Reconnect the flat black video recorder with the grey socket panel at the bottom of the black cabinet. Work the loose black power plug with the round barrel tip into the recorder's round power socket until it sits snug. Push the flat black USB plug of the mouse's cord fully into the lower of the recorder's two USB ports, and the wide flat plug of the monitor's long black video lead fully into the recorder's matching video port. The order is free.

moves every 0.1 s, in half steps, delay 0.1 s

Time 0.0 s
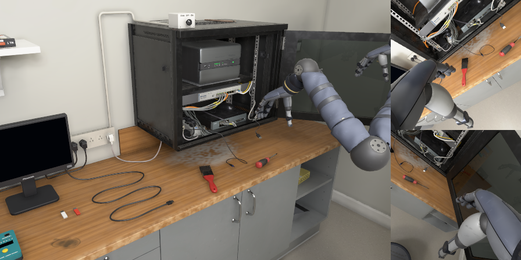C522 R677575578500600500439500579096t515488623i521606624m504606625r487607622l472604602e735508624 L571602524500600500561500421096t515512623i521394624m504394625r487393622l472396602e615597445

hold
R497498497
R480494483497496503500
R457488461493492506500
R432482435488486510500
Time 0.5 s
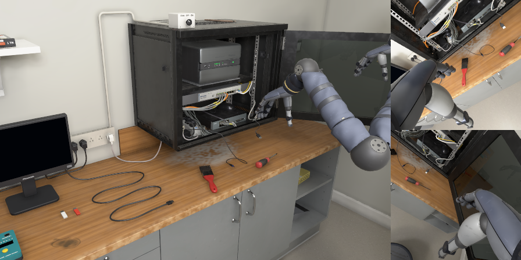C522 R673574574498600498437501577096t515488623i521606624m504606625r487607622l472604602e731508622 L572602525500600500561500421096t515512623i521394624m504394625r487393622l472396602e615597445

R410476408484482511500e431496458
R401472386481480512500e421498444
R401472371477478515500e419504439
R410472366477478515500
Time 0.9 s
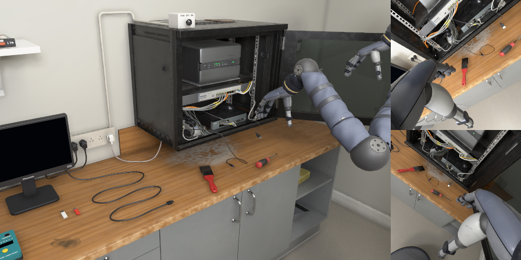C522 R652568550491598483426504567096t515488623i521606624m504606625r487607622l472604602e715508611 L571602524500600500561500421096t515512623i521394624m504394625r487393622l472396602e615597445

R424476372479480513500
R441482388480482510500
R460486414483486507500
R476490447489492505500
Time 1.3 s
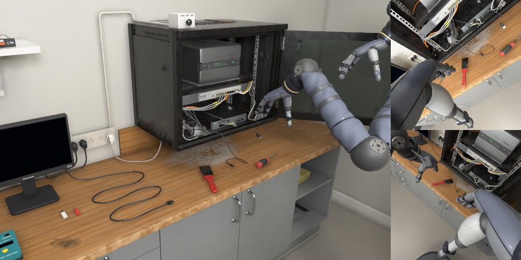C522 R639564525488594469417508556096t515488623i521606624m504606625r487607622l472604602e702511599 L571602524500600500561500421096t515512623i521394624m504394625r487393622l472396602e615597445

R491496478
hold
R502500501498500501500
hold
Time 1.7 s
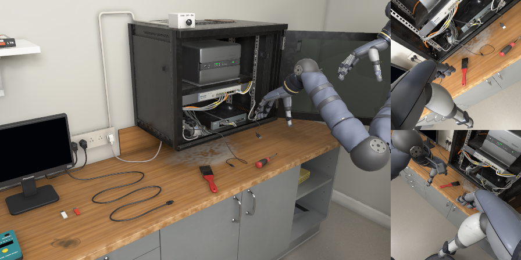C522 R637564522487593466417508555096t515488623i521606624m504606625r487607622l472604602e701511597 L571602524500600500561500421096t515512623i521394624m504394625r487393622l472396602e615597445

hold
R498500501498500501500
R497498503495500497500
R493498506488500495500
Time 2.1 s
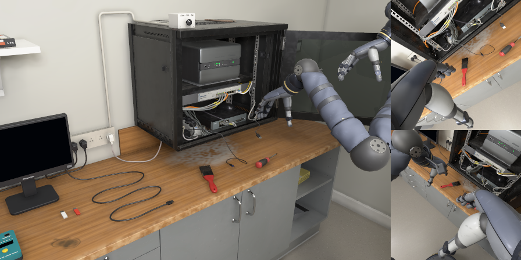C522 R637564522487593465417510554096t515488623i521606624m504606625r487607622l472604602e701512598 L571602524500600500561500421096t515512623i521394624m504394625r487393622l472396602e615597445

R488496510481500493500
R482498516476500490500
R475498522469502486500
R471500528462502486500e491566553
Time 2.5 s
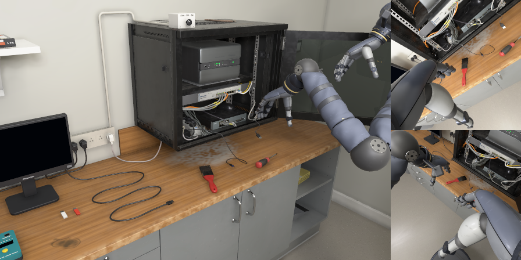C522 R634563525494586449418525552096t515488623i521606624m504606625r487607622l472604602e699520606 L571602524500600500561500421096t515512623i521394624m504394625r487393622l472396602e615597445

R467502535458502485500e492580557
R463508544454504485500
R459514552449506484500
R456524561447508484500
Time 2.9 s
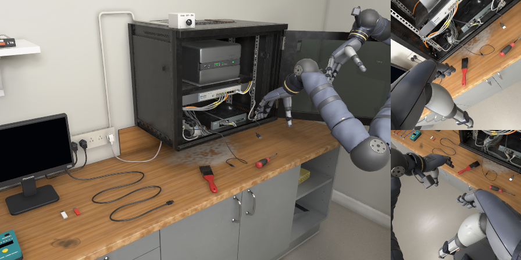C522 R626564533501564423424551541096t515488623i521606624m504606625r487607622l472604602e698538618 L571602524500600500561500421096t515512623i521394624m504394625r487393622l472396602e615597445

R454534570446512487500
R456546578446514487500
R460558581448516486500
R463570580450518488500
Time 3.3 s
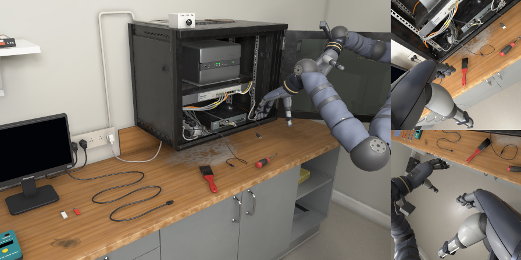C522 R616572548497528404434571523096t515488623i521606624m504606625r487607622l472604602e702563627 L571602525500600500561500421096t515512623i521394624m504394625r487393622l472396602e615597445

R469582576455520488500
R476590574459522489500
R483592570464522490500
R491588561469520488500
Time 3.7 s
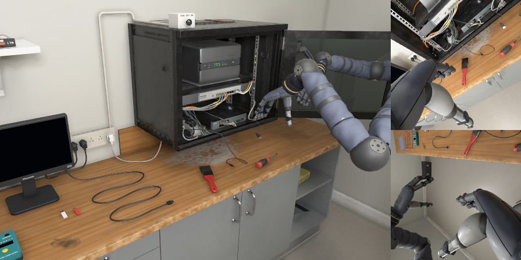C522 R609590564483498402442581508096t515488623i521606624m504606625r487607622l472604602e710586628 L571602524500600500561500421096t515512623i521394624m504394625r487393622l472396602e615597445

R497584553474518489500
R502574541479516492500e532554495
R503560530486512494500e526536496
R504542520491508497500
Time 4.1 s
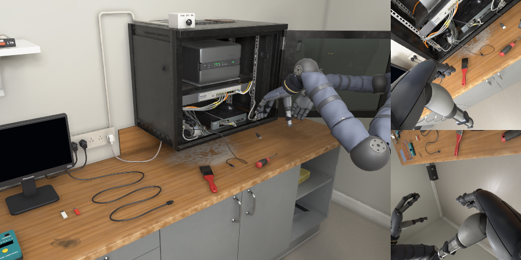C522 R609605574471483406448586501096t515488623i521606624m504606625r487607622l472604602e716598627 L571602524500600500561500421096t515512623i521394624m504394625r487393622l472396602e615597445

R503524511495504497500
R501508504498502499500
hold
hold
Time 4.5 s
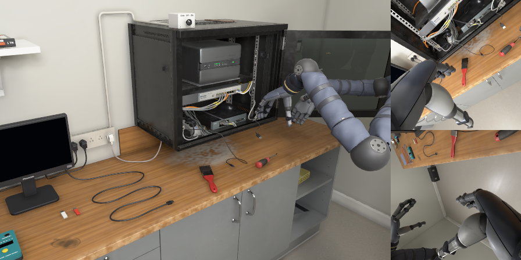C522 R609608575469481407449586499096t515488623i521606624m504606625r487607622l472604602e718600627 L571602524500600500561500421096t515512623i521394624m504394625r487393622l472396602e615597445

hold
R500498500
hold
R500498500
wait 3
R500502500 L502502499
R500508500e501508502 L502508499e500510500
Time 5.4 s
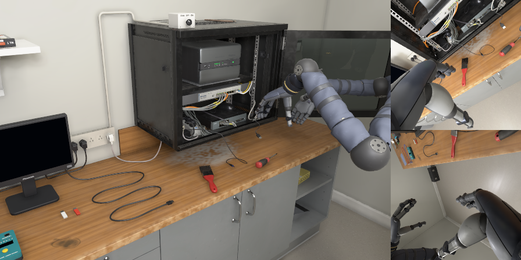C522 R609608575469481407449586499096t515488623i521606624m504606625r487607622l472604602e718600627 L571602524500600500561500421096t515512623i521394624m504394625r487393622l472396602e615597445

R502518499e501518502 L500518500e498520501
R500528500e501528502 L500528500e498530501
R500538500e500538500 L500536500e500536500
R500546500e499544498 L500546500e502544499
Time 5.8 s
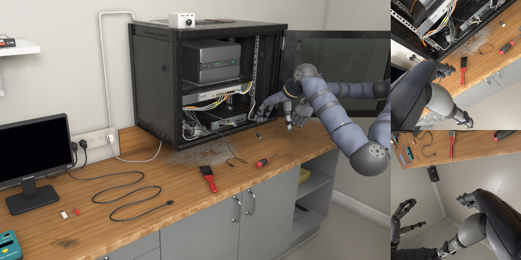C522 R609614575469481407449586499096t515488623i521606624m504606625r487607622l472604602e718606627 L571608524500600500561500421096t515512623i521394624m504394625r487393622l472396602e615603445

R500552500e501548498 L500552500e504548499
R500552500e501548498 L500554500e504548499
R502546499e502544499 L500546500e502546499
R500540500e500540500 L500540500e500542500
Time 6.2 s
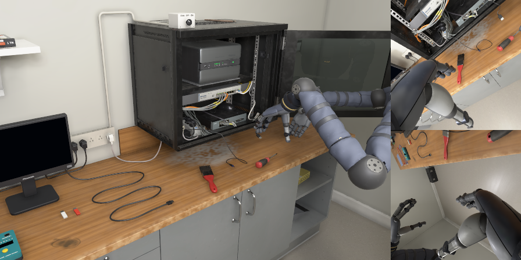C522 R609625575469481407449586499096t515488623i521606624m504606625r487607622l472604602e718616627 L571620524500600500561500421096t515512623i521394624m504394625r487393622l472396602e616613445

R501540502e500542500 L502540499e500540500
R500538500e500542500 L502540499e498540501
R500540500e501542502 L500540500e498542501
R500542500e501542502 L500542500e498542501
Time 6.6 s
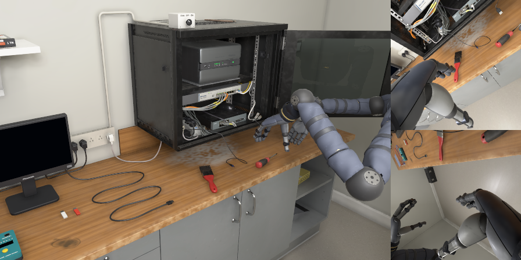C522 R609634575469481407449586499096t515488623i521606624m504606625r487607622l472604602e718625627 L571629524500600500561500421096t515512623i521394624m504394625r487393622l472396602e616623444

R500546500e500544500 L501544502e500544500
R502544499e502544499 L501544502e501544502
R502540499e502542499 L500540500e500542500
R501540502e500542500 L500540500e500540500
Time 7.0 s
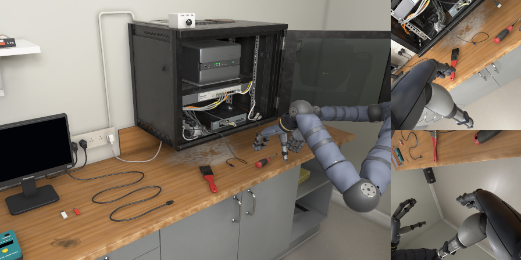C522 R609643575469481407449586499096t515488623i521606624m504606625r487607622l472604602e718634627 L571638524500600500561500421096t515512623i521394624m504394625r487393622l472396602e616632445

R500542500e500542500 L500542500e500542500
R500544500e500542500 L500542500e500542500
R500542500e500540500 L500540500e500542500
R500538500e500540500 L502538499e500540500
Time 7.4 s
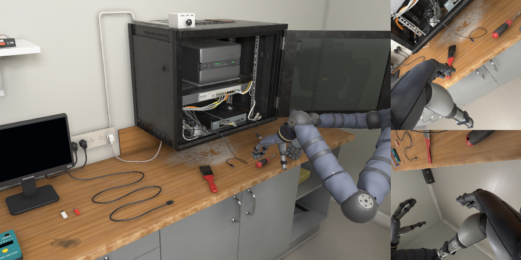C522 R609653575469481407449586499096t515488623i521606624m504606625r487607622l472604602e718644627 L571647524500600500561500421096t515512623i521394624m504394625r487393622l472396602e616641445

R500538500e500540500 L502540499e500540500
R502540499e500540500 L500540500e500540500
R500538500e501538502 L500538500e500538500
R500538500e500540500 L500538500e500540500
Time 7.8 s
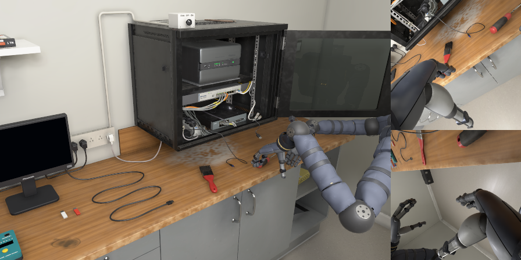C522 R609661575469481407449586499096t515488623i521606624m504606625r487607622l472604602e718652627 L571656524500600500561500421096t515512623i521394624m504394625r487393622l472396602e616650445

R500538500e500540500 L500538500e500540500
R502534499e501538502 L500534500e498536501
R500526500e499532504 L500524500e494530500
R500516500e499520504 L502514499e496520501
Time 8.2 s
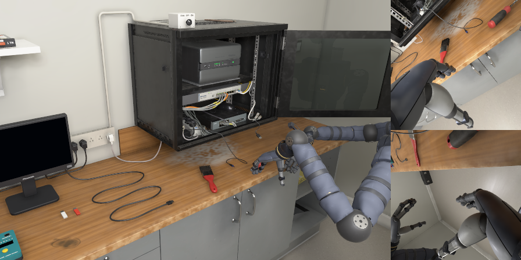C522 R609669575469481407449586499096t515488623i521606624m504606625r487607622l472604602e718660627 L571663524500600500561500421096t515512623i521394624m504394625r487393622l472396602e615657445

Re501506502
hold
hold
hold
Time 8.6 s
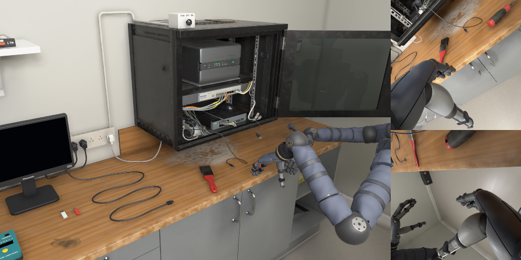C522 R609669575469481407449586499096t515488623i521606624m504606625r487607622l472604602e718661627 L572663524500600500561500421096t515512623i521394624m504394625r487393622l472396602e615658445

hold
E490491
E466471
E438448
E421435
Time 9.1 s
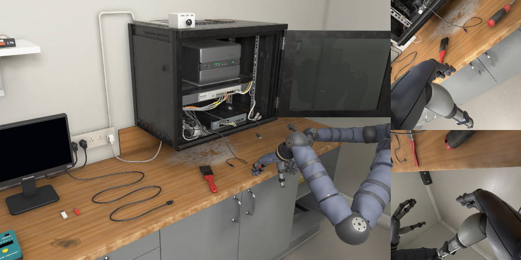C522 R609669575469481407449586499096t515488623i521606624m504606625r487607622l472604602e718661627 L572664524500600500561500421096t515512623i521394624m504394625r487393622l472396602e615658445

E427439
E452460
hold
hold
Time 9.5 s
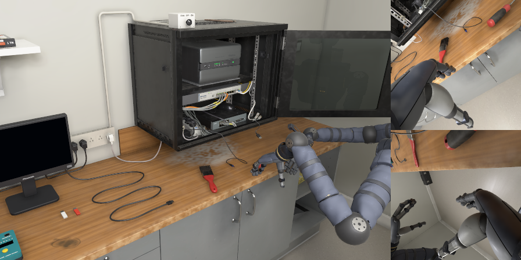C522 R609669575469481407449586499096t515488623i521606624m504606625r487607622l472604602e718661627 L572664524500600500561500421096t515512623i521394624m504394625r487393622l472396602e615658445

hold
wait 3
Lt501500500i500499500
Lt520488503i501493497m500496500r500499500
Lt550458495i502483492m500486497r499491497l499498499
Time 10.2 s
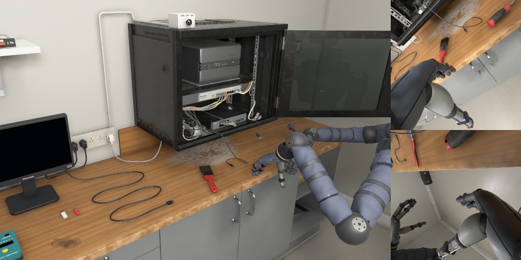C522 R609669575469481407449586499096t515488623i521606624m504606625r487607622l472604602e718661627 L572664524500600500561500421096t516511623i521394624m504394625r487393622l472396602e615658445

Lt557429477i504469479m500466488r498484494l495492495
Lt532414458i504471478m500467485r496471483l491486489
Lt492425457m500473483l491486487
Lt478455473i502491491r498486489
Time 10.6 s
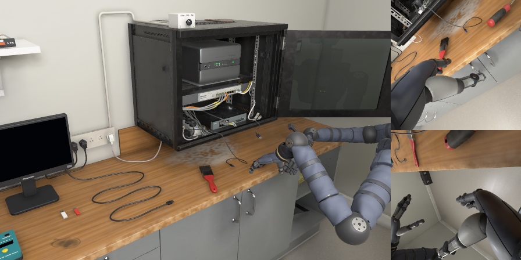C522 R609669575469481407449586499096t515488623i521606624m504606625r487607622l472604602e718661627 L572664524500600500561500421052t579428593i525365606m504358612r484368610l465385595e615658445

Lt483482489i501496496m501493492r499495495l497496495
Lt494499501i497510508m500507505r499500500
Lt497514509i491541524m499550522r500523514l500508506
Lt490528513i491571524m500593503r504574512l506545515
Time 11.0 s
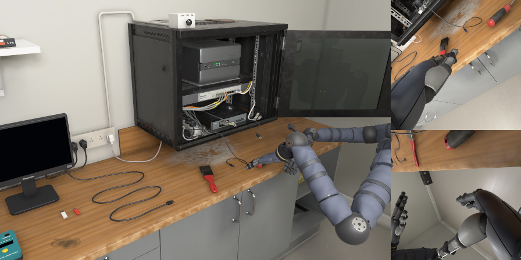C522 R609669575469481407449586499096t515488623i521606624m504606625r487607622l472604602e718661627 L572664524500600500561500421024t558400578i524368609m504355609r483362604l461382591e615658445

Lt478539507i496571511m502591463r507593475l514573492
Lt469540495i500549499m503551453r506566449l514565463
Lt477527493i501522496r503523455l517527459
Lt488515495i500509498m501502492l505503477
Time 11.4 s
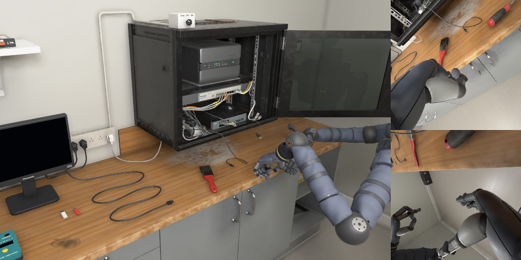C522 R609669575469481407449586499096t515488623i521606624m504606625r487607622l472604602e718661627 L572664524500600500561500421000t531444585i517447626m506455581r490459577l477460575e615659445

Lm500501495r500500494l501500492
L499498506501500502500t498502499i500502499l500500496
L498492527508500504500t498502499i500502499
L496482554515498509500i500501500
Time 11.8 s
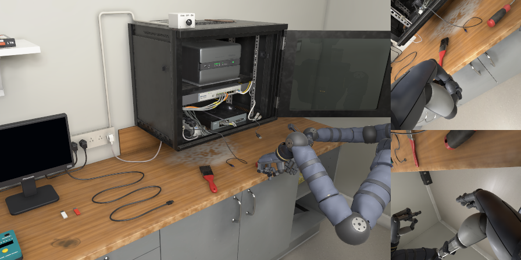C522 R609669575469481407449586499096t515488623i521606624m504606625r487607622l472604602e718661627 L571663525499600501561501421000t523455581i517451625m506457575r490460566l478461561e614658445

L495474575520498512500i500499500
L495468591524498514500t499500500
L494468596527498515500
L494468596528498516500i500498501
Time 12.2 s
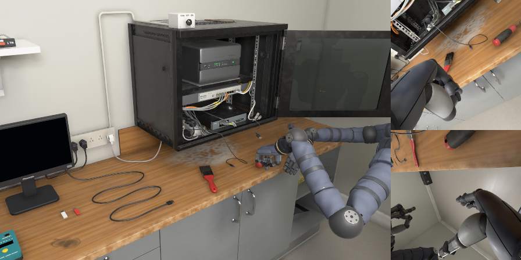C522 R609669575469481407449586499096t515488623i521606624m504606625r487607622l472604602e718661627 L570658543490598516561519423000t522456581i518454624m506457575r490460566l478461560e607651449

L496470592527498515500i500498501
L497470586524498514500e464414516
L496476569520498512500e471424515
L497482548515498509500e481484525
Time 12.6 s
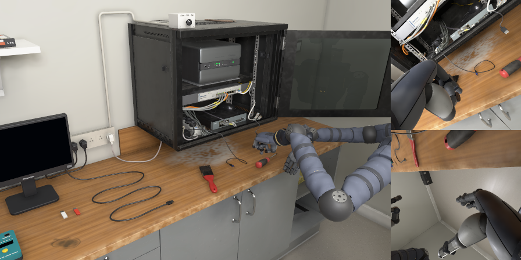C522 R609669575469481407449586499096t515488623i521606624m504606625r487607622l472604602e718661627 L568651562479593532559538429000t521456581i518452625m506457575r490460566l478461560e600636452

L498486542509500505500e484542541
R500500500 L498488542507500505500e484558551
L498488542508500507500e489558554
L499482557509500508500e488564575
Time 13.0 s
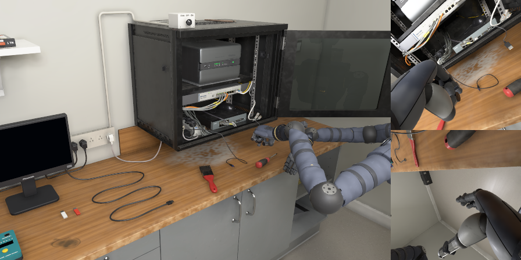C522 R609669575469481407449586499096t515488623i521606624m504606625r487607622l472604602e718661627 L567648572475589538558545432000t521456581i518452625m506457575r490460566l478461560e597646462

L497472581510500510500
L497468596510500513500
L498466601511502514500
L499466600511502514500
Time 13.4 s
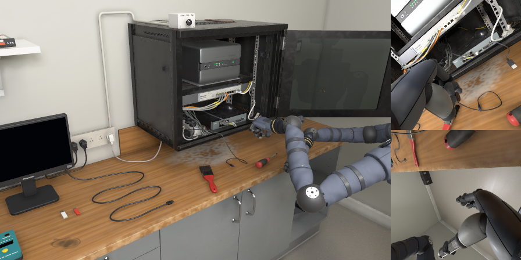C522 R609669575469481407449586499096t515488623i521606624m504606625r487607622l472604602e718661627 L566642590469584544554554435000t521456581i518452625m506457575r490460566l478461560e594657486

L498466598513500513500
L492472597513500513500
L486480599511500514500
L474496597509500511500
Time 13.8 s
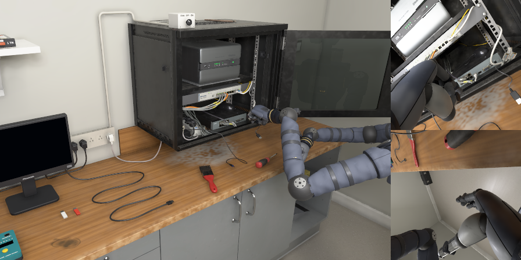C522 R609669575469481407449586499096t515488623i521606624m504606625r487607622l472604602e718661627 L565635612461577551547564440000t521456581i518452625m506457575r490460566l478461560e595659508

L459512590508500507500
L445524586
L441528584504500502500
L439524584504500502500
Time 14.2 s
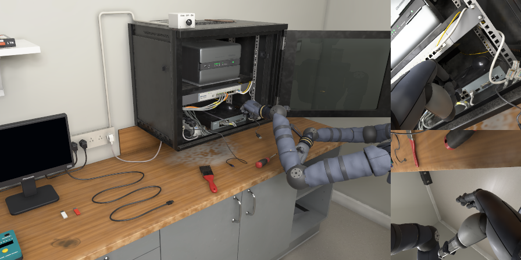C522 R609669575469481407449586499096t515488623i521606624m504606625r487607622l472604602e718661627 L556637632458573554544568442000t521456581i518452625m506457575r490460566l478461560e599658524

L439520584e515460572
L441514574
L447510565
L457508549
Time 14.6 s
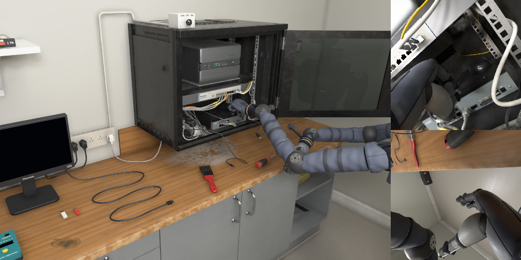C522 R609669575469481407449586499096t515488623i521606624m504606625r487607622l472604602e718661627 L544641650458572555544569442000t521456581i518452625m506457575r490460566l478461560e603647540

L466506534
L478504517
hold
hold
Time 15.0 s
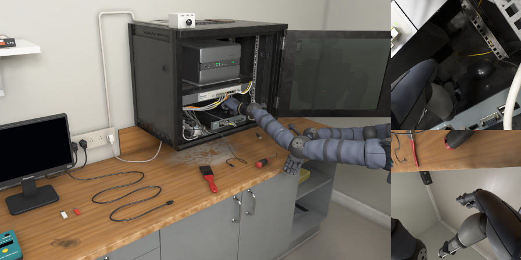C522 R609669575469481407449586499096t515488623i521606624m504606625r487607622l472604602e718661627 L538642657458572555544569443000t521456581i518452625m506457575r490460566l478461560e605640547

hold
hold
L500504500
L500508500
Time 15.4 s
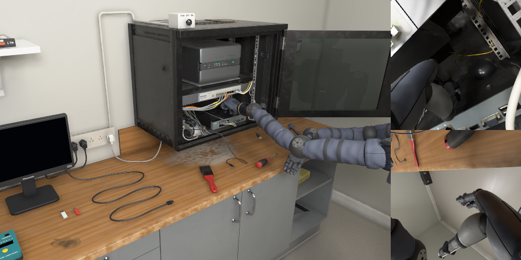C522 R609669575469481407449586499096t515488623i521606624m504606625r487607622l472604602e718661627 L538642656458572555544569443000t521456581i518452625m506457575r490460566l478461560e605641547

L500512500
L500514500
L500516500
L497520500
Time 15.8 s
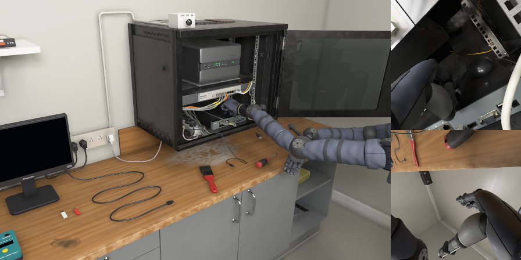C522 R609669575469481407449586499096t515488623i521606624m504606625r487607622l472604602e718661627 L538643656458572556544570443000t521456581i517451625m506457575r490460566l478461560e606642547

L497524500i500502499
L496530501i500504499
L494534502i500504499
L494538502i501507498
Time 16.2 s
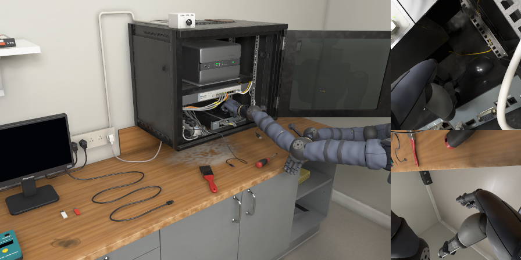C522 R610669575469481407449586500096t515488623i521606624m504606625r487607622l472604602e718661627 L538644656457571557543571444000t521456580i516448626m506457575r490460566l478461560e606643546

L492540503i501506498
L492544503i501507498
L491546502i501508497
L489548499t499501501i501509497
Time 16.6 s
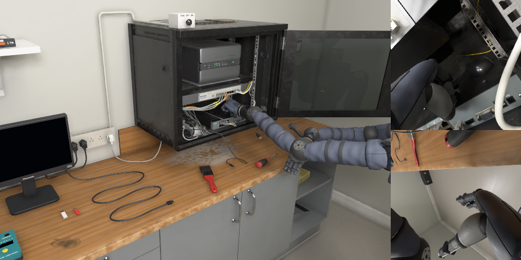C522 R610669575469481407449586500096t515488623i521606624m504606625r487607622l472604602e718661627 L539644656457570557543571444000t521455580i516447626m506457575r490460566l478461560e606644546

L482548494t499502501i502512496
L477548487i502514495
L472550481t499503501
L467552477t499503502i502515495
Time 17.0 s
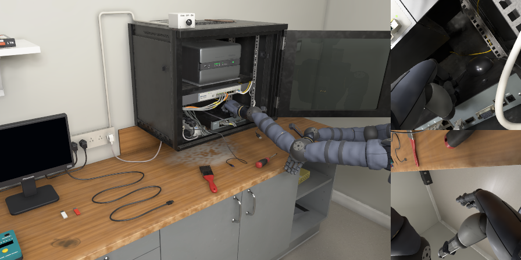C522 R610669575469481407449586500096t515488623i521606624m504606625r487607622l472604602e718661627 L539644655458570558542571444000t521454579i516446626m506457575r490460566l478461560e605644545

L463552468t499504502i503516495
L463554468
L463554473i502515495
R492504503 L466556476t499505502i501515495
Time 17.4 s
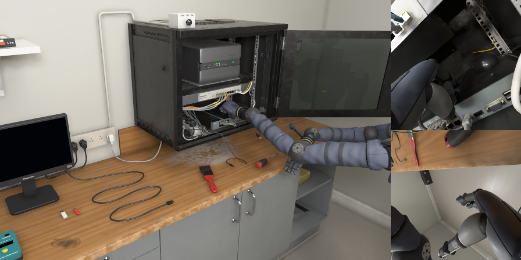C522 R610669575469481407449586499096t515488623i521606624m504606625r487607622l472604602e718661627 L536644651458570558543572445000t521454579i518446626m506457575r490460566l478461560e602645541

L468556479i502516494
L471556482i503517494
R492504503 Li503518493
L476558488t499505503i503518493
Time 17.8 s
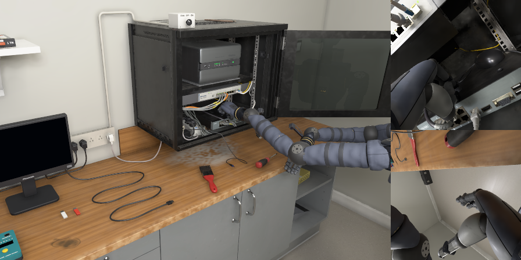C522 R610669575469481407449586499096t515488623i521606624m504606625r487607622l472604602e718661627 L534644649458570558542572445000t521455580i517447626m506457575r490460566l478461560e601645540

Li501519492
Lt498505503i498520492
L482558494i499520491
L483554491i501521491
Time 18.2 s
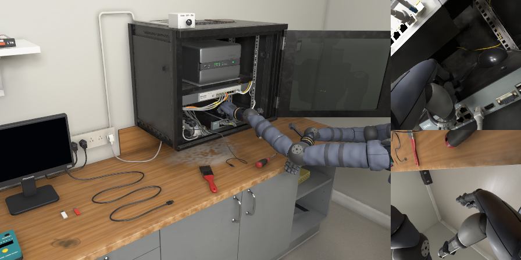C522 R610669575469481407449586499096t515488623i521606624m504606625r487607622l472604602e718661627 L533644648458570558543572445000t521455580i518448626m506457575r490460566l478461560e601645539

R491506502 L490540480i505521491
L504530466t499505503i505522491
L532522447i505522490
L559516436t500501500i505521491
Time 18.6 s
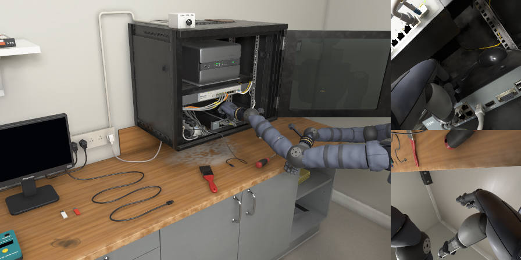C522 R609669575469481407449586499096t515488623i521606624m504606625r487607622l472604602e718661627 L535643644457571557543571444000t520458582i517451625m506457575r490460566l478461560e599651532

L577514440493498498500t501498498
R498500501 L581508452
R501500502 L577486462496500498500i499495502
L568488467496500498500i498491504
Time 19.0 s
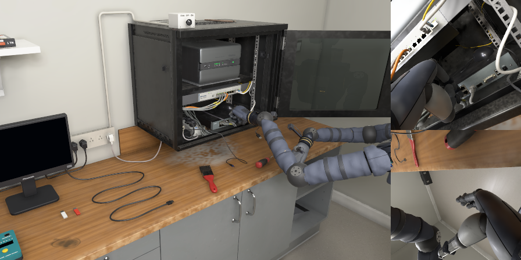C522 R609669575469481407449586499096t515488623i521606624m504606625r487607622l472604602e718661627 L551644632457573554544569443000t520458582i519463620m506457575r490460566l478461560e599661520

L550492473e497508477
L531496481497500500500i499494502
L513498490
hold
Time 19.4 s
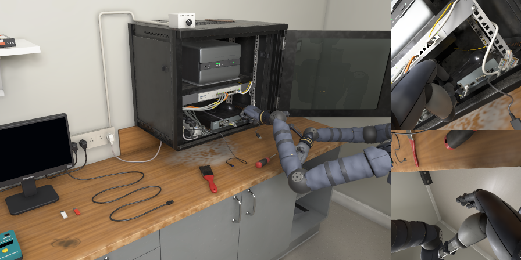C522 R609669575469481407449586499096t515488623i521606624m504606625r487607622l472604602e718661627 L560642627458574553545568441000t521457581i517453624m506457575r490460566l478461560e599663517

R500500500 Li500501500
Lt500499500i500500501
Lt501499500i500499500
Lt509492505i498479504m500499509r500501503
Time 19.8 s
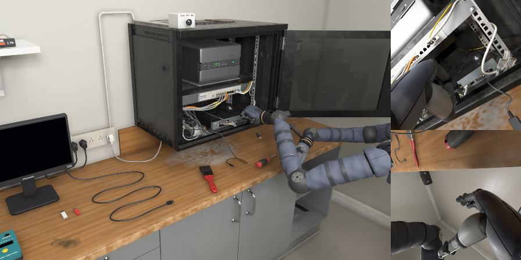C522 R609669575469481407449586499096t515488623i521606624m504606625r487607622l472604602e718661627 L560643627458574552545567441000t521456581i517452624m506457575r490460566l478461560e599663517

Lt523476508i498443500m498483537r499498523l500501509
Lt530463504i504420484m497435549r496466551l495488533
Lt526458494i509429470m499402521r493413539l485448541
Lt514463483i508461475m501412486r494405507l481424518
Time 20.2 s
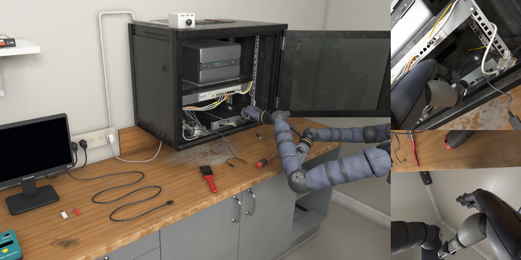C522 R609669575469481407449586499096t515488623i521606624m504606625r487607622l472604602e718661627 L560643627458574552545567441011t549427590i518385620m503415626r488443610l476457585e599663517

Lt502476484i506484486r497437482l486435492
Lt499490491m500490492l495471487
Lt498499501i503499499m500513510l498492493
Lt497509512i503511509m500562522r501533517l501511507
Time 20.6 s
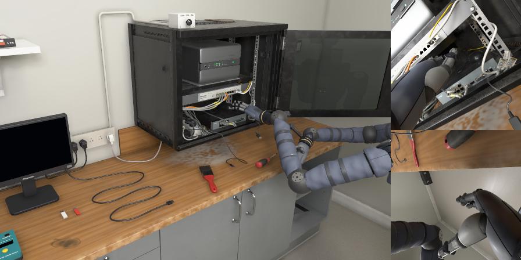C522 R609669575469481407449586499096t515488623i521606624m504606625r487607622l472604602e718661627 L560643627458574552545567441026t558397574i525362603m504351606r483360602l458383591e599663517

Lt489517517i503522515m501600491r505585507l510552512
Lt479521516i502519512m501587448r507597464l519577484
Lt480515508i501511506m502543444r505560439l516560457
Lt487507503i501503501l511523455
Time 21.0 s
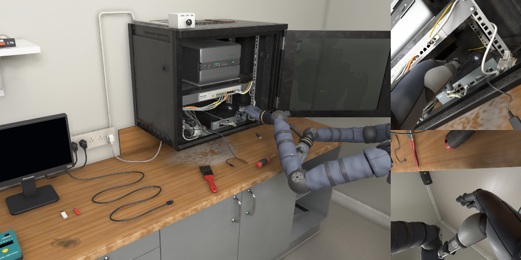C522 R609669575469481407449586499096t515488623i521606624m504606625r487607622l472604602e718661627 L560643627458574552545567441000t541416593i528387621m506459584r489459590l471454590e599663517

Li501502500l503502478
Lt499502501i501499499m500499494r500499496l501499493
Lt508500496i500499498
Lt502499497i500497498
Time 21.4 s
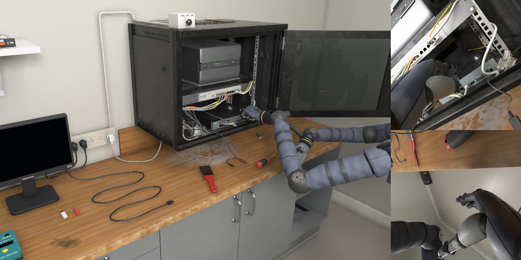C522 R609669575469481407449586499096t515488623i521606624m504606625r487607622l472604602e718661627 L560643627458574552545567441000t533421595i529393624m505460566r490462559l478463555e599663517

Lt494499499i500497498
Lt490499501i500496497
Lt491499500i501496497
Li501497498
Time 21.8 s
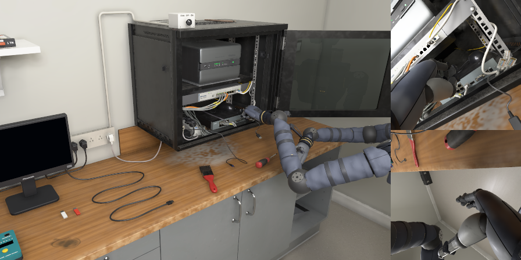C522 R609669575469481407449586499096t515488623i521606624m504606625r487607622l472604602e718661627 L560643627458574552545567441000t529420594i528393624m505460564r490462559l478462555e599663517

Li501497498
Li501497498
Li501497498
Li501497498
Li501497498
Li501497498
Li501497498
L502500499498500501500i501497498
L498496497495506507500i501497498
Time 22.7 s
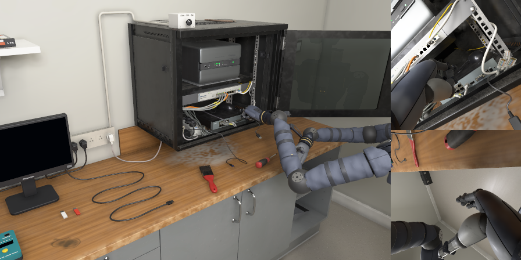C522 R609669575469481407449586499096t515488623i521606624m504606625r487607622l472604602e718661627 L560643627458574552545567441000t526420594i528393624m505460564r490462559l478462555e599663517

L495490497491512515500i501497498
L492488493488516520500i501497498
L493486491487520523500i501497498
L490486490486520524500i501497498
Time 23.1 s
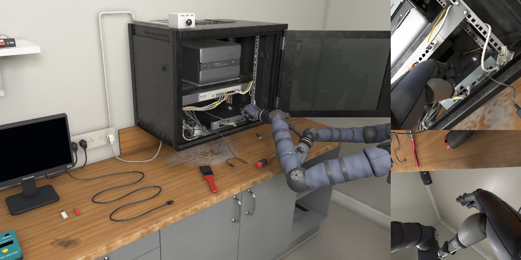C522 R609669575469481407449586499096t515488623i521606624m504606625r487607622l472604602e718661627 L559640625454572551528567431000t526420594i528393624m505460564r490462559l478462555e595658512

L491484492484520525500i501497498
L491486492484522525500i501497498
L491486492486522524500i501497498
L490486490486520524500i501497498
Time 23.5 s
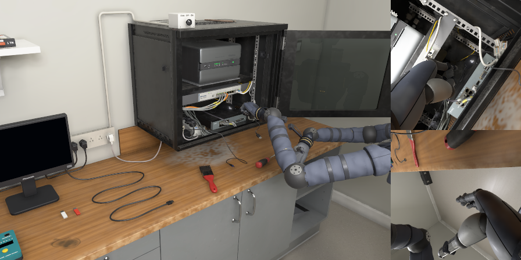C522 R609669575469481407449586499096t515488623i521606624m504606625r487607622l472604602e718661627 L556637624448569550504561421000t526420594i528393624m505460564r490462559l478462555e591650507

L491486492484520525500i501497498
L491486492484520525500i501497498
L491486492486522524500i501497498
L491488495484522522500i501497498
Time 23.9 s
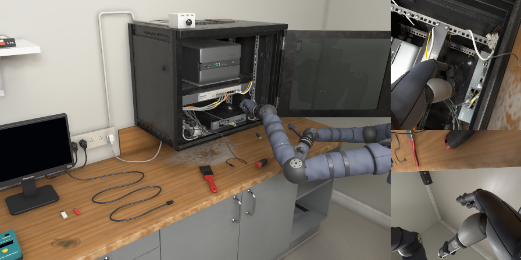C522 R609669575469481407449586499096t515488623i521606624m504606625r487607622l472604602e718661627 L554634622443565551481550416000t526420594i528393624m505460564r490462559l478462555e588642504

L491490502484520525500i501497498
L493492513484520525500i501497498
L493496521484522525500i501497498
L494496522484522525500i501497498
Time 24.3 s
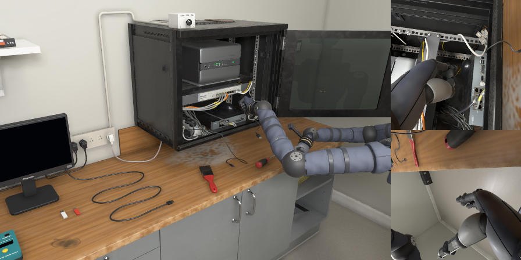C522 R609669575469481407449586499096t515488623i521606624m504606625r487607622l472604602e718661627 L552632624440560553460535415000t526420594i528393624m505460564r490462559l478462555e588636506

L494496522484520525500i501497498
L493496523486520524500i501497498
L493496523486520524500i501497498
L494496522484520525500i501497498
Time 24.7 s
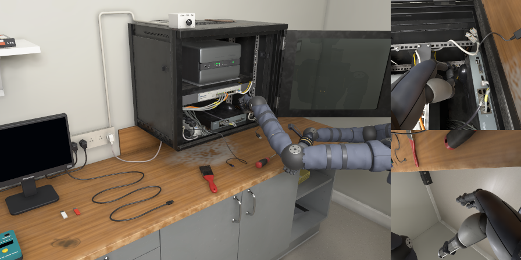C522 R609669575469481407449586499096t515488623i521606624m504606625r487607622l472604602e718661627 L550631629438555556443517420000t526420594i528393624m505460564r490462559l478462555e588633514

L494498525484520525500i501497498
L492500535488518524500i501497498
L489506547492514522500i501497498
L488516560500504516500i501497498
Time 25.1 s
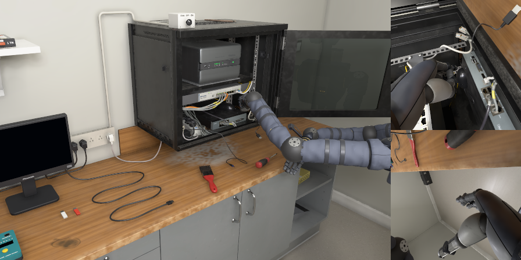C522 R609669575469481407449586499096t515488623i521606624m504606625r487607622l472604602e718661627 L548631637436549559431498427000t526420594i528393624m505460564r490462559l478462555e591630524

L489522564506498511500i501497498
L490522559506496508500i501497498
L491516550505496506500i501497498
L500508536504496505500i501497498
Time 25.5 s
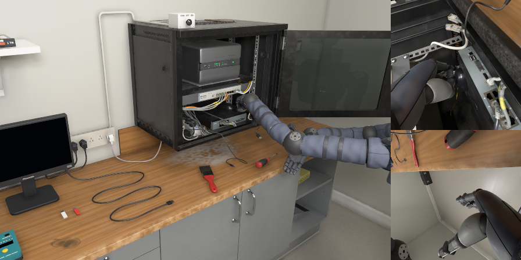C522 R609669575469481407449586499096t515488623i521606624m504606625r487607622l472604602e718661627 L546636650432543560433497426000t526420594i528393624m505460564r490462559l478462555e597630537

L505504526502496503500i501497498
L508504527504494505500i501497498
L509506531504492505500i501497498
L512508534504492505500i501497498
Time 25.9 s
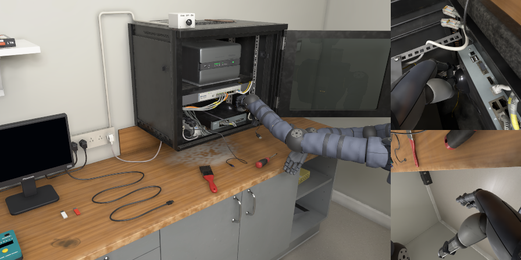C522 R609669575469481407449586499096t515488623i521606624m504606625r487607622l472604602e718661627 L547637656428540558436497423000t526420594i528393624m505460564r490462559l478462555e600630542

L509508534504494505500i501497498
L504508535502496503500i501497498
L499510531502496503500i501497498
L499518521i501497498
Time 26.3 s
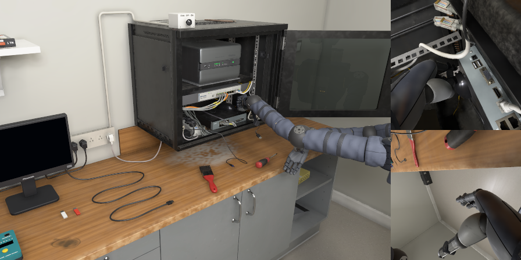C522 R609669575469481407449586499096t515488623i521606624m504606625r487607622l472604602e718661627 L548639663425536556439497421000t526420594i528393624m505460564r490462559l478462555e606629550

L499522508i501497498
L498518501i501497498
L497516500i502498498
Li502499498
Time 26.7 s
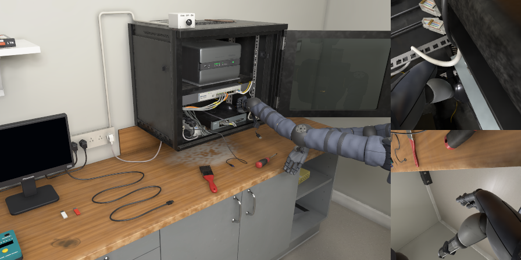C522 R609669575469481407449586499096t515488623i521606624m504606625r487607622l472604602e718661627 L548642665425536556439497421000t525420594i526392623m505460564r490462559l478462555e607630552

Li503499498
L496508498i503499498
Li503499498
Li503499498
L497510500i503499498
L500510500i503499498
Li503499498
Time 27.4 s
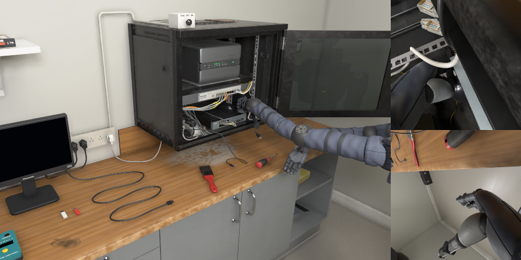C522 R609669575469481407449586499096t515488623i521606624m504606625r487607622l472604602e718661627 L548642665425536556439498420000t525420594i526392623m505460564r490462559l478462555e607631552

L496508498i503498498
L489506493i503499498
L482504486i502499498
L474506480i502500499
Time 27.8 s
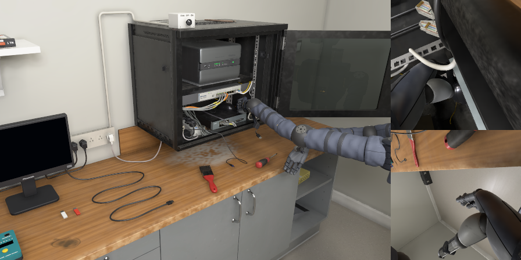C522 R609669575469481407449586499096t515488623i521606624m504606625r487607622l472604602e718661627 L548642665425536556439497421000t525420593i527390622m505460564r490462559l478462555e607631551

L469506476i502501499
L463506473i502503500
R497500500 L461506472i502503500
R497500500 L463506473i502503500
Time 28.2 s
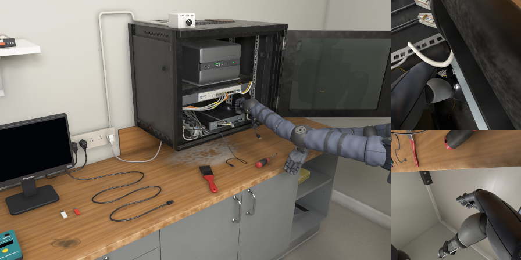C522 R609669575469481407449586499096t515488623i521606624m504606625r487607622l472604602e718661627 L544642661425536556439498421000t525419593i527387621m505460564r490462559l478462555e606631550

L467506477i502503500
L470506478i502504500
L470506478i502504501
L472508481
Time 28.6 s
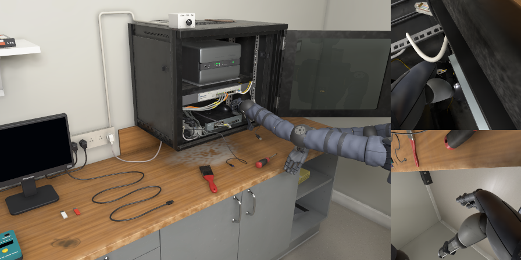C522 R609669575469481407449586499096t515488623i521606624m504606625r487607622l472604602e718661627 L539642658426536556439498421000t525419593i527384619m505460564r490462559l478462555e605630549

L480506485
hold
hold
L485506491
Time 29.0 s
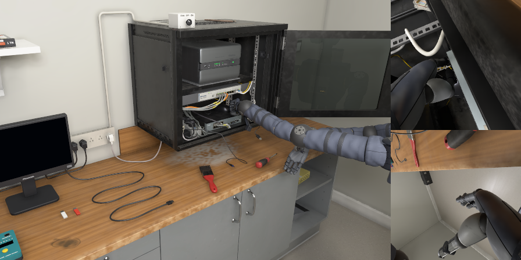C522 R609669576469481407449586499096t515488623i521606624m504606625r487607622l472604602e718661627 L538642657426536556439498421000t525419593i528380617m505460564r490462559l478462555e605630549

hold
hold
L495496494
L502486496
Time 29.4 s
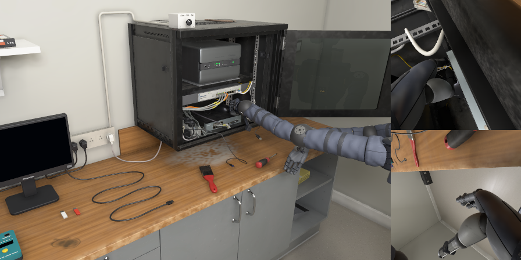C522 R609669575469481407449586499096t515488623i521606624m504606625r487607622l472604602e718661627 L538642656426536556439498421000t525419593i528381617m505460564r490462559l478462555e605630549

L506478488497502500500e482494474
L509474475498504497500
L504480459498508497500
L503490452496512495500
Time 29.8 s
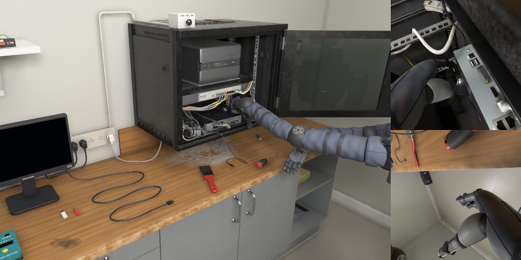C522 R609669575469481407449586499096t515488623i521606624m504606625r487607622l472604602e718661627 L539638653427538557438497422000t525419593i529389621m505460564r490462559l478462555e599630541

L506498452495512494500
L510502454494512492500
L515504455494512489500
L518510458495510491500
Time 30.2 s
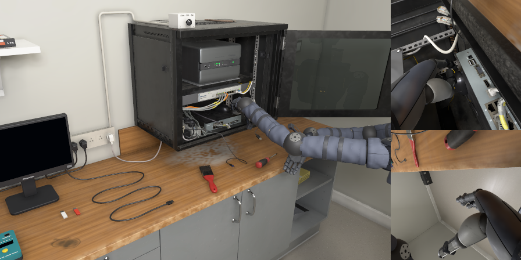C522 R609669576469481407449586499096t515488623i521606624m504606625r487607622l472604602e718661627 L541638643434543561431497428000t525419593i529390622m505460564r490462559l478462555e594633531

L516520475498506494500
L512528493499502496500
L511526504
L507522505502500499500
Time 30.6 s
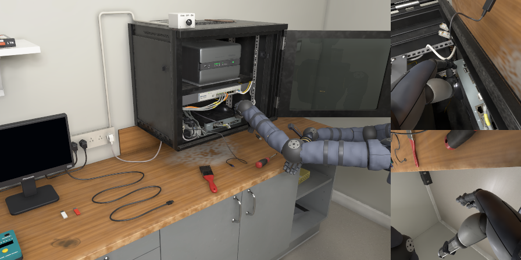C522 R609669575469481407449586499096t515488623i521606624m504606625r487607622l472604602e718661627 L544642639439547563428500430000t525419593i528390622m505460564r490462559l478462555e593636527

L505512503
L501504502
hold
hold
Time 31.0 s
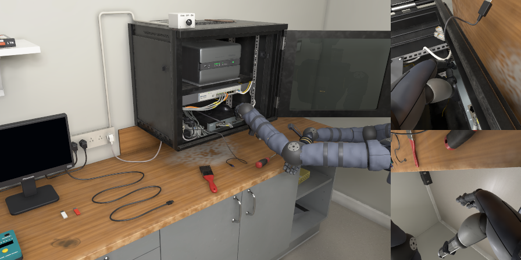C522 R609669575469481407449586499096t515488623i521606624m504606625r487607622l472604602e718661627 L545645639439547564428501430000t525419593i529391622m505460564r490462559l478462555e593638526

hold
L499500508
L498500517501498504500
L497500525502494506500
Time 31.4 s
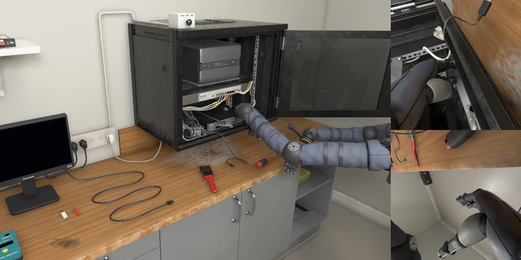C522 R609669575469481407449586499096t515488623i521606624m504606625r487607622l472604602e718661627 L545645640439547564428500430000t525419593i529391622m505460564r490462559l478462555e594637528

L496500531502488506500
L494500535505484506500
L493502536505484506500
L489502534505484506500
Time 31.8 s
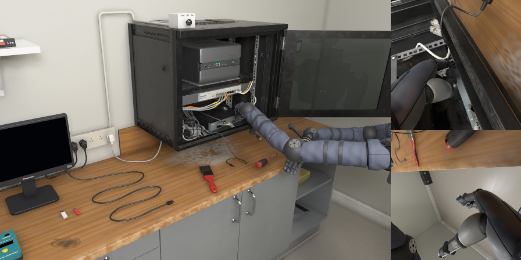C522 R609669575469481407449586499096t515488623i521606624m504606625r487607622l472604602e718661627 L544644646432542560434499425000t525419593i531387621m505460564r490462559l478462555e596637533

L487502533505482506500
L488504530505482506500e511488527
L488502527504484505500
L488502520504488505500
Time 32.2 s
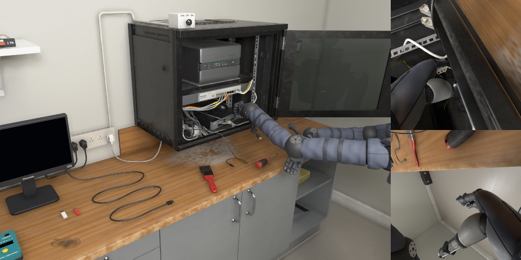C522 R609669575469481407449586499096t515488623i521606624m504606625r487607622l472604602e718661627 L543644653425538554442499419000t525419593i531385620m505460564r490462559l478462555e599635539

L488502514502490503500
L491502507
Li497505502
hold
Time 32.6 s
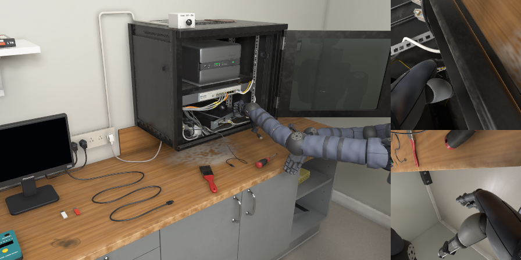C522 R609669575469481407449586499096t515488623i521606624m504606625r487607622l472604602e718661627 L542644655422536551445499417000t525419593i531386620m505460564r490462559l478462555e600634541

L500500500500500500500
hold
L497502500
hold
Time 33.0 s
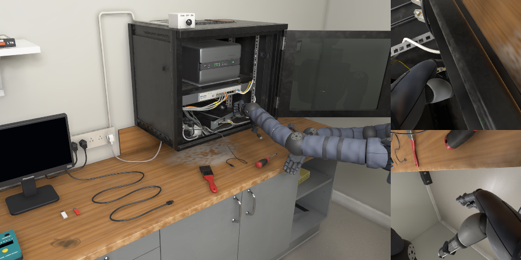C522 R609669575469481407449586499096t515488623i521606624m504606625r487607622l472604602e718661627 L543644655423536552444500417000t525419593i529388621m505460564r490462559l478462555e600634541

hold
L498506497500500500500
L496512495
L495516497500502500500
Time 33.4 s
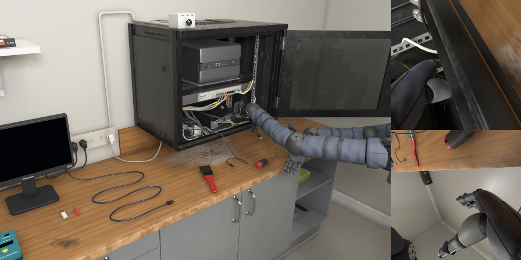C522 R609669575469481407449586499096t515488623i521606624m504606625r487607622l472604602e718661627 L542646655423536552444500417000t525419593i529389621m505460564r490462559l478462555e599635540

L494516499
L494514499500502497500
L494510499
L490508497499502498500
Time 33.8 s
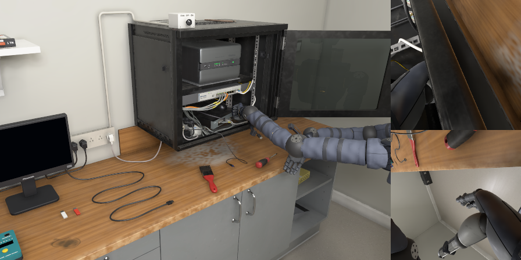C522 R609669575469481407449586499096t515488623i521606624m504606625r487607622l472604602e718661627 L542648654424537554443501418000t525419593i529388621m505460564r490462559l478462555e600637540

L488504494498502501500
L483500491498502501500
L477500487500504500500
L475500484500504500500
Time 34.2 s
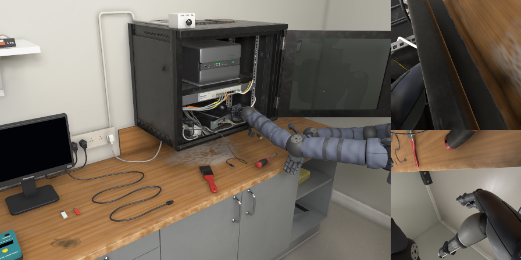C522 R609669576469481407449586499096t515488623i521606624m504606625r487607622l472604602e718661627 L539649653426538556440500420000t525419593i530384619m505460564r490462559l478462555e600637541

L476500486500504500500
L476500488
L477500487500502503500
L479500489
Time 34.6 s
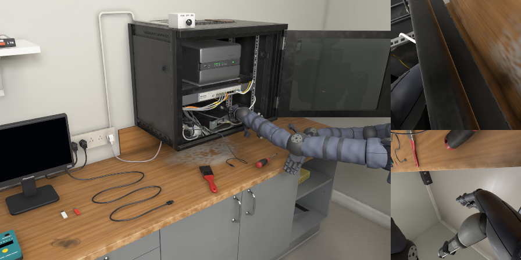C522 R609669576469481407449586499096t515488623i521606624m504606625r487607622l472604602e718661627 L536649651428537559437500423000t525419593i530380617m505460564r490462559l478462555e601636542

L481500492
L484500492500498500500
hold
hold
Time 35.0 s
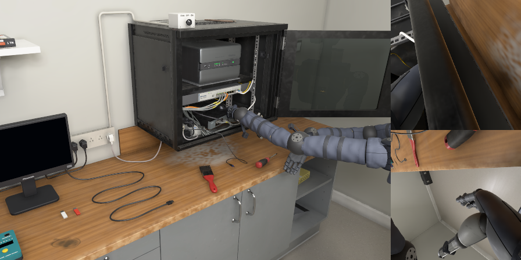C522 R609669575469481407449586499096t515488623i521606624m504606625r487607622l472604602e718661627 L535649650429538559436500423000t525419593i531380617m505460564r490462559l478462555e601635543

hold
hold
hold
hold
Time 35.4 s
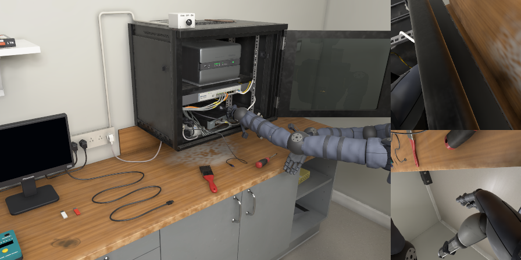C522 R609669575469481407449586499096t515488623i521606624m504606625r487607622l472604602e718661627 L535649650429538559436500423000t525419593i531381617m505460564r490462559l478462555e601635543

hold
L493500498
hold
L492502499501494502500
L493500501501488502500
L494502505500484503500
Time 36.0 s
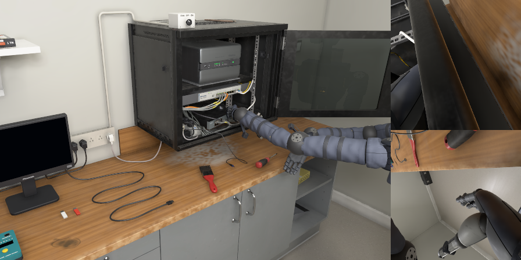C522 R609669575469481407449586499096t515488623i521606624m504606625r487607622l472604602e718661627 L535649650428537558437500422000t525419593i531382618m505460564r490462559l478462555e601636542

L493502508501482504500
L495504509501482504500
L495504509504482505500
L493504511504482505500
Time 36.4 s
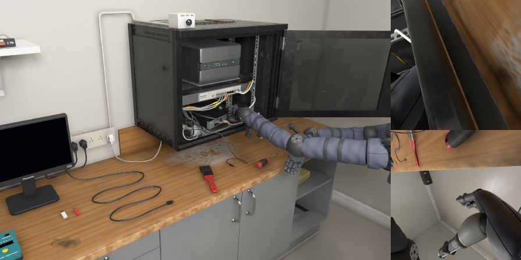C522 R609669575469481407449586499096t515488623i521606624m504606625r487607622l472604602e718661627 L535648651422535551445500416000t525419593i531382618m505460564r490462559l478462555e600637540

L493504511502484503500
L493502508501486502500
L492502506501490502500e501488504
L491502505500492503500
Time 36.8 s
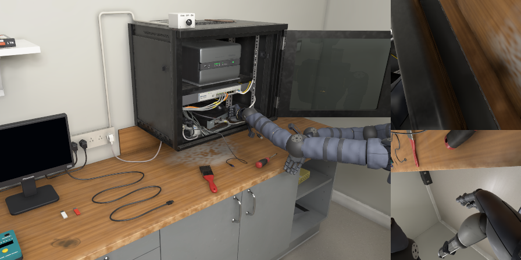C522 R609669575469481407449586499096t515488623i521606624m504606625r487607622l472604602e718661627 L536649652417533545452501412000t525419593i531384619m505460564r490462559l478462555e600636540

hold
hold
hold
hold
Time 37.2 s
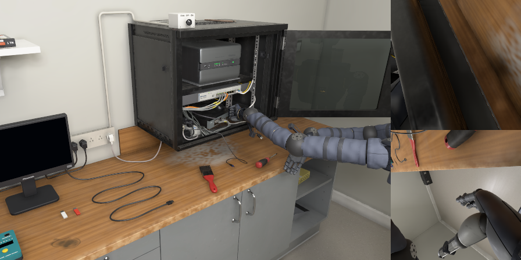C522 R609669575469481407449586499096t515488623i521606624m504606625r487607622l472604602e718661627 L536648652417533545453500412000t525419593i531384619m505460564r490462559l478462555e599635540

hold
L487502503
L485502504
L484504505
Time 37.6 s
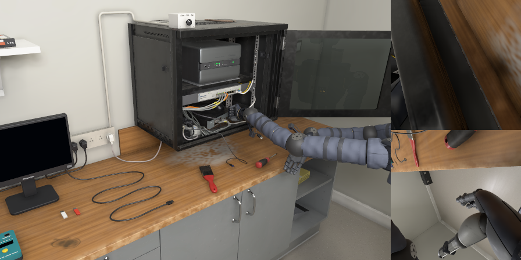C522 R609669575469481407449586499096t515488623i521606624m504606625r487607622l472604602e718661627 L536648653417533545452500412000t525419593i531384619m505460564r490462559l478462555e600635541

L481504505501492502500
L479504506
L478506507
L477506510
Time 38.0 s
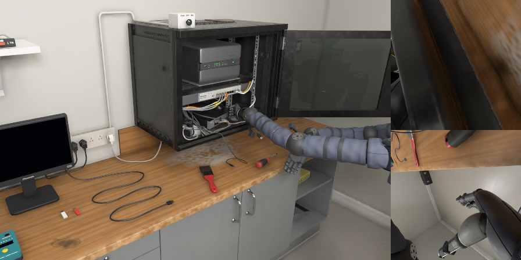C522 R609669575469481407449586500096t515488623i521606624m504606625r487607622l472604602e718661627 L535648652417533545452500412000t525419593i533383618m505460564r490462559l478462555e600635541

L495506504500500500500
hold
hold
L493500501
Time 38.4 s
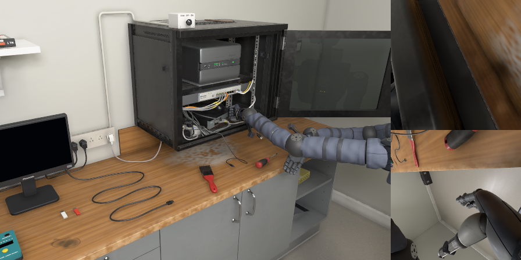C522 R609669575469481407449586499096t515488623i521606624m504606625r487607622l472604602e718661627 L536649653418533547450501413000t525419593i530385619m505460564r490462559l478462555e600636540

hold
L492500503
hold
L496500501
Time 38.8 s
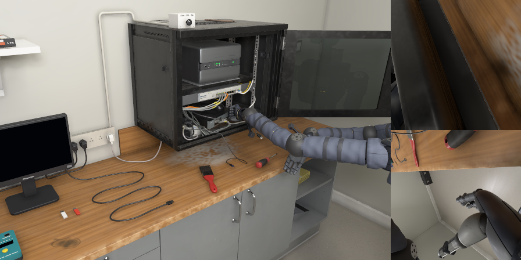C522 R609669575469481407449586499096t515488623i521606624m504606625r487607622l472604602e718661627 L536649653418533546451500413000t525419593i530386620m505460564r490462559l478462555e600636541

L505496496499498498500
L514488492498502497500
L515468483496506495500
L510454477494510492500
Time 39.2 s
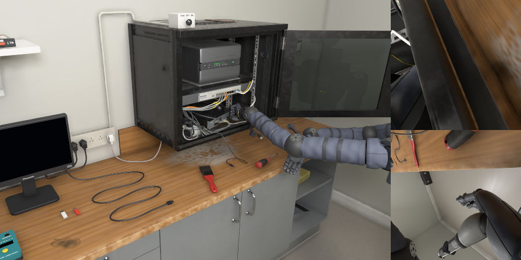C522 R609669575469481407449586499096t515488623i521606624m504606625r487607622l472604602e718661627 L538644650420536548449500414000t525419593i529390621m505460564r490462559l478462555e597635537

L507454477494510489500
L504462479495510491500
L502472483495508494500
L500480487496506495500
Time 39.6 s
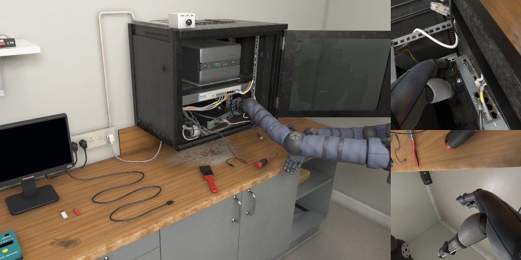C522 R609669575469481407449586499096t515488623i521606624m504606625r487607622l472604602e718661627 L539638646425542551443500418000t525419593i529390622m505460564r490462559l478462555e595631534

L501490494
hold
hold
hold
L502498496
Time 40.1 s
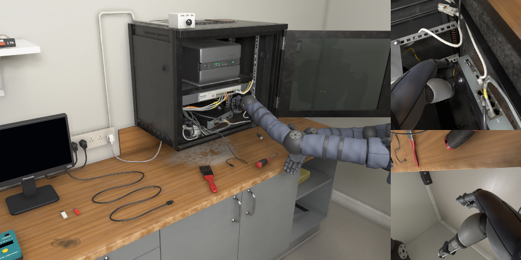C522 R609669575469481407449586499096t515488623i521606624m504606625r487607622l472604602e718661627 L539637646427544552442500418000t525419593i529390622m505460564r490462559l478462555e595630534

L514494479498500497500
L530492457495498494500
L545488437494496489500e468494423
L556486428492494486500
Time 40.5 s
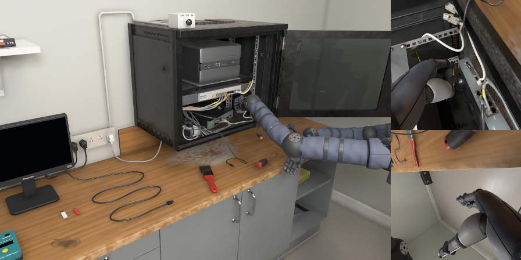C522 R609669575469481407449586499096t515488623i521606624m504606625r487607622l472604602e718661627 L545635638428548550443500418000t525419593i529390622m505460564r490462559l478462555e591630523

L559490436490486480500
L559496452487480474500
L557498463486478473500
L554500465486478475500
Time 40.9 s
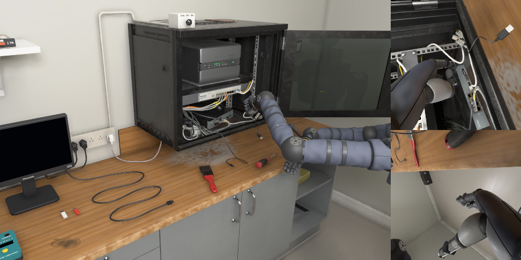C522 R609669575469481407449586499096t515488623i521606624m504606625r487607622l472604602e718661627 L558635626432563536454501411000t525419593i529390622m505460564r490462559l478462555e588627513

L548500467488480479500
L539500472490482480500
L530498479492488483500
L523500487494492489500
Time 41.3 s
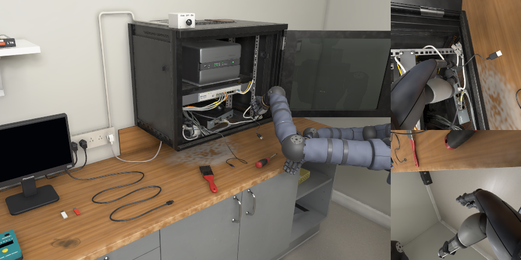C522 R609669575469481407449586499096t515488623i521606624m504606625r487607622l472604602e718661627 L567635619438575522466500406000t525419593i529390622m505460564r490462559l478462555e588625512

L512500493
L503500498499498498500
hold
hold
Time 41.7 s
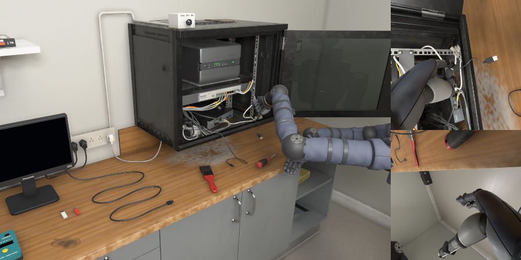C522 R609669575469481407449586499096t515488623i521606624m504606625r487607622l472604602e718661627 L568635618439577520468500405000t525419593i529390622m505460564r490462559l478462555e588625512

Lt501500499
Lt499505507i498500500m500500501
Lt495526524i494502501m500499503r500500501
Lt492558533i490503502m501499505r500500502l500500501
Lt492574524i490504502m501498508r500499505l501499503
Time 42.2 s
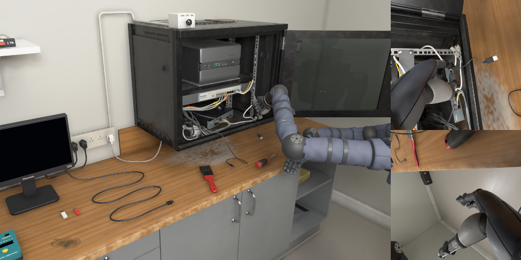C522 R609669575469481407449586499096t515488623i521606624m504606625r487607622l472604602e718661627 L568635618439577520468500405005t521445617i522391623m506459567r490462560l478462555e588625512

Lt495561508i493503501m500498507
Lt497538497m500498505l501500502
Lt499519496r500499501l500500501
Lt499509497r500499501l500500501
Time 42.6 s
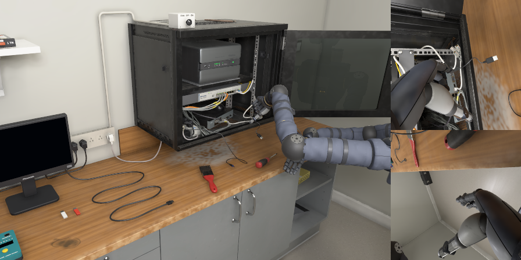C522 R609669575469481407449586499096t515488623i521606624m504606625r487607622l472604602e718661627 L568635618439577520468500405068t516509624i515394624m506457574r490461564l479462558e588625512

Lr500499501
L503500500500496497500t500489501i500513502r500499502l500499501
L504502502502490493500t500484502i500518502
L505504503504482489500i500515501
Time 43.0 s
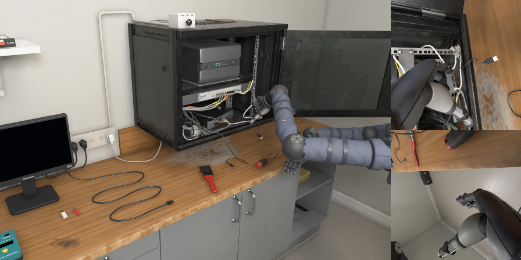C522 R609669575469481407449586499096t515488623i521606624m504606625r487607622l472604602e718661627 L569636618441579518473502404053t515501625i515409626m506457574r490460566l478461559e588625513

L508506504503474485500i500511500
L509506505504470482500i500511500e503492513
L509506505505470481500t500498498i500511500e504492515
L508504504505470481500t500493499i500511500
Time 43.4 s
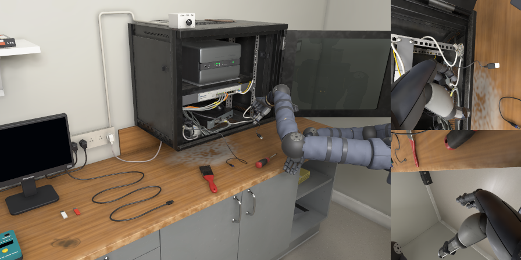C522 R609669575469481407449586499096t515488623i521606624m504606625r487607622l472604602e718661627 L571637619448585510492507401041t515495625i515422626m506457574r490460566l478461559e588624516

L508506504504470482500t500490500i500505500
L508506504505470483500t500489500i500504500
L508506504505468483500t500489500
L510508503505468481500t500498499i500505499
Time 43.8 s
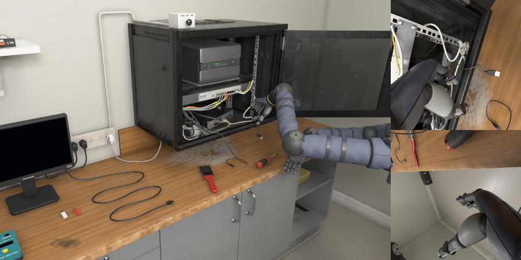C522 R609669575469481407449586499096t515488623i521606624m504606625r487607622l472604602e718661627 L573639619459591502517510402025t515483625i516428626m506457574r490460566l478461559e589624520

L508508504505470481500t501483497i502520495m500500498r500500498l501500498
L508508504504470482500t499496500i499500500m500499500r500500499l501500500
L508506504504470482500t501487498i501508498m500500499r500500499l500500499
L507506502505470481500t499504501i498490502m500500501r500500501l500500501
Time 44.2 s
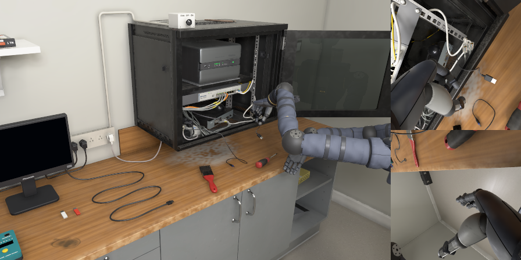C522 R609669575469481407449586499096t515488623i521606624m504606625r487607622l472604602e718661627 L575641620472596497540509409011t516473623i516437624m506456574r490460565l479461559e591625524

L507506502505470481500i499493501
L507508502504470482500
L507508502504470482500
L508508504505470483500i500499500
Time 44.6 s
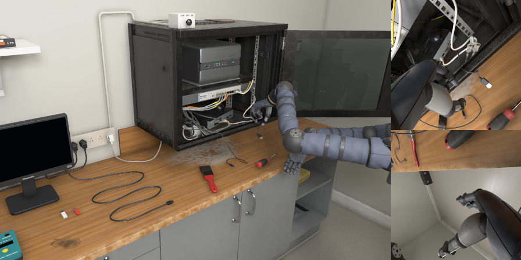C522 R609669575469481407449586499096t515488623i521606624m504606625r487607622l472604602e718661627 L577643620487599496561505421018t515477624i515430625m506457574r490460566l479461559e592625528

L507508502505468483500t500501500
L507508502506468485500
L507506502507468489500e505500509
L504506502507466492500
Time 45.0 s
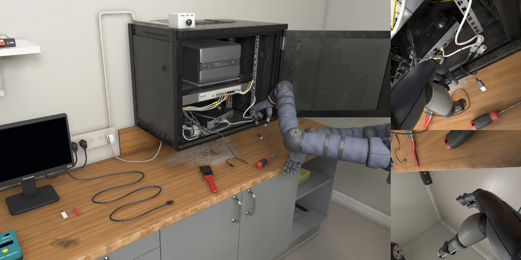C522 R609669575469481407449586499096t515488623i521606624m504606625r487607622l472604602e718661627 L579645621499600499578500438019t515477624i515429625m506457574r490460566l479461559e593626531

L501506502508466494500
L502510503508466494500
L502508503506464495500
L502508503506464495500
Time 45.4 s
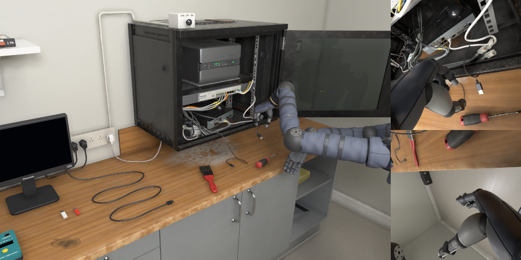C522 R609669575469481407449586499096t515488623i521606624m504606625r487607622l472604602e718661627 L579646622503600506593499464019t515477624i515429625m506457574r490460566l479461559e595627534

L504508502508466497500
L503508500509466495500
L503508500508466494500
L502508503506466495500e510498520
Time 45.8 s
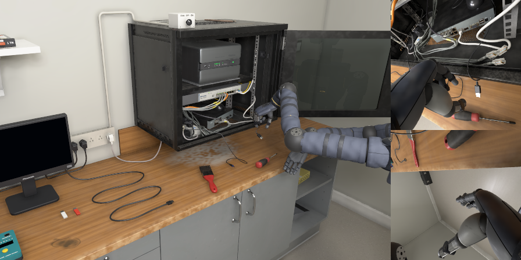C522 R609669575469481407449586499096t515488623i521606624m504606625r487607622l472604602e718661627 L580648622504599512599497485019t515477624i515429625m506457574r490460566l479461559e597629537

L504508505506466495500e511500517
L504506502508466494500e511504517
L503508500508464494500
L504508502508464497500
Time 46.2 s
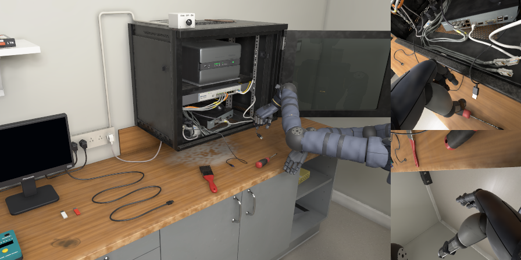C522 R609669575469481407449586499096t515488623i521606624m504606625r487607622l472604602e718661627 L581650623504598519599493511019t515477624i515429625m506457574r490460566l479461559e599629541

L505508503506466495500
L504508502508466494500
L504508502508466494500
L504508502508466494500
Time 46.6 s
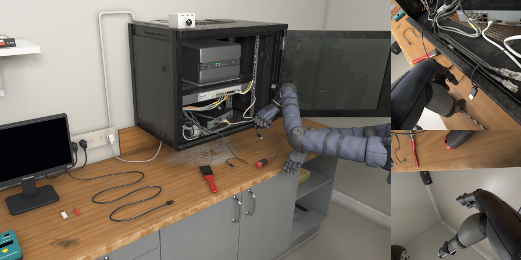C522 R609669575469481407449586499096t515488623i521606624m504606625r487607622l472604602e718661627 L581651624503597526592488536019t515477624i515429625m506457574r490460566l479461559e602631545

L504508502506466495500e511494514
L502508503508466497500e507484512
L502506503508470497500e506484511
L503504500505476496500e504484505
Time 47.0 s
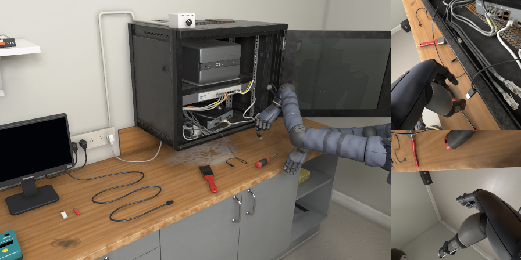C522 R609669575469481407449586499096t515488623i521606624m504606625r487607622l472604602e718661627 L582653625499595531580482557019t515477624i515429625m506457574r490460566l479461559e604629548

L503502500503484498500
L501502502503490498500
hold
hold
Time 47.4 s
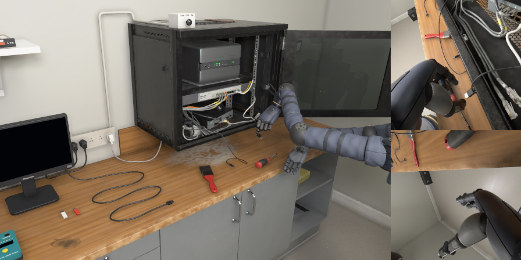C522 R609669575469481407449586499096t515488623i521606624m504606625r487607622l472604602e718661627 L582654625498594533575480563019t515477624i515429625m506457574r490460566l479461559e605628549

L502500499500500500500
hold
hold
hold
L497506505
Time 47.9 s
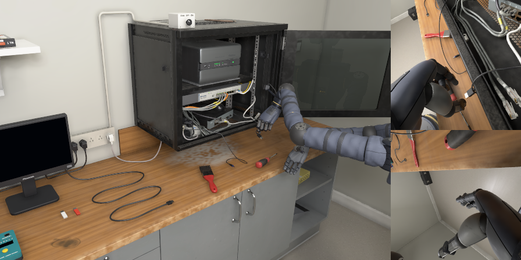C522 R609669575469481407449586499096t515488623i521606624m504606625r487607622l472604602e718661627 L582654625498594533575480563019t515477624i515429625m506457574r490460566l479461559e605628549

L496516511498500501500
L494524515500500503500
L491528517500500503500
L492528516500500503500e509500511
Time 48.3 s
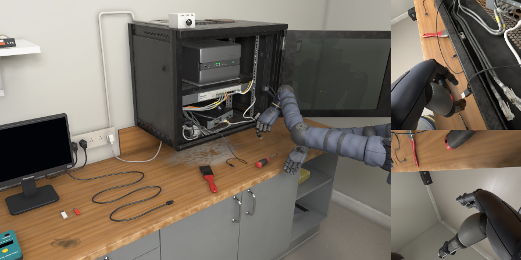C522 R609669575469481407449586499096t515488623i521606624m504606625r487607622l472604602e718661627 L581657627496594533575481563019t515477624i515429625m506457574r490460566l479461559e607629551

L495524514500500503500
L496516511
L496512508
hold
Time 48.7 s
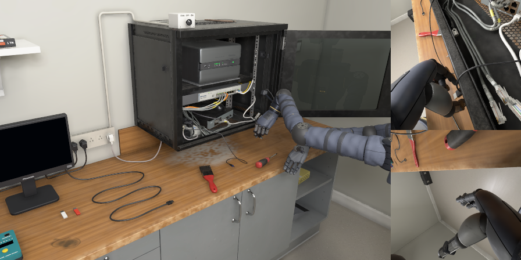C522 R609669575469481407449586499096t515488623i521606624m504606625r487607622l472604602e718661627 L580662630495594532575482564019t515477624i515429625m506457574r490460566l479461559e608629553

hold
hold
L500500500
Lt500496500i500503500
Lt500495500i500504500
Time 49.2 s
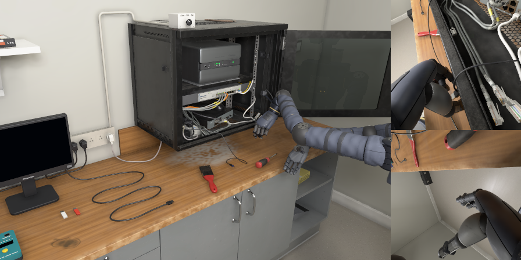C522 R609669575469481407449586499096t515488623i521606624m504606625r487607622l472604602e718661627 L579663631495594532575482564018t515477624i515430625m506457574r490460566l479461559e608629553

Li500504500
Lt500496500i500504500
Lt500497500i500504500
Lt500497500i500504500
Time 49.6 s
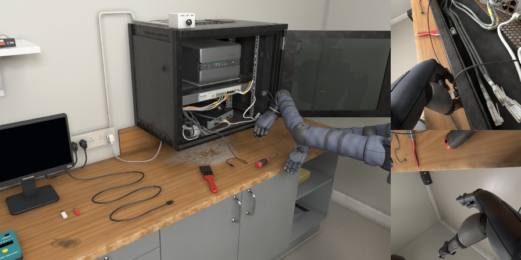C522 R609669575469481407449586499096t515488623i521606624m504606625r487607622l472604602e718661627 L579663631495594532575482563010t515471624i515435625m506457574r490460566l479461559e608629553

Lt500497500i500504500
Lt500496500i500505500
Lt500496500i500505500
Lt500499500i500503500
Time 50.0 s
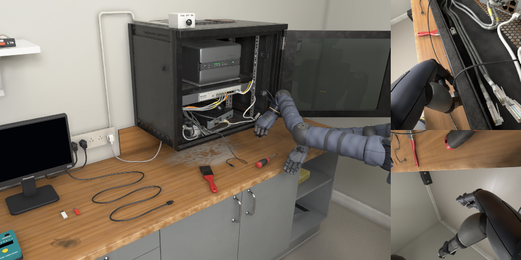C522 R609669575469481407449586499096t515488623i521606624m504606625r487607622l472604602e718661627 L579663631495594532575482563005t515468624i515439626m506457574r490460566l479461559e608629553

Lt500494498i501507498m500500499r500500499
Lt501486495i502514494m500500497r500500497l500500497
Lt502480493i503519492l501500497
Li503517493m500500497r500500497
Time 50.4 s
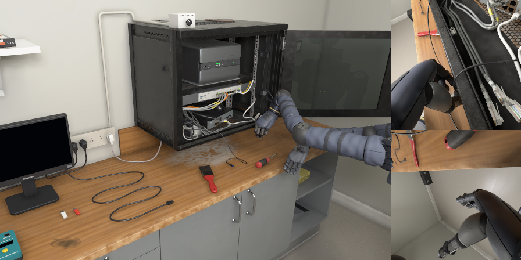C522 R609669575469481407449586499096t515488623i521606624m504606625r487607622l472604602e718661627 L579663631495594532575482563003t515467624i516442625m506456572r490460564l479461557e608629553

Li503518493m500500497r500500497l501499498
Lm500500497l501500498
Lm500500497r500500497l500500498
Lm500500497l500500498
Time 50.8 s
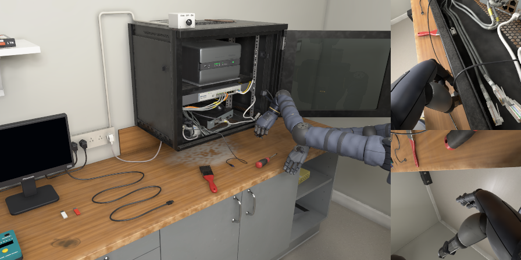C522 R609669575469481407449586499096t515488623i521606624m504606625r487607622l472604602e718661627 L579663631495594532575482563003t515467624i516442625m507456568r490460561l479460555e608629553

Lm500500497r500499497l500500498
hold
Lm500500497r500499498l500499498
hold
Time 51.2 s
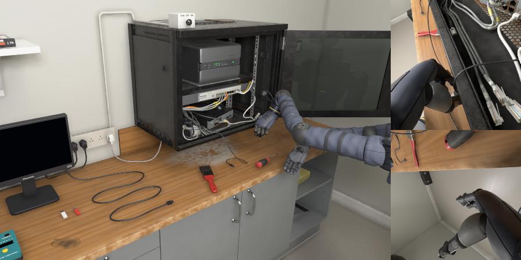C522 R609669575469481407449586499096t515488623i521606624m504606625r487607622l472604602e718661627 L579663631495594532575482563003t515467624i516442625m507456565r490459558l479460552e608629553

hold
Rt500508501i500492501m500492500r500492500l500494503 L502494496495508504500t503481493i503517493m500499499r499499499l500499499
Rt500512501i500488501m500488500r500488500l500491505 L505490491492518506500
Rt500513501i500487500m500488500r500488500 L506484485488526507500
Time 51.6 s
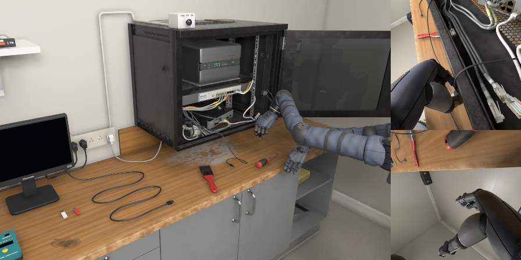C522 R609669575469481407449586499087t515496624i521597626m504599625r488599622l472599605e718661627 L580662630495595530579486559003t515466624i516441625m507455563r490458556l478459551e607629552

Rt500512500i500489500m500488500r500488500l501494503 L506482482485530507500r500498499
Rt500512500i500488500m500488500r500488500l501491503 L509480483486532508500
Rt500512500i500487500m500488500r500488500l500489502 L510482484486532508500
Rt500512500i500488500m500488500r500488500l500487501 L509482485486532508500
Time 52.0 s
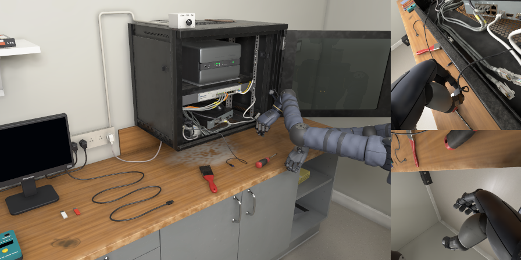C522 R609669575469481407449586499056t515511624i521581625m504583625r488583622l473587610e718661627 L582658626495598521592496540003t515466624i516441625m507455563r490457556l478458551e604628547

Rt500510500i500488500m500488500r500488500 L506484488487534505500
Rt500509500i500488500m500488500r500488500l500491499 L502488493488536504500
Rt500509500i500488500m500488500r500488500l500490500 L499490498490536503500
Rt500510500i500495500m500495500r500495500l500489500 L497490500491534502500
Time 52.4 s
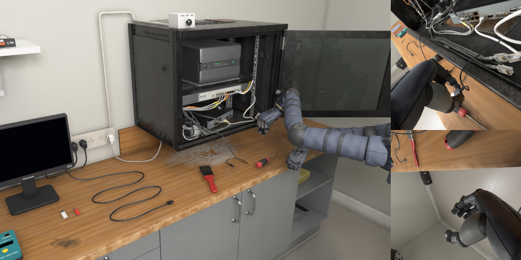C522 R609669575469481407449586499029t515523625i521566626m504568626r488568622l473573609e718661627 L582655624496599513599502515003t516466624i516441625m507455563r490457556l478458551e600626543

R500500503t500506500i500496500m500494500r500495500l500495500 L497490500491534502500e486486478
R496500511505502503500t500504500l500495500 L499490498491536502500
R490498523509506505500t500503499i500497499m500498499 L500490500491536502500
R484498535513508507500t501513496i500493498m500497498 L498492501491536502500
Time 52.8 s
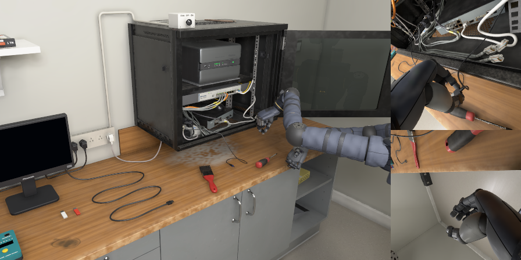C522 R608669578467484407448585503017t515530624i521562625m504562625r488563622l472565609e718660628 L582653624497600507599504488003t516466624i516441625m507455563r490457556l478458551e598624539

R480500543517510509500t500502500i500501500m500499500 L498492501490536500500
R477502546520510510500m500500501 L499490498490536500500
R479502544520510510500 L499490498491534502500
R479500544519510511500i500501500 L499490498493534501500
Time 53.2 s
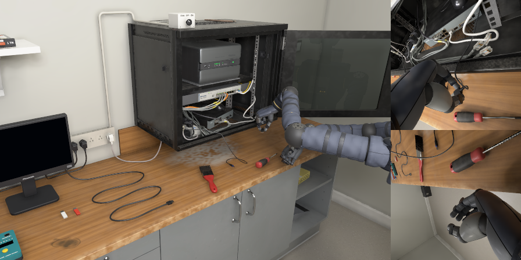C522 R603670587462494408442580519014t515533624i521562625m504562625r488563622l472565609e717657629 L582652623497600500592503462003t516466624i516441625m507455563r490457556l478458551e596623535

R479500544519512511500t500499500 L500490500493536501500
R479500544519512511500 L500492500492536503500
R479500544520510510500 L500494500491534505500e494490489
R479500544520510510500 L500498500490534510500
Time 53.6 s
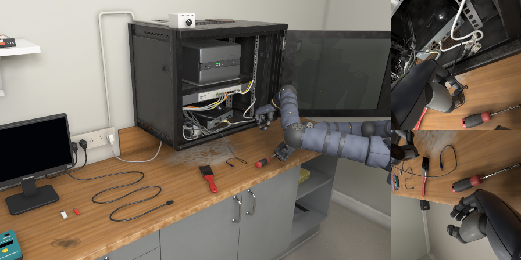C522 R598670597455504411439571534015t515532624i521562625m504562625r488563622l472565609e716654630 L581650623494600495579501439003t516466624i516441625m507455563r490457556l478458551e594622532

R479500544519512511500 L501500502491534515500
R480502543519512511500 L503504500492532516500
R480500543519510511500 L503500500492532516500
R481500538517510509500 L502502499492532516500t501482494i503519493
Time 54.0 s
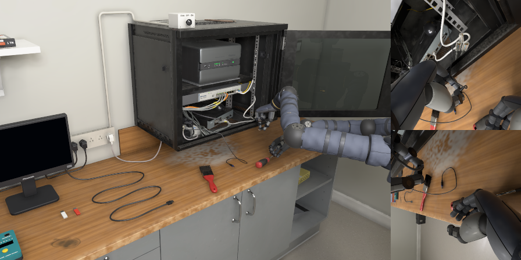C522 R593671607447512416436560549015t515532624i521562625m504562625r488563622l472565609e715652630 L581650623481598491561504421003t516466624i516441625m507455563r490457556l478458551e593622530

R482498532513508507500 L503502500492532516500
R488500524509506505500 L503502500492532516500
R494500518508504504500 L503502500492532516500
R497500510 L502502499492532516500t502481493i504520492
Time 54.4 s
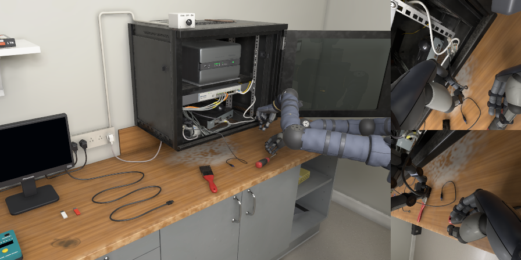C522 R590671613443517420436553556015t515532624i521562625m504562625r488563622l472565609e714652629 L581650623467594491539506408003t515466624i516441625m507455563r490457556l478458551e592622527

R498498504501502502500 L503502498492532516500
R500500500 L503504498494532515500e495494484
L502504499492532516500
L503502500492532516500
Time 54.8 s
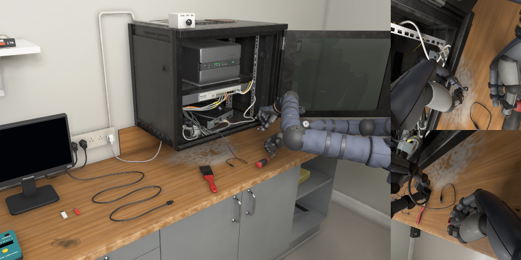C522 R590671613442517420436552557015t515532624i521562625m504562625r488563622l472565609e714653630 L581651623454589496516503401003t515466624i519441626m507455563r490457556l478458551e591621524

L503500500494532515500
L502504496495532514500
L501506494500534513500
L501506494503534513500
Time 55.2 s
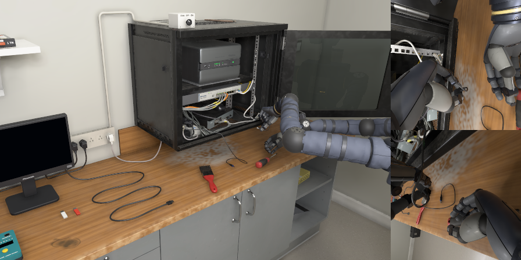C522 R590671614442517420436552557015t515532624i521562625m504562625r488563622l472565609e714652630 L581652623445583506491501400002t514466624i519441626m507455563r490457556l478458551e589622519

L500506497504534512500
L500506497504536512500
L500506497504536512500
L499504496503534510500
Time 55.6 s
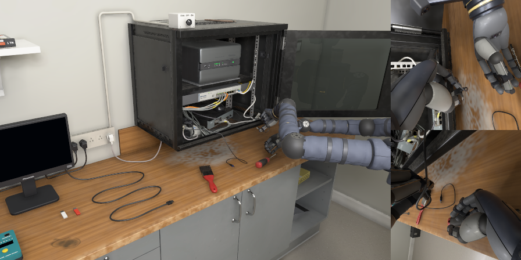C522 R590671614442517420436552557015t515532624i521562625m504562625r488563622l472565609e714652630 L581653623441577523465502406002t514466624i519441626m507455563r490457556l478458551e588625512

L499506496503534510500e495500471
L500506497505532509500
L499504496505526509500
L498504497502520506500
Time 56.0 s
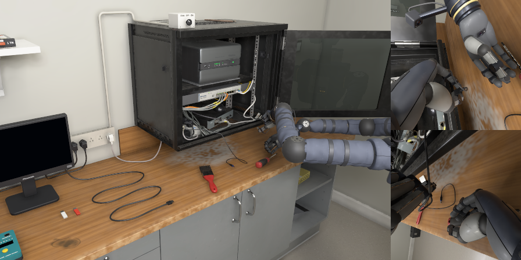C522 R590671613442517420436552557015t515532624i521562625m504562625r488563622l472565609e714652630 L580654623442572539445501417002t514466624i519441626m507455563r490457556l478458551e587626507

L500502500501514504500
L500502500500508503500
hold
hold
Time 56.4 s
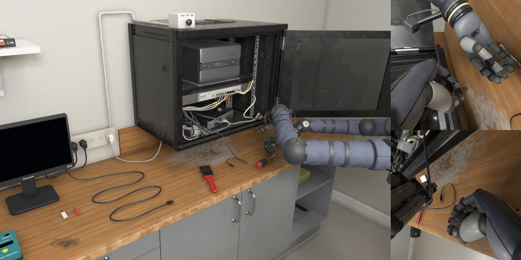C522 R590671614442517420436552557015t515532624i521562625m504562625r488563622l472565609e714652630 L580654623444570543439499421002t514466624i519441626m507455563r490457556l478458551e587626506

hold
hold
L500502500506500501500
L500504500511500504500
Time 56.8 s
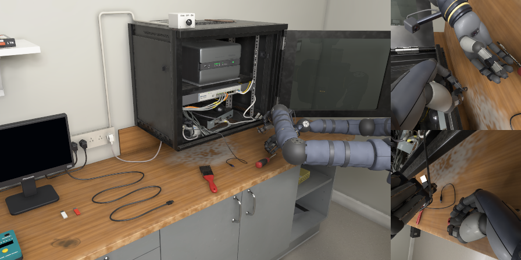C522 R590671614442517420436552557015t515532624i521562625m504562625r488563622l472565609e714652630 L580654623444570544439501421002t514466624i519441626m507455563r490457556l478458551e587626506

L499508498516502508500
L499508498519504508500
L498510501521502507500
L498508501522502508500
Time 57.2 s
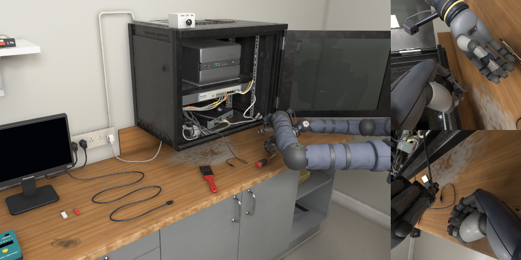C522 R590671614442517420436552557015t515532624i521562625m504562625r488563622l472565609e714652630 L580656624441560553438508422002t514465624i519441626m507455563r490457556l478458551e587631501

L498510501522504508500
L497510500522504508500
L496510501521502507500
L494510505519502508500
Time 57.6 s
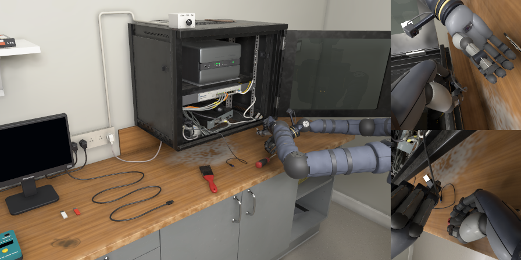C522 R590671614442517420436552557015t515532624i521562625m504562625r488563622l472565609e714652630 L579657624439548563435516425002t514465624i519441626m507455563r490457556l478458551e587637497

L490506513512502506500
L486502518
L486498518
L490500513
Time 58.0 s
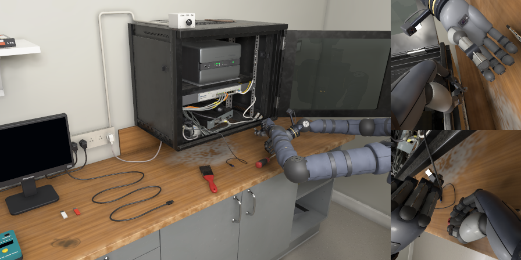C522 R590671614442517420436552557015t515532624i521562625m504562625r488563622l472565609e714652630 L576658628438543566434519427002t514465624i519441626m507455563r490457556l478458551e588639499

hold
hold
L501498502
hold
hold
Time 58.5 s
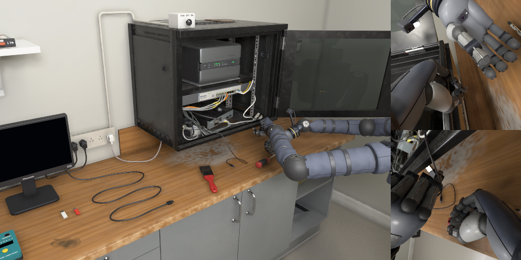C522 R590671613442517420436552557015t515532624i521562625m504562625r488563622l472565609e714652630 L576658629438543566434519427002t514465624i519441626m507455563r490457556l478458551e588639500

L500498500
L500496500502500499500
L502494499
L502492499501500502500
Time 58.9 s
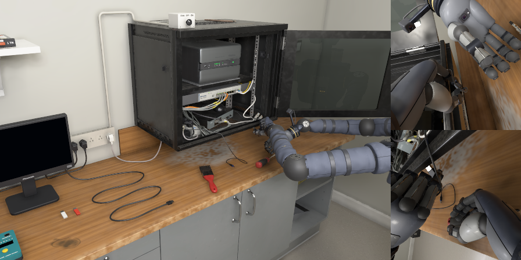C522 R590671614442517420436552557015t515532624i521562625m504562625r488563622l472565609e714652630 L576657629439543566435520427002t514465624i519441626m507455563r490457556l478458551e588639500

L503490498
L503492498
L502492496
L502492496
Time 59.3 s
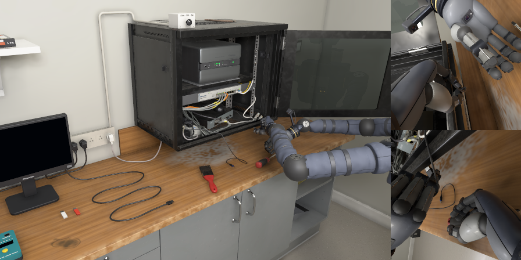C522 R590671614442517420436552557015t515532624i521562625m504562625r488563622l472565609e714652630 L576656628438542567434519427003t515466624i519441626m507455563r490457556l478458551e587638499

L502492496
hold
hold
L500496500
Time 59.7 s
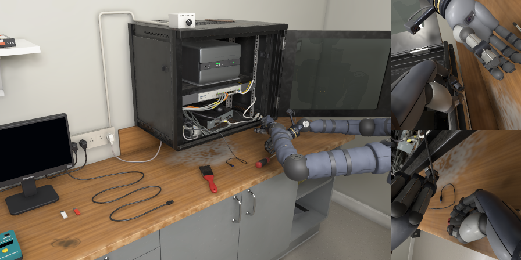C522 R590671614442517420436552557015t515532624i521562625m504562625r488563622l472565609e714652630 L577655628438542567434519427003t515466624i519441626m507455563r490457556l478458551e587638499

hold
hold
L499496498
L499494496
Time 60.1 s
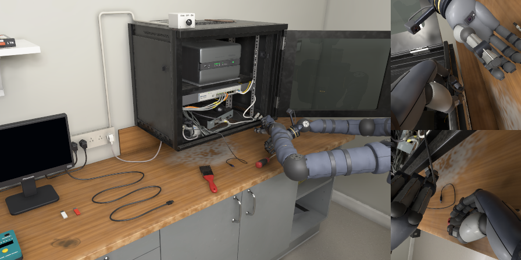C522 R590671614442517420436552557015t515532624i521562625m504562625r488563622l472565609e714652630 L577655628438542567434519427003t515466624i519441626m507455563r490457556l478458551e587638499

L501492494
L502492496500502500500
L502492496
L503492498
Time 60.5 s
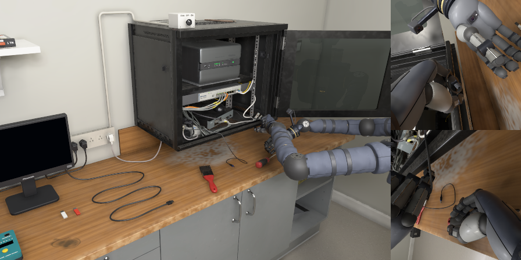C522 R590671613442517420436552557015t515532624i521562625m504562625r488563622l472565609e714652630 L577653627439542567434519428002t515466624i519441626m507455563r490457556l478458551e587636498

hold
L502494499
hold
hold
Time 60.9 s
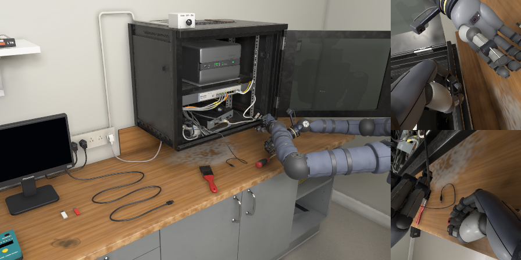C522 R590671614442517420436552557015t515532624i521562625m504562625r488563622l472565609e714652630 L577652626439542567434519428002t515466624i519441626m507455563r490457556l478458551e587636498

hold
hold
hold
hold
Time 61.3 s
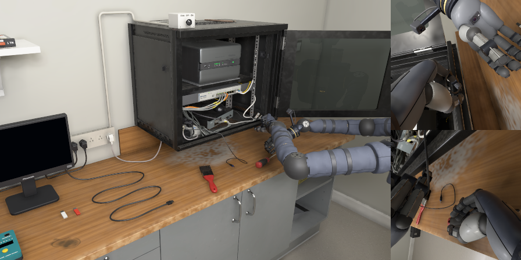C522 R590671614442517420436552557015t515532624i521562625m504562625r488563622l472565609e714652630 L577652627439542567434519428002t515466624i519441626m507455563r490457556l478458551e587636498

hold
hold
hold
hold
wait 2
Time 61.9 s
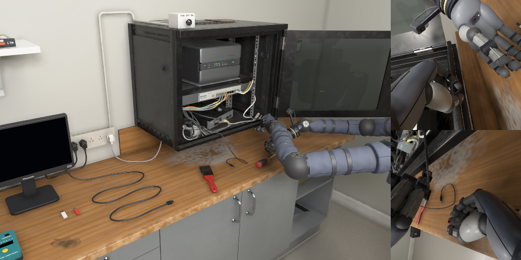C522 R590671614442517420436552557015t515532624i521562625m504562625r488563622l472565609e714652630 L577652627439542567434519428003t515466624i519441626m507455563r490457556l478458551e587636498

hold
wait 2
L505500496
L508502494
L511500491500498500500
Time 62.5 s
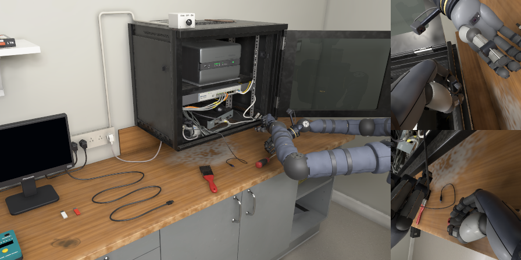C522 R590671614442517420436552557015t515532624i521562625m504562625r488563622l472565609e714652630 L577652626439542567434519428002t515466624i519441626m507455563r490457556l478458551e587636497

L513500487
L510500487
L509500488
L505500491
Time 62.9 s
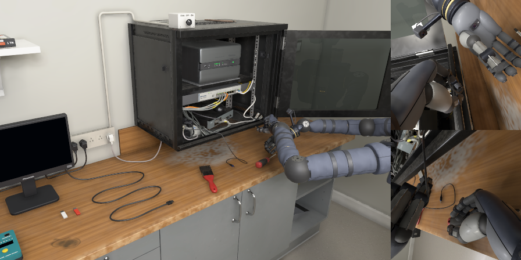C522 R590671614442517420436552557015t515532624i521562625m504562625r488563622l472565609e714652630 L580652624438542567434519427002t514465624i519441626m507455563r490457556l478458551e587638495

L505502493
L503502498
hold
hold
L500506500504500505500
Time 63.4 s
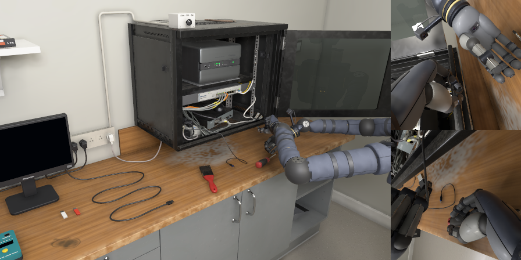C522 R590671614442517420436552557015t515532624i521562625m504562625r488563622l472565609e714652630 L580653623438542567434519427002t513465623i519441626m507455563r490457556l478458551e587638494

L500512500509502511500
L500518503514502515500
L498520504515500516500
L490516510511500511500
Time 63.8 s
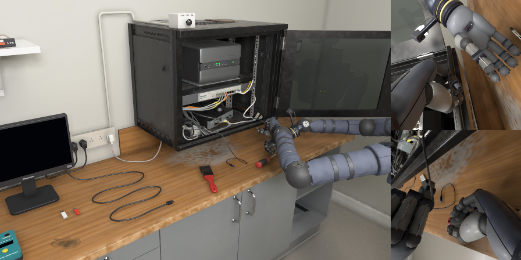C522 R590671613442517420436552557015t515532624i521562625m504562625r488563622l472565609e714652630 L580655623436532570432519429002t513465623i519441626m507455563r490457556l478458551e590647494

L485508517505500506500
L486502518502500503500
L491500515
L496496508
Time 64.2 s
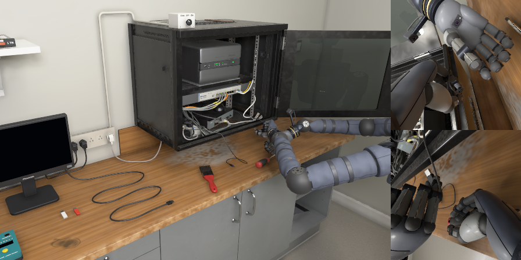C522 R590671614442517420436552557015t515532624i521562625m504562625r488563622l472565609e714652630 L577657627435526571432519430002t513465623i519441626m507455563r490457556l478458551e590649497

L498494501
L500492497
L503490498
L503490498
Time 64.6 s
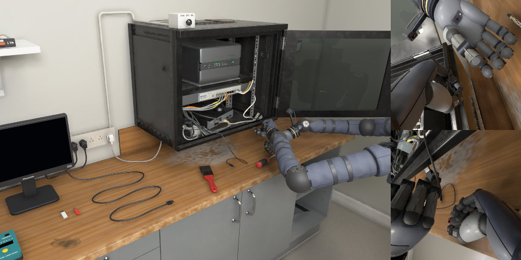C522 R590671614442517420436552557015t515532624i521562625m504562625r488563622l472565609e714652630 L577655627434526571432519430002t513465623i519441626m507455563r490457556l478458551e590648497

L502488499
L502488499
L500490497
L500492497
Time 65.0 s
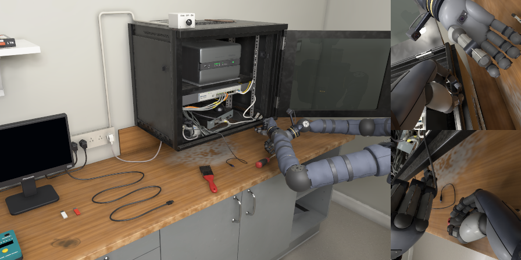C522 R590671614442517420436552557015t515532624i521562625m504562625r488563622l472565609e714652630 L577654627435526571432519430002t515466624i519441626m507455563r490457556l478458551e589647496

hold
L500496500
hold
hold
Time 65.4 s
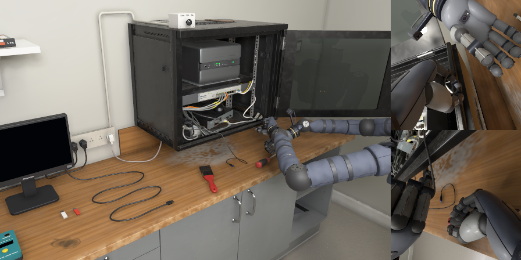C522 R590671614442517420436552557015t515532624i521562625m504562625r488563622l472565609e714652630 L577653627435527571432519430003t515466624i519441626m507455563r490457556l478458551e589646496

Lt503476491i501525489r500500501
Lt505463481i504537478m500500501l500500501
Lt507456474i507543470
Lt508456473i509543470
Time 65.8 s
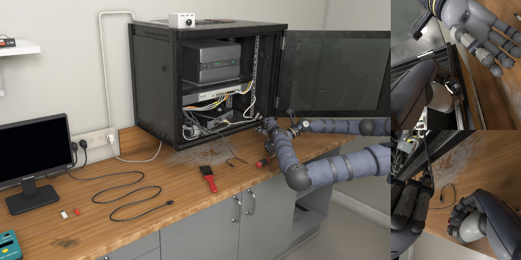C522 R590671614442517420436552557015t515532624i521562625m504562625r488563622l472565609e714652630 L577653627435527571432519430002t513465624i517442625m507455563r490457556l478458551e589646496

Lm500500499r500500499
Li509544470l501500499
hold
hold
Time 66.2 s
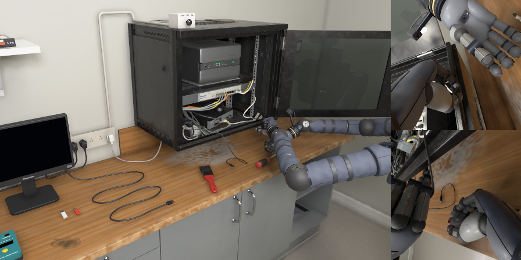C522 R590671614442517420436552557015t515532624i521562625m504562625r488563622l472565609e714652630 L577653626435527571432519430001t513463623i516440625m507455563r490457556l478458551e589646496

L505498496
L507500492
L510500490
L512500486
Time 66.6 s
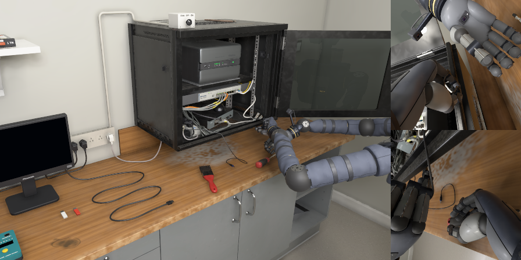C522 R590671614442517420436552557015t515532624i521562625m504562625r488563622l472565609e714652630 L578653626435526571432519430000t513463623i516440626m507455563r490457556l478458551e590647495

L512500486
L510500487
L508500491
L505502493
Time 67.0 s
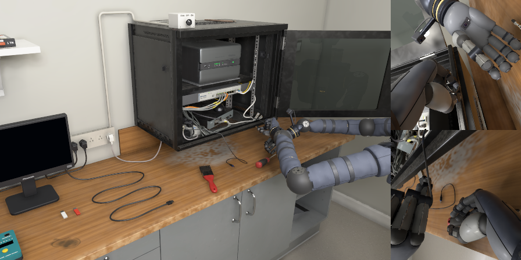C522 R590671614442517420436552557015t515532624i521562625m504562625r488563622l472565609e714652630 L580653623434526571432519430000t510461622i516439626m507455563r490457556l478458551e590648493

hold
hold
Lt513461476
hold
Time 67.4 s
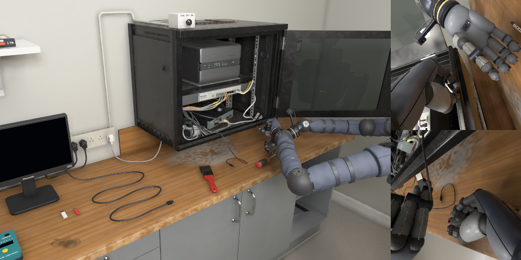C522 R590671614442517420436552557015t515532624i521562625m504562625r488563622l472565609e714652630 L580653623434526571432519430000t506460621i517439626m507455563r490457556l478458551e590648493

hold
hold
Lt519466480i509546469
hold
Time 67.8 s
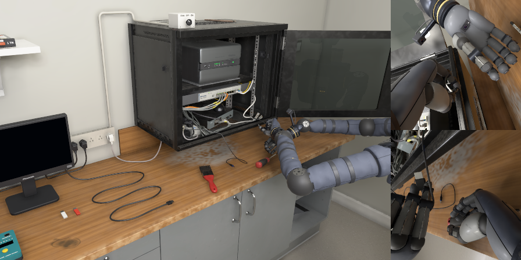C522 R590671613442517420436552557015t515532624i521562625m504562625r488563622l472565609e714652630 L580653623434526571432519430000t498453617i518445624m507455563r490457556l478458551e590648493

Lt521477488i505522483
Lt510485492i498496507
hold
Lt508487493i499498503
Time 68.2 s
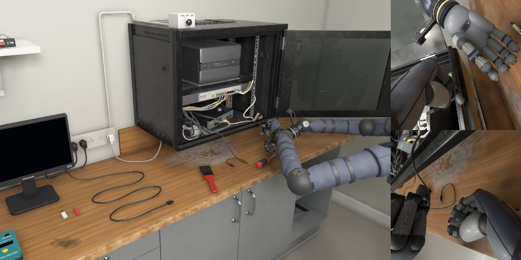C522 R590671613442517420436552557015t515532624i521562625m504562625r488563622l472565609e714652630 L580653623435526571432519430000t511439612i522477607m507453563r490457556l478458551e590648493

Lt507490495i500499501
Lt507490494i500500499m500502500
Lt507488493
hold
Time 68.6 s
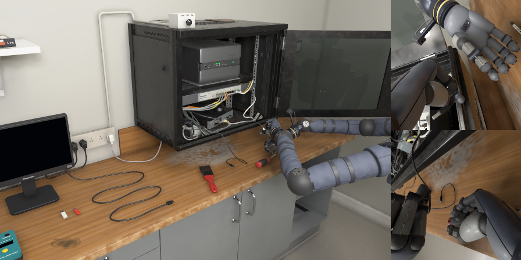C522 R590671613442517420436552557015t515532624i521562625m504562625r488563622l472565609e714652630 L580653623434526571432519430000t512439613i522476608m506452563r490457556l478458551e590648493

Lt507488492
hold
Lt507487492i500501500
Li501502499
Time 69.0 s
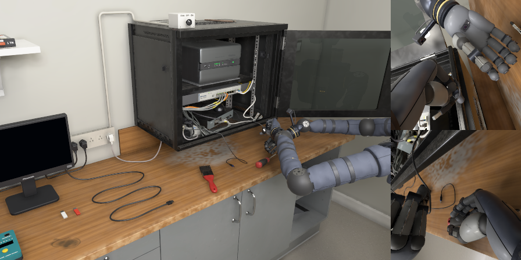C522 R590671613442517420436552557015t515532624i521562625m504562625r488563622l472565609e714652630 L580653623434526571432519430000t512438612i522476607m506452564r490457556l478458551e590648493

Lt507487492
Lt507487491i501502498
Lt503528512i494470518m500504506r500502505l500501504
Lt503525512i494473517m500505511r500503510l500502509
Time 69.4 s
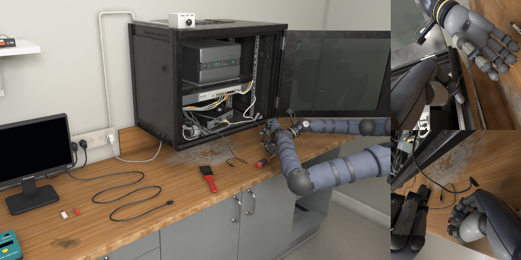C522 R590671613442517420436552557015t515532624i521562625m504562625r488563622l472565609e714652630 L580653623434526571432519430000t512438612i522476608m506452564r490457556l478459551e590648493

Li495477513
Li497486507
Lt506510505i498488506
Lt506509504i498489505
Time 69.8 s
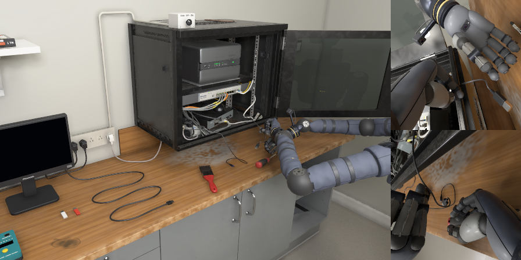C522 R590671614442517420436552557015t515532624i521562625m504562625r488563622l472565609e714652630 L580653623434526571432519430000t509451620i519462620m506457574r490460566l478461559e590648493

Lt506507504i498491504
Lt507503504
hold
Lt508498500i500499500m500500499
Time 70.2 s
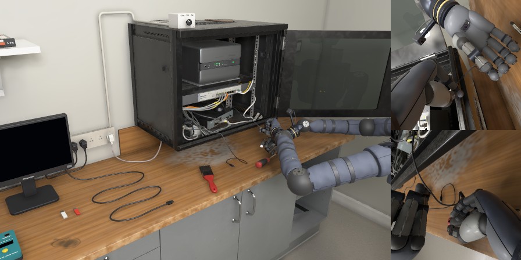C522 R590671613442517420436552557015t515532624i521562625m504562625r488563622l472565609e714652630 L580653623434526571432519430000t507452623i518459622m506456575r490460566l478460559e590648493

Lt510478490i504518490m500500497r500500498l501500498
Lt513463477i507531476r500500497
Lt513461473i508533471m500500497r500500497l501500497
Lt513464475i507529473m500500497r500500497
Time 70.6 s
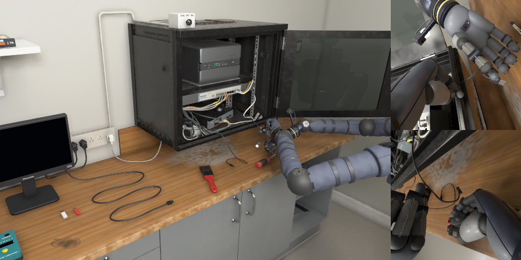C522 R590671613442517420436552557015t515532624i521562625m504562625r488563622l472565609e714652630 L580653623434526571432519430000t508445619i520469617m506455573r490460563l479460558e590648493

Lt513469478i504517483m500500497r500500497l500500498
Lt513471480i504514487m500500497r500500497l500500498
Lt512472481i503513488m500500497r500500497l500499498
Lt506518508i495474514r500499498l500499498
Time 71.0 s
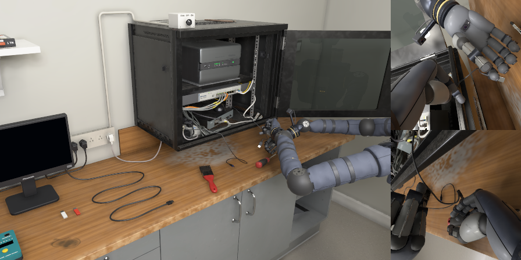C522 R590671613442517420436552557015t515532624i521562625m504562625r488563622l472565609e714652630 L580653623434526571432519430000t509438616i522475612m506450571r490460560l479460555e590648493

Lt505520508i496473514m500504500r500499501l500499500
Lt504518506m500505501r500499504l500501503
Lt509473483i507523481m500503501r500500502l500501502
Lt511463475i509534470m500501498r499499498l500500499
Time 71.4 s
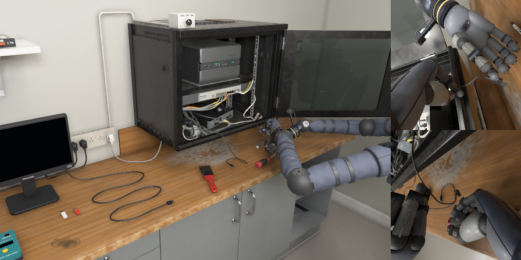C522 R590671613442517420436552557015t515532624i521562625m504562625r488563622l472565609e714652630 L580653623434526571432519430000t509449620i519460621m506454571r490459561l478460556e590648493

Lt511466477i508530473m500500497l501499498
Lt512472481i504514487m500500498r500499497l501499498
Lt512473483i502512490m500500498r500499497l500499498
Lt506518508i496472515m500501499
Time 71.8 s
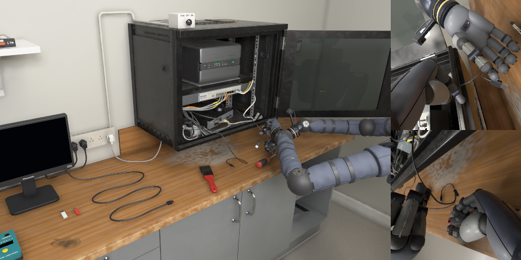C522 R590671613442517420436552557015t515532624i521562625m504562625r488563622l472565609e714652630 L580653623434526571432519430000t508439616i522475612m506450569r490458558l479459553e590648493

Lm500504501r500501502l500501501
Lt505517506m500505502r500501505l501502504
Lt507487494i504512493m500503501r500501504l501501503
Lt508470483i507529479m500501499r500499500l501500500
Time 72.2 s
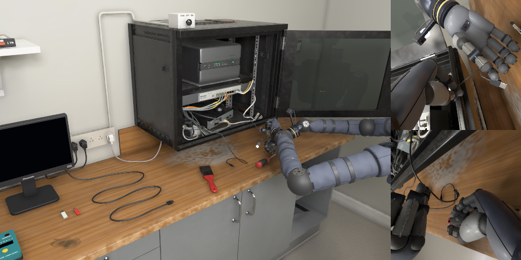C522 R590671613442517420436552557015t515532624i521562625m504562625r488563622l472565609e714652630 L580653623434526571432519430000t509450621i519457623m506454571r490459561l479460555e590648493

Lt512462474i510535469m500500497r500499497l500499498
Lt512466476i508528474
Lt512471480i504514487m500500498r500499497l500499498
Lt512473482i502511490l500499498
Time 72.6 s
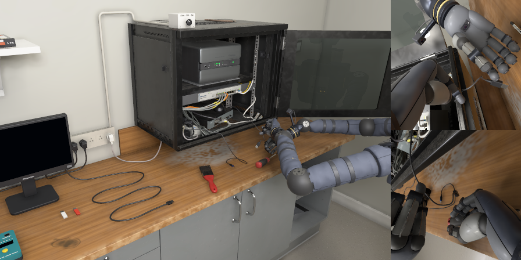C522 R590671613442517420436552557015t515532624i521562625m504562625r488563622l472565609e714652630 L580653623434526571432519430000t508439616i522477610m506451569r490458559l478459554e590648493

Lt512474483i503512489m500501499r500499498l500499498
Lt506519509i495474514m501504501r500501502l501501501
Lt505519508i496473514m501506503r500502505l501502504
Lt505517506m500506503r500502506l501502505
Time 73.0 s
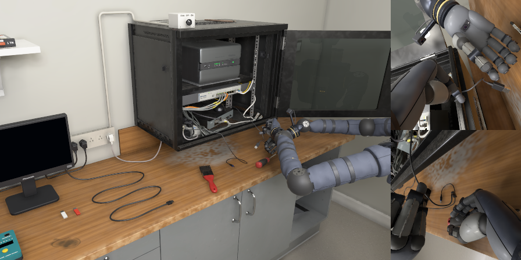C522 R590671613442517420436552557015t515532624i521562625m504562625r488563622l472565609e714652630 L580653623434526571432519430000t508444619i520468617m506451570r490458558l479459553e590648493

Lt511466476i508527475m500502499r500500501l500500501
Lt511462474i509534470m500500497r500500497l500499498
Lt512465476i508529473r500500497
Lt512472481i503514487m500500498r500499497l500499498
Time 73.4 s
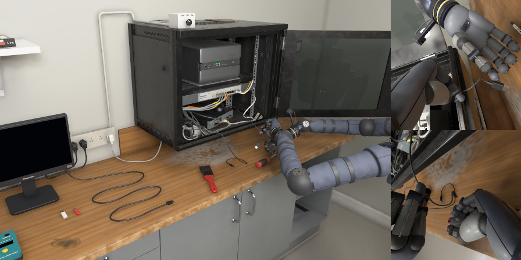C522 R590671613442517420436552557015t515532624i521562625m504562625r488563622l472565609e714652630 L580653623434526571432519430000t508440616i522477611m506452570r490459560l479460554e590648493

Li503512490l500499498
Li503512489m500501499r499499498l500499498
Lt506518509i495475513m500504501r499500501l501500501
Lt511475483i504517484m500504500r500500501l501500501
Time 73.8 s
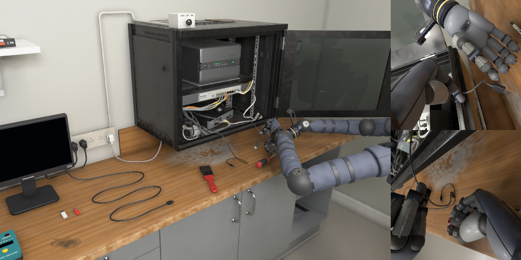C522 R590671613442517420436552557015t515532624i521562625m504562625r488563622l472565609e714652630 L580653623434526571432519430000t509438616i522474613m506449570r490458557l478459552e590648493

Lt512471480i505520481m500502499r500499499l500500499
Lt512469478i505521480m500501498
Lt511474481i504516485m500502498
hold
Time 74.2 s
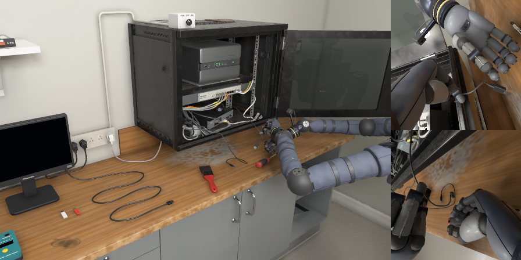C522 R590671613442517420436552557015t515532624i521562625m504562625r488563622l472565609e714652630 L580653623434526571432519430000t508437616i522475612m506448570r490457557l478459551e590648493

Lr500500499
hold
Lt505521509i495474514m500505501r500501503l501501502
Lt504521509i496473514m500507503r500502506l501502505
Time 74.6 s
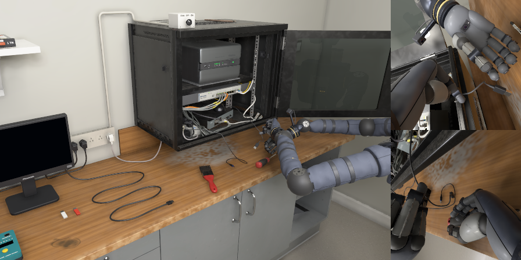C522 R590671613442517420436552557015t515532624i521562625m504562625r488563622l472565609e714652630 L580653623434526571432519430000t509439617i521473614m506449570r490458557l478459552e590648493

Lt509477484i504514487m501505501r500501504l501501504
Lt512466476i508527475m501501498r500499499l500499500
Li508529474r500500497l501499498
L503498495499500498500t510477484i503513487m500501500r500500499l500500499
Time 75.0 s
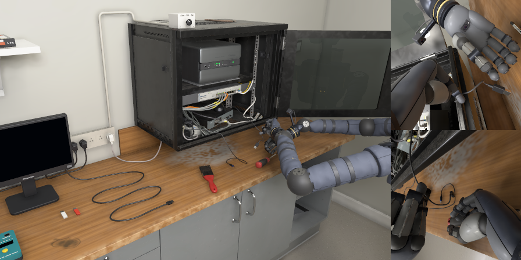C522 R590671613442517420436552557015t515532624i521562625m504562625r488563622l472565609e714652630 L580653623434526571432519430000t509438616i522477610m506450570r490458559l479459554e590648493

L505494483496500495500t508501500i498491505r500500502l500500501
L506492472492500493500t504529507i495462515m500504502r500500504l500500502
L510490464490500490500t501537507i495457515m500504502l501501505
L510490461489500489500t500535507i496462513
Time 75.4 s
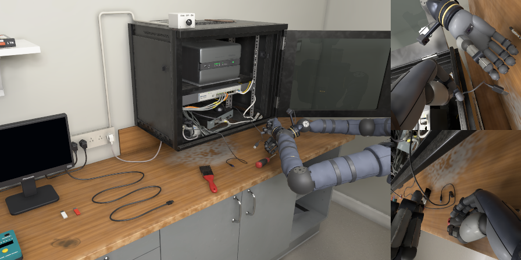C522 R590671614442517420436552557015t515532624i521562625m504562625r488563622l472565609e714652630 L582652617436533569433519429000t508456620i519453621m506453572r490459562l479460556e589643488

L508490465490500490500t502522503i498474506m500503502r500500502l500501503
L506492472491500492500t504509501i499490501m500503502r500500502
L507496479494500492500l500500501
L503496488496500495500t503501500r500501501
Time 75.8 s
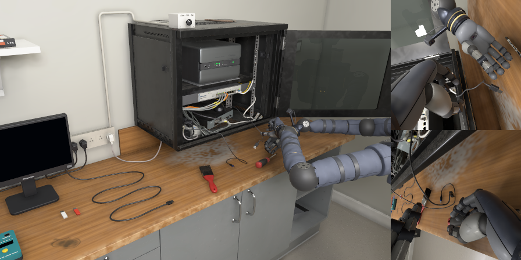C522 R590671613442517420436552557015t515532624i521562625m504562625r488563622l472565609e714652630 L583651611438541567434519427021t513478624i516428626m506456574r490459565l478461559e588637483

L502498496i499500500r500501501
Lr500501501
Lt501499501i499501499
hold
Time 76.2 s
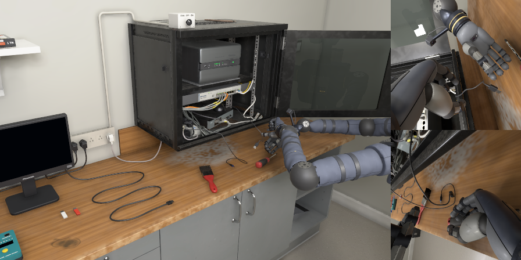C522 R590671614442517420436552557015t515532624i521562625m504562625r488563622l472565609e714652630 L584651610439542567434519427020t514478624i516429626m506456574r490460566l479461560e588637482

hold
R508500494 L495502497501496492500
R515502486 L487506493502490483500
R522502480 L480508490504484476500
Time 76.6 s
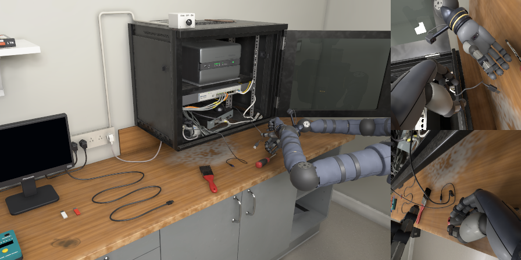C522 R592671612442517420436552557015t515532624i521562625m504562625r488563622l472565609e716652631 L582652609439546565438523425019t515477624i515429625m506456574r490460566l479461560e589637482

R526504477 L476510488506482472500
R524502479 L476512488507482469500
R521502481 L475512487507482469500
R516500485 L473510488507480469500
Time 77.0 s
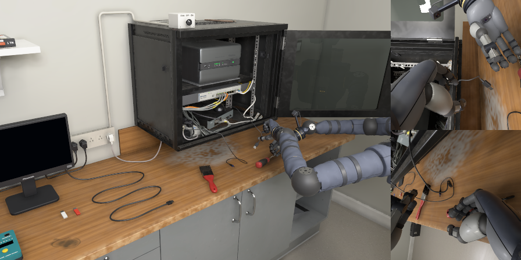C522 R597672608442517420437552557015t515532624i521562625m504562625r488563622l472565609e721652634 L577654607442556559455539420019t515477624i515429625m506456574r490460566l479461560e590642480

R513502490 L474510490505480468500e503510498
L480512498504482469500e501508504
L485512504505482471500
L489514509507480469500
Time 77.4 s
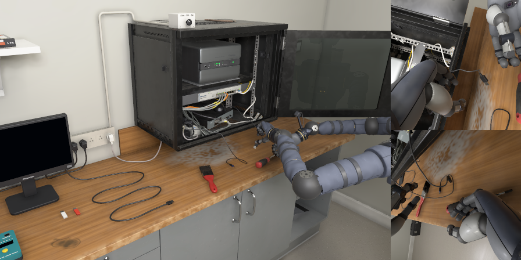C522 R598672606442517420437552557015t515532624i521562625m504562625r488563622l472565609e722652634 L573657606449567554478550416019t515477624i515429625m506456574r490460566l479461560e591645480

L490514510507480469500
L490512510505482471500
L489512511504482469500
L489514511505480468500
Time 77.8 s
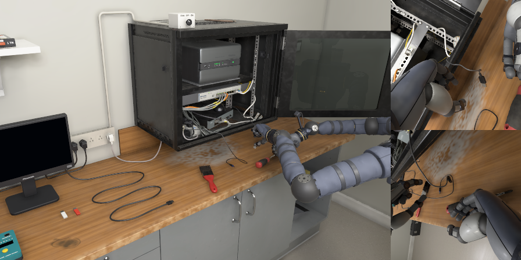C522 R598672606442517420436552557015t515532624i521562625m504562625r488563622l472565609e722652634 L571661608458576550502556417019t515477624i515429625m506456574r490460566l479461560e591650484

L491514512507480469500
L490514510505480471500
L489514511505482471500
L490514513507482469500
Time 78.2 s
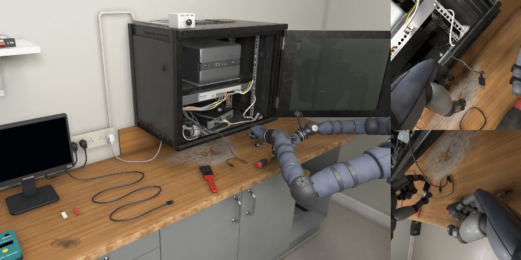C522 R598672606442517420436552557015t515532624i521562625m504562625r488563622l472565609e722652634 L569664610469582548527556422019t515477624i515429625m506456574r490460566l479461560e593655489

L491514512507480469500
L494514512507480469500
L498518517505482468500
L503520520504482469500
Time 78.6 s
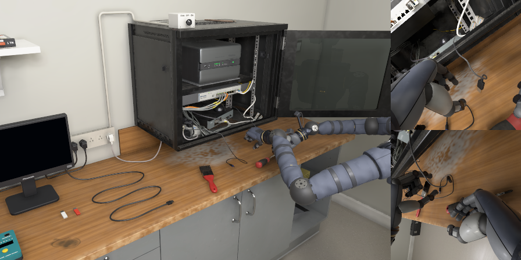C522 R598672606442517420436552557015t515532624i521562625m504562625r488563622l472565609e722652634 L568668613483586549551550430019t515477624i515429625m506456574r490460566l479461560e594659495

L509520521505482471500
L510518520505482473500
L508516517504486476500
L507510512505490483500
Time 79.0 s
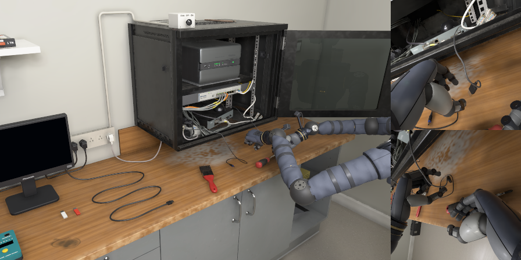C522 R598672606442517420436552557015t515532624i521562625m504562625r488563622l472565609e722652634 L570672618495586550568540439019t515477624i515429625m506456574r490460566l479461560e597664501

L505508509501492489500
L504504505501496494500
L501500502
L500500500500500500500
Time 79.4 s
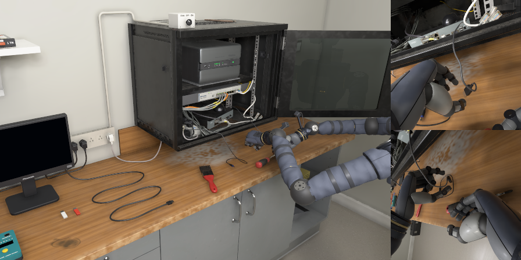C522 R598672606442517420436552557015t515532624i521562625m504562625r488563622l472565609e722652634 L571673619497586551573537442019t515477624i515429625m506456574r490460566l479461560e598665503

hold
L503500500t500497500i499503500
L507498502t501495499i500503499
L512498503t500498500i500502500
L515496503t501495499i501504499e498496504
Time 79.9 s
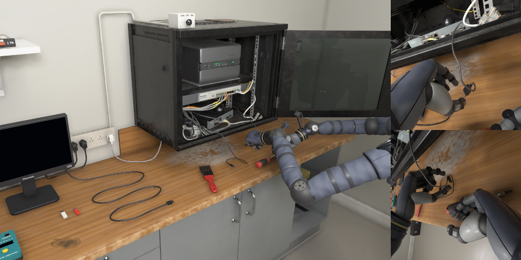C522 R598672606442517420436552557015t515532624i521562625m504562625r488563622l472565609e722652634 L572673619497586551573537442015t515474624i515432625m506457574r490460566l479461560e598666503

L518496506499498498500t501489498i501511498m500500497r500500498l500500497
L515496509t500499500i500501500m500500501r499500500l501500500
L513496510t500494499i500505499m500500499r500500499l500500499
L509496508t499507502i499494502m500500502r500500501l500500501
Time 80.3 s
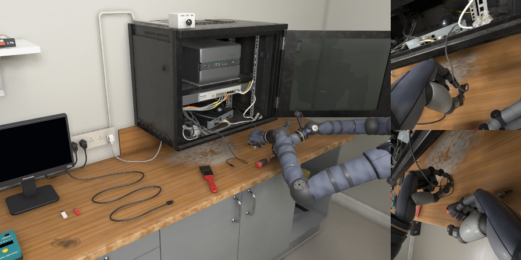C522 R598672606442517420436552557015t515532624i521562625m504562625r488563622l472565609e722652634 L575672621498586551573536442006t516468623i516437624m506457573r490460565l479461559e598666505

L505496506t499506501r500500501l500500501
L502498503
hold
hold
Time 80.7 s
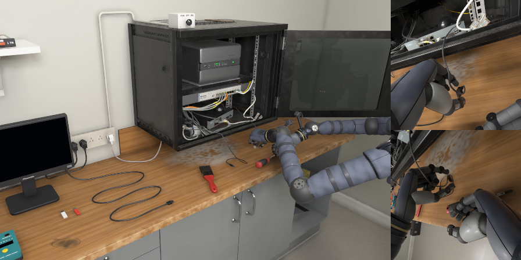C522 R598672606442517420436552557015t515532624i521562625m504562625r488563622l472565609e722652634 L576672622497586551573536442014t515474624i515432626m506457574r490460566l478461560e598666506

hold
hold
L501500502t500495500i500505500
L501502502i500506500
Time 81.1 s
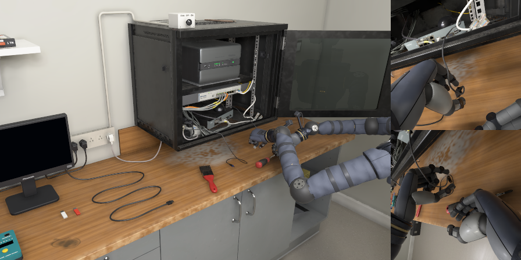C522 R598672606442517420436552557015t515532624i521562625m504562625r488563622l472565609e722652634 L576672622498586551573536442013t515473624i515433626m506457574r490460566l478461560e598666506

Lt500495500i500507500
Lt500496500i500507500
Lt500496500i501507500
Lt501500500i500503499
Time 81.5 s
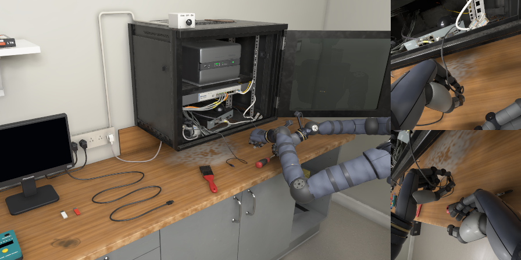C522 R598672606442517420436552557015t515532624i521562625m504562625r488563622l472565609e722652634 L576672622498586551573536442005t515468625i515440627m506457574r490460566l478461560e598666506

Lt501493498i501509497m500500499r500500499l500500499
Lt502485495i503514494m500500497r500500497l501500497
Lt502480493i503518493
Lm500500497r500500497l501499497
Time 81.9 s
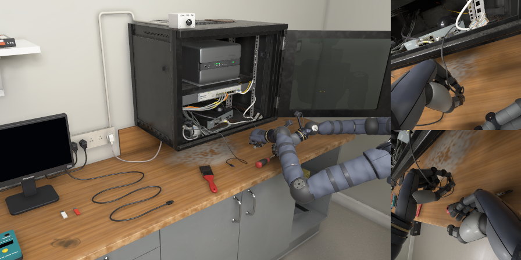C522 R598672606442517420436552557015t515532624i521562625m504562625r488563622l472565609e722652634 L576672622498586551573536442003t515467624i516442625m506457572r490460563l479461557e598666506

Li503518493m500500497r500500497
Lm500500497l500500498
Lm500500497r500500497l500500498
L502496499498504507500
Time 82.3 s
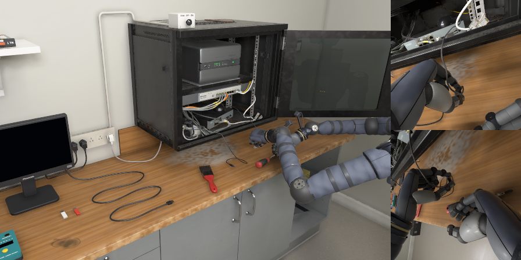C522 R598672606442517420436552557015t515532624i521562625m504562625r488563622l472565609e722652634 L576672622498586551573536442003t515467624i516442626m506456569r490460560l479460554e598666506

L500496497497508515500m500500497r500499497l500499498
L501494494497510522500
L501494494495510527500m500500497r500499498l500499498
L499492493495510529500
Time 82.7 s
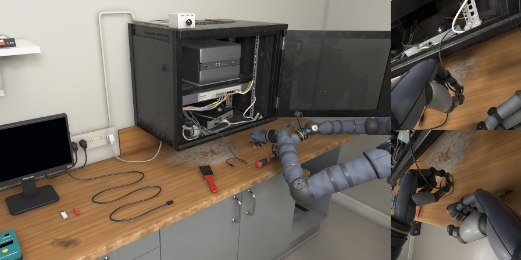C522 R598672606442517420436552557015t515532624i521562625m504562625r488563622l472565609e722652634 L576671621488586549563545437003t515467624i516442626m507456565r490459557l478459552e597665504

L499492493495512529500m500499498r500499499l500499499
L502494493495512529500
L499494493495512529500
L502494493495512529500i504519492m500500499r499499499
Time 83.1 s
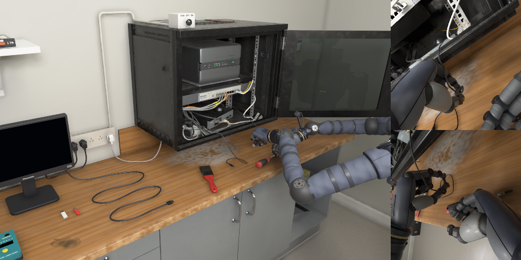C522 R598672606442517420436552557015t515532624i521562625m504562625r488563622l472565609e722652634 L575669619473584547546554430003t515467624i516442626m507455564r490458557l478458551e596663501

L499494493494510528500
L499494493494510528500
L499494493495512529500
L501494492495512529500
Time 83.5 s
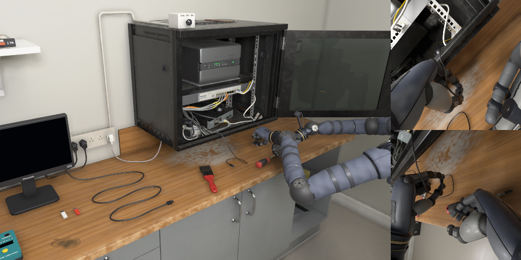C522 R598672606442517420436552557015t515532624i521562625m504562625r488563622l472565609e722652634 L575668618459578547527559424002t513466624i521443626m507455563r490458556l478458551e595662498

L501496492495512529500
L501494494495512529500e492484483
L499494493493512531500
L499494493495512529500
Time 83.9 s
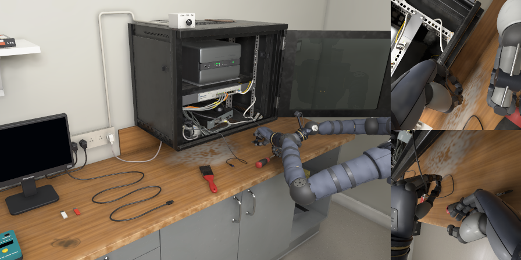C522 R598672606442517420436552557015t515532624i521562625m504562625r488563622l472565609e722652634 L574666616446570547507560420002t513466624i521443626m507455563r489458556l478458551e594659495

L499496493494510528500
L498496494494510528500
L498494497495512529500
L497494500495512529500
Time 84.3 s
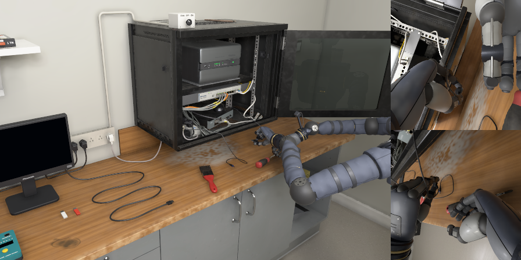C522 R598672606442517420436552557015t515532624i521562625m504562625r488563622l472565609e722652634 L573665615436559549488556418002t513466624i521443626m507455563r489458556l478458551e593657492

L497494500495512529500
L497496500495512529500
L497496500495512529500
L497496500494512528500
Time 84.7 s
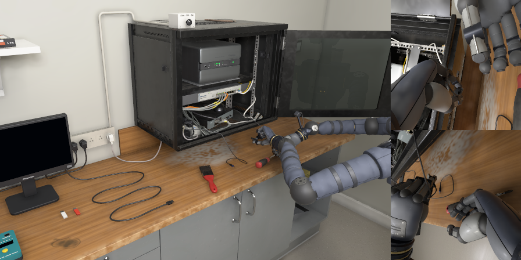C522 R598672606442517420436552557015t515532624i521562625m504562625r488563622l472565609e722652634 L572663615429546553469548418002t513466624i521443626m507455563r489458556l478458551e593656490

L496496501494512528500
L496496501495510529500
L497496500495510529500
L497496500495512529500
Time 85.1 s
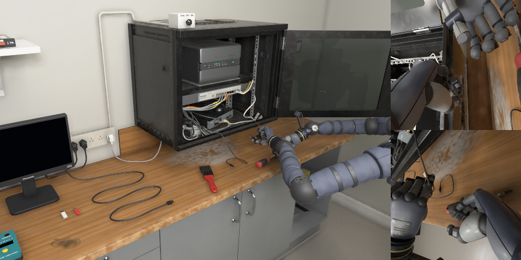C522 R598672606442517420436552557015t515532624i521562625m504562625r488563622l472565609e722652634 L571662616425533558453535419002t513466624i521443626m507455563r490458556l478458551e592654489

L494494499495512529500
L494494499493512531500
L496496501492512529500
L496496501494512528500
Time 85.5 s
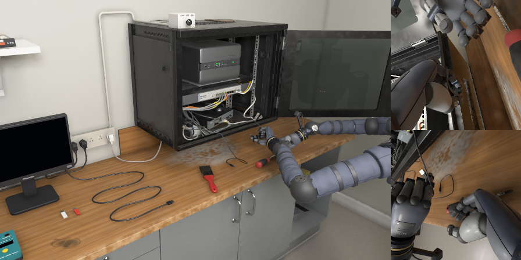C522 R598672606442517420436552557015t515532624i521562625m504562625r488563622l472565609e722652634 L570661616425519563440519423002t513466624i521443626m507455563r489458556l478458551e591651487

L494494499495512529500
L496496498495510527500
L497496500496508521500
L497498500497506515500
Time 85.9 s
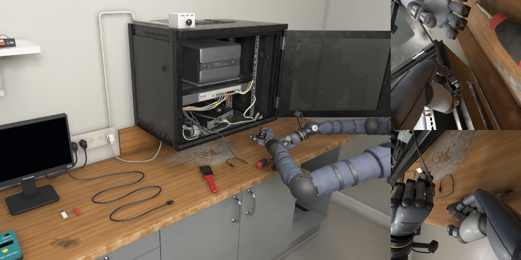C522 R598672606442517420436552557015t515532624i521562625m504562625r488563622l472565609e722652634 L569659616427507568432504427002t513466624i521443626m507455563r489458556l478458551e591650486

L497498500499504511500
L497498500499504506500
L500500500
hold
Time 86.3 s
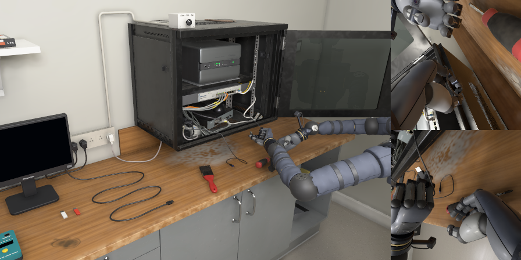C522 R598672606442517420436552557015t515532624i521562625m504562625r488563622l472565609e722652634 L569659616429503570430500429002t513466624i521443626m507455563r490458556l478458551e591650486

hold
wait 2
Lt504485495i498517493r500499500
Lt504487496i498515494
Lt503488497i499514495
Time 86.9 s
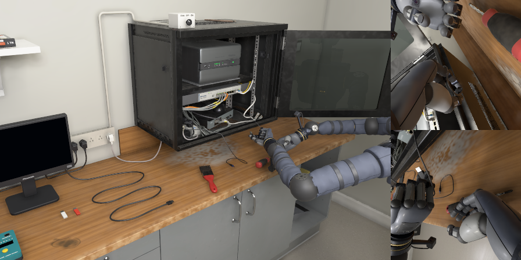C522 R598672606442517420436552557015t515532624i521562625m504562625r488563622l472565609e722652634 L569659616429504570430500429003t513467624i518442626m507455563r490457556l478458551e591650486

Lt503488497i501513496
Lt502488497
hold
hold
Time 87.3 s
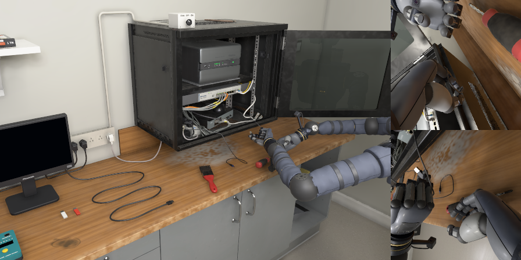C522 R598672606442517420436552557015t515532624i521562625m504562625r488563622l472565609e722652634 L569659616429504570430500429004t514467624i516442626m507455563r490457556l478458551e591650486

L498498501500502497500
L497496502502506493500t502488497i502513496
L497496502501510489500
L495496504502512486500
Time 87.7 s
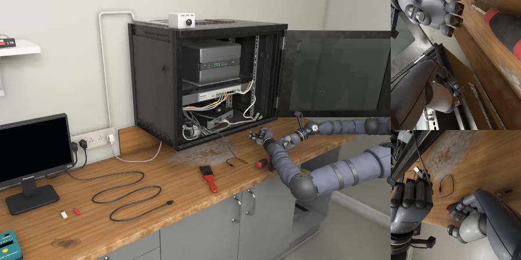C522 R598672606442517420436552557015t515532624i521562625m504562625r488563622l472565609e722652634 L569659617431505572428503431004t514468624i516442626m507455563r490457556l478458551e591649486

L491494507503512488500
L490498510503510488500
L490498513
L490498516
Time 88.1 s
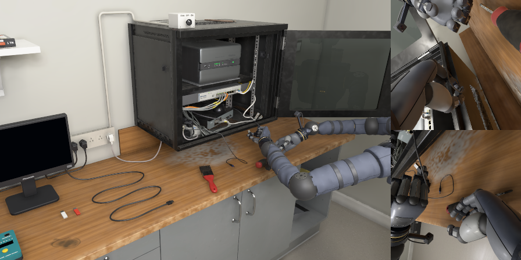C522 R598672606442517420436552557015t515532624i521562625m504562625r488563622l472565609e722652634 L567658619438510578423512437004t515468625i516442626m507455563r490457556l478458551e591649488

L490500513
L493500508
L498496504
L500492500
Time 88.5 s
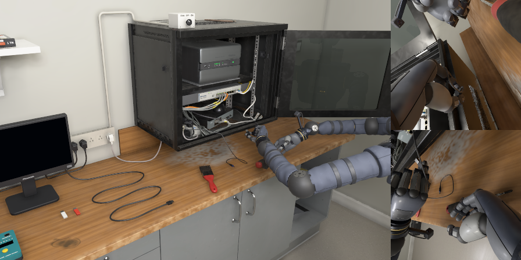C522 R598672606442517420436552557015t515532624i521562625m504562625r488563622l472565609e722652634 L565658621438510578423512437004t515468625i516442626m507455563r490457556l478458551e590649491

L502490496
L503490495
L503488495
L503486495
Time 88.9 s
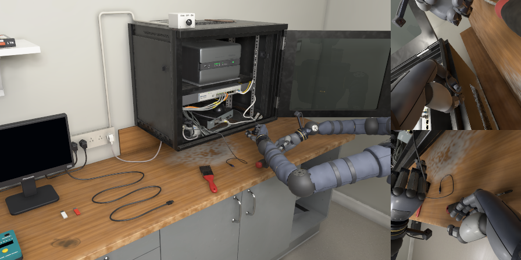C522 R598672606442517420436552557015t515532624i521562625m504562625r488563622l472565609e722652634 L566656620438511578423512437004t515468625i516442626m507455563r490457556l478458551e590647490

L505486496
L503488498
L502490499
L502492499
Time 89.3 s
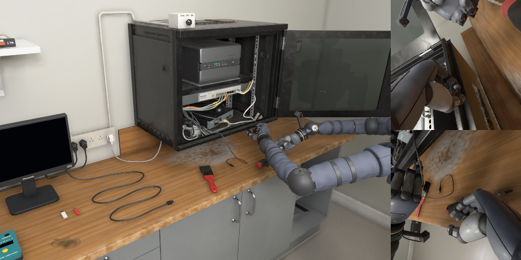C522 R598672606442517420436552557015t515532624i521562625m504562625r488563622l472565609e722652634 L566654619438511578423512437004t516468625i516442626m507455563r490457556l478458551e589646489

hold
hold
hold
L503500498
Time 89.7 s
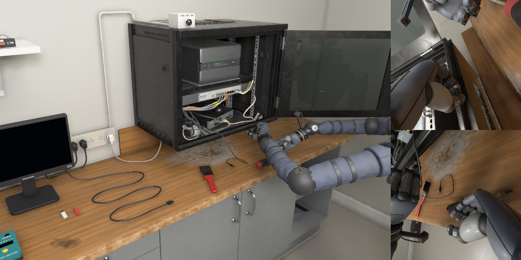C522 R598672606442517420436552557015t515532624i521562625m504562625r488563622l472565609e722652634 L567654619438511578423512437004t516468625i516442626m507455563r490457556l478458551e589645489

L505502493
L507502489
L510500487
L513498487
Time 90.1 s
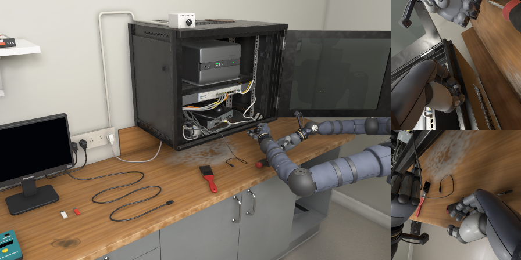C522 R598672607442517420436552557015t515532624i521562625m504562625r488563622l472565609e722652634 L568654618438511578423512437004t516468625i516442626m507455563r490457556l478458551e590646487

L511498489
L508498491
L503500495
hold
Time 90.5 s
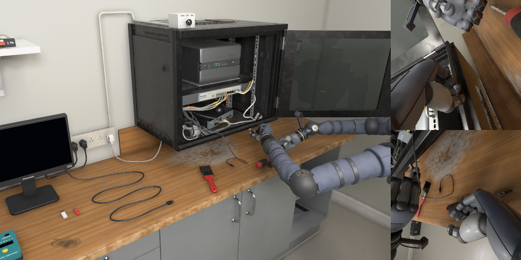C522 R598672606442517420436552557015t515532624i521562625m504562625r488563622l472565609e722652634 L569654616438510578423512437004t515468625i516442626m507455563r490457556l478458551e590646485

L502502499
hold
hold
L507486502493500498500
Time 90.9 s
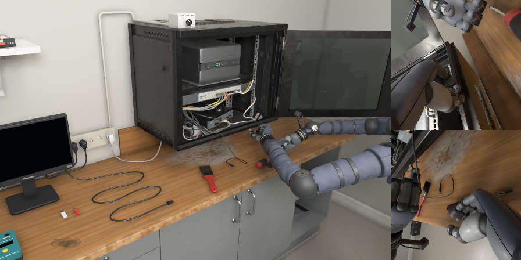C522 R598672606442517420436552557015t515532624i521562625m504562625r488563622l472565609e722652634 L569654615438510578423512437004t515468625i516442626m507455563r490457556l478458551e590646484

L507476502486496495500
L506470501483494495500
L503474500482494494500
L501472502484494492500
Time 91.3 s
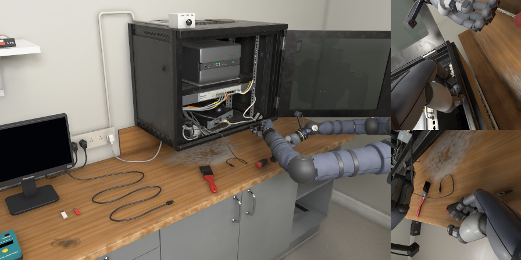C522 R598672606442517420436552557015t515532624i521562625m504562625r488563622l472565609e722652634 L571649616436521574426507433004t515468625i516442626m507455563r490457556l478458551e587627486

L496468511483490488500
L490460520482488484500
L482458532483488485500
L474468541486490485500
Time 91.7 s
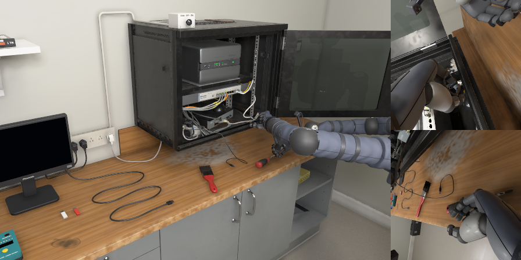C522 R598672606442517420436552557015t515532624i521562625m504562625r488563622l472565609e722652634 L568642620433536565432506427004t515468625i516442626m507455563r490457556l478458551e589604495

L470482549491492489500
L466492554495494494500
L465500556496494495500
L465500556498496497500
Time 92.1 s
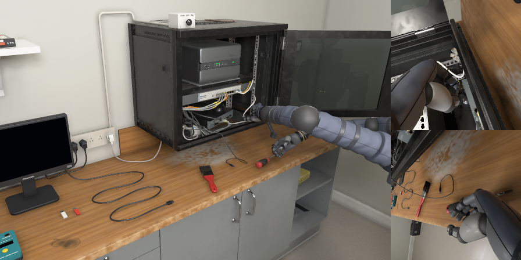C522 R598672606442517420436552557015t515532624i521562625m504562625r488563622l472565609e722652634 L560640632433544559437507423004t515468625i516442626m507455563r490457556l478458551e592595510

L468502556498498497500
L468504556499498498500
L468504556
L468508556
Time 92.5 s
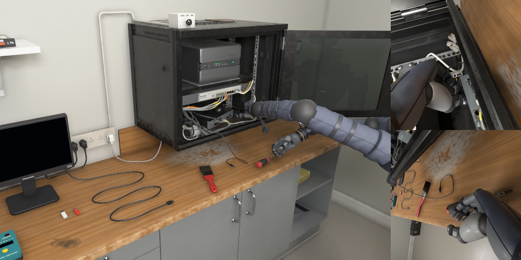C522 R598672606442517420436552557015t515532624i521562625m504562625r488563622l472565609e722652634 L554641643433545558437507422004t515468625i516442626m507455563r490457556l478458551e596597525

L476508557
L490508559
L503508556500500500500
L513508549e524530550
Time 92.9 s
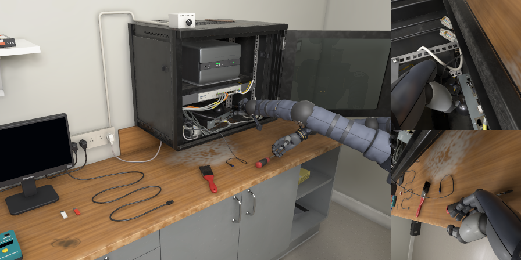C522 R598672606442517420436552557015t515532624i521562625m504562625r488563622l472565609e722652634 L551643655433546558437507422004t515468625i516442626m507455563r490457556l478458551e602603541

L516506536e514526535
L513506526e514518525
L508504517500500500500e509512518
Le503506508
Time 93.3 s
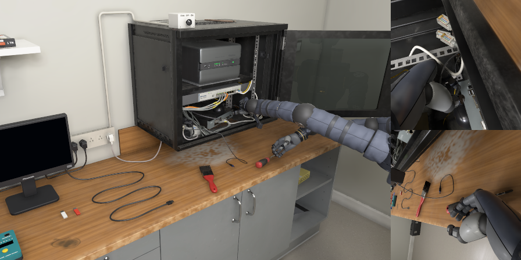C522 R598672606442517420436552557015t515532624i521562625m504562625r488563622l472565609e722652634 L552643661433546558437507422004t515468625i516442626m507455563r490457556l478458551e605607547

hold
L504502502498500501500
hold
hold
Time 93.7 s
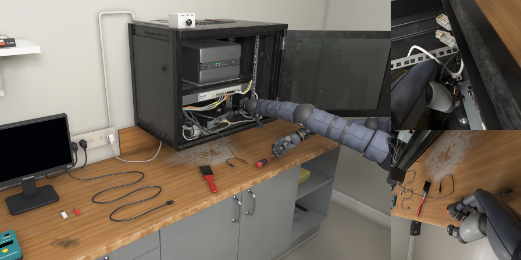C522 R598672606442517420436552557015t515532624i521562625m504562625r488563622l472565609e722652634 L552644661433546558437507422004t515468625i516442626m507455563r490457556l478458551e605607547

R500500500 L507510502
L509520505
L509528508499500498500
L507532509496500498500e503524508
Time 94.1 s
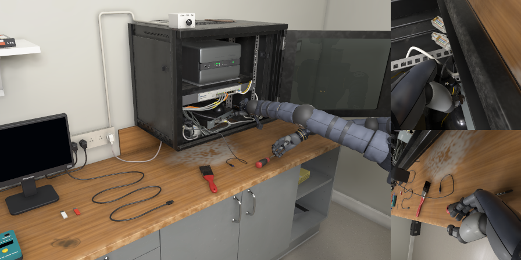C522 R598672606442517420436552557015t515532624i521562625m504562625r488563622l472565609e722652634 L553647662433547558437507422004t515468625i516442626m507455563r490457556l478458551e605609548

L505530509495498497500e504526512
L499524508498498497500
L498518507499500498500
L499514506499500498500
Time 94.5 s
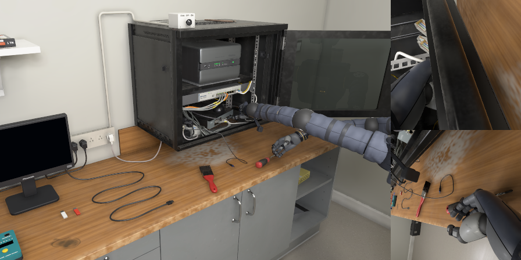C522 R598672606442517420436552557015t515532624i521562625m504562625r488563622l472565609e722652634 L553652664435550557438507422004t515468625i516442626m507455563r490457556l478458551e607615551

R501500502 L500510503
L500508503498500501500
hold
hold
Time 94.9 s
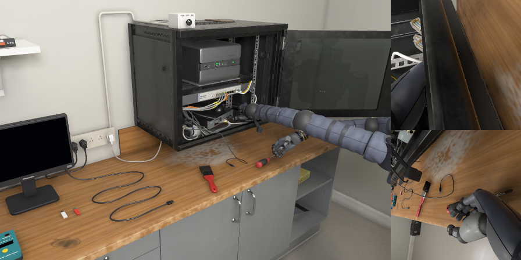C522 R598672606442517420436552557015t515532624i521562625m504562625r488563622l472565609e722652634 L553653664435551557438508422004t515468625i516442626m507455563r490457556l478458551e608616552

hold
L497504502
L494504502
L492506503
L492504503
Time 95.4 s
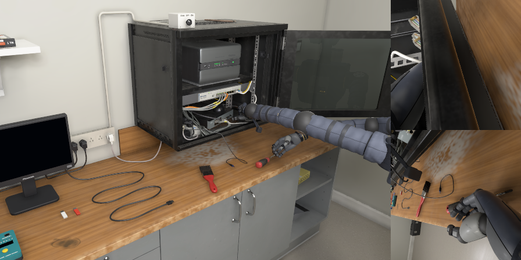C522 R598672606442517420436552557015t515532624i521562625m504562625r488563622l472565609e722652634 L552653664435551557438508422004t515468625i516442626m507455563r490457556l478458551e608618553

hold
L498504501
hold
hold
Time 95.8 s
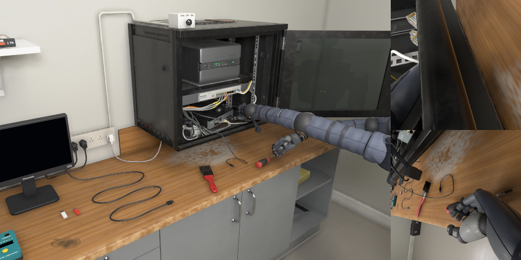C522 R598672606442517420436552557015t515532624i521562625m504562625r488563622l472565609e722652634 L552653664435551557438507422004t515468625i516442626m507455563r490457556l478458551e609618554

hold
L498502504
Le501516504
L498504504
hold
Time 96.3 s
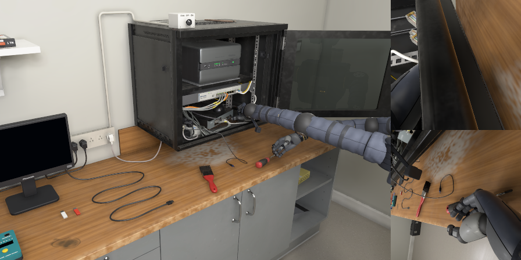C522 R598672606442517420436552557015t515532624i521562625m504562625r488563622l472565609e722652635 L552653664435551557438508422004t515468625i516442626m507455563r490457556l478458551e609621554

hold
hold
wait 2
L498504504
hold
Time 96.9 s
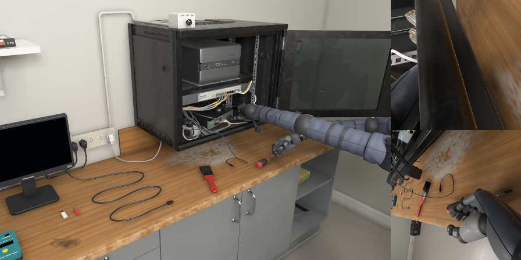C522 R598672606442517420436552557015t515532624i521562625m504562625r488563622l472565609e722652635 L551653664435551557438508422004t515468625i516442626m507455563r490457556l478458551e610621555

L500504503
hold
hold
hold
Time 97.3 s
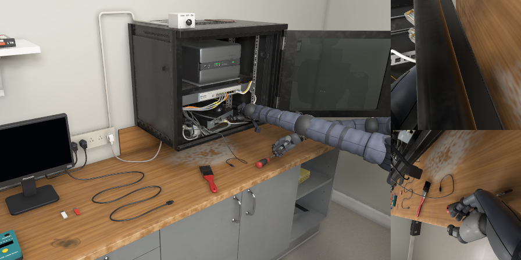C522 R598672606442517420436552557015t515532624i521562625m504562625r488563622l472565609e722652635 L551653665435551557438508422004t514468625i516442626m507455563r490457556l478458551e610622555

hold
hold
L497504502
hold
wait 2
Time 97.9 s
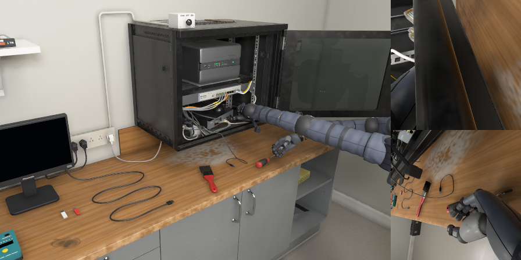C522 R598672606442517420436552557015t515532624i521562625m504562625r488563622l472565609e722652635 L551653665435551557438508422004t514468625i516442626m507455563r490457556l478458551e611622556

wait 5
L497502505
hold
hold
hold
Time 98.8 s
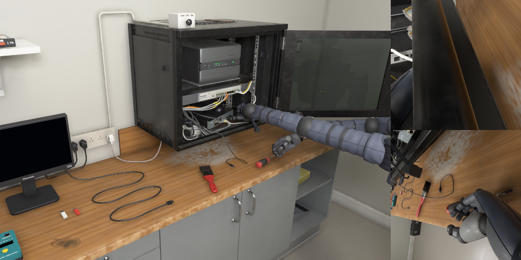C522 R598672606442517420436552557015t515532624i521562625m504562625r488563622l472565609e722652635 L551653665435551557438507422004t514468625i516442626m507455563r490457556l478458551e614625558

L498502501
hold
hold
hold
hold
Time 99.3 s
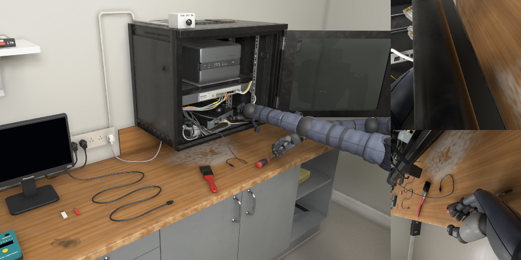C522 R598672606442517420436552557015t515532624i521562625m504562625r488563622l472565609e722652635 L551653665435551557438507422004t514468625i516442626m507455563r490457556l478458551e613624558

L498502504500498503500
L498502504500496503500
L499502506498494501500
L498502504500494500500
L499502506501494502500
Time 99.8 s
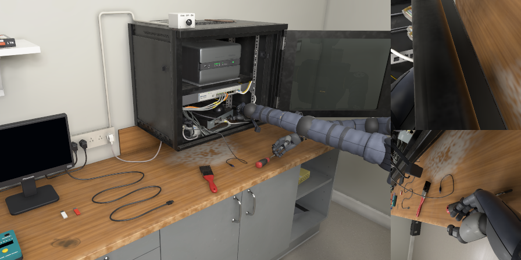C522 R598672606442517420436552557015t515532624i521562625m504562625r488563622l472565609e722652635 L551653665434551555440507420004t515468625i516442626m507455563r490457556l478458551e613623557

L498502504500494503500
L498502504498496501500
hold
hold
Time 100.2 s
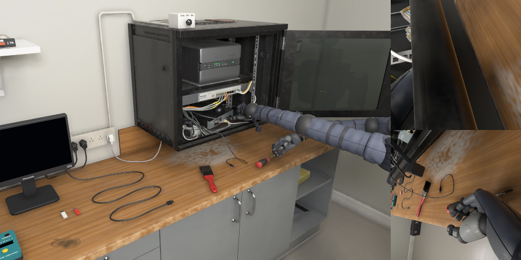C522 R598672606442517420436552557015t515532624i521562625m504562625r488563622l472565609e722652635 L551653665433551554441507419004t515468625i516442626m507455563r490457556l478458551e612622556

hold
hold
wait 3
L497502505
hold
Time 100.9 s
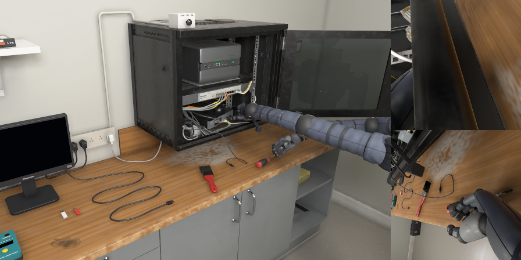C522 R598672606442517420436552557015t515532624i521562625m504562625r488563622l472565609e722652635 L551653665433551554441507419004t515468625i516442626m507455563r490457556l478458551e612623557

L498500504
hold
hold
hold
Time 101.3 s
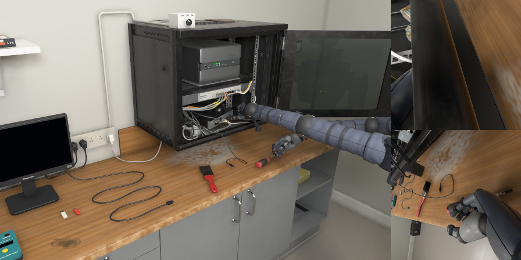C522 R598672606442517420436552557015t515532624i521562625m504562625r488563622l472565609e722652635 L551653666433551554441508419004t515468625i516442626m507455563r490457556l478458551e612622557

hold
L497498502
hold
hold
hold
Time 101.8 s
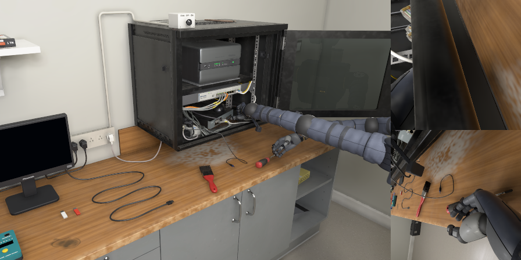C522 R598672606442517420436552557015t515532624i521562625m504562625r488563622l472565609e722652635 L551653666433551554441507419004t515468625i516442626m507455563r490457556l478458551e612622557

hold
hold
hold
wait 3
L495496504
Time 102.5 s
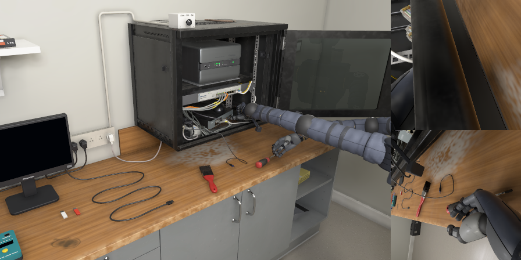C522 R598672606442517420436552557015t515532624i521562625m504562625r488563622l472565609e722652635 L551653666433551554441507419004t515468625i516442626m507455563r490457556l478458551e612622557

hold
hold
hold
hold
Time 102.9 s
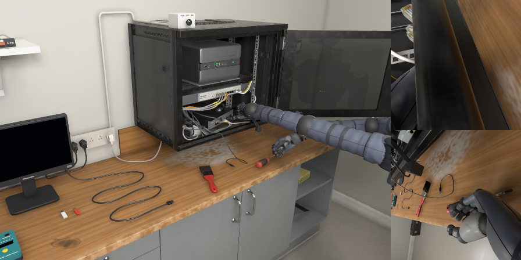C522 R598672606442517420436552557015t515532624i521562625m504562625r488563622l472565609e722652635 L551653666433551554441507420004t515468625i516442626m507455563r490457556l478458551e613623558

L495496504
hold
hold
hold
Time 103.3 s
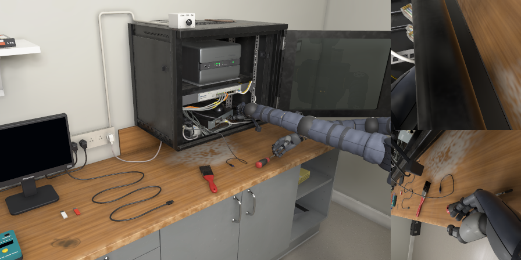C522 R598672606442517420436552557015t515532624i521562625m504562625r488563622l472565609e722652635 L551653666433551554441507420004t516468625i516442626m507455563r490457556l478458551e615624559

hold
hold
hold
hold
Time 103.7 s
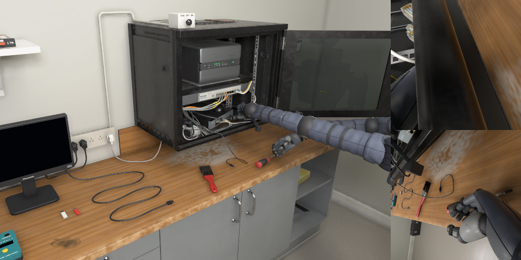C522 R598672606442517420436552557015t515532624i521562625m504562625r488563622l472565609e722652635 L551653666433551554441507420004t516468625i516442626m507455563r490457556l478458551e615624559

hold
hold
hold
hold
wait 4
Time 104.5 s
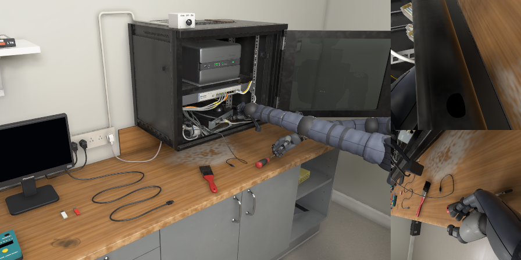C522 R598672606442517420436552557015t515532624i521562625m504562625r488563622l472565609e722652635 L551653666433551554441507420004t516468625i516442626m507455563r490457556l478458551e615624559

hold
hold
hold
L495498504501496504500
L495498504502496506500
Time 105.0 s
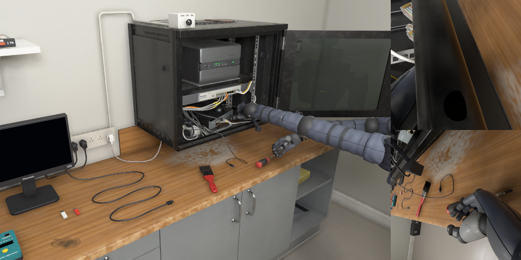C522 R598672606442517420436552557015t515532624i521562625m504562625r488563622l472565609e722652635 L551653666433551554441507420004t516468625i516442626m507455563r490457556l478458551e614624559

L494498502503496508500
L495498504503498508500
L494498505503498508500
L495500504503496508500
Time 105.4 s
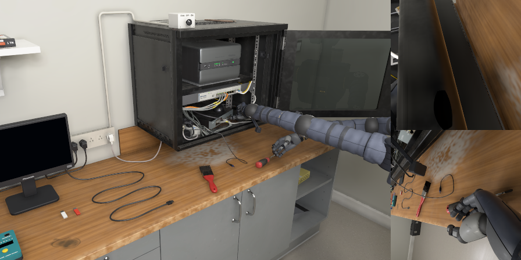C522 R598672606442517420436552557015t515532624i521562625m504562625r488563622l472565609e722652635 L550652666431547555441508420004t516468625i516442626m507455563r490457556l478458551e611622555

hold
hold
hold
hold
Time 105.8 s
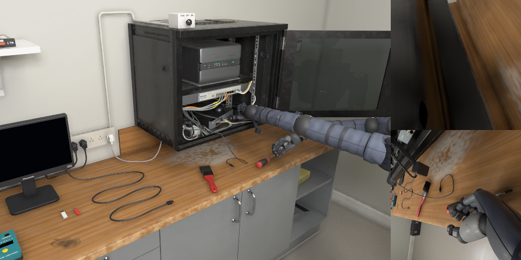C522 R598672606442517420436552557015t515532624i521562625m504562625r488563622l472565609e722652635 L550652666430545555441508419004t516468625i516442626m507455563r490457556l478458551e610622554

hold
L495500504501498504500
hold
L494502505501498507500
hold
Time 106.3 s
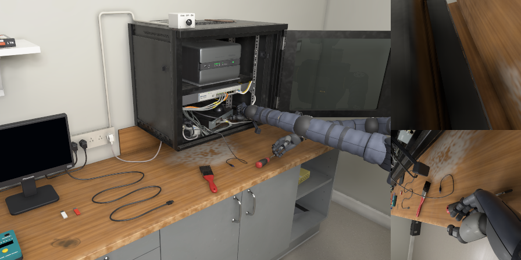C522 R598672606442517420436552557015t515532624i521562625m504562625r488563622l472565609e722652635 L550652666430544556441508420004t517467625i516442626m507455563r490457556l478458551e610622555

L494502505
L492502506502498506500
hold
hold
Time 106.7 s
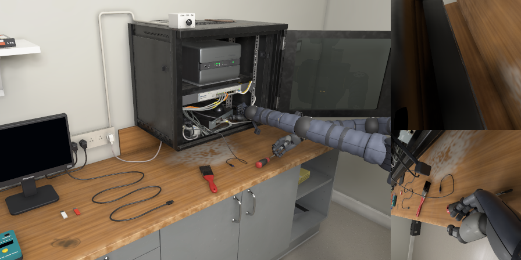C522 R598672606442517420436552557015t515532624i521562625m504562625r488563622l472565609e722652635 L550652667429542557441508420004t517467625i516442626m507455563r490457556l478458551e610623555

hold
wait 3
L492502506
L492502506499496506500
L491504505
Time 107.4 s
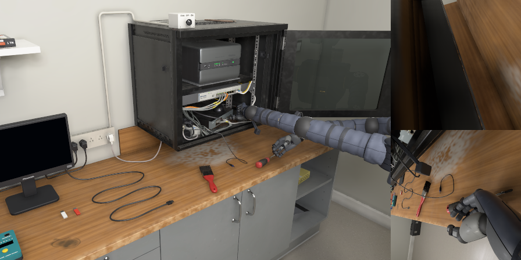C522 R598672606442517420436552557015t515532624i521562625m504562625r488563622l472565609e722652635 L550652667429542557441508420004t517468625i516442626m507455563r490457556l478458551e611624556

L489504506
L489504506502498506500
hold
hold
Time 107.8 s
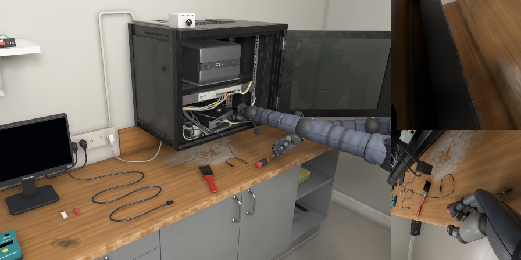C522 R599672606442517420436552557015t515532624i521562625m504562625r488563622l472565609e722652635 L550652667429541557440508420004t518467625i516442626m507455563r490457556l478458551e611625556

hold
hold
hold
L492504503t498489497i502512496m500500501
L494504502t498494499i501505498m500502503r500502504l500500502
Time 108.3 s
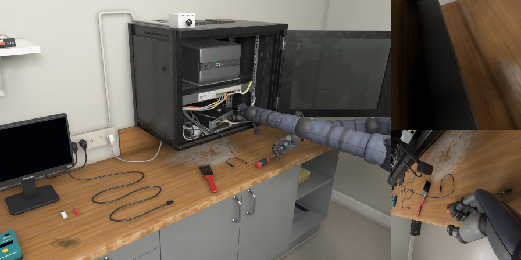C522 R599672606442517420436552557015t515532624i521562625m504562625r488563622l472565609e722652635 L550652667429541557441508420004t518467625i516442626m507455563r490457556l478458551e610624555

L496504501t498500500i500498499m500500506r500503508l501503505
R498502501 L498502501t497502500i499496499m500501506r500501505l501503507
L502502499498500504500t497503500i499496499m499500505r500500503
L506502495498504504500m499500504r500500502l500500503
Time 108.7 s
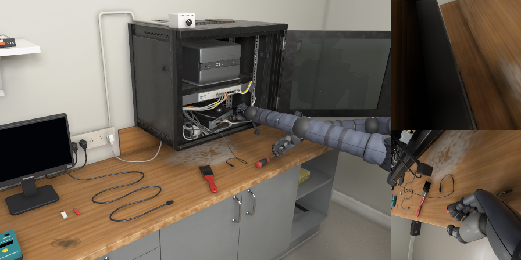C522 R598672606442517420436552557015t515532624i521562625m504562625r488563622l472565609e722652635 L549652667428540557441508420005t517468625i516439625m507456570r490459563l479461557e608622553

L512502493500508503500t498503500i500497500m499500505r500501503
L517500489500512503500t500501500m500499505r500500502
L518500491500512503500m500500505r500500502
L515500490500508503500t501499500i500499500m500500501r500500501
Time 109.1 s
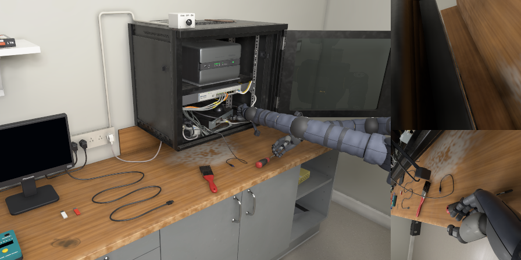C522 R598672606442517420436552557015t515532624i521562625m504562625r488563622l472565609e722652635 L552652665432540561436507423010t515471625i515436625m506456576r490460565l478461559e604621548

L512500493m500500498
L509500495500504503500m500500498
Li499500500m500500498
hold
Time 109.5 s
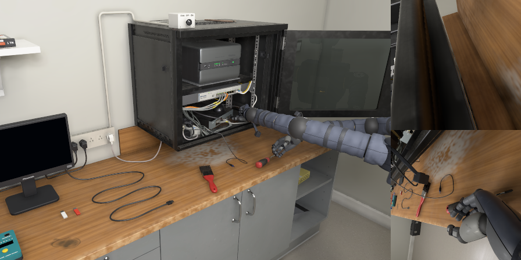C522 R598672606442517420436552557015t515532624i521562625m504562625r488563622l472565609e722652635 L553652663433540563434507426009t515470625i515436625m506456575r490460566l478461559e602620545

L503500500500500500500t500499499
hold
hold
hold
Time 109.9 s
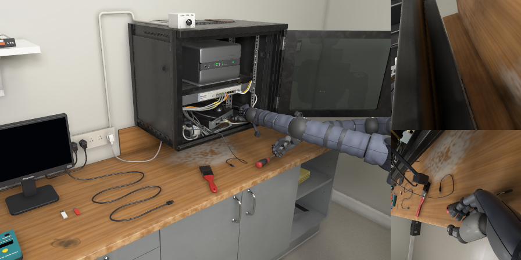C522 R598672606442517420436552557015t515532624i521562625m504562625r488563622l472565609e722652635 L553652663434540563434507426008t515469624i515437625m506456574r490460566l478461559e602620545

L507500499t499497500i500503500
L510500500
L510500500i501504500
Lt500496500i500504500
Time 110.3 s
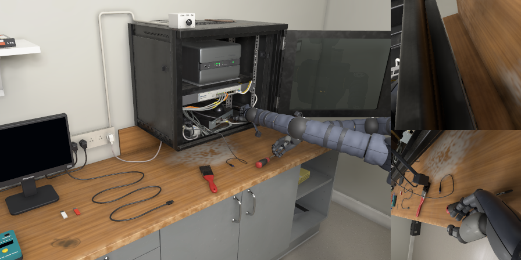C522 R598672606442517420436552557015t515532624i521562625m504562625r488563622l472565609e722652635 L554652663434540563434507426004t514468624i516440625m506456574r490460566l478461559e602620545

L506500501
Lt500496500i500502500
Lt501498499
Lt501493498i501507498m500500498r500500498l501500499
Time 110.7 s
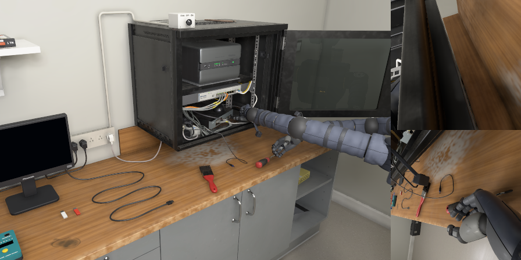C522 R598672606442517420436552557015t515532624i521562625m504562625r488563622l472565609e722652635 L555652663434540563434507426001t514465624i516442625m506456574r490460566l478461559e602619545

L501500502t502490497i502511497m500500497r500500497l501500497
L498500504m500500497r500500497
L497500505m500500497r500500497l501500497
L494500505m500500497r500500497
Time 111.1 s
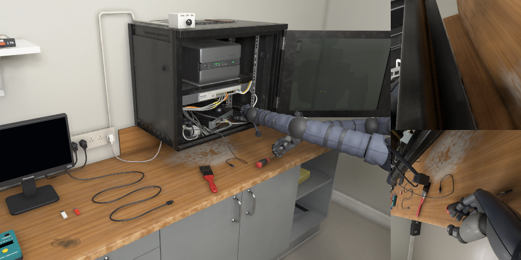C522 R598672606442517420436552557015t515532624i521562625m504562625r488563622l472565609e722652635 L555652664434540564433507426000t515461623i517445625m506456570r490460563l479461556e602620546

L491502505t501496499i501506497m500500497r500500497l501499498
L489502506i500505498m500500497r500500497l500499498
L487500505m500500497r500499498
L487500505
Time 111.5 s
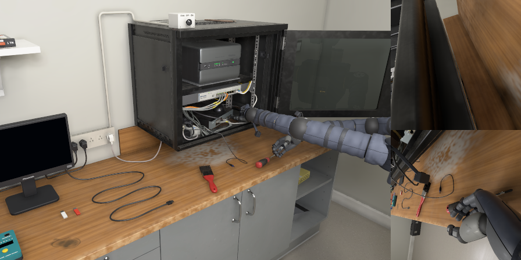C522 R598672606442517420436552557015t515532624i521562625m504562625r488563622l472565609e722652635 L554652664434540564433507427000t516461623i516445625m506456567r490460559l479460553e603621547

L487500505i501506498m500500499r500498500
hold
hold
Lt499498500
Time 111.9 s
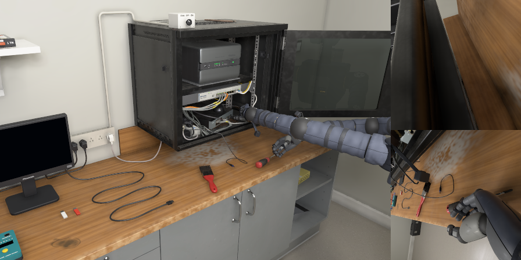C522 R598672606442517420436552557015t515532624i521562625m504562625r488563622l472565609e722652634 L554652665435540564432507427000t517460623i516445625m506456566r490458559l479460553e604622548

L487500503
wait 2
L486502501
L484500500
L483500498
L482500496
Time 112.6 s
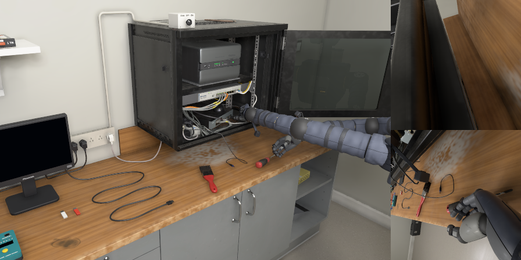C522 R598672606442517420436552557015t515532624i521562625m504562625r488563622l472565609e722652635 L554652665435540564432507427000t517459623i516444625m506456566r490458559l479460553e604622548

L480500498
L479500499
L480500500t499498499
L480500500t498497499i501509497m500500499r500500499l500499499
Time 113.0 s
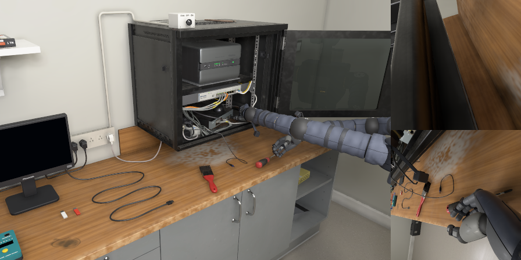C522 R599672606442517420436552557015t515532624i521562625m504562625r488563622l472565609e722652635 L553652664435540564433507427000t517459623i516444625m506456566r490458559l479460553e604622548

L480500500t499496499m500500498r500499498
L481500502
hold
Lt497497499m500500498r499500498l500499499
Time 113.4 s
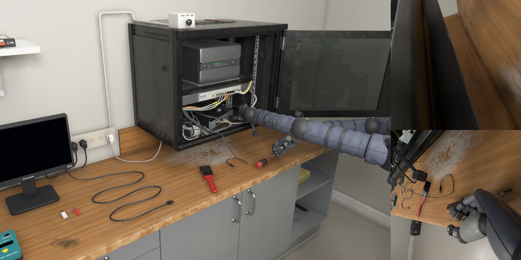C522 R599672606442517420436552557015t515532624i521562625m504562625r488563622l472565609e722652634 L552652664434540564433507426000t519457622i516444625m506455565r490457558l479459552e605623550

hold
hold
hold
L484504502
hold
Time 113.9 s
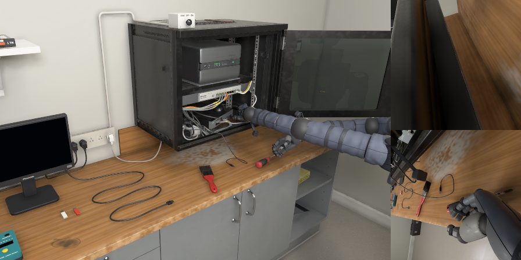C522 R598672606442517420436552557015t515532624i521562625m504562625r488563622l472565609e722652635 L551652664434540564433507426000t520457622i516444625m506455563r489457556l478458551e606623550

L482506504
hold
L481506505
hold
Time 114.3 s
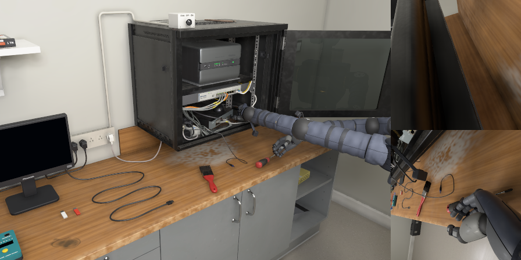C522 R599671606442517420436552557015t515532624i521562625m504562625r488563622l472565609e722652635 L551652664435540564433507427000t520457621i516444625m506455563r489457556l478458551e607624551

L479508506
Lt495501501i501507498l500501500
L479508506m500500501r500500501l501501501
Lt494501501i501509497
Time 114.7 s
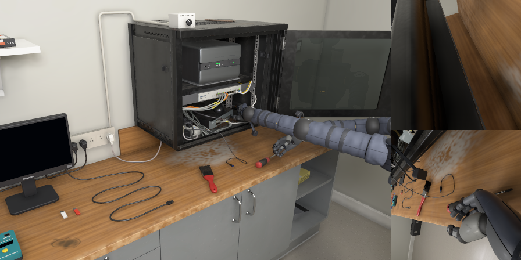C522 R599671606442517420436552557015t515532624i521562625m504562625r488563622l472565609e722652634 L551651664435540564432507427000t522456621i516443626m506455563r489457556l478458551e608625553

Lt494500501i502510497
hold
Li502511496m500500499r500499499l500499499
hold
hold
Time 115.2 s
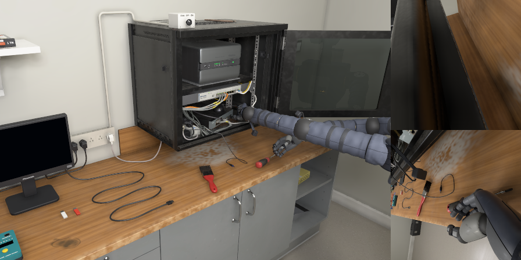C522 R599671606442517420436552557015t515532624i521562625m504562625r488563622l472565609e722652635 L551651664435540564432507427000t522455621i516443626m506455564r490457557l478458551e608625553

L490510503t494501501i501509497
L500508500t493506502i500503498m500502503r500501502l500501501
L506504498498498501500t494511503i500496500m500501508r500501505l501501504
L509498495497500500500t494513503i499494500m500501509r500502505l501502505
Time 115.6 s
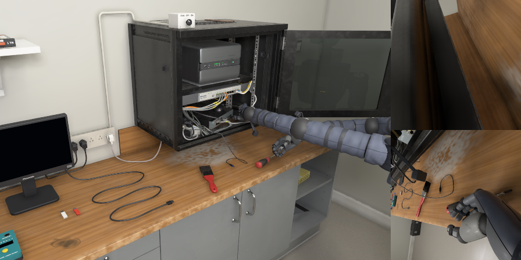C522 R598672607442517420437552557015t515532624i521562625m504562625r488563622l472565609e722652635 L551652664434540563433507426000t518460623i516442625m506457567r490458559l478459553e604621548

L512486493496502498500t496511502i499494500m500500507
L510472490496500495500t498505501m500500502r500500502
L505466491495500494500t500501500i500496500m500500502r500500502l500500502
L504466492495500494500r500500502
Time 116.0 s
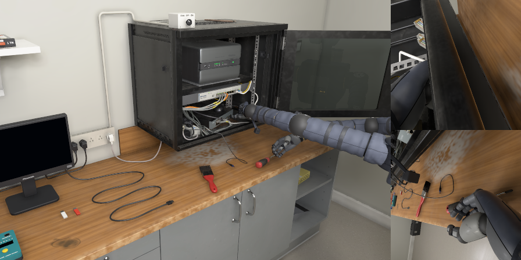C522 R598672606442517420436552557015t515532624i521562625m504562625r488563622l472565609e722652635 L553647662436544562433507426008t515470625i515437625m507457573r490459563l479460557e603616546

L503470495495500494500r500500502l500500502
L503474495495500494500r500500502
L502480496496500495500i499499500
L503486498498500497500r500501501l501501501
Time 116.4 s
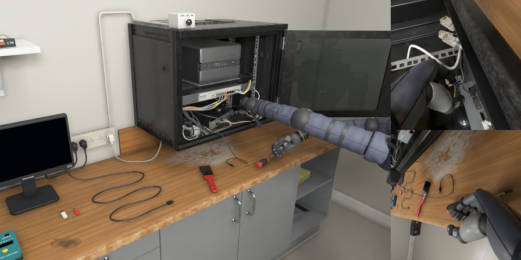C522 R598672606442517420436552557015t515532624i521562625m504562625r488563622l472565609e722652635 L553642661438549561433507426008t515469624i515436625m507457575r490459565l478460559e603611546

L502494499
hold
Li500500501
hold
L500500503t500502500i499498500
L498506507501496502500
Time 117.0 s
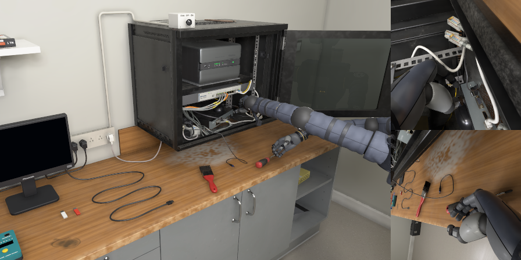C522 R598672606442517420436552557015t515532624i521562625m504562625r488563622l472565609e722652635 L554641660438550561433507426008t515469624i515436626m507457575r490460566l479461560e604610546

L494514512501492504500
L494522518502490506500
L492526522505488506500
L490530523505488506500
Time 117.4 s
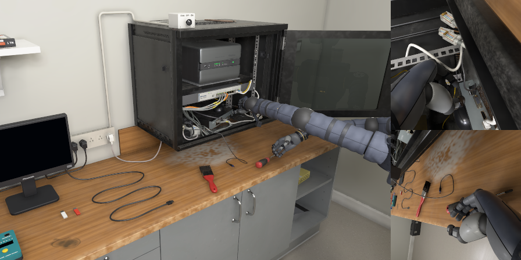C522 R598672606442517420436552557015t515532624i521562625m504562625r488563622l472565609e722652635 L552644663434547558437507423010t515471624i515435625m507457575r490460566l479461560e606614549

L490532520502490506500
L495530514501492504500
L499526508
L501522504
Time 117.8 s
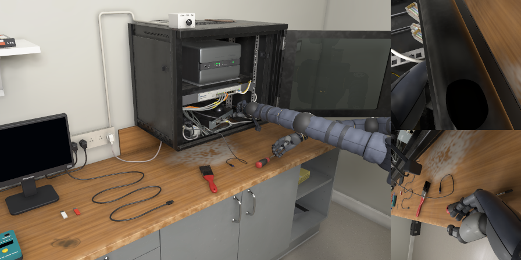C522 R598672606442517420436552557015t515532624i521562625m504562625r488563622l472565609e722652635 L550650666429544555442507419010t515471624i515435625m507457575r490460566l479461560e609620553

L500518503500498500500
Li500499500
Lm499500499
hold
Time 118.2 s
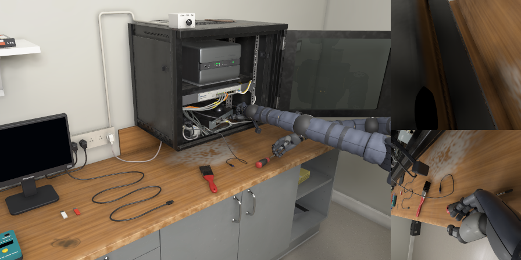C522 R598672606442517420436552557015t515532624i521562625m504562625r488563622l472565609e722652635 L550652666429544555442508419010t515471624i515435625m506457574r490460566l479461560e609621554

hold
L502512503t500495500i500505500
L502514503
Lt500495500i501505500
Lt500496500i500503500
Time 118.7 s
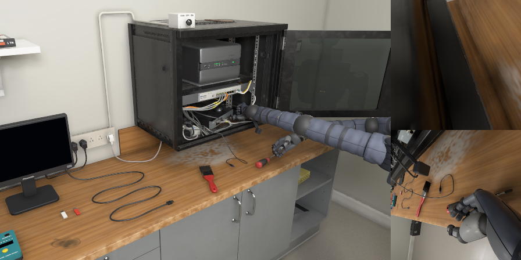C522 R598672606442517420436552557015t515532624i521562625m504562625r488563622l472565609e722652635 L550652666429544555442508419005t515467625i515438626m506457574r490460566l479461560e609621554

Lt501497499i501505499
Lt501492497i501510497m500500498r500500498l500499498
Lt501487496i502514496m501500497r500500497l500500497
Lm501500497r500500497l501500497
Li502513496m500500497r500500497l501499497
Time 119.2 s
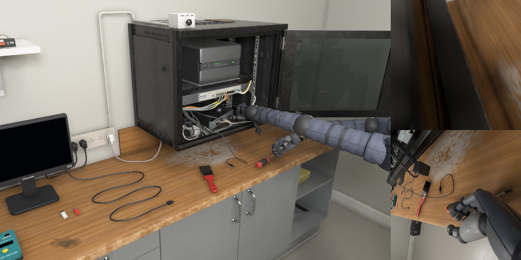C522 R598672606442517420436552557015t515532624i521562625m504562625r488563622l472565609e722652635 L550652666429544555442508419003t515466624i515440626m506456572r490460563l479461557e609621554

Lm500500497r500500497l501499498
Lm500500497r500500497l500500498
Lm500500497r500500497l500500498
hold
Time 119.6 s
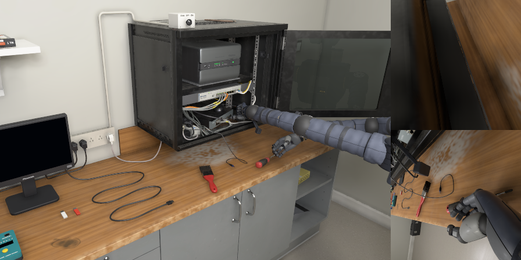C522 R598672606442517420436552557015t515532624i521562625m504562625r488563622l472565609e722652635 L550652666429544555442508419003t514466624i515440626m507456568r490460560l479460554e609621554

Lm500500497r500499497l500499498
hold
hold
L504510502t502486496i503515495m500500497r500499499l500499499
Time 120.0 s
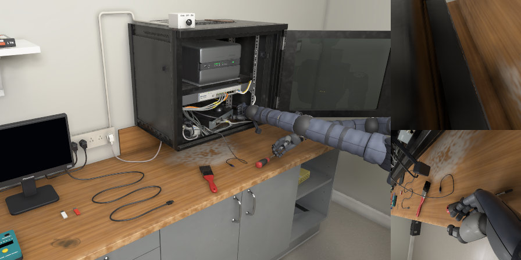C522 R598672606442517420436552557015t515532624i521562625m504562625r488563622l472565609e722652635 L550652666429544555442508419003t514466624i515440626m507456565r490459557l479459552e609621554

L504510499t502485495i503516494
L506508498m500499498r499499499
L509508498r499499499
L510508497
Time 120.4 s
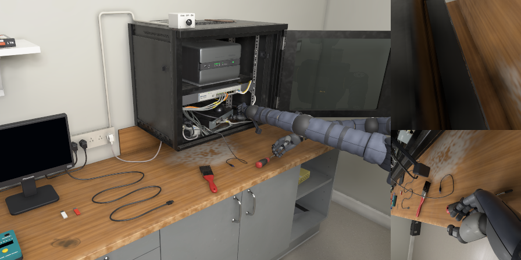C522 R598672606442517420436552557015t515532624i521562625m504562625r488563622l472565609e722652635 L550652666429544555442508419003t514465624i516440626m507455563r490458556l478458551e607620552

L510508497
L509506498
L509506498
hold
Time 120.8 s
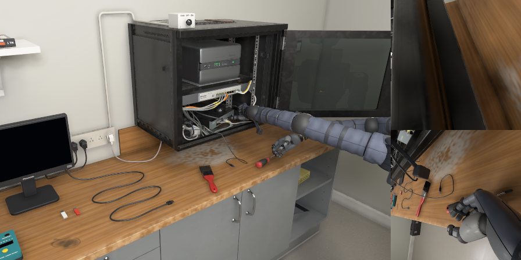C522 R598672606442517420436552557015t515532624i521562625m504562625r488563622l472565609e722652635 L551652665429544554443508419003t514466624i516440626m507455563r490457556l478458551e606618550

hold
hold
hold
hold
L502506499
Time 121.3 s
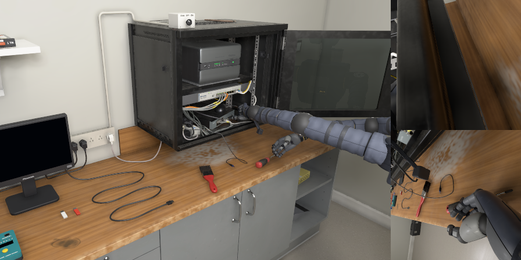C522 R598672606442517420436552557015t515532624i521562625m504562625r488563622l472565609e722652635 L552652665429544554443508418003t515466624i516440626m507455563r490457556l478458551e606618550

L499506496498502504500
L494506492498504504500
L486504488500506503500
L478504484498506501500
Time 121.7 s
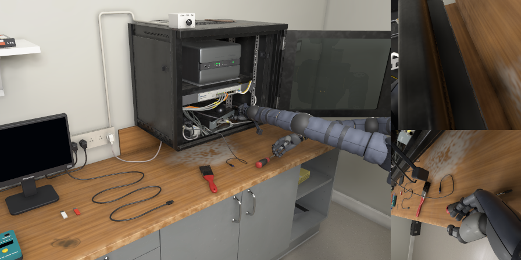C522 R598672606442517420436552557015t515532624i521562625m504562625r488563622l472565609e722652635 L551652664430544556440507420003t515465624i516440626m507455563r490457556l478458551e605619549

L472504484498506501500
L464502483500506503500
L458504479501506502500
L460504481501504502500
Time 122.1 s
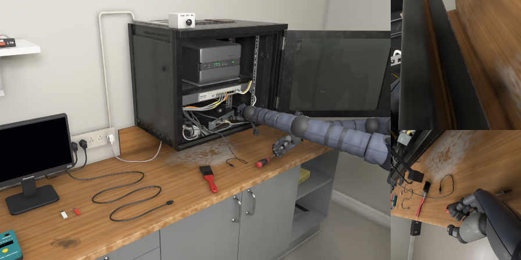C522 R599672606442517420436552557015t515532624i521562625m504562625r488563622l472565609e722652634 L548652662434544561435506424002t515463623i516437626m507455563r490457556l478458551e605623550

L465504482500502503500
L469504483
hold
L476504488500496500500
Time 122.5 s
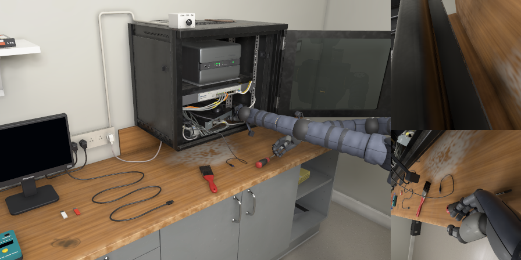C522 R599672606442517420436552557015t515532624i521562625m504562625r488563622l472565609e722652634 L546652660436544563432506427001t515461623i516436626m507455563r490457556l478458551e608625553

hold
R498502501 L484504492
Le504504505
hold
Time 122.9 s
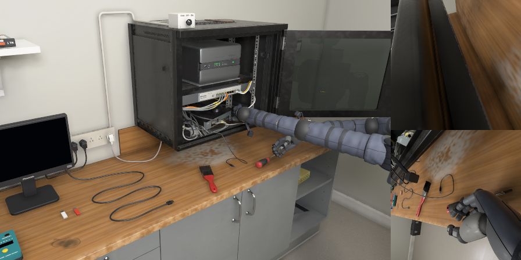C522 R598672606442517420436552557015t515532624i521562625m504562625r488563622l472565609e722652634 L545652660436544563433507427001t515461623i516436626m507455563r490457556l478458551e610626555

L485504494
hold
hold
L484504492501496504500e480494480
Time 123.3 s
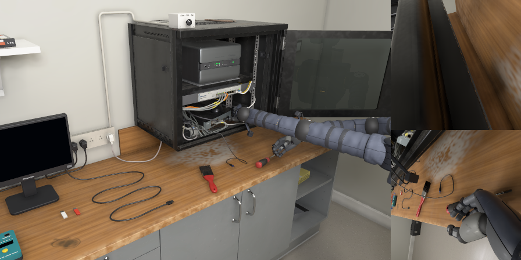C522 R598672606442517420436552557015t515532624i521562625m504562625r488563622l472565609e722652635 L544652660436544563433507426001t515461623i516436626m507455563r490457556l478458551e611627555

L481504489502496506500e465486462
L479504486502496506500
R496502498 L476504486502494506500
L475504484502494506500
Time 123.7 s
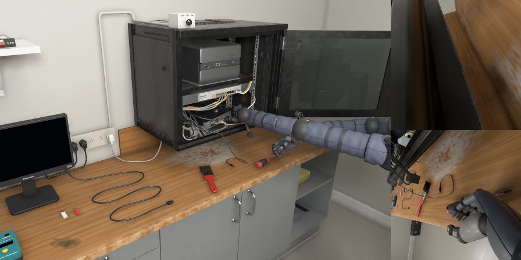C522 R599672607442517420436552557015t515532624i521562625m504562625r488563622l472565609e722652634 L544652659434541563433506426001t515461623i516436626m507455563r490457556l478458551e605625550

L472504481
R497500500 L472504484
L473504485501496502500
hold
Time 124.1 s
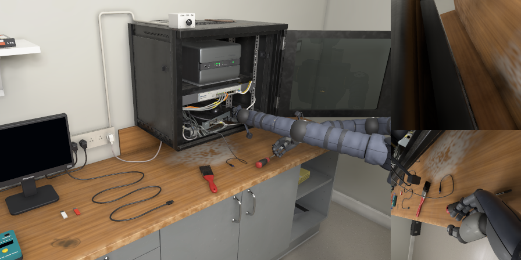C522 R599672607442517420436552557015t515532624i521562625m504562625r488563622l472565609e722652634 L543652658433540563433506426001t515461623i516436627m507455563r490457556l478458551e604625548

hold
hold
R497502500
L483504491
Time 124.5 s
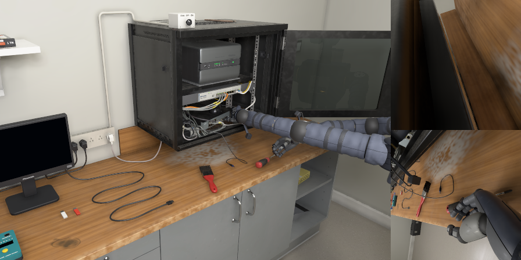C522 R598672606442517420436552557015t515532624i521562625m504562625r488563622l472565609e722652634 L542652658433539563433506426001t515461623i516436626m507455563r490457556l478458551e604625548

hold
hold
hold
L493502495t501491497i502519494m500500501r500500501
L502500499t501499500i501511497m500502503r500500503l501502502
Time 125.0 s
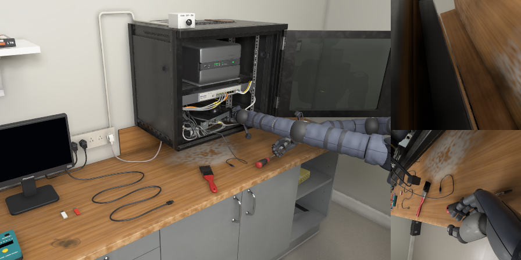C522 R598672606442517420436552557015t515532624i521562625m504562625r488563622l472565609e722652634 L542652658433539563433506426001t515461623i516436626m507455563r490457556l478458551e603624547

L502500499t500507501i500501499m499501506r500502508l500501504
Lt501509501i500497499m499501506r500501506l500501505
L502494499t501509500m500500505l500501504
L508486501499502498500t500505500m500500502r500500502l500500502
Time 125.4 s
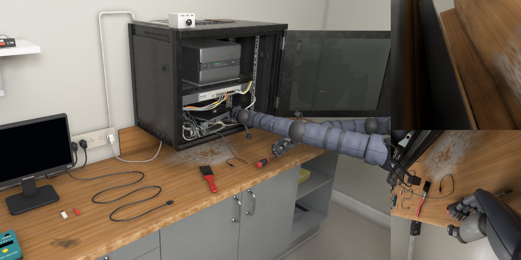C522 R598672606442517420436552557015t515532624i521562625m504562625r488563622l472565609e722652634 L542652657432539562434506425009t515470624i515434626m506456569r490459563l478460556e602623546

L513476497496502495500m500500502r500500502l501500502
L518470496495504494500m500500502
L519466495494504492500t500499500m500500502r500500501l501500502
L516468495494504492500t500499500m500500502r500501501
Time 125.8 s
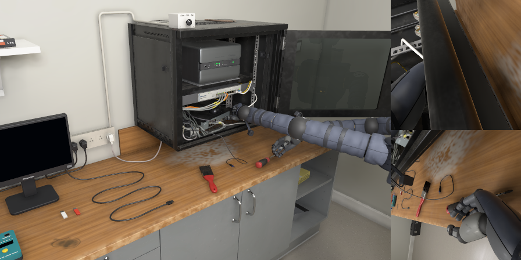C522 R598672606442517420436552557015t515532624i521562625m504562625r488563622l472565609e722652635 L545647657435543563433506426012t515473624i515434625m506457572r490459565l479460558e601617544

R500500500 L511470491495502494500m500500502
L509476493495502494500m500500502l500501501
L508482494496502495500
L506488498
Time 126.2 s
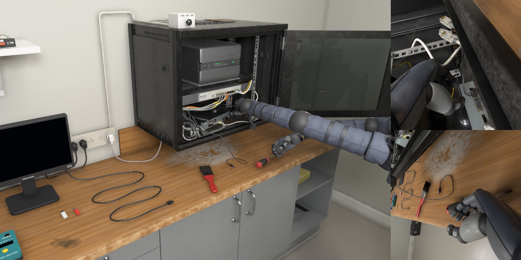C522 R598672606442517420436552557015t515532624i521562625m504562625r488563622l472565609e722652634 L547642655439549562432507427011t515472624i515434625m506457574r490460566l478461560e601612543

L503492500499500498500
hold
Li499499500
hold
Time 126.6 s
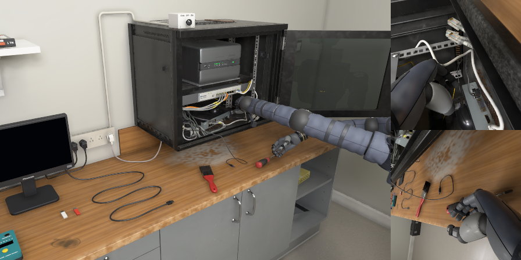C522 R598672606442517420436552557015t515532624i521562625m504562625r488563622l472565609e722652634 L548641655439550562431507428011t515472624i515434625m506457574r490460566l478461560e601611543

L503498498t500502500i499497500
L519494485502500503500
L537490469505498506500i500497500
L551486452507498509500i500497500
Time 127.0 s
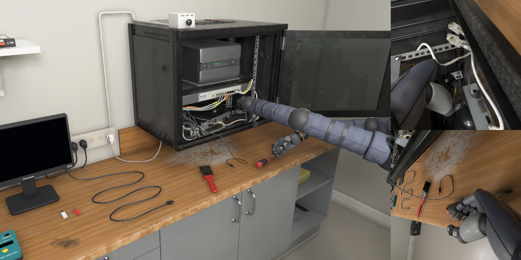C522 R598672607442517420436552557015t515532624i521562625m504562625r488563622l472565609e722652634 L551640652438547563432507427014t515474624i515433625m506457574r490460566l478461560e597607535

L560484443507498509500
L559486433505492509500
L550494418502484509500
L539500404499478508500
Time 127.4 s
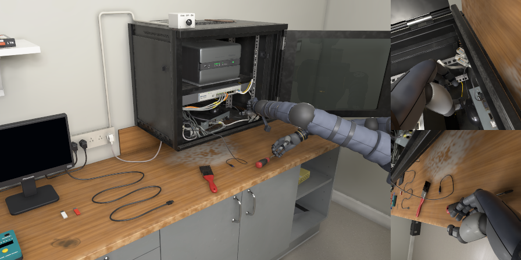C522 R598672606442517420436552557015t515532624i521562625m504562625r488563622l472565609e722652634 L562637637430539560436505423015t515474624i515431625m506457574r490460566l478461560e594594516

L527504398497474505500i500501500e522426434
L518508397497472505500i500502500e513456432
R500500500 L514514398497470505500e499488427
L512518399497468505500e490512429
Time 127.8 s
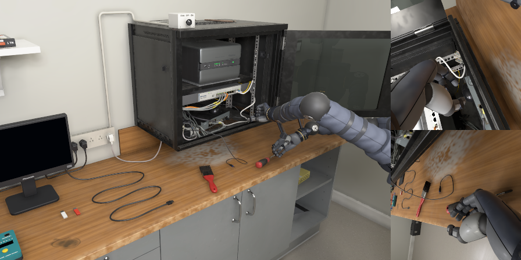C522 R598672606442517420436552557015t515532624i521562625m504562625r488563622l472565609e722652634 L567638614418536544453502412015t515474624i515432625m506457574r490460566l478461560e596584500

L510522403498466504500e483534432
L506522419499466498500e482544448
L498522448499466488500e486534475
L492520476500468480500e490522503
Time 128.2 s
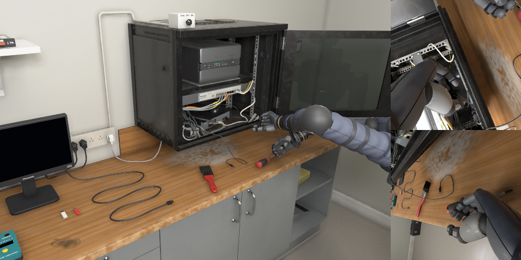C522 R598672606442517420436552557015t515532624i521562625m504562625r488563622l472565609e722652634 L567642596410538522477502403015t515474624i515432625m506457574r490460566l478461560e593592489

L490518490500472477500e491520515
L489516493499472476500e488526514
L489516493500472474500e488530514
L489516493500472474500e490530516
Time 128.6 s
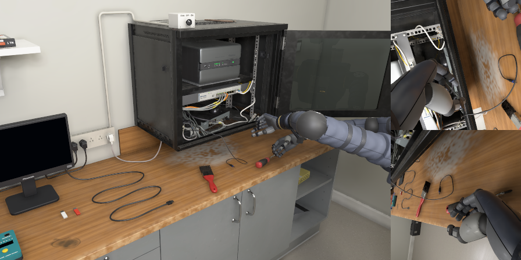C522 R598672606442517420436552557015t515532624i521562625m504562625r488563622l472565609e722652634 L565646594416554504498504400015t515474624i515432625m506457574r490460566l478461560e591597492

L488516494502472476500e491528517
L488514494502472476500e495514519
L489516493500472474500
L489514493502472476500
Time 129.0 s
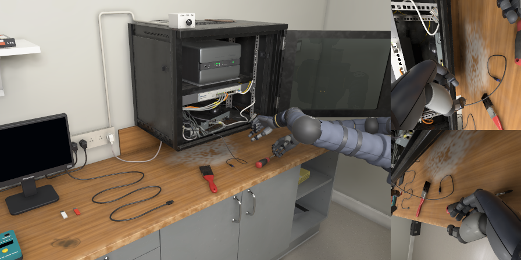C522 R598672606442517420436552557015t515532624i521562625m504562625r488563622l472565609e722652634 L563651591429569487520503402015t515474624i515432625m506457574r490460566l478461560e589601496

L488514494503472478500
L488512497507472479500
L487510500511472481500
L487506500515472483500
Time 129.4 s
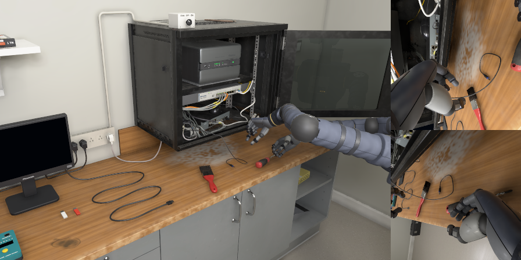C522 R598672606442517420436552557015t515532624i521562625m504562625r488563622l472565609e722652634 L561654590445580478541503409015t515474624i515432625m506457574r490460566l478461560e589601499

L488504501515472483500
L488506501515470483500
L487506503516470485500
L488508501516470485500e500502510
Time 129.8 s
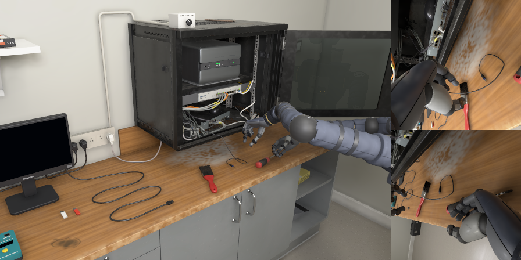C522 R598672606442517420436552557015t515532624i521562625m504562625r488563622l472565609e722652634 L559655591461589477560506421015t515474624i515432625m506457574r490460566l478461560e589603502

L488508501515472483500e501500507
L488506501515472483500
L488506501515470483500
L488506501516470485500
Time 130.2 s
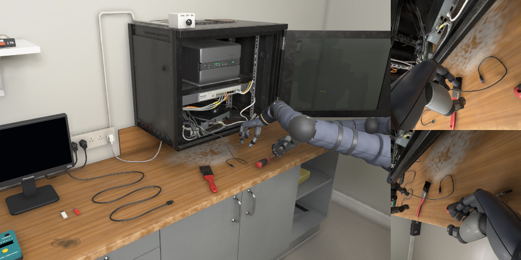C522 R598672606442517420436552557015t515532624i521562625m504562625r488563622l472565609e722652634 L557657591477595481577506437015t515474624i515432625m506457574r490460566l478461560e589604504

L489508499516472485500
L489508499515472483500
L487508500516470485500
L488510501519470488500
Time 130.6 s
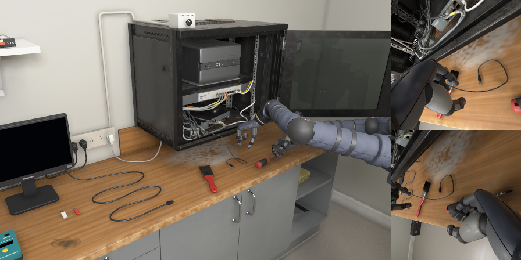C522 R598672606442517420436552557015t515532624i521562625m504562625r488563622l472565609e722652634 L555659591492599489590502456015t515474624i515432625m506457574r490460566l478461560e588606505

L490508503519470492500
L490508503520470497500e500502500
L491510505521470501500
L491510505521470504500
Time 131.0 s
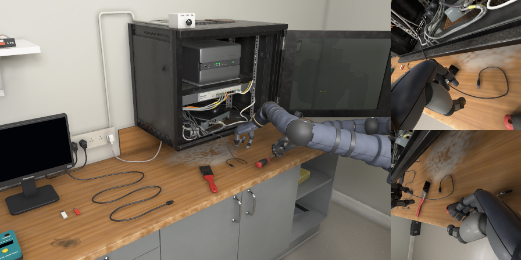C522 R598672606442517420436552557015t515532624i521562625m504562625r488563622l472565609e722652634 L553661593496600504597505478015t515474624i515432625m506457574r490460566l478461560e588607504

L491510505520470502500
L491508505521470501500
L492510506521470501500
L494512505521470501500
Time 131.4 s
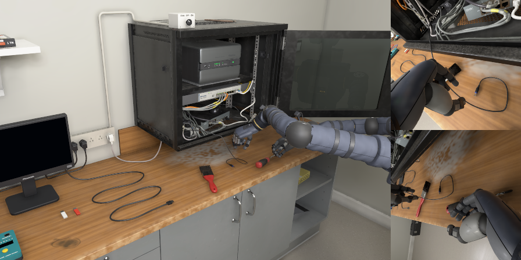C522 R598672606442517420436552557015t515532624i521562625m504562625r488563622l472565609e722652634 L550664594492598518600507501015t515474624i515432625m506457574r490460566l478461560e588610505

L492510506521470501500
L492510506521470501500
L492510506521470501500e500506510
L491510505521470501500e501502514
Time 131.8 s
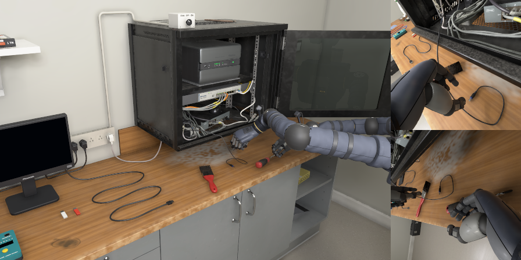C522 R598672606442517420436552557015t515532624i521562625m504562625r488563622l472565609e722652634 L548666596486594531597506525015t515474624i515432625m506457574r490460566l478461560e588612507

L491510505521470501500e501506514
L492512506520468502500
L493518508521468504500
L493528508519472505500
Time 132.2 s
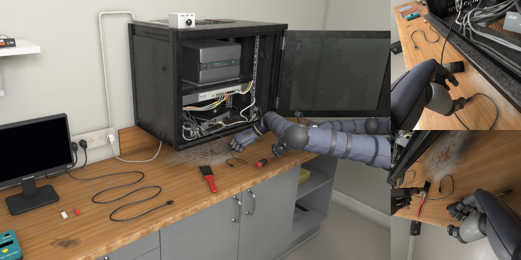C522 R598672606442517420436552557015t515532624i521562625m504562625r488563622l472565609e722652634 L546669598476588541588502547015t515474624i515432625m506457574r490460566l478461560e588615511

L493538508515474506500
L496540508512478506500
L498536507509484505500
L498524504505490503500
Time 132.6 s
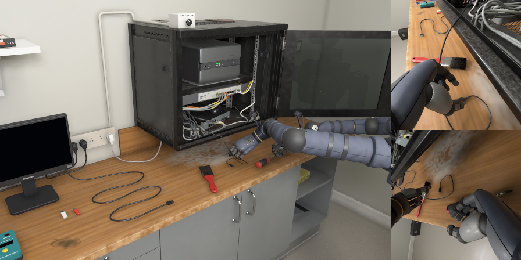C522 R598672606442517420436552557015t515532624i521562625m504562625r488563622l472565609e722652634 L545676600465582545579500561015t515474624i515432625m506457574r490460566l478461560e588620516

hold
hold
hold
L500518500500502500500t500499500i500501500
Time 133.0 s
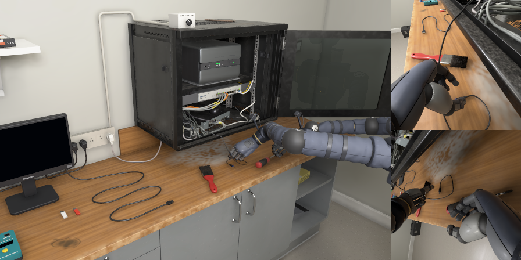C522 R598672606442517420436552557015t515532624i521562625m504562625r488563622l472565609e722652634 L545678600464582545578500562015t515474624i515432625m506457574r490460566l478461560e589621517

L497536500500504500500t501495499i501505499m500500498r500500499l501499498
L496544501t500499500i500501500m500499500r501500500l501500500e499516506
L497538502t500496499i500504499m500500499r500500499l500500499e502510509
L500528503t500501500i500499500m500500501r500500501l500500501
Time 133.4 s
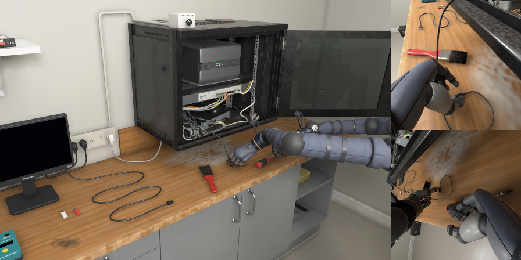C522 R598672606442517420436552557015t515532624i521562625m504562625r488563622l472565609e722652634 L544686600465582545579500561011t515471624i515435625m507456573r490460565l479461559e589624518

L500520500t500496499i500504499m500500499r500500499l500500499
L500514500t500496499i500504499m500500497r500500497l501500497
L500510500
Lt500504501i500497501m500500502r500500502l500500502
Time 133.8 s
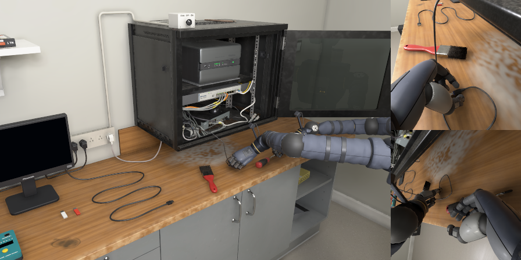C522 R598672606442517420436552557015t515532624i521562625m504562625r488563622l472565609e722652635 L544689600465582545579500561005t515467623i516439624m507457571r490460563l479461557e589626519

Lt500501501i500498501r500500502l500500502
Lt500504501i500496501r500500502l500500502
Lr500500501l500500501
hold
hold
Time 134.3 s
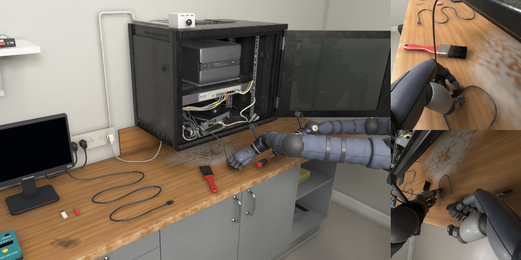C522 R598672606442517420436552557015t515532624i521562625m504562625r488563622l472565609e722652635 L544689600465582545579500561011t515471624i516434625m507457574r490460566l479461559e589626519

L503500495500496500500t500497500i500502500
L504500489500494500500i500503500
L504500492t500496500
L502500496500498500500i500503500
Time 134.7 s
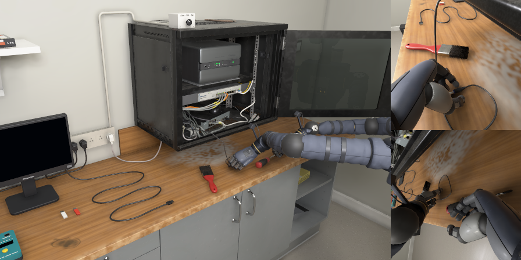C522 R598672606442517420436552557015t515532624i521562625m504562625r488563622l472565609e722652635 L544689599464582544578500563008t515469624i516436625m507456574r490460566l478461560e589626518

Lt500497500i500503500
Li500503500
Lt500497500i500504500
Li500504500
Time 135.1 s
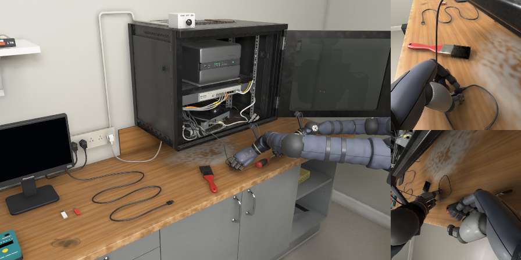C522 R598672606442517420436552557015t515532624i521562625m504562625r488563622l472565609e722652635 L545689599463582544577500564003t516466624i516439625m507456574r490460566l478461560e589626518

Lt499497500i500504500
Li500504500
Lt500497500i501504500
Lt500501500i500501500
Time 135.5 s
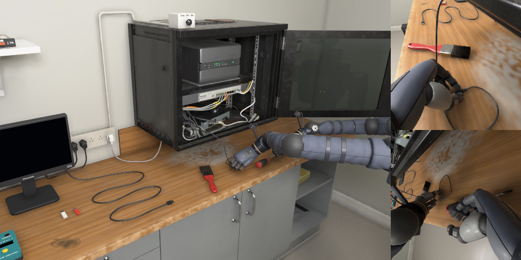C522 R598672606442517420436552557015t515532624i521562625m504562625r488563622l472565609e722652635 L545689599463582544577500564000t515463624i516444626m507456574r490460566l478461560e589626518

Lt501495499i501506498m500500499r500500498l500500499
L500502500m500500497r500500497l501500497
L500504500r500500497
L500506500m500500497r500500497l501499497
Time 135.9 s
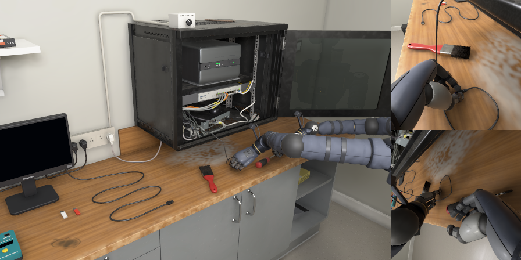C522 R598672606442517420436552557015t515532624i521562625m504562625r488563622l472565609e722652635 L545690599463582544577500564000t515463624i516445625m507456572r490460564l479461558e589626518

Lt500494498i501506498m500500497r500500497
Lm500500497l500500498
Lt500493498i501507498m500500497r500499498l500500498
Lm500500497r500499498
Lm500500497l500499498
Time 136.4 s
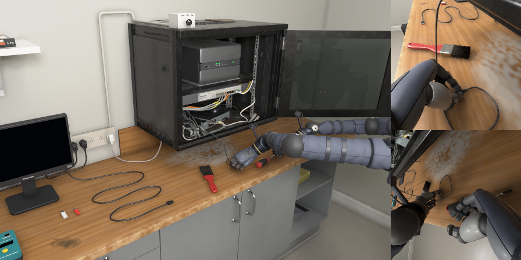C522 R598672606442517420436552557015t515532624i521562625m504562625r488563622l472565609e722652635 L545690599463582544577500564000t516462624i516445625m507456567r490460560l479460554e589626518

Lm500499498r499499498
L498504501t500494498i501506498r499499499
Lt499498499i500501499m500500502r500500502l500500502
Lt499504500i499495500m500502505r500501506l500501503
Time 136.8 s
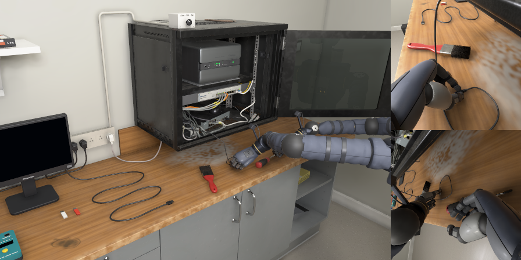C522 R598672606442517420436552557015t515532624i521562625m504562625r488563622l472565609e722652635 L544690599463582544577500564000t516463624i516445625m507455566r490459559l478460553e589626518

Lt499506500i499493500m500501508l501502504
L500506500t499506500i499493500r500500504l501502503
L500508500t499506501r500500502l501501503
L500508500t499506501m499500502r500500502
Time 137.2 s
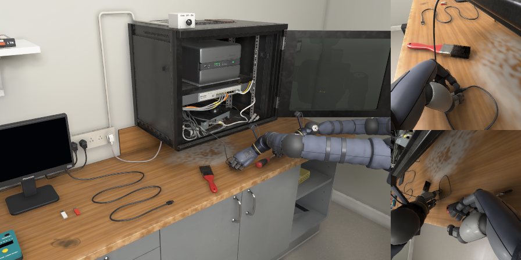C522 R598672606442517420436552557015t515532624i521562625m504562625r488563622l472565609e722652635 L544690599463582544577500564002t516465623i516440625m507457573r490460565l479462558e589626518

L500508500t498506501i499496501
Lt498506501l500499501
Lt497506501i499496501
Lt499501500i500499500m500500499
Lt499495499i500504499m500500497r500500497l500499498
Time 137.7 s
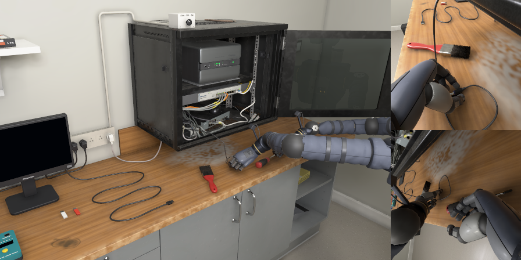C522 R598672606442517420436552557015t515532624i521562625m504562625r488563622l472565609e722652635 L544690599463582545577500564005t516468624i516439625m506457575r490460566l479461559e589626518

Lt499494499
L499506498499498498500t499495499m500500497r500500497l501500497
L502502496499494498500i500501500m500500497r500500497l501500498
L503498495500494500500t499500500i500499500m500500497r500500497l500500498
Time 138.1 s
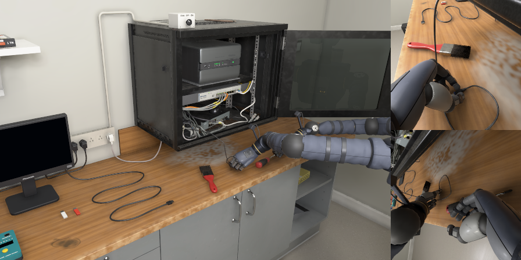C522 R598672606442517420436552557015t515532624i521562625m504562625r488563622l472565609e722652635 L545690599463582544576500565000t517464623i516443624m506456571r490460562l479460556e589626519

L502498496500496500500m500500497r500499498l500499498
Lt499500500
hold
hold
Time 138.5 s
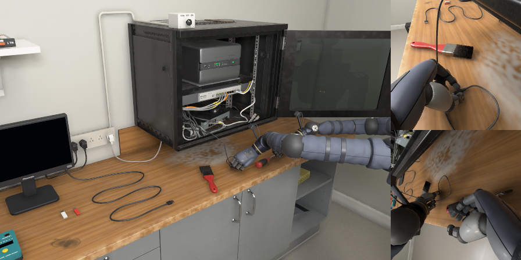C522 R598672606442517420436552557015t515532624i521562625m504562625r488563622l472565609e722652635 L545690598462582543575500566000t516464623i516442624m506456568r490459560l479459554e589626519

Lt499501501i499498501m500500506r500501506l500502505
Lt499499501i499500501
Li500501501m500500505l500501504
L500500500497504500500t499497501i500503501
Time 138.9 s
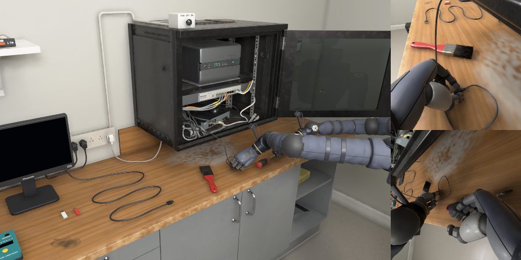C522 R598672606442517420436552557015t515532624i521562625m504562625r488563622l472565609e722652635 L545690598462582543575500566000t516463624i516441625m506456574r490460566l479461559e589626519

L498502501493510501500t499496500i500504500
L497502500489518499500t500496500i501506500
L495502497483526498500t500497499i501505499
L493500498482530499500t499494498i501507498m500500498r500500498l500499498e495484487
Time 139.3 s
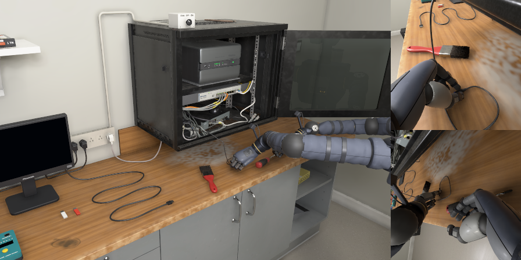C522 R598672606442517420436552557015t515532624i521562625m504562625r488563622l472565609e722652635 L545689598468586541583504556000t517462625i516444626m506457574r490460566l479461560e589625517

L493502498480532498500t499493498i501507498m500500497r500500497l501500497
L494500499480532498500m500500497r500500497l501500497
L493502498480530498500m500500497r500500497l500499498
L494502499482530499500
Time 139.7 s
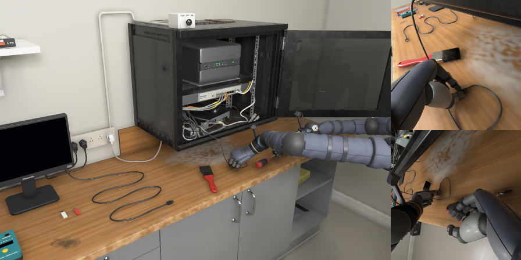C522 R598672606442517420436552557015t515532624i521562625m504562625r488563622l472565609e722652634 L544689598478591534593509534000t517462625i516444626m506456571r490460563l479461556e588622514

L494502499482530499500
L494502499480532498500m500500498r500499499l500500499
L493502498480532498500
L494502499480530498500e501484494
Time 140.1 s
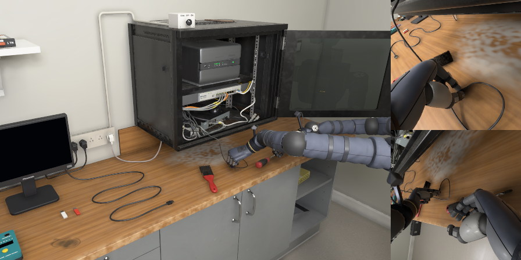C522 R598672606442517420436552557015t515532624i521562625m504562625r488563622l472565609e722652634 L543689597487596525599511510000t517462625i516444626m506456568r490459561l478460555e588621512

L494502499480530498500
L496502501482532499500
L496502501482532499500
L494502499480530498500
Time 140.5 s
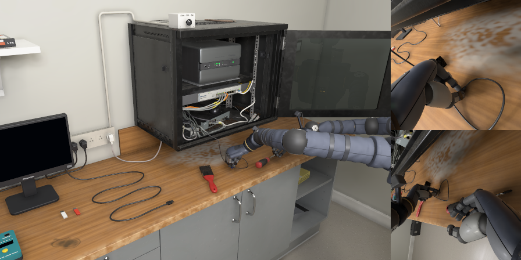C522 R598672606442517420436552557015t515532624i521562625m504562625r488563622l472565609e722652634 L543689597492599514598510485000t518461625i516444626m506456568r490459561l478460555e588619511

L494502499480530498500
L496504501480532500500
L496504501480532500500
L497504500481530502500
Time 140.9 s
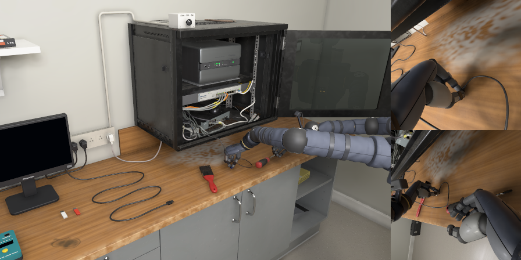C522 R598672606442517420436552557015t515532624i521562625m504562625r488563622l472565609e722652634 L542689597494600501592505462000t518461625i516445626m506456568r490459561l478460555e588618512

L500504500482528506500
L500504500481528512500e502492509
L502506499481528515500
L502506499484528518500
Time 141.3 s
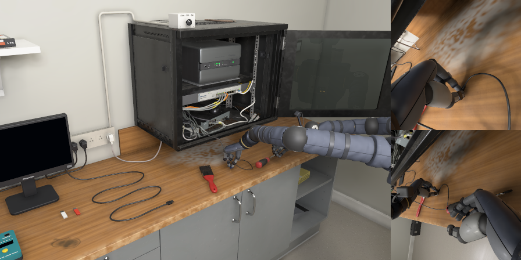C522 R598672606442517420436552557015t515532624i521562625m504562625r488563622l472565609e722652634 L542689597486598489582506443000t518460625i516444626m506456568r490459561l478460555e588616514

L502506499486526521500
L502506496487526523500
L502508496487526523500
L502508496487524523500
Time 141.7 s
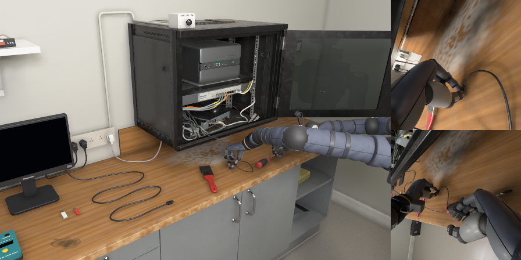C522 R598672606442517420436552557015t515532624i521562625m504562625r488563622l472565609e722652634 L542689597467593484567511427000t518460624i516444626m506456568r490459561l478460555e588616512

L502508496487524523500e497512492
L501510494486524524500e497512487
L501510494486526524500
L501510494487526523500
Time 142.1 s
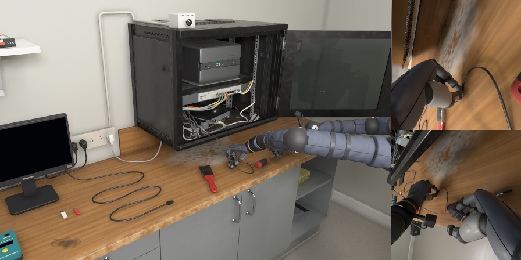C522 R598672606442517420436552557015t515532624i521562625m504562625r488563622l472565609e722652634 L542689596449584483550514414000t518459624i516443627m506456568r490459561l478460555e587617510

L501510494487524523500e496518485
L499510493487524523500e496522478
L499512493487524523500e496518482
L499512493487524523500e499506488
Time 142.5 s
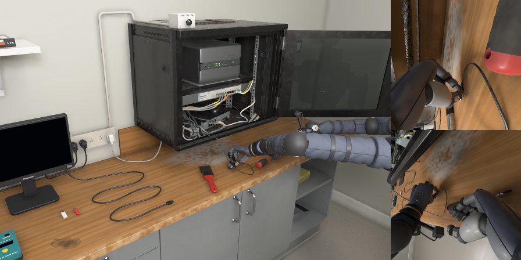C522 R598672606442517420436552557015t515532624i521562625m504562625r488563622l472565609e722652634 L542689596432573487531512406000t517459624i516443627m506456568r490459561l478460555e587620507

L499512493487526523500
L498512491487526523500
L499514493487526523500e497522480
L501512494489524521500e497524477
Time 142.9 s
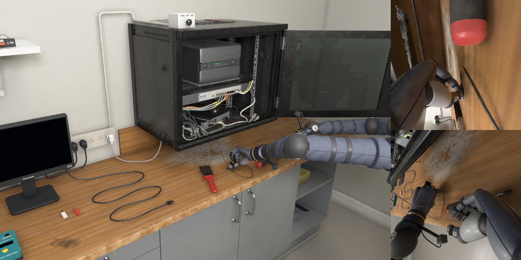C522 R598672606442517420436552557015t515532624i521562625m504562625r488563622l472565609e722652634 L541689595419558495511507401000t515458624i516443627m506456568r490459561l478460555e586622503

L499512493489520519500
L498512494491518515500
L498512494493514511500
L499512496495508507500
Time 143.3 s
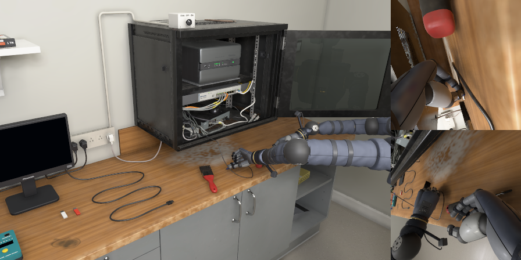C522 R598672606442517420436552557015t515532624i521562625m504562625r488563622l472565609e722652635 L541689594412548503497501400000t516458624i516443627m506456568r490459561l478460555e586624500

L498510497
L498510497
hold
hold
L498498497t500499500i501505499
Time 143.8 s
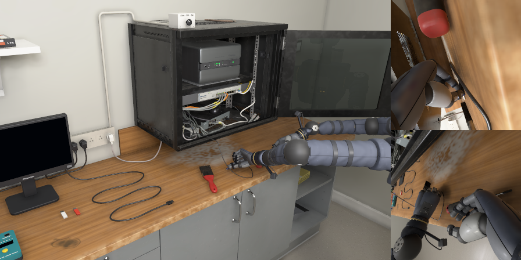C522 R598672606442517420436552557015t515532624i521562625m504562625r488563622l472565609e722652635 L541689594412547504496500400000t516458624i516443627m506456568r490459561l478460555e586624500

L498486497499500496500t500499500i500501500
L502476499500498490500t500502500i500498500
L508470501500496487500t500505500i499494500m500500501r500500501l500500501
L510472503500496490500t500514500i499488499m500500502r500500502l500500502
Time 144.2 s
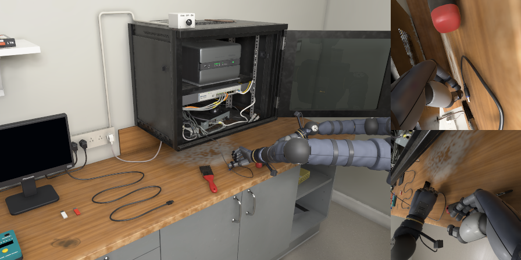C522 R598672606442517420436552557015t515532624i521562625m504562625r488563622l472565609e722652635 L541685594415552502497500400000t516459624i516442627m506456568r490459561l478460555e586620498

L507480502499496493500t499515501i499488499m500501503r500501503
Li499492499m500501503r500501503l500500502
Lt499506500m500500502
L502500499m500500502r500500502l500500501
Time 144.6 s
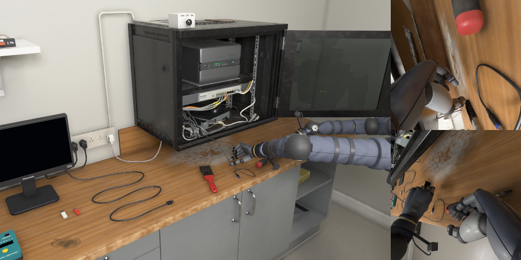C522 R598672606442517420436552557015t515532624i521562625m504562625r488563622l472565609e722652635 L542683594416555501499500400015t515474624i515431625m506457572r491460565l478460558e586618498

Li500501500m500500502l501501502
Lm500499502
hold
hold
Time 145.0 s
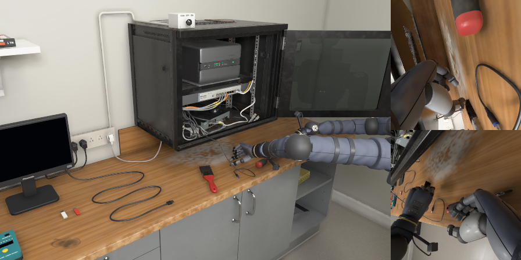C522 R598672606442517420436552557015t515532624i521562625m504562625r488563622l472565609e722652635 L543683594416555501499500400016t515475624i515431625m506457574r491460566l479461559e586618498

hold
Lt500502501i500497501
Lt500511502i500487502
L500500500t500524502i500474501
Lt500531499i500470498
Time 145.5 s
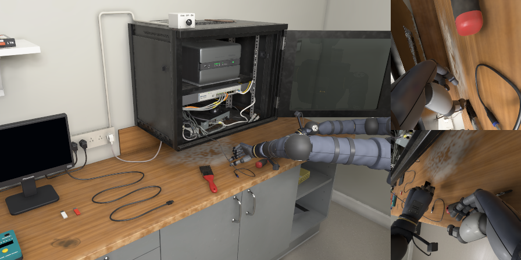C522 R598672606442517420436552557015t515532624i521562625m504562625r488563622l472565609e722652635 L543683594416555501499500400028t515482626i515422627m506456574r491460566l479461559e586618498

Lt501525496i501478496
hold
hold
hold
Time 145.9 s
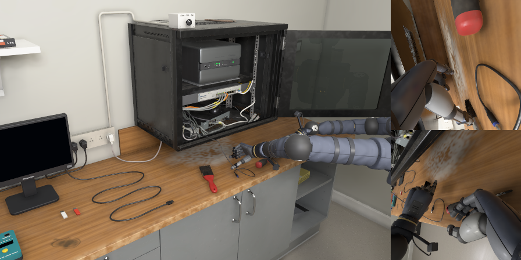C522 R598672606442517420436552557015t515532624i521562625m504562625r488563622l472565609e722652635 L542683594416555501499500400071t515511623i516395624m506456574r491460566l479461559e586618498

hold
L503496500502492496500t500488502i500506502
L504494499505482491500t500484501i500512502
L507490499507476487500t499484496i499512501
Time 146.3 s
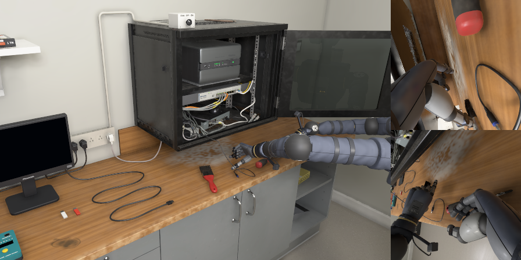C522 R598672606442517420436552557015t515532624i521562625m504562625r488563622l472565609e722652635 L543683594417556498503501400064t516506624i516398625m506456574r491460566l479461559e586618499

L506490498508472484500t499488490i499511496e502488522
L506488498506470482500t501488484i500510490
L509488498506470482500t501490487i501513483
L508488497508468484500t501487492i501511486
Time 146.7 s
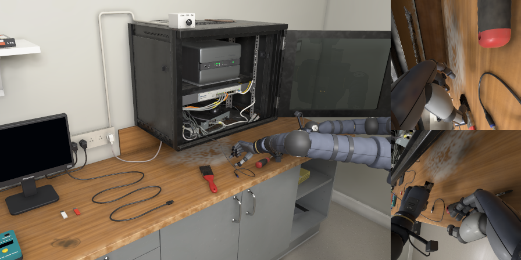C522 R598672606442517420436552557015t515532624i521562625m504562625r488563622l472565609e722652634 L545681593427566485524504403035t516486611i515416618m506456574r491460566l479461559e587616503

L506488498508468484500t501490497i501510493
L506490498508470481500t501490499i501510498
L506490498508470481500t500497500i500502499
L505488496508470484500t501493497i502510496m500500498r499499498l500500498
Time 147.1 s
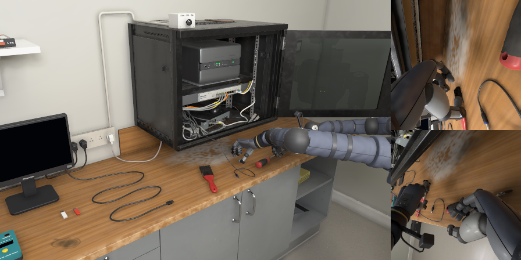C522 R598672606442517420436552557015t515532624i521562625m504562625r488563622l472565609e722652634 L547679592441577474546505412016t517474606i517430608m506456574r491460566l479461559e587615507

L505488496508470484500t500501500i500505500m500501500r499500500l500500501e504492518
L505488496506468482500t500501500m500500501r500500501l500500501e505488519
L506490498506468482500t500500501i500500502l500500501
L503492495509470485500t501493497i502508497m500500499r500500499l500500499
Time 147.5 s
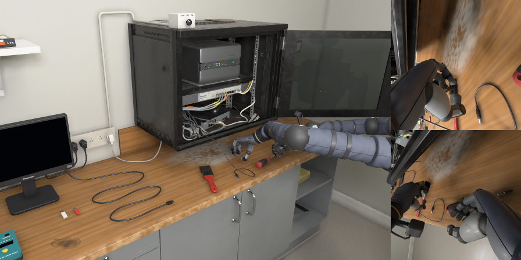C522 R598672606442517420436552557015t515532624i521562625m504562625r488563622l472565609e722652634 L548677591459585467566503425012t517473606i518435607m506457574r490460566l479461560e588613511

L501496492511470489500t500499500i500500501m499500500r500500499l501500500
L499498488514468492500t500501501i499498501m500500501r499500500
L496500488515468493500m500500501r500500501
L496502488516468495500
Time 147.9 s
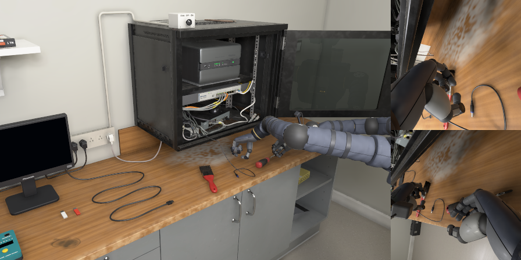C522 R598672606442517420436552557015t515532624i521562625m504562625r488563622l472565609e722652634 L549677589474591467582503443009t517470606i518436608m506457575r490460566l479461560e588615512

L495502487515468496500
L495502487515468496500e500500500
L496502488516468495500e500498500
L496502488516468495500
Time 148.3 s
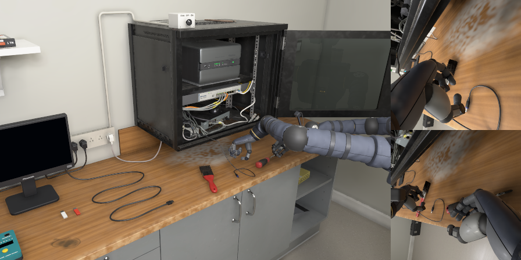C522 R598672606442517420436552557015t515532624i521562625m504562625r488563622l472565609e722652634 L548677586485595473593505465010t517471606i517435608m506457575r490460566l479461560e588615511

L495502487515468496500
L496502485515468496500
L497502487515468496500
L496502485516468495500
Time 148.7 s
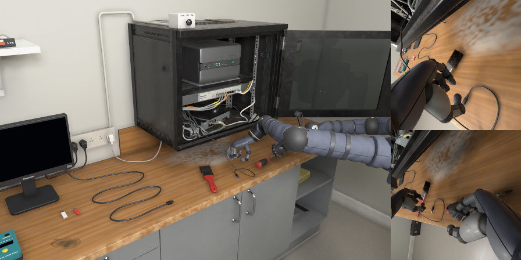C522 R598672606442517420436552557015t515532624i521562625m504562625r488563622l472565609e722652634 L548678584493598482599505489010t517471606i517435608m506457575r490460566l479461560e588617510

L495504487516468495500
L495506487515468496500
L496512488513468497500
L497520490512470499500
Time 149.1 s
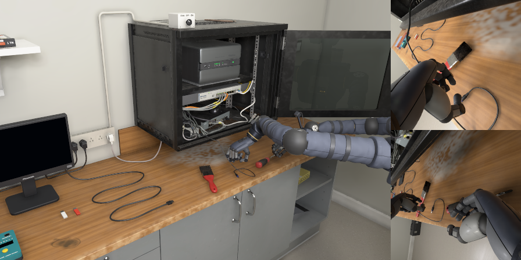C522 R598672606442517420436552557015t515532624i521562625m504562625r488563622l472565609e722652634 L547679581500600493599501514010t517471606i517435608m506457575r490460566l479461560e587619509

L495528494510474500500e501510507
L496526495506482501500e501508507
L498518497504488502500e501504507
L499510498e501500504
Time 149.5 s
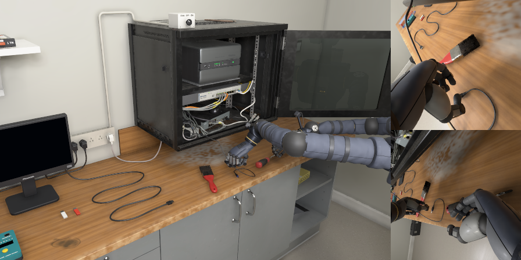C522 R598672607442517420436552557015t515532624i521562625m504562625r488563622l472565609e722652634 L546684580500600500595500530010t517471606i517435608m506457575r490460566l479461560e587620510

Re500496503 L500502500500498500500e501502502
hold
hold
hold
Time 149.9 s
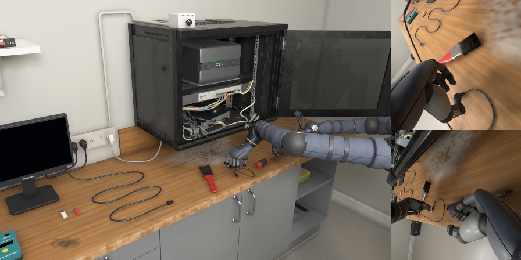C522 R598672606442517420436552557015t515532624i521562625m504562625r488563622l472565609e722651635 L546685580500600500595500532010t517471606i517435608m506457575r490460566l479461560e587621511

hold
L500514500
L502528499
L502532499
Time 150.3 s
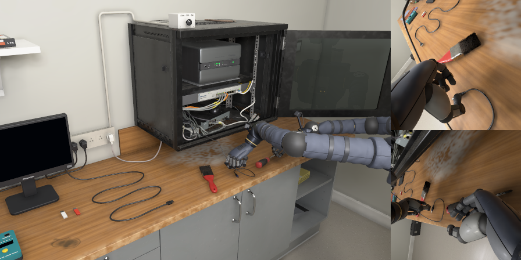C522 R598672606442517420436552557015t515532624i521562625m504562625r488563622l472565609e722651635 L546687580500600500595500532010t517471606i517435608m506457575r490460566l479461560e587622511

L500526500
L500518500
L500512500
hold
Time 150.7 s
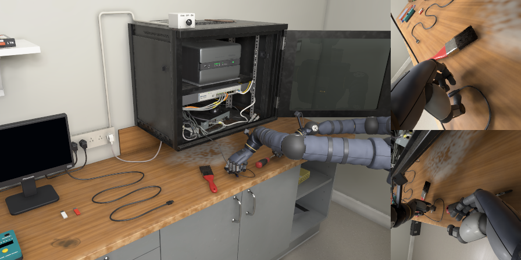C522 R598672606442517420436552557015t515532624i521562625m504562625r488563622l472565609e722651635 L546692580500600500595500532010t517471606i517435608m506457575r490460566l479461560e587624512

hold
hold
L500508500
L501514502
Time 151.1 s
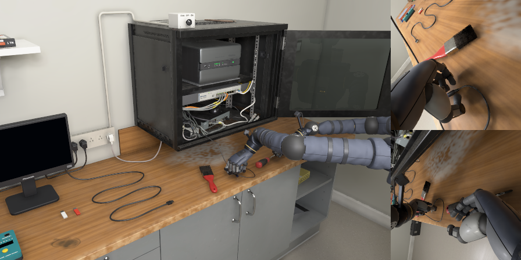C522 R598672606442517420436552557015t515532624i521562625m504562625r488563622l472565609e722651635 L546693580500600500595500532010t517471606i517435608m506457575r490460566l479461560e587625512

L503512500
hold
hold
L500504500t500496500i500504501
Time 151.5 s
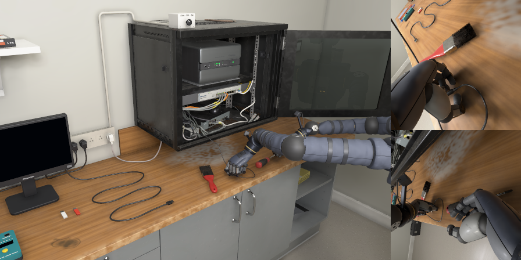C522 R598672606442517420436552557015t515532624i521562625m504562625r488563622l472565609e722651635 L546694580500600500595500532010t517471606i518435607m506457575r490460566l479461560e587625512

Lt500495500
Li500504500
Li500505500
Lt500499500
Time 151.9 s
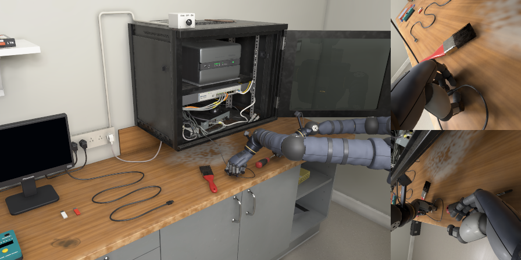C522 R598672606442517420436552557015t515532624i521562625m504562625r488563622l472565609e722651635 L546694580500600500595500532003t517466606i518439607m506457574r490460566l479461560e587625512

Lt500499500i500504501
Lt500498500i500504501
Lt500497500i500504500
Lt500497500i500502500
Lt500500499i500502499m500500499r500500499
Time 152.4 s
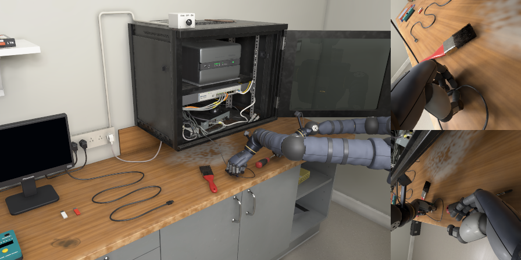C522 R598672606442517420436552557015t515532624i521562625m504562625r488563622l472565609e722651635 L546694580500600500595500532000t517464607i518443608m506457574r490460566l479461560e588625512

Lt501497498i501504498m500500497r500500497l500500498
Ll500500497
Li501504498m500500497r500500497
Li500503499m500500497r500500497l501500497
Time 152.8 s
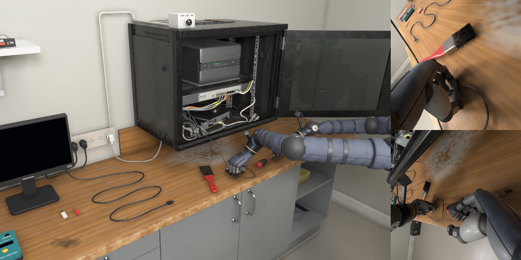C522 R598672606442517420436552557015t515532624i521562625m504562625r488563622l472565609e722651635 L546694580500600500595500532000t518464606i519444607m506457572r490460564l479461557e588625512

Li500504499m500500497r500500497
Lm500500497r500500497l501499498
Lm500500497r500500497l500500498
hold
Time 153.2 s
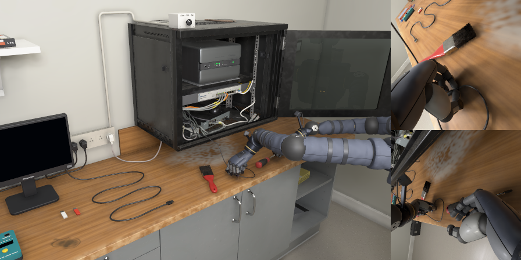C522 R598672606442517420436552557015t515532624i521562625m504562625r488563622l472565609e722651635 L546694580500600500595500532000t518464606i519444607m506457568r490460560l479460555e587625512

Lt500496498m500500497r500499498l500500498
hold
hold
Lm500499498r499499499l500499499
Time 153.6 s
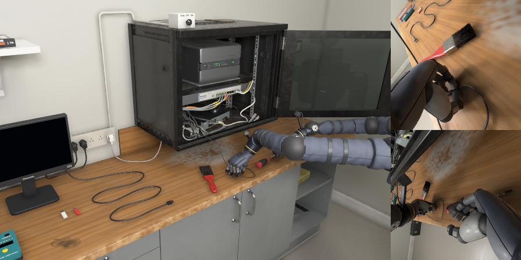C522 R598672606442517420436552557015t515532624i521562625m504562625r488563622l472565609e722651635 L546694580500600500595500532000t518464606i519444607m506456564r490459558l479460552e587625512

hold
hold
L502496499i501504498r500499499l500499499
L502490499
L500482500
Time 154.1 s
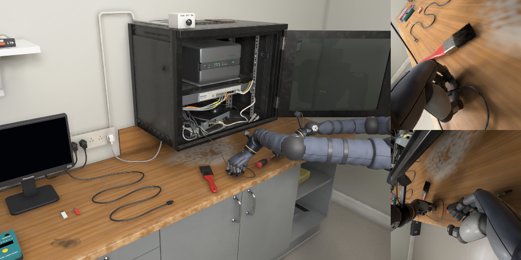C522 R598672606442517420436552557015t515532624i521562625m504562625r488563622l472565609e722651635 L546693580500600500595500532000t518464606i519444607m506455563r490458556l478459551e587625512

L501480502
L501480502
L500482500
L500482500
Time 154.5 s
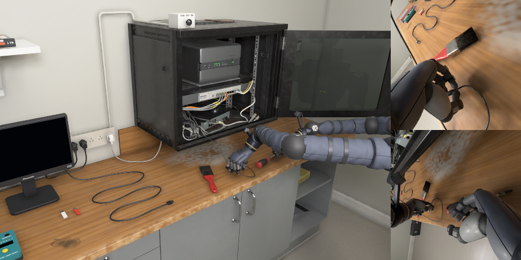C522 R598672606442517420436552557015t515532624i521562625m504562625r488563622l472565609e722651635 L546689580500600500595500532000t518464606i519444607m506455563r490458556l478459551e587623511

L500484500
hold
hold
hold
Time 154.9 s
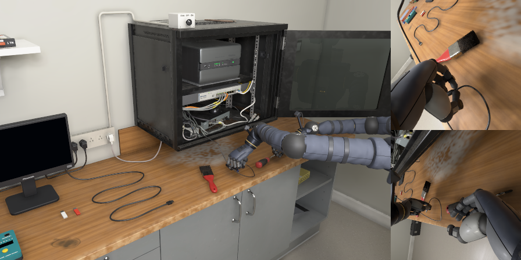C522 R598672606442517420436552557015t515532624i521562625m504562625r488563622l472565609e722651635 L546687580500600500595500532000t518464606i519444607m506455563r490458556l478459551e587623511

Rt500499500i500502501
Rt499490502i499513503m500493494r500495497l500499499
Rt500474502i497528502m501482476r501482484l504488494
Rt500464499i495536498m502483461r502477465l507475477
Rt501468497i496529496m501492464r502486456l506477463
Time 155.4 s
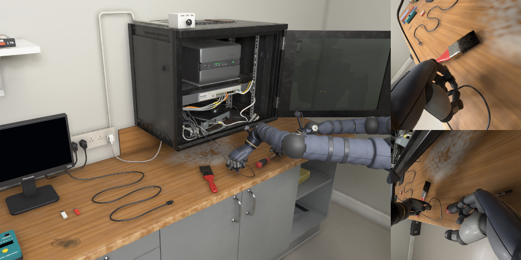C522 R598672606442517420436552557045t515508626i518590627m505544599r489544603l477549600e722651635 L546688580500600500595500532000t518464606i519444607m506455563r490458556l478459551e587623511

Ri497515496m501500476r501497465l502489460
Rt500491498m500500489
Rm500500495r500500494l500502490
Rm500500498r500500498l500501497
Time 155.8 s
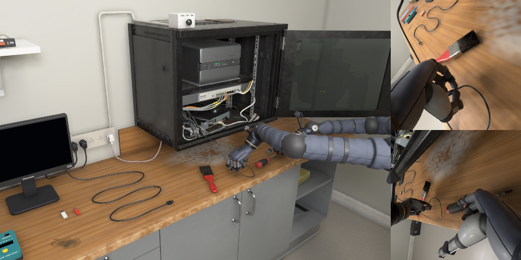C522 R598672606442517420436552557070t515488623i515602625m506543575r490540568l479538561e722651635 L546688580500600500595500532000t518464606i519444607m506455563r490458556l478459551e587623511

R500498500t500508501i500492500r500500498 L503496500503504500500
R499496498500500503500t500512501i500489500r500500499 L507490502508508501500
R498494497502502506500t500514501i500489500 L512482506516512500500e496490465
R496494495502502509500t500513500i500489500 L517478509520518502500e495490455
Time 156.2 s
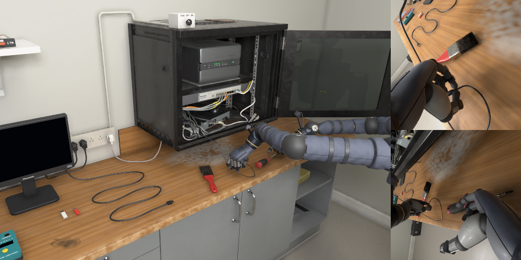C522 R598671606441516421436551558052t515500624i515591625m506544575r490540566l479539559e722652635 L547686581500600506596499527000t518464606i519444607m506455563r490458556l478459551e587622507

R496492498502502509500t500513500i500487500 L519476508522520503500e497490447
R496494498502502509500t500513500i500488500 L519476508522520503500
R494492499502504509500t500512500i500488500 L519474511524520502500
R496494498500504510500t500510500i500493500 L519474511524520502500
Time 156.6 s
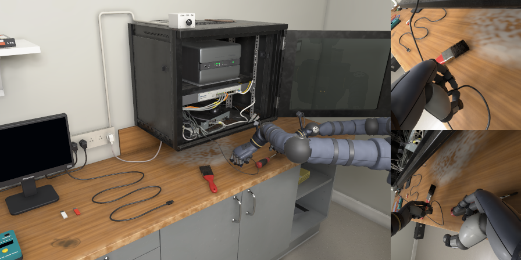C522 R597670606439513422434545560029t515516624i515576626m506544574r490540566l479539559e723653634 L551680584500597523599498512000t518464606i519444607m506455563r490458556l478459551e586620496

R496492498500502510500t500509500i500495500 L519474508522520503500
R496492498502502509500t500502499i500494499 L519476508522522503500
R496492498502502509500t502519495i503476493m500500498r500500498l500500498 L519476511524522502500
R495492497502502509500t500502500i500497500m501500500r500500499l501500500 L519476511523520500500
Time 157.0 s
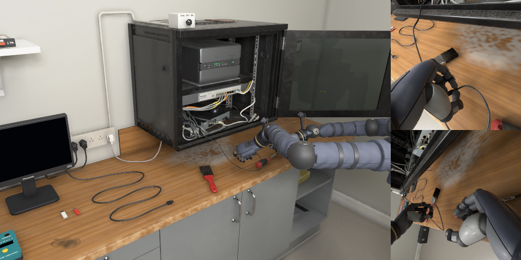C522 R596668605437509423432540561012t515526623i516563624m506544574r490540566l478539559e723654634 L556675587503592539600499495000t518464606i519444607m506455563r490458556l478459551e587621486

R496492498502502509500t501517496i501487496m500500498r500500498l501500499 L520480510523518497500
R496492498500502510500t499493502i498511503m500500501r500500501l500500501 L522484508523516490500
R496494498500504510500l500500501 L525488509522516486500
R494492499502504509500 L525488509522514483500
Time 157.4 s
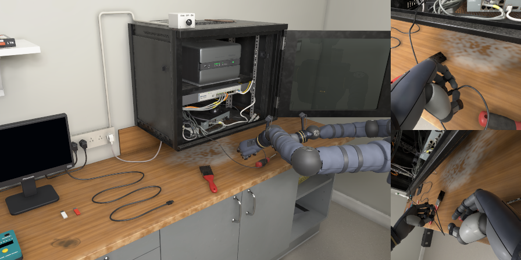C522 R594666605435506424430535563010t515529624i515565625m506544574r490540566l479539559e723656633 L561671590514584553598495482000t518464606i519444607m506455563r490458556l478459551e588623479

R493492498502502509500 L526490507522514483500
R495492497502502509500 L526490507522514483500
R496492498502502509500i500501500 L526490507521514481500
R497492500502502509500 L526490510521514481500
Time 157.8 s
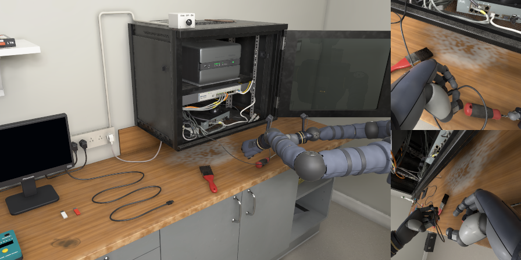C522 R593664605433502425429528564016t515525624i515568625m506544574r490540566l479539560e722657632 L568668592533570564594485469000t518464606i519444607m506455563r490458556l478459551e589624475

R497496500501502507500 L525490509521514481500
R497498500 L525490509522512483500
R498498501500502503500 L526490510522512483500
R500498500 L527492509521514481500
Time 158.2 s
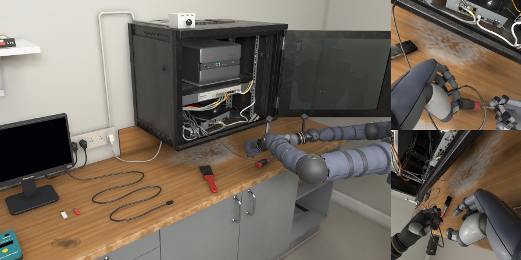C522 R592664605432500426429526565016t515525624i515569625m506544574r490540566l479539560e722658631 L573665594545556570589479459000t518464606i519444607m506455563r490458556l478459551e590625472

L525490509521514481500
L526492510521514481500
L527492512522514483500
L527492512522512483500
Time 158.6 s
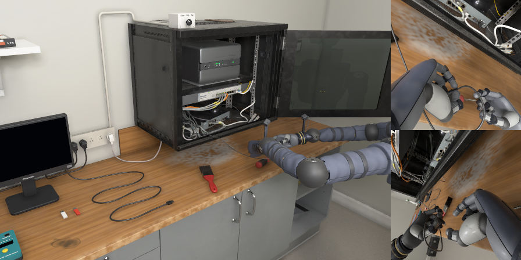C522 R592664604432500426429526565016t515525624i515569625m506544574r490540566l479539560e722659631 L579663596559537571581475446000t518464606i519444607m506455563r490458556l478459551e590629472

L525490509519512482500
L523492507518512484500
L519494508516510488500
L515496506511506491500
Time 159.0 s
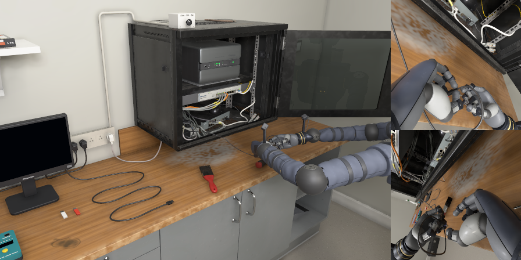C522 R592664604432500426429526565016t515525624i515569625m506544574r490540566l479539560e722659631 L584661598568521570573474437000t517464606i519444607m506455563r490458556l478459551e591636472

L510496503506504495500
L506498501503502498500
hold
L500500500
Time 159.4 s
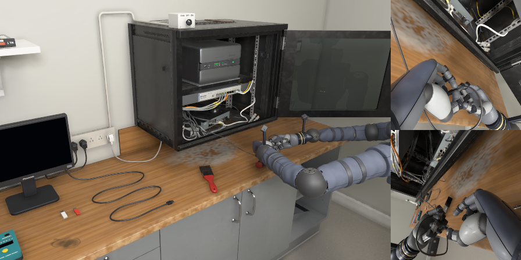C522 R592664605432500426429526565016t515525624i515569625m506544574r490540566l479539560e722659631 L585660599570517570571474435000t517464606i519444607m506455563r490458556l478459551e591637473

hold
R493500495502500503500
R479502483510500510500
R472502474511500511500
R473502473 L500500500
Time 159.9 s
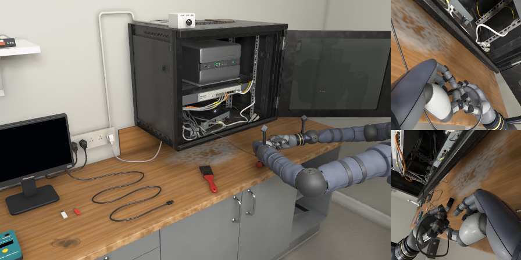C522 R589664601432500426428519567016t515525624i515569625m506544574r490540566l479539560e718660628 L585660599570517570571474435000t517464606i519444607m506455563r490458556l478459551e591637473

R480500478
R485500484
R490500490
R493500495
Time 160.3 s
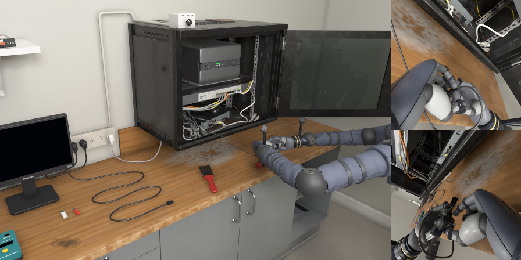C522 R585664598432500426428518567016t515525624i515569625m506544574r490540566l479539560e715663624 L585660599570517570571474435000t517464606i519444607m506455563r490458556l478459551e591637473

R498500497
hold
hold
hold
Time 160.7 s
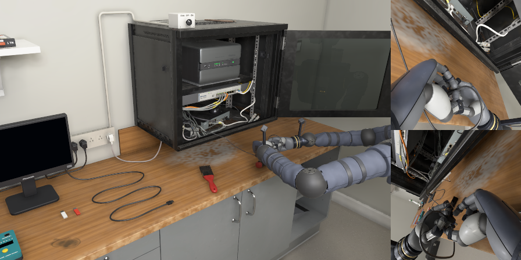C522 R585664597432500426428518567016t515525624i515569625m506544574r490540566l479539560e715663624 L585660599570517570571474435000t517464606i519444607m506455563r490458556l478459551e591637473

Rt500505500i500495500
hold
Ri500495500
Rt500504500i500495500
Ri500495500
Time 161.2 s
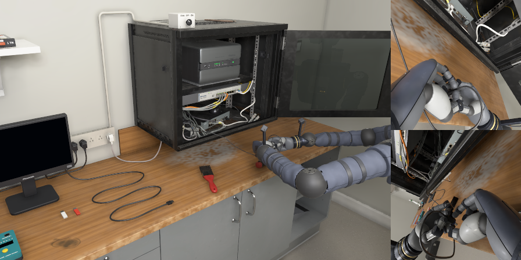C522 R585664597432500426428518567008t515530624i515563626m506544574r490540566l479539560e715663624 L585660599570517570571474435000t517464606i519444607m506455563r490458556l478459551e591637473

Rt500504500i500495500
Rt500504500i501495500
Rt500504500i501494500
Rt500504500i501494500
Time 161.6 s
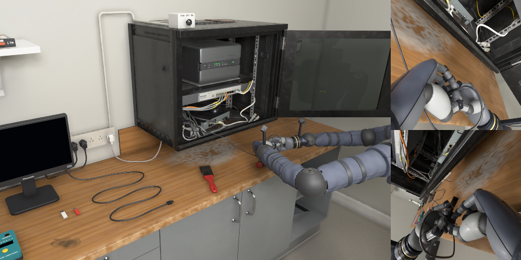C522 R585664597432500426428518567001t515534624i516557626m506544574r490540566l479539560e715663624 L585660599570517570571474435000t518464606i519445607m506455563r490458556l478459551e591637473

Rt500504500i500499499
Rt500503499i501494498
Rt501507497i502490496m500500497r500500498l500501498 Li500504499m500500501r500499501l500500501
Rt501511496i502486495r500500497l501500497
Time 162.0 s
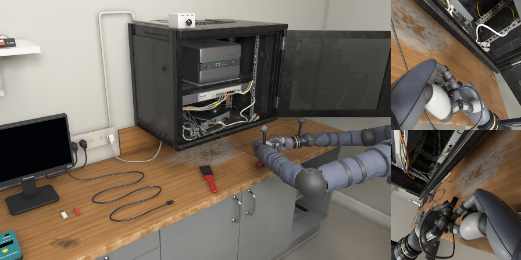C522 R585664597432500427428518567000t515535624i516556626m506544573r490540566l479539559e715663624 L585660599570517570571474435000t518464606i519445607m506455563r490458557l478459551e591637473

Rm500500497r500500497l501500497
Rm500500497r500500497l501501498
Ri502488496m500500497r500500497l501500498
Rm500500497r500500497l500500498
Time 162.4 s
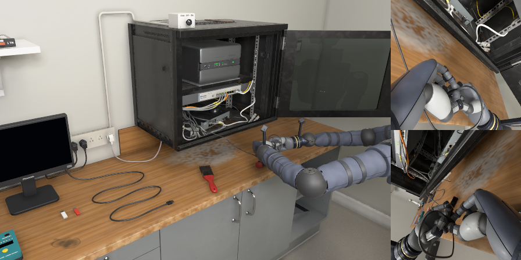C522 R585664597432500427428518567000t515536624i516555626m506544569r490540562l479540556e715663624 L585660599570517570571474435000t518464606i519445608m506456564r490457557l478459552e591637473

Lm500500502r500501501l501500501
Rm500500497r500501497l500500498
hold
Rm500500497r500501497l500501498
hold
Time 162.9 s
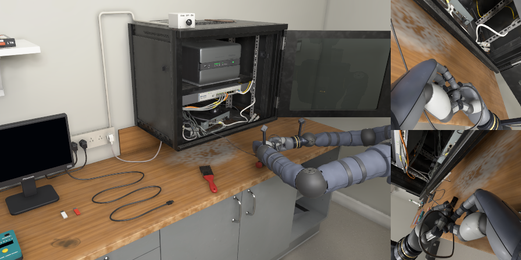C522 R585664597432500427428518567000t515536624i516555626m506544566r490541558l479540553e715663624 L585660599570517570571474435000t518464606i519445608m506456565r490458558l478459553e591637473

hold
Rm500501498r499501499l500501499 Lt500497499i500503498m500500501l501501501
Lt500501500i500498499m500500502r500501503l500500502
Lt500505501i499492500m500501507r500501504l501502505
Lt500507501i499491500m500500505l500501504
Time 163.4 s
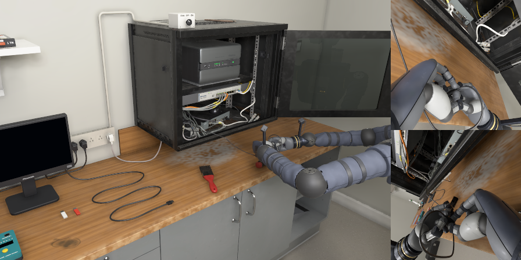C522 R585664597432500426428518567000t515536624i516555626m506545563r490542556l478541551e715663624 L585660599570517570571474435000t517465606i519443607m506456567r490459560l479459554e591637473

Lt500507501m500499504r500500502l500500503
Lt500503500m500500502r500500502l500500502
Lm500500502r500500502
Lr500500502
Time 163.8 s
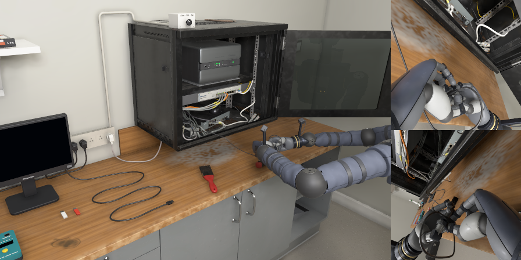C522 R585664597432500426428518567000t515536624i516555626m506545563r490542556l478541551e715663624 L585660599570517570571474435011t517471607i518435608m507456573r490459565l479461559e591637473

Lm500500501
Lr500501501l500500501
L496498495r500501501
L486496485
L476494476
L468492469
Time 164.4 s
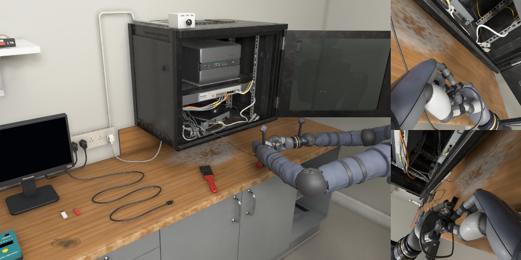C522 R585664597432500426428518567000t515536624i516555626m506545563r490542556l478541551e715663624 L583660597570517570571474435011t517471607i518435608m507456574r490460566l478461560e591637471

L471492469
L476492476
L484494482
hold
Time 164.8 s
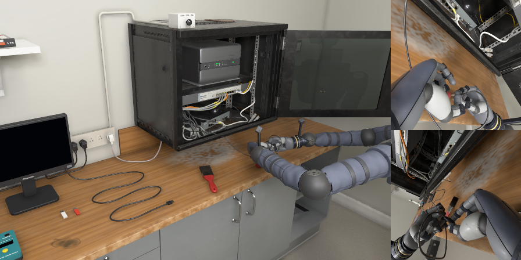C522 R585664597432500426428518567000t515536624i516555626m506545563r490542556l478541551e715663624 L577658591570517570571474435011t517471607i518435608m507456574r490460566l478461560e592636468

hold
hold
Lt500500501i499498502
Lt501507509i498491511
Lt501521517i497476517
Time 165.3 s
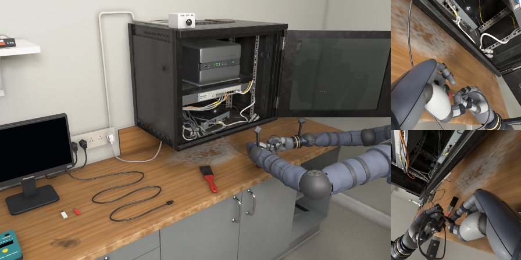C522 R585664597432500426428518567000t515536624i516555626m506545563r490542556l478541551e715663624 L577658590570517570571474435014t518473610i516432612m507456574r490460566l478461560e592636468

Lt501533515i498468513
Lt498531506i500475504
L500500500t497518499i501485498
Lt497509498
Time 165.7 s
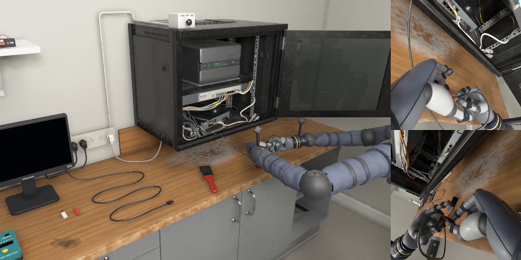C522 R585664597432500426428518567000t515536624i516555626m506545563r490542556l478541551e715663624 L577658590570517570571474435066t517509624i515399625m507456574r490460566l478461560e592636468

hold
hold
L501498502497502505500t500490501i500505501
L500496503493504511500t500488502i500512502
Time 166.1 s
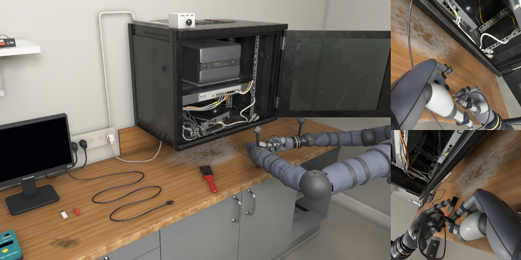C522 R585664597432500426428518567000t515536624i516555626m506545563r490542556l478541551e715663624 L577658590570518569571475435068t515510624i515397625m507456574r490460566l478461560e592636468

L500494503488506514500t500486501i500512501
L500494503485508520500t500488500i500506499
L500494503484508522500t500489500i500503498
L500494503483508521500t500489500i500507499
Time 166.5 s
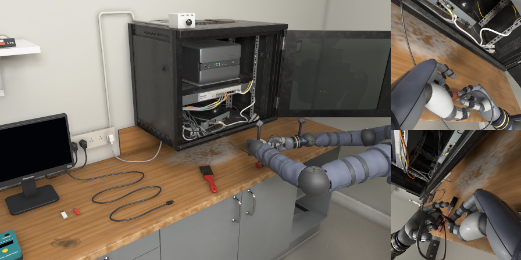C522 R585664597432500426428518567000t515536624i516555626m506545563r490542556l478541551e715663624 L577657591570534563571478433045t515493625i515410626m507456574r490460566l478461560e591633470

Rt502512496i502489496r500501499 L501494502485508520500t500489500i500511500
L500492503485508520500t500490500i500512500
L500492503483508521500t500491500i500512500
L500492503483508521500t500492500i500512500
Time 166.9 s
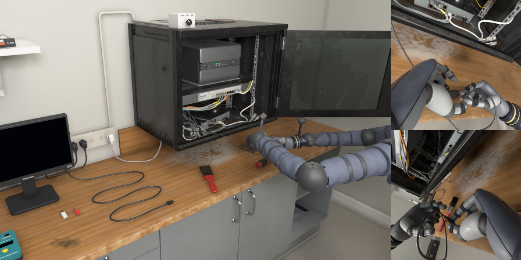C522 R585664597432500426428518567000t515536624i516555626m506545563r490543556l478541551e715663624 L576657591567552554570480432025t515480625i515424626m507456574r490460566l478461560e590631473

L502494503485508520500t500498500i500505500
L502494503486508521500t500496499i500506499r500500499l501500499
L502494503485508520500t500498500i500504500r500499500l501500500
L504496505483508521500t500496500
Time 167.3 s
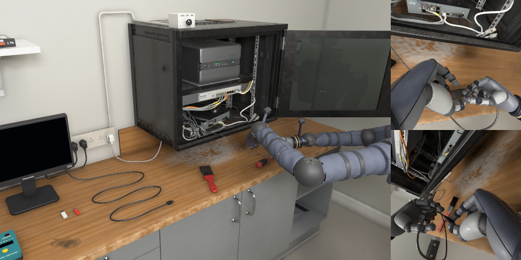C522 R585664597432500426428518567000t515536624i516555626m506545563r490543556l478541551e715663624 L576656591561567543569483430016t515475624i515433625m507456574r490460565l479461559e589629477

L505496506483508521500t500496499i500504499
L506496508482506519500t500498500i500501500
L509498508481506518500
L508498507482506519500r500501500
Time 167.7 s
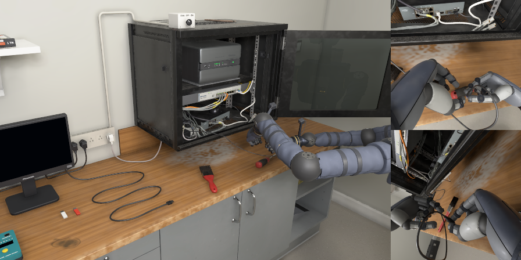C522 R585664597432500426428518567000t515536624i516555626m506545563r490543556l478541551e715663624 L577656592552580530568483428012t515472624i515435625m507456574r490459566l479460560e587626482

L508498507482506519500
L508498507482506519500
L509498508482506519500
L509498508484506518500
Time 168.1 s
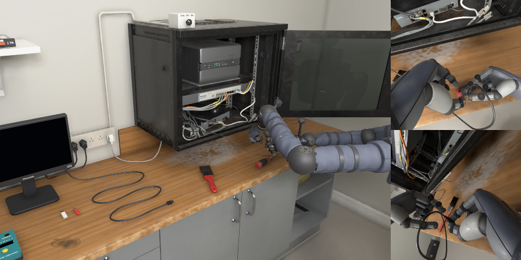C522 R585664597432500426428518567000t515536624i516555626m506545563r490543556l478541551e715663624 L578656593541590516567483428012t515473625i515434626m507456574r490460566l479461560e587624488

L508498507485506517500
L507500505485506514500
L504500505489504511500
L502500503493502508500
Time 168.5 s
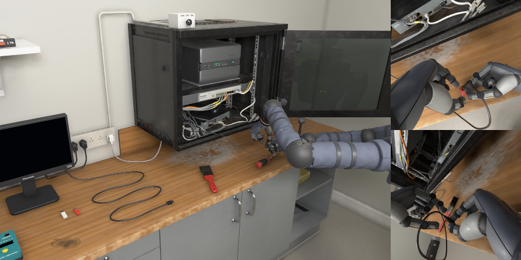C522 R585664597432500426428518567000t515536624i516555626m506545563r490543556l478541551e715663624 L579656594531595505566482427012t515473625i515434626m507456574r490460566l479461560e586622494

hold
L503498500498500501500
hold
hold
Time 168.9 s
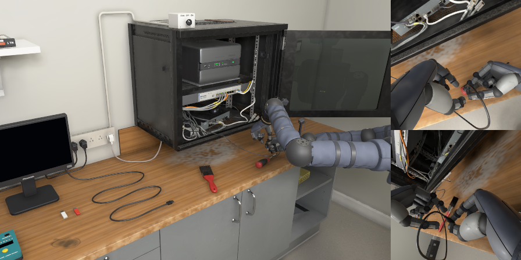C522 R585664597432500426428518567000t515536624i516555626m506545563r490543556l478541551e715663624 L580656594530595504566482427012t515473625i515434626m507456574r490460566l479461560e586621495

L508506507
L517508512
L518510514
L513508510
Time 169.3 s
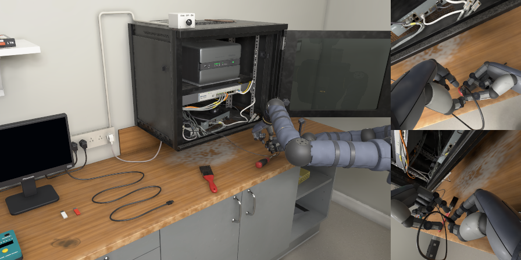C522 R585664597432500426428518567000t515536624i516555626m506545563r490543556l478541551e715663624 L582658596530595504566482427012t515473625i515434626m507456574r490460566l479461560e586622496

L509504505
L505500503
hold
L501500502
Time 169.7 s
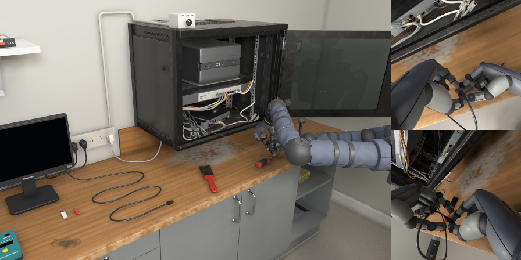C522 R585664597432500426428518567000t515536624i516555626m506545563r490543556l478541551e715663624 L583658597530595504566482427012t515473625i515434626m507456574r490460566l479461560e586622497

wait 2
Lt500495500i500505500
Lt500494500i500506500
Lt500495500i501506500
Lt500495500i501506500
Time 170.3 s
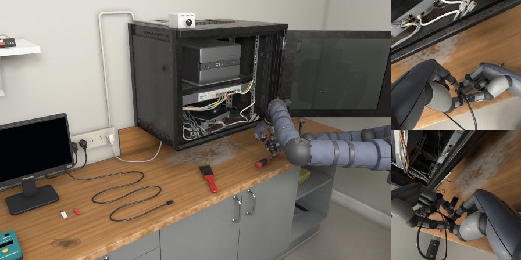C522 R585664597432500426428518567000t515536624i516555626m506545563r490543556l478541551e715663624 L583658597530595504566482427004t515467625i516440626m507456574r490460566l479461560e586622497

Lt500495500i501506500
Lt500495500i501506500
Lt499499499
Lt500494498i500506498l500500499
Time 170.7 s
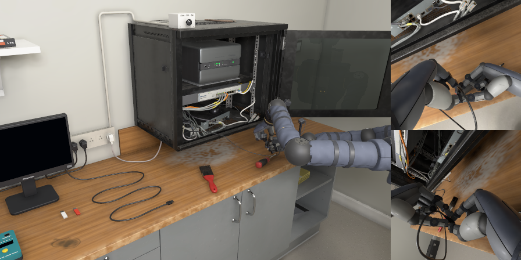C522 R585664597432500426428518567000t515536624i516555626m506545563r490543556l478541551e715663624 L583658597530595504566482427000t515465625i517444627m507456574r490460566l479461560e586622497

L502500499t501490497i501510496m500500497r500500498l500500497
Lt502486496i502511495r500500497
Lm500500497r500500497l500500497
Lt501487496i502512496m500500497r500500497
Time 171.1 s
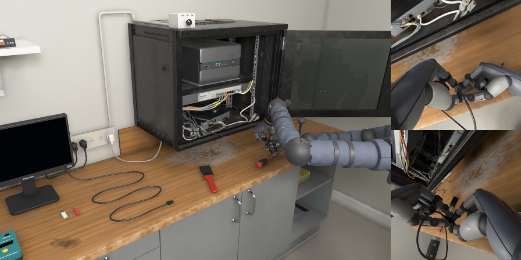C522 R585664597432500426428518567000t515536624i516555626m506545563r490543556l478541551e714663624 L584658597530595504566482427000t515464625i517445626m507456571r490460563l479460557e586622497

Lt501489497i501511497m500500497r500500497l501500498
Lt501493498i501508498m500500497r500500497l501499498
Lt501494498i501507497m500500497r500499498l500500498
Ll500499499
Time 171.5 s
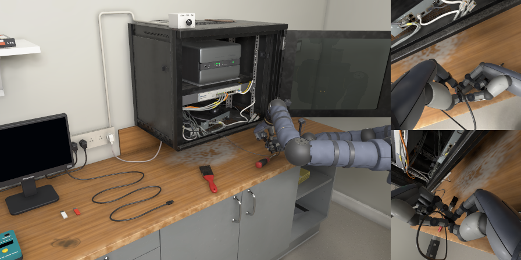C522 R585664597432500426428518567000t515536624i516555626m506545563r490543556l478541551e714663624 L583658597530595504566482427000t515464625i517445626m507456567r491460560l479460554e586622497

Li501506498r499498499
hold
hold
Rt502509497i501491497
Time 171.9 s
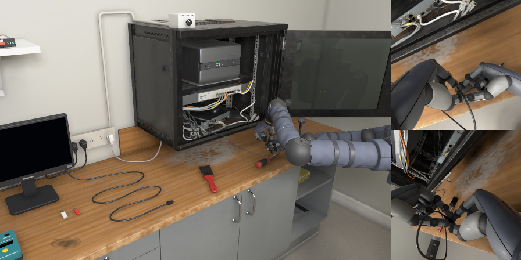C522 R585664597432500426428518567000t515536624i516555626m506545563r490543556l478541551e714663624 L584658597530595504566482427000t515464624i517444626m507456566r490459559l479459554e586622497

Rt501504499i501497499
Rt500499500i500501500
Rt500498500i500502500
Rt500497500i500503500
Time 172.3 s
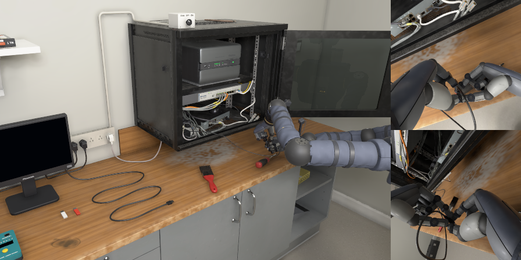C522 R585664597432500426428518567002t515534624i516557626m506545563r490543556l478541551e715663624 L584658597530595504566482427000t515464624i517444626m507456566r490459559l479459554e586622497

Rt500496500i499504500
Rt500491500i499511499m500500502r500499502l501498502
Rt500494500m500499507r500498506l501498505
Rm500499505r500499504l500499504
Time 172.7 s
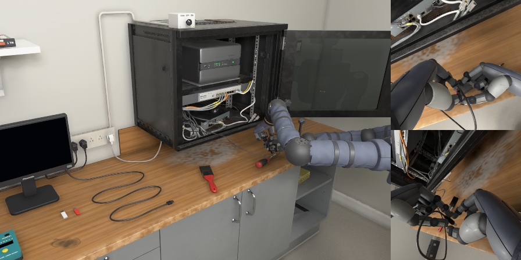C522 R585664597432500426428518567013t515527624i516566625m507544565r490541558l479540553e715663624 L584658597530595504566482427000t515464624i517444626m507456566r490459559l479459554e586622497

Rm500499507r500499507l500500503
Rm500500505
Rm500500505l501500502
Rr500500502
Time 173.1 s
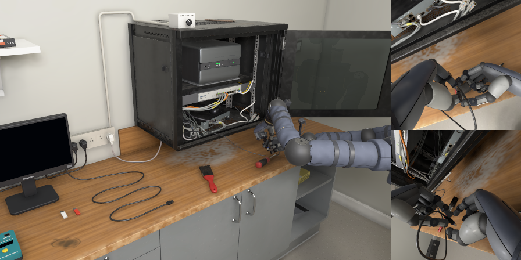C522 R585664597432500426428518567015t515526624i515568625m507543573r490540565l478540557e715663624 L584658597530595504566482427000t515464624i517444626m507456566r490459559l479459554e586622497

Rl500500502
R501500502l500500502
R507500509
R518498519
R528498529
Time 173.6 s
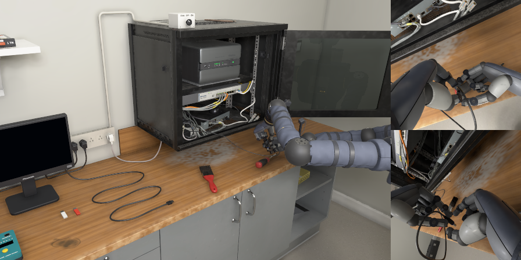C522 R586664599432500427428518567015t515526624i515568625m507543574r490540566l478540559e716662626 L583658597530595504566482427000t515464624i517444626m507456566r490459559l479459554e586622497

R533498533
R530500532
R524500524e516440540
R514500515
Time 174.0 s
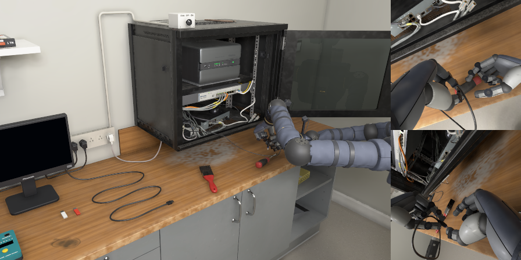C522 R592664605432500427428518567015t515526624i515568625m507543574r490540566l478540559e722654633 L584658597530595504566482427000t515464624i517444626m507456566r490459559l479459554e586622497

hold
hold
hold
hold
hold
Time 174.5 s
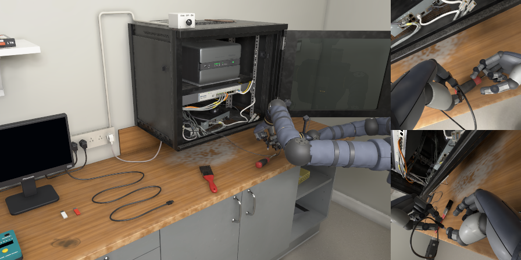C522 R593664606432500426428518567015t515526624i515568625m507543574r490540566l478540559e722652634 L584658597530595504566482427000t515464624i517444626m507456566r490459559l479459554e586622497

hold
R502500499
hold
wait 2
L500496503499508506500
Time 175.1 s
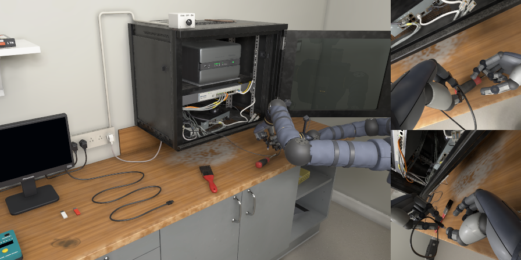C522 R593664606432500426428518567015t515526624i515568625m507543574r490540566l478540559e722653634 L584658597530595504566482427000t515464624i517444626m507456566r490459559l479459554e586622497

L499494506498514514500t502494499i500507498m500500501
L501490507498520520500
L501490507497524522500e501488507
L501490507497526525500e501484512
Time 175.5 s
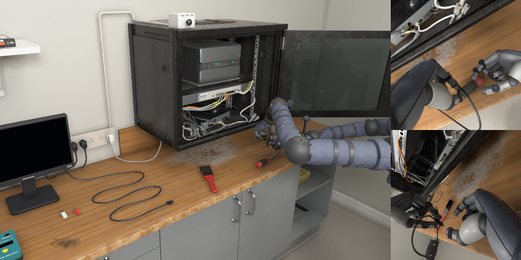C522 R593664606432500426428518567015t515526624i515568625m507543574r490540566l478540559e722653634 L583657598519598500559488420000t517464625i516445626m507456567r490459559l479459554e586620499

Re497488505 L502490509497526525500
Re497484505 L502488509497526525500t500493498
L502488509497524525500i501508497
L501490507497524525500m500500499
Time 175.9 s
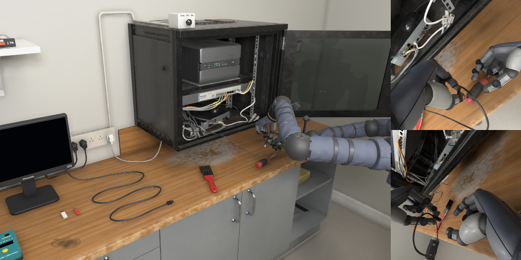C522 R593664606432500426428518567015t515526624i515568625m507543574r490540566l478540559e722652634 L582655600500600495544496410000t517464625i516445626m507456567r490459559l479459554e586617500

L501492507496526524500t499492497
L501490507496526524500r500499499l500500499
L501490507497526525500m500500499
L501490507497526525500i502509497
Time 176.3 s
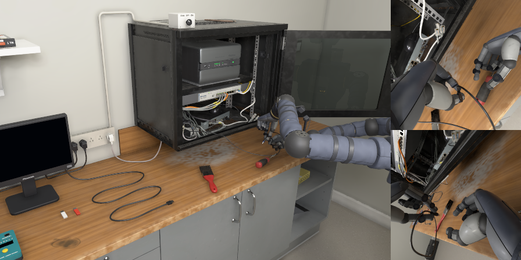C522 R593664606432500426428518567015t515526624i515568625m507543574r490540566l478540559e722653634 L582653601480598494526499403000t516464625i516445626m507456566r490458558l479459553e586617502

L501490507497526525500t500491498r500500499
L501490507497526525500m500500499l500500499
L501492507497526525500
L502492506497524525500t500491497i501510497m500499499r500499499
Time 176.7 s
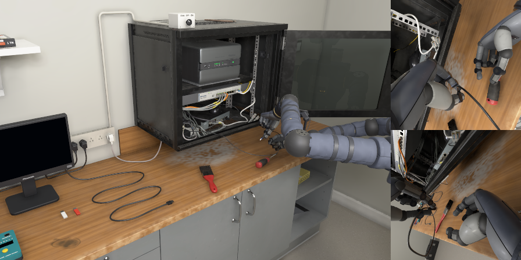C522 R593664606432500426428518567015t515526624i515568625m507543574r490540566l478540559e722653634 L581650603461592498507500400000t516464625i517445626m507456565r490458558l478459552e587616502

L501492504497524525500m500499499l500499499
L499492506496526524500i501510496
L499492506496526524500t500490497m500500499r500500499
L499492506497526525500
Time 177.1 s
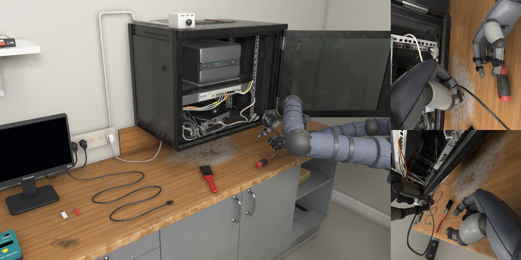C522 R593664606432500426428518567015t515526624i515568625m507543574r490540566l478540559e722653634 L580648604445583504488497401000t516465625i516445626m507455564r490457557l478458551e587615501

L499492506497526525500i502510497
L499492506497526525500t500489497m500500499
L499492506497526525500i502511496
L498492504496526524500
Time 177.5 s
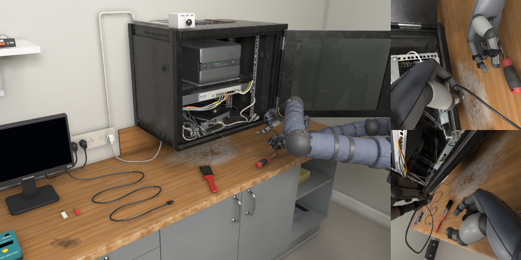C522 R593664606432500426428518567015t515526624i515568625m507543574r490540566l478540559e722653634 L579646606431571514470490405000t516464625i517445626m507455563r490457556l478458551e587615500

L498492504496524524500i502512495
L498492504498526524500t500489496
L498494504497526525500
L497494505497526525500t500488496i501512496e501492489
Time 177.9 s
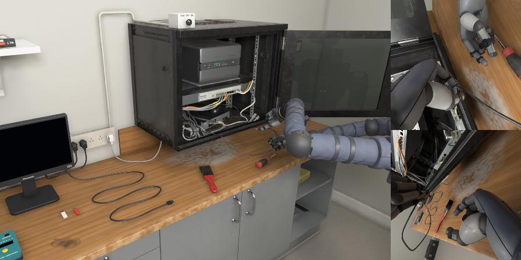C522 R593664606432500426428518567015t515526624i515568625m507543574r490540566l478540559e722653634 L579644608423558527455481413000t516464625i517445626m507455563r490457556l478458551e586616497

Re498486507 L497492505497524525500
L498492504496522521500
L498494504498520517500
L497498502498516514500
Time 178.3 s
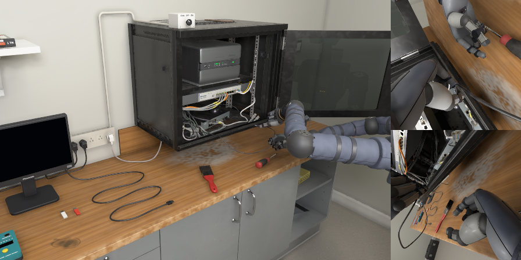C522 R593664606432500426428518567015t515526624i515568625m507543574r490540566l478540559e722651635 L578642609420546539445470422000t516464624i516445626m507455563r490457556l478458551e587614495

L498498501497510510500
L500498500499506506500
hold
hold
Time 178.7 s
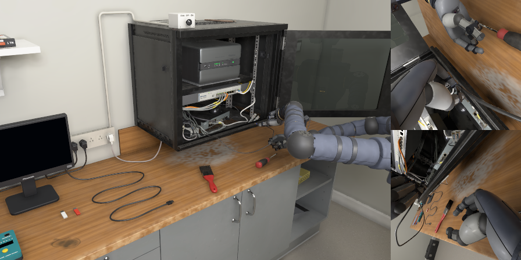C522 R593664606432500426428518567015t515526624i515568625m507543574r490540566l478540559e722651634 L578641610420541545441466427000t516464624i516445626m507455563r490457556l478458551e587614494

hold
Re495486504 L495496517
L490492536502500499500
L483488554503500498500
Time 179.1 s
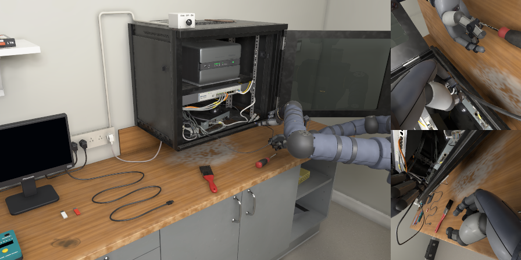C522 R593664606432500427428518567015t515526624i515568625m507543574r490540566l478540559e722649635 L576641613421541545441466427000t516464624i516445626m507455563r490457556l478458551e587614498

L480486562
L479484564503502498500
L479482564
L477482564503502498500t499488496i502513495
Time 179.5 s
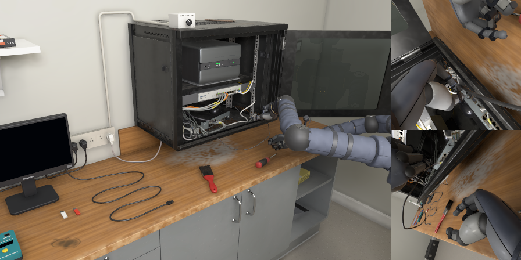C522 R593664606432500427428518567015t515526624i515568625m507543574r490540566l478540559e722649635 L572638627422542546440469426000t516464624i516445626m507455563r490457556l478458551e588613510

L477486564503502498500
L470494562e516496559
L464502558e518500555
L460508556e520506558
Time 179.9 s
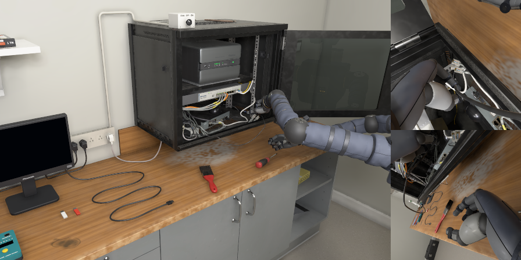C522 R593664606432500427428518567015t515526624i515568625m507543574r490540566l478540559e722649635 L565636641423542547439470426000t514464624i516445626m507455563r490457556l478458551e591612523

L459514555
L457518552t502488496
L460522549
L466528541
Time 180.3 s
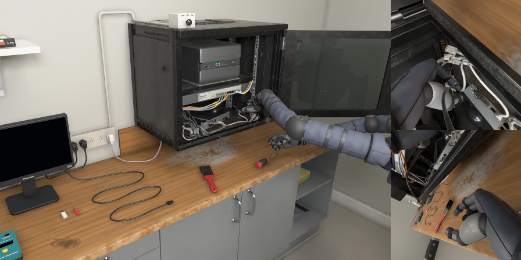C522 R593664606432500427428518567015t515526624i515568625m507543574r490540566l478540559e722649635 L556640652423542547439470427000t514463624i516445626m507455563r490457556l478458551e597616537

L472530532
L477526523501500502500t502490497i502511496
L483522514t502489497i502512496
L484516505
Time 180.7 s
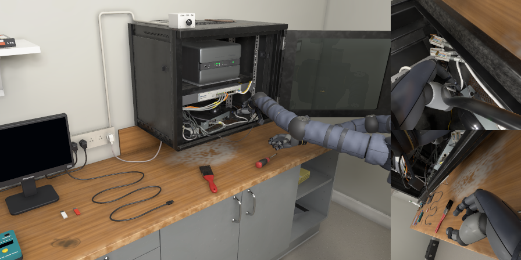C522 R594664606432500427428518567015t515526624i515568625m507543574r490540566l478540559e722649635 L553644658423541548438471427000t514463624i516444626m507455562r490457556l478458551e602620546

hold
L486510498t502489497i502515495
hold
L489508496
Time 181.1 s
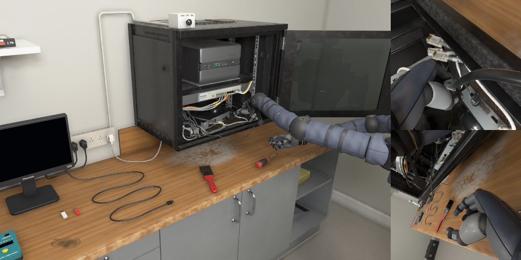C522 R594664606432500427428518567015t515526624i515568625m507543574r490540566l478540559e722649635 L553645659423541549438471427000t514462624i516444626m507455562r490457556l478458551e603621546

L497498487t502488496
L507484477
L524470466e469468448
L538462455
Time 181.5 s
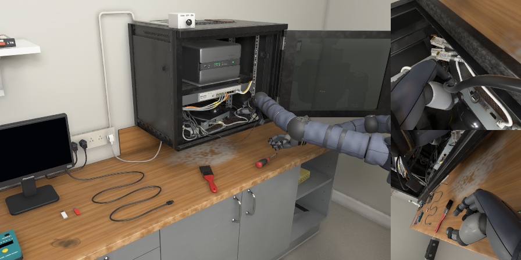C522 R593664606432500426428518567015t515526624i515568625m507543574r490540566l478540559e721650635 L555642654422541548439470426000t514463624i516445626m507455562r490457556l478458551e598617539

R502498499 L548468447
L547480443
L543486441
L539488439e479484435
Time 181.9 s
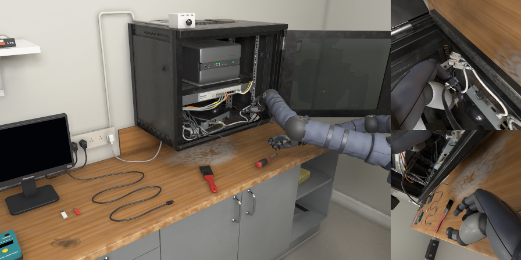C522 R593664606432500426428518567015t515526624i515568625m507543574r490540566l478540559e721649635 L565637642422541548439470426000t514462624i516445626m507455562r490457556l478458551e592613525

L527492433e481488431
L513498429e483496430
R500500500 L502502435
L497504444
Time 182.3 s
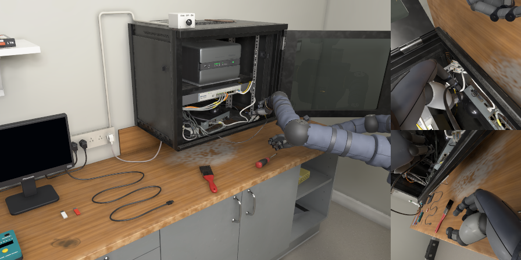C522 R593664606432500426428518567015t515526624i515568625m507543574r490540566l478540559e721649635 L568636627422541548439470426000t514462624i516445626m507455562r490457556l478458551e588611510

L498502458t502489497i502513496
R501500502 L501502472t502493498i502509497m500500501
L500500487t502494498i501508497m500500502r500500501l501501501
L499500496t502493498m500501503r500501502l501501502
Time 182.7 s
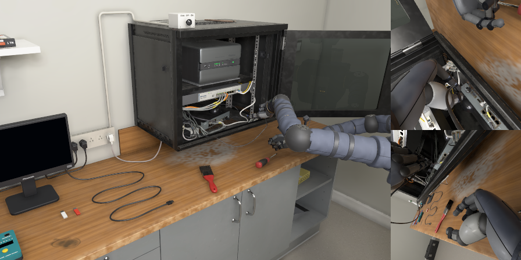C522 R593664606432500427428518567015t515526624i515568625m507543574r490540566l478540559e721649635 L568636621422541548439470426000t514463625i516445626m507455563r490457556l478458551e587612503

hold
Lm500501502r500500502
hold
R500498500502500503500 L503500498498500497500
R500496500506500508500 L507504492495500491500
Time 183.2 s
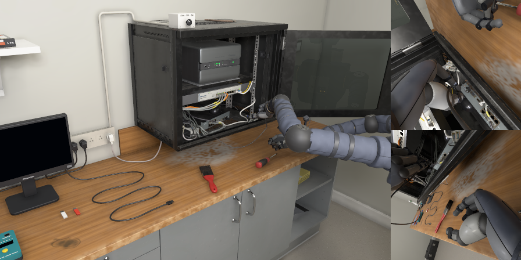C522 R593664606432500427428518567015t515526624i515568625m507543574r490540566l478540559e722649635 L568636621423542547439470426000t514463625i516445626m507456566r490458559l479459553e587612503

R498494501511500511500e499512496 L512508486490500485500
R498492501515500516500 L515510480486500478500
R498490501518500519500e496508495 L517510476485500474500
R498490501519500521500e493504495 L520512477485500474500
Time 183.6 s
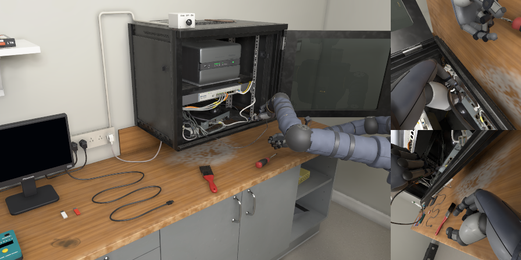C522 R593662607432500427427504568015t515526624i515568625m507543574r490540566l478540559e721651634 L571639618429555544435473429000t514463625i516445626m507456566r490458559l479459553e587611503

R497490500519500521500 L520512477483500475500
R498490501519500521500 L517512476483500475500
R500490503518500519500 L517514476485500474500
R498490501518500519500 L520514477485498474500
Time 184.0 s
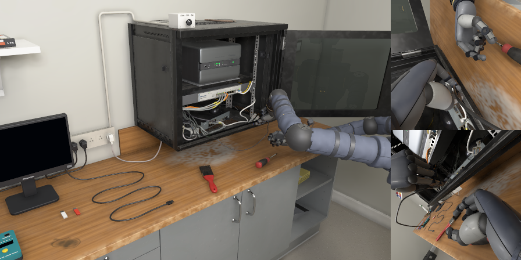C522 R593660607432500427428483567015t515526624i515568625m507543574r490540566l478540559e719651633 L575642612441572536431477432000t514463625i516445626m507456566r490458559l479459553e587611503

R497490500519500521500 L520512477483498475500
R498490501519500521500 L518514478483500475500
R498490501518500519500 L516514478485500474500
R498490501518500519500 L517514476485500474500
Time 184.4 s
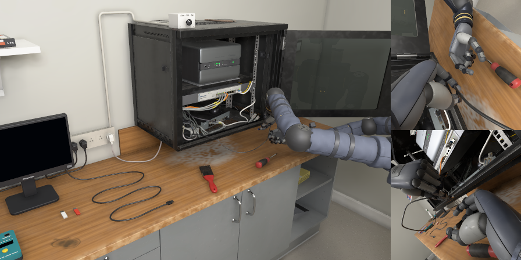C522 R592658607432500427432464563015t515526624i515568625m507543574r490540566l478540559e717651632 L580646607456586526427483434000t514463625i516445626m507456566r490458559l479459553e587612503

R498490501518500519500 L517514476483500475500e501496504
R498492501514500517500 L518514478482500474500
R498492501511500514500 L517512479483500475500
R500496500509500511500 L514514482486500478500
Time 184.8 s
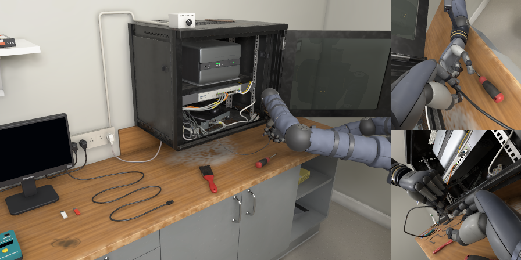C522 R592656607432500427437448558015t515526624i515568625m507543574r490540566l478540559e714651630 L585649601474595515424489435000t514463625i516445626m507456566r490458559l479459553e587613505

R500496500506500508500 L510512484489498483500
R500498500 L509508488493498488500
L507504492495500491500
hold
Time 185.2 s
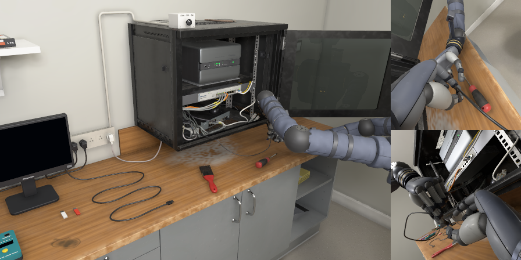C522 R592656607432500427440443556015t515526624i515568625m507543574r490540566l478540559e713651629 L587651598485599508424494435000t514463625i516445626m507456566r490458559l479459553e587614505

hold
hold
R490500490i500501500
R480500480t500505499i500497499m500500499r500500499
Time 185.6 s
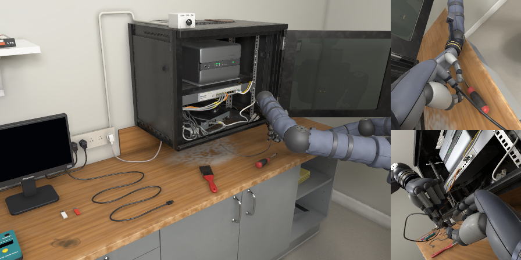C522 R591656607432500427440443556015t515526624i515568625m507543574r490540566l478540559e712651629 L587651598486599507424494436000t514463625i516445626m507456566r490458559l479459553e587614505

R476500476t500502500i500498500m499500500r501500500
R478500479i500499500r500500499
R485500484t500505499i500496499m500500499r500500498l501500499
R491500489t500499500i500501500m500500501r499500500l500499501
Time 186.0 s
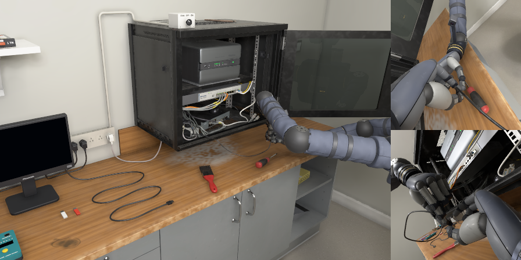C522 R587656602432500426440443556012t515528624i516567625m506543574r490540565l478540559e708652625 L587652598486599507424494436000t514463625i516445626m507456566r490458559l479459553e587614505

R495500494t500503499i500498500m501500500l500499500
R498498497t500497501i500501501m500500501r500500501l500500501
Rt500501500
Rt500506499i500496499m500500498r500501498l501501498
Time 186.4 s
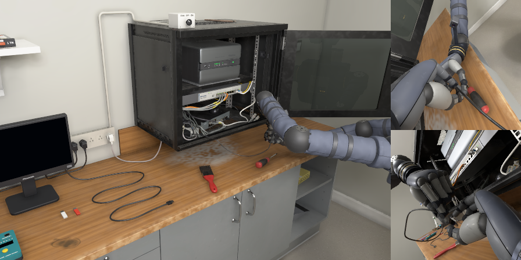C522 R585656601432500427440443556010t515529624i516566625m506543574r490540566l478539560e707652624 L587651598486599507424494436000t514463625i516445626m507456566r490458559l479459553e587614505

Rt500501500i500499500m500501500r500500501l501500500
R500500500t500497501m500500501r500500501
Ri499501501
Rt500499500i499501500
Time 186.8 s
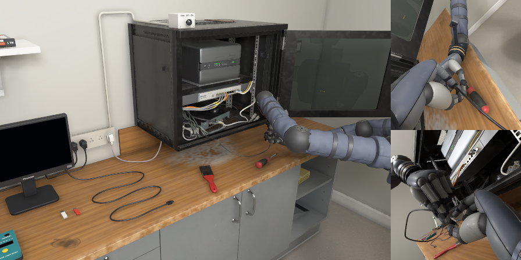C522 R585656601432500427440443556009t515530624i516565625m506543574r490540566l479539559e707652624 L587651598486599507424494436000t514463625i516445626m507456566r490458559l479459553e587614505

Rt500505500i500496500
R502502499i500495500
Rt500504500
Rt500504500i501495500
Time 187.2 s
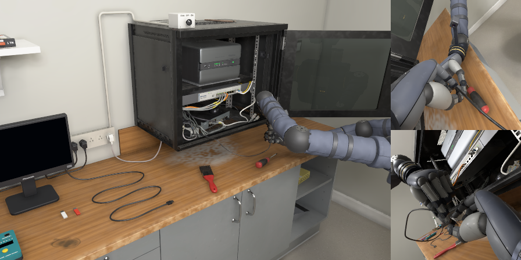C522 R586656601432500427440443556003t515534624i515562625m506543574r490540566l479539560e707652624 L587651598486599507424494436000t514463625i516445626m507456566r490458559l479459553e587614505

Rt500504500i501495500
Rt500504500i501495500
Rt500499500i500495500
Rt500503499i500497499
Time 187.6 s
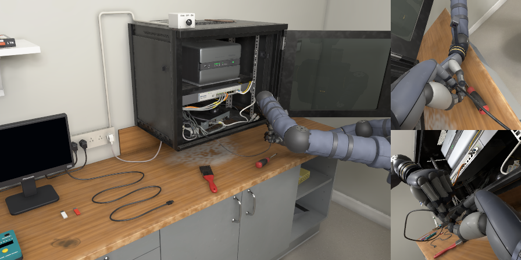C522 R586656601432500427440443556000t515535625i516557626m506543574r490540566l479539560e707652624 L587651598486599507424494436000t514464625i516445626m507456566r490458559l479459553e587614505

Rt501509497i501493497m500500498r500500498l500500498
Rt501515495i502489495m500500497r500500497l500500497
Rm500500497r500500497
Ri502489496m500500497r500500497l501500497
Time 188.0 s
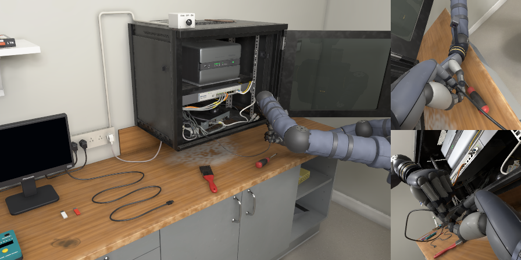C522 R586656601432500427440443556000t515537624i516556625m506543572r490540563l479539557e707652624 L587651598486599507424494436000t514463625i516445626m507456566r490458559l479459553e587614505

Rm500500497r500500497
Rm500500497r500500497l501501498
Rm500500497r500500497l500500498
hold
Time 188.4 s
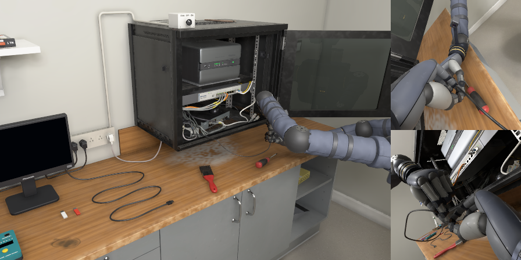C522 R586656601432500427440443556000t515537624i516556625m507544568r490540560l479540554e707652624 L587651598486599507424494436000t514463625i516445626m507456566r490458559l479459553e587614505

Rm500500497r500501497l500500498
hold
Rm500500497l500501499 Li501508498l500500501
Lt501497499i501504499
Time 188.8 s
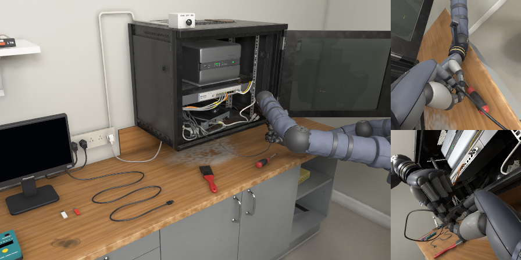C522 R586656601432500427440443556000t515537624i516556625m507544565r490541557l479540552e707652624 L587651598486599507424494436000t514463625i516445626m507456566r490458559l479459553e587614505

Rm500501498r499501499l500501499 Lt500501500i500500499l500500499
Lt500502500i500498500l500500499
Lt500503500i499497500
Ri502488496r500502499l500501499 Lt500504500i499496500
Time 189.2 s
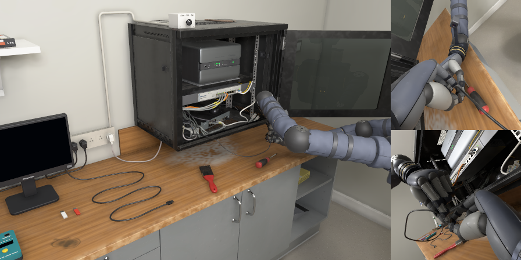C522 R586656601432500427440443556000t515537624i516556625m507545563r490542556l478541551e707652624 L587651598486599507424494436001t514466625i516443626m507456566r490458559l478459553e587614505

Lt500504500i499494499m500500502r500500502l500500502
Lt501502500r500502503l501501504
Li500497500m500500502r500501504
Lm500500502r500502503l500500502
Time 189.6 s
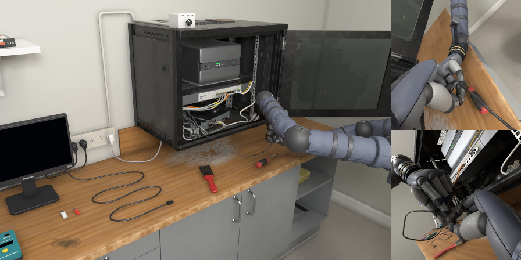C522 R586656601432500427440443556000t515537624i517556625m507545563r490543556l478542550e707652624 L587651598486599507424494436007t514469625i515437625m507456569r490459562l479460556e587614505

Lm499500502r500501503l500500502
Li500501500m499500502r500500502
Lm500500502r500500502
L500498500502500503500m500500502l500500501
L500496503509500508500m500500502
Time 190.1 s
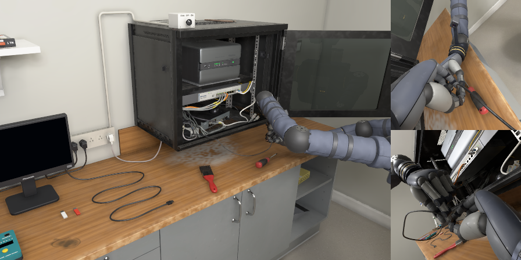C522 R586656601432500427440443556000t515537624i517556625m507545563r490543556l478542550e707652624 L587651598486599508424494436007t515469625i516438626m506457572r490460566l479460558e587614505

L500496503509502508500m500500502l500501501
Rt503512496 L498498501m500500502
L500500500501500502500
hold
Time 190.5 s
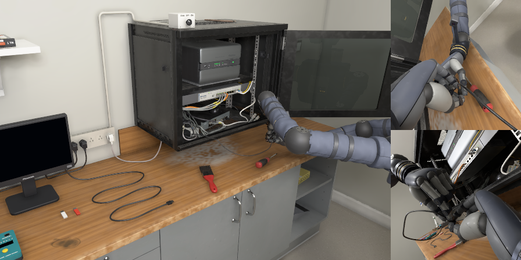C522 R586656601432500427440443556000t515537624i517556625m507545563r490543556l478542550e707652624 L587651598482598512424494436007t515469625i516438626m506457574r490460566l478461559e587614503

hold
L500498500t500498500i500502500
Lt500494500i500506500
hold
Lt500494500i501506500
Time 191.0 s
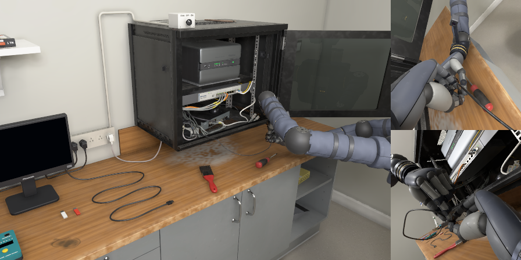C522 R586656601432500427440443556000t516537624i517556625m507545563r490543556l478542550e707652624 L587651598482598512424494436002t515466625i516441626m506457574r490460566l478461559e587614503

Lt500494500i500502500
Lt501496498i501505498
Lt501493497i502510496m500500498r500499498l501499498
Lt501491496i502513495m500500497r500500497
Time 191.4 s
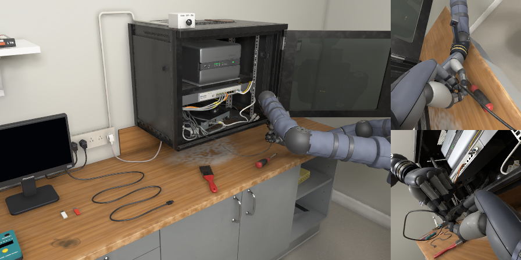C522 R586656601432500427440443556000t516537624i517556625m507545563r490543556l478542550e707652624 L587651598482598512424494436000t515463625i516443626m506457574r490460566l478461559e587614503

Lt501490496i502511496m500500497l501500497
Lt501489496m500500497r500500497l500500498
Lm500500497r500500497l500500498
Lt501490497m500500497r500500497l500500498
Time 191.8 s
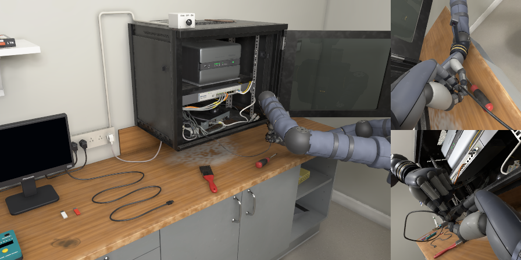C522 R586656601432500427440443556000t516537624i517556625m507545563r490543556l478542550e707652624 L587651599482598512424494436000t515463624i516444625m506456570r491460562l479460556e587614503

hold
Lm500500497r500500497l500499498
hold
Lm500500497r499499498l500499498
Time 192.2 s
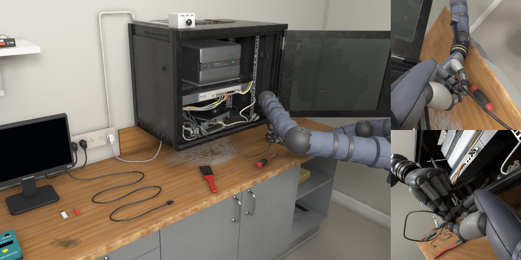C522 R586656601432500427440443556000t516537624i517556625m507545563r490543556l478542550e707652624 L587651599482598512424494436000t515463624i517444625m506456566r491460559l479460553e587614503

hold
Rt502512496i501489496 Lt502490497m500499498r500499498l500499498
Rt501506498i501495498
Rt500499500i501500500
Rt500499500i500502500 Lm500500499r499498499
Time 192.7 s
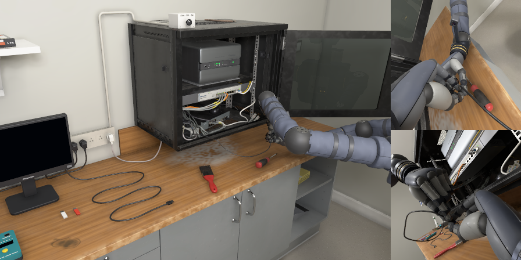C522 R586656601432500427440443556000t515536624i517556625m507545563r490543556l478542550e707652624 L587651599482598512424494436000t515463624i517444625m506455564r490459556l478458551e587614503

Rt500498500i499503500
Rt500497500i499504500
Rt500492500i499508500m500500502r500498502l500499502
Ri499507500m500500504r500499504l500499503
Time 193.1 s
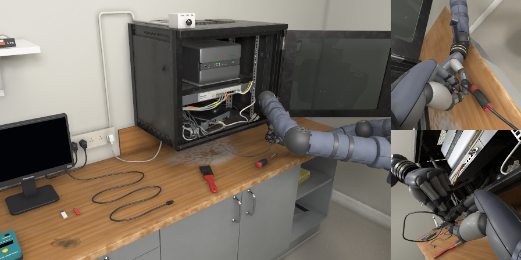C522 R586656601432500427440443556004t515533624i516560625m507545563r490543556l478542551e707652624 L587651598482598512424494436000t516463624i517444625m506455563r490457556l478458551e587614503

Rm500499504r500497504l501498506
Rm500499507r500499506l501499503
Rm500500504r500499503
Rm499501504r500500502l500500502
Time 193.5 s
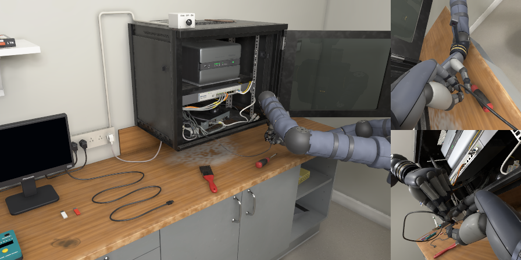C522 R586656601432500427440443556013t515527624i515567625m507543570r490540562l478540556e707652624 L587651598482598512424494436000t516463624i517444625m506455563r490457556l478458551e587614503

Rm500500502r500500502
Rm500500502
Rm500500502r500500502l500500502
R502498503r500500502
R506498508l501500501
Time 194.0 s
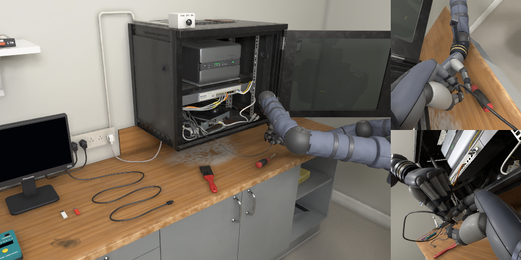C522 R586656601432500427440443556013t515527624i515567625m506544573r490540565l478540558e707652624 L587651598482598512424494436000t516463624i517444625m506455563r490457556l478458551e587614503

R513500513m500500501
R519500518l501499501
R524500524
R526500530
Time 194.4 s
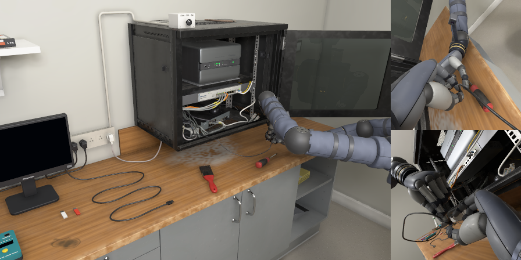C522 R589656604432500427440443556013t515527624i515567625m506544574r490540566l479539560e711652627 L587651598482598512424494436000t516463624i517444625m506455563r490457556l478458551e587614503

R525500529
R523500523
R515500513
hold
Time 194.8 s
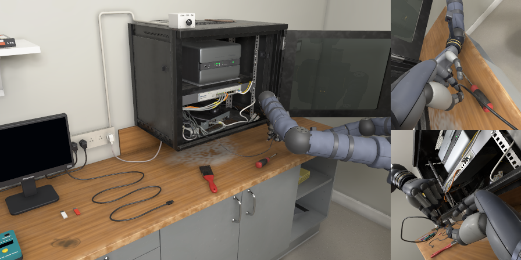C522 R594656610432500427440443556013t515527624i515567625m506544574r490540566l479539560e715651631 L587651599482598512424494436000t516463624i517444625m506455563r490457556l478458551e587614503

hold
R500500500 L500500500501500502500
L498496504506500508500
L495492507510500515500
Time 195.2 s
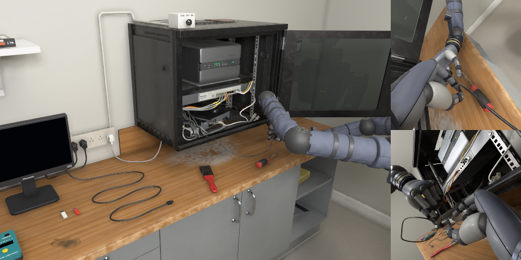C522 R594656610432500427440443556013t515527624i515567625m506544574r490540566l479539560e715651631 L587651599481597513424493436000t516463624i517444625m506455563r490457556l478458551e587614503

L491488507514500525500
L487486510518498529500
L489486511519498531500
L487486513519500534500e501490479
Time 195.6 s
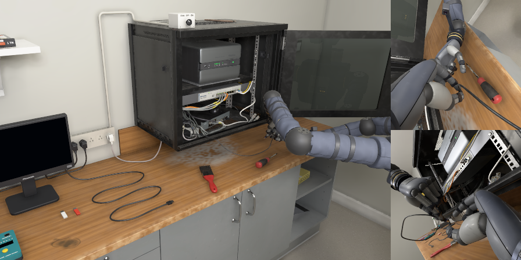C522 R594656610432500427440443556013t515527624i515567625m506544574r490540566l479539560e715651631 L583648602460588525427486434000t516463624i517444625m506455563r490457556l478458551e587613499

L487486513519500534500e501490479
L489486511520500532500
L489488511519500531500
L487490513519498531500
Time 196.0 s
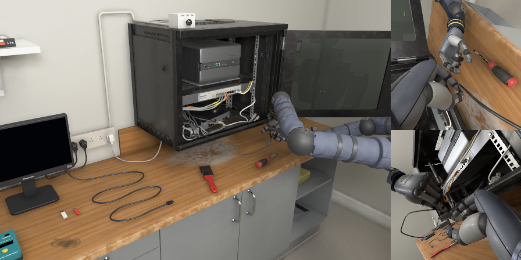C522 R594656611432500427440443556013t515527624i515567625m506544574r490540566l479539560e715651631 L580644604443574535431479431000t516463624i517444625m506455563r490457556l478458551e587612495

L485490514519498531500
L487490513519500531500
L487490510518500529500
L489492509514498525500
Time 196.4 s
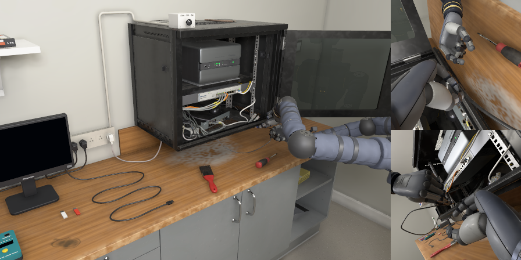C522 R594656610432500427440443556013t515527624i515567625m506544574r490540566l479539560e715651631 L577642607428553543437473427000t516463624i517444625m506455563r490457556l478458551e587614492

L491494507510498520500
L495496507508500514500
hold
hold
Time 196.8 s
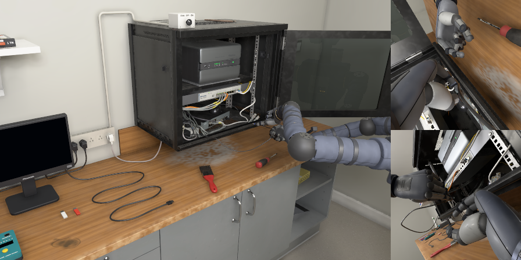C522 R594656610432500427440443556013t515527624i515567625m506544574r490540566l479539560e715651631 L575640609421540546441471425000t516463624i517444625m506455563r490457556l478458551e587615492

L500498500
hold
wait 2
L484498512500502503500
L465496527499504506500e500488520
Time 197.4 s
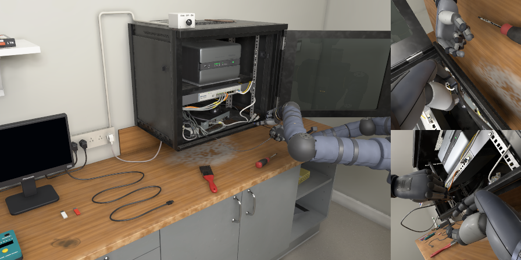C522 R594656610432500427440443556013t515527624i515567625m506544574r490540566l479539560e715651631 L574640609421540547441471425000t516463624i517444625m506455563r490457556l478458551e587615493

L450498539499506506500e501488530
L443496547499506506500
L438496551499506506500
L441496554501506504500t500489496i501511496
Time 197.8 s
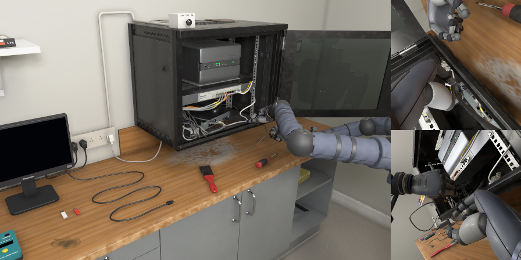C522 R594656610432500427440443556013t515527624i515567625m506544574r490540566l479539560e715651631 L563639618421537549439468427000t516463624i517444625m506455563r490457556l478458551e587613501

L446500558
L450502562
L452502565500500503500
L455504566
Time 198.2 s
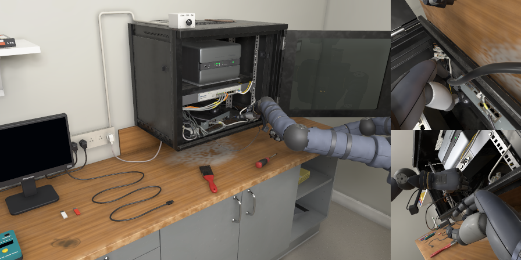C522 R594656610432500427440443556013t515527624i515567625m506544574r490540566l479539560e715651631 L551639631422536551438467429000t515463624i516444625m506455563r490457556l478458551e589615516

L462504562
L473508559
L484508551
L495508542
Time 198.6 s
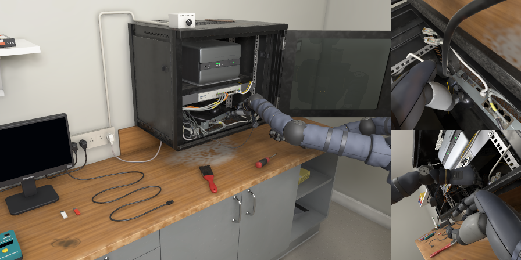C522 R594656610432500427440443556013t515527624i515567625m506544574r490540566l479539560e715651631 L544640645422536551438467429000t515462624i516444625m506455563r490457556l478458551e595618533

L504508528
L509508518502500499500e511496514
L512508516e509498511
L518508519503500500500e505504513
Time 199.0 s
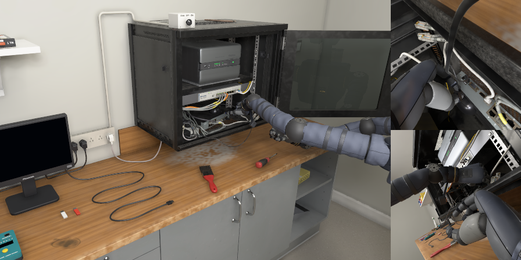C522 R594656610432500427440443556013t515527624i515567625m506544574r490540566l479539560e715651631 L544642650422536551438467428000t515463624i516444625m506455563r490457556l478458551e598618538

L521514524502500499500e510508513
L524514527502502499500e512506516
L521516524502500499500
L517510522
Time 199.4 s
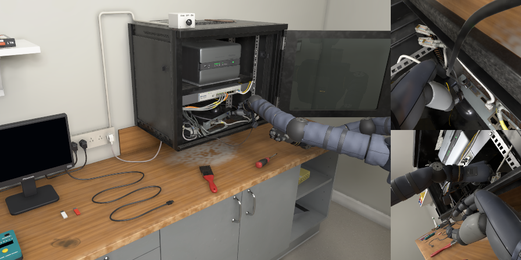C522 R594656610432500427440443556013t515527624i515567625m506544574r490540566l479539560e715651631 L548644655423536552437469428000t515463624i516445625m507455563r490457556l478458551e599620542

L511506514
L509504508
L508504507500502500500
hold
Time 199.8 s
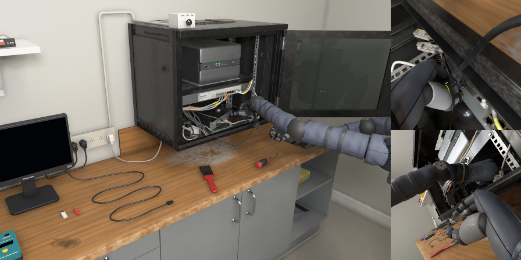C522 R594656610432500427440443556013t515527624i515567625m506544574r490540566l479539560e715651631 L550645657422536552438470428000t515463624i516445625m507456562r490457556l478458551e601620543

L504504505500500500500
hold
L504502502
hold
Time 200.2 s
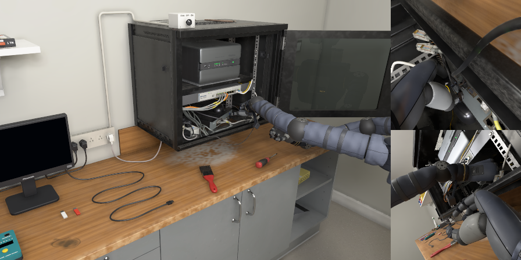C522 R594656610432500427440443556013t515527624i515567625m506544574r490540566l479539560e715651631 L550646658423536553437471428000t515463624i516445625m507456562r490457556l478458551e601621544

hold
hold
L493496488t501485495i502515494
L481488472i503515494
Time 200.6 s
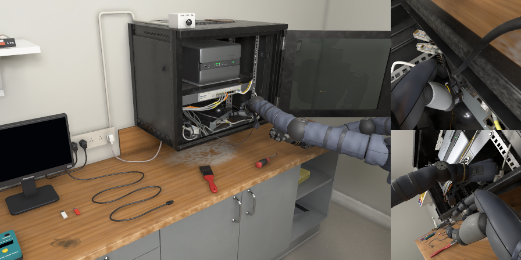C522 R594656610432500427440443556013t515527624i515567625m506544574r490540566l479539560e715651631 L549645657423536553437471428000t515463624i516445625m507456562r490457556l478458551e600621542

L467482455
L463478443t501485495i503516494
L478480433499498498500
L500482429499498496500e466478417
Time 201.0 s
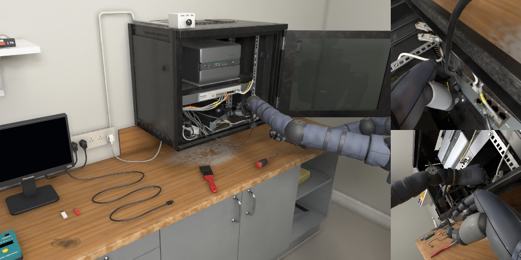C522 R594656611432500427440443556013t515527624i515567625m506544574r490540566l479539560e715651631 L543641645423536552438470428000t515462624i517445626m507455563r490457556l478458551e594619531

L512486425499498493500
L515490425499498493500
L505496428499498493500
L488502436500496490500
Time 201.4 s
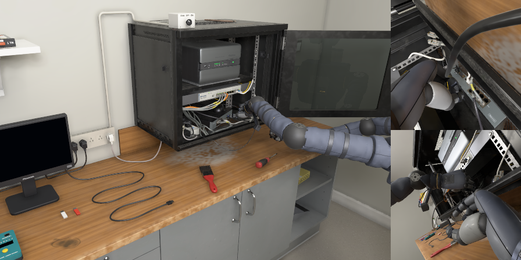C522 R594656610432500426440443556013t515527624i515567625m506544574r490540566l479539560e715651631 L546639629423540551438473427000t515462624i517445626m507455563r490457556l478458551e588616513

L465510449499494488500
L448518462497494490500
L445524488499496493500
L453528509500496497500
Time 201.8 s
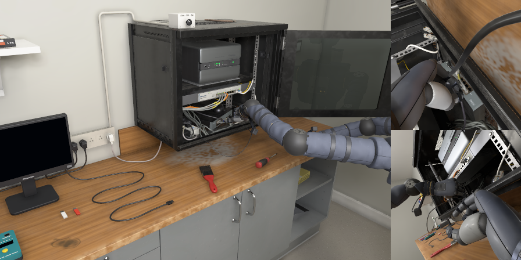C522 R594656610432500427440443556013t515527624i515567625m506544574r490540566l479539560e715651631 L536643621425546547439477424000t515462624i517445626m507455563r490457556l478458551e587619509

L467522516e504508535
L479514512
L489506506
hold
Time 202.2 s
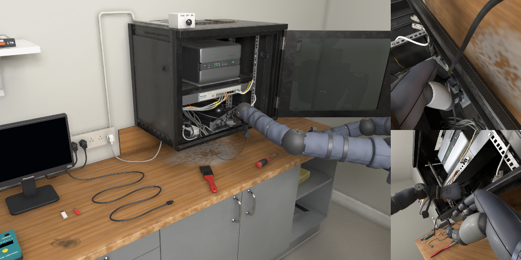C522 R594656611432500427440443556013t515527624i515567625m506544574r490540566l479539560e715651631 L531647624424546547440477424000t515462624i517445626m507455563r490457556l478458551e588621515

hold
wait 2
L497500502
L492500503
L491502505
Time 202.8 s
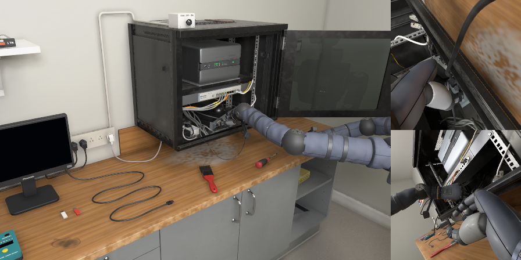C522 R594656610432500427440443556013t515527624i515567625m506544574r490540566l479539560e715651631 L530647624424546547440478424000t515462624i517445626m507455563r490457556l478458551e588621516

L491500505
L491500505
L488498504501500502500
L484500505
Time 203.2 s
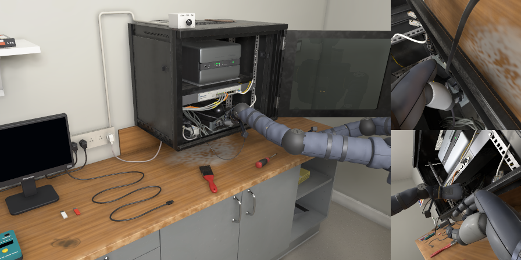C522 R594656610432500427440443556013t515527624i515567625m506544574r490540566l479539560e715651631 L528647625424546547439477424000t516462624i517445626m507455563r490457556l478458551e589622518

L479502506502500503500
L479504506
L479504506502500503500
L482502506
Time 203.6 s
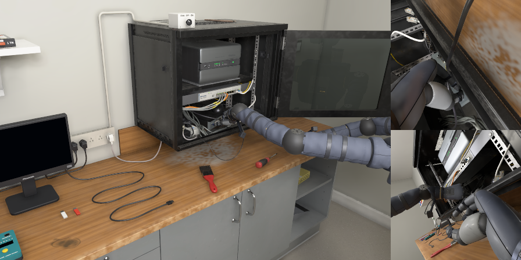C522 R594656610432500427440443556013t515527624i515567625m506544574r490540566l479539560e715651631 L526647626424544547440478424000t516462624i517445626m507455563r490457556l478458551e590623521

L484502505
L488502504500500503500
hold
hold
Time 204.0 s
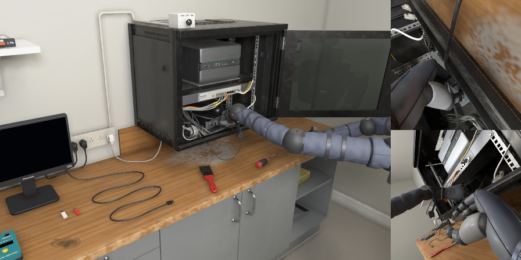C522 R594656610432500427440443556013t515527624i515567625m506544574r490540566l479539560e715651631 L524647626423543548440477424000t516462624i517445626m507455563r490457556l478458551e590624522

hold
hold
L494500505
L492500509
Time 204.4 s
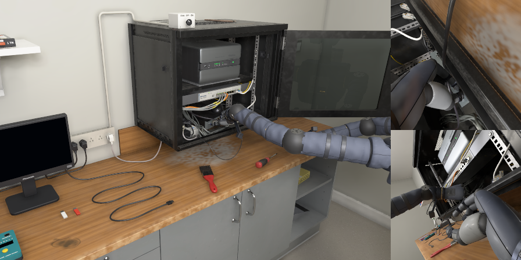C522 R594656610432500427440443556013t515527624i515567625m506544574r490540566l479539560e715651631 L523647626423543548440477424000t516462624i517444626m507455563r490457556l478458551e590624523

L490500510
L487500510
L487502510
L489502509t497486495i502517493
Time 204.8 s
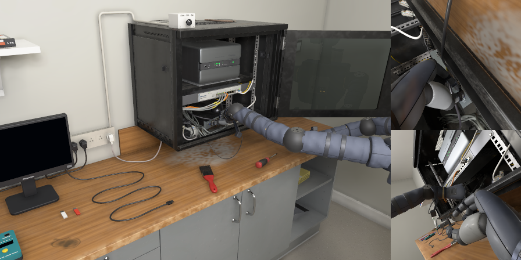C522 R594656610432500427440443556013t515527624i515567625m506544574r490540566l479539560e715651631 L522647628423543548440477424000t518461624i517444626m507455563r490457556l478458551e592624527

hold
L494502505
hold
hold
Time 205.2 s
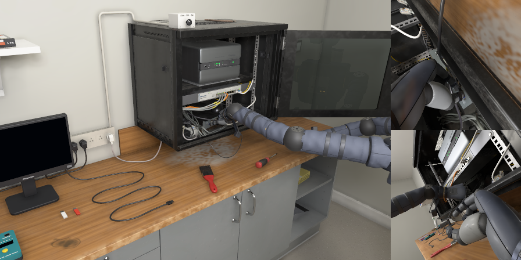C522 R594656610432500427440443556013t515527624i515567625m506544574r490540566l479539560e715651631 L521647628423543547440477423000t517461624i516444626m507455563r490457556l478458551e592624529

hold
L503500498
L509498493
L514494489
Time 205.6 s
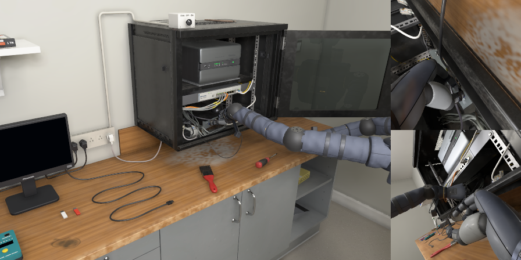C522 R594656611432500427440443556013t515527624i515567625m506544574r490540566l479539560e715651631 L522647628423543547440477423000t515462624i516444626m507455563r490457556l478458551e591624526

L519492488
L513494490
hold
hold
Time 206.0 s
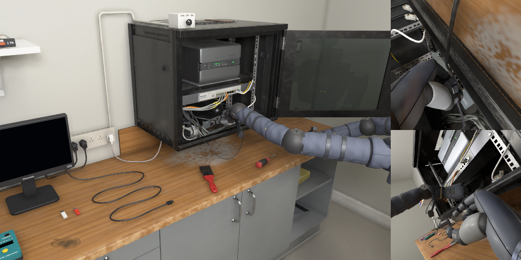C522 R594656610432500427440443556013t515527624i515567625m506544574r490540566l479539560e715651631 L524646626423542548440477423000t513462624i516444626m507455563r490457556l478458551e590623521

hold
hold
hold
L515490486502502499500
L532482473503506500500e484486444
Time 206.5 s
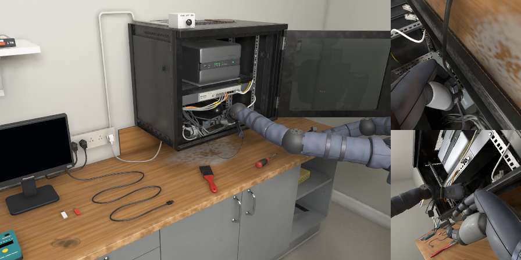C522 R594656610432500427440443556013t515527624i515567625m506544574r490540566l479539560e715651631 L525646626423543548440477424000t513462624i516445626m507455563r490457556l478458551e589623519

L545472460504508502500
L556468461504508499500
L565472495504508499500
L566482535506506501500
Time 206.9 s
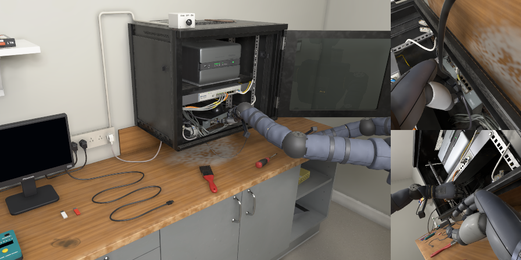C522 R594656610432500426440443556013t515527624i515567625m506544574r490540566l479539560e715651631 L535640619426541553436479426000t513462624i516445626m507455563r490457556l478458551e587620505

L561488559506504501500t502486495
L552488563506502501500e507486535
L527492570506502501500e511492560
L500496578e520502584
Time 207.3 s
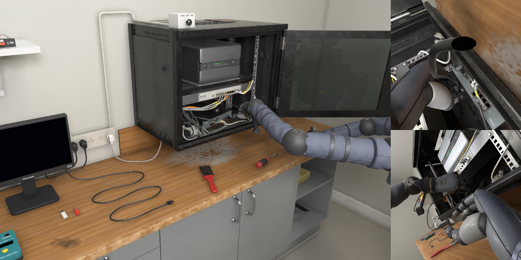C522 R594656611432500427440443556013t515527624i515567625m506544574r490540566l479539560e715651631 L547637631427538557434482427000t513462624i516445626m507455563r490457556l478458551e588618514

L488502583503502500500
L491500583503504500500
L507502573
L522502561
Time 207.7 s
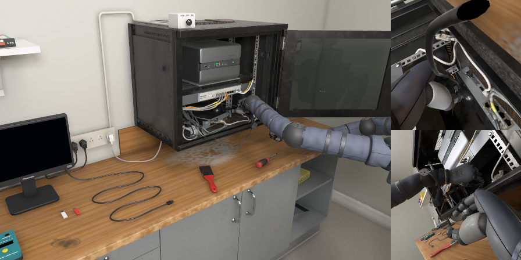C522 R594656611432500427440443556013t515527624i515567625m506544574r490540566l479539560e715651631 L545637649428537559433484428000t513462624i516445626m507455563r490457556l478458551e595621535

L527500547t503486495
L524500537
L517504525
L511510517499502498500
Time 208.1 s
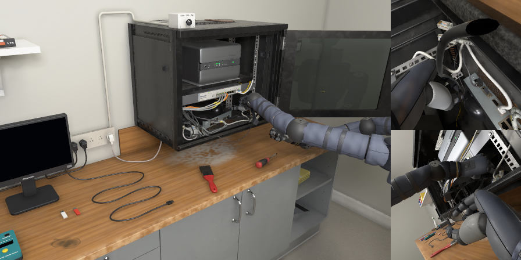C522 R594656610432500427440443556013t515527624i515567625m506544574r490540566l479539560e715651631 L551637659428537559433484428000t514462624i516445625m507455563r490457556l478458551e600621543

L509518511
L509524511499500498500
L507526509499500498500
L506528508499500498500
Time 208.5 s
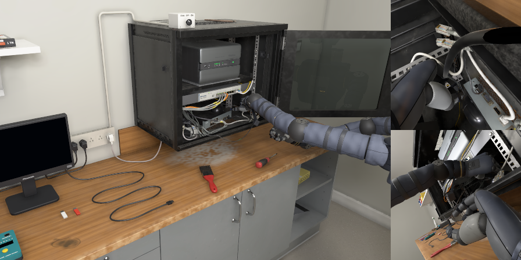C522 R594656610432500427440443556013t515527624i515567625m506544574r490540566l479539560e715651631 L552641660429538559432484429000t514462624i516445625m507455563r490457556l478458551e602622545

L505528506
L502522506497498500500
R500500500 L501510504
hold
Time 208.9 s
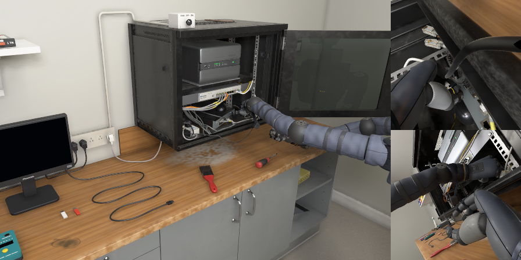C522 R594656611432500427440443556013t515527624i515567625m506544574r490540566l479539560e715651631 L553645661430540559432484429000t514462624i516445625m507455563r490457556l478458551e603624546

hold
R500500500
hold
hold
L499482498
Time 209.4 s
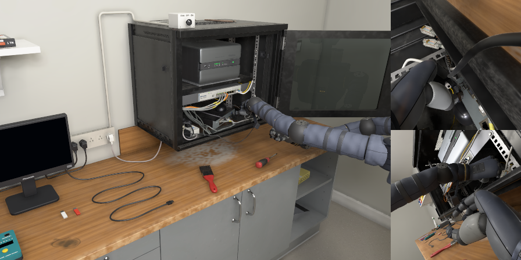C522 R594656610432500427440443556013t515527624i515567625m506544574r490540566l479539560e715651631 L553645661429540558432484429000t514462624i516445625m507455563r490457556l478458551e602624546

L495464491e494474489
L485460468501500502500
L474470444500498503500
L472484428500498503500
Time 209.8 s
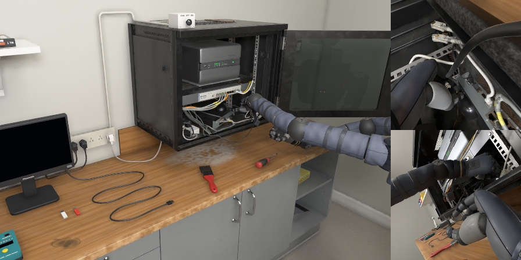C522 R594656611432499427440443556013t515527624i515567625m506544574r490540566l479539560e716651631 L551639657429539558432484428000t514462624i516445625m507455563r490457556l478458551e598620539

L479494425497498502500
L494498424496496501500
L506500424493492498500
L508504423492490496500e478476420
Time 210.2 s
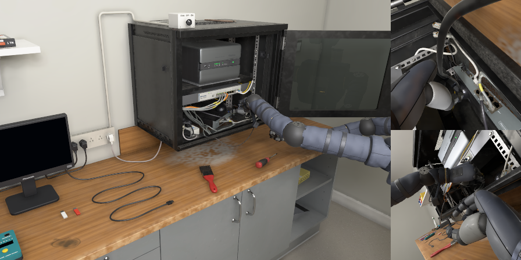C522 R594656610432500426440443556013t515527624i515567625m506544574r490540566l479539560e715651631 L547638640427540555435481427000t514462624i516445625m507455563r490457556l478458551e590617521

L500506426493490495500e485480428
L476514437493490491500e490496455
L454524455491490489500e495508484
L449530487494492492500e501512512
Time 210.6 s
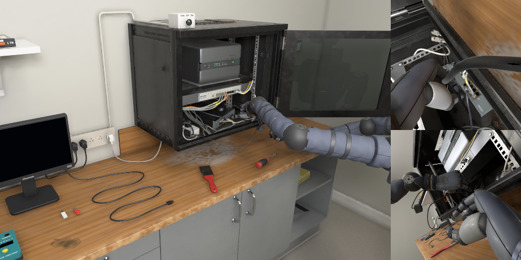C522 R594656610432500427440443556013t515527624i515567625m506544574r490540566l479539560e715651631 L545640625425546547439480423000t514462624i516445625m507455563r490457556l478458551e588616510

L455532510e505516532
L466524519499498498500
L478514514500498500500
L489508506
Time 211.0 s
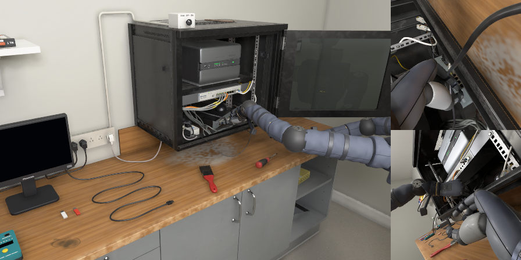C522 R594656611432500427440443556013t515527624i515567625m506544574r490540566l479539560e715651631 L536646626425549544441480422000t514462624i516445625m507455563r490457556l478458551e589619516

L496502501
hold
hold
L497500502
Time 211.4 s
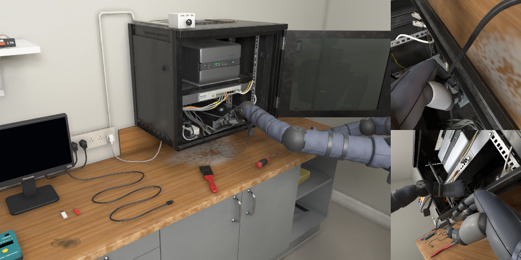C522 R594656610432500427440443556013t515527624i515567625m506544574r490540566l479539560e715651631 L535647627425549543442480421000t514462624i516445625m507455563r490457556l478458551e589619517

L492500506
L491502507
L491502505
L490500503
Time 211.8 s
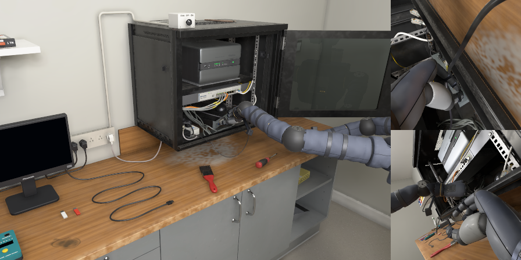C522 R594656611432500427440443556013t515527624i515567625m506544574r490540566l479539560e715651631 L533647628425549543442480421000t514462624i516445625m507455563r490457556l478458551e589620519

L488498501501502502500
L485500504502504503500
L482504504502504503500
L481504502501504502500
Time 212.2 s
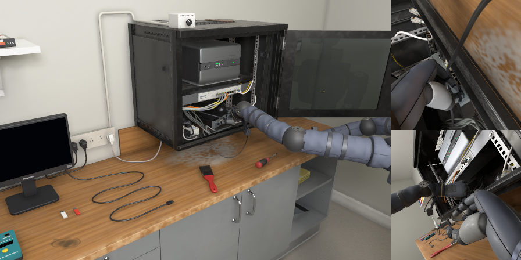C522 R594656610432500427440443556013t515527624i515567625m506544574r490540566l479539560e715651631 L531647629425548546440480423000t515462624i516445625m507455563r490457556l478458551e590621521

L480502503500504503500
L480502503501504504500
L481504505502504503500
L480504503502504503500
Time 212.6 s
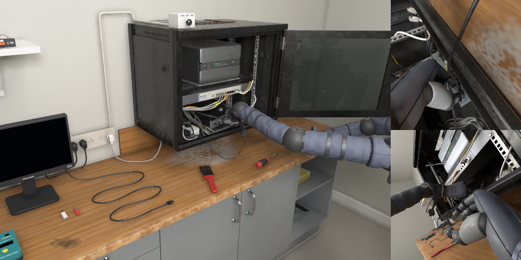C522 R594656610432500427440443556013t515527624i515567625m506544574r490540566l479539560e715651631 L528647629426546549438480424000t516462624i516445625m507455563r490457556l478458551e591623524

L480504503502504503500
L484504505501504502500
L488504504t499485495
hold
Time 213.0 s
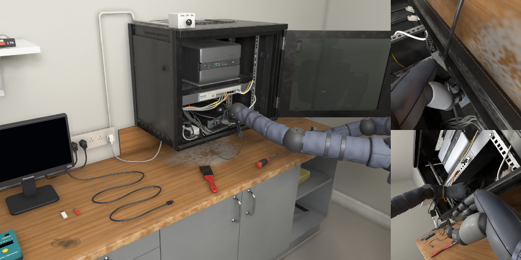C522 R594656610432500427440443556013t515527624i515567625m506544574r490540566l479539560e715651631 L526647630427545551436480426000t516462624i516445625m507455563r490457556l478458551e592624526

hold
L502500499
L509498495
L514496492
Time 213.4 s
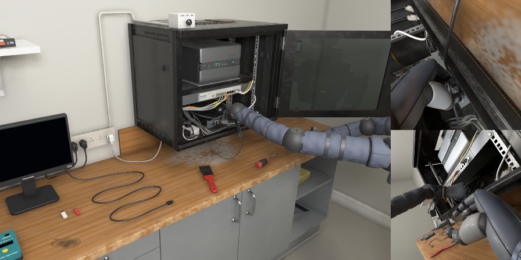C522 R594656611432500427440443556013t515527624i515567625m506544574r490540566l479539560e715651631 L526647629427545551436480426000t515462624i516445625m507455563r490457556l478458551e591624525

L517492489
L514494492
hold
hold
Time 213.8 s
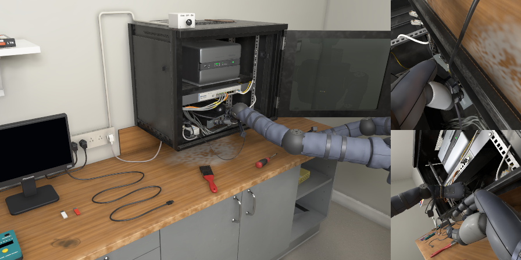C522 R594656610432500427440443556013t515527624i515567625m506544574r490540566l479539560e715651631 L529647628427545551436480426000t514462624i516445625m507455563r490457556l478458551e590623521

hold
L513490487505504503500
L527478473511506504500e483500437
L541468465515508503500e484498421
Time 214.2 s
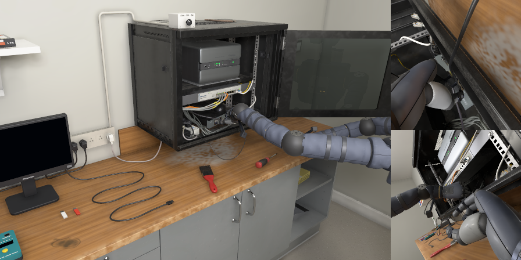C522 R594656611432500427440443556013t515527624i515567625m506544574r490540566l479539560e715651631 L532644625427541554435481426000t514462624i516445625m507455563r490457556l478458551e588624514

L555464472518510501500e488498426
L561470503517508499500
L560478537513506497500
L552484561511506494500
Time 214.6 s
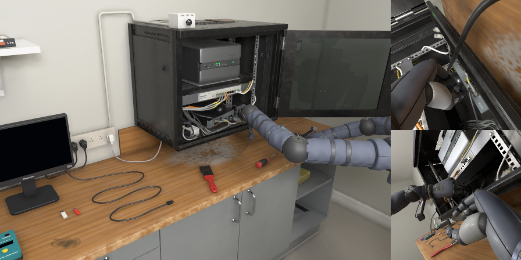C522 R594656610432500427440443556013t515527624i515567625m506544574r490540566l479539560e715651631 L544638626430534563431490428000t514462624i516445625m507455563r490457556l478458551e587623506

L541488569509506495500
L526494576508504497500
L512496580504504499500
L506500582503504500500
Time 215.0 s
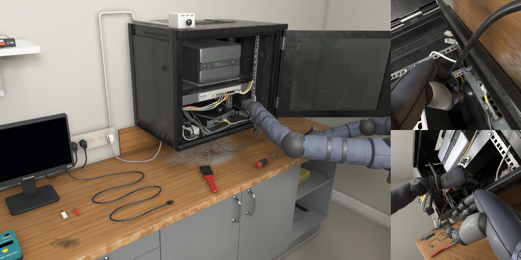C522 R594656610432500427440443556013t515527624i515567625m506544574r490540566l479539560e715651631 L550636642433533567428496430000t514462624i516445625m507455563r490457556l478458551e589625520

L507500581504504499500e533506588
L514502573
L518502559
L517502545
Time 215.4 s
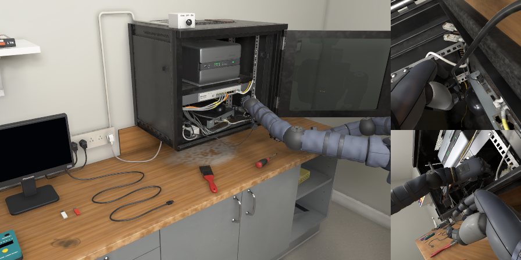C522 R594656611432500427440443556013t515527624i515567625m506544574r490540566l479539560e715651631 L553636658435532569427498432000t514462624i516445625m507455563r490457556l478458551e597626537

L513500533
L510502523
L508504517
L506506511
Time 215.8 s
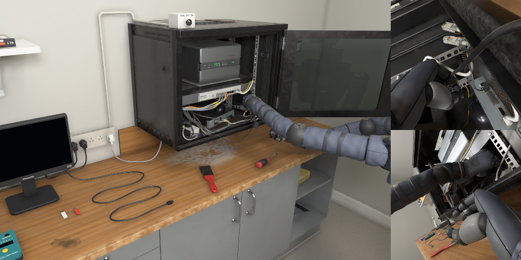C522 R594656610432500427440443556013t515527624i515567625m506544574r490540566l479539560e715651631 L555637664435532569427497432000t514462624i516445625m507455563r490457556l478458551e601626544

L503506508t503485495
L502508506
L501510504499500498500
R500500500 L500512503
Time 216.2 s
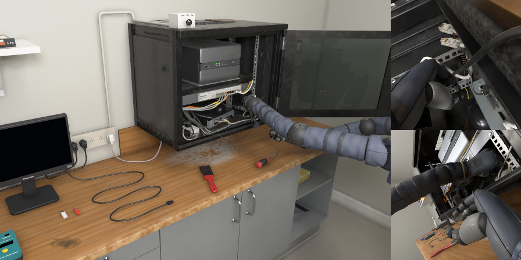C522 R594656610432500427440443556013t515527624i515567625m506544574r490540566l479539560e715651631 L555639665435532569427498432000t515462624i516445625m507455563r490457556l478458551e602627546

L501512502
hold
hold
hold
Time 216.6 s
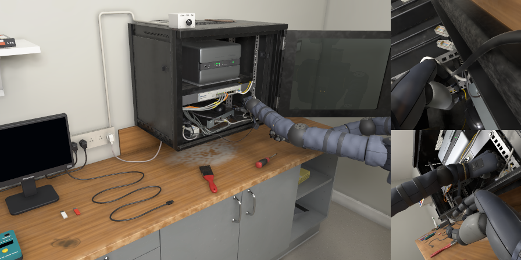C522 R594656610432500427440443556013t515527624i515567625m506544574r490540566l479539560e715651631 L555640665435533569427498432000t515462624i516445625m507455563r490457556l478458551e602627546

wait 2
L498504501
L500506503
L501510502
L501512502
L500514503
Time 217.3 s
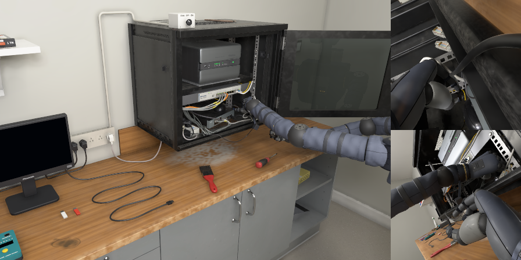C522 R594656610432500427440443556013t515527624i515567625m506544574r490540566l479539560e715651631 L556642665435533569427498432000t515462624i516445625m507455563r490457556l478458551e602628546

L500514503499498498500
L500514503
L500514503
L500514503
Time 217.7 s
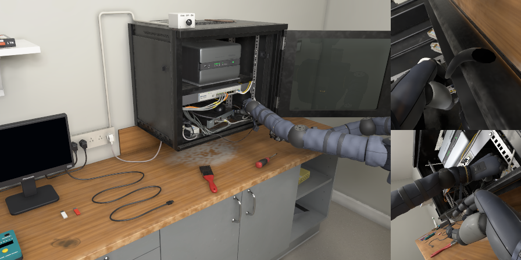C522 R594656610432500427440443556013t515527624i515567625m506544574r490540566l479539560e715651631 L555644665435534568427498432000t515462624i516445625m507455563r490457556l478458551e603629546

L500512503498500501500
L501512502
L502510503
L500508503
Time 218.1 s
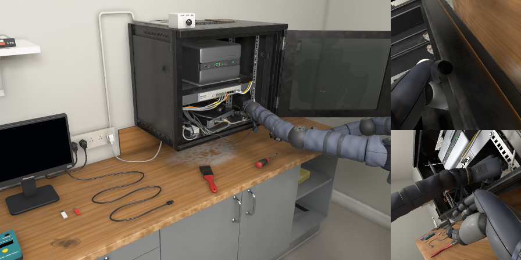C522 R594656610432500427440443556013t515527624i515567625m506544574r490540566l479539560e715651631 L556646665435535568427498432000t515462624i516445625m507455563r490457556l478458551e603630546

hold
hold
L500508503
L500510503
L501514504
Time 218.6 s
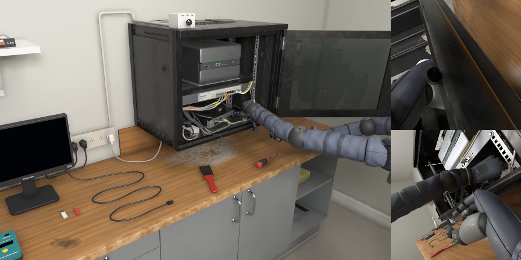C522 R594656610432500427440443556013t515527624i515567625m506544574r490540566l479539560e715651631 L556646665436535568427498432000t515462624i516445625m507455563r490457556l478458551e603630546

L499516506500500500500
L498518504
L498520504
L498522504
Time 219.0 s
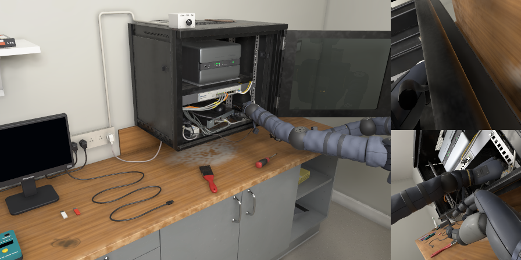C522 R594656610432500427440443556013t515527624i515567625m506544574r490540566l479539560e715651631 L556648665436535568427499432000t515462624i516445625m507455563r490457556l478458551e604632547

L498520504
L497516502
L494516502
L494514502498498501500
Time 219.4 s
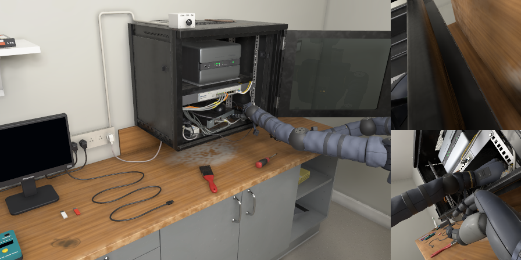C522 R594656610432500427440443556013t515527624i515567625m506544574r490540566l479539560e715651631 L557650666436535569427499432000t515462624i516445625m507455563r490457556l478458551e604633548

hold
hold
L491514502
L491516502
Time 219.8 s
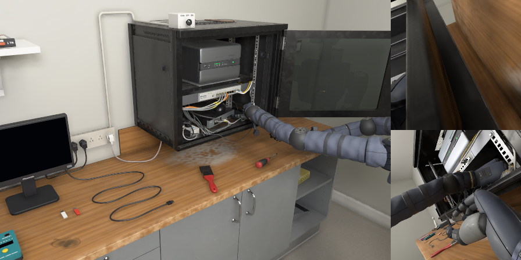C522 R594656610432500427440443556013t515527624i515567625m506544574r490540566l479539560e715651631 L556650666436536568427499432000t515462624i516445625m507455563r490457556l478458551e604632548

L491518502
L490516503
L490516503
L491516502
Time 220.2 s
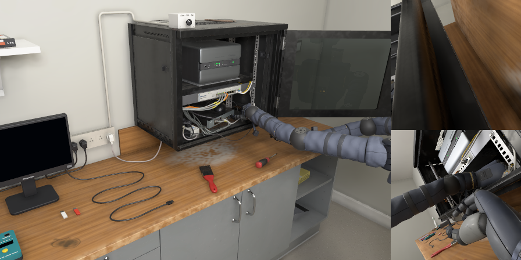C522 R594656610432500427440443556013t515527624i515567625m506544574r490540566l479539560e715651631 L556651666436536568427499432000t515462624i516445625m507455563r490457556l478458551e605633549

L491516502
hold
hold
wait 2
L490514503
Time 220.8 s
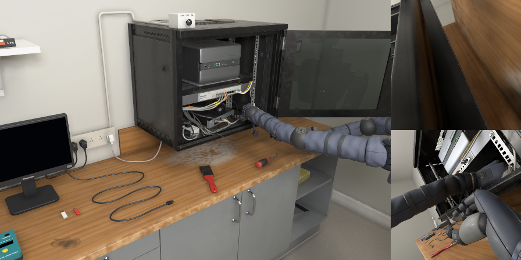C522 R594656610432500427440443556013t515527624i515567625m506544574r490540566l479539560e715651631 L556651666436536568427500432000t515462624i516445625m507455563r490457556l478458551e606633549

L488514504
L488514504
L488514504
L488514504
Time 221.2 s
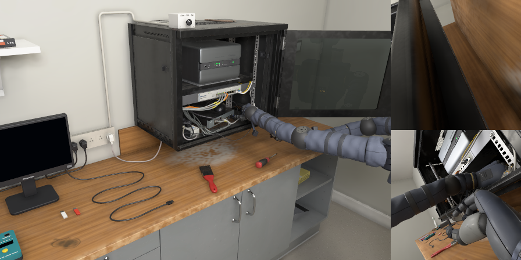C522 R594655610432500427440443556013t515527624i515567625m506544574r490540566l479539560e715651631 L555651666436536568427499432000t515461624i516445625m507455563r490457556l478458551e607632551

hold
hold
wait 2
L488512504
L487512505
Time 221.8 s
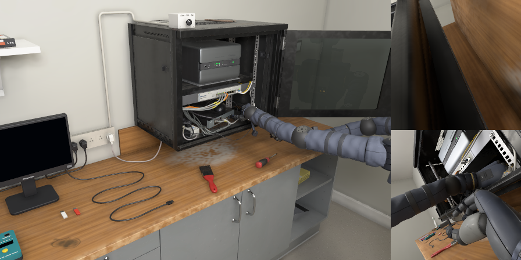C522 R594655610432500427440442556013t515527624i515567625m506544574r490540566l479539560e715651631 L555651666437536568426499432000t515461624i516445625m507455563r490457556l478458551e608632552

hold
hold
hold
hold
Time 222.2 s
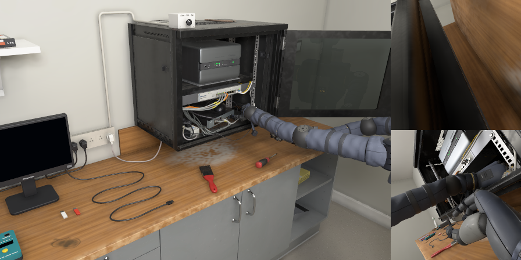C522 R595655610432500427440442556013t515527624i515567625m506544574r490540566l479539560e715651631 L555651666437536568426499432000t515461624i516445626m507455563r490457556l478458551e608632552

hold
L489512506
L491508505
L491506502
L491504502
hold
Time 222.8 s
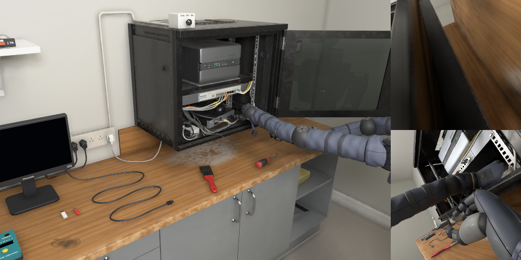C522 R594656610432500427440443556013t515527624i515567625m506544574r490540566l479539560e715651631 L555651666437536568426499432000t515461624i516445626m507455563r490457556l478458551e607632551

L491504505
hold
hold
hold
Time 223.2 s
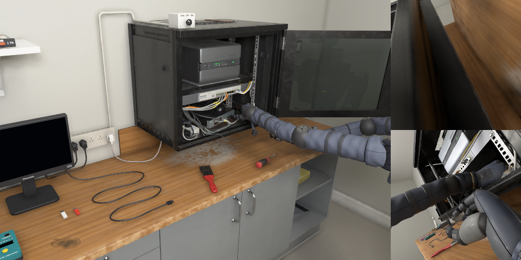C522 R594655610432500427440443556013t515527624i515567625m506544574r490540566l479539560e715651631 L555651666436536568426499432000t516461624i516445626m507455563r490457556l478458551e607632551

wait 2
L492504503
L492502503
L492500503
L492498503
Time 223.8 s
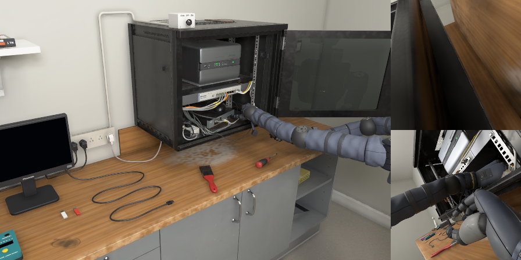C522 R594656610432500427440443556013t515527624i515567625m506544574r490540566l479539560e715651631 L555651666436536568426499432000t516461624i516445626m507455563r490457556l478458551e607632551

hold
hold
hold
hold
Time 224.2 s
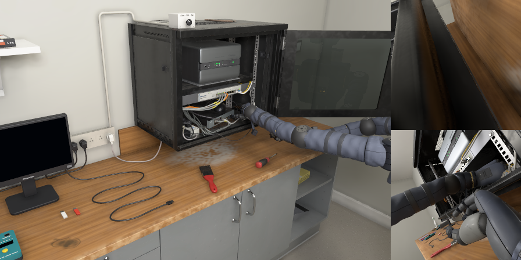C522 R594656610432500427440443556013t515527624i515567625m506544574r490540566l479539560e715651631 L555650666436536568427499432000t517461624i516445625m507455563r490457556l478458551e607631551

hold
L492502503
L491500505
hold
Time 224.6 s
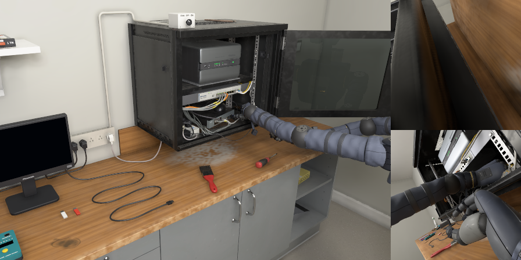C522 R594656610432500427440443556013t515527624i515567625m506544574r490540566l479539560e715651631 L555650667436536568426499432000t517461624i516445626m507455563r490457556l478458551e608631552

L491502505
hold
L490502503
hold
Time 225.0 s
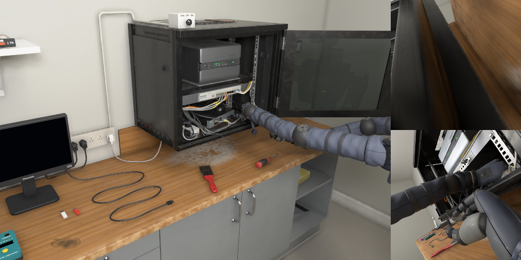C522 R594656610432500427440443556013t515527624i515567625m506544574r490540566l479539560e715651631 L555650667436536568427498432000t518460624i516444626m507455563r490457556l478458551e608631553

hold
hold
L493502501
L499498498
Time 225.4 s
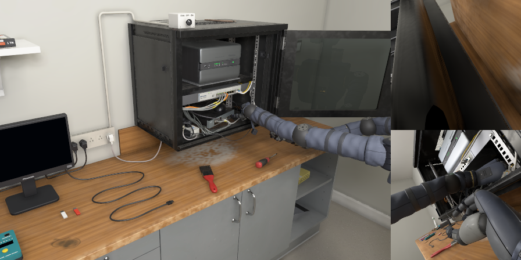C522 R594656610432500427440443556013t515527624i515567625m506544574r490540566l479539560e715651631 L554649667436536568427498432000t518460624i516444626m507455563r490457556l478458551e608631552

L503496495
L507492492
L508486494501500502500e482490481
L505482496t500488495e489488489
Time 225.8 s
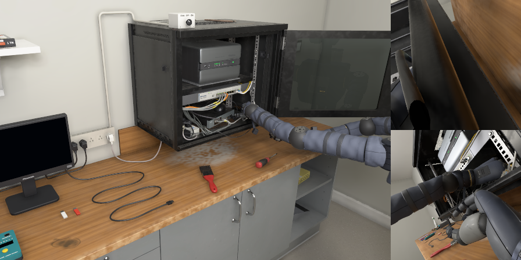C522 R594656610432500426440443556013t515527624i515567625m506544574r490540566l479539560e715651631 L556648666436535568427498432000t517458624i517448624m507455563r490457556l478458551e604630548

L502482499501500502500
L500488500501500502500
L500494500
Lt498503501i499497501m500500502r500500502l500501502
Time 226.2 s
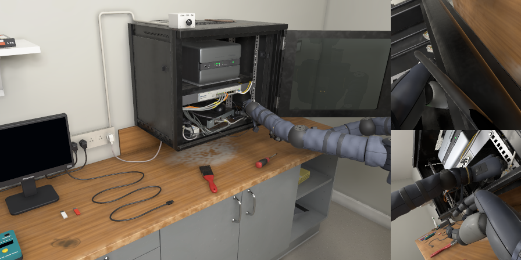C522 R594656610432500427440443556013t515527624i515567625m506544574r490540566l479539560e715651631 L556645665435535568427498432000t517458623i517448624m507455563r490457556l478458551e603629547

Lt498499501i500501501m500501511r500502510l501503509
L500496500
L500492500t499496500i500505499
L502488499t500494500i501506499
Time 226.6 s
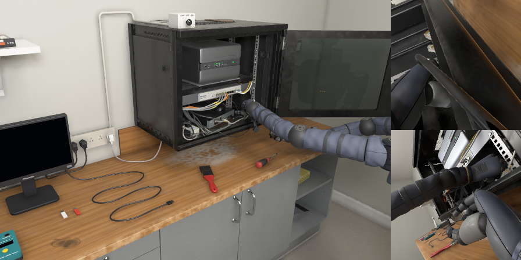C522 R594656610432500427440443556013t515527624i515567625m506544574r490540566l479539560e715651631 L556644665435534568427498432000t515459625i516447626m507457573r490459565l479461560e603629547

L502484499501500502500
L502482499t500495499i501504499
L502482499501500502500t501487496i502512496m500500499r500500499l500499498
L502484496498498504500t501481493i503517493m500500497r500500497l501500497
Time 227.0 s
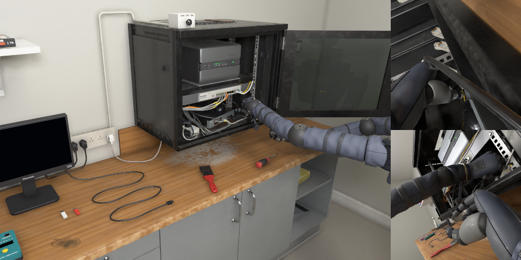C522 R594656610432500427440443556013t515527624i515567625m506544574r490540566l479539560e715651631 L556641665435533568427498432000t515458626i517448626m506456574r490459565l479461559e602627546

L503490490493498508500t501479492i503519492l501500497
L506494485489498511500m500500497r500500497l501500497
L508494481484496515500t502481493m500500497r500500497
L508492481484496515500m500500497l500500498
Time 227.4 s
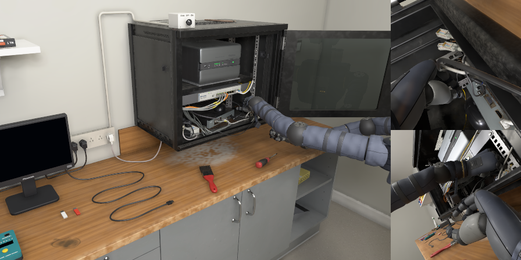C522 R594656610432500427440443556013t515527624i515567625m506544574r490540566l479539560e715651631 L557639662431533564429486431000t514457625i518448626m507456569r490459561l479461556e599623542

L506494482485496514500i502519492m500500497r500499497l500500498
L505496486489496509500m500500497l500499498
L503498490492498506500m500500497r500499497l501499498
L502500493495498504500m500500497l500499498
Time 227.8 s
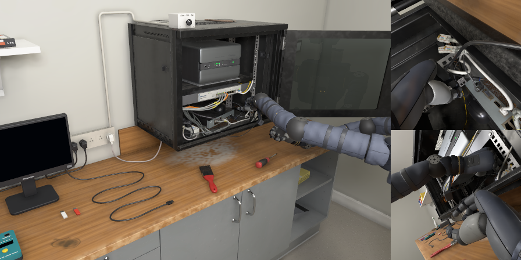C522 R594656610432500427440443556013t515527624i515567625m506544574r490540566l479539560e715651631 L557638659427533560432475431000t514457625i518449626m507456565r490459558l479460553e598618539

L500500497m500499498r500499498
Lm500499498l500499499
Lr500499499l500499499
hold
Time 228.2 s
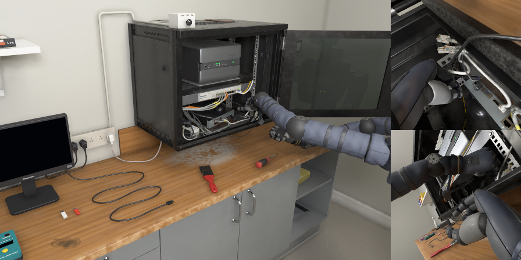C522 R594656610432500427440443556013t515527624i515567625m506544574r490540566l479539560e715651631 L557638659426533559433474430000t514457625i518449626m507455563r490458556l478459551e598617539

hold
hold
L503498500
hold
hold
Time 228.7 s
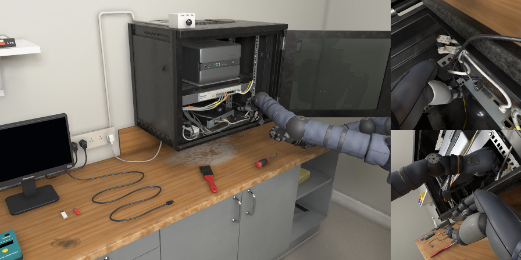C522 R594656610432500427440443556013t515527624i515567625m506544574r490540566l479539560e715651631 L558638659426533559433474430000t514457625i518449626m507455563r490457556l478459551e598617539

hold
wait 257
L501498502503504498500t502482493i502518492
L501498504508506491500t502492496i501508496m500501504r500501502l501501503
L500498503513506487500t501505499i499495499m500502508r500501503
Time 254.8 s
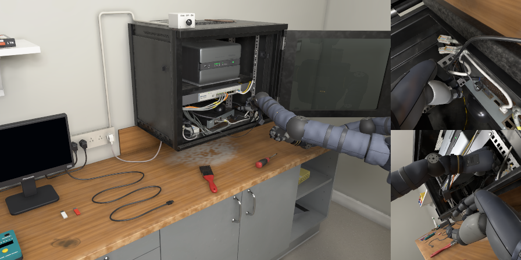C522 R594656610432500427440443556013t515527624i515567625m506544574r490540566l479539560e715651631 L558637659428533561431477431000t514457625i518449626m507455563r490457556l478459551e598619539

L499498506516508485500t500511499i498489500m500500507r500502508l501502507
L499496506516508485500i498489500m500500506r500501505l500501504
L500498510516510485500t500507500i498490500m500500502
L501502514512512486500i498494500m500500502r500500502l500500502
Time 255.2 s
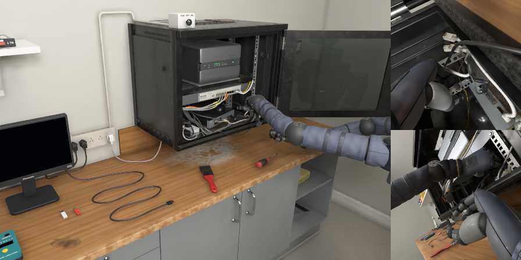C522 R594656610432500427440443556013t515527624i515567625m506544574r490540566l479539560e715651631 L558637660435533568426492433005t515467624i516438625m507456572r490459563l479461557e598626540

L502510516506514485500i498496500m500500502
L503514513500512487500r500500502
L502518509495508491500i499499500
L502522503492504493500i499501500
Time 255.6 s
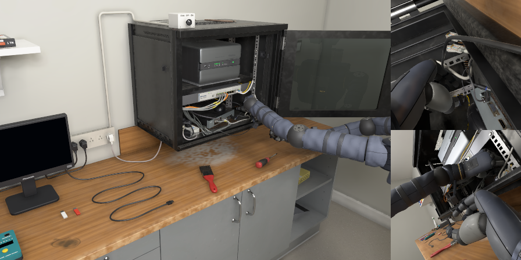C522 R594656610432500427440443556013t515527624i515567625m506544574r490540566l479539560e715651631 L558639663446537575420503441008t515469624i515434625m507457574r490459565l479461559e603627547

L501522502491500495500
L500520500491498495500i499501500
L500518500492498496500i500502500
L498516501493500498500
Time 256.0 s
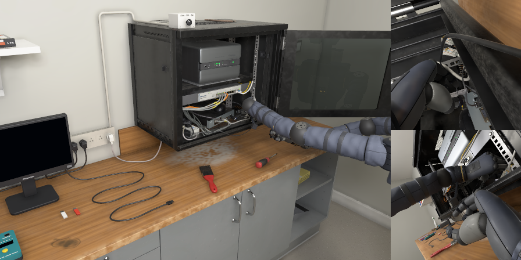C522 R594656610432500427440443556013t515527624i515567625m506544574r490540566l479539560e715651631 L559644663448545573419503441008t515469624i515435625m507457574r490459565l479461559e605627550

L498512501
Li500502500
L498504501498498501500
hold
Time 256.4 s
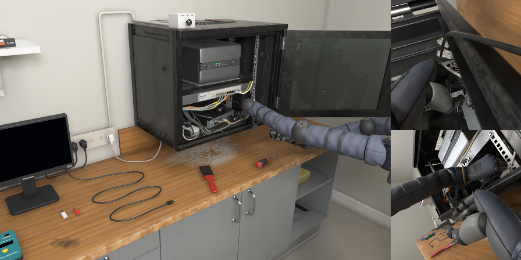C522 R594656610432500427440443556013t515527624i515567625m506544574r490540566l479539560e715651631 L559646663449547572419502441007t515469624i515437625m507457574r490459565l479461559e606626551

hold
L498492501505500503500
L500480500508500507500
L502470496513500510500i499500500e472508464
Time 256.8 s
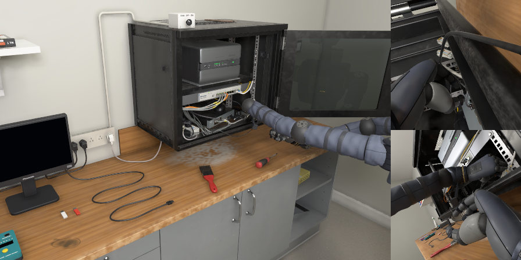C522 R594656610432500427440443556013t515527624i515567625m506544574r490540566l479539560e715651631 L559644663448545573419502441006t515469624i515438625m507457574r490459565l479461559e605627549

L507464492516500510500e467506455
L512468480509504508500
L519476472504508505500i499499500
L524484469498512501500
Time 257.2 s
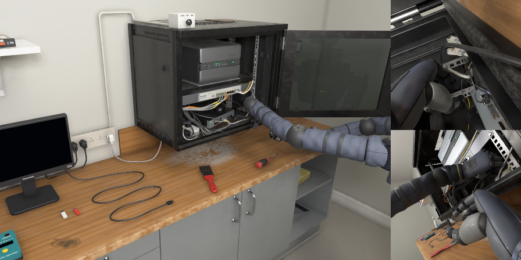C522 R594656610432500427440443556013t515527624i515567625m506544574r490540566l479539560e715651631 L561637660447536577418501443006t515469624i515438625m507457574r490459565l479461559e598628539

L525488467494514499500
L528488468489516496500i499500500
L531490471484518492500i500500499
L527490476484516492500i500500499
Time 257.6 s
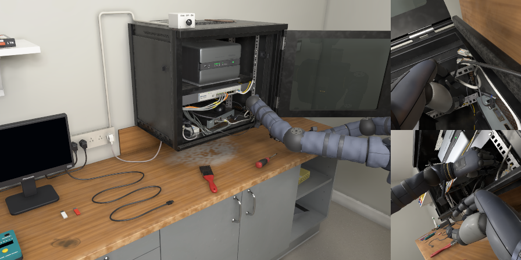C522 R594656610432500427440443556013t515527624i515567625m506544574r490540566l479539560e715651631 L567635654456541580412500452007t515469624i515437626m507457574r490459565l479461559e595626533

L522492480487514493500i500499500
L518496484489512493500i500500501
L511496489492508496500
L506498495496504498500
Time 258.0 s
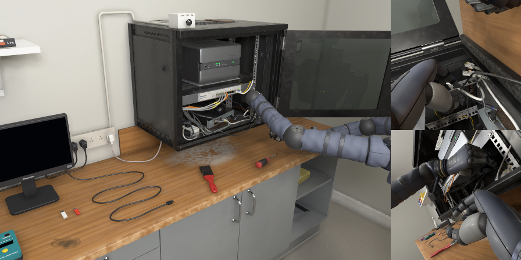C522 R594656610432500427440443556013t515527624i515567625m506544574r490540566l479539560e715651631 L572634650466550579408500460007t515469624i515437626m507456574r490459565l479461559e595624533

hold
hold
hold
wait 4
L500504503
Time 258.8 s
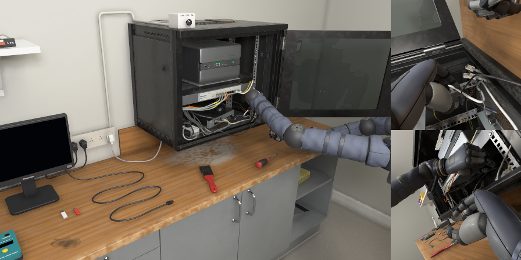C522 R594656610432500427440443556013t515527624i515567625m506544574r490540566l479539560e715651631 L572634649467551579408500461007t515469624i515438626m507456574r490459565l479461559e595623533

L498506504500502500500
L498506507
L498506507503502500500
L498506504
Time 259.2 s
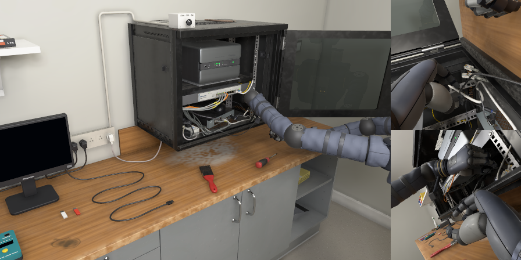C522 R594656610432500427440443556013t515527624i515567625m506544574r490540566l479539560e715651631 L572635651468551580407500463007t515469624i515438626m507456574r490459565l479461559e596624535

L498504501
hold
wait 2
Lt500495500i501506500
hold
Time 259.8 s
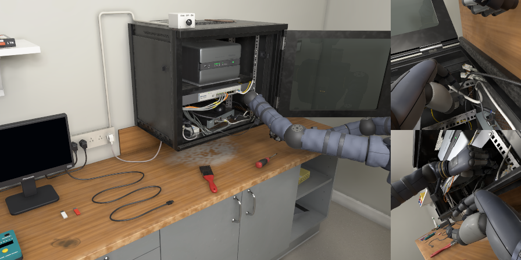C522 R594656610432500427440443556013t515527624i515567625m506544574r490540566l479539560e715651631 L571636651468550580407500463005t515468624i516439626m507456574r490459565l479461559e596625536

Lt500495500i501506500
Lt500496500i500506500
Lt500496500i500506499
Lt500496500i501507498
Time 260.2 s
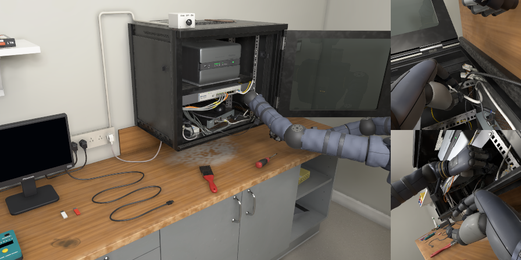C522 R594656610432500427440443556013t515527624i515567625m506544574r490540566l479539560e715651631 L571636651468550580407500463000t515462625i516446626m507456574r490459565l479461559e596625536

Lt500495500i501506498
Lt500495500
Lt500493500
Lt500495499i500502499
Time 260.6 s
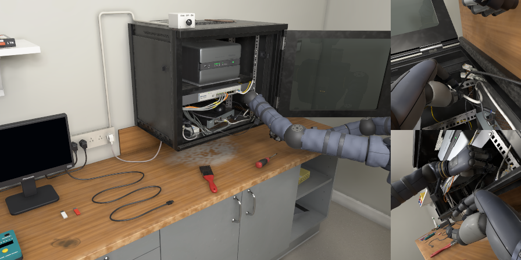C522 R594656610432500427440443556013t515527624i515567625m506544574r490540566l479539560e715651631 L571636651468550580407500463000t515459626i516446626m507456574r490459565l479461559e596625536

Lt500493497i501507498m500500499
Lt501487495i502515495m500500497r500500497l500500498
Lt502484495i503516495l501500497
Lt501484495m500500497r500500497
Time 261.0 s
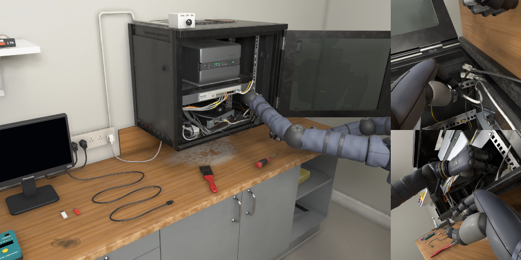C522 R594656610432500427440443556013t515527624i515567625m506544574r490540566l479539560e715651631 L571636651468550580407500463000t515459625i517449626m507456572r490459563l479461557e596625536

Lm500500497r500500497l501499498
Li501514495m500500497l501499498
L500496500501500502500m500500497r500500497l500500498
L501490494505498503500m500500497l500500498
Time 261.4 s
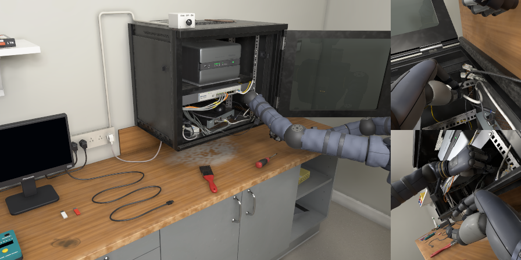C522 R594656610432500427440443556013t515527624i515567625m506544574r490540566l479539560e715651631 L571636651468550580407500463000t515459625i517449626m507456568r490459560l479460555e596625536

L501482489511496504500m500500497r500499497l500500498
L503478485515494506500m500500497l500499498e480504458
L503476485515494506500r499499498
L503476485515494506500m500499498r499499498l500499499
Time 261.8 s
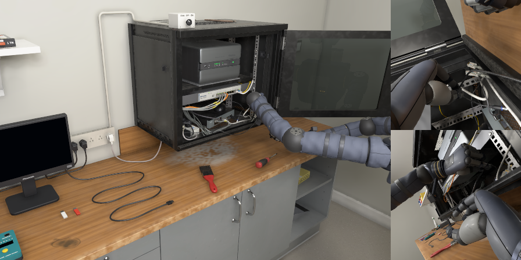C522 R594656610432500427440443556013t515527624i515567625m506544574r490540566l479539560e715651631 L572631648463541583409500459000t515459625i517449626m507456564r490459557l479459552e592625528

L503478485513494507500l500499499
L503478488512494506500m500499499r500499499
L501480489512494506500
L503484490511496504500
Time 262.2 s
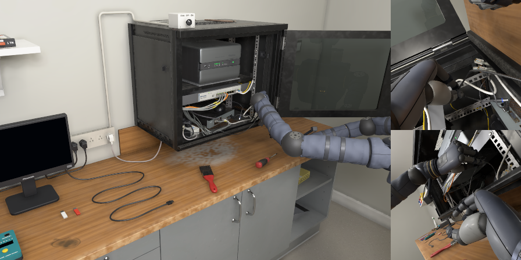C522 R594656610432500427440443556013t515527624i515567625m506544574r490540566l479539560e715651631 L572626645457531585411500455000t515459625i517449626m507455563r490458556l478458551e590627521

L504490492507498502500r500499500
hold
L500498500
hold
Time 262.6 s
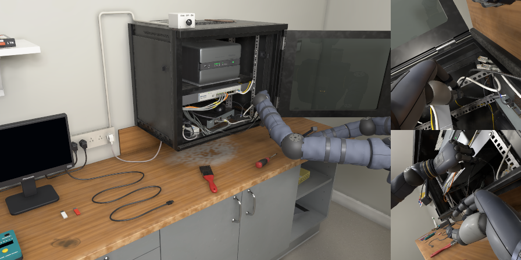C522 R594656610432500427440443556013t515527624i515567625m506544574r490540566l479539560e715651631 L572624644456528585411500454000t515459625i517449626m507455563r490457556l478458551e589627519

hold
hold
R500500500498500497500 L503492488501498502500
R498498501495500494500 L506482475
R498496501491500492500 L509472460503498500500
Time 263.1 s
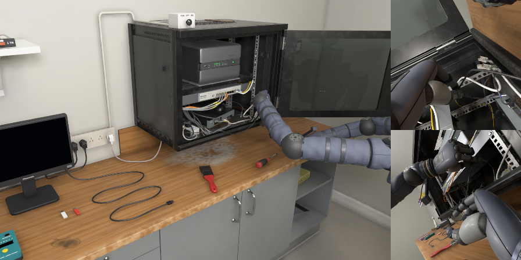C522 R594656611432500427439444557013t515527624i515567625m506544574r490540566l479539560e716651631 L572623643455527585412500453000t515459625i517449626m507455563r490457556l478458551e589626516

R498498501489500489500 L511468453504496502500
R498498504487500487500 L512468450e490478445
R498498504489500489500 L513472449500496500500
R498498504490500487500 L517482446496496498500
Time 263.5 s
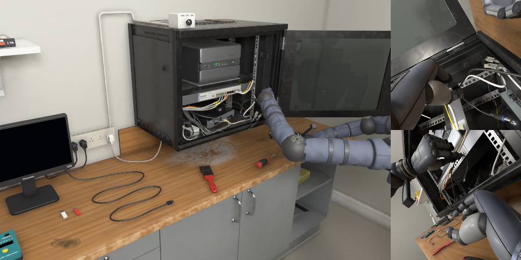C522 R593655611432499427435455561013t515527624i515567625m506544574r490540566l479539560e717649632 L574617633453525584413500451000t515459625i517449626m507455563r490457556l478458551e586622505

R497498502490500487500 L517494444493496495500
R497498502489500489500 L518496442491494495500
R497500505487500487500 L520500444491494495500
R498498504489500486500 L520500444491496495500
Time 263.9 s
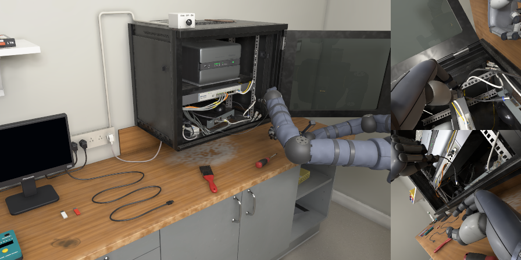C522 R593655612432499427431466564013t515527624i515567625m506544574r490540566l479539560e718647633 L578615620450531581415500447000t515459625i517449626m507455563r490457556l478458551e586619493

R497498502490500487500 L521504446489496493500
R497498502489500489500 L523510449484494490500e507480457
R497498502489500489500 L524518453480494488500e507480467
R498498504490500487500 L525520457479494486500e505494473
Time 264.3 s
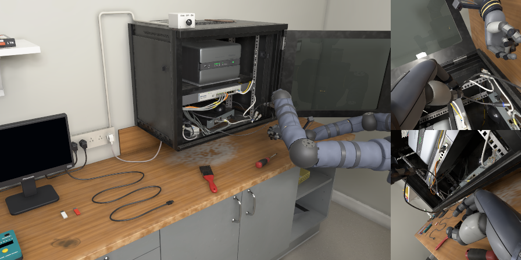C522 R592655613432499427428478566013t515527624i515567625m506544574r490540566l479539560e718646635 L583618609449541575417500444000t515459625i517449626m507455563r490457556l478458551e588616484

R497496505490500487500 L525524460479494486500e504496479
R497498505489500489500 L521524466482494486500
R497500502489500489500 L518520471485494487500
R497498502490500487500 L515514480488496491500
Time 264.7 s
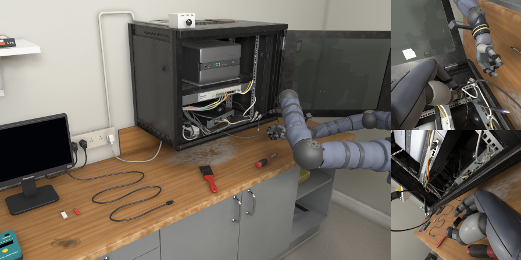C522 R591655613432499427427490568013t515527624i515567625m506544574r490540566l479539560e718643636 L588623600451557566420500440000t515459625i517449626m507455563r490457556l478458551e588616480

R498498504491500489500 L509508488492498496500
R500500503494500492500 L503504495496500498500
R498500501496500495500
hold
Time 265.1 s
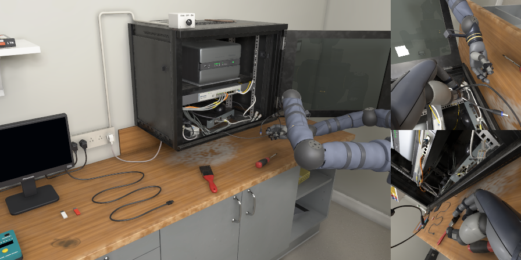C522 R591655614432500427427499568013t515527624i515567625m506544574r490540566l479539560e718640636 L590625598452561563421500439000t515459625i517449626m507455563r490457556l478458551e588615479

hold
hold
R500498497493504498500 L502500503503498498500
R499498493486506495500 L504502505506496495500
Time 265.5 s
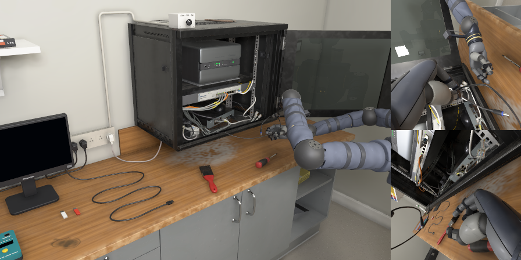C522 R590654614432500427427500568013t515527624i515567625m506544574r490540566l479539560e719641636 L589625598452561563421500439000t515459625i517449626m507455563r490457556l478458551e588616479

R499500493483506495500 L504504505508496494500
R497498487482506494500 L505504506509496493500
R499498486481506492500 L503506508512496493500
R500498490478508492500 L505506509512496493500
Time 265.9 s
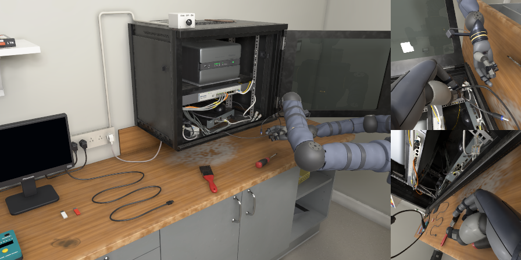C522 R590654611429494430430513570013t515527624i515567625m506544574r490540566l479539560e721660630 L590626599453560565423508437000t515459625i517449626m507455563r490457556l478458551e589617478

R499496496477510493500 L505506509513494490500
R498498494475510491500 L505506509513494490500
R497496490475510491500 L506506508512496493500
R497496490474510493500 L505506506511496494500
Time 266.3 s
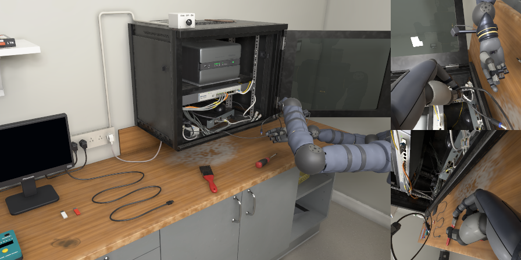C522 R589654610423487437436530571013t515527624i515567625m506544574r490540566l479539560e719674618 L591627601454556569426519435000t515459625i517449626m507455563r490457556l478458551e589619476

R499496488474510493500 L504504505508496494500
R499498488475510491500 L502502503506498495500
R499498488478510492500e488514471 L502502503
R497496490479508493500e493502488
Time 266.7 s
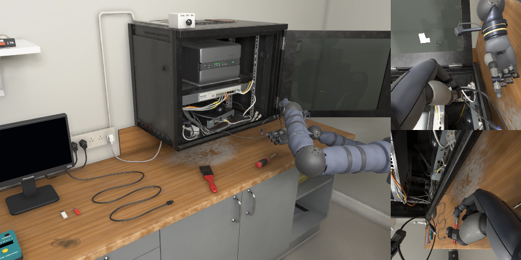C522 R589653608418481446444547568013t515527624i515567625m506544574r490540566l479539560e716680610 L592628602455554571429526435000t515459625i517449626m507455563r490457556l478458551e589620476

R498496491483506495500e495498497
R499498493489504496500e497498500
R499498496492502496500
hold
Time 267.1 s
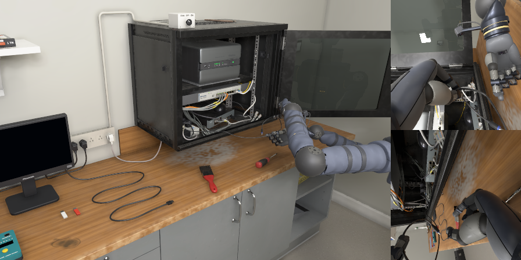C522 R588652607415479452449556565013t515527624i515567625m506544574r490540566l479539560e715680609 L592628603455554571429526435000t515459625i517449626m507455563r490457556l478458551e589620476

hold
hold
hold
R496498495497502502500e498498501
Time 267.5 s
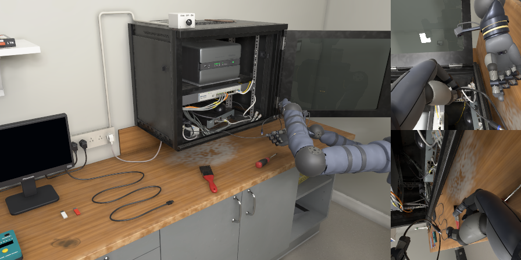C522 R588652607415479452450558564013t515527624i515567625m506544574r490540566l479539560e715680609 L592628603455554571429526435000t515459625i517449626m507455563r490457556l478458551e589620476

R490496490492502506500e493498498
R482492484489502509500e488496494
R480492480486502508500e485496491
R480492480486502508500e483496488
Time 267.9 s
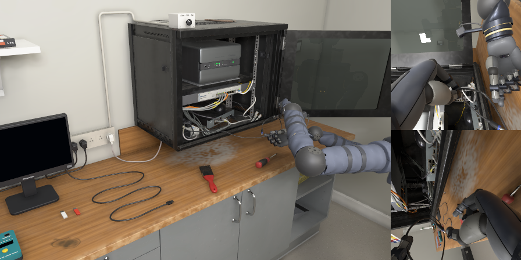C522 R585651604415471455447560561013t515527624i515567625m506544574r490540566l479539560e713679608 L592628603455554571429526435000t515459625i517449626m507455563r490457556l478458551e589620476

R480490480487502510500e483496485
R478490482489502509500e481490489
R478488482492500506500e481486495
R480490488e482484499
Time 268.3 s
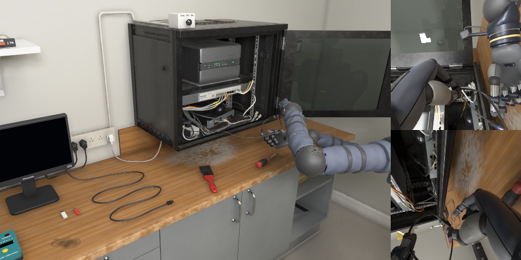C522 R580648600417462459444561556013t515527624i515567625m506544574r490540566l479539560e709677606 L592628603455554571429526435000t515459625i517449626m507455563r490457556l478458551e589620476

R483492491e483484501
R487494493e487486503
R491494495e491488505
Re495494504
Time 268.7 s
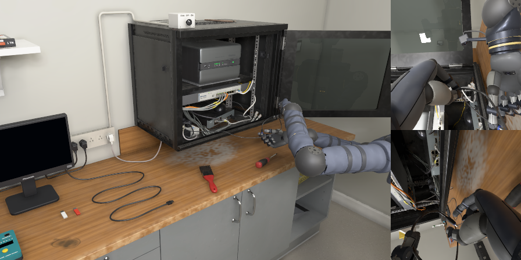C522 R577647598417462459444561556013t515527624i515567625m506544574r490540566l479539560e706674606 L592628603455554571429526435000t515459625i517449626m507455563r490457556l478458551e589620476

hold
R500500500
hold
Rt500504500i500496500
Rt500505500i500495500
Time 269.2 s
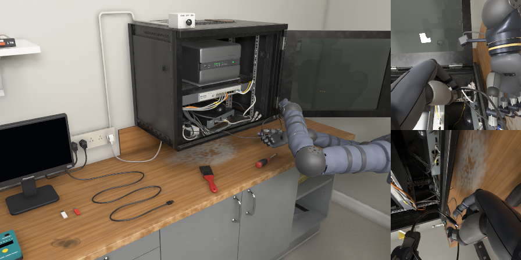C522 R577647598417462459444561556012t515528624i515566626m506544574r490540566l479539560e706674606 L592628603455554571429526435000t515459625i517449626m507455563r490457556l478458551e589620476

Ri500495500
Rt499504500i500494500
Rt500504500i501495500
Rt500504500i501494500
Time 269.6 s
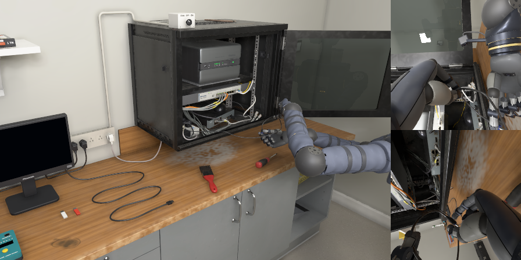C522 R577647598417462459444561556003t515533624i516559626m506544574r490540566l479539560e706674606 L592628603455554571429526435000t515459625i517449626m507455563r490457556l478458551e589620476

Rt500504500i501494500
Rt500504500i501494500
Rt500504499i500495498l500500499
Rt501509497i501491496m500500497r500500497l500500498
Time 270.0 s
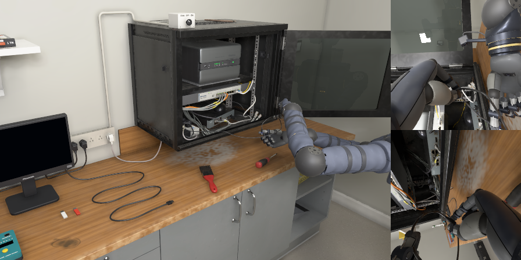C522 R577647598417462459444561556000t515535625i516555626m506544574r490540566l479539560e706674606 L592628603455554571429526435000t515459625i517449626m507455563r490457556l478458551e589620476

Rt501514495i502488494l501500497
Rt501513495m500500497r500500497
Rt501513495i502486495m500500497r500500497l501501497
Rm500500497r500500497
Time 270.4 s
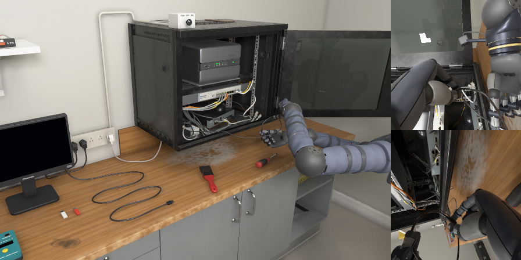C522 R577647598417462459444561556000t515537624i516555625m506544570r490540562l479539556e706674606 L592628603455554571429526435000t515459625i517449626m507455563r490457556l478458551e589620476

Rt502512496m500500497r500500497l500500498
Rm500500497r500500497l500500498
hold
Rm500500497r500501498l500501498
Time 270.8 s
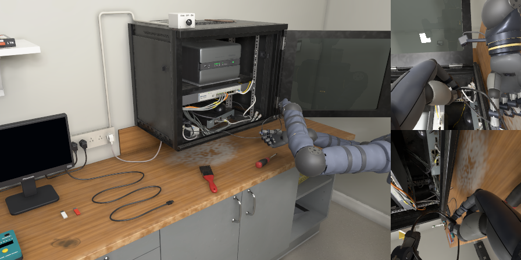C522 R577647598417462459444561556000t515536624i516555626m506544566r490540559l479540553e706674606 L592628603455554571429526435000t515459625i517449626m507455563r490457556l478458551e589620476

hold
Rm500500497r499501498
R502500503507498499500m500501498r499501499l500501499e504484525 Lt501491497i501508497m500501502r500501502l500501501
R505502506516494498500 Lt500503499i499496500m500501506r500502506l501502505
R506506511524488499500e514448563 Lt500512499i498488500m500503508r500502505
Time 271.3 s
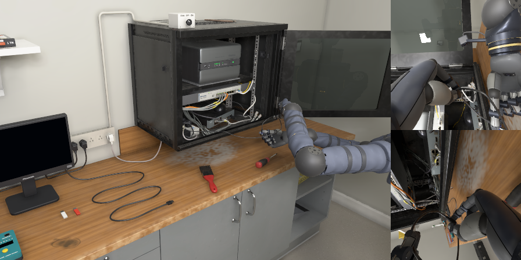C522 R577647598417464456444559558000t515536624i516555626m507545563r490541557l478541552e707671611 L592628602455554571429526435000t515458625i517448626m507456564r490458557l478459552e589620476

R507508512529486498500r500502499l500501499e513438566 Lt500513499i498487499m500501508r500502507l501501506
R507508515532486498500e512440557 L502498499496498498500i499489499r500501505
R507506512532486498500e509442547 L502498496492498496500t500504500i499496500m499499503r500501503l500501502
R506504511532486498500e506434543 L500496497486498495500i500499501r500500501l500500501
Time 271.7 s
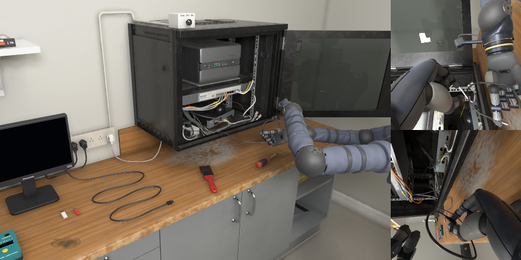C522 R578649600422476442438547563000t515536624i516555626m507545563r490543556l478542551e709658623 L592628602455556569429525434010t515471624i515435625m507457573r490460565l479461559e589619476

R506506511532486498500e504424540 L500494497483498495500l500500501
R507506512532486498500e502420534 L502494496483496495500i500501500
R507504512532486498500 L501494494483496495500t500499500
R508504507531490504500 L501494494482498494500
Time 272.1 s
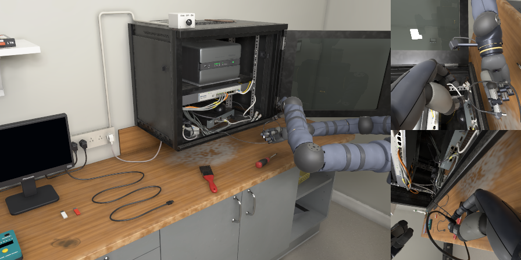C522 R580651602429492431432532566000t515536624i516555626m507545563r490543556l478542551e709642630 L592627601456565561432520430011t515472624i515435626m506457574r490460566l479461560e588617480

R508506504528494513500 L501496494482498494500
R508508501526496520500 L500502497484496492500
R506504501523498523500 L499510498485494491500
R504504499524500524500 L498516497487494490500
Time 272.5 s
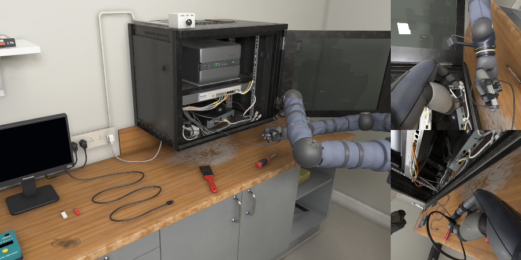C522 R582652603432500427427510567000t515536624i516555626m507545563r490543556l478542551e711648629 L592628600458575552434514426010t515471624i515435626m506457574r490460566l479461560e588615483

R506504498523500526500e505550481 L498520497487494490500e499492508
R507506499523500526500 L496524498487492490500e499494508
R507504499523502526500e500530484 L494522499489492489500e500496510
R508506497523500526500 L494524499489494489500
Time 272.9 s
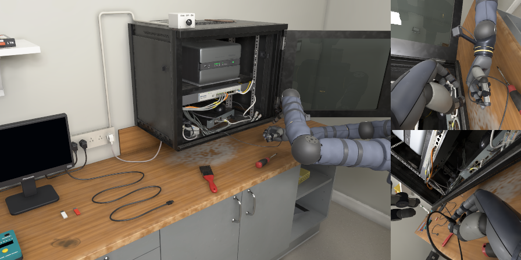C522 R583653603432500426427485567000t515536624i516555626m507545563r490543556l478542551e712657625 L591633599462582542439512421010t515471624i515435626m506457574r490460566l479461560e588614485

R506504498524500527500 L494524499487494490500
R506506498524500527500e494510489 L496524498487492490500
R506504498523500526500 L496522498489492489500
R504502499520500522500e492494493 L496520498489494489500
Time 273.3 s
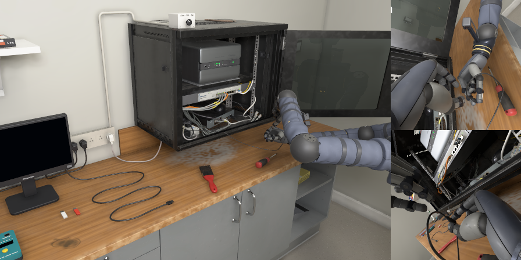C522 R584654603432499427433460562000t515536624i516555626m507545563r490543556l478542551e710659623 L590638598467589532444509417010t515471624i515435626m506457574r490460566l479461560e587614488

R504502499518500519500 L497518500491496492500
R504502499514500515500 L497514500492496493500
R504504499509500508500 L499510498495496497500
R502500499504500505500
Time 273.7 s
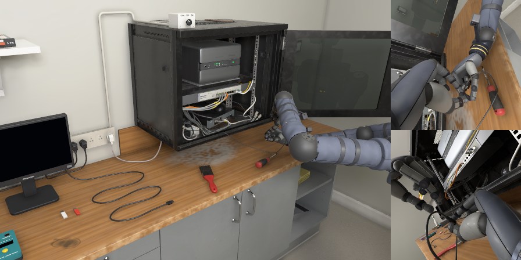C522 R585655602432500427439444556000t515536624i516555626m507545563r490543556l478542551e709659622 L590642598472593525448507415010t515471624i515435626m506457574r490460566l479461560e587614489

hold
hold
hold
L498506504
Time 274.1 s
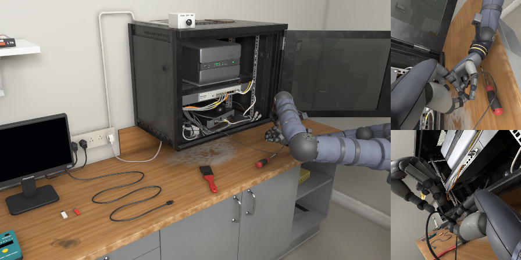C522 R585655602432499427440443556000t515536624i516555626m507545563r490543556l478542551e709659621 L590642598472593525448507415010t515471624i515435626m506457574r490460566l479461560e587614489

L497514505
L494520505
L492524506
L492524506
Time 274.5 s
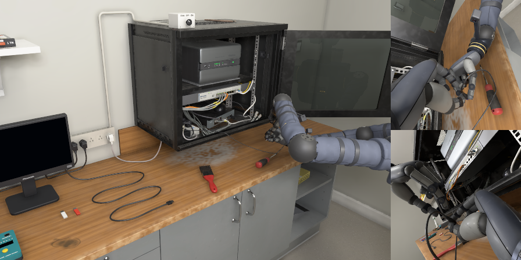C522 R585655602432499427440443556000t515536624i516555626m507545563r490543556l478542551e709659621 L589646599472593525448507415010t515471624i515435626m506457574r490460566l479461560e587616490

L495520507
L497514505
L497510502
hold
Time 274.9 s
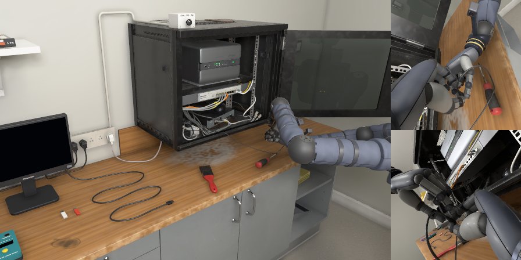C522 R585655602432499427440443556000t515536624i516555626m507545563r490543556l478542551e709659621 L587650600472593525448507415010t515471624i515435626m506457574r490460566l479461560e587617491

L500502500
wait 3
Lt500495500i500505500
hold
Lt500495500i500506500
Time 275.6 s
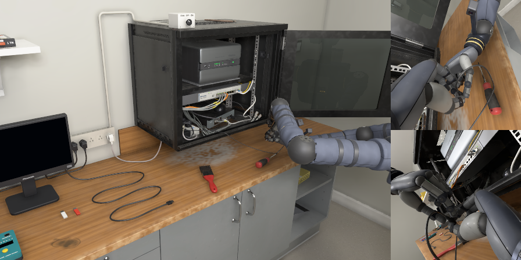C522 R585655602432499427440443556000t515536624i516555626m507545563r490543556l478542551e709659621 L587650600472593525448507415006t515468625i515437626m506457574r490460566l479461560e587617491

Lt500495500i501506500
Lt500495500i501506500
Lt500500499i501506500
Lt500496499i500504499
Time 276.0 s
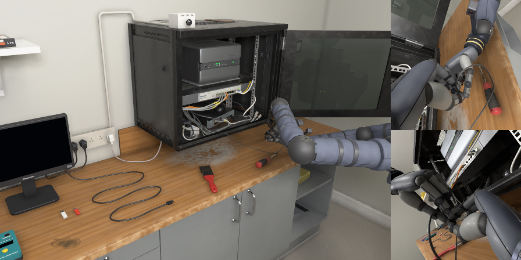C522 R585655602432499427440443556000t515536624i516555626m507545563r490543556l478542551e709659621 L587650600472593525448507415000t515465625i516443626m506457574r490460566l479461560e587617491

Lt501490497i501509496m500500498r500499498l500500498
Lt502484495i502512494m501500497r500500497
Lt502484494i503513494m501500497r500500497l501500497
Li502513495m500500497r500500497
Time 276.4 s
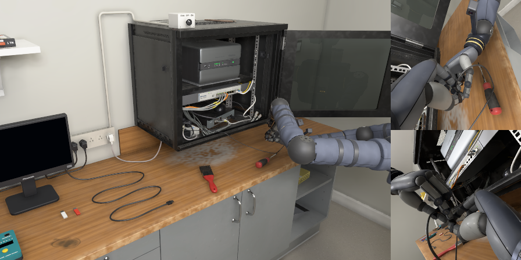C522 R585655602432499427440443556000t515536624i516555626m507545563r490543556l478542551e709659621 L587650600472593525448507415000t515464624i516445625m506457572r490460564l479461558e587617491

Lt502486495m500500497r500500497l501499497
Lm500500497r500500497
Lm500500497r500500497l500500498
Lm500500497r500499497l500500498
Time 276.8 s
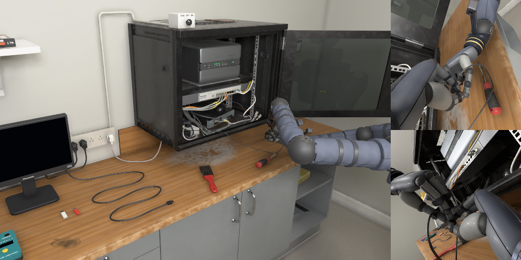C522 R585655602432499427440443556000t515536624i516555626m507545563r490543556l478542551e709659621 L587650600472593525448507415000t515463624i516445625m506456567r491460559l479460554e587617491

hold
Lm500500497r499499498l500499498
hold
hold
Lm500499498r500499499l500499499
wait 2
Rt500506499i501493498
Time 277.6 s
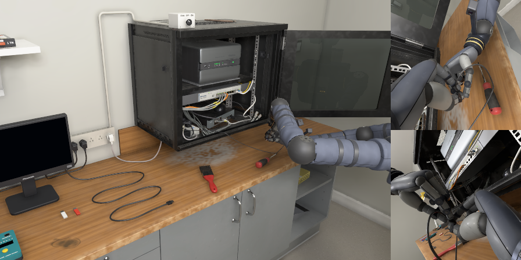C522 R585655602432499427440443556000t515536624i516555626m507545563r490543556l478542551e709659621 L587650600472593525448507415000t515463624i516445625m507455563r490458556l478458551e587617491

Rt499500500i500499500
Rt500499500i500501500
Rt501497500i500502500
Rt501497499i500504499
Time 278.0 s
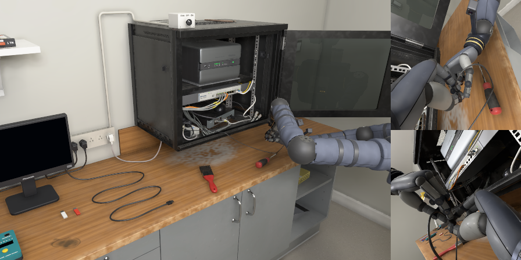C522 R585655602432499427440443556002t515534624i516557626m507545563r490543556l478542551e709659621 L587650600472593525448507415000t515463624i516445625m507455563r490458556l478458551e587617491

Rt500492500i499510499m500500502r500499502l500499501
Rm500499506r500500504l501497503
Rt500496500m500499504r500499504l501497505
Rt500499500m500498505r500497504
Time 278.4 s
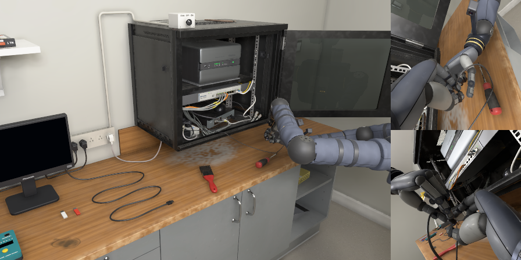C522 R585655602432499427440443556013t515527624i515566625m507544568r490542560l479539554e709659621 L587650600472593525448507415000t515463624i516445625m507455563r490458556l478458551e587617491

Rm500499504r500498504l500500505
Rm500499504r500499505
Rr500501503
Rm500500502r500500502l501500501
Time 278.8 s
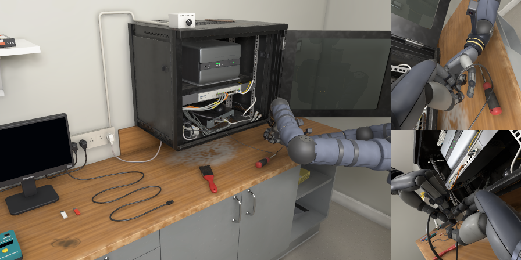C522 R585655602432499427440443556013t515527624i515567625m507542572r490541565l478539559e709659621 L587650600472593525448507415000t515463624i516445625m507455563r490458556l478458551e587617491

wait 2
Rm499501501
R508500507
R519502518
R529504528
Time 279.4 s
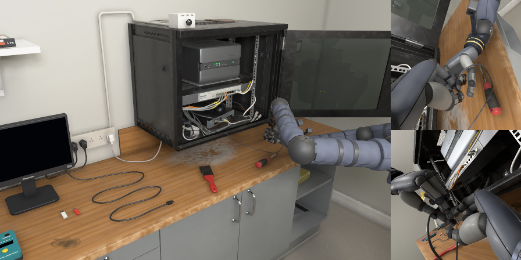C522 R586655603432499427440443556013t515527624i515567625m506543574r490540566l479539559e710659623 L587650600472593525448507415000t515463624i516445625m507455563r490458556l478458551e587617491

R535504531
R532502528
R526500520
R514500512
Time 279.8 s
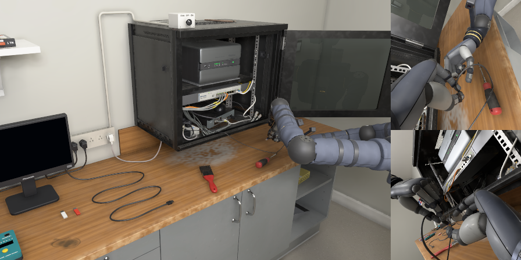C522 R593656609432499427440443556013t515527624i515567625m506543574r490540566l479539559e717660628 L587650600472593525448507415000t515463624i516445625m507455563r490458556l478458551e587617491

hold
hold
R502500499
hold
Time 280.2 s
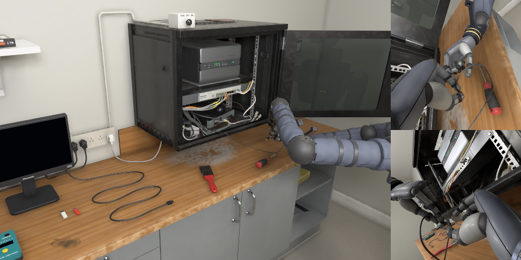C522 R594656610432499427440443556013t515527624i515567625m506543574r490540566l479539559e717659628 L587650600472593525448507415000t515463624i516445625m507455563r490458556l478458551e587617491

hold
R500498500
hold
R498498501
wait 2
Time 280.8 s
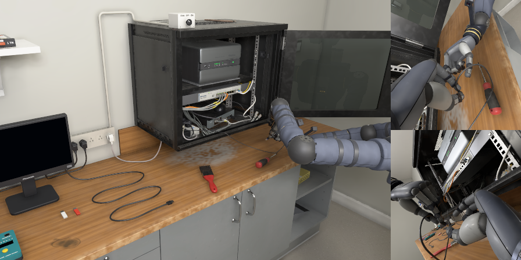C522 R594656611432499427440443556013t515527624i515567625m506543574r490540566l479539559e717659628 L587650600472593525448507415000t515463624i516445625m507455563r490458556l478458551e587617491

hold
L498496501505502506500
L494492505508504514500
L489488506512506521500
L487486505514510525500e502496486
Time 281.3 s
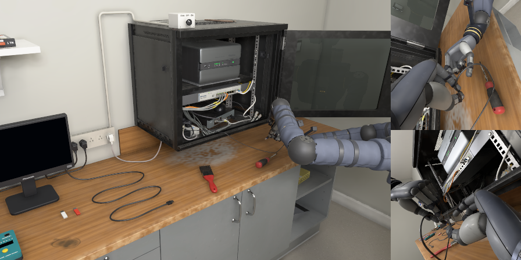C522 R594656611432499427440443556013t515527624i515567625m506543574r490540566l479539559e717659628 L586648601464588530445506416000t515463624i516445625m507455563r490458556l478458551e587617490

L485486507517510528500
L485488507517510528500
L486488508518510526500
L485488510518510526500
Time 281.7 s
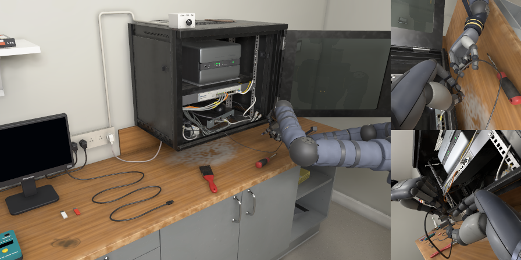C522 R594656610432499427440443556013t515527624i515567625m506543574r490540566l479539559e717659628 L582646603452577542439505421000t515463624i516445625m507455563r490458556l478458551e587618486

L483488508517510528500
L485488507517510528500
L485488507517510528500
L485488507515510526500
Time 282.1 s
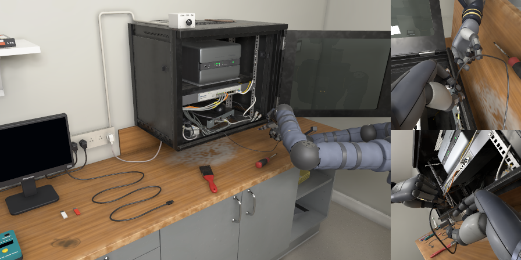C522 R594656610432499427440443556013t515527624i515567625m506543574r490540566l479539559e717659628 L578642605440557556432501427000t515463624i516445625m507455563r490458556l478458551e587620483

L486490508513508523500
L488492507513508520500
L491494505511506517500
L492496503506504511500
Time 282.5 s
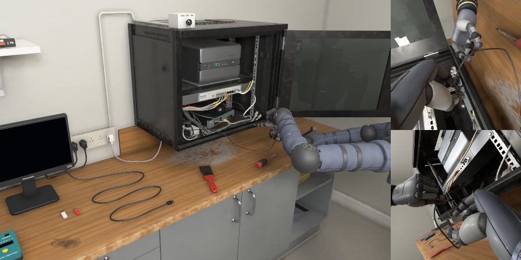C522 R594656611432499427440443556013t515527624i515567625m506543574r490540566l479539559e717659628 L575640607436543564428497431000t515463624i516445625m507455563r490458556l478458551e588621482

L497496502504502505500
hold
hold
L489498511500502503500
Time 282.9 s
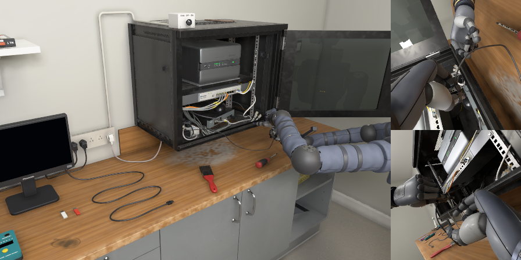C522 R594656611432499427440443556013t515527624i515567625m506543574r490540566l479539559e717659628 L575639608436539566427496431000t515463624i516445625m507455563r490458556l478458551e588621481

L473496524498504507500e497488528
L458496538497506510500
L452494545497506510500
L449496548497506510500
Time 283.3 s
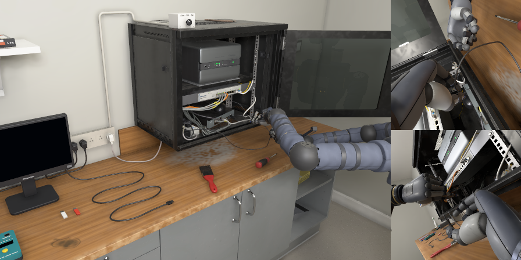C522 R594656611432499427440443556013t515527624i515567625m506543574r490540566l479539559e717659628 L568638614436537567425491434000t515463624i516445625m507455563r490458556l478458551e587620489

L450496549499506511500
L455494553
L459494558500502503500
L464496561
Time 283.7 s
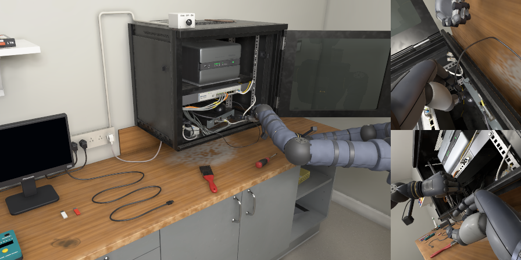C522 R594656610432499427440443556013t515527624i515567625m506543574r490540566l479539559e717659628 L557637625436534569424487437000t515463624i516445625m507455563r490458556l478458551e586623503

L468498563e512502574
L478498566
L490496569
L501500570
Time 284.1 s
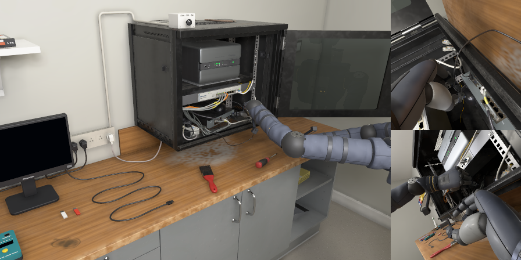C522 R594656610432499427440443556013t515527624i515567625m506543574r490540566l479539559e717659628 L551636639437534569423486437000t515463624i516445625m507455563r490458556l478458551e590623520

L505500572
L511504570
L515504567
L516506559
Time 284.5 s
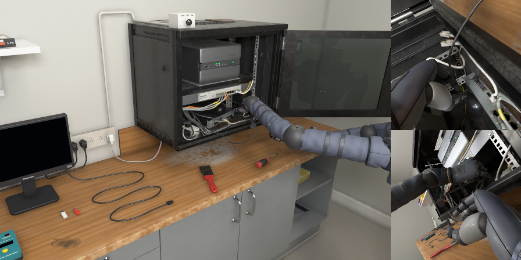C522 R594656611432499427440443556013t515527624i515567625m506543574r490540566l479539559e717659628 L553637654437534569423486437000t515463624i516445625m507455563r490458556l478458551e597624538

L517508548
L513510533
L510510520
L506508511
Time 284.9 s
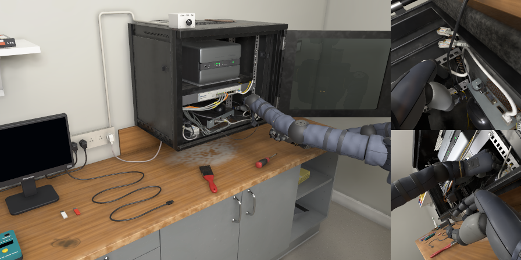C522 R594656610432499427440443556013t515527624i515567625m506543574r490540566l479539559e717659628 L556639663437534569424486437000t515463624i516445625m507455563r490458556l478458551e603624547

hold
hold
hold
L502506503502500503500
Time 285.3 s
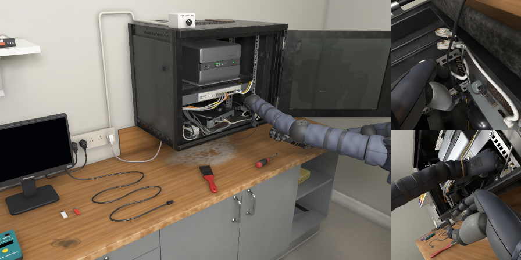C522 R594656610432499427440443556013t515527624i515567625m506543574r490540566l479539559e717659628 L556639664437534570423486437000t515463624i516445625m507455563r490458556l478458551e604624548

L501510504505500503500
L501518504
L501520504502498503500
L502522503504498505500
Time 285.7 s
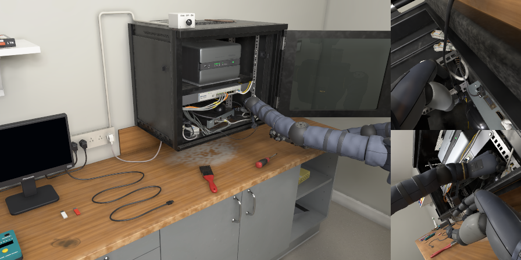C522 R594656610432499427440443556013t515527624i515567625m506543574r490540566l479539559e717659628 L556641664436531571424487437000t515463624i516445625m507455563r490458556l478458551e603627546

L502524503504500505500
L501524504504500505500
L501522504e498508494
L502522506502498503500
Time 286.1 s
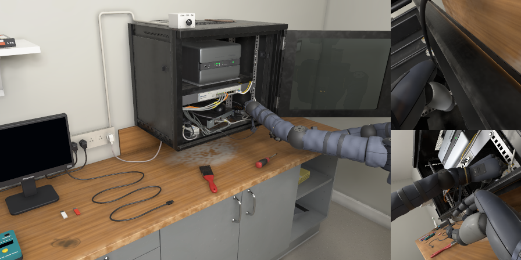C522 R594656610432499427440443556013t515527624i515567625m506543574r490540566l479539559e717659628 L556645664436528571424487437000t515463624i516445625m507455563r490458556l478458551e602630545

L502518506504498505500
L504520505
L502520506501500504500
L502520506
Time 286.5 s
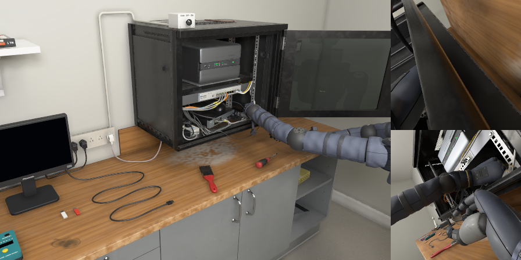C522 R594656610432499427440443556013t515527624i515567625m506543574r490540566l479539559e717659628 L556647664435526572424486437000t515463624i516445625m507455563r490458556l478458551e602632544

L502520506
L501518504
L501516504
hold
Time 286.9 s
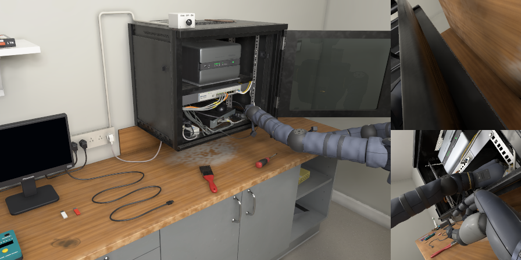C522 R594655610432499427440443556013t515527624i515567625m506543574r490540566l479539559e717659628 L557649665436526572424486437000t515463624i516445625m507455563r490458556l478458551e602633545

L498512504
L498512504
hold
hold
L498504504
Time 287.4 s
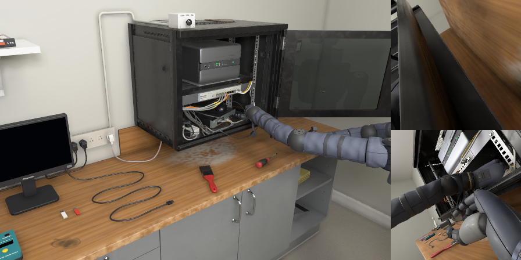C522 R594655610432499427440443556013t515527624i515567625m506543574r490540566l479539559e717659628 L557649665436526572424486437000t515463624i516445625m507455563r490458556l478458551e602633545

L497494502
L498480501500498500500
L499472498500496497500
L498468494499492493500
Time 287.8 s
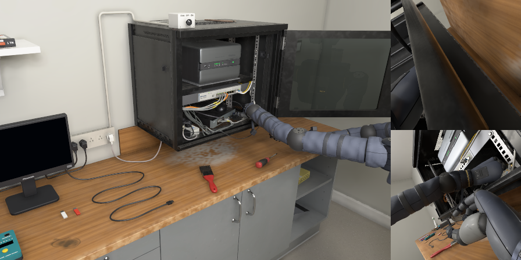C522 R594656610432499427440443556013t515527624i515567625m506543574r490540566l479539559e717659628 L556645664435527571424487436000t515463624i516445625m507455563r490458556l478458551e601630544

L495466491499488488500
L489472486497488487500
L482480481499490488500
L479486476499492493500
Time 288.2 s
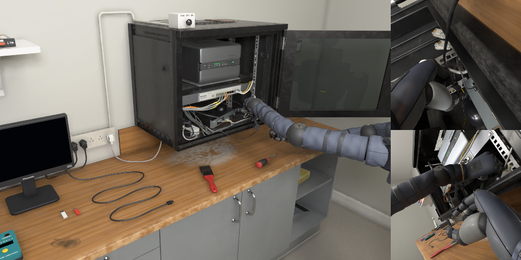C522 R594656611432499427440443556013t515527624i515567625m506543574r490540566l479539559e717659628 L554640661433534566428493430000t515463624i516445625m507455563r490458556l478458551e599625541

Re500500500 L479490473501494494500e486484475
L482496474499494496500e486486473
L484500477498494497500
L490502480499496498500
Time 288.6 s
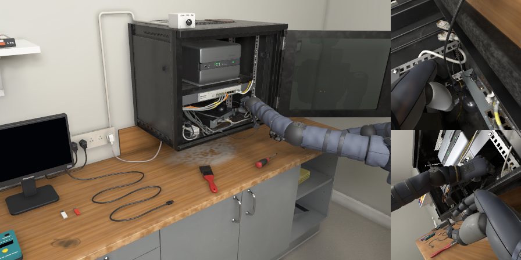C522 R594656610432499427440443556013t515527624i515567625m506543574r490540566l479539559e717659628 L550639656431537562432495427000t515463624i516445625m507455563r490458556l478458551e596622537

L490502485499496498500
L495502491
hold
hold
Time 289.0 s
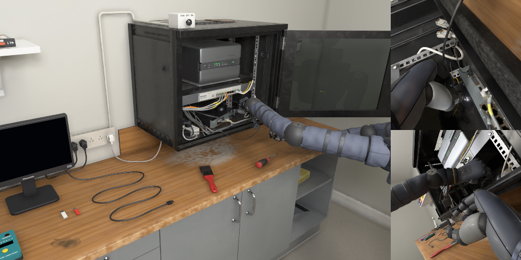C522 R594656610432499427440443556013t515527624i515567625m506543574r490540566l479539559e717659628 L549639653430538561433495426000t515463624i516445625m507455563r490458556l478458551e595622534

hold
L495502504
L491504507
L489508509
L492510506
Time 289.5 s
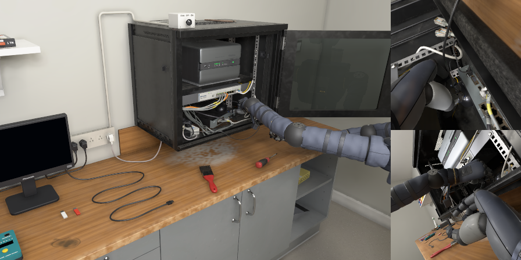C522 R594656610432499427440443556013t515527624i515567625m506543574r490540566l479539559e717659628 L548640654430538561433495426000t515463624i516445625m507455563r490458556l478458551e597623537

L497510502
L499506498
L499506498499500498500
L500508500498500497500
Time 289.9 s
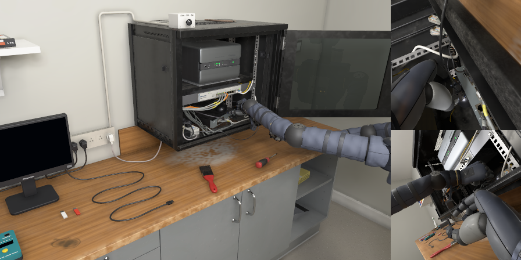C522 R594656610432499427440443556013t515527624i515567625m506543574r490540566l479539559e717659628 L547642655430538561433495426000t515463624i516445625m507455563r490458556l478458551e597625538

L501510502498500497500
L503508500498500497500
L502506499
L500504500
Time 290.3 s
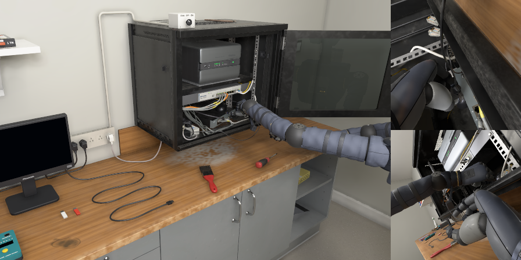C522 R594656610432499427440443556013t515527624i515567625m506543574r490540566l479539559e717659628 L547643655431540560433495426000t515463624i516445625m507455563r490458556l478458551e597625538

L500502500
L503498500
L505496496
L508494494
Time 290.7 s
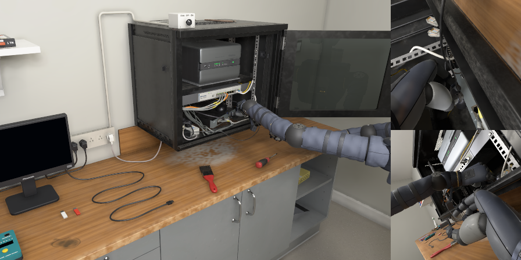C522 R594656611432499427440443556013t515527624i515567625m506543574r490540566l479539559e717659628 L547643655431540560433495426000t514463624i516445625m507455563r490458556l478458551e597625538

hold
hold
hold
L503492485501500502500
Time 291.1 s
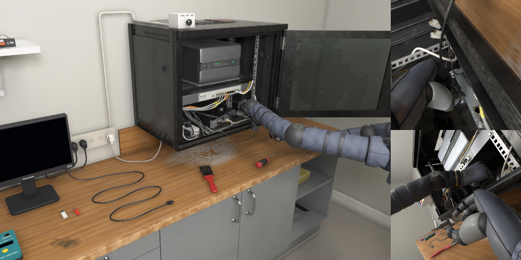C522 R594656610432499427440443556013t515527624i515567625m506543574r490540566l479539559e717659628 L548643654431541560433495426000t515463624i516445625m507455563r490458556l478458551e596624537

L504486466504500505500
L499484447504500505500
L500488439505500503500e471484424
L498494436505498503500
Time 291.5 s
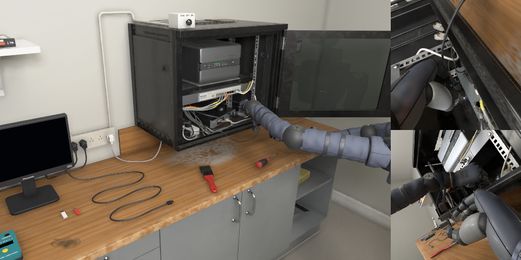C522 R594656610432499427440443556013t515527624i515567625m506543574r490540566l479539559e717659628 L548640646430537561433495426000t515463624i516445625m507455563r490458556l478458551e590622523

L495496435504498505500
L486502437504498505500
L474506441504498505500
L463514450504498505500
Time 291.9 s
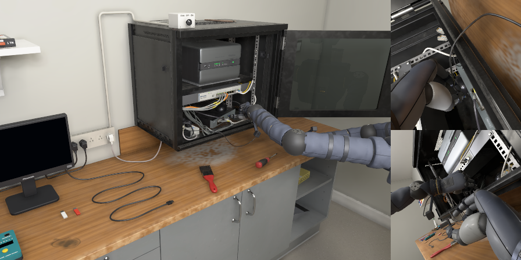C522 R594656610432499427440443556013t515527624i515567625m506543574r490540566l479539559e717659628 L546640632428533561434495425000t515463624i516445625m507455563r490458556l478458551e587622508

L456516463504498505500
L454516483
L457516500501500502500
L469512512
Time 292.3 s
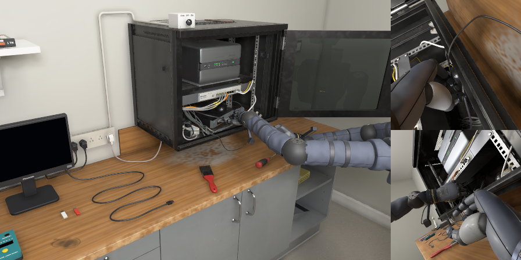C522 R594656610432499427440443556013t515527624i515567625m506543574r490540566l479539559e717659628 L537643625426530561435495424000t515463624i516445625m507455563r490458556l478458551e587628507

L480508513
L491502507
hold
hold
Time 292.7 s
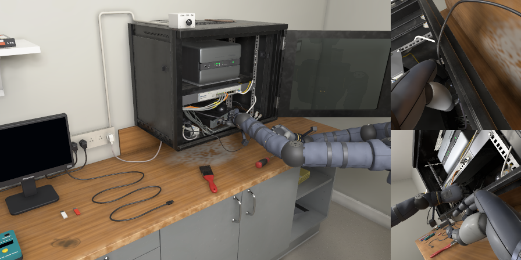C522 R594656611432499427440443556013t515527624i515567625m506543574r490540566l479539559e717659628 L533645628426529561435495424000t515463624i516445625m507455563r490458556l478458551e588631511

hold
hold
L496500501
L491500502
L491500505
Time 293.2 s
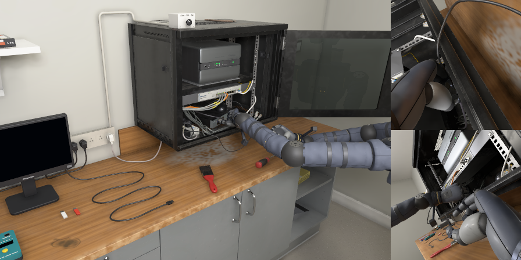C522 R594656610432499427440443556013t515527624i515567625m506543574r490540566l479539559e717659628 L532645628426529561435495424000t515463624i516445625m507455563r490458556l478458551e588631511

L492500503
L495500504
L494500502
L494500502
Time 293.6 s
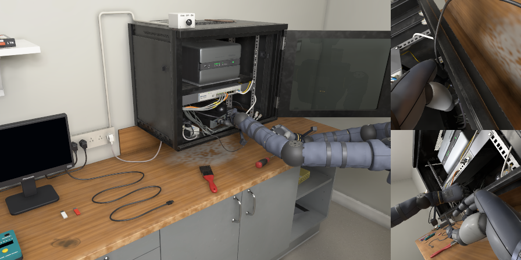C522 R594656610432499427440443556013t515527624i515567625m506543574r490540566l479539559e717659628 L530645628426529561435495424000t515463624i516445625m507455563r490458556l478458551e588631513

L494500502
L491500502
L490500503
L489502506
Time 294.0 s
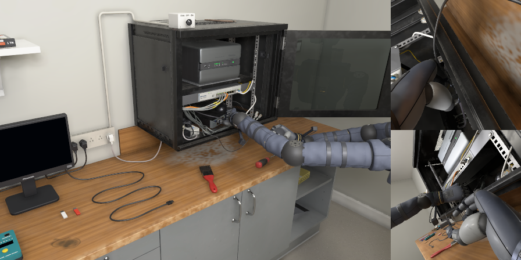C522 R594656610432499427440443556013t515527624i515567625m506543574r490540566l479539559e717659628 L529644629426529561435495424000t515463624i516445625m507455563r490458556l478458551e588632515

L489502506
hold
L494502502
hold
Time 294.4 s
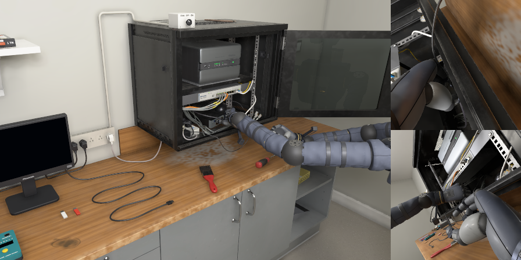C522 R594656610432499427440443556013t515527624i515567625m506543574r490540566l479539559e717659628 L528644629426529561435495424000t515463624i516445625m507455563r490458556l478458551e589632516

hold
hold
L494502502
L492502503501500502500
L491502505
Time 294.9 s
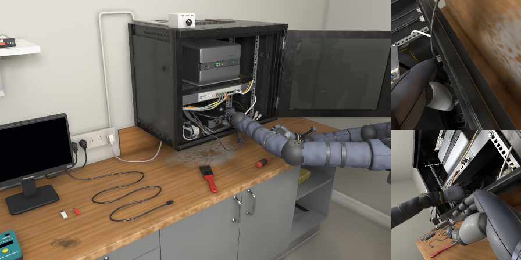C522 R594656610432499427440443556013t515527624i515567625m506543574r490540566l479539559e717659628 L528645629426529561435495424000t515463624i516445625m507455563r490458556l478458551e589632516

L488502504501500502500
L487502505501500502500
L487502505501500502500
L487502505501500502500
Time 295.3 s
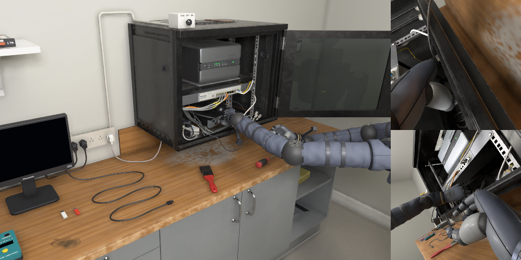C522 R594655610432499427440443556013t515527624i515567625m506543574r490540566l479539559e717659628 L526644630426528561435495424000t515463624i516445625m507455563r490458556l478458551e589633518

L487504505501500502500
L488504504
L491504505501500502500
hold
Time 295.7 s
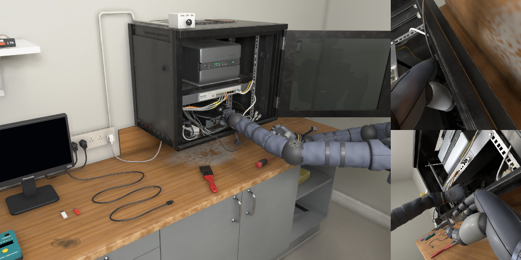C522 R594656610432499427440443556013t515527624i515567625m506543574r490540566l479539559e717659628 L525645630426527562435495424000t515463624i516445625m507455563r490458556l478458551e590634520

hold
L501500502499498498500
L509498498
L518496496499500498500e492490481
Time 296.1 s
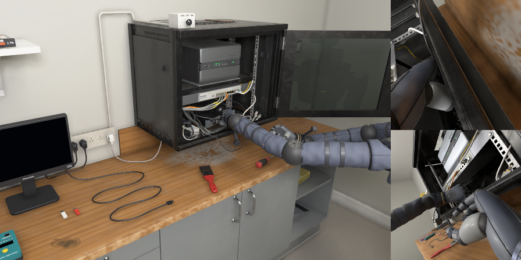C522 R594656610432499427440443556013t515527624i515567625m506543574r490540566l479539559e717659628 L525645630425527561436495424000t515463624i516445625m507455563r490458556l478458551e590633519

L521498494e492486476
L513498495e495492484
hold
Lt501486495i503514494r500499500
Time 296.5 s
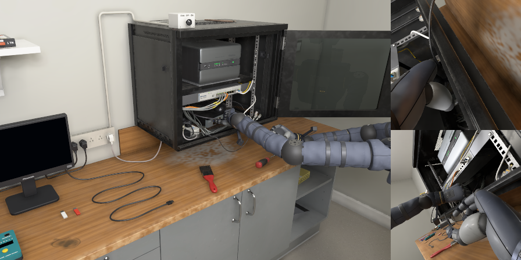C522 R594656610432499427440443556013t515527624i515567625m506543574r490540566l479539559e717659628 L528644629426528561436495424000t515463624i516445625m507455563r490458556l478458551e589632515

hold
hold
hold
L513496490
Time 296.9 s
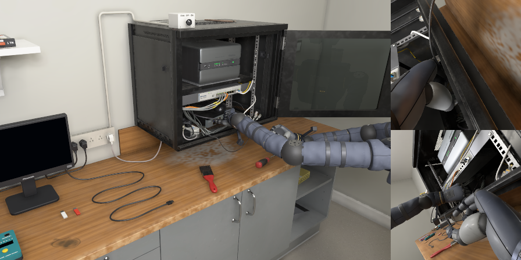C522 R594656610432499427440443556013t515527624i515567625m506543574r490540566l479539559e717659628 L528644629426528561436495424000t515463624i518445625m507455562r490457556l478458551e589632515

L526492482499500498500
L541486478498500497500
L552480485499502496500
L557480498498504494500
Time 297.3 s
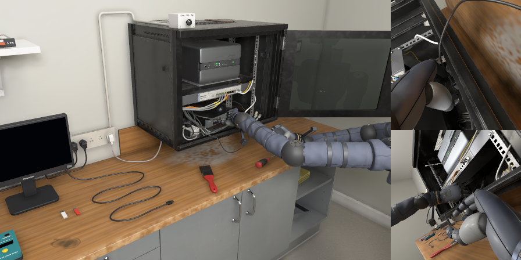C522 R594656610432499427440443556013t515527624i515567625m506543574r490540566l479539559e717659628 L534643626426529561435495424000t515463624i518445625m507455562r490457556l478458551e587627507

L557480514498504494500
Re500500500 L549480530499504496500e501470514
L539482543500506497500e505480529
L529484553502506499500
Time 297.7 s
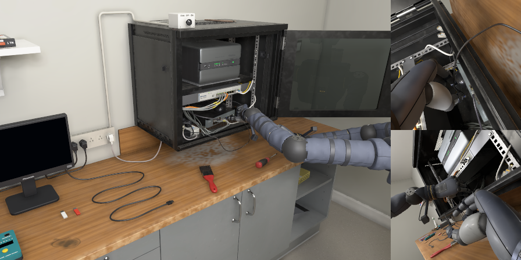C522 R594656610432499427440443556013t515527624i515567625m506543574r490540566l479539559e717659628 L546638630429532563433497426000t515463624i518445625m507455562r490457556l478458551e587622509

L521490560502506499500
L514494560502506499500
L508496562
L508498562500504500500t503486496
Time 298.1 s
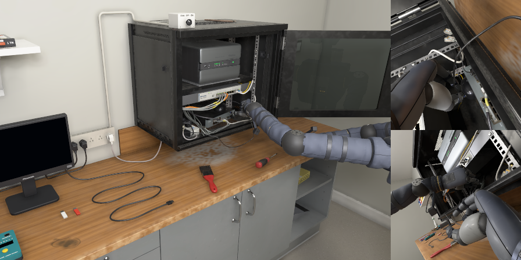C522 R594656611432499427440443556013t515527624i515567625m506543574r490540566l479539559e717659628 L550636643432533566430498429000t515463624i518445625m507455562r490457556l478458551e590624522

L509498564499506498500
L512500561
L516502559499504498500
L515502552
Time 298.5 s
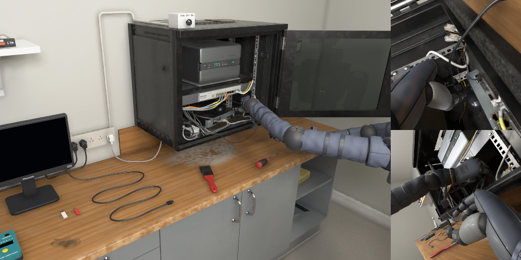C522 R594656611432499427440443556013t515527624i515567625m506543574r490540566l479539559e717659628 L552636656435534568428499431000t515463624i518445625m507455562r490457556l478458551e597625538

L515502545
L512502531
L508502519t504485495i501513495
L502502509t502485495i501514495
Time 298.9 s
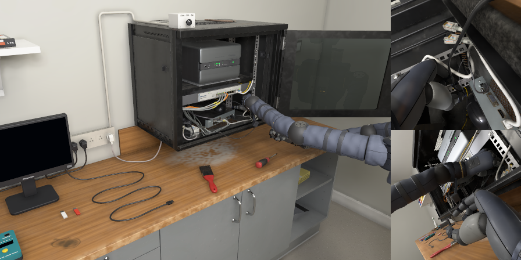C522 R594656611432499427440443556013t515527624i515567625m506543574r490540566l479539559e717659628 L555637665436534568427499432000t515463624i518445625m507455562r490457556l478458551e603625547

hold
L501500502
hold
hold
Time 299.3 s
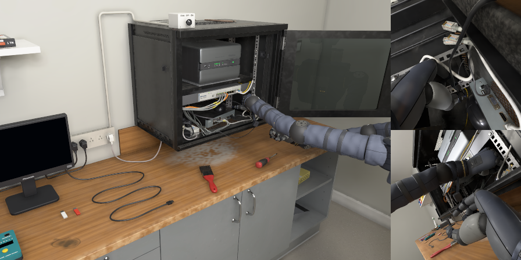C522 R594656610432499427440443556013t515527624i515567625m506543574r490540566l479539559e717659628 L555637666436534568427499432000t515463624i517445626m507455562r490457556l478458551e604625548

L501504502
L500508503499498498500
L500512500
L502514499497500500500
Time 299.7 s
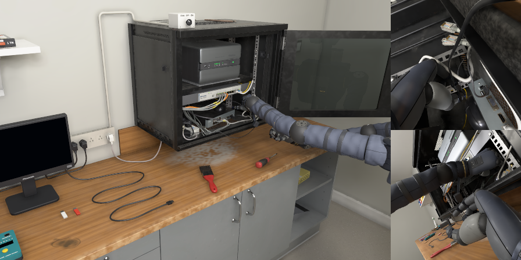C522 R594656610432499427440443556013t515527624i515567625m506543574r490540566l479539559e717659628 L555639666436535568427499432000t514463624i517445626m507455562r490457556l478458551e604625548

L502518496497500500500
L505516493
L505514493499500498500
L506514495499500498500
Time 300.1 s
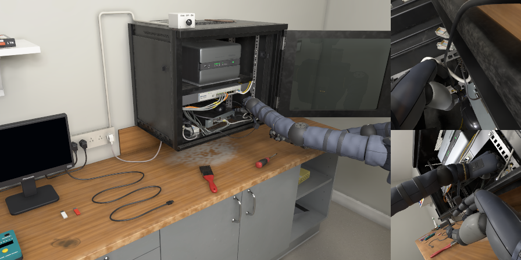C522 R594656610432499427440443556013t515527624i515567625m506543574r490540566l479539559e717659628 L556642664436537568427498432000t514463624i517445626m507455562r490457556l478458551e602627546

L506516495e489502489
L508516497
L506512498
L502512499
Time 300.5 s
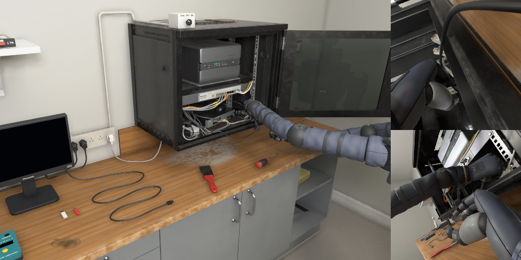C522 R594656610432499427440443556013t515527624i515567625m506543574r490540566l479539559e717659628 L557645663436537567427499432000t514463624i517445626m507455562r490457556l478458551e601628543

hold
hold
L501502502
hold
hold
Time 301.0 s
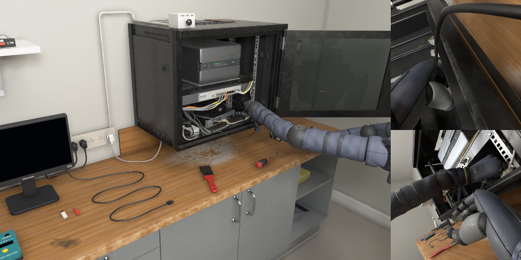C522 R594656610432499427440443556013t515527624i515567625m506543574r490540566l479539559e717659628 L557646663436537567427499432000t514463624i517445626m507455562r490457556l478458551e601628543

L500506503
L501510504501498502500
L502512506501498504500
L499512506499498506500
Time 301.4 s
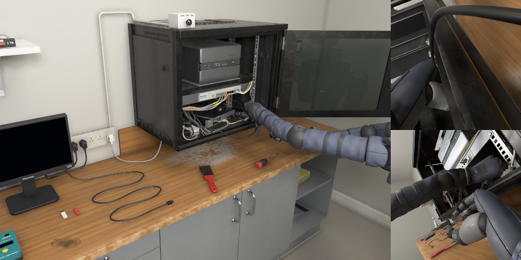C522 R594656610432499427440443556013t515527624i515567625m506543574r490540566l479539559e717659628 L557647664436537567427498431000t514463624i517445626m507455562r490457556l478458551e601629544

L499512506498498507500
L499514506
L499514506499498506500
L498514507
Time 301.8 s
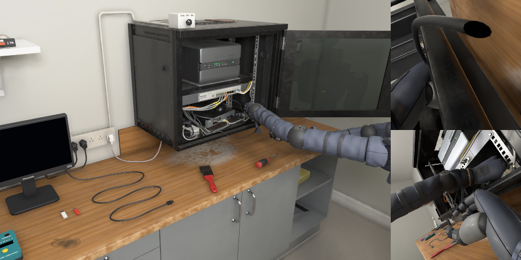C522 R594656610432499427440443556013t515527624i515567625m506543574r490540566l479539559e717659628 L557648664434535566428496430000t514463624i517445626m507455562r490457556l478458551e602629545

hold
L499512506
L499512506500498503500
hold
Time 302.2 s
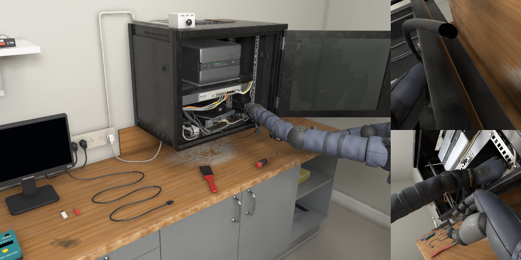C522 R594656610432499427440443556013t515527624i515567625m506543574r490540566l479539559e717659628 L557649665434535566428496430000t514463624i517445626m507456562r490457556l478458551e602630545

hold
L497510505500500503500
L497510505500504503500
L494510505501504502500
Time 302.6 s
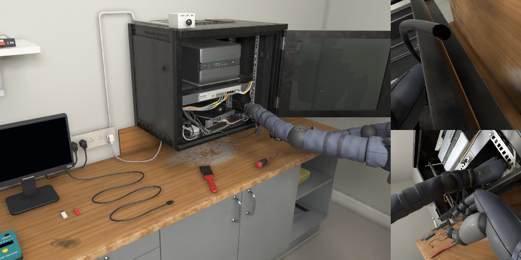C522 R594656610432499427440443556013t515527624i515567625m506543574r490540566l479539559e717659628 L557649665435535567427497431000t514463624i517445626m507455562r490457556l478458551e602630545

L492510503501504502500
L492510503
L492510503
hold
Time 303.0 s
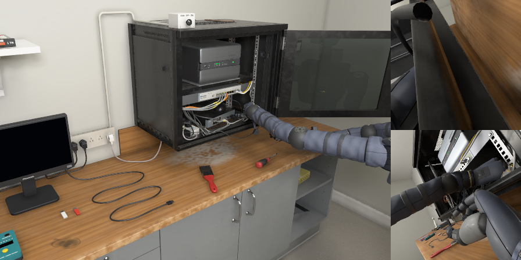C522 R594656610432499427440443556013t515527624i515567625m506543574r490540566l479539559e717659628 L557649666437535569426498433000t514463624i517445626m507455562r490457556l478458551e604631547

hold
hold
hold
L493510501
hold
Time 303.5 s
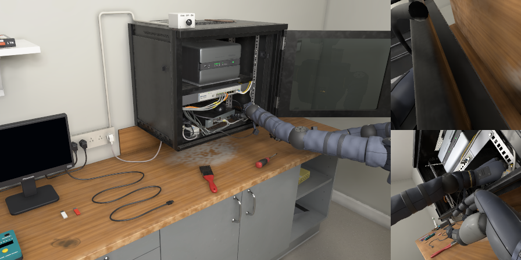C522 R594655610432499427440443556013t515527624i515567625m506543574r490540566l479539559e717659628 L557649666437535569426498433000t514463624i517445626m507455562r490457556l478458551e604631547

L492512499
hold
hold
hold
L493510501
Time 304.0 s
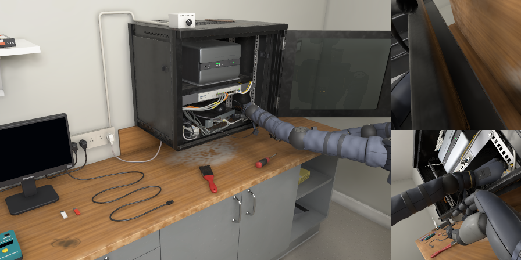C522 R594655610432499427440443556013t515527624i515567625m506543574r490540566l479539559e717659628 L556649665436535569426498433000t514463624i517445626m507455562r490457556l478458551e604631547

L490508500
L490508500
hold
L491510502
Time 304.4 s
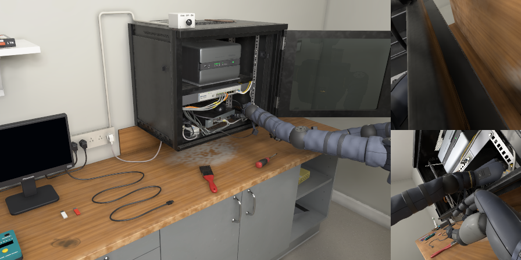C522 R594655610432499427440443556013t515527624i515567625m506543574r490540566l479539559e717659628 L556649666436535569426498433000t514463624i517445626m507455562r490457556l478458551e605631548

hold
L491510502
L491510502
hold
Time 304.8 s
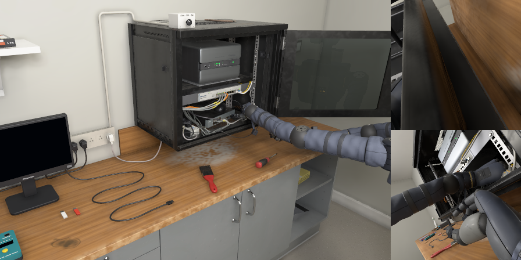C522 R594655610432499427440443556013t515527624i515567625m506543574r490540566l479539559e717659628 L555650666437535569426497433000t514463624i517445626m507455562r490457556l478458551e606631550

hold
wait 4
L491512502
hold
hold
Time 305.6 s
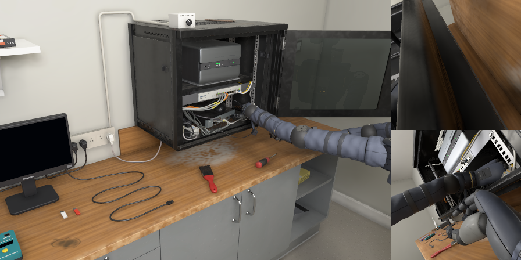C522 R594655610432499427440443556013t515527624i515567625m506543574r490540566l479539559e717659628 L555650666437535569426497433000t514463624i517445626m507455562r490457556l478458551e606631550

L491514502
L490514503
hold
L490512503
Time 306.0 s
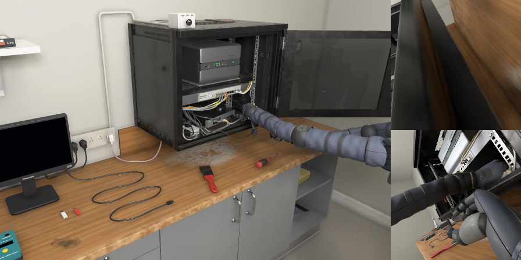C522 R594655610432499427440443556013t515527624i515567625m506543574r490540566l479539559e717659628 L555650666437535569426497433000t514463624i517445626m507455562r490457556l478458551e607631551

hold
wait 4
L490514503
L490516503
L490520503
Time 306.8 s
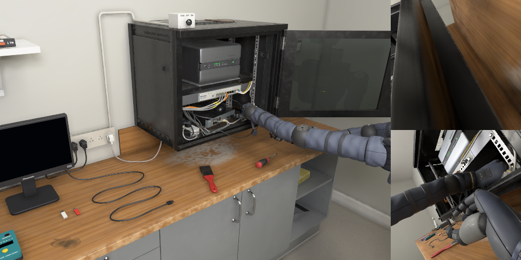C522 R594655610432499427440443556013t515527624i515567625m506543574r490540566l479539559e717659628 L555650666437535569426497433000t514463624i517445626m507455562r490457556l478458551e607631551

L490520503
hold
hold
L491516502
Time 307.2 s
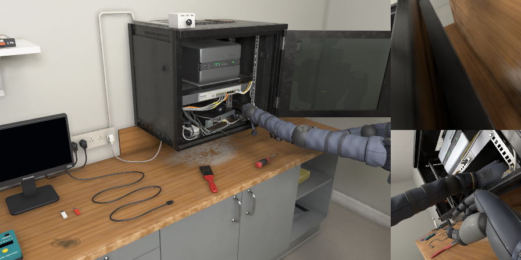C522 R594655610432499427440443556013t515527624i515567625m506543574r490540566l479539559e717659628 L555651666437535569426498433000t514463624i517445626m507455562r490457556l478458551e607631552

hold
hold
L490516503
L489516506
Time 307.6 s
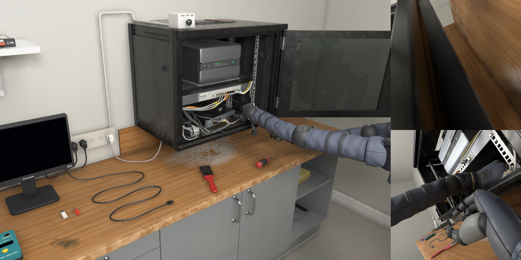C522 R594655610432499427440443556013t515527624i515567625m506543574r490540566l479539559e717659628 L555651666437535569426498433000t514463624i517445626m507455562r490457556l478458551e607631552

L488516507
L486516508
hold
hold
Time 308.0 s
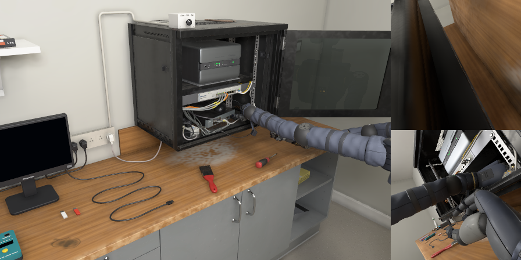C522 R595655610432499427440443556013t515527624i515567625m506543574r490540566l479539559e717659628 L555651667437535569426497433000t514463624i517445626m507455562r490457556l478458551e610630555

hold
hold
hold
L491514502
L494514499
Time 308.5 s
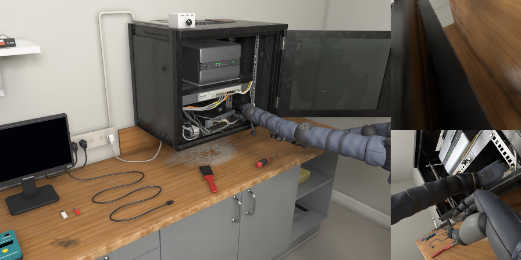C522 R594655610432499427440443556013t515527624i515567625m506543574r490540566l479539559e717659628 L555651667437535569426497433000t514463624i517445626m507455562r490457556l478458551e609631554

L496516501
hold
hold
hold
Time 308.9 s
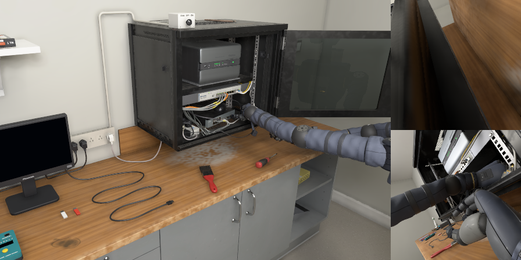C522 R594655610432499427440443556013t515527624i515567625m506543574r490540566l479539559e717659628 L555651667437535569426498433000t513463624i517445626m507455562r490457556l478458551e607631552

hold
L497504502500500500500
hold
hold
hold
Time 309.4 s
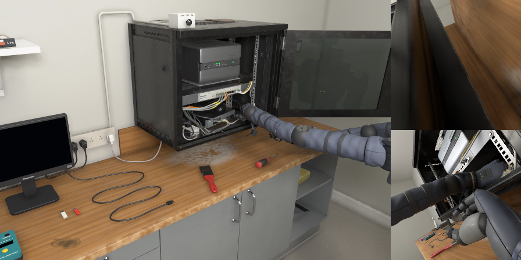C522 R594656610432499427440443556013t515527624i515567625m506543574r490540566l479539559e717659628 L555651667437536569426498433000t514463624i517444626m507455562r490457556l478458551e607631551

L498502501500500500500
hold
hold
hold
hold
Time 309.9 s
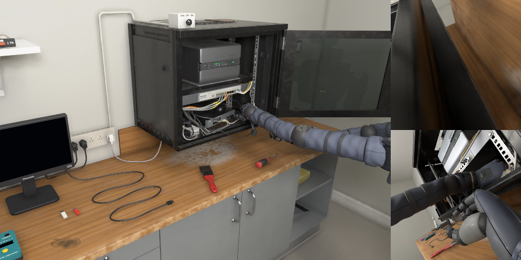C522 R594656610432499427440443556013t515527624i515567625m506543574r490540566l479539559e717659628 L555650667437536569425499433000t514463624i517444626m507455562r490457556l478458551e607631552

L500500500500500500500
hold
hold
hold
L500502503t503486495m500500501
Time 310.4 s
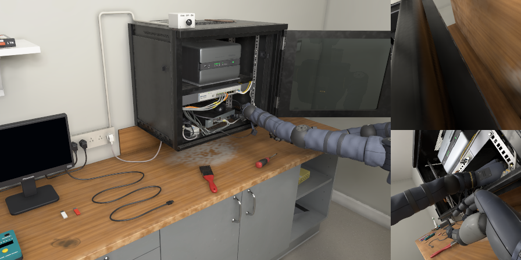C522 R594656610432499427440443556013t515527624i515567625m506543574r490540566l479539559e717659628 L555650667438537569425499433000t514463624i517444626m507455562r490457556l478458551e607631551

Lt502492497i501508496m500500502r500501502l501501502
Lt501500499i499499499m500501507r500502507l501502505
Lt501504500i499495500m500501510r500502505
Li499495500l500501503
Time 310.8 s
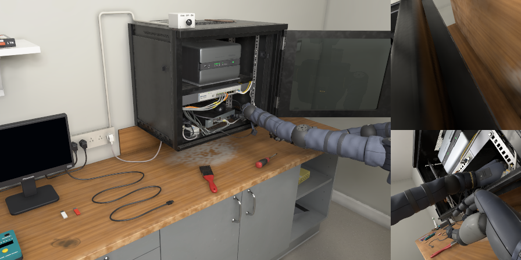C522 R594656610432499427440443556013t515527624i515567625m506543574r490540566l479539559e717659628 L555650667438537569425499433000t514464624i516443625m507456567r490459561l479460555e607631552

Lt501503501m499500505r500500502l500500502
L498504501i499498500m499500503l500500502
L497512502501500504500r500500502
L496518501502500506500t501500500r500500502l500500502
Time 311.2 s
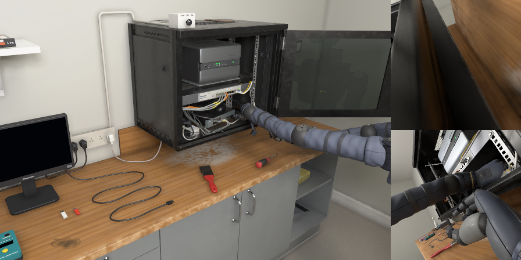C522 R594656610432499427440443556013t515527624i515567625m506543574r490540566l479539559e717659628 L555650667438536570425499434005t514467625i515439625m506457575r490459563l478461557e608631552

L500516497504502502500r500500502
L505514493504504499500m500500499r500500502
L507514489503506498500t503499500
L509514488502506499500t504498500
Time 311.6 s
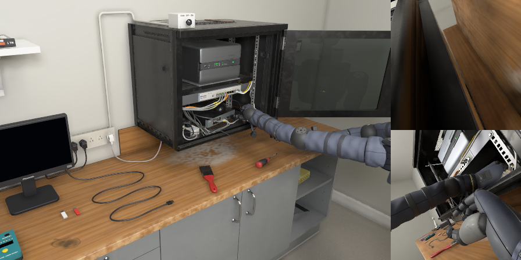C522 R594656610432499427440443556013t515527624i515567625m506543574r490540566l479539559e717659628 L556651666440534572424501436006t512468625i515438625m506457575r490459566l478461559e605634549

R500500500 Li500501500
Lt505498499
Lt506498499
Li500501500
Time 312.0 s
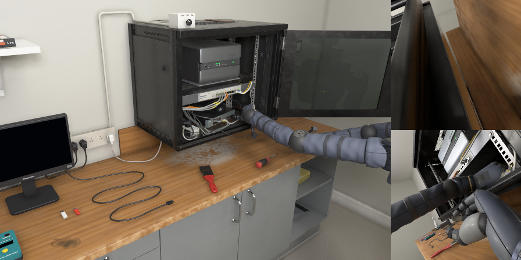C522 R594656610432499427440443556013t515527624i515567625m506543574r490540566l479539559e717659628 L557652665441534573422503437005t512468624i515439626m506457574r490459566l478461559e604635547

Lt507498500
Li500501500
Lt504495500i501506500
L500512497t503495500i501505500
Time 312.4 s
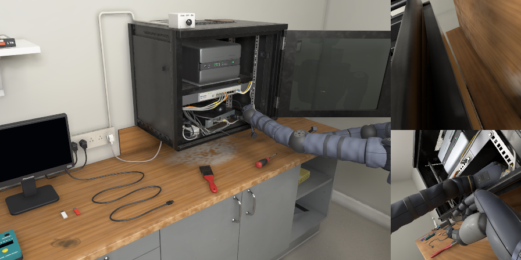C522 R594656610432499427440443556013t515527624i515567625m506543574r490540566l479539559e717659628 L557651665441534573422502437005t513468624i515439626m506457574r490459566l478461559e604635547

Lt502497500i500503499
Lt502495499i501506498r500500499
L498510497t501489497i502512496m500500497r500500497l501500498
Lt500500501i500499501m501500500r500501500l501500500
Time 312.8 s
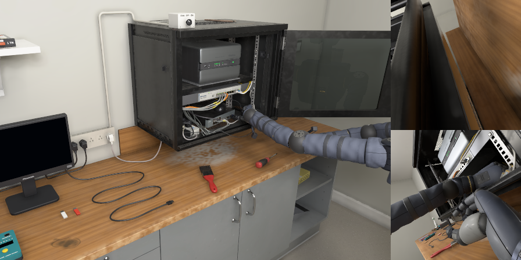C522 R594656610432499427440443556013t515527624i515567625m506543574r490540566l479539559e717659628 L557652665441535573422503437000t515462624i516446625m506457574r490459565l478461559e604635546

Lt500498500i500501500r500500501
L494508499t500502501i499496501m500500502
L494508502
L492508503i499497501
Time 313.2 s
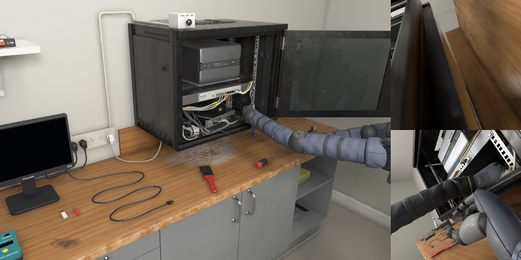C522 R594656610432499427440443556013t515527624i515567625m506543574r490540566l479539559e717659628 L557652665442535573422503437000t515461624i516445625m506457574r490460566l479461559e604635547

L491508505t500501500
L491506505
L491506505t500502500
hold
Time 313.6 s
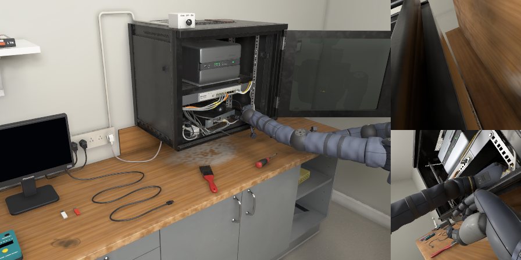C522 R594655610432499427440443556013t515527624i515567625m506543574r490540566l479539559e717659628 L556652665442535574422502437000t515460624i516443626m506457574r490460566l479461559e606634550

hold
Lt499504501
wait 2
L493506501t498505502
L493502501i500501500
hold
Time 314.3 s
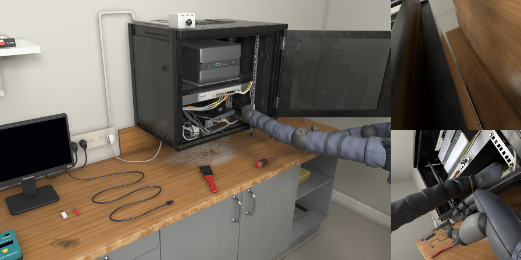C522 R594655610432499427440443556013t515527624i515567625m506543574r490540566l479539559e717659628 L556652666442535574422502437000t517460624i516443626m506457574r490460566l479461559e607634550

Lt497506501
L496504501i500501499
Lt496506501
hold
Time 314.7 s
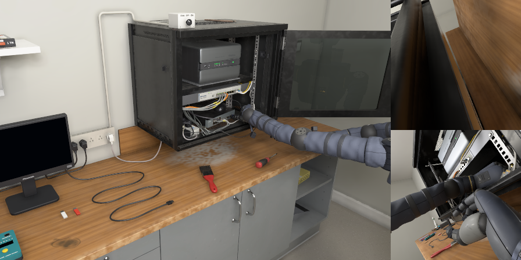C522 R594656610432499427440443556013t515527624i515567625m506543574r490540566l479539559e717659628 L556651666442534574422502437000t516462624i516445625m506457574r490460566l479461559e606634550

Li500499500
Lt496511501i500494500
L494502499t495512501i499493500
L496500498t495512501i499493500
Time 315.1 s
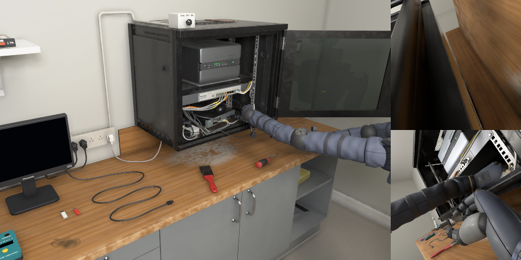C522 R594655610432499427440443556013t515527624i515567625m506543574r490540566l479539559e717659628 L557651666442534574422502437000t516463624i516443625m506457574r490460566l479461559e606634550

L493498498t496512501
L492496499i499496501
L492496499t496511501
L492498499t495511502
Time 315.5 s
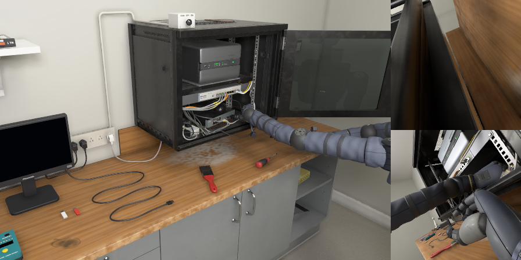C522 R594656610432499427440443556013t515527624i515567625m506543574r490540566l479539559e717659628 L557651666442535574422502438003t516466623i515438625m506457575r490460566l479461559e606633550

Lt495511502i500499501
Lt495512502
Li500501500
Lt494512502
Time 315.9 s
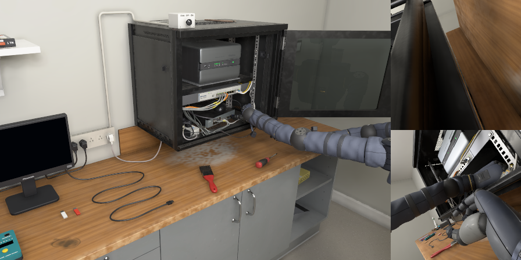C522 R594656610432499427440443556013t515527624i515567625m506543574r490540566l479539559e717659628 L557651666442535574422502438004t516466624i515437626m506457574r490460566l479461559e606633550

hold
L489500499i500501500
Lt494512502i500501500m500499500
Lt493513502i500501500
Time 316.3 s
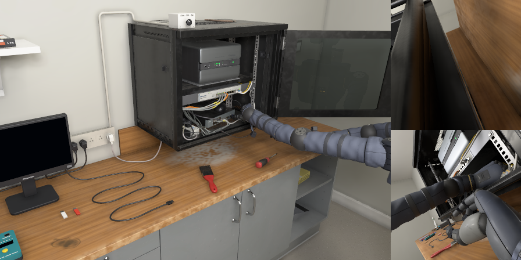C522 R594655610432499427440443556013t515527624i515567625m506543574r490540566l479539559e717659628 L557651666442535574422502438003t516466624i515438626m506457574r490460566l479461559e606633550

Lt496505502i501505500
Lt498499501i501506500
Lt499497501i501506500
Lt501492500
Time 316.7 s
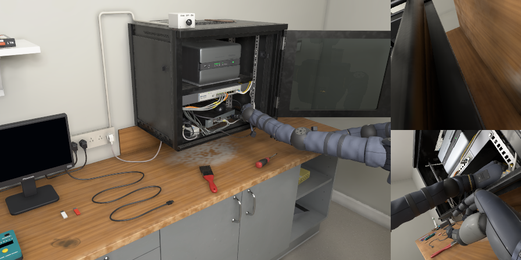C522 R594656610432499427440443556013t515527624i515567625m506543574r490540566l479539559e717659628 L556650666442534574422502437002t514467625i516443626m506456574r490460566l479461559e606633550

Lt501493499i500501499
Lt501493498i501507498
Lt501490497i502512497m500500498r500500499l500500499
Lm500500497r500500497l500500498
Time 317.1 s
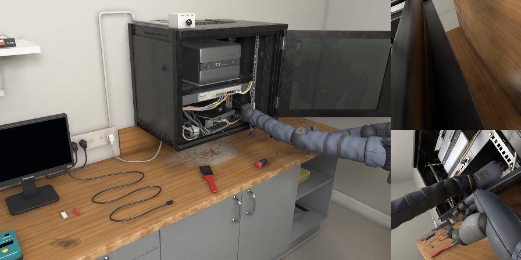C522 R594656610432499427440443556013t515527624i515567625m506543574r490540566l479539559e717659628 L556650666442534574422502437000t514462625i516444626m506456574r490460566l479461559e606633550

Lm500500497
L496504501t501490497l500500498
Li501510497m500500498r500499499
hold
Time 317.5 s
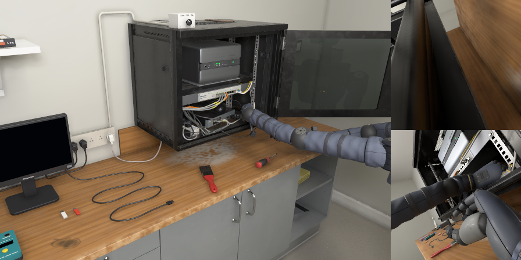C522 R594656610432499427440443556013t515527624i515567625m506543574r490540566l479539559e717659628 L556650666442534574422502437000t514462625i517446626m506456571r490460563l479460557e606633550

hold
hold
hold
hold
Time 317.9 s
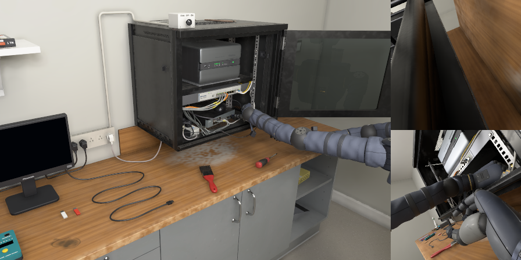C522 R594655610432499427440443556013t515527624i515567625m506543574r490540566l479539559e717659628 L556650666442534574422502437000t514463625i516447626m506456569r491459562l479460556e606633550

L494508502500498503500
L492510503498498504500
L492512503495500504500
L491512505495500504500
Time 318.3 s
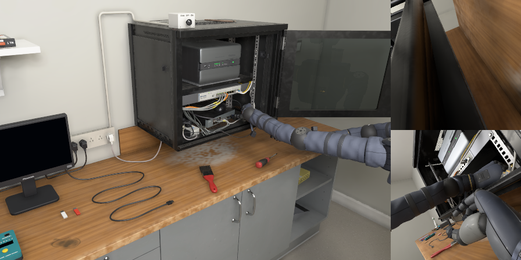C522 R594655610432499427440443556013t515527624i515567625m506543574r490540566l479539559e717659628 L556650666441534573422501437000t514463625i516447626m506456569r491459562l479460556e607632551

L489512506
L487510505
hold
L485510504
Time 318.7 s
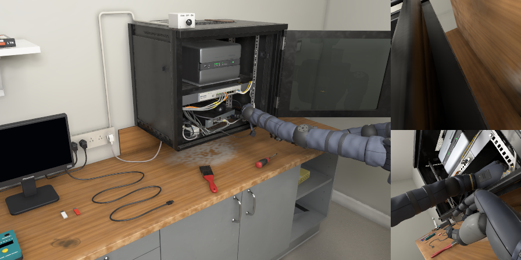C522 R594655610432499427440443556013t515527624i515567625m506543574r490540566l479539559e717659628 L556651666441535573422499438000t514463625i516447626m506456569r491459562l479460556e610630554

hold
hold
L487510503
hold
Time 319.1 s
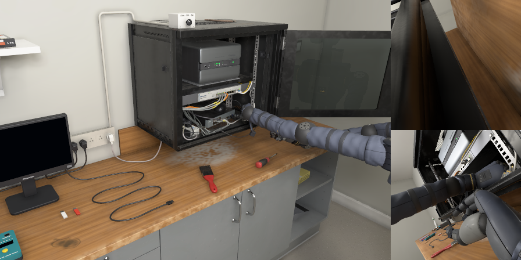C522 R594655610432499427440443556013t515527624i515567625m506543574r490540566l479539559e717659628 L556651667441535573422499438000t514462625i516447626m506456569r491459562l479460556e612629556

hold
hold
hold
L487510503500496503500
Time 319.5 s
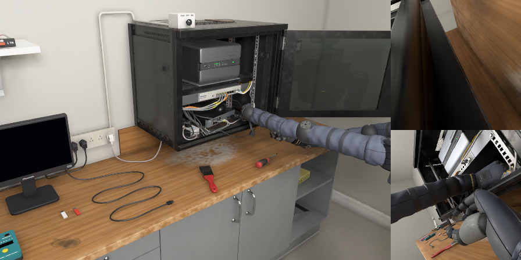C522 R594655610432499427440443556013t515527624i515567625m506543574r490540566l479539559e717659628 L556651667441535573422499438000t514462625i516447626m506456569r491459562l479460556e612629557

L485512504500492503500
L482512504501492502500
L482512504501492502500
hold
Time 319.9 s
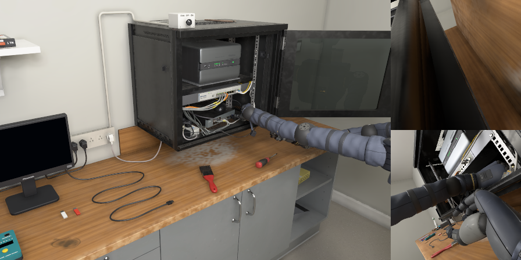C522 R595655610432499427440443556013t515527624i515567625m506543574r490540566l479539559e717659628 L556651667439535571424499435000t514461625i516446626m506456569r491459562l479460556e610631554

hold
L484512505
hold
hold
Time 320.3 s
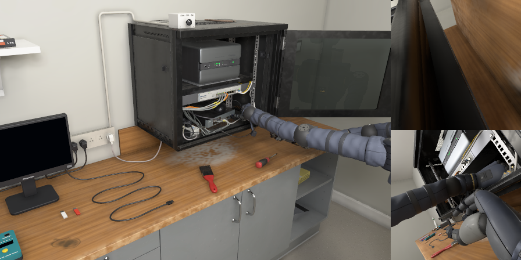C522 R595655610432499427440443556013t515527624i515567625m506543574r490540566l479539559e717659628 L556651667439535571424499435000t514461625i516446626m506456569r491459562l479460556e610631554

hold
L481512505498496501500
L481512505497496500500e538470539
Le534472534
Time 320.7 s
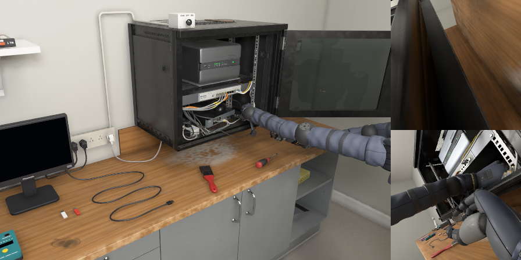C522 R595655610432499427440442556013t515527624i515567625m506543574r490540566l479539559e717659628 L555651667439536571424499435000t514461625i516446626m506456569r491459562l479460556e613628558

L484514505
hold
hold
hold
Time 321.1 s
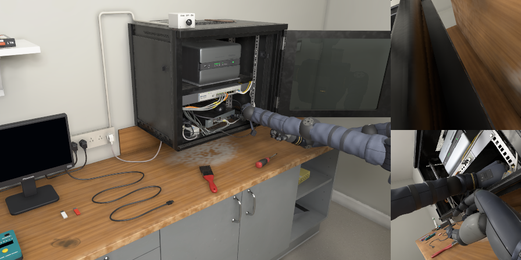C522 R595655610432499427440442556013t515527624i515567625m506543574r490540566l479539559e717659628 L555651667439536571424500435000t514461625i516446626m506456569r491459562l479460556e616626560

L481510502500494503500e461530467
L489512499501496504500e438550434
L495512494504496505500e448542439
L499508493504496505500
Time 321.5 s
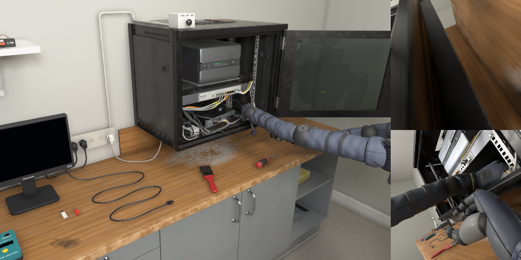C522 R594655611432499427440443556013t515527624i515567625m506543574r490540566l479539559e717660628 L556651666438534570425499434000t513461624i516446626m506456569r491459562l479460556e606633550

L499500496
L499500498i502510497r499500499
R500500500 L499500498t502490497i502511496
L499500498t502488497i502512496m500500499l500500499
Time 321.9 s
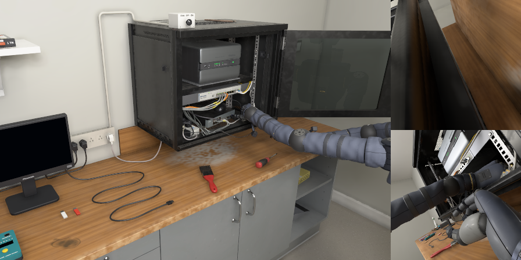C522 R594656610432499427440443556013t515527624i515567625m506543574r490540566l479539559e717659628 L555650666437533570426499433000t514461625i517447626m506456569r490459562l479460556e604634548

Lt502487496i502514495r500500499l500499499
Lt503487495i503515494m500500498r500500498l500499498
Lt503486495i503517494r500499498
Lt503485494i503518493m500500498
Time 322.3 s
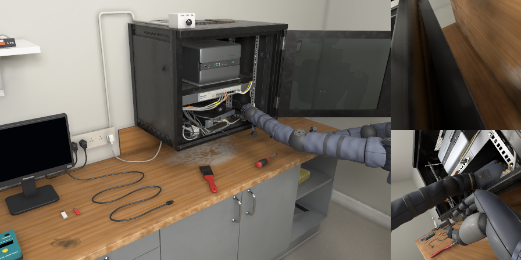C522 R594656610432499427440443556013t515527624i515567625m506543574r490540566l479539559e717659628 L555650666437533570426499433000t514460624i517446626m506456568r490459560l478459554e605634548

Lt502483494i502519493r500499499l501500499
L497504502t503482493i503520492r500500499
L497506505t502481493i501521491m500500499r500500498l500500499
L493510508t502483493i498519491m500500498
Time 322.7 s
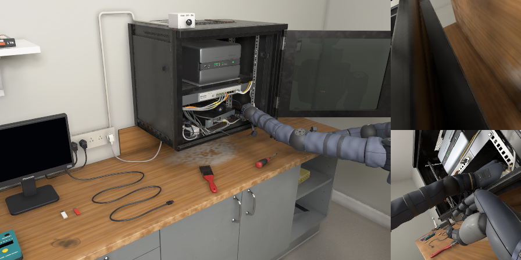C522 R594655610432499427440443556013t515527624i515567625m506543574r490540566l479539559e717659628 L555650666437533570426499433000t513457624i519449626m506456566r490458559l478459553e606634549

L490512510t504482493i502521491r500499498l500499499
L486510508t505482492i504522490m500499498l500499499
R495504504 L485510510t505481492i504523489l500499499
Lr500499499
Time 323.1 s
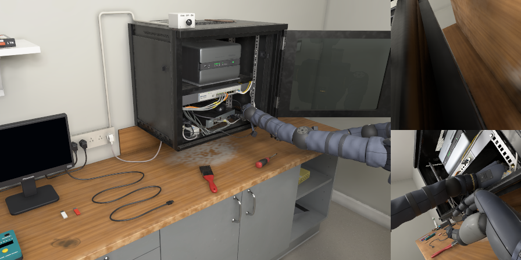C522 R595655610432499427440442556013t515527624i515567625m506543574r490540566l479539559e717659628 L556650666437533571425499434000t512456623i517448626m506455564r490457557l478458552e608633552

L483512508m500500499
Ll501500499
hold
hold
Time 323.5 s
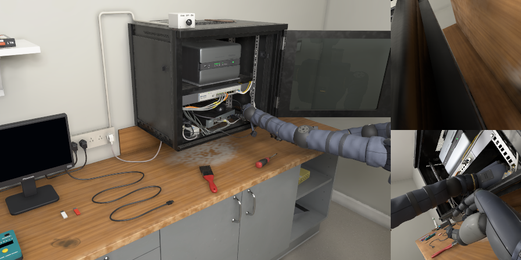C522 R595655609432499427440442556013t515527624i515567625m506543574r490540566l479539559e717659628 L556650667438533571425499434000t512455623i517448626m506455563r490457556l478458551e609632553

L487506503
L495504497t504488495i502517493m500501502r500501501l500501501
R495506507 L502500493501500502500t503499499i500505497m500501506r500502506l500501503
L506494488500504500500t503507501i498496499m500502508l501503506
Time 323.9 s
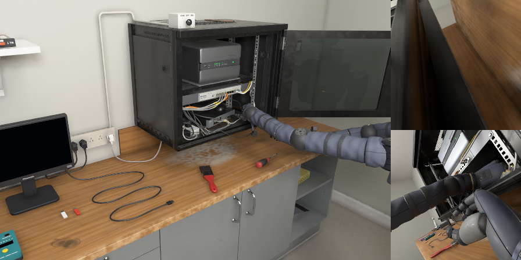C522 R594656611432499427440443556013t515527624i515567625m506543574r490540566l479539559e717659628 L556650666437533571425499434000t513455623i519448626m506456565r490458558l478459552e605634548

L509482488496506498500t502509502i497495500m500501508l501502507
R503498498 L505468491495504497500t503508501i498494500m500500506r500500502
L502458493494502492500t501503500i499496500m500500502r500500502
L499458496493500491500m500499501r500500502l500500501
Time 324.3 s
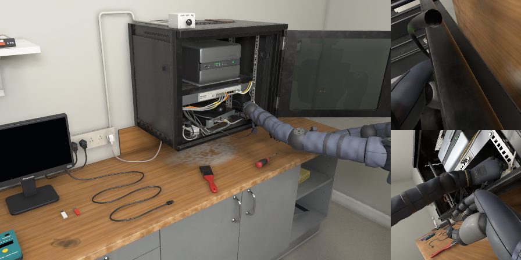C522 R594656610432499427440443556013t515527624i515567625m506543574r490540566l479539559e717659628 L557645664441538571423499436000t515464624i516443625m506457574r490459563l479461559e603630547

L501472502t500499500r500500502
hold
L498498501r500501501
L497498500500500500500r500501501
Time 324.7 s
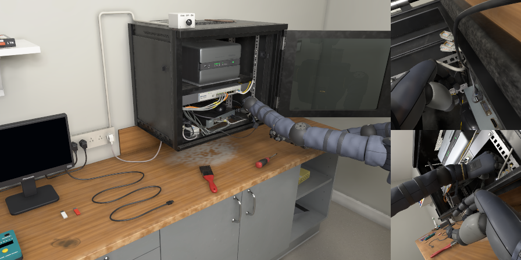C522 R594656611432499427440443556013t515527624i515567625m506543574r490540566l479539559e717659628 L557641664441540570423500436000t515464624i516441625m506456574r490459565l479461559e604627548

Li500501500
Li500501501
hold
hold
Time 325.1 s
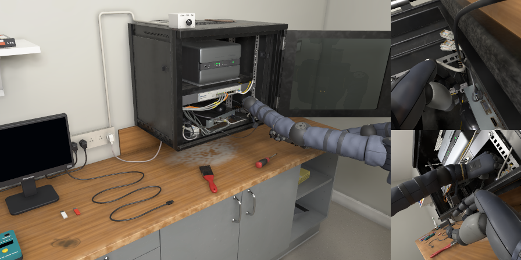C522 R594656611432499427440443556013t515527624i515567625m506543574r490540566l479539559e717659628 L557641664442541570423500436000t515463624i516442626m506456574r490460566l479461559e604627548

L490484485498492504500t500509500i499491500
L480472462499484508500t499516500i498481499
R500498497 L471472434501482507500t500514500i499480498
L469484415502484503500i500491499e443484398
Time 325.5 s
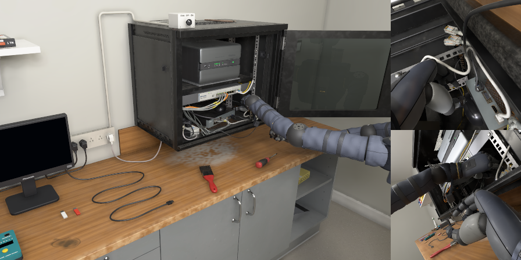C522 R594656611432499427440443556013t515527624i515567625m506543574r490540566l479539559e717659628 L553637656434538564429496429021t515477624i514426625m506456574r490460566l479461559e597626537

L474494406501482502500i501500500
L488500403499478498500i500504501
L498500403498476494500
L500500403499476493500
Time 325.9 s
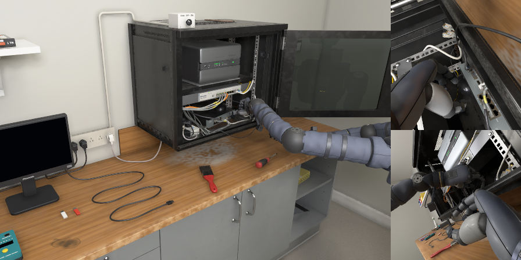C522 R594656611432499427440443556013t515527624i515567625m506543574r490540566l479539559e717659628 L548636635425539553441497419023t515479624i515426626m506456574r490460566l479461559e588619514

L499500402498476491500
L498500403500476490500
L495498402500476490500
L492502405498474491500
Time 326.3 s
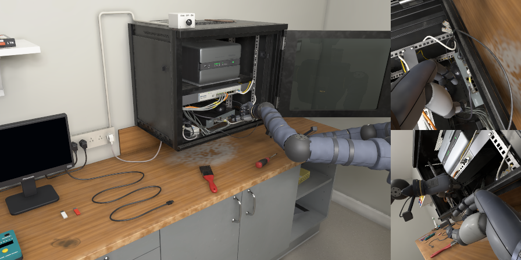C522 R594656610432499427440443556013t515527624i515567625m506543574r490540566l479539559e717659628 L548636613419544539456500410023t515479624i515427626m506456574r490460566l479461559e586620495

L478510410498470491500
L462520418500468490500
L452524423499466488500
L451526424499466488500
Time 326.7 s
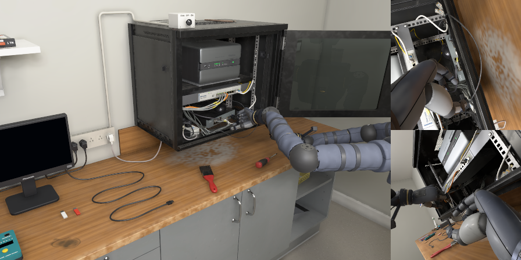C522 R594656610432499427440443556013t515527624i515567625m506543574r490540566l479539559e717659628 L540640593416550519478501402023t515479624i515427626m506456574r490460566l479461559e587622483

L452524423497466490500
L452524423498466491500
L451526424498466491500
L448528427500466490500
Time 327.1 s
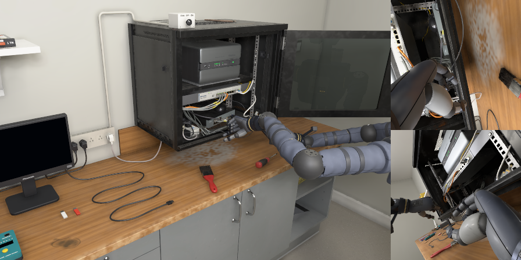C522 R594656610432499427440443556013t515527624i515567625m506543574r490540566l479539559e717659628 L530646576417556498504501400023t515479624i515427626m506456574r490460566l479461559e589624476

L441534432500470490500e504500482
L436540438501474492500e503500488
L433544441502478493500
L433546441502478493500
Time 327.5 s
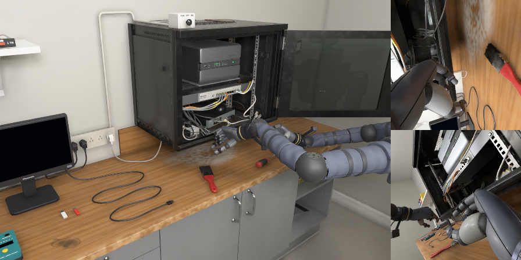C522 R594656610432499427440443556013t515527624i515567625m506543574r490540566l479539559e717659628 L516655561424562482524501403023t515479624i515427626m506456574r490460566l479461559e590624473

L432544442502478496500
L433544443502478496500
L434544442502478493500
L433544441502478493500
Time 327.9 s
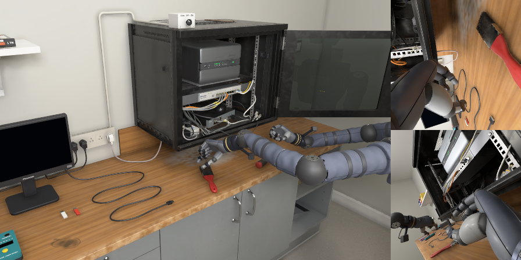C522 R594656610432499427440443556013t515527624i515567625m506543574r490540566l479539559e717659628 L502665548431566471540501408023t515479624i515427626m506456574r490460566l479461559e589627474

L432546442503478495500
L433544443503480495500
L439540448501482494500e495506532
L450532455502484496500
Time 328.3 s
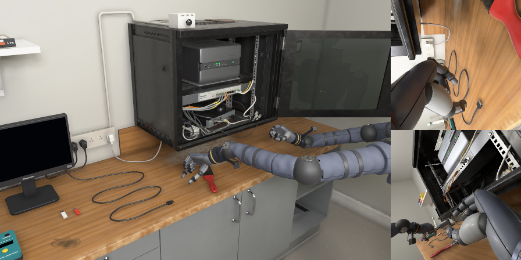C522 R594656610432499427440443556013t515527624i515567625m506543574r490540566l479539559e717659628 L488675535439569462554500416023t515479624i515427626m506456574r490460566l479461559e588629480

L463522468502488499500
L474516477502490499500
L486508488
hold
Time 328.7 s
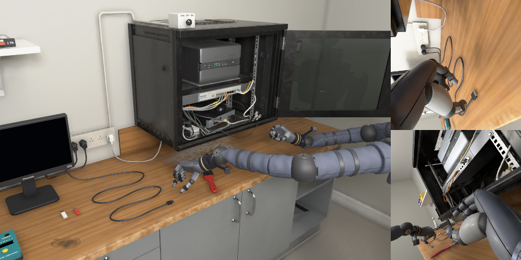C522 R594656611432499427440443556013t515527624i515567625m506543574r490540566l479539559e717659628 L482679529443571458560501420023t515479624i515427626m506456574r490460566l479461559e587631485

hold
hold
hold
L483518485499498498500t500497500i500505500
L466534473499496498500t500496500
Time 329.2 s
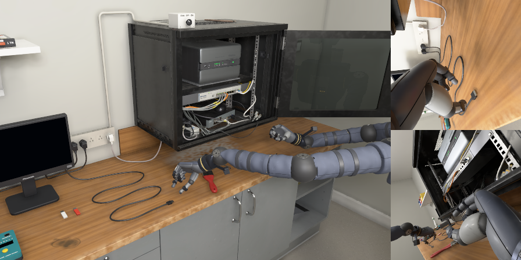C522 R594656610432499427440443556013t515527624i515567625m506543574r490540566l479539559e717659628 L480680528443571458560500420022t515479624i515428626m506456574r490460566l479461559e587632487

L462542471499496498500t500496500
L466540476t500499500i501504499
L478532484t500492499i501510498m500500499r500500499l500500499
L490524490t500499500i500503500m499500500r499500500l500499500
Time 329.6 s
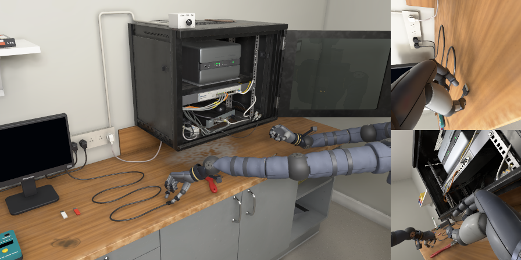C522 R594656611432499427440443556013t515527624i515567625m506543574r490540566l479539559e717659628 L473689523445571456562499421013t515474624i516435625m506456574r490460566l479461559e587637500

L496514495t500493498i500507498m500500498r500500499l500499499
L499512498t499502501i499495501m500500501r500500501l500500501
L500510500t500503501i500494501
L500512500i499492501
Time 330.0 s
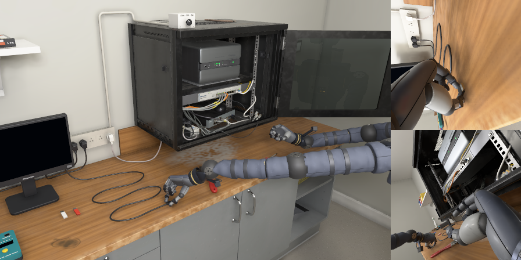C522 R594655610432499427440443556013t515527624i515567625m506543574r490540566l479539559e717659628 L473690523444571456562500421010t514472624i515437624m506456574r490460566l478461560e588639504

Lt501504501i499492502
Li499491502
L500512500i500491502
Lt502502500i499491501
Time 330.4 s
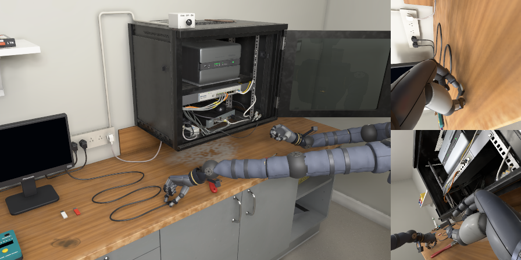C522 R594655610432499427440443556013t515527624i515567625m506543574r490540566l479539559e717659628 L473690523444571456562500421014t514475625i515435625m506456574r490460566l478461560e588639505

Li500491501
Lt503501500i500491501
L500508500
L500494500i500492502
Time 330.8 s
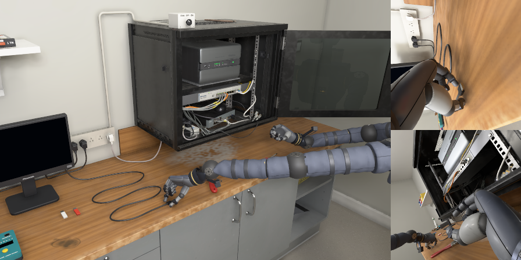C522 R594655610432499427440443556013t515527624i515567625m506543574r490540566l479539559e717659628 L473690522444571456562500421016t514475624i515431625m506456574r490460566l478461560e588639504

L500480500t502496499i501501500
L500478500t501489498i502513498m500500497r500500498l501500498
Lt500484496i502519495r500500497l501500497
Lt500487497i501514496m500500497r500500497
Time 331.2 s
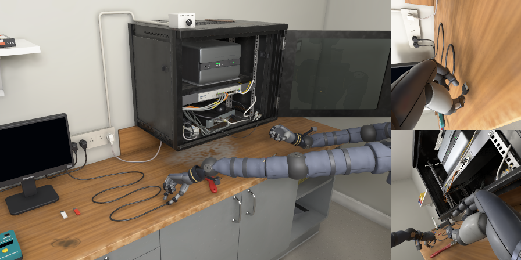C522 R594656610432499427440443556013t515527624i515567625m506543574r490540566l479539559e717659628 L473687523445571456562499421002t516465622i517439624m506456572r490460564l479461558e587637500

Lt499509502i498493502m500500502r500500502l500500502
Lr500500502l500500502
Lr500500502
hold
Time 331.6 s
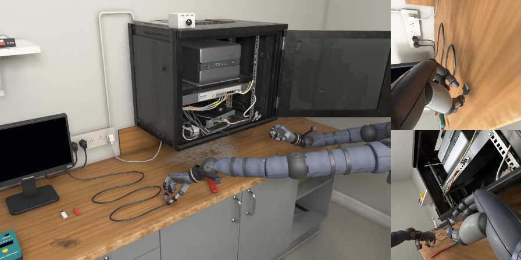C522 R594656611432499427440443556013t515527624i515567625m506543574r490540566l479539559e717659628 L473687523445571456562499421013t515473624i515433626m506456574r490460566l479461559e587637500

L500498500i500499500
L499498498
hold
hold
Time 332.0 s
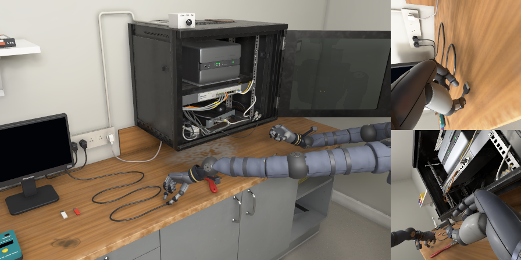C522 R594656610432499427440443556013t515527624i515567625m506543574r490540566l479539559e717659628 L473687522445571456562499421015t515474624i515433626m506456574r490460566l479461559e587637501

hold
Lt500501500i500497500
Lt500509502i499488502
Lt500521502i499477502
Lt500531499i500469498
Lt501525497i501477496
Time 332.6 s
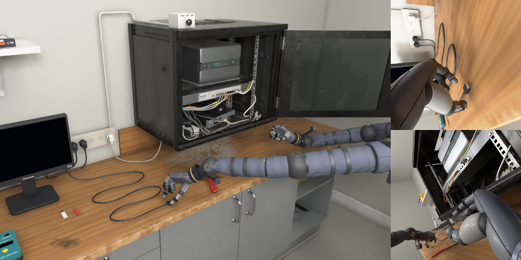C522 R594656610432499427440443556013t515527624i515567625m506543574r490540566l479539559e717659628 L473687522445571456562499421039t515489627i514413628m506456574r490460566l479461559e587637501

Lt500518497i501487497
hold
Li500495498
hold
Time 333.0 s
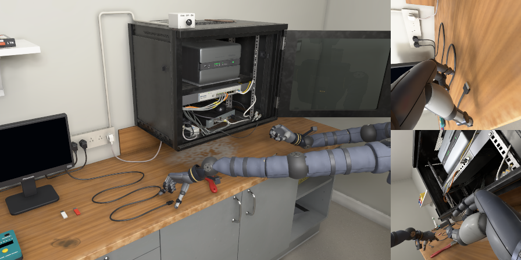C522 R594656610432499427440443556013t515527624i515567625m506543574r490540566l479539559e717659628 L473687522445571456562499421071t515512623i515396624m506456574r490460566l479461559e587637501

Lt500491501i500509501
L500502500t500484501i500517499
L499502498t500485498i500516495
L499502498t500488493i500515485
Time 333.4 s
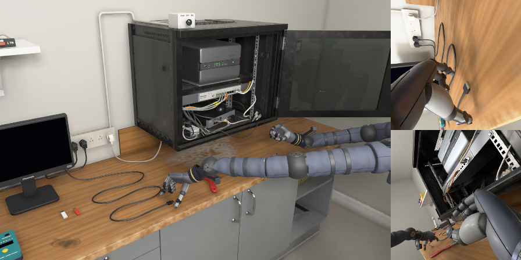C522 R594656610432499427440443556013t515527624i515567625m506543574r490540566l479539559e717659628 L473687522445571456561499421052t515500624i515409624m506456574r490460566l479461559e587637501

Lt501488485i501512485
Lt501490486i501510490
Lt501489490i501510497
Lt501489496i501505500
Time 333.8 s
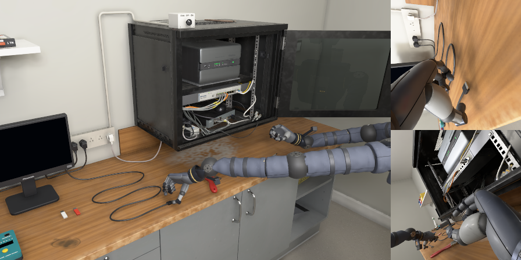C522 R594656610432499427440443556013t515527624i515567625m506543574r490540566l479539559e717659628 L472688522445571456562499421029t516485609i516425608m506456574r490460566l479461559e587637502

Lt501493498i501505500
Lt500498499i500504500
Li500503500
Lt499500500
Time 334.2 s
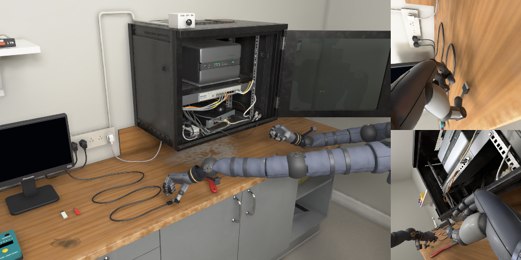C522 R594656610432499427440443556013t515527624i515567625m506543574r490540566l479539559e717659628 L472688522445571456562499421017t517477606i517432608m506456574r490460566l479461559e587637502

Lt500497500
L500498500t500499500i500502499
R500498500e501504504 Lt501496499i501506498m500500498r500500498l500500499e498500491
Re502510506 Lt500499499i500502499m500501500r500499500l500500501e498504484
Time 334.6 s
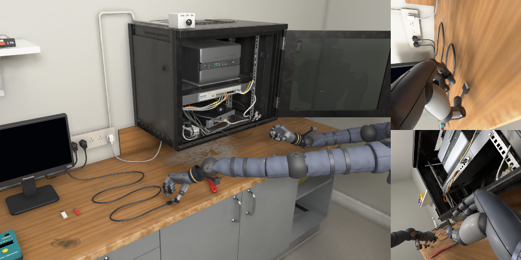C522 R594656610432499427440443556013t515527624i515567625m506543574r490540566l479539559e717659628 L472687522445571456562499421015t516475606i517434607m506456574r490460566l479461559e587637501

Re503514508 Lt501498501i500498501m500500501r500500501l500500501e498512481
Re505518509 L500496500t500500501e496514482
Re505522509 Le496516482
Re505522509 Le498518484
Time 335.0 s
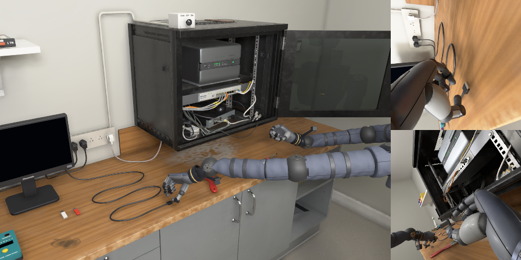C522 R594656610432499427440443556013t515527624i515567625m506543574r490540566l479539559e718663630 L472687522445571456562499421013t517473607i518433608m506456574r490460566l479461560e587640497

Re503522510 Le497520487
Re502522509 L500500500e499522488
Re503520508 Le498520491
Re502518506 Le498516494
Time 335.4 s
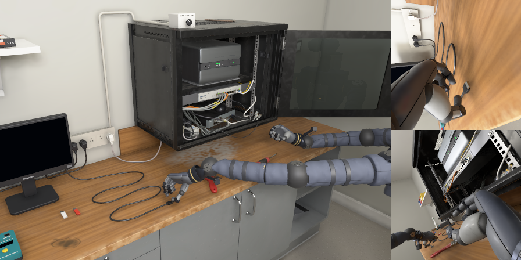C522 R594656610432499427440443556013t515527624i515567625m506543574r490540566l479539559e718668632 L472687522445571456562499421014t517473607i518433608m506456574r490460566l479461560e586645495

Re502516506 Le499516496
R502502499 L500500500
Re501508502 Le502506499
R500500500
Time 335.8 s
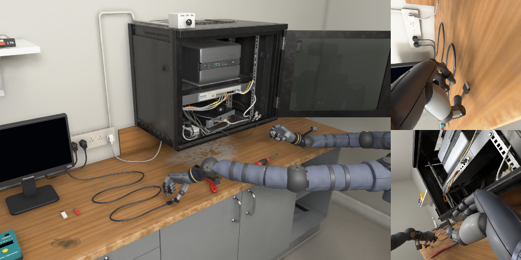C522 R594656610432499427440443556013t515527624i515567625m506543574r490540566l479539559e719671633 L472687522445571456561499421014t517473607i518433608m506456574r490460566l479461560e586647495

hold
hold
hold
L495512497
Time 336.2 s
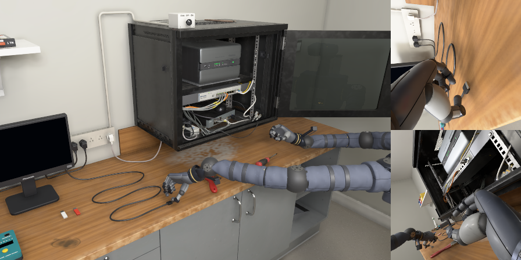C522 R594656610432499427440443556013t515527624i515567625m506543574r490540566l479539559e719671633 L472687522445571456562499421014t517473607i518433608m506456574r490460566l479461560e586647495

L487524493
L488526494
L495522497
L499514498
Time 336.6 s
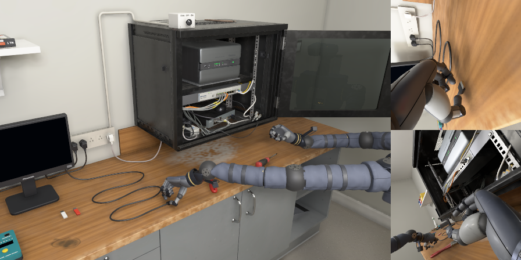C522 R594656611432499427440443556013t515527624i515567625m506543574r490540566l479539559e719671633 L470692521445571456562499421014t517473607i518433608m506456574r490460566l479461560e586650502

L500510500
hold
Lt501500500
L500506500500500500500
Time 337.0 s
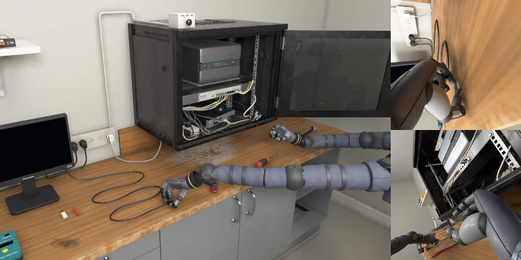C522 R594656610432499427440443556013t515527624i515567625m506543574r490540566l479539559e719671633 L470693521444571456562500421014t517473606i517433608m506456574r490460566l479461560e587650503

hold
hold
L501506502t501496500i500504500
L502508503t501495500i500505500
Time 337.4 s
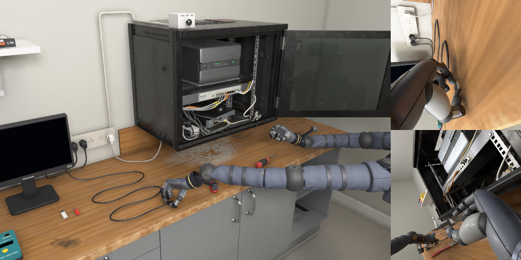C522 R594656610432499427440443556013t515527624i515567625m506543574r490540566l479539559e719671633 L470693521444571457562500421014t517473606i517433608m506456574r490460566l479461560e586650502

hold
Li501505500
Li501505500
Lt501498500i501505500
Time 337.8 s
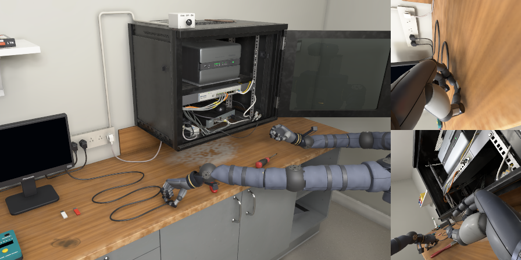C522 R594656611432499427440443556013t515527624i515567625m506543574r490540566l479539559e719671633 L470693521444571457562501421007t517469606i518437608m506456574r490460566l479461560e586650501

L502508499t501497500i501506500
Lt500501500i500501499
Lt501499499i501503498m500500499r500500499l500500499
Lt501496498i501506497m500500497r500500497l501500497
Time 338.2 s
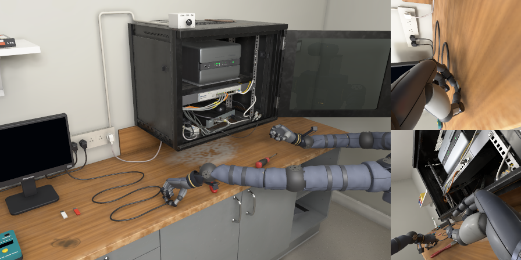C522 R594656610432499427440443556013t515527624i515567625m506543574r490540566l479539559e719671633 L471693522444571457562501421006t517468606i518438608m506456574r490460566l479461560e586650500

Lt501495498i501507497
Li501506498m500500497r500500497l501499497
Lt501495498i501507498m500500497r500500497l501500497
Lm500500497r500500497l500500498
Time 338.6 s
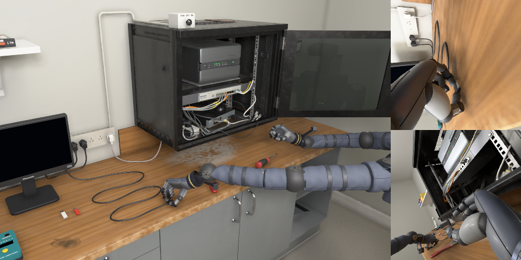C522 R594656610432499427440443556013t515527624i515567625m506543574r490540566l479539559e719671633 L471693521444571457562500421005t517467606i518439607m507456571r490460563l479460556e586650500

L502506499m500500497r500500497l500500498
L508500504502500496500
L519496511505502491500m500500497r500499497l500499498
L528494516510502484500
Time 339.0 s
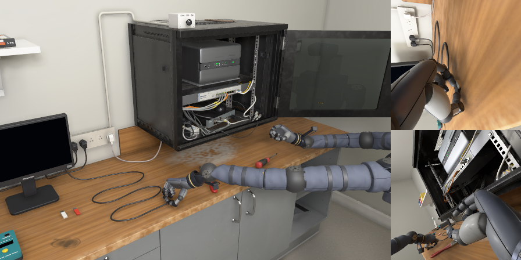C522 R594656610432499427440443556013t515527624i515567625m506543574r490540566l479539559e719671633 L472693522446572458561500421005t517468606i518439608m507456567r490460559l479460554e586649497

L534494517515500480500t501496498i501504498m500500497l500499498
L535496518517500479500t500498499i500503499m500499498r499499499l500499499
L534498517516500478500m500499500r499498500
L532500515517500476500m500500502r500499501l500500501
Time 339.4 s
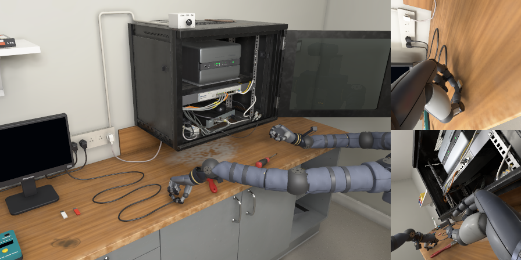C522 R594656610432499427440443556013t515527624i515567625m506543574r490540566l479539559e719671633 L479692526456583466561500421005t518468606i518439608m507455564r490459557l478459552e586648492

L531500517517500476500
L530500515518500478500
L531498517518500478500
L530500512516500478500
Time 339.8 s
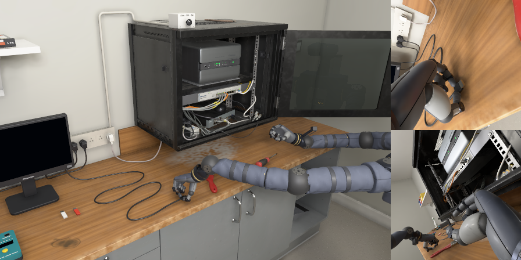C522 R594656611432499427440443556013t515527624i515567625m506543574r490540566l479539559e719671633 L486693530471593478561500421005t518468606i518439608m507456566r490458558l478459553e586647491

L528500513516500478500
L527500515518500478500
L525500513518500478500
L523502510515500480500
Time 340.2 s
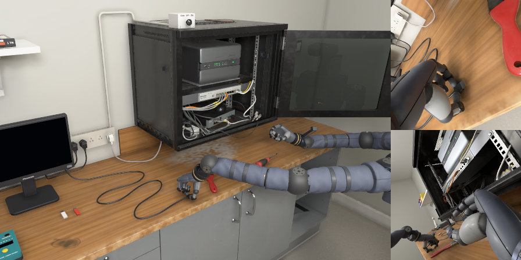C522 R594656610432499427440443556013t515527624i515567625m506543574r490540566l479539559e719671633 L493693534487599491561500421005t517468606i518439609m507456566r490458558l478459553e586647493

L519502511512500483500
L515502509509500485500
L511500507505500491500i501504498m500500501r500500501l501500501
L507500502503500495500i501503498
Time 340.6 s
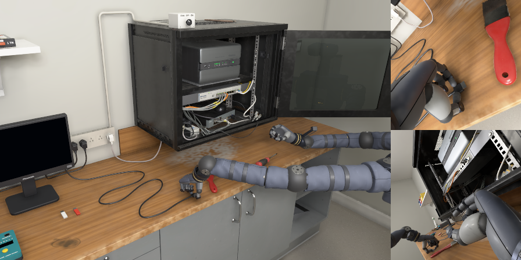C522 R594656610432499427440443556013t515527624i515567625m506543574r490540566l479539559e719671633 L497693536499600499561500421005t517468606i518439609m507456566r490458558l478459553e586647497

L503500500502500499500
hold
hold
hold
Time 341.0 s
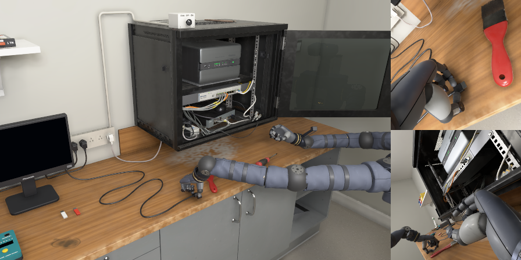C522 R594656610432499427440443556013t515527624i515567625m506543574r490540566l479539559e719671633 L498693536500600500561500421005t518468606i518439608m507456567r490458559l479459554e586647496

hold
L500502500
hold
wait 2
R500490500e500490500 L500492500e500488503
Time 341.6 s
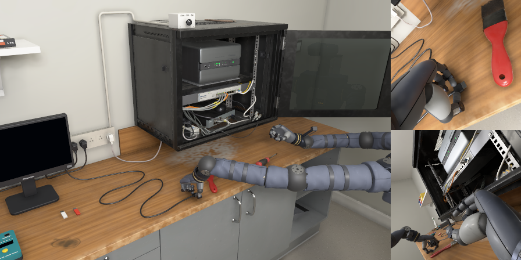C522 R594656610432499427440443556013t515527624i515567625m506543574r490540566l479539559e719671633 L498693536500600500561500421005t518468606i518439608m507456567r490458559l479459554e586647496

R500476500e500476500 L500476500t500497499i500504498m500500499e500472503
R502460499e501462502 L500460500t500498499i500503498e500460500
R503448500e501456502 L502448499e500456500
R501448502e501452502 L500448500m500500501e500454500
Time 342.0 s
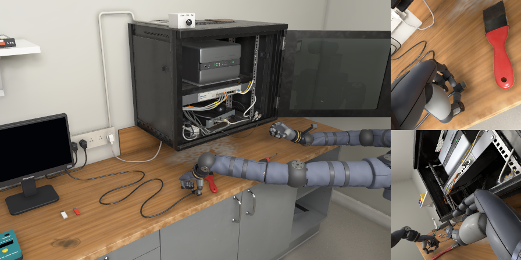C522 R594649610432499427440443556013t515527624i515567625m506543574r490540566l479539559e719664633 L497687536500600500561500421005t518468606i518439608m507456566r490458559l479459554e586639497

R500454500e500454500 L501452502e500454500
R500458500e500458500 L500458500e500456500
R502460499e500460500 L500460500e500458500
R502468499e499464498 L500466500e500464500
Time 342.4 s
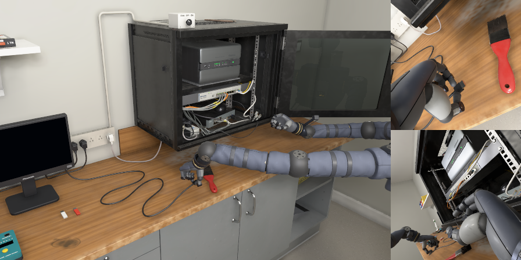C522 R594639611432499427440443556013t515527624i515567625m506543574r490540566l479539559e719654633 L497677536500600500561500421005t518468606i518439608m507456567r490458559l479459554e586630497

R500482500e500476497 L500480500e500476500
hold
Lt500497498i501504498m500500499r499500499
Lt500496498i501505498m500500498l500500499
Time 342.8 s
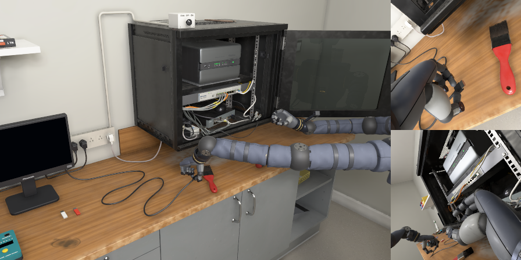C522 R594636610432499427440443556013t515527624i515567625m506543574r490540566l479539559e719651633 L497674536500600500561500421005t518468606i518439608m507456567r490458559l479459554e586627497

Lt500495498m500500497r500499498l500500498
Li501506498r500499498
Lt500494497i501506497m500499498r500499498l500499498
hold
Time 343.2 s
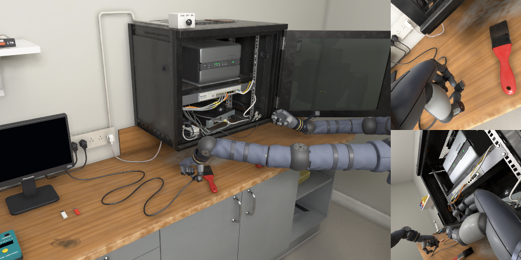C522 R594636610432499427440443556013t515527624i515567625m506543574r490540566l479539559e719651633 L497674536500600500561500421005t518468607i518440608m507456564r490457557l478459552e586627497

hold
hold
R503504498507502502500t500501500i500499500 L517494512502498499500
R505510496515504503500t500504499i500497499 L536492523505496496500
R507514492522504506500t500501500i500499500e504494505 L552490531506494495500
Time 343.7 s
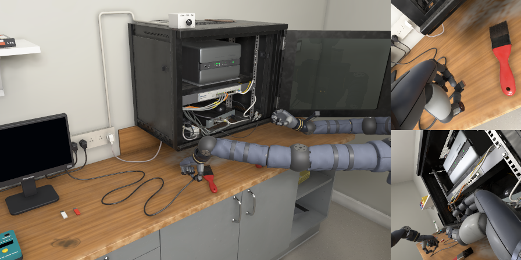C522 R594637610431501427441441555012t515528624i515567625m506543574r490540566l479539559e719652633 L500673538501600501562500421006t518468607i518440608m507455563r490457556l478458551e587628489

R508514491525506506500t500503500i500497500e507494505 L564486539507494492500
R507518492528506506500t501507499i501493499m500500497r500500498l500500498 L570486544508494491500
R507520492528506506500t500499500i500501500m500500501r500500501l500500501 L570488544508492491500
R507520492528506506500i499503501r500500501l500500501e507498505 L569488545505492491500
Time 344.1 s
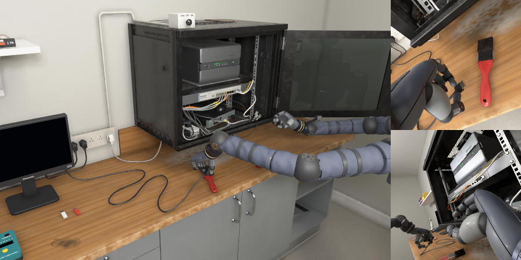C522 R595641609428512431446428544004t516533623i516562624m506543572r490540565l479539558e720651634 L513671546506600506566501425006t518468607i518440608m507455563r490457556l478458551e589628476

R508518491526506507500t499495501e508502504 L567488547504494489500
R507518492526506507500e508506501 L567490547503494488500
R508520491527506505500e508508501 L566492545502494486500
R507520489527506505500e508502504 L566492545502494486500
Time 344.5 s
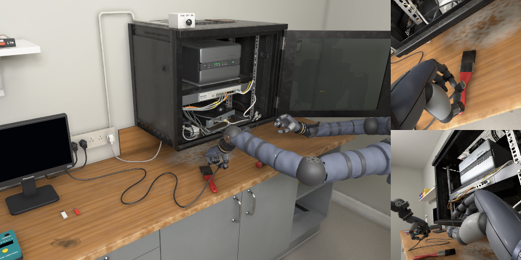C522 R596645607424521438452418531012t515528624i515567626m506543575r490540566l479539560e722652634 L528669556513599509570497428006t518468607i518440608m507455563r490457556l478458551e589627474

R507520489528506506500e508500504 L567492547502494486500
R507518492526506507500e507504502 L567494547500494484500
R507518492525506506500e508508501 L565494548500494484500
R507518492524506504500e507510499 L564494546499494486500
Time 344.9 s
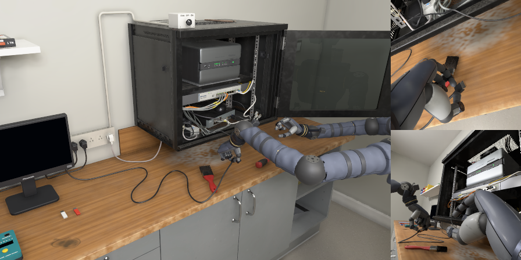C522 R598650605420529447457411516012t515528624i515567626m506543575r490540566l479539560e724653635 L543667566524597511572490432006t518468607i518440608m507455563r490457556l478458551e589627476

R505514491522504506500e506504501 L566492545500494487500t500495497i501505498
R505510493517504505500e504500502 L567492544502494486500i501504498
R502508496510502503500e502494503 L566494545500494484500t500498498i501502499l500500501
R502504499 L564494546500494484500m500501502r500500501l501501502
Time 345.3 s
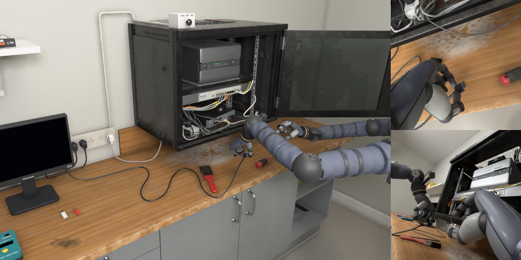C522 R599653604417533455460408505012t515528624i515567626m506543575r490540566l479539560e725654635 L557666576533594512574483435006t517468606i518439608m507455563r490457556l478458551e588627480

L565494548500494484500i500503499r500501502
R502498499500500500500 L567494547499494486500t500498499i500504498m500501503
L565494543500494487500t500498500i500503499
R500500500 L557494537501496489500t500498502i500502501m500501509r500502508l500502507
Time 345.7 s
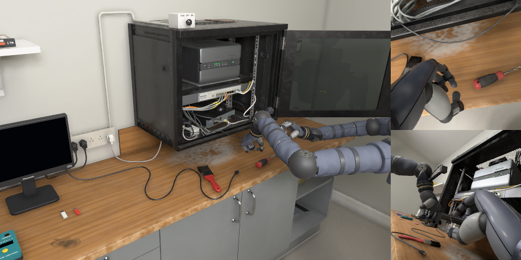C522 R599653604417534455460408504012t515528624i515567626m506543575r490540566l479539560e725653635 L572664587542590514575474439001t517466605i519443607m507456566r490458558l479459553e587627487

L533498523t500497501i500503501
Lt500497501i500504501
Lt500497500i501505500
L500500500t500497500
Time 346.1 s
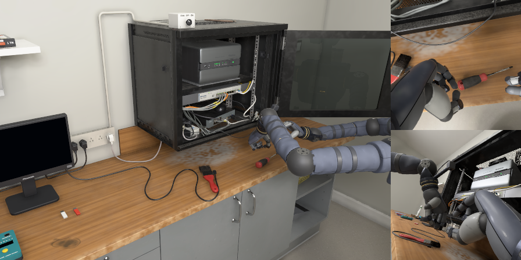C522 R599653604417534455460408504012t515528624i515567626m506543575r490540566l479539560e725653635 L578664591545588515575472440000t518462606i519446608m507457574r490460566l478461559e587628489

Lt500500503i499499504
Lt501511512i497485514
Lt500530518i496464518
Lt496543513i496457510
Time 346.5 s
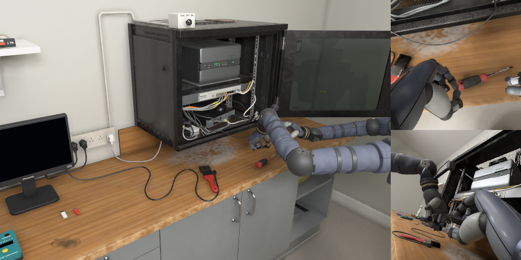C522 R599653604417534455460408504012t515528624i515567626m506543575r490540566l479539560e725653635 L578664591545588515575472440006t518468615i517438619m507457574r490460566l478461560e587628489

Lt499536504i499466500
Lt499519498
Lt500509498i501492498
hold
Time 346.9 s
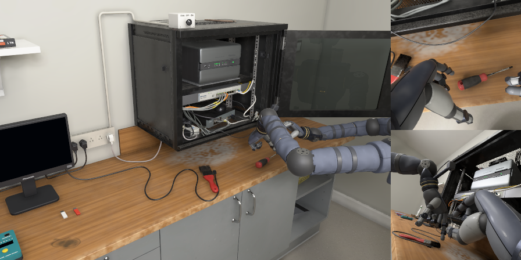C522 R599653604417534455460408504012t515528624i515567626m506543575r490540566l479539560e725653635 L578664591545588515575472440067t516509624i515397624m507457574r490460566l478461560e587628489

hold
L492500486501498507500t500491501i500511502
L481500472500498516500t500489501i500518502
L471500457499498521500t500486501i500516501
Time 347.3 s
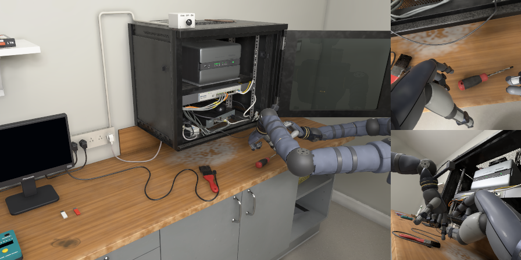C522 R599653604417534455460408504012t515528624i515567626m506543575r490540566l479539560e725653635 L576664589542589515576475440062t516507624i515401625m507457574r490460566l478461560e587627486

L465500449498498524500t499488500i500512500
L462502448500498526500t499488500i500512500
L462502448499498528500t500488500i500512500
L462502448499496528500t500489500i500512500
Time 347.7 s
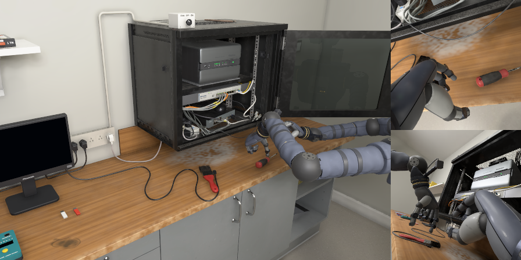C522 R599653604417534455460408504012t515528624i515567626m506543575r490540566l479539560e725653635 L568665578525596515580489441037t515491624i515420626m507457574r490460566l478461560e589627476

L462502448499496528500t500490500i500511500
L464504447498498527500t500491500i500505500
L464504447500498526500t500491500i500504500
L462504448501496527500t500498499i500506499
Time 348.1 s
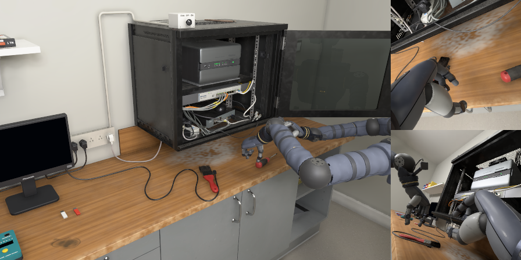C522 R599653604417534455460408504012t515528624i515567626m506543575r490540566l479539560e725653635 L559665567504599515582505443019t515478625i515431626m507457574r490460566l478461560e593626465

L462504448499496528500t500498500i500502500
L464506447501498527500t500496499i500504499
L462510448503498526500t501488497i501510497m500500498r500499498l501500498
L461516447507500525500t500499500i500501500m500499500r500499500l501500500
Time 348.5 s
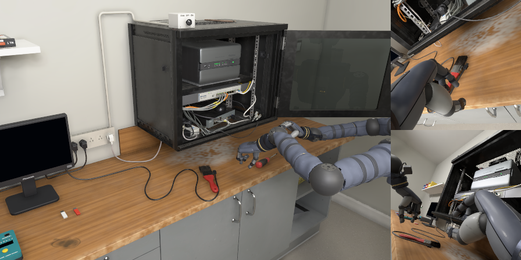C522 R599653604417534455460408504012t515528624i515567626m506543575r490540566l479539560e725653635 L550667556483597516581523445012t515473624i515436625m507457574r490460566l478461560e598625454

L462524448511502524500t500502501i500495501r500500501
L462528448514502522500i499493502l500500501
L462530448516502520500
L462530448516502520500
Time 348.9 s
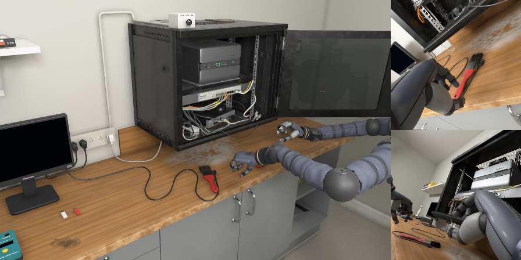C522 R599653604417534455460408504012t515528624i515567626m506543575r490540566l479539560e725653635 L541671545467591524575541447013t515473624i515434625m507456574r490460566l479461560e604622445

L463530450514504522500
Re500500500 L466530453513504520500e516510482
L468526459515504519500
L470522462514502517500
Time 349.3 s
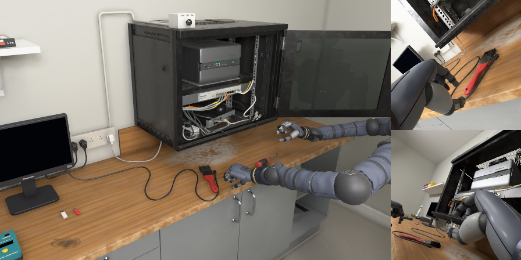C522 R599653604417534455460408504012t515528624i515567626m506543575r490540566l479539560e725653635 L533678535455582534566557451013t515473624i515433626m507456574r490460566l479461560e608623441

L473526463511502517500
L475520468511502514500
L483514478509502511500
L490508487505502506500
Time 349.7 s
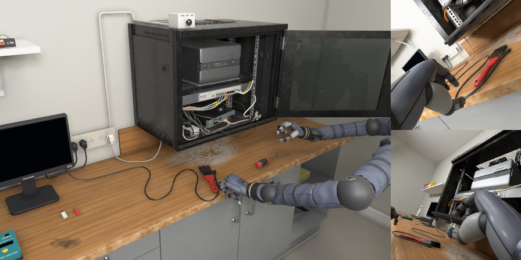C522 R599653604417534455460408504012t515528624i515567626m506543575r490540566l479539560e725653635 L527683527447574542558568455013t515473624i515433626m507456574r490460566l479461560e608626440

hold
hold
hold
L500500500
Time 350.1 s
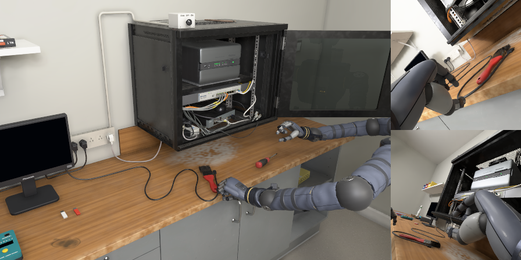C522 R599653604417534455460408504012t515528624i515567626m506543575r490540566l479539560e725653635 L526683526446572543557569455013t515473624i515433626m507456574r490460566l479461560e608626441

L497502500
L483514501499506498500
L471528505499510498500
L475526507499510498500
L485518507499506498500
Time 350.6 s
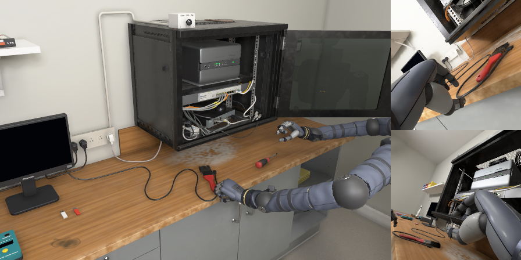C522 R599653604417534455460408504012t515528624i515567626m506543575r490540566l479539560e725653635 L522687527448573545555569452013t515473624i515433626m507456574r490460566l479461560e604626445

L494512505499504498500
L496510508
L493508508
L493508508498500501500
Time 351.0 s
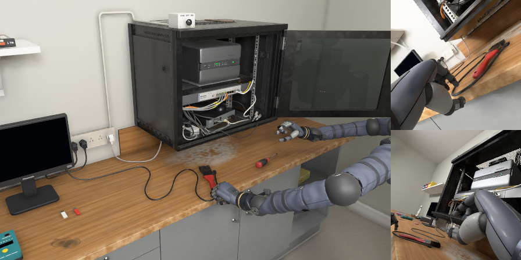C522 R599653604417534455460408504012t515528624i515567626m506543575r490540566l479539560e725653635 L520690529450573546554568450013t515473624i515433626m507456574r490460566l479461560e602626448

L493508508
L497506505
hold
hold
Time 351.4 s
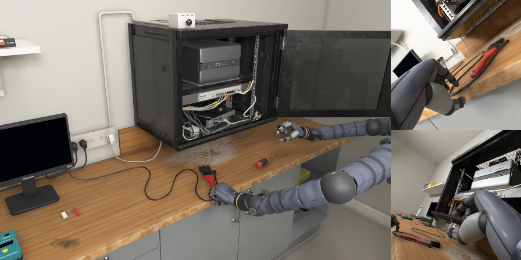C522 R599653604417534455460408504012t515528624i515567626m506543575r490540566l479539560e725653635 L519691530450573546554568450013t515473624i515433626m507456574r490460566l479461560e601627450

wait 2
Lt500497500i500504500
Lt500495500i501506500
Lt500495500i501507500
Lt500496500i501506500
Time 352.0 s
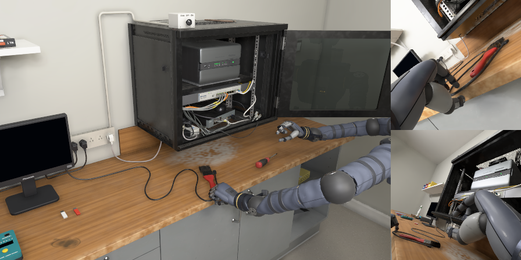C522 R599653604417534455460408504012t515528624i515567626m506543575r490540566l479539560e725653635 L519691530450574546554568450006t515469624i516439626m507456574r490460566l479461560e601627450

Lt500496500i501506500
Lt499496500i500506500
Lt499496500i500506499
Lt500496500i501507499
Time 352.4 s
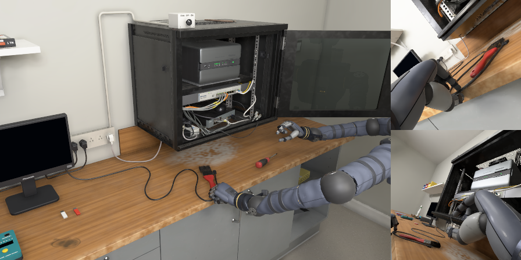C522 R599653604417534455460408504012t515528624i515567626m506543575r490540566l479539560e725653635 L519691530450573546554568450000t515464624i516444626m507456574r490460566l479461560e601627450

Lt500495500i501507498
Lt500495500i500503499
Lt500494499
Lt501493498i502511497r500500499
Lt502486495i504519494m500501497r500500497l500500498
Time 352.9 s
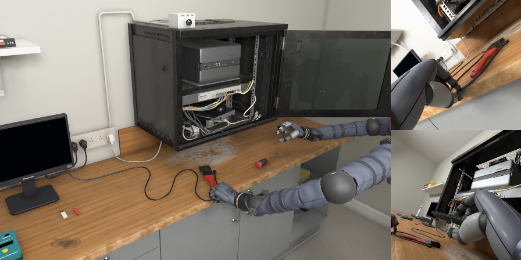C522 R599653604417534455460408504012t515528624i515567626m506543575r490540566l479539560e725653635 L519691530450573546554568450000t515461625i516443627m507456574r490460566l479461560e601627450

Lt503479491i505526489m500500497l501500497
Lt502477491i503526489m500500497r500500497
Lm500500497r500500497l501499497
Lm500500497r500500497
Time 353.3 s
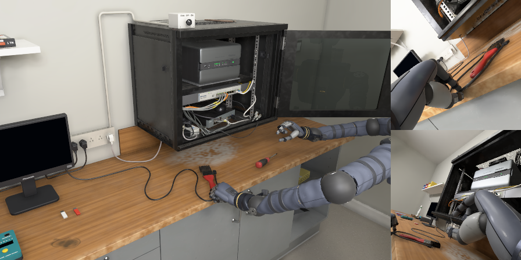C522 R599653604417534455460408504012t515528624i515567626m506543575r490540566l479539560e725653635 L519691530450573546554568450000t515463625i517446626m507456570r490460562l479461556e601627450

Lm500500497r500500497l500500498
Lm500500497r500500497l500500498
Lm500500497l500500498
Lm500500497r500499497l500499498
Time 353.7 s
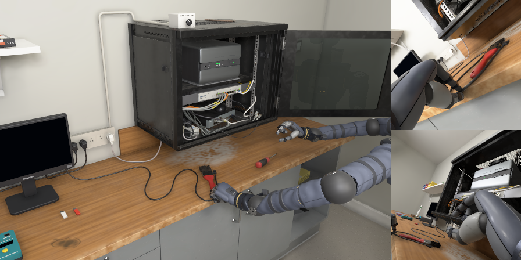C522 R599653604417534455460408504012t515528624i515567626m506543575r490540566l479539560e725653635 L519691530450573546554568450000t515463625i517446626m507456566r490460559l479460553e601627450

Lm500500497l500499498
L499498498501500502500m500499498
L499490496m500499498r499499499l500499499
L500486497502500503500
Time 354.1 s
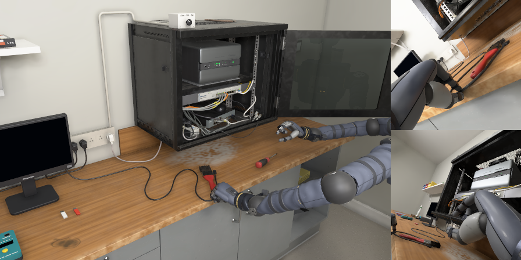C522 R599654604417534455460408504012t515528624i515567626m506543575r490540566l479539560e725653635 L519690529449573546553569450000t515463625i517446626m507455563r490459557l478459551e601627449

L504476499507502505500r499498499e509500488
L507464499509502508500e514502482
Re499502498 L508452501510502510500e523518472
L510448503511502511500e522516473
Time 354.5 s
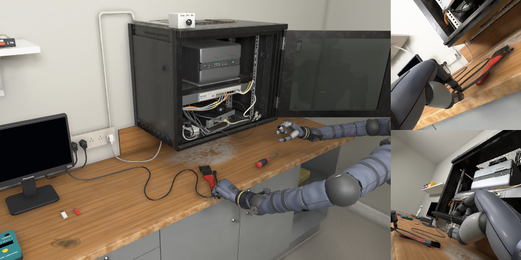C522 R599653604417534455460408504012t515528624i515567626m506543575r490540566l479539560e725654635 L520684529446568550550573453000t515463625i517446626m507455562r490457556l478458551e604627446

L509456505511502511500
hold
L501498502
hold
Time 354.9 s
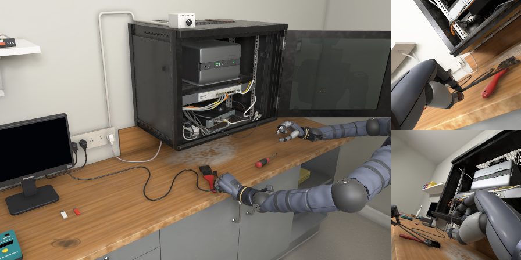C522 R599653604417534455460408504012t515528624i515567626m506543575r490540566l479539560e725654635 L521678530443563553545578457000t515463625i517446626m507455562r490457556l478458551e606629443

hold
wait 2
L501498502
hold
hold
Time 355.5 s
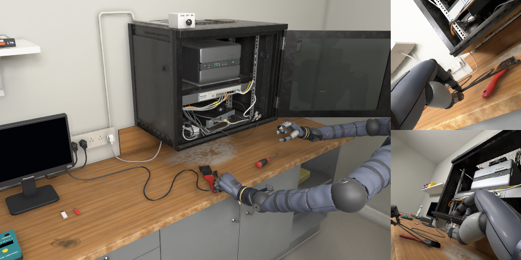C522 R599653604417534455460408504012t515528624i515567626m506543575r490540566l479539560e725654635 L521678530444563553545578457000t515463625i517446626m507455562r490457556l478458551e606629443

L506482501499500498500
L509466505e514498482
L513452507498502497500e518500481
L515444509496504495500e521506478
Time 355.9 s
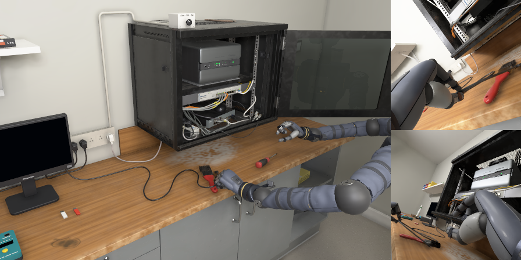C522 R599653604417534455460408504012t515528624i515567626m506543575r490540566l479539560e725654635 L523672531445565553547576455000t515463625i517446626m507455562r490457556l478458551e609629440

L516436510498504497500
L519440511498504497500
L524442514498504497500
L531446517498504497500
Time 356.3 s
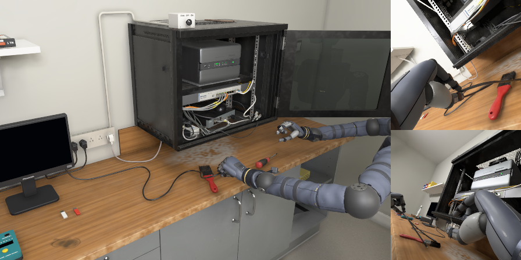C522 R599653604417534455460408504012t515528624i515567626m506543575r490540566l479539560e725654635 L526659533448567553547574453000t515463625i517446626m507455562r490457556l478458551e612628437

L535450518496504498500
L536450520496506498500
L537450522496506495500
L537452522496504495500
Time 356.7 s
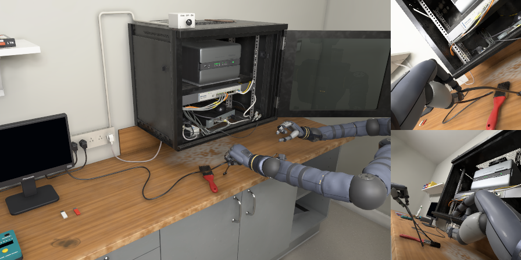C522 R599653604417534455460408504012t515528624i515567626m506543575r490540566l479539560e725654635 L534649537452570553547572448000t515463625i517446626m507455562r490457556l478458551e614618435

L540454522498504497500
L543456522498506497500
L547462524498506497500
L548470526499506498500
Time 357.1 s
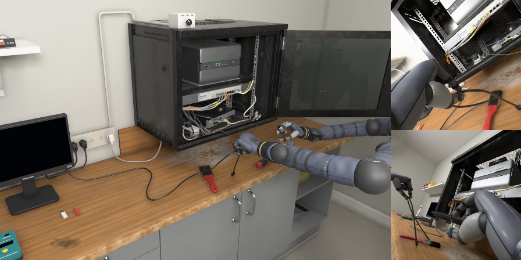C522 R599653604417534455460408504012t515528624i515567626m506543575r490540566l479539560e725654635 L544640542455572553547569445000t515463625i517446626m507455562r490457556l478458551e616606436

L552476528499504498500
L552480528499504498500
L547482524499504498500
L540484519499504498500
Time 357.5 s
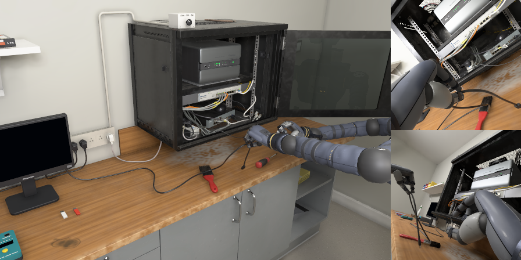C522 R599653604417534455460408504012t515528624i515567626m506543575r490540566l479539560e725654635 L555636548458573553546568443000t515463625i517446626m507455562r490457556l478458551e617600437

L531488514499504498500
L521492511
L511496507
L504498502
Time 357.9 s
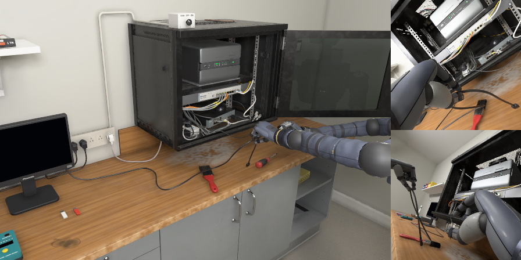C522 R599653604417534455460408504012t515528624i515567626m506543575r490540566l479539560e725654635 L559634551459574553545567441000t515463625i517446626m507455562r490457556l478458551e617597437

hold
hold
hold
L500500500
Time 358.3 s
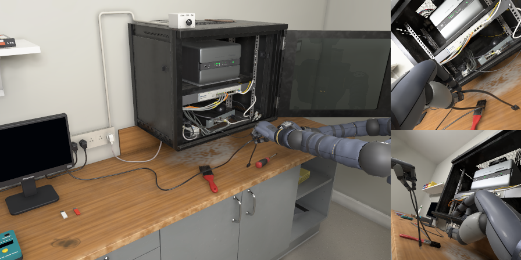C522 R599653604417534455460408504012t515528624i515567626m506543575r490540566l479539560e725654635 L560634551459574553545567441000t515463625i517446626m507455562r490457556l478458551e617597437

hold
hold
hold
hold
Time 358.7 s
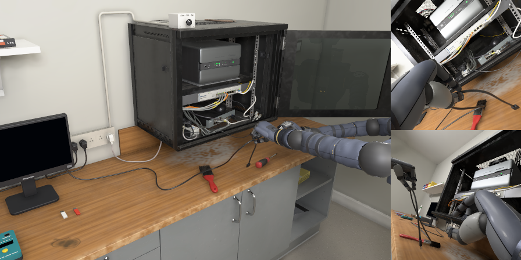C522 R599653604417534455460408504012t515528624i515567626m506543575r490540566l479539560e725654635 L559634551459574553545567441000t515463625i517446626m507455562r490457556l478458551e617597437

hold
hold
hold
hold
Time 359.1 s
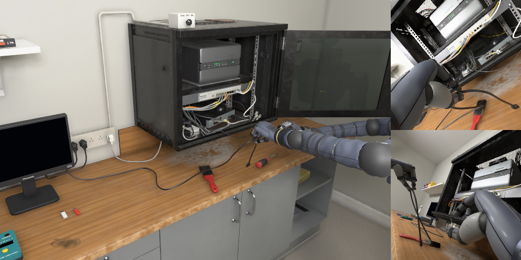C522 R599653604417534455460408504012t515528624i515567626m506543575r490540566l479539560e725654635 L559634551459574553545567441000t515463625i517446626m507455562r490457556l478458551e617597437

hold
hold
hold
hold
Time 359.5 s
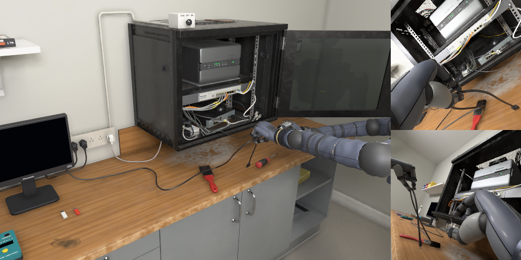C522 R599653604417534455460408504012t515528624i515567626m506543575r490540566l479539560e725654635 L559634551459574553545567441000t515463625i517446626m507455562r490457556l478458551e617597437

hold
hold
hold
R501502502493500498500 L507490502
R501506502485500497500 L515480506499500498500e509468508
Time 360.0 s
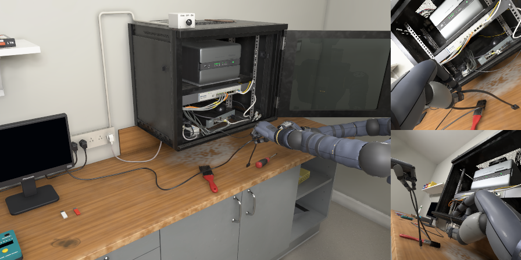C522 R599653604418534455460408504012t515528624i515567626m506543575r490540566l479539560e725654635 L560634551459574553545567441000t515463625i517446626m507455562r490457556l478458551e618597438

R502508503478502497500 L521470511
R501510504472502497500 L527464515
R500512503471502495500 L527462515
R498512501471502495500 L528464513499500498500
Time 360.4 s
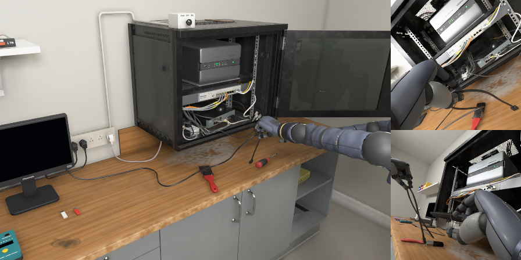C522 R599656605418527449457413523012t515528624i515567626m506543575r490540566l479539560e725659633 L565626554459575553546566441000t515463625i517446626m507455562r490457556l478458551e620588440

R501510502471502495500 L530466515
R502510503471502495500 L531466517
R502512503471502495500 L532472518497500500500
R500512503471502495500 L535478518
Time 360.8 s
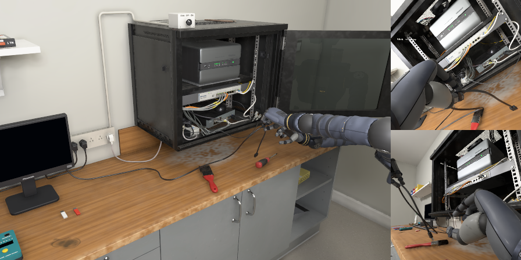C522 R599657605418519446455420540012t515528624i515567626m506543575r490540566l479539560e726666629 L570620557460575552546566440000t515463625i517446626m507455562r490457556l478458551e624579443

R500510503471502495500 L537484522
R500512503471502495500 L538486523e509474518
R501512502471502495500 L538488523
R502510503471502495500 L540490522499502498500
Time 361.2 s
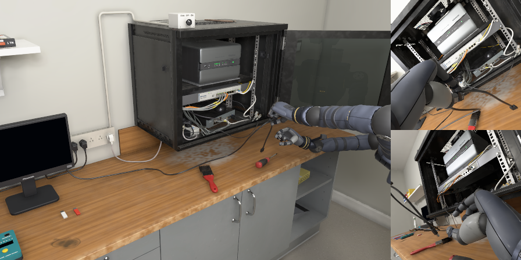C522 R599660605418510443452433557012t515528624i515567626m506543575r490540566l479539560e727672625 L578617561460576551546565440000t515463625i517446626m507455562r490457556l478458551e626573447

R502510503472502497500 L536492520
R501510502473502495500 L529492518
R500510500475502494500 L523494513
R500508500478500497500 L517496509
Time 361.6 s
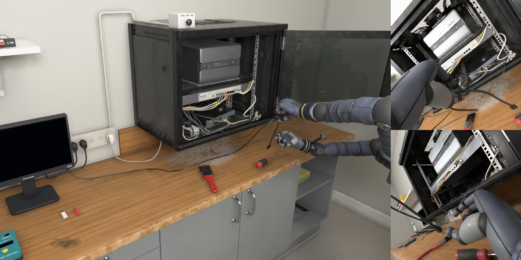C522 R599661606418501443451448570012t515528624i515567626m506543575r490540566l479539560e728678620 L585615566461577551546564439000t515463625i517446626m507455562r490457556l478458551e627569450

R500506500483500498500 L509498505
R500506503489502499500
hold
R500500500499500498500
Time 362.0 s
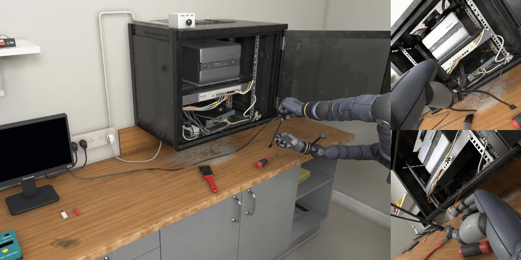C522 R599663606417496444451458576012t515528624i515567626m506543575r490540566l479539560e729681617 L587615567461577551546564439000t515463625i517446626m507455562r490457556l478458551e627569451

hold
R502498499500500500500
hold
R500500500
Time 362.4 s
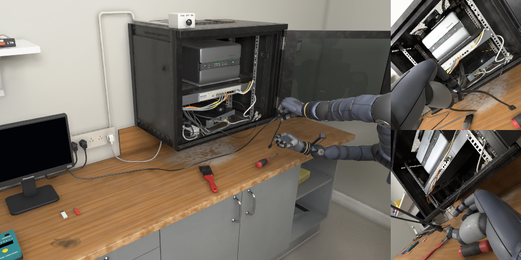C522 R599663606417496444450458576012t515528624i515567626m506543575r490540566l479539560e729681617 L587615566461577551546564439000t515463625i517446626m507455562r490457556l478458551e627569451

hold
hold
hold
hold
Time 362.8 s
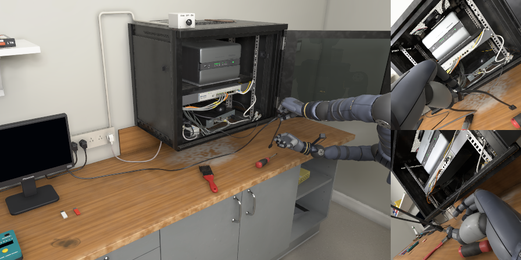C522 R599663606417496444450458576012t515528624i515567626m506543575r490540566l479539560e729681617 L587615566461577551546564439000t515463625i517446626m507455562r490457556l478458551e627569451

hold
R492500493498500501500
R485502487
R477504480496498501500
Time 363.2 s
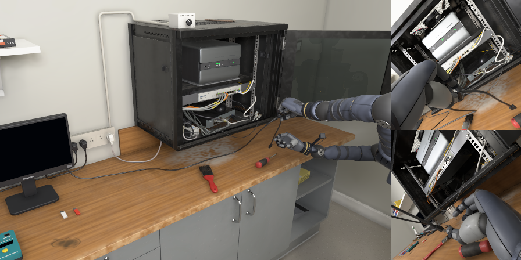C522 R598663605417495444451458576012t515528624i515567626m506543575r490540566l479539560e727681616 L587615567461577551546564439000t515463625i517446626m507455562r490457556l478458551e627569451

R472506477496498501500
R469504476496498501500
R470502478
R472500481498498501500
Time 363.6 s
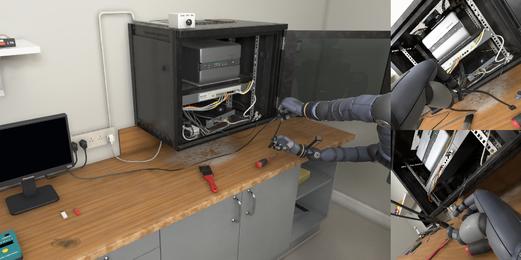C522 R591664600418493443450460577012t515528624i515567626m506543575r490540566l479539560e720680613 L587615566461577551546564439000t515463625i517446626m507455562r490457556l478458551e627569451

R476498483
R482498486
R487500490
hold
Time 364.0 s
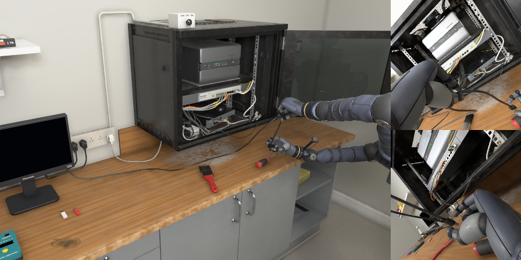C522 R587664597419492442449460576012t515528624i515567626m506543575r490540566l479539560e715678611 L587615566461577551546564439000t515463625i517446626m507455562r490457556l478458551e627569451

hold
hold
hold
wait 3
R506500501t500506500i500493500
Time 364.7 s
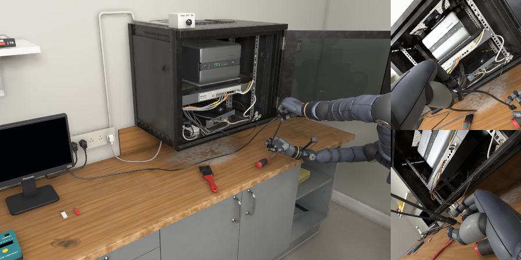C522 R586664597419493442449460576012t515528624i515567626m506543575r490540566l479539560e715678611 L587615566461577551546564439000t515463625i517446626m507455562r490457556l478458551e627569451

R510500500503502500500
Rt500505500i501492500
R503500498500500500500t500505500i501493500
Rt500504500i501493500
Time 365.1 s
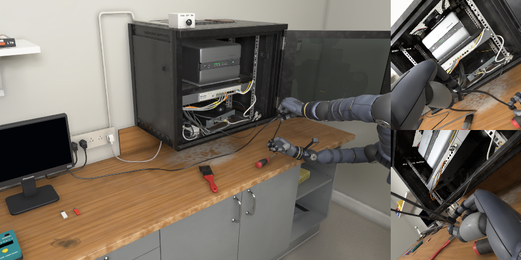C522 R587664597418493443450459576001t515534625i516558626m506543575r490540566l479539560e717679611 L587615566461577551546564439000t515463625i517446626m507455562r490457556l478458551e627569451

Rt500505500i501493499
Rt500501500i500495499
Rt501508497i502491496m500500498r500500499l500500499
Rt502515494i503485494m500500497r500500497l500500497
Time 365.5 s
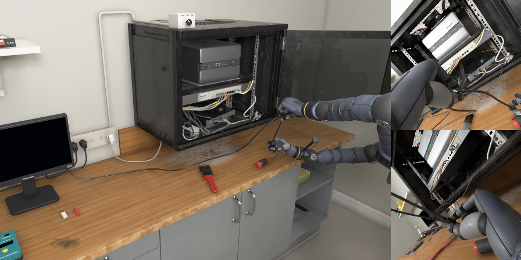C522 R587664596418493443450460576000t515535625i516554626m506543574r490540566l479539559e717679611 L587615566461577551546564439000t515463625i517446626m507455562r490457556l478458551e627569451

Rt502519493i503483493m500500497l501500497
Rm500500497r500500497
Rt502517494i503482493m500500497r500500497l501501498
Rm500500497l501501498
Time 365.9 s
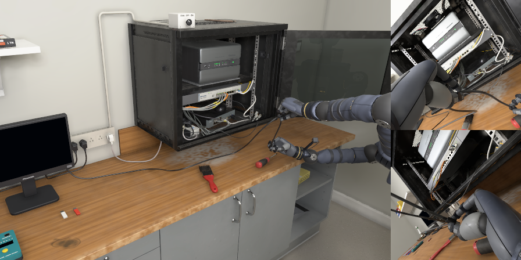C522 R587664596418493443450460576000t515537624i516554626m506543570r490540562l479539556e717679611 L587615566461577551546564439000t515463625i517446626m507455562r490457556l478458551e627569451

Rm500500497r500500497l500500498
Rm500500497l500500498
Rm501500497r500501497l500500498
R501498502 L502498499500498500500
R501494502504500502500m500500497r500501498l500501498 L498500494
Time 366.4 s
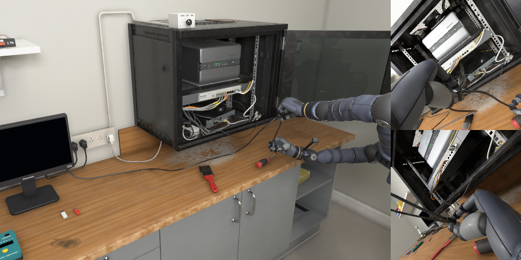C522 R587664596418493443450460576000t515537624i516553626m507543566r490541558l479540553e717679611 L587615566461577551546564439000t515463625i517446626m507455562r490457556l478458551e627569451

R502490503509500505500 L496502488
R502484503515500506500 L492504481
R502480503519500508500m500502499r499501499l500501499 L489508476500498500500
R502478503520500510500 L487510474
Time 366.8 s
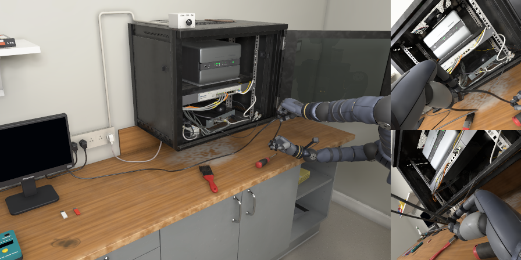C522 R588661597419495442452450572000t515537624i516553626m506544563r490541557l478541551e716676614 L585616563460577550547564440000t515463625i517446626m507455562r490457556l478458551e628571448

R504480505520500510500 L487514474500498500500
R504478505521500511500 L486520475500496500500
R502478503521498511500 L486522475e500514484
R502480503521498511500 L486524475499498498500e500516484
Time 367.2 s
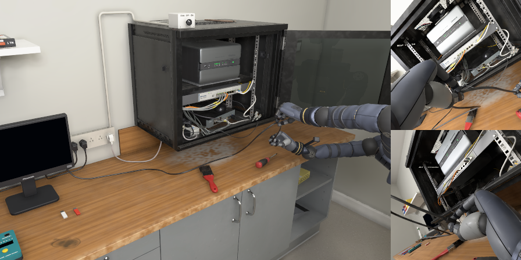C522 R588657598419498442456437564000t515537624i516553626m506545563r490542556l478542551e715671618 L582619558459576550548564441000t515463625i517446626m507455562r490457556l478458551e629575443

R505480503521500511500 L487526477499498498500e498522484
R505484503520500510500 L486530478500496500500e492528483
R502484503520500510500 L484532480
R502486503520500510500 L486536483
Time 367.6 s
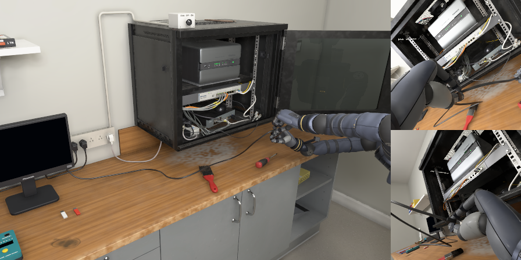C522 R589653599419501441461425553000t514537624i516553626m506545563r490542556l478542551e714666621 L579625553459577549550564442000t515463625i517446626m507455562r490457556l478458551e627581439

R502490503520500510500 L487538487500498500500
R504490505521500511500 L489540489498496501500
R504490505521500511500 L488542491498496501500
R504492505521500511500 L491542495
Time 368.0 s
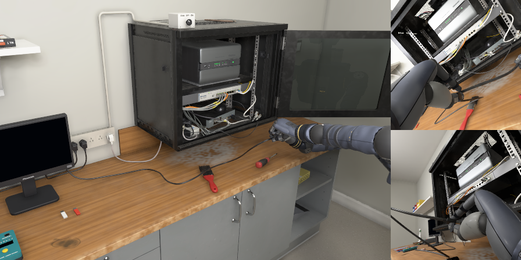C522 R590651600419504442467415540000t514537624i516553626m506545563r490542556l478542551e713662623 L576634549458577548551564442000t515463625i517446626m507455562r490457556l478458551e624589437

R502494503520500510500t505517494r500501499 L490540497500498500500
R502494503519500508500 L493536501500496500500
R504494502516498508500 L496532501
R504498502512498506500 L497524502
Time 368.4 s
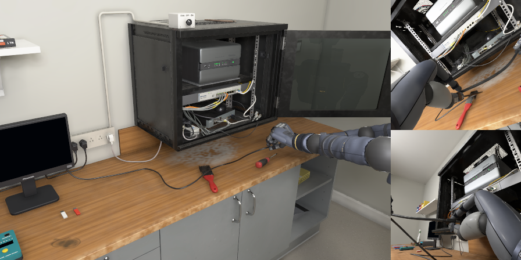C522 R590650601418507443473407527000t514537624i516553626m506545563r490543556l478542551e712659624 L574642549457577547552564443000t515463625i517446626m507455562r490457556l478458551e619595437

R503496500509500505500 L497514502
L498508501
R500498500
hold
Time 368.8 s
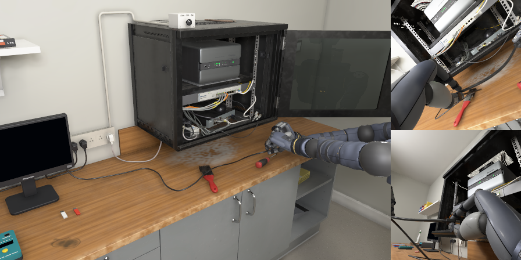C522 R590650601418508443476405521000t514537624i516553626m506545563r490543556l478542551e711658624 L574645549457577547552564443000t515463625i517446626m507455562r490457556l478458551e618597437

hold
Li504524490
Lt501484494i502516494m500501503r500501502l500501501
Rt506517494i503483493 Lt501499498i500500498m500502507r500501504l500501503
Lt500509499i499489499m500500508r500502508l501502507
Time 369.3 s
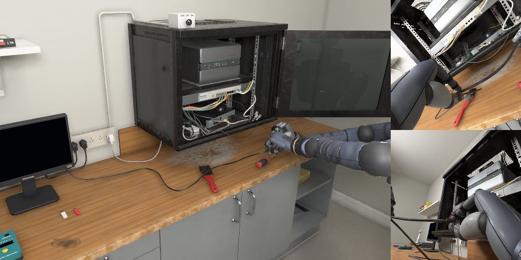C522 R590650601418508443476405522000t514537624i516553626m506545563r490543556l478542551e711658624 L574645549457577547552564443000t514463625i516445626m507456564r490458557l478459552e618597437

Lt501511500i499488499m499499507
Lt501512500i499488499m499500505r500501505
Lt501507500i499495500l500500502
Li500499500r500500502
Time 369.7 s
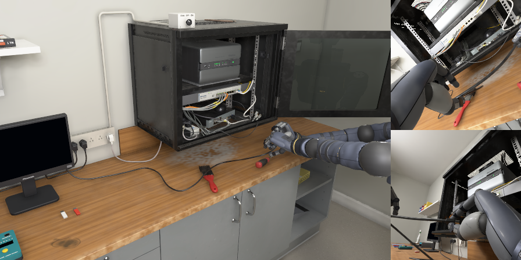C522 R590650601418508443476405522000t515537624i517553626m506545563r490543556l478542551e711658624 L574645549457577547552564443015t515475624i515433625m506456573r490460565l479461558e618597437

Lm500500501
Lt501500500
Lt501498500
Lt500496500
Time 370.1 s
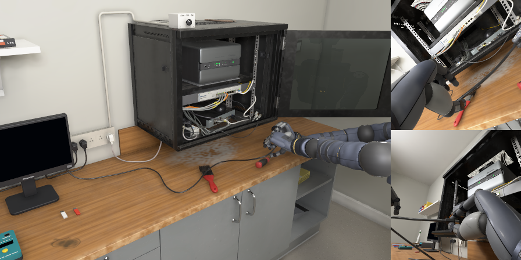C522 R590650601418508443476405522000t515537624i517553626m506545563r490543556l478542551e711658624 L574645549457577547552564443017t515477624i515433625m506456574r490460566l478461559e618597437

hold
L502492499
L502484499
Rt506517494 L501476502500502500500
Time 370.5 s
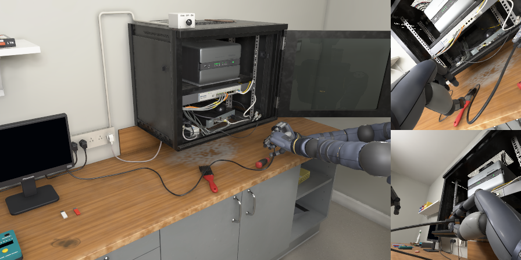C522 R590650601418508443476405522000t514537624i517553626m506545563r490543556l478542551e711658624 L574644549457577547552564443014t515473624i515433625m506456574r490460566l478461559e619596437

L501476504500506500500e511480501
L501484504500506500500
hold
hold
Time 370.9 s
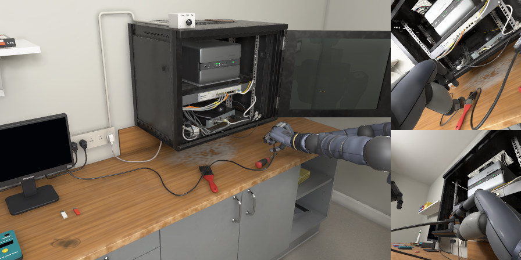C522 R590650601418508443476405522000t515537624i517553626m506545563r490543556l478542551e711658624 L574640550458577548550564442014t515473624i515433625m506456574r490460566l478461559e620593437

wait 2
Rt507517494 L501498502i499500500
L501496512500508503500t500499500i500501500
L500494523499518508500t501492498i501507498m500500498r500500498l501500499
L500492533499524511500t500499500i500501500m501500500r501500500l501500500
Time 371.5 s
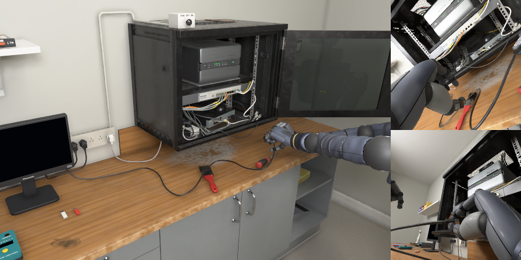C522 R590650601418508443476405522000t515537624i517553626m506545563r490543556l478542551e711658624 L574640552459576550546565439013t515473624i515433625m506456574r490460566l478461559e619595438

L501490537498530514500t500493499i500506499m500500499r500500499l500500499
L502488539498532517500t499501501i499499501m500500501r500500501l500500501
L503488536498532517500t500498500i500502500
L504488535501530517500t501490497i502509497m500500498r500500498l500500499
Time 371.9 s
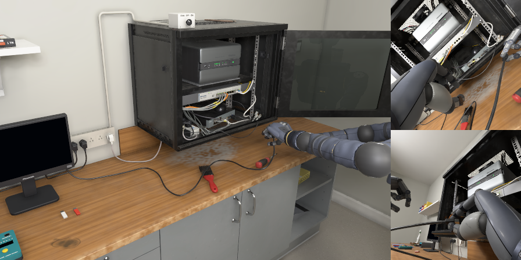C522 R590650601418508444476405522000t515537624i517553626m506545563r490543556l478542551e711658624 L574637560463573557525567430006t515468624i515437625m506457574r490460566l479461559e614601440

L505488532502530519500t500502500i500500501m500500501r500501500l501500500
L505492529500530520500m500500501r500500501
L507492528500530520500t499507502r500500501l500500501
L507492528500528520500
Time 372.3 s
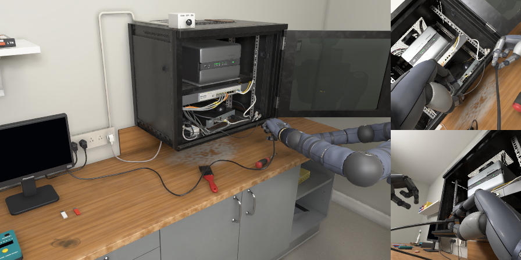C522 R590650601418508443476405522000t515537624i517553626m506545563r490543556l478542551e711658624 L575635567467568565499569428007t515469624i516437626m506457574r490460566l479461559e609610442

L505494526500528520500
L506496523502528522500
L507496522502528522500
L509496521502528522500
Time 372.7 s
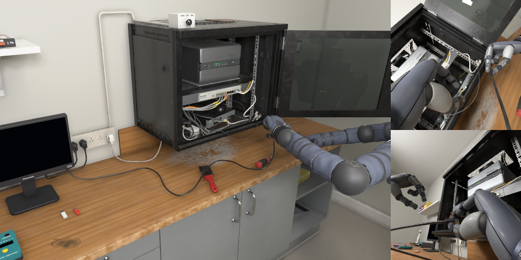C522 R590650601418508444476405522000t515537624i517553626m506545563r490543556l478542551e711658624 L577634573471562573473567431009t515470624i515437626m506457574r490460566l479461560e604619446

L508500519502528522500
L508502517503528523500
Rt508517493 L507504515503528523500
L507504515503526523500
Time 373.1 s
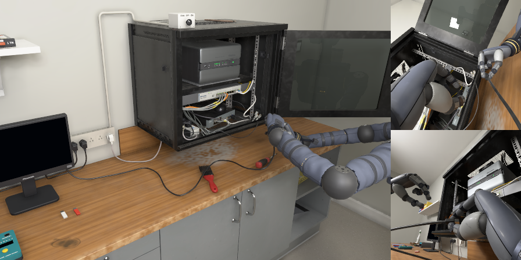C522 R590650601418508444476405522000t515537624i517553626m506545563r490543556l478542551e711658624 L579634577477557579448561441009t515470624i515437626m506457574r490460566l479461560e600624451

L507506515503526523500
L508508514503526520500
Rt504517494 L509510511503528520500
L509512511504528522500
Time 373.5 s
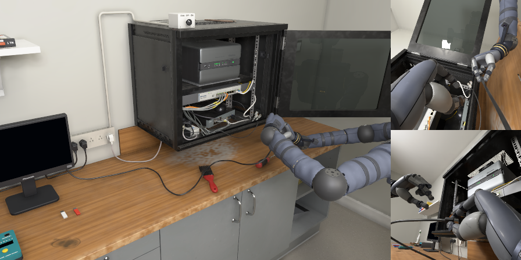C522 R590650601418508444476405522000t519537624i517554626m506545563r490543556l478542551e711658624 L580635580484552584428552454009t515470624i515437626m506457574r490460566l479461560e596630458

L507512509504528522500
L507514509504528522500
L509516508504526522500
L509518508504528522500
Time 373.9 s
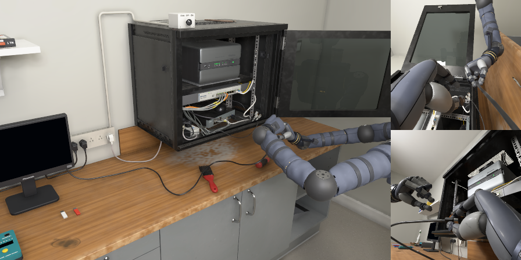C522 R590650601418508443476405522000t518537624i517554626m506545563r490543556l478542551e711658624 L582638582494547588412540473009t515470624i515437626m506457574r490460566l479461560e593635465

L509516508505528519500
L511518507505528519500
Rt502517494 L511520507505528519500
L509518505505526516500e492508535
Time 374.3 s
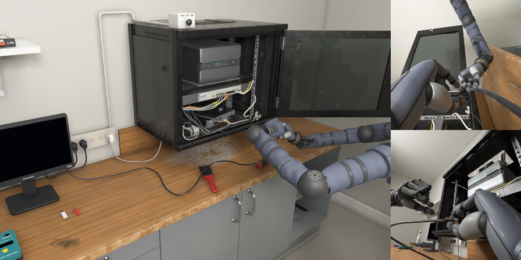C522 R590650601418508443476405522000t518537624i517554626m506545563r490543556l478542551e711658624 L585642584506543590404526494009t515470624i515437626m506457574r490460566l479461560e591639474

L508516504504524512500
L507512502503518510500
L506508501502512509500
hold
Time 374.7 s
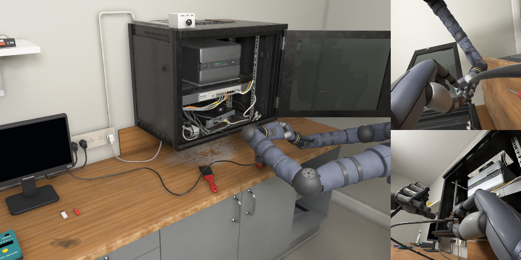C522 R590650601418508443476405522000t518537624i517554626m506545563r490543556l478542551e711658624 L587645585517541590402517510009t515470624i515437626m506457574r490460566l479461560e590640479

L502500499500502500500
hold
hold
hold
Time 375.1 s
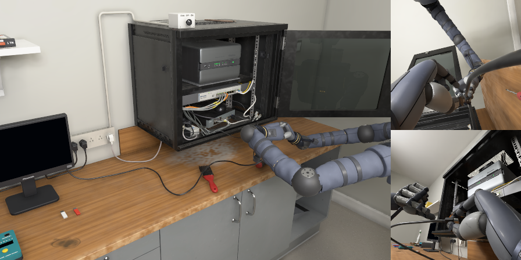C522 R590650601418508443476405522000t518537624i517554626m506545563r490543556l478542551e711658624 L587646584518541589402517512009t515470624i515437626m506457574r490460566l479461560e590640479

Rt502516494
hold
hold
hold
hold
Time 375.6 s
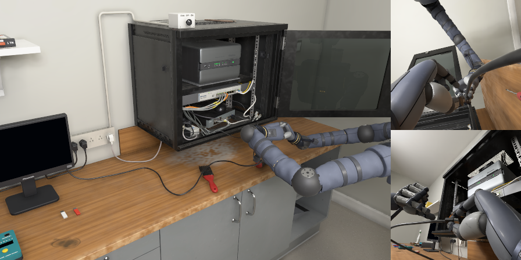C522 R590650601418508443476405522000t517537624i517554626m506545563r490543556l478542551e711658624 L587646584518541589402517512009t515470624i515437626m506457574r490460566l479461560e590640479

hold
hold
L501500507499502498500
L500502513496506495500
L498504517495510491500
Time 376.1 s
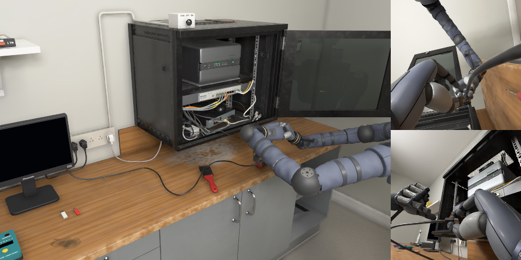C522 R590650601418508443476405522000t517537624i517554626m506545563r490543556l478542551e711658624 L587646586520542588403519514009t515470624i515437626m506457574r490460566l479461560e589641482

L499506518494512489500
L500506523494510489500
Rt501516494 L500506523495510491500
L503508520
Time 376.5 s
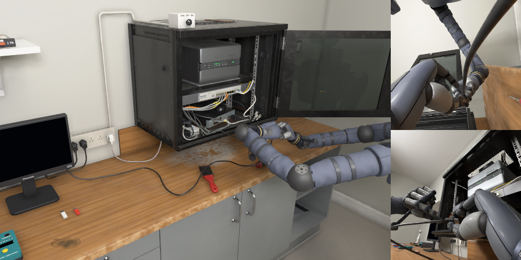C522 R590650601418508443476405522000t517537624i517554626m506545563r490543556l478542551e711658624 L587647590531543585406527521009t515470624i515437626m506457574r490460566l479461560e588643492

L506508518499502498500
L507506512
L503504508
hold
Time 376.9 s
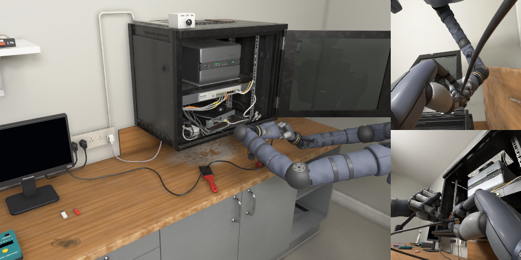C522 R590650601418508443476405522000t515537624i517554626m506545563r490543556l478542551e711658624 L588649593532543584406528522009t515470624i515437626m506457574r490460566l479461560e589644495

L501500502
hold
hold
L500502500505504506500
L501506502510506513500
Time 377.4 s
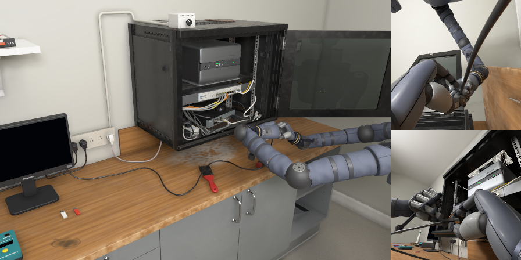C522 R590650601418508443476405522000t515537624i517554626m506545563r490543556l478542551e711658624 L588649593532543584406526523009t515470624i515437626m506457574r490460566l479461560e589644495

L501504502507504509500
hold
hold
L501500502t500494500i500507500
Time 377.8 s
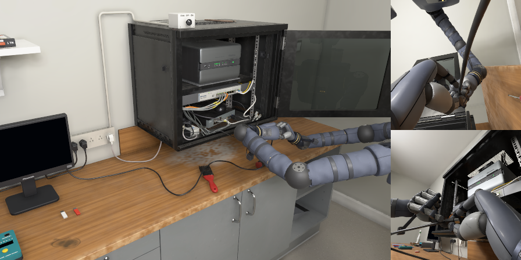C522 R590650601418508443476405522000t515537624i517554626m506545563r490543556l478542551e711658624 L588649593532541585406521525009t515470624i515437626m506457574r490460566l479461560e589644495

Rt504516494i502482492
L501500502t500494500i501508500
Lt500495500i501507499
Rt505515495i498480491 Lt500495500i501502499
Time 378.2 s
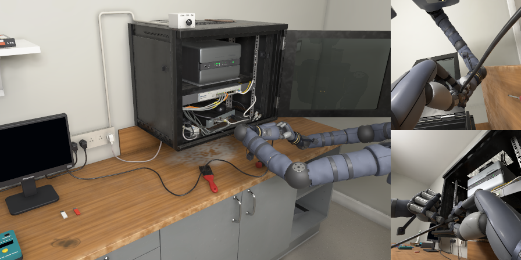C522 R590649601418508443476405522000t514539623i523553626m506545563r490543556l478542551e711658624 L588650594532542585406521525000t515464625i516445626m506457574r490460566l479461560e589644496

Lt500495500
Rt509515495i499481491 Lt499494499
Ri503483493 Lt501492497i501508498m500500499r500500499l500500499
Lm500500498r500499498l500500498
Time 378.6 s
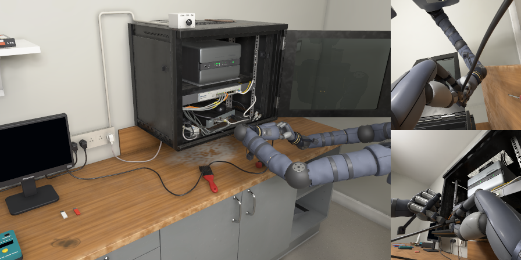C522 R591650601418508443476405522000t513537624i516553626m506545563r490543556l478542551e711658624 L588649594532541585405521525000t515460625i517446625m506457574r490460566l478461559e589644496

Lt501493497m500500497r500500497l501500498
Li501507498m500500497r500500497l501499498
Lr500500498
Lm500500498l500500499
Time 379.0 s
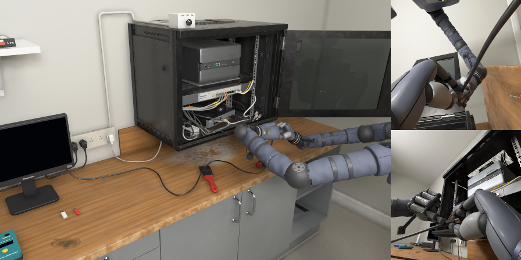C522 R591650601418508443476405522000t513537624i517553626m506545563r490543556l478542551e711658624 L588649593532541585406521525000t514462624i517449625m506457571r490460563l479460557e589644496

Rt510517494 Lr500499499l500500499
hold
Lt502492498i501504498
L502502499t501498499i499499499m500500502r500500502l500500501
Lt501505500i499492500m500500504r500501503l500501503
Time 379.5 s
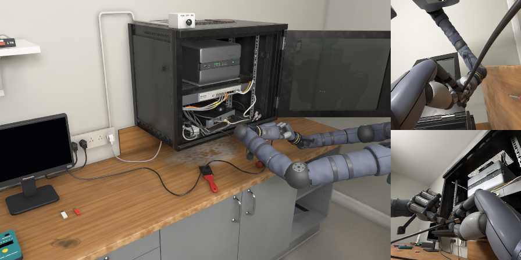C522 R591650601418508443476405521000t514537624i517553626m506545563r490543556l478542551e711658624 L588649593532541585406521525000t514461624i517448625m506457569r490459562l479460556e589644495

L500504497t501508500i499490500m500500505r500501503
Lt501508501i499491501m500500502r500500502l500500502
L502502499t502506500m500500501r500500502l500500501
Lt501502500
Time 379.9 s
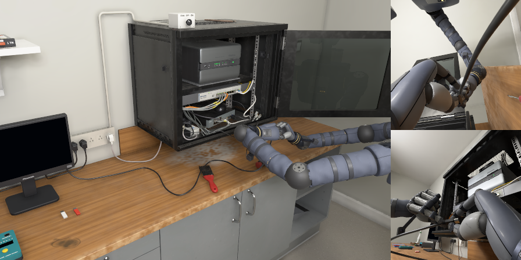C522 R590650601418508443476405522000t517537624i517553626m506545563r490543556l478542551e711658624 L588650593532541585406521525006t515469625i516438625m506457574r490460565l478461559e589644495

hold
Lt500499500
hold
Rt502517493i503484493
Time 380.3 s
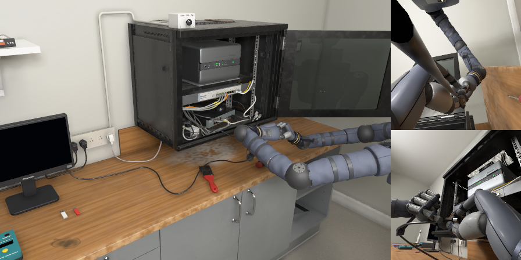C522 R590650601418508443476405522000t520537624i516553626m506545563r490543556l478542551e711658624 L588650593532541585406521525008t515470624i516438626m506457574r490460566l478461559e589644495

hold
hold
Rt501516494i501482492
hold
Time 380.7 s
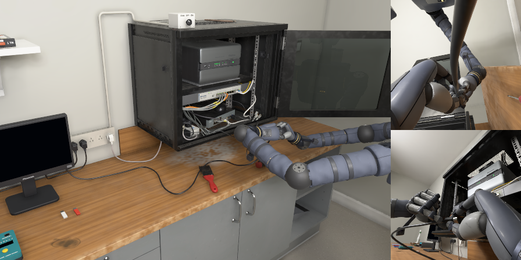C522 R590650601418508443476405522000t519538624i519554626m506545563r490543556l478542551e711658624 L588650593532541585406521525007t515469624i516438626m506457574r490460566l478461559e589644495

hold
Ri499480491
hold
hold
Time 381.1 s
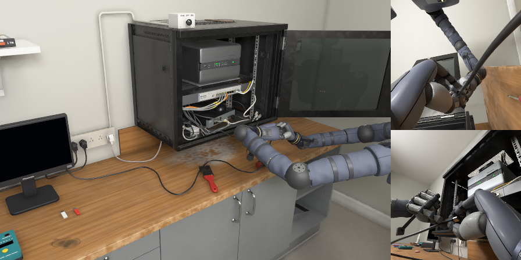C522 R590650601418508443476405522000t517538624i520554626m506545563r490543556l478542551e711658624 L588650593532541585406521525007t515469624i516438626m506457574r490460566l478461559e589644495

hold
Rt505516494i501481492 L497500500501506502500
L497500500501510502500
L496500501498512501500
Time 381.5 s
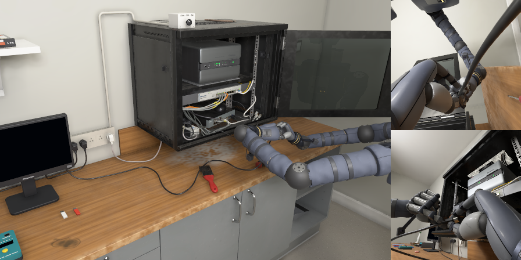C522 R590650601418508443476405522000t517538624i516554626m506545563r490543556l478542551e711658624 L588650593534541585406520528007t515469624i516438626m506457574r490460566l478461559e589644497

Ri503482493 L494500502500514503500
L496498501500512503500
Rt502516495 L497498500498508501500
L500500500500504500500
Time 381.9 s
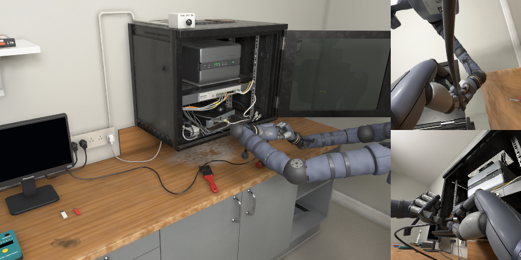C522 R590650601418508443476405522000t519537624i516554626m506545563r490543556l478542551e711658624 L587650593541542581409519536007t515469624i516438626m506457574r490460566l478461559e589643503

hold
hold
hold
Rt501516494
hold
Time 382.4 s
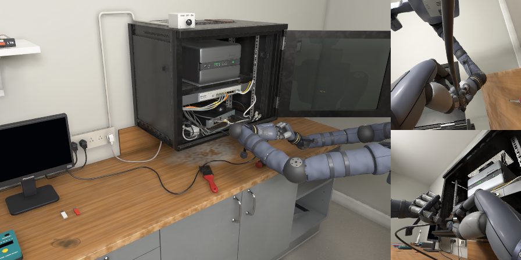C522 R590650601418508443476405522000t518537624i516554626m506545563r490543556l478542551e711658624 L587650593542542581409519537007t515469624i516438626m506457574r490460566l478461559e589643503

hold
hold
hold
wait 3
Rt500516494i503481492
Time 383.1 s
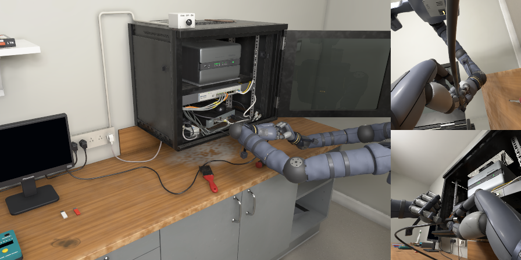C522 R590650601418508443476405522000t518537624i516554626m506545563r490543556l478542551e711658624 L587650593542542581409519537007t515469624i516438626m506457574r490460566l478461559e589643503

hold
hold
Rt503515494i497480491
Rt507514494i496481491
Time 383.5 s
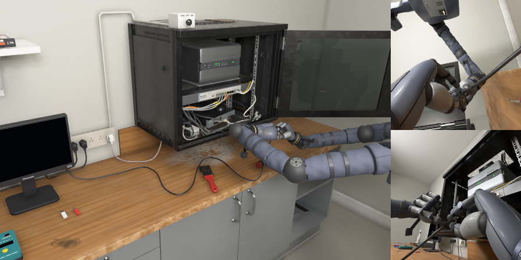C522 R590650601418508443476405522000t512539624i522552626m506545563r490543556l478542551e711658624 L587650593542542581409519537007t515469624i516438626m506457574r490460566l478461559e589643503

hold
Rt510516494i501483492
Rt510517494i502484493
Ri500483492
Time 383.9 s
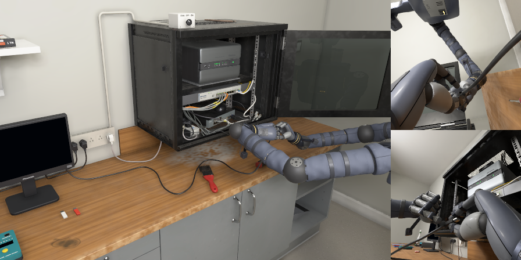C522 R590650601418508443476405522000t514537624i521552626m506545563r490543556l478542551e711658624 L587650593542542581409519537007t515469624i516438626m506457574r490460566l478461559e589643503

hold
Rt508517494i503484493
L500500500
hold
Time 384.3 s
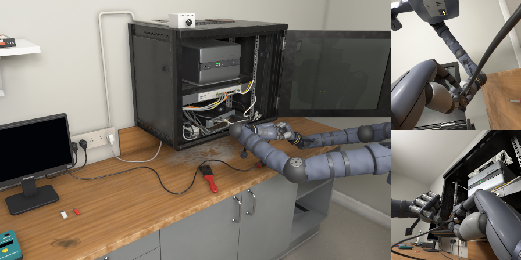C522 R590650601418508443476405522000t515537624i516554626m506545563r490543556l478542551e711658624 L587650593542542581409519537007t515469624i516438626m506457574r490460566l478461559e589643503

hold
hold
hold
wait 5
Lt502500501
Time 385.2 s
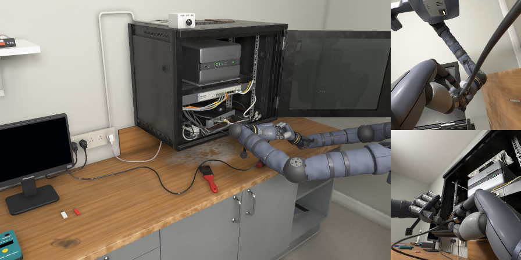C522 R590650601418508443476405522000t515537624i516554626m506545563r490543556l478542551e711658624 L587650593542542581409519537007t514469624i516438626m506457574r490460566l478461559e589643503

hold
Lt502499500
hold
hold
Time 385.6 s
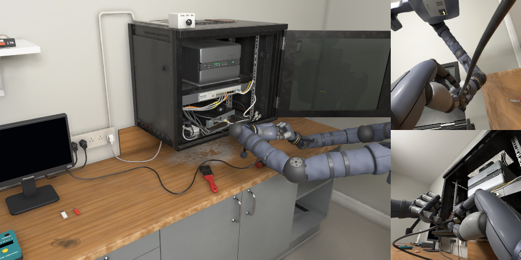C522 R590650601418508443476405522000t516537624i517554626m506545563r490543556l478542551e711658624 L587650593542542581409519537007t515469625i516438626m506457574r490460566l478461559e589643503

hold
L498498501493500495500t500494500i500506500
L497496502487502490500
L497498502t500494500i501507500
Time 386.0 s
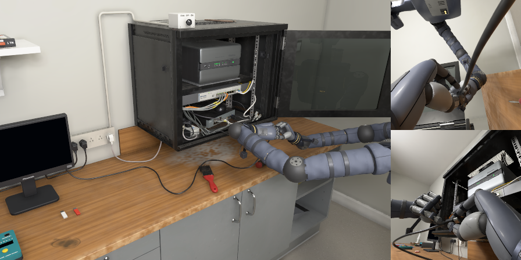C522 R590650601418508443476405522000t516537624i517554626m506545563r490543556l478542551e711658624 L586650593544544578410524537002t515466625i516442626m506457574r490460566l478461559e589642506

L498500501498500497500t500494500i501506500
Lt500493499i501506499
L502498499t500492499i501507498
Li501504499
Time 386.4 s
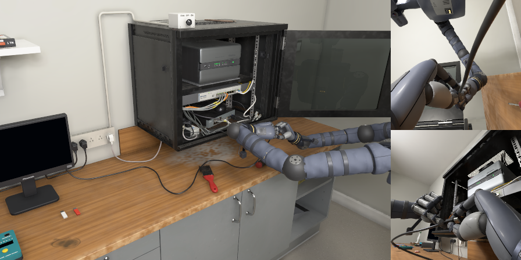C522 R590650601418508443476405522000t517537624i517554626m506545563r490543556l478542551e711658624 L586650593545544578411526536000t515463626i516445626m506457574r490460566l478461559e589642506

Lt500490497i501509497m500500499r500500499l501500499
Lt501489496i502512496m500500497r500500497l501500498
Rt505516494i503483493 Ll501500497
Lm500500497r500500497
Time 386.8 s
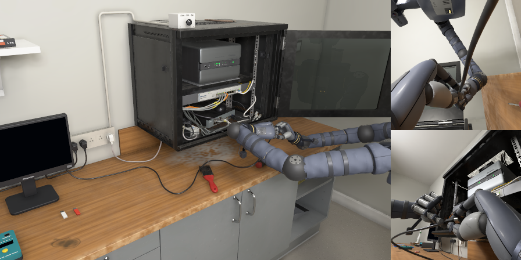C522 R591650601418508443476405522000t517537624i518554626m506545563r490543556l478542551e711658624 L586650593545544578411526536000t515463625i517446626m506456572r490460564l479461557e589642506

Lm500500497r500500497l500500498
Ri500481492 Lt500489497i501510497m500500497r500500497l500499498
Lm500500497
Lt500489497r500499498l500499498
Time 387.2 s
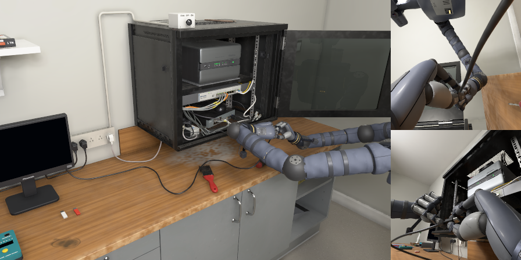C522 R590650601418508443476405522000t517537624i517554626m506545563r490543556l478542551e711658624 L586650593545544578411526536000t515464626i516447626m506456568r490460561l479460555e589642506

Ri502482493 Lt501487496i502510497m500499498
hold
Lr499499499
Ri498480491 Lm500500501r499499500l500500501
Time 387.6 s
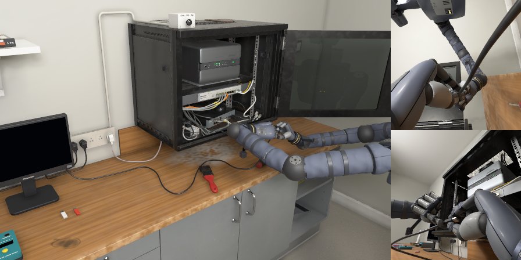C522 R590650602418508443476405522000t517537624i523553626m506545563r490543556l478542551e711658624 L586650593545544578411526536000t516465626i517447626m506455566r490459559l479460553e589642506

Lm500501502r500500501
Lr500500502
Ri501482492 Ll501500501
hold
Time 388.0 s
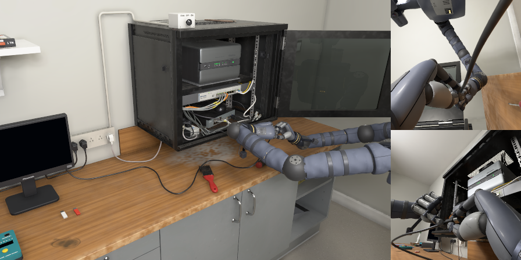C522 R590650601418508443476405522000t517537624i519553626m506545563r490543556l478542551e711658624 L586650593545544578411526536000t516464626i517447626m506456568r490459561l479460555e589642506

hold
Lm500500501
Rt506517494i499481491
hold
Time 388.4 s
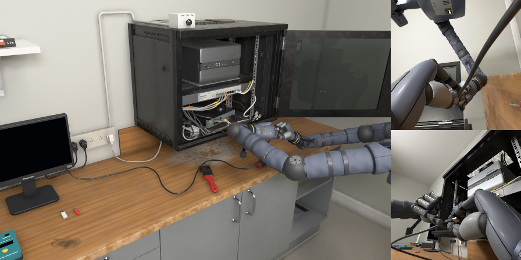C522 R590650601418508443476405522000t517537624i520553626m506545563r490543556l478542551e711658624 L586650593545544578411526536000t516465626i517447626m506456569r490459561l479459555e589642506

hold
Rt506517494i503484493
Lt500487496
Ri501482492 Lt500489497i501507498m500500501r500500501l500501501
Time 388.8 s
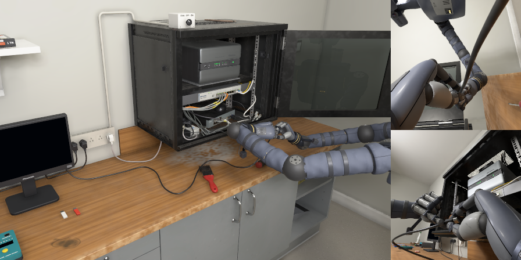C522 R590650602418508443476405522000t518537624i524553626m506545563r490543556l478542551e711658624 L586650593545544578411526537000t516465626i517447626m506456569r490459561l479459555e589642506

Ri496480490 Lt499496498i499500499m500500503r500500502l500500502
L501500502t499502498i498493499m500500505l500500503
Ri500481492 Lt499503499i498490500r500500502l500500502
Lt500502499i499489499r500500502l500500502
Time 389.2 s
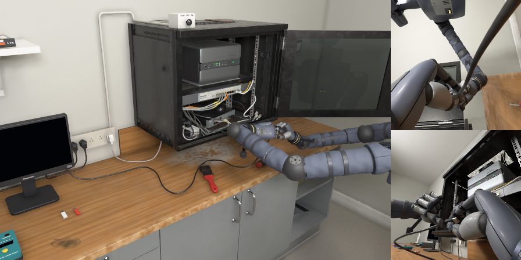C522 R590650601418508443476405522000t518537624i519553626m506545563r490543556l478542551e711658624 L586650593545544578411526536002t515467625i516443626m506457574r490459563l478460558e589642506

Lt500502499i499494499
Ri502483492 Li500499500r500501501l500501501
Lr500501501
L499500498
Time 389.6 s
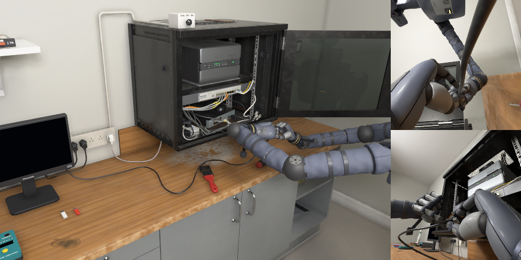C522 R590650601418508443476405522000t520537624i516553626m506545563r490543556l478542551e711658624 L586650593545544578411526536007t515469624i515438625m507456574r490459565l478461559e589642506

L496502495r500500501
Rt502517494i503484493 L496502495t500500501
Lt500499501
hold
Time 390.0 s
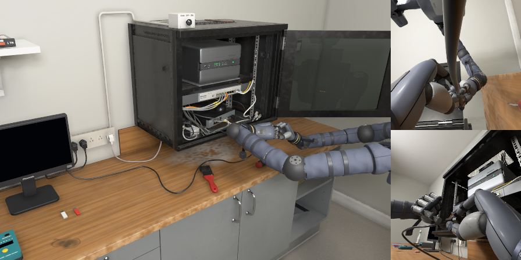C522 R590650601418508443476405522000t520537624i517554626m506545563r490543556l478542551e711658624 L586650592545544578411526536007t515469624i515438625m507456574r490460566l478461559e589642506

Rt501516494i502482493
hold
hold
L500500500498502494500
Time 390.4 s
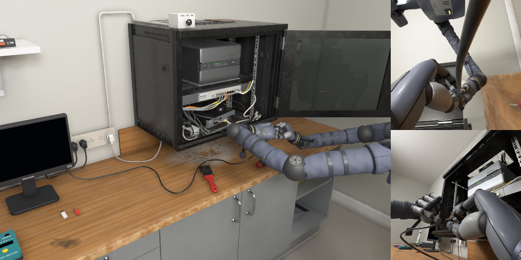C522 R590650601418508443476405522000t519537624i517554626m506545563r490543556l478542551e711658624 L586650592545544578411526536006t515468625i515438625m507456574r490460566l478461559e589642506

L498498501495502487500
Rt501516494 L494498502491504479500
L494498502490504475500
L497498502490504475500
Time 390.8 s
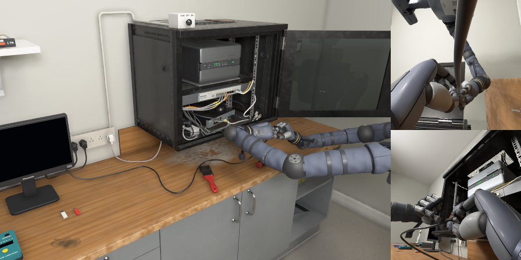C522 R590650601418508443476405522000t518537624i517554626m506545563r490543556l478542551e711658624 L585650593553542574416541537006t515468625i515438625m507456574r490460566l478461559e590643511

L497496500491504479500
L497496500493504485500
Rt501515495i503481492 L498498501497502490500
L498500501498500494500
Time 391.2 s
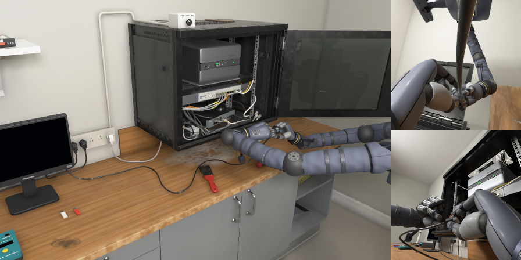C522 R590650601418508443476405522000t518537624i516554626m506545563r490543556l478542551e711658624 L584649593560538571423553536006t515468625i515438625m507456574r490460566l478461559e591643516

L500500500
hold
Rt501516494i503482492
hold
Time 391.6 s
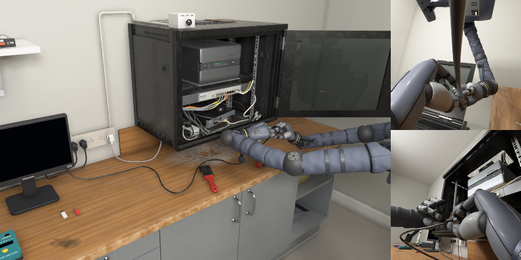C522 R590650601418508443476405522000t517537624i519553626m506545563r490543556l478542551e711658624 L584649593560538571424554536006t515468625i515438625m507456574r490460566l478461559e591643517

hold
Rt503516494i496482491
Rt506515494i495482491
Rt509515495
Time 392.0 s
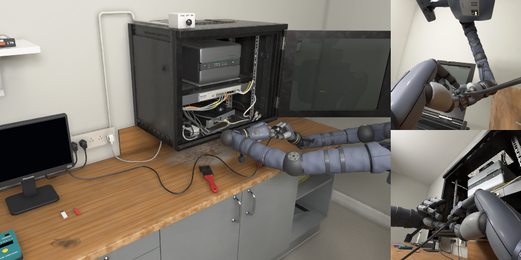C522 R590650601418508443476405522000t512538623i519552626m506545563r490543556l478542551e711658624 L584649593560538571424553536006t515468625i515438625m507456574r490460566l478461559e591643517

Ri501483493
hold
Ri503484493
hold
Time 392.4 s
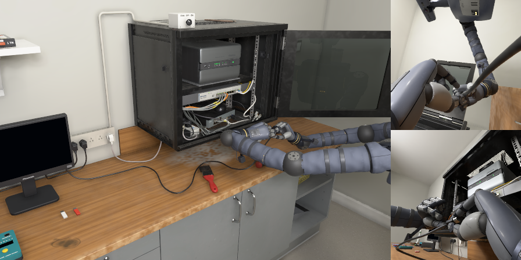C522 R590650601418508443476405522000t515536624i516553626m506545563r490543556l478542551e711658624 L584649593560538571424553536005t514468624i515438625m507456574r490460566l478461559e591643516

Lt501501500
hold
Lt501497500i500503500
L503504500t501495500i501505500
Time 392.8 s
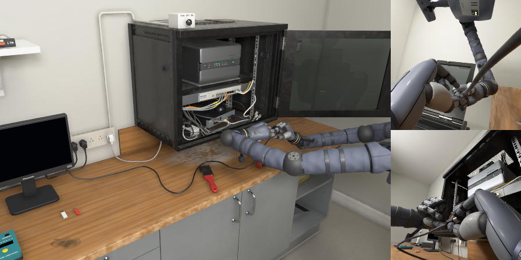C522 R590650601418508443476405522000t516537624i517553626m506545563r490543556l478542551e711658624 L584649593560538571424553536005t514467624i516439626m507456574r490460566l478461559e591643517

L504506499i501505500
L504504499t500495500i500505500
Lt501496500i500505500
Lt501495500i500505500
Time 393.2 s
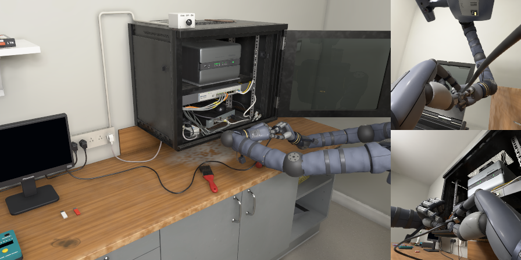C522 R591650601418508443476405522000t516537624i517553626m506545563r490543556l478542551e711658624 L585650592560538571423553536000t514462625i516445626m506456574r490460566l478461559e591644516

Lt501495500i501506499
Lt501494500i501506499
Lt502494498l501500500
Lt502487495i502513495m500500498r500500498l501500499
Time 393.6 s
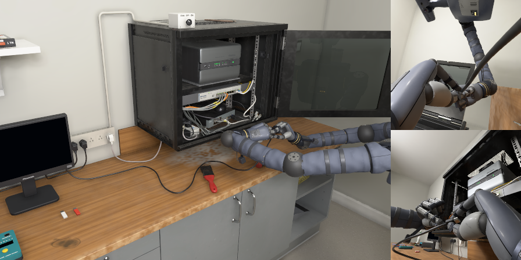C522 R591650602418508443476405521000t516537624i517553626m506545563r490543556l478542551e711658624 L585650592560538571423553536000t514461626i517448626m506456574r490460566l478461559e591644516

Lt503479492i503519492m500500497r500500497l501500497
Lt503474490i504522490m500500497r500500497
Lm500500497r500500497l501500497
Lm500500497r500500497
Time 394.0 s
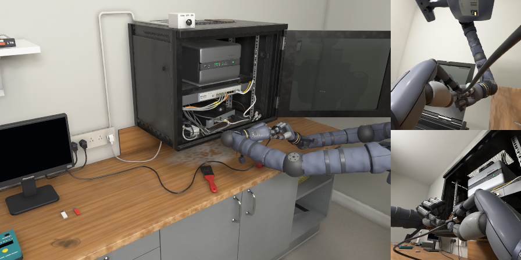C522 R590650601418508443476405521000t516537624i517553626m506545563r490543556l478542551e711658624 L585650592560538571424553536000t510456624i518453624m506456571r490460563l479461556e591644516

Lm500500497r500500497l500499498
Lt508480493m500500497r500500497l500500498
Lm500500497l500500498
Lm500500497r500499497l500499498
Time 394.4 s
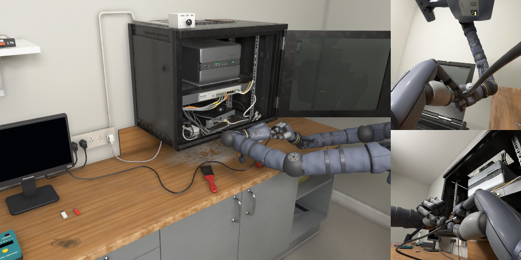C522 R590650601418508443476405521000t516536624i517553626m506545563r490543556l478542551e711658624 L585650593560538571424553536000t508453623i518455624m506456567r490460559l479461553e591644516

Lt509483493m500500497
Lm500500497l500499499
Lm500500497r499499499l500499499
Lt509483494m500499498
Lr500499499l500499499
Lm500500499r500499499
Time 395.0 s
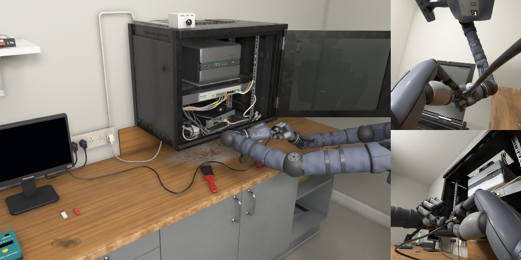C522 R590650601418508443476405521000t516536624i517553626m506545563r490543556l478542551e711658624 L585650593560538571424553536000t508452623i518455624m506454563r490458556l478458551e591644516

Lr500499499
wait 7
Rt505517494
hold
hold
hold
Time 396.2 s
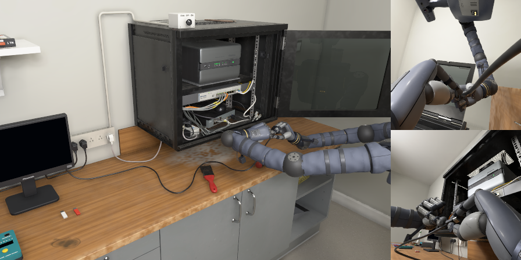C522 R590650601418508443476405521000t516536624i517553626m506545563r490543556l478542551e711658624 L585650593560538571424553536000t508452623i518455624m506454563r490457556l478458551e591644516

hold
hold
Lt509482493
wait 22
Lt509483494
Lt508492497i501507496m500501502r500501502l501501502
Lt508507501i499492501m500500504r500501504l500501504
Lt507516502i497484502m500503508r500502508l501502508
Lt507516502i497482502m500502508
Lt507513502i497485502m500501506r500500504
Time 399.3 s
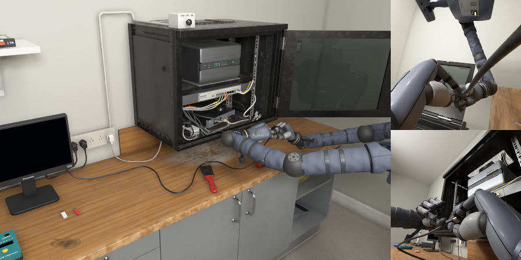C522 R590650601418508443476405522000t516536624i517553626m506545563r490543556l478542551e711658624 L585650592560538571424553536000t510460623i517445625m506457570r490459562l479460557e591644516

Lt505510501i499495500r500500502
Lt506510501r500500502l500501501
Lt506510502i500501500
R505498496500498500500 L503502495503500500500t506510502
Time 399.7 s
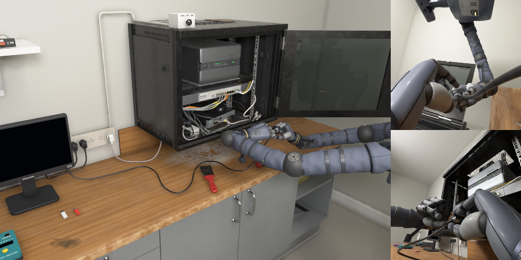C522 R590650601418508443476405521000t515536624i517553626m506545563r490543556l478542551e711658624 L585650593560538571424553536005t513466623i515437625m506457574r490460566l479461560e591644516

R508496491500496500500 L507504489506500501500t506509502
R515496486498494501500 L511506481508500501500t506508502
R518496481498492501500 L514508476513500500500t506508502
R520496477498490501500 L521510471517500499500t506508502
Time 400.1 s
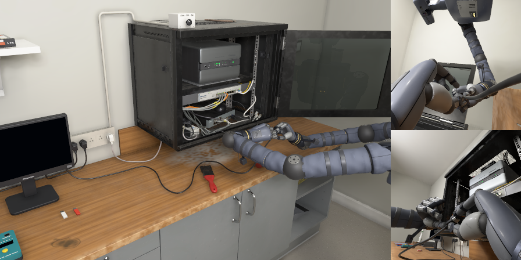C522 R592650599420508441475405521000t515536624i517553626m506545563r490543556l478542551e713659625 L587650590560534572424551540006t514468624i515437625m506457574r490460566l479461560e590647510

R522496473498488501500 L524510469520500500500t506508502
R523496472498488501500 L523510467518498501500t506508502
R522496473498488501500 L522510470517500499500
R518496478498490501500 L519508475514500499500
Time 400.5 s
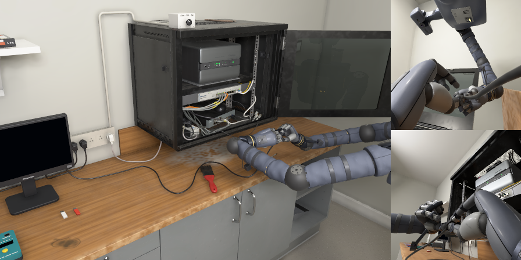C522 R597650593424508435473406519000t514536624i517553626m506545563r490543556l478542551e715658627 L592651584559523577423545546007t515469624i515437625m506457574r490460566l479461560e591651499

R513494485500492500500 L514508482510500500500
R509494488 L509508488507500499500
R507496492t508518494i503484494 L507506492504500499500
R503498498498498501500 Lt507507501
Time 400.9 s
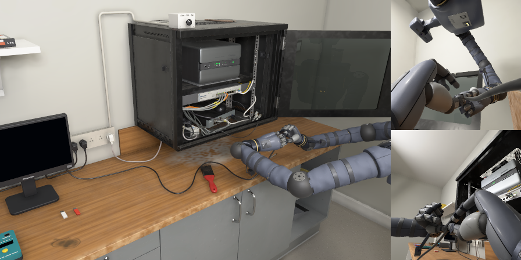C522 R599650590427509432472406517000t514536624i517553626m506545563r490543556l478542551e716658628 L594651580560517578424541549008t514470624i515437625m506457574r490460566l479461560e592653494

hold
Ri499483492
hold
Lt506506502
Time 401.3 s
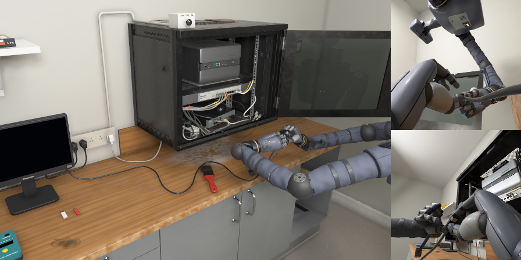C522 R599650590428509431472406517000t515535624i517553626m506545563r490543556l478542551e715658628 L595651580560516579424541550008t515470624i515437625m506457574r490460566l479461560e592653494

Rt508519493i503486494
hold
Lt506505501
Ri501484493
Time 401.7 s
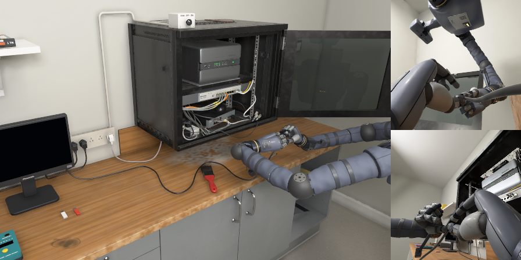C522 R599650590428509431472406517000t516536624i518554626m506545563r490543556l478542551e715658628 L595651580560516579424541550008t515470625i515437625m506457574r490460566l479461560e592653494

hold
Lt506505501
hold
Ri502485494
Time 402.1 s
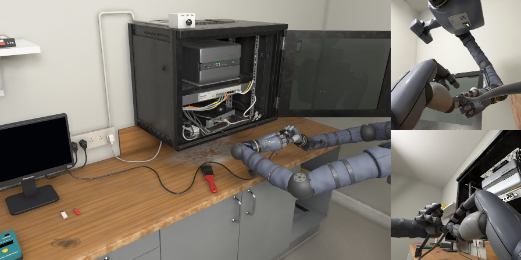C522 R599650590428509431472406517000t517535624i516553626m506545563r490543556l478542551e715658628 L595651580560516579424541550008t515470625i515437625m506457574r490460566l479461560e592653494

Lt506505500
hold
hold
Lt506504501
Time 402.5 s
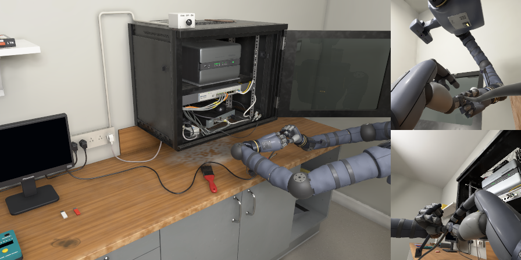C522 R599650589428509431472406517000t518535624i516554626m506545563r490543556l478542551e715658628 L595651580560516579424541550008t515470624i515437625m506457574r490460566l479461560e592653494

Rt504519493i503485494
hold
Lt506507501i500497500
R502496503501500504500 L500502503t506509501i500496500
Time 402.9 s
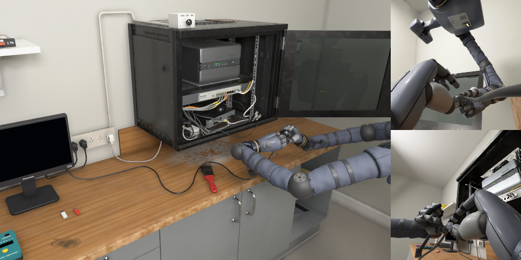C522 R599650589428509431472406517000t518535624i517554626m506545563r490543556l478542551e715658627 L595651580560516579424541550008t515470624i515437625m506457574r490460566l479461560e592653494

R501494504505500509500t502519493i502484494 L498500504500502500500t506509501
R501490507508498514500 L495498509500502497500t506509501
R499486508512498516500e482480499 L493496513502502496500
R499484511516498520500e476470498 L492494516502504496500
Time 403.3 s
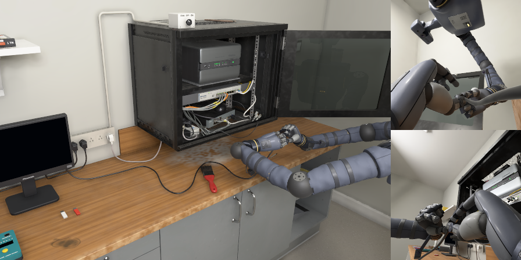C522 R599649591428507431479403512000t517535624i517554626m506545563r490543556l478542551e713656627 L594650582561515578425542551012t515472624i515434625m506457574r490460566l479461560e592653498

R500482513518498524500e472472494 L489492519503504495500t507508501
R497480512517498525500e469476486 L490492520503504495500t507509501
R497482512517498525500e470470485 L492494519502504496500
R497484510516498520500 L492494516502502496500t507510502
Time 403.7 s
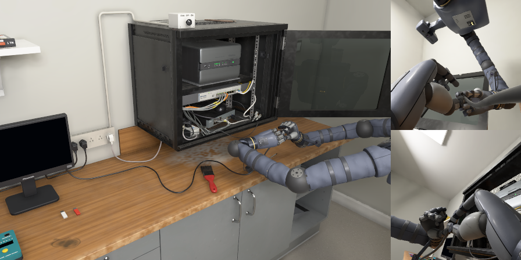C522 R598645593428504431495400499000t517535625i517554626m506545563r490543556l478542551e706650625 L592647585564510576428542555011t515471624i515434625m506457574r490460566l479461560e592652506

R499484508512498519500 L493496513502502496500t507511502
R501490504506498511500 L496500508
L499504506t507512502
R503496498500500503500
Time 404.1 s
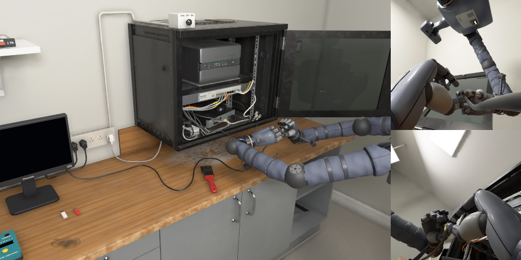C522 R598644595428503431505401491001t518534625i517553626m506545563r490543556l478542551e703648623 L591646588565507575430543557011t515471624i515434625m506457574r490460566l479461560e592652509

R502494496t501520493 Lt507513502
hold
Lt507513502
Lt507513502
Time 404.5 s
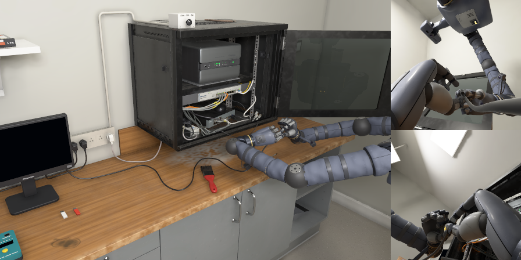C522 R598643595427503431506401490001t518533625i517553626m506545563r490543556l478542551e703648623 L591646588565507575430543557011t515472624i515434625m506457574r490460566l479461560e592652509

Lt507514502
hold
hold
Rt500521493i502485494
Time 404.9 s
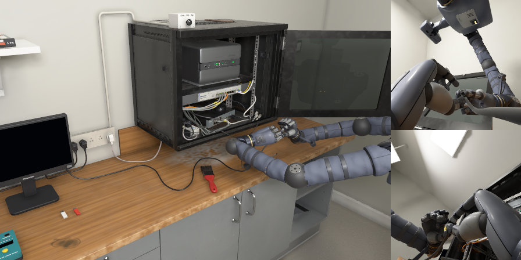C522 R598643595427503431506401490001t518533625i517553626m506545563r490543556l478542551e703648623 L591646588565507575430543557013t515473624i515434625m506457574r490460566l479461560e592652509

hold
hold
hold
hold
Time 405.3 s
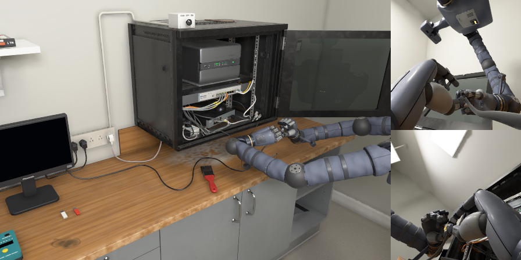C522 R598643595427503431506401490001t517533625i516553626m506545563r490543556l478542551e703648623 L591646588565507575430543557013t515473625i515434625m506457574r490460566l479461560e592652509

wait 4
Lt507512501
hold
hold
L498504501t507516501i500495500
L496502501t507517501
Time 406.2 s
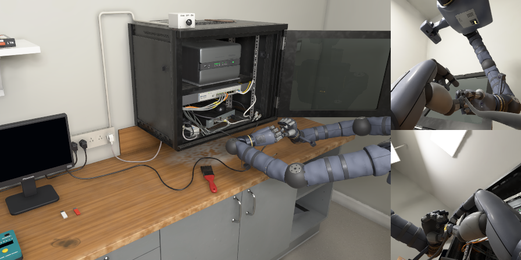C522 R598643595427503431506401490001t516533625i516553626m506545563r490543556l478542551e703648623 L591646588565507575430543557015t515474624i515433625m506457574r490460566l479461560e592652509

L492504503t507517500
L492506506
Rt501522492 L493504508t502506500
L496502508t496492500
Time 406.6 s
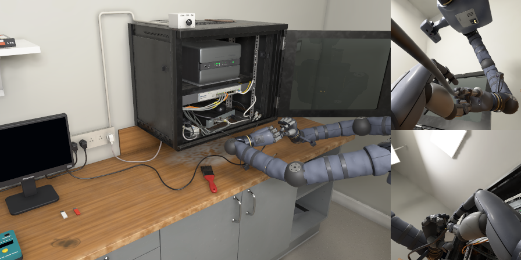C522 R598643595428502431506401491000t516535625i516553626m506545563r490543556l478542551e703648623 L590647589565508575430543556032t521490625i515429625m506457574r490460566l479461560e592651512

L502502506t495488500
L504502502t496490500
L503502500
hold
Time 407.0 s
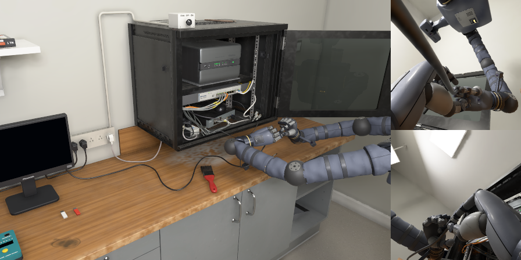C522 R598643595428502431506401491000t516535625i516553626m506545563r490543556l478542551e703648623 L590647589565507575430543556020t516478625i515429625m506457574r490460566l479461560e592651513

hold
hold
hold
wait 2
L506496501506500511500t500499500
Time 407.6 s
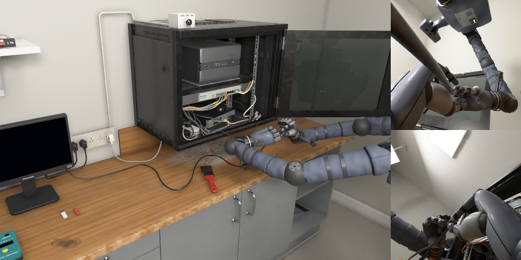C522 R598643595428502431506401491000t515535625i516553626m506545563r490543556l478542551e703648623 L590647589565508575430543556020t515478625i515429625m506457574r490460566l479461560e593651513

L508492501512500521500t500494499i500505499r500500499l500500499
L510490500515502526500t500498500i500502500r500501500l501500500
L510490500515502526500t500493498i500507499m500500499r500500499l500500499
L508492501514502525500t500501500i499500500m500500501r500500501l500499500
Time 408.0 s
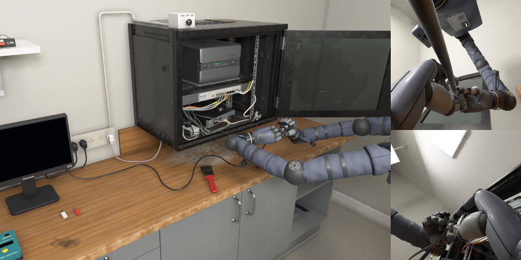C522 R598643595428502431506401491000t515535625i516553626m506545563r490543556l478542551e703648623 L591646590564511576425527560015t515474624i515431625m506457574r490460566l479461560e591649511

L508492501514500522500m500500501
L507494499512500519500l500500501
L504496499507500512500
L503496500503500508500
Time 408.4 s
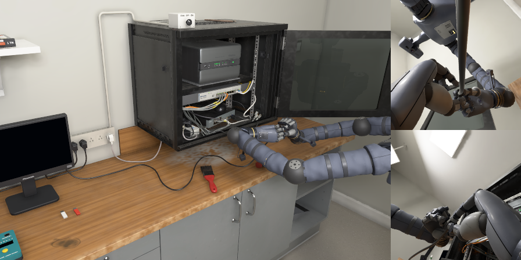C522 R598643595428502431506401491000t515535625i516553626m506545563r490543556l478542551e703648623 L593645590563513577422510562015t515475624i515432625m507457575r490460566l478461560e591647509

hold
hold
hold
L501500502t500495500i500504500
L504500502
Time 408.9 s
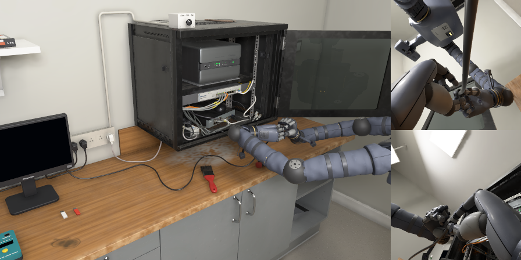C522 R598643595428502431506401491000t515535625i516553626m506545563r490543556l478542551e703648623 L593644590562514577422507562015t515475624i515432625m507457575r490460566l478461560e590647509

Lt499495500i500504500
Lt500498500i501504500
Lt500501500i501504500
Li500504501
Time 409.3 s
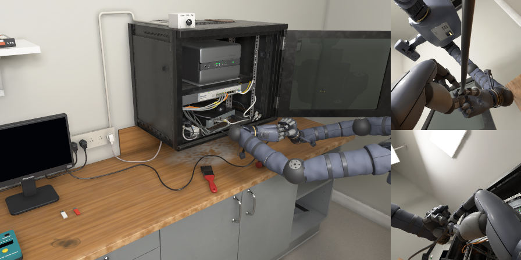C522 R598643595428502431506401491000t516536625i516553626m506545563r490543556l478542551e703648623 L593645590562514577422508562009t515471625i516437625m506457575r490460566l478461560e590647509

Li500504501
Li500505500
Li501508500
Lt500498499i501505499
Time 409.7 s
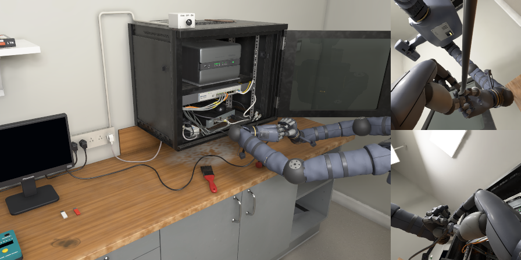C522 R598643595428502431506401491000t515536625i516553626m506545563r490543556l478542551e703648623 L593645590562514577422508562008t515472625i516442626m506457575r490460566l478461560e590647509

Lt500492498i501507497m500500499r500500499l501500499
R502500499 Lt501487497i502510495m500500497r500500497l501500497
Lt501483496i503516493
Lt501484496m500500497r500500497l501500497
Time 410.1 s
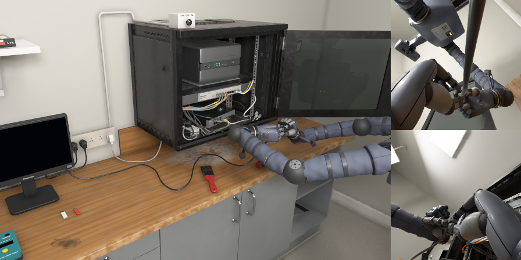C522 R598643595428502431506401491000t514536624i516553626m506545563r490543556l478542551e703648623 L593645590562514577422508562004t515470624i516444626m506457573r490460564l479461558e590647509

Lm500500497r500500497l501500497
Lt501485496i502517494m500500497r500500497
Lt501484496m500500497r500500497l500500498
Li503518493m500500497r500500497l500500498
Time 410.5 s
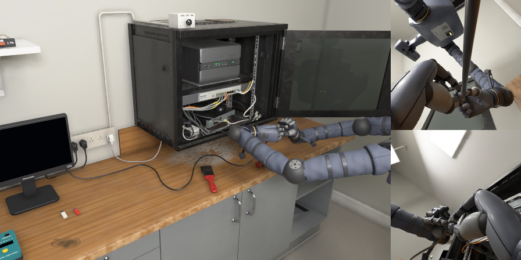C522 R598643595428502431506401491000t515536624i516553626m506545563r490543556l478542551e703648623 L593645590562514577422508562003t515468624i516444626m507457569r490460561l479461555e590647509

R500498500 Lt501484495m500500497l500500498
Lm500500497r500499498l500499498
hold
Lt501484495m500499498r499499498l500499499
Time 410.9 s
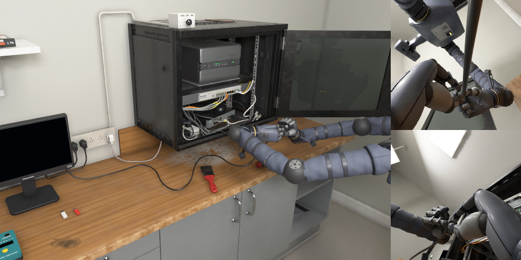C522 R598643595428502431506401491000t515536624i516553626m506545563r490543556l478542551e703648623 L593644590562514577422508562003t515468624i517444626m507456565r491460558l479460552e590647509

R502500499t501512496i501491497
Rt500502499i500498499 Lt501483495i502519493m500499498r500499499l500499499
Rt500499500i500501500 Lr500498499
Rt500498500i500502500 Lt502482494i504520492l500499499
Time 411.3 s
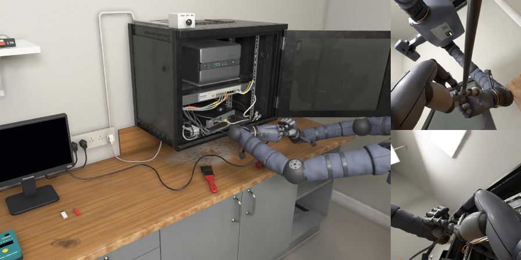C522 R598643595428502431506401491001t514535624i516555626m506545563r490543556l478542551e704648623 L593645590562514577422508562003t515468624i516444627m507455563r490458556l478459551e590647509

Rt500497500i499503500 Li504521492l500499500
Rt501494500i499508499m500500502r500499502l500499501 Lt501481494
R500500500m500501504
Rt500499500i499505500m500499505r500498506l501498505
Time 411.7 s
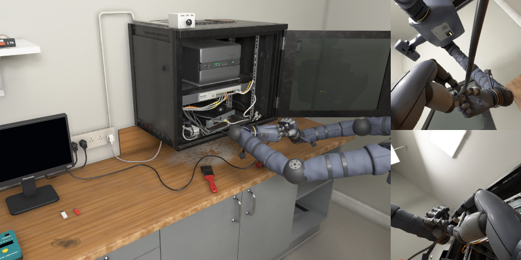C522 R598643595428502431506401491009t515529624i515562625m506546565r490542557l478541551e703648623 L593645590562514577422508562003t516468624i516444627m507455562r490457556l478458551e590647509

Ri500501500m500498507r500499504l501499504
Rt500502500
Rm500499504r500500505l501499503
Rm500500502
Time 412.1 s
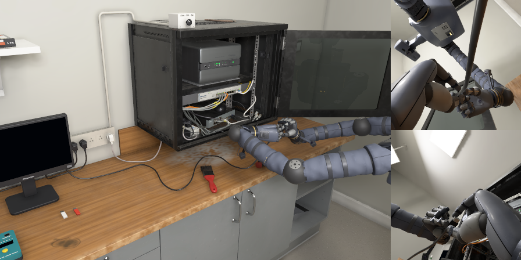C522 R598643595428502431506401491007t515531624i515563625m507543572r490540562l479539556e703648623 L593645590562514577422508562003t516468624i516444627m507455562r490457556l478458551e590647509

Rm500500502r500499503l500499502
Rr500500501l500500502
Rr500500501
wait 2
R509500508
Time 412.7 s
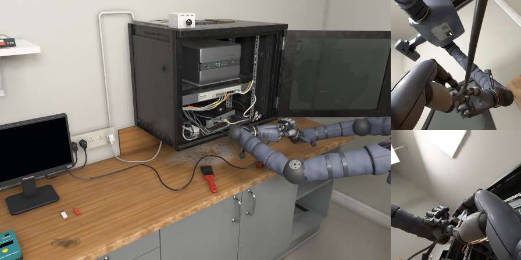C522 R598643595428502431506401491007t515531624i515563625m507543574r490540566l479539559e703648623 L593645590562514577422508562003t516468624i516444627m507455562r490457556l478458551e590647509

R521500517
R533500520502502499500m500500501
R541498516502504499500 L500498500
R547496501500508500500 L496496498497494500500
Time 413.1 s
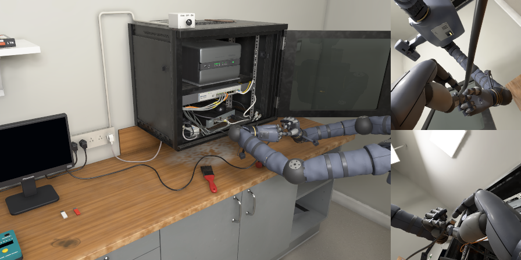C522 R604643599426503432505401490007t515531624i515563625m507543574r490540566l479539559e711648629 L593645590562514577422508562003t516468624i516444627m507455562r490457556l478458551e590647509

R550498489498512501500 L490494497497486500500
R549496482500514500500 L485492497496478501500
R551496481500514500500 L483490498494472502500
R551496481500512500500 L480490498492470503500
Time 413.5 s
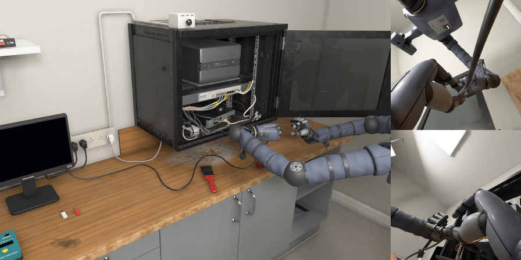C522 R614642596420503440504401490007t515531624i515563625m507543574r490540566l479539559e726651637 L590643590550517585413509549003t516468625i516444627m507455562r490457556l478458551e590647502

R551498481500512500500 L480490498492470503500
R549496482500512500500 L480490498494470502500
R549498482500512500500 L480490498494470502500
R549496482501512502500 L480490498494470502500
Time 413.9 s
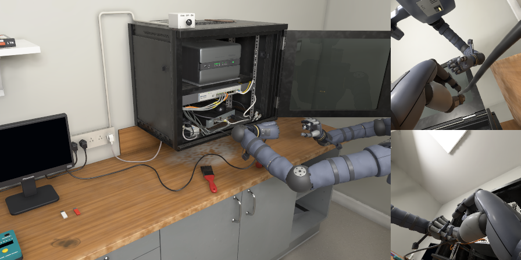C522 R625642592415503448503401489007t515531624i515563625m507543574r490540566l479539559e739656639 L585641590530523593404510528003t516468625i516444627m507455562r490457556l478458551e589645491

R549496482498514501500 L482490499492470503500
R549498482498514501500 L482490499492470503500
R548498480500512500500e556544484 L482490499494470502500
R543496484500510500500e550548476 L479490499493470501500
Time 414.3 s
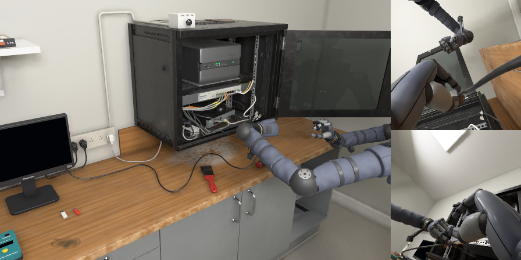C522 R635641588410503457502401489007t515531624i515563625m507543574r490540566l479539559e752664637 L580640590508528596401509505003t516468625i516445627m507455562r490457556l478458551e590643482

R536498487500510500500e541544475 L480490500493470501500
R527498489501508502500e531534478 L481490505494470502500
R519500492500504500500e521528481 L482494509494470502500
R510500497498502501500e511516489 L482494519493470501500
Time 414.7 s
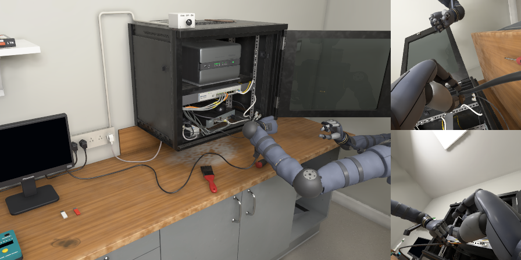C522 R641641586407503463501401489007t515531624i515563625m507543574r490540566l479539559e759672632 L574638591486533593402507483003t516468625i516445627m507455562r490457556l478458551e590639476

L483496526493470498500
R500498500500500500500 L481496530493470498500
L481498530494470499500
L483496531496470498500
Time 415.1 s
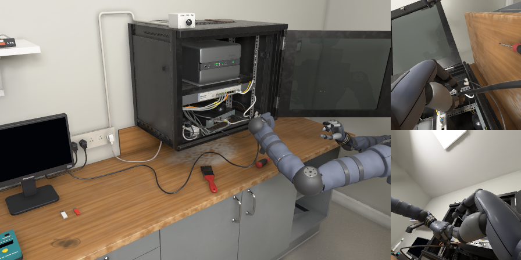C522 R642641586407503463502401489007t515531624i515563625m507543574r490540566l479539559e759673632 L569638597466538586408507461003t516468625i516445626m507455562r490457556l478458551e590637477

L481496530496470498500i504521491
L481496530494470499500
L482496532493470498500
L482496532495470497500
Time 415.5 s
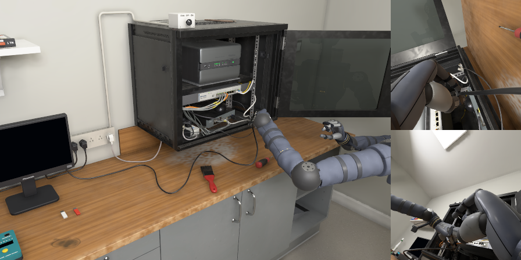C522 R642641586407503463502401489007t515531624i515563625m507543574r490540566l479539559e759673632 L564637604449542575419507441004t516469625i516446626m507455562r490457556l478458551e588634481

L482496532496470498500
L484496528496472498500
L486496524496476498500
L489498519496482498500
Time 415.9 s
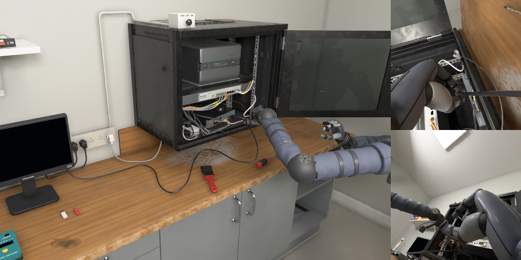C522 R642641586407503463502401489007t515531624i515563625m507543574r490540566l479539559e759673632 L560636609436545562433506426004t516469625i516446626m507455562r490457556l478458551e587631487

L491498512497488500500t501482494i503518493
L497500505498492501500t501484495i503516494
Lt500489497i502511496
hold
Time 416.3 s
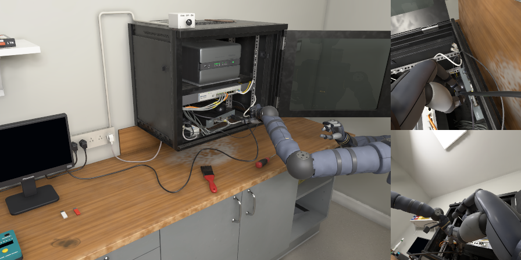C522 R642641586407503463502401489007t515531624i515563625m507543574r490540566l479539559e759673632 L558637611432545557438505422004t516469625i516445626m507455562r490457556l478458551e587630489

Lm500500501
hold
hold
hold
hold
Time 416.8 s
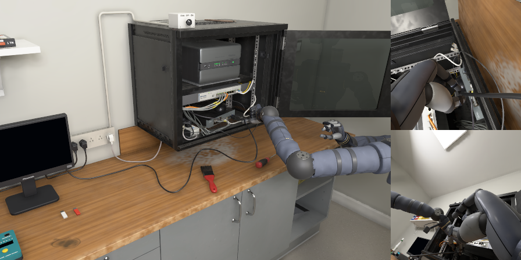C522 R642641586407503463502401489007t515531624i515563625m507543574r490540566l479539559e759673632 L559637611432545557438505422005t516470625i516446626m507455563r490457556l478458551e587630489

L497500515499496498500
L493500531498494497500
L492502545498490497500t500487496i502512496
L489504551497488500500t500488497i502511497e499492557
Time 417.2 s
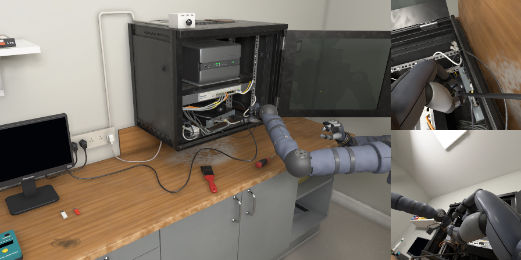C522 R642641586407503463502401489007t515531624i515563625m507543574r490540566l479539559e759673632 L557637616430547554441505419005t516470625i516445626m507455563r490457556l478458551e586631496

L489504557497486500500t500487497i502512496
L489502557496486498500t500485496i502514495
L489504557496486498500t501483495i503516494
L488504555498486497500t501481494i503517493
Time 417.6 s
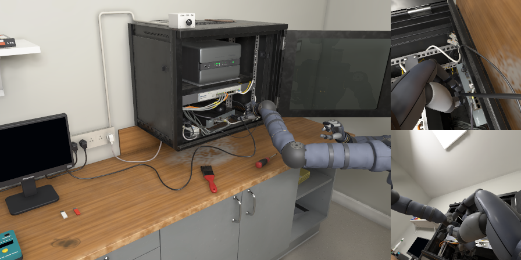C522 R642641586407503463502401489007t515531624i515563625m507543574r490540566l479539559e759673632 L554638628426549546449503414005t516470625i517446626m507455563r490457556l478458551e587629510

L488508555496486498500t501479494i503519493m500500499
L489510557495488497500t501478493i503520492
L490512556493488495500
L489512554492488496500t502477493i504521492
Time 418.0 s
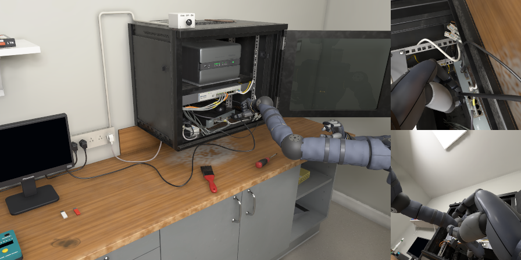C522 R642641586407503463502401489007t515531624i515563625m507543574r490540566l479539559e759673632 L551640640424553537458502409004t515470625i516447626m507455562r490457556l478458551e591628525

L493512549492490496500
L494512541495492497500
L493510531496494498500
R500500500 L494506522496496498500
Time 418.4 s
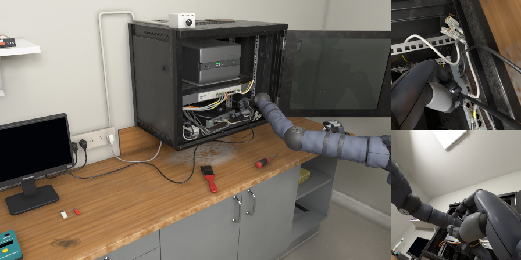C522 R642641586407503463502401489007t515531624i515563625m507543574r490540566l479539559e759673632 L549643649423557529463498407004t515471626i516448626m507455562r490457556l478458551e597627538

L499502511
Lt502478493i503517493
Lt502480494i503515494
Lt501486496i501510496
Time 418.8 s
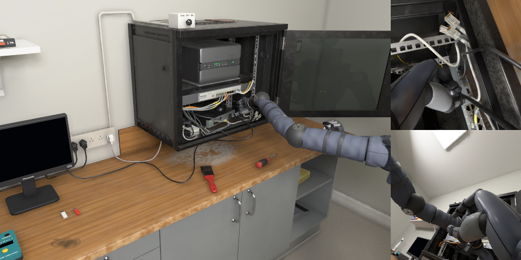C522 R642641586407503463502401489007t515531624i515563625m507543574r490540566l479539559e759673632 L549643650423558528464498407004t515470625i519447626m507455562r490457556l478458551e599626541

hold
Li500512496m500500501
hold
L500500500
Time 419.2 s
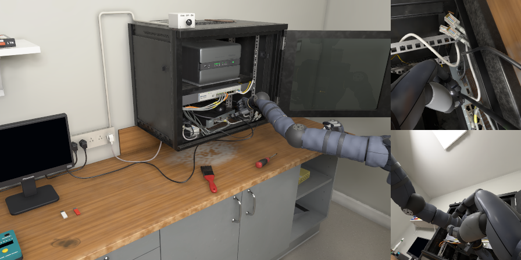C522 R642641586407503463502401489007t515531624i515563625m507543574r490540566l479539559e759673632 L549643650423558528464498407004t514470625i516446626m507455563r490457556l478458551e599626541

hold
hold
hold
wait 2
L498504501503494498500
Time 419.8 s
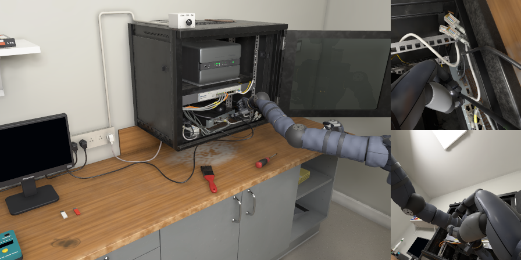C522 R642641586407503463502401489007t515531624i515563625m507543574r490540566l479539559e759673632 L549644650423558528464498407005t514471625i517447626m507455563r490457556l478458551e599626541

L497508505505490496500
L495512507505486493500
L494514505505482493500
L492516506507482492500
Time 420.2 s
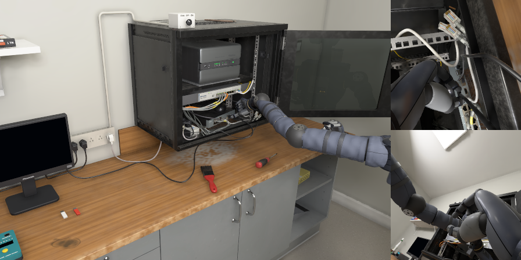C522 R642641586407503463502401489007t515531624i515563625m507543574r490540566l479539559e759673632 L548646651423560523473503404005t514471625i517447626m507455563r490457556l478458551e600627543

L493516508507482492500
L495512507506484495500
L497510505505488496500
L497506502t503484496i502513495
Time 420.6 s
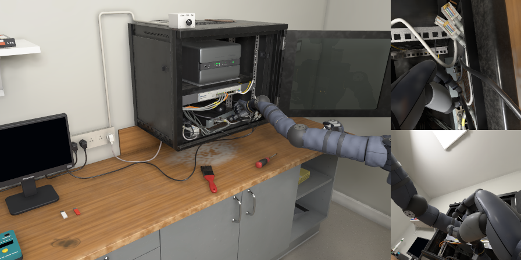C522 R642641586407503463502401489007t515531624i515563625m507543574r490540566l479539559e759673632 L547649652424563517484508402005t512471625i517447626m507455563r490457556l478458551e602628546

Lt503482496i502515495
L497502500500498500500t504481495i502517494
Lt504479494i503519493
Lt505478493i504520492m500500499
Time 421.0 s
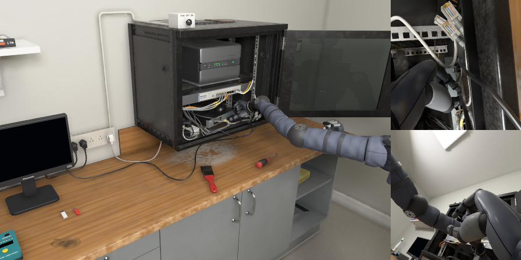C522 R642641586407503463502401489007t515531624i515563625m507543574r490540566l479539559e759673632 L547649653424563517485509401004t511470625i516447626m507455563r490457556l478458551e603628546

Lt506477493i504521492
Lt506477493
hold
hold
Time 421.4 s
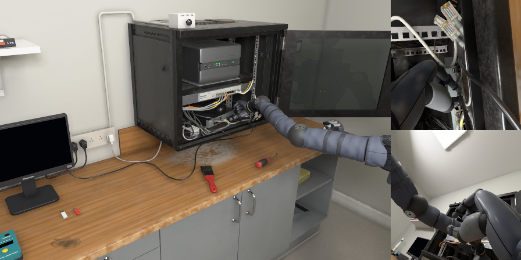C522 R642641586407503463502401489007t515531624i515563625m507543574r490540566l479539559e759673632 L547649653424563517485508401003t511470625i516448626m507455562r490457556l478458551e602628546

hold
L499496498499500498500
L497490500498500497500
L498484501498500494500
L501484502498500494500
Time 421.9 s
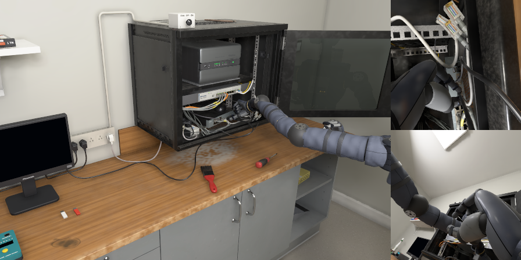C522 R642641586407503463502401489007t515531624i515563625m507543574r490540566l479539559e759673632 L546648652425565516485508401003t511470625i516448626m507455562r490457556l478458551e603626547

L503486500498500497500t505479494i503517493
L503488500499500498500t505481495i503515494
L500492500499500498500t504486497i501510497
Li499511496
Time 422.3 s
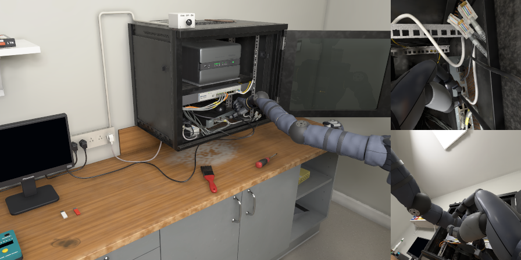C522 R642641586407503463502401489007t515531624i515563625m507543574r490540566l479539559e759673632 L547645652427567516485507401003t512469625i519447626m507455562r490457556l478458551e604625548

Lm500500501
hold
hold
hold
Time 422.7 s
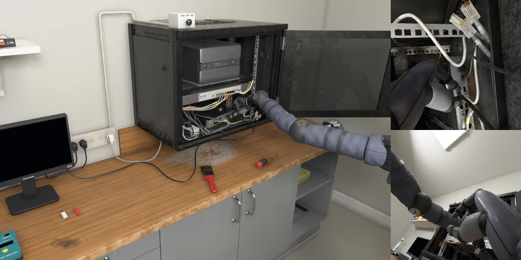C522 R642641586407503463502401489007t515531624i515563625m507543574r490540566l479539559e759673632 L546645652428567516485507401004t512470626i516446626m507455563r490457556l478458551e604624548

hold
L497502502
L494506505
L495506507
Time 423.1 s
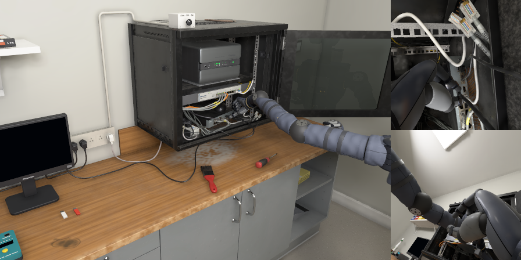C522 R642641586407503463502401489007t515531624i515563625m507543574r490540566l479539559e759673632 L546646653427567516485506401004t512470626i516446626m507455563r490457556l478458551e605624549

L496506508
L497504505
L497502502
L498500501
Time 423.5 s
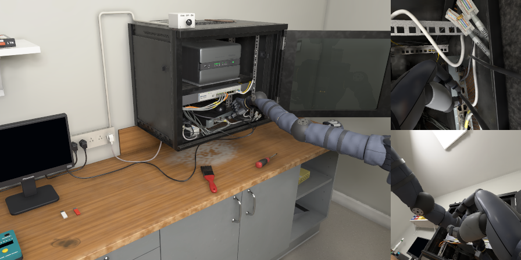C522 R642641586407503463502401489007t515531624i515563625m507543574r490540566l479539559e759673632 L545647654428567516485506401004t512470626i516446626m507455563r490457556l478458551e607624552

hold
hold
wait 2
L498500501
L497500502
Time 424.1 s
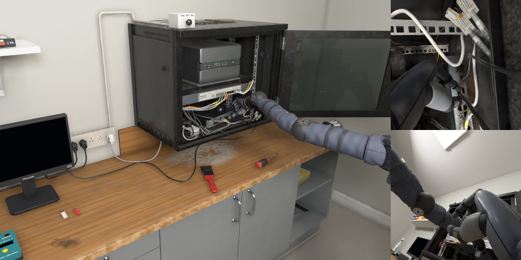C522 R642641586407503463502401489007t515531624i515563625m507543574r490540566l479539559e759673632 L545647654428567516485506401004t512470626i516446626m507455563r490457556l478458551e607624552

L498498504
L497498502t503485496i502513496
L497500502t503483495i503514495
Lt503481494i503516494
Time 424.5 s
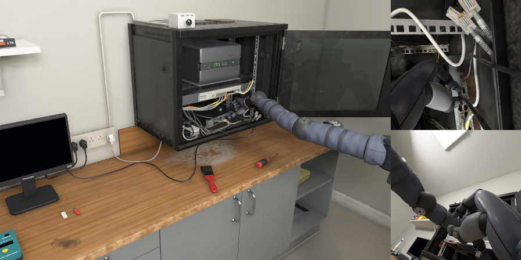C522 R642641586407503463502401489007t515531624i515563625m507543574r490540566l479539559e759673632 L544647655428567516485507401005t514472626i517449626m507455563r490457556l478458551e608624553

Lt503477493i503517493
Lt503474492i502518492m500500499
Lt503472492i503519492
hold
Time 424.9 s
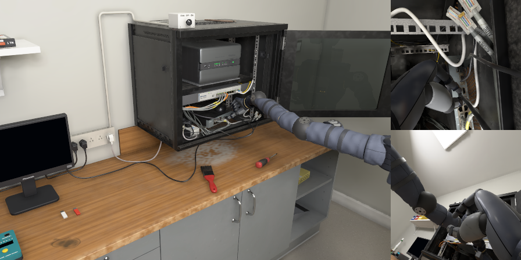C522 R642641586407503463502401489007t515531624i515563625m507543574r490540566l479539559e759673632 L544647655428567516485507401005t513472626i517450625m507455563r490457556l478458551e608624553

hold
hold
L498504501
L498506501
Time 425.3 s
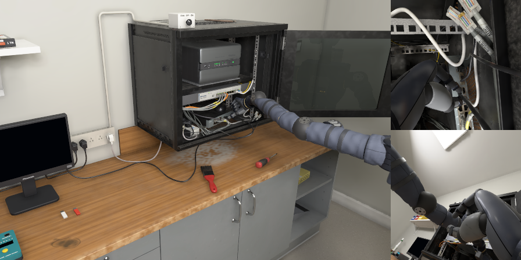C522 R642641586407503463502401489007t515531624i515563625m507543574r490540566l479539559e759673632 L544647655428567516485507401004t513472626i517450625m507455562r490457556l478458551e608624553

L498510501
L500510503
L500512503
L498512501
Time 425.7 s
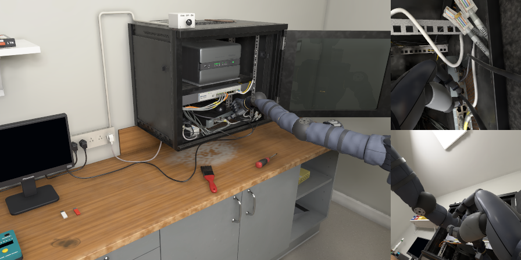C522 R642641586407503463502401489007t515531624i515563625m507543574r490540566l479539559e759673632 L545648655427567516485507401004t513472626i517450625m507455562r490457556l478458551e608624553

hold
hold
hold
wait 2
L497506502
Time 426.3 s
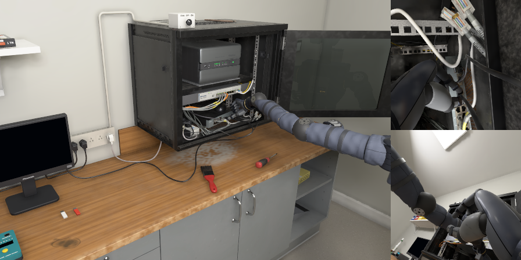C522 R642641586407503463502401489007t515531624i515563625m507543574r490540566l479539559e759673632 L545648655427567516485507401004t512471626i517450625m507455562r490457556l478458551e608625553

hold
hold
hold
L500510503
L500512503
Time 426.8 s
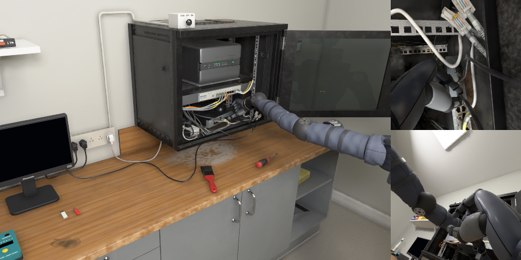C522 R642641586407503463502401489007t515531624i515563625m507543574r490540566l479539559e759673632 L545648655427567516485507401004t512471626i517450625m507455562r490457556l478458551e608625553

L499512506
L499512506
hold
hold
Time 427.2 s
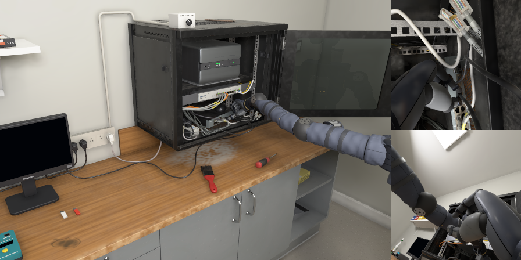C522 R642641586407503463502401489007t515531624i515563625m507543574r490540566l479539559e759673632 L545649655427567515485507401003t510471626i517450625m507455562r490457556l478458551e609625554

hold
hold
hold
hold
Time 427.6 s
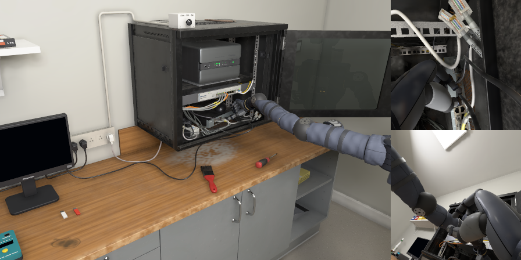C522 R642641586407503463502401489007t515531624i515563625m507543574r490540566l479539559e759673632 L545649655427567515485507401003t510471626i517450625m507455562r490457556l478458551e609625554

hold
L498508501
L502508499
L502506496
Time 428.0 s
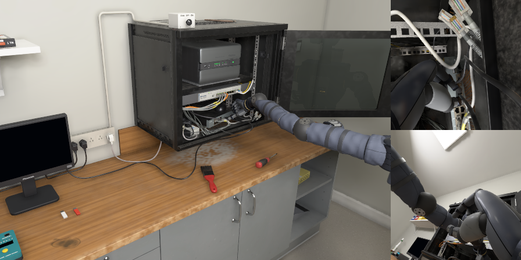C522 R642641586407503463502401489007t515531624i515563625m507543574r490540566l479539559e759673632 L545649655427567516485507401003t510471626i517450625m507455562r490457556l478458551e608625553

L503504498
L503504498
hold
hold
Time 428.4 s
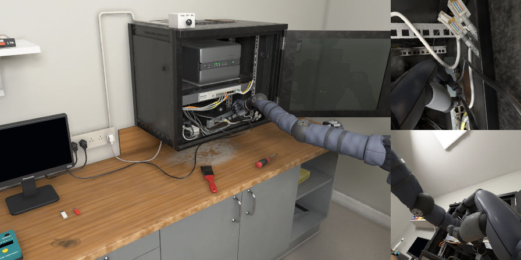C522 R642641586407503463502401489007t515531624i515563625m507543574r490540566l479539559e759673632 L546649655427567516485506401002t508469625i517450625m507455562r490457556l478458551e607626552

hold
hold
hold
hold
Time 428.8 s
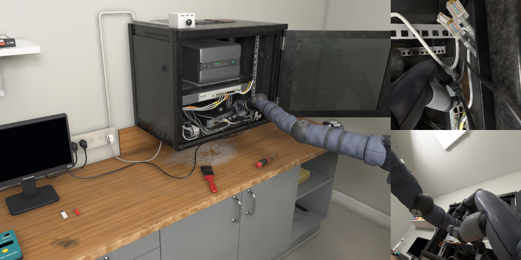C522 R642641586407503463502401489007t515531624i515563625m507543574r490540566l479539559e759673632 L546650655428567516485506401000t507468625i518453624m507455562r490457556l478458551e607626551

Lt510476493i503517492
hold
hold
Li503516492
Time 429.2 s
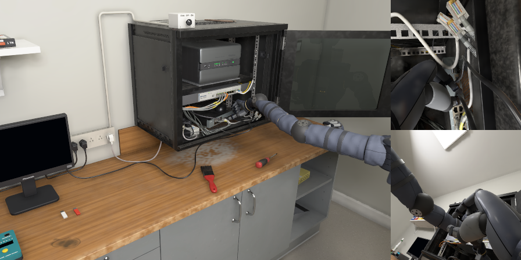C522 R642641586407503463502401489007t515531624i515563625m507543574r490540566l479539559e759673632 L546650655428567516485506401000t506468625i517453624m507455562r490457556l478458551e607626551

L497498500t510478494i503514494
Lt509480495i502513494
Lt509481496i502512495
Lt509482496
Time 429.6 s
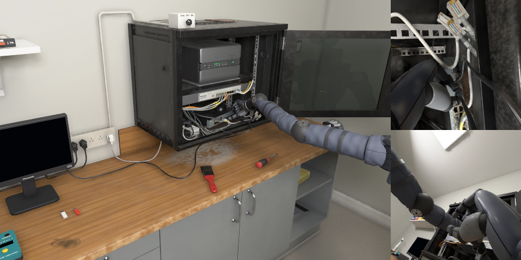C522 R642641586407503463502401489007t515531624i515563625m507543574r490540566l479539559e759673632 L546649654428567516485506401000t507468625i519454624m507455562r490457556l478458551e607626551

Li500509496
L500502503
Lt508484496i500508497
Li500509496
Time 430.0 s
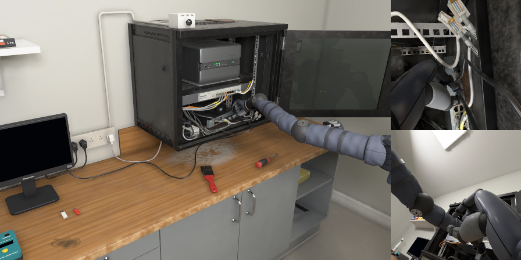C522 R642641586407503463502401489007t515531624i515563625m507543574r490540566l479539559e759673632 L546649654427567516485506401000t508467625i519453624m507455562r490457556l478458551e607626551

hold
L498502501502500499500
L500502500506500495500
L500500497513500490500
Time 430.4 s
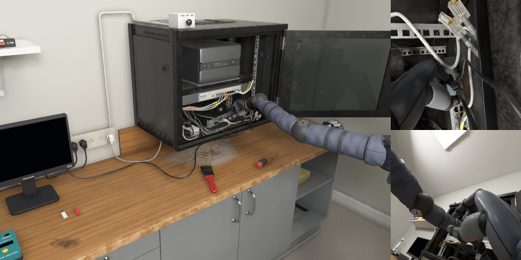C522 R642641586407503463502401489007t515531624i515563625m507543574r490540566l479539559e759673632 L546649654428567516485508401000t508467625i519453625m507455562r490457556l478458551e606626551

L499500498518500484500
L498498497521498481500
L498496497525498480500
L498498497524500482500
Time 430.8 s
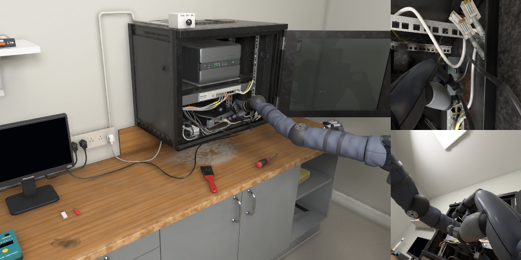C522 R642641586407503463502401489007t515531624i515563625m507543574r490540566l479539559e759673632 L546649654436573526487523404000t508466625i519452625m507455562r490457556l478458551e602629546

L499500498513500487500
hold
L501502502502500499500
hold
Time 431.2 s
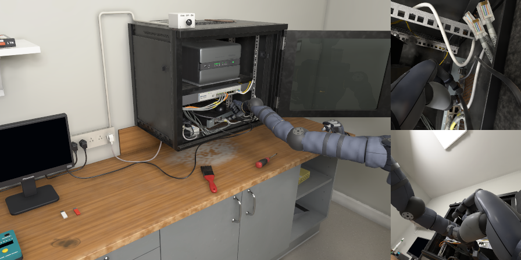C522 R642641586407503463502401489007t515531624i515563625m507543574r490540566l479539559e759673632 L546649654442575532489532406000t508466625i519452625m507455562r490457556l478458551e602631544

hold
hold
L497498500502500499500
L496498501505500496500
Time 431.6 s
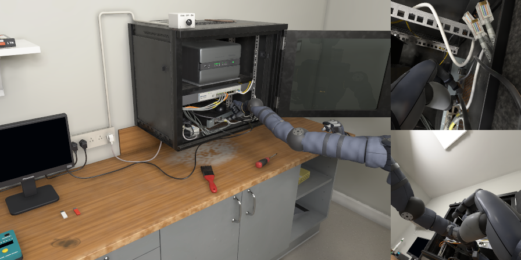C522 R642641586407503463502401489007t515531624i515563625m507543574r490540566l479539559e759673632 L546649654442575533489533406000t508466625i519452625m507455562r490457556l478458551e601631544

L494498502506498495500
hold
L495500504503500500500
hold
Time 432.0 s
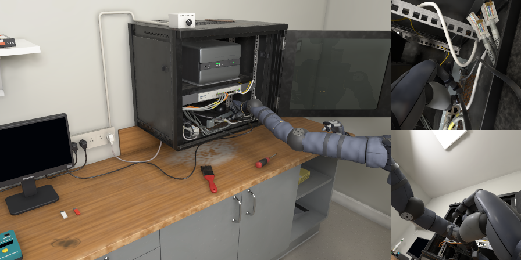C522 R642641586407503463502401489007t515531624i515563625m507543574r490540566l479539559e759673632 L546649654444575535490536407000t508466625i520453625m507455562r490457556l478458551e602632544

L494500502
hold
hold
L494502502496498495500
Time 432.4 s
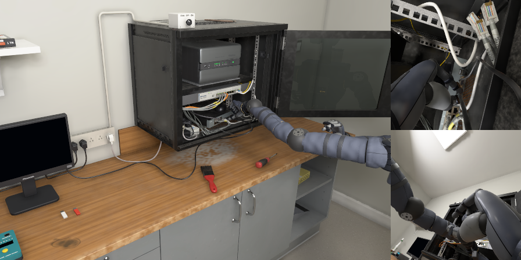C522 R642641586407503463502401489007t515531624i515563625m507543574r490540566l479539559e759673632 L546649654445575536490537407000t508467625i520453624m507455562r490457556l478458551e601632544

L494502502493498491500
L495504504490500490500
L495506504491500492500
L495508504493500491500
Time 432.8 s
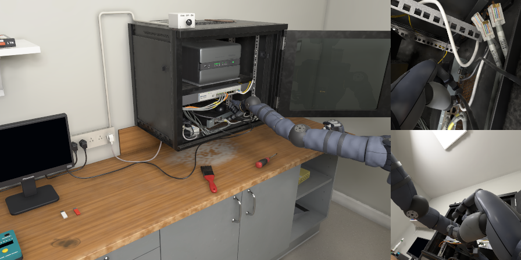C522 R642641586407503463502401489007t515531624i515563625m507543574r490540566l479539559e759673632 L546649655450581531493532405000t508466625i519453625m507455562r490457556l478458551e605628549

L494510502494500492500
hold
hold
hold
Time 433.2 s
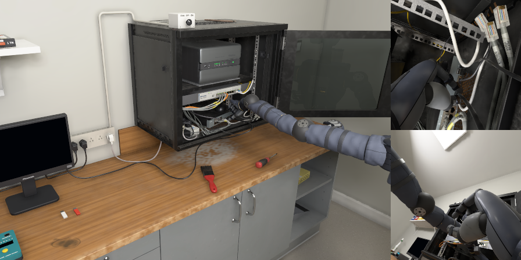C522 R642641586407503463502401489007t515531624i515563625m507543574r490540566l479539559e759673632 L546649655453583529493530405000t508466625i519453625m507455562r490457556l478458551e607625552

hold
hold
L497512502
L497514502
L496516501
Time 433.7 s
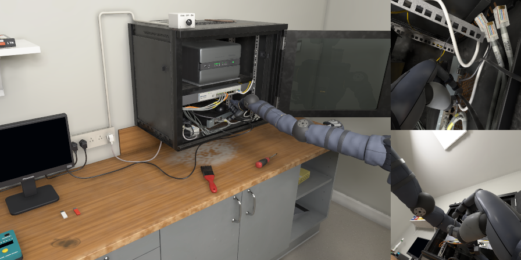C522 R642641586407503463502401489007t515531624i515563625m507543574r490540566l479539559e759673632 L546650655453583529493530405000t508466625i519453625m507455562r490457556l478458551e607625552

hold
L494516499
hold
hold
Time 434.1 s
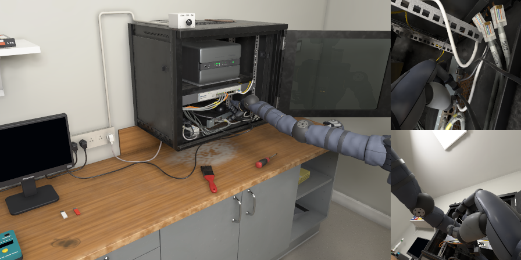C522 R642641586407503463502401489007t515531624i515563625m507543574r490540566l479539559e759673632 L546651655453583529493530405000t507466625i519452625m507455562r490457556l478458551e607626552

hold
hold
hold
hold
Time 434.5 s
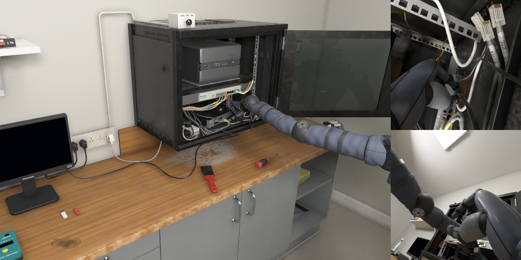C522 R642641586407503463502401489007t515531624i515563625m507543574r490540566l479539559e759673632 L546651655452583529493530405000t507466625i519452625m507455562r490457556l478458551e607626552

L493512501502498496500
L493510501507498492500
L492508499508500491500
L490506500507500492500
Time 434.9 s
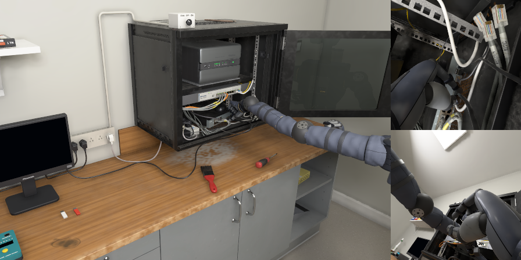C522 R642641586407503463502401489007t515531624i515563625m507543574r490540566l479539559e759673632 L546651655456584532495534406000t508466625i519453625m507455562r490457556l478458551e607627551

L491506502505500496500
hold
hold
hold
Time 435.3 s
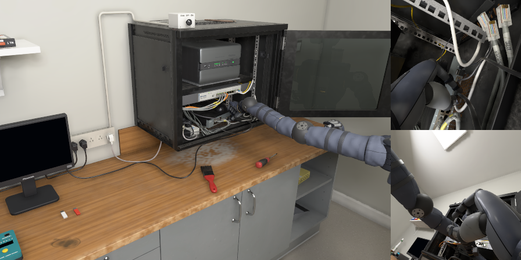C522 R642641586407503463502401489007t515531624i515563625m507543574r490540566l479539559e759673632 L546651655457584534496536407000t508466625i519453624m507455562r490457556l478458551e607627551

hold
hold
hold
hold
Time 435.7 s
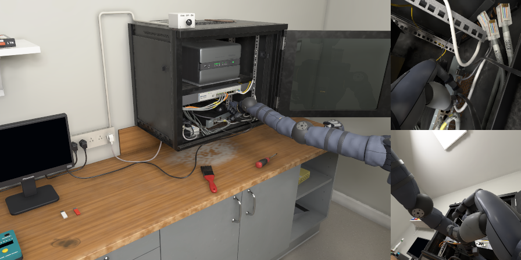C522 R642641586407503463502401489007t515531624i515563625m507543574r490540566l479539559e759673632 L545651655457584534496536407000t508466625i519453624m507455562r490457556l478458551e607627551

hold
L497506502
L497508502
L498510504
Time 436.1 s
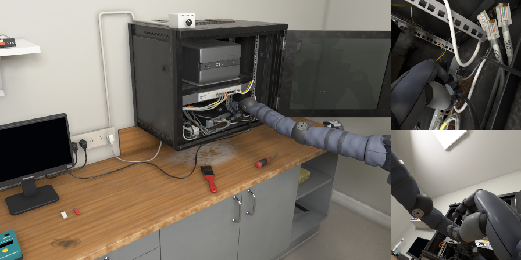C522 R642641586407503463502401489007t515531624i515563625m507543574r490540566l479539559e759673632 L545651655457584534496536407000t508466625i519453624m507455562r490457556l478458551e607627551

L498510504
hold
Li500509496
hold
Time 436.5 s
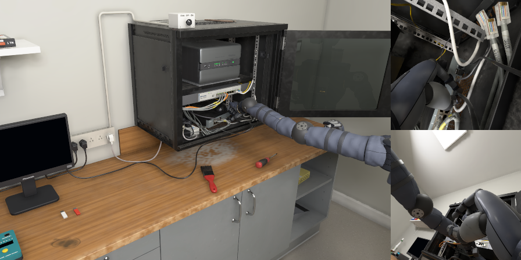C522 R642641586407503463502401489007t515531624i515563625m507543574r490540566l479539559e759673632 L545652655457584534496536407000t508466625i519453624m507455562r490457556l478458551e607627552

hold
hold
hold
hold
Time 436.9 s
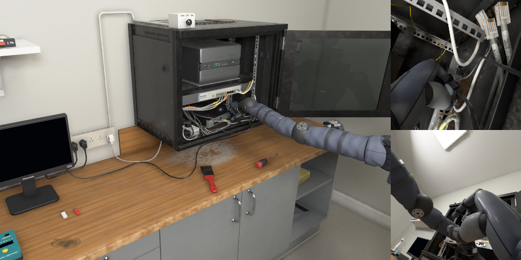C522 R642641586407503463502401489007t515531624i515563625m507543574r490540566l479539559e759673632 L545652655457584534496536407000t508466625i519453624m507455562r490457556l478458551e607627552

hold
hold
hold
hold
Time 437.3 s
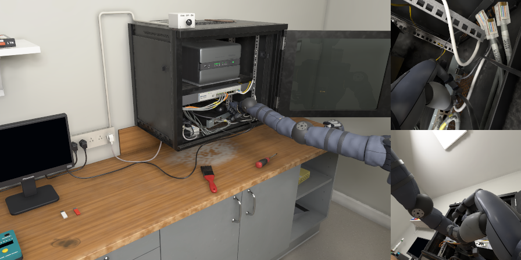C522 R642641586407503463502401489007t515531624i515563625m507543574r490540566l479539559e759673632 L545652655457584534495536407000t508466625i519453624m507455562r490457556l478458551e607627552

L498508504
L497508505
L495508507
L495508507
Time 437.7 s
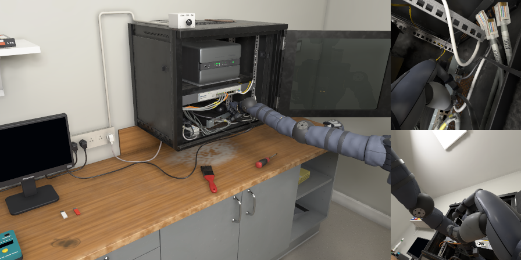C522 R642641586407503463502401489007t515531624i515563625m507543574r490540566l479539559e759673632 L545652655457584534495535407000t508466625i519453624m507455562r490457556l478458551e608626553

L495508507
L492508506
hold
hold
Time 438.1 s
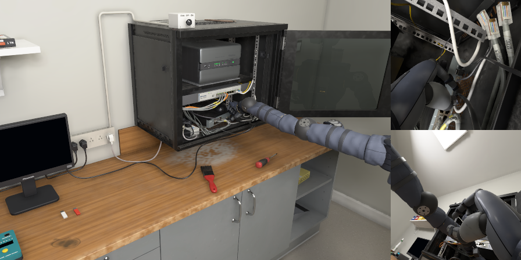C522 R642640586407502463502401489007t515531624i515563625m507543574r490540566l479539559e759673632 L545652656457584534496535407000t508466625i519454624m507455562r490457556l478458551e611624555

hold
hold
hold
hold
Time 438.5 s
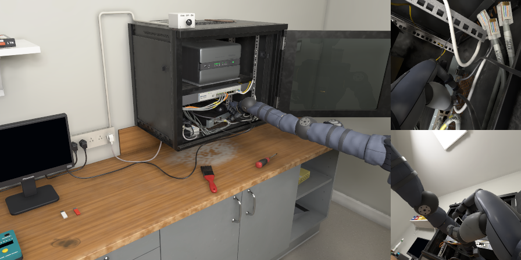C522 R642640586407502463502401489007t515531624i515563625m507543574r490540566l479539559e759673632 L545652656457584534496535407000t508466625i519454624m507455562r490457556l478458551e611624556

hold
L495508504501502502500
L498510501499504506500
L499510498499506508500
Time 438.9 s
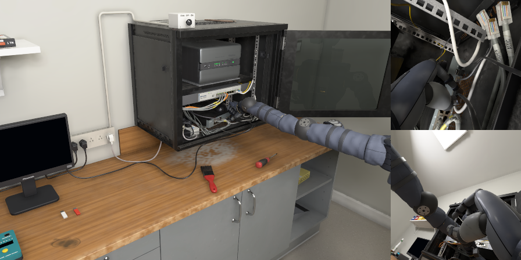C522 R642641586407503463502401489007t515531624i515563625m507543574r490540566l479539559e759673632 L545652656456583534494535406000t508466625i519454624m507455562r490457556l478458551e609626553

L498510497499508511500
L498510497499510511500
L498510497499510511500
hold
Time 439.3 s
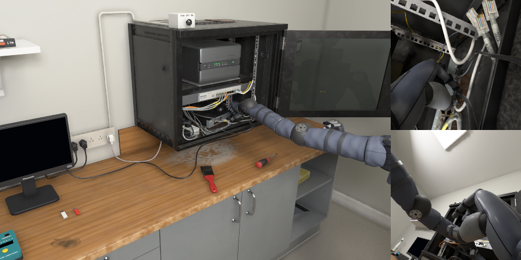C522 R642641586407503463502401489007t515531624i515563625m507543574r490540566l479539559e759673632 L545652655452580536485533407000t508466625i519453624m507455562r490457556l478458551e605629550

hold
hold
hold
hold
L497504500
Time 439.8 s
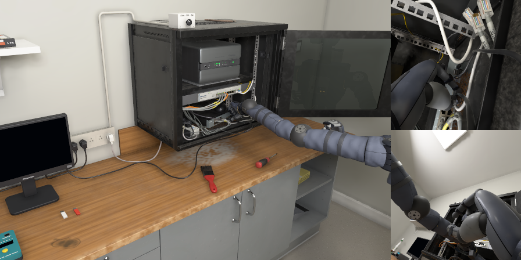C522 R642641586407503463502401489007t515531624i515563625m507543574r490540566l479539559e759673632 L545652655452580536484533407000t508466625i519453624m507455562r490457556l478458551e605629549

L497502500
L497498500
L499494498
hold
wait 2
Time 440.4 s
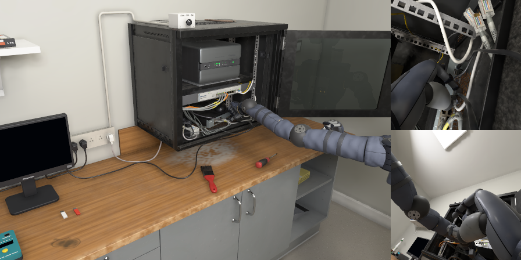C522 R642641586407503463502401489007t515531624i515563625m507543574r490540566l479539559e759673632 L545652655452580536484533407000t508466625i519453624m507455562r490457556l478458551e605629549

hold
hold
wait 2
L500494500
L500492500
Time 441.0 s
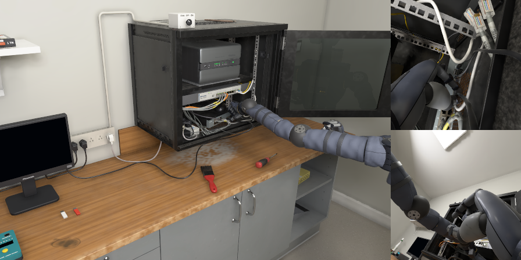C522 R642641586407503463502401489007t515531624i515563625m507543574r490540566l479539559e759673632 L545652655452580536484533407000t508466625i519453624m507455562r490457556l478458551e605629549

L500490500
hold
hold
hold
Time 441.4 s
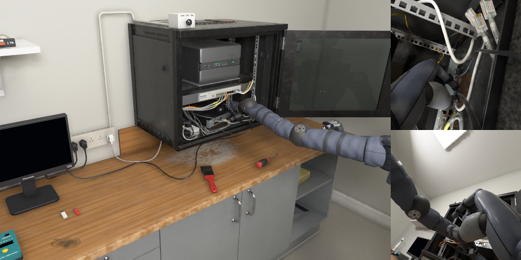C522 R642641586407503463502401489007t515531624i515563625m507543574r490540566l479539559e759673632 L545651655452580536484533407000t509466625i519453624m507455562r490457556l478458551e605629549

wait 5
L500496500498500504500
L498500501495500507500
L498504501493500508500
L498508504493500508500
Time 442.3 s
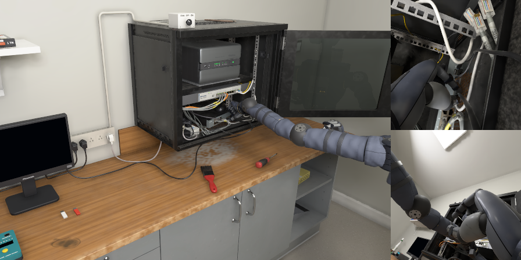C522 R642641586407503463502401489007t515531624i515563625m507543574r490540566l479539559e759673632 L545651655450580534484530406000t509466625i519454624m507455562r490457556l478458551e606628550

L497510505492500506500
L495512507492500506500
L493512508
L492512506
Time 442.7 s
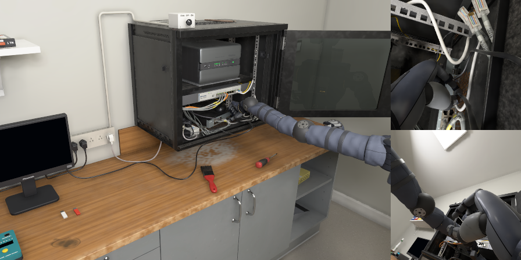C522 R642641586407502463502401489007t515531624i515563625m507543574r490540566l479539559e759673632 L545652655447579531483525405000t509467625i519454624m507455562r490457556l478458551e610625555

L492512503498500501500
hold
hold
hold
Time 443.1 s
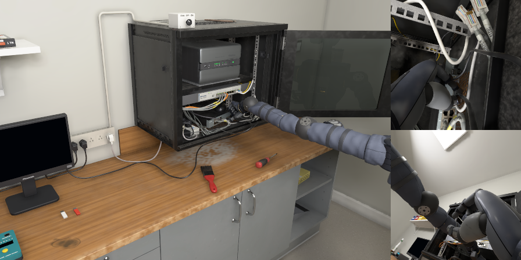C522 R642641586407502463502401489007t515531624i515563625m507543574r490540566l479539559e759673632 L545652656446579530483525405000t509467625i519455624m507455562r490457556l478458551e611624556

hold
hold
hold
hold
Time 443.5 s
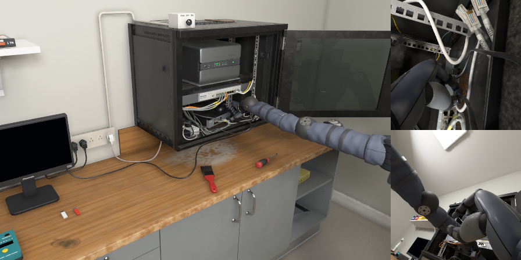C522 R642641586407503463502401489007t515531624i515563625m507543574r490540566l479539559e759673632 L545652656446579530483524405000t509467625i519454624m507455562r490457556l478458551e611624556

L495510504e518486516
L495512504e528476526
Le522482516
hold
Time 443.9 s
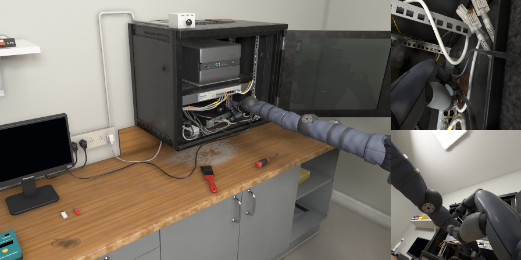C522 R642640586407502463502401489007t515531624i515563625m507543574r490540566l479539559e759673632 L545652656446579530483524405000t509467625i519455624m507455562r490457556l478458551e615620560

L497514502
hold
hold
hold
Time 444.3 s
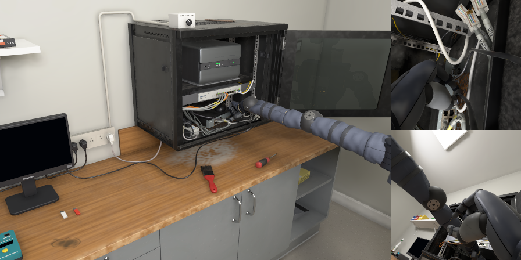C522 R642641586407502463502401489007t515531624i515563625m507543574r490540566l479539559e759673632 L545652656446579530483524405000t509467625i519455624m507455562r490457556l478458551e616619561

L490500503502498503500e456542463
L495502504503496508500e431560435
L500508500504496512500
L506508501505496513500
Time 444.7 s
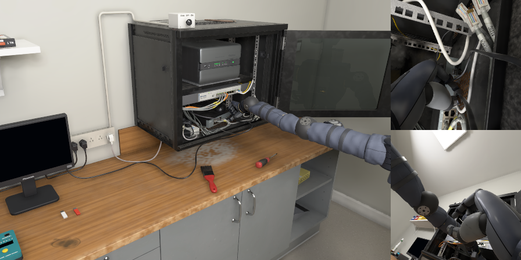C522 R642641586407503463502401489007t515531624i515563625m507543574r490540566l479539559e760673632 L544652656442576529484525404000t510467625i519455624m507455562r490457556l478458551e606627551

L504506502507494515500
L505506503507492515500
L502504503504494512500
L499504506
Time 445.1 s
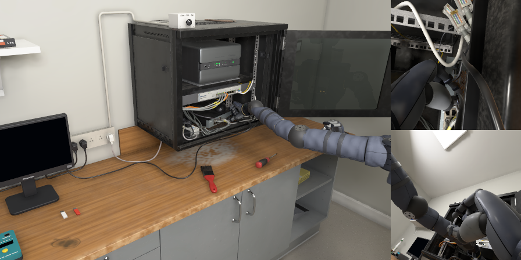C522 R642641586407503463502401489007t515531624i515563625m507543574r490540566l479539559e759673632 L545652656433569529486527405000t509467625i519455624m507455562r490457556l478458551e603630546

L496502508
hold
L495502507
L495502507
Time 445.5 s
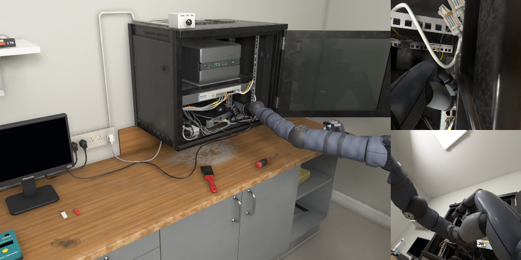C522 R642641586407503463502401489007t515531624i515563625m507543574r490540566l479539559e759673632 L545652656433568529486527405000t510468625i519455623m507455562r490457556l478458551e603630547

hold
hold
hold
hold
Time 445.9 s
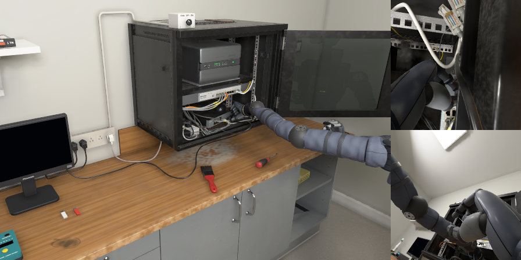C522 R642641586407503463502401489007t515531624i515563625m507543574r490540566l479539559e759673632 L545652656433568529486527405000t510468625i519455623m507455562r490457556l478458551e604630547

hold
L498500504500500500500t506485496i500505498m500500501
L500500500t506491498i499497501m500501505r500501502l501502503
L500498500t505498499i498488502m500502508r500502505l501502506
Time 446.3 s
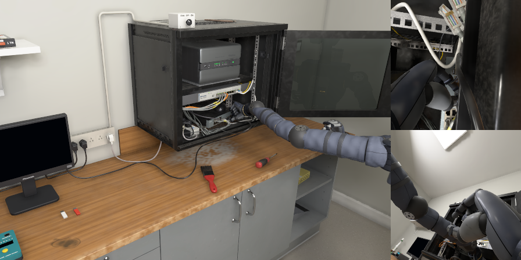C522 R642641586407503463502401489007t515531624i515563625m507543574r490540566l479539559e759673632 L545652656433569529487527405000t509468625i519455624m507456564r490458557l478459552e603630547

Lt506500499i498483502m500500506r500502509l501502507
L500496500500500500500t507500499i498481502m500500506
L499494498t507500500i497480503m500500505l500501503
L500494497498500501500i496479504r500500502
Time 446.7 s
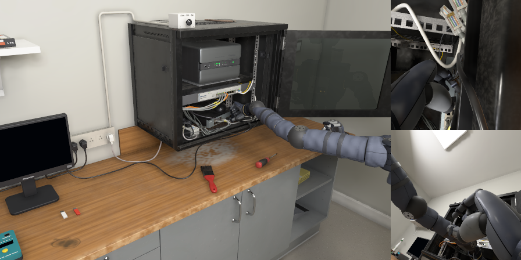C522 R642641586407503463502401489007t515531624i515563625m507543574r490540566l479539559e759673632 L545652656433569529486527405004t513469624i518443624m507457573r490460565l479461559e603629546

L502496496494500499500t505500500i496488502l500500501
L508496494492500499500t503499499i499502500
L509492493491500502500i500507499
L508488494488500501500i501506500
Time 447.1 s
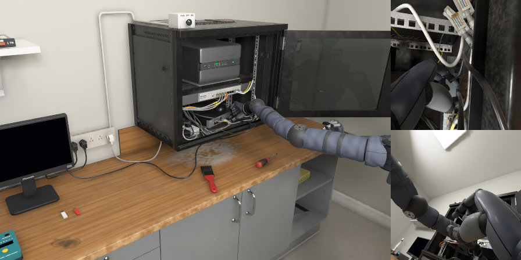C522 R642641586407503463502401489007t515531624i515563625m507543574r490540566l479539559e759673632 L545651654433570525486522403008t517469624i515435625m507457574r490460566l479461560e602628546

L505486496487500500500t501499500
L504490499t499499500
hold
L502496499t498497500
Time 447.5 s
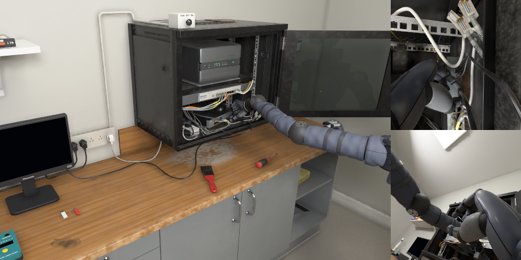C522 R642641586407503463502401489007t515531624i515563625m507543574r490540566l479539559e759673632 L546649654433571521486516402008t517470624i516438626m507457574r490460566l479461560e603626547

hold
hold
Lt499497499
Lt499494500i500505500
L499494498506496498500i500506500
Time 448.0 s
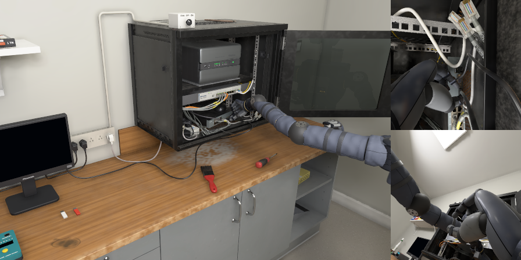C522 R642641586407503463502401489007t515531624i515563625m507543574r490540566l479539559e759673632 L546649654433571521486516402006t516468625i516438626m507457574r490460566l479461560e603626547

L498490497515488496500t500496500i501504500
L495490497522482496500t500493498i501507498m500500499r500500499l500500499
L494490499525480496500t500498499i500501499m499500500r499500500l501500500e492524486
L497494502523482497500r499500500e504550499
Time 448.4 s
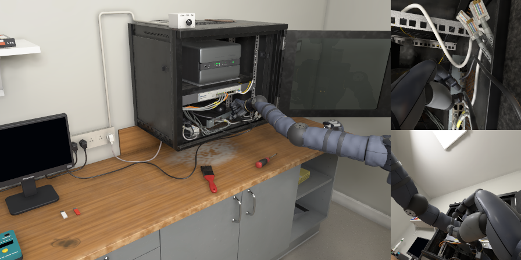C522 R642641586407503463502401489007t515531624i515563625m507543574r490540566l479539559e759673632 L545647653433570523496528404000t515462624i516446625m507457574r490460566l479461559e601628544

L497496502522484496500i500498501r500500501e519574511
L493502498519486495500r501500500e525574516
L490506497515488496500
L493506498510492497500
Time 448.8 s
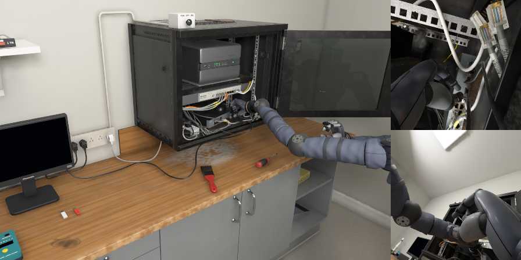C522 R642641586407503463502401489007t515531624i515563625m507543574r490540566l479539559e759672632 L544646654433569526508542410000t515462624i516444626m506457574r490460566l479461560e605641546

L497508500
L500508500
hold
hold
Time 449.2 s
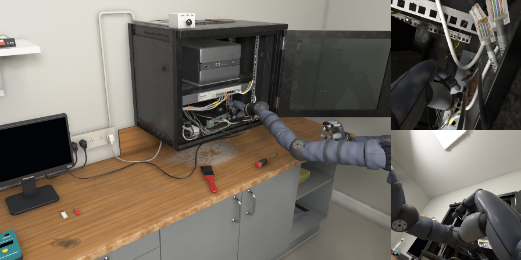C522 R642641586407503463502401489007t515531624i515563625m507543574r490540566l479539559e759673632 L544648654433569527511545411000t515462624i516444626m506457574r491460566l479461560e606643546

Le505506503
L500504500497502502500
L501510502492506503500
L498510501
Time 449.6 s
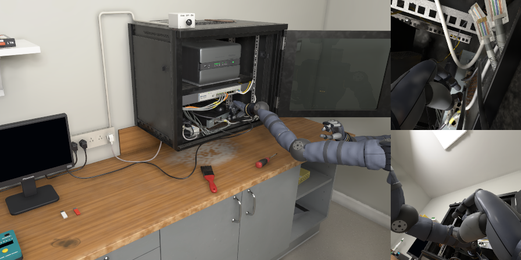C522 R642641586407503463502401489007t515531624i515563625m507543574r490540566l479539559e759673632 L544648654432568527509544411000t514462624i516444626m506457574r491460566l479461560e606644547

L498512501
L497514502t501500501
L495514504
L494514505t503501501
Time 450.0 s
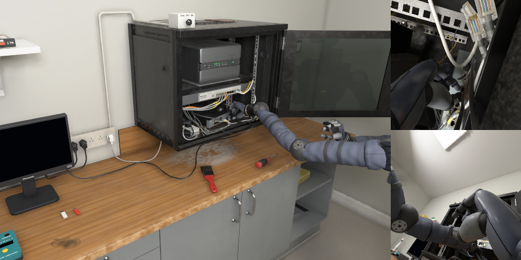C522 R642641586407503463502401489007t515531624i515563625m507543574r490540566l479539559e759673632 L544649654432568527507543410000t513462624i516444626m506457574r491460566l479461560e606644547

L491514507t504501501
hold
Lt505501501
Lt504503501
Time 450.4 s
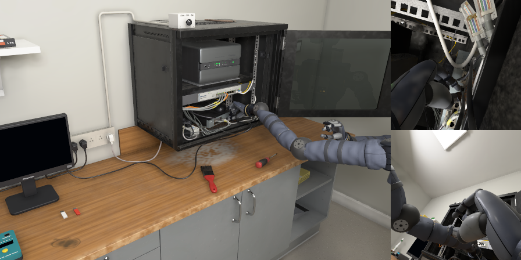C522 R642641586407503463502401489007t515531624i515563625m507543574r490540566l479539559e760673632 L543650654432568527507543410000t514460624i516444626m506457574r491460566l479461560e607643548

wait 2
Lt504504501
hold
Lt504504501
Lt504505501
hold
L497508502497502500500
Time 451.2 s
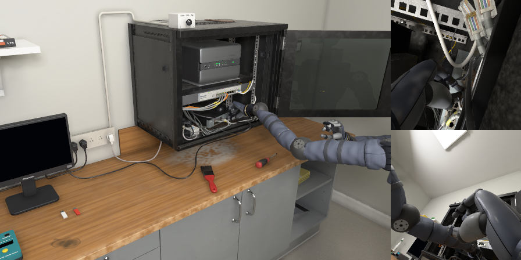C522 R642641586407503463502401489007t515531624i515563625m507543574r490540566l479539559e759673632 L543650654432568527507543410000t515461624i516444626m506457574r491460566l479461560e607643548

L497508502492508503500t504505501
L497508502487512505500t504505501
L497508502485514504500
L497508502487514503500
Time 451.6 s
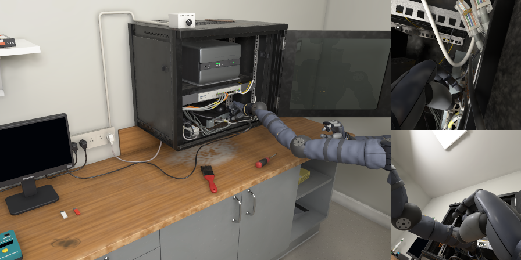C522 R642641586407503463502401489007t515531624i515563625m507543574r490540566l479539559e759673632 L543650655432568527499536407000t516463624i516444626m506457574r491460566l479461560e606640549

L495508504491508502500
L495508507t502503501
L493510508t501503501
L492510506t501501501
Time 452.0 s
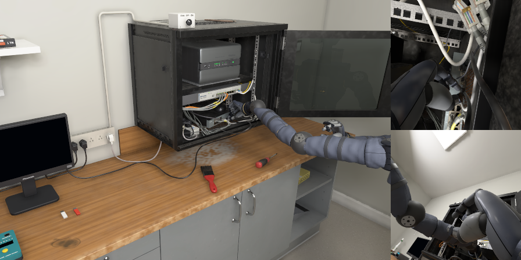C522 R642641586407502463502401489007t515531624i515563625m507543574r490540566l479539559e759673632 L543649656432568527495532405000t517466625i516444626m506457574r491460566l479461560e607637550

hold
Lt500498500
hold
Lt499497500
Lt499496500
Lt499496499
Lt499495499
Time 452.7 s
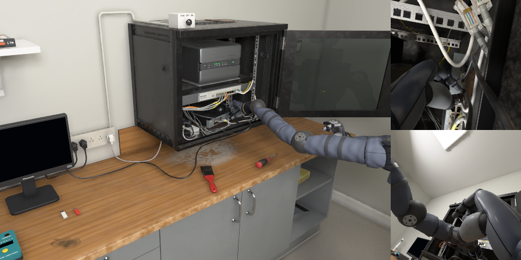C522 R642641586407503463502401489007t515531624i515563625m507543574r490540566l479539559e759673632 L543649656432568527495532405000t516465625i516444626m506457574r491460566l479461560e607637551

hold
Lt499494499
Lt499494498
Lt499496498i499498500
L497506500502498499500
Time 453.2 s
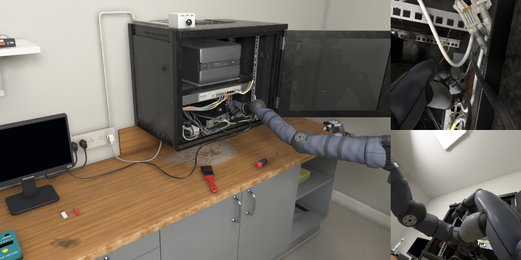C522 R642641586407503463502401489007t515531624i515563625m507543574r490540566l479539559e759673632 L543649656432569527495532405000t515465625i516444626m506457574r491460566l479461560e607637550

L502500496504496499500t500496498
L505496491506496498500i500499500
L509494488508494497500
L507498489508492497500t501499500
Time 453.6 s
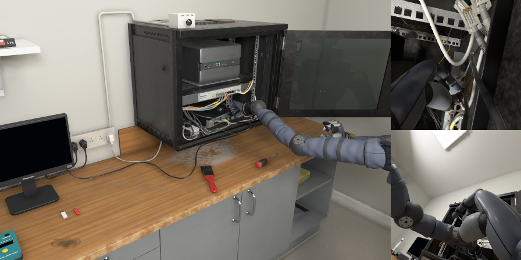C522 R642641586407503463502401489007t515531624i515563625m507543574r490540566l479539559e759673632 L543649654432569527498535406000t514461623i516443626m506457575r491460566l479461560e606641547

L504502492506494498500t501501500
L502508496t501502501
L500510500t501503501
L498508504t501505502
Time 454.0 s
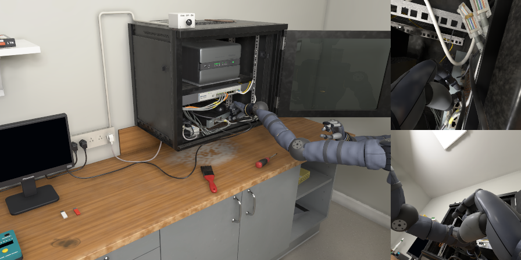C522 R642641586407503463502401489007t515531624i515563625m507543574r490540566l479539559e759673632 L544650653432569527502538408000t514461623i516443625m506457575r491460566l479461560e605643546

L497508505
L493508508t502505502
L492510509
Lt503504501
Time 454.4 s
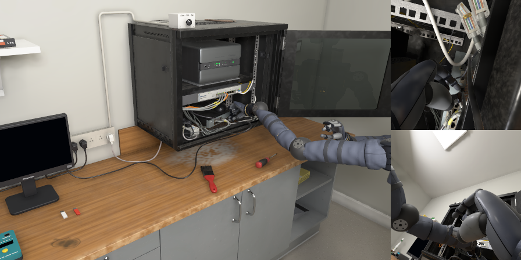C522 R642641586407503463502401489007t515531624i515563625m507543574r490540566l479539559e759673632 L544649654432568527502538408000t514465625i516443625m506457575r491460566l479461560e606642548

L492512503
Lt503501500
hold
Lt504500500
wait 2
L494514499502502499500t504499501
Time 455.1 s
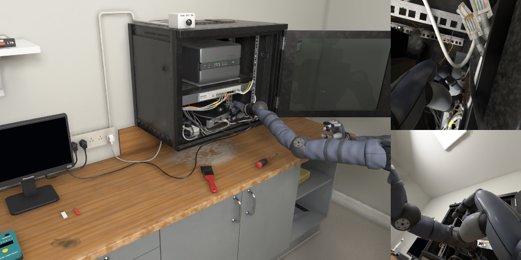C522 R642641586407503463502401489007t515531624i515563625m507543574r490540566l479539559e759673632 L544649654432568527502538408001t514466624i516443625m506457575r491460566l479461560e606642548

L496516498503504498500
L496518498503504498500
L494518499503502498500
L496518501
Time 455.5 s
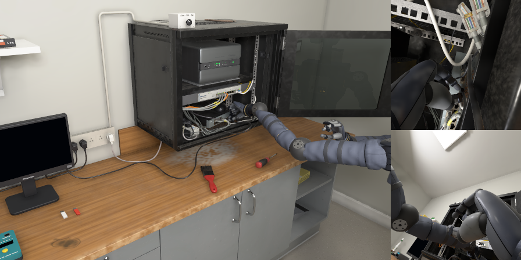C522 R642641586407503463502401489007t515531624i515563625m507543574r490540566l479539559e759673632 L544650654433568530500541409000t514463624i516443625m506457575r491460566l479461560e605644546

hold
Lt505503500
hold
Lt506504501
hold
Lt506505501
Lt506505501
hold
Lt507505502
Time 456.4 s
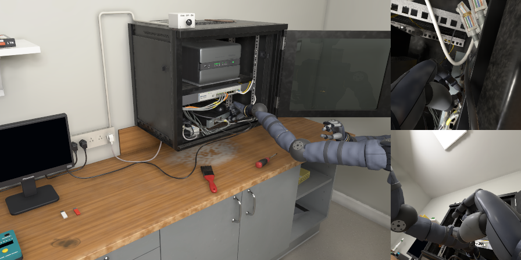C522 R642641586407503463502401489007t515531624i515563625m507543574r490540566l479539559e760673632 L544650654433568531500541409000t514463624i516443625m506457575r491460566l479461560e605644546

Lt507506502
L494516505502498499500
L491518507503496498500t507506502
L487520510
L485522510
L483524508
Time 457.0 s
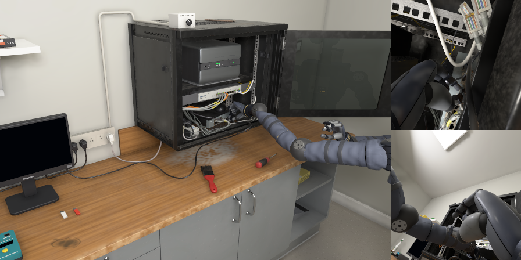C522 R643640586407502463502401489007t515531624i515563625m507543574r490540566l479539559e760673632 L544649655433568531502543410002t515467625i516443625m506457575r491460566l479461560e606643547

Lt507501501
hold
Lt506498500
hold
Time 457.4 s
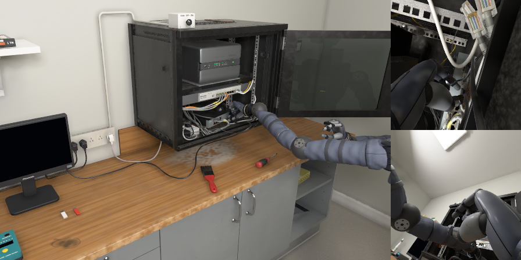C522 R643640585407502463502401489007t515531624i515563625m507543574r490540566l479539559e759673632 L543649655433568530502543410004t515469626i516443625m506457575r491460566l479461560e607642548

Lt506497499
Lt506496499
L489526506
Lt506495499
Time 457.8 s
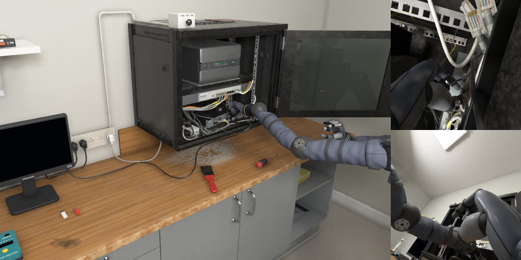C522 R643640585407502463502401489007t515531624i515563625m507543574r490540566l479539559e759673632 L543649655433568530502543410003t515468625i516443625m506457575r491460566l479461560e607642548

Lt506494499
hold
hold
Lt503496499
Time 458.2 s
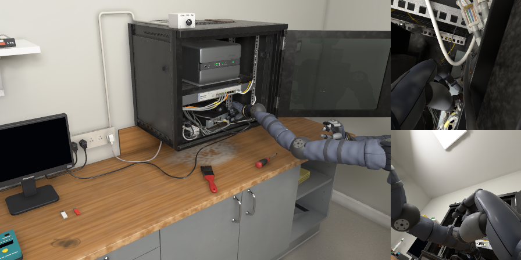C522 R642641586407503463502401489007t515531624i515563625m507543574r490540566l479539559e759673632 L542651655433568531502543410001t517465625i516442626m506457575r491460566l479461560e607643548

hold
Lt502496500
hold
Lt501495499
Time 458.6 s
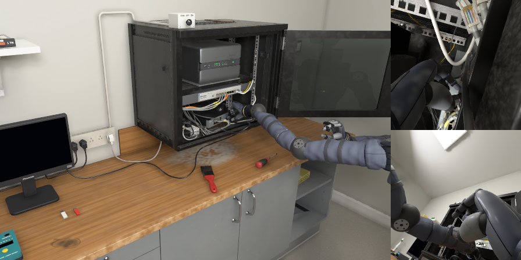C522 R642641586407503463502401489007t515531624i515563625m507543574r490540566l479539559e759673632 L542651655433568531502543410001t517465625i516442626m506457575r491460566l479461560e607643548

Li500499500
L493514508
L492514509t500496499
L490516510t500495499
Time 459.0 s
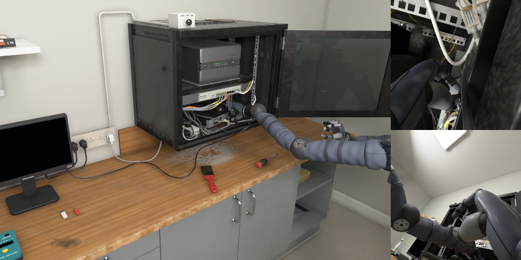C522 R642640586407503463502401489007t515531624i515563625m507543574r490540566l479539559e759673632 L542651655433568531502543410001t517465625i516442625m506456575r491460566l479461560e607642548

L490516513
L488516514
L487516513t500492497
Lt500490497
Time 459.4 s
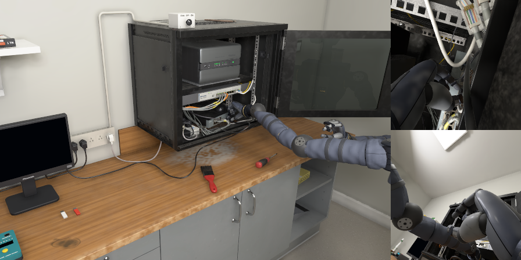C522 R643640585407502463502401489007t515531624i515563625m507543574r490540566l479539559e759673632 L542650656433568530503543410004t516469626i516442625m506456575r491460566l479461560e608640550

Lt500489497
Lt500491498i500501500
Lt500489497i501506498m501500499r499500499l500500499
Li501507498m501500497r500500497l500500498
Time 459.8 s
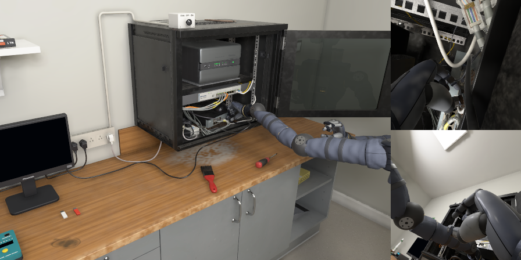C522 R642640585407502463502401489007t515531624i515563625m507543574r490540566l479539559e759673632 L542651656433568530503543410005t515469625i516443625m506457575r491460566l479461560e608640550

Lr500500497l500500497
L492516509m500500497r500500497
Lm500500497r500499498l500499498
hold
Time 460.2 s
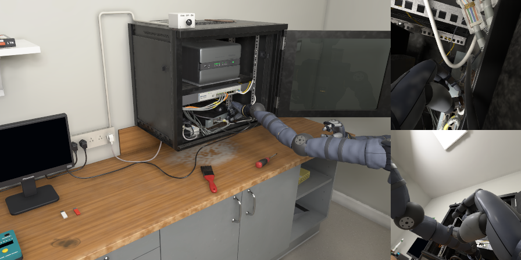C522 R642640586407502463502401489007t515531624i515563625m507543574r490540566l479539559e759673632 L542651656433568530503543410005t515471625i516445625m507456571r490460563l479461557e608640551

Lr500499499
hold
hold
Lt502482497
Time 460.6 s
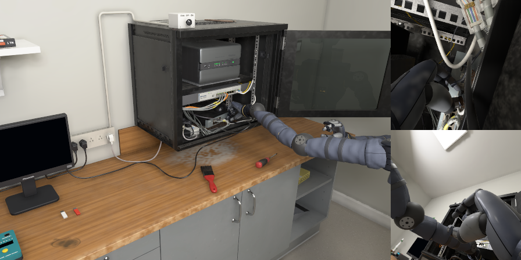C522 R642640586407502463502401489007t515531624i515563625m507543574r490540566l479539559e759673632 L542651656433568530503543410005t515471625i516445625m507456569r490459561l479460556e608640551

Lt502480497
hold
hold
hold
L490516510
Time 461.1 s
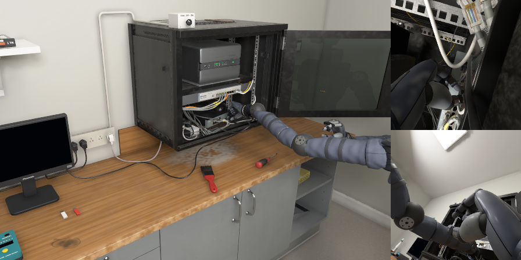C522 R642640585407502463502401489007t515531624i515563625m507543574r490540566l479539559e759673632 L542650656433568530503543410003t515469626i516445625m507456569r490459561l479460556e608640550

hold
hold
hold
L490516513
L490518516
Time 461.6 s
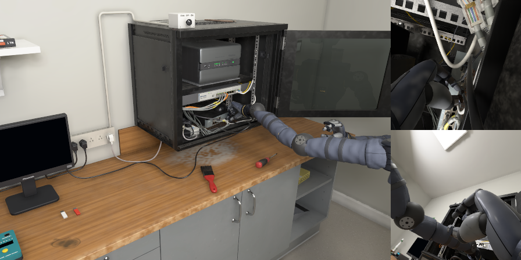C522 R642640585407502463502401489007t515531624i515563625m507543574r490540566l479539559e759673632 L542650656433568530503543410003t515469627i516445625m507456569r490459561l479460556e608640551

L488518517
L486518518
L486520518
L486520518
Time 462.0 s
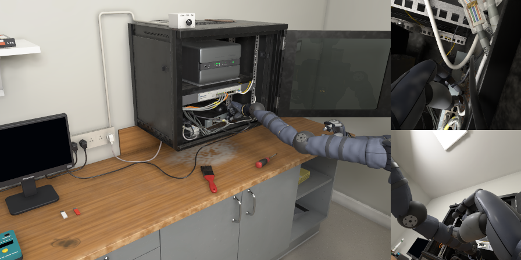C522 R643640585407502463502401488007t515531624i515563625m507543574r490540566l479539559e759673632 L541650657433568530503542409004t515472627i517448624m507456569r490459561l479460556e610637553

L486522518
R492506509
hold
hold
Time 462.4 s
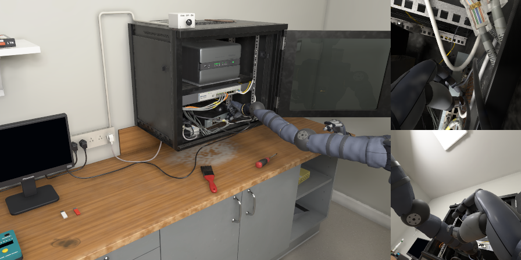C522 R643640585407502463502401488007t515531624i515563625m507543574r490540566l479539559e760673632 L541650658433569529503542409007t515474627i517449623m507456569r490459561l479460556e610636554

hold
L492512509499500498500
hold
hold
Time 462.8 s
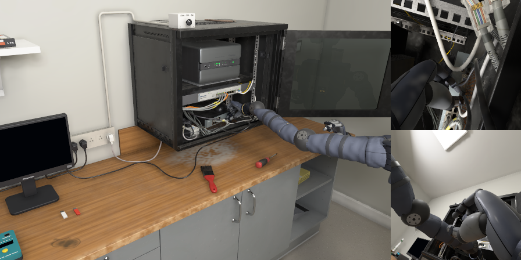C522 R642641585407503463502401489007t515531624i515563625m507543574r490540566l479539559e760673632 L541650657434570527505541409006t515474627i517449623m507456569r490459561l479460556e610636553

hold
hold
R495504507 L491518515504504502500
L488522517505504503500
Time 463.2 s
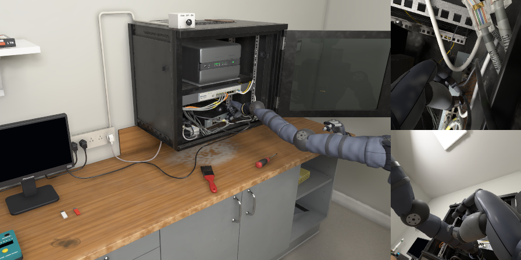C522 R643640585407502463502401489007t515531624i515563625m507543574r490540566l479539559e760673632 L541650657434569528504541409006t515474627i517449623m507456569r490459561l479460556e610636553

L486522518
L485524520501502504500
L483524521501504504500
L482526519
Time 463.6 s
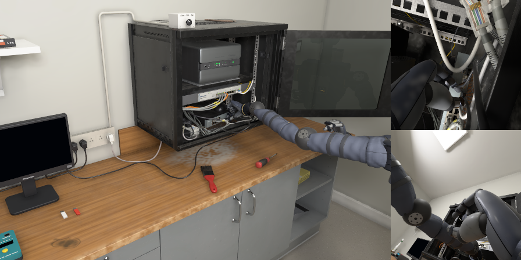C522 R643640585407502463502401488007t515531624i515563625m507543574r490540566l479539559e760673632 L541649658432568529503542409010t516478628i517449623m507456569r490459561l479460556e611634555

hold
hold
L483530514
hold
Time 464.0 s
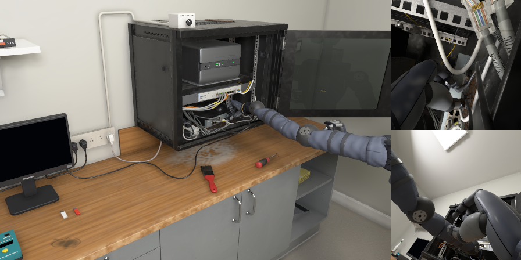C522 R643640585407502463502401488007t515531624i515563625m507543574r490540566l479539559e760673632 L541649659432568529503542409013t516481628i517449623m507456569r490459561l479460556e613632557

hold
hold
hold
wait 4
L488530507
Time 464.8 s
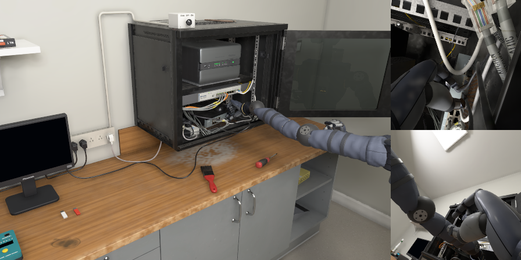C522 R643640585407502463502401488007t515531624i515563625m507543574r490540566l479539559e760673632 L541649659432568529503541409013t516481628i517449623m507456569r490459561l479460556e613632557

L491530502503504500500
L493526498
L495522497503502498500
L498518497
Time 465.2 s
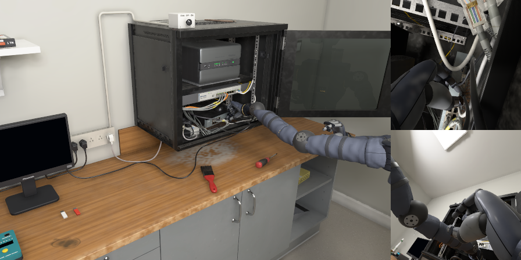C522 R642640585407503463502401489007t515531624i515563625m507543574r490540566l479539559e760673632 L541650657433568529504542409004t514471627i517447624m507456569r490459561l479460556e609639552

L499514496
L501512494t504482496i501505499
L500510497t504485496i501508497
L499510498t504488497i502510496
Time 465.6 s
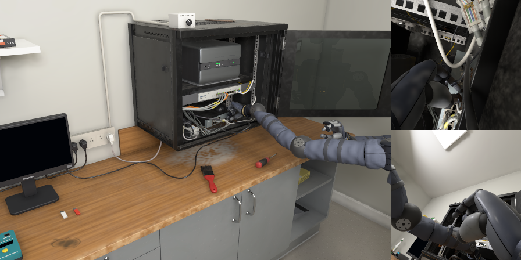C522 R642641586407503463502401489007t515531624i515563625m507543574r490540566l479539559e760673632 L542651656433568530503543410001t513465626i516443626m507456569r490459561l479460556e607642548

Lt504488497i502511496
Li502512496
hold
hold
hold
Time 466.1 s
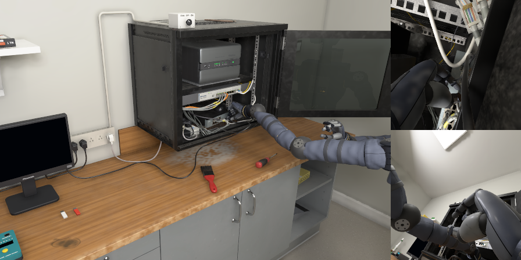C522 R642641586407503463502401489007t515531624i515563625m507543574r490540566l479539559e760673632 L542651655433568531502543410000t513465626i516442626m507456569r490459561l479460556e607642548

hold
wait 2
L500506497t502503498i499497500m500501504r500502503l500502503
L502502496t503503498
L503498495t503504498i499497500r500501503
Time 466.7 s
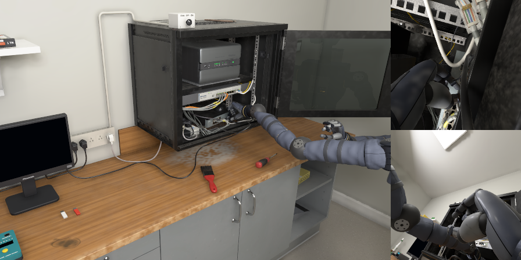C522 R642641586407503463502401489007t515531624i515563625m507543574r490540566l479539559e759673632 L542651655433568530503543410001t513465624i515440626m507457572r490461564l479462558e606643548

L505494493t503504499m499499502l500499501
L505488493500498500500i500499499r500499501
L503484495500496500500t502504500
L502482496500494500500t500499500i501506499
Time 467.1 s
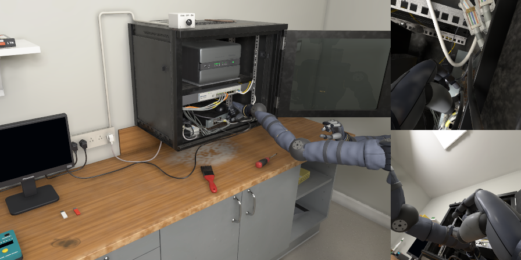C522 R642641586407503463502401489007t515531624i515563625m507543574r490540566l479539559e760673632 L543650654433568529504543410005t517467623i516439625m506456575r490460565l478461559e606643547

L502480496500492500500t499488497i502515496m500500497r500499498l501500499
L503482498t500474491i505526489r500500497l501500497
Lt500467485i506528484m500500497
Lt499476490i503515492m500500497r500500497l501500497
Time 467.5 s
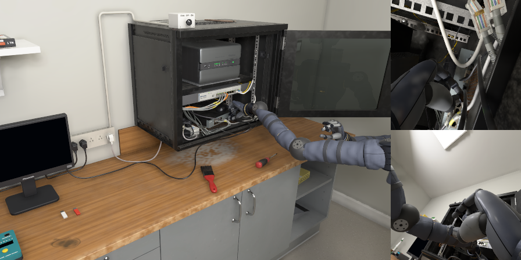C522 R642641586407503463502401489007t515531624i515563625m507543574r490540566l479539559e760673632 L543646654432568527507543410000t519461622i518453621m506456572r491460563l479461557e606642547

Lt496506502i498487504m500500502r500500502l500500502
L497504500t496506502m500500502r500500502
Lm500500502
Lm500500502r499500502l500500502
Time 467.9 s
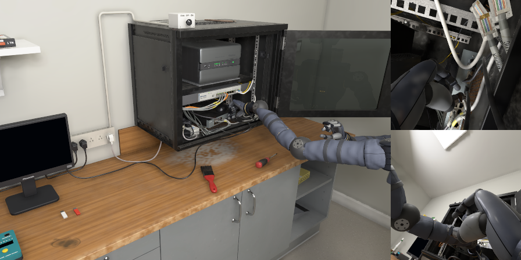C522 R642641586407503463502401489007t515531624i515563625m507543574r490540566l479539559e760673632 L543647654432568527507543410002t515466624i516441625m506456573r491460564l479461558e606642547

L502500499
hold
hold
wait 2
L501498494494510499500
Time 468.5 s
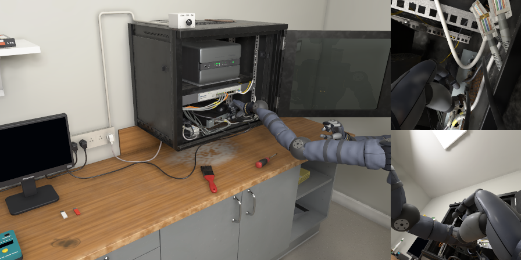C522 R642641586407503463502401489007t515531624i515563625m507543574r490540566l479539559e760673632 L543647654432568527507543410004t515467624i516440625m506456574r490460566l479461560e606643547

L504494489492522499500
L503490485489528499500
L503492485489528499500
L502492486489528499500
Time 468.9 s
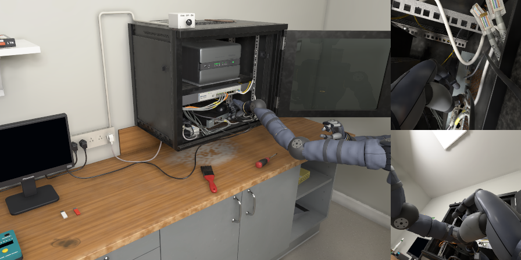C522 R642641586407503463502401489007t515531624i515563625m507543574r490540566l479539559e760673632 L544646651437571532493536407004t515467624i516440625m506456574r490460566l479461560e603640544

L503492488490528500500
L503492488490530500500
L503492488490528500500
L504494492493518501500
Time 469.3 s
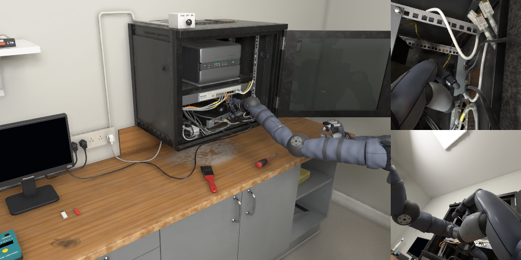C522 R642641586407503463502401489007t515531624i515563625m507543574r490540566l479539559e760673632 L544644649445574539473529408004t515467624i516440625m506456574r490460566l479461560e601635543

hold
hold
hold
hold
hold
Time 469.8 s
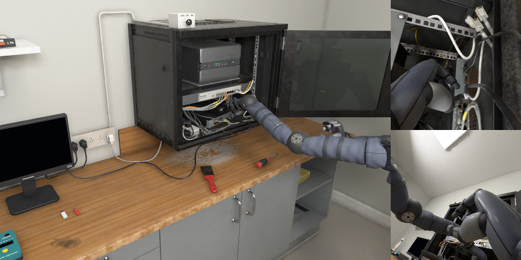C522 R642641586407503463502401489007t515531624i515563625m507543574r490540566l479539559e760673632 L545644648447574541468527409004t515467624i516440625m506456574r490460566l479461560e601634543

L503504510496504508500
L506510518491508517500
L508516519487510523500
L506518518487510523500
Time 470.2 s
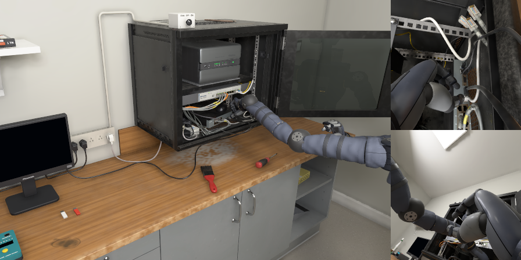C522 R642641586407503463502401489007t515531624i515563625m507543574r490540566l479539559e760673632 L546646651441571539462518409004t515467624i516440625m506456574r490460566l479461560e603633547

L503518513489508519500
L501518507491504512500
L500516503497502505500
L498514501
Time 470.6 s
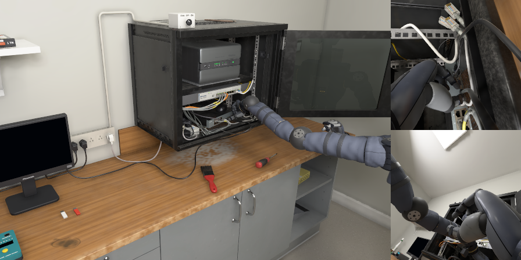C522 R642641586407503463502401489007t515531624i515563625m507543574r490540566l479539559e760673632 L546649653436567537457509410004t515467624i516440625m506456574r490460566l479461560e605632549

L500510500
L500510500
hold
Lt502501500
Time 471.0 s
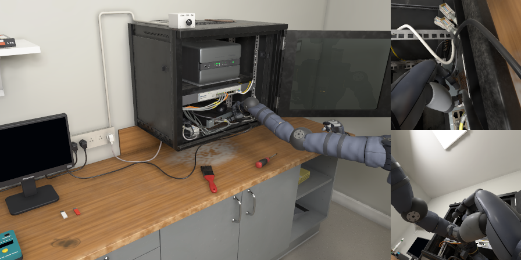C522 R642641586407503463502401489007t515531624i515563625m507543574r490540566l479539559e760673632 L546651653436567538456509410003t513466624i516440625m506456574r490460566l479461560e605633549

Lt503501500
hold
Lt503501501
Lt504501501
hold
Lt504502501
hold
L496508501
L493510501t504502500
hold
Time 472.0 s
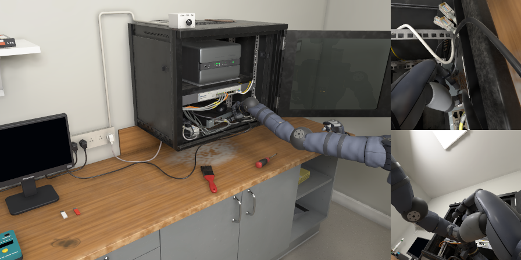C522 R642641586407503463502401489007t515531624i515563625m507543574r490540566l479539559e760673632 L546650653436567538456509410003t515466624i516440625m506456574r490460566l479461560e606632550

L494510499
Lt504503501
hold
Lt502498501i500503500
Lt500496500i500504500
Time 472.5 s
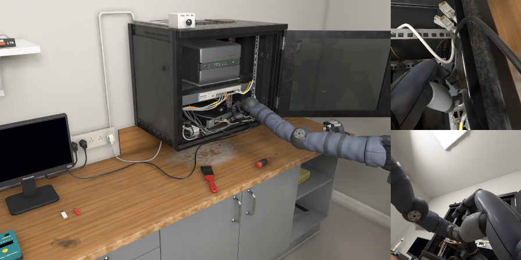C522 R642641586407503463502401489007t515531624i515563625m507543574r490540566l479539559e760673632 L546650653436567538457509410003t515466624i516440625m506456574r490460566l479461560e606632550

Lt500495500i500504500
Lt500499500i500504500
Lt501501500i501504500
Li501505500
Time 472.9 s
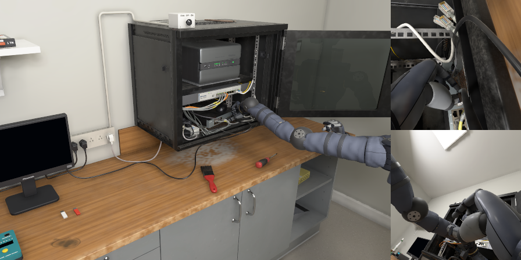C522 R642641586407503463502401489007t515531624i515563625m507543574r490540566l479539559e760673632 L545651653436567538457509410000t514464624i516444626m506456574r490460566l479461560e606632549

L496508501t501499500i501503500
Lt501493499i501505498m500500499l500500499
L494510499t501487497i501510496m500500497r500500497l500500497
Lt502485496i502513495l501500497
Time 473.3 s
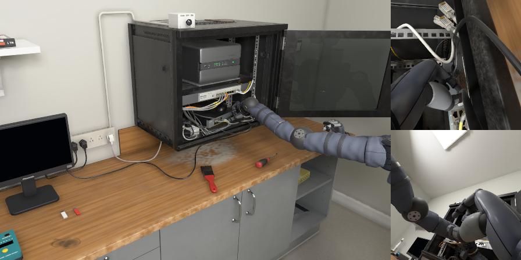C522 R642641586407503463502401489007t515531624i515563625m507543574r490540566l479539559e760673632 L545651653436567538457509410000t514463625i516445626m506456573r490460565l478461559e606632549

Lt502487496m500500497r500500497
Lm500500497r500500497l501499498
Lm500500497l501500498
Lm500500497r500500497l500500498
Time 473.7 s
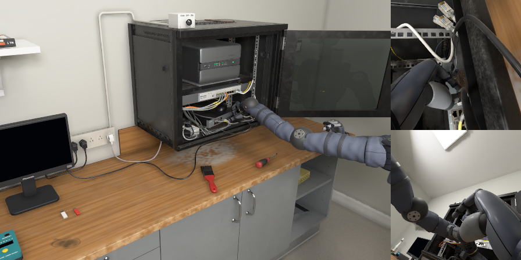C522 R642641586407503463502401489007t515531624i515563625m507543574r490540566l479539559e760673632 L545651653436567538456509410000t515463625i517444626m506456569r490460561l479460555e606633549

Lm500500497r500499497l500500498
Lm500500497l500500498
Lm500500497r500499498l500499498
Lm500500497r500499498l500499498
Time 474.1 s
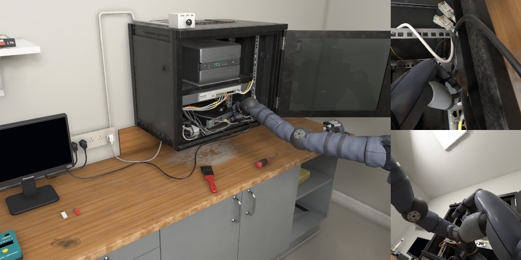C522 R642641586407503463502401489007t515531624i515563625m507543574r490540566l479539559e760673632 L545651653436567538456509410000t515463625i517444626m506456565r490459558l478460553e606633549

hold
Lm500499498r500499499l500499499
Lr500499499l500499499
Lr500499499
Lr499499499
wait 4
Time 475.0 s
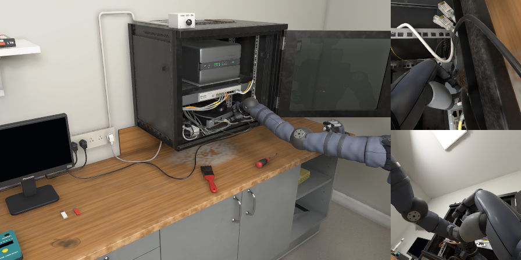C522 R642641586407503463502401489007t515531624i515563625m507543574r490540566l479539559e760673632 L545651653436567538456509410000t515463625i517444626m506455563r489457556l478458551e606633549

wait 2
L500506500
L503504498
L505504493
L508502491
L510502490499502498500
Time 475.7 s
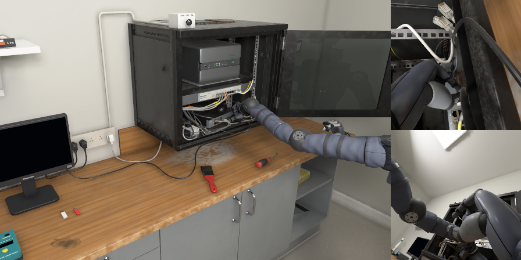C522 R642641586407503463502401489007t515531624i515563625m507543574r490540566l479539559e760673632 L546651652436567538456509410000t514463625i517444626m506455563r489457556l478458551e604635547

L510502490t502487496
L510502490500502500500
L511502489
hold
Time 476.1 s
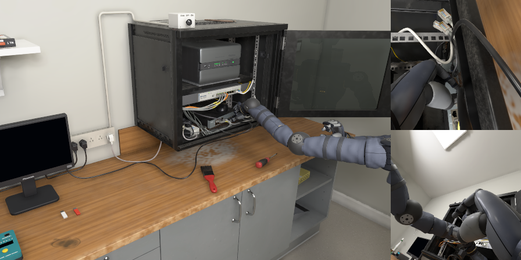C522 R642641586407503463502401489007t515531624i515563625m507543574r490540566l479539559e760673632 L548651651436566539455509411000t514462625i517444626m506455563r489457556l478458551e602637544

hold
L503502498
hold
hold
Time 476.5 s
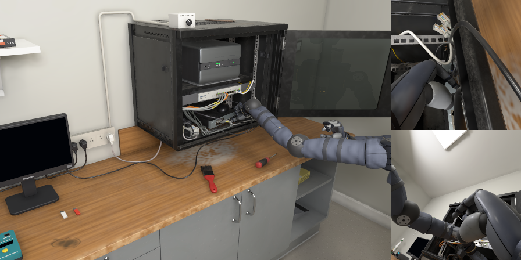C522 R642641586407503463502401489007t515531624i515563625m507543574r490540566l479539559e760673632 L548651650436566539455509411000t514462625i517444626m506455563r489457556l478458551e602638543

L505500496499502498500
L507500492498502497500
L511500489496504495500
L515500486496506495500
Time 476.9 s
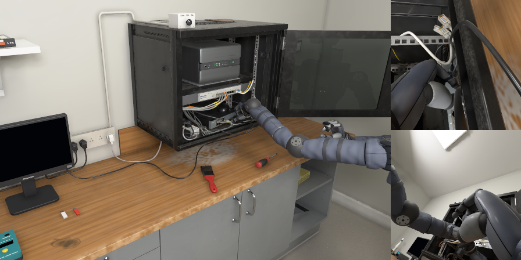C522 R642641586407503463502401489007t515531624i515563625m507543574r490540566l479539559e760673632 L549651649438568539453508412000t514462625i517444626m506455563r489457556l478458551e601638542

L516500485496506495500
L515500486493506495500
L515500486493506495500
L516500485495506494500
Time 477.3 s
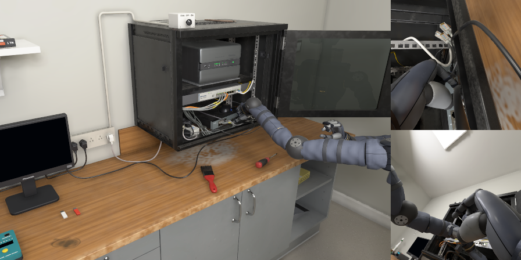C522 R642641586407503463502401489007t515531624i515563625m507543574r490540566l479539559e760673632 L552651646441571539450507414000t514462625i517444626m506455563r489457556l478458551e600638541

L516500485496506495500
L517500486495506497500
L514500489495506497500
L513500490496504495500
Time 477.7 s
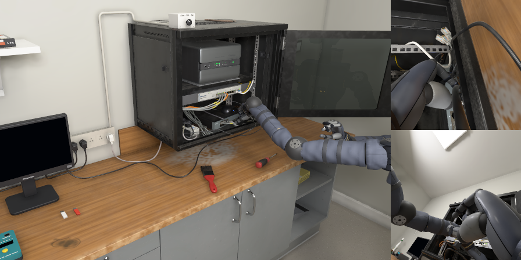C522 R642641586407503463501401489007t515531624i515563625m507543574r490540566l479539559e760673632 L554651644445573540446505416000t514462625i516444626m506455563r489457556l478458551e599638539

L511500491498502497500t502489496i502514495
Lt502487496i502515495
L508502497
hold
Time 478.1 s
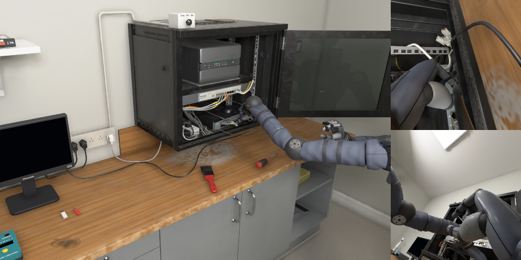C522 R642641586407503463502401489007t515531624i515563625m507543574r490540566l479539559e760673632 L554651643446574540446505416000t514463625i516444626m506455563r489457556l478458551e599639538

Li503516494
Lt502491497i502511496m500500501r500500501l501500501
Lm500501502r500500502l501501502
Lm500501503r500501503
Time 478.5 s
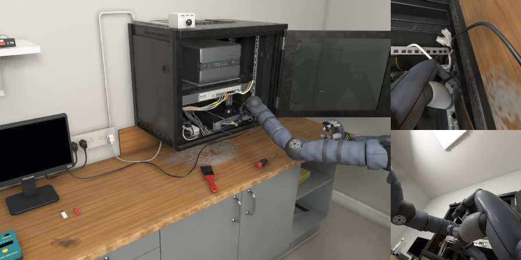C522 R642641586407503463502401489007t515531624i515563625m507543574r490540566l479539559e760673632 L555651643446574540446505416000t514462625i516444626m506455564r490458557l478459552e599639538

hold
L506502501t501494498i501507497m500501503r500500502l501500502
L504500502t501500499i500500499m500501505r500500503l500500502
Lt501505500i499496499m500500504r500501504l501501505
L504498502t502505500i499495499m500500502
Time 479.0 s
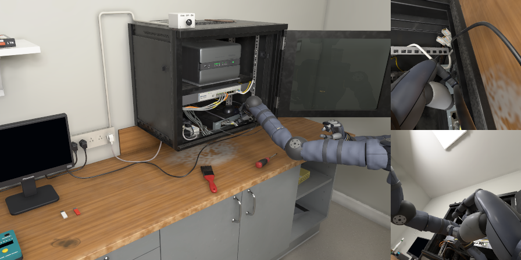C522 R642641586407503463502401489007t515531624i515563625m507543574r490540566l479539559e760673632 L555651644446574540446505416000t513463624i516444626m506457569r490458561l478459555e599638539

L503492500t502505500i499494500m500500502r500500502l501502503
L503486498t503504500i499495500m500500502r500500502l500500502
L502480496505494496500i500498500m500500502r500500502l500500501
L501474492509488493500t501501500i500500501m500500502l500500501
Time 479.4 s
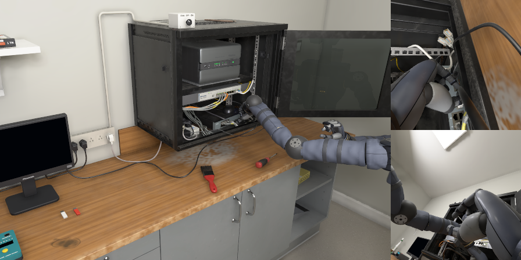C522 R642641586407503463502401489007t515531624i515563625m507543574r490540566l479539559e760673632 L555649644446574540446506416006t515469624i515438625m506456572r490459564l479461559e599638539

L499474486513486490500t500499500i500501500m500500502r500501501
L497476480514484489500t499498500i500501500r500501501
L497480480513484490500
L499484483512488493500
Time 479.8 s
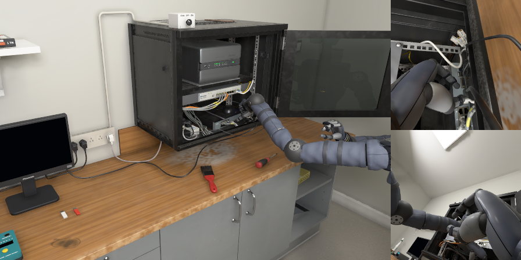C522 R642641586407503463502401489007t515531624i515563625m507543574r490540566l479539559e760673632 L555644640447575541457517412005t515468624i516439625m506456574r490460566l479461560e596640533

L500492490506494495500
hold
hold
hold
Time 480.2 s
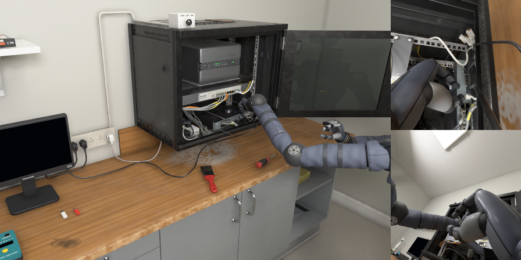C522 R642641586407503463502401489007t515531624i515563625m507543574r490540566l479539559e760673632 L555642639448575541461522411005t515467624i516439625m506456574r490460566l479461560e596642531

hold
L506494485502504509500
L510488467502508516500
L512482450501512524500
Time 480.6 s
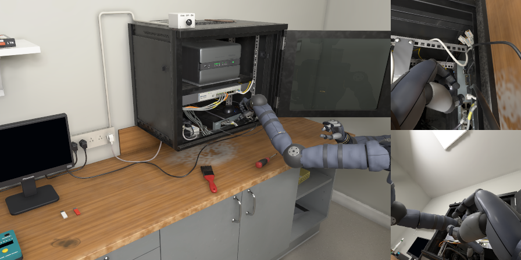C522 R642641586407503463502401489007t515531624i515563625m507543574r490540566l479539559e760673632 L556641635445571543457520412005t515467624i516439625m506456574r490460566l479461560e594643527

L516478439502516529500
L519480424503518530500
L521482410503518530500e480510394
L524484400502516529500
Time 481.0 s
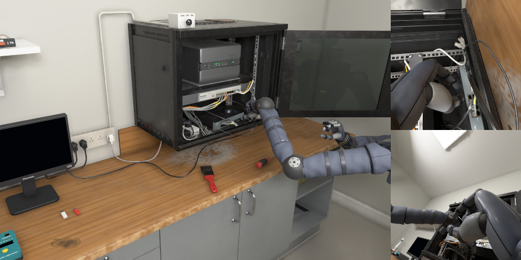C522 R642641586407503463502401489007t515531624i515563625m507543574r490540566l479539559e760673632 L559636620436556552443511418005t515467624i516439625m506456574r490460566l479461560e590647509

L525486399503516523500
L527488398502518516500
L527490398500518510500
L527490398501516507500
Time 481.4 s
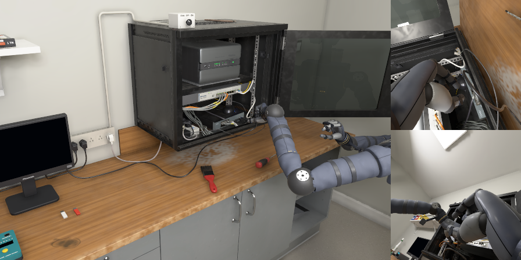C522 R642641586407503463502401489007t515531624i515563625m507543574r490540566l479539559e760673632 L565633598436546561432503426005t515467624i516439625m506456574r490460566l479461560e590645483

L525490399501516504500
L524492410501514504500
L519492424501512504500
L516494442500510503500
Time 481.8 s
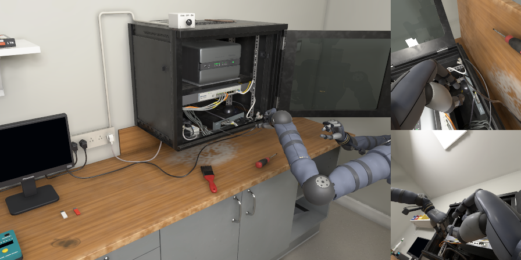C522 R642641586407503463502401489007t515531624i515563625m507543574r490540566l479539559e760673632 L571631579440543568425501434005t515467624i516439625m506456574r490460566l479461560e596635459

L509496460498508501500
L505498481
L501500494500500500500
hold
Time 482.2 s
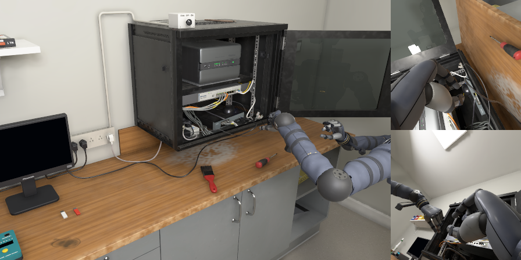C522 R642641586407503463502401489007t515531624i515563625m507543574r490540566l479539559e760673632 L572630574442542570423500436005t515467624i516439625m506456574r490460566l479461560e599626452

hold
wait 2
Lt504499501i500496501m500500501
Lt527488497i499478501m499498517r500500505l500500501
Lt545470485i499446492m498473545r499491535l500500514
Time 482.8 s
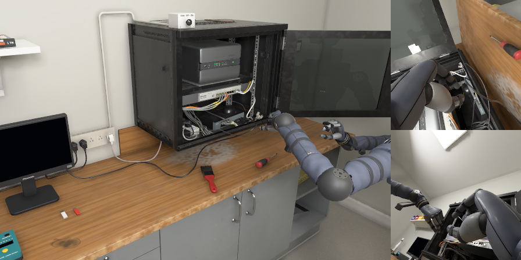C522 R642641586407503463502401489007t515531624i515563625m507543574r490540566l479539559e760673632 L572630574442542570423500436005t518467625i516436626m506456575r490460566l479461560e599626452

Lt543454469i507434479m496421543r494449554l493478540
Lt519448459i511445472m498402512r493404529l483435536
Lt496457464i509472480m501422480r494413498l479424511
Lt490476479i505490490l487446488
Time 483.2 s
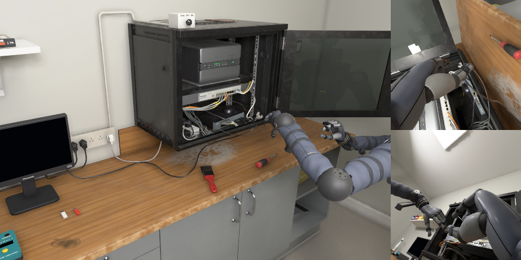C522 R642641586407503463502401489007t515531624i515563625m507543574r490540566l479539559e760673632 L572630574442542570423500436033t568413588i523363604m503367619r483386619l466418605e599626452

Lt493493495i502499499m501491491r500488491l498484491
Lt497503506i502508507m500523516r501508505l500497497
Lt493512514i503515513m500580518r503554517l503521511
Lt485517516i502526518m501605478r506593489l512562505
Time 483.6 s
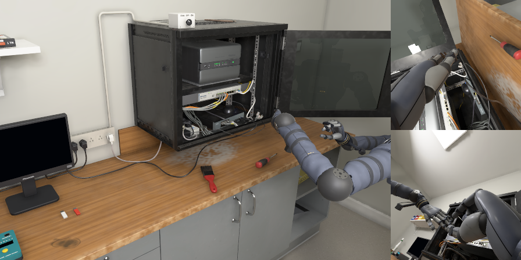C522 R642641586407503463502401489007t515531624i515563625m507543574r490540566l479539559e760673632 L572630574442542570423500436021t558401580i527364604m504365617r483370610l460386593e599626452

Lt478518511i502520513m501577441r506583449l518575472
Lt483511505r503541444l513550455
Lt490506502i500507503l507514463
Lt498503501m500500494l503500486
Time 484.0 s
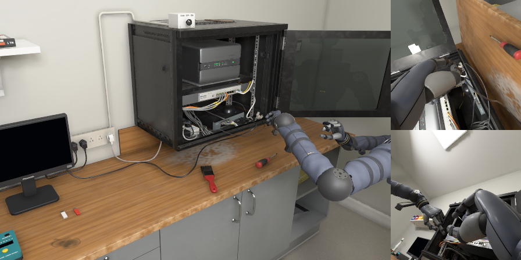C522 R642641586407503463502401489007t515531624i515563625m507543574r490540566l479539559e760673632 L572630574442542570423500436000t535419594i529386620m505460568r490464566l477464565e599626452

Lt500502501r500499494l501499495
L498500507499498496500t500502500i500501501m500499499l500499496
L495500519500492487500r500500498
L490502536500486480500r500500499
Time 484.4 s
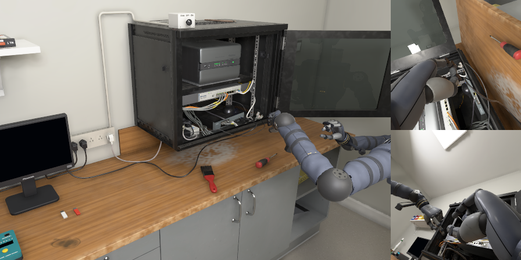C522 R642641586407503463502401489007t515531624i515563625m507543574r490540566l479539559e760673632 L572630575442544569424502435000t533422595i529390621m505460564r490463559l478463556e598631455

L487504548497482474500t499500500
L485502555499480470500
L485502555499480470500
L486502554499478470500
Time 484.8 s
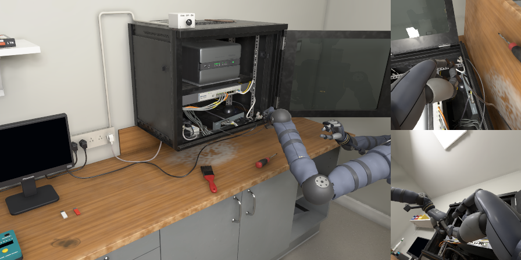C522 R642641586407503463502401489007t515531624i515563625m507543574r490540566l479539559e760673632 L569631585444556561435516425000t533422594i529390622m505459564r490463559l478462555e592641471

L486502554498478468500
L483502554498478468500
L483502554499480470500
L483504554499480470500
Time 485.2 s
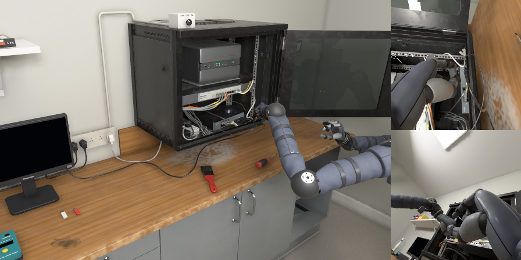C522 R642641586407503463502401489007t515531624i515563625m507543574r490540566l479539559e760673632 L565633596450570551453528416000t532422594i529390622m505459564r490463559l478462555e589644487

L483504554499478470500
L480506562499478470500
L474512577498480471500
L469518590499480473500
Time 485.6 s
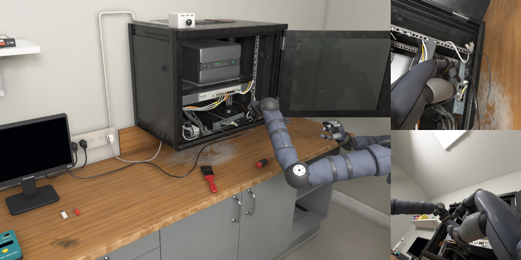C522 R642641586407503463502401489007t515531624i515563625m507543574r490540566l479539559e760673632 L561634609460581543474535410000t532422594i529390622m505459564r490463559l478462555e589644505

L467524597500480477500
L469526600500482480500
L478526601500484484500
L487524597501486492500
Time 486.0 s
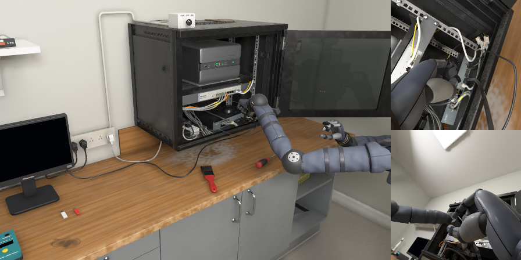C522 R642641586407503463502401489007t515531624i515563625m507543574r490540566l479539559e760673632 L555640630470588537493537407000t532422594i529390622m505459564r490463559l478462555e594641527

L494522586502490496500
L497516571500492497500
L497512551
L498506530501496502500
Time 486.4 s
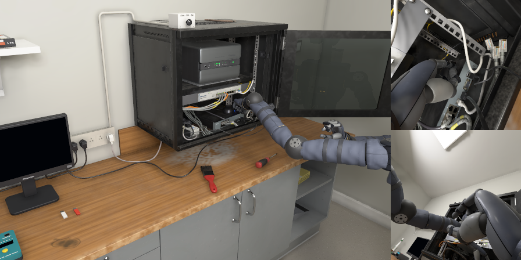C522 R642641586407503463502401489007t515531624i515563625m507543574r490540566l479539559e760673632 L554644647471589534502537407000t532422594i529390622m505459564r490463559l478462555e601635542

L499504511
hold
hold
hold
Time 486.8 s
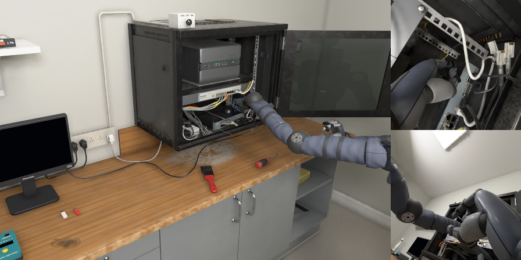C522 R642641586407503463502401489007t515531624i515563625m507543574r490540566l479539559e760673632 L554645650470589535503537407000t532422594i529390622m505459564r490463559l478462555e602634544

hold
hold
L498500504502496499500
L497500510503494500500
L497500512501492502500
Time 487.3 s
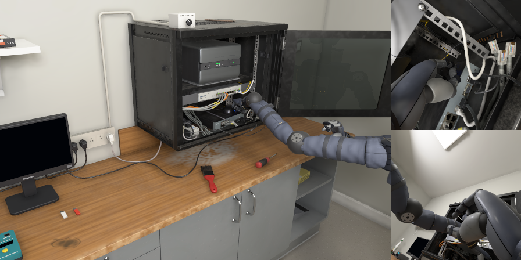C522 R642641586407503463502401489007t515531624i515563625m507543574r490540566l479539559e760673632 L553645651469589535505538408000t532422594i529390622m505459564r490463559l478462555e602634544

L496500511501490502500
L497500510501490502500
L497502510501492502500
L497502512502492503500
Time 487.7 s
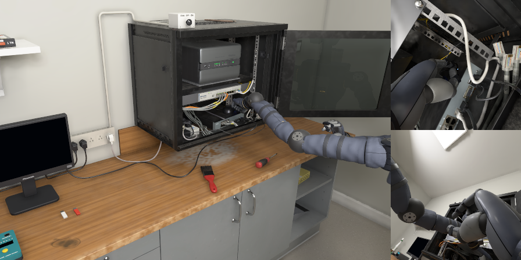C522 R642641586407503463502401489007t515531624i515563625m507543574r490540566l479539559e760673632 L552645653466588533511539408000t532422594i529390622m505459564r490463559l478462555e603634546

L496502511501492502500
L497500510501492502500
L497500510503492500500
L496502511503490500500
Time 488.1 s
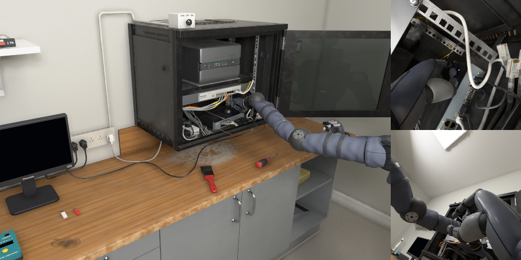C522 R642641586407503463502401489007t515531624i515563625m507543574r490540566l479539559e760673632 L552646655463587532516540410000t532422594i529390622m505459564r490463559l478462555e605633549

L496500511501490502500
L497500512501492502500
L497502512501492502500
L496502511501490502500
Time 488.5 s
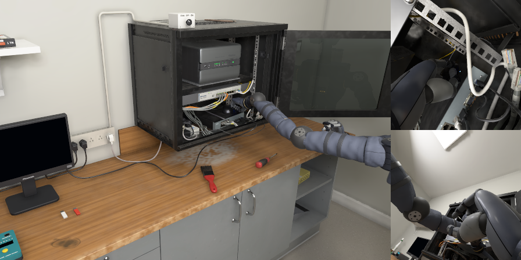C522 R642641586407503463502401489007t515531624i515563625m507543574r490540566l479539559e760673632 L551646658461587531522541412000t532422594i529390622m505459564r490463559l478462555e607631552

L496500511502490503500
L496500511501492502500e518496516
L496500511501492502500e523500520
L496500511501492502500e526498523
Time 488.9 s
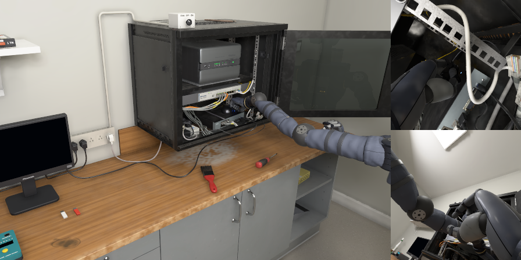C522 R642641586407503463502401489007t515531624i515563625m507543574r490540566l479539559e760673632 L549646660458586529527543414000t532422594i529390622m505459564r490463559l478462555e611631555

L496502511501492502500e526494523
L499504508501494502500e519498521
hold
L500502500498498501500
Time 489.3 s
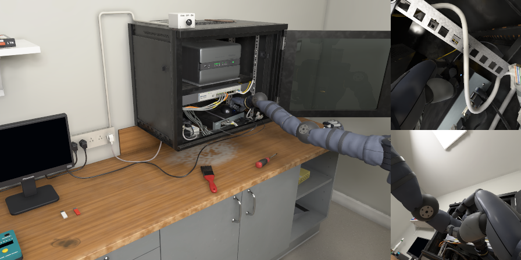C522 R642641586407503463502401489007t515531624i515563625m507543574r490540566l479539559e760673632 L549647662456585528530543415000t532422594i529390622m505459564r490463559l478462555e615630559

hold
hold
L497498500498500504500
L494498499498500507500
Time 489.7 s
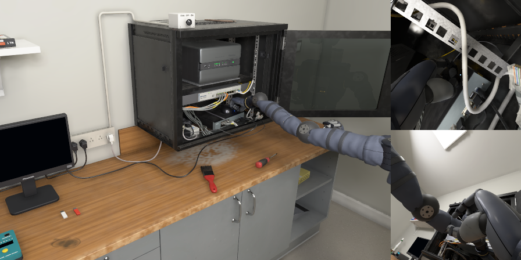C522 R642641586407503463502401489007t515531624i515563625m507543574r490540566l479539559e760673632 L549647662454585527530543415000t532422594i529390622m505459564r490463559l478462555e615630559

L492498499496502511500
L489498499494502512500
L489498496494502512500e493490498
L491498495494502512500
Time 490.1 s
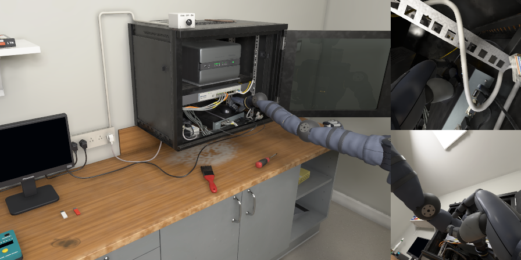C522 R642641586407503463502401489007t515531624i515563625m507543574r490540566l479539559e760673632 L546646661448582524526542413000t532422594i529390622m505459564r490463559l478462555e615628559

L488498494496502511500
L492498496496502508500
L495498497498502507500
L498498497498502504500
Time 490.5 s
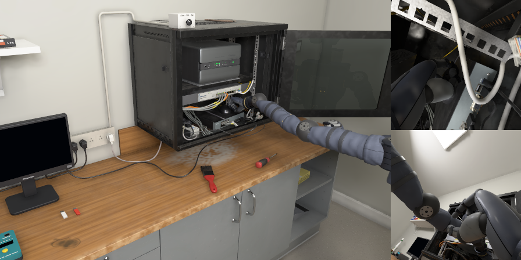C522 R642641586407503463502401489007t515531624i515563625m507543574r490540566l479539559e760673632 L544646660443579523521541411000t532422594i529390622m505459564r490463559l478462555e614628559

L511498491499502498500
L525492483499502496500
L528490465499508496500
L527488451499512498500
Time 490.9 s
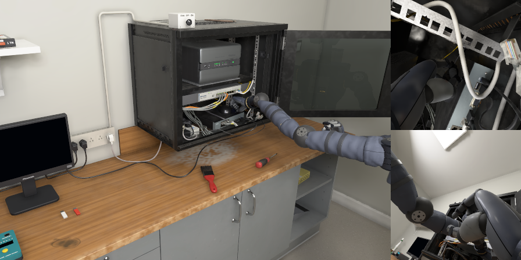C522 R642641586407503463502401489007t515531624i515563625m507543574r490540566l479539559e760673632 L549644657445580524519540410000t532422594i529390622m505459564r490463559l478462555e609636552

L517488441498510501500
L508488438497506502500
L496490440495500504500
L484494444495494504500
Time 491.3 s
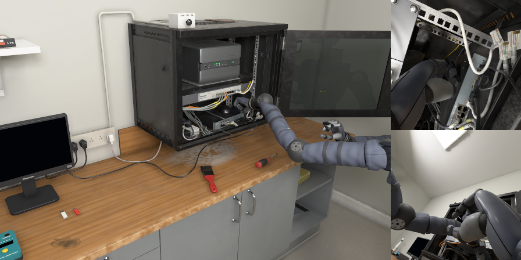C522 R642641586407503463502401489007t515531624i515563625m507543574r490540566l479539559e760673632 L550642644444579525514539409000t532422594i529390622m505459564r490463559l478462555e601644539

L469498451496490501500
L456502460496490501500
L453508479494492499500
L456508496
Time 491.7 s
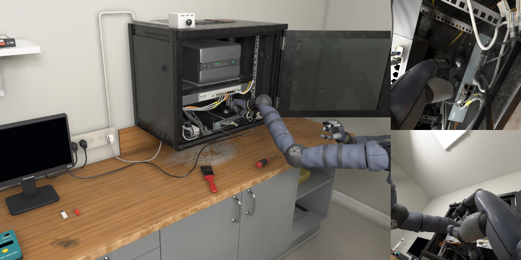C522 R642641586407503463502401489007t515531624i515563625m507543574r490540566l479539559e760673632 L542643635442579518520536409000t532422594i529390622m505459564r490463559l478462555e598644535

L468506507497498500500
L478506507
L488502504
L496500501500500500500
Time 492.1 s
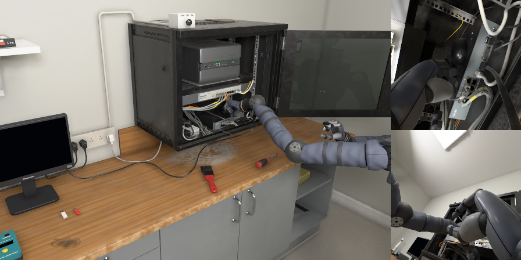C522 R642641586407503463502401489007t515531624i515563625m507543574r490540566l479539559e760673632 L537644636442580516521534408000t532422594i529390622m505459564r490463559l478462555e599641538

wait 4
L500502500
hold
hold
hold
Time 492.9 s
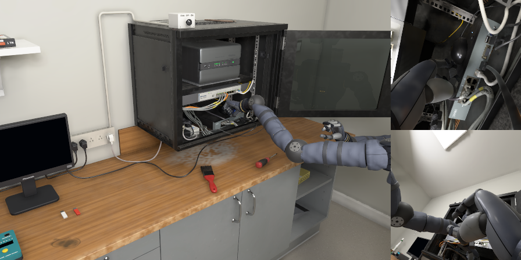C522 R642641586407503463502401489007t515531624i515563625m507543574r490540566l479539559e760673632 L537644636442580516521534408000t532422594i529390622m505459564r490463559l478462555e599641538

L501500502
L504502505500500497500
L505502509502500496500
L505502509502500496500
L506502508502500496500
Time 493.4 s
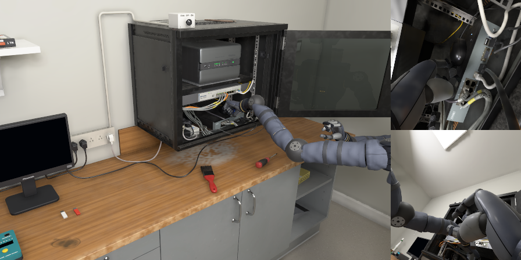C522 R642641586407503463502401489007t515531624i515563625m507543574r490540566l479539559e760673632 L537645638444581517522535409000t532422594i529390622m505459564r490463559l478462555e600641539

L506502508502502496500
L507502509500502497500
L507502509500500497500
L507502509502500496500
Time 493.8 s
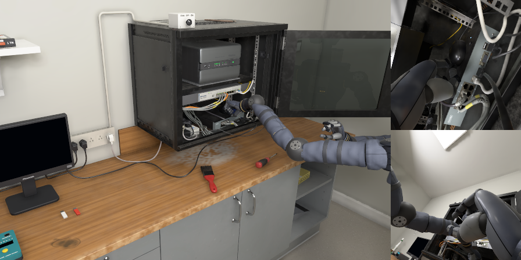C522 R642641586407503463502401489007t515531624i515563625m507543574r490540566l479539559e760673632 L539645640446582518522535409000t532422594i529390622m505459564r490463559l478462555e601640541

L506500508502502496500
L508498507500502497500
L508500507500502497500
L507500509
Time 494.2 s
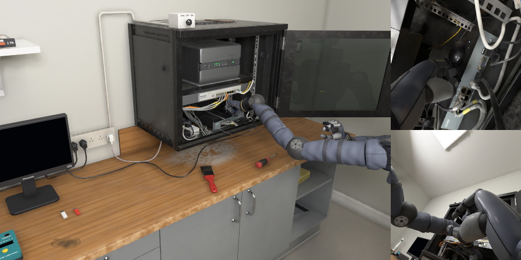C522 R642641586407503463502401489007t515531624i515563625m507543574r490540566l479539559e760673632 L541645641448583519522535409000t532422594i529390622m505459564r490463559l478462555e601640542

L507500509502502496500
L507500509
L506500508502502499500
L506500508502502499500
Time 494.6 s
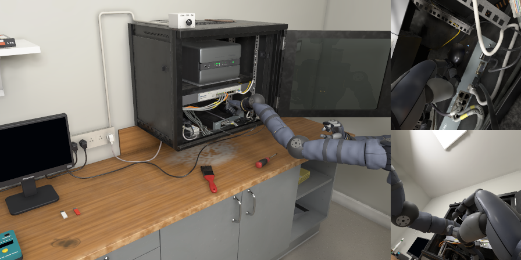C522 R642641586407503463502401489007t515531624i515563625m507543574r490540566l479539559e760673632 L542646643450584521521535409000t532422594i529390622m505459564r490463559l478462555e602639543

L506500508502502496500
L506500508
L506500508500502497500
L507500509502504499500
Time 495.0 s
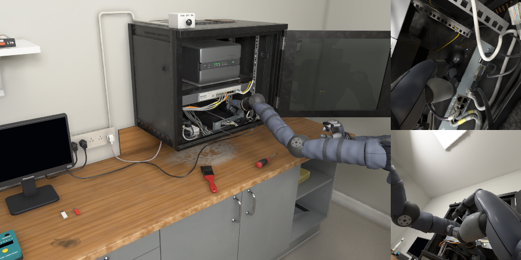C522 R642641586407503463502401489007t515531624i515563625m507543574r490540566l479539559e760673632 L543646645452585522521536409000t532422594i529390622m505459564r490463559l478462555e603638545

L507500509502504499500
L507502509500502497500
L506500508500502497500
L506500508500502497500
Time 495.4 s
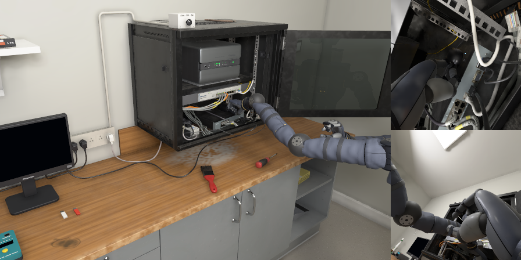C522 R642641586407503463502401489007t515531624i515563625m507543574r490540566l479539559e760673632 L545646647454586524520536409000t532422594i529390622m505459564r490463559l478462555e604638546

L506500508502502499500
L505500506502502499500
L505500503
hold
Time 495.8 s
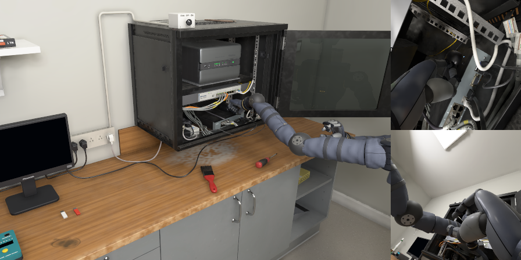C522 R642641586407503463502401489007t515531624i515563625m507543574r490540566l479539559e760673632 L546646649456586525519537409000t532422594i529390622m505459564r490463559l478462555e604638547

hold
hold
E496500
E480502
E451506
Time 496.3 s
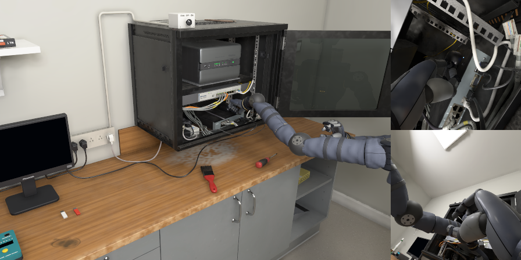C522 R642641586407503463502401489007t515531624i515563625m507543574r490540566l479539559e760673632 L546646649456586525519537409000t532422594i529390622m505459564r490463559l478462555e604638547

E418511
E388515
E366518
E355519
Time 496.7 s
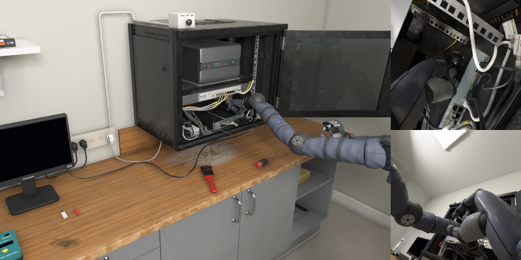C522 R642641586407503463502401489007t515531624i515563625m507543574r490540566l479539559e760673632 L546646649456586525519536409000t532422594i529390622m505459564r490463559l478462555e604638547

E356519
E370517
E395514
E429509
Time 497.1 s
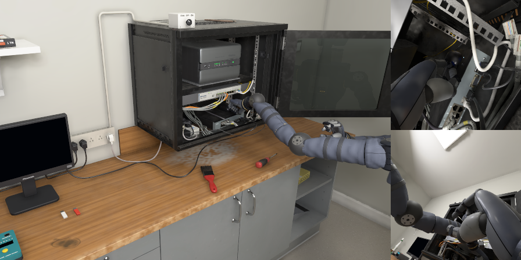C522 R642641586407503463502401489007t515531624i515563625m507543574r490540566l479539559e760673632 L546646649456586525519536409000t532422594i529390622m505459564r490463559l478462555e604638547

hold
hold
hold
hold
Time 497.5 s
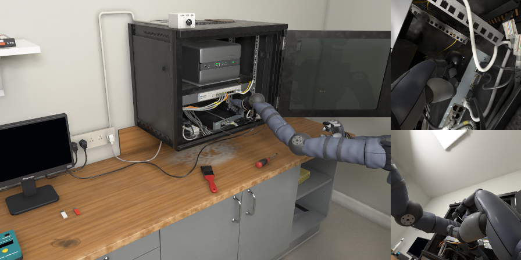C522 R642641586407503463502401489007t515531624i515563625m507543574r490540566l479539559e760673632 L546646649456586525519537409000t532422594i529390622m505459564r490463559l478462555e604638547

hold
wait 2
R519508512500502500500 L502492483502504500500
R541516523 L506484467502510500500
R560524532498504499500 L514480449502514500500
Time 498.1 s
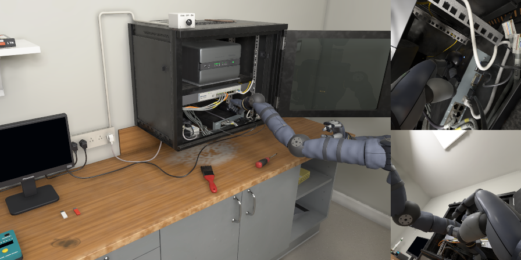C522 R646643589407503464501401489007t515531624i515563625m507543574r490540566l479539559e765672632 L547645645457586527516537409000t532422594i529390622m505459564r490463559l478462555e602640543

R572528540498504499500 L522480441502518500500
R577530545498504499500 L525484436500520500500
R575530545498506499500 L525484436500520502500
R575532545498506499500 L525486436500518502500
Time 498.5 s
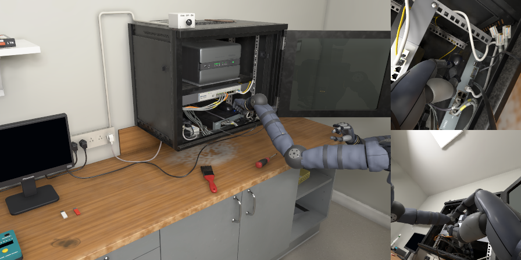C522 R662649598405503468499400491007t515531624i515563625m507543574r490540566l479539559e783666632 L552641633460585534503538408000t532422594i529390622m505459564r490463559l478462555e597646530

R577532543498504500500 L525484436499516504500
R575532543498504500500e566456492 L525484436500516508500
R575532545498504499500 L523484436500514508500
R576530547498506499500 L523484436498514509500
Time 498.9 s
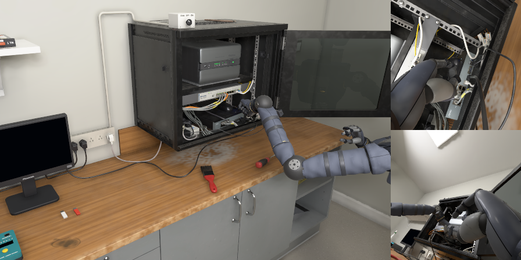C522 R678656608404503471499400493007t515531624i515563625m507543574r490540566l479539559e798657629 L557637619459583539490538408000t532422594i529390622m505459564r490463559l478462555e593650516

R574530547496506499500 L523484434499514511500
R573526552496506501500 L523484434500514510500
R571522554496506501500 L521486435501512512500
R570520559498508500500 L518490434500512515500
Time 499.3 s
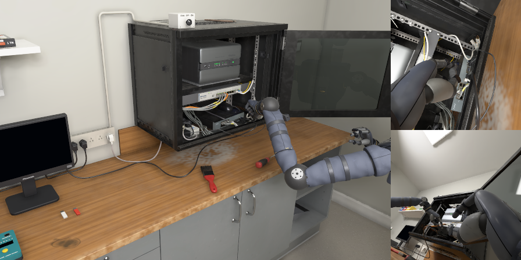C522 R695661619403503476498400495007t515531624i515563625m507543574r490540566l479539559e809649626 L562633605456579543478537410000t532422594i529390622m505459564r490463559l478462555e591652503

R570518559496508501500 L518492434500512515500
R568518559497508503500 L518492434502514516500
R569518561497508503500 L518492432502514516500
R569518561496508501500 L516492432500512516500
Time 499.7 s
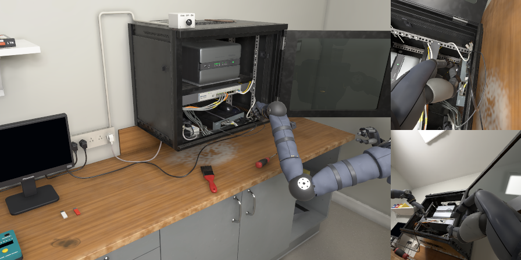C522 R710665632402501481499400498007t515531624i515563625m507543574r490540566l479539559e814643623 L566632591451572548465534413000t532422594i529390622m505459564r490463559l478462555e592652486

R568518559496508501500 L516492434500512516500
R567516562498506500500 L518492434502512516500
R566510566498504500500 L516492434502512516500
R561502571 L514494441501510514500
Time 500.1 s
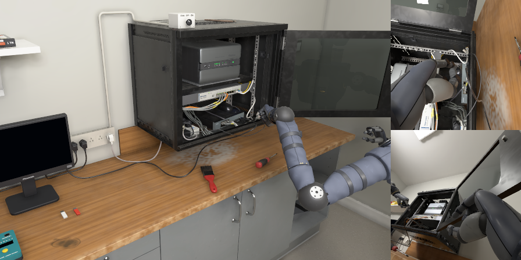C522 R725668646401501486499400500007t515531624i515563625m507543574r490540566l479539559e816640622 L570629576447565554453530417000t532422594i529390622m505459564r490463559l478462555e595649468

R556498575 L512494450501510512500
R552496578 L509496463500508508500
R551494578500498502500e483512513 L506498474500504506500
R551492578 L503500487
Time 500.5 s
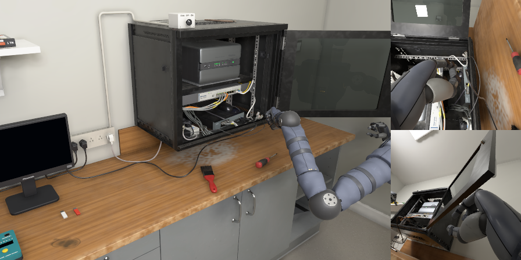C522 R737668662401500485500400500007t515531624i515563625m507543574r490540566l479539559e814642623 L572628568445561557446527420000t532422594i529390622m505459564r490463559l478462555e599649460

R552490578498498500500 L501500496
R551482572498496500500
R545468563500496500500
R527442534500494500500
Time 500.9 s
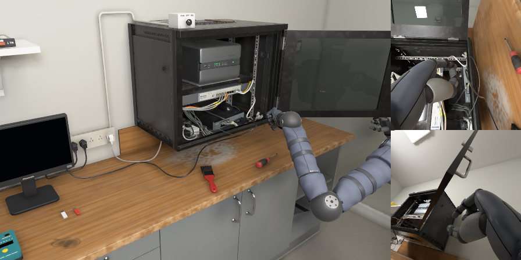C522 R748663677402500482500400500007t515531624i515563625m507543574r490540566l479539559e809646627 L572628567445561557446527420000t532422594i529390622m505459564r490463559l478462555e600650460

R509422504500490500500
R501418487500490500500
R501428487500492500500
R502446491500494500500
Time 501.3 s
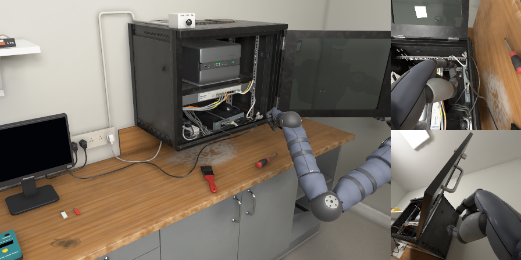C522 R749647676403500475500400500007t515531624i515563625m507543574r490540566l479539559e813637625 L572628567445561557446527420000t532422594i529390622m505459564r490463559l478462555e600650460

R500464494500496500500
R499482496
R500494500
hold
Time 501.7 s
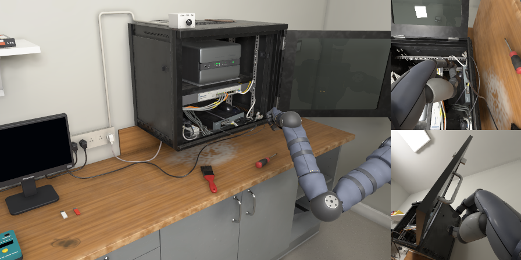C522 R750642676404501474500400500007t515531624i515563625m507543574r490540566l479539559e815635624 L572628567445561557446527420000t532422594i529390622m505459564r490463559l478462555e600650460

R500500500
R500502498
R500512492
R500522484
R501524473
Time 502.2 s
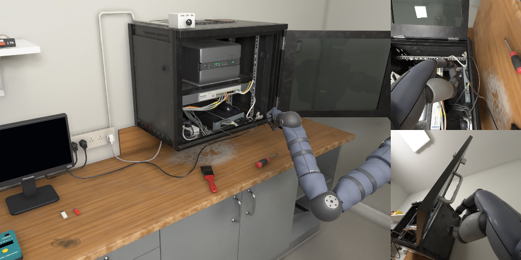C522 R749644675403500474500400500007t515531624i515563625m507543574r490540566l479539559e815635624 L572628567445561557446527420000t532422594i529390622m505459564r490463559l478462555e600650460

R501520465500498500500
R501512463
R501506465
R501502473
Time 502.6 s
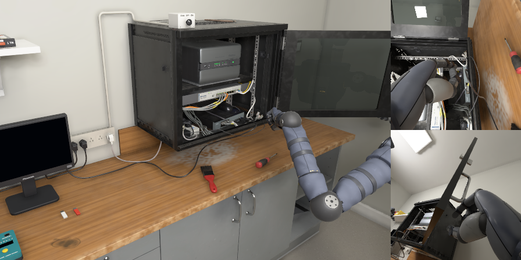C522 R750647667404500473500400500007t515531624i515563625m507543574r490540566l479539559e818632622 L572628567445561557446527420000t532422594i529390622m505459564r490463559l478462555e600650460

R501500479
R500500484
R500500484500502500500
R501500479500504500500
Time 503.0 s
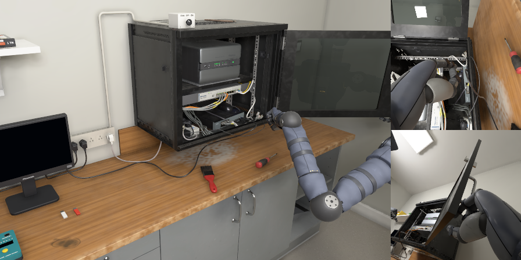C522 R750648663404500473500400500007t515531624i515563625m507543574r490540566l479539559e820629620 L572628567445561557446527420000t532422594i529390622m505459564r490463559l478462555e600650460

R501500473500504500500
R502500467500504500500
R501500463500504500500
R500498461500504500500
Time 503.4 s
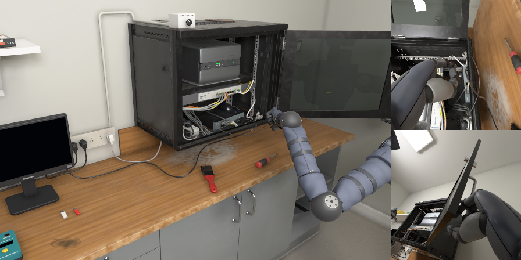C522 R750648657403500477500400500007t515531624i515563625m507543574r490540566l479539559e822623617 L572628567445561557446527420000t532422594i529390622m505459564r490463559l478462555e600650460

R498498461500504500500
R498500459500506500500
R499500457500506500500
R499500455500504500500
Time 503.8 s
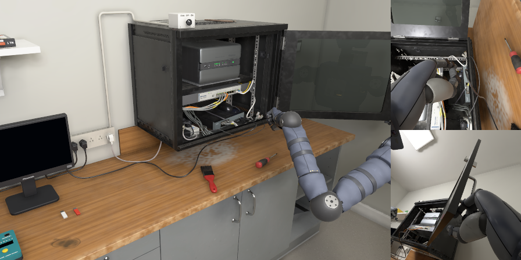C522 R750648648402500481500400500007t515531624i515563625m507543574r490540566l479539559e824617614 L572628567445561557446527420000t532422594i529390622m505459564r490463559l478462555e600650460

R497500455500504500500
R496500458500506502500
R496500460500506500500
R497500462500504500500
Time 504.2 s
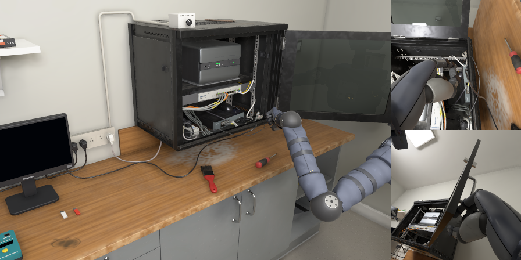C522 R749648639401500486500400500007t515531624i515563625m507543574r490540566l479539559e825611612 L572628567445561557446527420000t532422594i529390622m505459564r490463559l478462555e600650460

R495500464502504500500
R494500468
R495500470500502500500
R496500474500504500500
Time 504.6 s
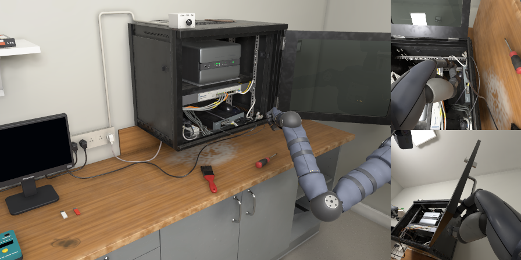C522 R748648632401500488500400500007t515531624i515563625m507543574r490540566l479539559e826608610 L572628567445561557446527420000t532422594i529390622m505459564r490463559l478462555e600650460

R497500478
R497500480500502500500
R498500484
R497500488
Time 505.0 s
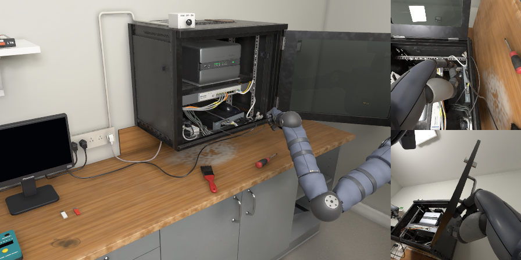C522 R747648627400500491500400500007t515531624i515563625m507543574r490540566l479539559e826607610 L572628567445561557446527420000t532422594i529390622m505459564r490463559l478462555e600650460

R498500490500502500500
R498500492
R500500494
hold
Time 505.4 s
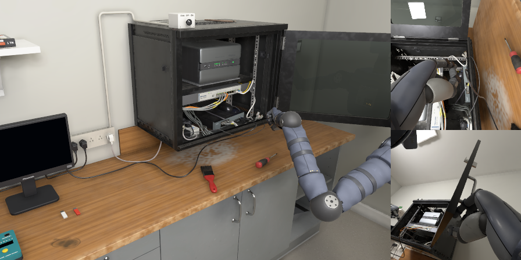C522 R747648625400500492500400500007t515531624i515563625m507543574r490540566l479539559e826606609 L572628567445561557446527420000t532422594i529390622m505459564r490463559l478462555e600650460

hold
hold
R508502516500502500500t500491500i499508500
R517508533500504500500t500483500i499517500
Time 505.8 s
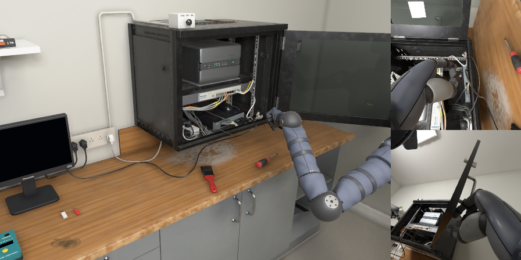C522 R748648626400500492500400500010t515529625i515565625m507543575r490540566l479539559e826606609 L572628567445561557446527420000t532422594i529390622m505459564r490463559l478462555e600650460

R524514548500506500500t500477500i500523500
R532520552500510498500t500480500i500520500
R539526548499514496500
R543532541499518494500
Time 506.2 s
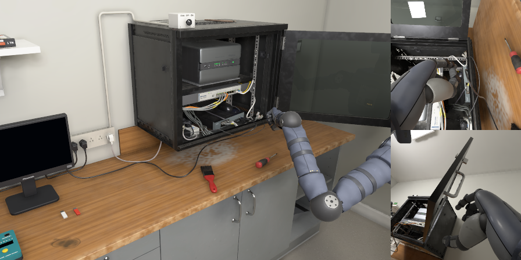C522 R754652637400501499499400500047t515504625i515590626m507543575r490540566l479539559e826609611 L572628567445561557446527420000t532422594i529390622m505459564r490463559l478462555e600650460

R547536538499522494500
R546536536500522492500
R541532531500520494500
R534528527499516494500
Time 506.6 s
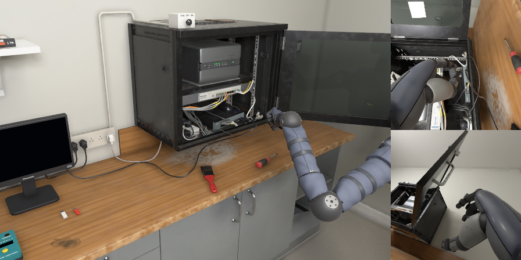C522 R764660645401506515494400501049t515503625i515591626m507543575r490540566l479539559e825612612 L572628567445561557446527420000t532422594i529390622m505459564r490463559l478462555e600650460

R524520521499512496500
R518514514501510496500
R510508508
R502502501500502500500
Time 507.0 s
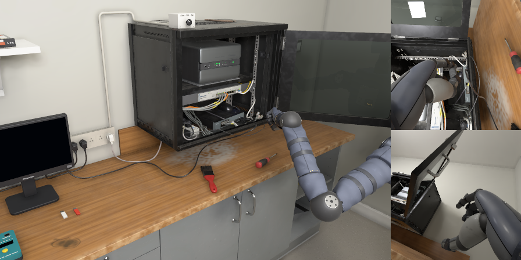C522 R768663649403509522491400502049t515503625i515591626m507543575r490540566l479539559e825613612 L572628567445561557446527420000t532422594i529390622m505459564r490463559l478462555e600650460

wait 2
R500500500
hold
E508499
E528496
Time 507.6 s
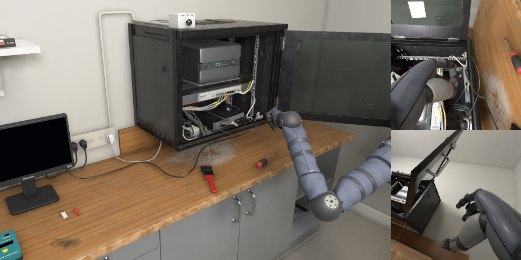C522 R768663649403509522492400502049t515503625i515591626m507543575r490540566l479539559e825613612 L572628567445561557446527420000t532422594i529390622m505459564r490463559l478462555e600650460

E559492
E592488
E620485
E639482
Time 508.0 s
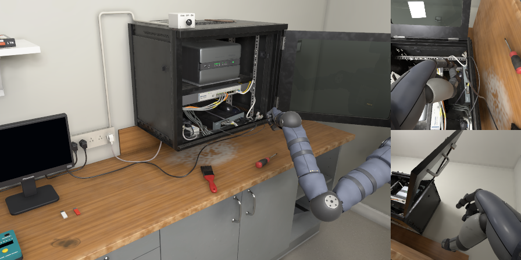C522 R768663649403509522492400502049t515503625i515591626m507543575r490540566l479539559e825613612 L572628567445561557446527420000t532422594i529390622m505459564r490463559l478462555e600650460

E646481
E641482
E623484
E595488
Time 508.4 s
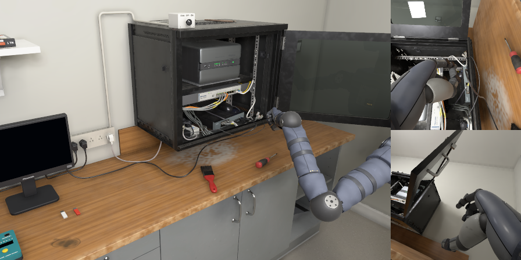C522 R768663649403509522492400502049t515503625i515591626m507543575r490540566l479539559e825613612 L572628567445561557446527420000t532422594i529390622m505459564r490463559l478462555e600650460

E560492
hold
hold
hold
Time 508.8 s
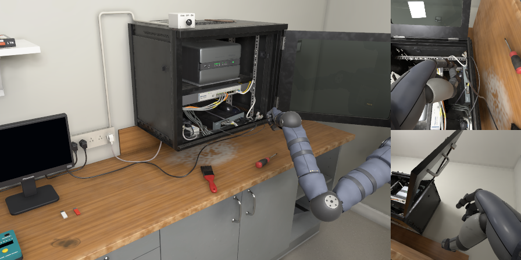C522 R768663649403509522492400502049t515503625i515591626m507543575r490540566l479539559e825613612 L572628567445561557446527420000t532422594i529390622m505459564r490463559l478462555e600650460

hold
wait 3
Lt500504505i499500500m500501502
Lt498522520i497501501m500504516r500504507l501502503
Lt492555531i494503502m500481548r499497537l502505519
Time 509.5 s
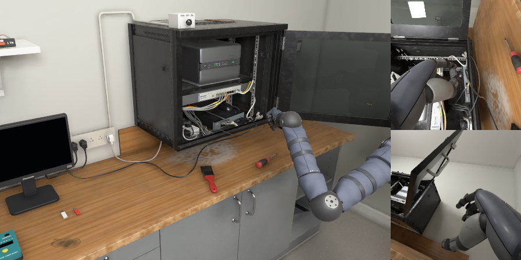C522 R768663649403509522492400502049t515503625i515591626m507543575r490540566l479539559e825613612 L572628567445561557446527420000t532429602i528390622m505462569r490464560l478463556e600650460

Lt487572524i494504502m499451556r497466560l499486546
Lt485566507m499439539r498429550l493448548
Lt490540497i498501501m499458512r498435522l493435526
Lt495518496m499476500l496450499
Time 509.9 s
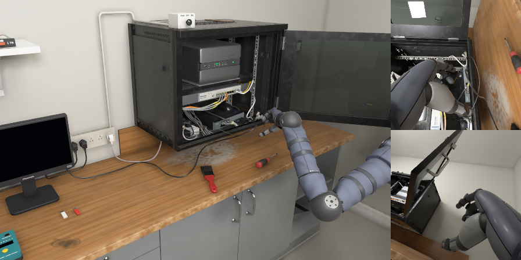C522 R768663649403509522492400502049t515503625i515591626m507543575r490540566l479539559e825613612 L572628567445561557446527420092t517506625i522394624m504405626r487405624l473419610e600650460

Lr500489498l500481494
Ll500492496
Lm500498500l499494497
Lr500499500
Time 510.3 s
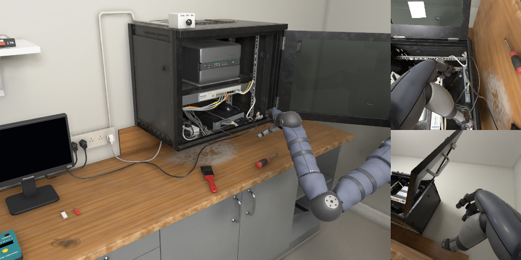C522 R768663649403509522492400502049t515503625i515591626m507543575r490540566l479539559e825613612 L572628567445561557446527420096t515512623i521394624m504394625r487394622l472398603e600650460

hold
hold
hold
hold
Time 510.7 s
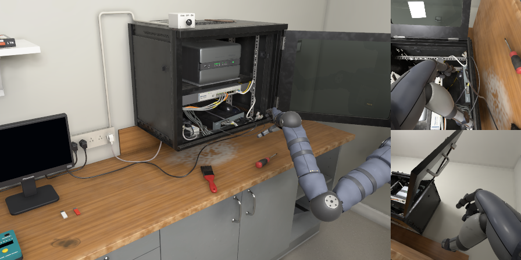C522 R768663649403509522492400502049t515503625i515591626m507543575r490540566l479539559e825613612 L572628567445561557446527420096t515512623i521394624m504394625r487393622l472396602e600650460

hold
hold
hold
hold
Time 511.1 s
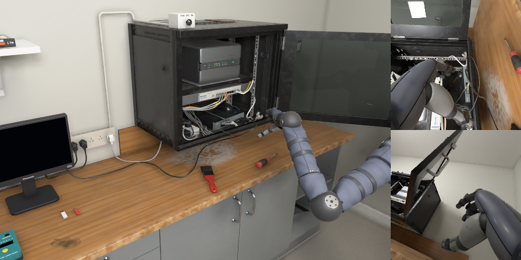C522 R768663649403509522492400502049t515503625i515591626m507543575r490540566l479539559e825613612 L572628567445561557446527420096t515512623i521394624m504394625r487393622l472396602e600650460

done
